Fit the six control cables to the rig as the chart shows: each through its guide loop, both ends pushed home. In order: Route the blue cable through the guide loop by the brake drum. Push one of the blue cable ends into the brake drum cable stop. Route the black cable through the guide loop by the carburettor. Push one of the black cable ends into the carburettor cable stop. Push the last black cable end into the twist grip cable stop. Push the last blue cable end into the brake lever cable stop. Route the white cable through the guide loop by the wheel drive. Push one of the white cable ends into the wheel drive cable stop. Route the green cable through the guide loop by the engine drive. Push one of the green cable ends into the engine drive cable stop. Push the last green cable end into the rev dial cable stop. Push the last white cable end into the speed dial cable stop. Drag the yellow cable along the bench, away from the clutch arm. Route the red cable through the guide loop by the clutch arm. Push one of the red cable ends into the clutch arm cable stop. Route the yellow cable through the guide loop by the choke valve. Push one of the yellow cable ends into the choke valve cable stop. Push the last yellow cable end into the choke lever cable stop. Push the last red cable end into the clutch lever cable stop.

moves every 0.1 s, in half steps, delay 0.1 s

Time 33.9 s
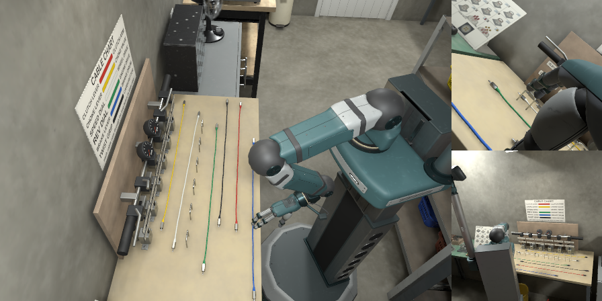C550 R542771391457588481416453474096t515488623i521606624m504606625e529675390

hold
Rm500498500
Ri498500500m500481499
Ri496500500m500456485
Ri495500500m501446462
Rm502460457
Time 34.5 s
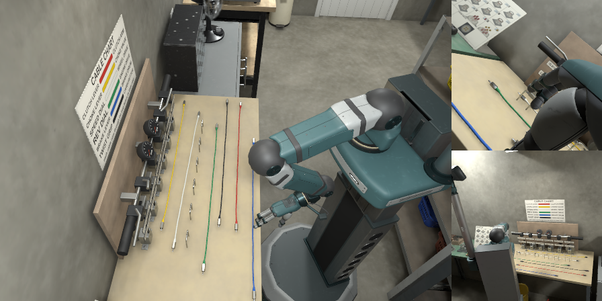C550 R542771391457588481416453474085t515488623i518605624m504571617e529675390

Ri498500500m502483470
Rm501496488
Rm500499494
Rm500500495
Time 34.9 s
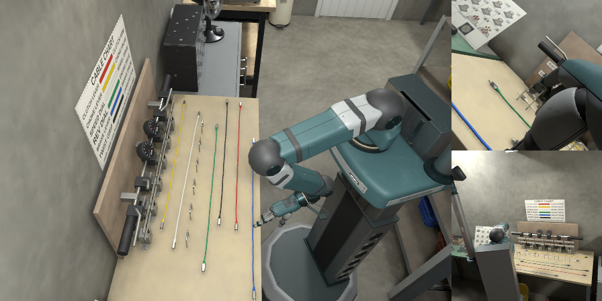C550 R542771391457588481416453474072t515488623i516605624m506544579e529675390

B500500494
B500500480
B500500462
R499500501 B500500446
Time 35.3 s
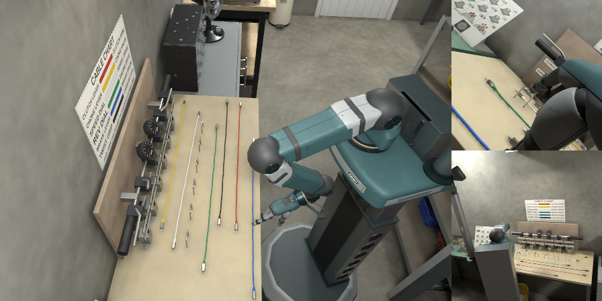C550 R541771395456588483414453479072t515488623i516605624m506544574e528675395

B500500437
B500500437
B500500445
B500500460
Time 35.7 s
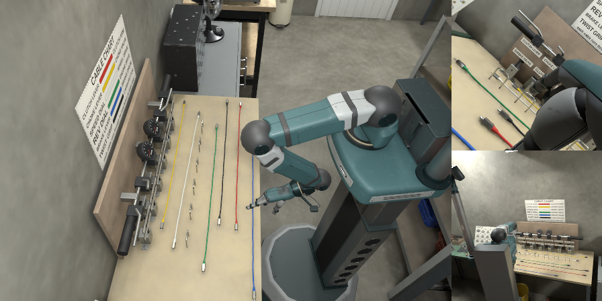C550 R537771408454588490412453492072t515488623i516605624m506544574e525675408

B500500478
B506500494
B520500501
B536500502
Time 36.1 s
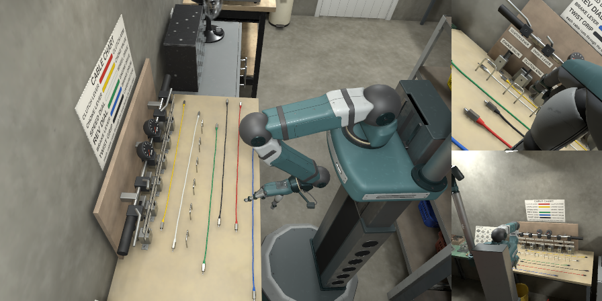C550 R535771412453588493412453497072t515488623i516605624m506544574e523675416

B545500500
B543500500
B531500500
B514500500
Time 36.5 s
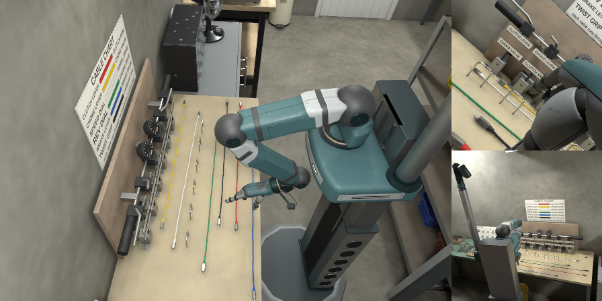C550 R516771411453588493412453497072t515488623i516606624m506544574e504675415

hold
R506498500
hold
hold
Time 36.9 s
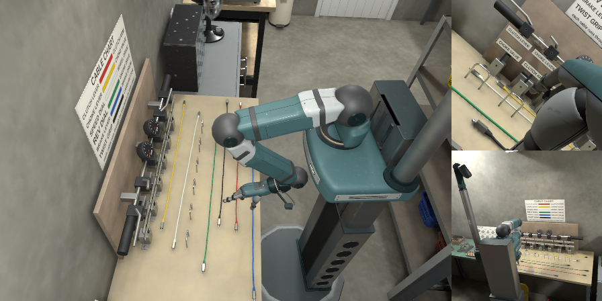C550 R517771411453588493412453497072t515488623i516606624m506544574e504675415

R500500494497498494500t500507502i500494502
R504500486495498488500t500512501i500489501
R510500469489494488500i500488501
R511500452484492488500t500510498i500489496
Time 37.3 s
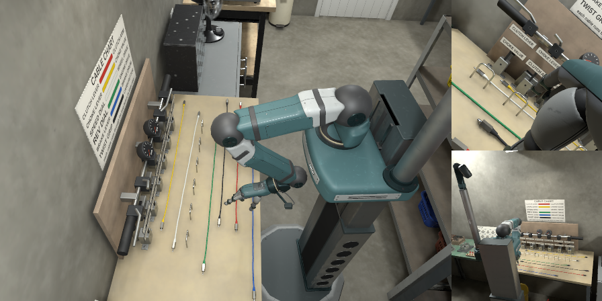C550 R517771410458590490410457497058t515497625i516596626m506544574e503673413

R517500439478490485500t500509494i500488489
R519498432477488480500t500512487i500487483
R520500426477488475500t501511485i501490487
R520500423479490473500t501511488i501491493
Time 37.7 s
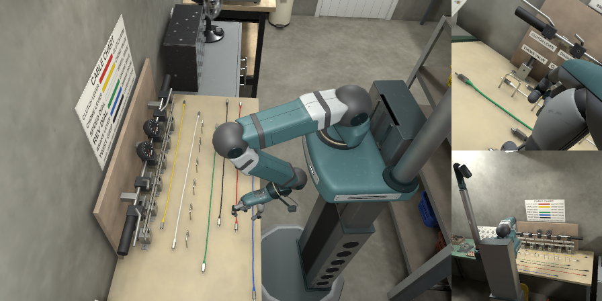C550 R521771394472592472405470496033t516513613i516577609m506544574e506667396

R520500423480490472500t501512494i501491498
R521500427483492472500i501488500
R519500434487494474500t501510499i501495500
R516498443491494478500i501495500
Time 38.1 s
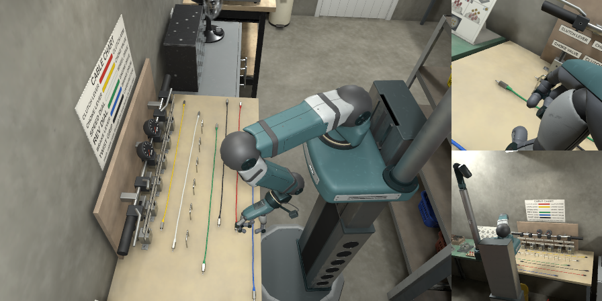C550 R526771379491591459401488493014t517525607i517566608m506544574e512658380

R514498455492496483500t500505500
R510498467495498488500t500497499i501494498m500500499
R505500482496500493500t500498500i500499500m500500501
Rt500500499i500498499m500500501
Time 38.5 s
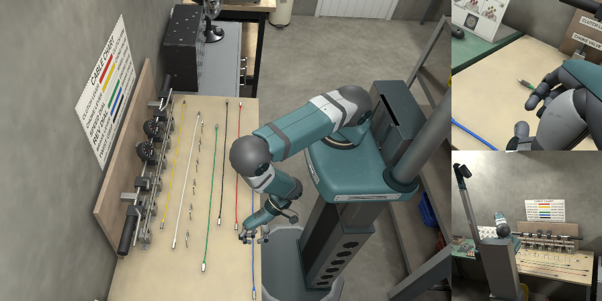C550 R528771372500590456400496492010t517528606i518562607m506544574e516653374

Rt501508497i501493497m500500498
Rt500501500i500499500m500500499
Rt500500501i499504501m500500501
R500508500i499505502e500508500
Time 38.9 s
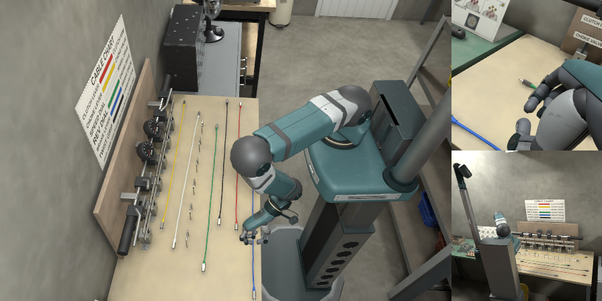C550 R528771372501589455400497492006t517531605i518561607m506543574e516653374

R500524500t500500501m500500501e500524500
R500542500e500540500
R500554500e500552500
R500556500e500556500
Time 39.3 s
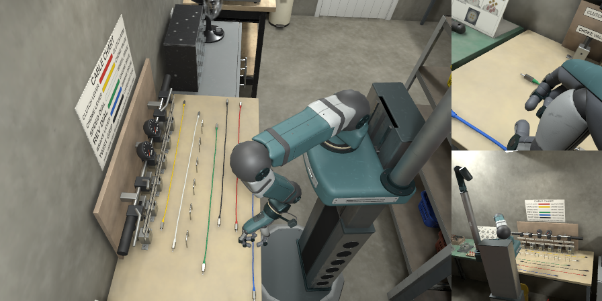C550 R528777372501589455400497492008t517531606i518563607m506543575e516657373

R500552500e500550500
R500548500e500548500
R500540500e500540500
R500528500e501526501
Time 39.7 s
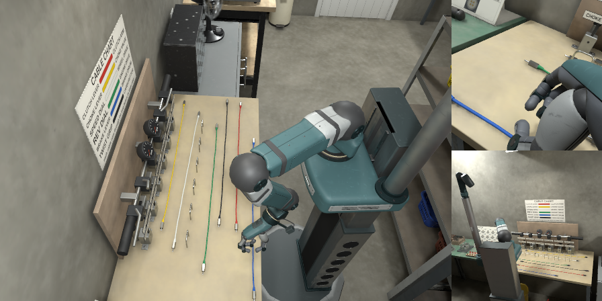C550 R528789372501589455400497492008t517531606i518563607m506543575e516671373

hold
Re500502500
hold
hold
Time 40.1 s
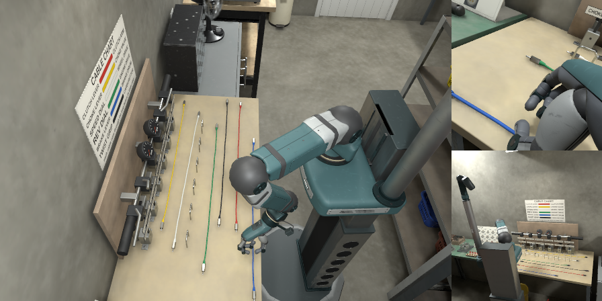C550 R528791372501589455400497492008t517531606i518563607m506543575e516672373

R503512492497498500500
R504524483496498498500
R505528479496498498500
R504524483496498498500
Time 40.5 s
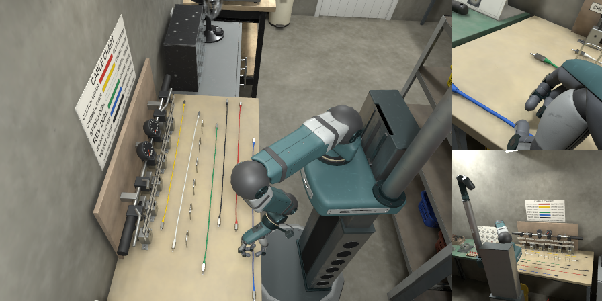C550 R529794369502588453400497491008t517531606i518563607m506543575e518675371

R503520489497498500500
R502518496
R501516499
R500514500
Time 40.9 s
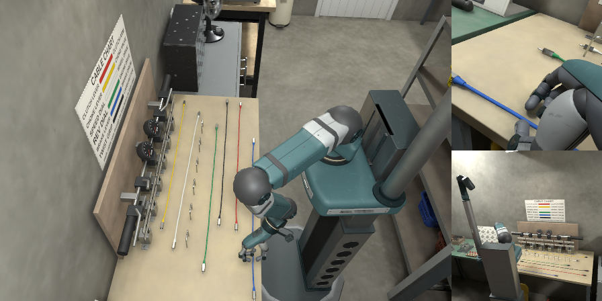C550 R529798367502588452401497490008t517531606i518563607m506543575e519679370

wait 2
Rt500501500
R500504500t499502500i500498500m500500499
Rt500504499i501496499m500500497
Rt500505499i501495498
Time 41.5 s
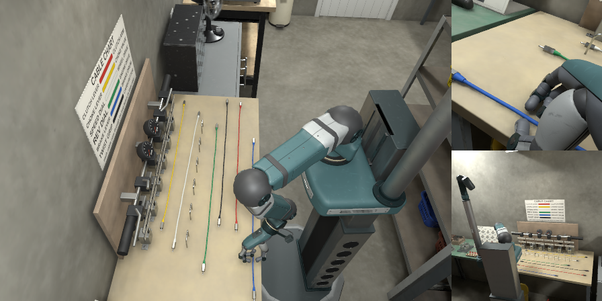C550 R529799367502588452401497490006t518532605i518563608m506543574e519680370

R497504500m500500497
Rt499503500i500497499m500500497
Rt499502500m500500497
Rt499502500m500500497
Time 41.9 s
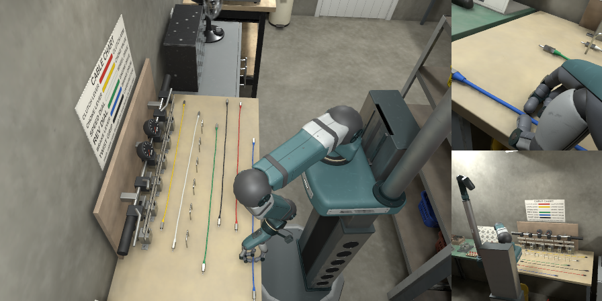C550 R529799367502588452401497490000t519537604i519557606m506543570e519680370

Rt499500501i500500501m500500497
Rt499502500i500498500m500500497
Rm500500497
Rt499502500i500498500m500500497
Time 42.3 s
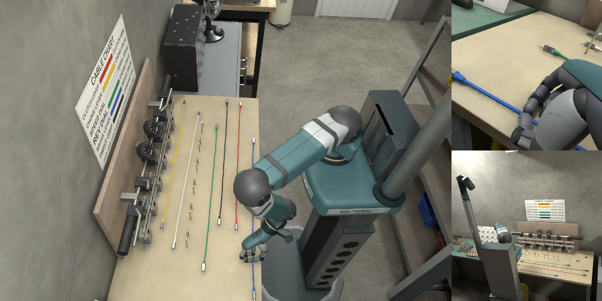C550 R529799367502588452401497490000t519539604i519556606m506543566e519680370

Rt499502500i500498500m500501498
hold
Rt500502500m500501499
Rt500503500i501498500
hold
R500500500
R500496500502500496500i500497499
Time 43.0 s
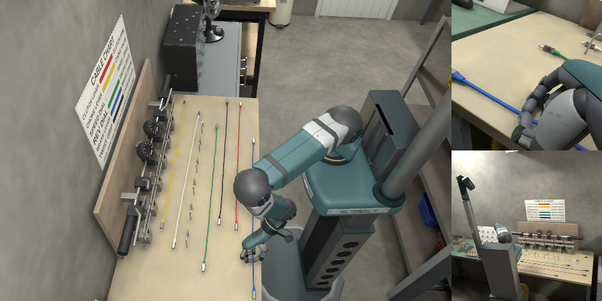C550 R529799367502588452401497490000t519540605i520555607m506545563e519680370

R499490499508500490500
R500480500511500485500
R499472501515500481500t499502499i500498499m500500501
R500464508518500481500t499501500m500500503
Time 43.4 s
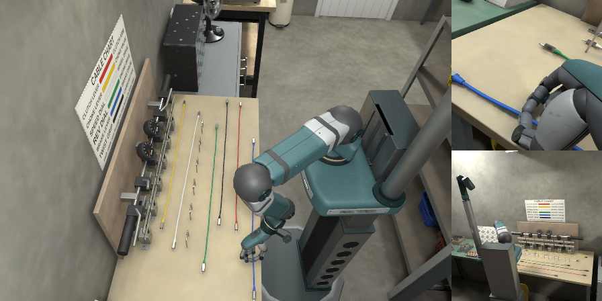C550 R530796367511590458401507490000t518540605i519555607m506545563e519670370

R499456517521498481500m500499503
R500448527524498479500
R500440533528498475500m500500502
R499436535528498472500t500502499m500500501
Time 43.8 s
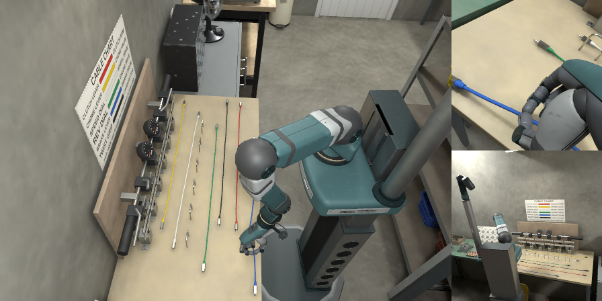C550 R530786373525593473403524492000t518540606i519555607m507544566e520648376

R498436537527498470500i501497499
R498436540524496470500t500503499m500500498
R499434541524496470500t500503498i501496498
R498426545523496469500t500504498i500495498m500501498
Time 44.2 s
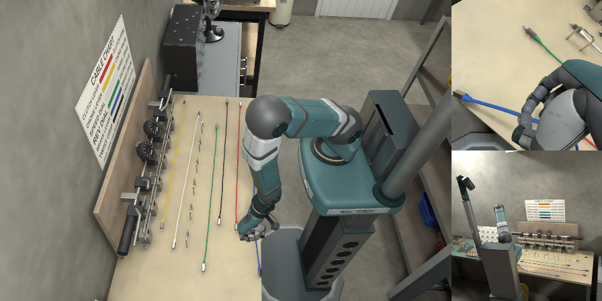C550 R531772381544589490410544496000t518540606i519554608m507544565e526626387

R497416551522496467500m500501498
R497410554517496468500
R498408555513498470500t500505497i501495497
R497408556510498472500
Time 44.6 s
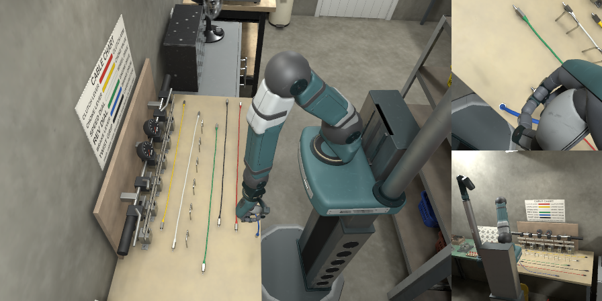C550 R532757391560580500420560500000t518540606i519554608m507545563e534612398

R498406555507498478500
R498406555502500482500
R501404555501502486500
R500404554498502491500
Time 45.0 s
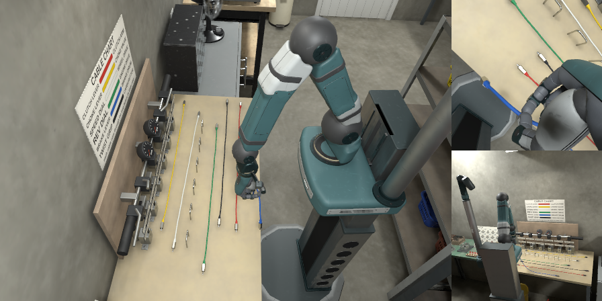C550 R532735404572570502430572503000t518540606i519554608m507545563e552597414

R500406554
R500404554496502501500
R500404554497502505500
R499404552497502508500
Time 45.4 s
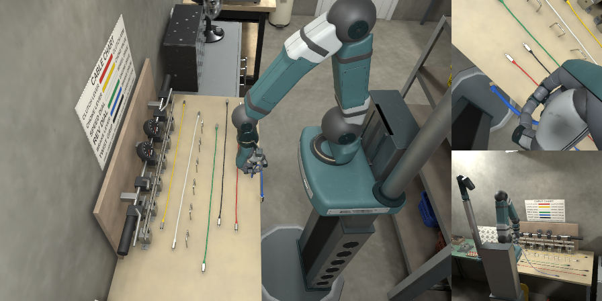C550 R532717415571570499430571502000t518540606i519554608m507545563e568592420

R497404551498502513500
R497404551499502514500t500505498
R499404552501502513500
R498404555500502506500
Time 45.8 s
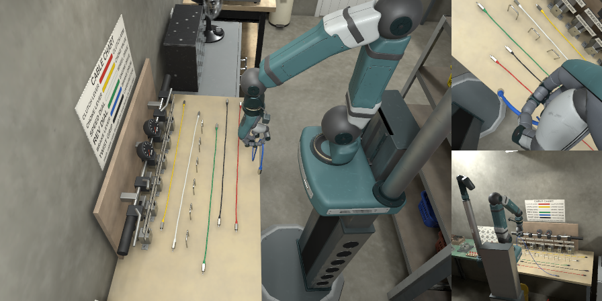C550 R533696428564577497423564503000t518540606i519554608m507545563e596590420

R496404555499500499500
R494404556496500493500
R495406558496500490500
R497412562495502491500
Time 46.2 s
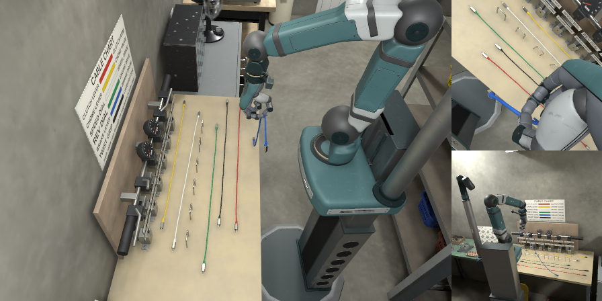C550 R533676440566575495425566502000t518540606i519554608m507545563e600591417

R498422566496502496500
R498436572499502501500
R497448575502502509500
R499458579506500513500
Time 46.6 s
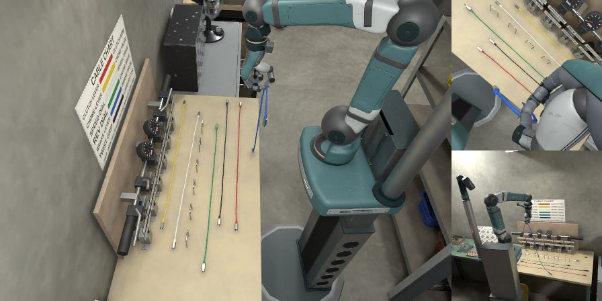C550 R534664452566575493425566503000t518540606i519554608m507545563e598590416

R500464584510498518500
R500468584513498518500
R500470578513498515500
R501476564511496512500
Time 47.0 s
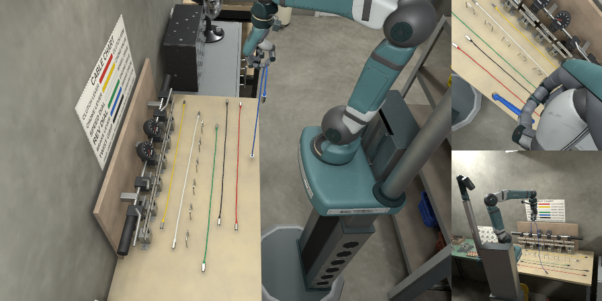C550 R534656469557582498418557507000t518540606i519554608m507545563e596590414

R502484550511496509500
R501492528
Rt500504498i501495497m500500499
R501500504t500503499i501497498m500500501
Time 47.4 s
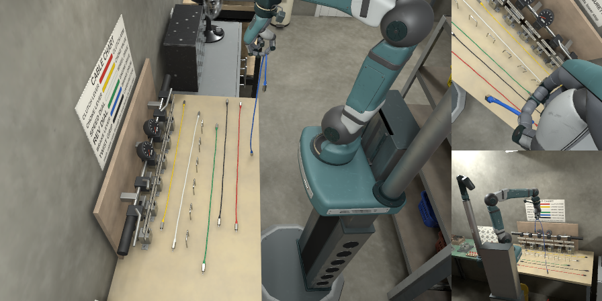C550 R534654477553585504415553509000t518540606i519554608m507545563e594590414

Rt500502499m500499502
Rm500499503
Rm500499503
Ri500497498
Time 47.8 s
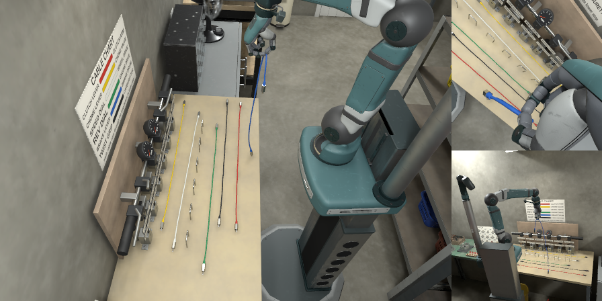C550 R534654477553585504415553509000t518540606i519554609m507544565e594590414

hold
Rm500500501
hold
hold
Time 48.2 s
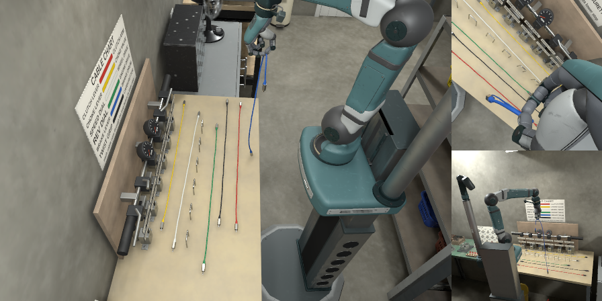C550 R534654477553585504415553509000t518540606i519554609m507544567e594590414

hold
hold
hold
hold
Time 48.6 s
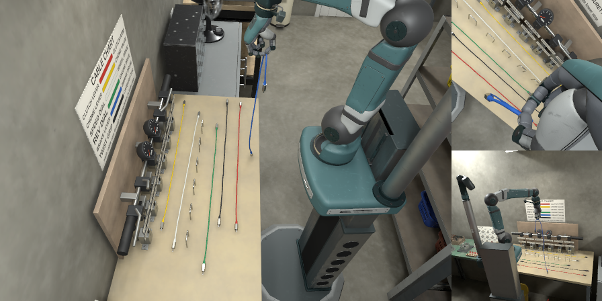C550 R534654477553585504415553509000t518540606i519554609m507544567e594590414

hold
R500502518504500504500
R501504537511502509500
R502506560519502515500
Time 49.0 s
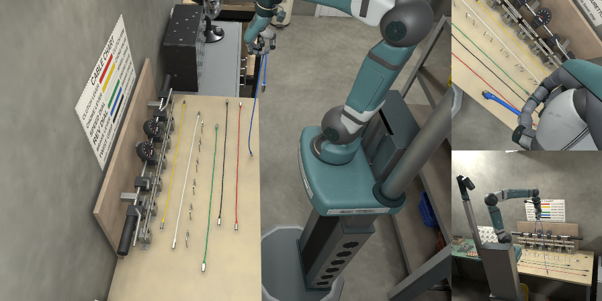C550 R534654480552586506414551510000t518540606i519554609m507544567e594590414

R506508575526500517500
R507512588529498517500t500503499
R508520595530500516500t500503498i501496497m500501499
R506534597530502513500t500504498m500501498
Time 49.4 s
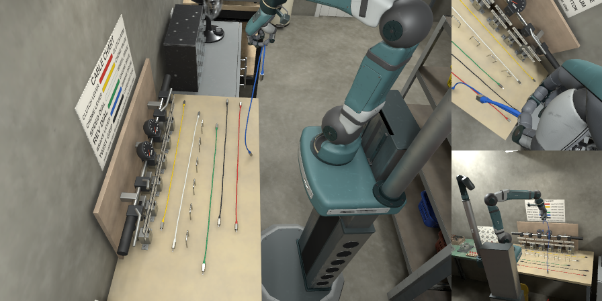C550 R534657498541588523409537519000t518540606i519554608m507544567e592590414

R506550594528504513500i501495497m500500497
R507564585522504510500t500505498i501494497m500500497
R506572581518506508500
R506576578517508507500m500501499
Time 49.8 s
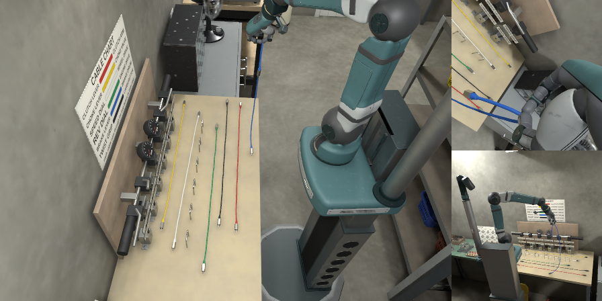C550 R535669516536587535408527528000t518541606i519554609m507544564e587589421

R504578577514510506500t500505497m500501499
R503578575510512508500
R503578575507516507500
R503578575504520510500
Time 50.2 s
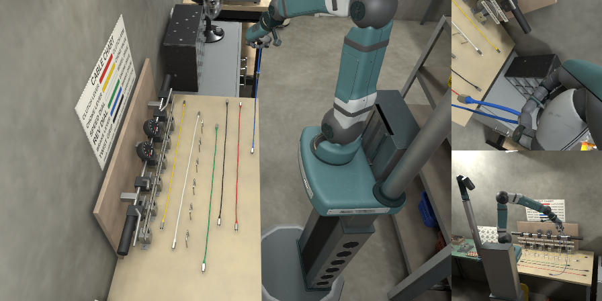C550 R536685532535586537410521537000t518541607i519554609m507545563e580591435

R502576577501522510500
R502578577499524511500
R500578575497524511500
R500578575497524511500
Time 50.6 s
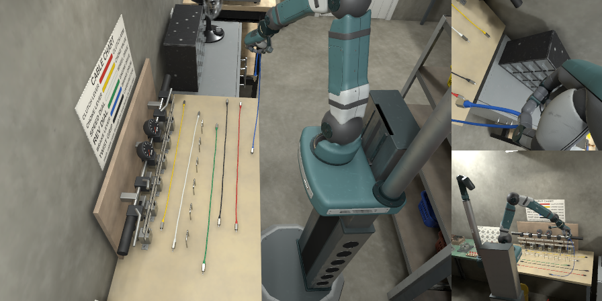C550 R536701547534589530416515551000t518541607i519554609m507545563e573597453

R499578574496524514500
R494582568496526514500
R484586557495526515500
R472584538495524518500
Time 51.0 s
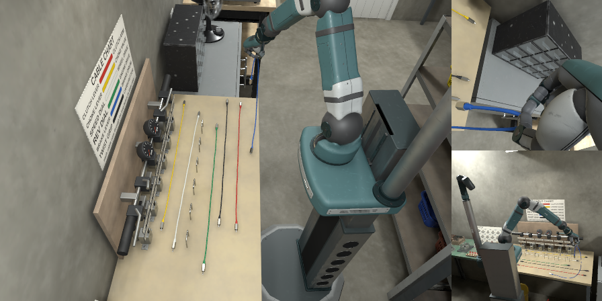C550 R535715559531593522423510563000t518540607i519554609m507545563e569604467

R465578518495522518500
R456570496495520518500
R450564480493518519500
R447558467493516519500
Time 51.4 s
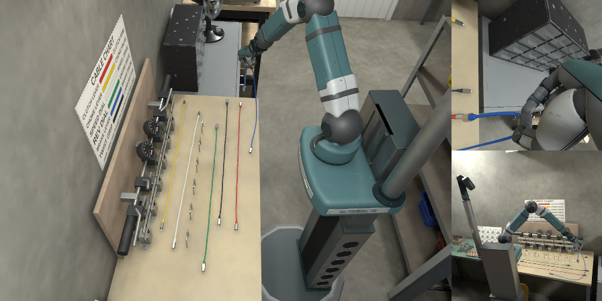C550 R527731562521597513433505574000t518540607i519554609m507545563e563615478

R446552460495514518500
R444548456493514517500
R444548456492512518500
R446548457491512516500
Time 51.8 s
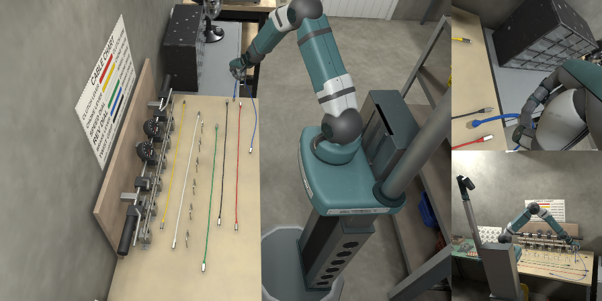C550 R515743553508599506442500581000t518540607i519554609m507545563e556621480

R446548457491512516500
R444548456491512516500
R444548456491512516500
R446548457491512516500
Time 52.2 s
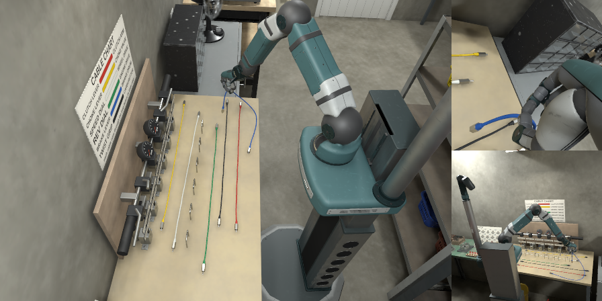C550 R503753544497600499449499586000t518540607i519554609m507545563e549627481

R448544460492512515500
R458536468492510512500
R469526474494506508500i501495497
R482514486t500503498i501497498m500500501
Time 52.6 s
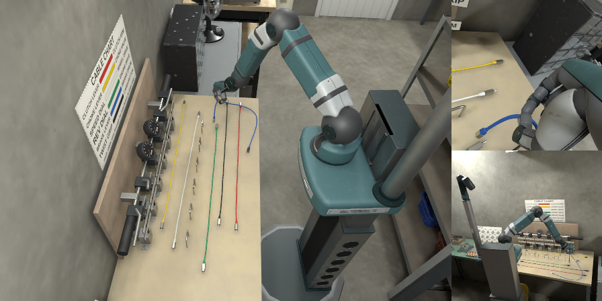C550 R495760538489599494455500589000t518540607i519554609m507545563e544632481

R493504495500502503500m500499502
Rm500499503
Rm500499503
hold
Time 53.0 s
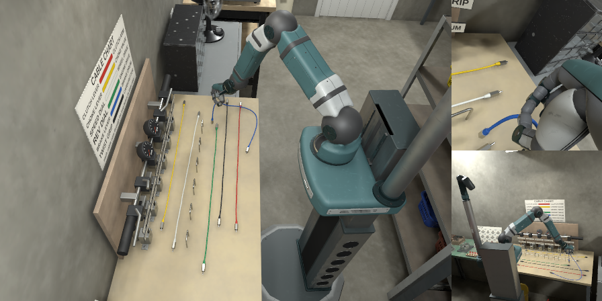C550 R493761537487599494456500590000t518540607i519554609m507544566e542633481

Rm500500502
hold
hold
hold
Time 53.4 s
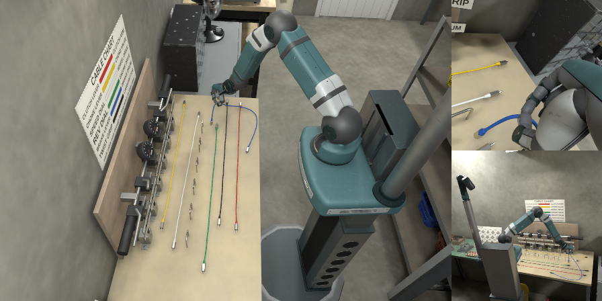C550 R493761537487599494456500590000t518540607i519554609m507544567e542633481

hold
hold
hold
hold
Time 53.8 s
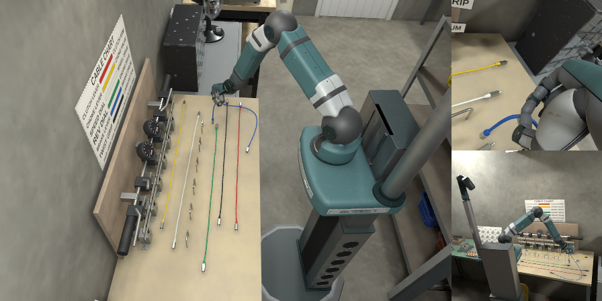C550 R493761537487599494456500590000t518540607i519554609m507544567e542633481

hold
hold
hold
hold
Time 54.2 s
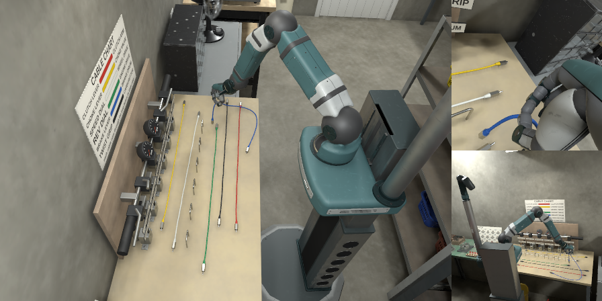C550 R493761537487599494456500590000t518540607i519554609m507544567e542633481

hold
hold
hold
hold
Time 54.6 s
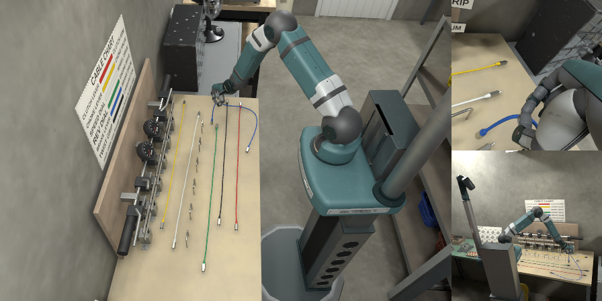C550 R493761537487599494456500590000t518540607i519554609m507544567e542633481

hold
hold
hold
hold
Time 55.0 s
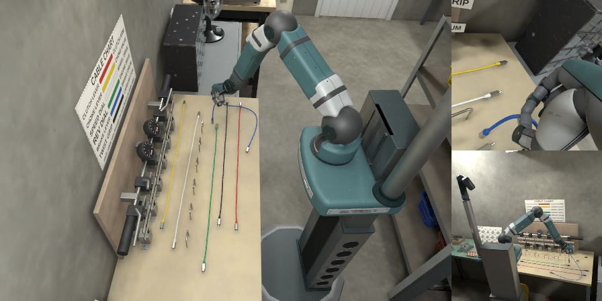C550 R493761537487599494456500590000t518540607i519554609m507544567e542633481

hold
hold
hold
hold
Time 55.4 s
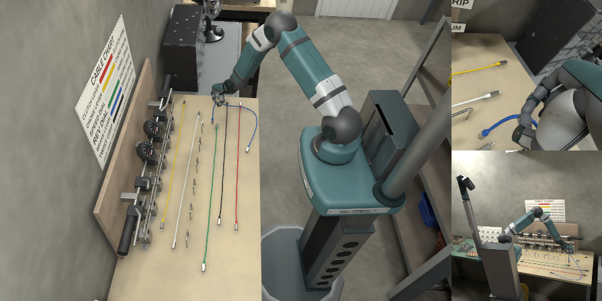C550 R493761537487599494456500590000t518540607i519554609m507544567e542633481

hold
hold
hold
hold
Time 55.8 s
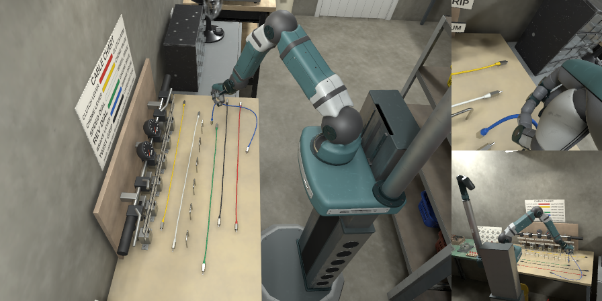C550 R493761537487599494456500590000t518540607i519554609m507544567e542633481

hold
hold
hold
hold
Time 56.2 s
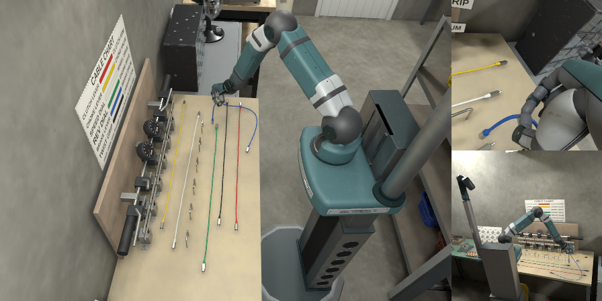C550 R493761537487599494456500590000t518540607i519554609m507544567e542633481

R490504492499500501500
R481510485
R476514479498500504500
R477514478498500504500
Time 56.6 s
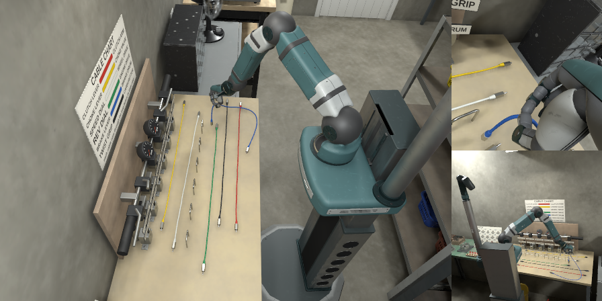C550 R490763534486599493456500590000t518540607i519554609m507544567e540634481

R487514482
R502514490
R528518502503500497500
R550520511503500495500
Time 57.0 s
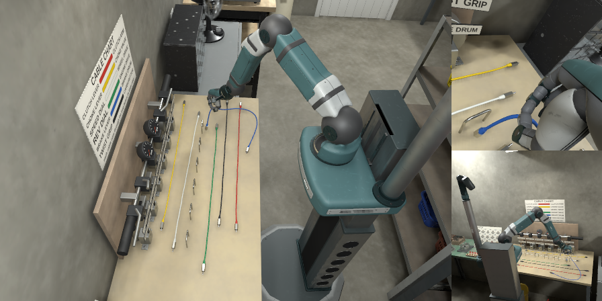C550 R491766532485599493456500590000t518540607i519554609m507544567e539636481

R560524516503500492500
R561528517503500492500
R557534519503500492500
R554540519505500493500
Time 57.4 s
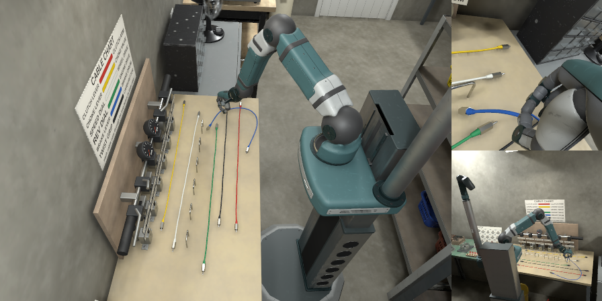C550 R503772536491599495456500590000t518540606i519554609m507544567e543639486

R547546517505500493500
R544550517503500495500
R539556513503500495500
R533558510502500496500
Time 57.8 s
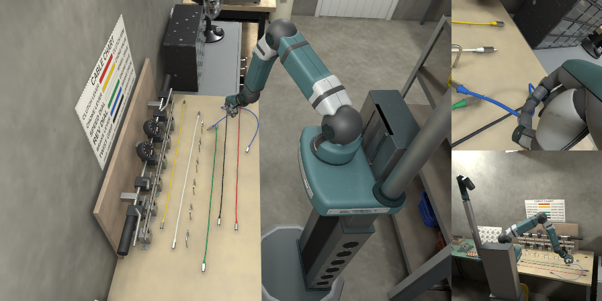C550 R512782539495600498456500590000t518540606i519554609m507544567e546647491

R526558509502500496500
R521556508
R515548505501500499500
R510540502
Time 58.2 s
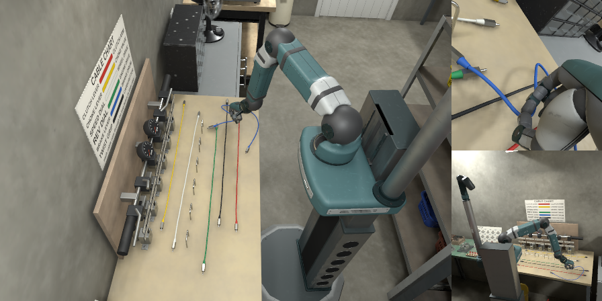C550 R516793540497600498456500590000t518540606i519554609m507544567e546654494

R504522502
R503508500
R501500501
hold
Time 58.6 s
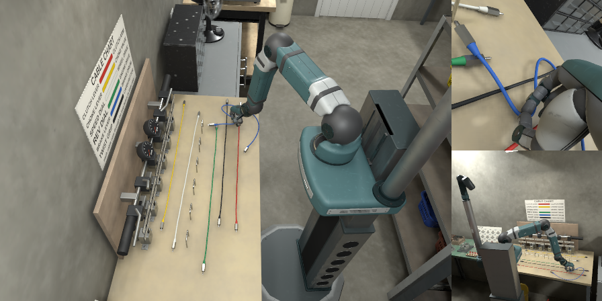C550 R517797540497600498456500590000t518540606i519554609m507544567e546659495

R500498500
R497484500
R492468500
R487452498500502503500
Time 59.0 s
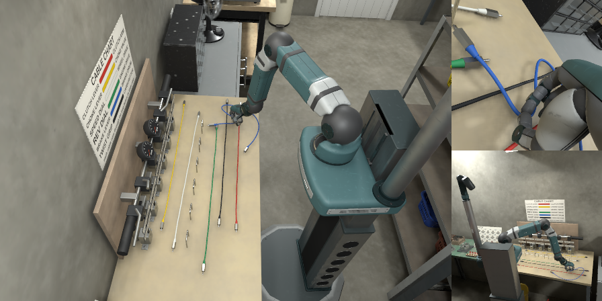C550 R516793540497600499456500590000t518540606i519554609m507544567e546657495

R483444496498502504500
R480438496
R478438496497500503500
R472442496498502504500
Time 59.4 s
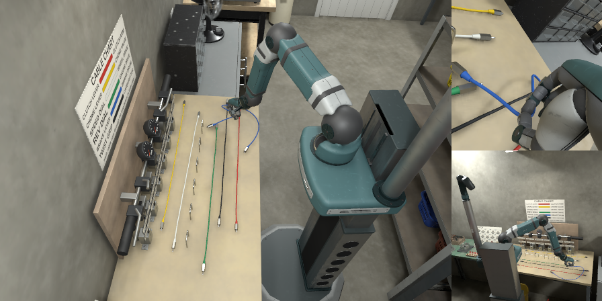C550 R513783540495600498456500590000t518540606i519554609m507544567e546649492

R469448495498502504500
R466454495497500503500
R465458494497498503500
R462462494498500504500
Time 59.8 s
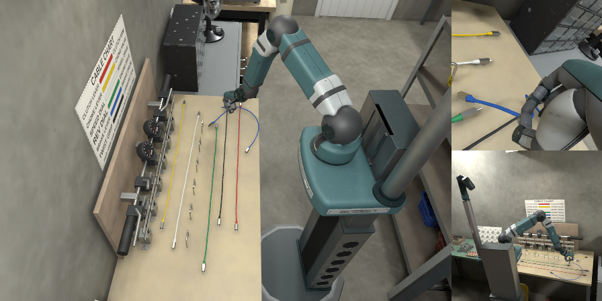C550 R506772539492600496457500590000t518540606i519554609m507544567e545639487

R459464494498500504500
R459466494498498504500
R459466494497498503500
R462470494497498503500
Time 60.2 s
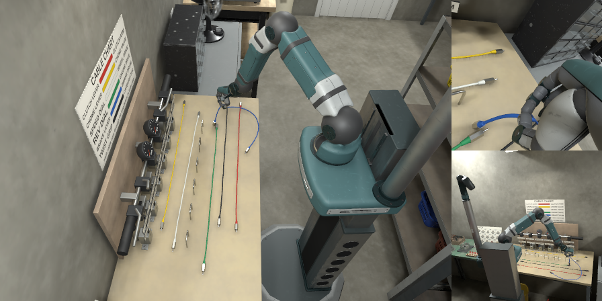C550 R499765538489599495456500590000t518540606i519554609m507544567e544635484

R469476495498500504500
R480486496
hold
hold
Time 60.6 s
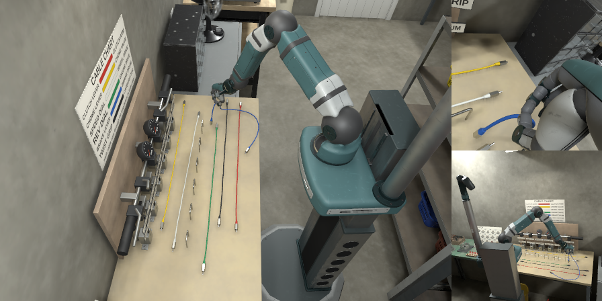C550 R493761537487599494456500590000t518540606i519554609m507544567e542633481

hold
hold
hold
hold
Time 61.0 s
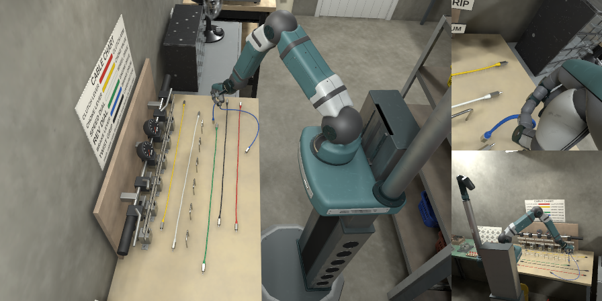C550 R493761537487599494456500590000t518540606i519554609m507544567e542633481

hold
hold
hold
hold
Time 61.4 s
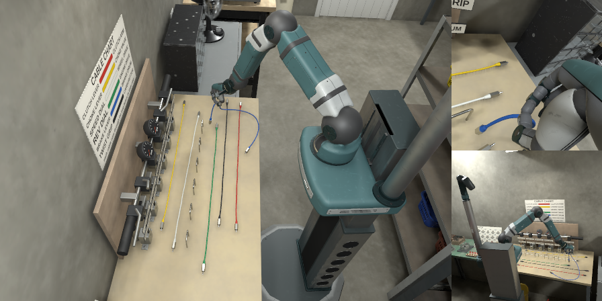C550 R493761537487599494456500590000t518540606i519554609m507544567e542633481

hold
hold
hold
R495502488499500501500
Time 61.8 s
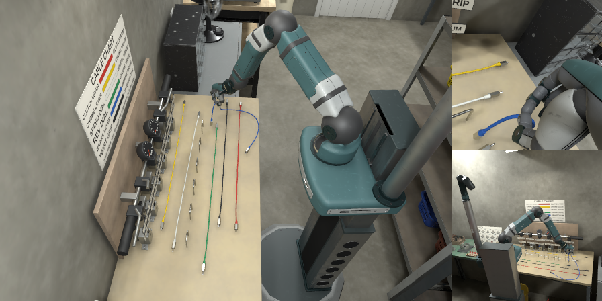C550 R493761537487599494456500590000t518540606i519554609m507544567e542633481

R490506477
R488510468498500504500
R486510467498500504500
R486510467498500504500
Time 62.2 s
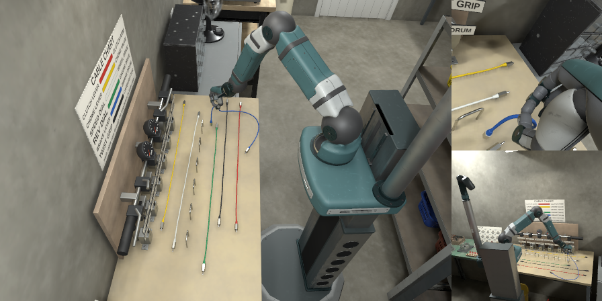C550 R491763532485599493456500590000t518540606i519554609m507544567e541633480

R488510468498500504500
R500512476
R514514485500500500500
R535516501502500496500
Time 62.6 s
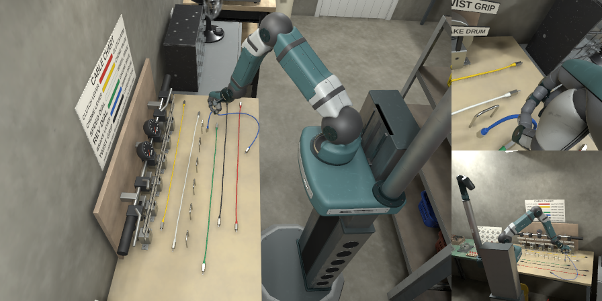C550 R490765527483598492456499590000t518540606i519554609m507544567e539634479

R553520511502500493500
R560524519503500492500
R559528517503500492500
R557534519503500492500
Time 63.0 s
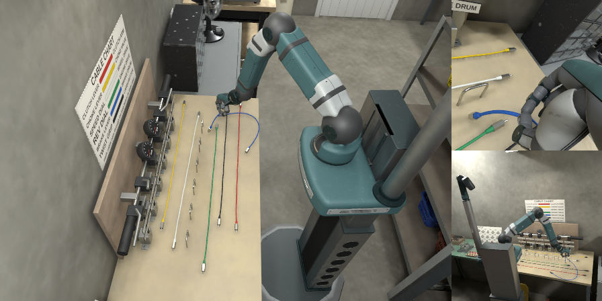C550 R502770529489599494456500590000t518540606i519554609m507544567e542636483

R554540519505500493500
R550546517505500493500
R544550517503500495500
R537554515503500495500
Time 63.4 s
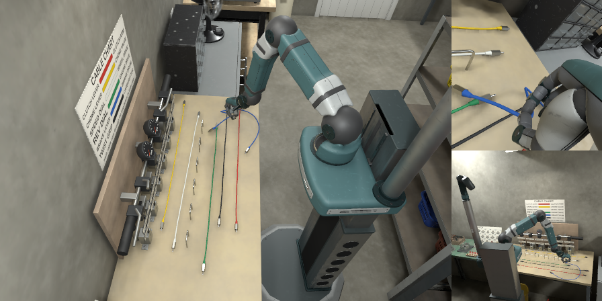C550 R512779532493600497456500590000t518540606i519554609m507544567e545643489

R533558513503500495500
R526558509
R521556505
R515548505501500499500
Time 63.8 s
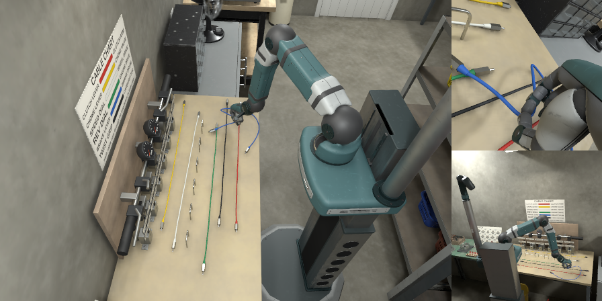C550 R517790534496600498456500590000t518540606i519554609m507544567e546650492

R510538505
R505522503
hold
R501500499500500500500
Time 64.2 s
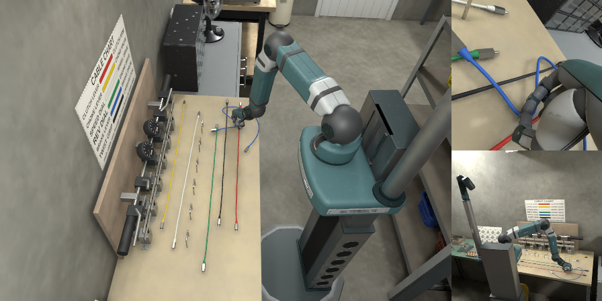C550 R519796535497600498456500590000t518540606i519554609m507544567e546658495

hold
R500500500
hold
R499500499499502501500
R495500494498506504500
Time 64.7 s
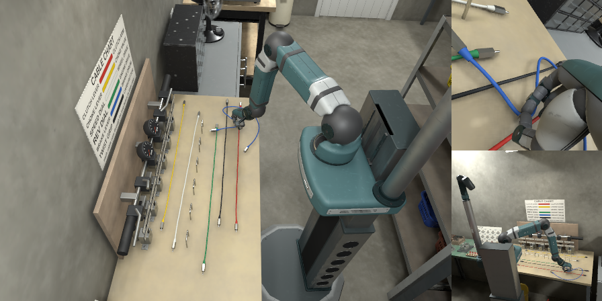C550 R519796535497600498456500590000t518540606i519554609m507544567e546658495

R491500490497510508500
R487500485495514512500
R480500486494514514500
R471500491495512512500
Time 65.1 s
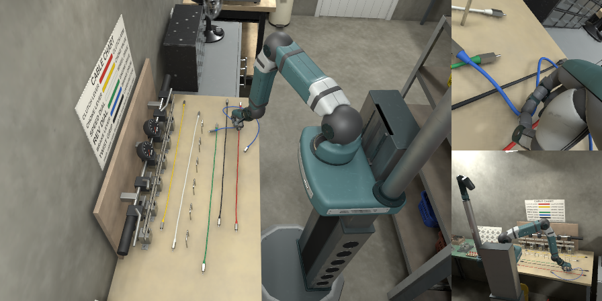C550 R516796533490599496463500593000t518540606i519554609m507544567e544658494

R465500497495506510500
R463500498t500503499
R467500500500494500500
R477500502505486493500
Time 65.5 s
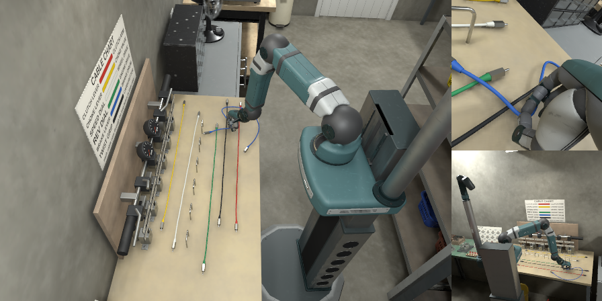C550 R509796532484599494466501594000t518540607i519554609m507544567e541659492

R484500501505484490500
R487498501503486492500
R492498500503490495500
hold
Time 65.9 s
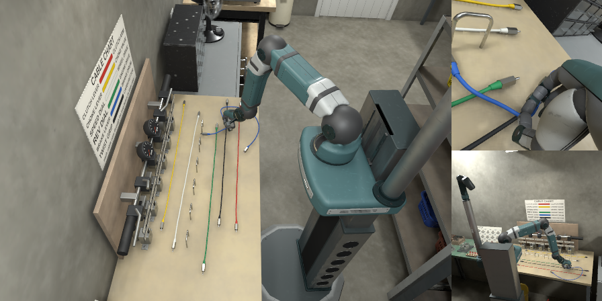C550 R506796532490599495457500590000t518540607i519554609m507544567e540659491

hold
hold
R514500506501500499500
R530500513502500496500
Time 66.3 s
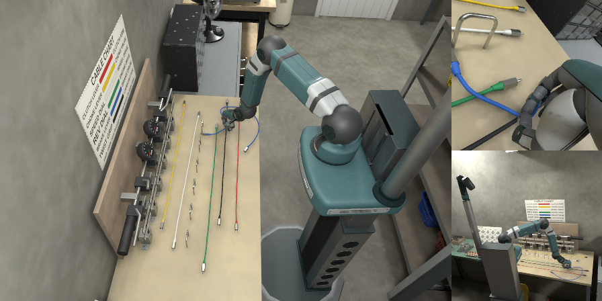C550 R506796532491599496456500590000t518540607i519554609m507544567e540659491

R544500519503500495500
R548500521503500492500
R551500524503500492500
R551500524503500492500
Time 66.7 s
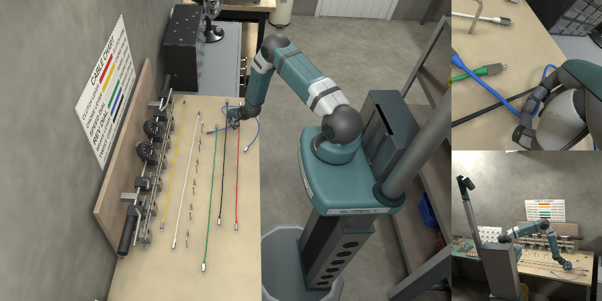C550 R514796535495600498456500590000t518540607i519554609m507544567e544659494

R548500521505500493500
R540500518503500495500
R525500510
hold
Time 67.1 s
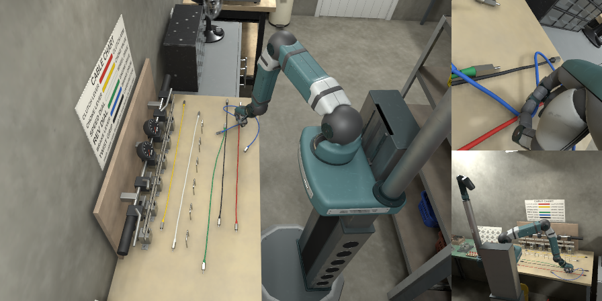C550 R524796540500600500456500590000t518540607i519554609m507544567e550658497

hold
hold
R496486501
R489470499499500501500
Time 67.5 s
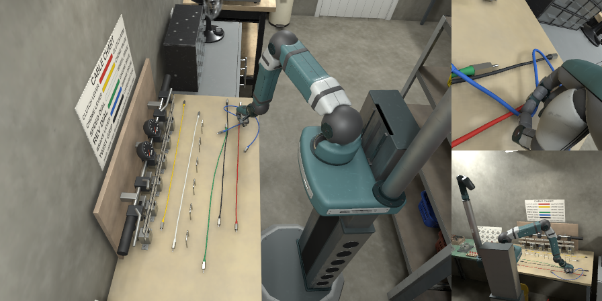C550 R525796540500600500456500590000t518540607i519554609m507544567e550658497

R483452499498502504500
R479444497498502504500
R476440497498502504500
R472440496498502504500
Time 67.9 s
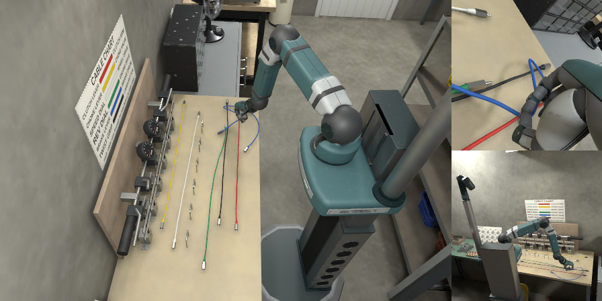C550 R521786540498600499457500590000t518540607i519554609m507544567e549648493

R468444497498502504500
R465450497497500505500
R463458495
R461462495498500504500
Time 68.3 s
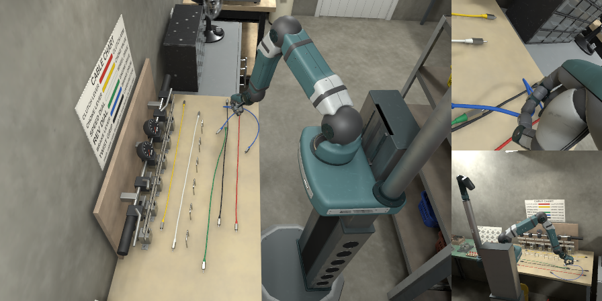C550 R514775539494600498457499590000t518540607i519554609m507544568e548640489

R458466495497500505500
R456468496
R455470495498498504500
R455472495498498504500
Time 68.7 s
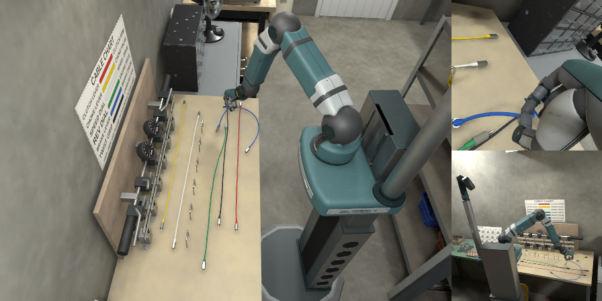C550 R506769538491600496457500590000t518540607i519554609m507544568e545636485

R454472493497498505500
R454474493
R458476495498498504500
R466480495497500503500
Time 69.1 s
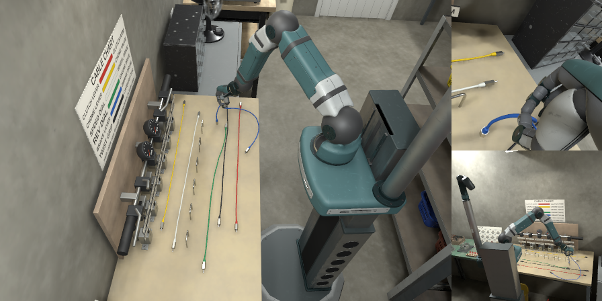C550 R498764537489599495456500590000t518540607i519554609m507544567e543634483

R480488496
hold
hold
hold
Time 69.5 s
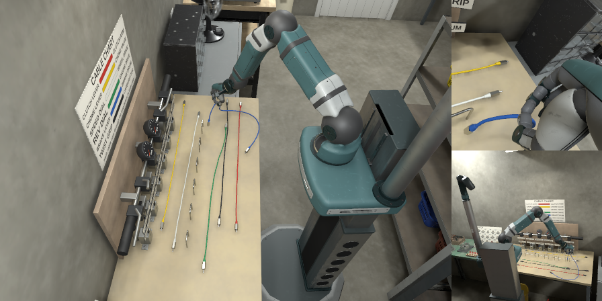C550 R493761537488599493456500590000t518540607i519554609m507544567e542633481

hold
hold
hold
hold
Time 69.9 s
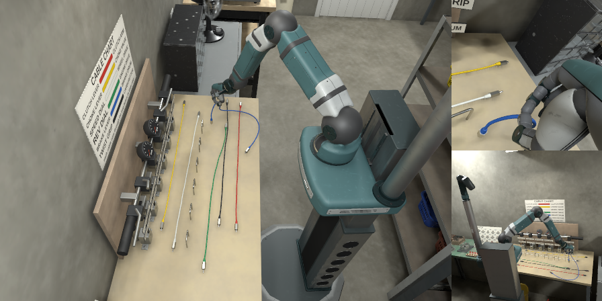C550 R493761537487599493456500590000t518540607i519554609m507544567e542633481

hold
hold
hold
hold
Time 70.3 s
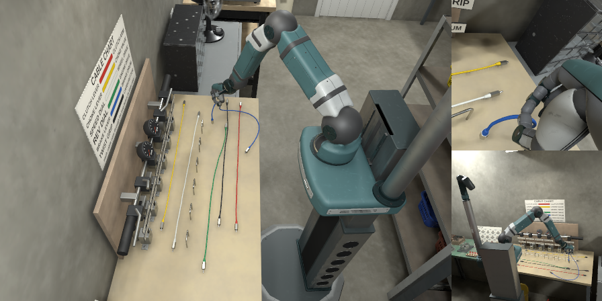C550 R493761537487599493456500590000t518540607i519554609m507544567e542633481

hold
hold
R490504492500500503500
R482508483
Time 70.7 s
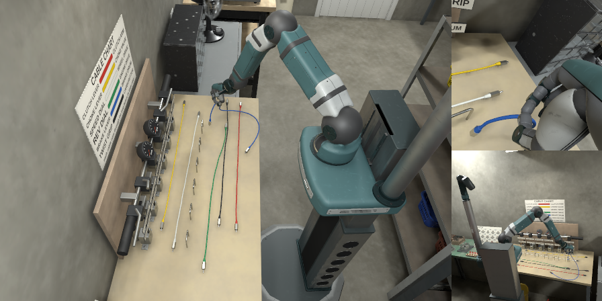C550 R493761537487599493456500590000t518540607i519554609m507544567e542633481

R477514478498500504500
R477514478498500504500
R487514482
R501516489
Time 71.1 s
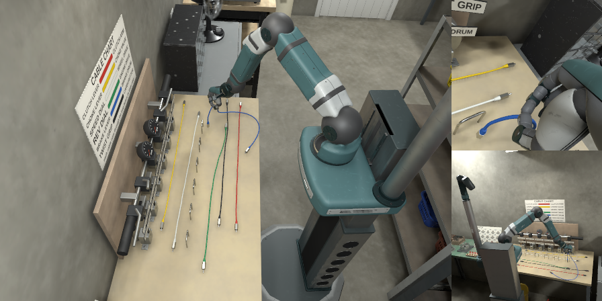C550 R488764533484599493456500590000t518540607i519554609m507544568e539635480

R527518500500500497500
R548520511503500495500
R560522519503500492500
R560528519503500492500
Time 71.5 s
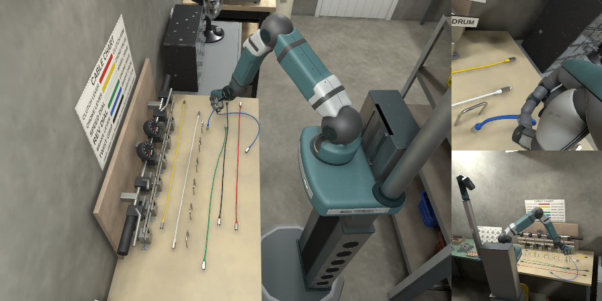C550 R495768533487599494456500590000t518540607i519554609m507544568e541637483

R557534519503500492500
R554540519505500493500
R550546517505500493500
R546550518503500495500
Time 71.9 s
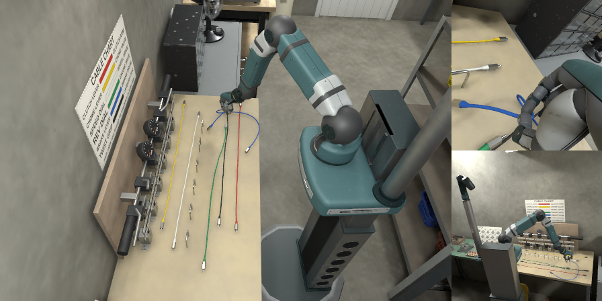C550 R506775537492600496456500590000t518540607i519554609m507544568e544642488

R539556513503500495500
R533560510502500496500
R526560509502500496500
R522556507
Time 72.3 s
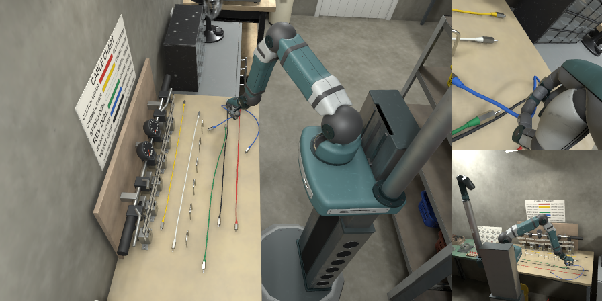C550 R513785539496600498456500590000t518540607i519554609m507544568e546649492

R515548505501500499500
R511540503501500499500
R505524503
hold
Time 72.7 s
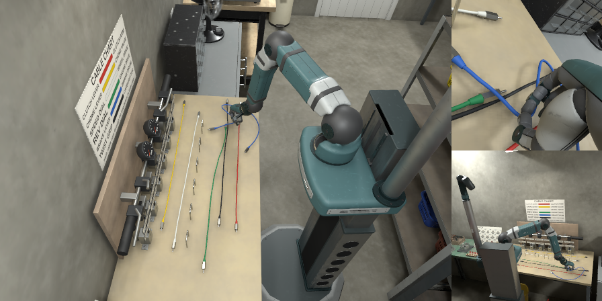C550 R517796540497600498456500590000t518540607i519554609m507544568e546659495

hold
R501498499
hold
R496498498500504503500
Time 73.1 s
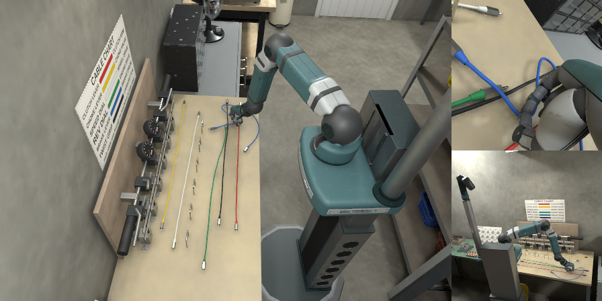C550 R517797540497600499456500590000t518540607i519554609m507544567e546660495

R489496497497506505500
R479494495497508508500
R471494494495510510500
R465498494495508510500
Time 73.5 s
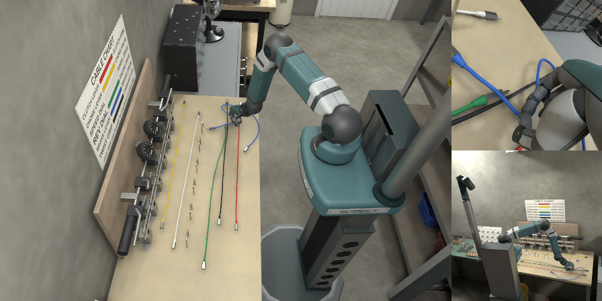C550 R514796540492600497460500592000t518540607i519554609m507544568e545659494

R462500494497506508500
R464500492497504508500
R468498494
R480498496498502504500
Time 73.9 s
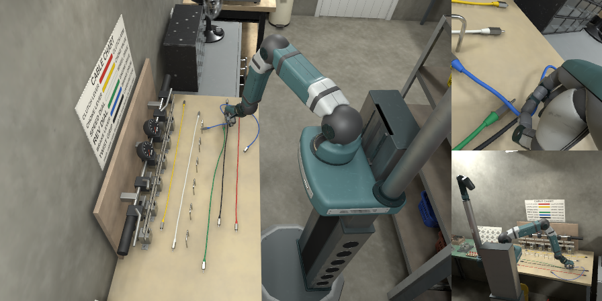C550 R507795538487599495463500593000t518540607i519554609m507544568e542660493

hold
hold
hold
R497500500502494496500
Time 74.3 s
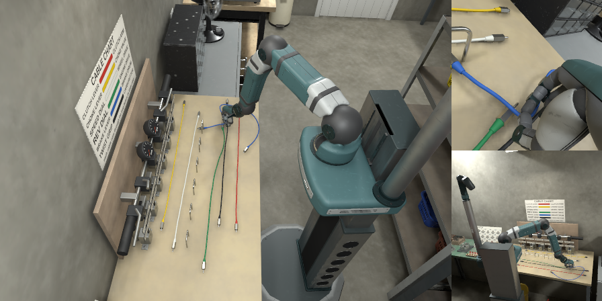C550 R505795538485599494464500593000t518540607i519554609m507544567e541660492

R496500501503490495500
R494500500505484490500
R493498498506478486500
R492498500509474484500
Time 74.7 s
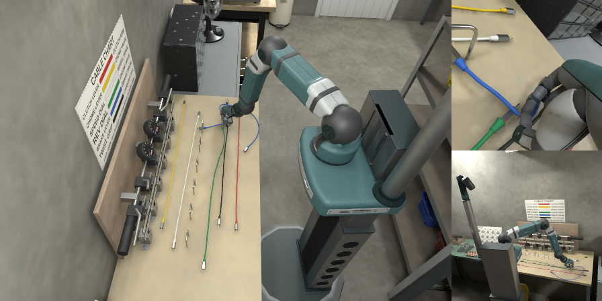C550 R504795538491599496456500590000t518540607i519554609m507544568e540660492

R489498499509472484500
R486500499511472485500
R479500497509474486500
R463502495503484495500
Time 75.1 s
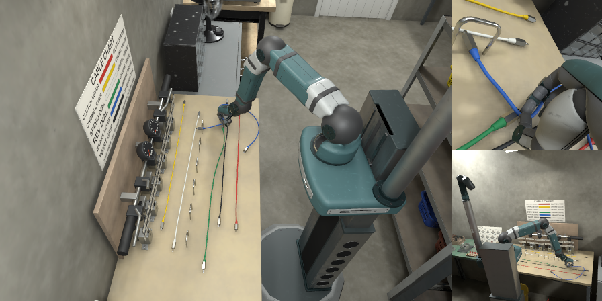C550 R502795538502600502440500580000t518541607i519554609m507544568e538660491

R448504496499494501500
R441504494497500505500
R442504493495504507500
R454502493492512512500
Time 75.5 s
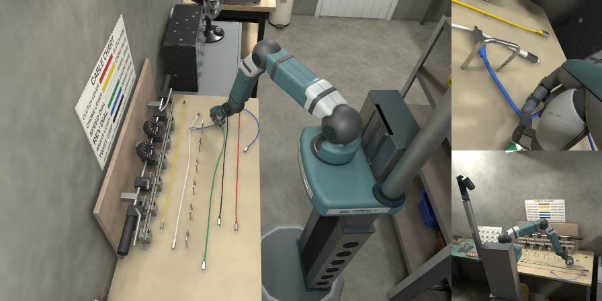C550 R492796537502600502436500577000t518540607i519554609m507544568e534663488

R465502494489518515500
R473502494489522515500
R476502494489522515500
R482502495492518512500
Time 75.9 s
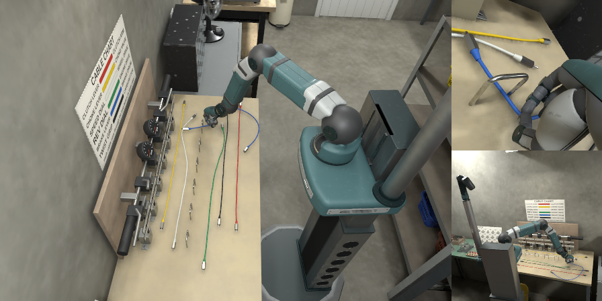C550 R484796536492600495446500584000t518540607i519554609m507544568e532665487

R486502496495512510500
R493500498497506505500
hold
R500500500
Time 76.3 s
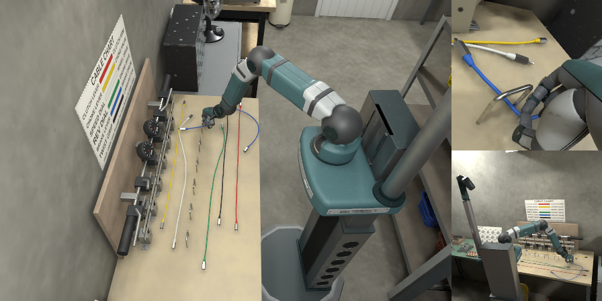C550 R482796536486599492453500588000t518541607i519554609m507544568e532666486

hold
Ri500497498
Rt500499499i500500499m500500502
Rt500492500i499507499m500499504
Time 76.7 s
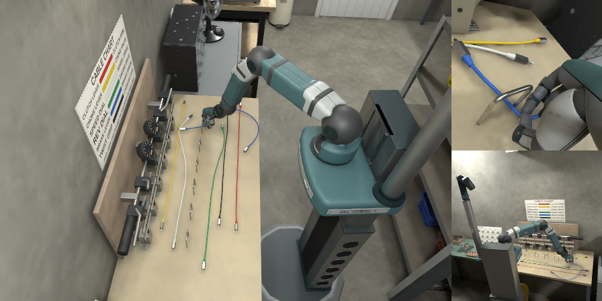C550 R482797536486599492453500588000t518540607i519554609m507544567e532666486

Rt500488500i499511499m500500505
Rt500489502m500500505
Rt500494501m500500502
Rt499498499m500500501
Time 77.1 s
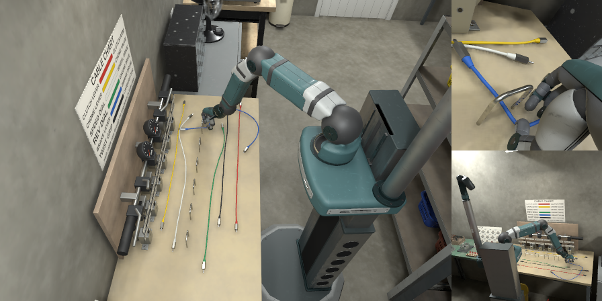C550 R482797536486599492453500588009t518530607i518564607m507544573e532666486

Rt500499499
R500496500
R503480500
R504458499500502500500
R500434497500504503500
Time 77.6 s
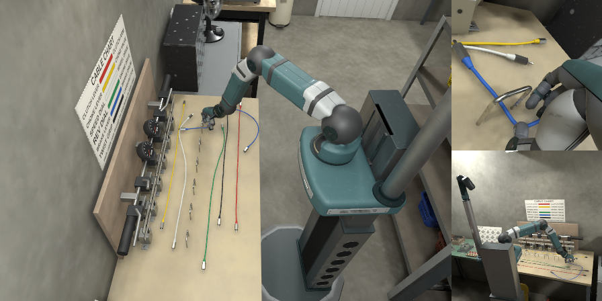C550 R482794536486599492453500588012t518528606i518565608m507544574e532662486

R490426495498508507500
R471440491496514517500
R452462489494520524500
R445480487491520526500
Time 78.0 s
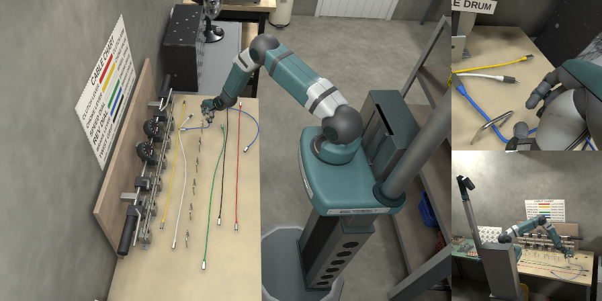C550 R478781534476597492460498592012t518528606i518565608m507544574e532653483

R450490489492518524500
R461494489493514519500
R474496491495510515500
R485498495
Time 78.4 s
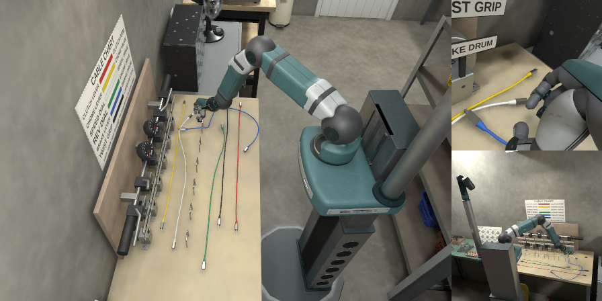C550 R469779533462592491470497595012t518528606i518565608m507544574e529655481

hold
hold
hold
R486510496500498500500
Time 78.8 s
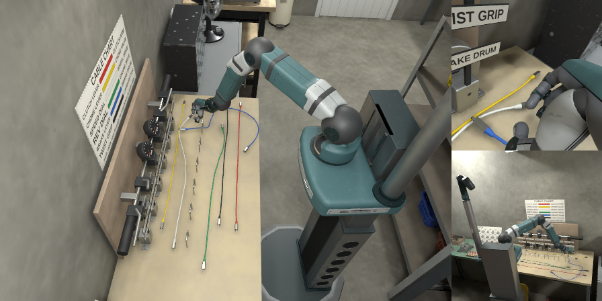C550 R467778532459591491473497596012t518528606i518565608m507544574e528655481

R471520494500496500500
R459532491500494500500
R459540491500494500500
R471548491
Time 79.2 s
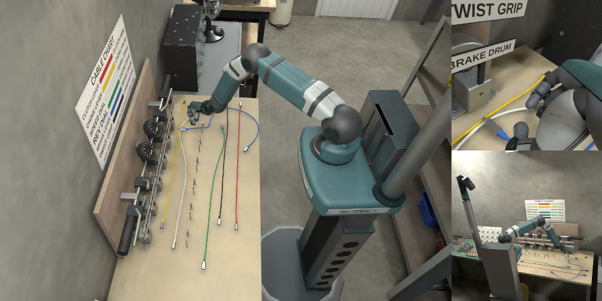C550 R461783531459591489470498595012t518528606i518565608m507544574e526660480

R482548495500498500500
R492548497
R497542500
R500534500501500501500
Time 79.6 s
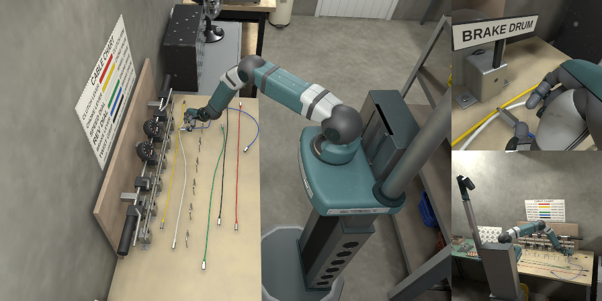C550 R457794530459591488468498595012t518528606i518565608m507544574e524673479

R500524500
R501520499
R501516499
R500510500
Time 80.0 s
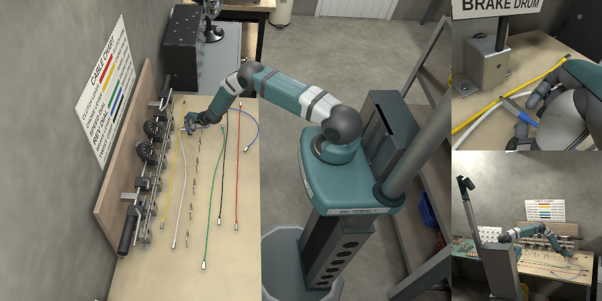C550 R457798530459590489468497595012t518528606i518565608m507544574e524676479

hold
Rt499500500
Rt499505500i500495500
Rt500505500
Ri500495500
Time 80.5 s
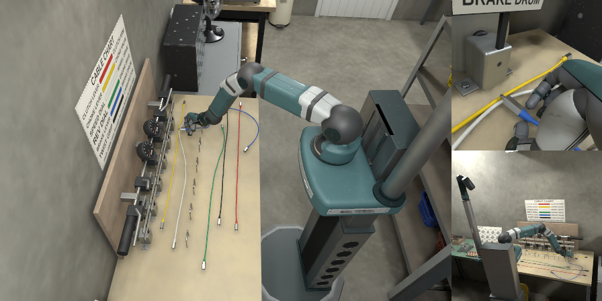C550 R457799530459590489468497595009t518530606i518563608m507544574e524677479

R501502501i501495500
Ri501495500
Rt499502500i500495500
Rt499503500i500495500
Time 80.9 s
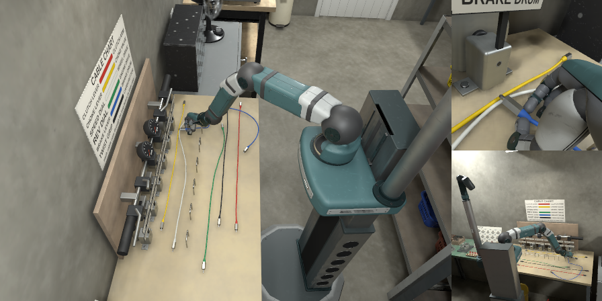C550 R457799530459590489468497595002t518533606i519557608m507544574e524678479

Rt499504501i500495500
Rt499500500i500499499
Rt500502498i501498497m500500499
Rt500504497i501496496m500500497
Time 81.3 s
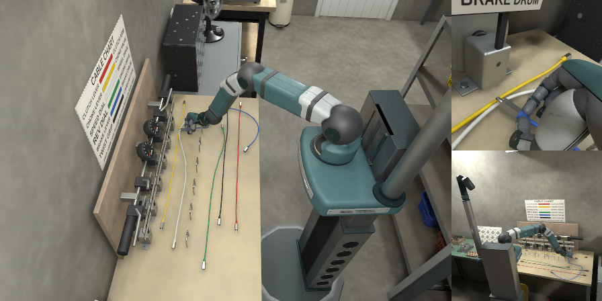C550 R458799530459590489468497595000t518534607i519554609m507544574e524677479

hold
Rt500504499i500496499m500500497
Rt500502500i500497500m500500497
Rt500501500m500500497
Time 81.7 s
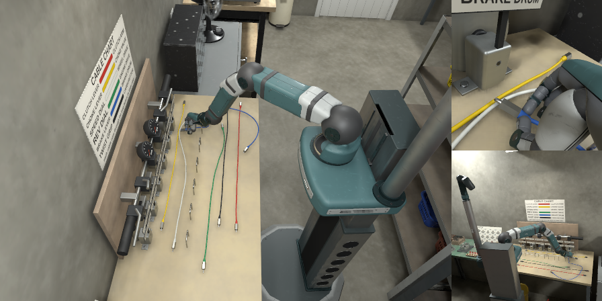C550 R458799530459590489468497595000t518535606i519554608m507544570e524678479

Ri500498499m500500497
Rt500502499m500500497
Rt500503499i501497498
R500494500t500502500i500498499
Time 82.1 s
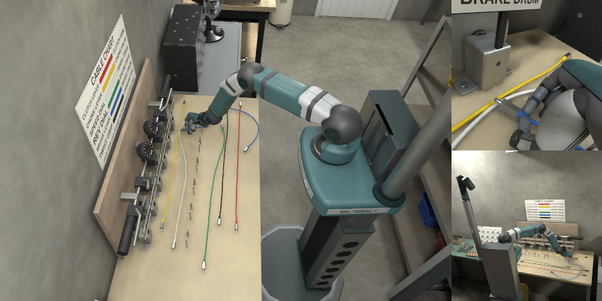C550 R458799530459590489468497595000t518535606i519554608m507544566e524677479

R500486500
R500480500497502500500t500502499m500500501
R500480500494504500500t500503499i500497499
R500486503492508500500
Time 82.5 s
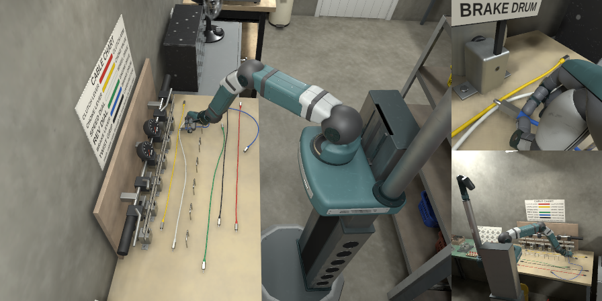C550 R458796530459590488469499595000t518535606i519554608m507544566e524674480

R501492501486510499500
R503494503482516500500
R503492503477518499500
R503492503476522497500
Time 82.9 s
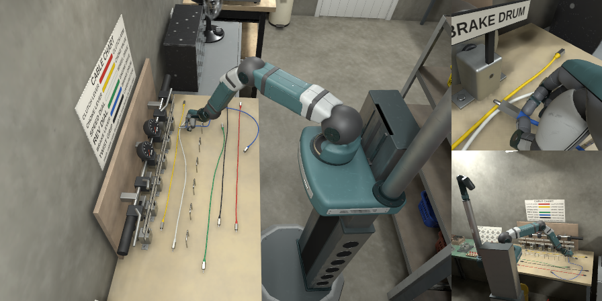C550 R458794530457589482478509597000t518535606i519554608m507544567e524673480

R503490503476522497500t501503498i501497498
R503490503476524497500
R503488503478522496500
R501488501480520496500
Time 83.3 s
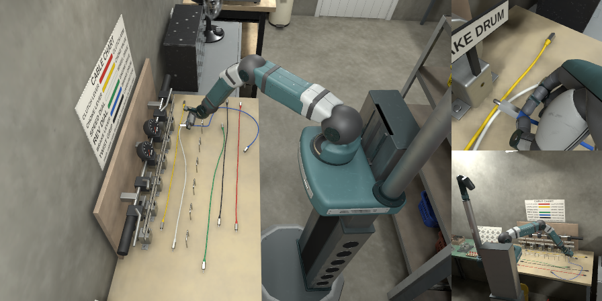C550 R458792530455585473496528596000t518535606i519554608m507544567e525670480

R500492503485516498500
R494496503490512498500
R489496502493506498500
R492498500
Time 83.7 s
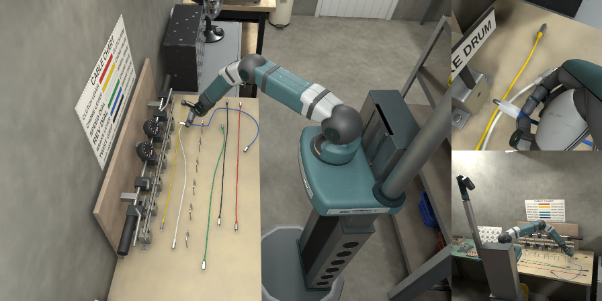C550 R457791530454583470504536593000t518535606i519554608m507544567e524670480

hold
hold
hold
R496500501497500497500
R493502501495498494500
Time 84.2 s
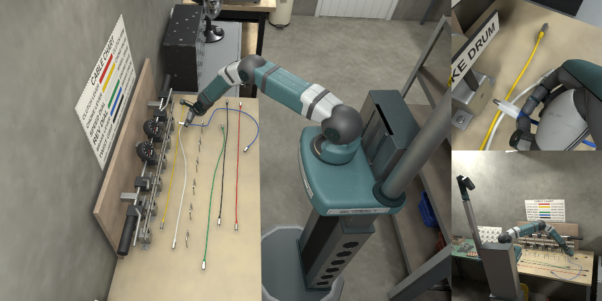C550 R457791530454583470505536593000t518535606i519554608m507544567e524671480

R490502501493498493500
R492502500493498493500
R492502500496498496500
R490500501
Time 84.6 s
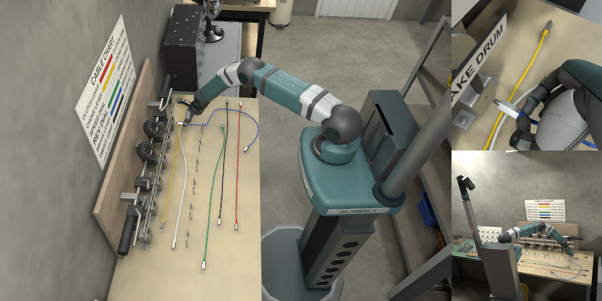C550 R455791530459584465505540591000t518535606i519554608m507544567e524674479

R490500501500498500500
R493500501
R493500501
R493500501
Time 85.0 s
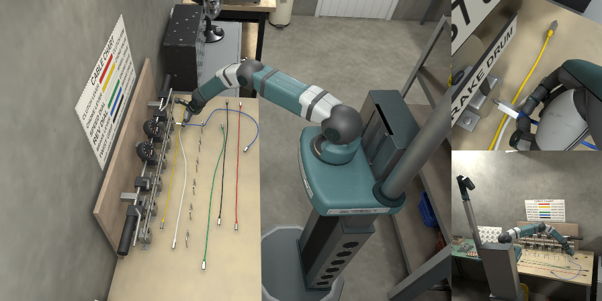C550 R453791531459584465505540591000t518535606i519554608m507544567e523675479

hold
hold
hold
R497496500t502506497i501494497
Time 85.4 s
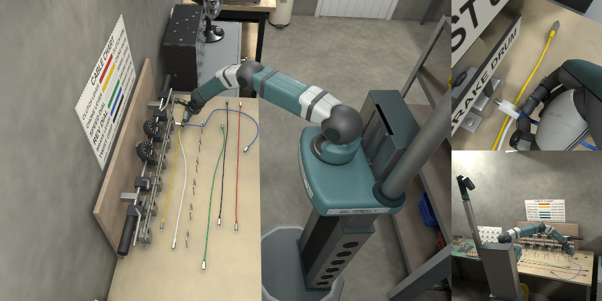C550 R453791530459584465505540591000t518535606i519554608m507544567e523676479

R496494501t502510495i502491495m500500499
R494494503t502514493i502487492m500501498
R493494504t502516491i501485489
R486494502500498500500i499484488m500501498
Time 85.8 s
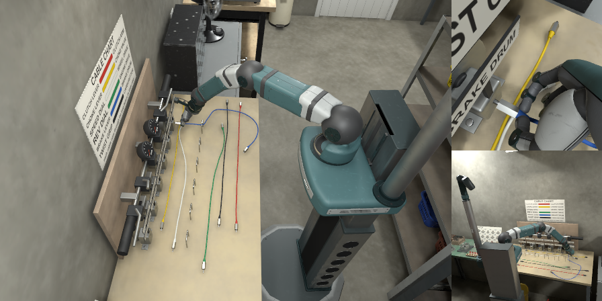C550 R453791531459584465505541591000t519535606i523554609m507544566e523676479

R487496501m500500498
R487498501i503485489
R486498502501498501500
R484498501t503516492i503484489
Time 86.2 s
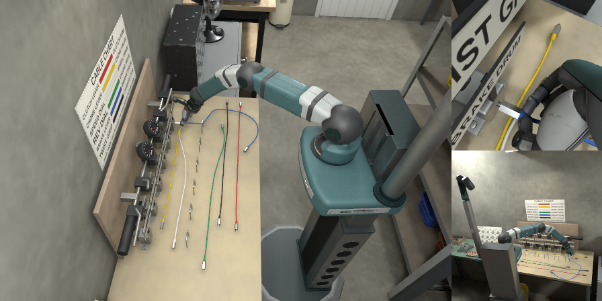C550 R451790531460584464504541591000t516536606i519554609m507545563e523677479

R484496501
R487500501
R489500499
hold
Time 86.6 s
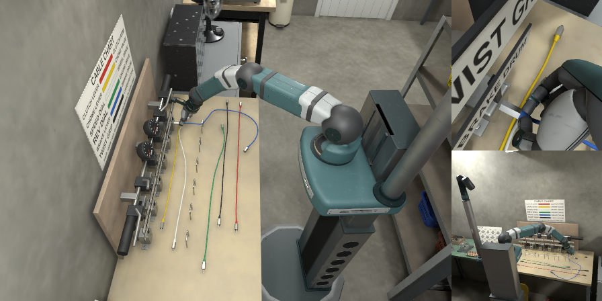C550 R450790531460584464504540591000t516536606i519554609m507545563e523678478

hold
hold
R499500501
R507500499
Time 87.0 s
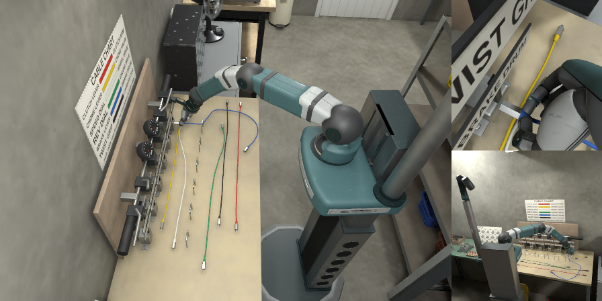C550 R450790531459584465504540592000t516536606i519554609m507545563e523677478

R510500499
R507500499
hold
R504500502
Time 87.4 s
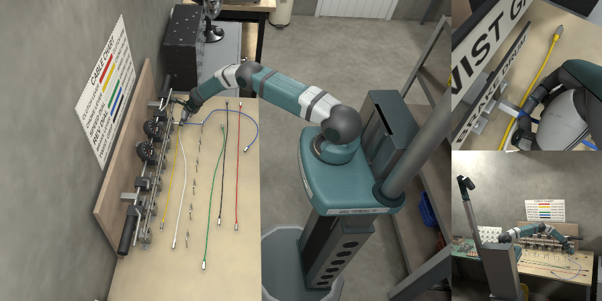C550 R451790530460584465503540592000t517537606i519554609m507545563e523676478

R504500502500502500500
Rt502516490i503483488
hold
hold
R503500497t502514491i503485489
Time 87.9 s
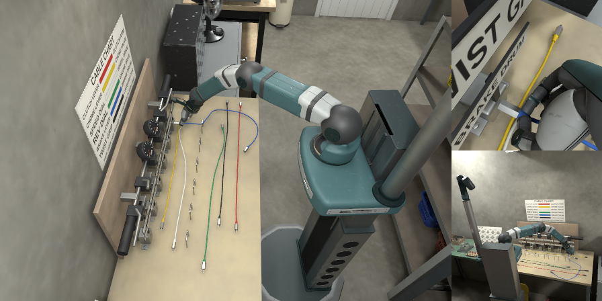C550 R451790531459584465504540592000t517537607i519554609m507545563e523676479

R503498500t501506497i501495494m499499504
R512486505500502500500t500497500i499506498m499500506
R524474508i499506499m500498507
R530464495501498499500t500493501i499510500m500498505
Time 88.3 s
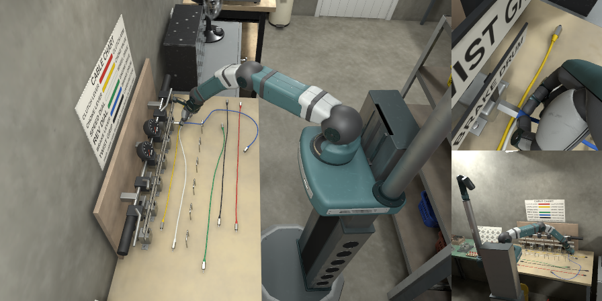C550 R452790531459584465504540592000t518536606i519555607m506544567e523675479

R533464473504490499500t500495501i499506501m500499504
R535464447509478498500t500497500
R539466427513470496500m500501502
R543470416514466495500
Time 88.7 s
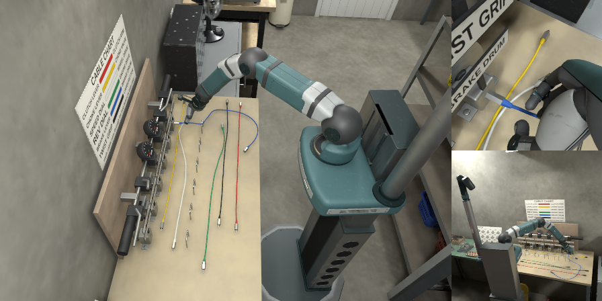C550 R460781524464587466496535593008t517531607i518564608m506542573e525656477

R543478413514464495500i500499500m500501502
R542488412514464495500
R540496410514464495500
R543504410514464495500
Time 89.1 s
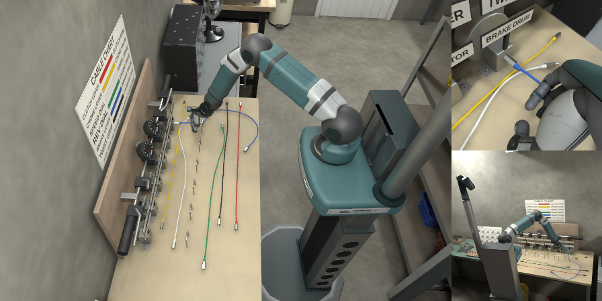C550 R468778509473591467476527593008t517530607i518564608m506543574e525646473

R542510412514464495500
R542514412514464495500
R539512414516464497500
R539512414516464497500
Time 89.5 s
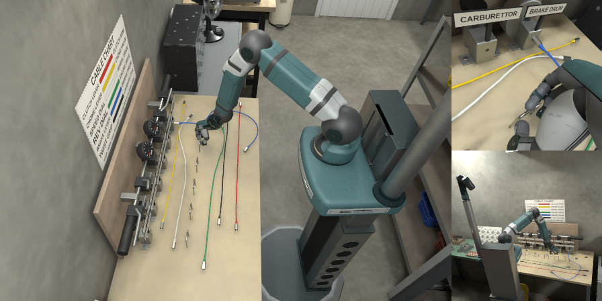C550 R478780490485595473450517585008t517530607i518563608m506543574e523641466

R539512414514466498500
R538514417513466496500
R537514418516464497500
R537512418514464498500
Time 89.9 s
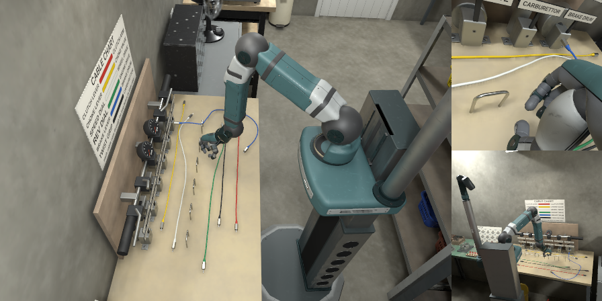C550 R486782475492598480433510574008t517530607i518563608m506543574e520641462

R537512421514464498500
R535512425514464498500
R534512427514464498500
R534510427513464499500
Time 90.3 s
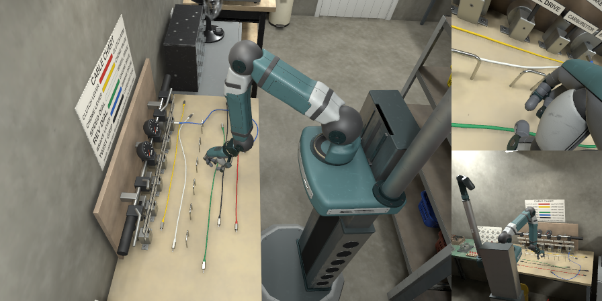C550 R494784460498599490416504555008t517530607i518563608m506543574e515643456

R532510428514464501500
R534510430514464501500
R531510432514464501500
R529510439511468501500
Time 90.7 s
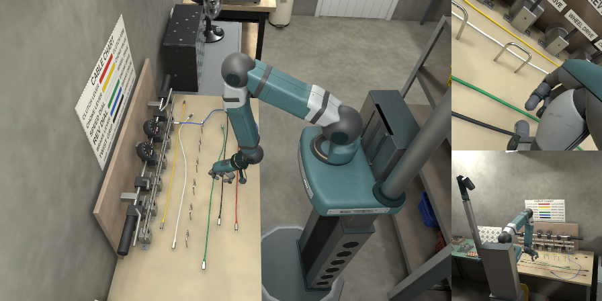C550 R502787445499600502404499529008t517530607i518563608m506543574e509650445

R524508446510472502500
R519506459508478500500
R511504471506484500500
R507504483503492500500
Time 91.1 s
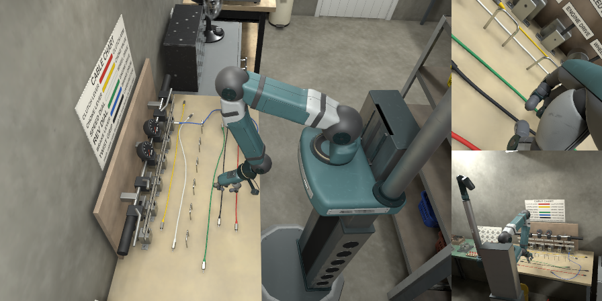C550 R506788436498600508401497511008t517530607i518563608m506543574e506653439

hold
R500500497
R499498499500500500500
R497502500
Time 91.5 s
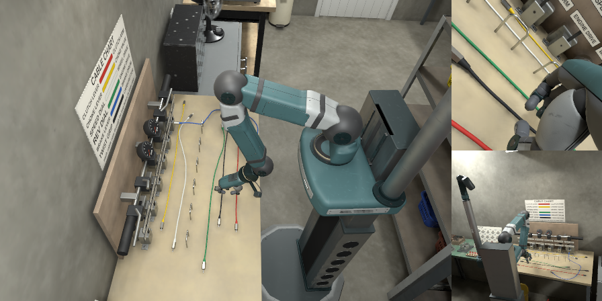C550 R507788434498600509400497508008t517530607i518563608m506543574e505654437

R488514505
R479526513500502500500
R474532516500504500500
R475532514
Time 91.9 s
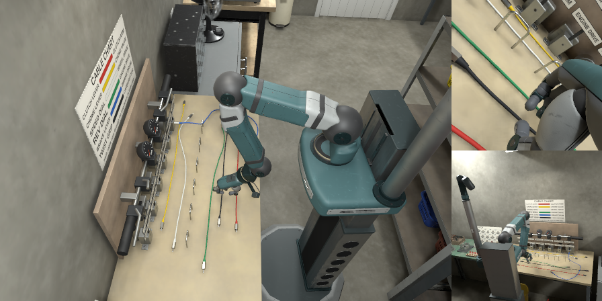C550 R504791435498600509400497508008t517530607i518563608m506543574e505656438

R482526510500502500500
R491522505
R497518503
R499516501
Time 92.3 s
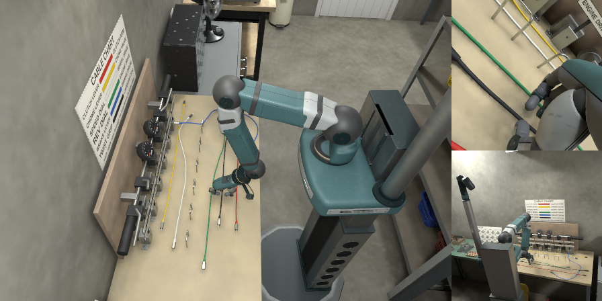C550 R501797437498600509401497510008t517530607i518563608m506543574e504662439

R500510500
R500504500
Rt500505500i500495500
hold
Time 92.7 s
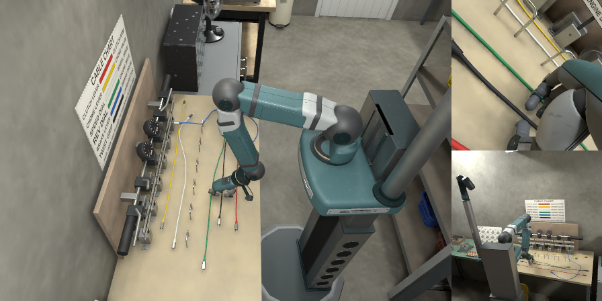C550 R500799437498600509401497510008t517530606i518563608m506543574e504663439

Ri500495500
Ri500495500
Rt500501500
Rt500502500i500495500
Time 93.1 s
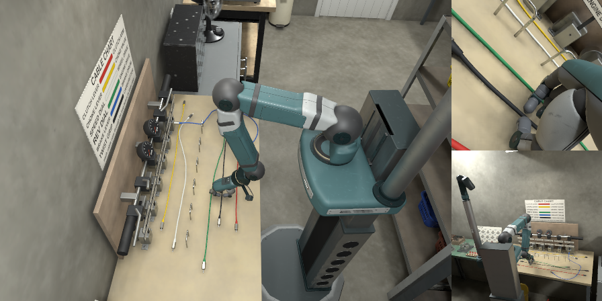C550 R500799437498600509401497510000t517535606i518557608m506543574e504663439

Rt500502500i500496500
Rt500503500i500496500
Rt500503500i500496500
Rt500504500
Rt500505500i501496499
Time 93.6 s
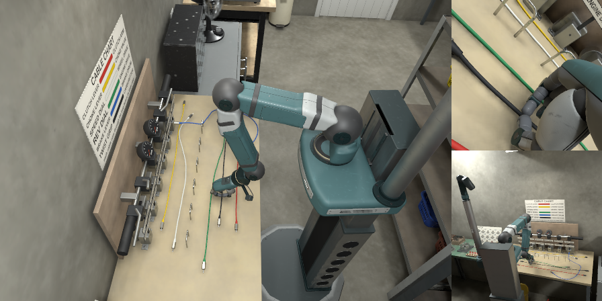C550 R500799437498600509401497510000t517538607i519552608m506543574e504663439

Rt500501499i500499499
Rt501503498i501497498m500500499
Rt501505497i501494497m500500497
R500500500t501506497
R501488499m500500497
R502474496m500500497
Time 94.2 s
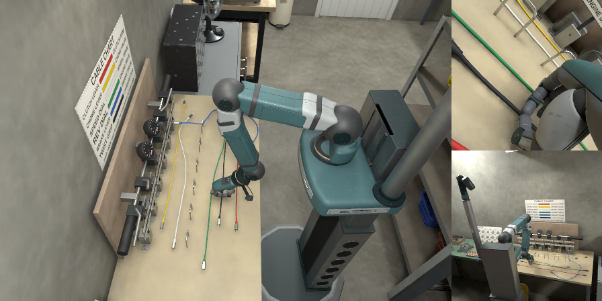C550 R500799437498600509401497510000t518538607i519552608m506544572e504662439

R500466479496500501500m500500497
R498470459490500501500m500500497
R498474432486498499500m500500497
R495476410483496499500m500500497
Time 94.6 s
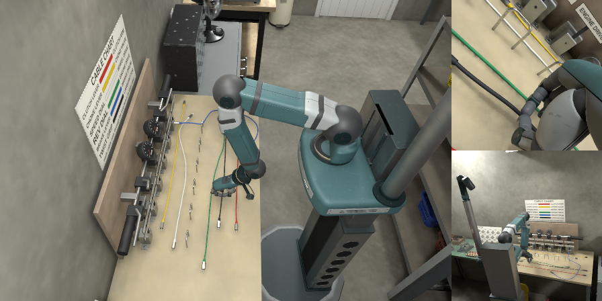C550 R500792431497600505401497510000t517538607i519552608m507544568e504656432

R496476399479494497500m500500497
R496474394479496497500m500500497
R497468392478496496500
R496458396479496495500m500501498
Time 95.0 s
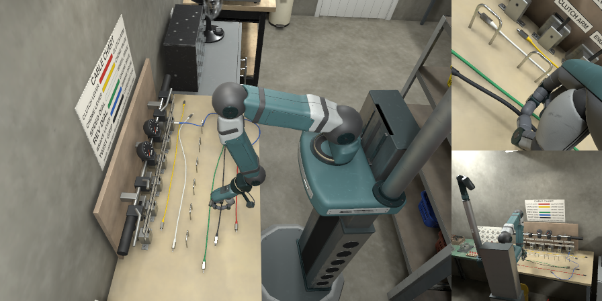C550 R499787411499600490400499506000t517538607i519552608m507544564e506649414

R495438410484496491500
R497418428489498488500
R501400450494498487500
R502392469498498489500
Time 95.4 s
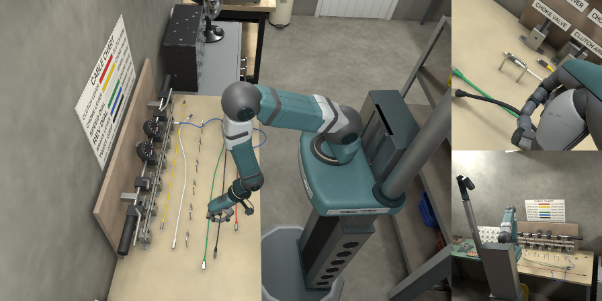C550 R498776396504598481400505504000t517538607i519552608m507545563e512636405

R501386480501498489500
R499386484502498487500
R499386487502496487500
R499386490503496489500
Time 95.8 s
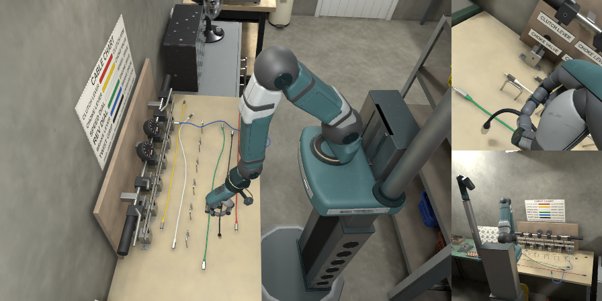C550 R499750390514597481401515503000t517538607i519552608m507545563e537606408

R499384490503498489500
R499384493503498489500
R499384493503498492500
R497386494502498493500
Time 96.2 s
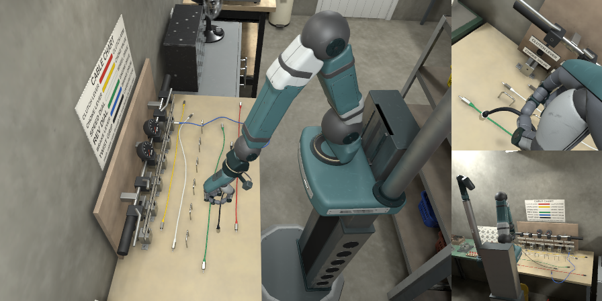C550 R499727389521596483402521502000t517538607i519552608m507545563e562593414

R497386497
R499384499502500496500
R500384500
R499384499
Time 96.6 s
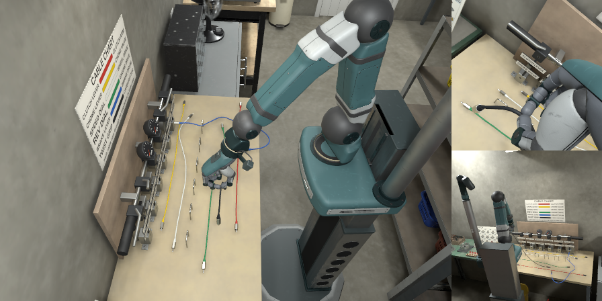C550 R499703389523596484403524502000t518538607i519552608m507545563e582589420

R497384500500498497500
R497384500502498496500
R498388510503500495500
R499394523504500496500
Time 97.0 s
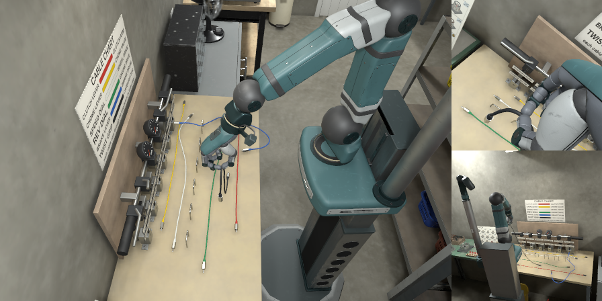C550 R499680389525596485403525501000t518538607i519552608m507545563e594590424

R498408542506498495500
R500426559509498492500
R499446576510498491500
R500460586512498489500
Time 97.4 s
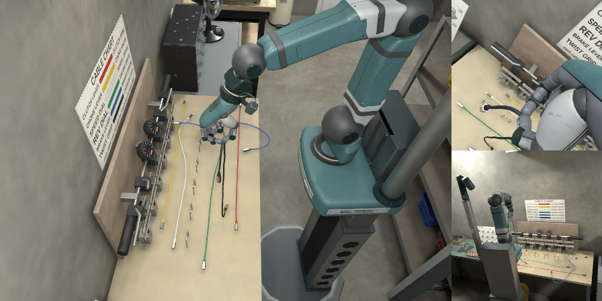C550 R500662398529595489404529502000t518538607i519552608m507545563e599590424

R501468591510500491500
R501472588509500489500
R500476572508500490500
R498484555505500493500
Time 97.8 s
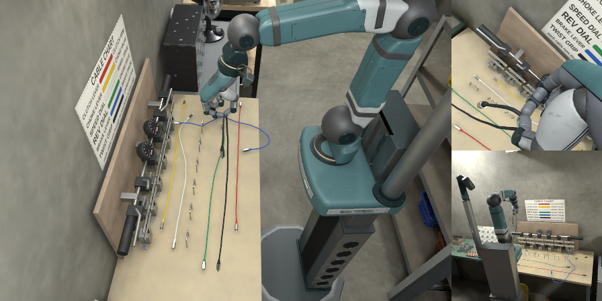C550 R501656413534594495406535504000t518538607i519552608m507545563e599590422

R498492534
R499498517
hold
hold
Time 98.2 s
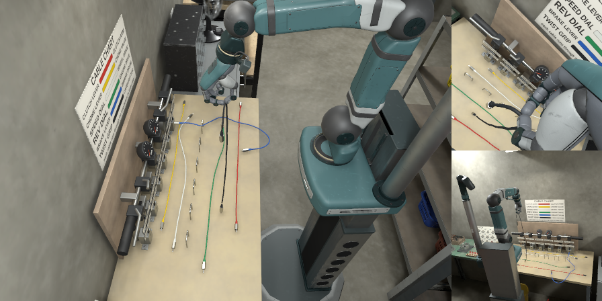C550 R501654420537593497407537505000t518538607i519552608m507545563e597590421

hold
hold
hold
R500500503
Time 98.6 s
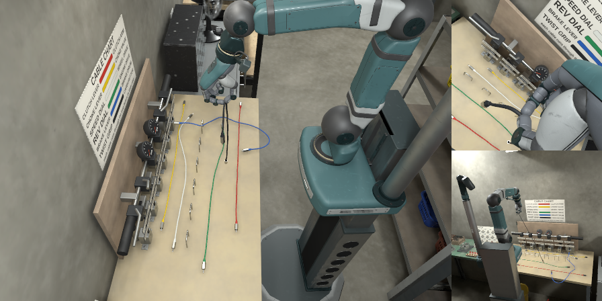C550 R501654420537593497407537505000t518538607i519552608m507545563e597590421

hold
hold
hold
hold
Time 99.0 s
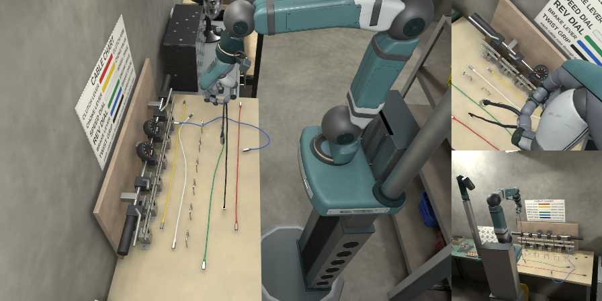C550 R501654420537593497407537505000t518538607i519552608m507545563e597590421

hold
hold
hold
hold
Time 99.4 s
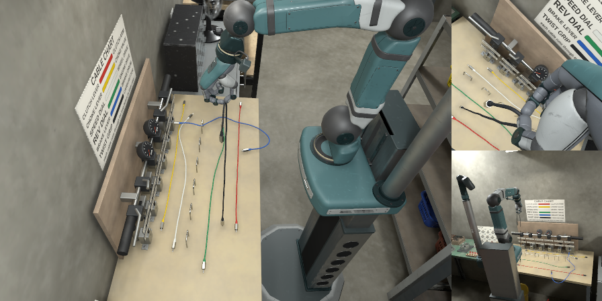C550 R501654420537593497407537505000t518538607i519552608m507545563e597590421

hold
hold
hold
hold
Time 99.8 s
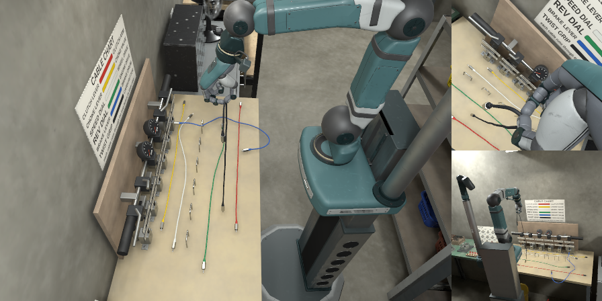C550 R501654420537593497407537505000t518538607i519552608m507545563e597590421

hold
hold
hold
hold
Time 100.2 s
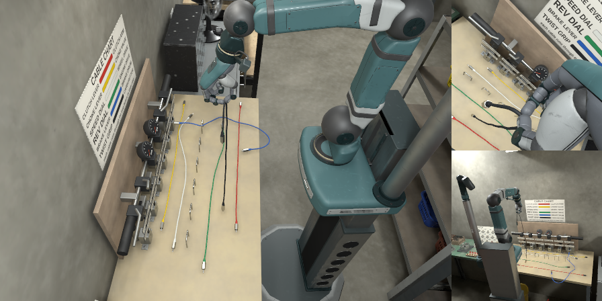C550 R501654420537593497407537505000t518538607i519552608m507545563e597590421

hold
hold
R500486500500498497500
R500474500
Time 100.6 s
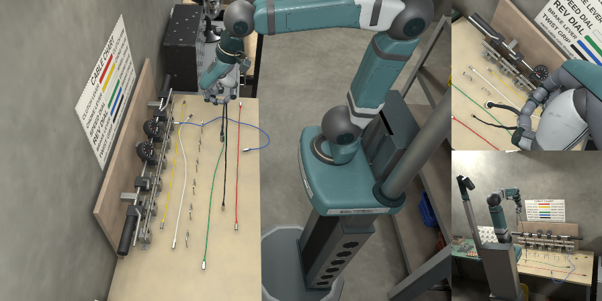C550 R501654420537593497407537505000t518538607i519552608m507545563e597590421

R500464500500500494500
R501458501499500493500
R507460510500500492500
R513468521500500492500
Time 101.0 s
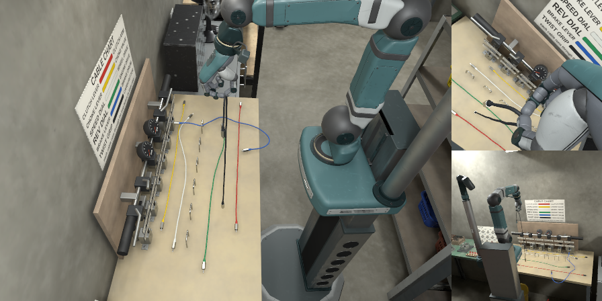C550 R501647420540591498409540505000t518538607i519552608m507545563e596590421

R520480528502500490500
R521492529501500489500
R520500528501500489500
R518502529499500487500
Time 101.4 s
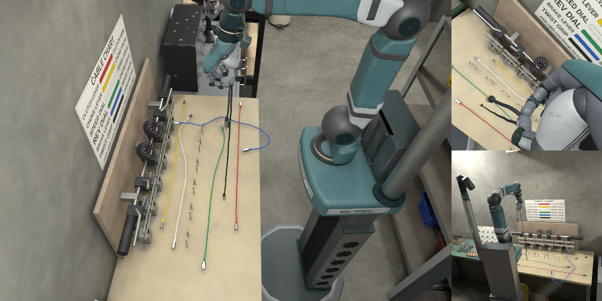C550 R506642426547588498412547505000t518538607i519552608m507545563e595590421

R522500534499500487500
R526500538499500487500
R533500546499500487500
R538502552499500487500
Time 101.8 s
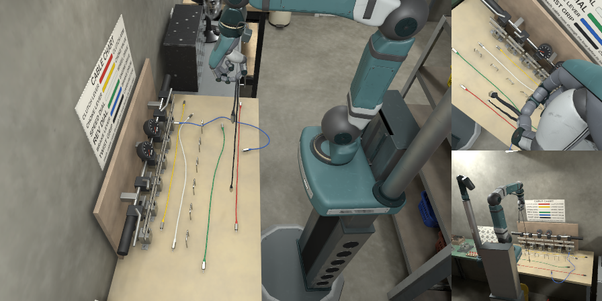C550 R511642432555584498416555505000t518538607i519552608m507545563e594590420

R539502556498500489500
R539500556498500491500
R541500555497500494500
R540500553497498494500
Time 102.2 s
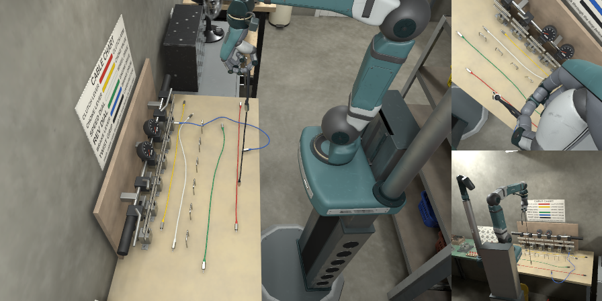C550 R518643442560580497420560505000t518538607i519552608m507545563e595590419

R533502543497498494500
R524500532
R518500526497500497500
R518502526
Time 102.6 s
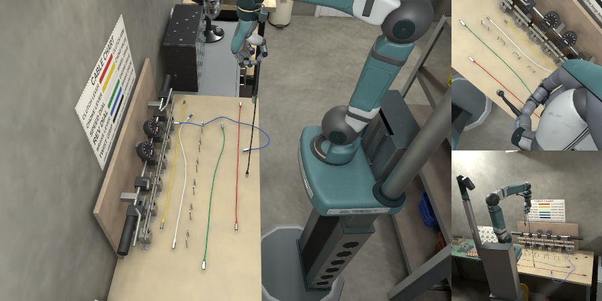C550 R526643452563578496422563503000t518538607i519552608m507545563e595590417

R518510526499500499500
R517518525
R516532521
R513542515
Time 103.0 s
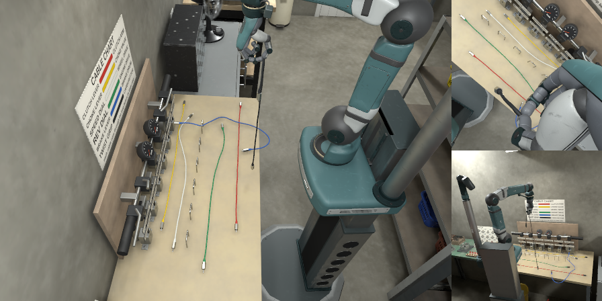C550 R530645457563577495423564503000t518538607i519552608m507545563e595590416

R508544509
R503538503500500500500
R499522501
R499508499
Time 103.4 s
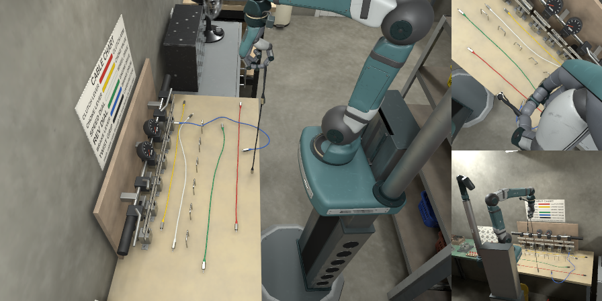C550 R531654459564577494423564502000t518538607i519552608m507545563e595590416

hold
hold
hold
hold
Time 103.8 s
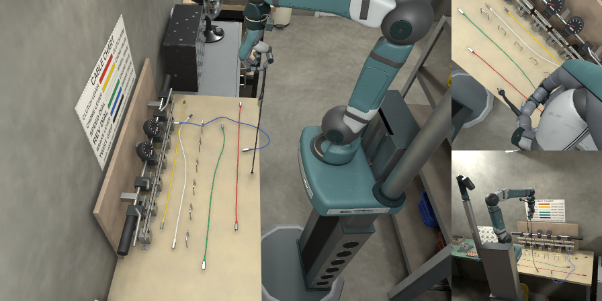C550 R531654459563577495423564502000t518538607i519552608m507545563e595590416

hold
hold
hold
hold
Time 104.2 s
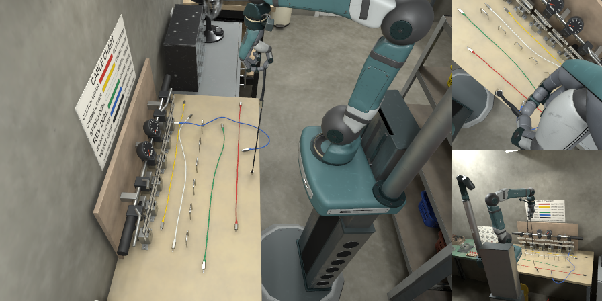C550 R531654459563577495423564503000t518538607i519552608m507545563e595590416

hold
R501500504
R500502521503502506500
R501506543507502510500
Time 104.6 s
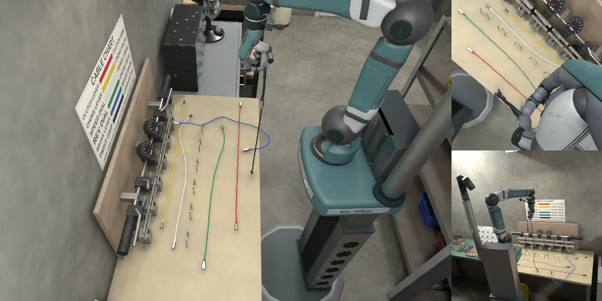C550 R531654459563577495423563503000t518538607i519552608m507545563e595590416

R503508567512504516500
R504512585517504519500
R505520595523502522500
R505534598526502523500
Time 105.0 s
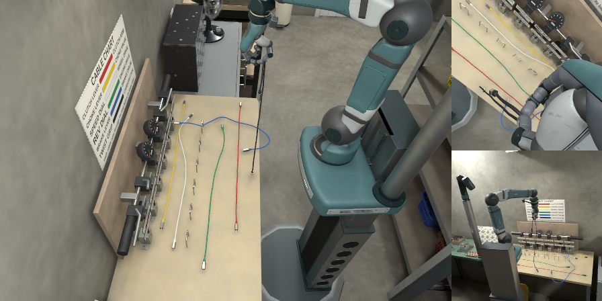C550 R531656474554584500416553511000t518538607i519552608m507545563e594590415

R506550594530502524500
R508562587533504524500
R508570581534504523500
R508574578536504522500
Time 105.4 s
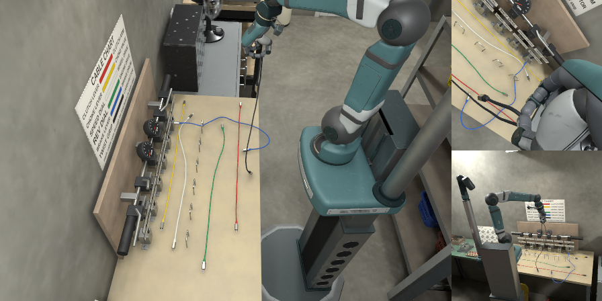C550 R532667493540590517409536522000t518538607i519552608m507545563e592590415

R506578578533506519500
R506580578526510517500
R504580577519516515500
R504580577512522513500
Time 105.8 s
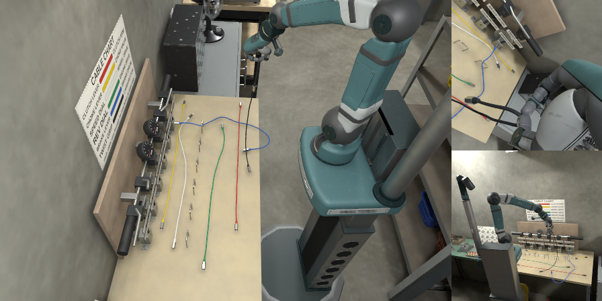C550 R532683509531589532408520533000t518538607i519552608m507545563e586589422

R504580580504526513500
R504582580498528513500
R501582579495528512500
R500582575495528512500
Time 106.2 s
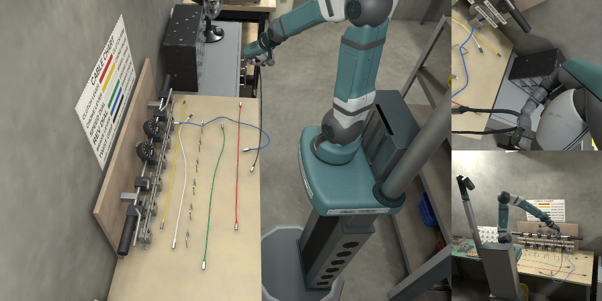C550 R533698523529591529413512548000t518538607i519552608m507545563e579591436

R495586566495528515500
R487590555493528517500
R476588533492526518500
R465580512493524519500
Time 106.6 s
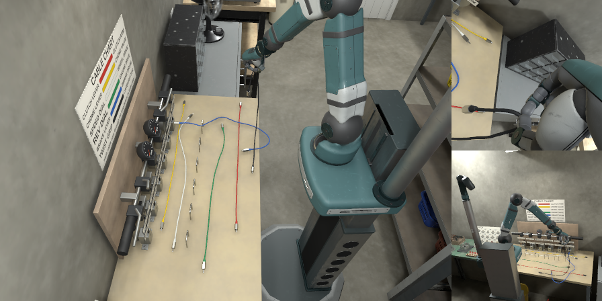C550 R531717537524596517425507566000t518538607i519552608m507545563e568601459

R457572488493520519500
R451564472493516519500
R447560459492512518500
R446556455491510516500
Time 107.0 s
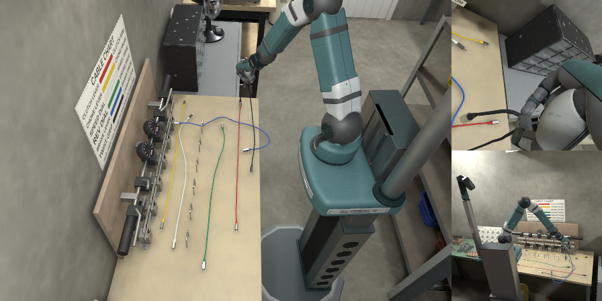C550 R524730535514598511433502574000t518538607i519552608m507545563e563606466

R446552452491510516500
R446550452491510516500
R446550452491510516500
R444552453491510516500
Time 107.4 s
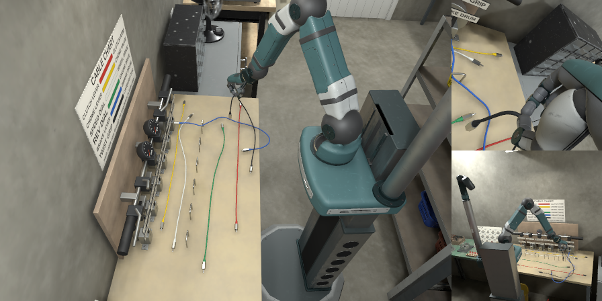C550 R511743525502600503440499580000t518538607i519552608m507545563e553613470

R444552453491510516500
R446552452489510515500
R449550452489510515500
R450548453488508514500
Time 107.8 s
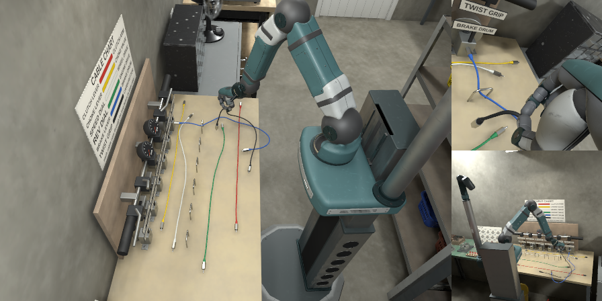C550 R500753516491599496446499584000t518538607i519552608m507545563e543621471

R458540462491506511500
R467528473494504508500
R482514483497504505500
hold
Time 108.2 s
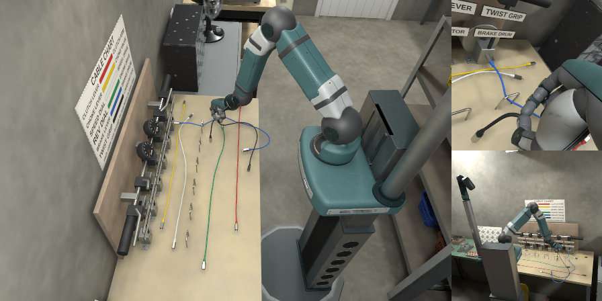C550 R492760509484598491449500586000t518538607i519552608m507545563e538626472

hold
R500500500500500500500
hold
hold
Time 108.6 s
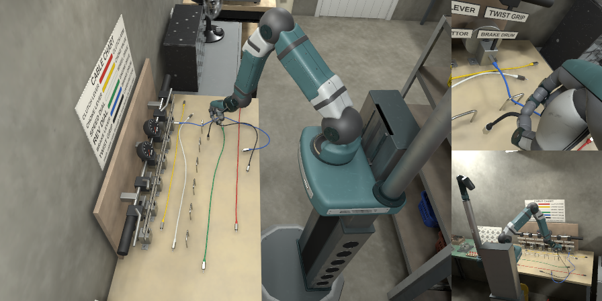C550 R492761508483598490450500586000t518538607i519552608m507545563e537626471

hold
hold
hold
hold
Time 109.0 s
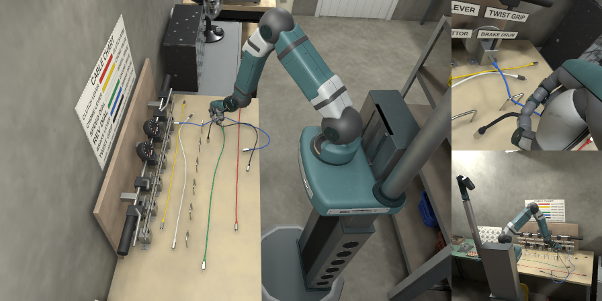C550 R492761508483598490450500586000t518538607i519552608m507545563e537626471

hold
hold
hold
hold
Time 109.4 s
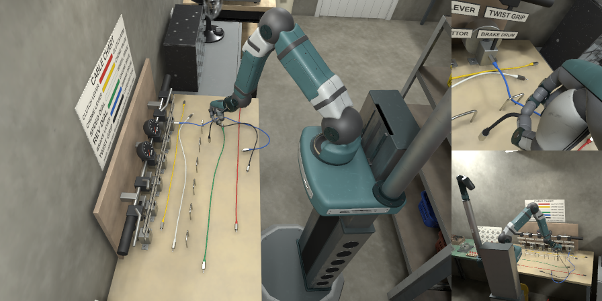C550 R492761508483598490450500586000t518538607i519552608m507545563e537626471

hold
hold
hold
hold
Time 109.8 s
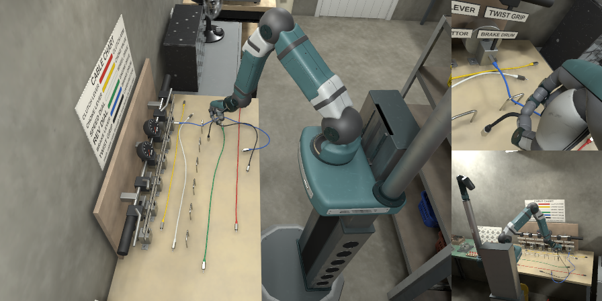C550 R492761508483598490450500586000t518538607i519552608m507545563e537626471

hold
hold
hold
hold
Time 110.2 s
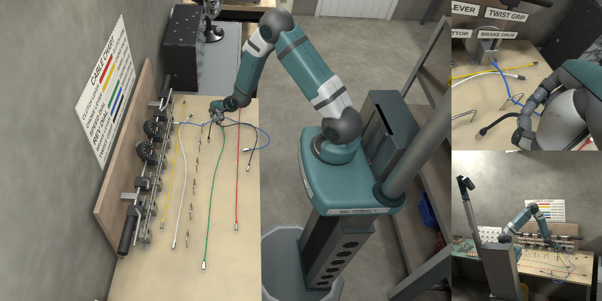C550 R492761508483598490450500586000t518538607i519552608m507545563e537626471

hold
hold
hold
hold
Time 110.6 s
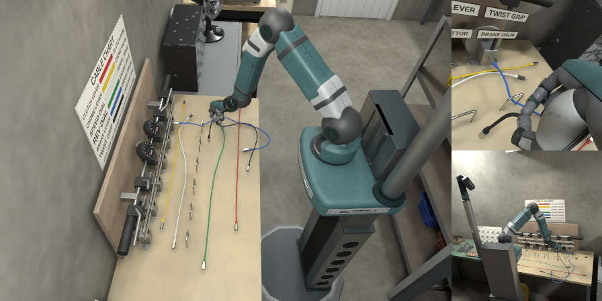C550 R492761508483598490450500586000t518538607i519552608m507545563e537626471

hold
hold
hold
hold
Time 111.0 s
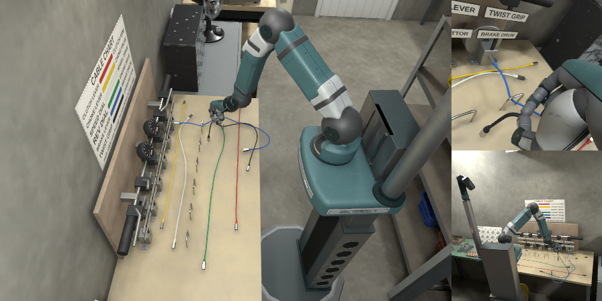C550 R492761508483598490450500586000t518538607i519552608m507545563e537626471

hold
hold
hold
R493506490499500501500
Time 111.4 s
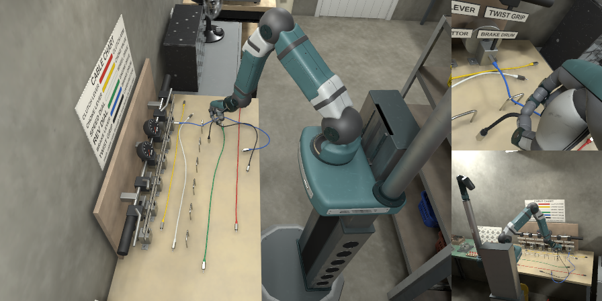C550 R492761508483598490450500586000t518538607i519552608m507545563e537626471

R487512479498500504500
R483518472497500505500
R486518472
R504518486
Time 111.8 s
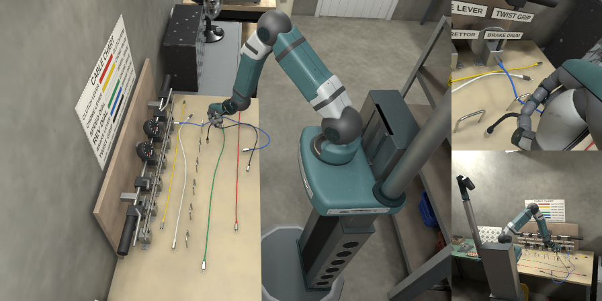C550 R489764504481597489450500586000t518538607i519552608m507545563e534629471

R528520502502500496500
R547524514505500493500
R556528520506500492500
R557534521506500492500
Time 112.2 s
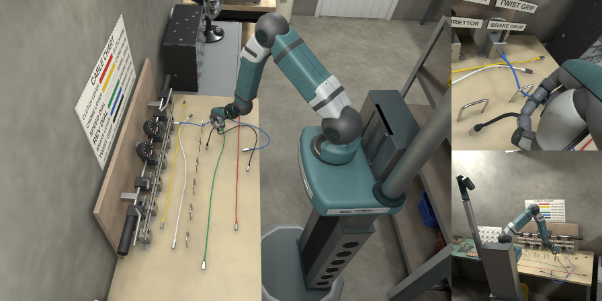C550 R495768505483598490450500586000t518538607i519552608m507545563e535632475

R558540520505500490500
R554546519503500492500
R547552517505500493500
R542558516505500493500
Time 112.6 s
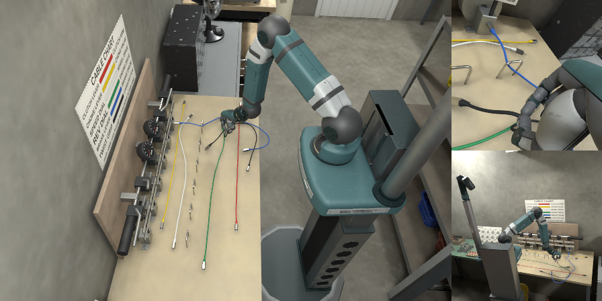C550 R507777509489599493450500586000t518538607i519552608m507545563e537639481

R536560513503500495500
R529560511502500496500
R522558507503500497500
R517552507
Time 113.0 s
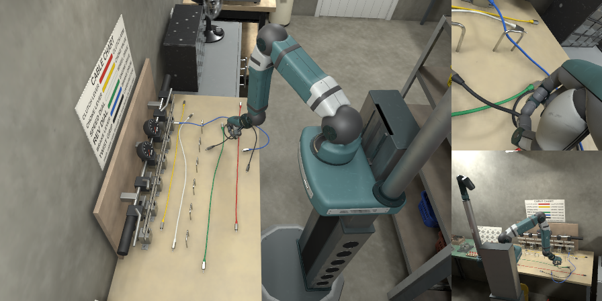C550 R513789511493600495449500586000t518538607i519552608m507545563e538650487

R511542503501500499500
R505524503
hold
hold
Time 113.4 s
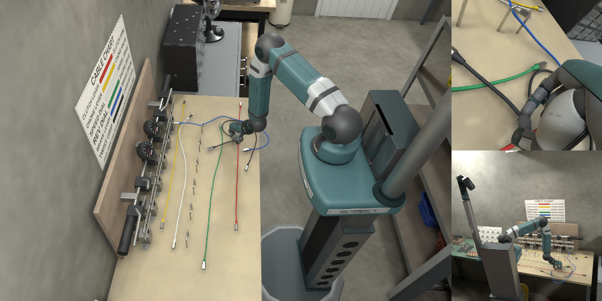C550 R515796512493600496449500586000t518538607i519552608m507545563e538656489

hold
hold
hold
R501500499
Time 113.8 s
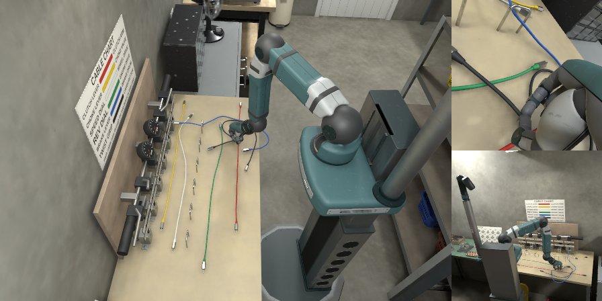C550 R515796512493600496449500586000t518538607i519552608m507545563e538656489

hold
hold
hold
R505500503499504501500
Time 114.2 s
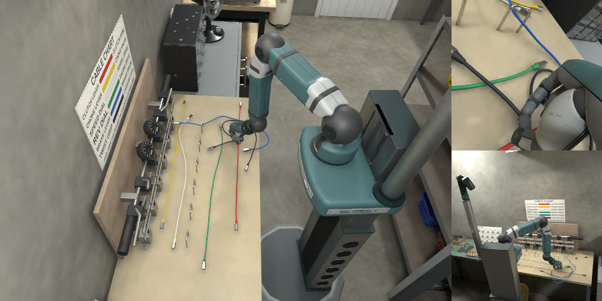C550 R515796512493600496449500586000t518538607i519552608m507545563e538656489

R511500509498510504500
R515500514497514505500
R511502512495516507500
R494500503495514510500
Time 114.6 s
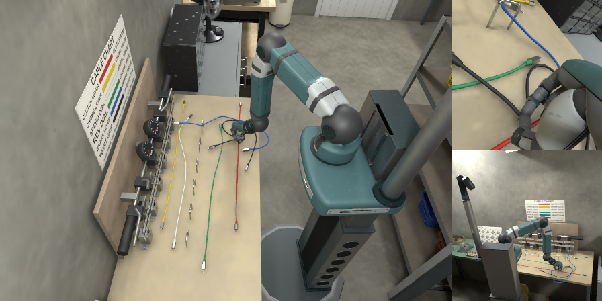C550 R517796514489599495457500590000t518538607i519552608m507545563e540656490

R478500490497508511500
R466500483497504511500
R461500481497502508500
R463500482497498505500
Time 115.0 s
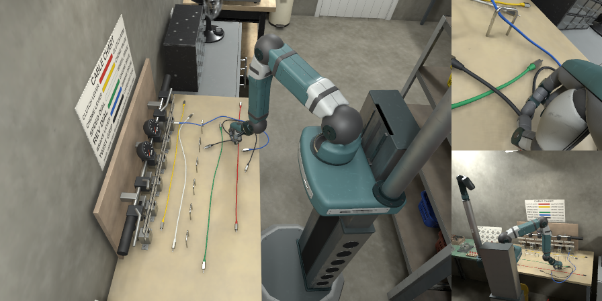C550 R511796511482598493461500592000t518538607i519552608m507545563e536657488

R466500483497494503500
R470500484501488499500
R474498486503484495500
R479500489505484493500
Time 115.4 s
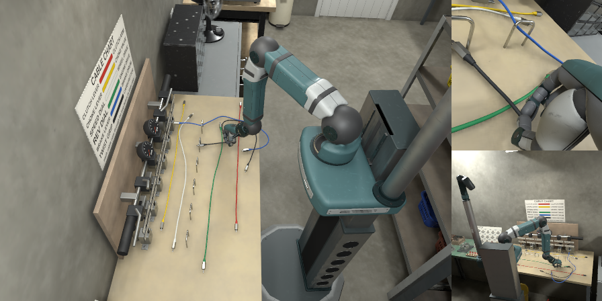C550 R506796508483598492456500590000t518538607i519552608m507545563e533658486

R483500493503488495500
R492500497
R496498498
hold
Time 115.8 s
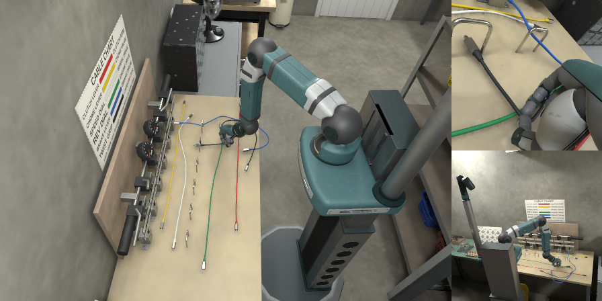C550 R503796507487599493450500587000t518538607i519552608m507545563e531657484

hold
hold
R499500499502494496500
R497500500505488493500
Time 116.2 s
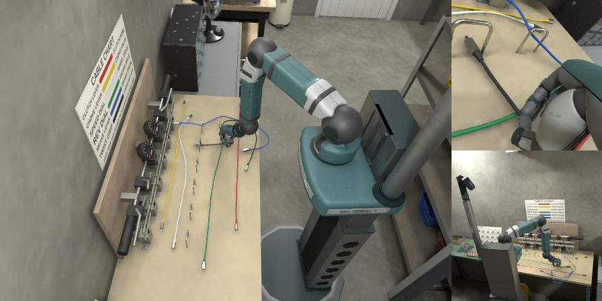C550 R503796507487599492450500586000t518538607i519552608m507545563e531657484

R494500500508484490500
R494500500509478489500
R492500500511474485500
R492500500512470484500
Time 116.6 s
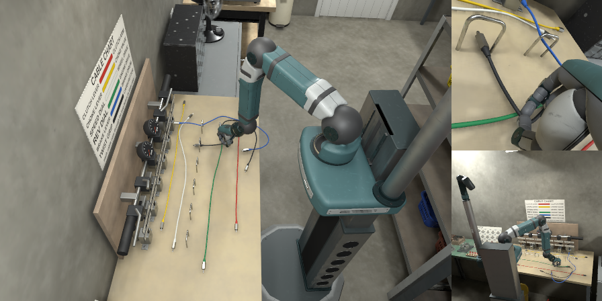C550 R502796507495600497439499579000t518538607i519552608m507545563e531657483

R489500499514470485500
R483498499513472488500
R467498500507480493500
R455500500501490499500
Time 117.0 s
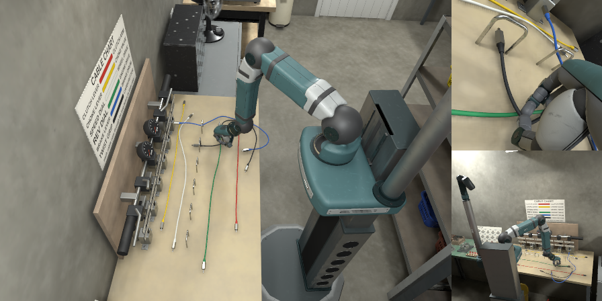C550 R499796508505600506423500564000t518538607i519552608m507545563e528656481

R445502501497496503500
R442500501496500504500
R453498499491510508500
R466498498488518514500
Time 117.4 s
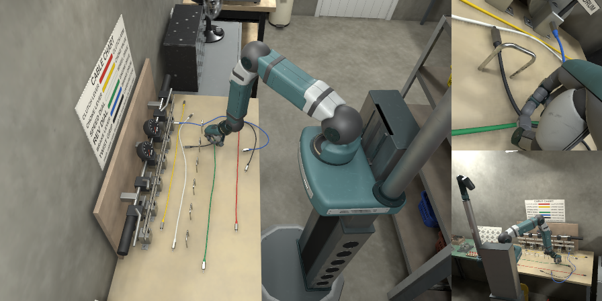C550 R488796508502600503424500565000t518538607i519552608m507545563e525658478

R476500497486524515500
R479500497485528516500
R482500498485528516500
R483500499486524515500
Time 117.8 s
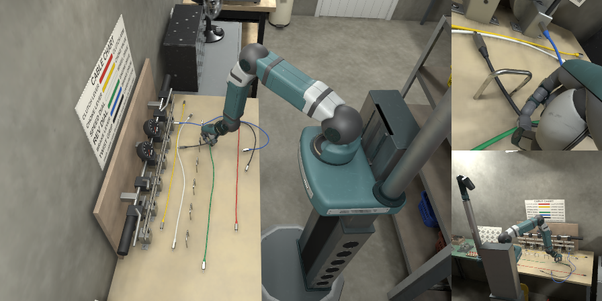C550 R483796507492599494435499576000t518538607i519552608m507545563e524659478

R487502498489518512500
R490502498492514510500
hold
hold
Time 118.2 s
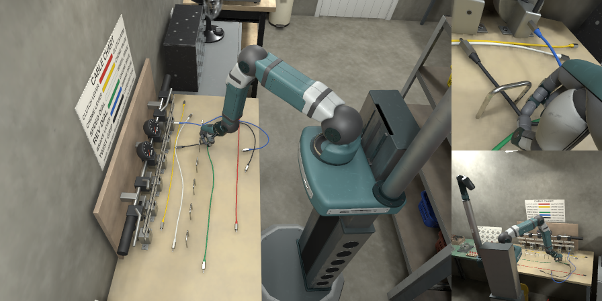C550 R481797507483598489445500584000t518538607i519552608m507545563e524660477

hold
hold
Rt501505497i501496497m500500501
Rt500499499i500503499m500499505
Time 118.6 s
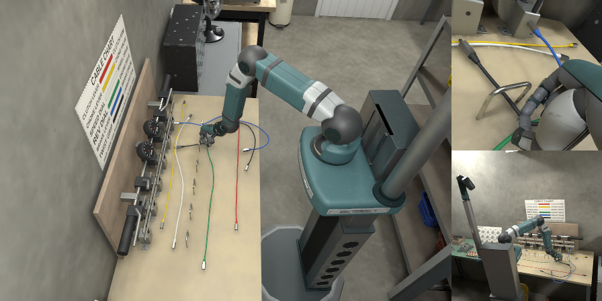C550 R481797507483598489445500584000t518538607i519552608m507545563e524660477

Rt500493500i499511499m500499510
Rt500490500i498513500m500500508
Rm500500506
hold
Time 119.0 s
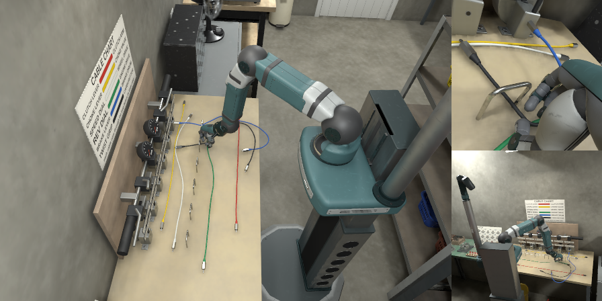C550 R481797507483598489445500584010t518529607i518564608m507544573e524660477

hold
hold
R501490499
R504472499
R503450500500502500500
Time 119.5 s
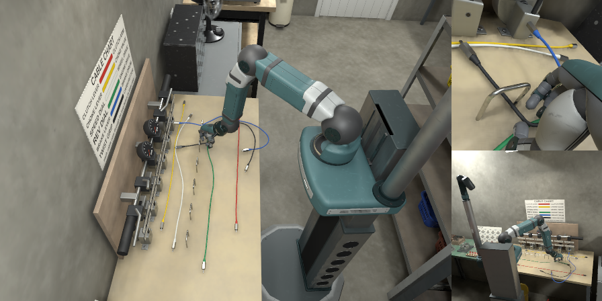C550 R481795507483598489445500584012t518528607i517566608m507543574e524659477

R500434500499502501500
R485434495497506508500
R461448489493512517500
R444466486490516522500
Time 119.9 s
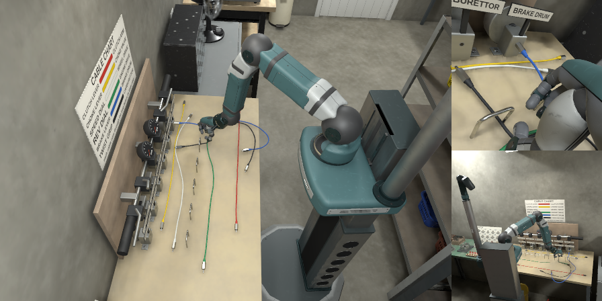C550 R479783506478597488448499585012t518528607i517566608m507543574e526649475

R440480487490516522500
R450490489490512519500
R462494491492510515500
R476496494495506510500
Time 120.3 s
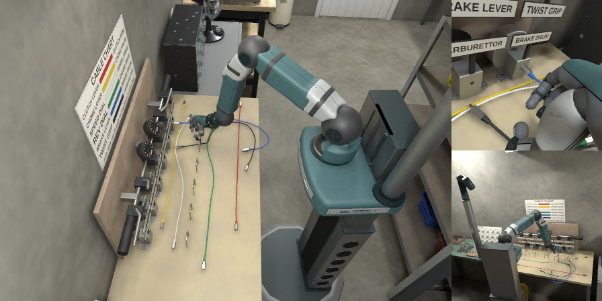C550 R467778504462591485458498591012t518528607i517566608m507543574e522648471

hold
hold
hold
R485510498500498500500
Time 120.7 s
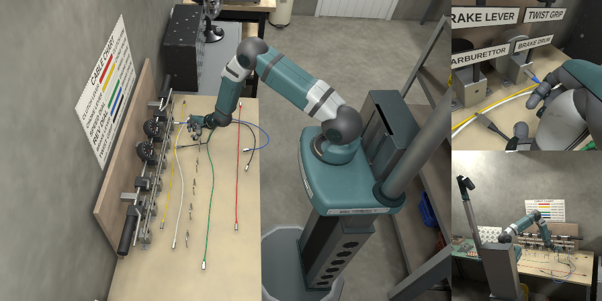C550 R465778503460591485459498591012t518528607i517566608m507543574e522649471

R469520495500496500500
R458532495500494500500
R458540495
R469546495501496501500
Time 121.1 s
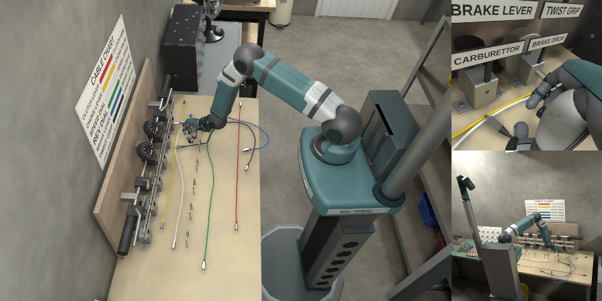C550 R458784502461591483456498590012t518528607i517566608m507543574e519656470

R482548498
R492548500
R497544500500500500500
R500534500
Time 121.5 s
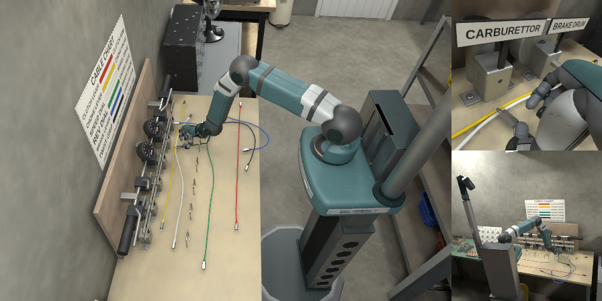C550 R455794502461590483455498589012t518528607i517566608m507543574e517666470

R500524500
R501520501
R501516501
R501510501
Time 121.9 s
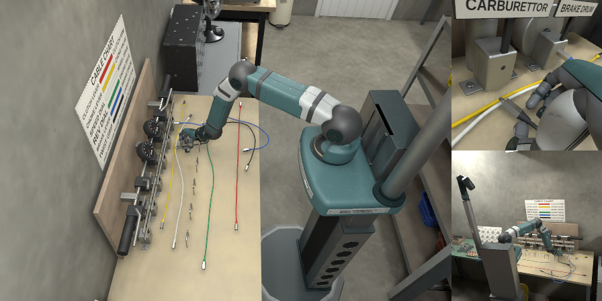C550 R455798502461590483455498589012t518528607i517566608m507543574e516670470

hold
R501502499t500505500i501495500
hold
R500502500i501495500
Ri500495500
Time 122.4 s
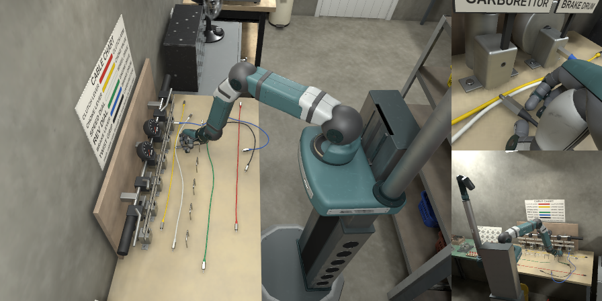C550 R455799502461590483455498589006t518532606i518561608m507543574e516671470

Rt499502500i500495500
Rt499502500i500495500
Rt499503500i500495500
Rt500503500i501495499
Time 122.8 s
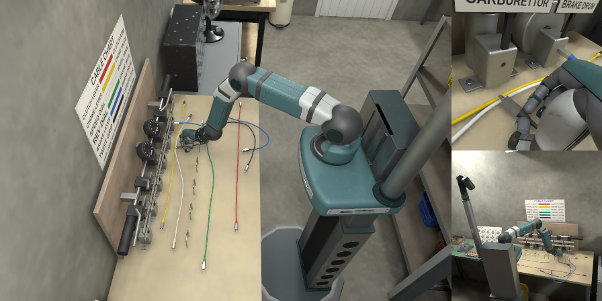C550 R455799502461590483455498589001t518534606i518556608m507543574e516671470

Rt500500499i501499499
Rt500502498i501497497m500500498
Rt500505498i501494497m500500497
Rt500503499i500496498m500500497
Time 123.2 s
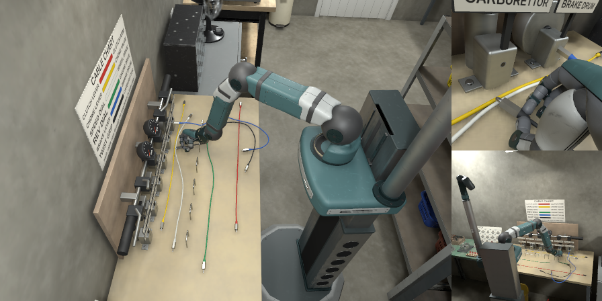C550 R455799502461590483455498589000t518535605i519555608m507544573e516671470

Rt500502500i500497499m500500497
Rm500500497
Rm500500497
Rm500500497
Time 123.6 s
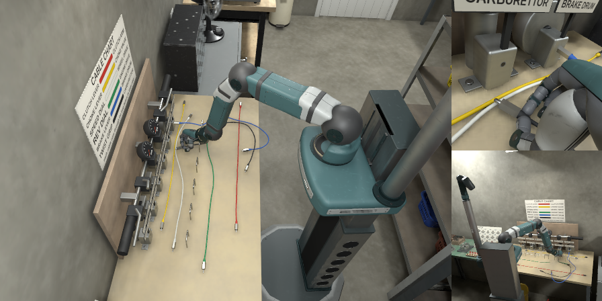C550 R455799502461590483455497589000t518535606i519554608m507544569e516671470

Rt500503499
R500500500
R500492500
R500484500
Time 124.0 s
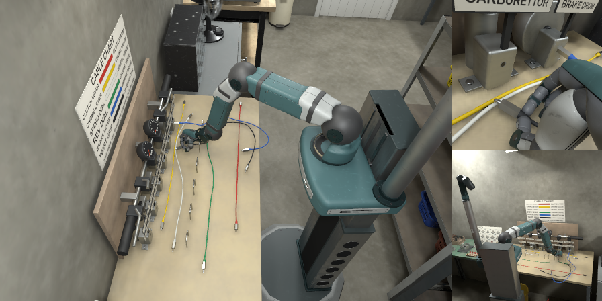C550 R455799502461590483455498589000t518535606i519554608m507544567e516671470

R500480500497502500500
R500484500494504500500
R501490501492508500500
R501494501486512499500
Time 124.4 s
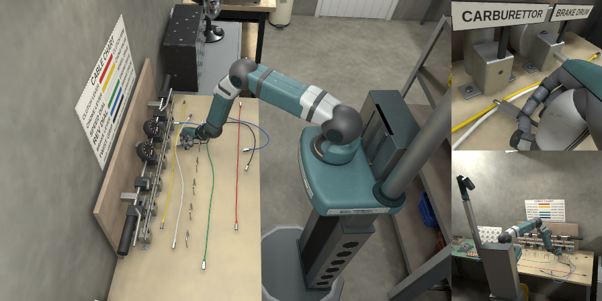C550 R455795502461590481457500590000t518535606i519554608m507544566e517667470

R504496502479518497500
R504494502476522497500
R506492500476524497500
R504492499475524496500
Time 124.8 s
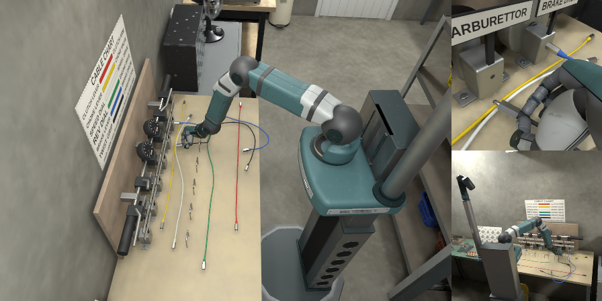C550 R456794502458587473471516595000t518535606i519554608m507544566e517664470

R504494499475524496500
R503492500476526494500
R503490500476526494500
R501490501478526493500
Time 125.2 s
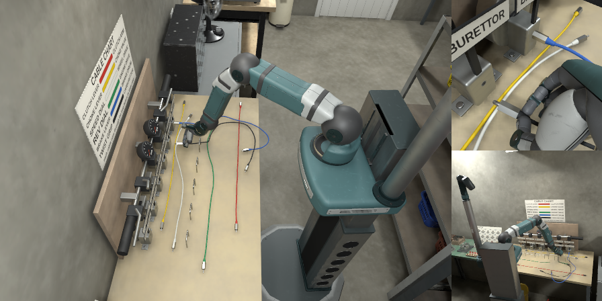C550 R457792501455583466490533594000t518535606i519554608m507544566e518661470

R503492500482522495500
R500492500485518495500
R494494500489512497500
R489496502495506497500
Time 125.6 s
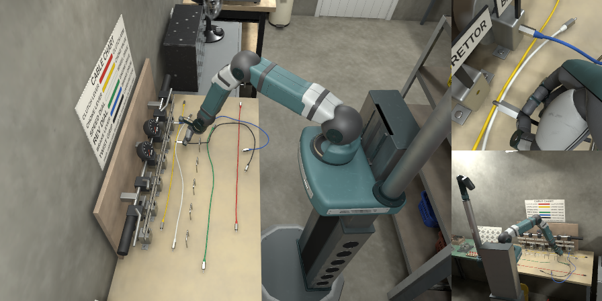C550 R456791501453580463503544590000t518535606i519554608m507544566e518660470

R491498502
R497500500
hold
R500500500
hold
R493500501499500499500
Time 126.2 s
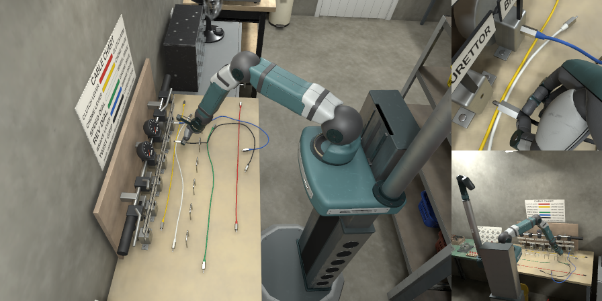C550 R455791501453580463504544590000t518535606i519554608m507544566e517660469

R490500501497500497500
R489500502497500497500
R490502501
R492500500499498499500
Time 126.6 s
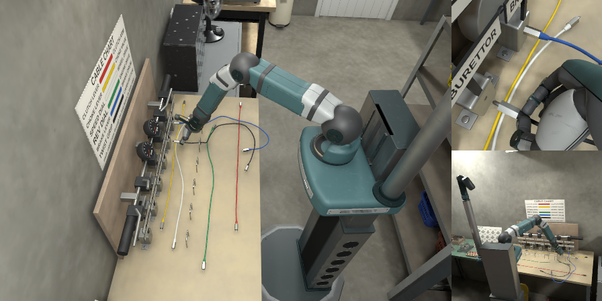C550 R453791502455580461505546589000t518535606i519554608m507544566e517662469

R494500500
R493498501
R493500501
R493500501
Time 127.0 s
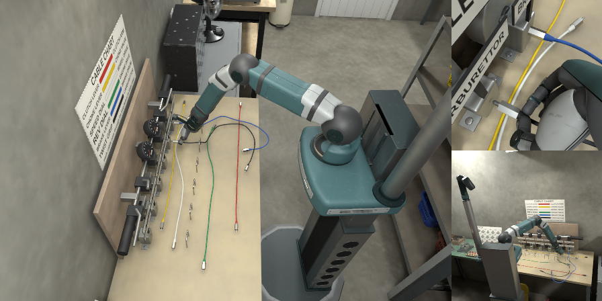C550 R452791502456581461505546589000t518535606i519554608m507544566e517662469

R494500500
hold
hold
Ri501496498
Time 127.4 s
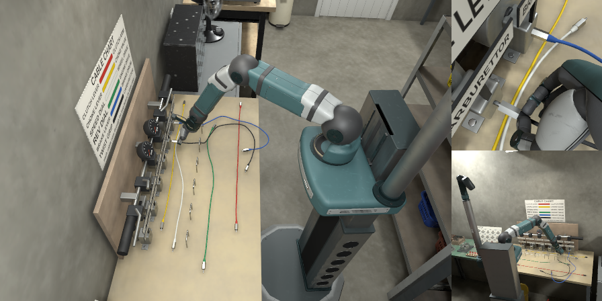C550 R451791502456580461505546589000t517535606i519554608m507544566e517663469

Rt501504499m500501499
Rt501505498i501495497m500501498
Rm500501498
Ri501494497m500500498
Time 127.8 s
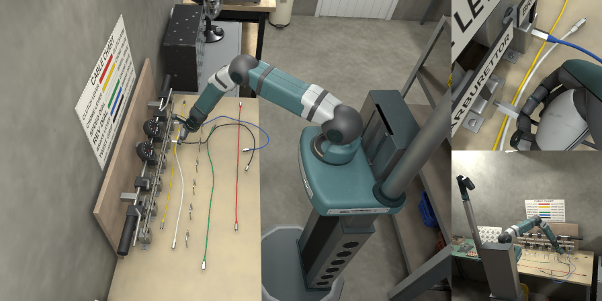C550 R451791502455580461505546589000t518535606i519554608m507545565e517663469

Rt501506497
Rm500500499
hold
hold
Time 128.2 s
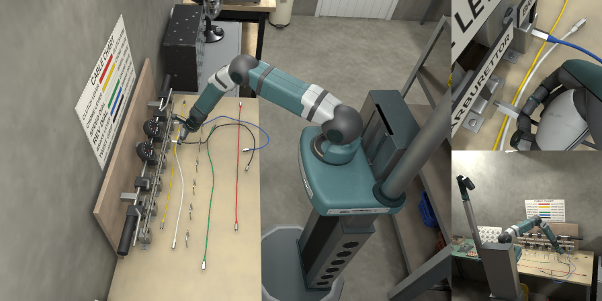C550 R451791502455580461505546589000t517535606i519554608m507545564e517663469

hold
R496500501t501508497i501492496
R493498501500498500500t502512493i503488492
R489498502t502516491i503485490
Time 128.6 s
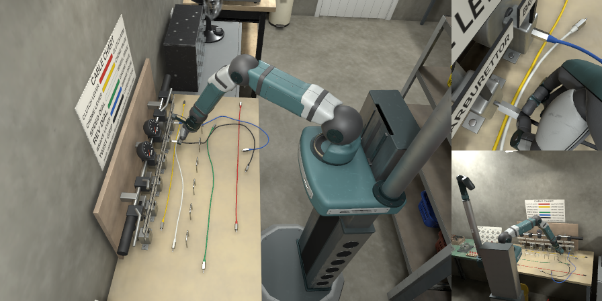C550 R451791502456580461505546589000t517535606i519554608m507545563e516663469

R487498501t503516491
R484498501i504484489
R484498501
R484498501501498501500
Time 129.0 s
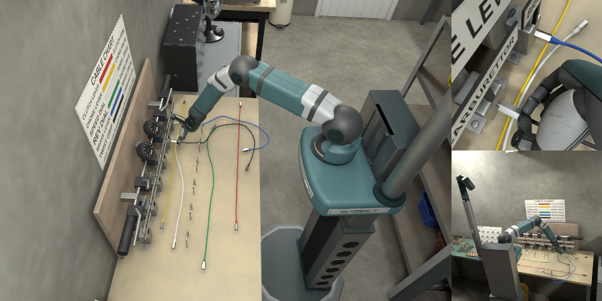C550 R450791502456581460504546589000t517536606i519554609m507545563e516664469

R483498502
R483500502
R486502499
hold
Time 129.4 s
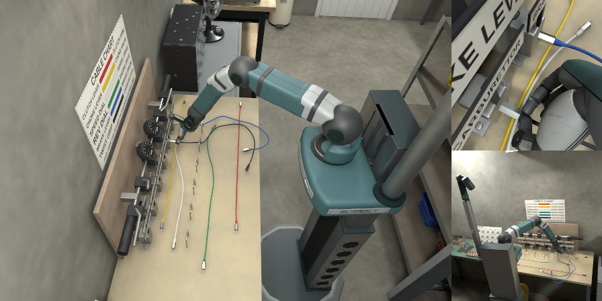C550 R449790502456580460504546589000t516536606i519554609m507545563e516664468

hold
hold
hold
hold
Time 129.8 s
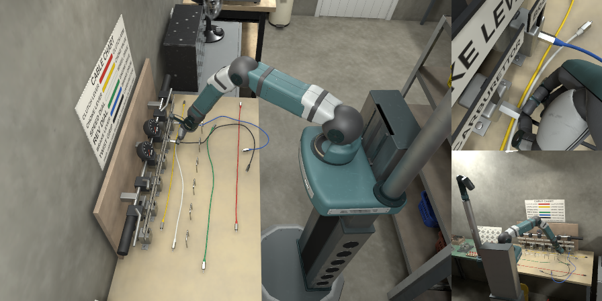C550 R449790502456580460504546589000t516536606i519554609m507545563e516664468

hold
hold
hold
hold
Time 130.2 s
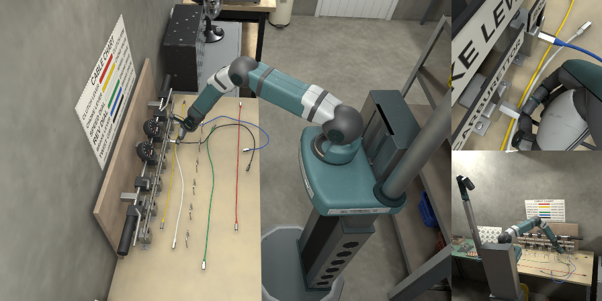C550 R449790502456580460504546589000t516536606i519554609m507545563e516664468

R497500500
R506500500
R508502500
R507502499499500499500
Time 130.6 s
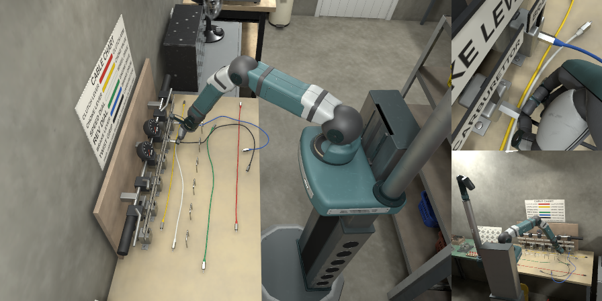C550 R449790502456581461503545589000t517536606i519554609m507545563e516663468

Rt503512494i503487492m500500499
R504502502t502513493i503487491
Rt502514492i503486490
Rt502516491i504485489
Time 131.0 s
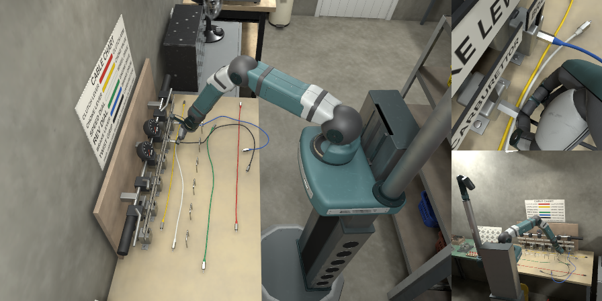C550 R449791502456581460503545589000t518536607i519554609m507545562e516664469

R503500500
hold
R500500500500500500500
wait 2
R501500501
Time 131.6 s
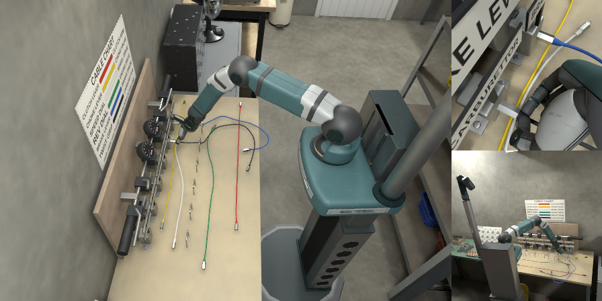C550 R449791502456581460503545589000t518536607i519554609m507545562e516664469

R500500500
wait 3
Rt502515491
Rt501508496i502492495
R504498502500502500500t500499500i500501500
R511488506500504500500t500497500i500502500
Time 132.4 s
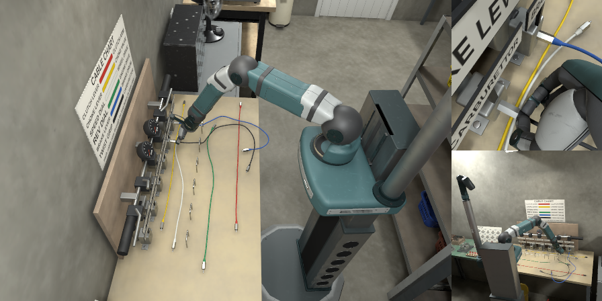C550 R449791502456581460503545589000t519535607i519554609m507545562e516664468

R522476510t500499500i499501500
R533470510503498500500t500496500i499507500m500500502
R545470505507492499500t499493500i498512499m500499506
R558472496511482498500t499494501i499510499m500499508
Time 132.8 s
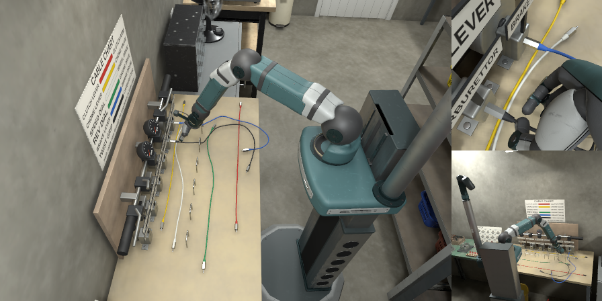C550 R456785504456582462503543590007t518531606i518561609m507544565e519656470

R569472490516474497500t499497500m499499507
R577472484517470495500m499500505
R582474483519470494500m500500504
R580480482519470494500
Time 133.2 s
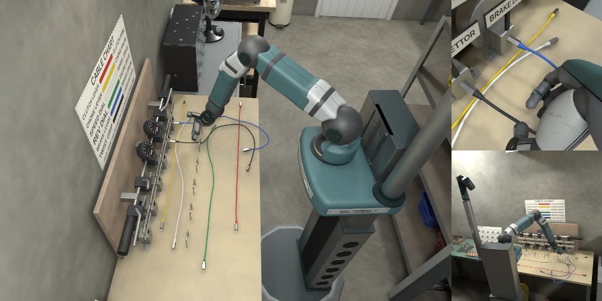C550 R472780501466587465486532594012t517528607i517566608m506543573e524645471

R582486480520470493500
R582494478520468493500
R581502476522470491500
R579512475522470491500
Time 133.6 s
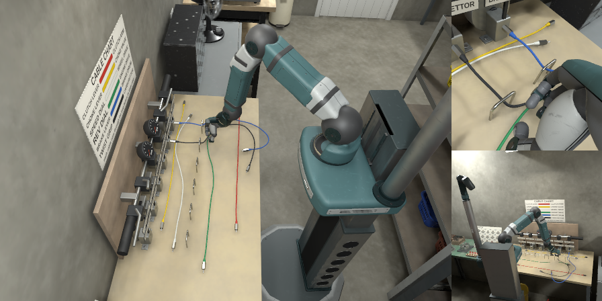C550 R487778498476593471469521593012t517528607i517566608m507543574e528639472

R579518472520470490500
R579522472520470490500
R579522472520472490500
R581522470522472488500
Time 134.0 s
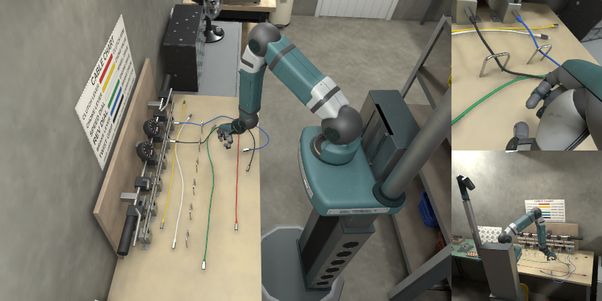C550 R506782491489598484449509585012t517528607i517566608m507543574e531641476

R581522470522472488500
R581522470523474487500
R581524470523474487500
R575522473522478488500
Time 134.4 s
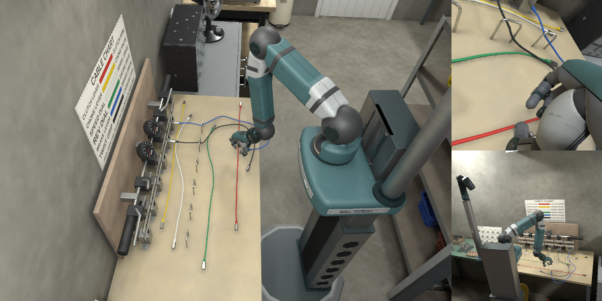C550 R521786486498600497435501576012t517528607i517566608m507543574e532645480

R568518477519482488500
R552514483515486489500
R537510488510490493500
R520506493506494495500
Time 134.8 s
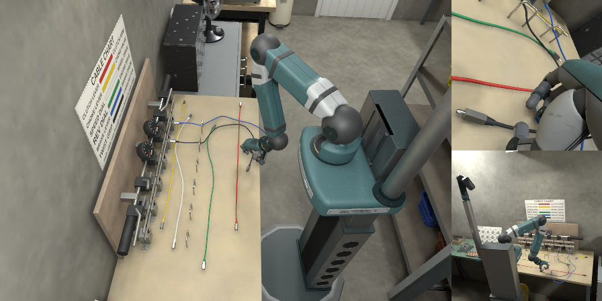C550 R533790482506599510426498567012t517528607i517566608m507543574e533654485

hold
R501500501500500500500
R500500500
R500500500
R499502499
R493510490500496500500
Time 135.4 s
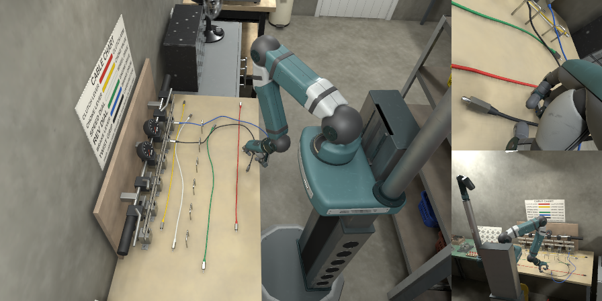C550 R535790482507599511425498566012t517528607i517566608m507543574e534657486

R488520481499494501500
R484526476499492501500
R484526479499492501500
R489522485
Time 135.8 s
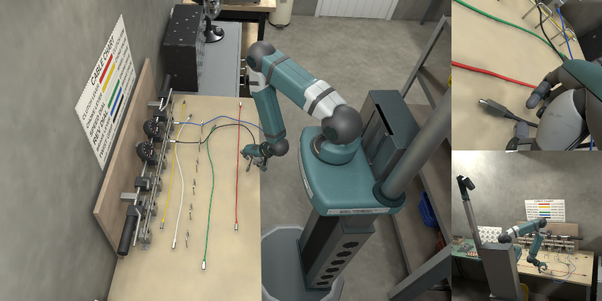C550 R532795478506599511422498562012t517528607i517566608m507543574e530662484

R495518491
R497516497
R499516499
hold
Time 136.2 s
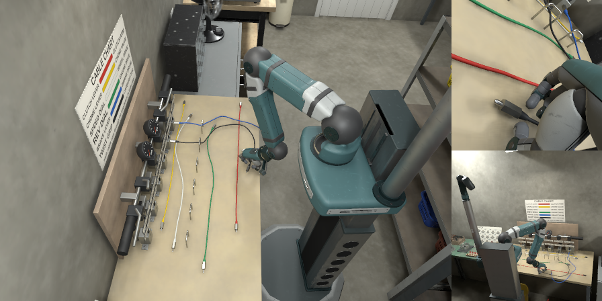C550 R532798477505599511421498562012t517528607i517566608m507543574e528665483

hold
hold
Rt500505500i500495500
hold
Ri500495500
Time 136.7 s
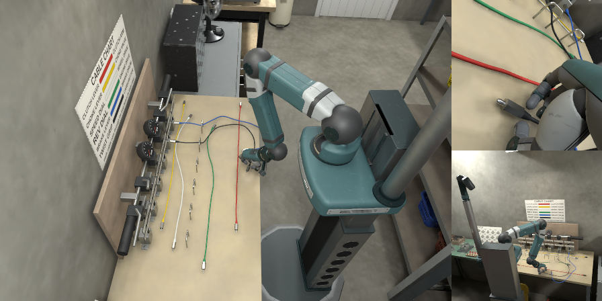C550 R531799477505599511421497562007t517531606i518563608m507543574e528667483

Ri500495500
Rt500501500i500495500
Rt500502500i500495500
Rt500503500i500495500
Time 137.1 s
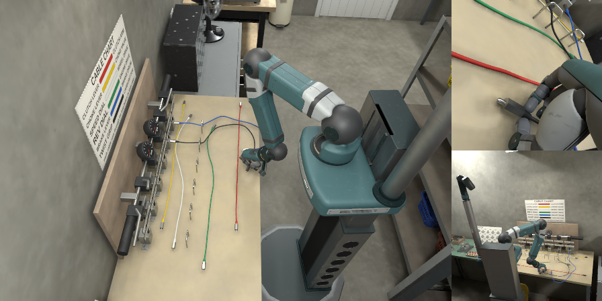C550 R532799477505599511421498562002t517533607i518558608m507543574e528667483

Rt500503500i500495500
Rt500499499i500499499
Rt501501498i501498498m500500499
Rt501504497i501496497m500500497
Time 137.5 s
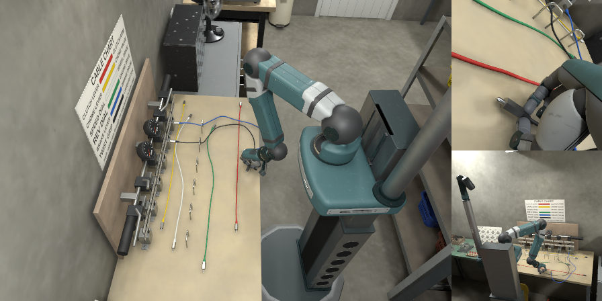C550 R532799477505599511421498562001t517534606i519555607m507543574e528667483

Rt501505498
Rt500506498i500495498m500500497
Rm500500497
Ri501495498m500500497
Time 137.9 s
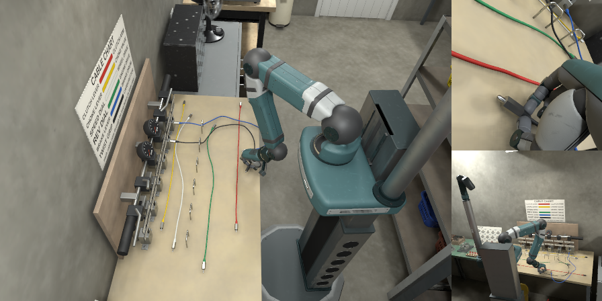C550 R532799477505599511421498562000t518535606i519554607m507543571e528667483

Rm500500497
Rm500500497
R500496500
R500488500m500500497
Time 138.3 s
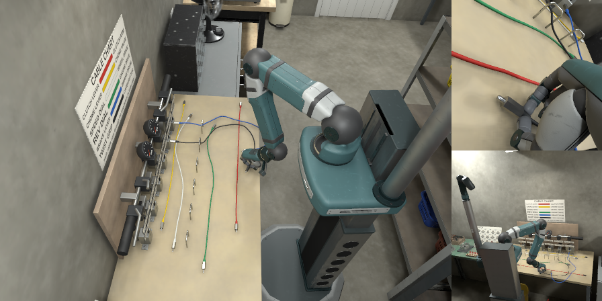C550 R532799477505599511421498562000t517535606i519554607m507544567e528667483

R500480500
R499476501499502501500
R495470507496506501500i501494497m500501498
R492464512490512501500
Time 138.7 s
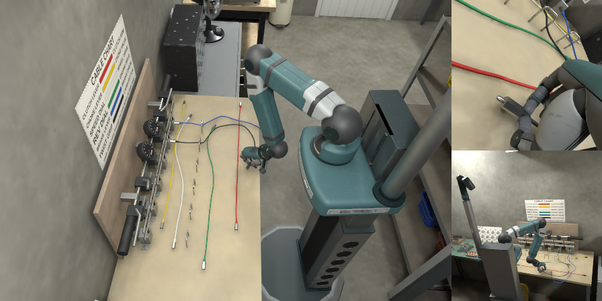C550 R531795477505599510422498562000t517535606i519554607m507544564e529663483

R486452518484518501500
R482440522480522502500
R479430527479526503500
R479426527477528502500
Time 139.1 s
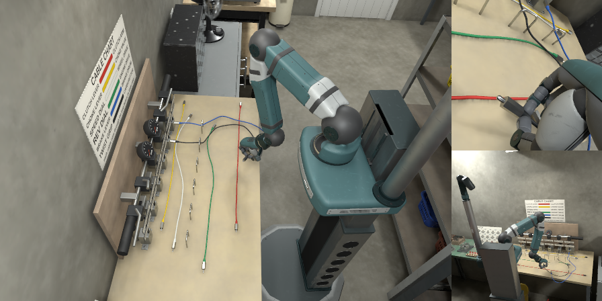C550 R528784480504600498431504572000t517535606i519554607m507545563e532648481

R474428531477530502500
R468436534477530502500
R461444540477530502500
R455454546479530500500
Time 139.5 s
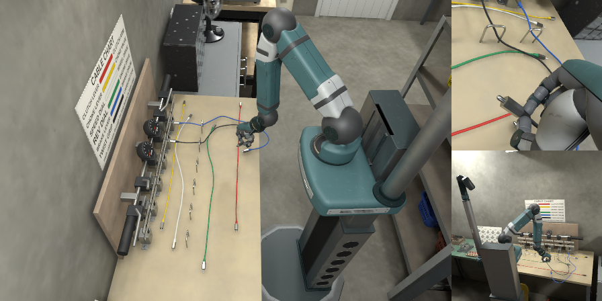C550 R522770486500598482447516584000t517535606i519554607m507545563e539628475

R449462551479530500500
R443472556480530499500
R439476560479530497500
R437478562479532497500
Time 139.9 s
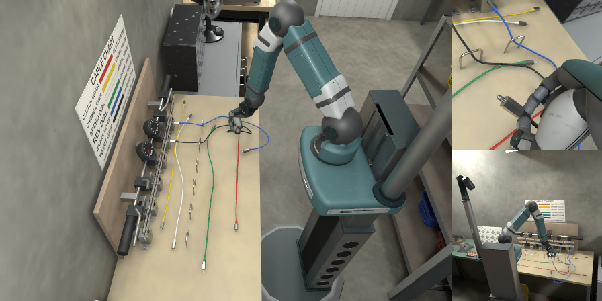C550 R510762498494594466469531590000t517535606i519554607m507545563e543621471

R437478562482532498500
R436478563482532498500
R436476563482532495500
R434476562482532495500
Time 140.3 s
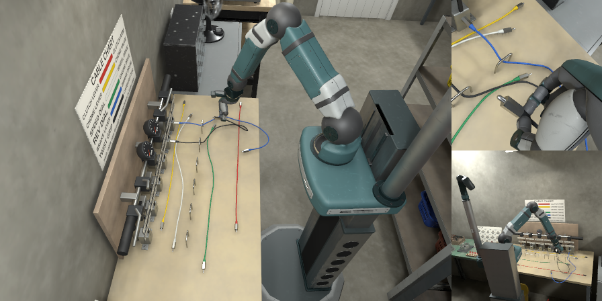C550 R496757510487588455491544589000t517535606i519554608m507545563e541624473

R432474561485532495500
R432474561485532495500
R429478556488528495500
R425484548490520495500
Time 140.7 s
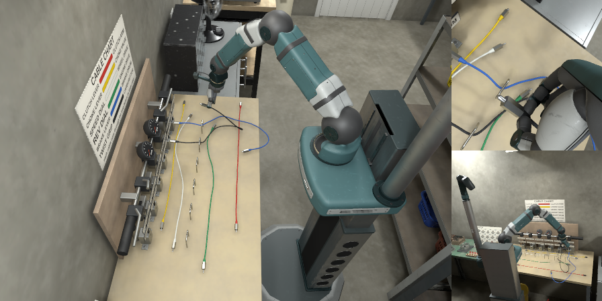C550 R482752523480584449512554584000t517535606i519554608m507545563e536633477

R422492533495510497500
R421502520499500499500
R429506507500494500500
R445506504500494500500
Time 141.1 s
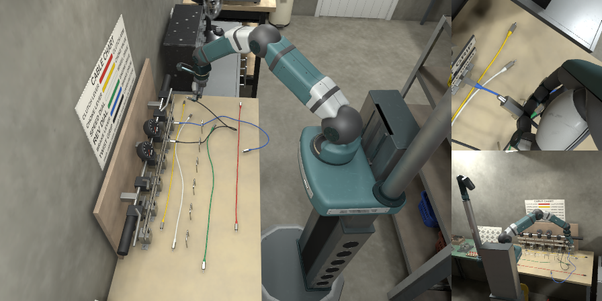C550 R466752528480582447515556581000t517535606i519554608m507545563e530646478

R464504502
R484502501
hold
hold
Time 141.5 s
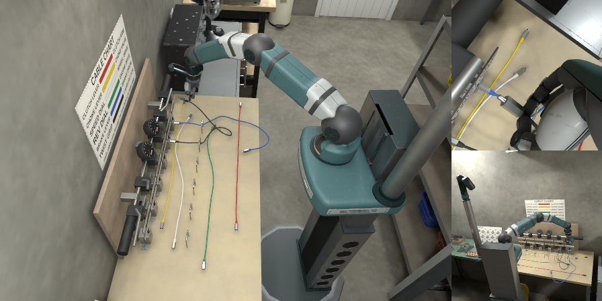C550 R462752528481582447514556582000t517535606i519554608m507545563e528650478

hold
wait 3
R497500500
R487502501499504499500
R477504499499508499500
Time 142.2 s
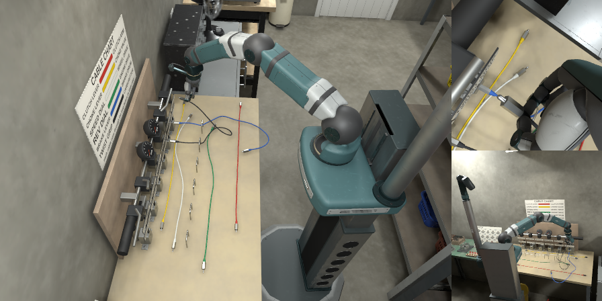C550 R461752528480582447515556581000t517535606i519554608m507545563e527651478

R472506498497510500500
R472504498497510500500
R479504497
R486502499
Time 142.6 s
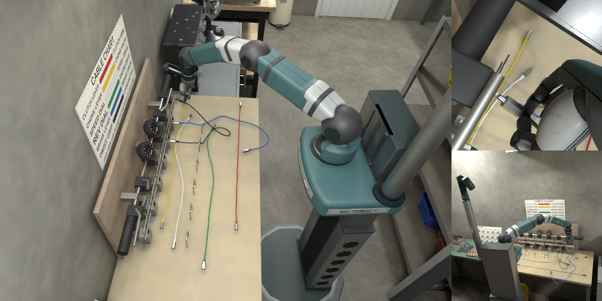C550 R456753528478582447520557579000t517535606i519554608m507545563e525656478

R490500501500500500500
R491500502
R493500501
R494500500
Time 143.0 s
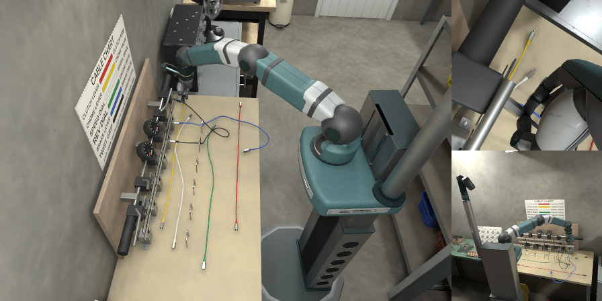C550 R454754528478582447520557579000t517535606i519554608m507545563e524659478

R493498501
R494500500
hold
R497500500
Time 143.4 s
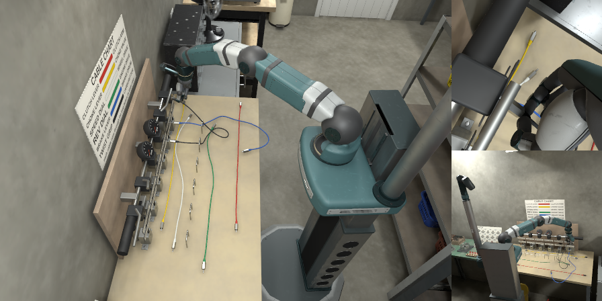C550 R453754528478582447520557579000t517535606i519554608m507545563e524661477

hold
hold
R499496501t501508496i501493496
R497494503t502512494i502489493m500500501
R497492505t502515492i503486491
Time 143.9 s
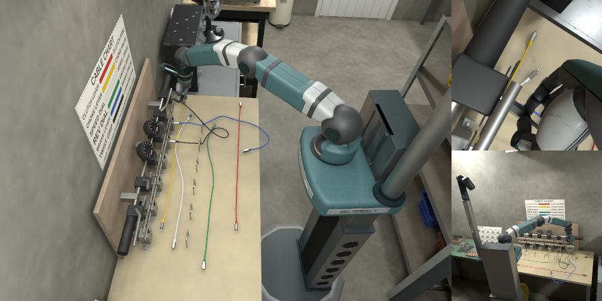C550 R453753528478582447520557579000t517536606i519554608m507545563e524661477

R498492507t503515492
R498490504i502485491
R498490504m500500499
R498490504i503485490
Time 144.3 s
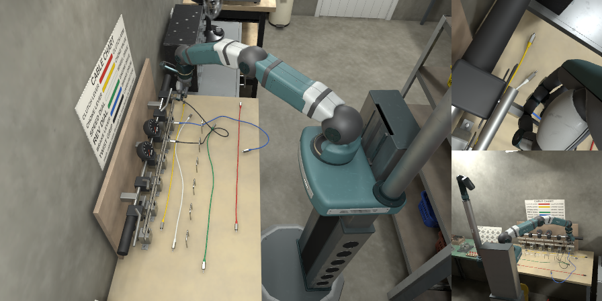C550 R453752529477582447520557579000t516537605i519554608m507545564e524661478

R497490505
R493492504
R490494504500500500500
R487496501
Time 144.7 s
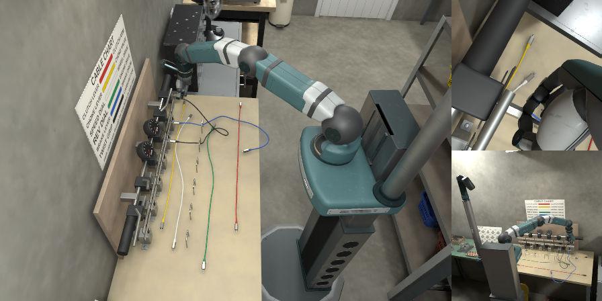C550 R453751530478582447520558579000t516537606i519554608m507545563e524661478

R484498501t503515491
R484498501500498500500
R483500499
hold
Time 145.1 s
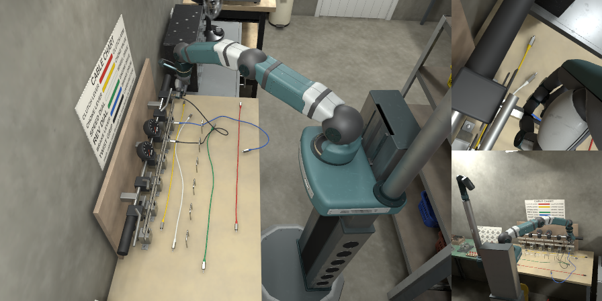C550 R452750530478581446520558579000t514537606i519554608m507545563e523664478

R486500496
hold
hold
hold
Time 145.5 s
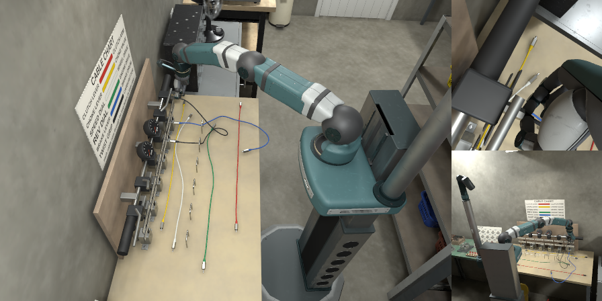C550 R450751530478581446520558579000t514537606i519554608m507545563e523666478

R500500500
R508500500500500500500
R508500500
hold
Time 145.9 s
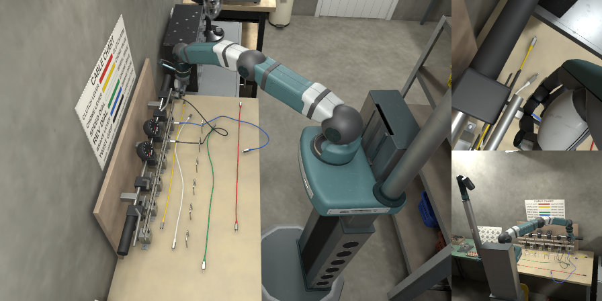C550 R451751530478582446520558579000t515537606i519554608m507545563e523664478

R503500500500500500500
R504500502
hold
hold
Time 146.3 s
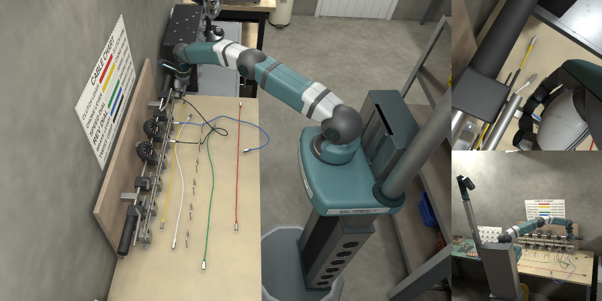C550 R451751530478582446520558579000t516537606i519554608m507545563e523664478

hold
R503498500
hold
R503500500
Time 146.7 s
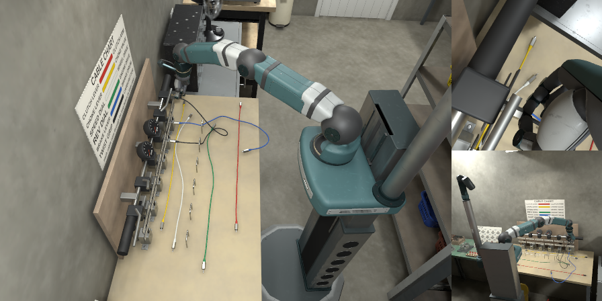C550 R451751530478582446520558579000t516537606i519554608m507545563e523664478

hold
Rt504514492i503486491
R504500502t503508495i501494495m500500504
R510496505500502500500t502498501i499505499m500499506
R519486510500504500500t502493501i499510500m499499510
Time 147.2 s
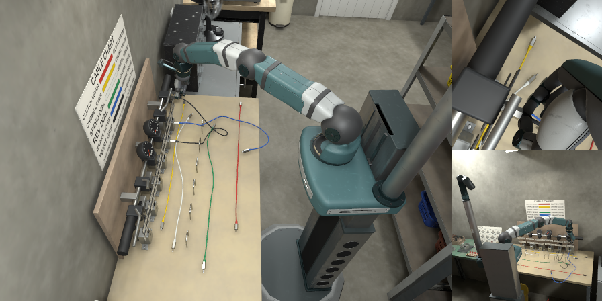C550 R451751530478582446520558579000t516536606i519554607m507544565e524664478

R527476516500506500500t501493501i499511501
R532470517500506500500t500494500i499507501m500500505
R538476512501502501500t499496499i499504500
R551492497505496503500t500498500
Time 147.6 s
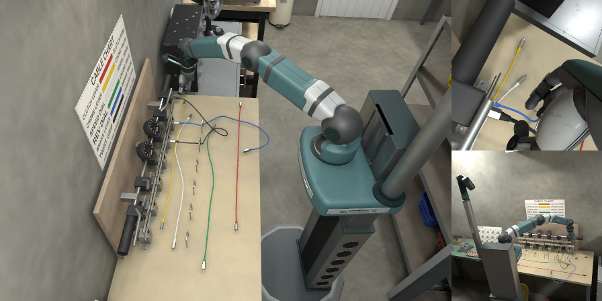C550 R457746533476582447523557579010t518529607i518565608m506543574e526657479

R565508482510492508500t500499500
R580522469514488509500
R590534462515484511500
R593544460516482509500
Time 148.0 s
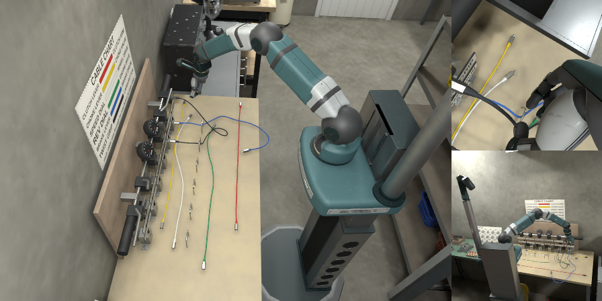C550 R471748529474584452514552584012t517528607i517566608m507543574e532640478

R591548461518482508500
R591552461519482510500
R590554462521484508500
R591556464519486507500
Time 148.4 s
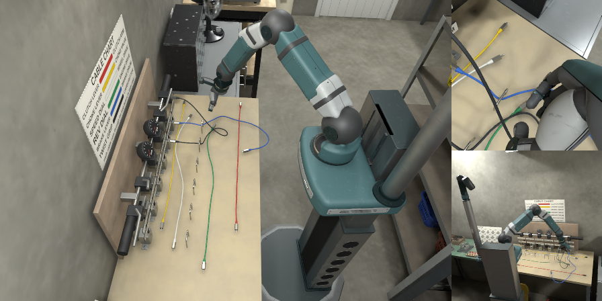C550 R491760520474589462499539592012t517528607i517566608m507543574e540629476

R590556465521486505500
R588558464522486504500
R588556464522488504500
R588556464524488503500
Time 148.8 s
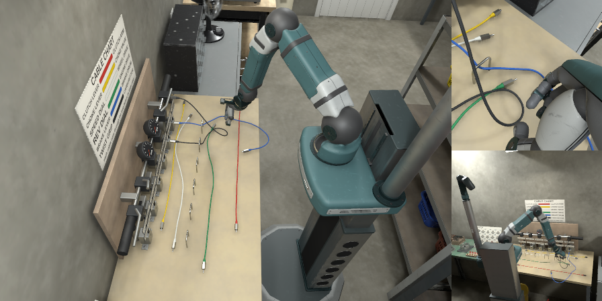C550 R509772513474593474488524596012t517528606i517566608m507543574e543632481

R588556464523490501500
R588556464524492500500
R584554465524492500500
R575548467523494498500
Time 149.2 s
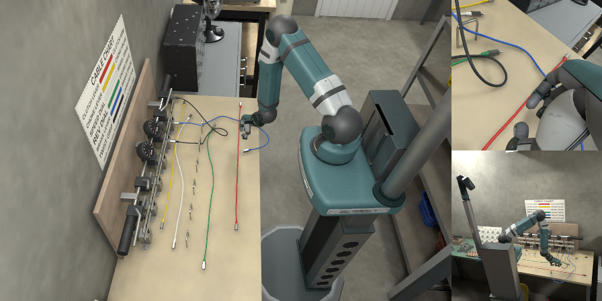C550 R525782506475596486483509598012t517528606i517566608m507543574e545640487

R564540472520496498500
R549532480514498498500
R533522486510500499500
R517510495
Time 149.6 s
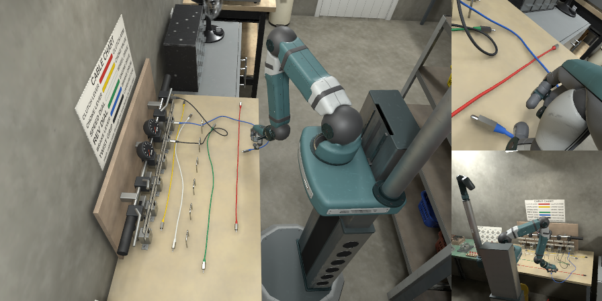C550 R537790501477597498480497598012t517528606i517566608m507543574e548655495

hold
hold
R500500500
R496504498500498500500
R486514494501492499500
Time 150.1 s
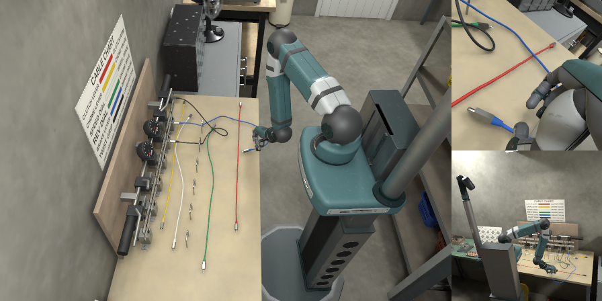C550 R538791501477597499480496598012t517528607i517566608m507543574e548656495

R479524489502488496500
R477526489500488497500
R481524490501492499500
R488520495501494499500
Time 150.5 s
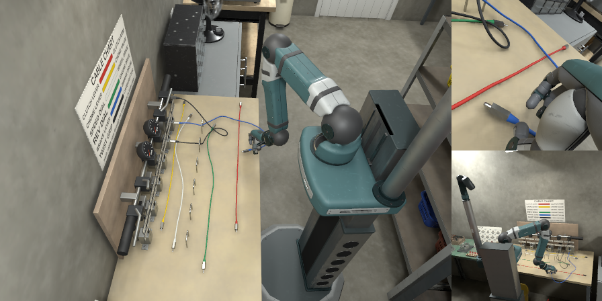C550 R534795499479598498473496596012t517528606i517566608m507543574e545660494

R495518497
R499516499
R499514499
hold
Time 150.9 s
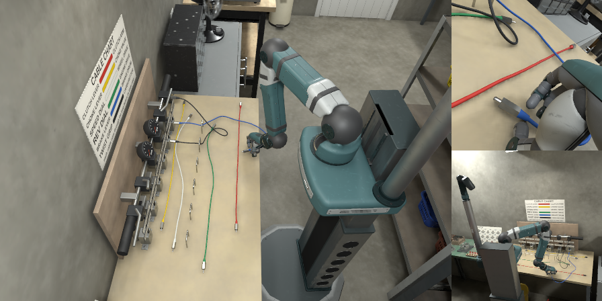C550 R533799499479598498471496596012t517528606i517566608m507543574e543665494

Rt500503500i500497500
Rt500504501i500495500
Ri501495500
Rt500503501i500495500
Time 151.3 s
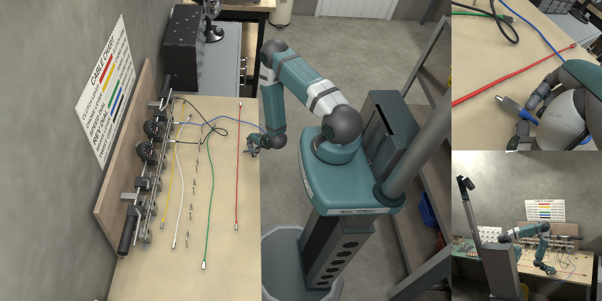C550 R533799498479598498471496596007t517531606i518562608m507543574e543665494

Ri500495500
Rt500502500i501495500
Rt500502500i501495500
Rt500503500i501495500
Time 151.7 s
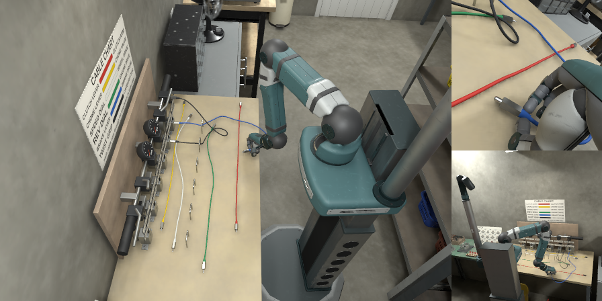C550 R533799498479598498471496596001t518533606i519556608m507543574e543665494

Rt500503501i500495500
Rt500499500i500499499
Rt500501499i500498498m500500499
Rt500504498i501496497m500500497
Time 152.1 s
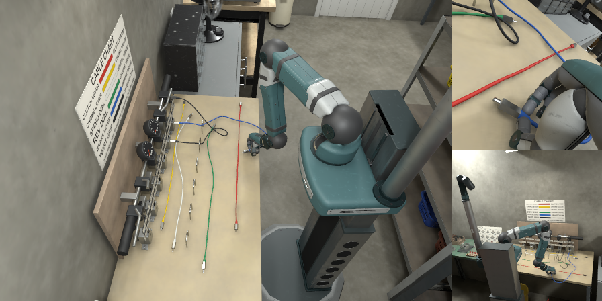C550 R533799499479598498471496596000t518534606i519554608m507543574e543665494

Ri501495497
Rt500505498i501494497m500500497
Rm500500497
Rt501505498m500500497
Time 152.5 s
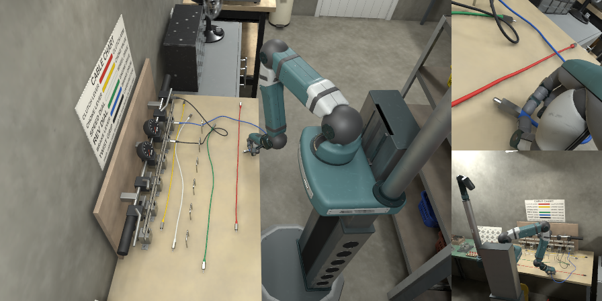C550 R533799499479598498471496596000t518535605i519553607m507544570e543665494

Rm500500497
hold
R500494500m500500497
R500484500
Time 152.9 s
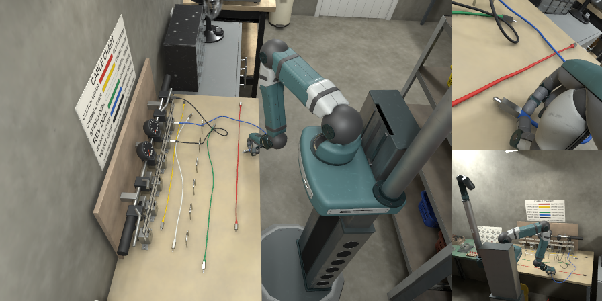C550 R533799499479598498471496596000t518535606i519553607m507544567e543664494

R499476501499502501500t500504499i501496498m500500497
R496474501496502501500t500502499i501497499m500501498
R489462499491504502500m500501500
R483448499487508504500i500497499m500500502
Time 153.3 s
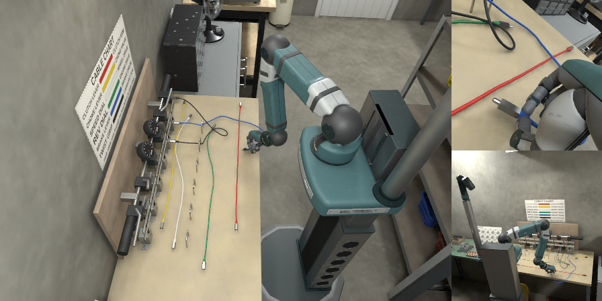C550 R532793499479598496473498596000t518535606i519554608m507544564e543657493

R475430499480514505500
R469416498476516506500
R460410498473518503500t500503499
R453412499473516503500
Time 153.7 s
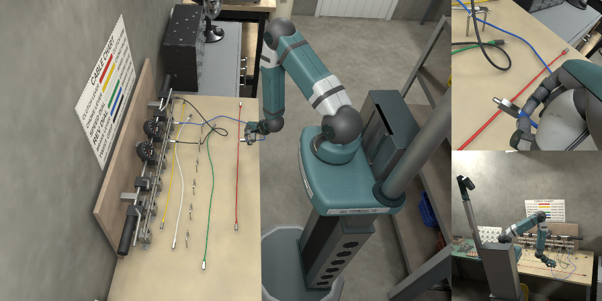C550 R527779498474596485482510598000t518535606i519554608m507544566e543642488

R439420501472516501500i501496498
R426430502473516500500t500504498
R412442504475514499500i501495497m500501499
R405452505475512496500t501505498m500501498
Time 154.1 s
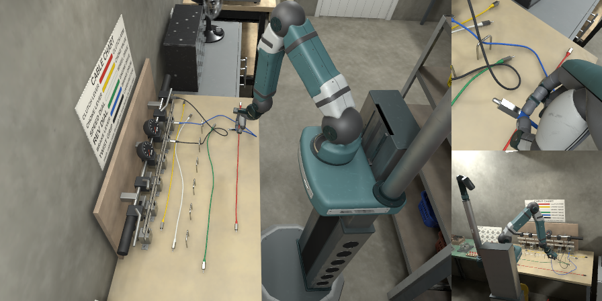C550 R512762498471590469494531595000t517535606i519553608m507544566e544621472

R402460505476512494500t501506498i501494497
R399464504478514493500i501494497m500500498
R398464503481514493500t501506497
R399464502481516493500t501507497
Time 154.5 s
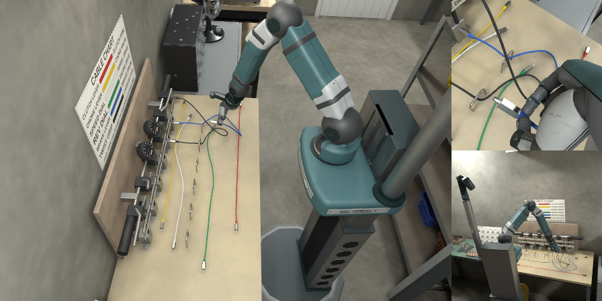C550 R491754499471586458504546589000t518535606i519553608m507545563e539619466

R404468503485514492500
R405478505488508492500
R408492505493500495500
R416502505497496500500
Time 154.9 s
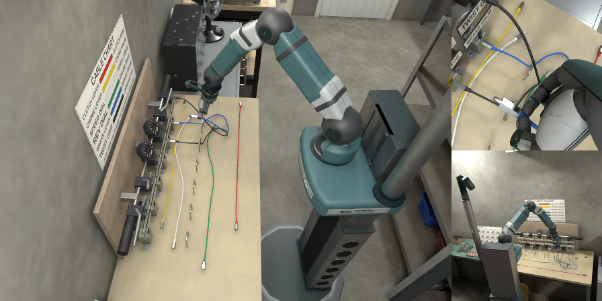C550 R474749500472583452512553584000t518535606i519553608m507545563e534623464

R432506505500494500500
R449506503501494501500
R472504501
Rt500506498
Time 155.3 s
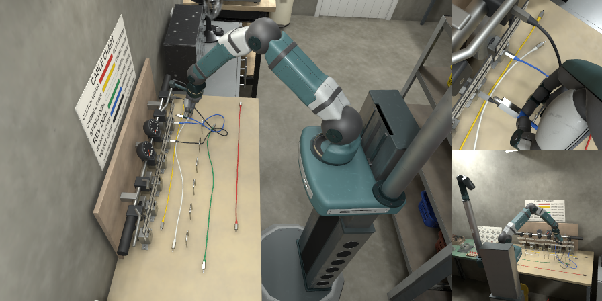C550 R461750501474583451509553584000t518535606i519553608m507545563e527631464

Rt500504498i501496498
R500500500m500500501
Rt501503498m500500502
Rm500500503
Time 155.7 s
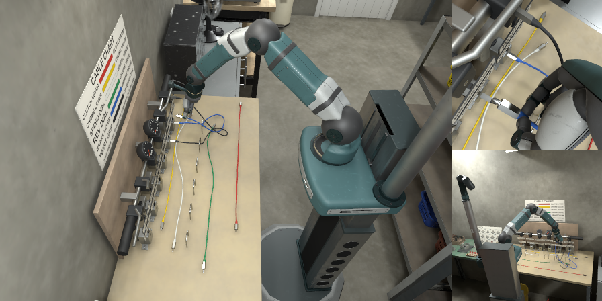C550 R461750501473583451509553584000t517535607i519553609m507545563e527631464

hold
R500498500
R496498501497500497500
R490500501495500491500
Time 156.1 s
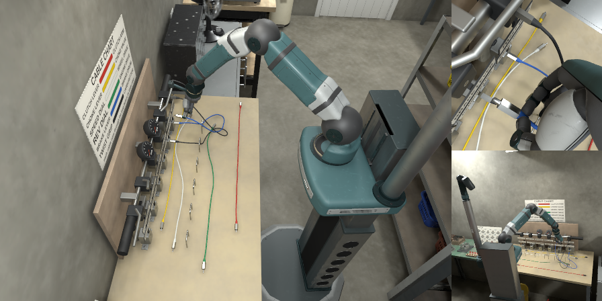C550 R460750501474583450509553584000t518535607i519553608m507545566e527631464

R484502501491500487500
R477500502488500484500
R477500502488500484500
R480500502489500485500m500499501
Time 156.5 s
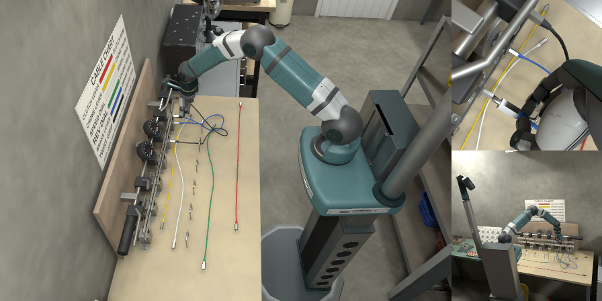C550 R457750501481581445514558580000t518535607i519553608m507545566e524636465

R486498502492500488500
R490498501
R491500502497500497500
R493500501
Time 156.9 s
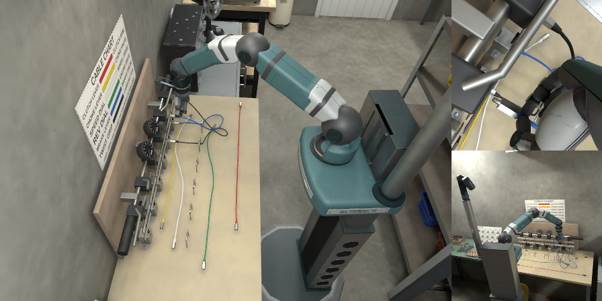C550 R455750501487580441518560578000t518535607i519553608m507544567e522643466

R493500501500498500500
R492500500
R493500501
R493500501
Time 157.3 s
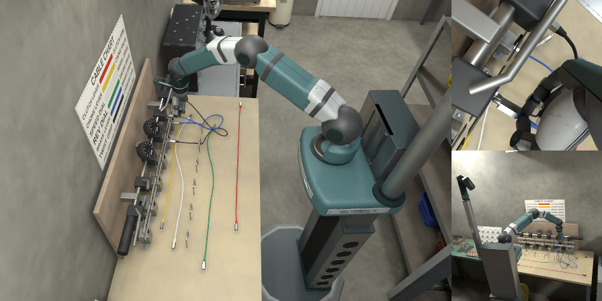C550 R453750501488580441518561578000t518535607i519553608m507544567e521645467

hold
hold
hold
hold
hold
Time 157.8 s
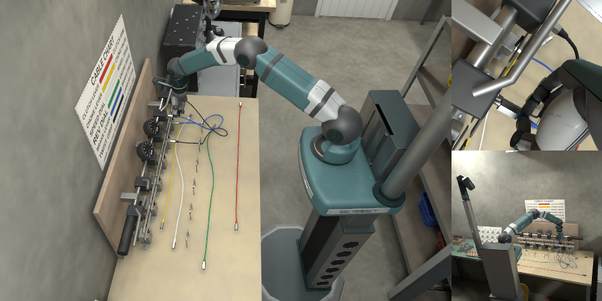C550 R452750502488580441518560578000t517535607i519553608m507544567e520645467

R499500499
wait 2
R497500500
hold
Rt501505498
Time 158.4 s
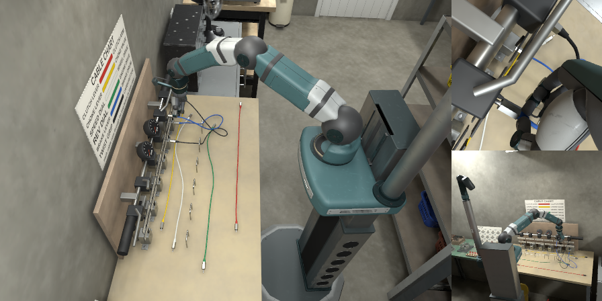C550 R452750501487580441518560578000t517535607i519553608m507544567e520645467

R496498498t501508497i501493496
R492498500t502512494i502490493m499501499
R490498501t503515492i503487491m500501498
R487498501500498500500t503516491i503485490m500501497
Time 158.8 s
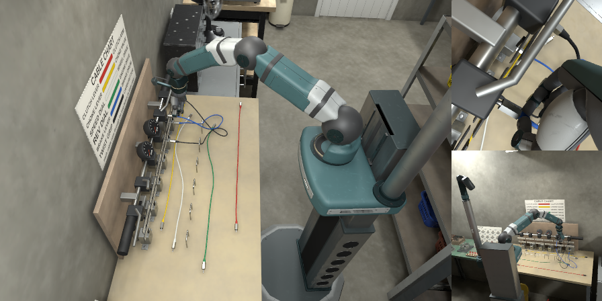C550 R452750501487580441518560578000t516536606i519553608m506544566e520646466

R486498499t503516490
R483498499m500500498
R483498499i503484489
R483500499500498500500
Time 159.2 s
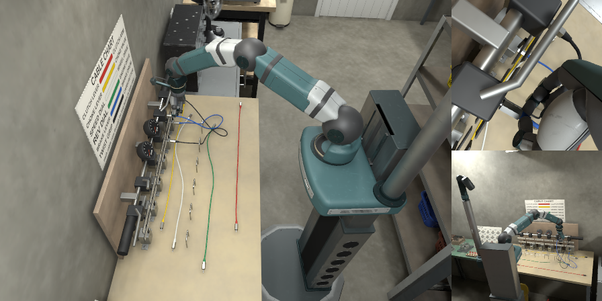C550 R451750502488580441518561578000t515536606i519553608m507545563e519647466

R482500498
R485502498
hold
hold
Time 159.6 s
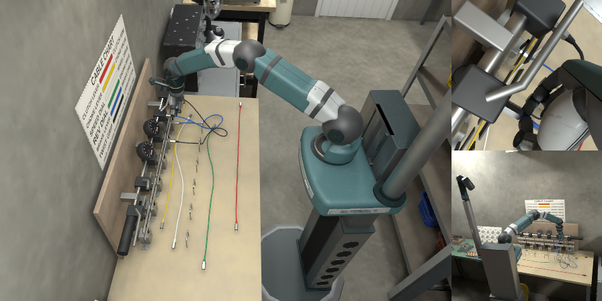C550 R450750501488580441517561578000t515536606i519553608m507545563e519649466

hold
R497500497
R506500497
R506500497
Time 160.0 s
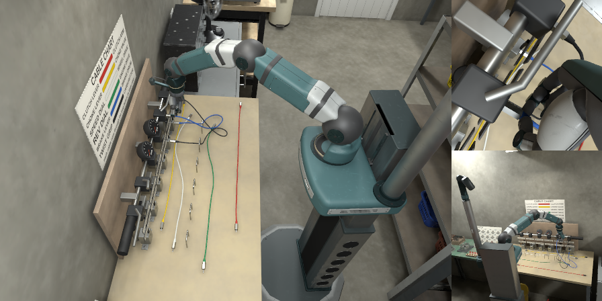C550 R450750501488580441517560578000t516536606i519553608m507545563e519647466

hold
R503500500t503515492i503486491
Rt503516491i503485490
Rt503515492i503486491
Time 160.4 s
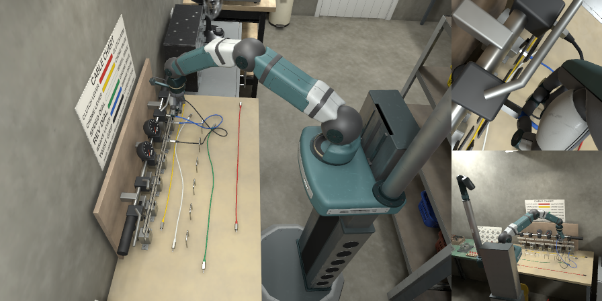C550 R450750501489580441517560578000t517536607i519552608m507545563e519647466

R503500500500502500500t503516491i503485490
Rt503517490
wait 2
R500500500t502512494i502491493m500500502
R501498501t501502499i499503498m500499507
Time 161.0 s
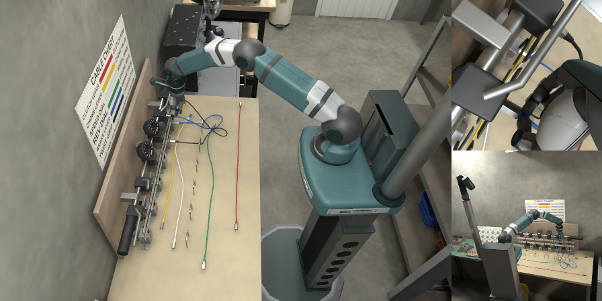C550 R450750501488580441517560578000t517536607i519552608m507545563e519647466

R512488508500502500500t501495500i499511500
R525478515500504500500t501497500i499508500
R533472519500506500500t500494500i499508500m500500502
R536472513t500497500i499503500m499500505
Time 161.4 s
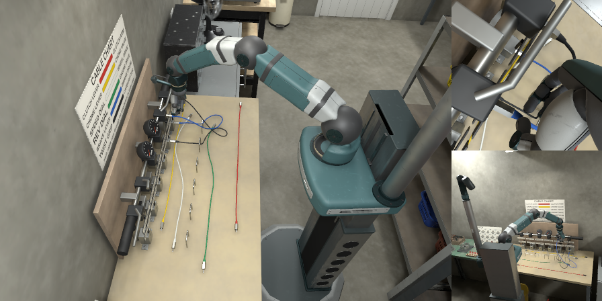C550 R452748503487580441518560577004t518533606i518561608m507544570e521645467

R541482492503498503500
R549494467505490506500m500500502
R563504444508482509500m500500501
R569508427508476509500
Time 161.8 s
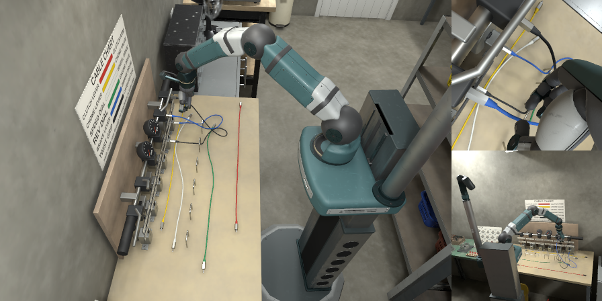C550 R461744502486580442516560579008t517531606i518564608m506543574e526634466

R565510417509472510500
R556510412509468510500
R542512412509466510500
R529512412509464510500
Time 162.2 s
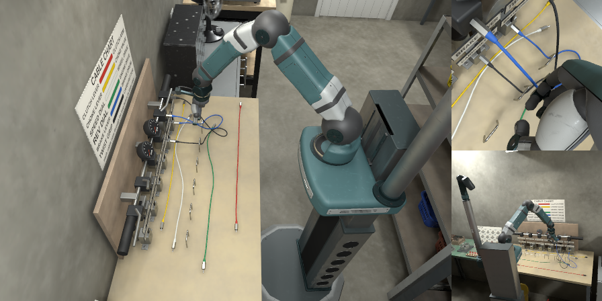C550 R475747483491584446493554584008t517531606i518564608m506543574e532618456

R515512414508466509500
R505510415508466509500
R498512413508464509500
R495510413508464509500
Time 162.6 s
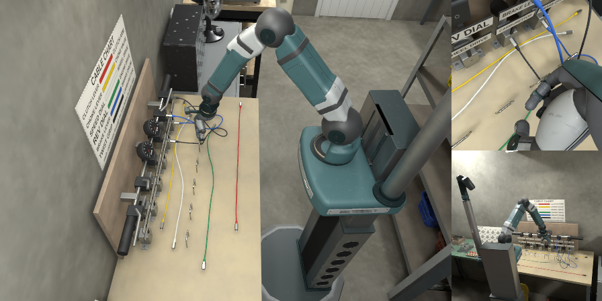C550 R478749468498586450471547583008t517530606i518564608m506543574e532615450

R493510415507464507500
R495510416508466509500
R495512416508466509500
R495512416508464509500
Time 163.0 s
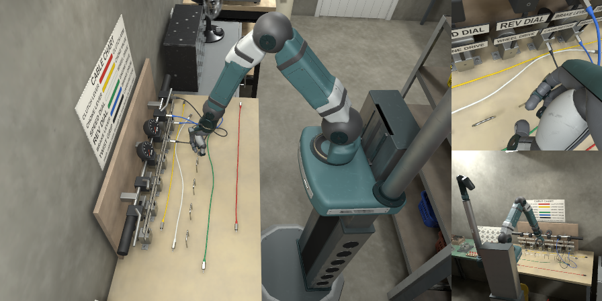C550 R477751452505589456448540575008t517530606i518564608m506543574e530614442

R495514416508464509500
R493516417507466510500
R490520420507466510500
R486528424508466512500
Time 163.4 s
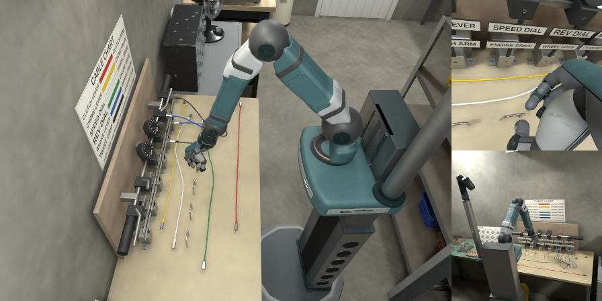C550 R476755434509593464426531560008t517530606i518564608m506543574e525616432

R480540427508464512500
R474550432509466513500
R468562437509468513500
R464574441511468515500
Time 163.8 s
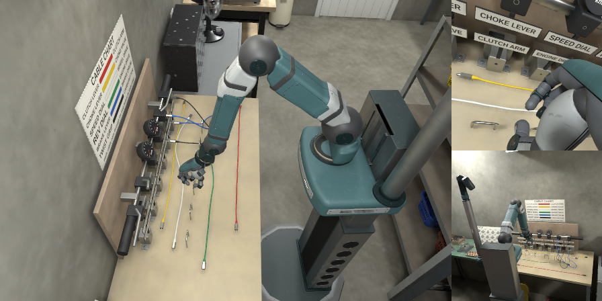C550 R471764420510596472411521541008t517530606i518564608m506543574e517625424

R461584444511468515500
R459586448510470518500
R460578453509474516500
R467568460508476515500
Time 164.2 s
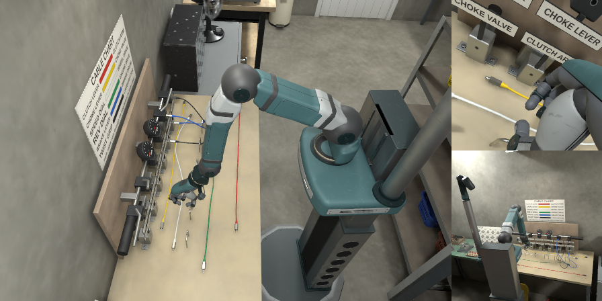C550 R463781410505598482403509521008t517530606i518564608m506543574e508643417

R475554469507482510500
R480540478505488509500
R489520488
hold
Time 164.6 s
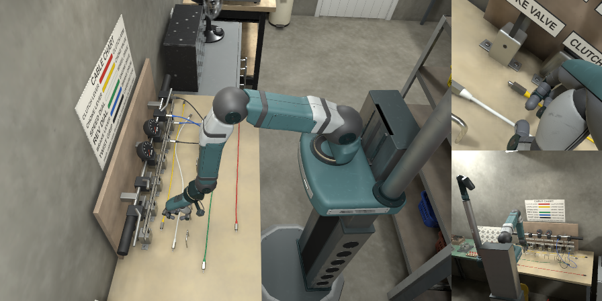C550 R458791404500599486400502509008t517530606i518564608m506543574e505653414

hold
R500500500500500500500
hold
R500510503499504499500
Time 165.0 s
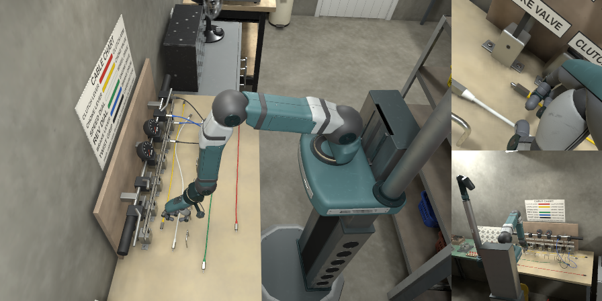C550 R458791404500599486400501509008t517530606i518564608m506543574e505653414

R500518506496508496500
R500522506495510494500
R501520504496508496500
R500520503
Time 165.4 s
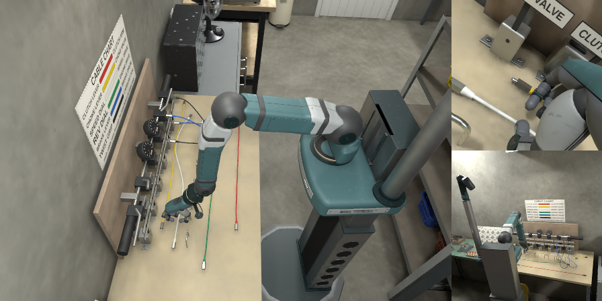C550 R458794405502599483401505514008t517530606i518564608m506543574e504656415

R501518501499502499500
R500516500
R499514501
hold
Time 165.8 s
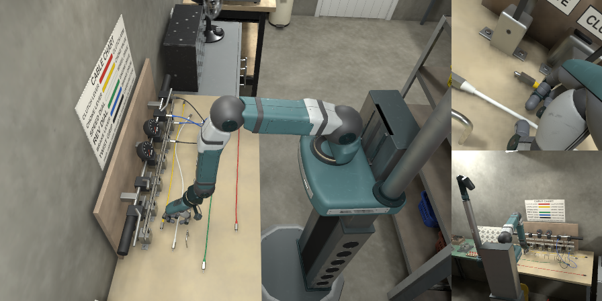C550 R458798405503598483401506515008t517530606i518564608m506543574e503659415

hold
hold
Rt500505500i501495500
hold
Ri501495500
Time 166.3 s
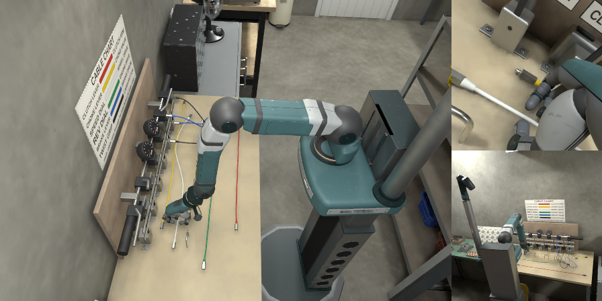C550 R458799405503598483401506515005t517533606i518562608m506543574e503660415

Ri500495500
Rt500501500i500495500
Rt500497500i500495500
Rt500496500i501495500
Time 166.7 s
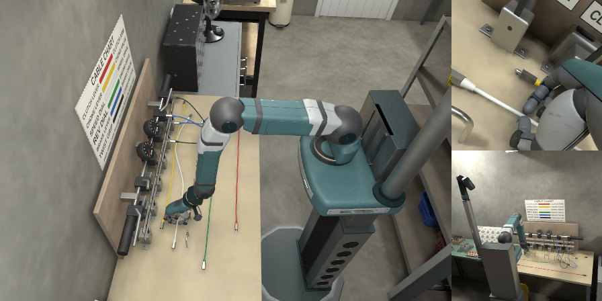C550 R458799405503598483401506515000t518536607i519556608m506543574e503660415

Rt500501499i500498499
Rt500504500i501495499
Ri501495499
Rt500504500
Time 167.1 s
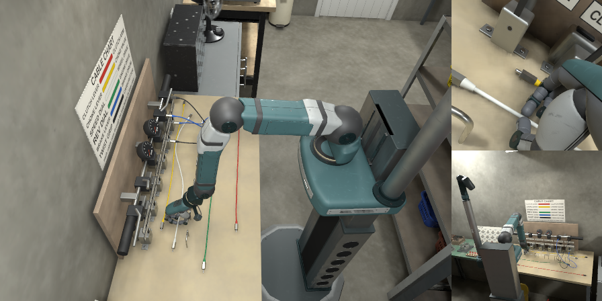C550 R458799405503598483401506515000t518536606i519551608m506543574e503660415

Rt500505500
hold
Rt500503498i500497497
R500502500t501505497i501494496m500500497
Rt501506496i501493495
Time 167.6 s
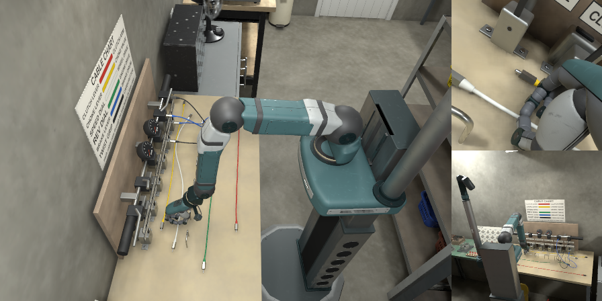C550 R458799405503598483401505515000t518537607i520551608m506543574e503660415

R500494500m500500497
R500480500m500500497
R500462500m500500497
R503452500m500500497
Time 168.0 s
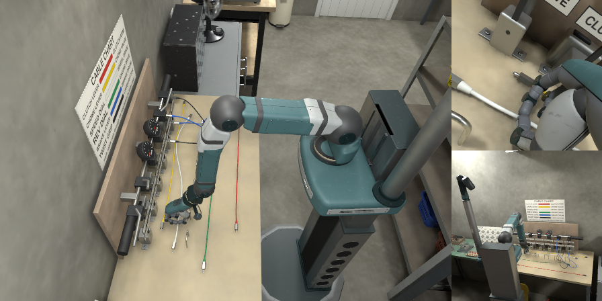C550 R458796405503598483401506515000t519537607i521550608m506543570e503658415

R503440500m500500497
R501428499m500500497
R500416494501498501500m500500497
R502408490503494503500m500500497
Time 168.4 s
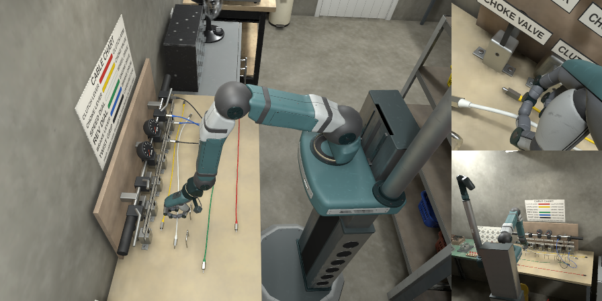C550 R458780405502598483401505515000t519537607i521550608m506543566e508643415

R501402489504492502500m500501498
R499398487504490502500m500501498
R499396484504490502500m500501499
R499394484503492503500
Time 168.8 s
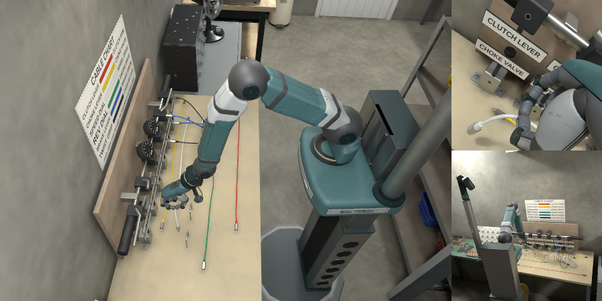C550 R458760402501599486400502509000t519537607i521550608m506545563e518625414

R499394487501494501500
R499392490
R500392492500498500500
R500390492500498500500
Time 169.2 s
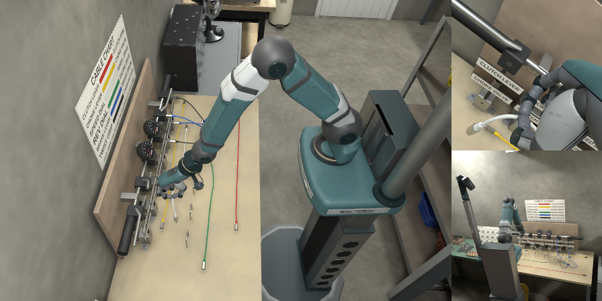C550 R458740401500599487400501506000t519537607i521550608m506545563e528613415

R500390492
R499388493
R497390494499500499500
R499390493
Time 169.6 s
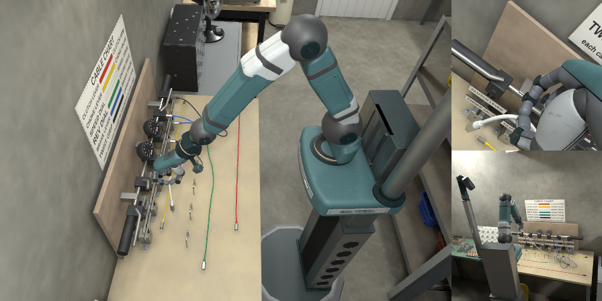C550 R458717399500599486400501505000t519537607i521550608m506545563e543601416

R499390493
R499390493
R499390493
R499390493499500499500
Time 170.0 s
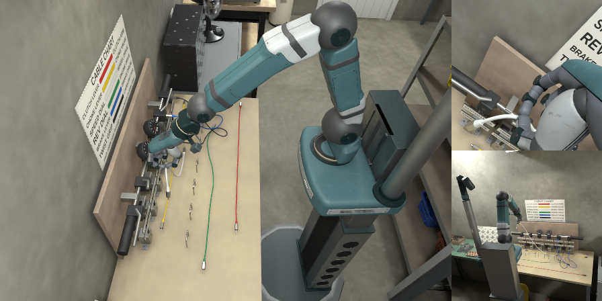C550 R458692398500599486400501505000t519537607i521550608m506545563e561593418

R499390493
R500390494
R501392501500500500500
R501396513503500500500
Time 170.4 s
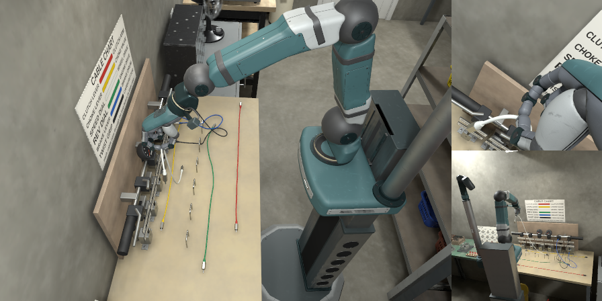C550 R458672397501599485400501505000t518537607i521550608m506545563e568591419

R500408533506500500500
R501424552508500500500
R502442568511500501500
R503456581511500501500
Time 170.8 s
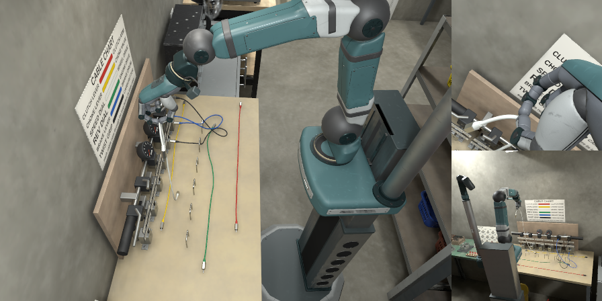C550 R458653406500600490400501505000t518537607i521550608m506545563e575590421

R504466585514500501500
R503472584513500499500
R502476574511500501500
R501480558508500500500
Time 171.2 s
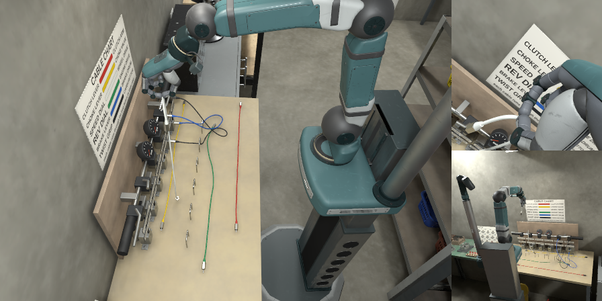C550 R459647422500600499400500505000t518537607i521550608m506545563e577590422

R502488538506500500500
R502494520
hold
hold
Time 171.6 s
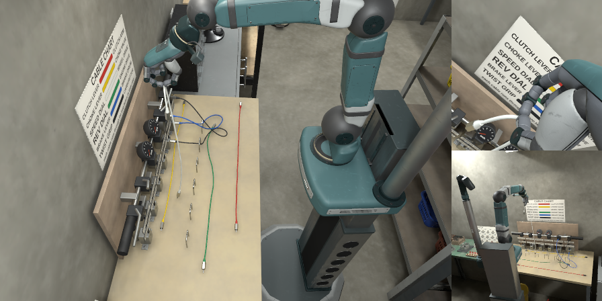C550 R460645427500600501400500505000t518537607i521550608m506545563e577590422

hold
hold
hold
hold
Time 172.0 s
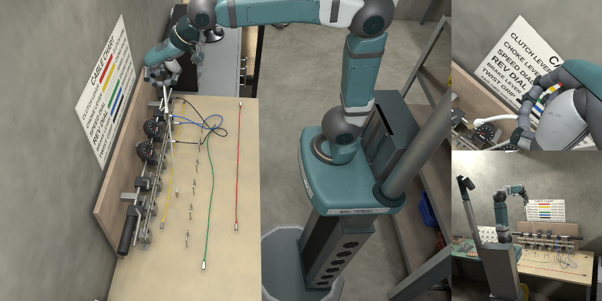C550 R460645427500600502400500505000t518537607i521550608m506545563e577590422

hold
hold
hold
hold
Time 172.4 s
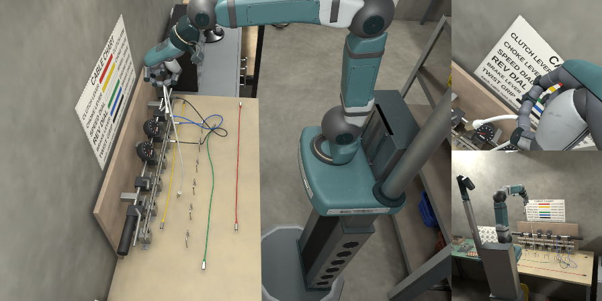C550 R460645427500600502400500505000t518537607i521550608m506545563e577590422

hold
hold
hold
hold
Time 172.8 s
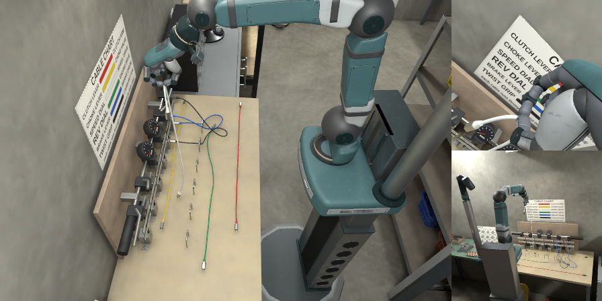C550 R460645427500600502400500505000t518537607i521550608m506545563e577590422

hold
hold
hold
hold
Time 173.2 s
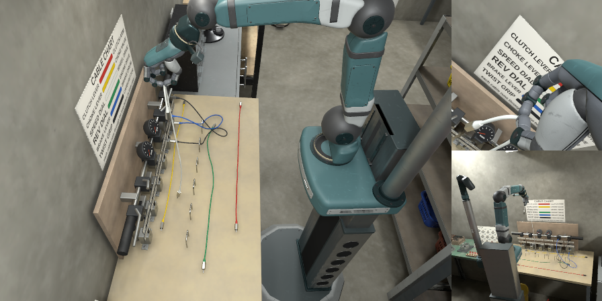C550 R460645427500600502400500505000t518537607i521550608m506545563e577590422

hold
hold
R500474500
R500448500
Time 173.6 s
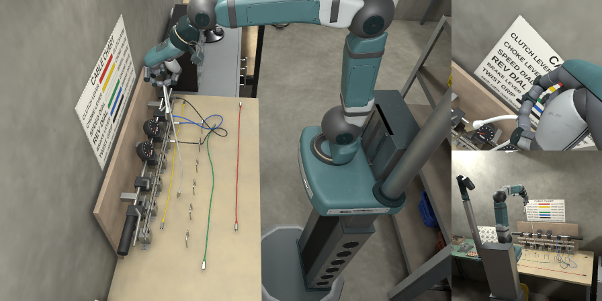C550 R459644427500600502400500505000t518537607i521550608m506545563e577590422

R500426500
R503420500
R518424500
R535436501500500497500
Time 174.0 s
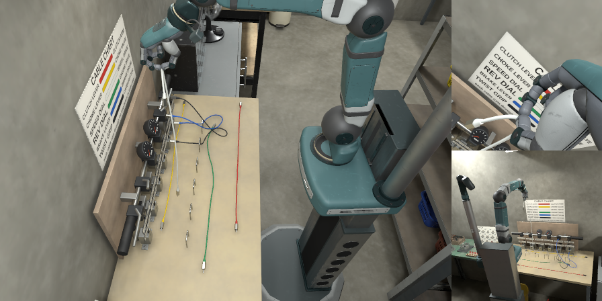C550 R461629427500600502400500505000t518537607i521550608m506545563e577590422

R548460500
R550484501500500494500
R548498500499500490500
R547500501499500484500
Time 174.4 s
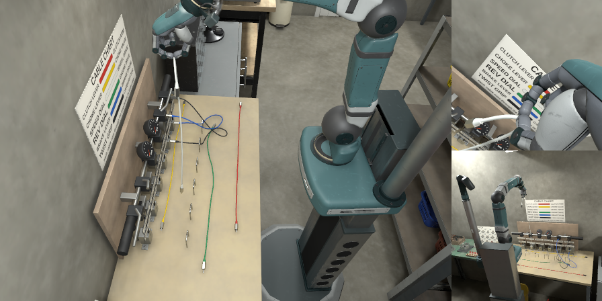C550 R471623427503600502400503506000t518537607i521550608m506545563e584589422

R554502500498500477500
R562500501497500470500
R575500500498500464500
R586502500498500459500
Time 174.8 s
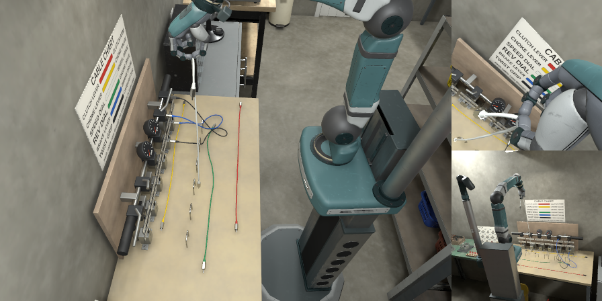C550 R482623427519598501402519506000t518537607i521550608m506545563e586589422

R592502501497500457500
R594500499498502459500
R594500499496502460500
R592500501496500463500
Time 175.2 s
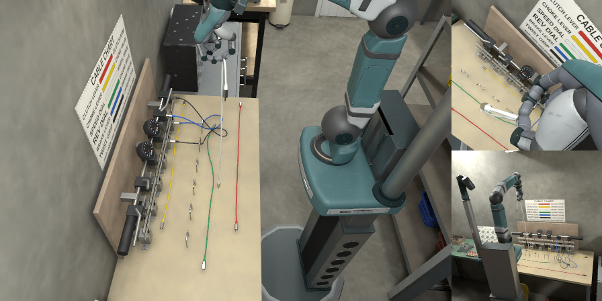C550 R505624426548588498412548505000t518537607i521550608m506545563e590589421

R575502500498500467500
R559500500496500469500
R547502501497500470500
R544504501496500471500
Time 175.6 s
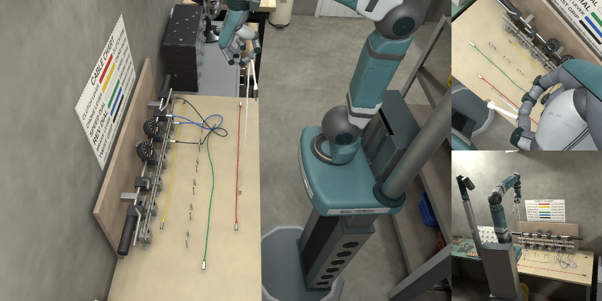C550 R519623426565576496424565504000t518537607i521550608m506545563e592590421

R545518500497500476500
R547536498497500479500
R540564499498500483500
R530584500498500489500
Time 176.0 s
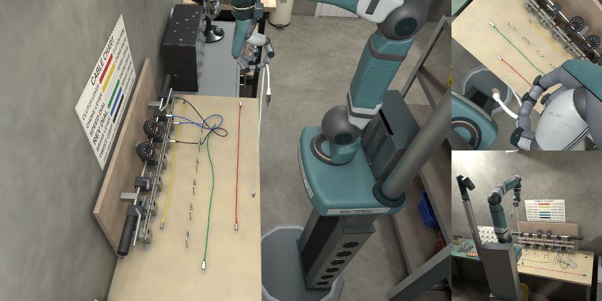C550 R527628426575566495434575503000t518537607i521550608m506545563e594590421

R516586499499500493500
R507574499499500496500
R500546500
hold
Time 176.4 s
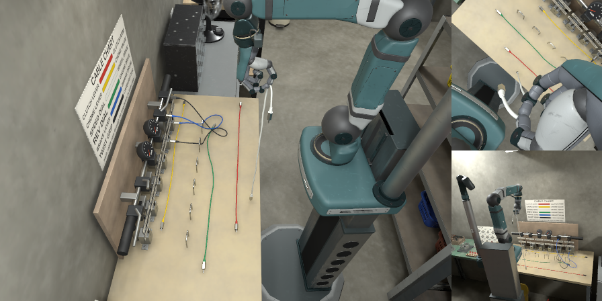C550 R531644426579561494439579502000t518537607i521550608m506545563e596590420

hold
hold
hold
R500500500
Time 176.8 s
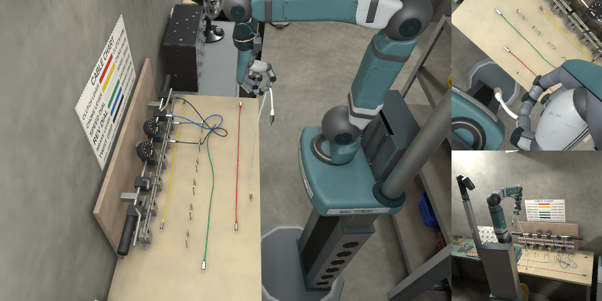C550 R530645426578562494438579502000t518537607i521550608m506545563e596590420

hold
hold
hold
hold
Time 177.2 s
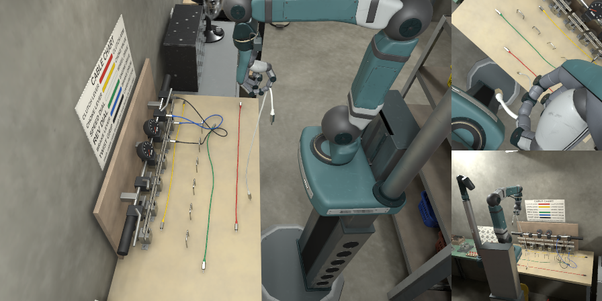C550 R531645426578562494438579502000t518537607i521550608m506545563e596590420

hold
hold
R500502521497502503500
R502504544497502505500
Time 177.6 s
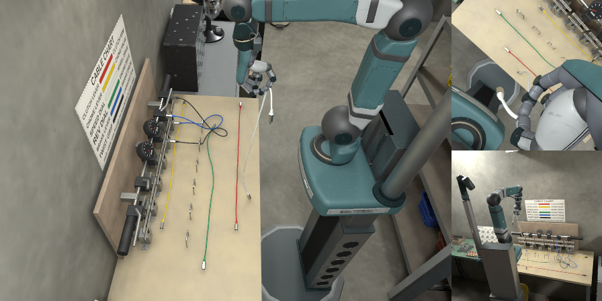C550 R530645427578562494438578502000t518537607i521550608m506545563e596590420

R505508571495504510500
R504512585496506514500
R502524592499506517500
R502536592503506519500
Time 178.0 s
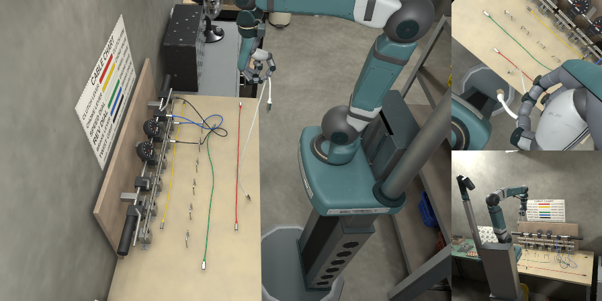C550 R532648445572569489431572503000t518537607i521550608m506545563e596590417

R501552585507508520500
R501566579513510523500
R500574575516512524500
R502576574517512525500
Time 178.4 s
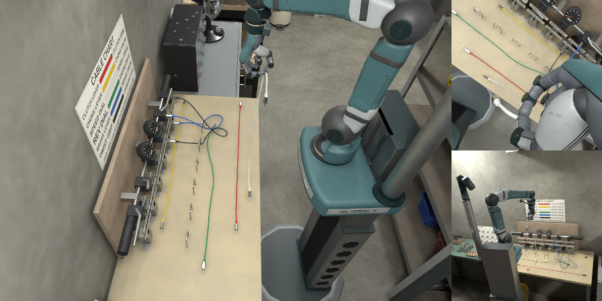C550 R532661462560579489422561513000t518537607i521550608m506545563e595590416

R503578575517512522500
R504580580519514521500
R504580580520516520500
R504580580520518520500
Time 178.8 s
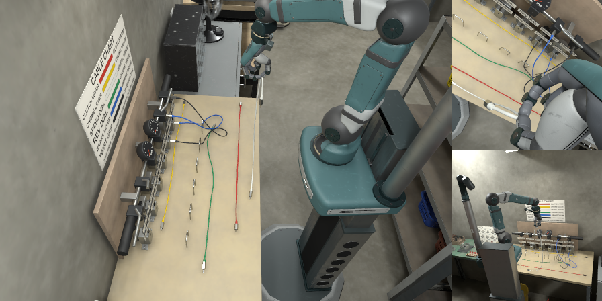C550 R532676476549587493417549527000t518537607i521550608m506545563e593590416

R504580580519522518500
R504580580519522518500
R504580580519522518500
R504580580519522518500
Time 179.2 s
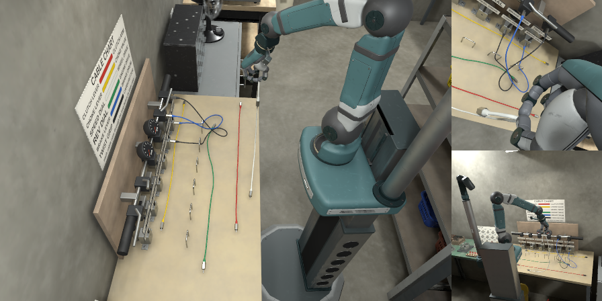C550 R532694494536593498418533547000t518537607i521550608m506545563e584589424

R504580580520520517500
R504580577520518517500
R500584572519518518500
R494588565516518518500
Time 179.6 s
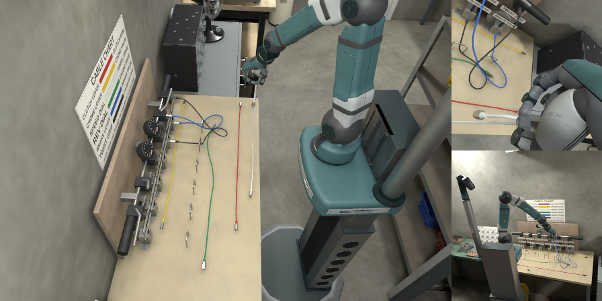C550 R532711509526596506423517561000t518537607i521549608m506545563e576592439

R483588544513518518500
R473586521510516520500
R463580495505514520500
R457572476500510518500
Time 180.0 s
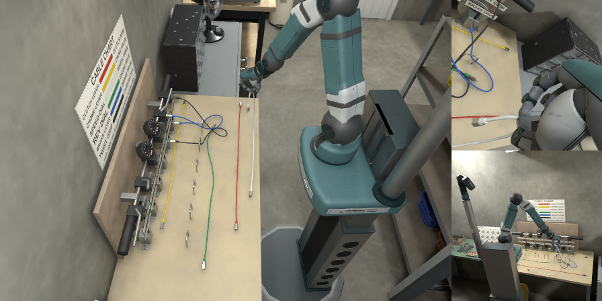C550 R527728515514599509429504571000t518537607i521548607m506545563e566599455

R452564462498508518500
R452558452493508517500
R450554448491508516500
R449552446491506516500
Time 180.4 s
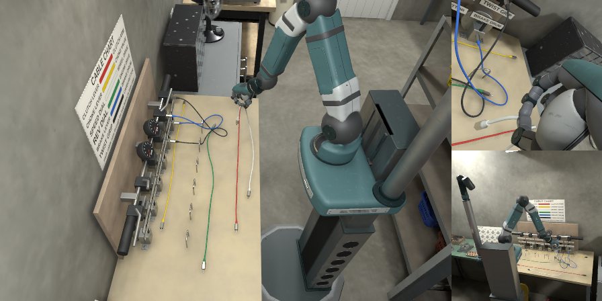C550 R517740507503600504433499575000t518538607i521548606m506545563e556606461

R449550446491506516500
R450552448489506515500
R450552448488506514500
R449552446488506514500t501505498
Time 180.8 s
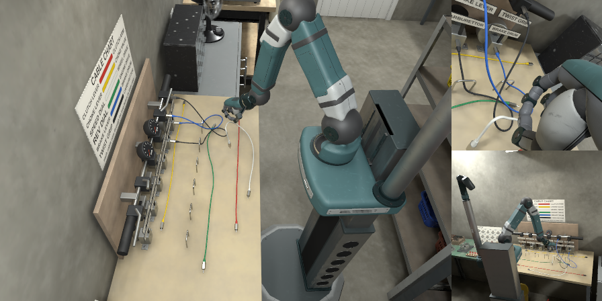C550 R508750498494600498437497577000t517538606i521548607m506545563e548611464

R449550446488506514500
R450552448488506514500i499498499
R452550449488506514500
R455548449488504514500i499498498
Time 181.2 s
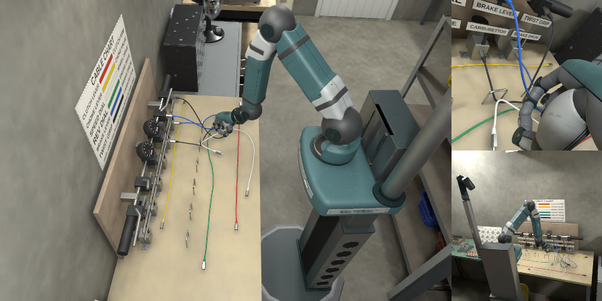C550 R496762486483598489440499580000t517539606i520549607m506545563e533624464

R461540457491504511500t501503499i500499499m500501499
R472530469493502507500t500501499i500500499m500500501
R482514483496502504500m500499503
R493504493m500499504
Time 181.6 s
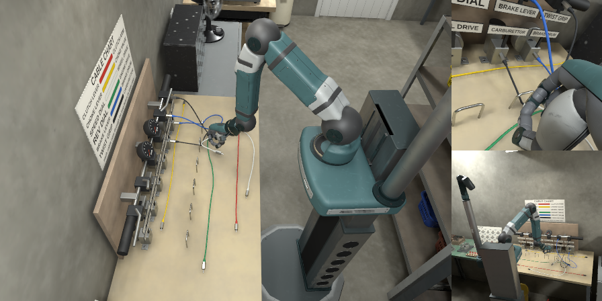C550 R490768479478596484442500581000t517538606i519550607m506545564e527630463

Rm500499503
Rm500500502
R501500499t501501499i500499500m500500502
R512504495503496497500t501499500i500503501m500500502
R520510490506490495500t501495501i499509501m500500502
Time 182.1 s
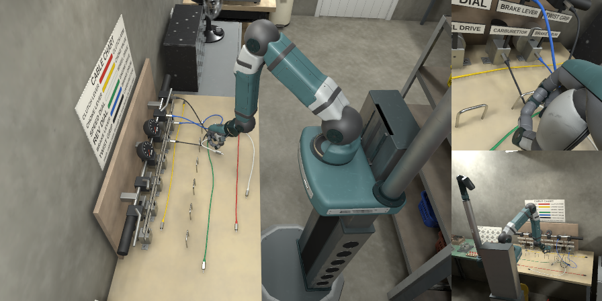C550 R490768479477596484442500582000t517538606i519550607m506544567e526631463

R532516482510484493500t500492501i498513501m500500502
R539520478513480491500m500500502
R550522474516478488500t500496500m500500502
R555524472518474487500m500500502
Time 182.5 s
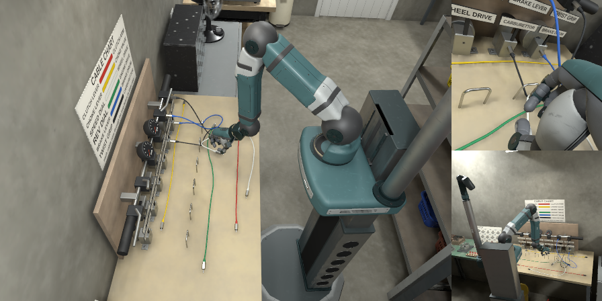C550 R497771475485598490433497574008t517531607i518563608m506544570e525634464

R558528469518474487500m500500502
R557528468518472487500m500500502
R557528468516472485500m500500502
R557528468516472485500m500500502
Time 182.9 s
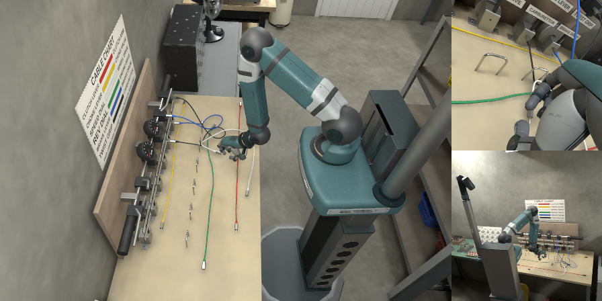C550 R509777469495600500419496559009t518530606i518564608m506543572e522640466

R557528471518472487500
R558528469518472487500
R555526469518472487500
R554526470516474488500
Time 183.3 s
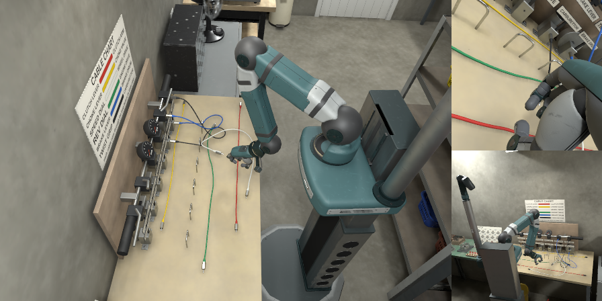C550 R522783464504599513409498542009t518530606i518564608m506543574e519650467

R547522474513476488500
R539520478510480491500
R529514485509484492500
R522510488507490496500
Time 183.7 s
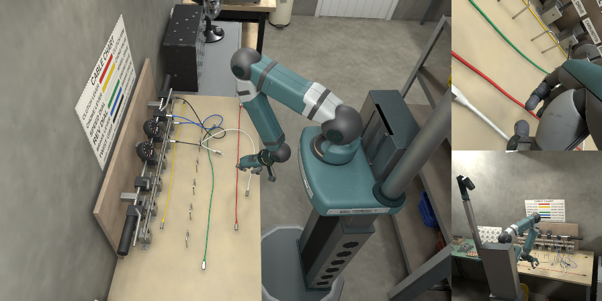C550 R530786459508597522404502528009t518530606i518564608m506543574e517657468

R512506492503494497500
hold
R500500500500500500500
hold
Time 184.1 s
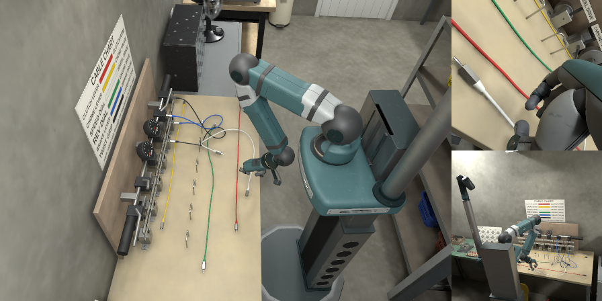C550 R533788458509596526403503523009t518530606i518564608m506543574e516661468

hold
R502508514503504500500
R503518530505508503500
R505524541507510505500
R505524544510510505500
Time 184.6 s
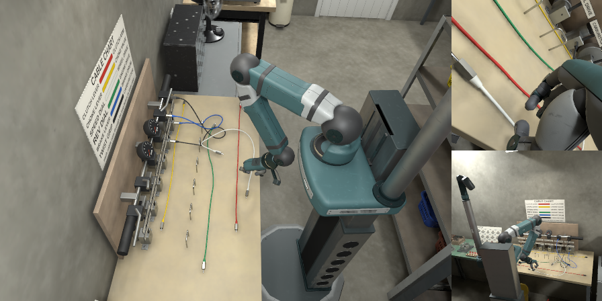C550 R533790461509596527403502525009t518530606i518564608m506543574e518663471

R505524541510508505500
R504522534508508503500
R503520524
R501518513503502500500
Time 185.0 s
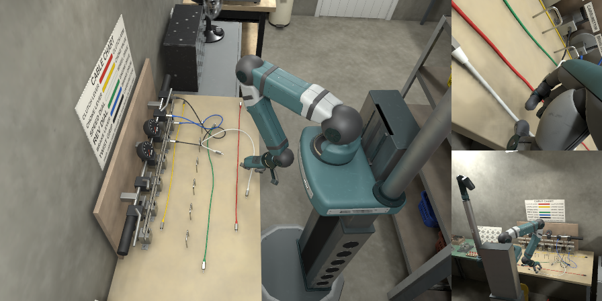C550 R534795470508594532405497532009t518530606i518564608m506543574e523671478

R501518504
R501516501
R500510500
R500504500
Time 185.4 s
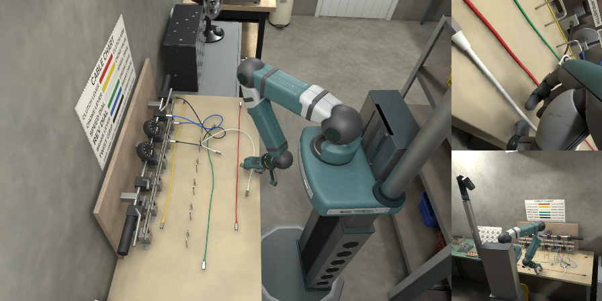C550 R534798470508594533405497532009t518530606i518564608m506543574e524673479

Rt500505500i501495500
hold
R500502500
Ri500495500
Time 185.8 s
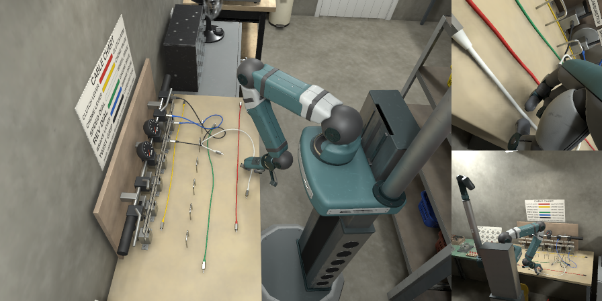C550 R534798471508594533405497532004t517533606i518561608m506543574e524674479

Rt500501500
Rt500501500i500496500
Rt500502500i500496500
Rt500503500i500496500
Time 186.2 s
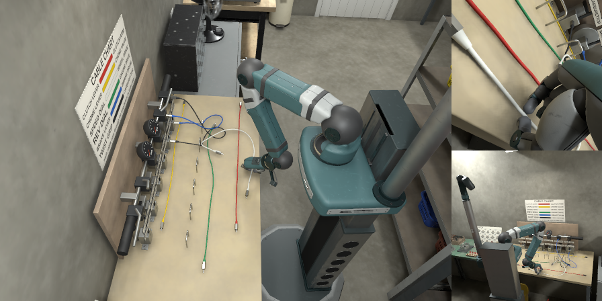C550 R534798471508594533405497532000t517536606i519556607m506543574e524674479

Rt500503500i500496500
Rt500503500i500496500
Rt500503500
Rt500504500i500496500
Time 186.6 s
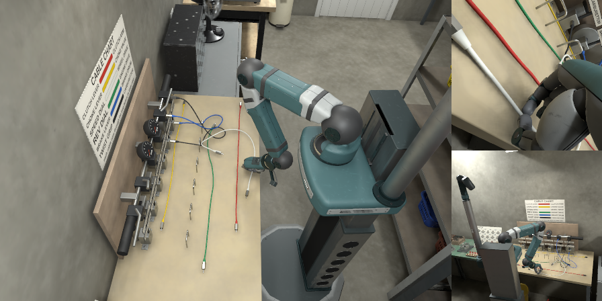C550 R534798471508594533405497532000t517538606i519553608m506543574e524674479

Rt500505500
Rt500502499i500498499
Rt501504497i501495497m500500498
Rt501506496i501494496m500500497
Ri501494497m500500497
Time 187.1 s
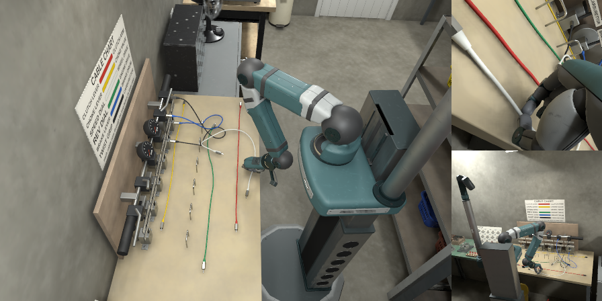C550 R534798471508594533405497532000t517538607i519553608m506543573e523673479

Rm500500497
Rm500500497
Rm500500497
Rm500500497
R500500500m500500497
R500488500m500500497
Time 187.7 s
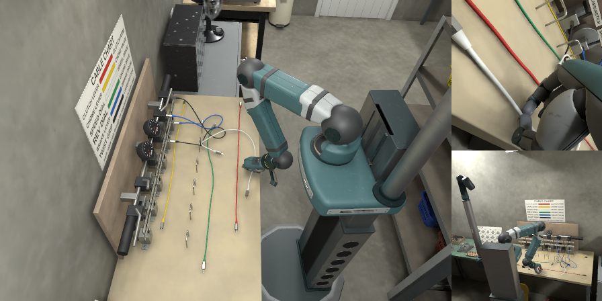C550 R534798471508594533405497532000t517538607i519553608m507544567e523673479

R500474494499500501500m500500497
R498470477493500501500t501505497i501495497m500501498
R498474456487498501500t501504498i501497498
R497480430479498500500m500500501
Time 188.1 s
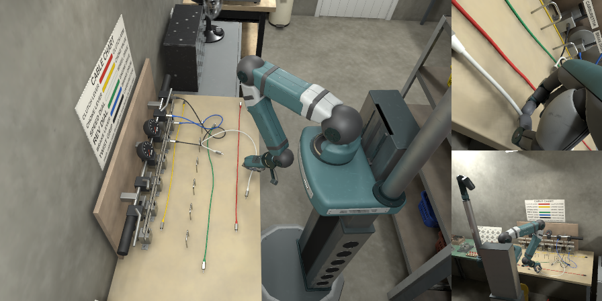C550 R534794469508595531405497532000t517538607i519552608m507544564e523669478

R496486412473496497500t500503498m500500503
R495490408469494490500t500504498
R495490410468494483500i500496498
R495490416470492476500t500505498
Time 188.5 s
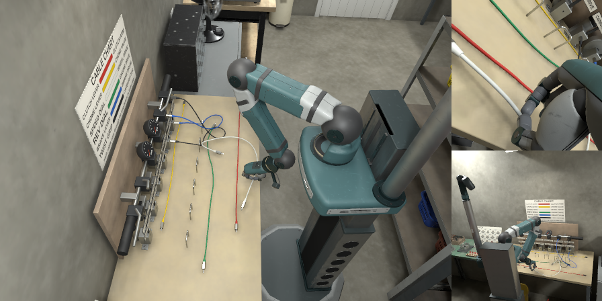C550 R533791450511599512405507529000t518538607i519552608m507544566e512662461

R493490417472492472500t501505497i501495497m500500499
R492488408476490470500t501506497m500500498
R492486395479488473500i501494497m500500497
R492486386483486481500m500501498
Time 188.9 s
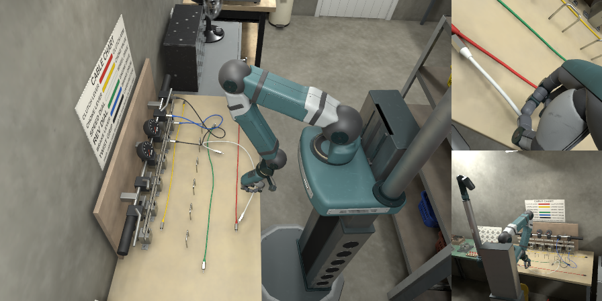C550 R533789432529596496406529520000t518539607i519552608m507544565e507650438

R494486382486486488500
R495486384487486498500
R495486384487488504500
R496480385487490504500m500500499
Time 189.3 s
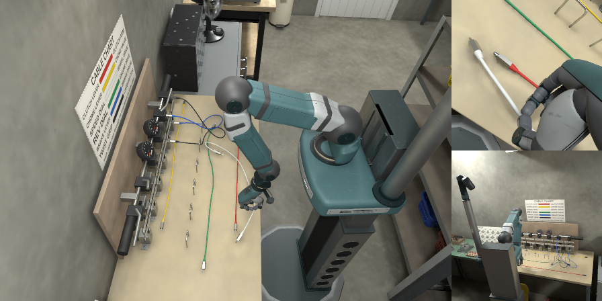C550 R531786409536593490407536507000t517538607i519552608m507545563e508644409

R495468389487492501500
R494446406493494493500
R493424426500498482500
R493404450506498476500
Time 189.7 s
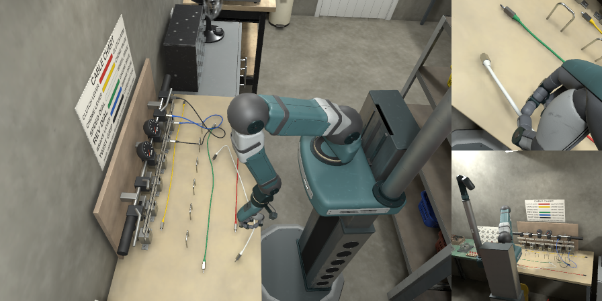C550 R530777389539591487408539500000t517538607i519552608m507545562e521629392

R492394470508498476500
R491386481510498481500
R489384488508500485500
R491384490505500490500
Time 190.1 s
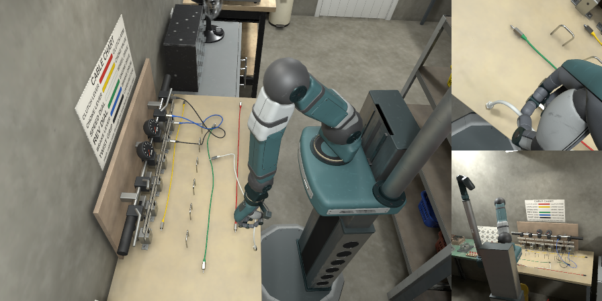C550 R528755383551585492414552502000t517538607i519552608m507545562e541606398

R489386491
R490386492502498496500
R492384494503498495500
R493384495505498493500
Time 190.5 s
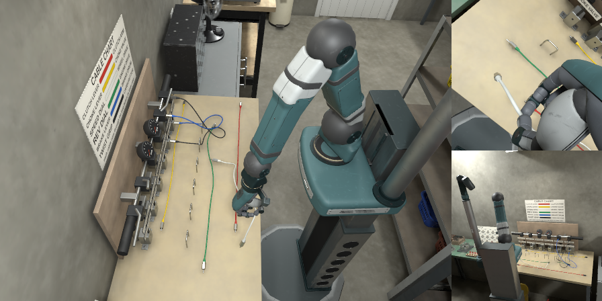C550 R527732382554584493416554503000t517538607i519552608m507545562e563594409

R495384497505498493500
R496384498503500495500
R497384500503500495500
R499384501503500495500
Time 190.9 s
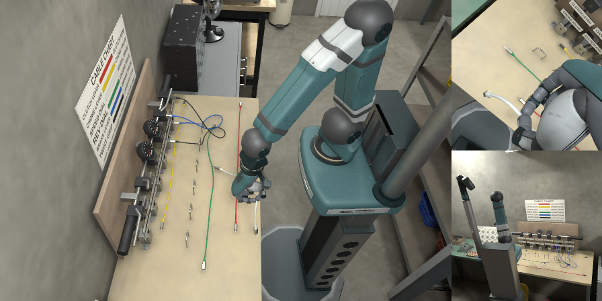C550 R526708381557582495418557504000t517538607i519552608m507545562e580590418

R499384501503498495500
R499384501
R497384503503500495500
R498386510505500493500
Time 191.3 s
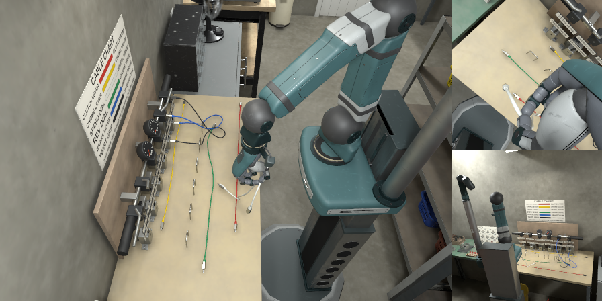C550 R526687381559581496419559504000t517539607i519552608m507545562e590589423

R497392521505498490500
R498406542505498490500
R499424562505498488500
R500444578504498483500
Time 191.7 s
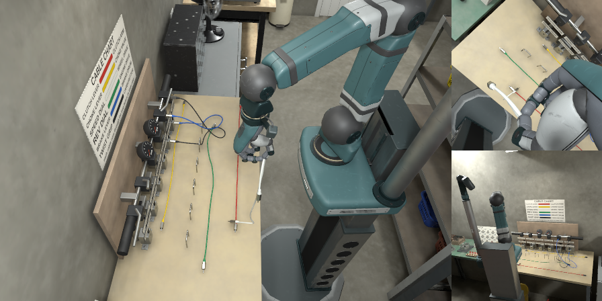C550 R526665385562578498422562505000t517539607i519552609m507545562e596590426

R501460585504498480500
R500468586501500480500
R501472579500502482500
R504476564498502486500
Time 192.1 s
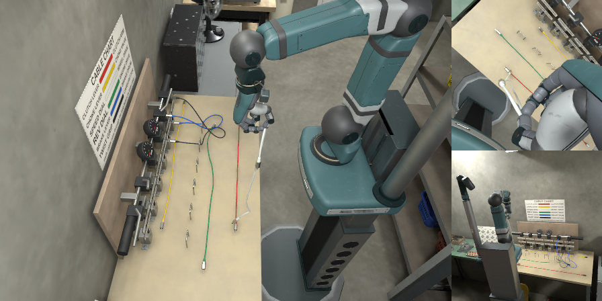C550 R527656402571571500430571506000t517539607i519552608m507545562e597590424

R502482544498502489500
R499492520
R500498503
hold
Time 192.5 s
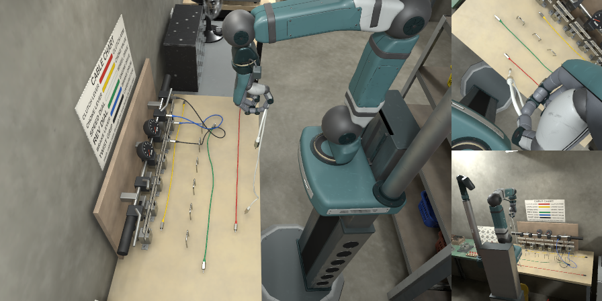C550 R528652413576565497436576506000t517539607i519552609m507545562e596590422

hold
hold
hold
hold
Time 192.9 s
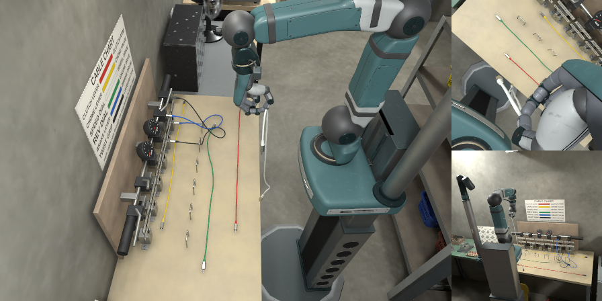C550 R528652412576565498436576506000t517539607i519552609m507545562e596590422

hold
hold
hold
hold
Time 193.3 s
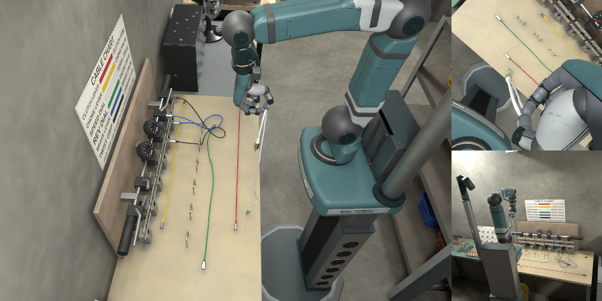C550 R528652412576565498436576506000t517539607i519552609m507545562e596590422

hold
hold
hold
hold
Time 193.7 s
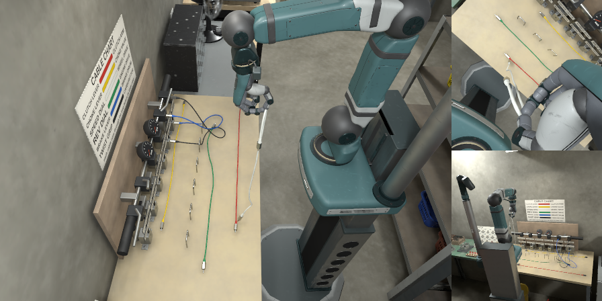C550 R528652412576565498436576506000t517539607i519552609m507545562e596590422

hold
hold
hold
hold
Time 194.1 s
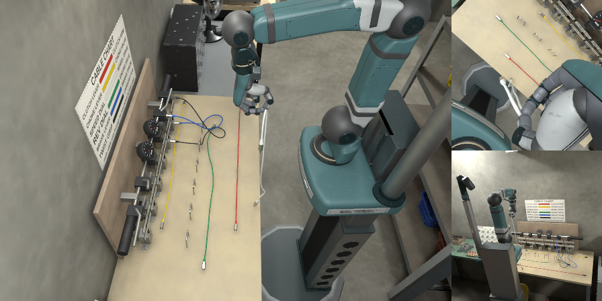C550 R528652412576565498436576506000t517539607i519552609m507545562e596590422

hold
hold
hold
hold
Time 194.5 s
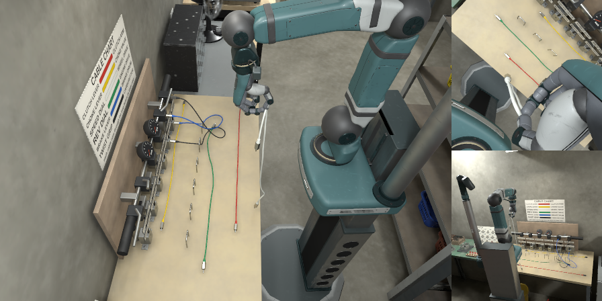C550 R528652412576565498436576506000t517539607i519552609m507545562e596590422

hold
hold
hold
hold
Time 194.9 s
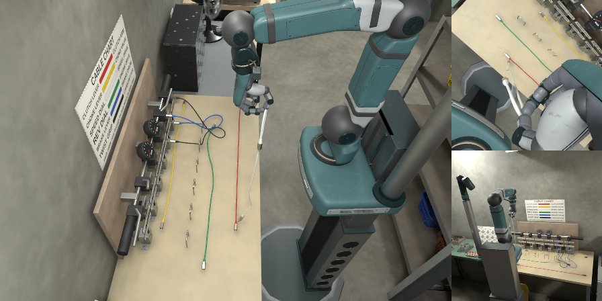C550 R528652412576565498436576506000t517539607i519552609m507545562e596590422

hold
hold
hold
hold
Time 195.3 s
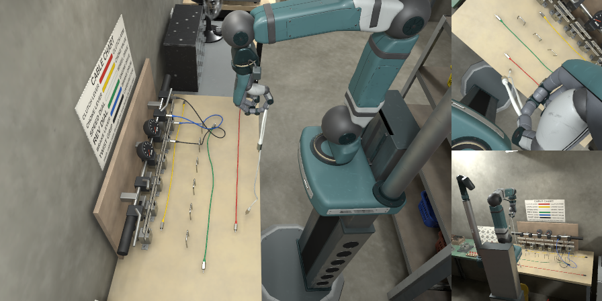C550 R528652412576565498436576506000t517539607i519552609m507545562e596590422

hold
hold
hold
hold
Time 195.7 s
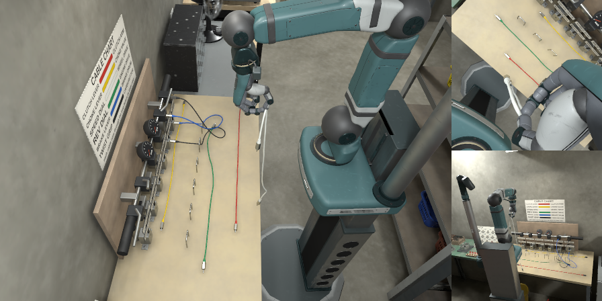C550 R528652412576565498436576506000t517539607i519552609m507545562e596590422

hold
hold
hold
hold
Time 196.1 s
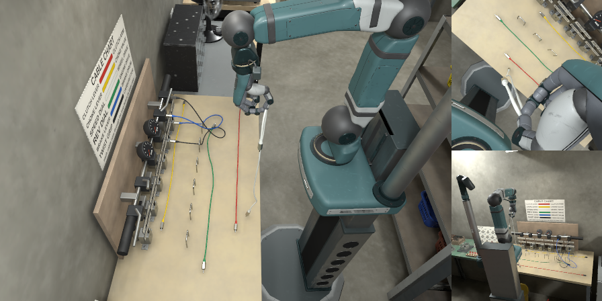C550 R528652412576565498436576506000t517539607i519552609m507545562e596590422

hold
hold
hold
hold
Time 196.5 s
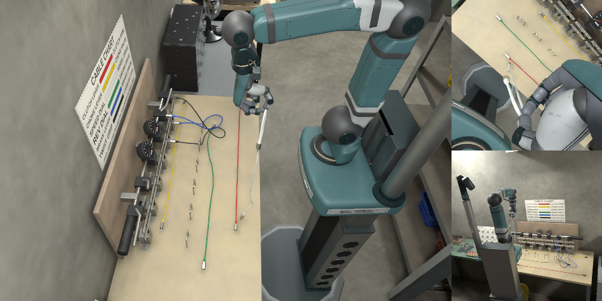C550 R528652412576565498436576506000t517539607i519552609m507545562e596590422

hold
hold
hold
hold
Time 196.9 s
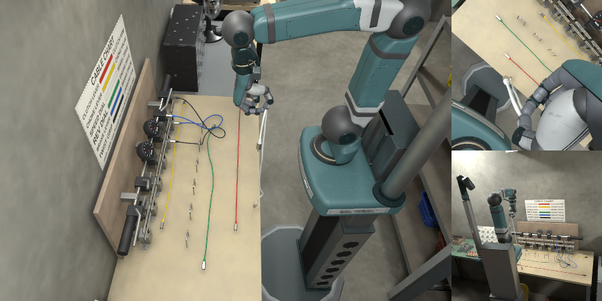C550 R528652412576565498436576506000t517539607i519552609m507545562e596590422

hold
hold
hold
hold
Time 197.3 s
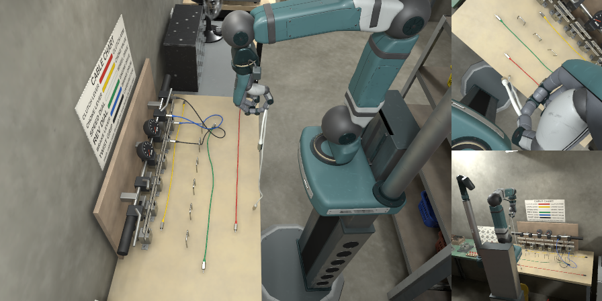C550 R528652412576565498436576506000t517539607i519552609m507545562e596590422

hold
hold
hold
hold
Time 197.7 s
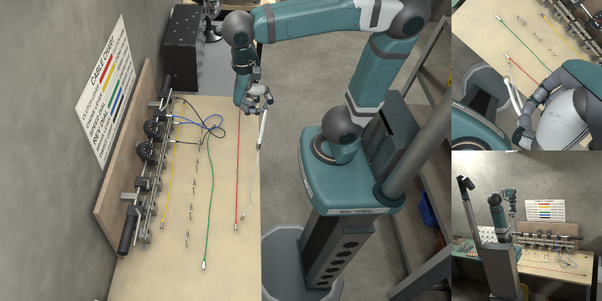C550 R528652412576565498436576506000t517539607i519552609m507545562e596590422

hold
hold
hold
hold
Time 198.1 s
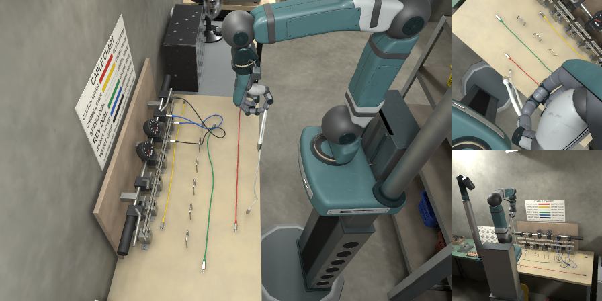C550 R528652412576565498436576506000t517539607i519552609m507545562e596590422

hold
hold
hold
hold
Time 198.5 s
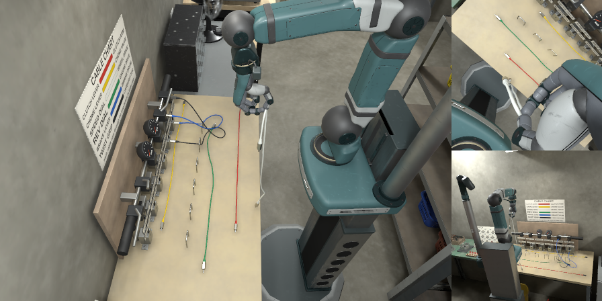C550 R528652412576565498436576506000t517539607i519552609m507545562e596590422

hold
hold
hold
hold
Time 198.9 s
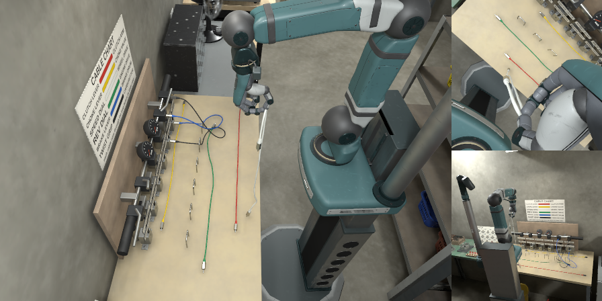C550 R528652412576565498436576506000t517539607i519552609m507545562e596590422

hold
hold
hold
hold
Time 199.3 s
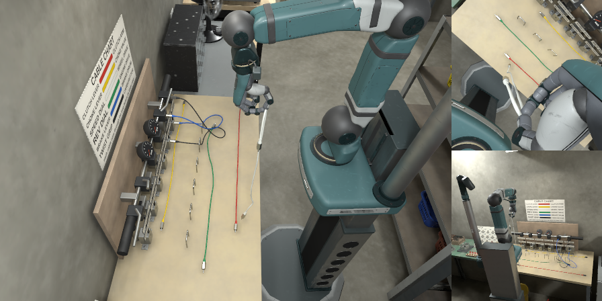C550 R528652412576565498436576506000t517539607i519552609m507545562e596590422

hold
hold
hold
hold
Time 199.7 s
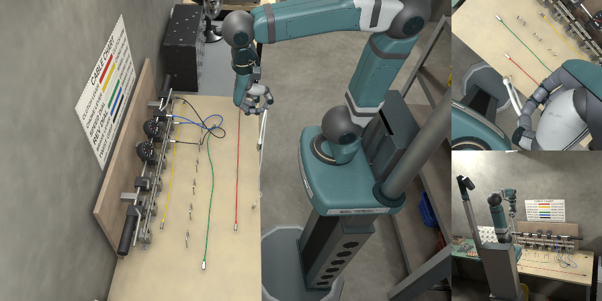C550 R528652412576565498436576506000t517539607i519552609m507545562e596590422

R499502520497500500500
R501504543496502501500
R502508568494504503500
R504510582493504504500
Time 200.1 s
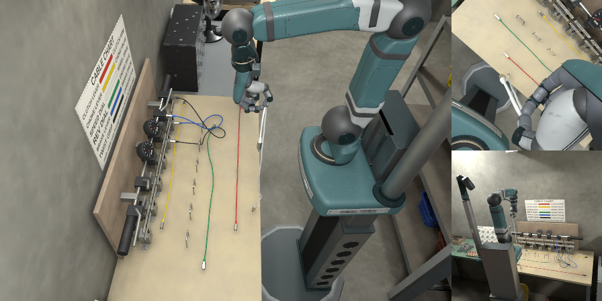C550 R528652418576565496435576505000t517539607i519552609m507545562e597590421

R505516590494504505500
R505524590495506510500
R504540585499508514500
R503554581502508517500
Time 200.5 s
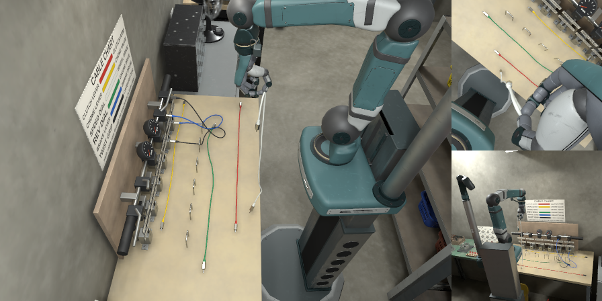C550 R529656435573568490432574504000t517539607i519552608m507545562e597590419

R502564574506510519500
R500572569509512522500
R502576568513512523500
R503576570513512523500
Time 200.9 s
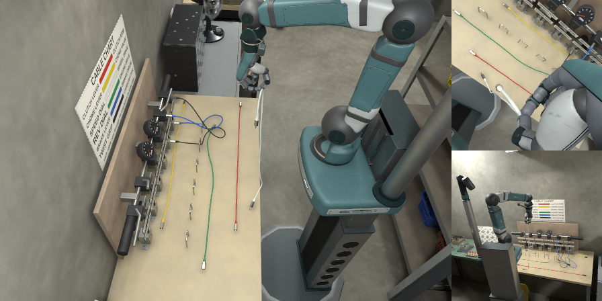C550 R530668452563576487425565512000t517539607i519552608m507545562e595590417

R504576574514516522500
R503576575517518522500
R504576577519520524500
R507576577520522522500
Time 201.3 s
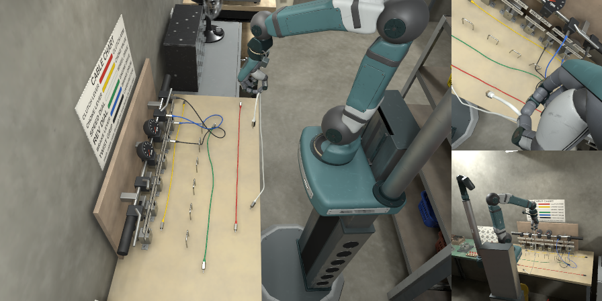C550 R530684466550586489418551527000t517539607i519552608m507545562e592590417

R507576577520524522500
R507578577520524522500
R507576577522522521500
R507578577522522521500t501507496
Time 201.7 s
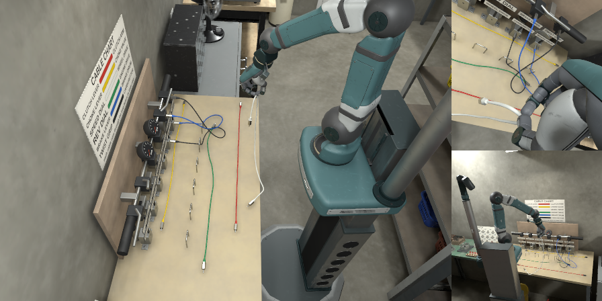C550 R530702483534594494419532548000t517538607i519552608m507545562e584589425

R504580574522520521500
R499582568522520521500
R489582553517518522500
R478582538514518522500
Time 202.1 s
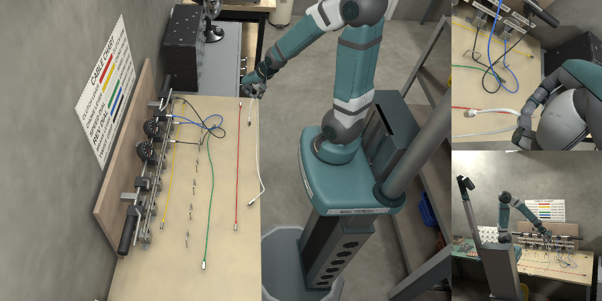C550 R530718498520598504424514563000t517539607i519552608m507545562e573593440

R467578517507516520500
R458570498502514520500
R449562479496512520500
R444556467493510519500
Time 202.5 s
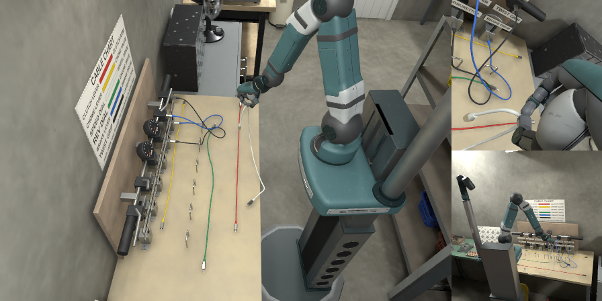C550 R522734501507600505430501571000t517539607i519552608m507545562e561600454

R443550460492508518500
R443548460491508516500
R441548459488508516500
R441548459488508516500
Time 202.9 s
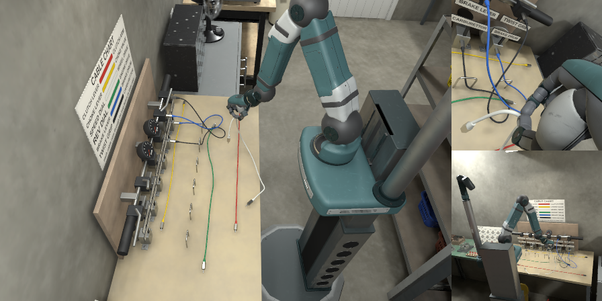C550 R510744494495600499434498575000t517539607i519552608m507545562e549608459

R443548457486508515500
R443548457486508515500
R444546459488506514500
R447544462488506514500
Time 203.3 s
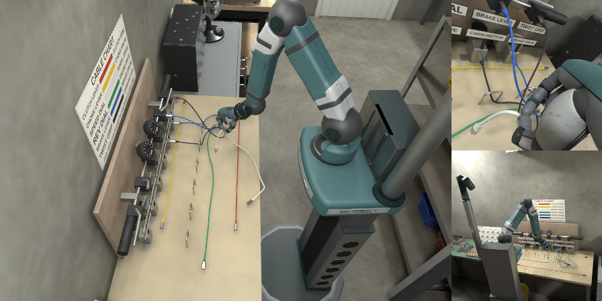C550 R498754485485598490439499579000t517539607i519552608m507545562e537618461

R456534469488506511500
R467524476491506508500
R484512485t501505497i501496497
R495506494t501504498i501497498m500499502
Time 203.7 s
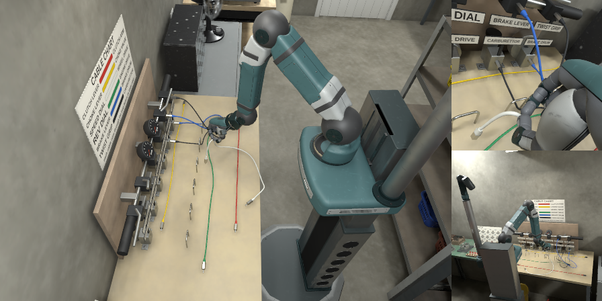C550 R491760480478596484442500581000t517539607i519552608m507545562e531623460

R499500499m500499503
Rm500499504
R500500500500500500500t500504498
R500500500m500500502
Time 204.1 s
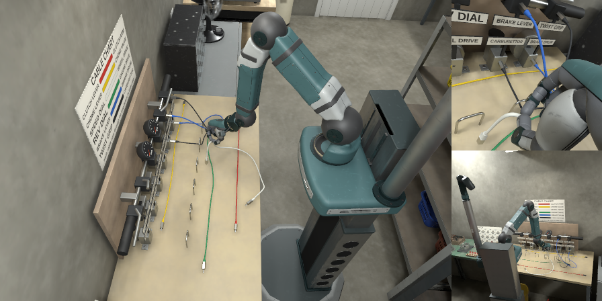C550 R490761479477596484442500582000t518538607i520552608m507544566e530624460

hold
hold
hold
hold
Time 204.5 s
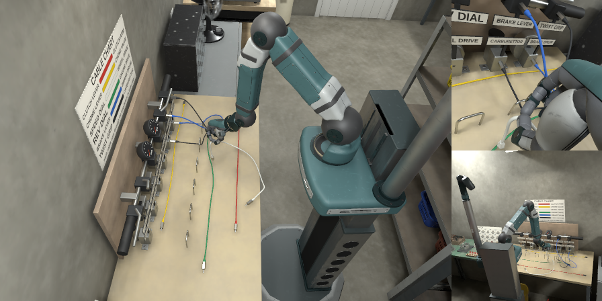C550 R490761479477596484442500582000t518538607i520552608m507544567e530624460

hold
hold
hold
hold
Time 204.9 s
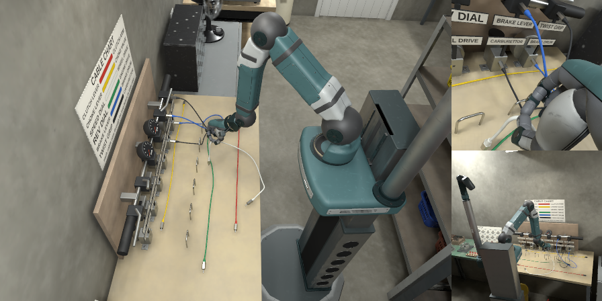C550 R490761479477596484442500582000t518538607i520552608m507544567e530624460

hold
hold
hold
hold
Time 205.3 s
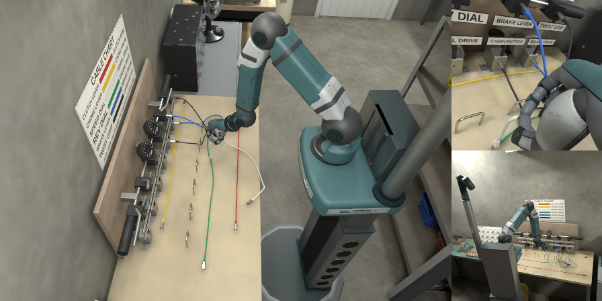C550 R490761479477596484442500582000t518538607i520552608m507544567e530624460

hold
hold
hold
hold
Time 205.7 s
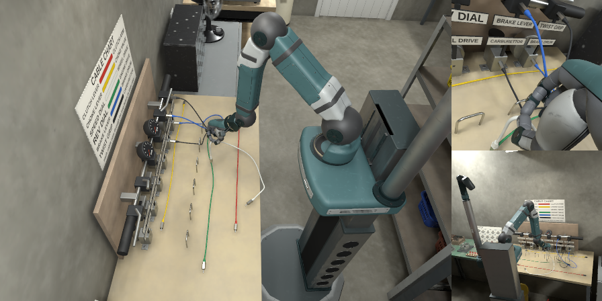C550 R490761479477596484442500582000t518538607i520552608m507544567e530624460

hold
hold
hold
hold
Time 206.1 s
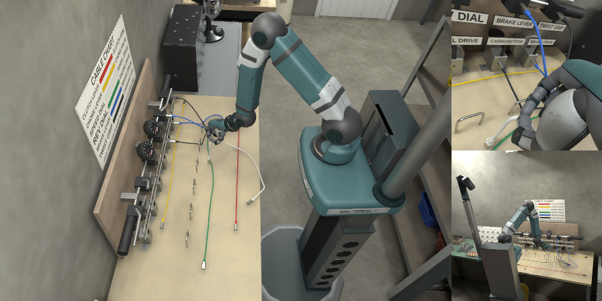C550 R490761479477596484442500582000t518538607i520552608m507544567e530624460

hold
hold
hold
hold
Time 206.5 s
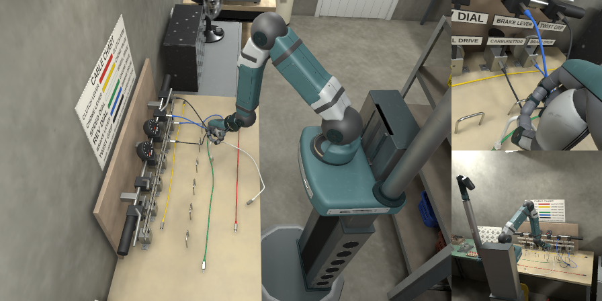C550 R490761479477596484442500582000t518538607i520552608m507544567e530624460

hold
hold
hold
hold
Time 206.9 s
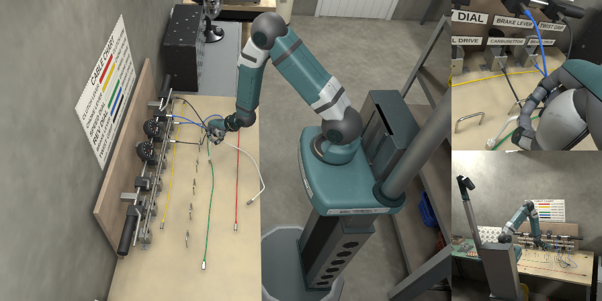C550 R490761479477596484442500582000t518538607i520552608m507544567e530624460

hold
hold
hold
hold
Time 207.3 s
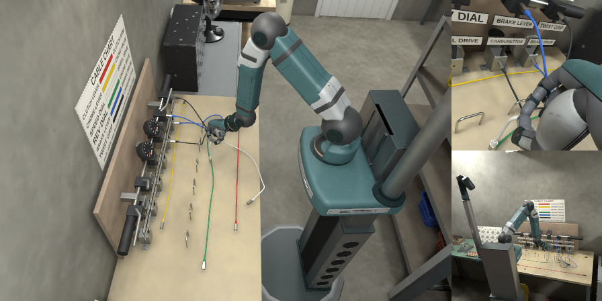C550 R490761479477596484442500582000t518538607i520552608m507544567e530624460

R489502494500500503500
R479506489498500504500
R471508486497500505500
R470510484496500504500
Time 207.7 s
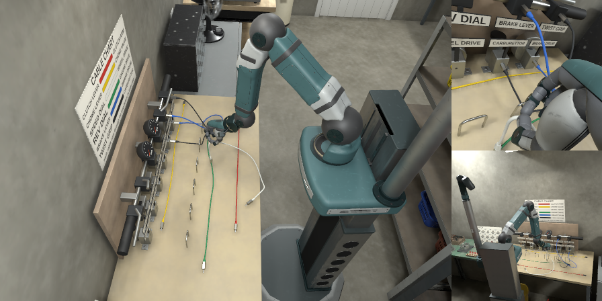C550 R487762478476595483442500582000t518538607i520552608m507544567e528625459

R474510486496500504500
R485510486
R512512495501500501500
R539514505503500497500
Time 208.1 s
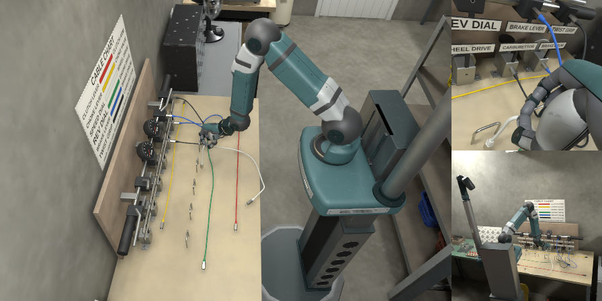C550 R483764475473594481442500581000t518539607i520552608m507544567e526628459

R558518510505500493500
R562520512506500492500
R562526515506500492500
R557532516506500492500
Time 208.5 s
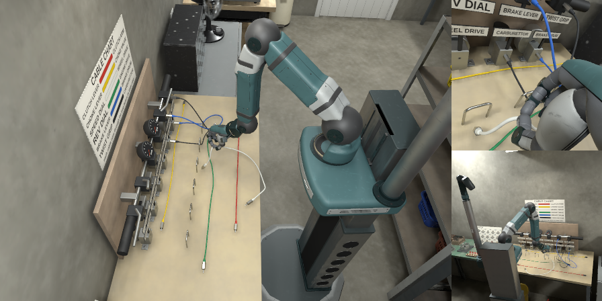C550 R494767477477596484442500582000t518538607i520552608m507544567e527630464

R551536518506500492500
R550542520506500492500
R546546518506500492500
R542552516505500493500
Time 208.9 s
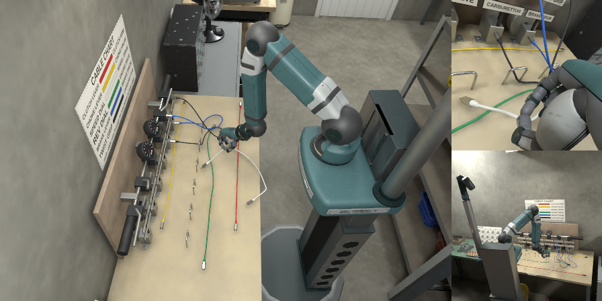C550 R505775481483598488442500581000t518538607i520552608m507544567e527638471

R535556515505500493500
R529558511503500495500
R524556508
R518552508503500497500
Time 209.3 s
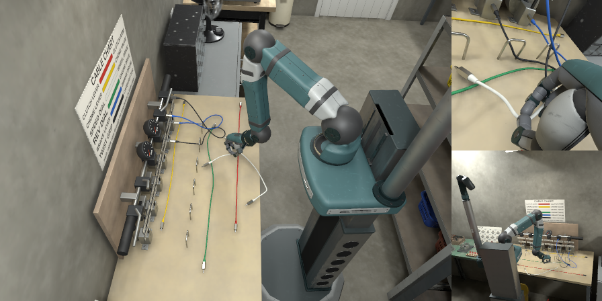C550 R512787483487599491442500581000t518538607i520552608m507544567e527650477

R512546505
R510538505
R505522503
hold
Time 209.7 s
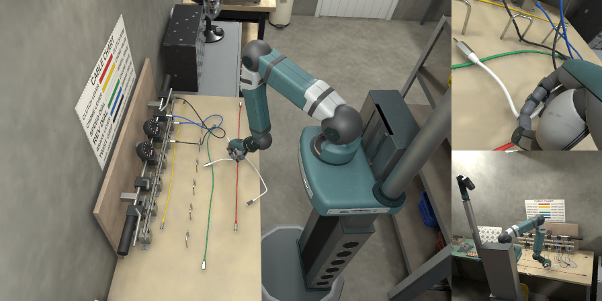C550 R514796484488599492442500581000t518538607i520552608m507544567e526658480

hold
hold
hold
R499500501500496497500
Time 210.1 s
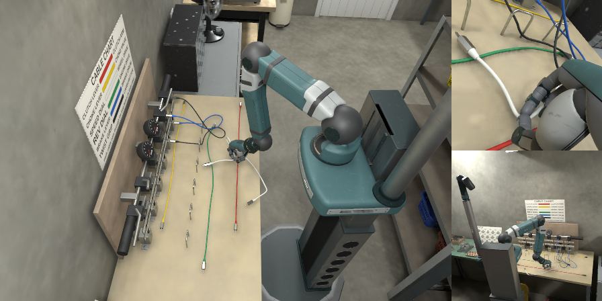C550 R514796484488599492442500581000t518538607i520552608m507544567e526659480

R496500501503490495500
R493498504509484492500
R491498505510478491500
R490498507513474488500
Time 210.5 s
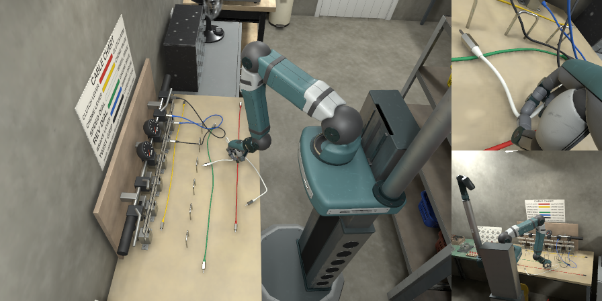C550 R514796484492600494437499578000t518538607i520552608m507544567e526658479

R488500505515472487500
R488500505515470487500
R484500503515470487500
R478498496512472489500
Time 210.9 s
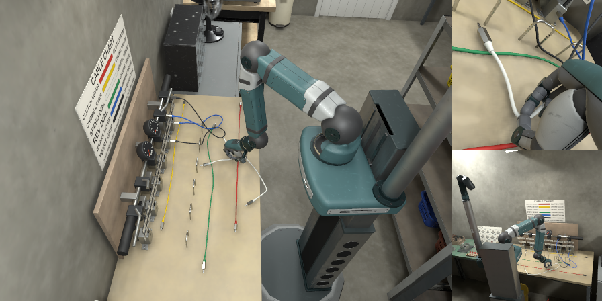C550 R512796486503600505421499562000t518538607i520552608m507544567e525656478

R471500489509476492500
R471500486501488499500
R475500487496500504500
R481500490490510507500
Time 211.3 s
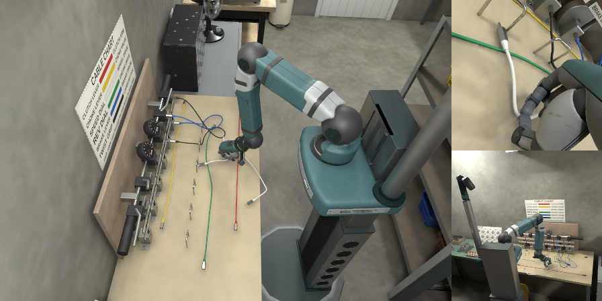C550 R506796485506599510414500551000t518538607i520552608m507544567e522656474

R486500494488516508500
R492500497488516508500
R495500497491514505500
hold
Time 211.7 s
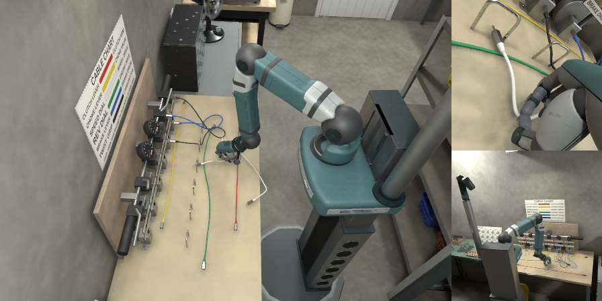C550 R504796483501600502420500559000t518538607i520552608m507544567e521656473

hold
R500500500500500500500
hold
hold
R497500500497504503500
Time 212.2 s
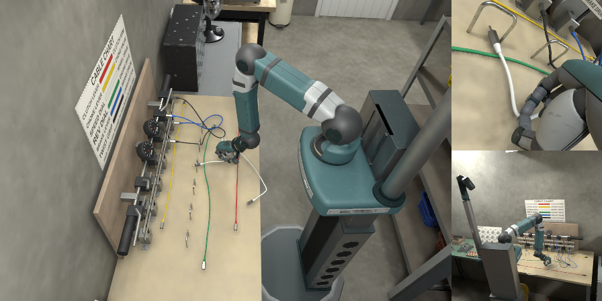C550 R503796483501600501421500561000t518538607i520552608m507544567e521656473

R494500500494508505500
R490500498491514508500
R486500496490516509500
R473500494490514509500
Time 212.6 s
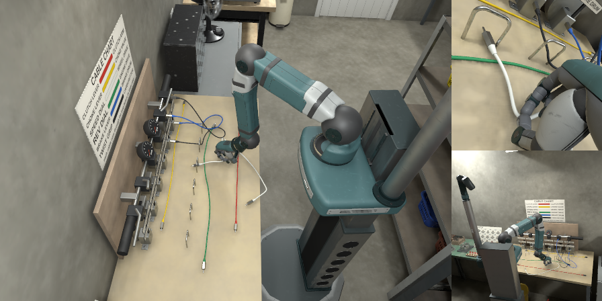C550 R501796482496600496426500568000t518538607i520552608m507544567e521656473

R462500494490512509500
R452500492491506508500
R447500491494502505500
R445500490494502505500
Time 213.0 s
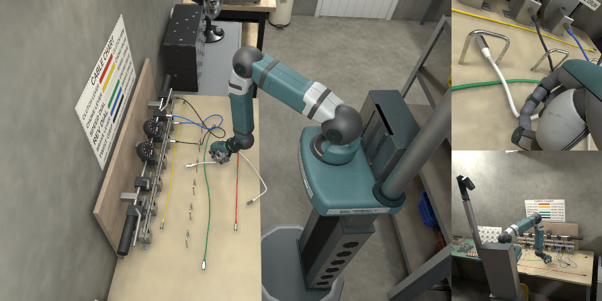C550 R492796481490599490430500571000t518538607i520552608m507544567e518657469

R447500489494504508500
R452500489491510511500
R461500489489514512500
R472498493491512511500
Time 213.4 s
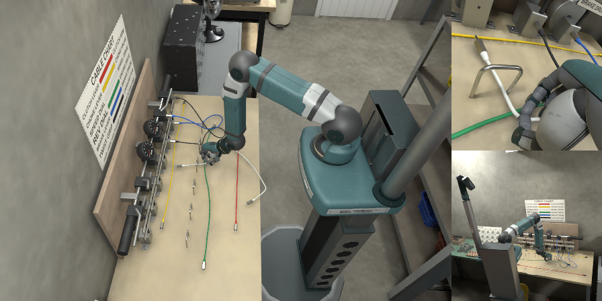C550 R482796479483597485435500576000t518538607i520552608m507544567e516658466

R481498493492510510500
R489500497
hold
hold
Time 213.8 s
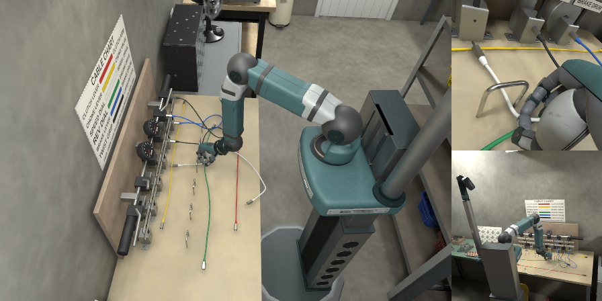C550 R479796478478596482438500578000t518538607i520552608m507544567e515659465

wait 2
Rt500503498m500500501
Rt500500498i500501499m500500502
Rt499494501i498509500m500500505
Rt500489499i498514500m499500506
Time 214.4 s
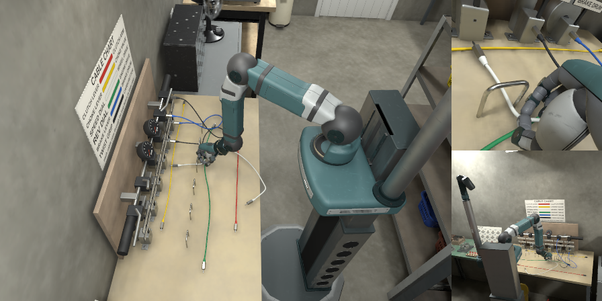C550 R479796478478596482438500578000t518538606i520553607m507544569e515659465

Rt500490500i498512500
Rm500500502
hold
Ri500501500
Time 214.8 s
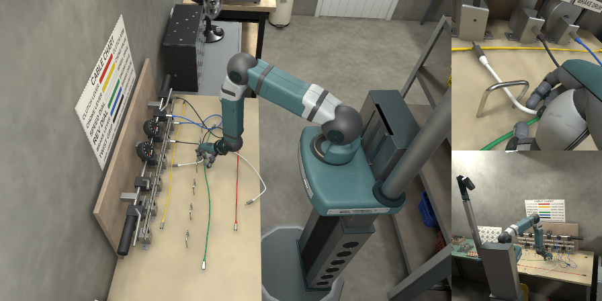C550 R479796478478596482438500578012t518528606i517566608m506544574e515659465

R500496500
R501482499
R504464499
R503444500499502501500
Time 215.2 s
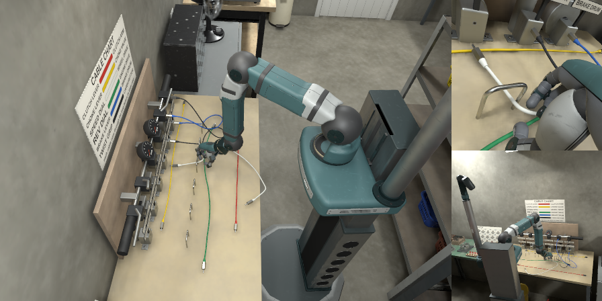C550 R479794478478596482438500578013t518528606i517567608m506544574e515657465

R496434498497504503500
R472438496495508510500
R449454492491512516500
R440472490488514519500
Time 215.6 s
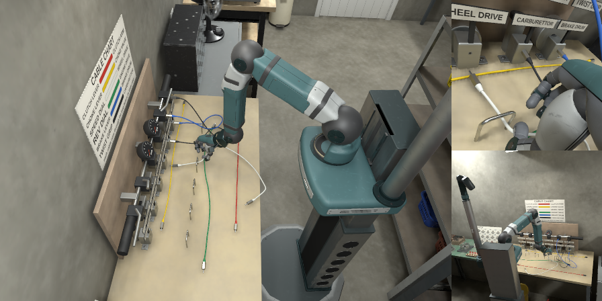C550 R474781477470593480442499582013t518527606i517567608m506544574e517645461

R441486491488512519500
R454492493489510515500
R465494494494508511500
R483498496497504505500
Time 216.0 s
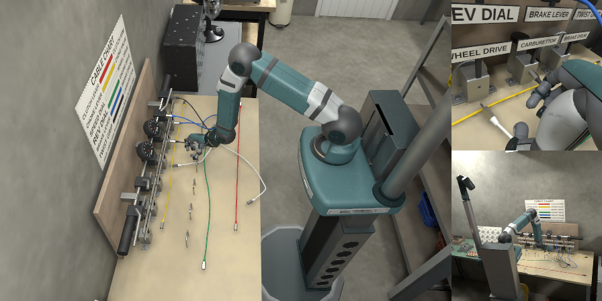C550 R464778476459588476449499586013t518527606i517567608m506544574e515646459

R493500498
hold
R500500500500500500500
R499500499
R486508499500498500500
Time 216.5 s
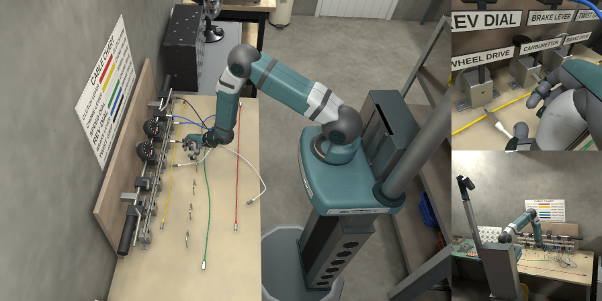C550 R463778475458588476449499586013t518527606i517567608m506544574e515647458

R472518498
R460532498500496500500
R458540495500496500500
R466544495500496500500
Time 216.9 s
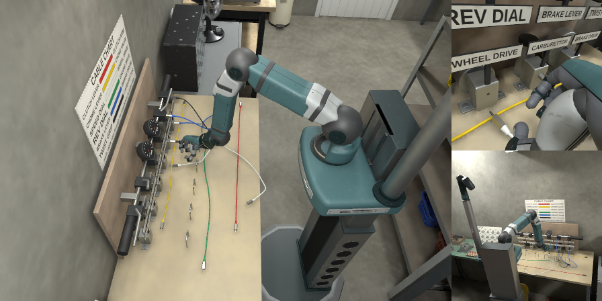C550 R457783475459588475447499585013t518527606i517567608m506544574e512654457

R480546499
R492548500
R497544500
R500536500
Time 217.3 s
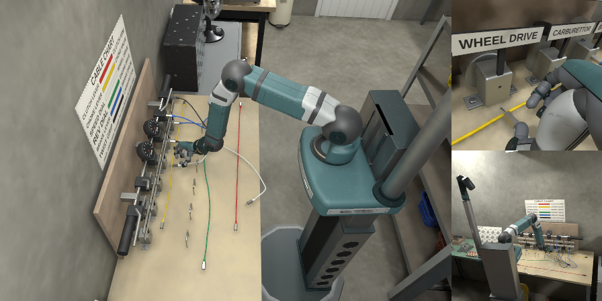C550 R453792474459588474446500584013t518527606i517567608m506544574e510663457

R501526501
R501520501
R501516501
R500510500
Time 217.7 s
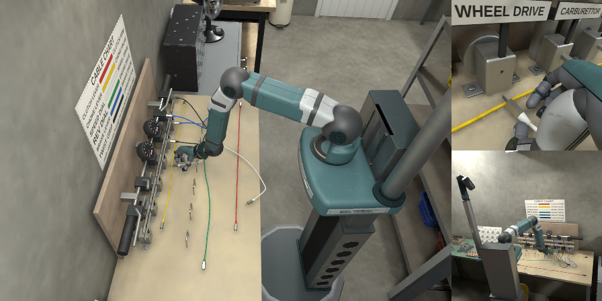C550 R453797475459588474446500584013t518527606i517567608m506544574e510667458

hold
hold
Rt500505500i500495500
hold
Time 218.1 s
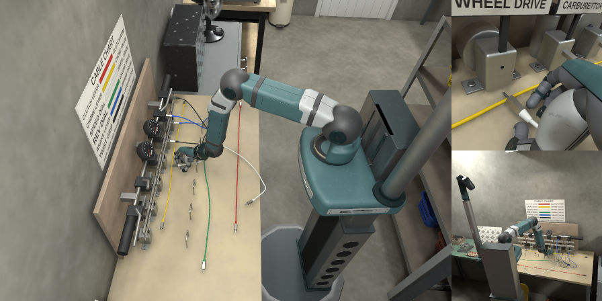C550 R453799475459588474446500584011t518528606i517566608m506544574e510668458

Ri501495500
Ri501495500
Rt500501500i501495500
Rt500502500i500495500
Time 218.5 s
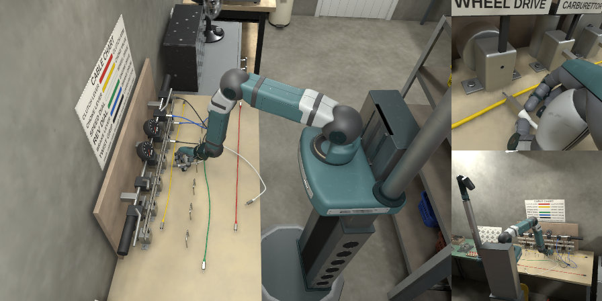C550 R453799475459588474446500584004t518533607i519559608m506544574e510668458

Rt500503500i499500500
Rt500499499i500499499
Rt500501498i500497498m500500499
Rt500503498i501495498m500500497
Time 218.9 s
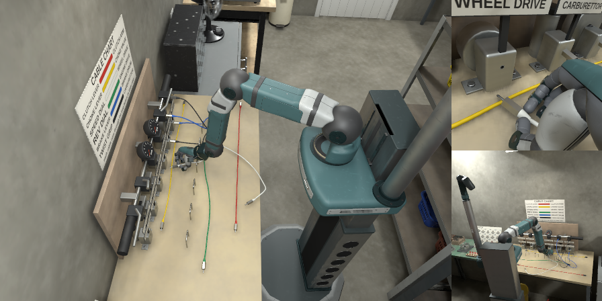C550 R453799475459588474446500584002t518533606i518558608m507544574e510668458

Rt500505498i501495498
Rm500500497
Ri501496499m500500497
Rt501504499m500500497
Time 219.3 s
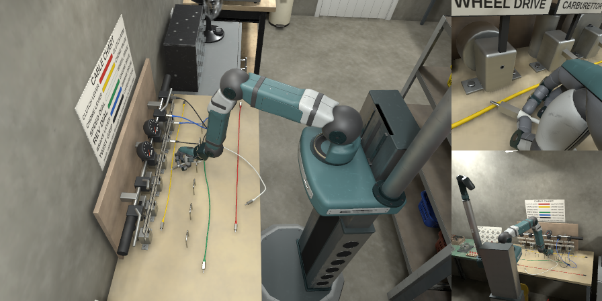C550 R453799475459588474446500584000t518535605i519555607m507544570e510668458

Rm500500497
R500496500i500495498m500500497
R500488500t500505498m500500497
R500482500
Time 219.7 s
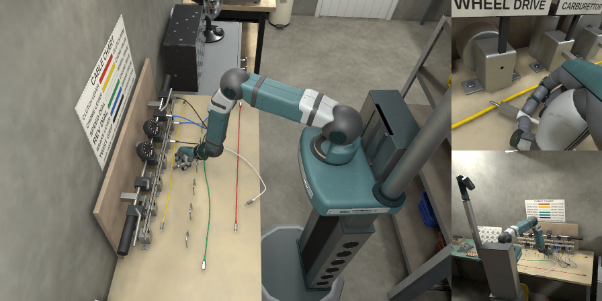C550 R453798475459588474446500584000t518535606i519555608m507544566e510667458

R500482500497502500500i501495497m500500497
R503488500493506498500
R503492500487512498500
R504496499482516498500
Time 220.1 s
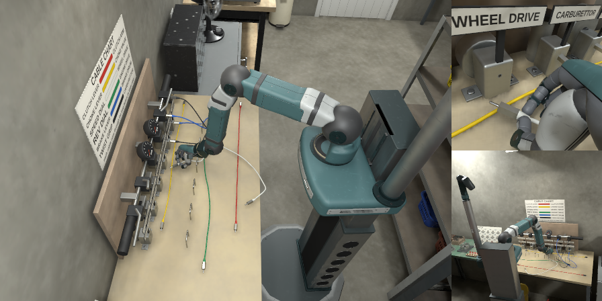C550 R453795475459587472450504586000t517535606i519555608m507544563e510664458

R507498499479520497500
R507496499476522494500
R506494500475524493500
R504494499475526493500
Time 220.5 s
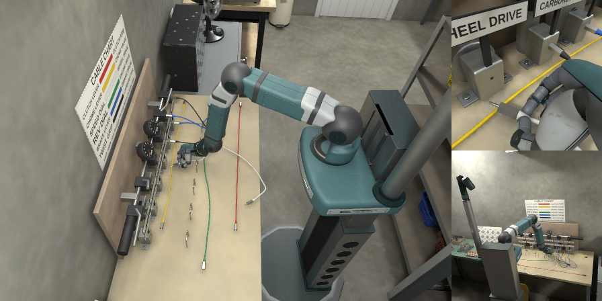C550 R454794474456583466462518591000t517535606i519555608m507544563e510662458

R506496497476526494500
R506494497476526494500
R506492497478528493500
R506490497478528493500
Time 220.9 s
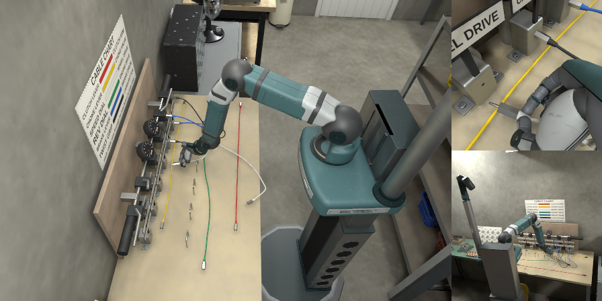C550 R455793473452578460483537591000t517535606i519555608m507544563e511658457

R504492496479528492500
R502492496481524493500
R500492497483520493500
R499494499488516495500
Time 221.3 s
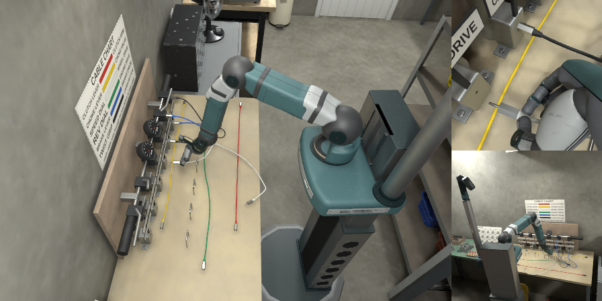C550 R456791472448575458499548588000t517535606i519555608m507544563e511656457

R492496500492510497500
R489498499
R493498501
hold
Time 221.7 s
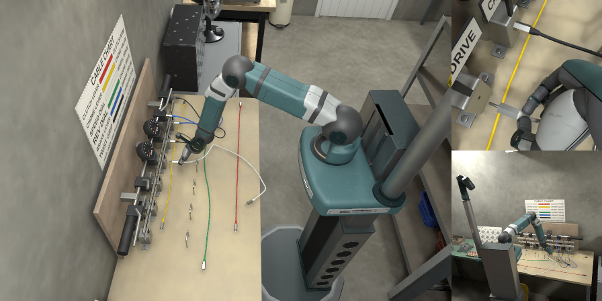C550 R454790472447574458506552585000t517535606i519555608m507544563e511655456

R500498500500500500500
R500500500
R497500500499500499500
R496498501497502494500
R491498502496502493500
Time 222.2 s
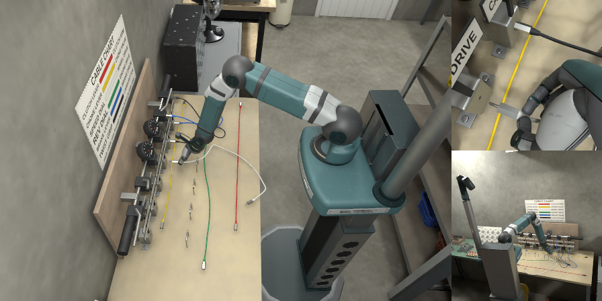C550 R454790472447574458506553585000t517535606i519555608m507544563e511655456

R490498501496502493500
R492500500
R490498501
R491500502
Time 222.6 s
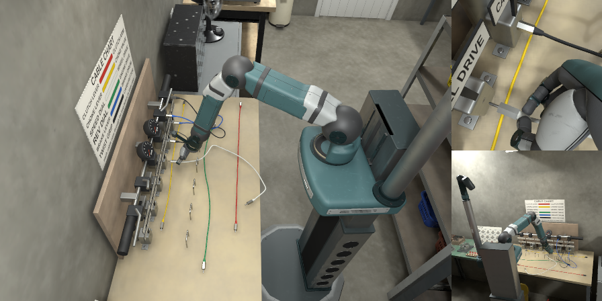C550 R452790472450575456509555583000t517535606i519555608m507544563e511655456

R493500501
R494500500
R494500500500500500500
R496500501
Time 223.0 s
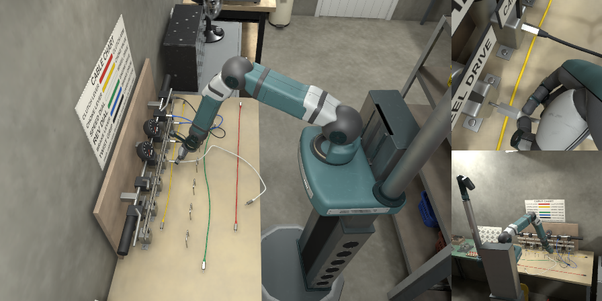C550 R451790473450575456509555583000t517535606i519555608m507544563e511656455

hold
hold
hold
R494500500t502509496i502491495m500501501
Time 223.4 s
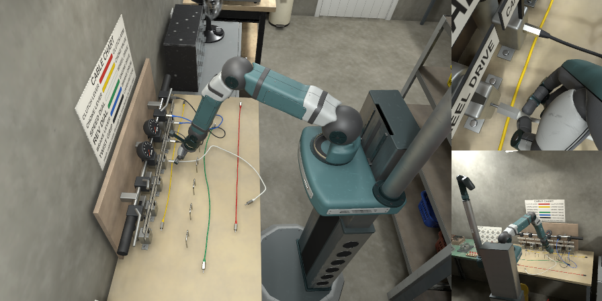C550 R450790473450575456509555583000t517535606i519555608m507544563e511656455

R493498501t503513494i503487492
R489498502t503515493i503486491m500501500
R486498499500498500500t503516491i503485489
R483498499
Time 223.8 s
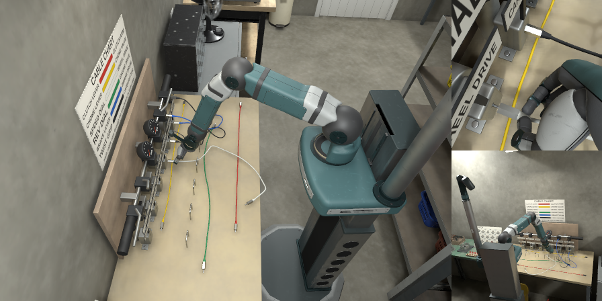C550 R449790473450575456509555583000t517536606i519555608m507545563e510656455

R484498501
R483498502
R482498500
R479498500501498501500
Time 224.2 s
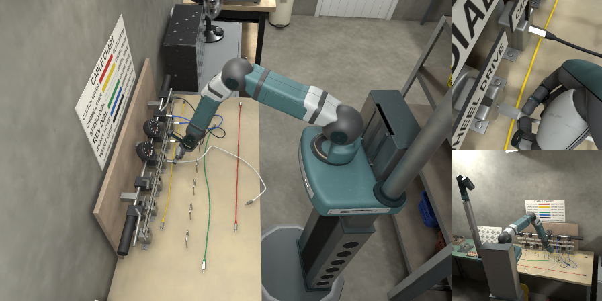C550 R448790473451575456509555583000t516536606i519555608m507545563e510657455

R479498500
R479498500
hold
hold
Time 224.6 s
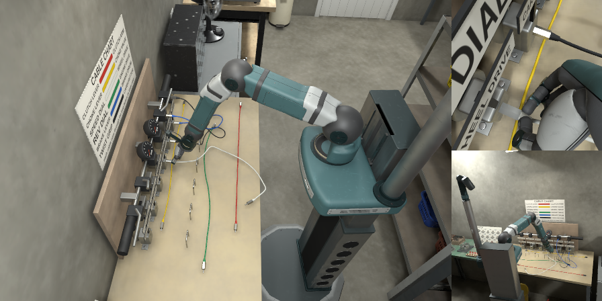C550 R447790473451575456509555583000t516536606i519555608m507545563e510658455

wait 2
R496500498
R504500499
R506500497
R506500497
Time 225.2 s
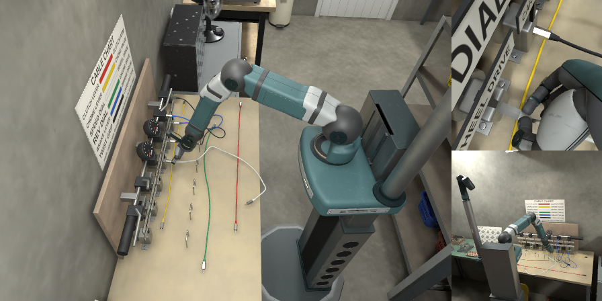C550 R447790473450575456508555583000t516536606i519555608m507545563e510657455

R504500499
hold
hold
hold
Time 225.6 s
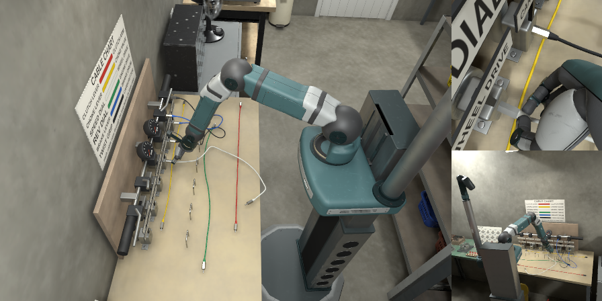C550 R448790473451575456508554583000t518536606i519555608m507545563e510657455

Rt502513492i503486490m500500499
Rt502508496i502490494
Rt501503498i501497498m499500500
R501498501t500499500i500501500m500500501
R510486508500504500500t500497500i500504500
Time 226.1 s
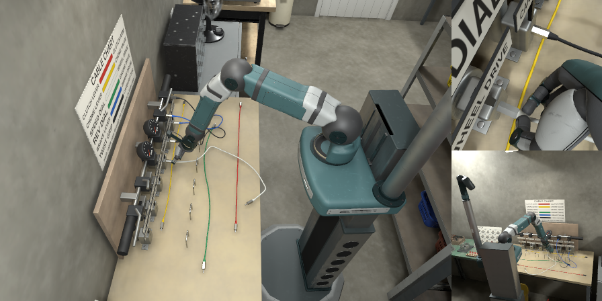C550 R448790473451575456508554583000t519536606i519555608m506545563e510657455

R521476511t500499500i500501500
R527472500503498500500t499496500i499506500m500499502
R529478482506488500500t499496500i499507499m500499505
R531484459508476500500m500500506
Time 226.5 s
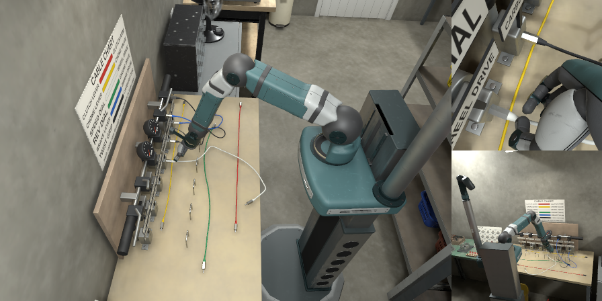C550 R451786474450575457509554584002t519534606i519558608m507545564e512652456

R531488442511470501500i500502500m500500506
R532490434513466502500m500500505
R532490431514464504500m500499504
R532490431514464504500
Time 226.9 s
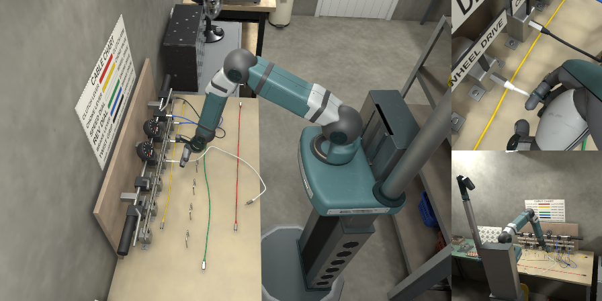C550 R459783462460579453489547588008t518531606i518563608m507544572e512645450

R532490431513464502500
R532490431513464502500
R531490432513464502500
R531490432514464504500
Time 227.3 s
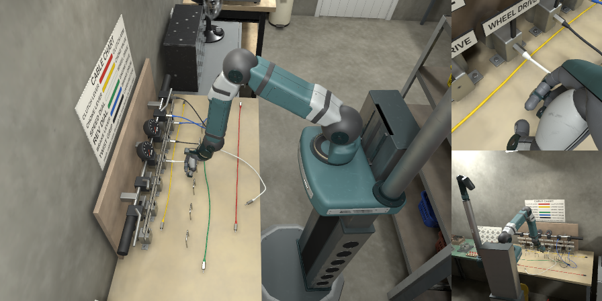C550 R466781448471583452465537586008t518531606i518563608m507543574e511642444

R531490432514464504500
R531492432514464504500
R529492434514464504500m500500501
R528490435512464505500
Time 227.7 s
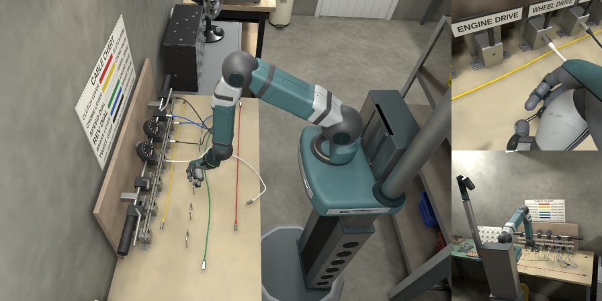C550 R473779436481587454443528577008t518531606i518563608m507543574e510639436

R528490435512466505500
R529492436512466505500
R529494436514464504500
R527496438512464505500
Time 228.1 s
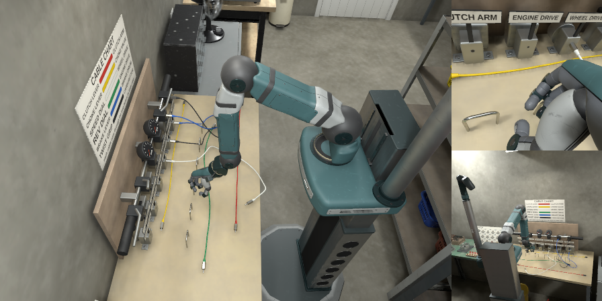C550 R479778423489591459424519563008t518531606i518563608m507543574e510638428

R526498439512464505500
R524504440512464505500
R523510442514464506500
R521518443512466508500
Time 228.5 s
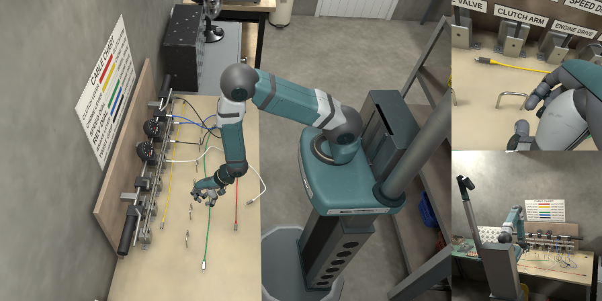C550 R484778412495594467410511543008t518531606i518563608m507543574e509639419

R520524444512466508500
R516530446512466508500
R514536447512466508500
R513538451512468508500
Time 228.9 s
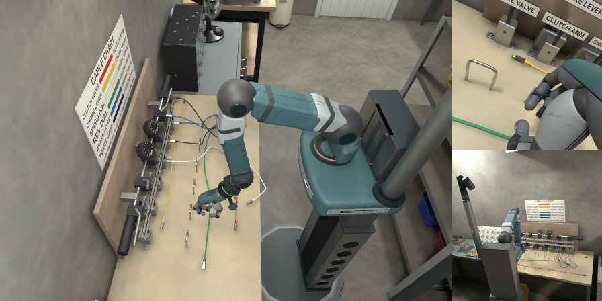C550 R488783401497597475402502520008t518531606i518563608m507543574e507646410

R511534458511472506500
R509526468508478506500
R507518478504486504500
R505510488501492501500
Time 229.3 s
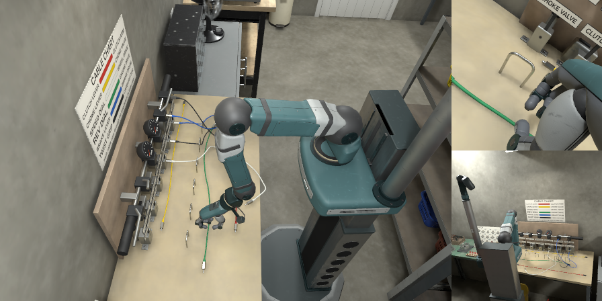C550 R490790394497598482400497502008t518531606i518563608m507543574e506653404

hold
hold
R500500500500500500500
R499502499
R492512500
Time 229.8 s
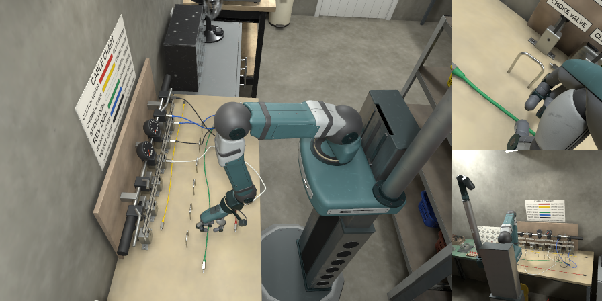C550 R490791393497598482400497499008t518531606i518563608m507543574e506654403

R484522501500502500500
R483524502
R489522502
R494518503
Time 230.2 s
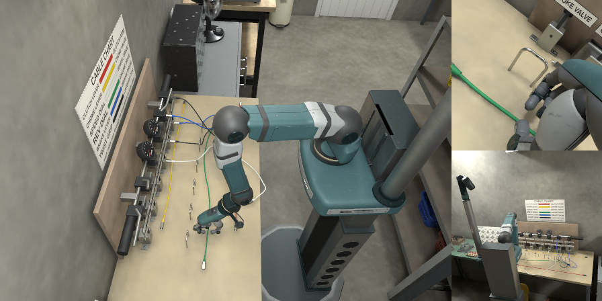C550 R487795393497598482400497500008t518531606i518563608m507543574e505658403

R497516500
R500516500
R500514500
R499508501
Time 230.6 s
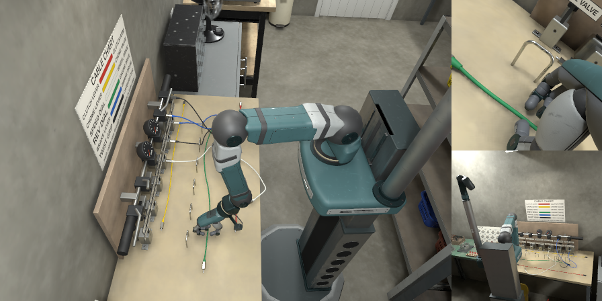C550 R487798393497598482400497500008t518531606i518563608m507543574e505661403

hold
hold
Rt500505500i500495500
hold
Ri501495500
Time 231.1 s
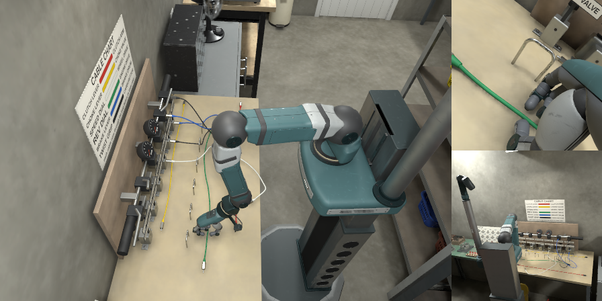C550 R487799393497598482400497500004t518533606i518561608m507543574e504661403

Ri501495500
Rt500501500i501495500
Rt500497500i500495500
Rt500498500i500499499
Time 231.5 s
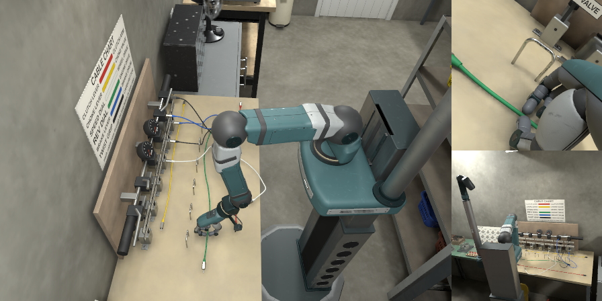C550 R487799393497598482400497500000t518536606i519555608m507543574e504662403

Rt500502499i500497498m500500498
Rt500505498i501496497m500500497
Rt500505498m500500497
Rt500504499i500497499m500500497
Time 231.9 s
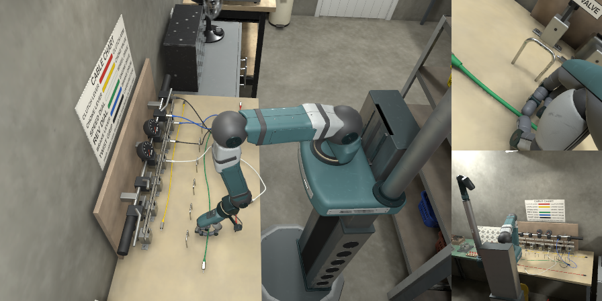C550 R487799393497598482400497500000t518537605i519552606m507543572e504662403

Rt500499501i500501501m499500503
Rt500502500i500499500m499500502
Rt500504498i500497498m500500499
R500492500t500505498i500496498m500500497
R500478500i501496498m500500497
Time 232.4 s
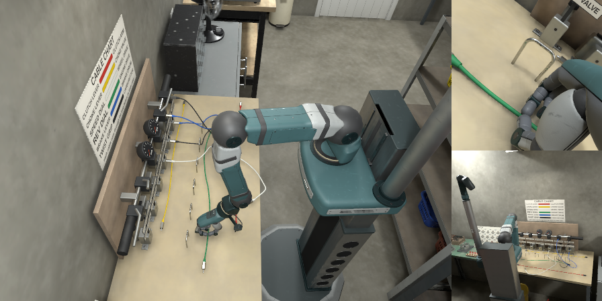C550 R487799393497598482400497500000t518537606i519552607m506543572e504662403

R501464489497500500500m500500497
R499460472495502497500m500500497
R498456450490502492500m500500497
R498448432488502489500m500500497
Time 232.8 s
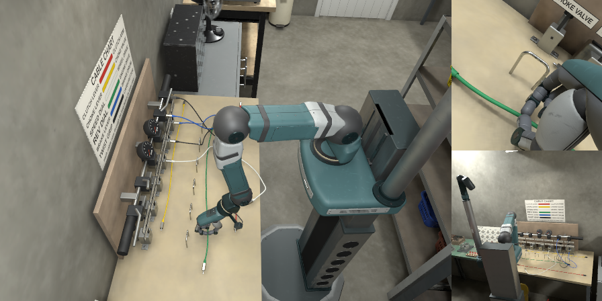C550 R487792390498598480400498501000t518537606i520552607m506543568e507653400

R498432426485504489500m500500497
R498416432486504491500
R501402448490502492500m500501498
R502392463i500495498
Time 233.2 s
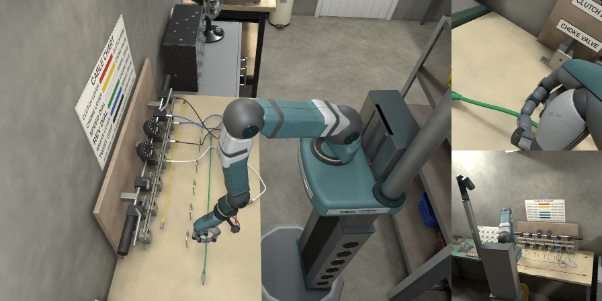C550 R486780377503596471400504503000t518537606i520552607m506543565e513641395

R504386478497500497500m500501499
R504384483497500497500m500501499
R504384486t501506497
R504386486497500500500
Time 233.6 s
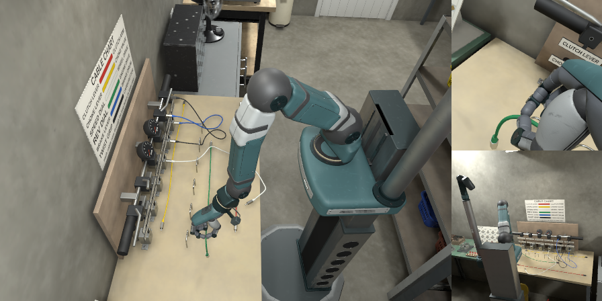C550 R487756372506595469400507503000t518537607i519551608m506545563e527619397

R503384489i501495497
R505386490499500499500
R503384492
R502384493
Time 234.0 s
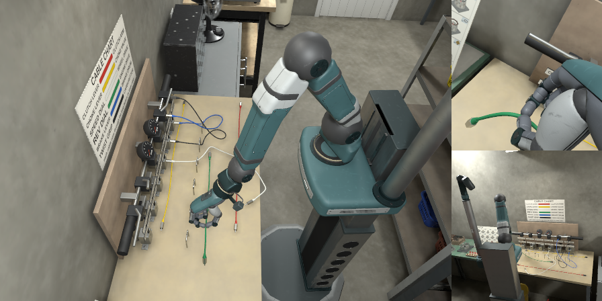C550 R488730370506594467400507503000t518537607i519551608m506545563e551599406

R500382494
R502384496
R500384497
R500384497
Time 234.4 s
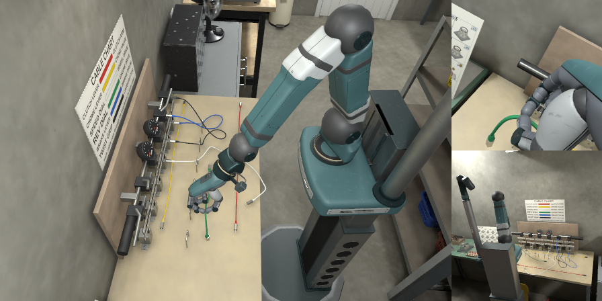C550 R488706369506594467400507503000t518537607i519551608m506545563e571591415

R499384499
R499384499
R500384503501500499500
R501388513504498499500
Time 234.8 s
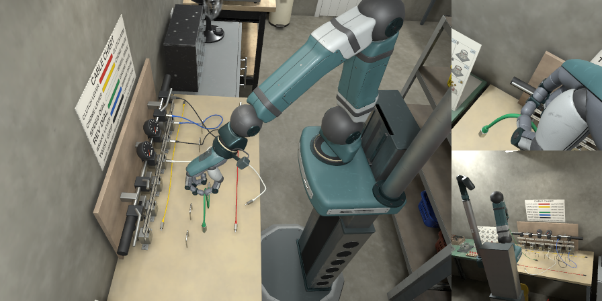C550 R488682369506594467400507503000t518537607i519551608m506545563e586589421

R501398528509498498500
R502416550512498495500
R502436568515500492500
R503452581517498492500
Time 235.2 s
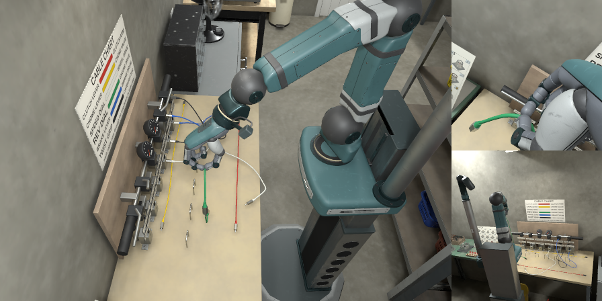C550 R489662376508596473400509503000t518537607i519551608m506545563e594590424

R501462588519498491500
R501468588518498490500
R500474578515498489500
R499482562512498492500
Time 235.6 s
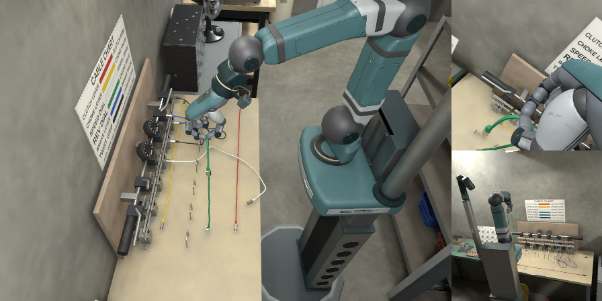C550 R490654393515598484401515503000t518537607i519551608m506545563e597590424

R499490544
R497496524503500497500
R498500510
hold
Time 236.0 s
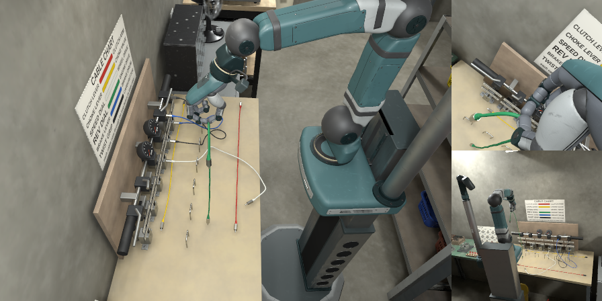C550 R490652400517598488402518503000t518537606i519551608m506545563e597590423

hold
R500500503500500500500
hold
R500500503
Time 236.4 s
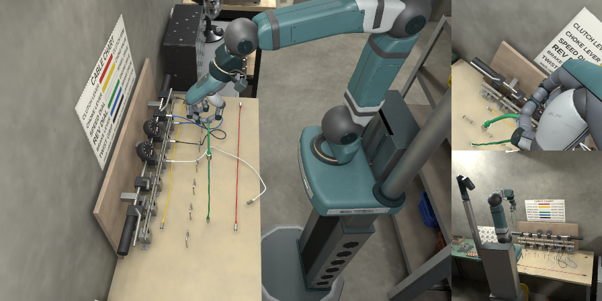C550 R490652401518598489402518503000t518537606i519551608m506545563e596590423

hold
R501500501
hold
hold
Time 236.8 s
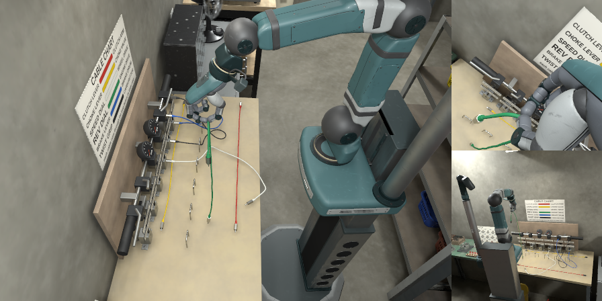C550 R490653401518598489402518504000t518537606i519551608m506545563e597590423

hold
hold
hold
hold
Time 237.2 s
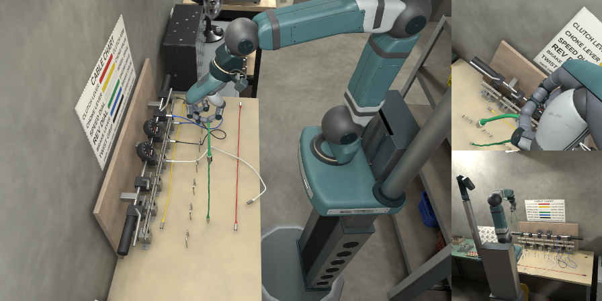C550 R490653401518598489402518504000t518537606i519551608m506545563e597590423

hold
hold
hold
hold
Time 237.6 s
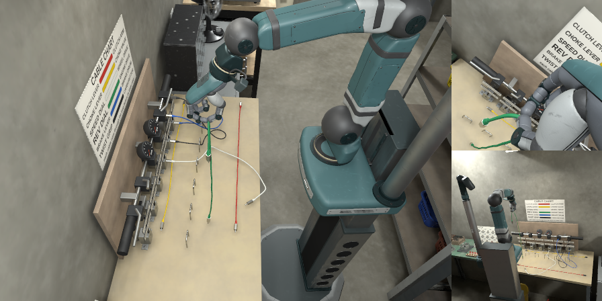C550 R490653401518598489402518504000t518537606i519551608m506545563e597590423

hold
hold
hold
hold
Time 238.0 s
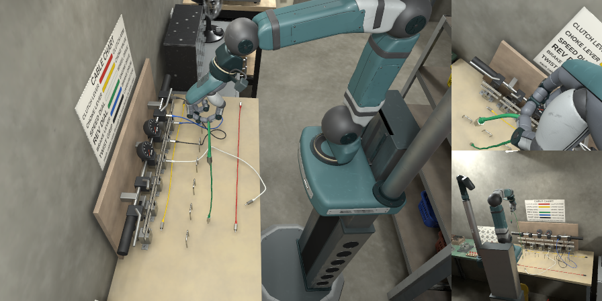C550 R490653401518598489402518504000t518537606i519551608m506545563e597590423

hold
hold
hold
hold
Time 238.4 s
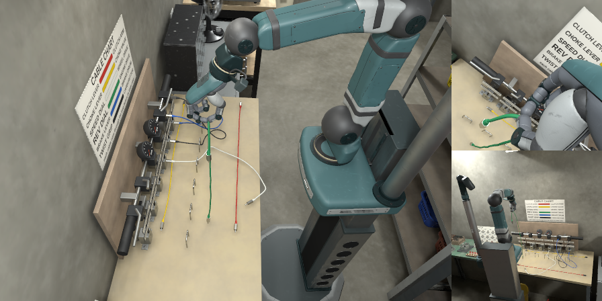C550 R490653401518598489402518504000t518537606i519551608m506545563e597590423

R502502520503500497500
R505504541504502496500
R508506566507502493500
R513510583509502492500
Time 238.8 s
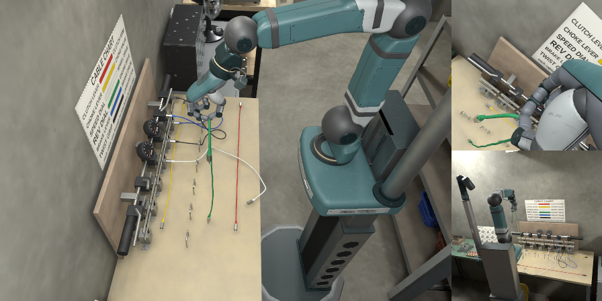C550 R491653406520598491402520505000t518537606i519551608m506545563e597590422

R515518594510504491500
R514526600510504493500
R514540600509506498500
R516556596508510503500
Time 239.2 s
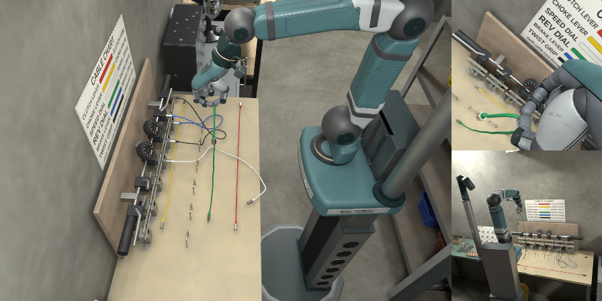C550 R494656422524597496403525508000t518537606i519551608m506545563e597590421

R518568589508510506500
R518574583508512509500
R520576579508512509500
R524578578507514507500t500506497
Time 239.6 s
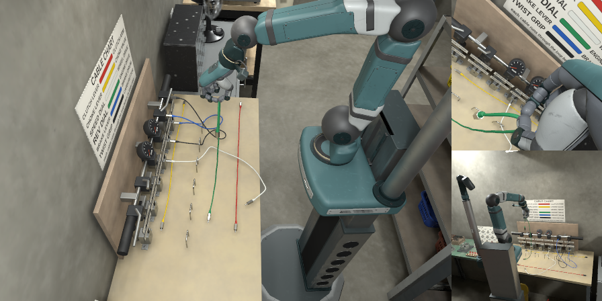C550 R497671440520598499404520518000t518537607i519551608m506545563e598590419

R531578577505516503500
R540578574503520497500
R547576571500522494500
R553576568498524491500
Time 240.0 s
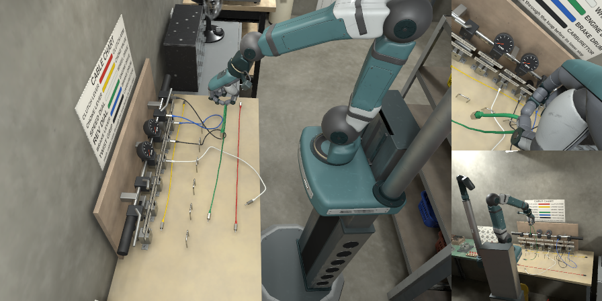C550 R504687454520598499407519530000t518537607i519551608m506545563e593590419

R556574565496526490500
R559574566495526491500
R559574566495526491500
R557576564493528490500
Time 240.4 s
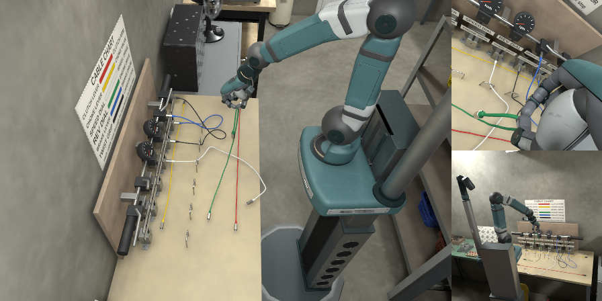C550 R515702466525596492415526545000t518537607i519551608m506545563e585589423

R552582558493530493500
R543586550495530497500
R525586534497526503500
R505584514498522507500
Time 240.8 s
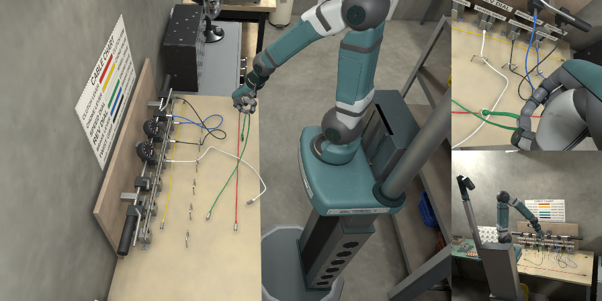C550 R523719475526595481427532560000t518537607i519551608m506545563e573592435

R482576492499516511500
R466566477499512511500
R454558466499510514500
R448552460499508517500
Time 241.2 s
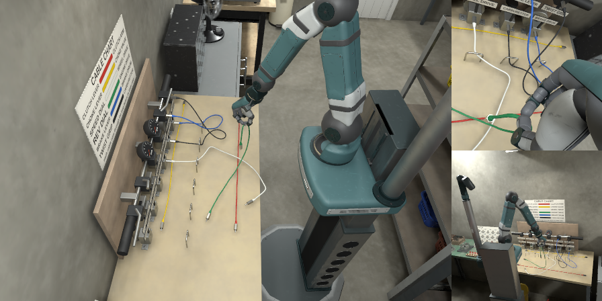C550 R519734473518596478432528568000t518537607i519551608m506545563e560597444

R447550456500506518500
R446548455499506520500
R446548455500506524500
R447546456501506528500
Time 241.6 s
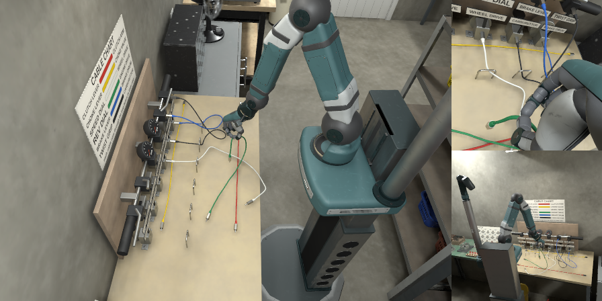C550 R508744465504597477432520571000t518537607i519551607m506545563e546604447

R450546456501506531500
R450546456498506531500
R450546456497506530500
R450544459494506527500
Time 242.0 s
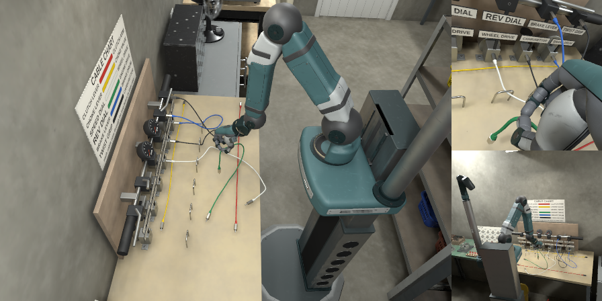C550 R497754457484596477433506574000t518537607i519551607m506545563e530616448

R458536465493504522500
R470528473495502515500
R484514485497502508500
hold
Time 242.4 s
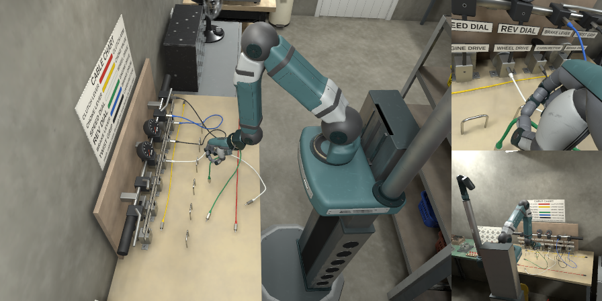C550 R489760451471592474434500575000t518537607i519551607m506545563e522624447

R499500499
hold
hold
hold
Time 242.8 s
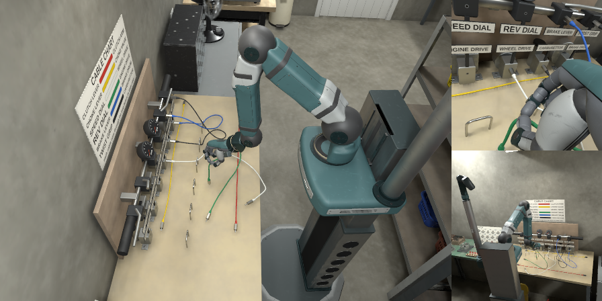C550 R488761451470592474434500575000t518537607i519551607m506545563e521626447

hold
hold
hold
hold
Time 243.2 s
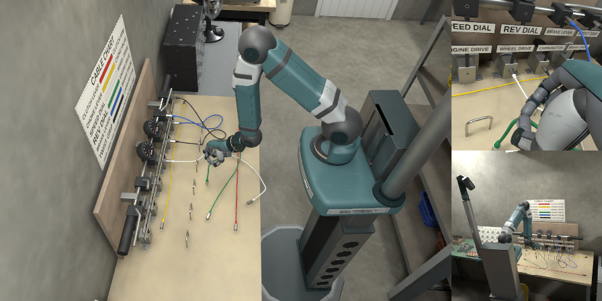C550 R488761451470592474434500575000t518537607i519551607m506545563e521626447

hold
hold
hold
hold
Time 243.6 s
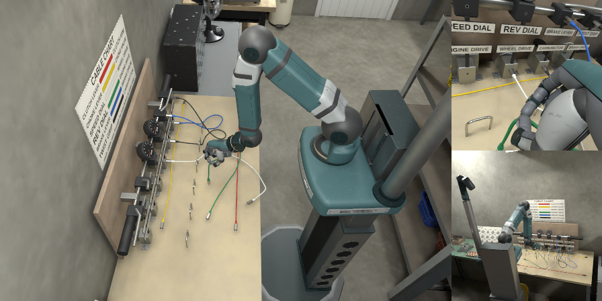C550 R488761451470592474434500575000t518537607i519551607m506545563e521626447

hold
hold
hold
hold
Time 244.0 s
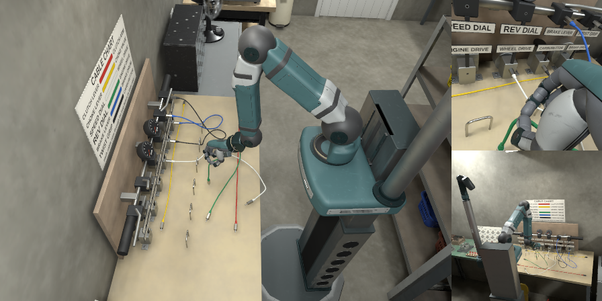C550 R488761451470592474434500575000t518537607i519551607m506545563e521626447

hold
hold
hold
hold
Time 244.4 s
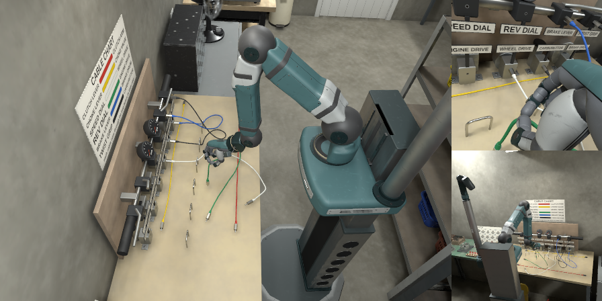C550 R488761451470592474434500575000t518537607i519551607m506545563e521626447

hold
hold
hold
hold
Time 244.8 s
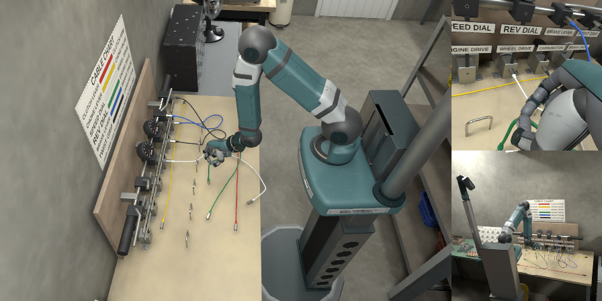C550 R488761451470592474434500575000t518537607i519551607m506545563e521626447

hold
hold
hold
hold
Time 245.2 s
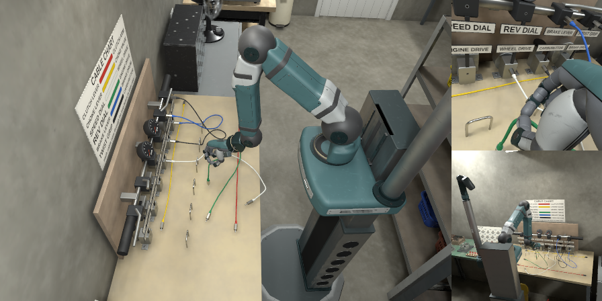C550 R488761451470592474434500575000t518537607i519551607m506545563e521626447

hold
hold
hold
hold
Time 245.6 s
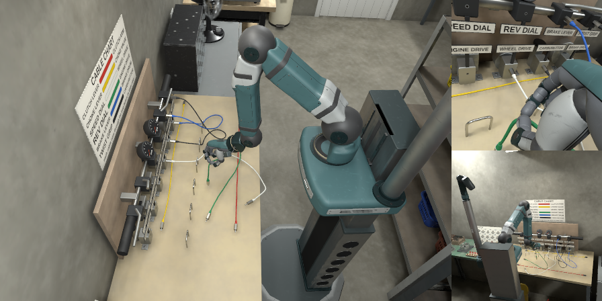C550 R488761451470592474434500575000t518537607i519551607m506545563e521626447

R488502495499500501500
R476506492
R471508489497498500500
R471510489497498500500
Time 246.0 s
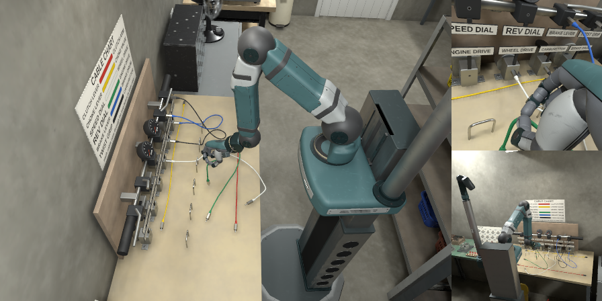C550 R485761450469591473434500575000t518537607i519551607m506545563e520627445

R474510489496500501500
R485512492
R511514501501500499500
R539514511504500499500
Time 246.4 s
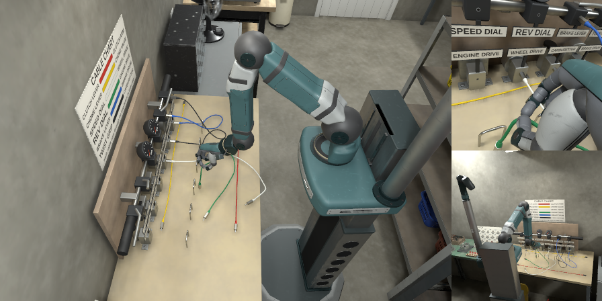C550 R481764448469591470433502575000t518537607i519551607m506545563e518629444

R557516516506502497500
R560520516507502496500
R557526519507500493500
R553532523507500493500
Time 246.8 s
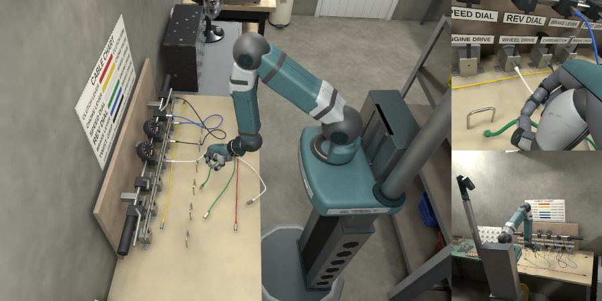C550 R491767450471592474434500575000t518537607i519551607m506545563e518632448

R548538524507500493500
R545542524506500492500
R541546522506500492500
R539550519506500492500
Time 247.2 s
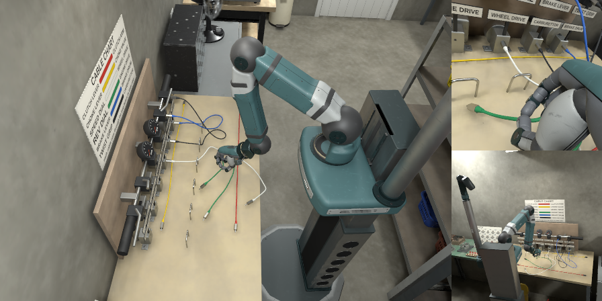C550 R501774455476595479434500575000t518537607i519551607m506545563e516640455

R533554516506500495500
R527558516504500496500
R522558513504500496500
R516552509
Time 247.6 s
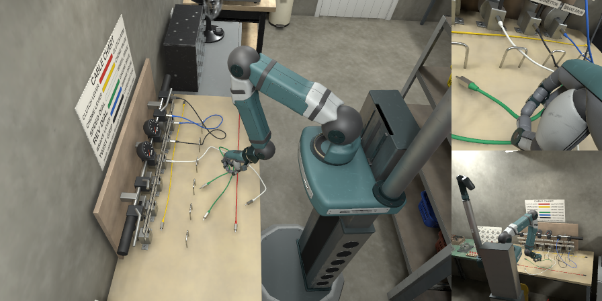C550 R508785458480596483434500575000t518537607i519551607m506545563e515652462

R511544506503500497500
R510538505
R505522503
hold
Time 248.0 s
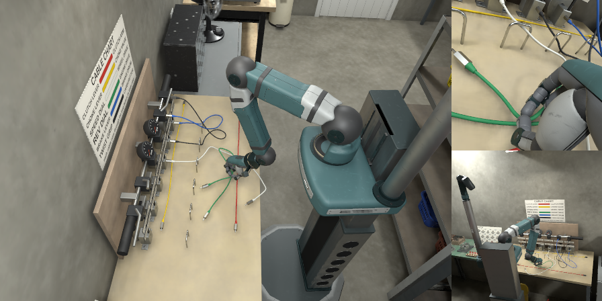C550 R511796459482597484434500575000t518537607i519551607m506545563e514664465

hold
R500500500
hold
hold
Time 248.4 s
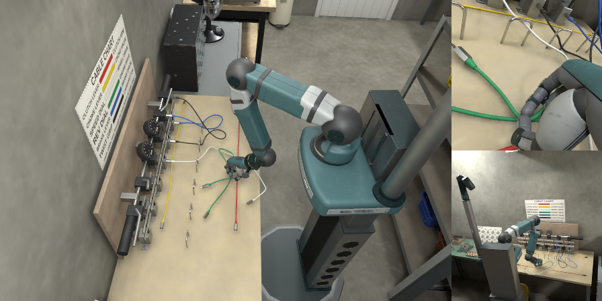C550 R511796459482597484434500575000t518537607i519551607m506545563e514664465

hold
hold
hold
hold
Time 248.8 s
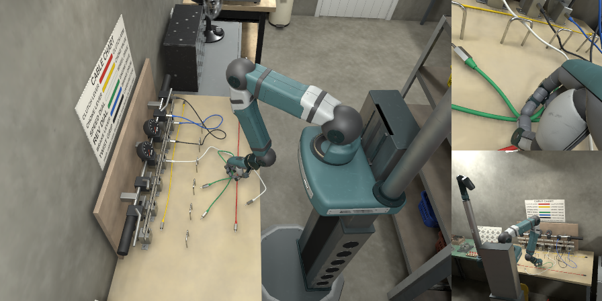C550 R511796459482597484434500575000t518537607i519551607m506545563e514664465

hold
R497500500503496497500
R494500500506490495500
R490500501509484492500
R487498501512478489500
R483498499512476489500
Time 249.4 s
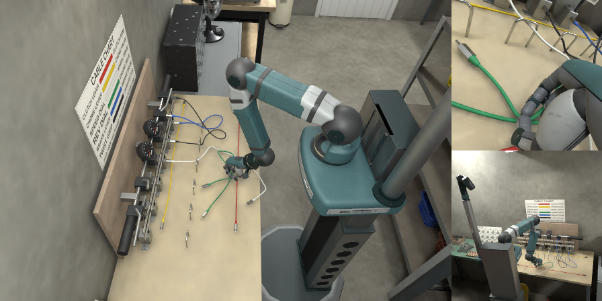C550 R510796460486598487429499571000t518537607i519551607m506545563e514663465

R479498497510478491500
R471500491506482495500
R462500488503486497500
R460500485501488499500
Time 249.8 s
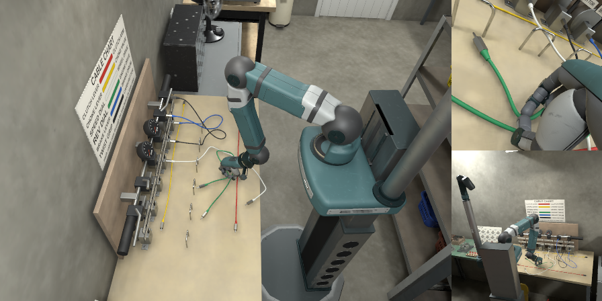C550 R505796459494600492418500558000t518537607i519551607m506545563e512659460

R463500485501490499500
R475500490500494500500
hold
R499498499500500500500
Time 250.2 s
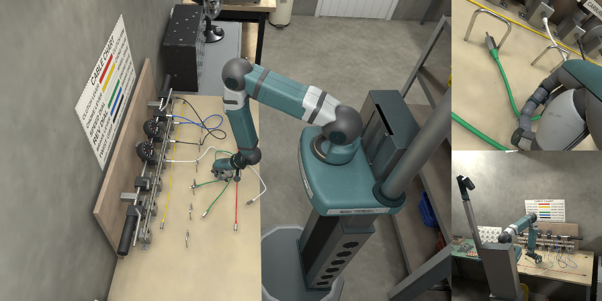C550 R499796457495600492415500553000t518537607i519551607m506545563e511658457

hold
hold
R497500500499504501500
R496500498494508503500
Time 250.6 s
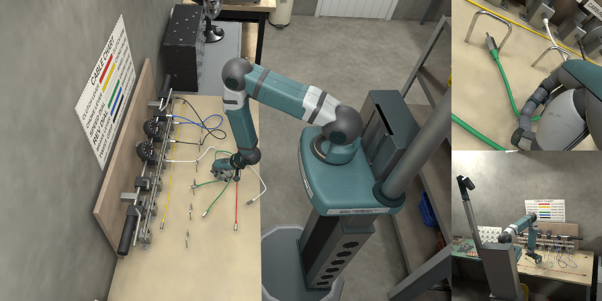C550 R499796457495600492415500553000t518537607i519551607m506545563e511658457

R492500497490514507500
R488500495488516508500
R476502492490514509500
R467502490490512509500
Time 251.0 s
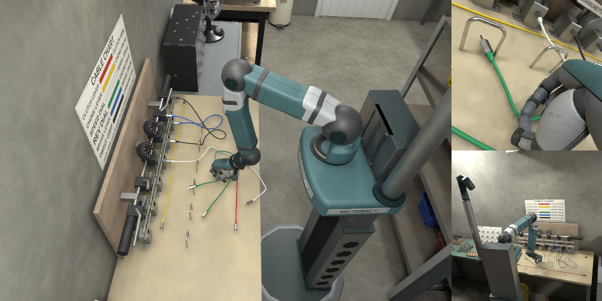C550 R497796456490599487420500560000t518537607i519551607m506545563e510658456

R455500486490508507500
R448500484491504505500
R449500482493502507500
R453500483492504510500
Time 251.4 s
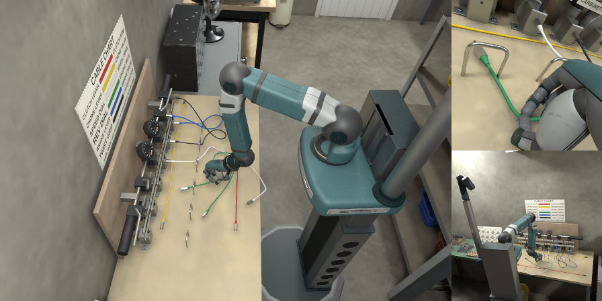C550 R487796453484597480423500564000t518537607i519551607m506545563e508659451

R460500485488510511500
R470500487487514512500
R477500489488512511500
R484500491491508508500
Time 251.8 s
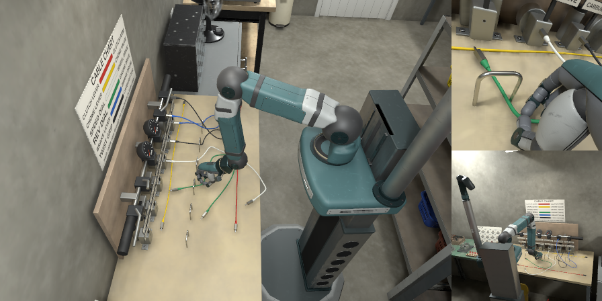C550 R479796450475593474428500570000t518537607i519551607m506545563e507661448

R490500495
hold
hold
hold
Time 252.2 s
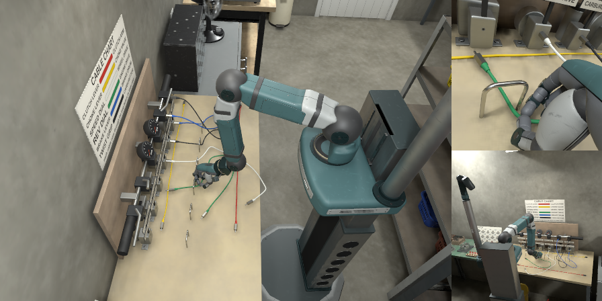C550 R477796449472592472430500572000t518537607i519551607m506545563e507661448

Rt501505497i501497498m500500501
Rt500499499i499505500m500500502
Rt499492500i498513500m500499506
Rt500489501i498515501m500499506
Rt500491501
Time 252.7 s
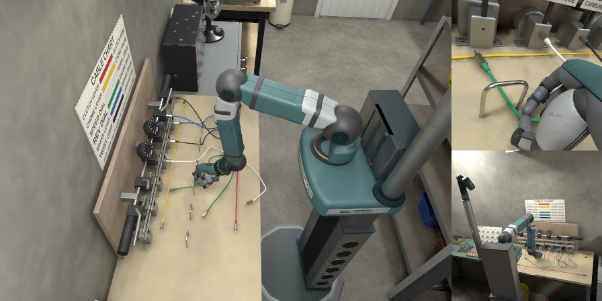C550 R477796449472592472430500571004t517533606i518560607m506544567e507661448

Rm500500506
hold
Rt500499499m500500504
R506492500
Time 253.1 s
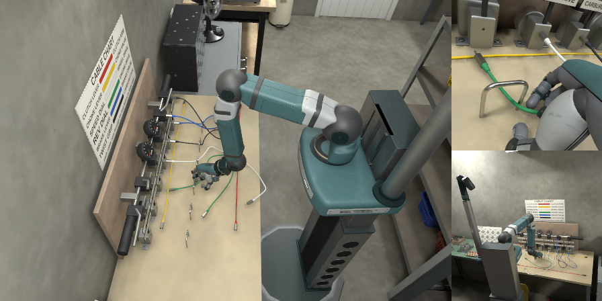C550 R477796449472592472430500571014t518527607i517567608m506544573e507661448

R514476501500502500500
R521456500
R523440498499502501500
R503436495497502503500
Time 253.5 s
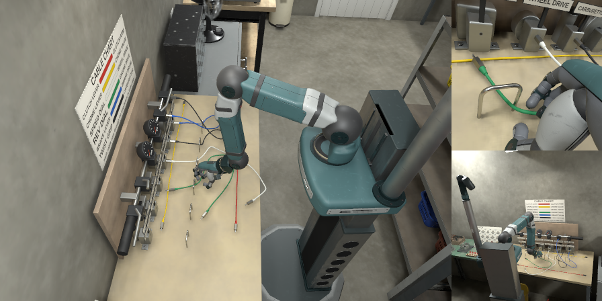C550 R479792449472592473431500572014t518526606i517567608m506544574e507657448

R469442490494504505500
R441458485491504508500
R427476485491504508500
R431488486493502507500
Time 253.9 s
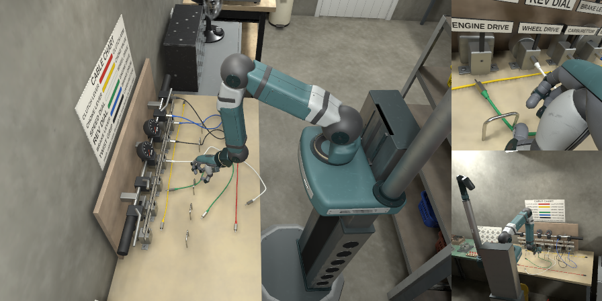C550 R475780447468590470432500574014t518526606i517567608m506544574e510646445

R448494490494502505500
R468496494497502505500
hold
hold
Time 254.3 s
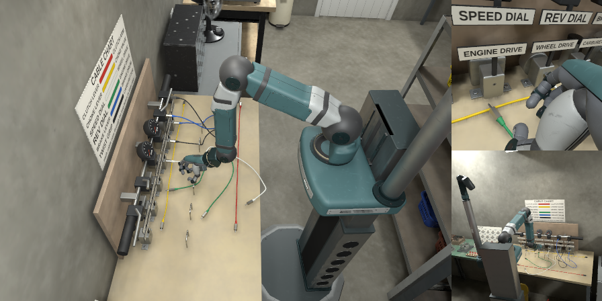C550 R463778445463587467434500575014t518526606i517567608m506544574e509646442

R500500500500500500500
hold
R490504498
R478512496500498500500
R465524494
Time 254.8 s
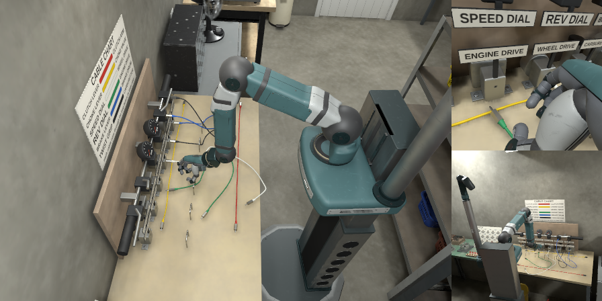C550 R462779445463587466433500575014t518526606i517567608m506544574e508647442

R456534493500496500500
R459542494
R472544496500498500500
R486546499
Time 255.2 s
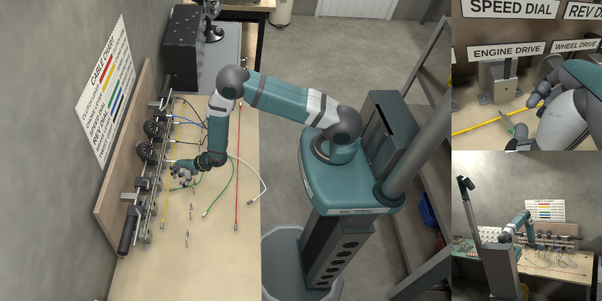C550 R454786444464587465432501573014t518526606i517567608m506544574e506656440

R494546500
R499542501
R500532500
R501524501
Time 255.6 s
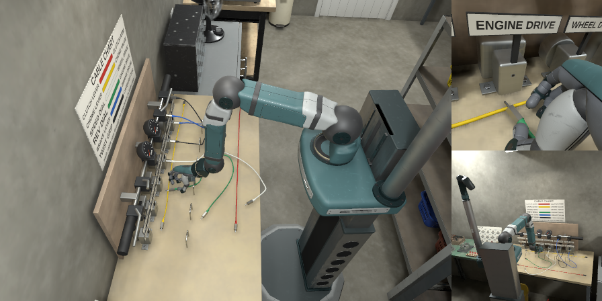C550 R452795443464587465431501573014t518526606i517567608m506544574e504664440

R501518501
R501512501
hold
hold
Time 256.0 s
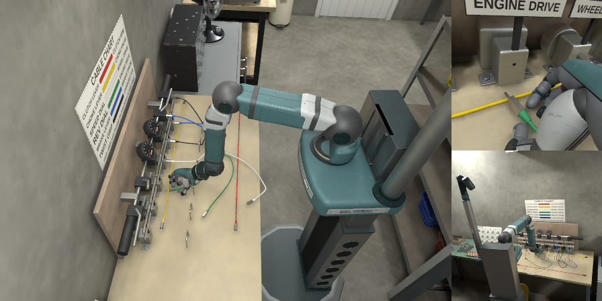C550 R452798443464587465431501573014t518526606i517567608m506544574e504667441

R500500500t500505500i501494499
hold
Ri500495500
Rt500502500i500495500
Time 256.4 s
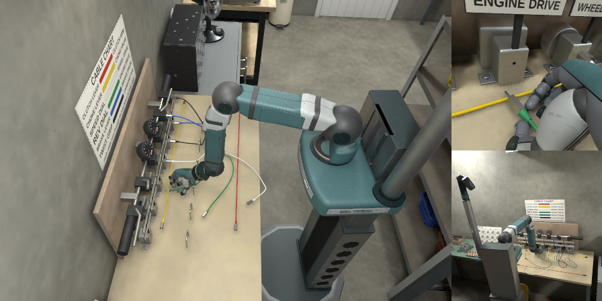C550 R452798443464587465431501573008t518530606i518562607m506544574e504667441

Rt500502500i500495500
Rt500502500i501495500
Rt500503500i501495500
Rt500499500i500499500
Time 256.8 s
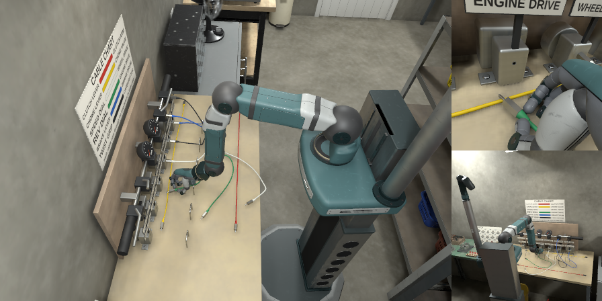C550 R452798443464587465431501573002t518533606i519557608m506544574e504667441

Rt500501499i500499498m500500499
Rt501505498i501496497m500500497
Rt501506497i501494497
Rm500500497
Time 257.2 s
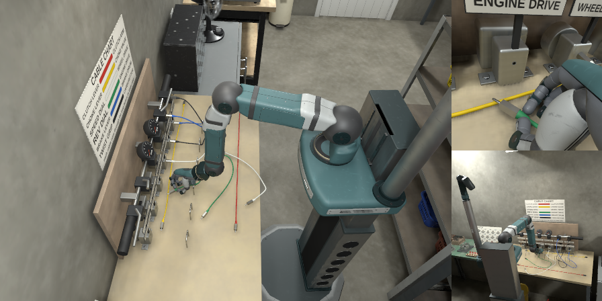C550 R452798443464587465431501573000t518535606i519555607m506544572e504667441

Rt500505498m500500497
Rm500500497
Ri501495498m500500497
R500498500m500500497
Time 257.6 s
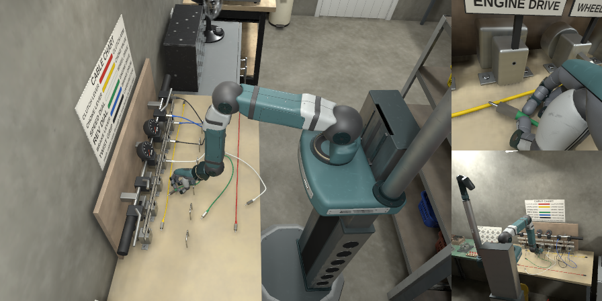C550 R453798443464587465431501573000t518535606i519554607m507544568e504667441

R500492500
R500484500t501506498i501495498m500500497
R500482500497502500500
R501484501496504498500
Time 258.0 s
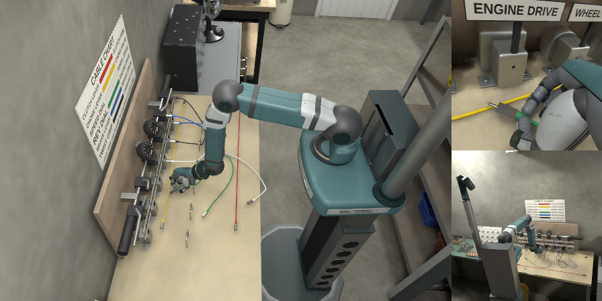C550 R453796443464586465432501573000t518535606i519554608m507544565e504664441

R501490501489510497500i501494497m500501498
R504496502485514495500
R505498503481520493500
R505498503478524493500
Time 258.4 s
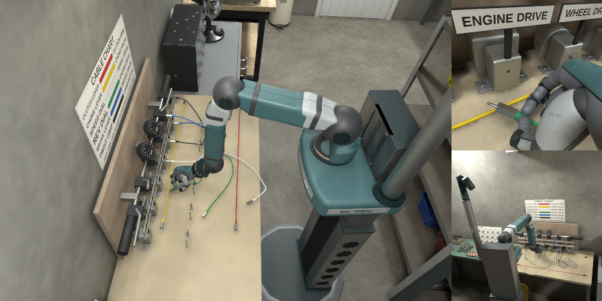C550 R453795444463584461438509578000t518535607i519554608m507545563e504663441

R505498503476526492500
R507498502475528490500
R505496503475528490500
R504494502478528490500
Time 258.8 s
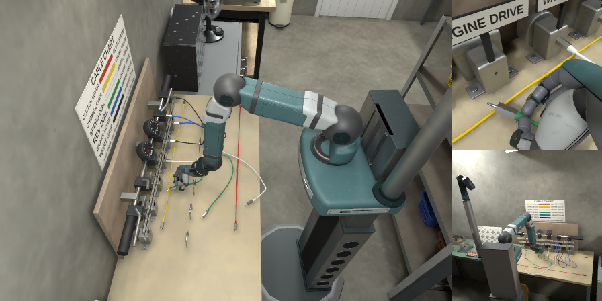C550 R454794444459578453457529586000t518535607i519554608m507545563e505659441

R504494502478528490500
R506494500478528490500
R503494500478530490500
R501492501479530489500
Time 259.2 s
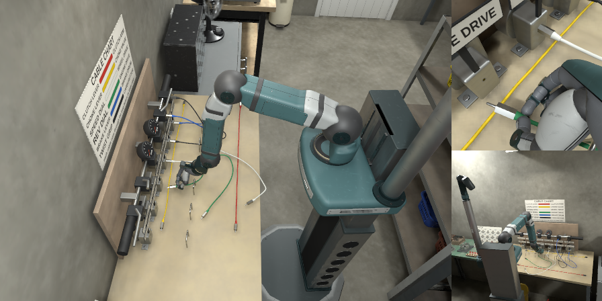C550 R455792444454573450477545586000t518535607i519554608m507545563e506656441

R501492501479530489500
R503492500482528489500
R501492499484526491500
R499492499488522492500
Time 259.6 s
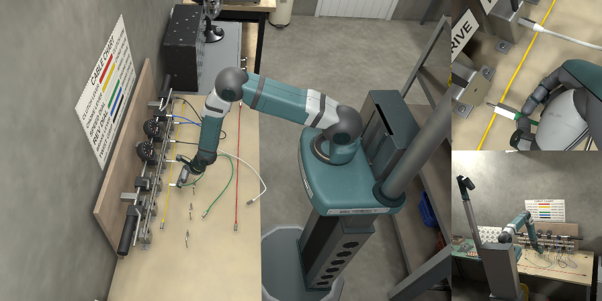C550 R455791444449570450498557582000t518535607i519554608m507545563e506653440

R493494501492514494500
R489496502496508496500
R490498501
hold
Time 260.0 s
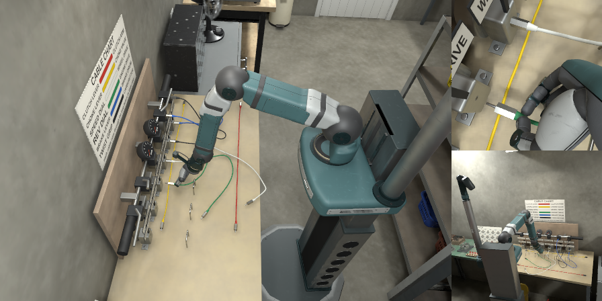C550 R453790444447569451506560579000t518535607i519554608m507545563e506653440

R500500500500500500500
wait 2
R499498501499500496500
R496498501498500491500
R491498502498500491500
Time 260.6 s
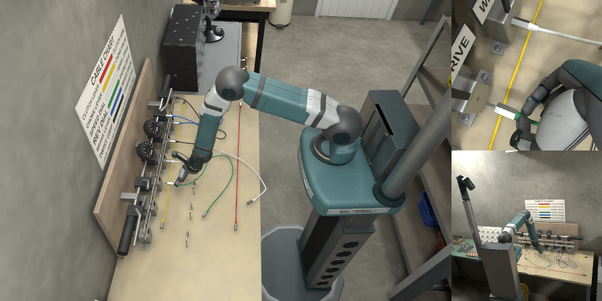C550 R453790444448570451507561579000t518535607i519554608m507545563e506652440

R491498502499500493500
R493500501
R493500501
R493500501
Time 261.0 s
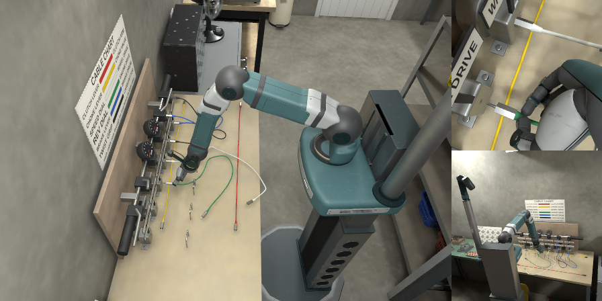C550 R452790444451572450510561579000t518535607i519554608m507545563e506653440

R493500501
R493500501
R493500501
hold
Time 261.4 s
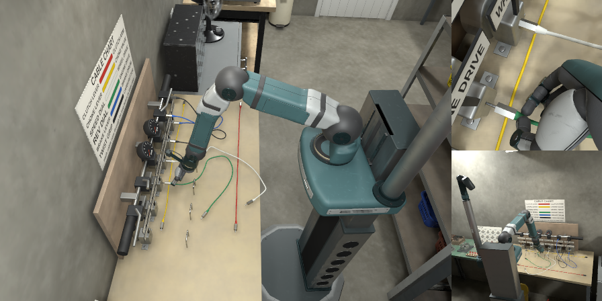C550 R450790444451572450510561579000t518535607i519554608m507545563e506653440

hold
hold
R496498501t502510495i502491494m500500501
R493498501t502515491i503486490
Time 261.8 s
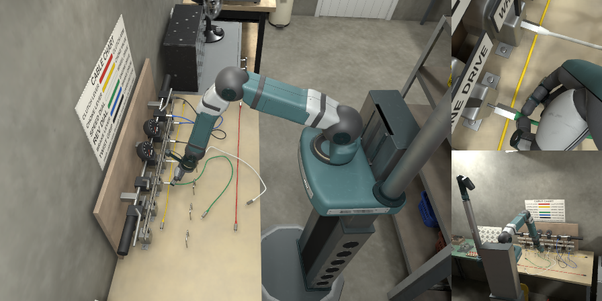C550 R450790444451572450510561579000t518535607i520554608m507545563e506653440

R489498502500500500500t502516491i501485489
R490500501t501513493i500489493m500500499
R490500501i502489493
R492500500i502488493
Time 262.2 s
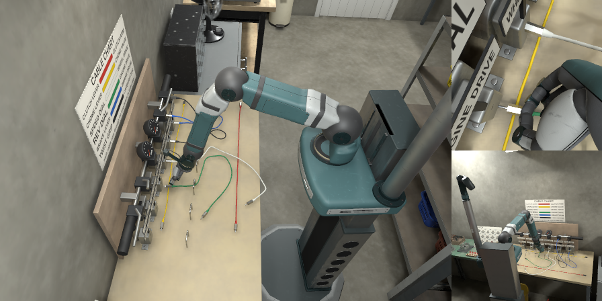C550 R448789445451572450510561579000t518540605i520550606m507545563e506654440

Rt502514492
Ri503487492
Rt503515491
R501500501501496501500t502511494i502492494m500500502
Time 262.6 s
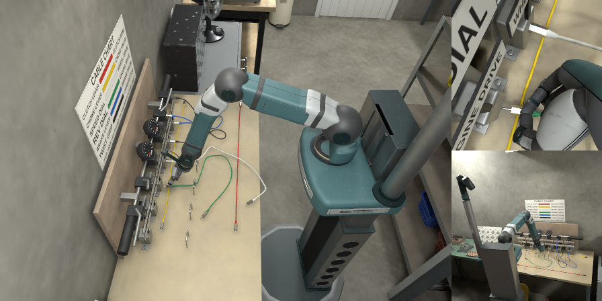C550 R447789445451572450510561578000t517540606i520549607m507545563e506654440

R503500503504490504500t501499498i500505498
R504500504510484508500t500490499i498517501m500499506
R507500505512480511500t500487500i498518501m500499509
R508500506515474514500t499487503i498514502
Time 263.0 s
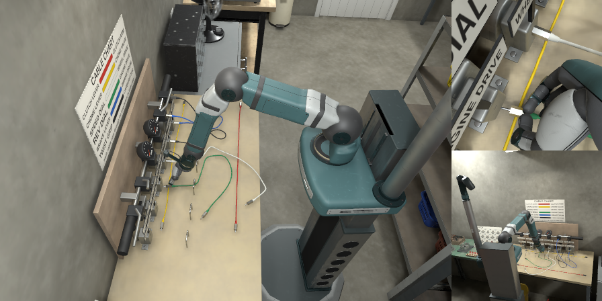C550 R447789445453572449501558582002t517535604i518560607m507544567e506654440

R508500506518472514500t499492502m500500505
R508500506520472514500t500497501i500501500
R510500508520472514500
R510500508522472513500
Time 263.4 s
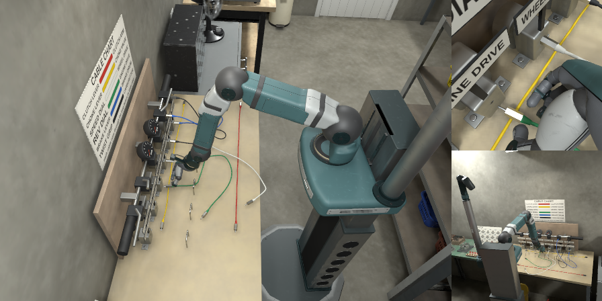C550 R449790447456574450479546586016t517525607i517569608m507544574e506654441

R508500506523472514500
R508500506523474514500
R508500506525474513500
R508500506526474511500
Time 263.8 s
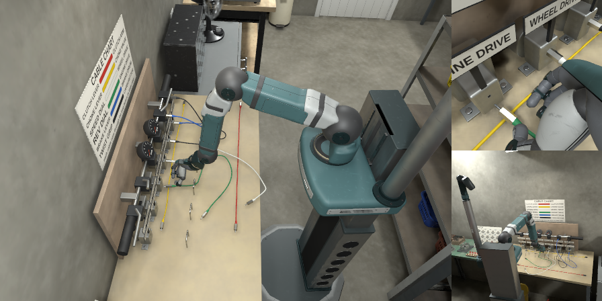C550 R451790448459579454459528586016t517525607i517569608m507544574e506656443

R508500506526476511500
R508500506523478511500
R507500505522482510500
R505500503518486508500
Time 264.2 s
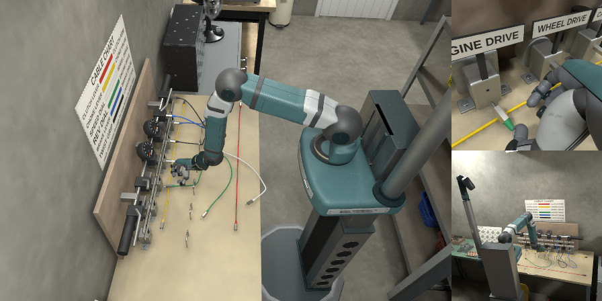C550 R453790450460584463441507581016t517525606i517569608m507544574e506658444

R504502502512488505500
R503502500508494503500
R500500500
hold
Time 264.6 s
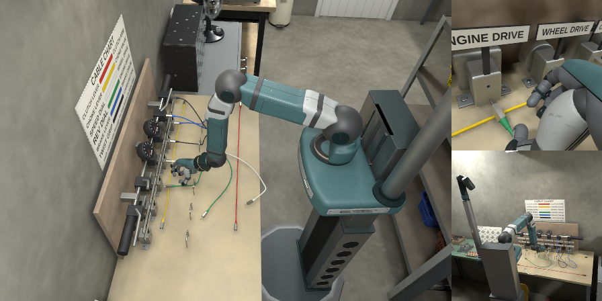C550 R454790451459585467437500578016t517525606i517569608m507544574e506660445

R500498500500500500500
R500500500
R493506493500498500500
R485516486501496499500
R481524482501494499500
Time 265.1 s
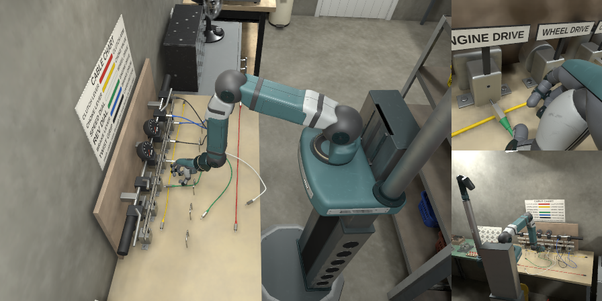C550 R453791450460585466436500577016t517525606i517569608m507544574e505661444

R478524482501494499500
R485522486
R492518491501498501500
R497516497
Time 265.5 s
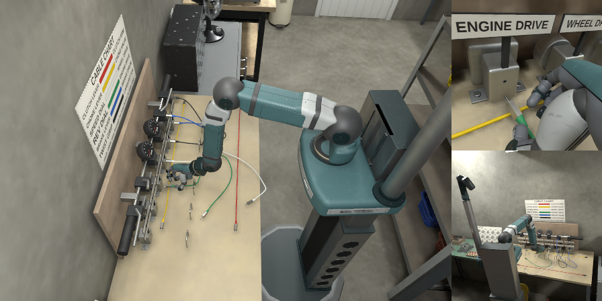C550 R449796447461586466434500575016t517525606i517569608m507544574e504666442

R499514499
R500512500500500500500
hold
hold
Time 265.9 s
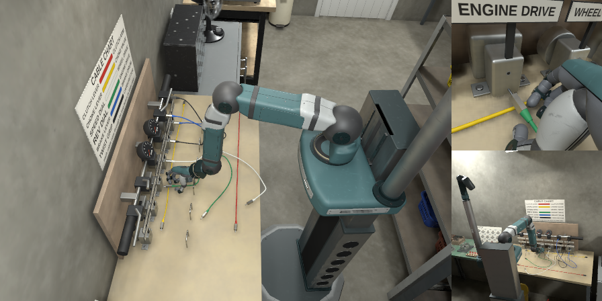C550 R449798446461585466433500575016t517525606i518569608m507544574e504668442

Rt500502500i500498500
Rt500505500i500495500
hold
Ri500495500
Ri500495500
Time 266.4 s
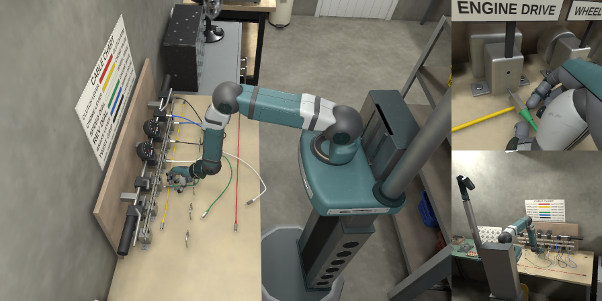C550 R449798446461585466433500575010t517530607i518565608m507544574e504668442

Rt500501500i500495500
Rt501502500i501495500
Rt501503500i501495500
Rt500504500i501495500
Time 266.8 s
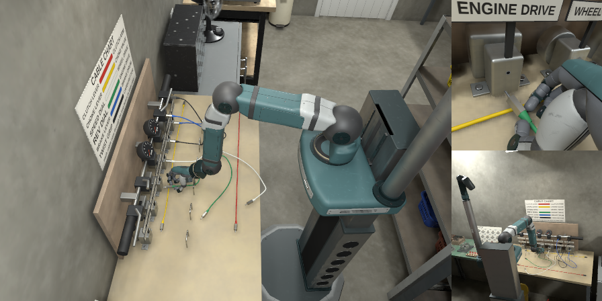C550 R449798446461585466433500575005t518532607i518560608m507544574e504668442

Rt500499499i500499499
Rt500502498i500497498
Rt500504498i500495497m500500497
R500500500t500504499i501496499
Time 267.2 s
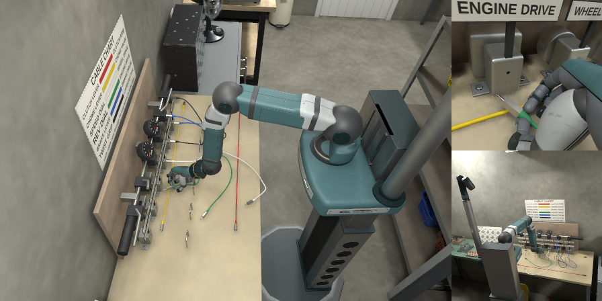C550 R449798446461585466433500575002t518533606i518557607m507544574e504668442

Rt500501500i500498500m500500497
Rt500501500i500498500m500500497
Rt500502499m500500497
Ri500497499m500500497
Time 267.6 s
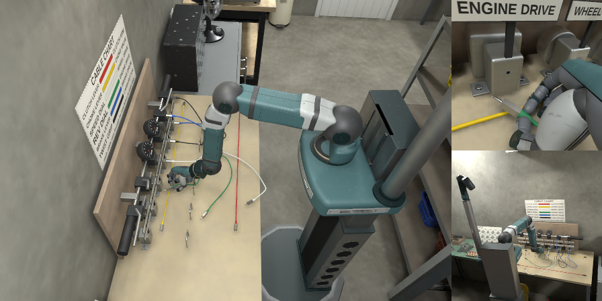C550 R449798446461585466433500575000t518534606i519555608m507544570e504668442

Rt500503499
R500494500
R500486500
R500482500499502499500
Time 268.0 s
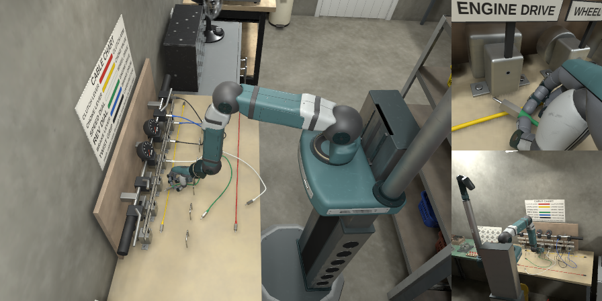C550 R449797446461585466433500575000t518535606i519555608m507544567e504667442

R501484499496504498500
R503488500492506497500
R504494499488510495500
R506498500483516493500
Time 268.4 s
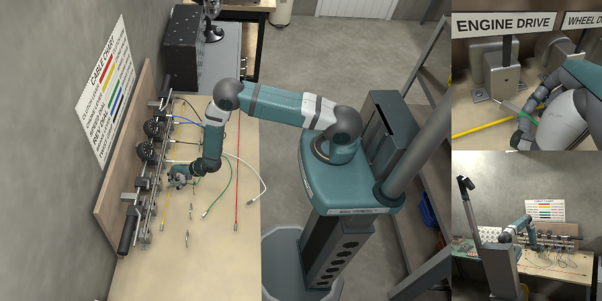C550 R449795446461585464435503576000t518535606i519555608m507544567e504664442

R510500499479520492500
R510498499476524492500
R509496498475524490500
R509496498477526489500
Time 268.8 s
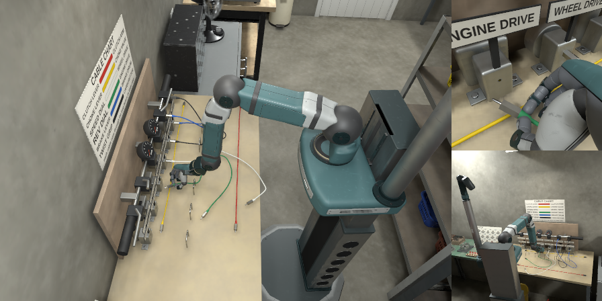C550 R451794446459581457449519584000t518535606i519555608m507544567e505661442

R509496498477526489500
R509496498477526489500
R509494498479526489500
R509494498479526489500
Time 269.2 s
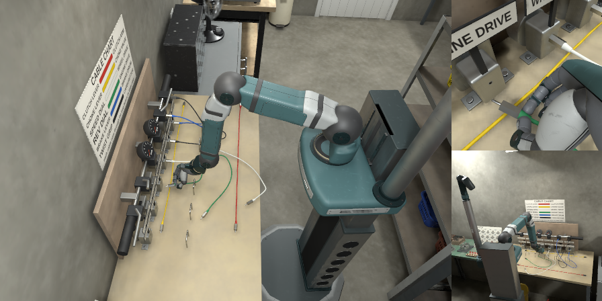C550 R453793445457576451467537587000t517535606i519555608m507544567e505658441

R507492496479528489500
R504492496481528488500
R506492497481526488500
R504492496485524489500
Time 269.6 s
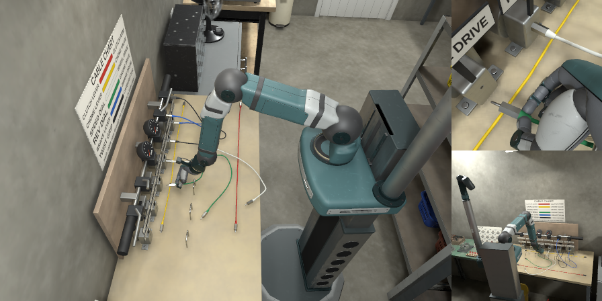C550 R454792444453572449485550585000t517535606i519555608m507544567e506655441

R503492497486522491500
R496496498490516492500
R490498501495508494500
R490498501497504497500
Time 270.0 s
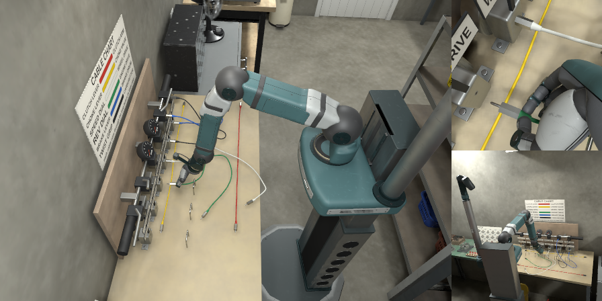C550 R454790443450571450502559581000t517535606i519555608m507544567e506653440

hold
hold
hold
R494500500499502501500
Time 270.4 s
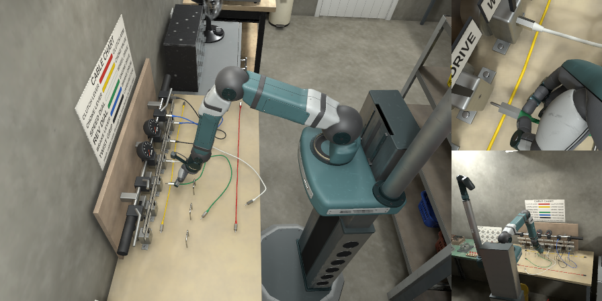C550 R453790444450571450504559580000t517535606i519555608m507544567e506653440

R489502499499506501500
R487502501497506500500
R490500501
R492500500
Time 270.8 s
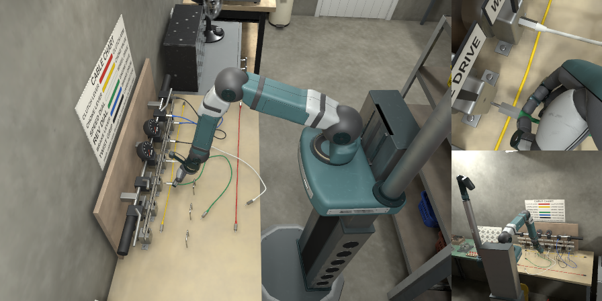C550 R450790444448570451506561579000t517535606i519555608m507544567e506654439

R492500500
R493500501
R493500501
R493500501
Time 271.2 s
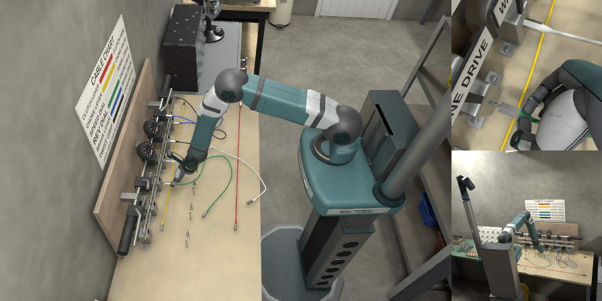C550 R449790444448570451506561579000t517535606i519555608m507544567e506654439

hold
R497498500
hold
hold
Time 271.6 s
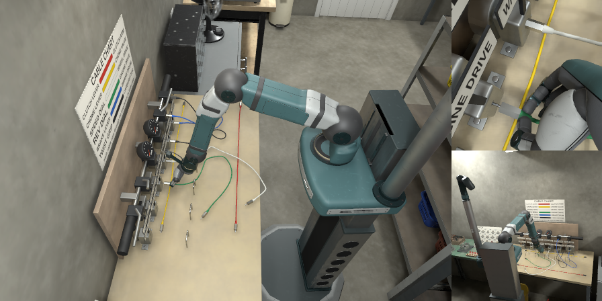C550 R448790444448570450506561579000t517535606i519555608m507544567e506654439

hold
R496500501t501504499i501495498
R491500502t501507497i501493496m500500498
R489498502t502508497i502492496
R487498501t502509496i502491495m500500497
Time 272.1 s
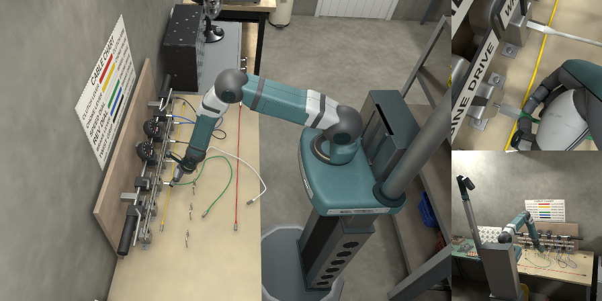C550 R448790444449570450506561579000t517535606i519555608m507544566e506655439

R484498501t502511495i502490494m500501498
R484498501t502512493i502488492
R483496499t503514492i502486491m500501499
R480496499t503515491i503485490
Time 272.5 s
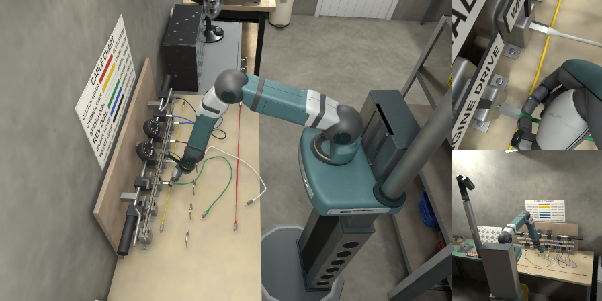C550 R446790444449570450506561579000t516536606i519555608m507545563e505655439

R479498500
R479498500
R483500499
R483500499
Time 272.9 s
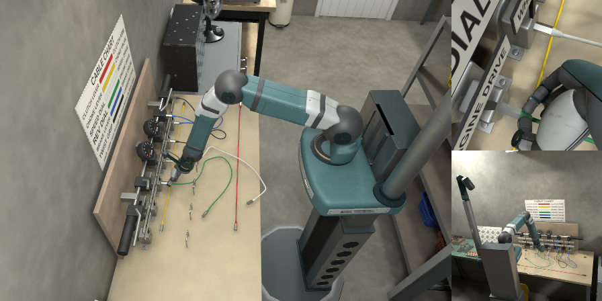C550 R445790444449570450506561579000t517536606i519555608m507545563e505656439

hold
R483500499501498501500
hold
hold
R494500500
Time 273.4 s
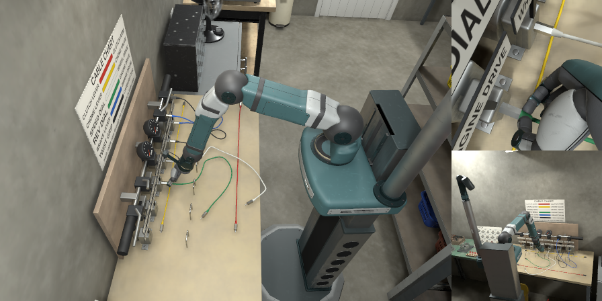C550 R445790444449570450506561579000t517536606i519555608m507545563e505656439

R504500499
R507500499500500500500
hold
hold
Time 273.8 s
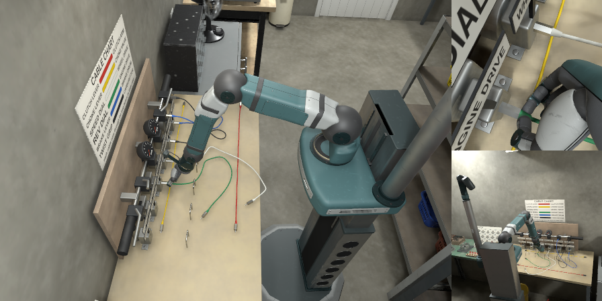C550 R446790444448570450506561579000t518536606i519555608m507545563e505655439

hold
hold
R503500500t502514492i503487491
R501498501t501506497i501495495m500499504
R511490509500504500500t500498500i499506499m499499508
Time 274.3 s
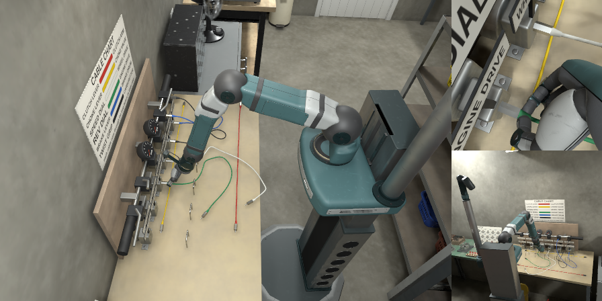C550 R446790444449570450506561579000t518536606i519555608m507545564e505655439

R522478515t500496501i499507500m499499506
R530474513503498503500t500491502i499512501
R534478502505490503500i499508501m500500502
R535482491510482505500t500496500m500500502
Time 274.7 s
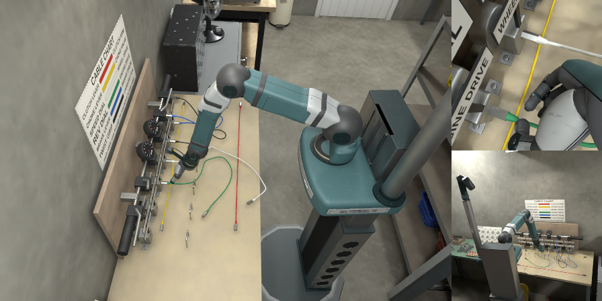C550 R451786446448570451504559581011t518529607i518566608m506544570e507650441

R536484481512474505500m500500504
R540486475515470505500i500499500
R540486472517468507500
R540486472517468507500
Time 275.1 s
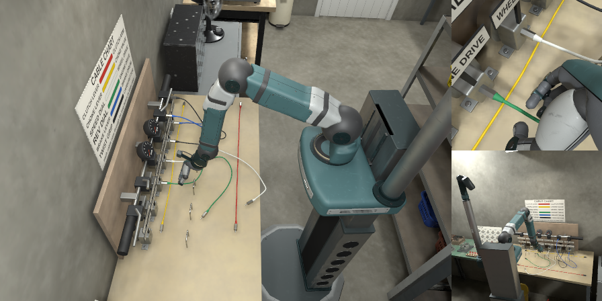C550 R459783442456573449485550585012t518528607i517566608m506544574e509645439

R540486472518468505500
R538486471518468505500
R538486471518468505500
R538486471518468505500
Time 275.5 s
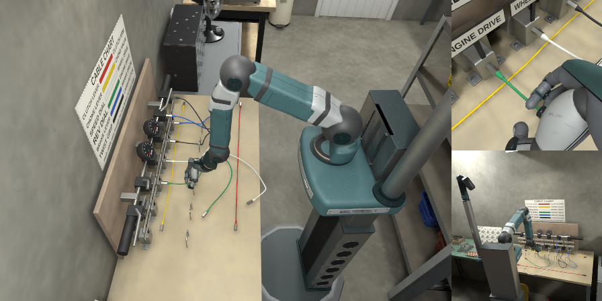C550 R467780437464578449466540585012t518528607i517566608m506544574e509642438

R538486474518468505500
R538490474518468505500
R535494474519468507500
R533500473519470507500
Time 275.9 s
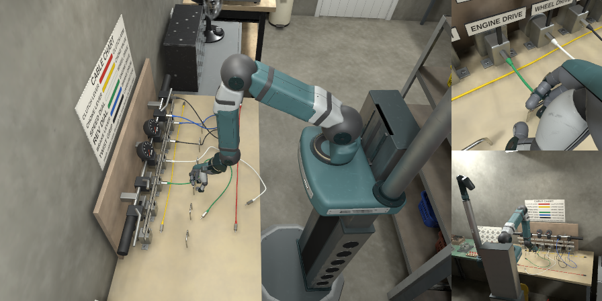C550 R475778432472583452445527579012t518528607i517566608m506544574e510640436

R532506476519470507500
R531514478519470507500
R529520479519470507500
R525528480519470507500
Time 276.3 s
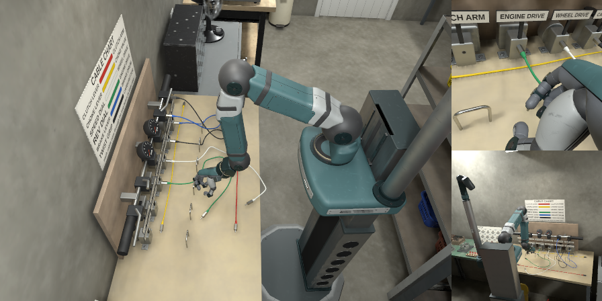C550 R482780427478589460426512567012t518528607i517566608m506544574e508644433

R524536481521472505500
R521536484519474507500
R518532487517478507500
R512524489512482505500
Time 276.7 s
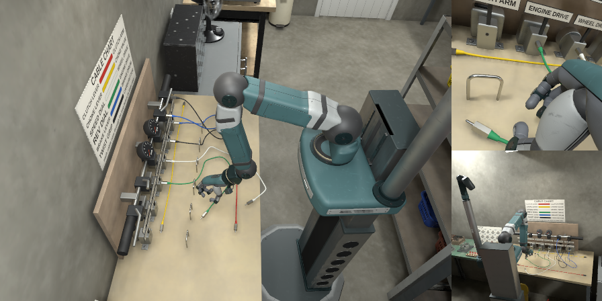C550 R487787425481593469415500553012t518528607i517566608m506544574e504653431

R509518492510488502500
R504510496504494502500
hold
hold
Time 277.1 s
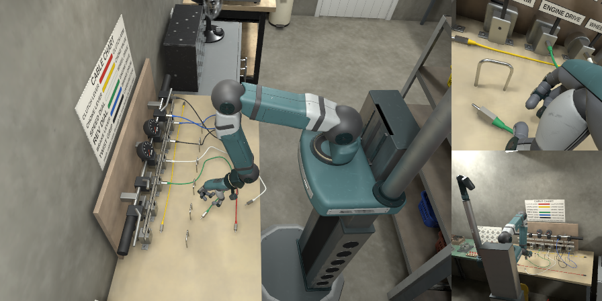C550 R488790424481594472412497548012t518528607i517566608m506544574e504657430

R500498500500500500500
R499500499
R496510490499498501500
R494522478497498503500
R492526473494498503500
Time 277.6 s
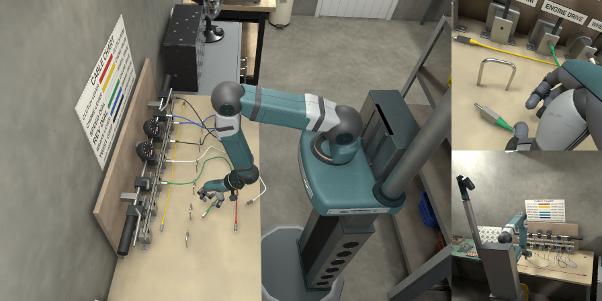C550 R487792422481594471412496547012t518528607i517566608m506544574e503659428

R493526474496498501500
R495522483
R498520491499498501500
R497516497
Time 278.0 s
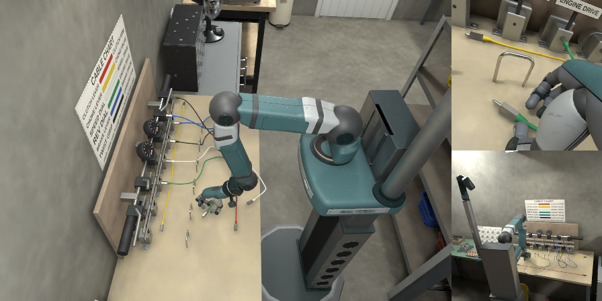C550 R486797418480593469411496546012t518528607i517566608m506544574e502665425

R500516500
hold
hold
Rt499500500
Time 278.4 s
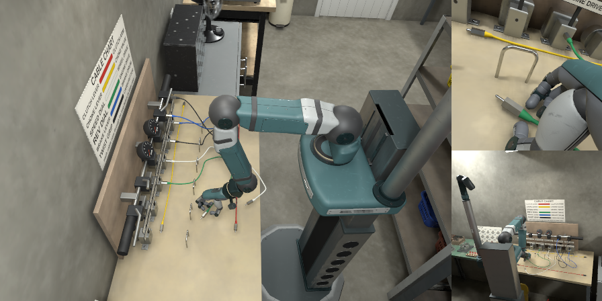C550 R486799418480593469411496546012t518528606i517566608m506544574e502667425

Rt500505500i501495500
hold
Ri501494500
Ri500494500
Rt499501500i500494500
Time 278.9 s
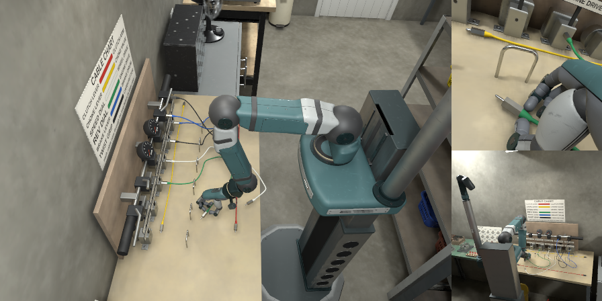C550 R486799418480593469411496546004t518533606i519559608m506544574e502667425

Rt499502500i500494500
Rt500503500i501494499
Rt500499500i500499499
Rt500501499i501498498m500500499
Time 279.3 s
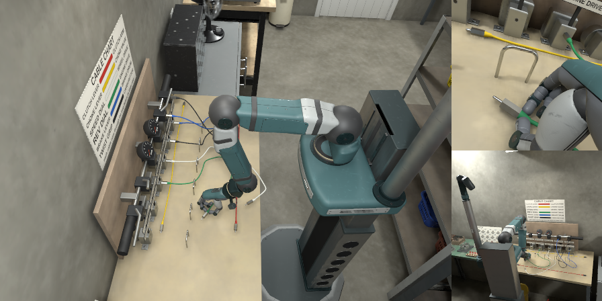C550 R486799418480593469411496546000t518534607i519555609m506544574e502667425

Rt500503498i501496497m500500497
Rt500505497i501495497
Rt500504498i500496498m500500497
R500500500t500503499i500497499m500500497
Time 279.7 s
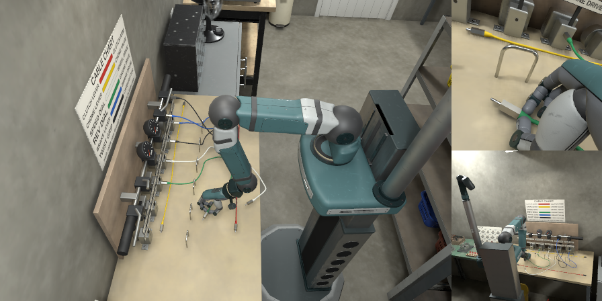C550 R486799418480593469411496546000t518535606i519554608m506544571e502667425

Rt500502499m500500497
Rm500500497
hold
hold
R500492500t501504499i501496498m500500499
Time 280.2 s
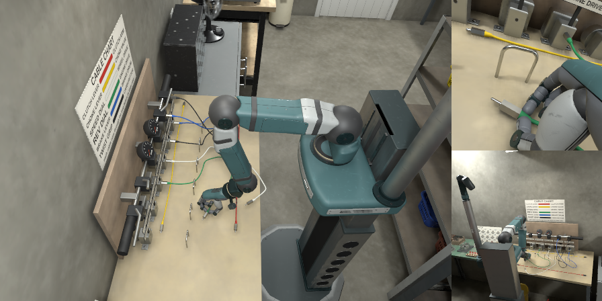C550 R486799418480593469411496546000t518535606i519554608m506544567e502667425

R500482500t501504498m500501498
R500474503499502499500t501505498i501495498m500500497
R501470507496506498500m500500497
R501460513493512495500m500501498
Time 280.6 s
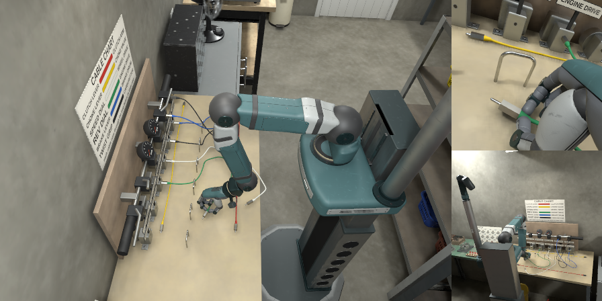C550 R486796418480593469411497546000t518535606i519554608m506544565e502663425

R500448518488518492500i501495497
R500430524485524489500
R500418530484528488500
R499418535482530489500t501506497i501494497
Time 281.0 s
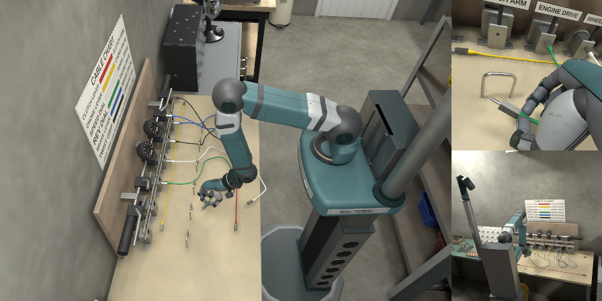C550 R486785421480591464418505557000t518535606i519554608m506545563e505651428

R499424538482532489500t501507497i501493496
R498434542482534489500t501508496i501492495
R495442548484534488500t501509496i501491495
R491452553485534489500t501506497i501495497m500500499
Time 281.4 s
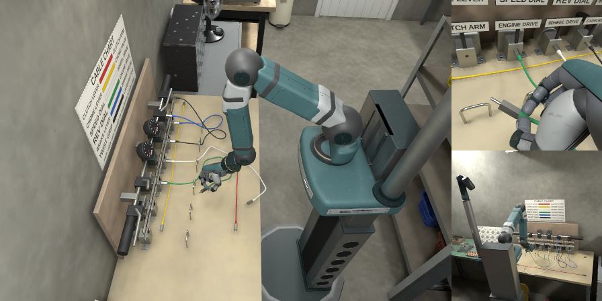C550 R486768429478587456436521574000t518535606i519553608m506545563e516628434

R490460558485534489500t501507497i501494497
R490470560486536491500t501506497i501495497
R488474564486536491500t501505497
R486476569488536492500
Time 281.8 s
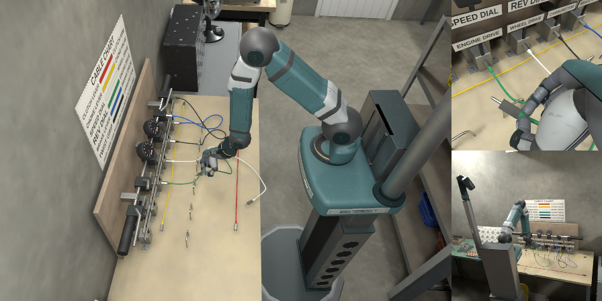C550 R484760441472584453458533584000t518535606i519553608m506545562e524620440

R486476569488536492500t501506497
R484474569488536492500t501505498
R484474569488536492500
R483474571488536492500
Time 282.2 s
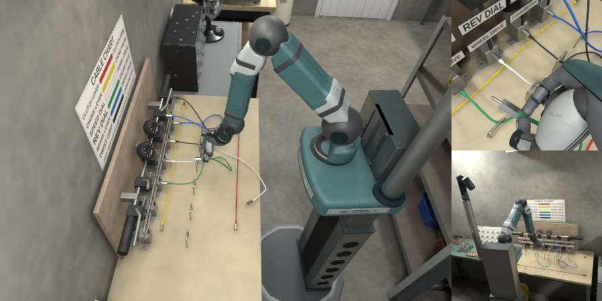C550 R480755454464581453482543588000t518535606i519553608m506545562e530616445

R481474571488534492500t501507497i501494497
R469476568488530492500t501505497i501495497
R456482559489526494500
R438494539t501506497i501494497
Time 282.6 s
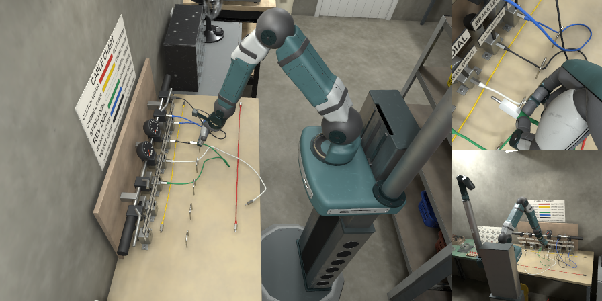C550 R475750468458579455505552585000t518535606i519553608m506545562e532615449

R427502520499500499500t501508496i502493496
R433508509500494500500t501509496i502492496
R450506504t501510495i501491494
R476502503t501511495i500490494
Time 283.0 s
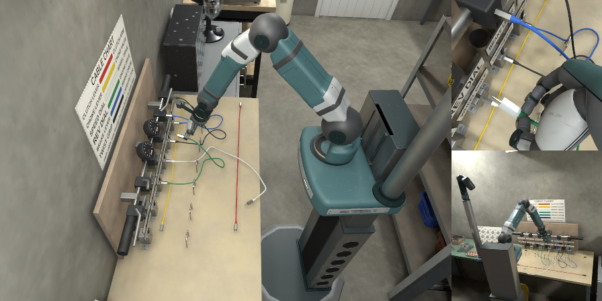C550 R463750472458578454507553584000t518535606i521553608m506545562e528620450

R493500501t501508496i497493495
Rt502505497i496496497
Rt501505497i500495497
hold
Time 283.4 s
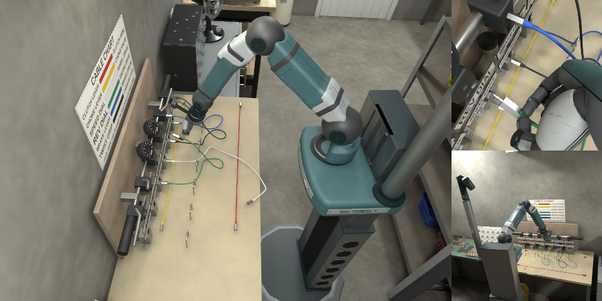C550 R459750472458578454507553584000t518535606i519553608m506545562e526621450

hold
hold
hold
R497500500499496496500
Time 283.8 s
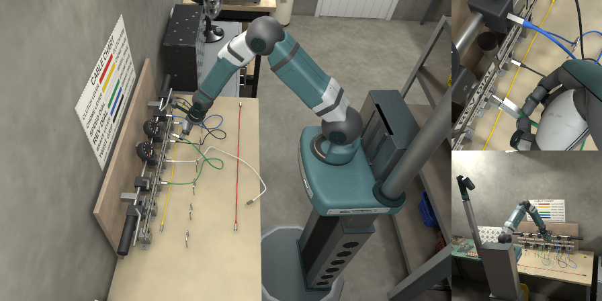C550 R459750472458578454507553584000t517535606i520553608m506545562e526621450

R493500501498494491500
R489498502495492486500
R484500503494490481500
R480500502493486477500
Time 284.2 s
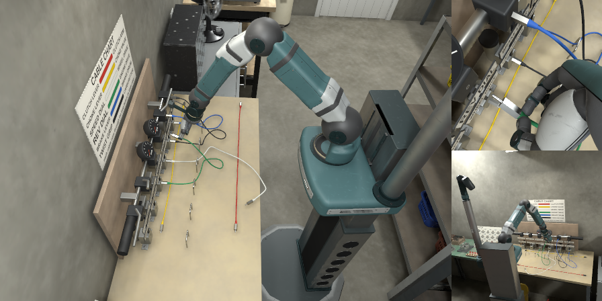C550 R458750472464580452507554584000t517535606i520553608m506545562e526622450

R479500503491484475500
R481500503491488478500
R484500503494490484500t501507497i501493496
R489500502496492490500t501508497i501492496
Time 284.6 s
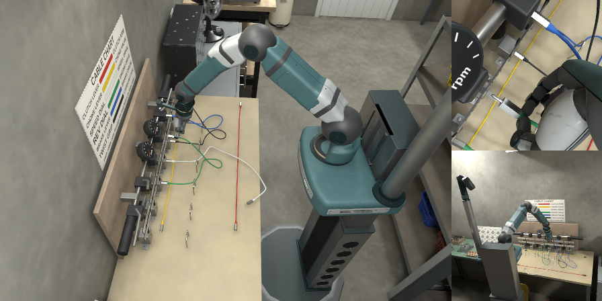C550 R455750473483581444508558581000t517535606i520553608m506545562e521629452

R492500500497496494500t501506498i500494497
R492498500499498496500
R492500500t501506497
R493500501
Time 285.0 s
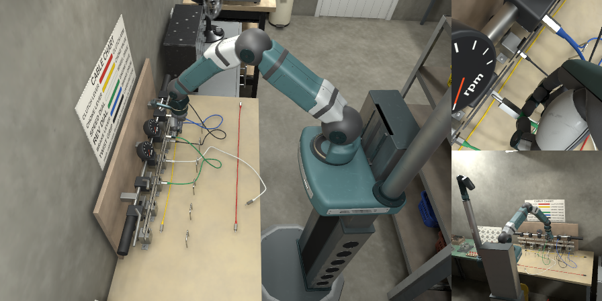C550 R453750473489581442508559580000t517535607i519552608m506545562e520632452

R493500501
R493500501
R494500500
hold
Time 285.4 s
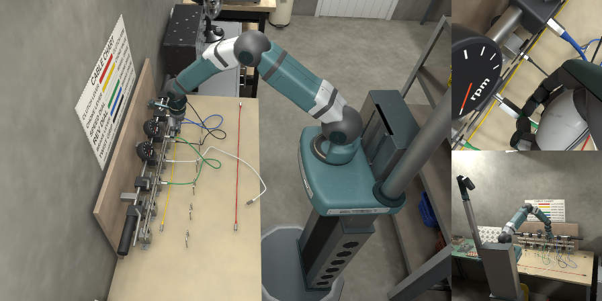C550 R452750473489581442508559580000t517535607i519552608m506545562e519633452

hold
R499500501
hold
hold
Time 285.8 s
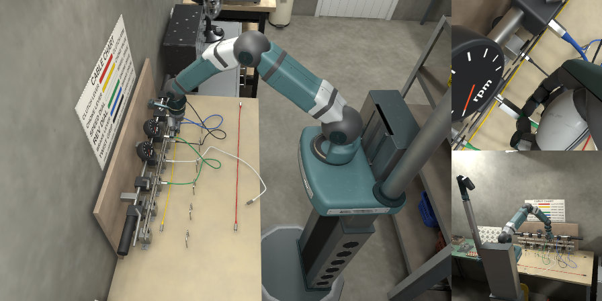C550 R451750473489581442508559580000t517535607i519552608m506545562e519633452

hold
R496498501t501508496i501493495
R493498501i502492495
R490498501500498500500t502509496
R487500501t502511495i502490494
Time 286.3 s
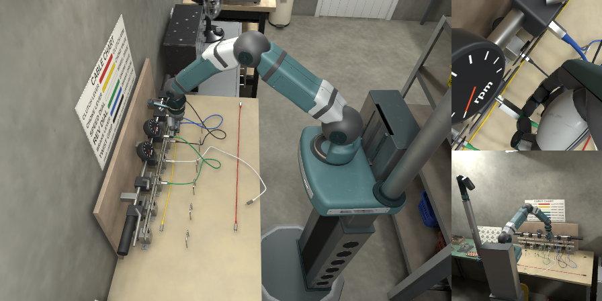C550 R451750473489581442508559580000t517535607i519552608m506545562e519633452

R484498501t502512494i500488492
R484498501t502514492i500487490
R484498501t504515491i503486490
R484498501t504517490i504484489
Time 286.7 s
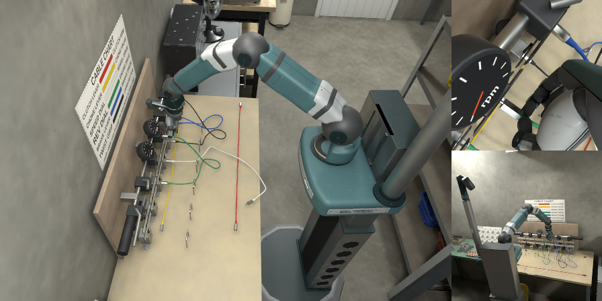C550 R449750473489581442508559580000t515536607i519552609m506545562e518635452

R482498500
R480498499
R480500499500498500500
R486502499
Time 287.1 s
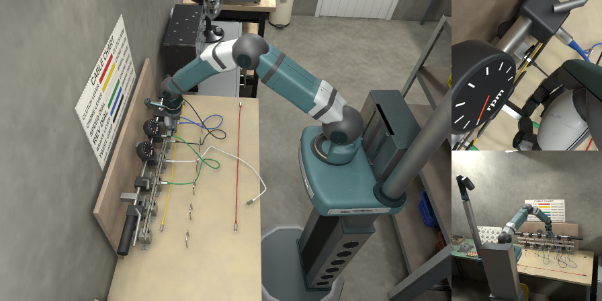C550 R448750473489580442508559580000t515536607i519553609m506545562e517635452

hold
hold
hold
R497502500
R506500500501500501500
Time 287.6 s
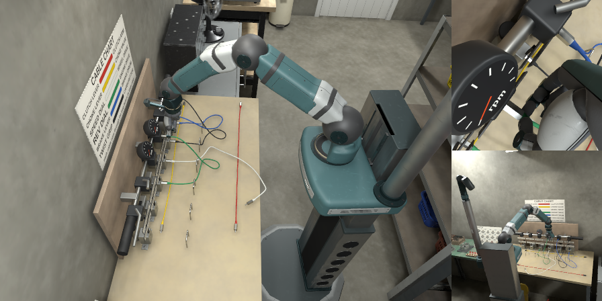C550 R448750473489580442508559580000t515536607i519553609m506545562e517635452

R506500500
hold
Rt503513493i503487492
Rt502509495i502491494
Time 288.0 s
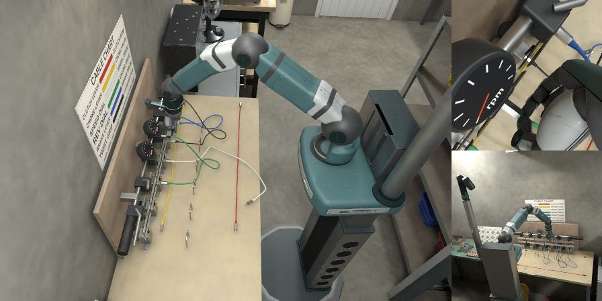C550 R448750473489581442507559580000t517536607i519552609m506545562e518634452

Rt502509496i502492495
hold
hold
Rt501510495i499490494
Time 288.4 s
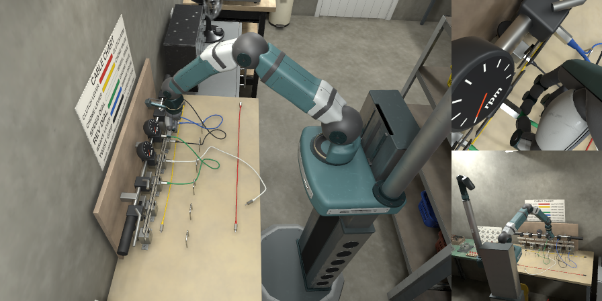C550 R449750473489581442507559580000t518535607i522553609m506545562e518634452

Ri499490493
R499500499500500500500t500507496i498493494m500499503
R501498501t500500499i498502497m500498507
R514490509500502500500t501495500i499511499m500499507
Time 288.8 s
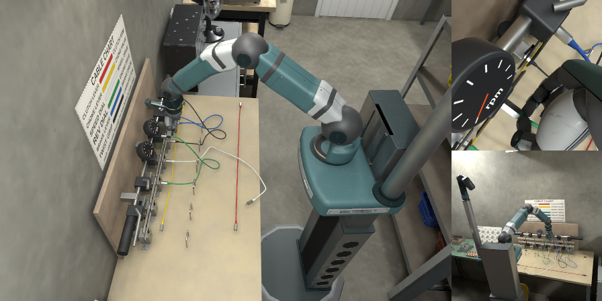C550 R448750473489581442507559580000t517535607i519553608m506544565e518634452

R525478515500506500500t501498500i499508500
R534470517500506500500t500493500i499510501m500500502
R539472513501504501500m500500502
R550486496503498506500m500500502
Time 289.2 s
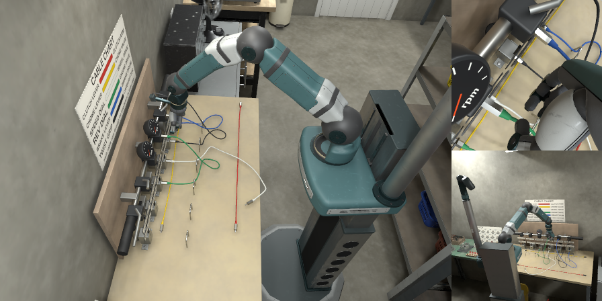C550 R455745476487581442510559580010t518529606i518565608m506543570e523628453

R562502476507490510500t500499500m500500504
R577518457509482516500
R586528449512478519500
R591538445515478519500
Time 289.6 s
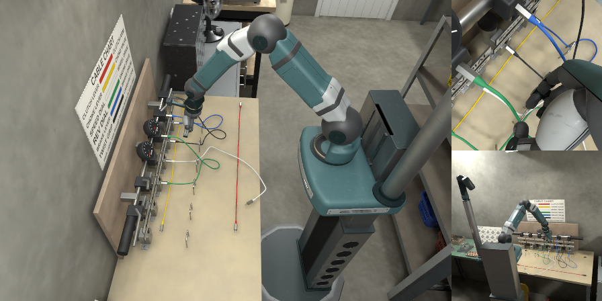C550 R467747470484582446498555584012t518528606i518566608m506543574e528620451

R588546448515478519500
R586554449515478519500
R585558451516478518500
R585560451516478518500
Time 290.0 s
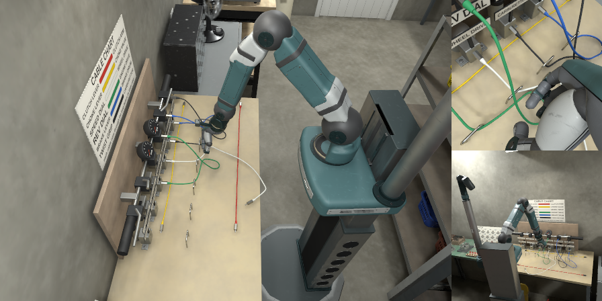C550 R485757460481585452477544587012t518528606i518566608m506543574e531616448

R583558449516478515500
R582558451512478508500
R582558451508478500500
R579558450506476492500
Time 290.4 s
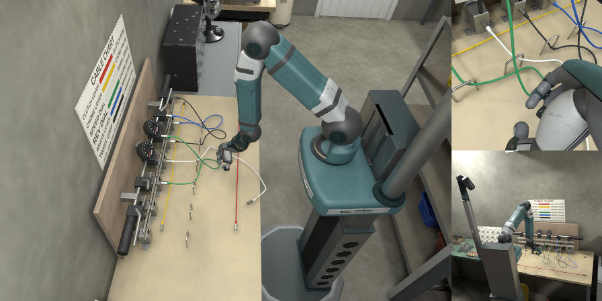C550 R502769450481589457460533586012t518528606i518566608m506543574e524625450

R579556450503476489500
R579556450502476487500
R578554452503476489500
R559544464508480506500
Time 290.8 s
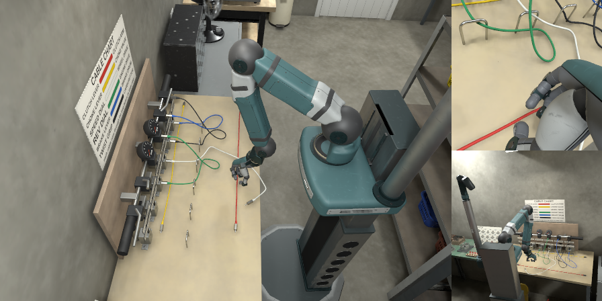C550 R521782438497591458447534578012t518528606i518566608m506543574e513642451

R540530475513488523500
R529520482515492532500
R528518483515492535500
R525516483515492532500
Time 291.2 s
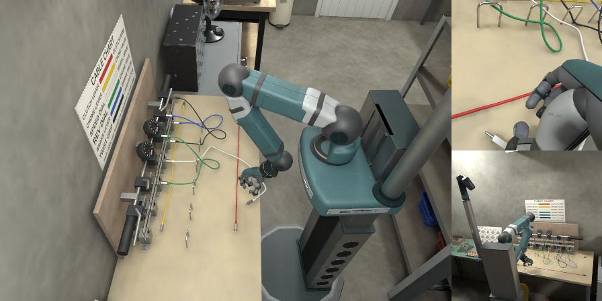C550 R527787435485593466437518576012t518528606i518566608m506543574e508659451

R522516486513494529500
R516512491510496523500
R512510492508496517500
hold
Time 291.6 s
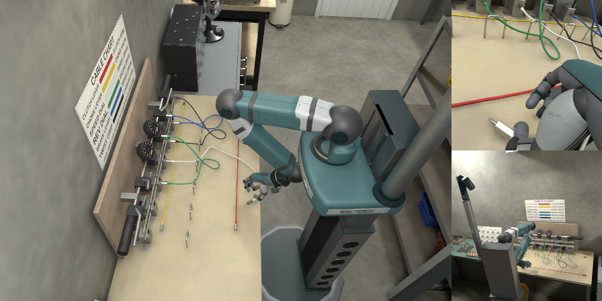C550 R531790432469591473432498573012t518528606i518566608m506543574e507684449

R501502499
hold
hold
hold
R503512497501498499500
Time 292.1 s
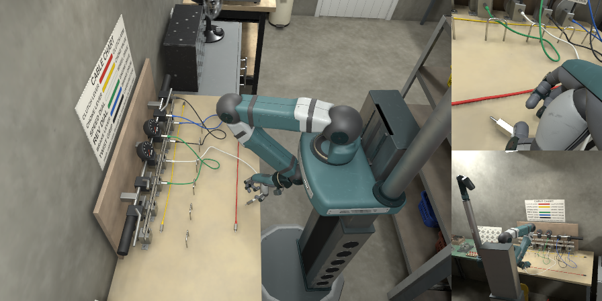C550 R531790432468591474432497573012t518528606i518566608m506543574e507686449

R507526493503496497500
R510530493503496497500
R507524496503496497500
R503520497
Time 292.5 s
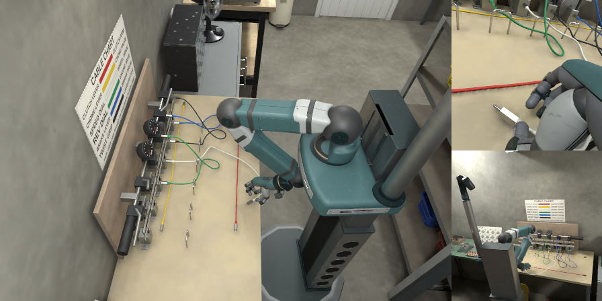C550 R533795431470592474430497571012t518528606i518566608m506543574e507690448

R501518499
R501516499
R500512500
R500508500
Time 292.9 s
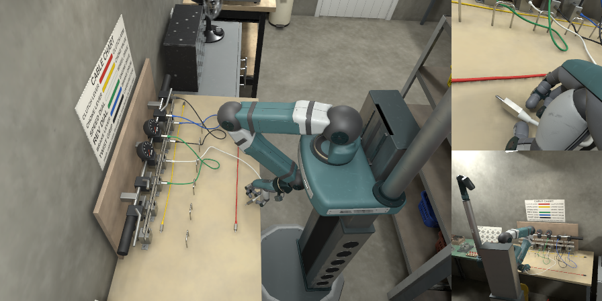C550 R533798431471592474429497571012t518528606i518566608m506543574e508693448

hold
hold
R500500500500500500500t499505500i500495500
hold
Rt500504500i501495500
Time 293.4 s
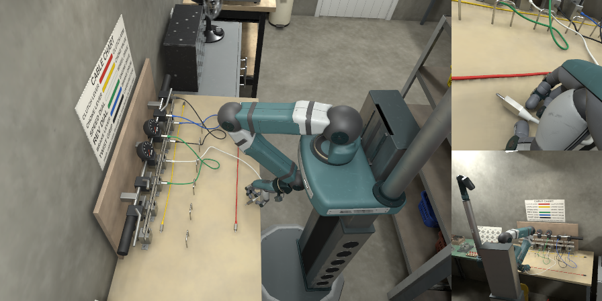C550 R533799431471592474429497571007t517531606i518563608m506543574e508694448

Ri501495500
Ri500495500
Rt500502500i500495500
Rt500503500i501495500
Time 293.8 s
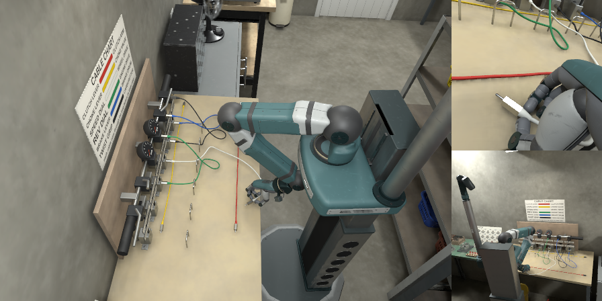C550 R533799431471592474429497571002t518534606i518557608m506543574e508694448

Rt500503500i501495499
Rt500499500i500499499
Rt500502498i500497497m500500498
Rt501504497i501496496m500500497
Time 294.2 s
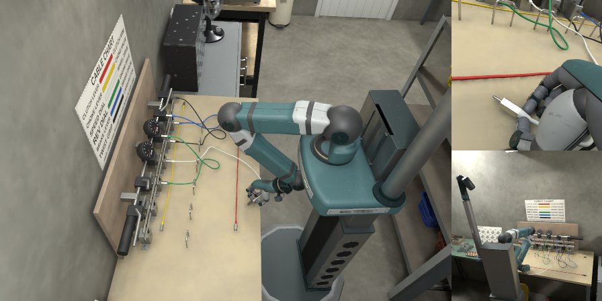C550 R533799431471592474429497571000t518534606i519555608m506543574e508694448

Ri501496497m500500497
Rt501505498i501495498m500500497
Rm500500497
Rt500505499m500500497
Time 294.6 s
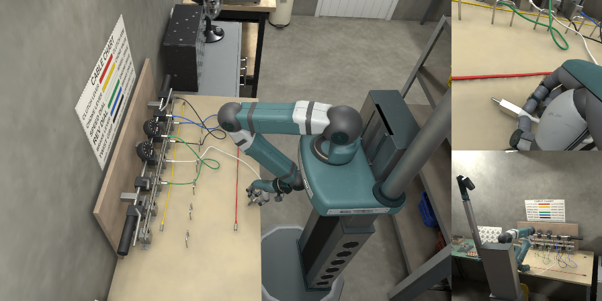C550 R533799431471592474429497571000t518535605i519554607m506544570e508694448

Ri501494497m500500497
Rm500500497
R500496500499500496500
R500490500498500491500i501494497m500500497
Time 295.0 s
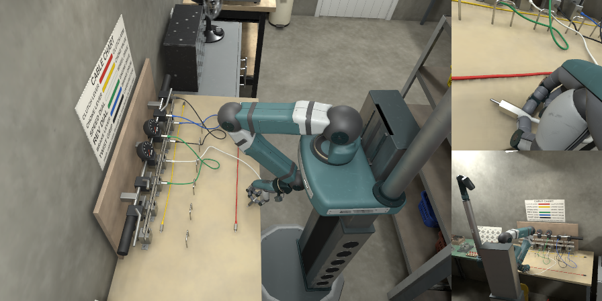C550 R533799431471592474429498571000t517535606i519554607m507544566e508693448

R497484500495500486500
R497478500493500480500
R496474501490502474500t501506497m500501498
R494470503487504471500
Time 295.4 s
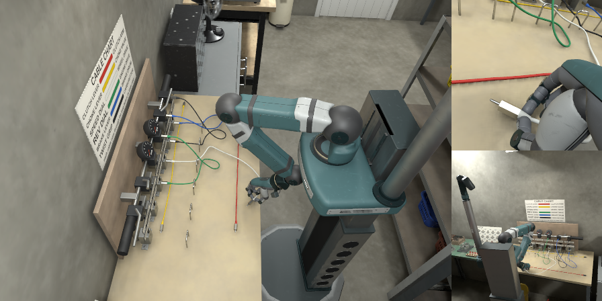C550 R533795431481594470430508571000t517535606i519554608m507544564e506685448

R490468504485508468500
R489464502483510467500
R487462504485510465500
R487460504485510465500
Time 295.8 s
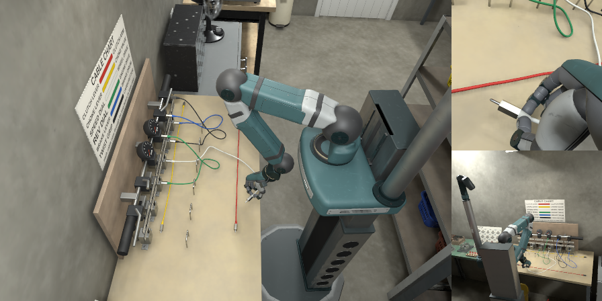C550 R532788431502591460440533573000t518535606i519554608m507545562e508655448

R487460504485512465500
R486460502486512464500
R484456503488512465500
R480448505488516468500
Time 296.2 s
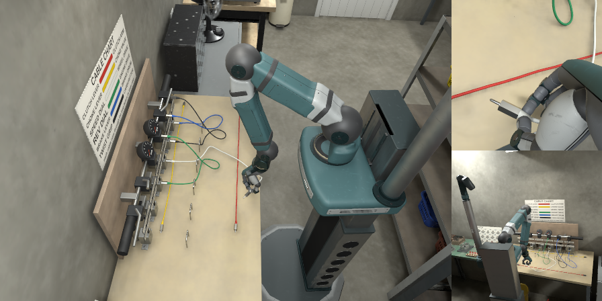C550 R530780431518585451454551573000t518535606i519554608m507545562e513639446

R473436506490522474500
R463422506495528483500
R451422509499532496500
R443432511503534506500
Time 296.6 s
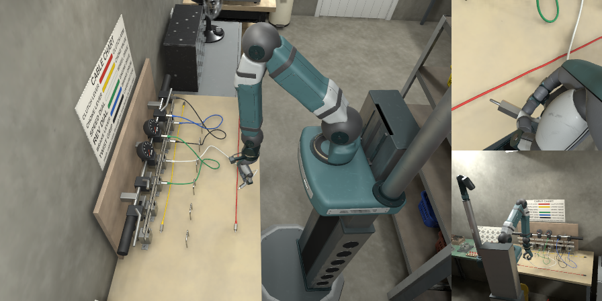C550 R524766432521579443475561575000t518535606i519554608m507545562e523621442

R434450513504534513500
R427464514503532519500
R421474514503532521500
R417478515503532521500
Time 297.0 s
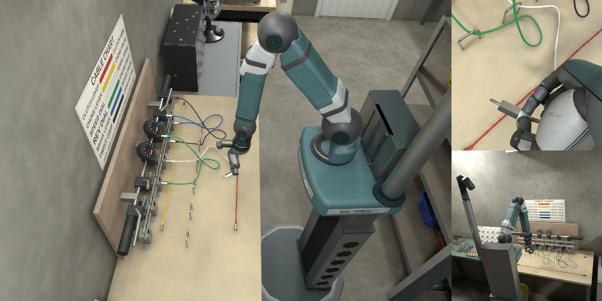C550 R510756435499581442488557581000t518535606i519554608m507545562e532611438

R416480517500530521500
R413480517500530521500
R413482517499530523500
R418484517497530524500
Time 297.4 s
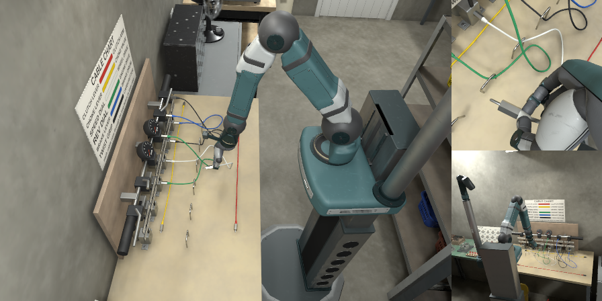C550 R491752439474580445498556583000t518535606i519554608m507545562e533610437

R418486517497526521500
R414486515495522512500
R412492512496514504500
R413500508
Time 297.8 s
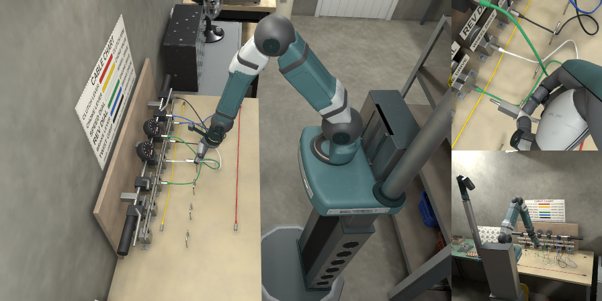C550 R470749442456574449506559581000t518535606i519554608m507545562e529614436

R426506504500500500500
R443506503500498500500
R466504504
R486502502
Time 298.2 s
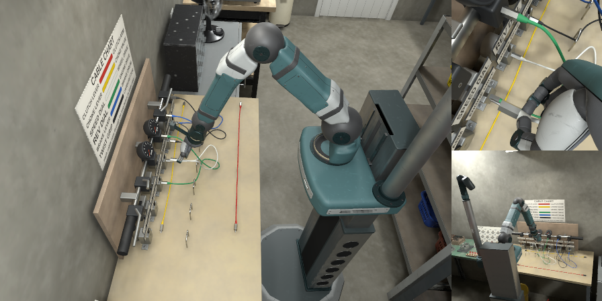C550 R458750443456574449506559580000t518535606i519554608m507545562e524618436

hold
hold
R489500502
R476500503
R469500501500498500500
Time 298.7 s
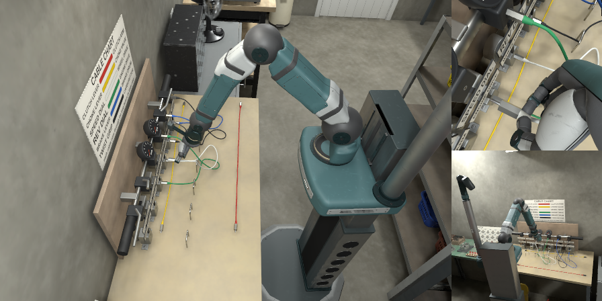C550 R456750443456574449506559580000t518535606i519554608m507545562e523620436

R472500501
R482502500
R487500501
R490500501
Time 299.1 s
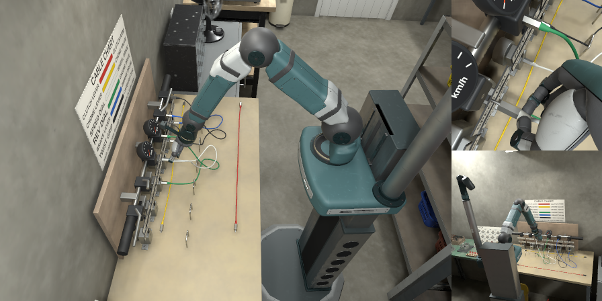C550 R451751444457574448505559580000t518535606i519554608m507545562e522621436

R492500500
R494500500
R494498500
R493500501
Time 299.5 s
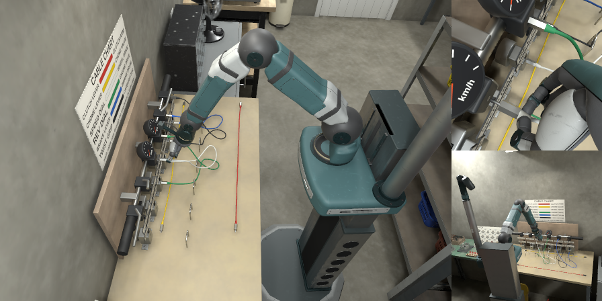C550 R450751444457574448505559580000t518535606i519554608m507545562e521622436

R493500501
hold
hold
Rt501505498i501495498
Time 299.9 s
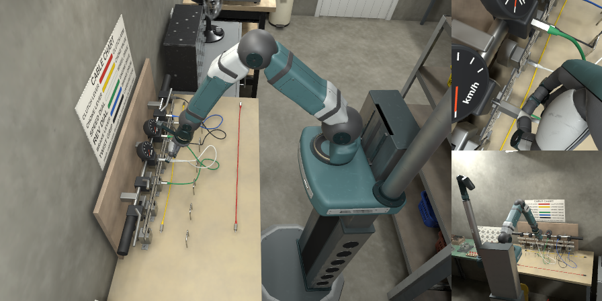C550 R449751444457574448505559580000t517535606i519554608m507545562e521622436

Rt501503499i501497499m500500501
Rm500500502
Rm500500503
Ri500496498m500500503
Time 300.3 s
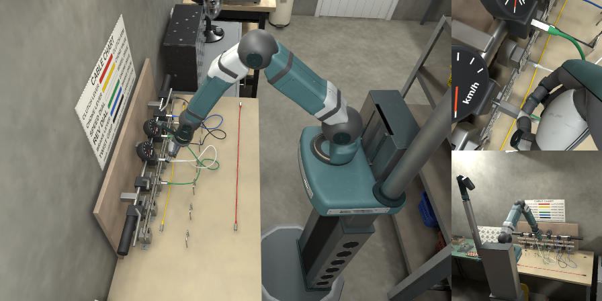C550 R449751444457574448505559580000t517535606i519554608m507545564e521622436

R496500501t501506497i501494496m500500501
R493498501t501508497i501492496m500500499
R490498501t501508496i501492495m500500498
R487498501t502510495i502490494
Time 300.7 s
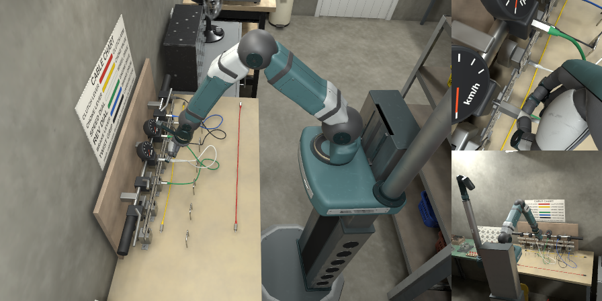C550 R448750444457574448505559580000t517535606i519554608m507545565e521623436

R484500501t502511494i502489493
R484500501500498500500t503513493i503488492m500500499
R484498501t503514492i503486491
R482496500t503516492i503485490
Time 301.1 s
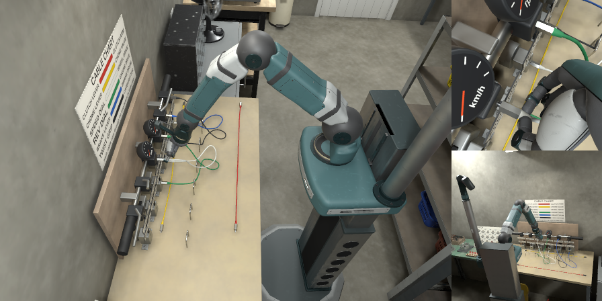C550 R447751444457574448505559580000t516536606i519554608m507545564e520623436

R480498499
R479498500
R483500499t504515491
R483500499
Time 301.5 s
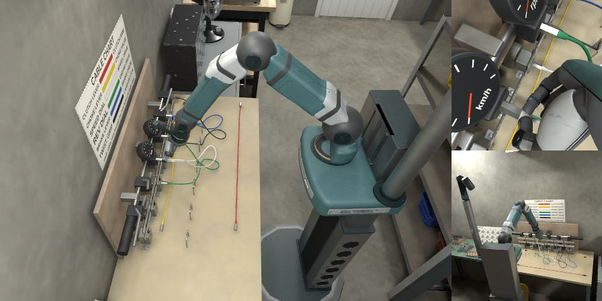C550 R446750444457574448505559580000t516536606i519554608m507545563e520624436

hold
hold
hold
R494500500
R506502500
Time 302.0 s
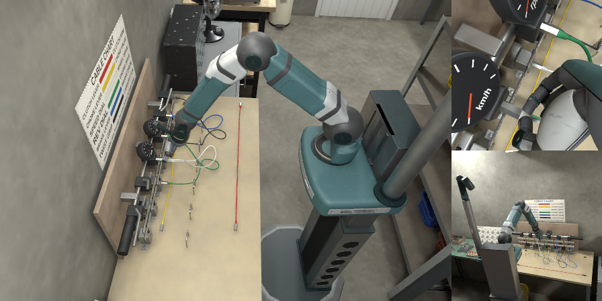C550 R446750444457574448505559580000t516536606i519554608m507545563e520624436

R507502499
R504500499500500500500
R503500500t502512494i503488493m500501499
R503500500t502513493i503487492
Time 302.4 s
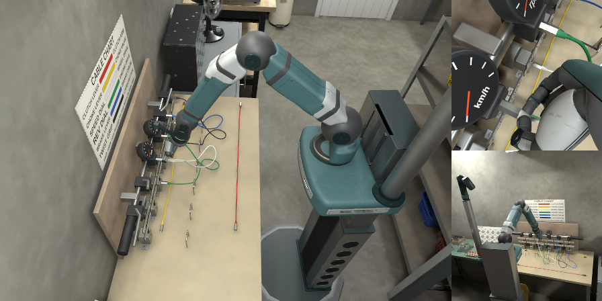C550 R446751444457574448504559580000t518536606i519553608m507545562e520623436

Rt502514492i503486491
Rt502516491i503485490
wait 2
Rt502514492i503487491m500499501
Rt501506496i501496495m500499505
R512490508500502500500t500497499i499507499m500499507
R525478515500504500500t500494501i499510500m500499510
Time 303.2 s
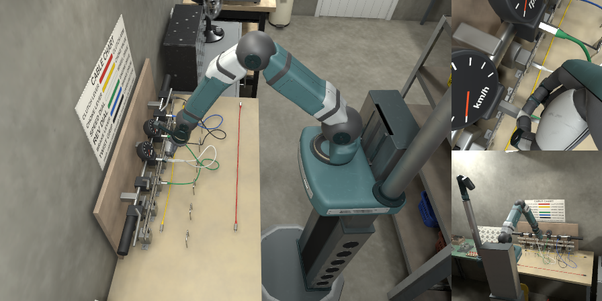C550 R446751444457574448504559580000t518536606i519554607m507544565e521623436

R533470522t499493502i498510501
R534470520501502501500t499496501i499505501
R532476512503494500500t500499500i500501500
R529482506507484499500
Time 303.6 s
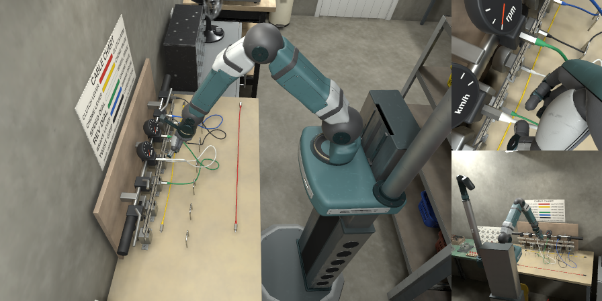C550 R452745447455574449506559581009t517530607i518564608m507543573e525618437

R528484502510474499500
R531486499513468499500
R533486498513464499500
R533486498516464499500
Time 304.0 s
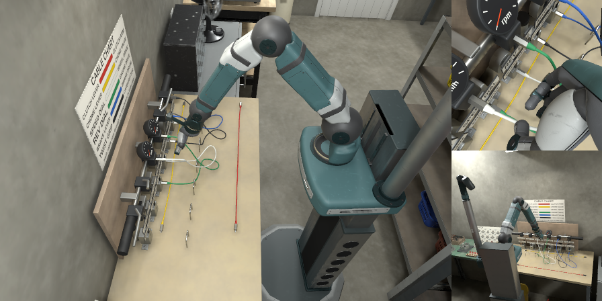C550 R459742448464577448493553584008t518530607i518564608m507543574e529613437

R533486498516464499500
R533486498514466498500
R533486498514466498500
R531486496516464499500
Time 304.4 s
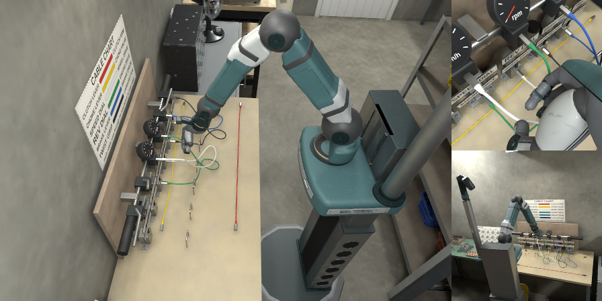C550 R466740447478583449471544585008t518530607i518564608m507543574e534609437

R531486496516464499500
R531486496514466498500
R533486498514466498500
R533486498516464499500
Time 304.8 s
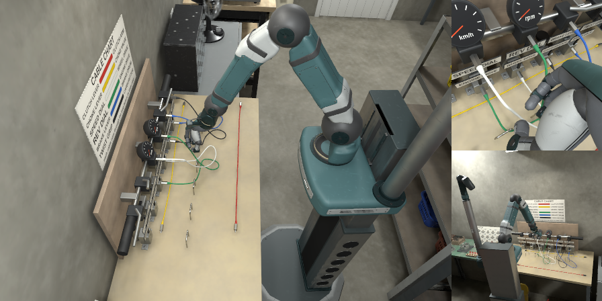C550 R474736447492589455448535578008t518530607i518564608m507543574e540605436

R531486496516464499500
R531486496516466497500
R531486496516466497500
R531486496516466497500
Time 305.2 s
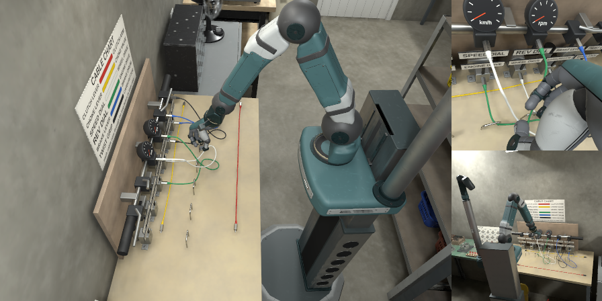C550 R481734447503594465430527567008t518530607i518564608m507543574e545601435

R531486496517466498500
R530486495517466498500
R530488495517466498500
R530488495516466497500
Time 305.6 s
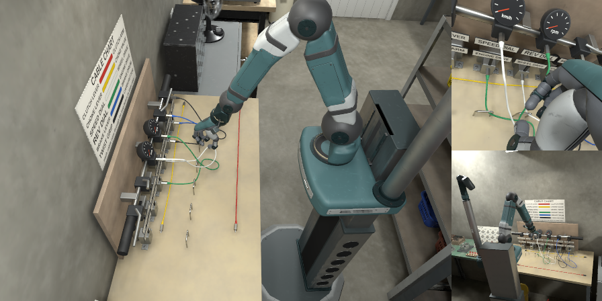C550 R487731447510597477418521553008t518530607i518564608m507543574e550599433

R529488496514470498500
R526490496514472498500
R519490497510478499500
R513494499507486499500
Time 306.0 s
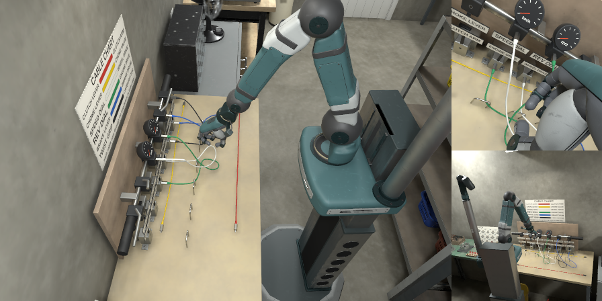C550 R494729446516598492407518533008t518530607i518564608m507543574e556596431

R506496500504492499500
hold
hold
hold
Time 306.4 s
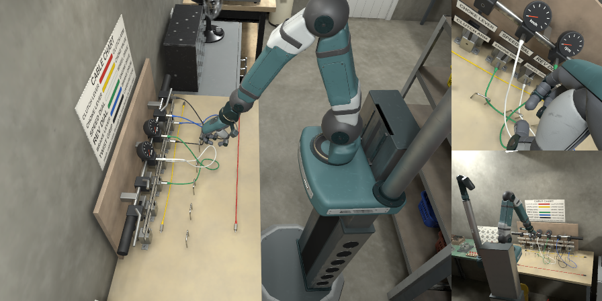C550 R495728446517599495406517529008t518530607i518564608m507543574e557595431

B497500500
B487500500
B473500500
B459500500
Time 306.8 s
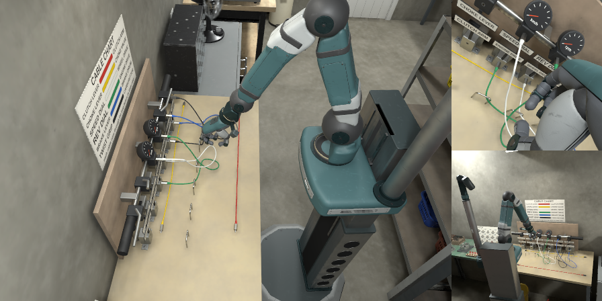C550 R496728446517598495406518529008t518530607i518564608m507543574e559595431

B448500499
B440500499
B435500499
B435500500
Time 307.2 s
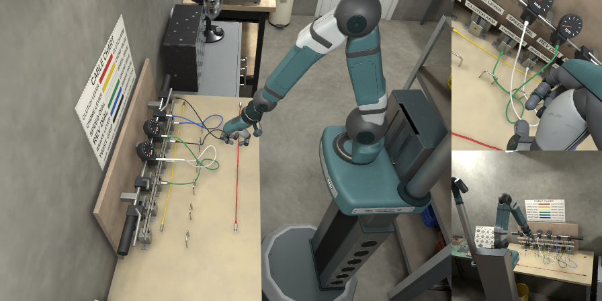C550 R520728447517598495406517529008t518530607i518564608m507543574e585595432

B439500500
B447500500
B457500500
B470500500
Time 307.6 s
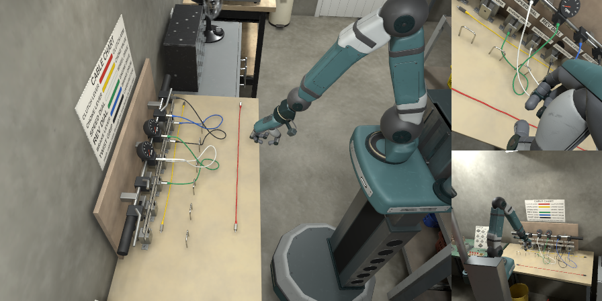C550 R544728448516599495406517529008t518530607i518564608m507543574e607595433

B484500500
B496500503
B501500512
B501500523
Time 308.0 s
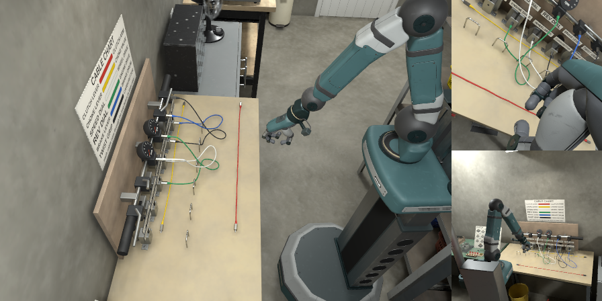C550 R550728448516599495406517529008t518530607i518564608m507543574e611595433

R501500499 B500500535
B500500545
B500500555
R499500499 B500500563
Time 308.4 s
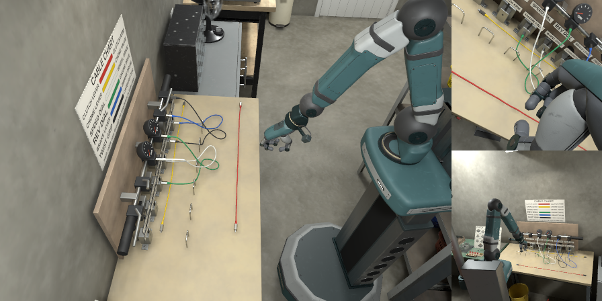C550 R548728439517599496404517521008t518530607i518564608m507543574e611595429

B500500570
R501500499500500500500 B500500575
B500500580
B500500583
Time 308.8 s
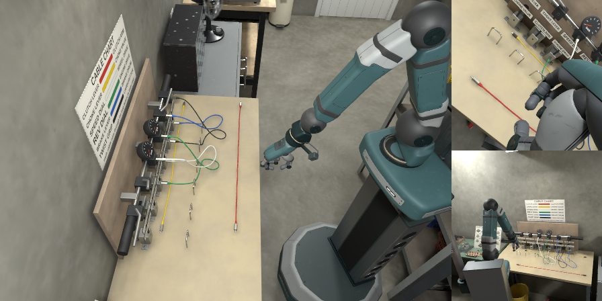C550 R547728418517598500402517502008t518530607i518564608m507543574e611595420

B500500584
R501498499 B500500584
B500500582
B500500579
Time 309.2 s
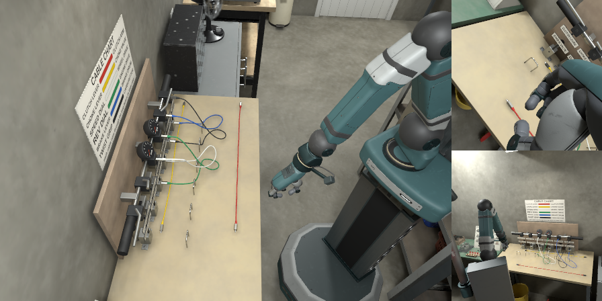C550 R552728392517598504404517478008t518530607i518564608m507543574e613595410

B500500574
B500500569
B500500560
R499500501 B500500551
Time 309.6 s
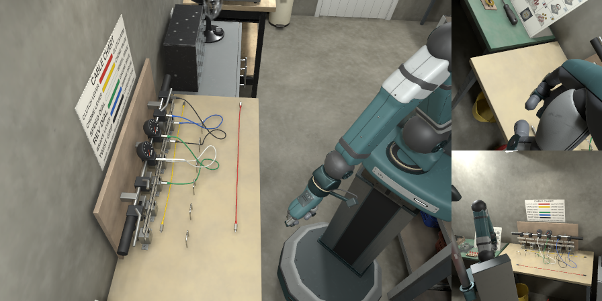C550 R561728370516598507411517458008t518530607i518564608m507543574e617595401

B500500542
B500500532
B500500521
R500500500
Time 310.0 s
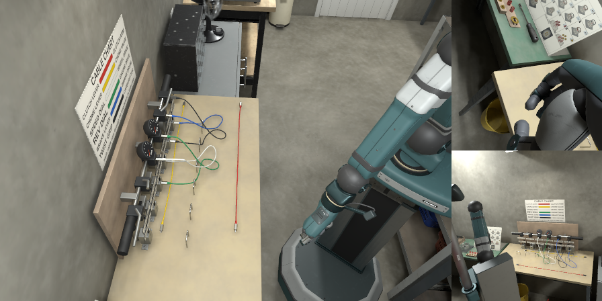C550 R569728358515598510417517447008t518530607i518564608m507543574e621595396

R499500501 B505500502
B515500499
B527500500
B538500500
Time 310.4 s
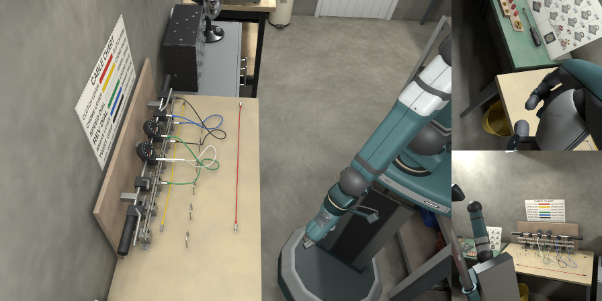C550 R569728356514599509418517446008t518530607i518564608m507543574e620595394

B548500500
B556500500
B563500500
B568500501
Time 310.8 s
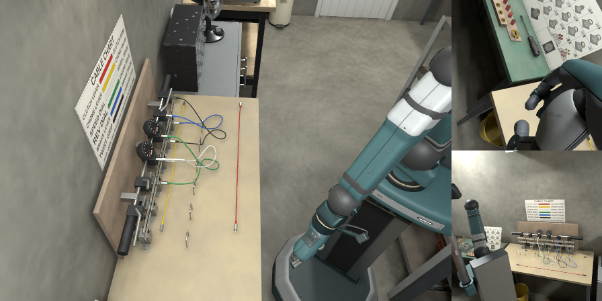C550 R555728338514599510418517446008t518530607i518564608m507543574e604595373

B570500501
B570500501
B567500500
B564500500
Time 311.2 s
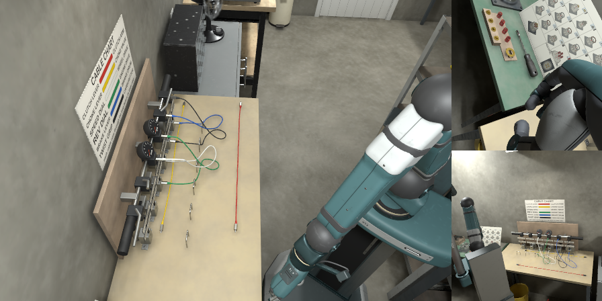C550 R538728315515598510418517446008t518530607i518564608m507543574e587595351

R501500501 B558500501
B550500501
B540500501
B528500500
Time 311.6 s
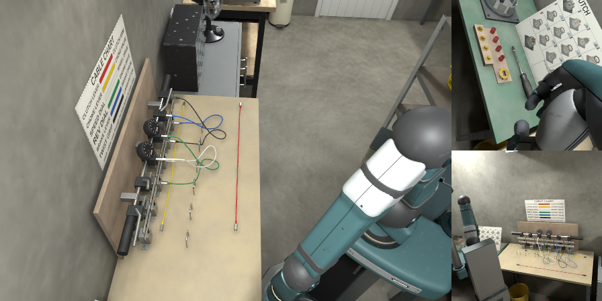C550 R526728298515598510418518446008t518530607i518564608m507543574e577595337

B517500500
B506500497
B501500487
B499500471
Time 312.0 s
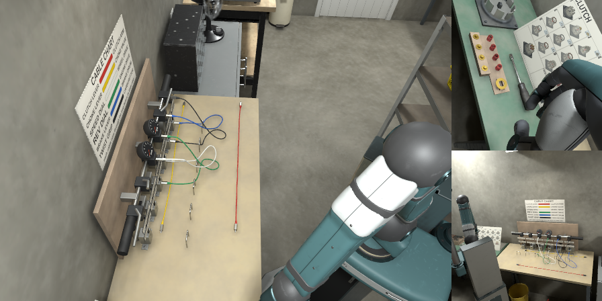C550 R521728292515598510418518446008t518530607i518564608m507543574e572595331

R499500501 B500500454
B500500441
R499500501500502500500 B500500432
B500500427
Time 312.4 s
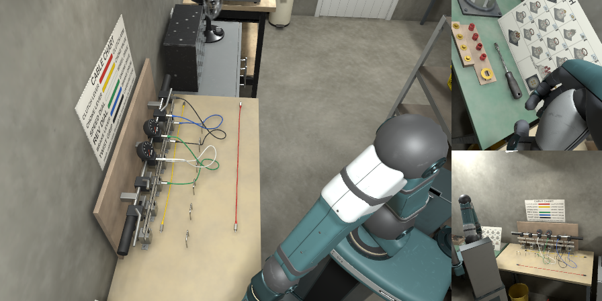C550 R514728303515598508412517455008t518530607i518564608m507543574e569595335

B500500428
B500500434
B500500444
R500500500 B500500458
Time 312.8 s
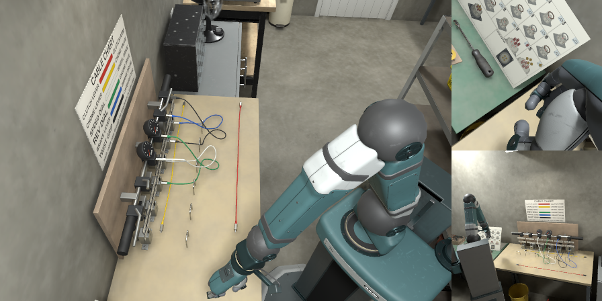C550 R504728325517598504404517477008t518530607i518564608m507543574e564595344

B500500475
hold
R500500497
hold
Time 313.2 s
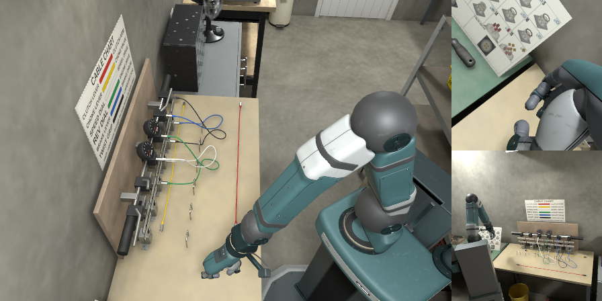C550 R502728331517598503403517483008t518530607i518564608m507543574e564595346

hold
R500500500500500500500
hold
hold
hold
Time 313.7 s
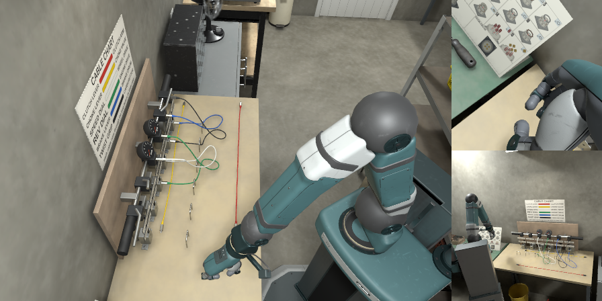C550 R502728331517598503403517482008t518530607i518564608m507543574e564595346

R491510514501504501500t500498500i500502500
R480524529500508503500
R468536545501512504500
R460544557500514506500
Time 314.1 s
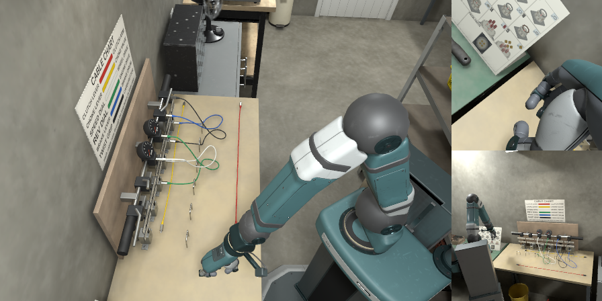C550 R498733336516599502402516487011t518529607i518566608m507543574e558598347

R455552570501516507500
R451558577502518509500
R449562581502518509500
R446564583502516509500
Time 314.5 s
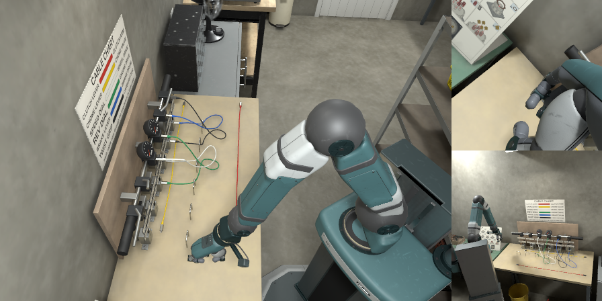C550 R488744350511599501401511499011t518528607i518566608m507543574e543606353

R446564583504516507500
R446562583505514509500
R449562584505514509500
R449562584505514509500
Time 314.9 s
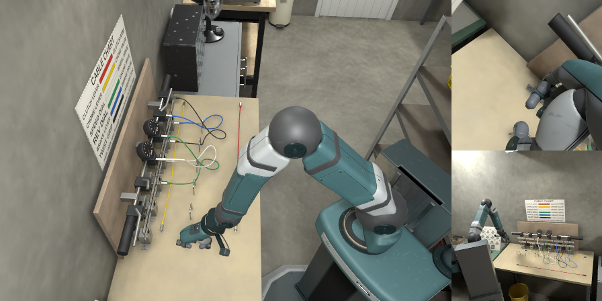C550 R477757366507600503401506510011t518528607i518566608m507543574e530619361

R447562582505512509500
R447562582505512509500
R447562582505510509500
R447562582505510509500
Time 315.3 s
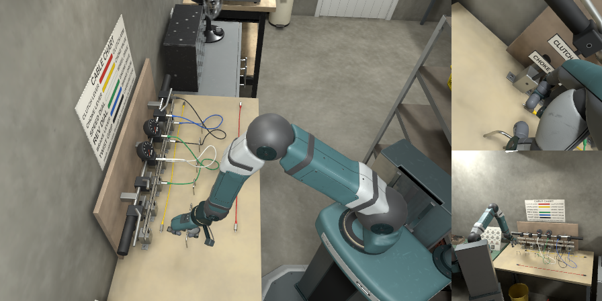C550 R467770382502600505402501518011t518528607i518566608m507543574e522634371

R448560579505508509500
R451558577505508506500
R455552567505506506500
R463542557505506506500
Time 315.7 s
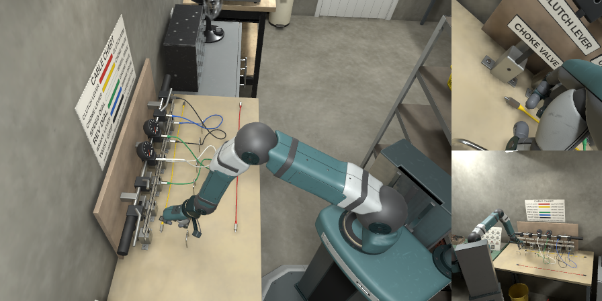C550 R457782397499600508403497523011t518528607i518566608m507543574e518649379

R472532544
R480522531503504503500
R489512518503502503500
hold
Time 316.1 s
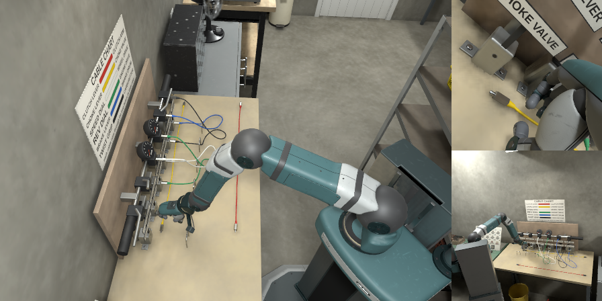C550 R452787404497599510403494525011t518528607i518566608m507543574e517656382

hold
hold
R493518501503498500500
R483536502504494499500
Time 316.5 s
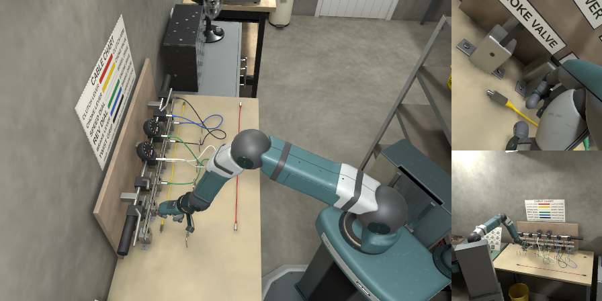C550 R452788405496599511403493525011t518528607i518566608m507543574e517657382

R473542503
R467536502501496499500
R472526501
R479520500
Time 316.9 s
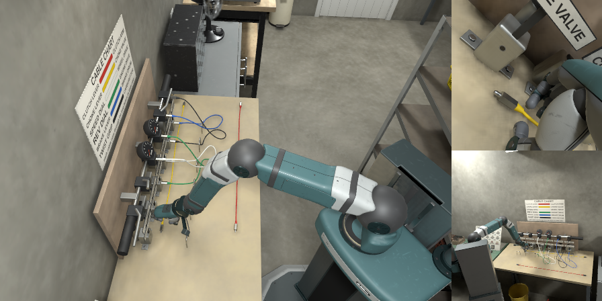C550 R446796405497599512403494522011t518528607i518566608m507543574e515667382

R484514501
R489512499
R493508498
hold
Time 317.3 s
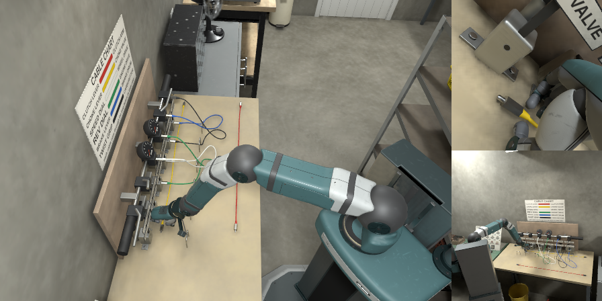C550 R443798405497599512402494521011t518528607i518566608m507543574e515670382

hold
Rt500505500i500495500
R500500500
Ri500495500
Ri501495500
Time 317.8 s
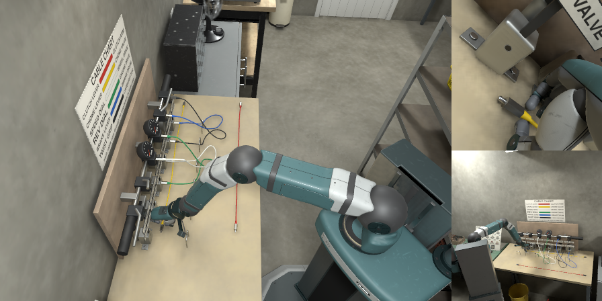C550 R443798405497599512403494521006t518532607i518562608m507543574e515671381

Rt500501500i501495500
Rt500502500i501495500
Rt500503500i500495500
Rt500501500i500500499
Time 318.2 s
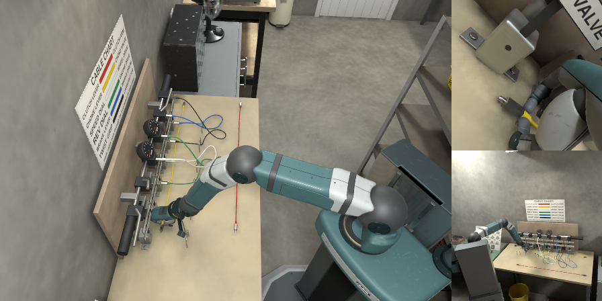C550 R443799405497599512403494521001t518534607i519557608m507543574e515671381

Rt500500498i500498498
Rt501502497i501496497m500500498
Rt501504497i501494497m500500497
Ri501496498m500500497
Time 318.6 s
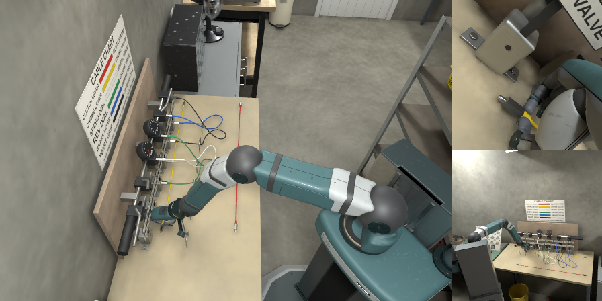C550 R443799405497599512403494521000t518535606i519555607m507543573e515671381

Rt500505498i501495498m500500497
Rm500500497
Rt500505498m500500497
R501500499m500500497
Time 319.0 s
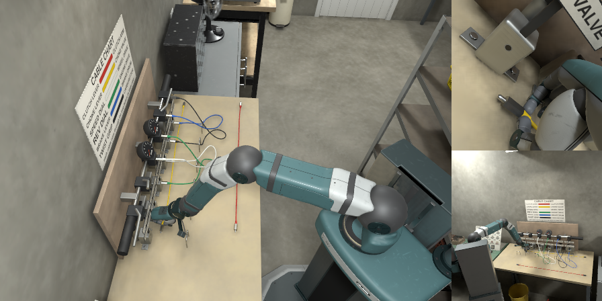C550 R443799405497599512403494521000t518535606i519554607m507544569e515671381

R512498495
R522496488500498500500t501506498i501495498m500500497
R529494485
R531494480
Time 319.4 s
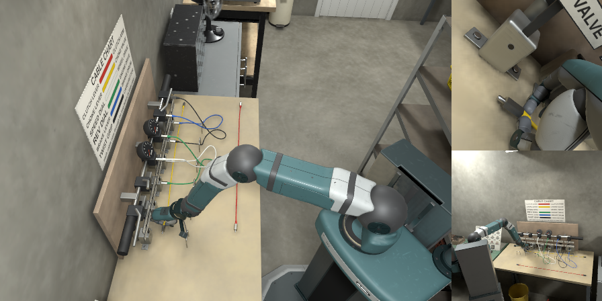C550 R446798404496599512402494521000t518535606i519554608m507544565e515668381

R526496472499500501500m500501498
R516498461496500501500
R507498445493500501500
R501498429490498501500
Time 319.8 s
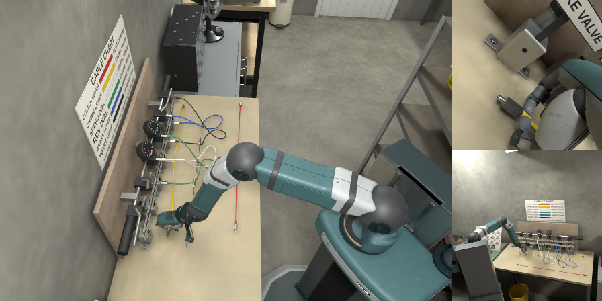C550 R451797397496599510402494521000t518536606i519554608m507545563e514665378

R497498422490498501500
R499498421489498502500
R499498421489498502500
R496500418490496501500
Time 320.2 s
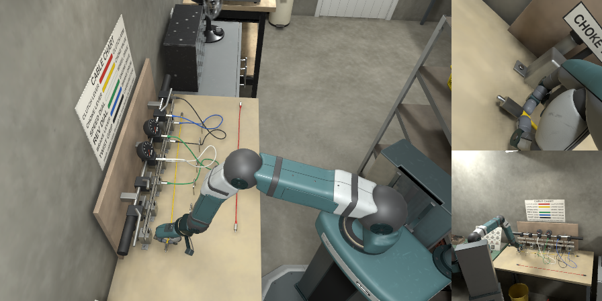C550 R450797382494600503402494520000t518536606i519554608m507545563e512663370

R493500415490496501500
R493500415490496501500
R495500416490496501500
R496500418492494500500
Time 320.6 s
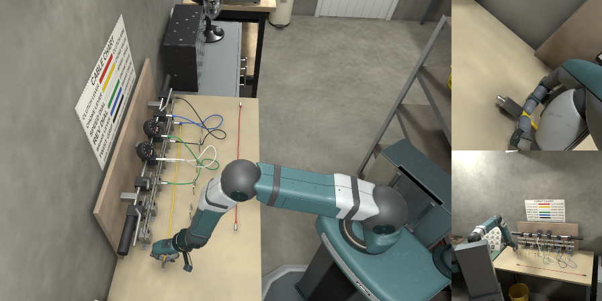C550 R449797365493600496402494518000t518536606i519554608m507545563e510663361

R497500428493494498500
R496500439494496500500
R498502453494496500500
R499506460497494500500
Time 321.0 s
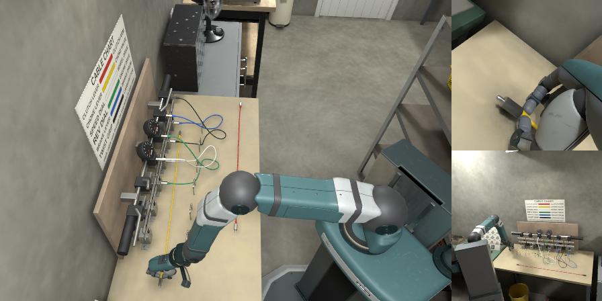C550 R448797351494599491401495514000t518536606i519554608m507545563e510664354

R500506467
R500506470500494500500
R501502480
hold
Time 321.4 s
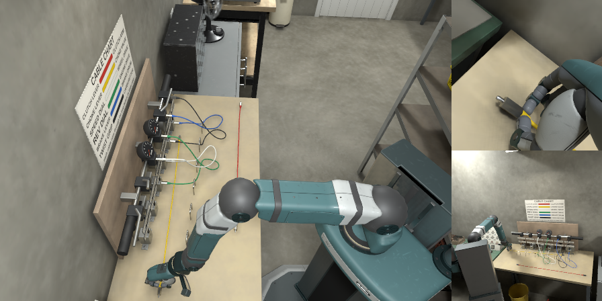C550 R448798345494599491401496511000t518536606i519554608m507545563e510665351

hold
hold
Rt500502499i500497498
Rt500499500i500499500
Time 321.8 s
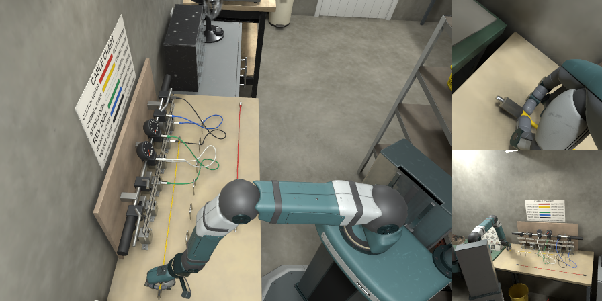C550 R448798344495599491401496511000t518536606i519554608m507545563e510665350

Rt500498500i500502500
Rt500496501i500505500
Rt500493501i499510499m500499503
Rt500496501i499508500m500499506
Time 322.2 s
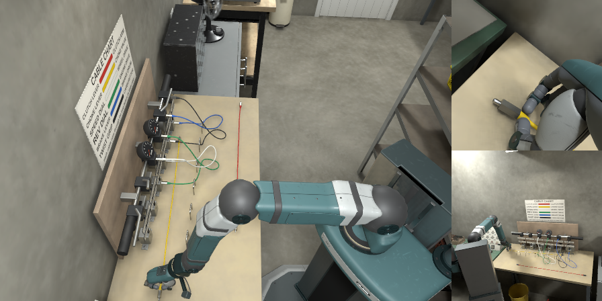C550 R448798344495599491401496511006t518531607i519560608m507544563e510665350

Rt500499499m500500506
Rt500501499m499500506
R500490500m499500505
R500472500m500500504
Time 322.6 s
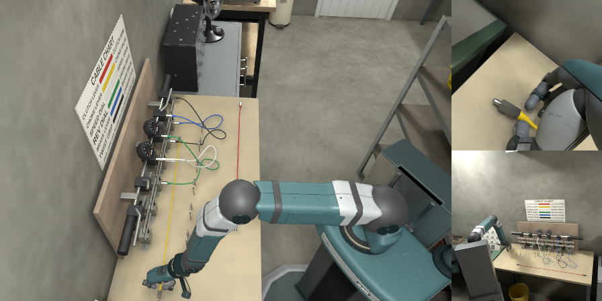C550 R448797344495599491401496511009t518530606i518564608m506544572e510664350

R510462508501500501500t500501500i500499500m500500503
R529464520504498502500
R550472538510496502500
R569476553513494502500
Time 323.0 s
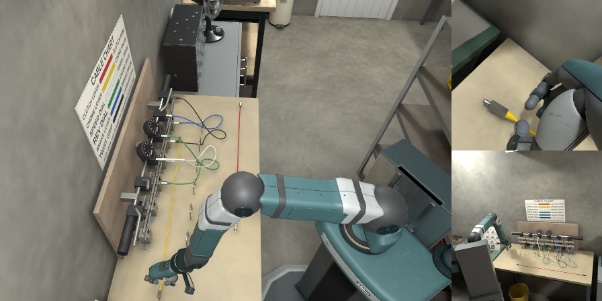C550 R453790348493600494401494509008t518530606i518564608m506544574e511656352

R582480564515496502500
R584482573517496501500
R582488580517498501500
R577494586517500501500
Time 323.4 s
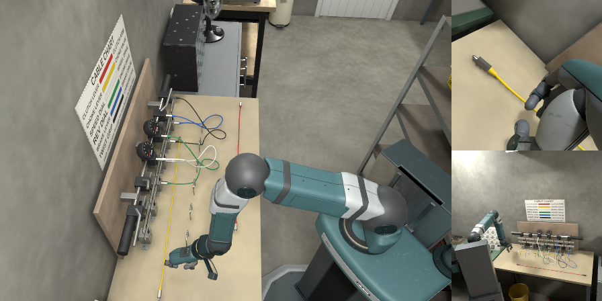C550 R470787362492600505401491506008t518530606i518563608m506543574e514649361

R570498593518502500500
R564502596518504500500
R561506598518506500500
R561508601517508498500
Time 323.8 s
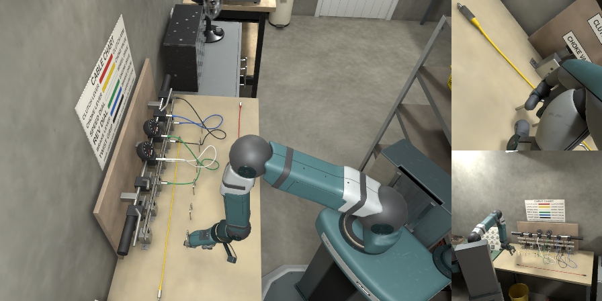C550 R482786379492598516401490507008t518530606i518563608m506543574e515648370

R558506601519510497500
R560506602519510497500
R561506601517510495500
R561508601519510494500
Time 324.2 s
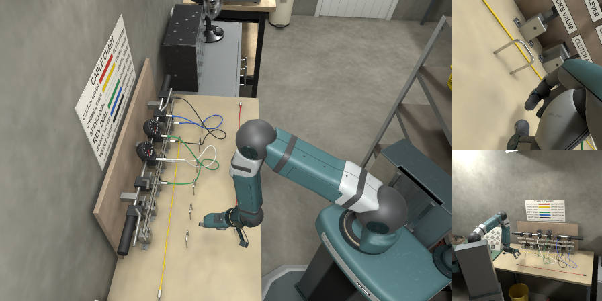C550 R496788401496595530401492513008t518530606i518563608m506543574e521651389

R561508601519510494500
R561506601517510492500
R560506597517510492500
R555506588515510492500
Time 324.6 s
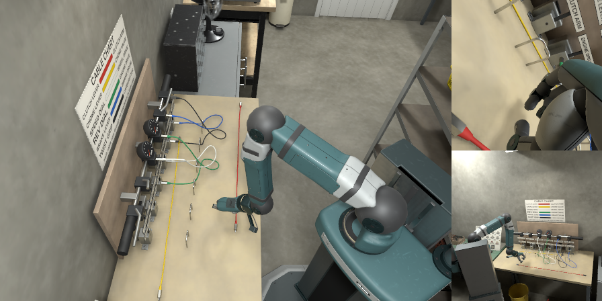C550 R508789421503591541402495519008t518530606i518563608m506543574e529653403

R544504573513508494500
R534502556509506495500
R524502535506504497500
hold
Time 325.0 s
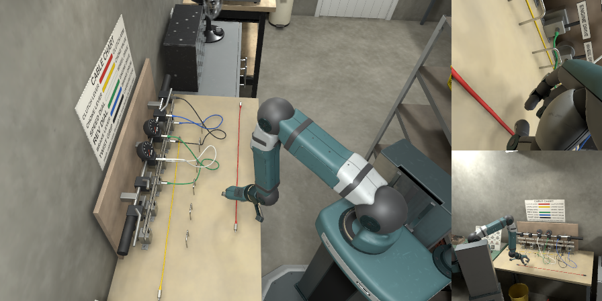C550 R516790433508588547403497523008t518530606i518563608m506544574e535655410

R504500504501500499500
hold
hold
R500514500
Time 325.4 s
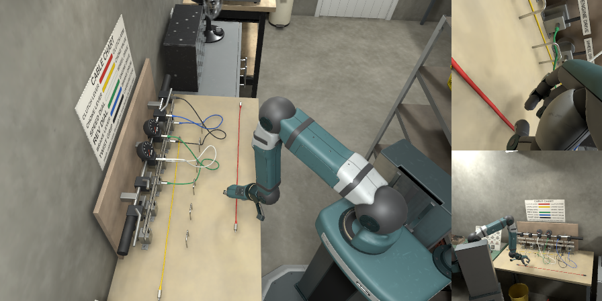C550 R516790433508588547403497523008t518530606i518563608m506543574e536655410

R500530497
R499534496
R499526496
R500520497
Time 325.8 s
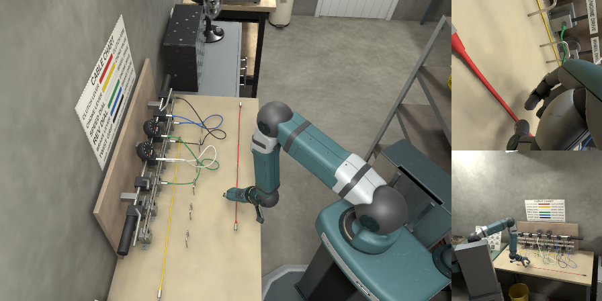C550 R516796433508588547403497523008t518530606i518563608m506544574e535661411

R500518500500500500500
R500512500
hold
Ri499500500
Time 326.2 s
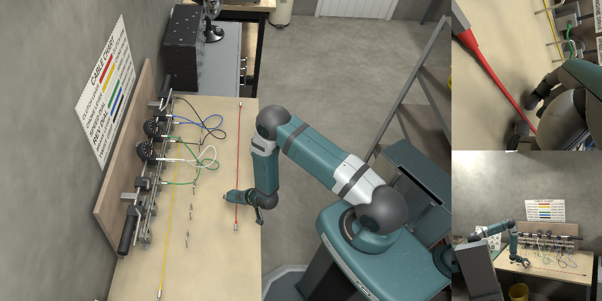C550 R516798433508588547403497523008t518531606i518563608m506543574e534663411

Rt500504500i500495500
hold
Rt500504500i501495500
Ri501495500
Rt500502500i500495500
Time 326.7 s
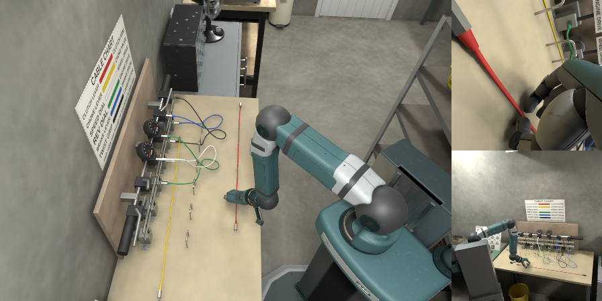C550 R516798433508588547403497523001t518535606i519558608m506543574e534663411

Rt500497500i500495500
Ri500495500
Rt500499500i500499500
R500502500t500504499i500498499m500500498
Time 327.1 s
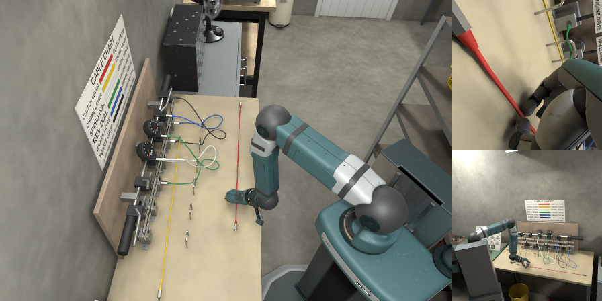C550 R516798433508588547403497523000t517533606i519553608m506543574e534663411

Rt501507498i501497498m500500497
Rm500500497
Ri500497499m500500497
R500492500t500503499i500497499m500500497
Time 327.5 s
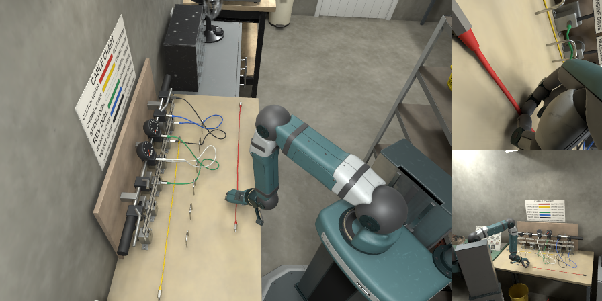C550 R516798433508588547403497523000t518538605i519552607m506544571e534663411

R500478500t500504499m500500497
R499462493499500501500m500500497
R500454482496500501500t500502499i500498499m500500497
R499444466493500501500
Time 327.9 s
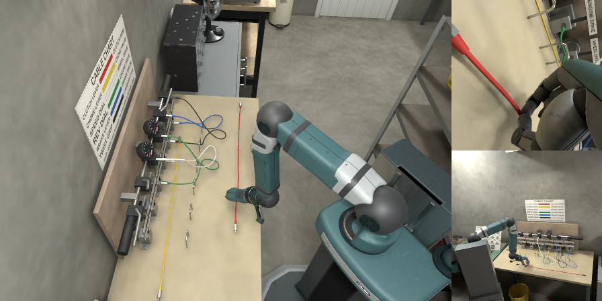C550 R516792431508588546403497523000t518538606i519552607m506544567e534656410

R497432449487500501500
R496422436484500501500m500500501
R497416430483500502500
R497414428482500500500t500503499i500497499
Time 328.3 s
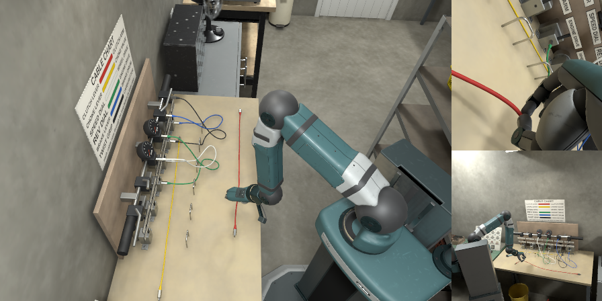C550 R515779421507592539403498523000t518538606i519552607m506544566e534644404

R497414425482500500500m500501499
R496414426482500498500t501504498i501496498m500501498
R494414425479498492500t501505497i501495497m500501497
R494414425477498486500
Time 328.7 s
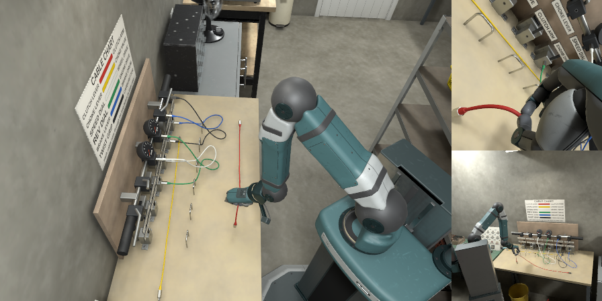C550 R515759404508596525403503522000t518538606i519551608m506545565e541618387

R494414425473498479500m500500498
R493414426474498475500
R493414426477498478500
R493414423481498482500
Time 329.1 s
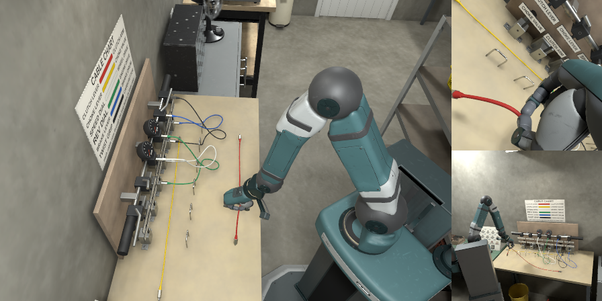C550 R514742388522597509404520519000t518538606i519551608m506545563e556601370

R494412422484498485500
R493412420488498489500
R493412420490498495500
R493412420492496500500
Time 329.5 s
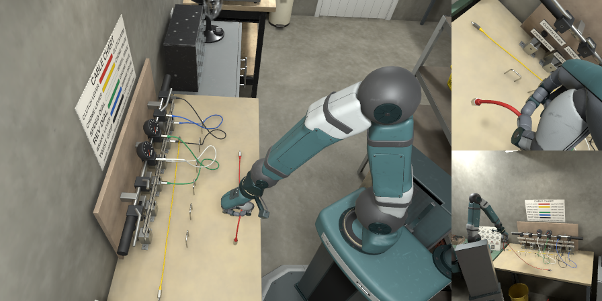C550 R514724373529596501405528515000t518538606i519551608m506545563e574592358

R493412420493496504500
R494410419493496507500
R493410417492496510500
R493412417491494508500
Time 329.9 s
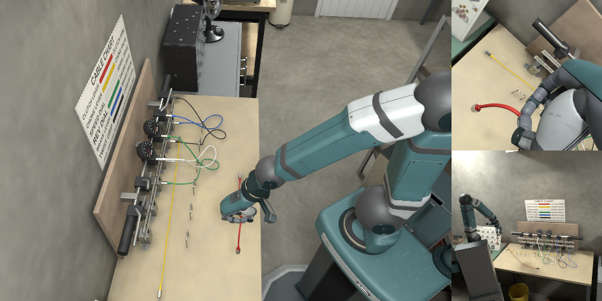C550 R513706358524597498404524511000t518538606i519551608m506545563e594589352

R493412417491494502500
R493412417490496495500
R493412417490496492500
R493410417491496490500
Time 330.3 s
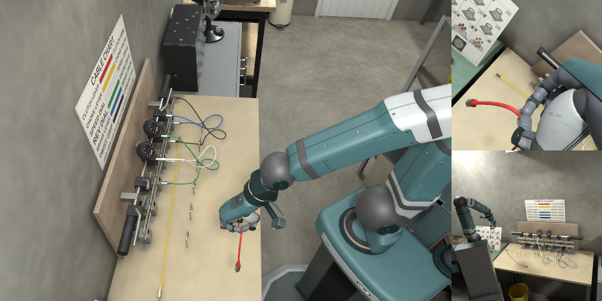C550 R512688343525597493403525506000t518538606i519551608m506545563e605590353

R495410416492496488500
R496408426495496486500
R496404447498496486500
R498410486502498487500
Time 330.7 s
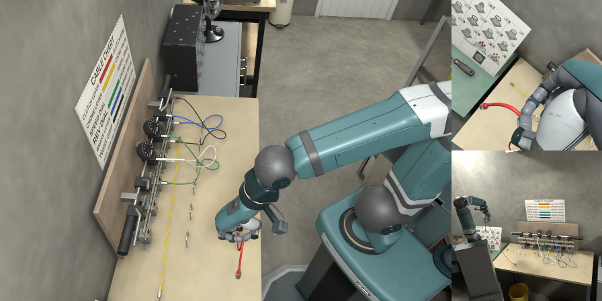C550 R511669330533594491406534503000t518538606i519551608m506545563e606590354

R500426530505498488500
R501444561508500488500
R502458574506500489500
R502468571506500492500
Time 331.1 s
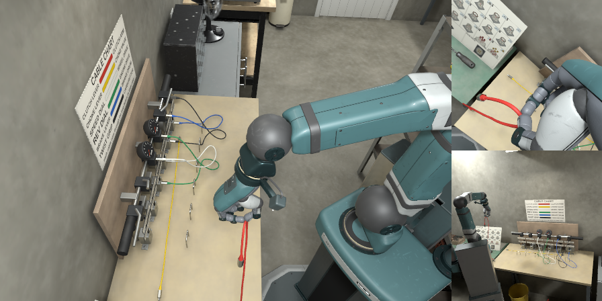C550 R512658337540592494408540504000t518538606i519552608m506545563e606590353

R501476561505498493500
R499484541
R497492521
R500498508501500499500t500504498i501496497
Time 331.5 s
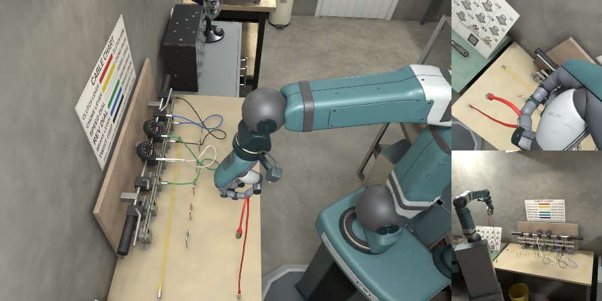C550 R512653347543590497410543504000t518538606i519552608m506545563e605590352

Rt500503499i500497498m500500501
Rt500502499m500500502
R499500501m500500503
Rm500499503
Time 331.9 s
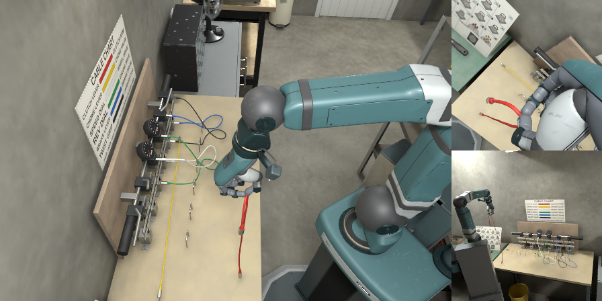C550 R512653348544590497410544504000t518538606i519552608m506544565e605590352

R499500501
R499500501m500500502
hold
hold
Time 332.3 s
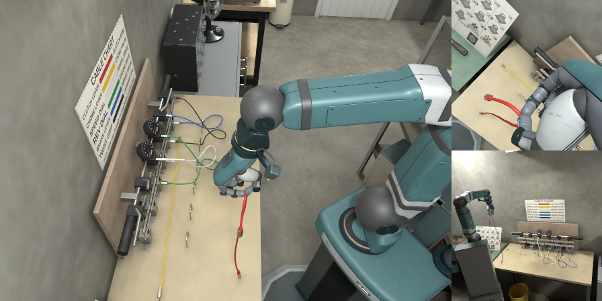C550 R512653348544590497410544504000t518538606i519552608m507544567e604590352

hold
R500500500500500500500
hold
hold
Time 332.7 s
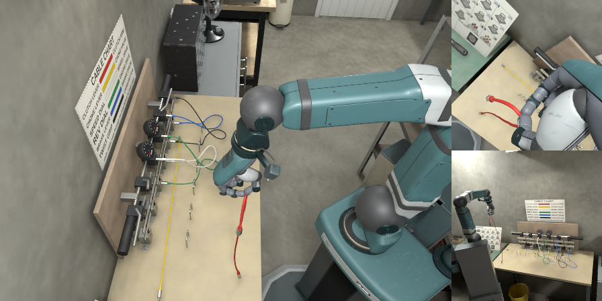C550 R512653348544590497410544504000t518538606i519552608m507544567e604590352

hold
hold
hold
hold
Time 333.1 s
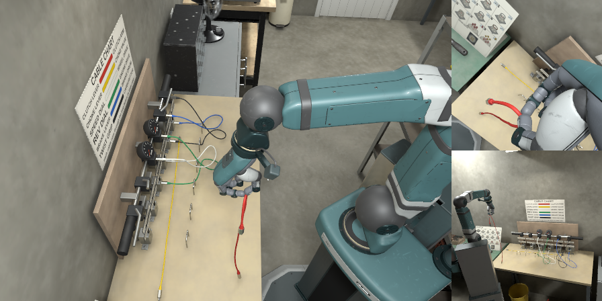C550 R512653348544590497410544504000t518538606i519552608m507544567e604590352

hold
hold
hold
R502502520
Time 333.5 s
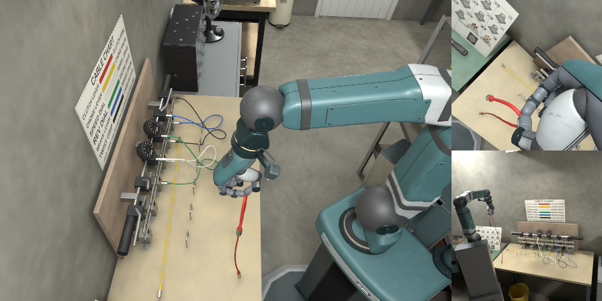C550 R512653348544590497410544504000t518538606i519552608m507544567e604590352

R505504544501502501500
R506506570504504502500
R507510588505504503500t500503499
R506518599507504505500i501496498m500500499
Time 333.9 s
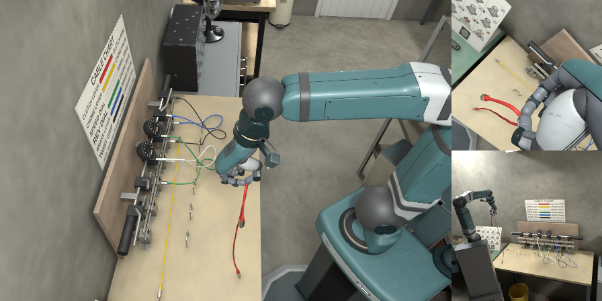C550 R513654358543590498410543507000t518538606i519552608m507544567e605590351

R507528604508504509500t500504499m500500498
R509544602509506513500t500504498i501495497m500500497
R510558598512508516500t501505498
R511570593515510519500i501494496m500501498
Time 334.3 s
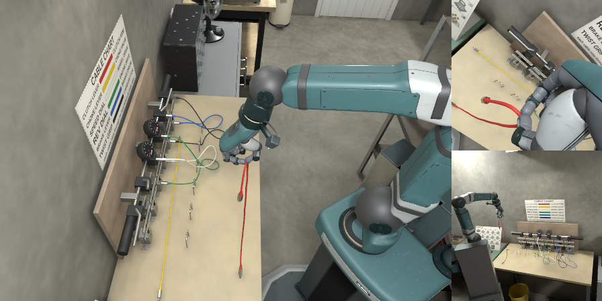C550 R514663379536593502407535514000t518538606i519552608m507544565e605590348

R511576587516510521500
R512578586516510521500m500501499
R515578583516512518500m500500499
R515580583513516515500
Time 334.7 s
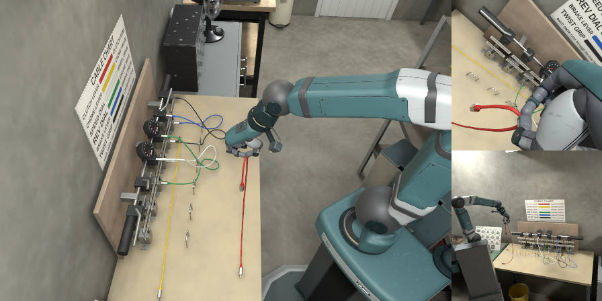C550 R516679396524597509405521525000t518538607i519552608m507545563e603590347

R517580582511520512500
R520580582507524510500
R522580582505526509500
R524580581505526509500
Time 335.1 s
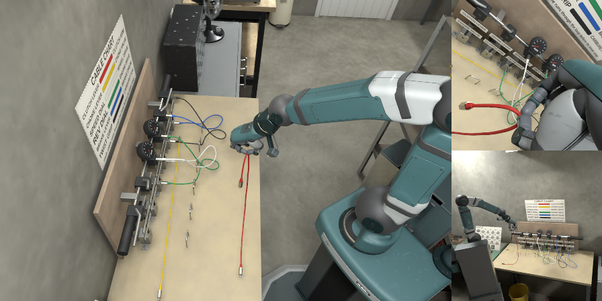C550 R519693410519598510409514538000t518538607i519551608m507545563e597589350

R523578579505524509500
R523580579504524507500
R521580580504524507500
R518582577504524507500
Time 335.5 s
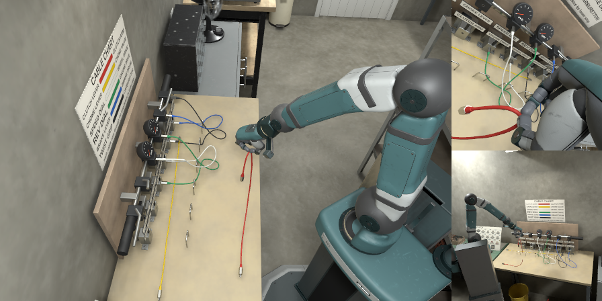C550 R523712427515598509417508556000t518538607i519551608m507545563e581592366

R512586570504524510500
R497588554501522513500
R480584537499520514500
R464578514495518515500
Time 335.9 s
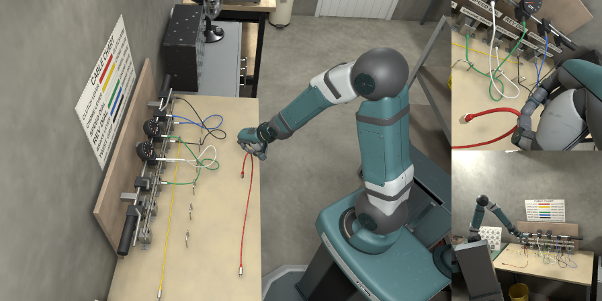C550 R523727437510599507425503567000t518538607i519551608m507545563e572597379

R453570496493514517500
R444562480491512516500
R439554471491510516500
R437550465489510518500
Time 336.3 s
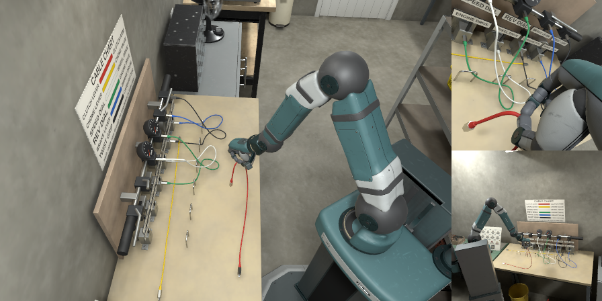C550 R513741436499600501432499574000t518538607i519551608m507545563e560606390

R437548465488510516500
R435550464488510516500
R435548464486510515500
R438548464486510515500
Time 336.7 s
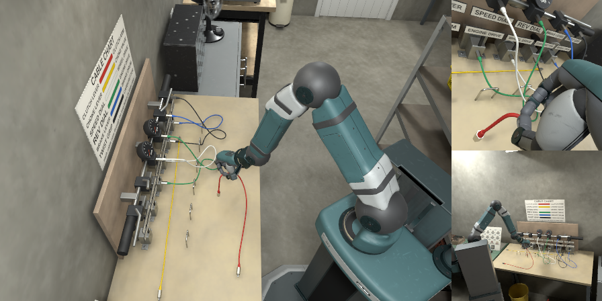C550 R498752428487599492439498579000t518538607i519551608m507545563e547618394

R442544466488510514500
R452538470489508512500
R464526478492506510500
R479514489i501495497
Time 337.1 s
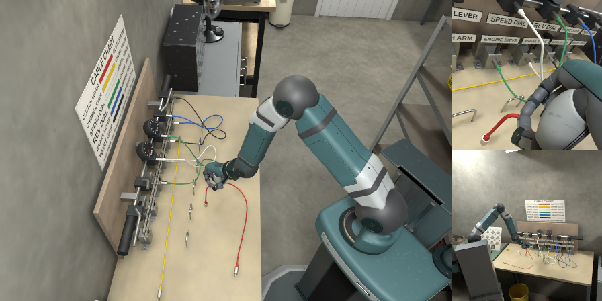C550 R488759423479597486443500582000t518538607i519551608m507545563e540624394

Rt500503498i501497498m500500501
Rm500499502
Rm500499503
Rm500499503
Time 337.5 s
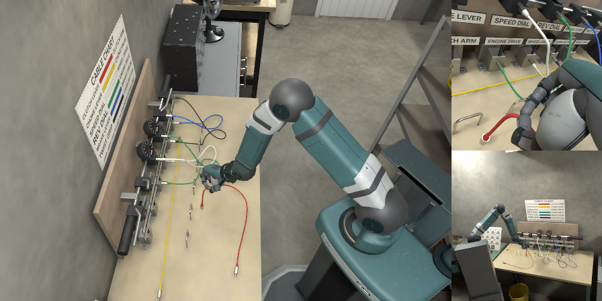C550 R487760422477596485444500583000t518538607i520551608m507544564e538626393

hold
R501498499m500500502
hold
hold
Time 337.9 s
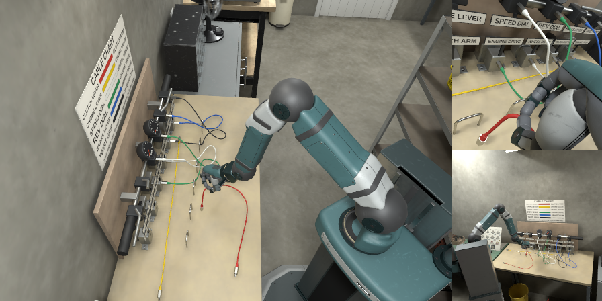C550 R487760422477596485444500583000t518538607i520551608m507544567e538626393

hold
hold
hold
hold
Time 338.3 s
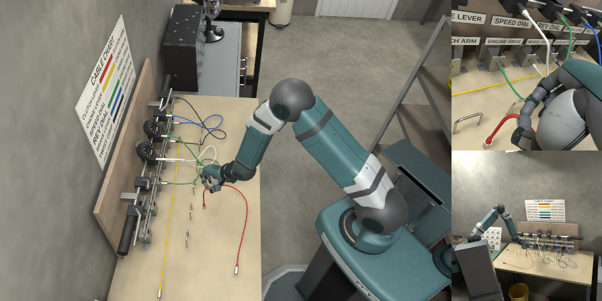C550 R487760422477596485444500583000t518538607i520551608m507544568e538626393

hold
hold
hold
hold
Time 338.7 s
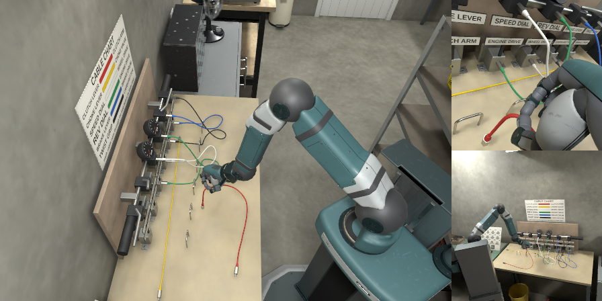C550 R487760422477596485444500583000t518538607i520551608m507544568e538626393

hold
hold
hold
hold
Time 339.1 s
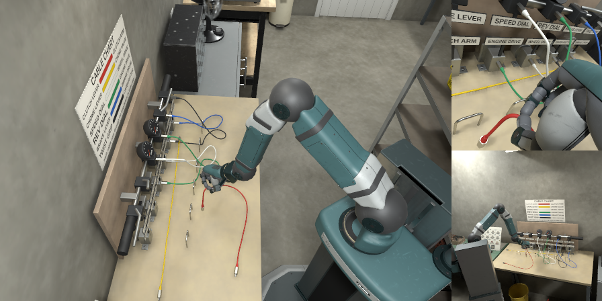C550 R487760422477596485444500583000t518538607i520551608m507544568e538626393

hold
hold
hold
hold
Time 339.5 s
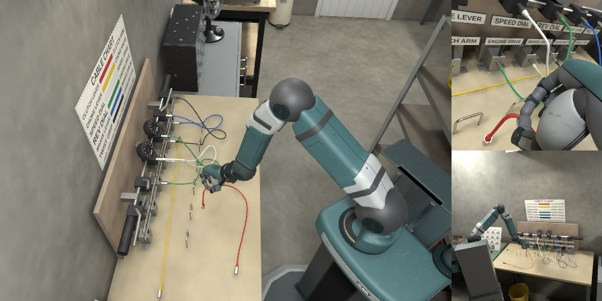C550 R487760422477596485444500583000t518538607i520551608m507544568e538626393

hold
hold
hold
hold
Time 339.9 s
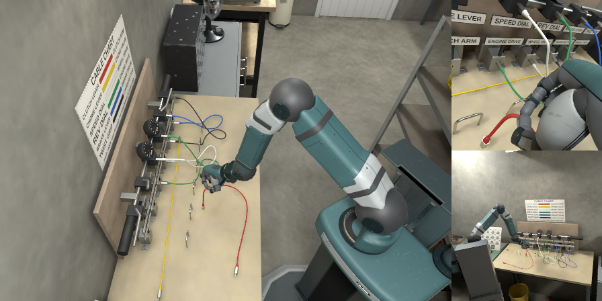C550 R487760422477596485444500583000t518538607i520551608m507544568e538626393

hold
hold
hold
hold
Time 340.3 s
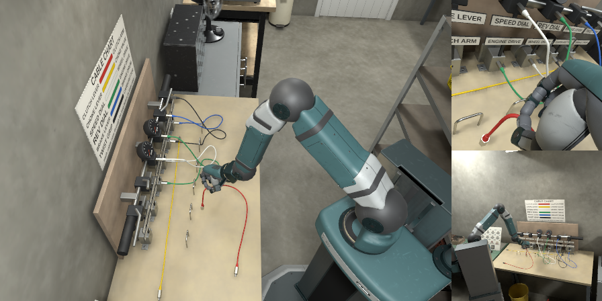C550 R487760422477596485444500583000t518538607i520551608m507544568e538626393

hold
hold
hold
hold
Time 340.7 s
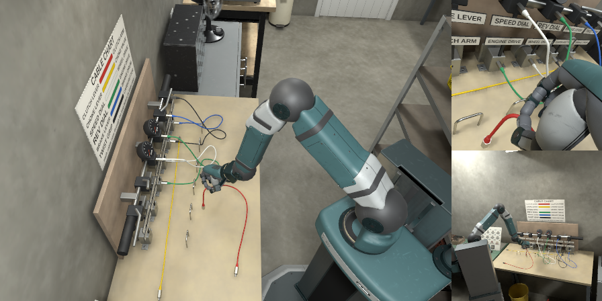C550 R487760422477596485444500583000t518538607i520551608m507544568e538626393

hold
hold
hold
hold
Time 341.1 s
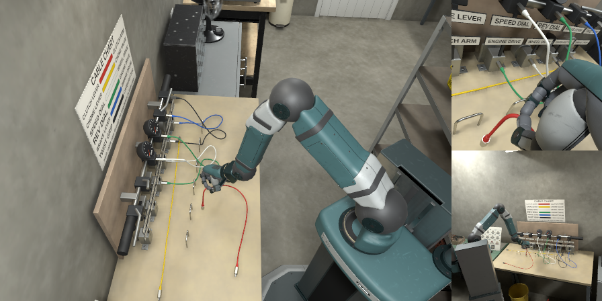C550 R487760422477596485444500583000t518538607i520551608m507544568e538626393

hold
R490508495499500501500
R479514489497500503500
R472520487497500503500
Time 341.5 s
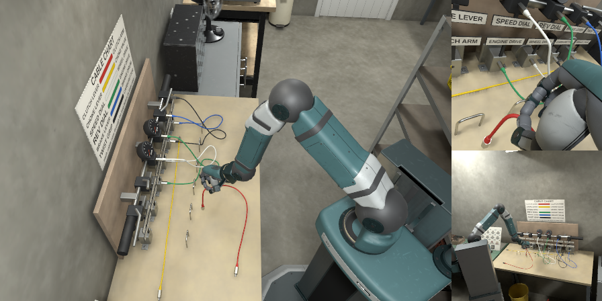C550 R486761421477596484444500583000t518538607i520551608m507544568e537627393

R477520486498500504500
R505520490
R537518496501500499500
R559522503503500495500
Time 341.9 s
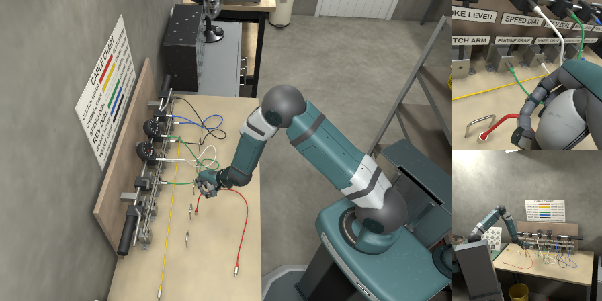C550 R485766419476596484444500583000t518538607i520551608m507544568e534631394

R565526506505500493500
R562534512505500493500
R557538516506500492500
R553546517506500492500
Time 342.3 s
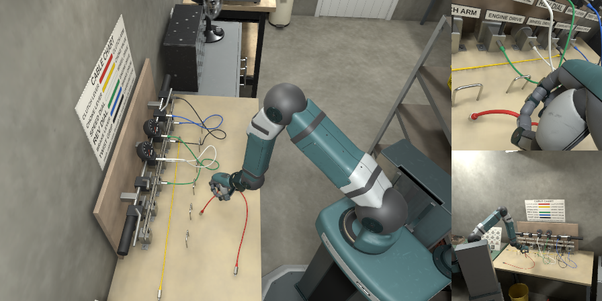C550 R496771421480597487444500583000t518538607i520551608m507544568e535633398

R547552517505500493500
R542558516505500493500
R536562513503500495500
R529560511502500496500
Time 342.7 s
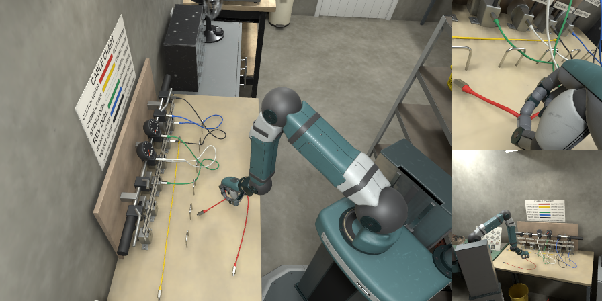C550 R507784424485598490444500583000t518538607i520551608m507544568e535645406

R521558508503500497500
R517552507
R512542505501500499500
R505524503
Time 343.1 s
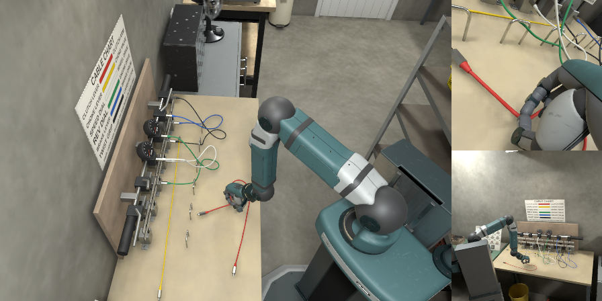C550 R510795425487599491444500583000t518538607i520551608m507544568e535655410

hold
hold
hold
R497500500497504503500
R494500500495508507500
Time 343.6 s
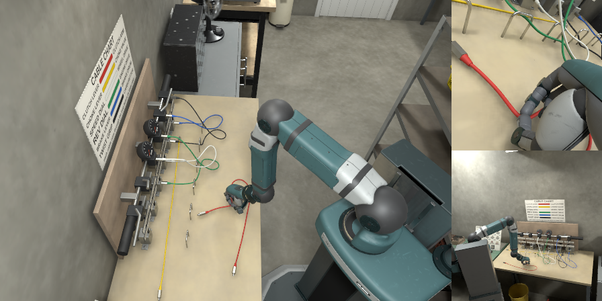C550 R510796425487599491444500583000t518538607i520551608m507544568e535656410

R490500498494512511500
R485500498492516512500
R471500494491514514500
R456500493492512515500
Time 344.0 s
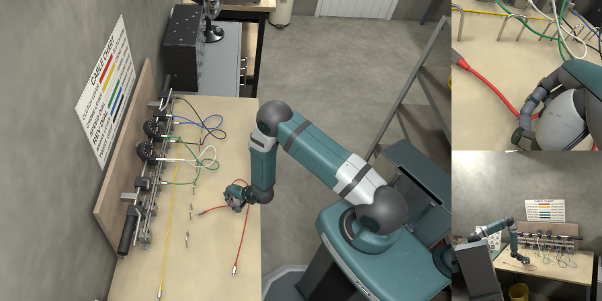C550 R507796425478597488452500588000t518538607i520551608m507544568e533658409

R448500493495506512500
R447500491497500508500
R445500493499492501500
R445500493503484495500
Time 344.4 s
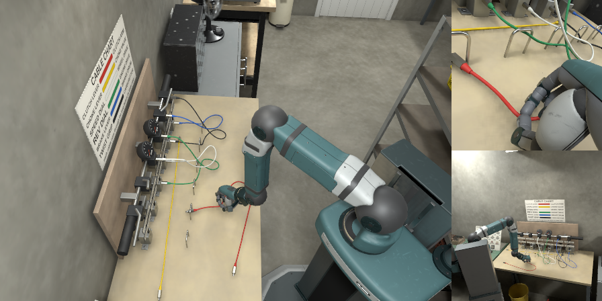C550 R498796424471595486455500589000t518538607i520551608m507544568e530659406

R444498494506480492500
R442498493506480492500
R442498493503484495500
R445500490500488497500
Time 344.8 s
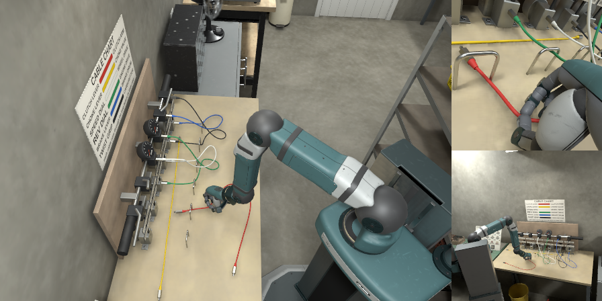C550 R485796422478596485443500582000t518538607i520551608m507544568e526659401

R454500490500494500500
R462500491500498503500
R479498495
R490498498499500501500
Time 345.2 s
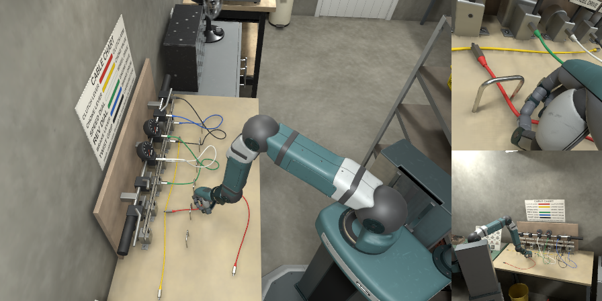C550 R477796421479596484440500580000t518538607i520551608m507544568e524660398

R499500499
hold
hold
hold
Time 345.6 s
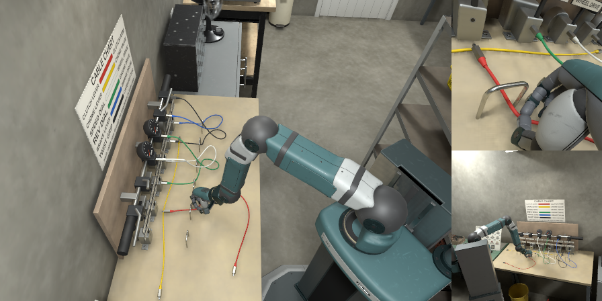C550 R476796421478596483440500580000t518538607i520551608m507544568e524660398

Rt500502499i500499499m500500501
Rt500497500i499506500m500500503
Rt499491500i498513500m500500505
Rt500489501i498515500m500500505
Rt500492501
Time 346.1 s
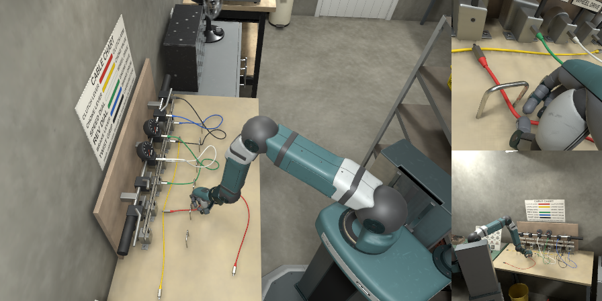C550 R476796421478596483440500580008t517531607i518563608m507544572e524660398

Rt500496500i499504500
hold
hold
R500490500
R503474500
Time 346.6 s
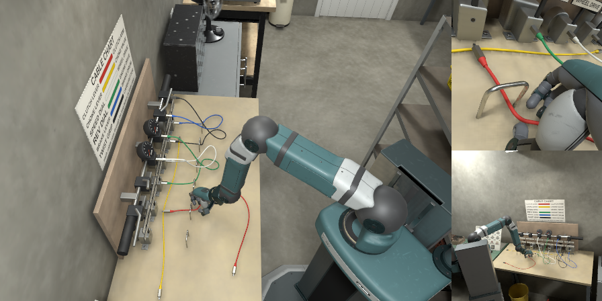C550 R476795421478596483440500580013t518527607i517567608m507544574e524660398

R504454499
R501436499500502503500
R486434496497506508500
R462444494492512515500
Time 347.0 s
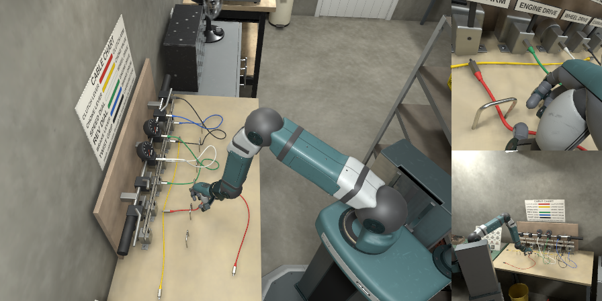C550 R476785421477596484441499580014t518527607i517567608m507544574e526652397

R445464490489514518500
R440480490489514518500
R448490493491512516500
R461494495491510514500
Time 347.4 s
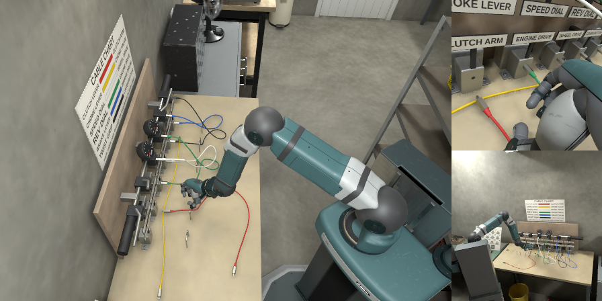C550 R464778419462590479449498586014t518527607i517567608m507544574e524649393

R476496494495506510500
R489498497
hold
hold
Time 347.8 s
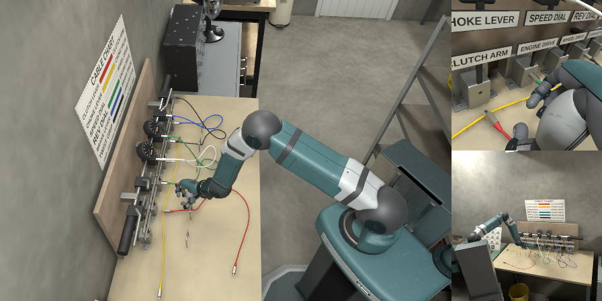C550 R461778418458588479451498587014t518527607i517567608m507544574e523650392

R485508498500498500500
R469520495
R458532495500496500500
R456540496500496500500
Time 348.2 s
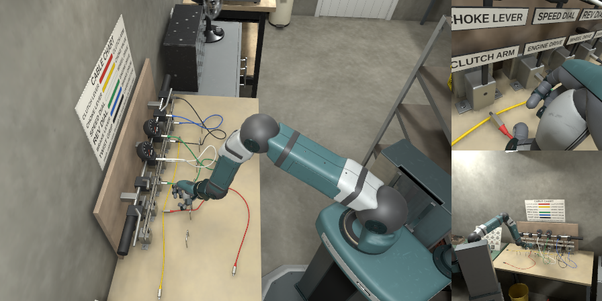C550 R455781417458588478450498587014t518527607i517567608m507544574e521655391

R468546497
R482548498500498500500
R492546500
R497544500
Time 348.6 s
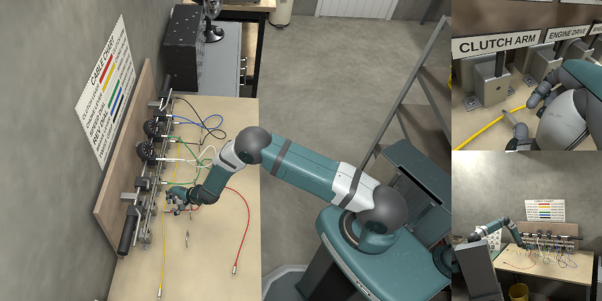C550 R451790417459588477448499586014t518527607i517567608m507544574e519663391

R500536500
R501526501
R501518501
R501516501
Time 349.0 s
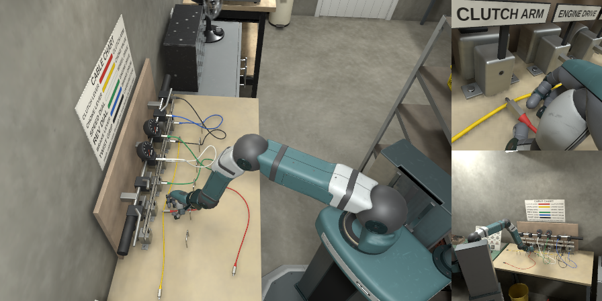C550 R450797417459588477448499586014t518527607i517567608m507544574e519670391

R500510500
hold
hold
Rt500505500i501495500
hold
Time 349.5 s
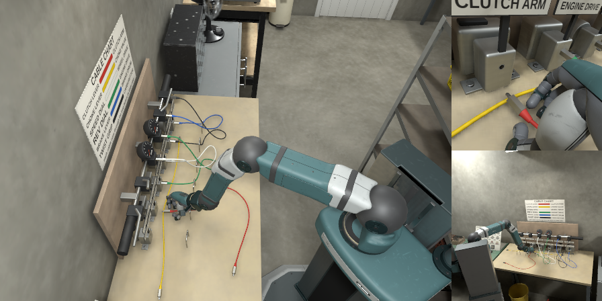C550 R450798417459588477448498586013t518527607i517567608m507544574e519672391

Ri501495500
Rt500502500i500495500
Ri500495500
Rt500502500i500495500
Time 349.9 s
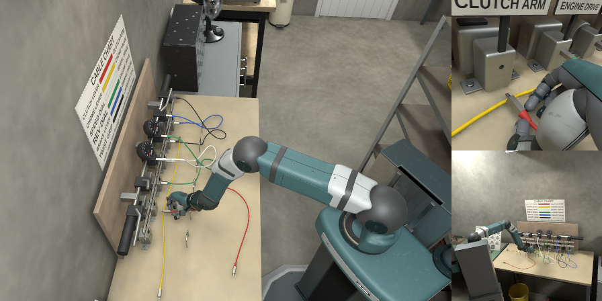C550 R450798417459588477448498586005t518532607i518560608m507544574e519672391

Rt500503500i500499500
Rt500500499i500499499
Rt501501498i501497498m500500499
Rt501503497i501495497m500500497
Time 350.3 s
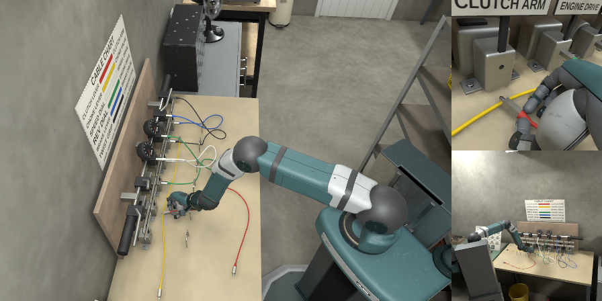C550 R450798417459588477448498586002t517533606i518558608m507544574e519672391

hold
Rt500505499i501496499m500500497
Ri501496499m500500497
Rm500500497
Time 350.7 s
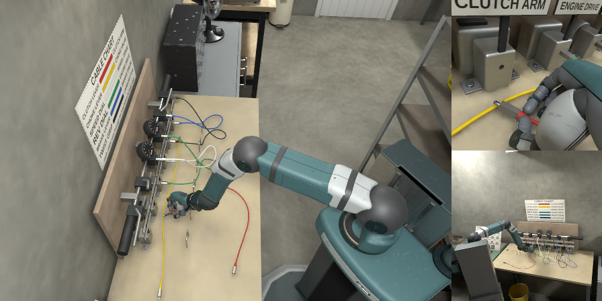C550 R450798417459588477448498586000t518535605i519555607m507544570e519672391

Rt500505498i500495498m500500497
Rt500504498i500496498
Rt500501499i500499499m500500501
Rt500499500i500501500
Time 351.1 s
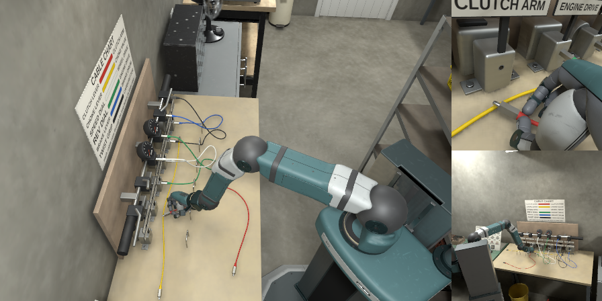C550 R450798417459588477448498586000t518535606i519554607m507544567e519672391

Rt500496500i500504500
Rt500495500i500505500
hold
Rt500499500i500504500m500500501
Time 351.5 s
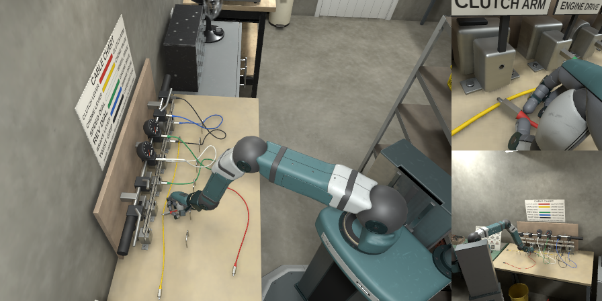C550 R450798417459588477448498586005t518531606i519559607m507544569e519672391

Rt500501501m500500503
Ri499502501m500500504
Rm500500504
R500502497t500505500i500496501m499500503
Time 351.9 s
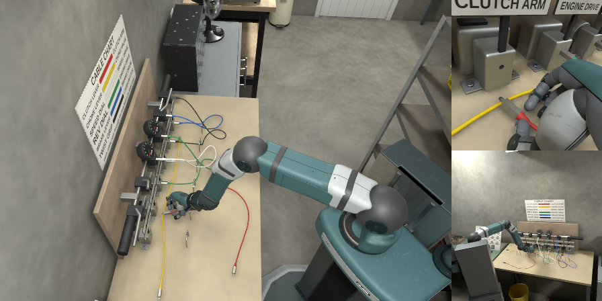C550 R450798417459588477448498586007t518531606i519562607m507544571e519672391

Rt500505500i500495500
Ri501495500
Rt500501500i500499500
Rt500499499i500498499
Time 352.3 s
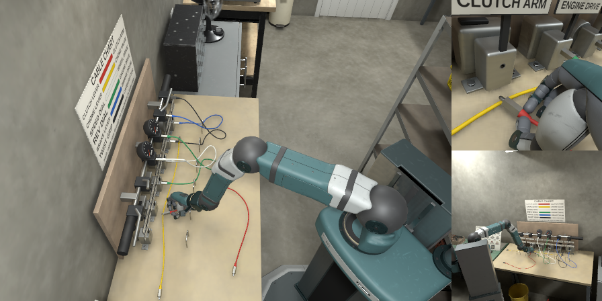C550 R450799417459588477448498586001t518535607i518558608m506543574e519673391

Rt500501498i500496497m500500497
Rt500502498
Rt500503499i501496499m500500497
Rt500501500i500498500m500500497
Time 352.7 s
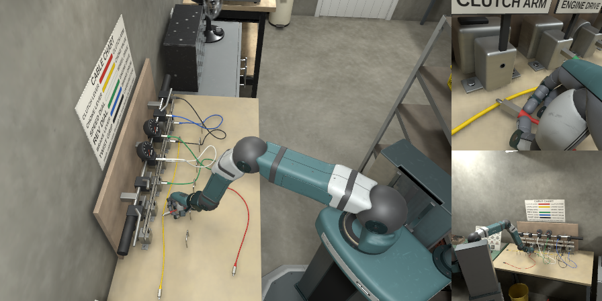C550 R450799417459588477448499586000t518535605i519556607m506544572e519673391

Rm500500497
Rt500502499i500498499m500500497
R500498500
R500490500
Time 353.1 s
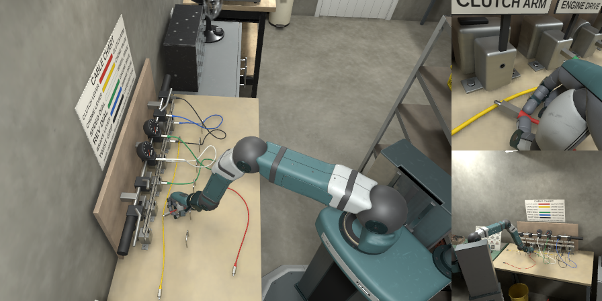C550 R450799417459588477448498586000t518535606i519555607m506544568e519673391

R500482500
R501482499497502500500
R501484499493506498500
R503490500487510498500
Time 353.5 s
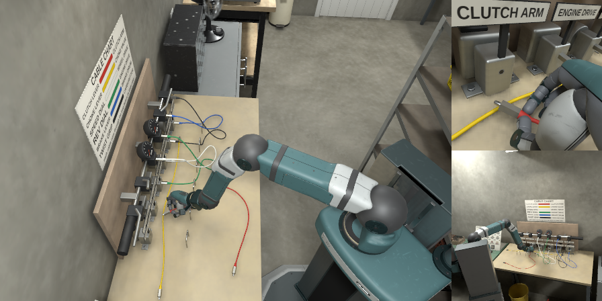C550 R451796417459588476449500586000t518536605i519554607m506543567e519669391

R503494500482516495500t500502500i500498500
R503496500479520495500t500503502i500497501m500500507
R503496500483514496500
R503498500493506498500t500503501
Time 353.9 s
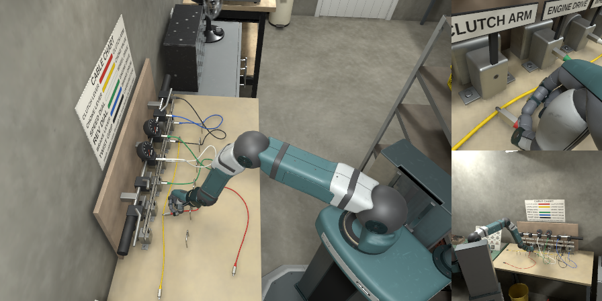C550 R451794416458586470458511590000t518538605i519553607m506543569e519667391

Rt500500499i500499500
Rt500502498i501497498
Rt500500499i500500499
R500498500t500494502i499507500
R500498497503496500500t500490500i498513500
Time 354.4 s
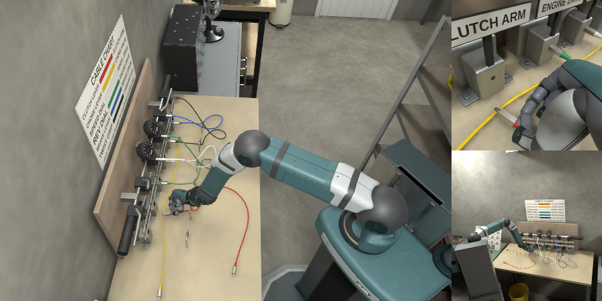C550 R451794416458585469460514591000t518538606i519554608m506543574e519666391

R500502497507492502500t500489501i499512500
R500504494511488501500t500493501i499508500
R500506494516484499500t500497500
R500504494517484501500
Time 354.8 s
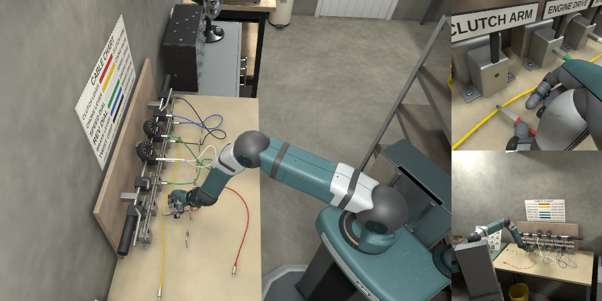C550 R451794416460587471455508589011t518528607i518566608m506543574e519667391

R502504493514486501500
R500508494511488501500
R500512497508492500500
R499516499
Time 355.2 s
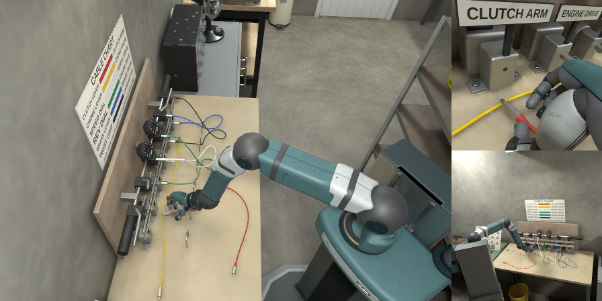C550 R451796415462589476446499584012t518528606i517566608m506543574e518669390

R501518499
R500512500
R500504500
hold
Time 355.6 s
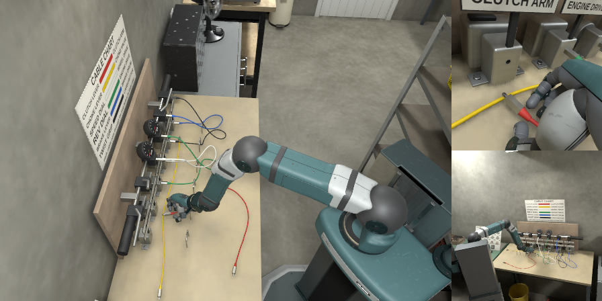C550 R451799415462589477446499584012t518528606i517566608m506543574e518671390

Rt500502500i500498500
Rt500505500i501495500
hold
Ri501495500
Ri500495500
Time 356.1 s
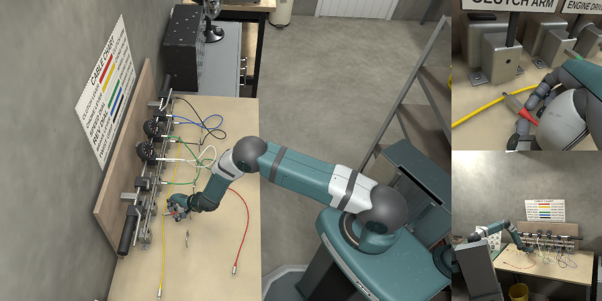C550 R452799415462589477446499584006t518532606i518562608m506543574e518671390

Ri500495500
Rt499502500i500495500
Rt500503500i501495500
Rt500504500i501495500
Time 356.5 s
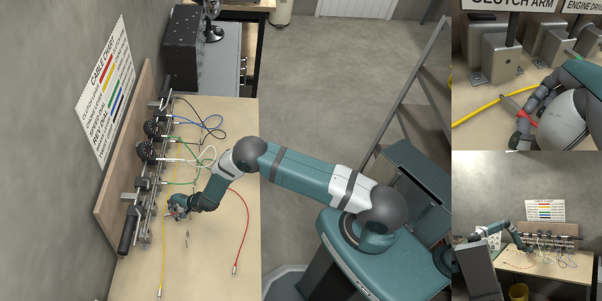C550 R452799415462589477446499584001t518534606i518557608m506543574e518671390

Rt500500499i500499499
Rt500502498i500498497m500500499
Rt501504497i501496496m500500497
Rt500503498i500497498
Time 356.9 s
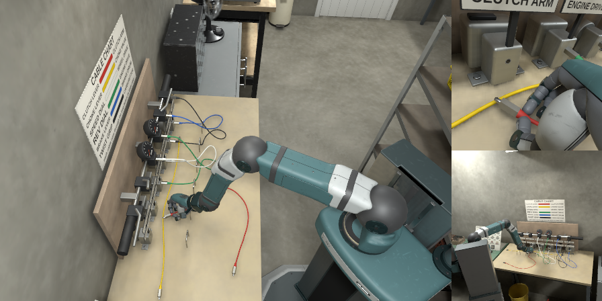C550 R452799415462590477446499584000t518535605i519555607m506543573e518672390

Rt500501500i500498500m500500497
Rm500500497
Rt500502500m500500497
Ri500497499m500500497
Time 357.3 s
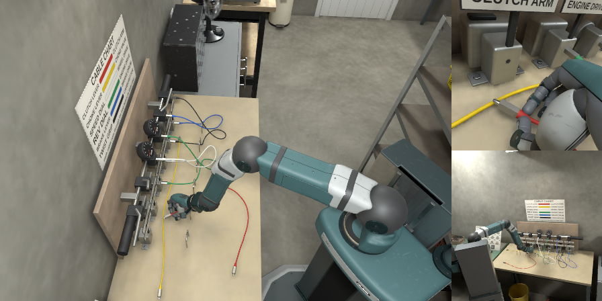C550 R452799415462589477446499584000t518535606i519554608m506544569e518672390

Rt500503499
R500494500t501505498i501496498m500501498
R500486500i501496498m500501498
R500482500i501495497m500500497
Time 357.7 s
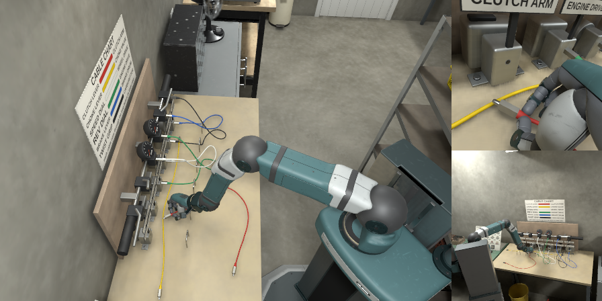C550 R452798415462590477446499584000t518535606i519554608m506544566e518670390

R500482500497502500500m500500497
R501488501492508500500
R501492501487512498500m500501499
R503496503483516496500
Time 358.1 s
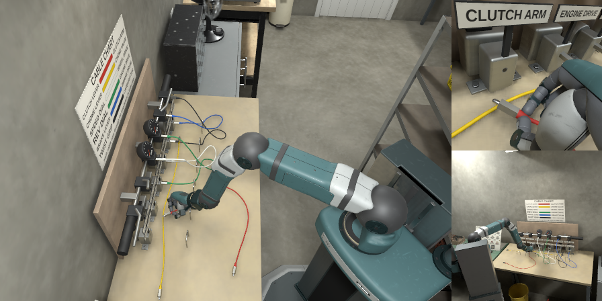C550 R452795415461589475449502586000t518535606i519554608m506544563e519668390

R503496503479520495500
R503496503476524494500
R501494501476524494500
R503494500476526494500
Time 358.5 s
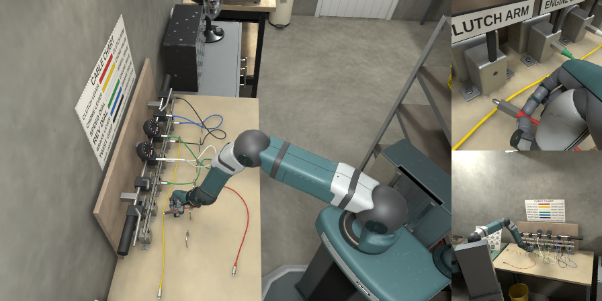C550 R452794415460585467462517591000t518535606i519554608m506545563e519666391

R503492500476526494500
R503492503476526494500
R501492501479526495500
R501492501479526495500
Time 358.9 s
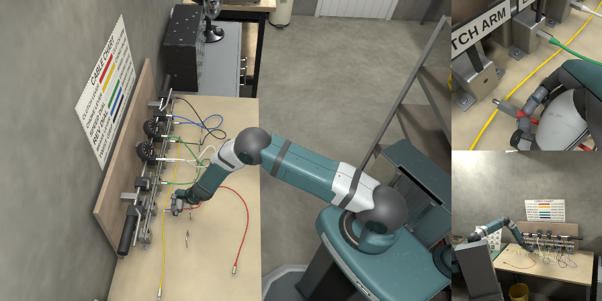C550 R452793415456581461480534592000t518535606i519554608m506545563e519663391

R500490500479526492500
R499492501482524492500
R499492501485520495500
R496494501490514495500
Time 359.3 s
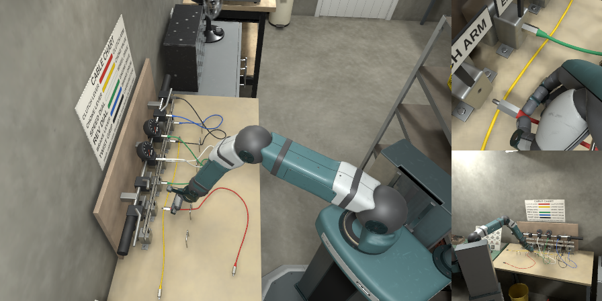C550 R452791415452577458500547588000t518535606i519554608m506545563e519661390

R490496501495508497500
R490500501496504498500
R494500500
R500500500500500500500
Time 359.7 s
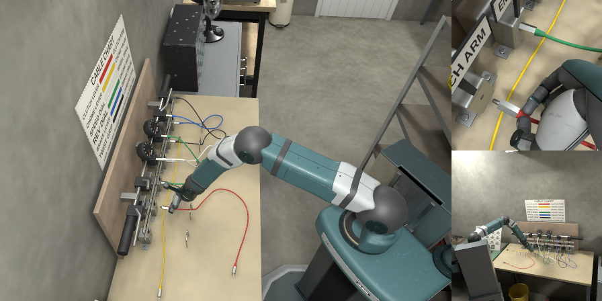C550 R450790415451576458504550586000t518535606i519554608m506545563e519662390

hold
R500500500
R497500500500498497500
R494500500499496493500
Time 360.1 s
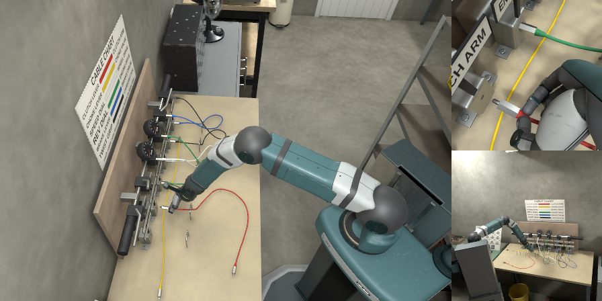C550 R450790415451577458504550586000t518535606i519554608m506545563e519662390

R493500501498496491500
R490500501498496491500
R492500500
R492500500499498496500
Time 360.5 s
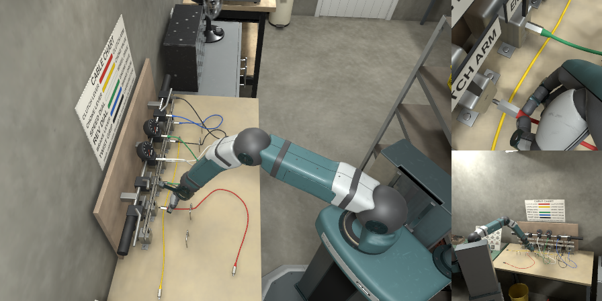C550 R449790415457578455505551586000t518535606i519554608m506545563e519664390

R493500501
R493500501
R493500501
R493500501
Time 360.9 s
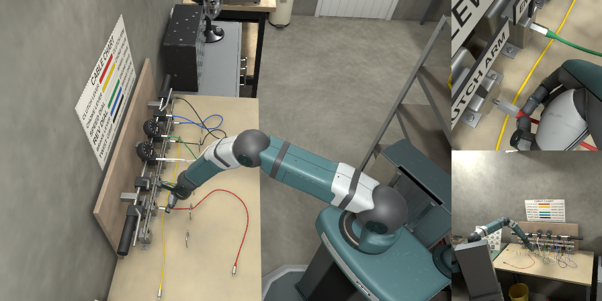C550 R447790415458579455505552585000t518535606i519554608m506545563e519665390

R494500500
hold
Rt501506498i501494497
Rt501507497i502493496
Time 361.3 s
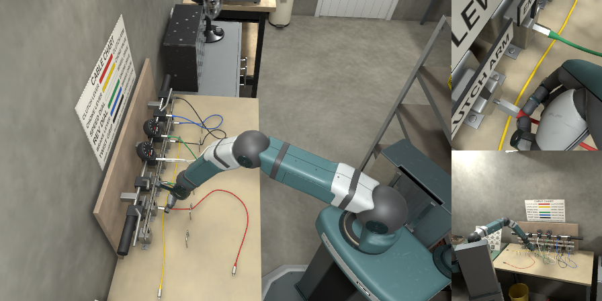C550 R447791415458579455505552585000t518536606i519554608m506545563e518665390

Rt501508496i502492495
Rt501509495i501491494
Rt501511494i501489493
R496498501t502514492i503486491
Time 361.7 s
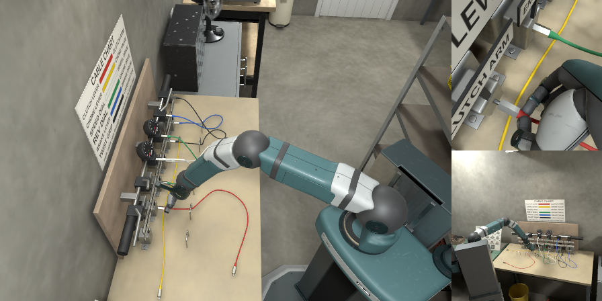C550 R447791415458579455505552585000t517536606i519554608m506545563e518665390

R494496503
R491494502501498501500t502516491i503485490
R487494504
R486496502
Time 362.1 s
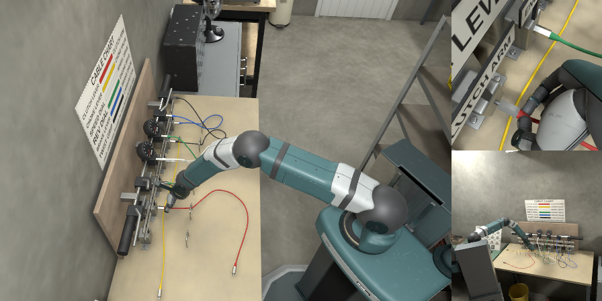C550 R446790415458579455504552586000t517536606i519554609m506545563e518665390

R483496502i503484489
R482496500
R482496500
R480498499
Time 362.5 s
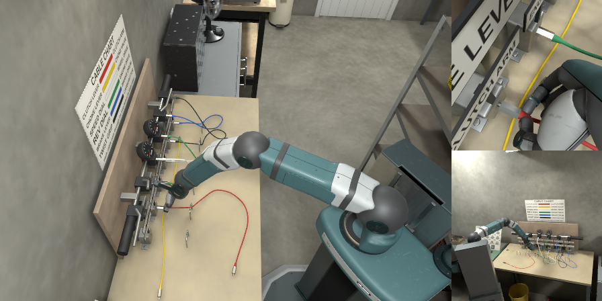C550 R445790416458579455504552586000t515537606i519555609m506545563e518666389

R485500498500498500500
hold
R487500498
hold
hold
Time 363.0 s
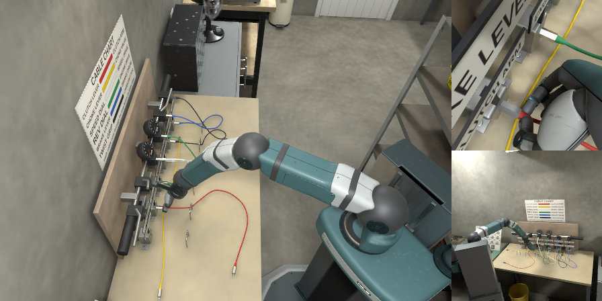C550 R444790416459579454504552585000t515537606i519555609m506545563e518667389

R497500500
R506500500501500501500
R507500499
hold
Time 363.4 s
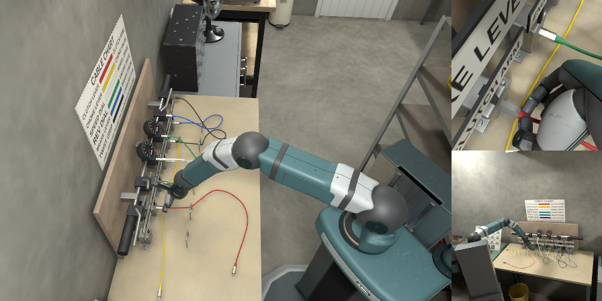C550 R445790415458579455504551586000t517537606i519554609m506545563e518666389

Rt502512493i502487491m500500499
Rt502513493i502486491
Rt503514492i503485490
Rt502516491i502483488
Ri503483488
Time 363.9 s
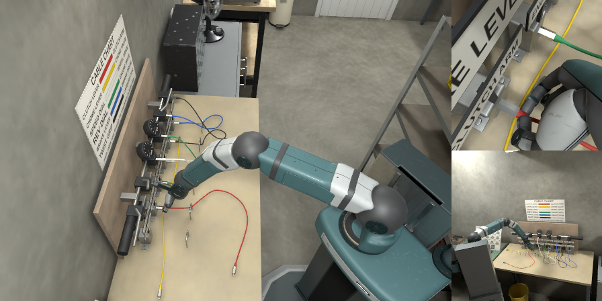C550 R445790415458579455504551586000t517537606i519554609m506545562e518666389

Rm500500501
Ri503484488
Rt502511494i502490492m500499503
R503498500t501501499i500501497m500498507
R511486506500502500500t500494500i499509498m500499507
R519474512t500496500i499506499m500500506
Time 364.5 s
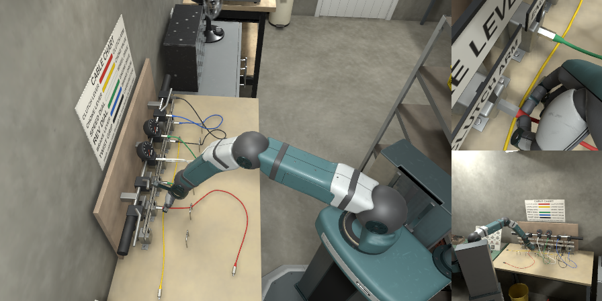C550 R445790415458579455504551586000t518537606i519556608m506543567e519665390

R521466508503496500500t500494501i499507501
R516468497506488500500t500497500m500500504
R508470482508478500500
R503472473511470501500
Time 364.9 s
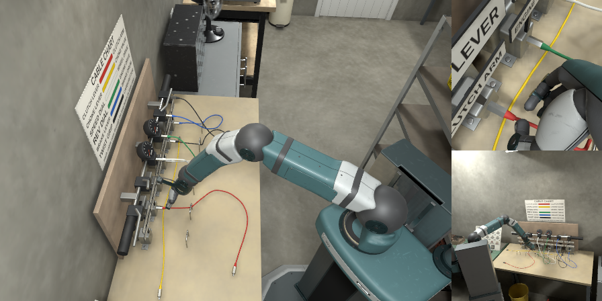C550 R449784416460580455499549587008t518531606i518563608m506543573e520657390

R500476467514464501500
R501480465514464501500
R499484463514464501500
R499488463516464499500
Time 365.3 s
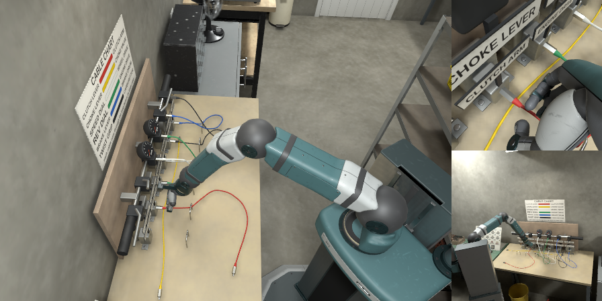C550 R450779411470584455480541589008t518530606i518564608m506543574e520652387

R501492462517464501500
R502496460516464499500
R501500459516464499500
R499504460517464501500
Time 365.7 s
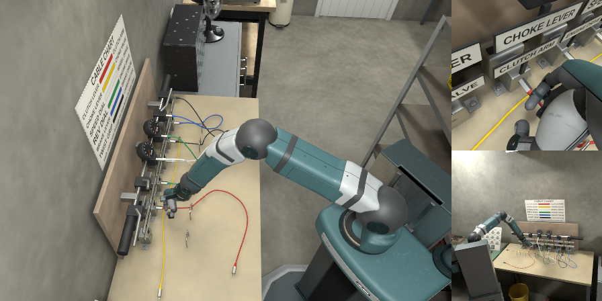C550 R450778403483589458455530584008t518530606i518564608m506543574e519649383

R501508459515464502500
R501510459515466502500
R499510457517466501500
R501512456517464501500
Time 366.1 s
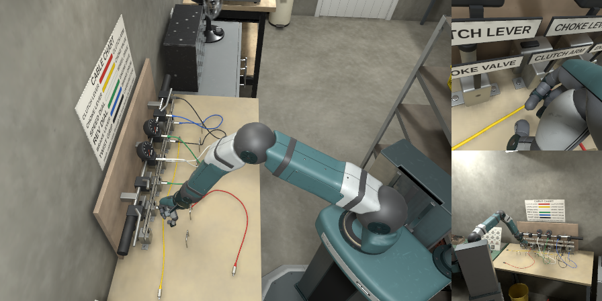C550 R451779396490593465437521575008t518530606i518564608m506543574e518649380

R502512458517466501500
R501512456517466501500
R501510459517466501500
R501510459518466502500
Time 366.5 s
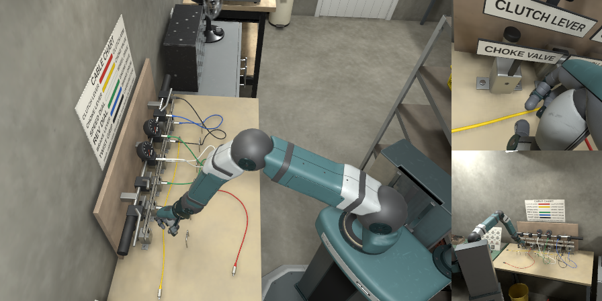C550 R451782387498597476418512556008t518530606i518564608m506543574e516650374

R501510459518466502500
R501512456518466502500
R501512456518466502500
R502512458518466502500
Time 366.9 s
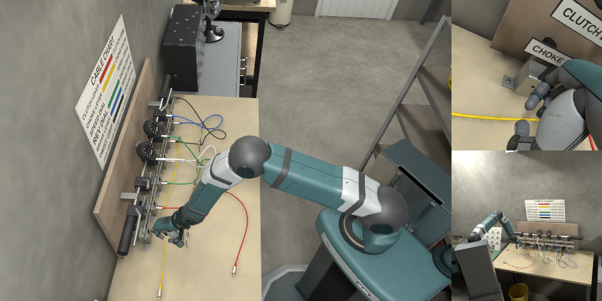C550 R452784379501599489407505535008t518530606i518564608m506543574e514651370

R501510459520466504500
R501510459520466504500
R501510462517470504500
R502508466514474504500
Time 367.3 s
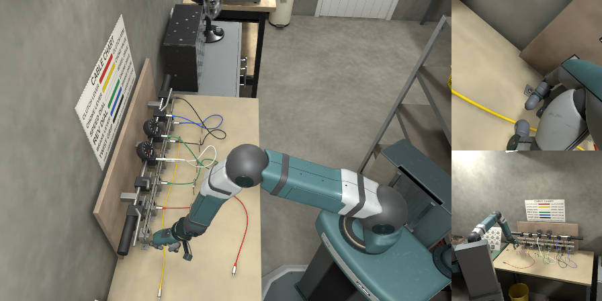C550 R452787372500600503401499512008t518530606i518564608m506543574e513653365

R503506473513480502500
R501506480508486500500
R499504487504492502500
hold
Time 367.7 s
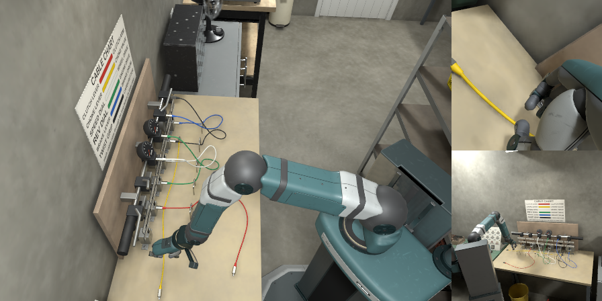C550 R452788367497599511400498499008t518530606i518564608m506543574e512654362

hold
hold
R494514508503500500500
R488528514504498502500
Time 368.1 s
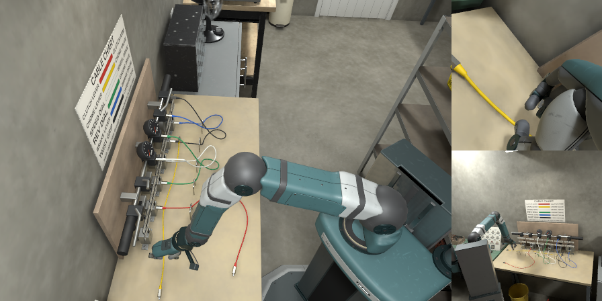C550 R452788367497599511400497498008t518530606i518564608m506543574e512655362

R486536518504498502500
R486532515504498502500
R491526511
R494520505
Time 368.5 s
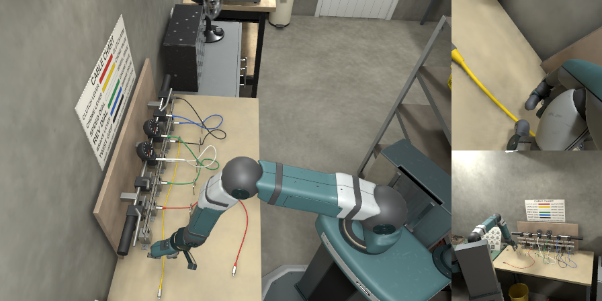C550 R449794370496599513400496497008t518530606i518564608m506543574e511660363

R499518501
R500516500
hold
R500504500
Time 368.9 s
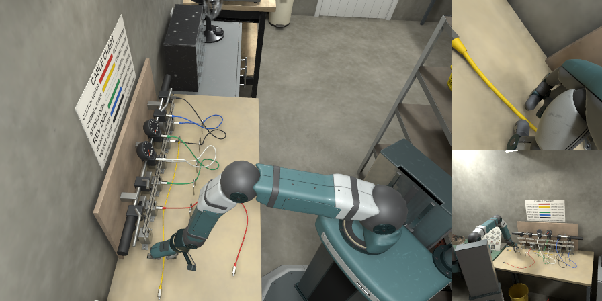C550 R449799371496599514400496496008t518530606i518564608m506543574e511665364

hold
Rt500505500i500495500
hold
Ri500495500
Ri501495500
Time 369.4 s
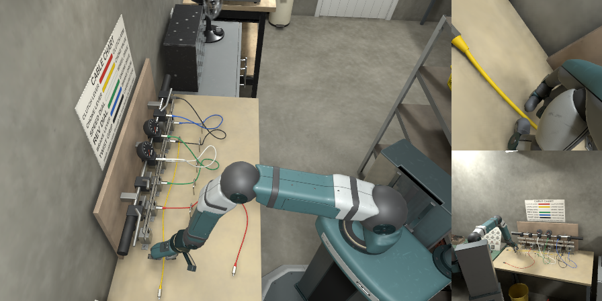C550 R448799371495599514400496496002t518534606i518560608m506543574e511665364

Rt500501500i501495500
Rt500497500i501495500
Rt500496500i500495500
Rt500500499i500499499
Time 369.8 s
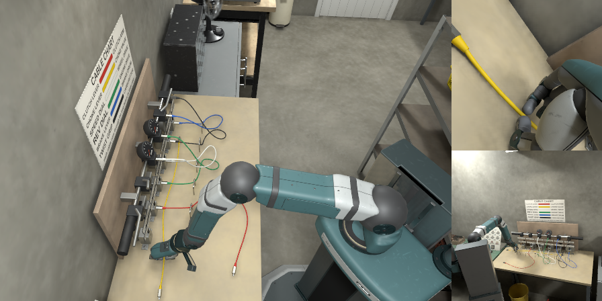C550 R448799371495599514400496496000t518534606i519554608m506543574e511665364

Rt500505498i500498498m500500498
Rt501507498i501497498m500500497
Rm500500497
Rt500503501i500498501m500500502
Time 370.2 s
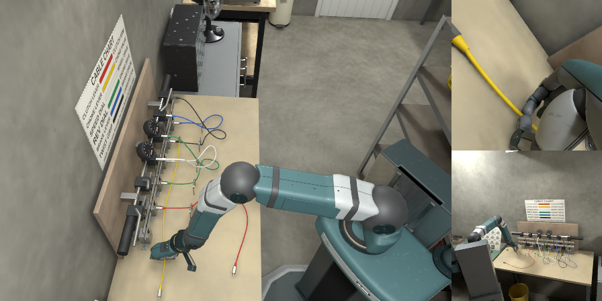C550 R448799371496599514400496496000t518537605i519552606m506544572e511665364

Rt500501500i500500501
Rt500503499i500497499m499500500
Rt501505497i501495497m500500497
hold
R500492500m500500497
R500478500m500500497
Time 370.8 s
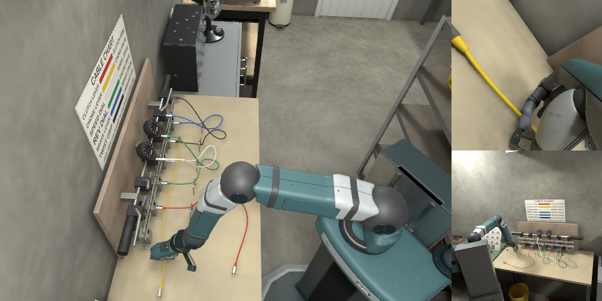C550 R448799371496599514400496496000t518537606i520551607m506543571e511665364

R503464497500498500500m500500497
R509456492m500500497
R514446485500496500500m500500497
R520436477500496500500m500500497
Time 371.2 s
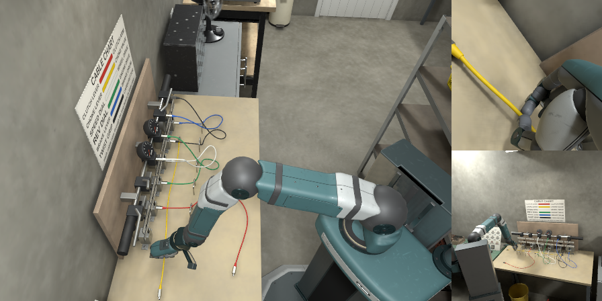C550 R449792370495599514400496496000t518537606i520551608m506544567e511659363

R521428470499496499500m500500497
R522426467496498498500m500501498
R518424460492502497500
R516420448486508496500m500501499
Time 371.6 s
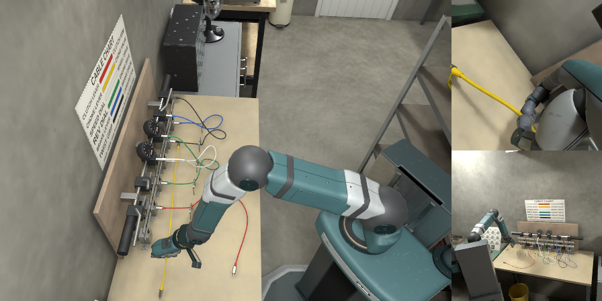C550 R453778364495599513400496493000t518537606i520551607m506544564e515644360

R512416441483512496500
R510414440482512495500
R507410445485510495500
R507406451486508496500
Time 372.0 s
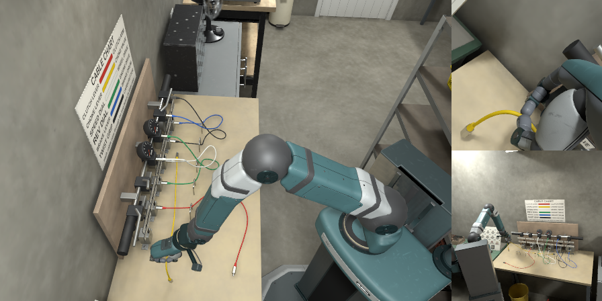C550 R456761353498600502400498500000t518537606i520551607m506545563e522629354

R505402458489506497500
R505398463492504497500
R503394468493502498500
R502392472
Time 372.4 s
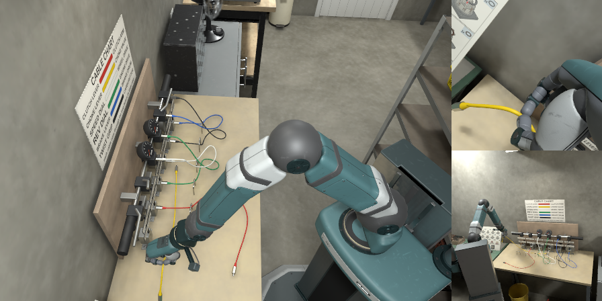C550 R457739344499600494400500505000t518537606i520551607m506545563e537612350

R501392475496500498500
R501392477
R501392477496500498500
R502392482
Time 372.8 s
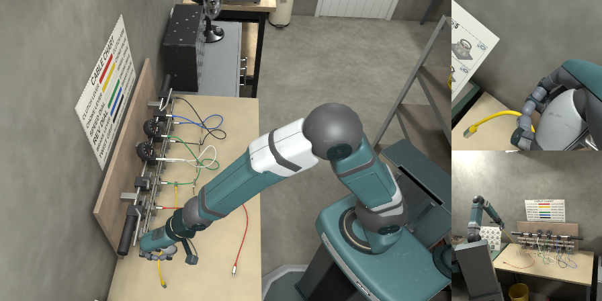C550 R458716339500600491400500505000t518537606i520551607m506545563e551601349

R501392486
R500390492
R500390494
R497390497
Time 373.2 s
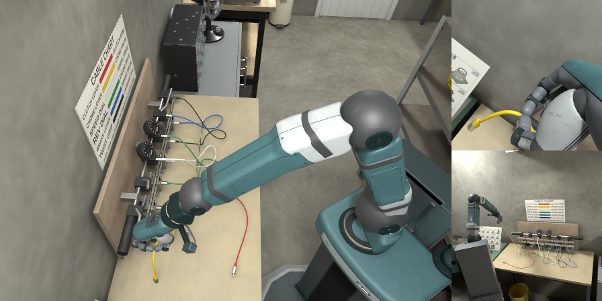C550 R458694336500600490400500505000t518537606i520551607m506545563e563595350

R499390501
R498392507
R499400520503500500500
R495410534506500500500
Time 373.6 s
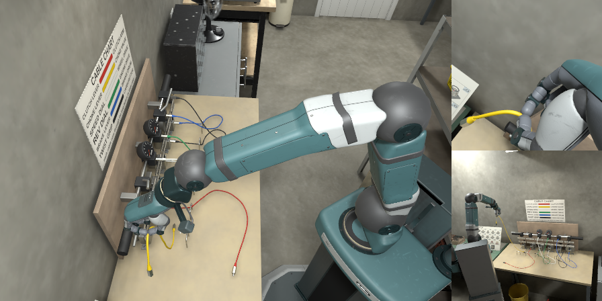C550 R458674337500600490400500505000t518537606i520551607m506545563e570593350

R495426548507500499500
R493440558508500500500
R493456558508500500500
R495468548507500499500
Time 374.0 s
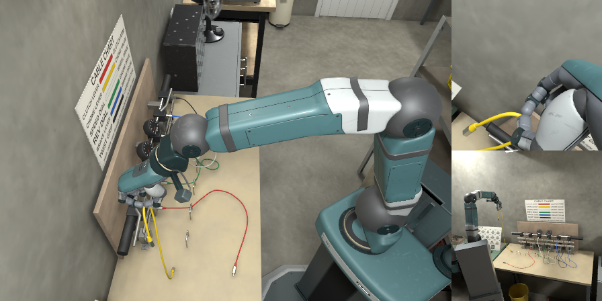C550 R457657347499600496400500505000t518537606i520551608m506545563e574592352

R495482531504500499500
R498492515
hold
hold
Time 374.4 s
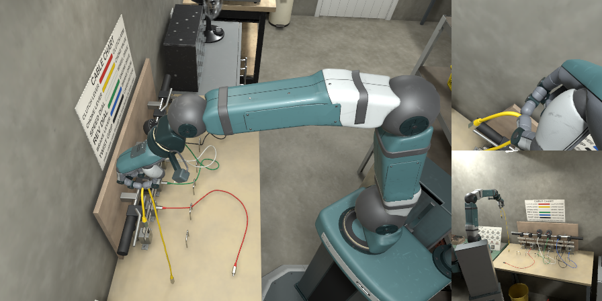C550 R456654352500600498400500506000t518537606i520551608m506545563e573592353

hold
hold
hold
hold
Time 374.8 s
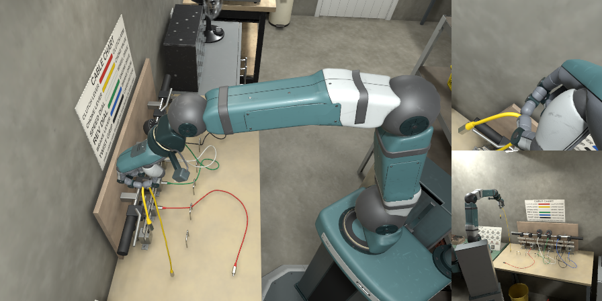C550 R456654352500600498400500506000t518537606i520551608m506545563e573592353

hold
hold
hold
hold
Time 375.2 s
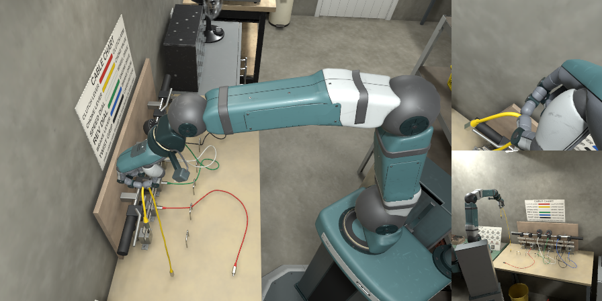C550 R456654352500600498400500506000t518537606i520551608m506545563e573592353

hold
hold
hold
hold
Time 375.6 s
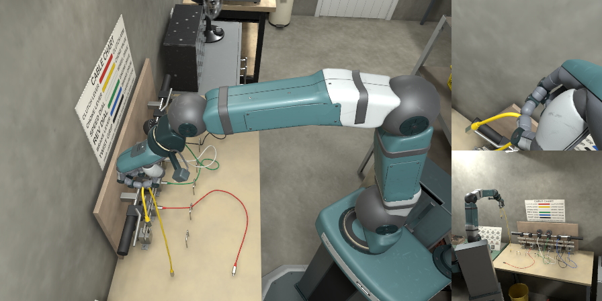C550 R456654352500600498400500506000t518537606i520551608m506545563e573592353

hold
hold
hold
hold
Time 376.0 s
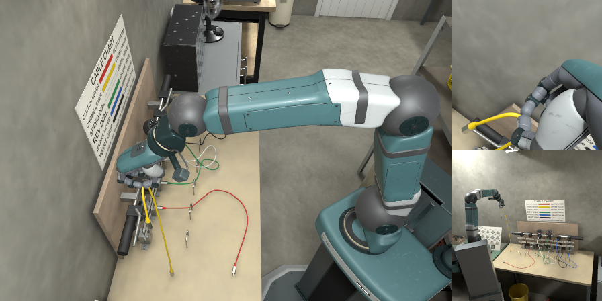C550 R456654352500600498400500506000t518537606i520551608m506545563e573592353

hold
hold
hold
hold
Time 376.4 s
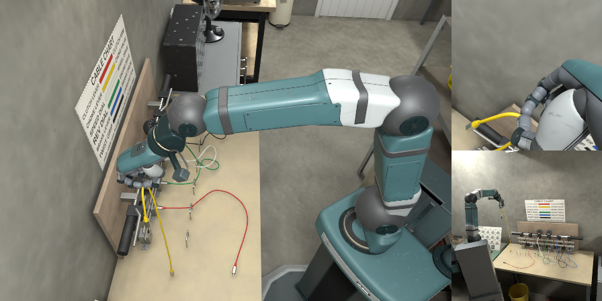C550 R456654352500600498400500506000t518537606i520551608m506545563e573592353

hold
hold
hold
R500498500
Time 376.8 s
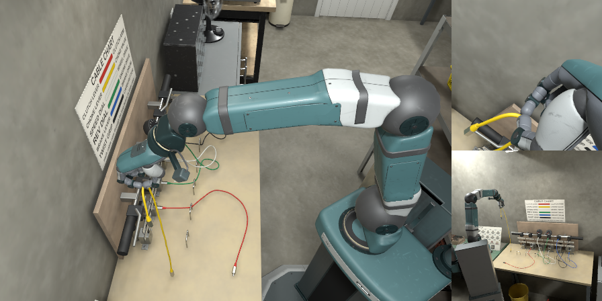C550 R456654352500600498400500506000t518537606i520551608m506545563e573592353

R500486500
R500474500
R500464500
R501458501
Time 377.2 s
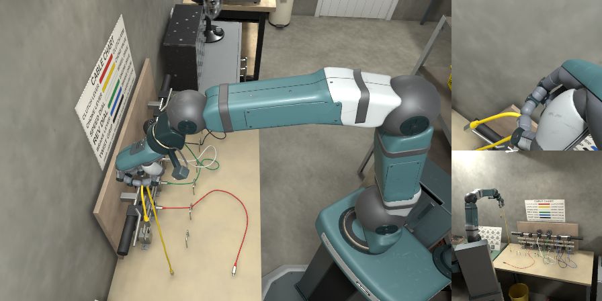C550 R456651352500600498400500506000t518537606i520551608m506545563e573592353

R511460501
R523466501
R528480502
R528492502
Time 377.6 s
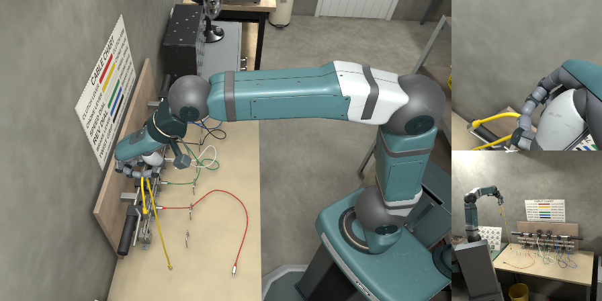C550 R458643352500600498400500506000t518537606i520551608m506545563e576591353

R527500500
R527500500
R533500500
R538500501
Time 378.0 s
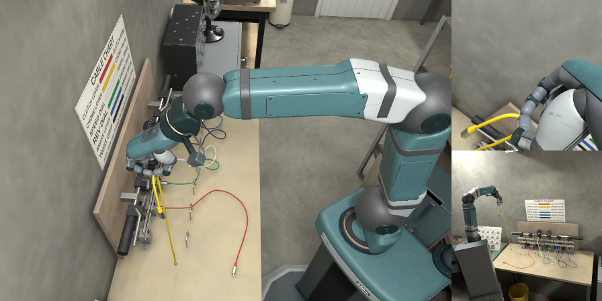C550 R465642352500600498400500506000t518537606i520551608m506545563e583590352

R547500501501500499500
R552500501
R555500502500500497500
R555500502500500494500
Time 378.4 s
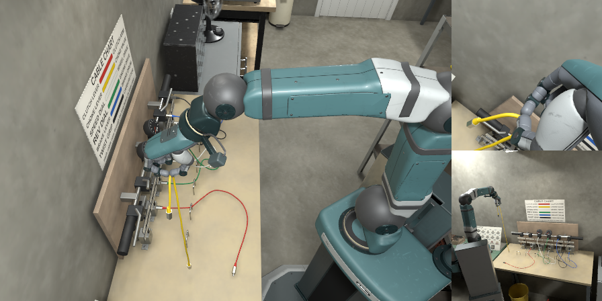C550 R473643353500600499400500505000t518537606i520551608m506545563e591589352

R555500502500500492500
R552500501500500492500
R544500501499500490500
R534500502501500489500
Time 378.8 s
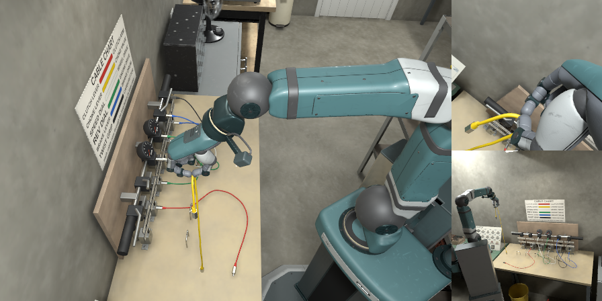C550 R486643353505600499400505506000t518537606i520551608m506545563e601590352

R527500500499500487500
R524502500499500487500
R525510501501500489500
R528518502500500492500
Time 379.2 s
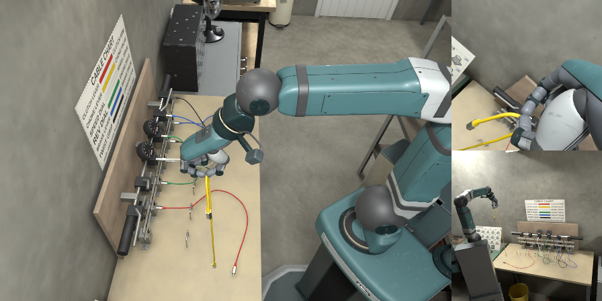C550 R492643353513599499401513506000t518537606i520551608m506545563e603590352

R524532500500500494500
R517542501500500494500
R508544500
R503538500
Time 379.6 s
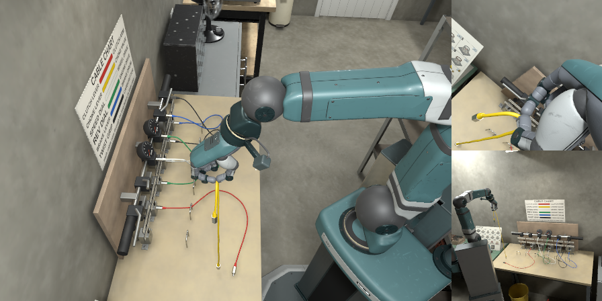C550 R497650353517599499402517506000t518537606i520551608m506545563e605590351

R500524500
hold
hold
hold
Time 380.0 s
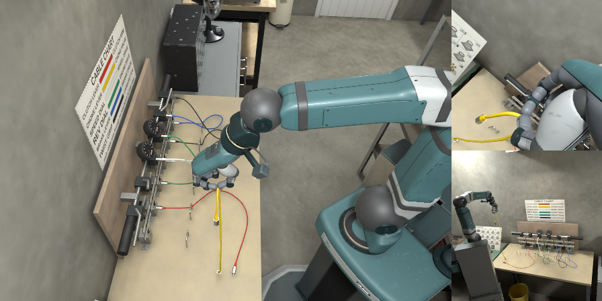C550 R497654353517598499402518506000t518537606i520551608m506545563e604590351

hold
hold
hold
hold
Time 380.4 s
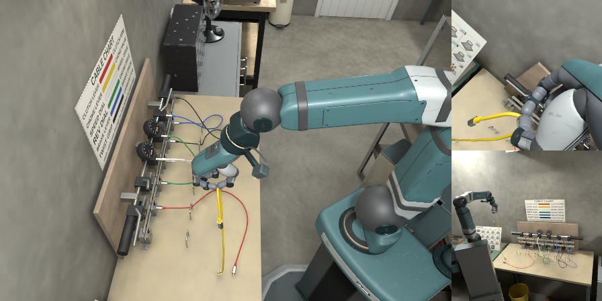C550 R497654353517598499402517506000t518537606i520551608m506545563e604590351

hold
R501500504
R505502520503500500500
R505504541506502500500
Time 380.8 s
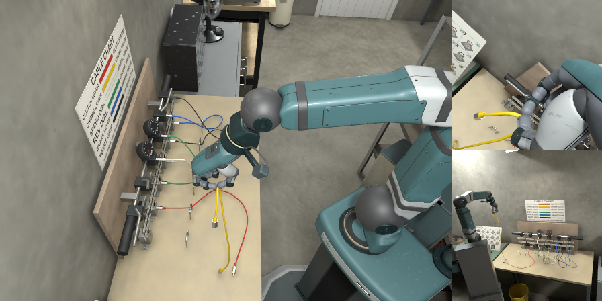C550 R497654353517598499402517506000t518537606i520551608m506545563e605590351

R509508567507504499500
R511514587510504499500
R512524597511504501500
R514536600513506502500
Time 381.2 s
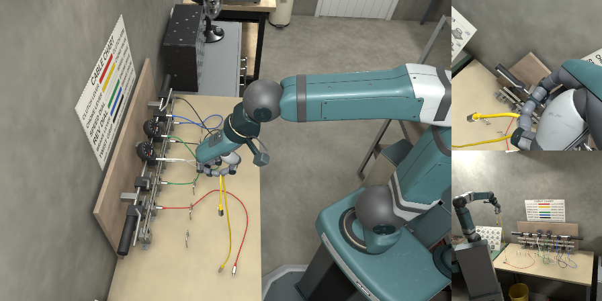C550 R499657367518598504402517509000t518537606i520551608m506545563e604590350

R516552599512508505500
R516566593512510511500
R517576587514510512500
R518578583512512511500
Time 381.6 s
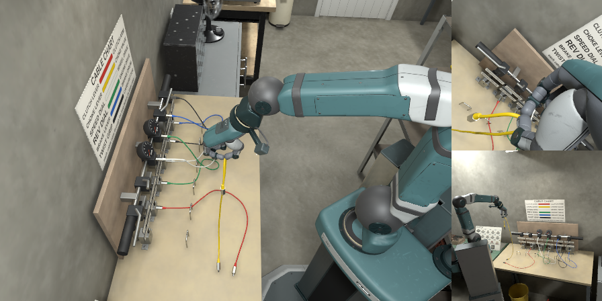C550 R501666383515598510402513515000t518537606i520551607m506545563e603590349

R522580582511514509500
R527580578508518509500
R534580577507522507500
R541578573503524506500
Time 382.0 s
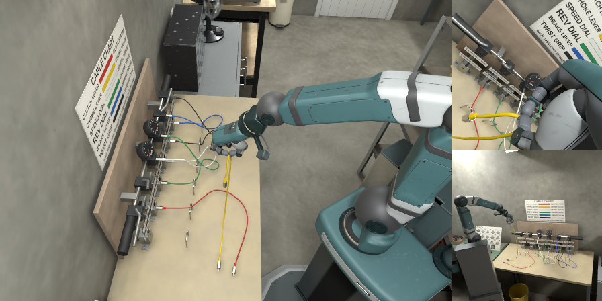C550 R505682399509598515403505525000t518537606i520551607m506545563e599589350

R547578573501528504500
R548578572498530504500t500506497
R550578571497532503500
R550580568496532504500
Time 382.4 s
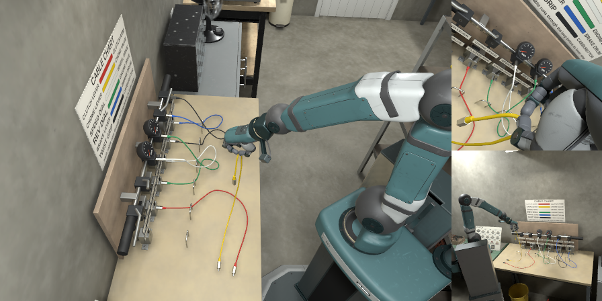C550 R514700414509599513411502545000t518537606i520551607m506545563e588590357

R542586559495532507500
R531592547495530510500
R511592525492526512500
R493586504491522514500
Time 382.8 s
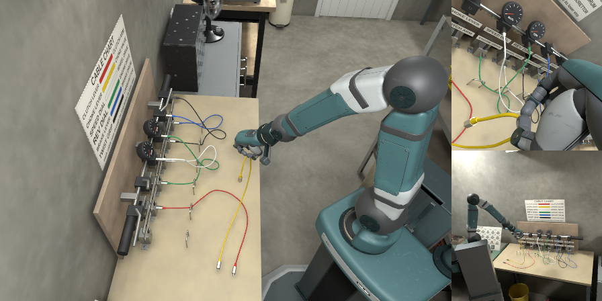C550 R521718424505600507423500563000t518537607i520551607m506545563e576593371

R474574483491516514500
R462564467489510515500
R453556456489506515500
R449552452489504515500
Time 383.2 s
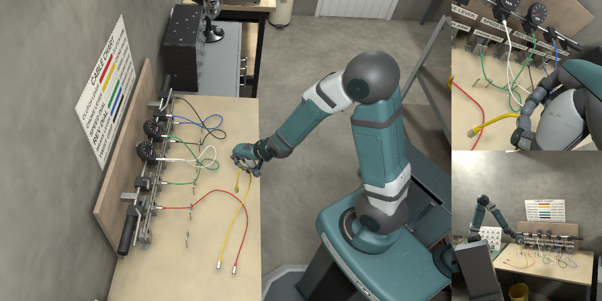C550 R515732420496600499430498571000t518537607i520551607m506545563e563600380

R449552449489504515500
R449552449488504514500
R447552450488504514500
R447550450488504514500
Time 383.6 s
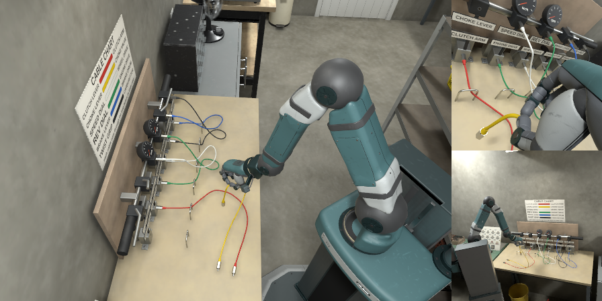C550 R504743410486599491432497573000t518537607i520551607m506545563e550609383

R449550449487504512500
R449550449487504512500
R450550451487504512500
R450546453487504512500
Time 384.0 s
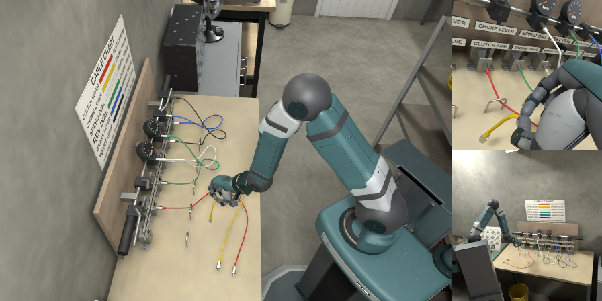C550 R493753400478596483434498575000t518537607i520551607m506545563e538619383

R460538461488504511500
R470528470491504508500
R485514484
R495504494
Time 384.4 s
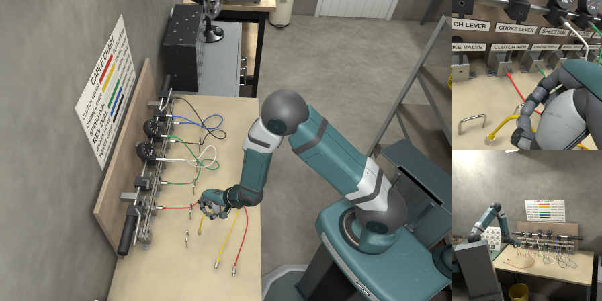C550 R486760394472593477436500577000t518537607i520551607m506545563e531625381

R499500499500500500500
hold
hold
hold
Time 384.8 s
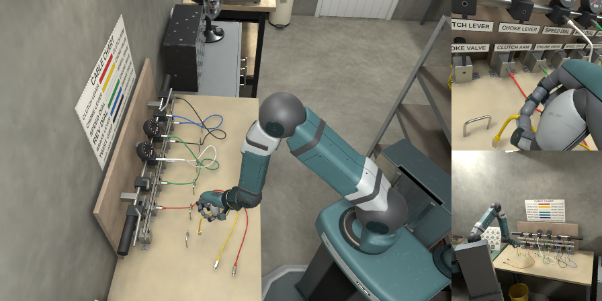C550 R485761393471593476437500577000t518537607i520551607m506545563e531626381

hold
hold
hold
hold
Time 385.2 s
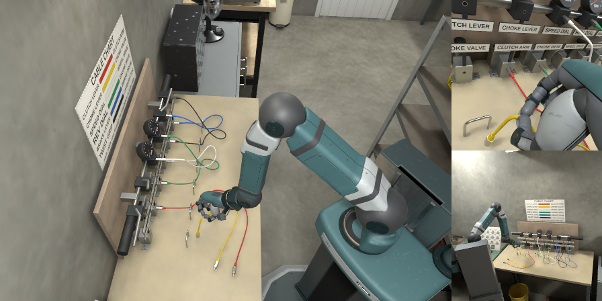C550 R485761393471593476437500577000t518537607i520551607m506545563e531626381

hold
hold
hold
hold
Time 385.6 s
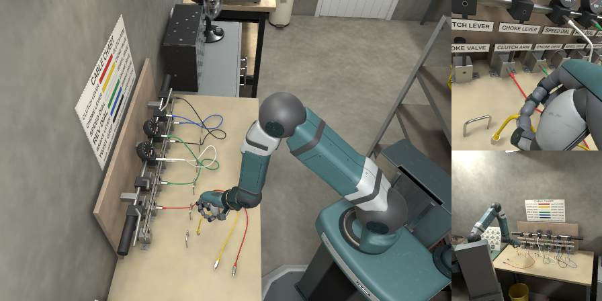C550 R485761393471593476437500577000t518537607i520551607m506545563e531626381

hold
hold
hold
hold
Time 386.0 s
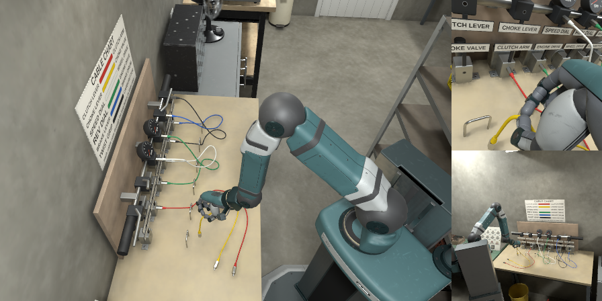C550 R485761393471593476437500577000t518537607i520551607m506545563e531626381

hold
hold
hold
hold
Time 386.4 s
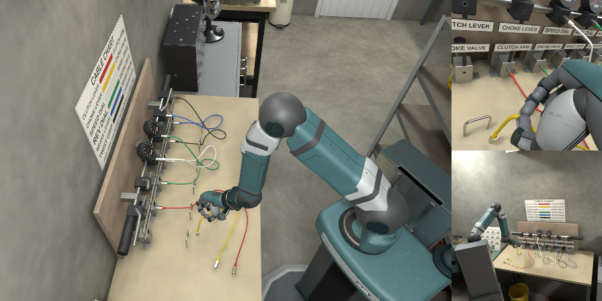C550 R485761393471593476437500577000t518537607i520551607m506545563e531626381

hold
hold
R490506495499500501500
R481514490497500503500
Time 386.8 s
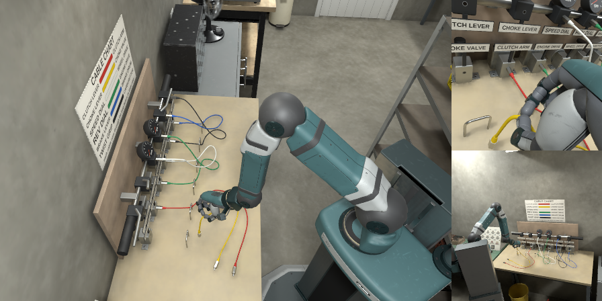C550 R485761393471593476437500577000t518537607i520551607m506545563e530626381

R474520486496500504500
R478520487
R507520496500500500500
R537520505503500497500
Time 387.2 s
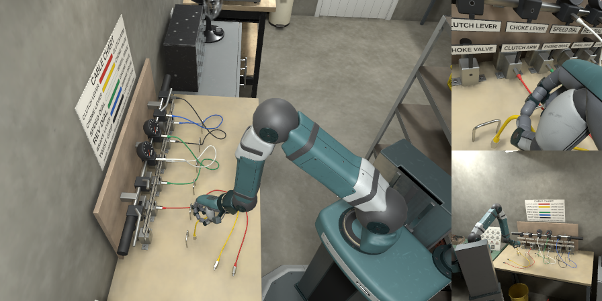C550 R480765391469592474437500577000t518537607i520551607m506545563e527631380

R555522513506500495500
R560528519507500493500
R558534520506500492500
R554540521506500492500
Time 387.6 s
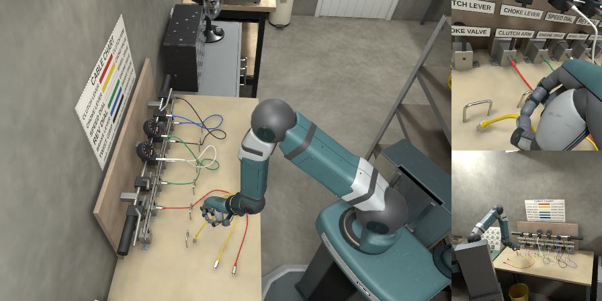C550 R490769393472593478436500577000t518537607i520551607m506545563e527633384

R550546523506500492500
R546552521506500492500
R539556519506500495500
R533560516504500496500
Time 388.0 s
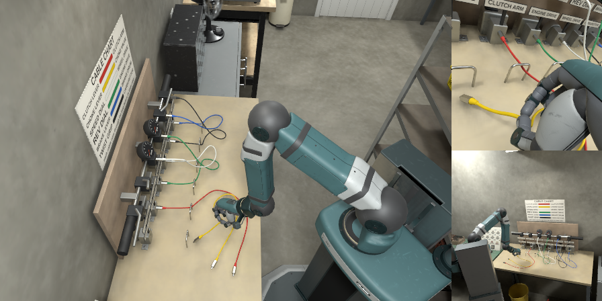C550 R500778397478596481436500577000t518537607i520551607m506545563e526641391

R526560514503500495500
R519558510
R515550508503500497500
R511540506
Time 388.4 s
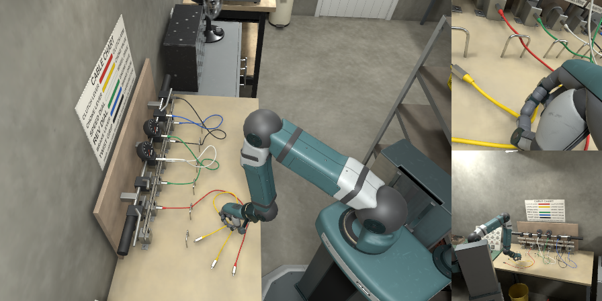C550 R506791399481597484436500577000t518537607i520551607m506545563e524654396

R505524503
hold
hold
hold
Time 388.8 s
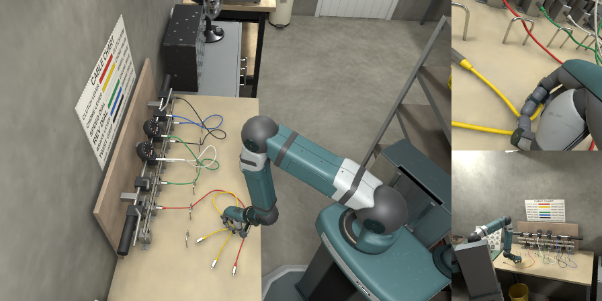C550 R507796400481597485436500577000t518537607i520551607m506545563e524660397

R499500499497504503500
R496500493495508507500
R494500487492512512500
R490500482491514514500
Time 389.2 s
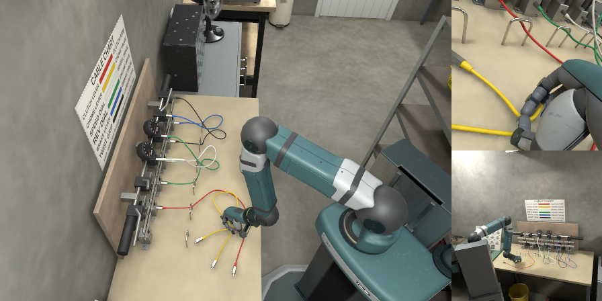C550 R506796399476596483440499580000t518537607i520551607m506545563e523661397

R480500480488514514500
R467500481487510512500
R456500481488506508500
R449500482490502507500
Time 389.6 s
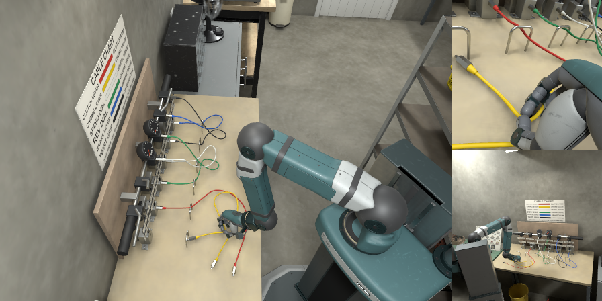C550 R500796395467591477446502584000t518537607i520551607m506545563e520662393

R444500486497494503500
R445500490503486497500
R444498491509480495500
R444498491509480495500
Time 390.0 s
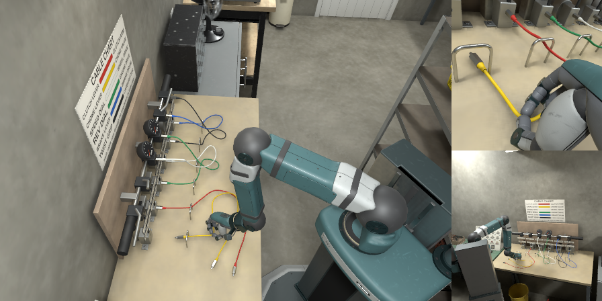C550 R489796392469592475440502580000t518537607i520551607m506545563e518661387

R444498491507484496500
R445498490504488499500
R452500489501492501500
R462500491
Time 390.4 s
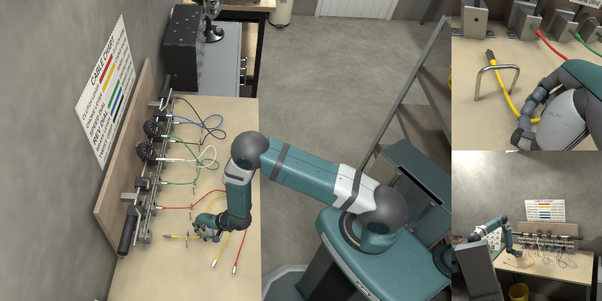C550 R479796391473593476433500574000t518537607i520551607m506545563e517660384

R479500495499500501500
hold
hold
hold
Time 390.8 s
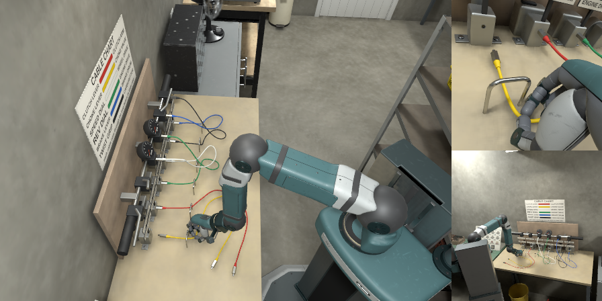C550 R475796390472593475433500574000t518537607i520551607m506545563e516661383

R499500499
Rt500504497i500498498m500500501
R500500500t500498499i499506500m500499505
Rt499490500i498515501m500499509
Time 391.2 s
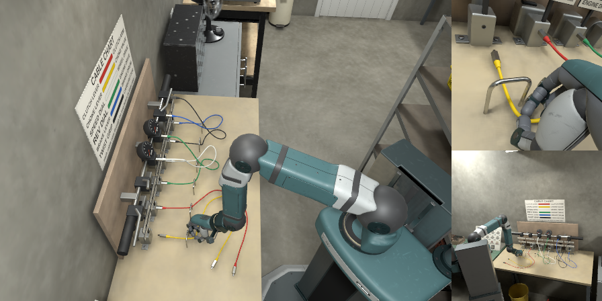C550 R475796390472593475433500574000t518537606i519552607m506545563e516661382

Rt499487501i498517501m500499506
hold
Ri499506500m500500504
Rt500498500
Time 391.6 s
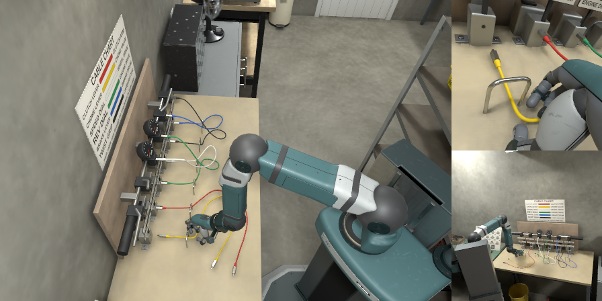C550 R475796390472593475433500574017t517525607i517569608m506543571e516661382

hold
R503490500
R510474499
R513454499500502500500
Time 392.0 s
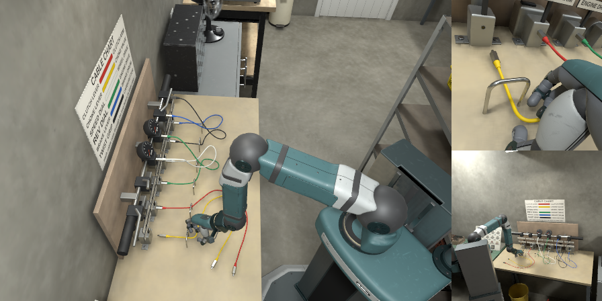C550 R475795390472593475433500574018t517524607i517570608m506544574e516660382

R511438498499502501500
R492436500496506504500
R462444499490512509500
R441462500485514511500
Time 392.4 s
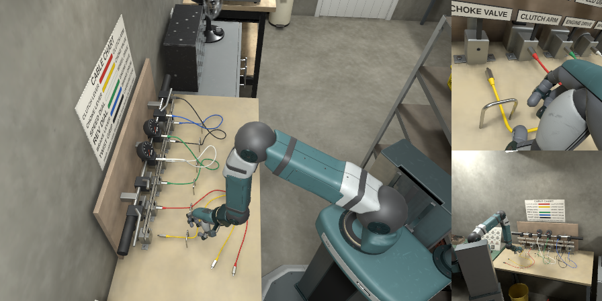C550 R475783390469592474435500576018t517524607i517570608m506544574e519649382

R431478500484516512500
R433488501487514512500
R449494500488510511500
R469496501493506507500
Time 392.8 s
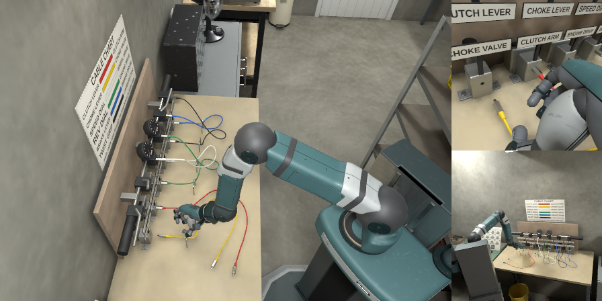C550 R462778390459586468443503582018t517524607i517570608m506544574e518648379

R487498501
hold
hold
R486508499t500501500i500499500
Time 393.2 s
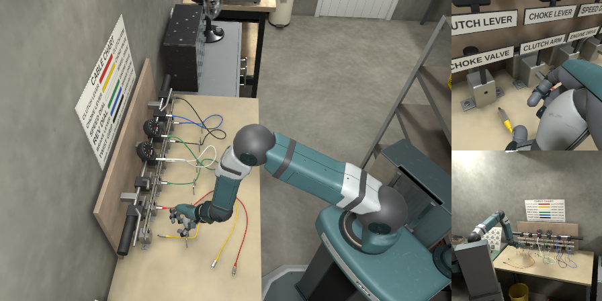C550 R459778390457584467445504583018t517524607i517570608m506544574e518648379

R470518500500498500500
R459530502501496499500
R457538503503496500500
R466544501
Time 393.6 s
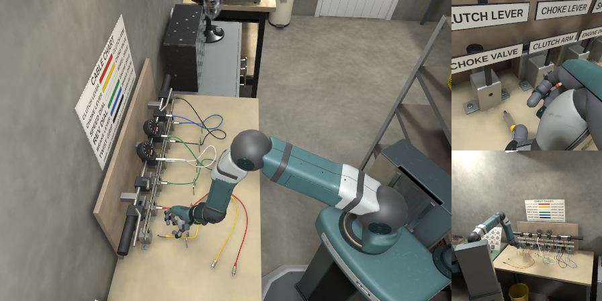C550 R453782390458584467443504582017t517525607i517569608m506544574e516653378

R479546500500498500500
R490546501
R499544501
R501536501
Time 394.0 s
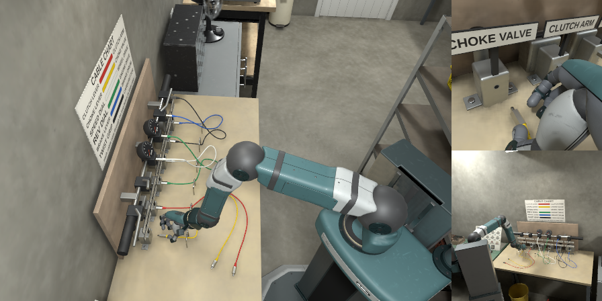C550 R449792390458585466442504581017t517525607i517569608m506544574e514663378

R501528501
R501520501
R501518501
hold
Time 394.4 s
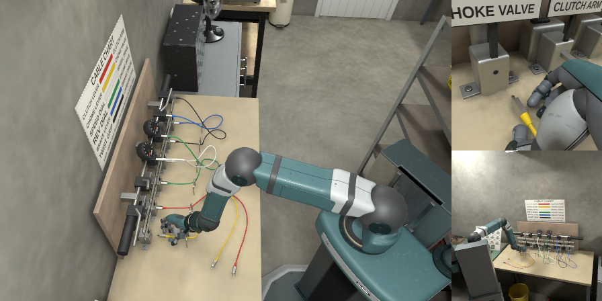C550 R449798390458584466442504581017t517525607i517569608m506544574e513670378

hold
hold
Rt500504499i500495500
hold
Rt500504500i500495500
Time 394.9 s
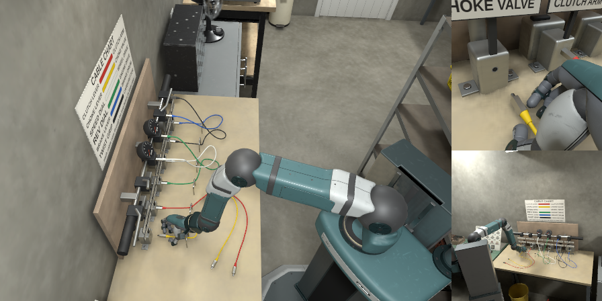C550 R449798390458584467442504581012t517527606i517566608m506544574e513670378

Ri500495500
Rt500502500i500495500
Rt501502500i501495500
Rt501503500i501495500
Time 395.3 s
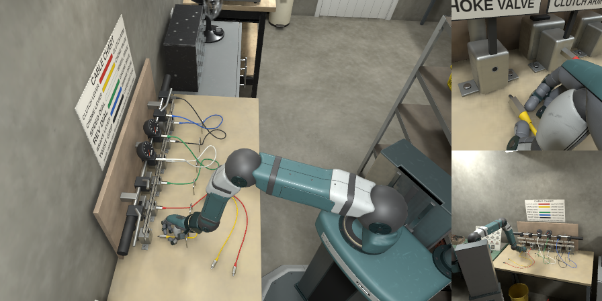C550 R449798390458584467442504581007t517530606i518561608m506544574e513670378

Rt500504500i501495500
Rt500504500i501495500
Rt500500499i500499499
Rt500502498i500498497m500500498
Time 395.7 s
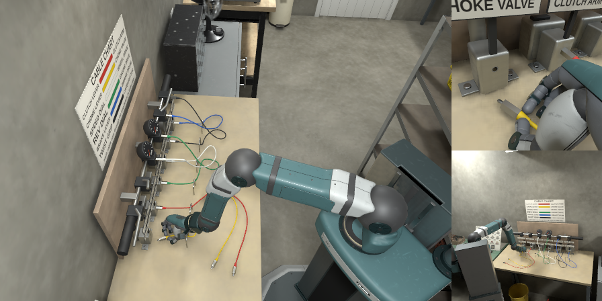C550 R449798390458584467442504581002t518533607i519556609m506544574e513670378

Rt500504497i500496496m500500497
Rm500500497
Rt501504499i501496499m500500497
Ri501495499m500500497
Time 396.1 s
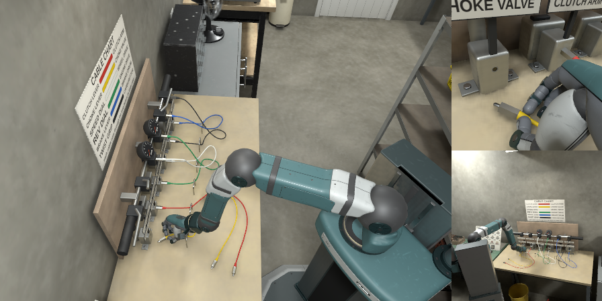C550 R449798390458584467442504581000t518535605i519555606m506544571e513670378

Rt501504499m500500497
Rt500505498m500500497
Rt500503499i500498499m500500499
Rt500500499i500500499m500500502
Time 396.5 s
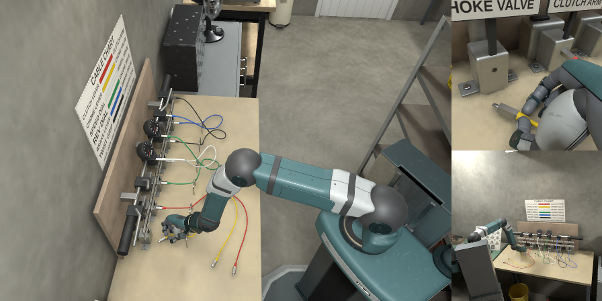C550 R449798390458584467442504582000t518535606i519554607m507544567e513670378

Rt500497500i500502499
Rt500495501i500505500
hold
R500500500t500498500i499504501
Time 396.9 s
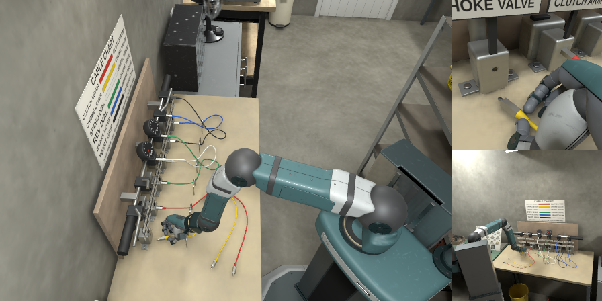C550 R449798390458584467442504581006t518530607i519558607m507544570e513670378

Rt500501499i499503500m500500502
Rt500502500i499503501m500500503
hold
R501502499m500500502
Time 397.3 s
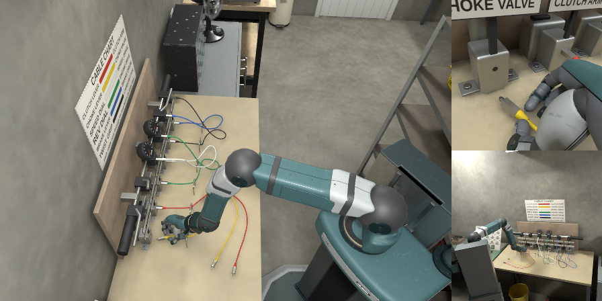C550 R449798390458584467442504581006t518531607i518562608m507544572e513670378

Rt500505500i501495500m500500502
R500502497
Rt500504500i500495500
Rt500499500i499500500
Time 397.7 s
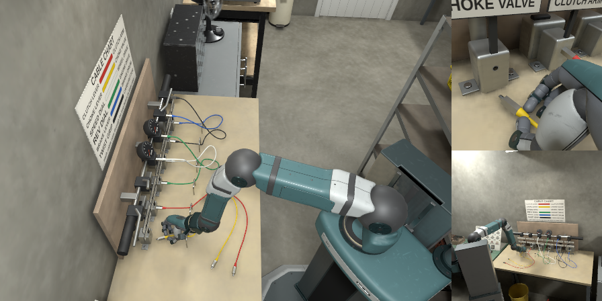C550 R449799390458584466442504581000t518535607i519558608m507544574e513671378

Rt500499499i500499499
Rt500502498i501497498m500500497
Rt500505497i501494497
Ri501495498m500500497
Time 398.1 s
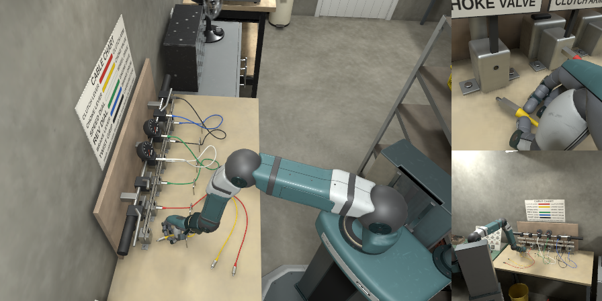C550 R449799390458584466442504581000t518535606i519556607m507544572e513671378

Rt500502499i500497499m500500497
Rt500501500i500499500m500500497
Rm500500497
Ri500498500m500500497
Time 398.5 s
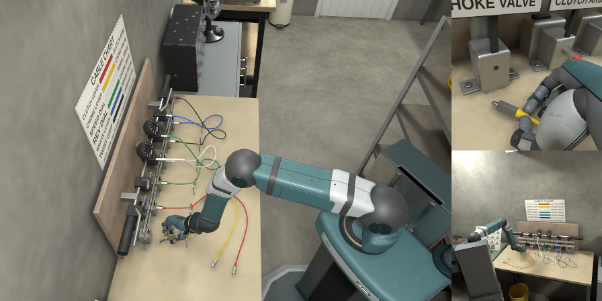C550 R449799390458584466442504581000t518536606i519555607m507544568e513671378

hold
R500496500t501504499i501496499
R500488500i501496498m500501498
R500482500t501505498
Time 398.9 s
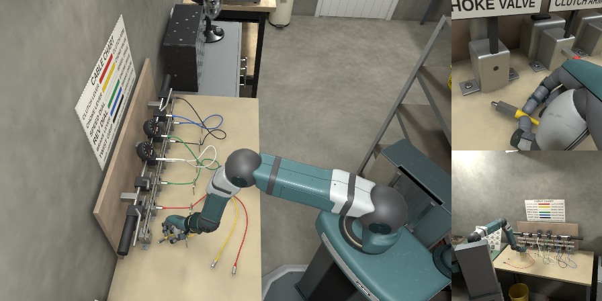C550 R449798390458584466442504581000t518536606i519555608m507544566e513670378

R501482499497502500500i500495498m500501498
R504488499492506497500t500505498m500500498
R501492499488510495500
R503496497483516493500
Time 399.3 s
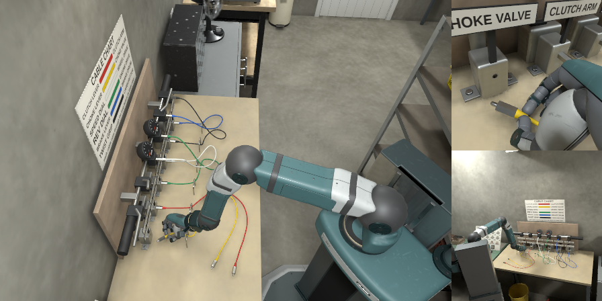C550 R449795390458584465445507583000t518536606i519555608m507545563e514667378

R503496497479520492500
R506496497475524490500
R506494497475524490500
R506494495477526489500
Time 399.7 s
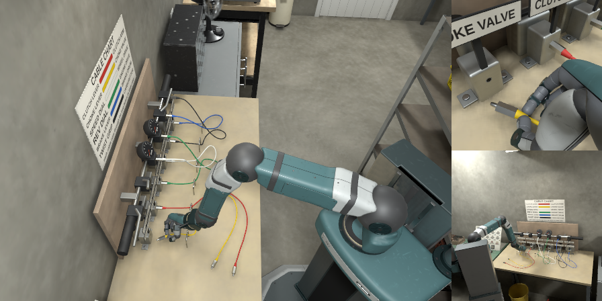C550 R450794389457579457460526588000t518536606i519555608m507545563e514663378

R504494496475526487500
R504492496477526486500
R503492495478526487500
R503492495479526489500
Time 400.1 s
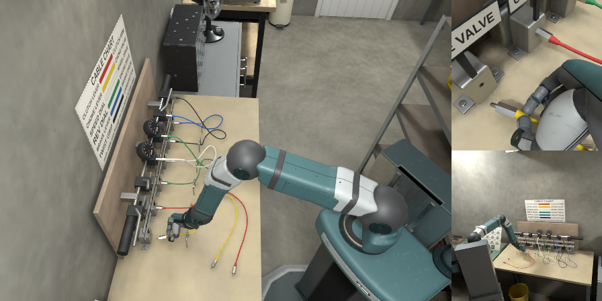C550 R451793387455576453480543588000t517536606i519555608m507545563e514660377

R502490496481528488500
R502490496482526486500
R502492496485522489500
R496494496490516492500
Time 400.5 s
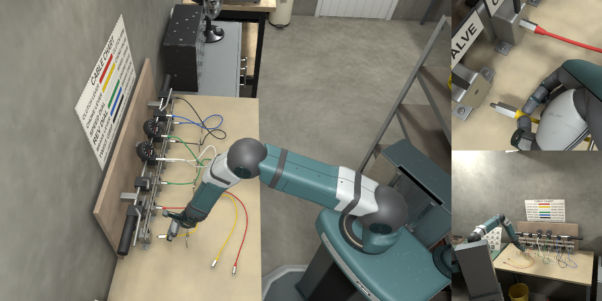C550 R451791386452573452500555584000t517536606i519555608m507545563e514658376

R490496498493510495500
R489498499496504496500
hold
R497498500500500500500
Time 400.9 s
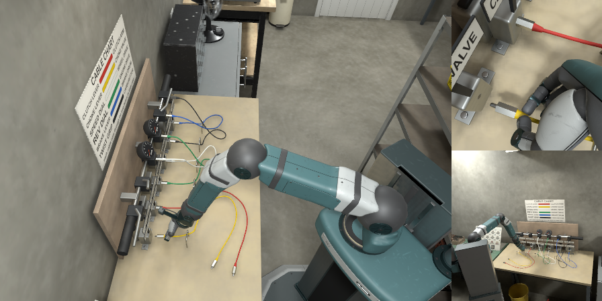C550 R450790386452573452505558582000t517536606i519555608m507545563e514658376

hold
hold
hold
R497500500499504501500
R493500501497510503500
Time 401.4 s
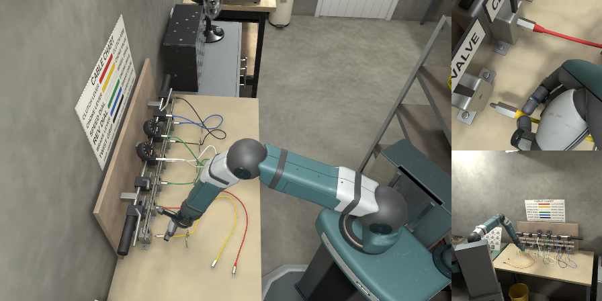C550 R449790386451573452506558581000t517536606i519555608m507545563e514658376

R493498501496510501500
R493498501496508501500
R492498500499504501500
R492500500
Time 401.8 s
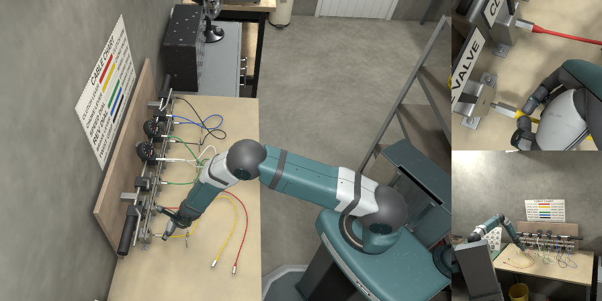C550 R447790386447571453510560580000t517536606i519555608m507545563e514658375

R493500501
R493500501
R493500501
R493500501
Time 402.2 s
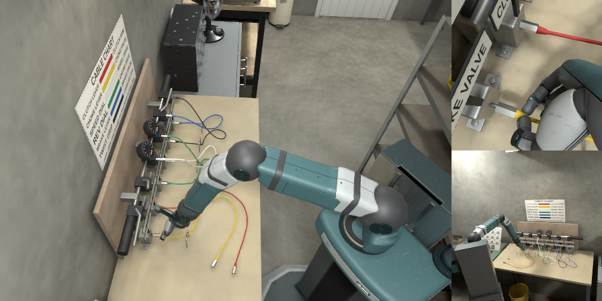C550 R446790387447571453509560580000t517536606i519555608m507545563e514659375

hold
Rt501506497i501494496
Rt501507497i501493496
Rt502508496i502492495
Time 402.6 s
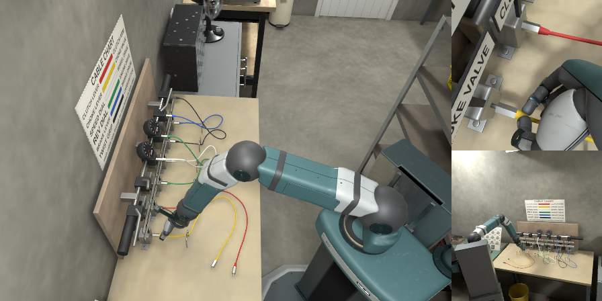C550 R445790387447571453509560580000t517536606i519555608m507545563e514659375

Rt502509496i502491495
Rt502510495i502490494
Rt502513493i502488492
R494498500t502516491i503485490
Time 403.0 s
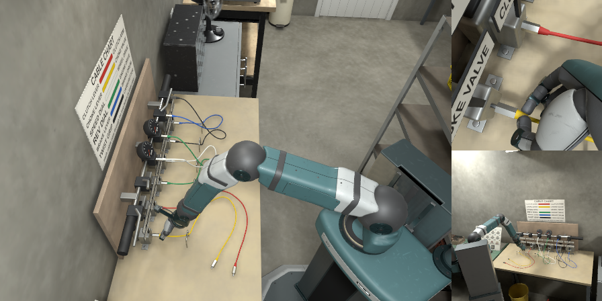C550 R445790387447571453509560580000t517537606i519555608m507545563e514659375

R490498501
R487498501
R486498502t503516490
R484498501
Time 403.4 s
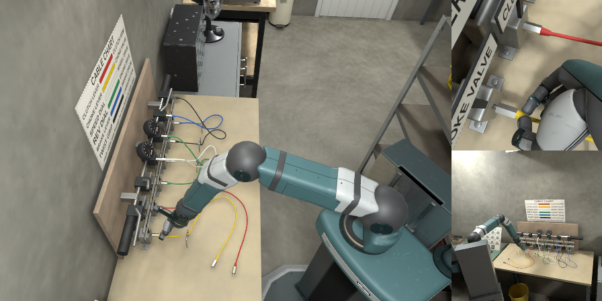C550 R445790387447571453510560579000t516537606i519555609m507545563e514660375

R482498500
R480498499
R480498499500498500500
R482498500
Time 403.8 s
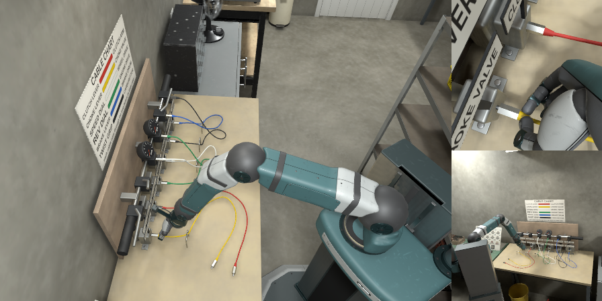C550 R443790387448571453510560579000t515537606i518555609m507545563e514660375

R482498500
hold
R489500499
hold
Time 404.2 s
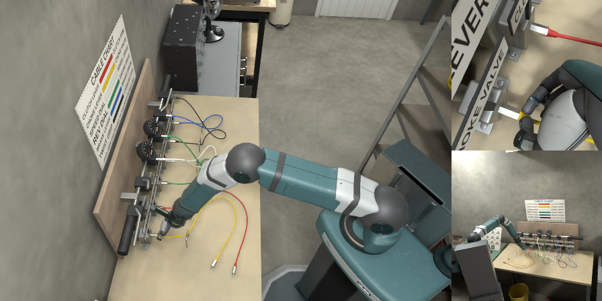C550 R443790387448571453509560580000t515537606i518556609m507545563e513661375

hold
R497500500
R506500500501500501500
R506500500
R506500500t504514492i503485490
Rt503513493i503487491m500501499
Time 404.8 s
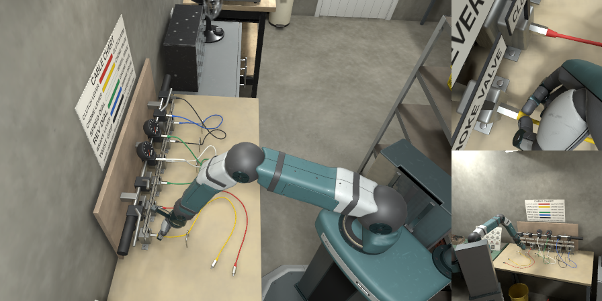C550 R443790387447571453509560580000t516537606i518555609m507545563e514660375

Rt502511494i502489493
Rt502513493i503487492
Rt502514492i502486490
Rt502516490i501484488
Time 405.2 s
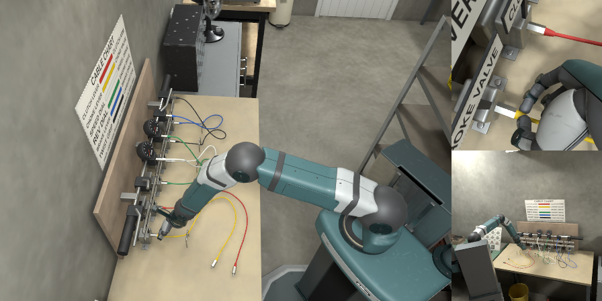C550 R443790387447571453509560580000t516537607i519555609m507546562e514660375

Rt503512493i503488492
Rt502507496i502492495
Rt500503499i500497499
R501498501t500499500i500501500
R510488508500502500500t500497500i500503500
R520476514500504500500t500499500i500501500
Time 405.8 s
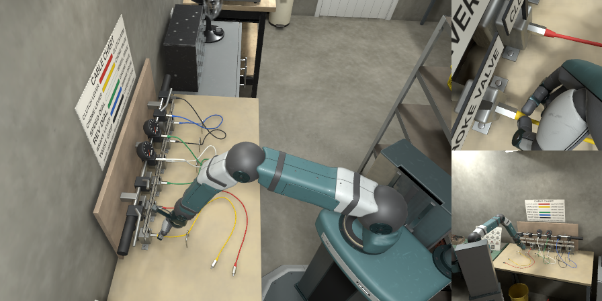C550 R444789387447571453509560580000t516537607i518555609m507546562e514660375

R529472514503498500500t500493500i499508499m500499503
R534474507507490502500t500492500i498510499m500499506
R540478499511480503500t501494500i499508499
R544478495514474504500t501497500m500500506
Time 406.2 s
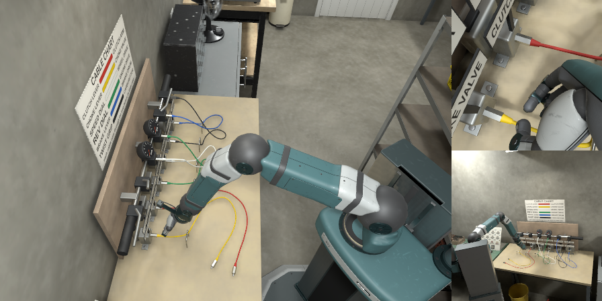C550 R449785389448572453507558581008t516531607i518562608m507544565e516653377

R550478493517470504500m499500506
R551478491518468502500m499499505
R550480490518468502500m500499503
R547484487518468502500
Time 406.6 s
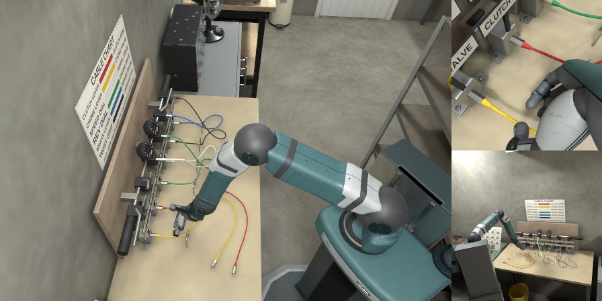C550 R460780388457577452486546587012t517528607i517566608m506544573e519644378

R547490487520468504500m500500501
R547496487521468503500
R546500486520468501500
R545506484520470501500
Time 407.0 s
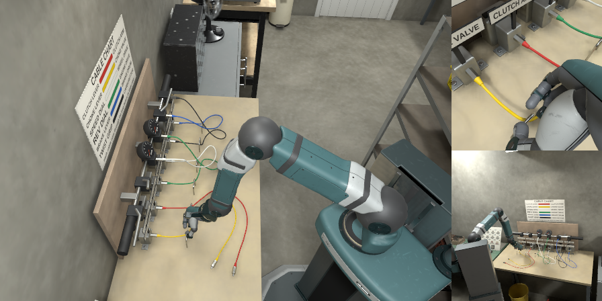C550 R469778386465582455468535588012t517528607i517566608m506543574e520641378

R543512483521470503500
R545516481521470503500
R544520480521470503500
R544520480521470500500
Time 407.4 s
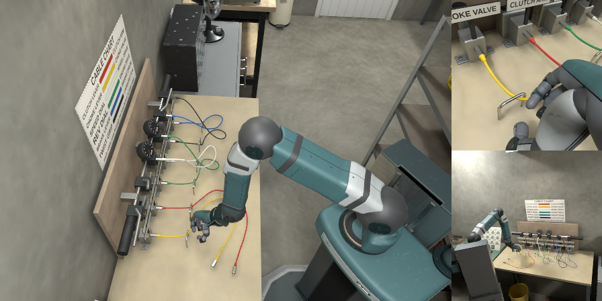C550 R480781382474589461446520582012t517528607i517566608m506543574e520643378

R542522481521470500500
R542522481523470501500
R542522481523470501500
R541520480523472501500
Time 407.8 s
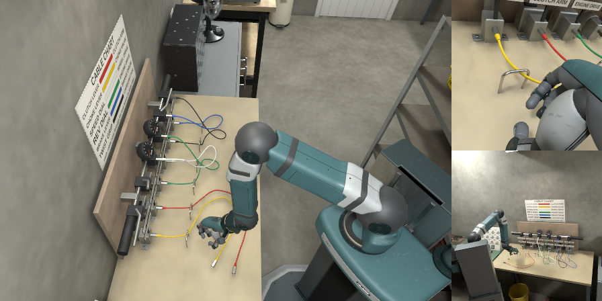C550 R489785379481594471429507570012t517528607i517566608m506543574e518648378

R538518482520474501500
R533518483518478502500
R526514487514482501500
R519510491508488500500
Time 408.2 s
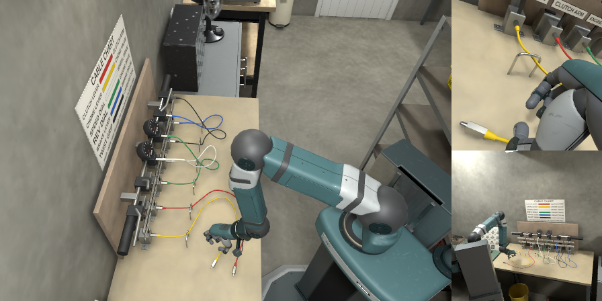C550 R497789376484597482418498557012t517528607i517566608m506543574e516653377

R509504495506494500500
hold
hold
R495510488500496500500
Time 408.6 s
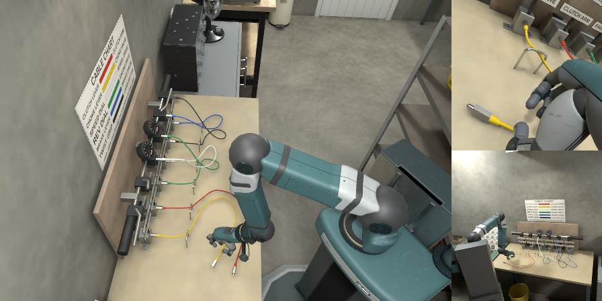C550 R499790375485598484416496553012t517528607i517566608m506543574e515654377

R490522477500494500500
R487526471500492500500
R490524474500492500500
R494522481
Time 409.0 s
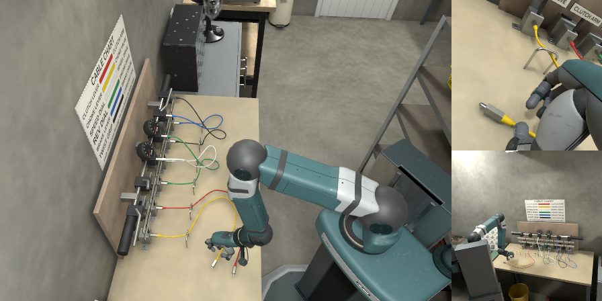C550 R497794371486598484413496550012t517528607i517566608m506543574e513659373

R499520490
R499518496
R499516499500500500500
hold
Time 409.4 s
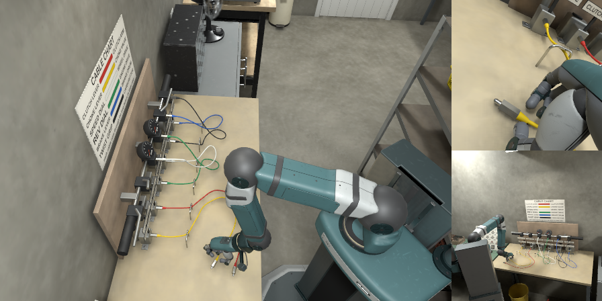C550 R496798369486598483412496548012t517528607i517566608m506543574e512663372

hold
hold
Rt500505500i500495500
hold
Ri501494500
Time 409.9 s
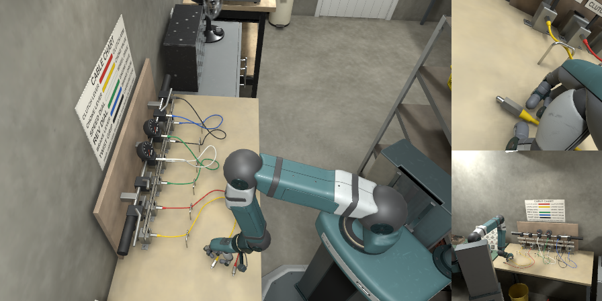C550 R496799369486598483412496548011t517529606i517565608m506543574e512663372

Rt500502500i501494500
Ri501494500
Rt500502500i500494499
Rt500503500i500494499
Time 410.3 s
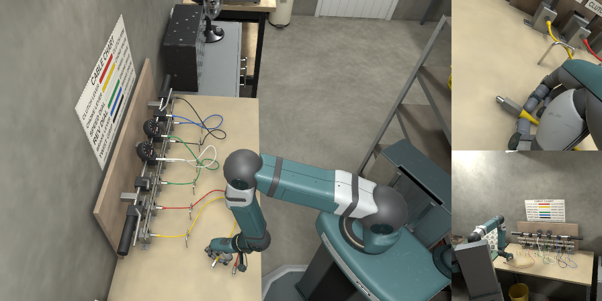C550 R496799369486598483412496548002t517533606i519558609m506543574e512663372

Rt500503500i500497500
Rt500500499i500498499
Rt501502498i501497497m500500498
Rt501504497i501495496m500500497
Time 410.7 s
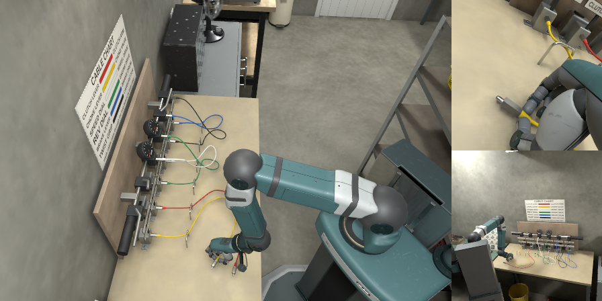C550 R496799369486598483412496548000t517534607i519555608m506543574e512663372

Rm500500497
Rt500505498i501495498m500500497
Rm500500497
Ri501495498m500500497
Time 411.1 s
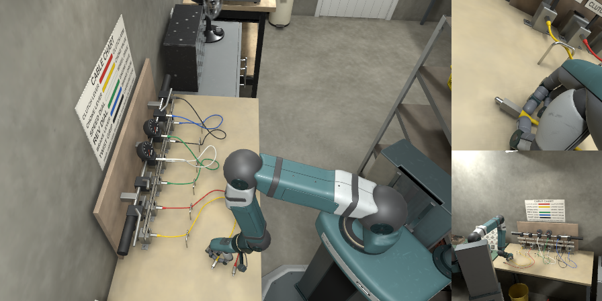C550 R496799369486598483412496548000t518535606i519554607m506543570e512663372

Rt501506498i501494498m500500497
hold
R500496500m500500497
R500488500
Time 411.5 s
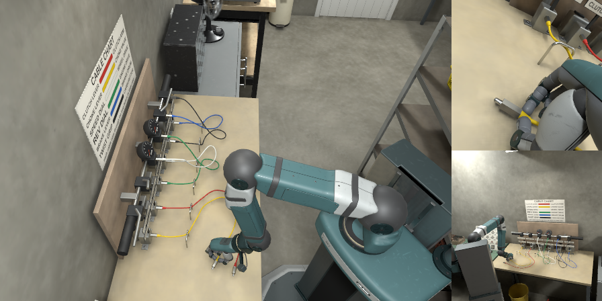C550 R496799369486598483412496548000t517535606i519553608m506543567e512663372

R499478501
R500472503499504499500t501506497m500501498
R500466506495508497500
R498458513489514494500
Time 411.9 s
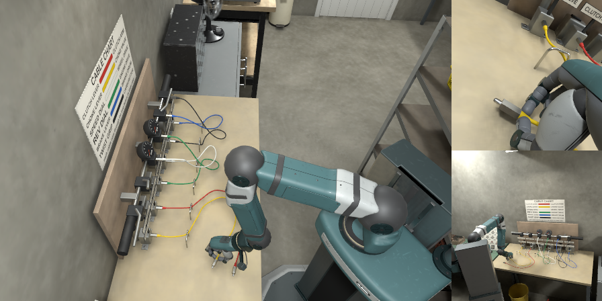C550 R496794370486597482413497549000t517535606i519553608m506544564e514657372

R495446518485522492500
R495432521481526490500
R493424522481530490500
R491422526479532489500
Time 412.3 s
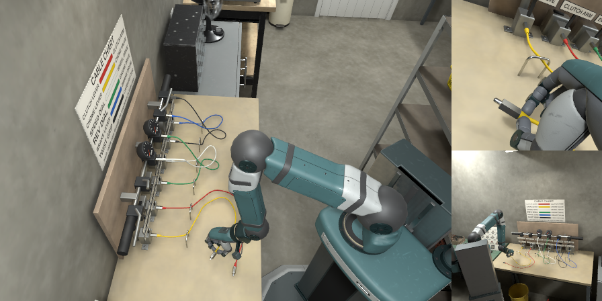C550 R495784372488596475420506560000t517535606i519553608m506544563e517645374

R490430531479532489500
R485436535482532489500
R482446540482532489500
R478452544482534489500
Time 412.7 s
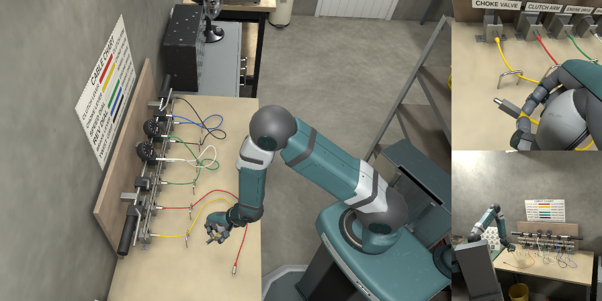C550 R493768379487592463439522576000t517535606i519553608m506544563e529625375

R475460550484534491500
R473468554484534491500
R470472559484534491500
R467474562485536489500
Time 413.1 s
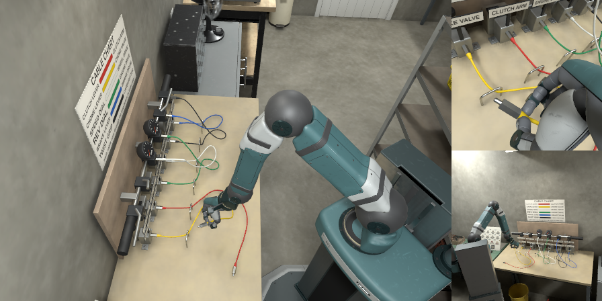C550 R487760388483588456462536585000t517535606i519553608m506544563e535620378

R467474562486534491500
R466472560486534491500
R464470562486536491500
R463472563486536491500
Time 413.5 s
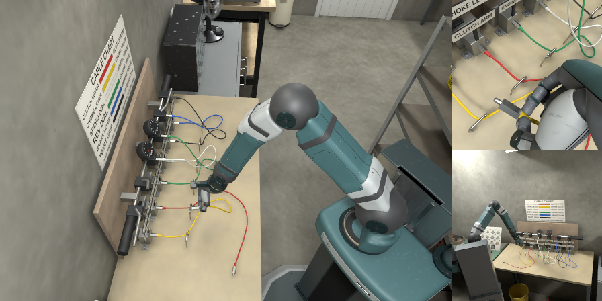C550 R481755399478585452483545587000t517535606i519553608m506544563e536620381

R457474560486532491500
R449478557489528491500
R435486542492518494500
R424498526497506497500
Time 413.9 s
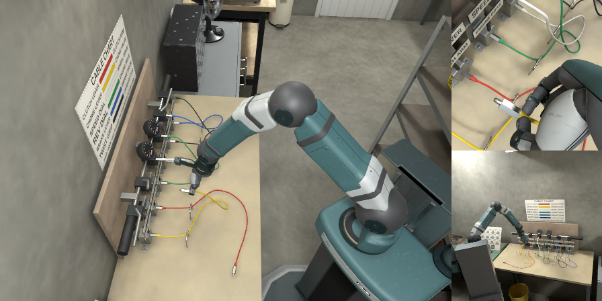C550 R470749412471582450509555583000t517535606i519553608m506544563e535624386

R426506510500496500500
R439508504
R462504502
hold
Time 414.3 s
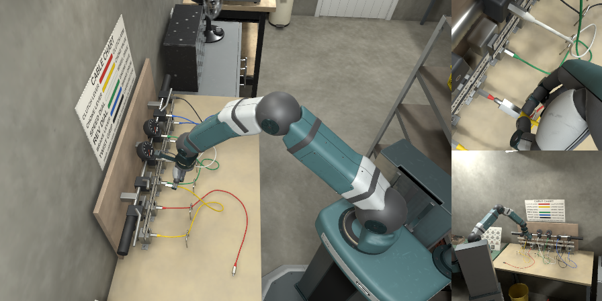C550 R457750415473581449508555583000t517535606i519553608m506544563e529632387

hold
hold
R487500501499498496500
R476500503496498493500
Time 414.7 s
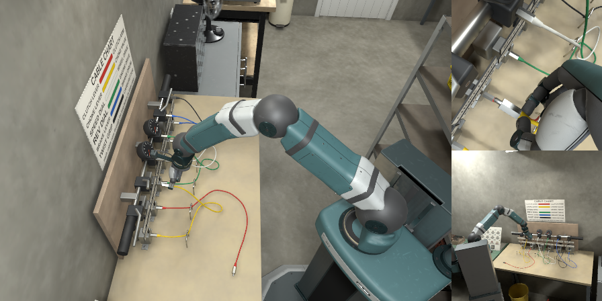C550 R456750415472581449508555583000t517535606i519553608m506544563e528633387

R470502503496498490500
R472502501496498490500
R479500500496498493500
R486500502
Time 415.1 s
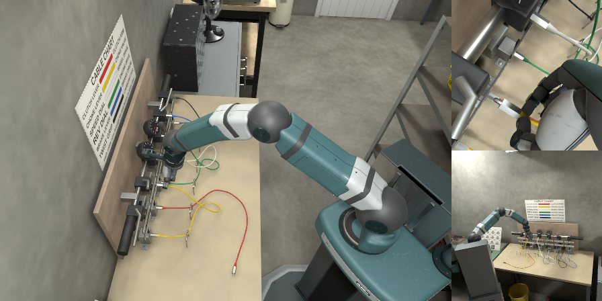C550 R450750415479581445511557581000t517535606i519553608m506544563e525640387

R491500502
R493500501500498500500
R492498500
R493500501
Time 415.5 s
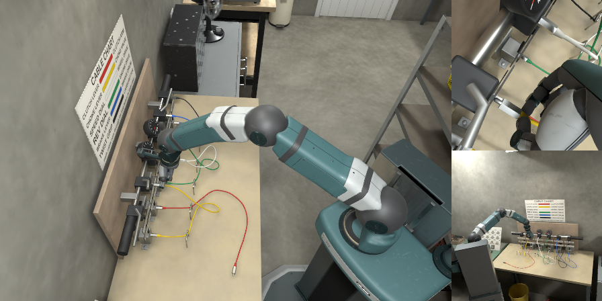C550 R448750415480581445510558581000t517535606i519553608m506544563e524642387

R493500501
hold
R496498501t502504498i500496497m500501499
Rt502505498
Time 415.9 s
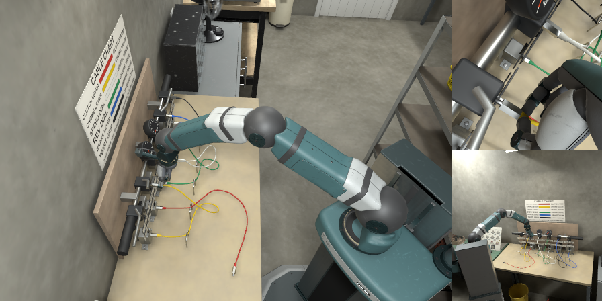C550 R447750415480581445510558581000t517535606i519553608m506545563e524642387

R497500500t503506497i501495497
hold
hold
R496500501t503510495i502491495m500499501
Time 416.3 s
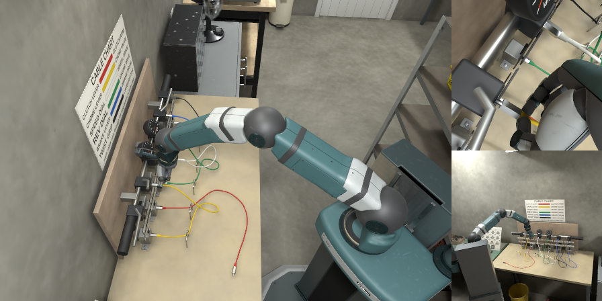C550 R447750415480581445510558581000t518535606i519553608m506545562e524642387

R491498502t503515491i503487491
R489498502t503516491i502486491m500500501
R487498501t503517491i502485490
R484498501i503486491
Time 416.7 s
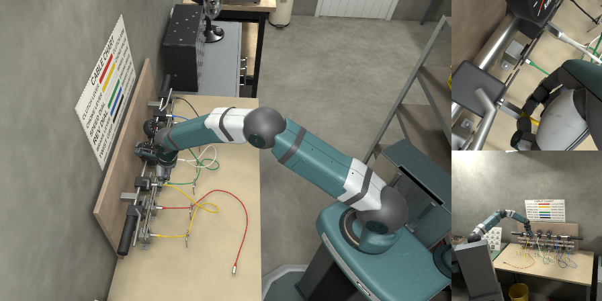C550 R446750416480581445510558581000t517535606i519553608m506545563e523643387

R484498501500498500500i503485490m500500499
R483498499
R482498500
R482500500
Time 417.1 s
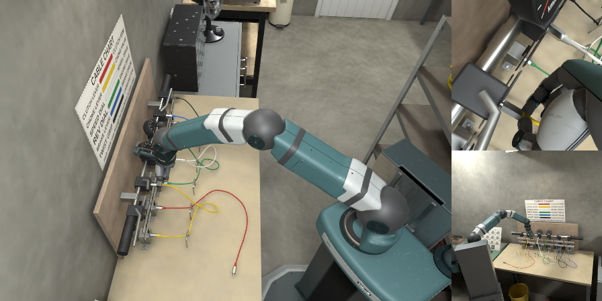C550 R445750416481581445510558581000t516536606i519553608m506545563e523645387

R487502498
hold
hold
hold
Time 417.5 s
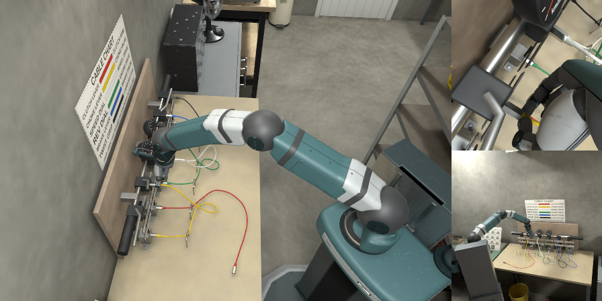C550 R444750416481581445510558581000t516536606i519553608m506545562e523645387

R497500500
R506500500t506516490
R506500500500500500500
hold
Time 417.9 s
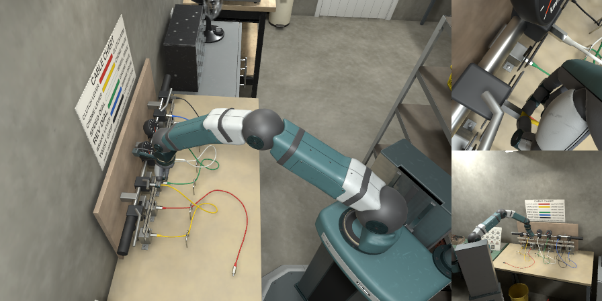C550 R445750415480581445510558581000t518536607i519553608m506545562e523644387

Rt502515491i503486491
Rt501511494i502490494
Rt501508496i502492496
Rt501508496
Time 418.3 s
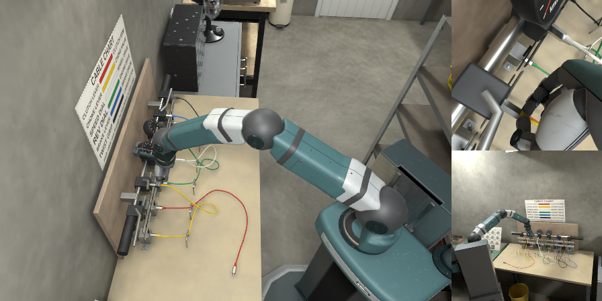C550 R445750416481581445510558581000t518535607i520553609m506545562e523644387

hold
Rt500511495i498490493
R500500500t500512494i497489492
Ri499488492
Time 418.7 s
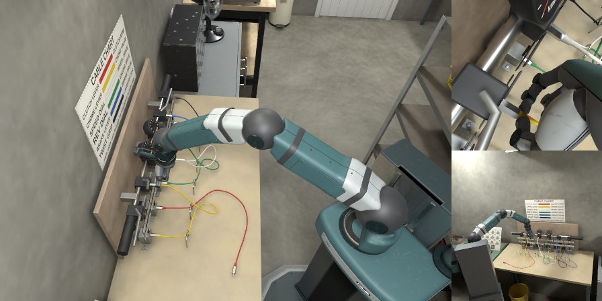C550 R445750416480581445510558581000t517536607i521553609m506545562e523644387

hold
hold
hold
R504498502t502509495i502493495m500500502
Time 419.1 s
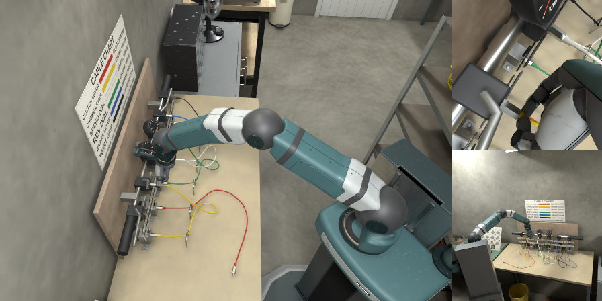C550 R445750416480581445510558581000t517535607i519552609m506545562e523644387

R512488508500502500500t501502498i500502498m500497504
R523478514500504500500t500500499i499506499m500497508
R534470517500506500500t499492500i497513499m500499508
R539470516m500501506
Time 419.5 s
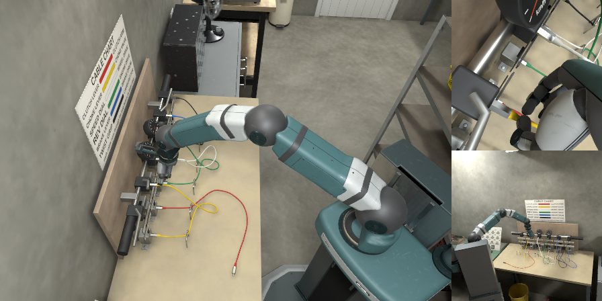C550 R449747418479581445512558581001t518534606i519559608m506542570e526639388

R547486501503494503500t500493501m500502504
R556502485507484507500t500498500i499502500
R570516470509476510500
R580522463512470511500
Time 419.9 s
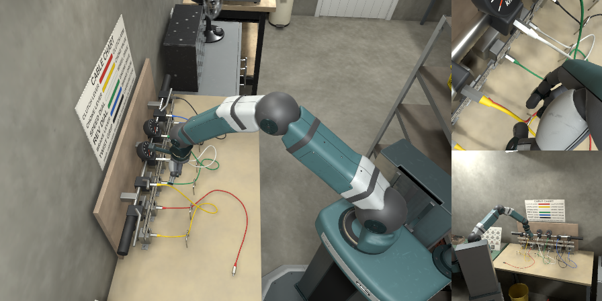C550 R461746416480582447502554584012t517528607i517566608m506544574e532629387

R580528458515466511500
R575532457515466511500
R568538456515468511500
R562542452516468509500
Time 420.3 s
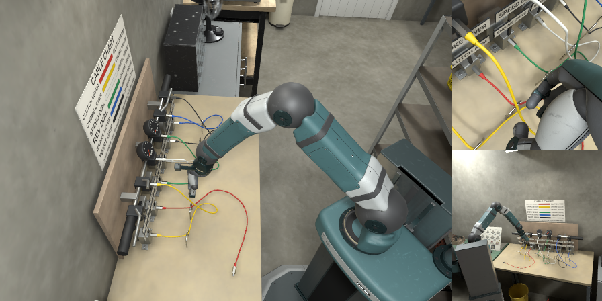C550 R476753407485587452477544587012t517528607i517566608m506544574e536622384

R556544452515468508500
R552546450515468508500
R549548450515468508500
R547548450518466508500
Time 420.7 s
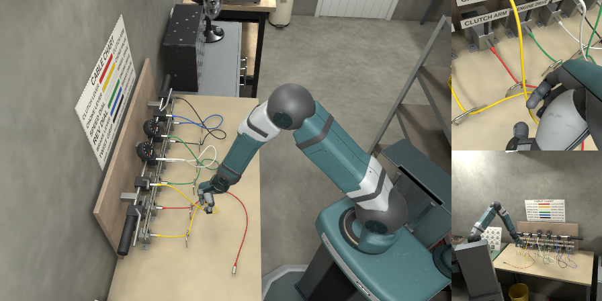C550 R487762397490591460455532583012t517528607i517566608m506544574e534623383

R547548450518466508500
R548546452518468508500
R548546452518470508500
R547546450518468508500
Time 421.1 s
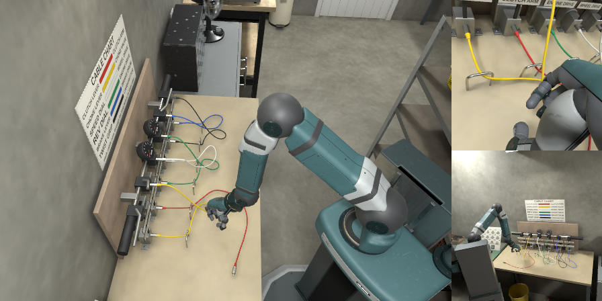C550 R497772388493595470435519574012t517528607i517566608m506544574e529630382

R545546451518468508500
R545546451518468508500
R544544453518470508500
R544544453518470508500
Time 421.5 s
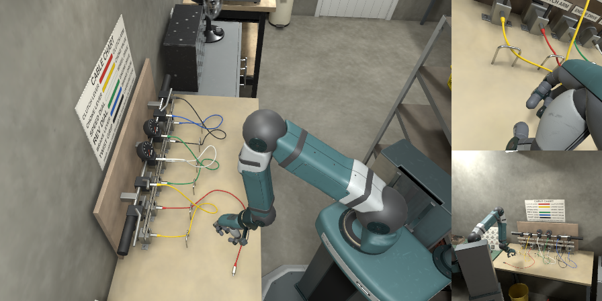C550 R507781379494598482419506558012t517528607i517566608m506544574e521642380

R538540458517472507500
R533534462515474505500
R526526472511480503500
R520518480507488505500
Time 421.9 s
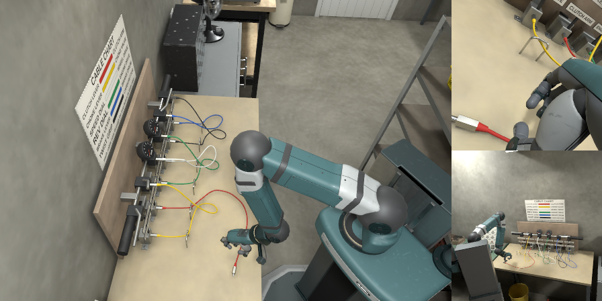C550 R514789372493599491410497543012t517528607i517566608m506544574e515655377

R509510489503494503500
hold
R499500499
R500498500500500500500
R500500497
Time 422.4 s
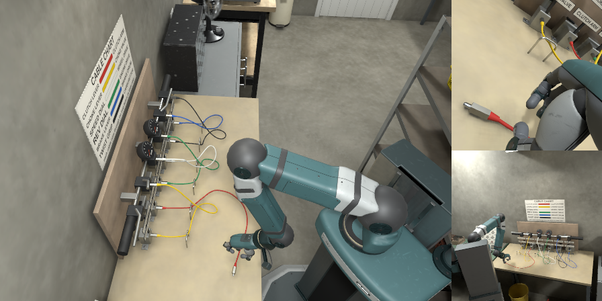C550 R515790371492599493409495540012t517528607i517566608m506544574e514658376

R496510487500496500500
R493522477500492500500
R493526471500490500500
R494526473500490500500
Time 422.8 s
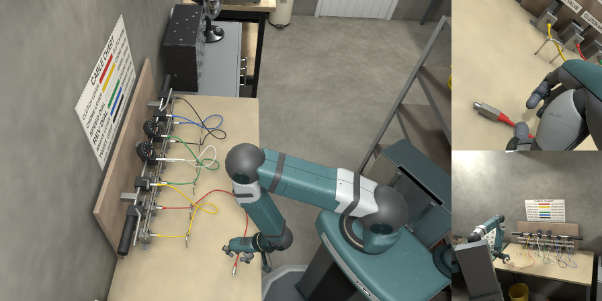C550 R514793368492599492407495537012t517528607i517566608m506544574e513660374

R495522483
R498520491500496500500
R499518496
R500516497
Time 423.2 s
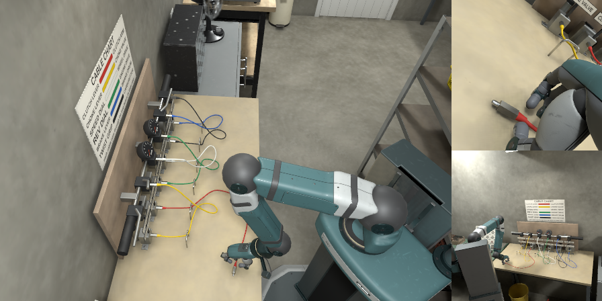C550 R513797364492599492406495533012t517528607i517566608m506544574e512665370

hold
hold
Rt500505500i500495500
hold
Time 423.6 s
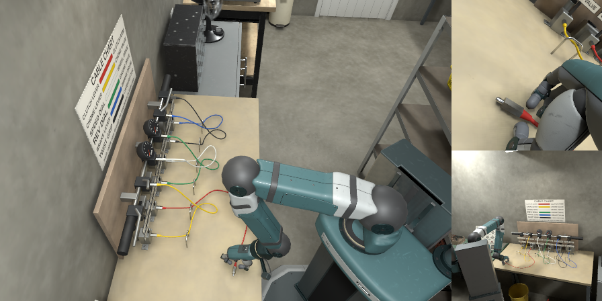C550 R513799364492599492406495533011t517529607i517565608m506544574e511667370

Ri500495500
Ri500495500
Rt500501500i500495500
Rt500502500i500495500
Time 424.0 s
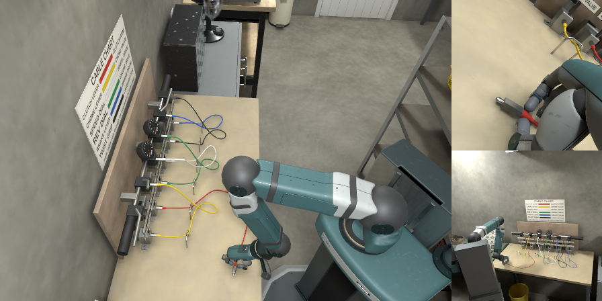C550 R513799364492599492406495533004t517533607i518560608m506544574e511667370

Rt500503500i501495500
Rt500503500i501495500
Rt500499499i500499499
Rt500501498i500498498
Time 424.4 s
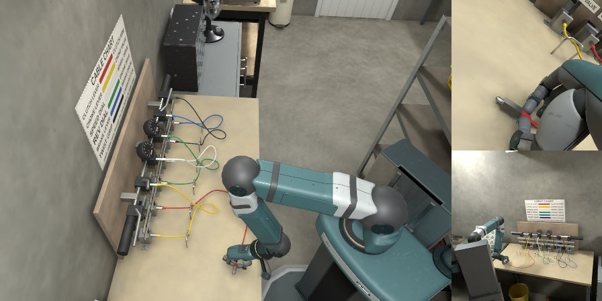C550 R513799364492599492406495533000t517535607i519555609m506544574e511667370

Rt501503497i501496497m500500497
Rt501505497i501495497
Rm500500497
Rt501505499i501495498m500500497
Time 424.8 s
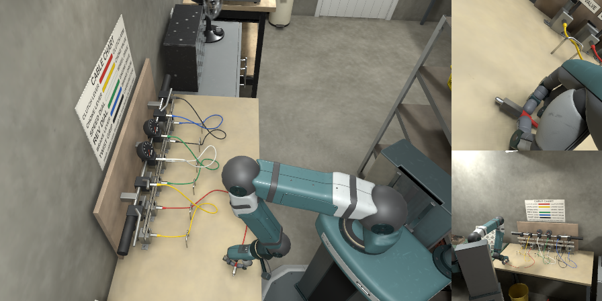C550 R513799364492599492406495533000t518535605i519554607m506544571e511667370

Rm500500497
Rm500500497
Rt500506498i500494498m500500497
hold
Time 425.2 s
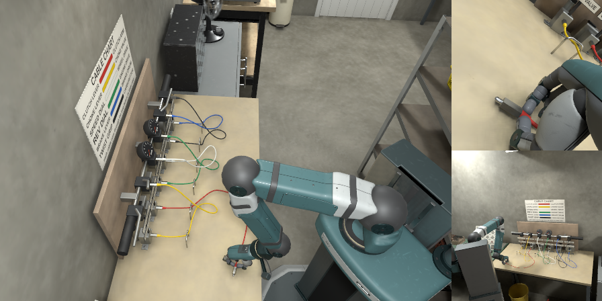C550 R513799364492599492406495533000t518536606i519554608m507544567e511667370

R500492500i501494497m500500497
R500484500
R499478501499502499500
R499474501496504498500t501506497m500501498
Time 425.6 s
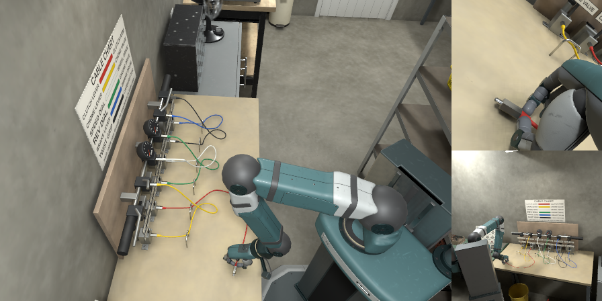C550 R513796364492599492406496533000t517536606i519554608m507544564e512664370

R498470504492510497500
R493466507489516494500
R491458508485520492500
R490448509482524492500
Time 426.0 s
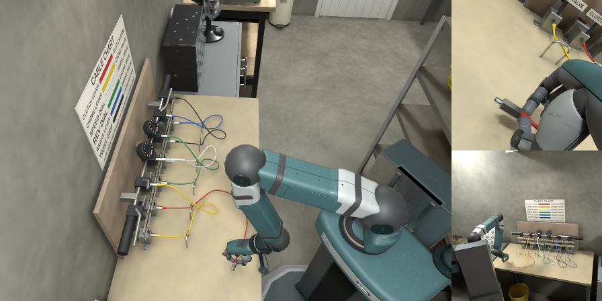C550 R512789365495599485410502543000t517536606i519554608m507545563e514654371

R490442509481528490500
R490440509479530489500
R488440511481530488500
R484442512481530488500
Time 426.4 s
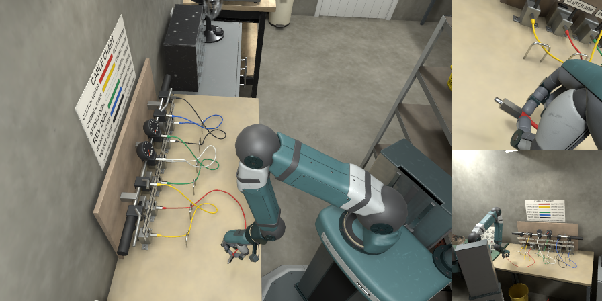C550 R510777366497596472421515559000t517536606i519554608m507545563e521636371

R479446513482530489500
R475452514482530489500
R469458517484532488500
R464462519484532488500
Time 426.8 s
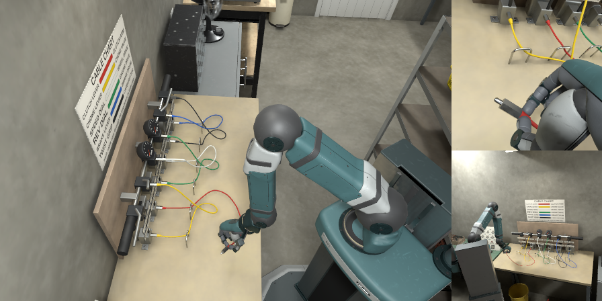C550 R505767369497592460437529572000t517536606i519554608m507545563e529623371

R461466522484532488500
R458470525485532489500
R453474526486532488500
R449476527486532488500
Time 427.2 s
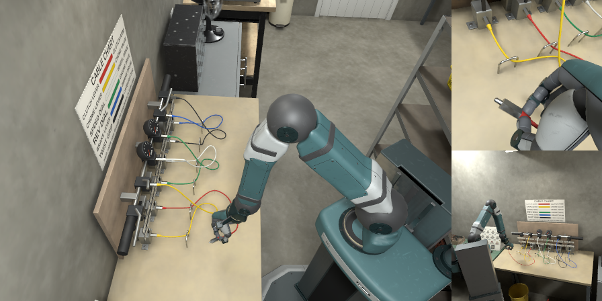C550 R497761372494588452455541580000t517536606i519554608m507545563e533618371

R447476528486532488500
R447474528488532487500
R446474527489532488500
R445474525489532488500
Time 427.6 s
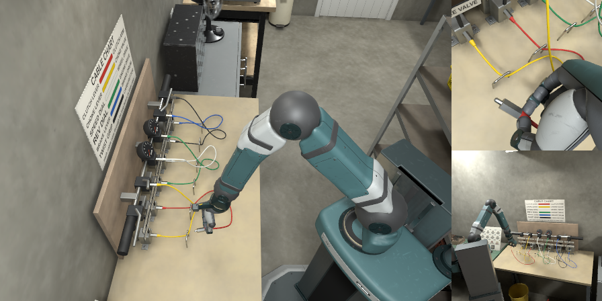C550 R485755378489583445482552583000t517536606i519554608m507545563e535617372

R443474527491534487500
R440474527491532487500
R435478523492528488500
R428486519495520491500
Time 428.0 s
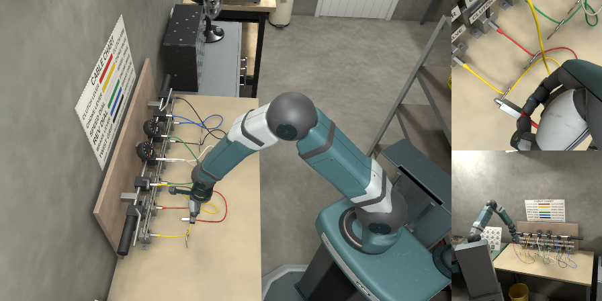C550 R474750383484581443503558581000t517536606i519554608m507545563e534618373

R421496514
R423504507
R436506504500498500500
R455506503
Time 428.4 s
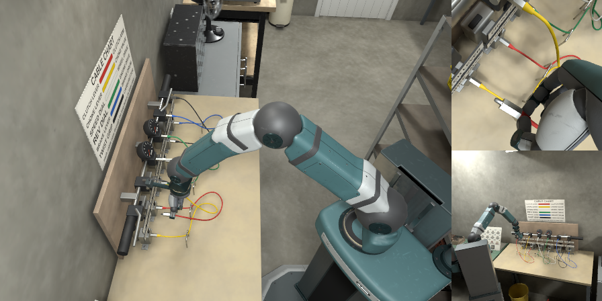C550 R457750386484580443510559580000t517536606i519554608m507545563e526628373

R477502502
R492500500
hold
R500500500
R499500501
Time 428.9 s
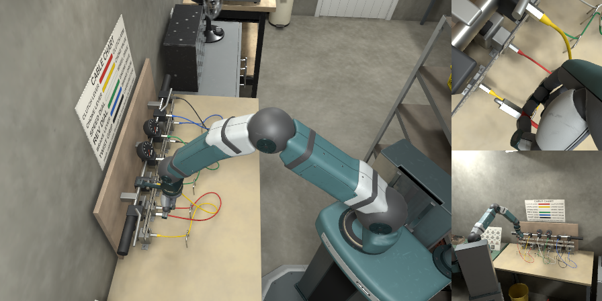C550 R454750386484580443509559580000t517536606i519554608m507545563e525630373

R489500502499502499500
R477500502499504496500
R472502501499504496500
R472502501499504496500
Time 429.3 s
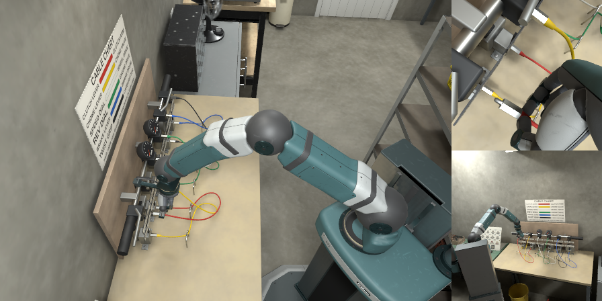C550 R451750386484580442512560579000t517536606i519554608m507545563e523633374

R479500500
R486500499499502499500
R490500501
R492500500
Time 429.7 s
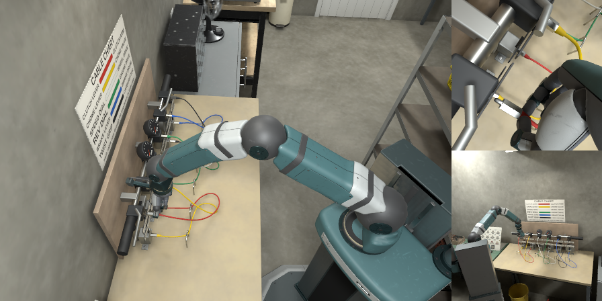C550 R447750386485580442514560579000t517536606i519554608m507545563e522636374

R493500501
R493500501
R493498501
R494498500500500500500
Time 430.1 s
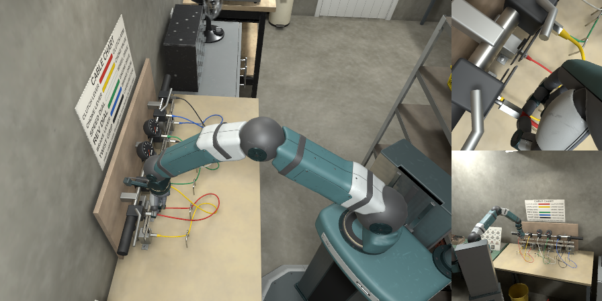C550 R446750387485580442514560579000t517536606i519554608m507545563e521637374

hold
hold
hold
R496500501t503509496i502491494m500500501
R491498502t503515492i503486490
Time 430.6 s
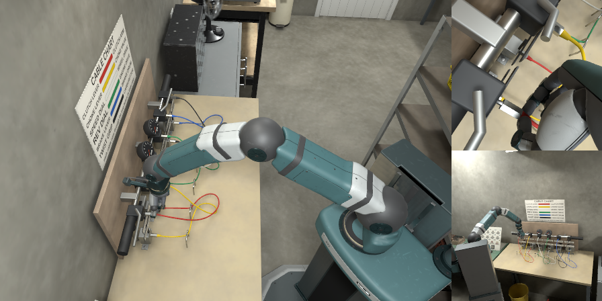C550 R445750387485580442514560579000t517536606i519554608m507545563e521638374

R489498502
R487498501t504516491i503485490
R484498501m500500499
R483498499
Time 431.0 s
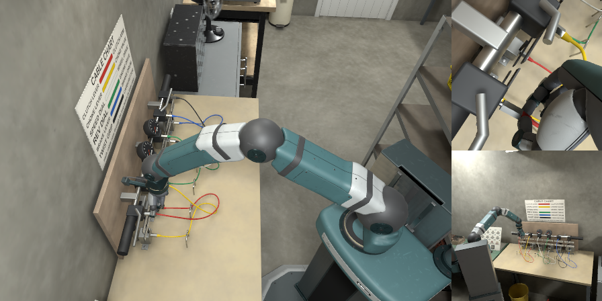C550 R444750387485580442515560579000t516536606i519553608m507545563e520639374

R482498500
R482498500
R484500501500498500500
R486500499
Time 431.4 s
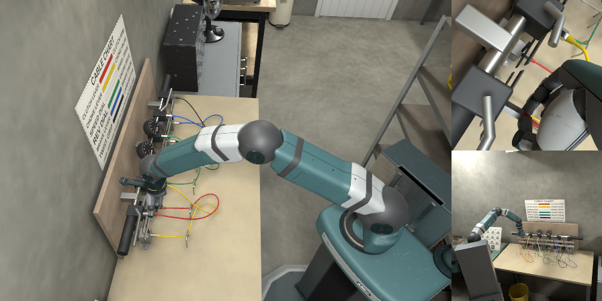C550 R443750387485580442514560579000t516536606i519553608m507545563e520640374

hold
hold
hold
R497500500
R506500500
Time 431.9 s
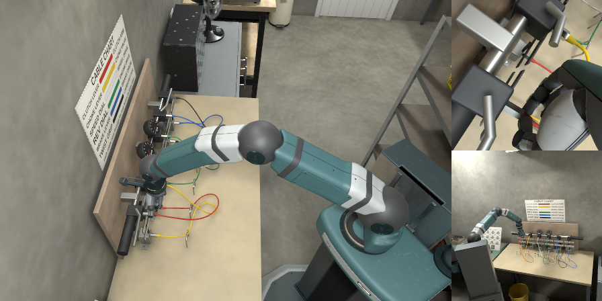C550 R443750387485580442514560579000t516537606i519553608m507545563e519640374

R507500502500500500500
hold
hold
Rt502516490
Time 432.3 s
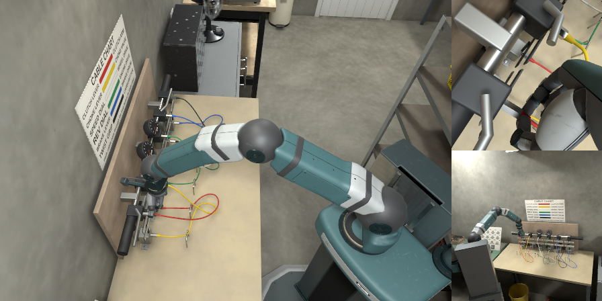C550 R444750387485580442514560579000t518536607i519553608m507545563e520639374

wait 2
R500500500t502515491i503487491m500500501
R501498501t501507497i501496496m500500502
R512488508500502500500t500498500i499507499m500499506
R525478515500504500500t500494500i499511500m500499510
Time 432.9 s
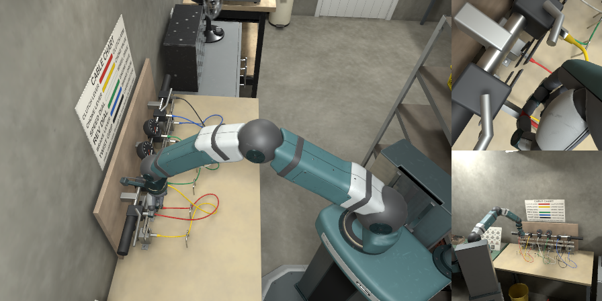C550 R444750387485580442514560579000t518536607i519554608m507545564e520639374

R534470520500506500500t500493500i499511501
R534470517i499506501
R536474508500494500500t499491500i498510500m500500502
R541478495501482501500t499491500
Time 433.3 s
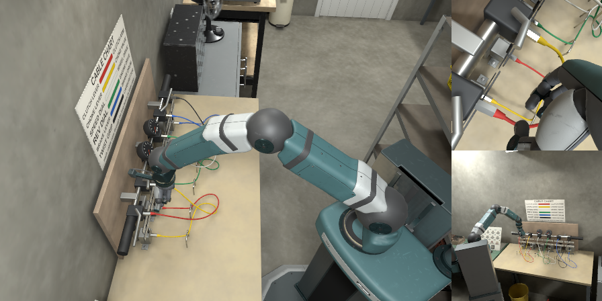C550 R450744390483580442516560578010t518529607i518565608m507544573e524632375

R550478487501472501500
R556478482501466501500
R558478478503464500500
R558478478503462500500
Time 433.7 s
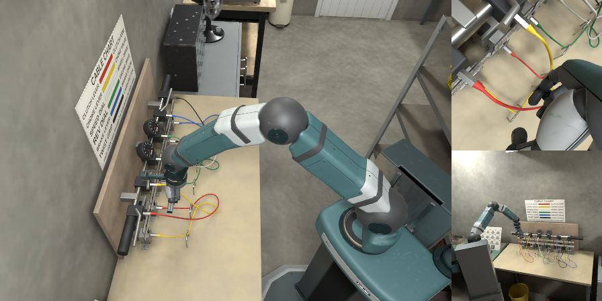C550 R461740387494581441499559581022t517521607i516573608m507544574e530623374

R558476478504462502500
R559476479504464502500
R558478478503464500500
R558478478503462500500
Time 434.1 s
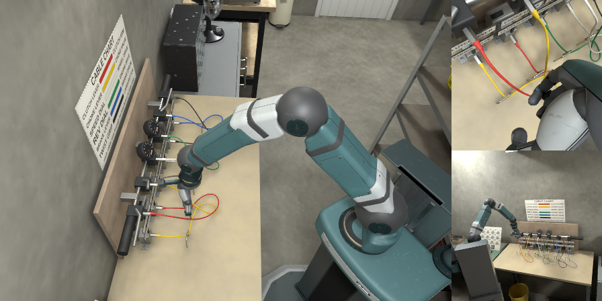C550 R475735382510582444474556579022t517521607i516573608m507544574e540612370

R556478479504462502500
R558478478504462502500
R558478478503462500500
R555478477503464500500
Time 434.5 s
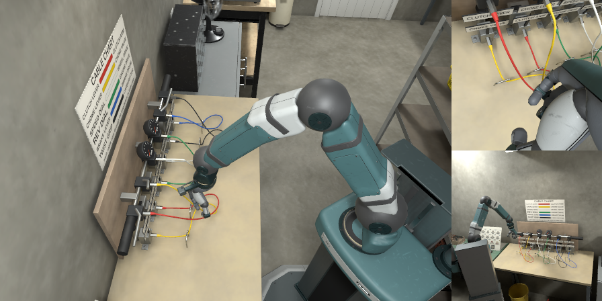C550 R486731378521584450456554572022t517521607i516573608m507544574e546606368

R554478479504464502500
R556478479504462502500
R556478479504462499500
R555480477504462499500
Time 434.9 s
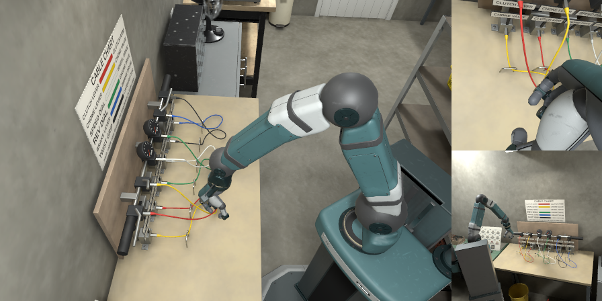C550 R500726374534586462435551557022t517521607i516573608m507544574e558599363

R552480477506464500500
R552480477506464500500
R554478479506464500500
R552480480506464500500
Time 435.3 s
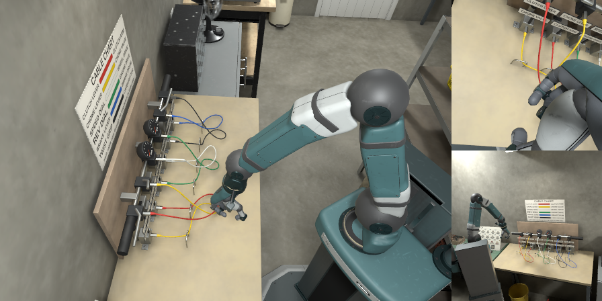C550 R511722370541588475422548540022t517521607i516573608m507544574e568594359

R546482483504466499500
R539484484504470499500
R530488486503478500500
R522492488503484500500
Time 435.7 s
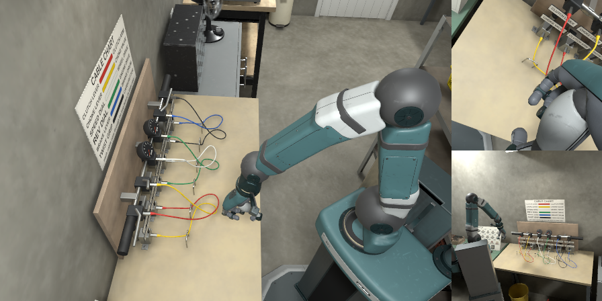C550 R519719367545588486415547525022t517521607i516573608m507544574e575592357

R512496495
hold
hold
hold
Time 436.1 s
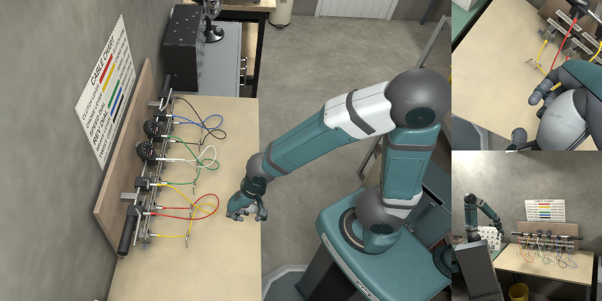C550 R521718366545588489414547522022t517521607i516573608m507544574e579591356

hold
hold
hold
hold
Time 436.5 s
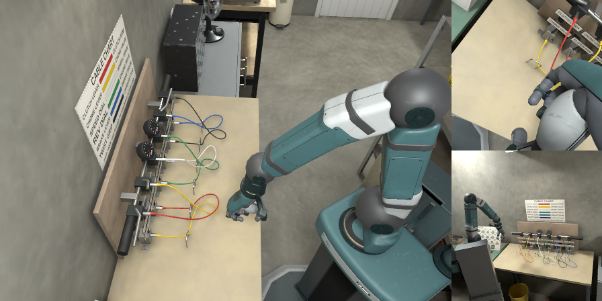C550 R521718366545588488414547522022t517521607i516573608m507544574e579591356

hold
hold
hold
hold
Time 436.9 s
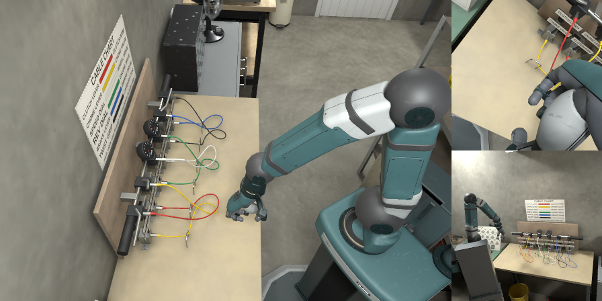C550 R521718366545588488414547522022t517521607i516573608m507544574e579591356

done
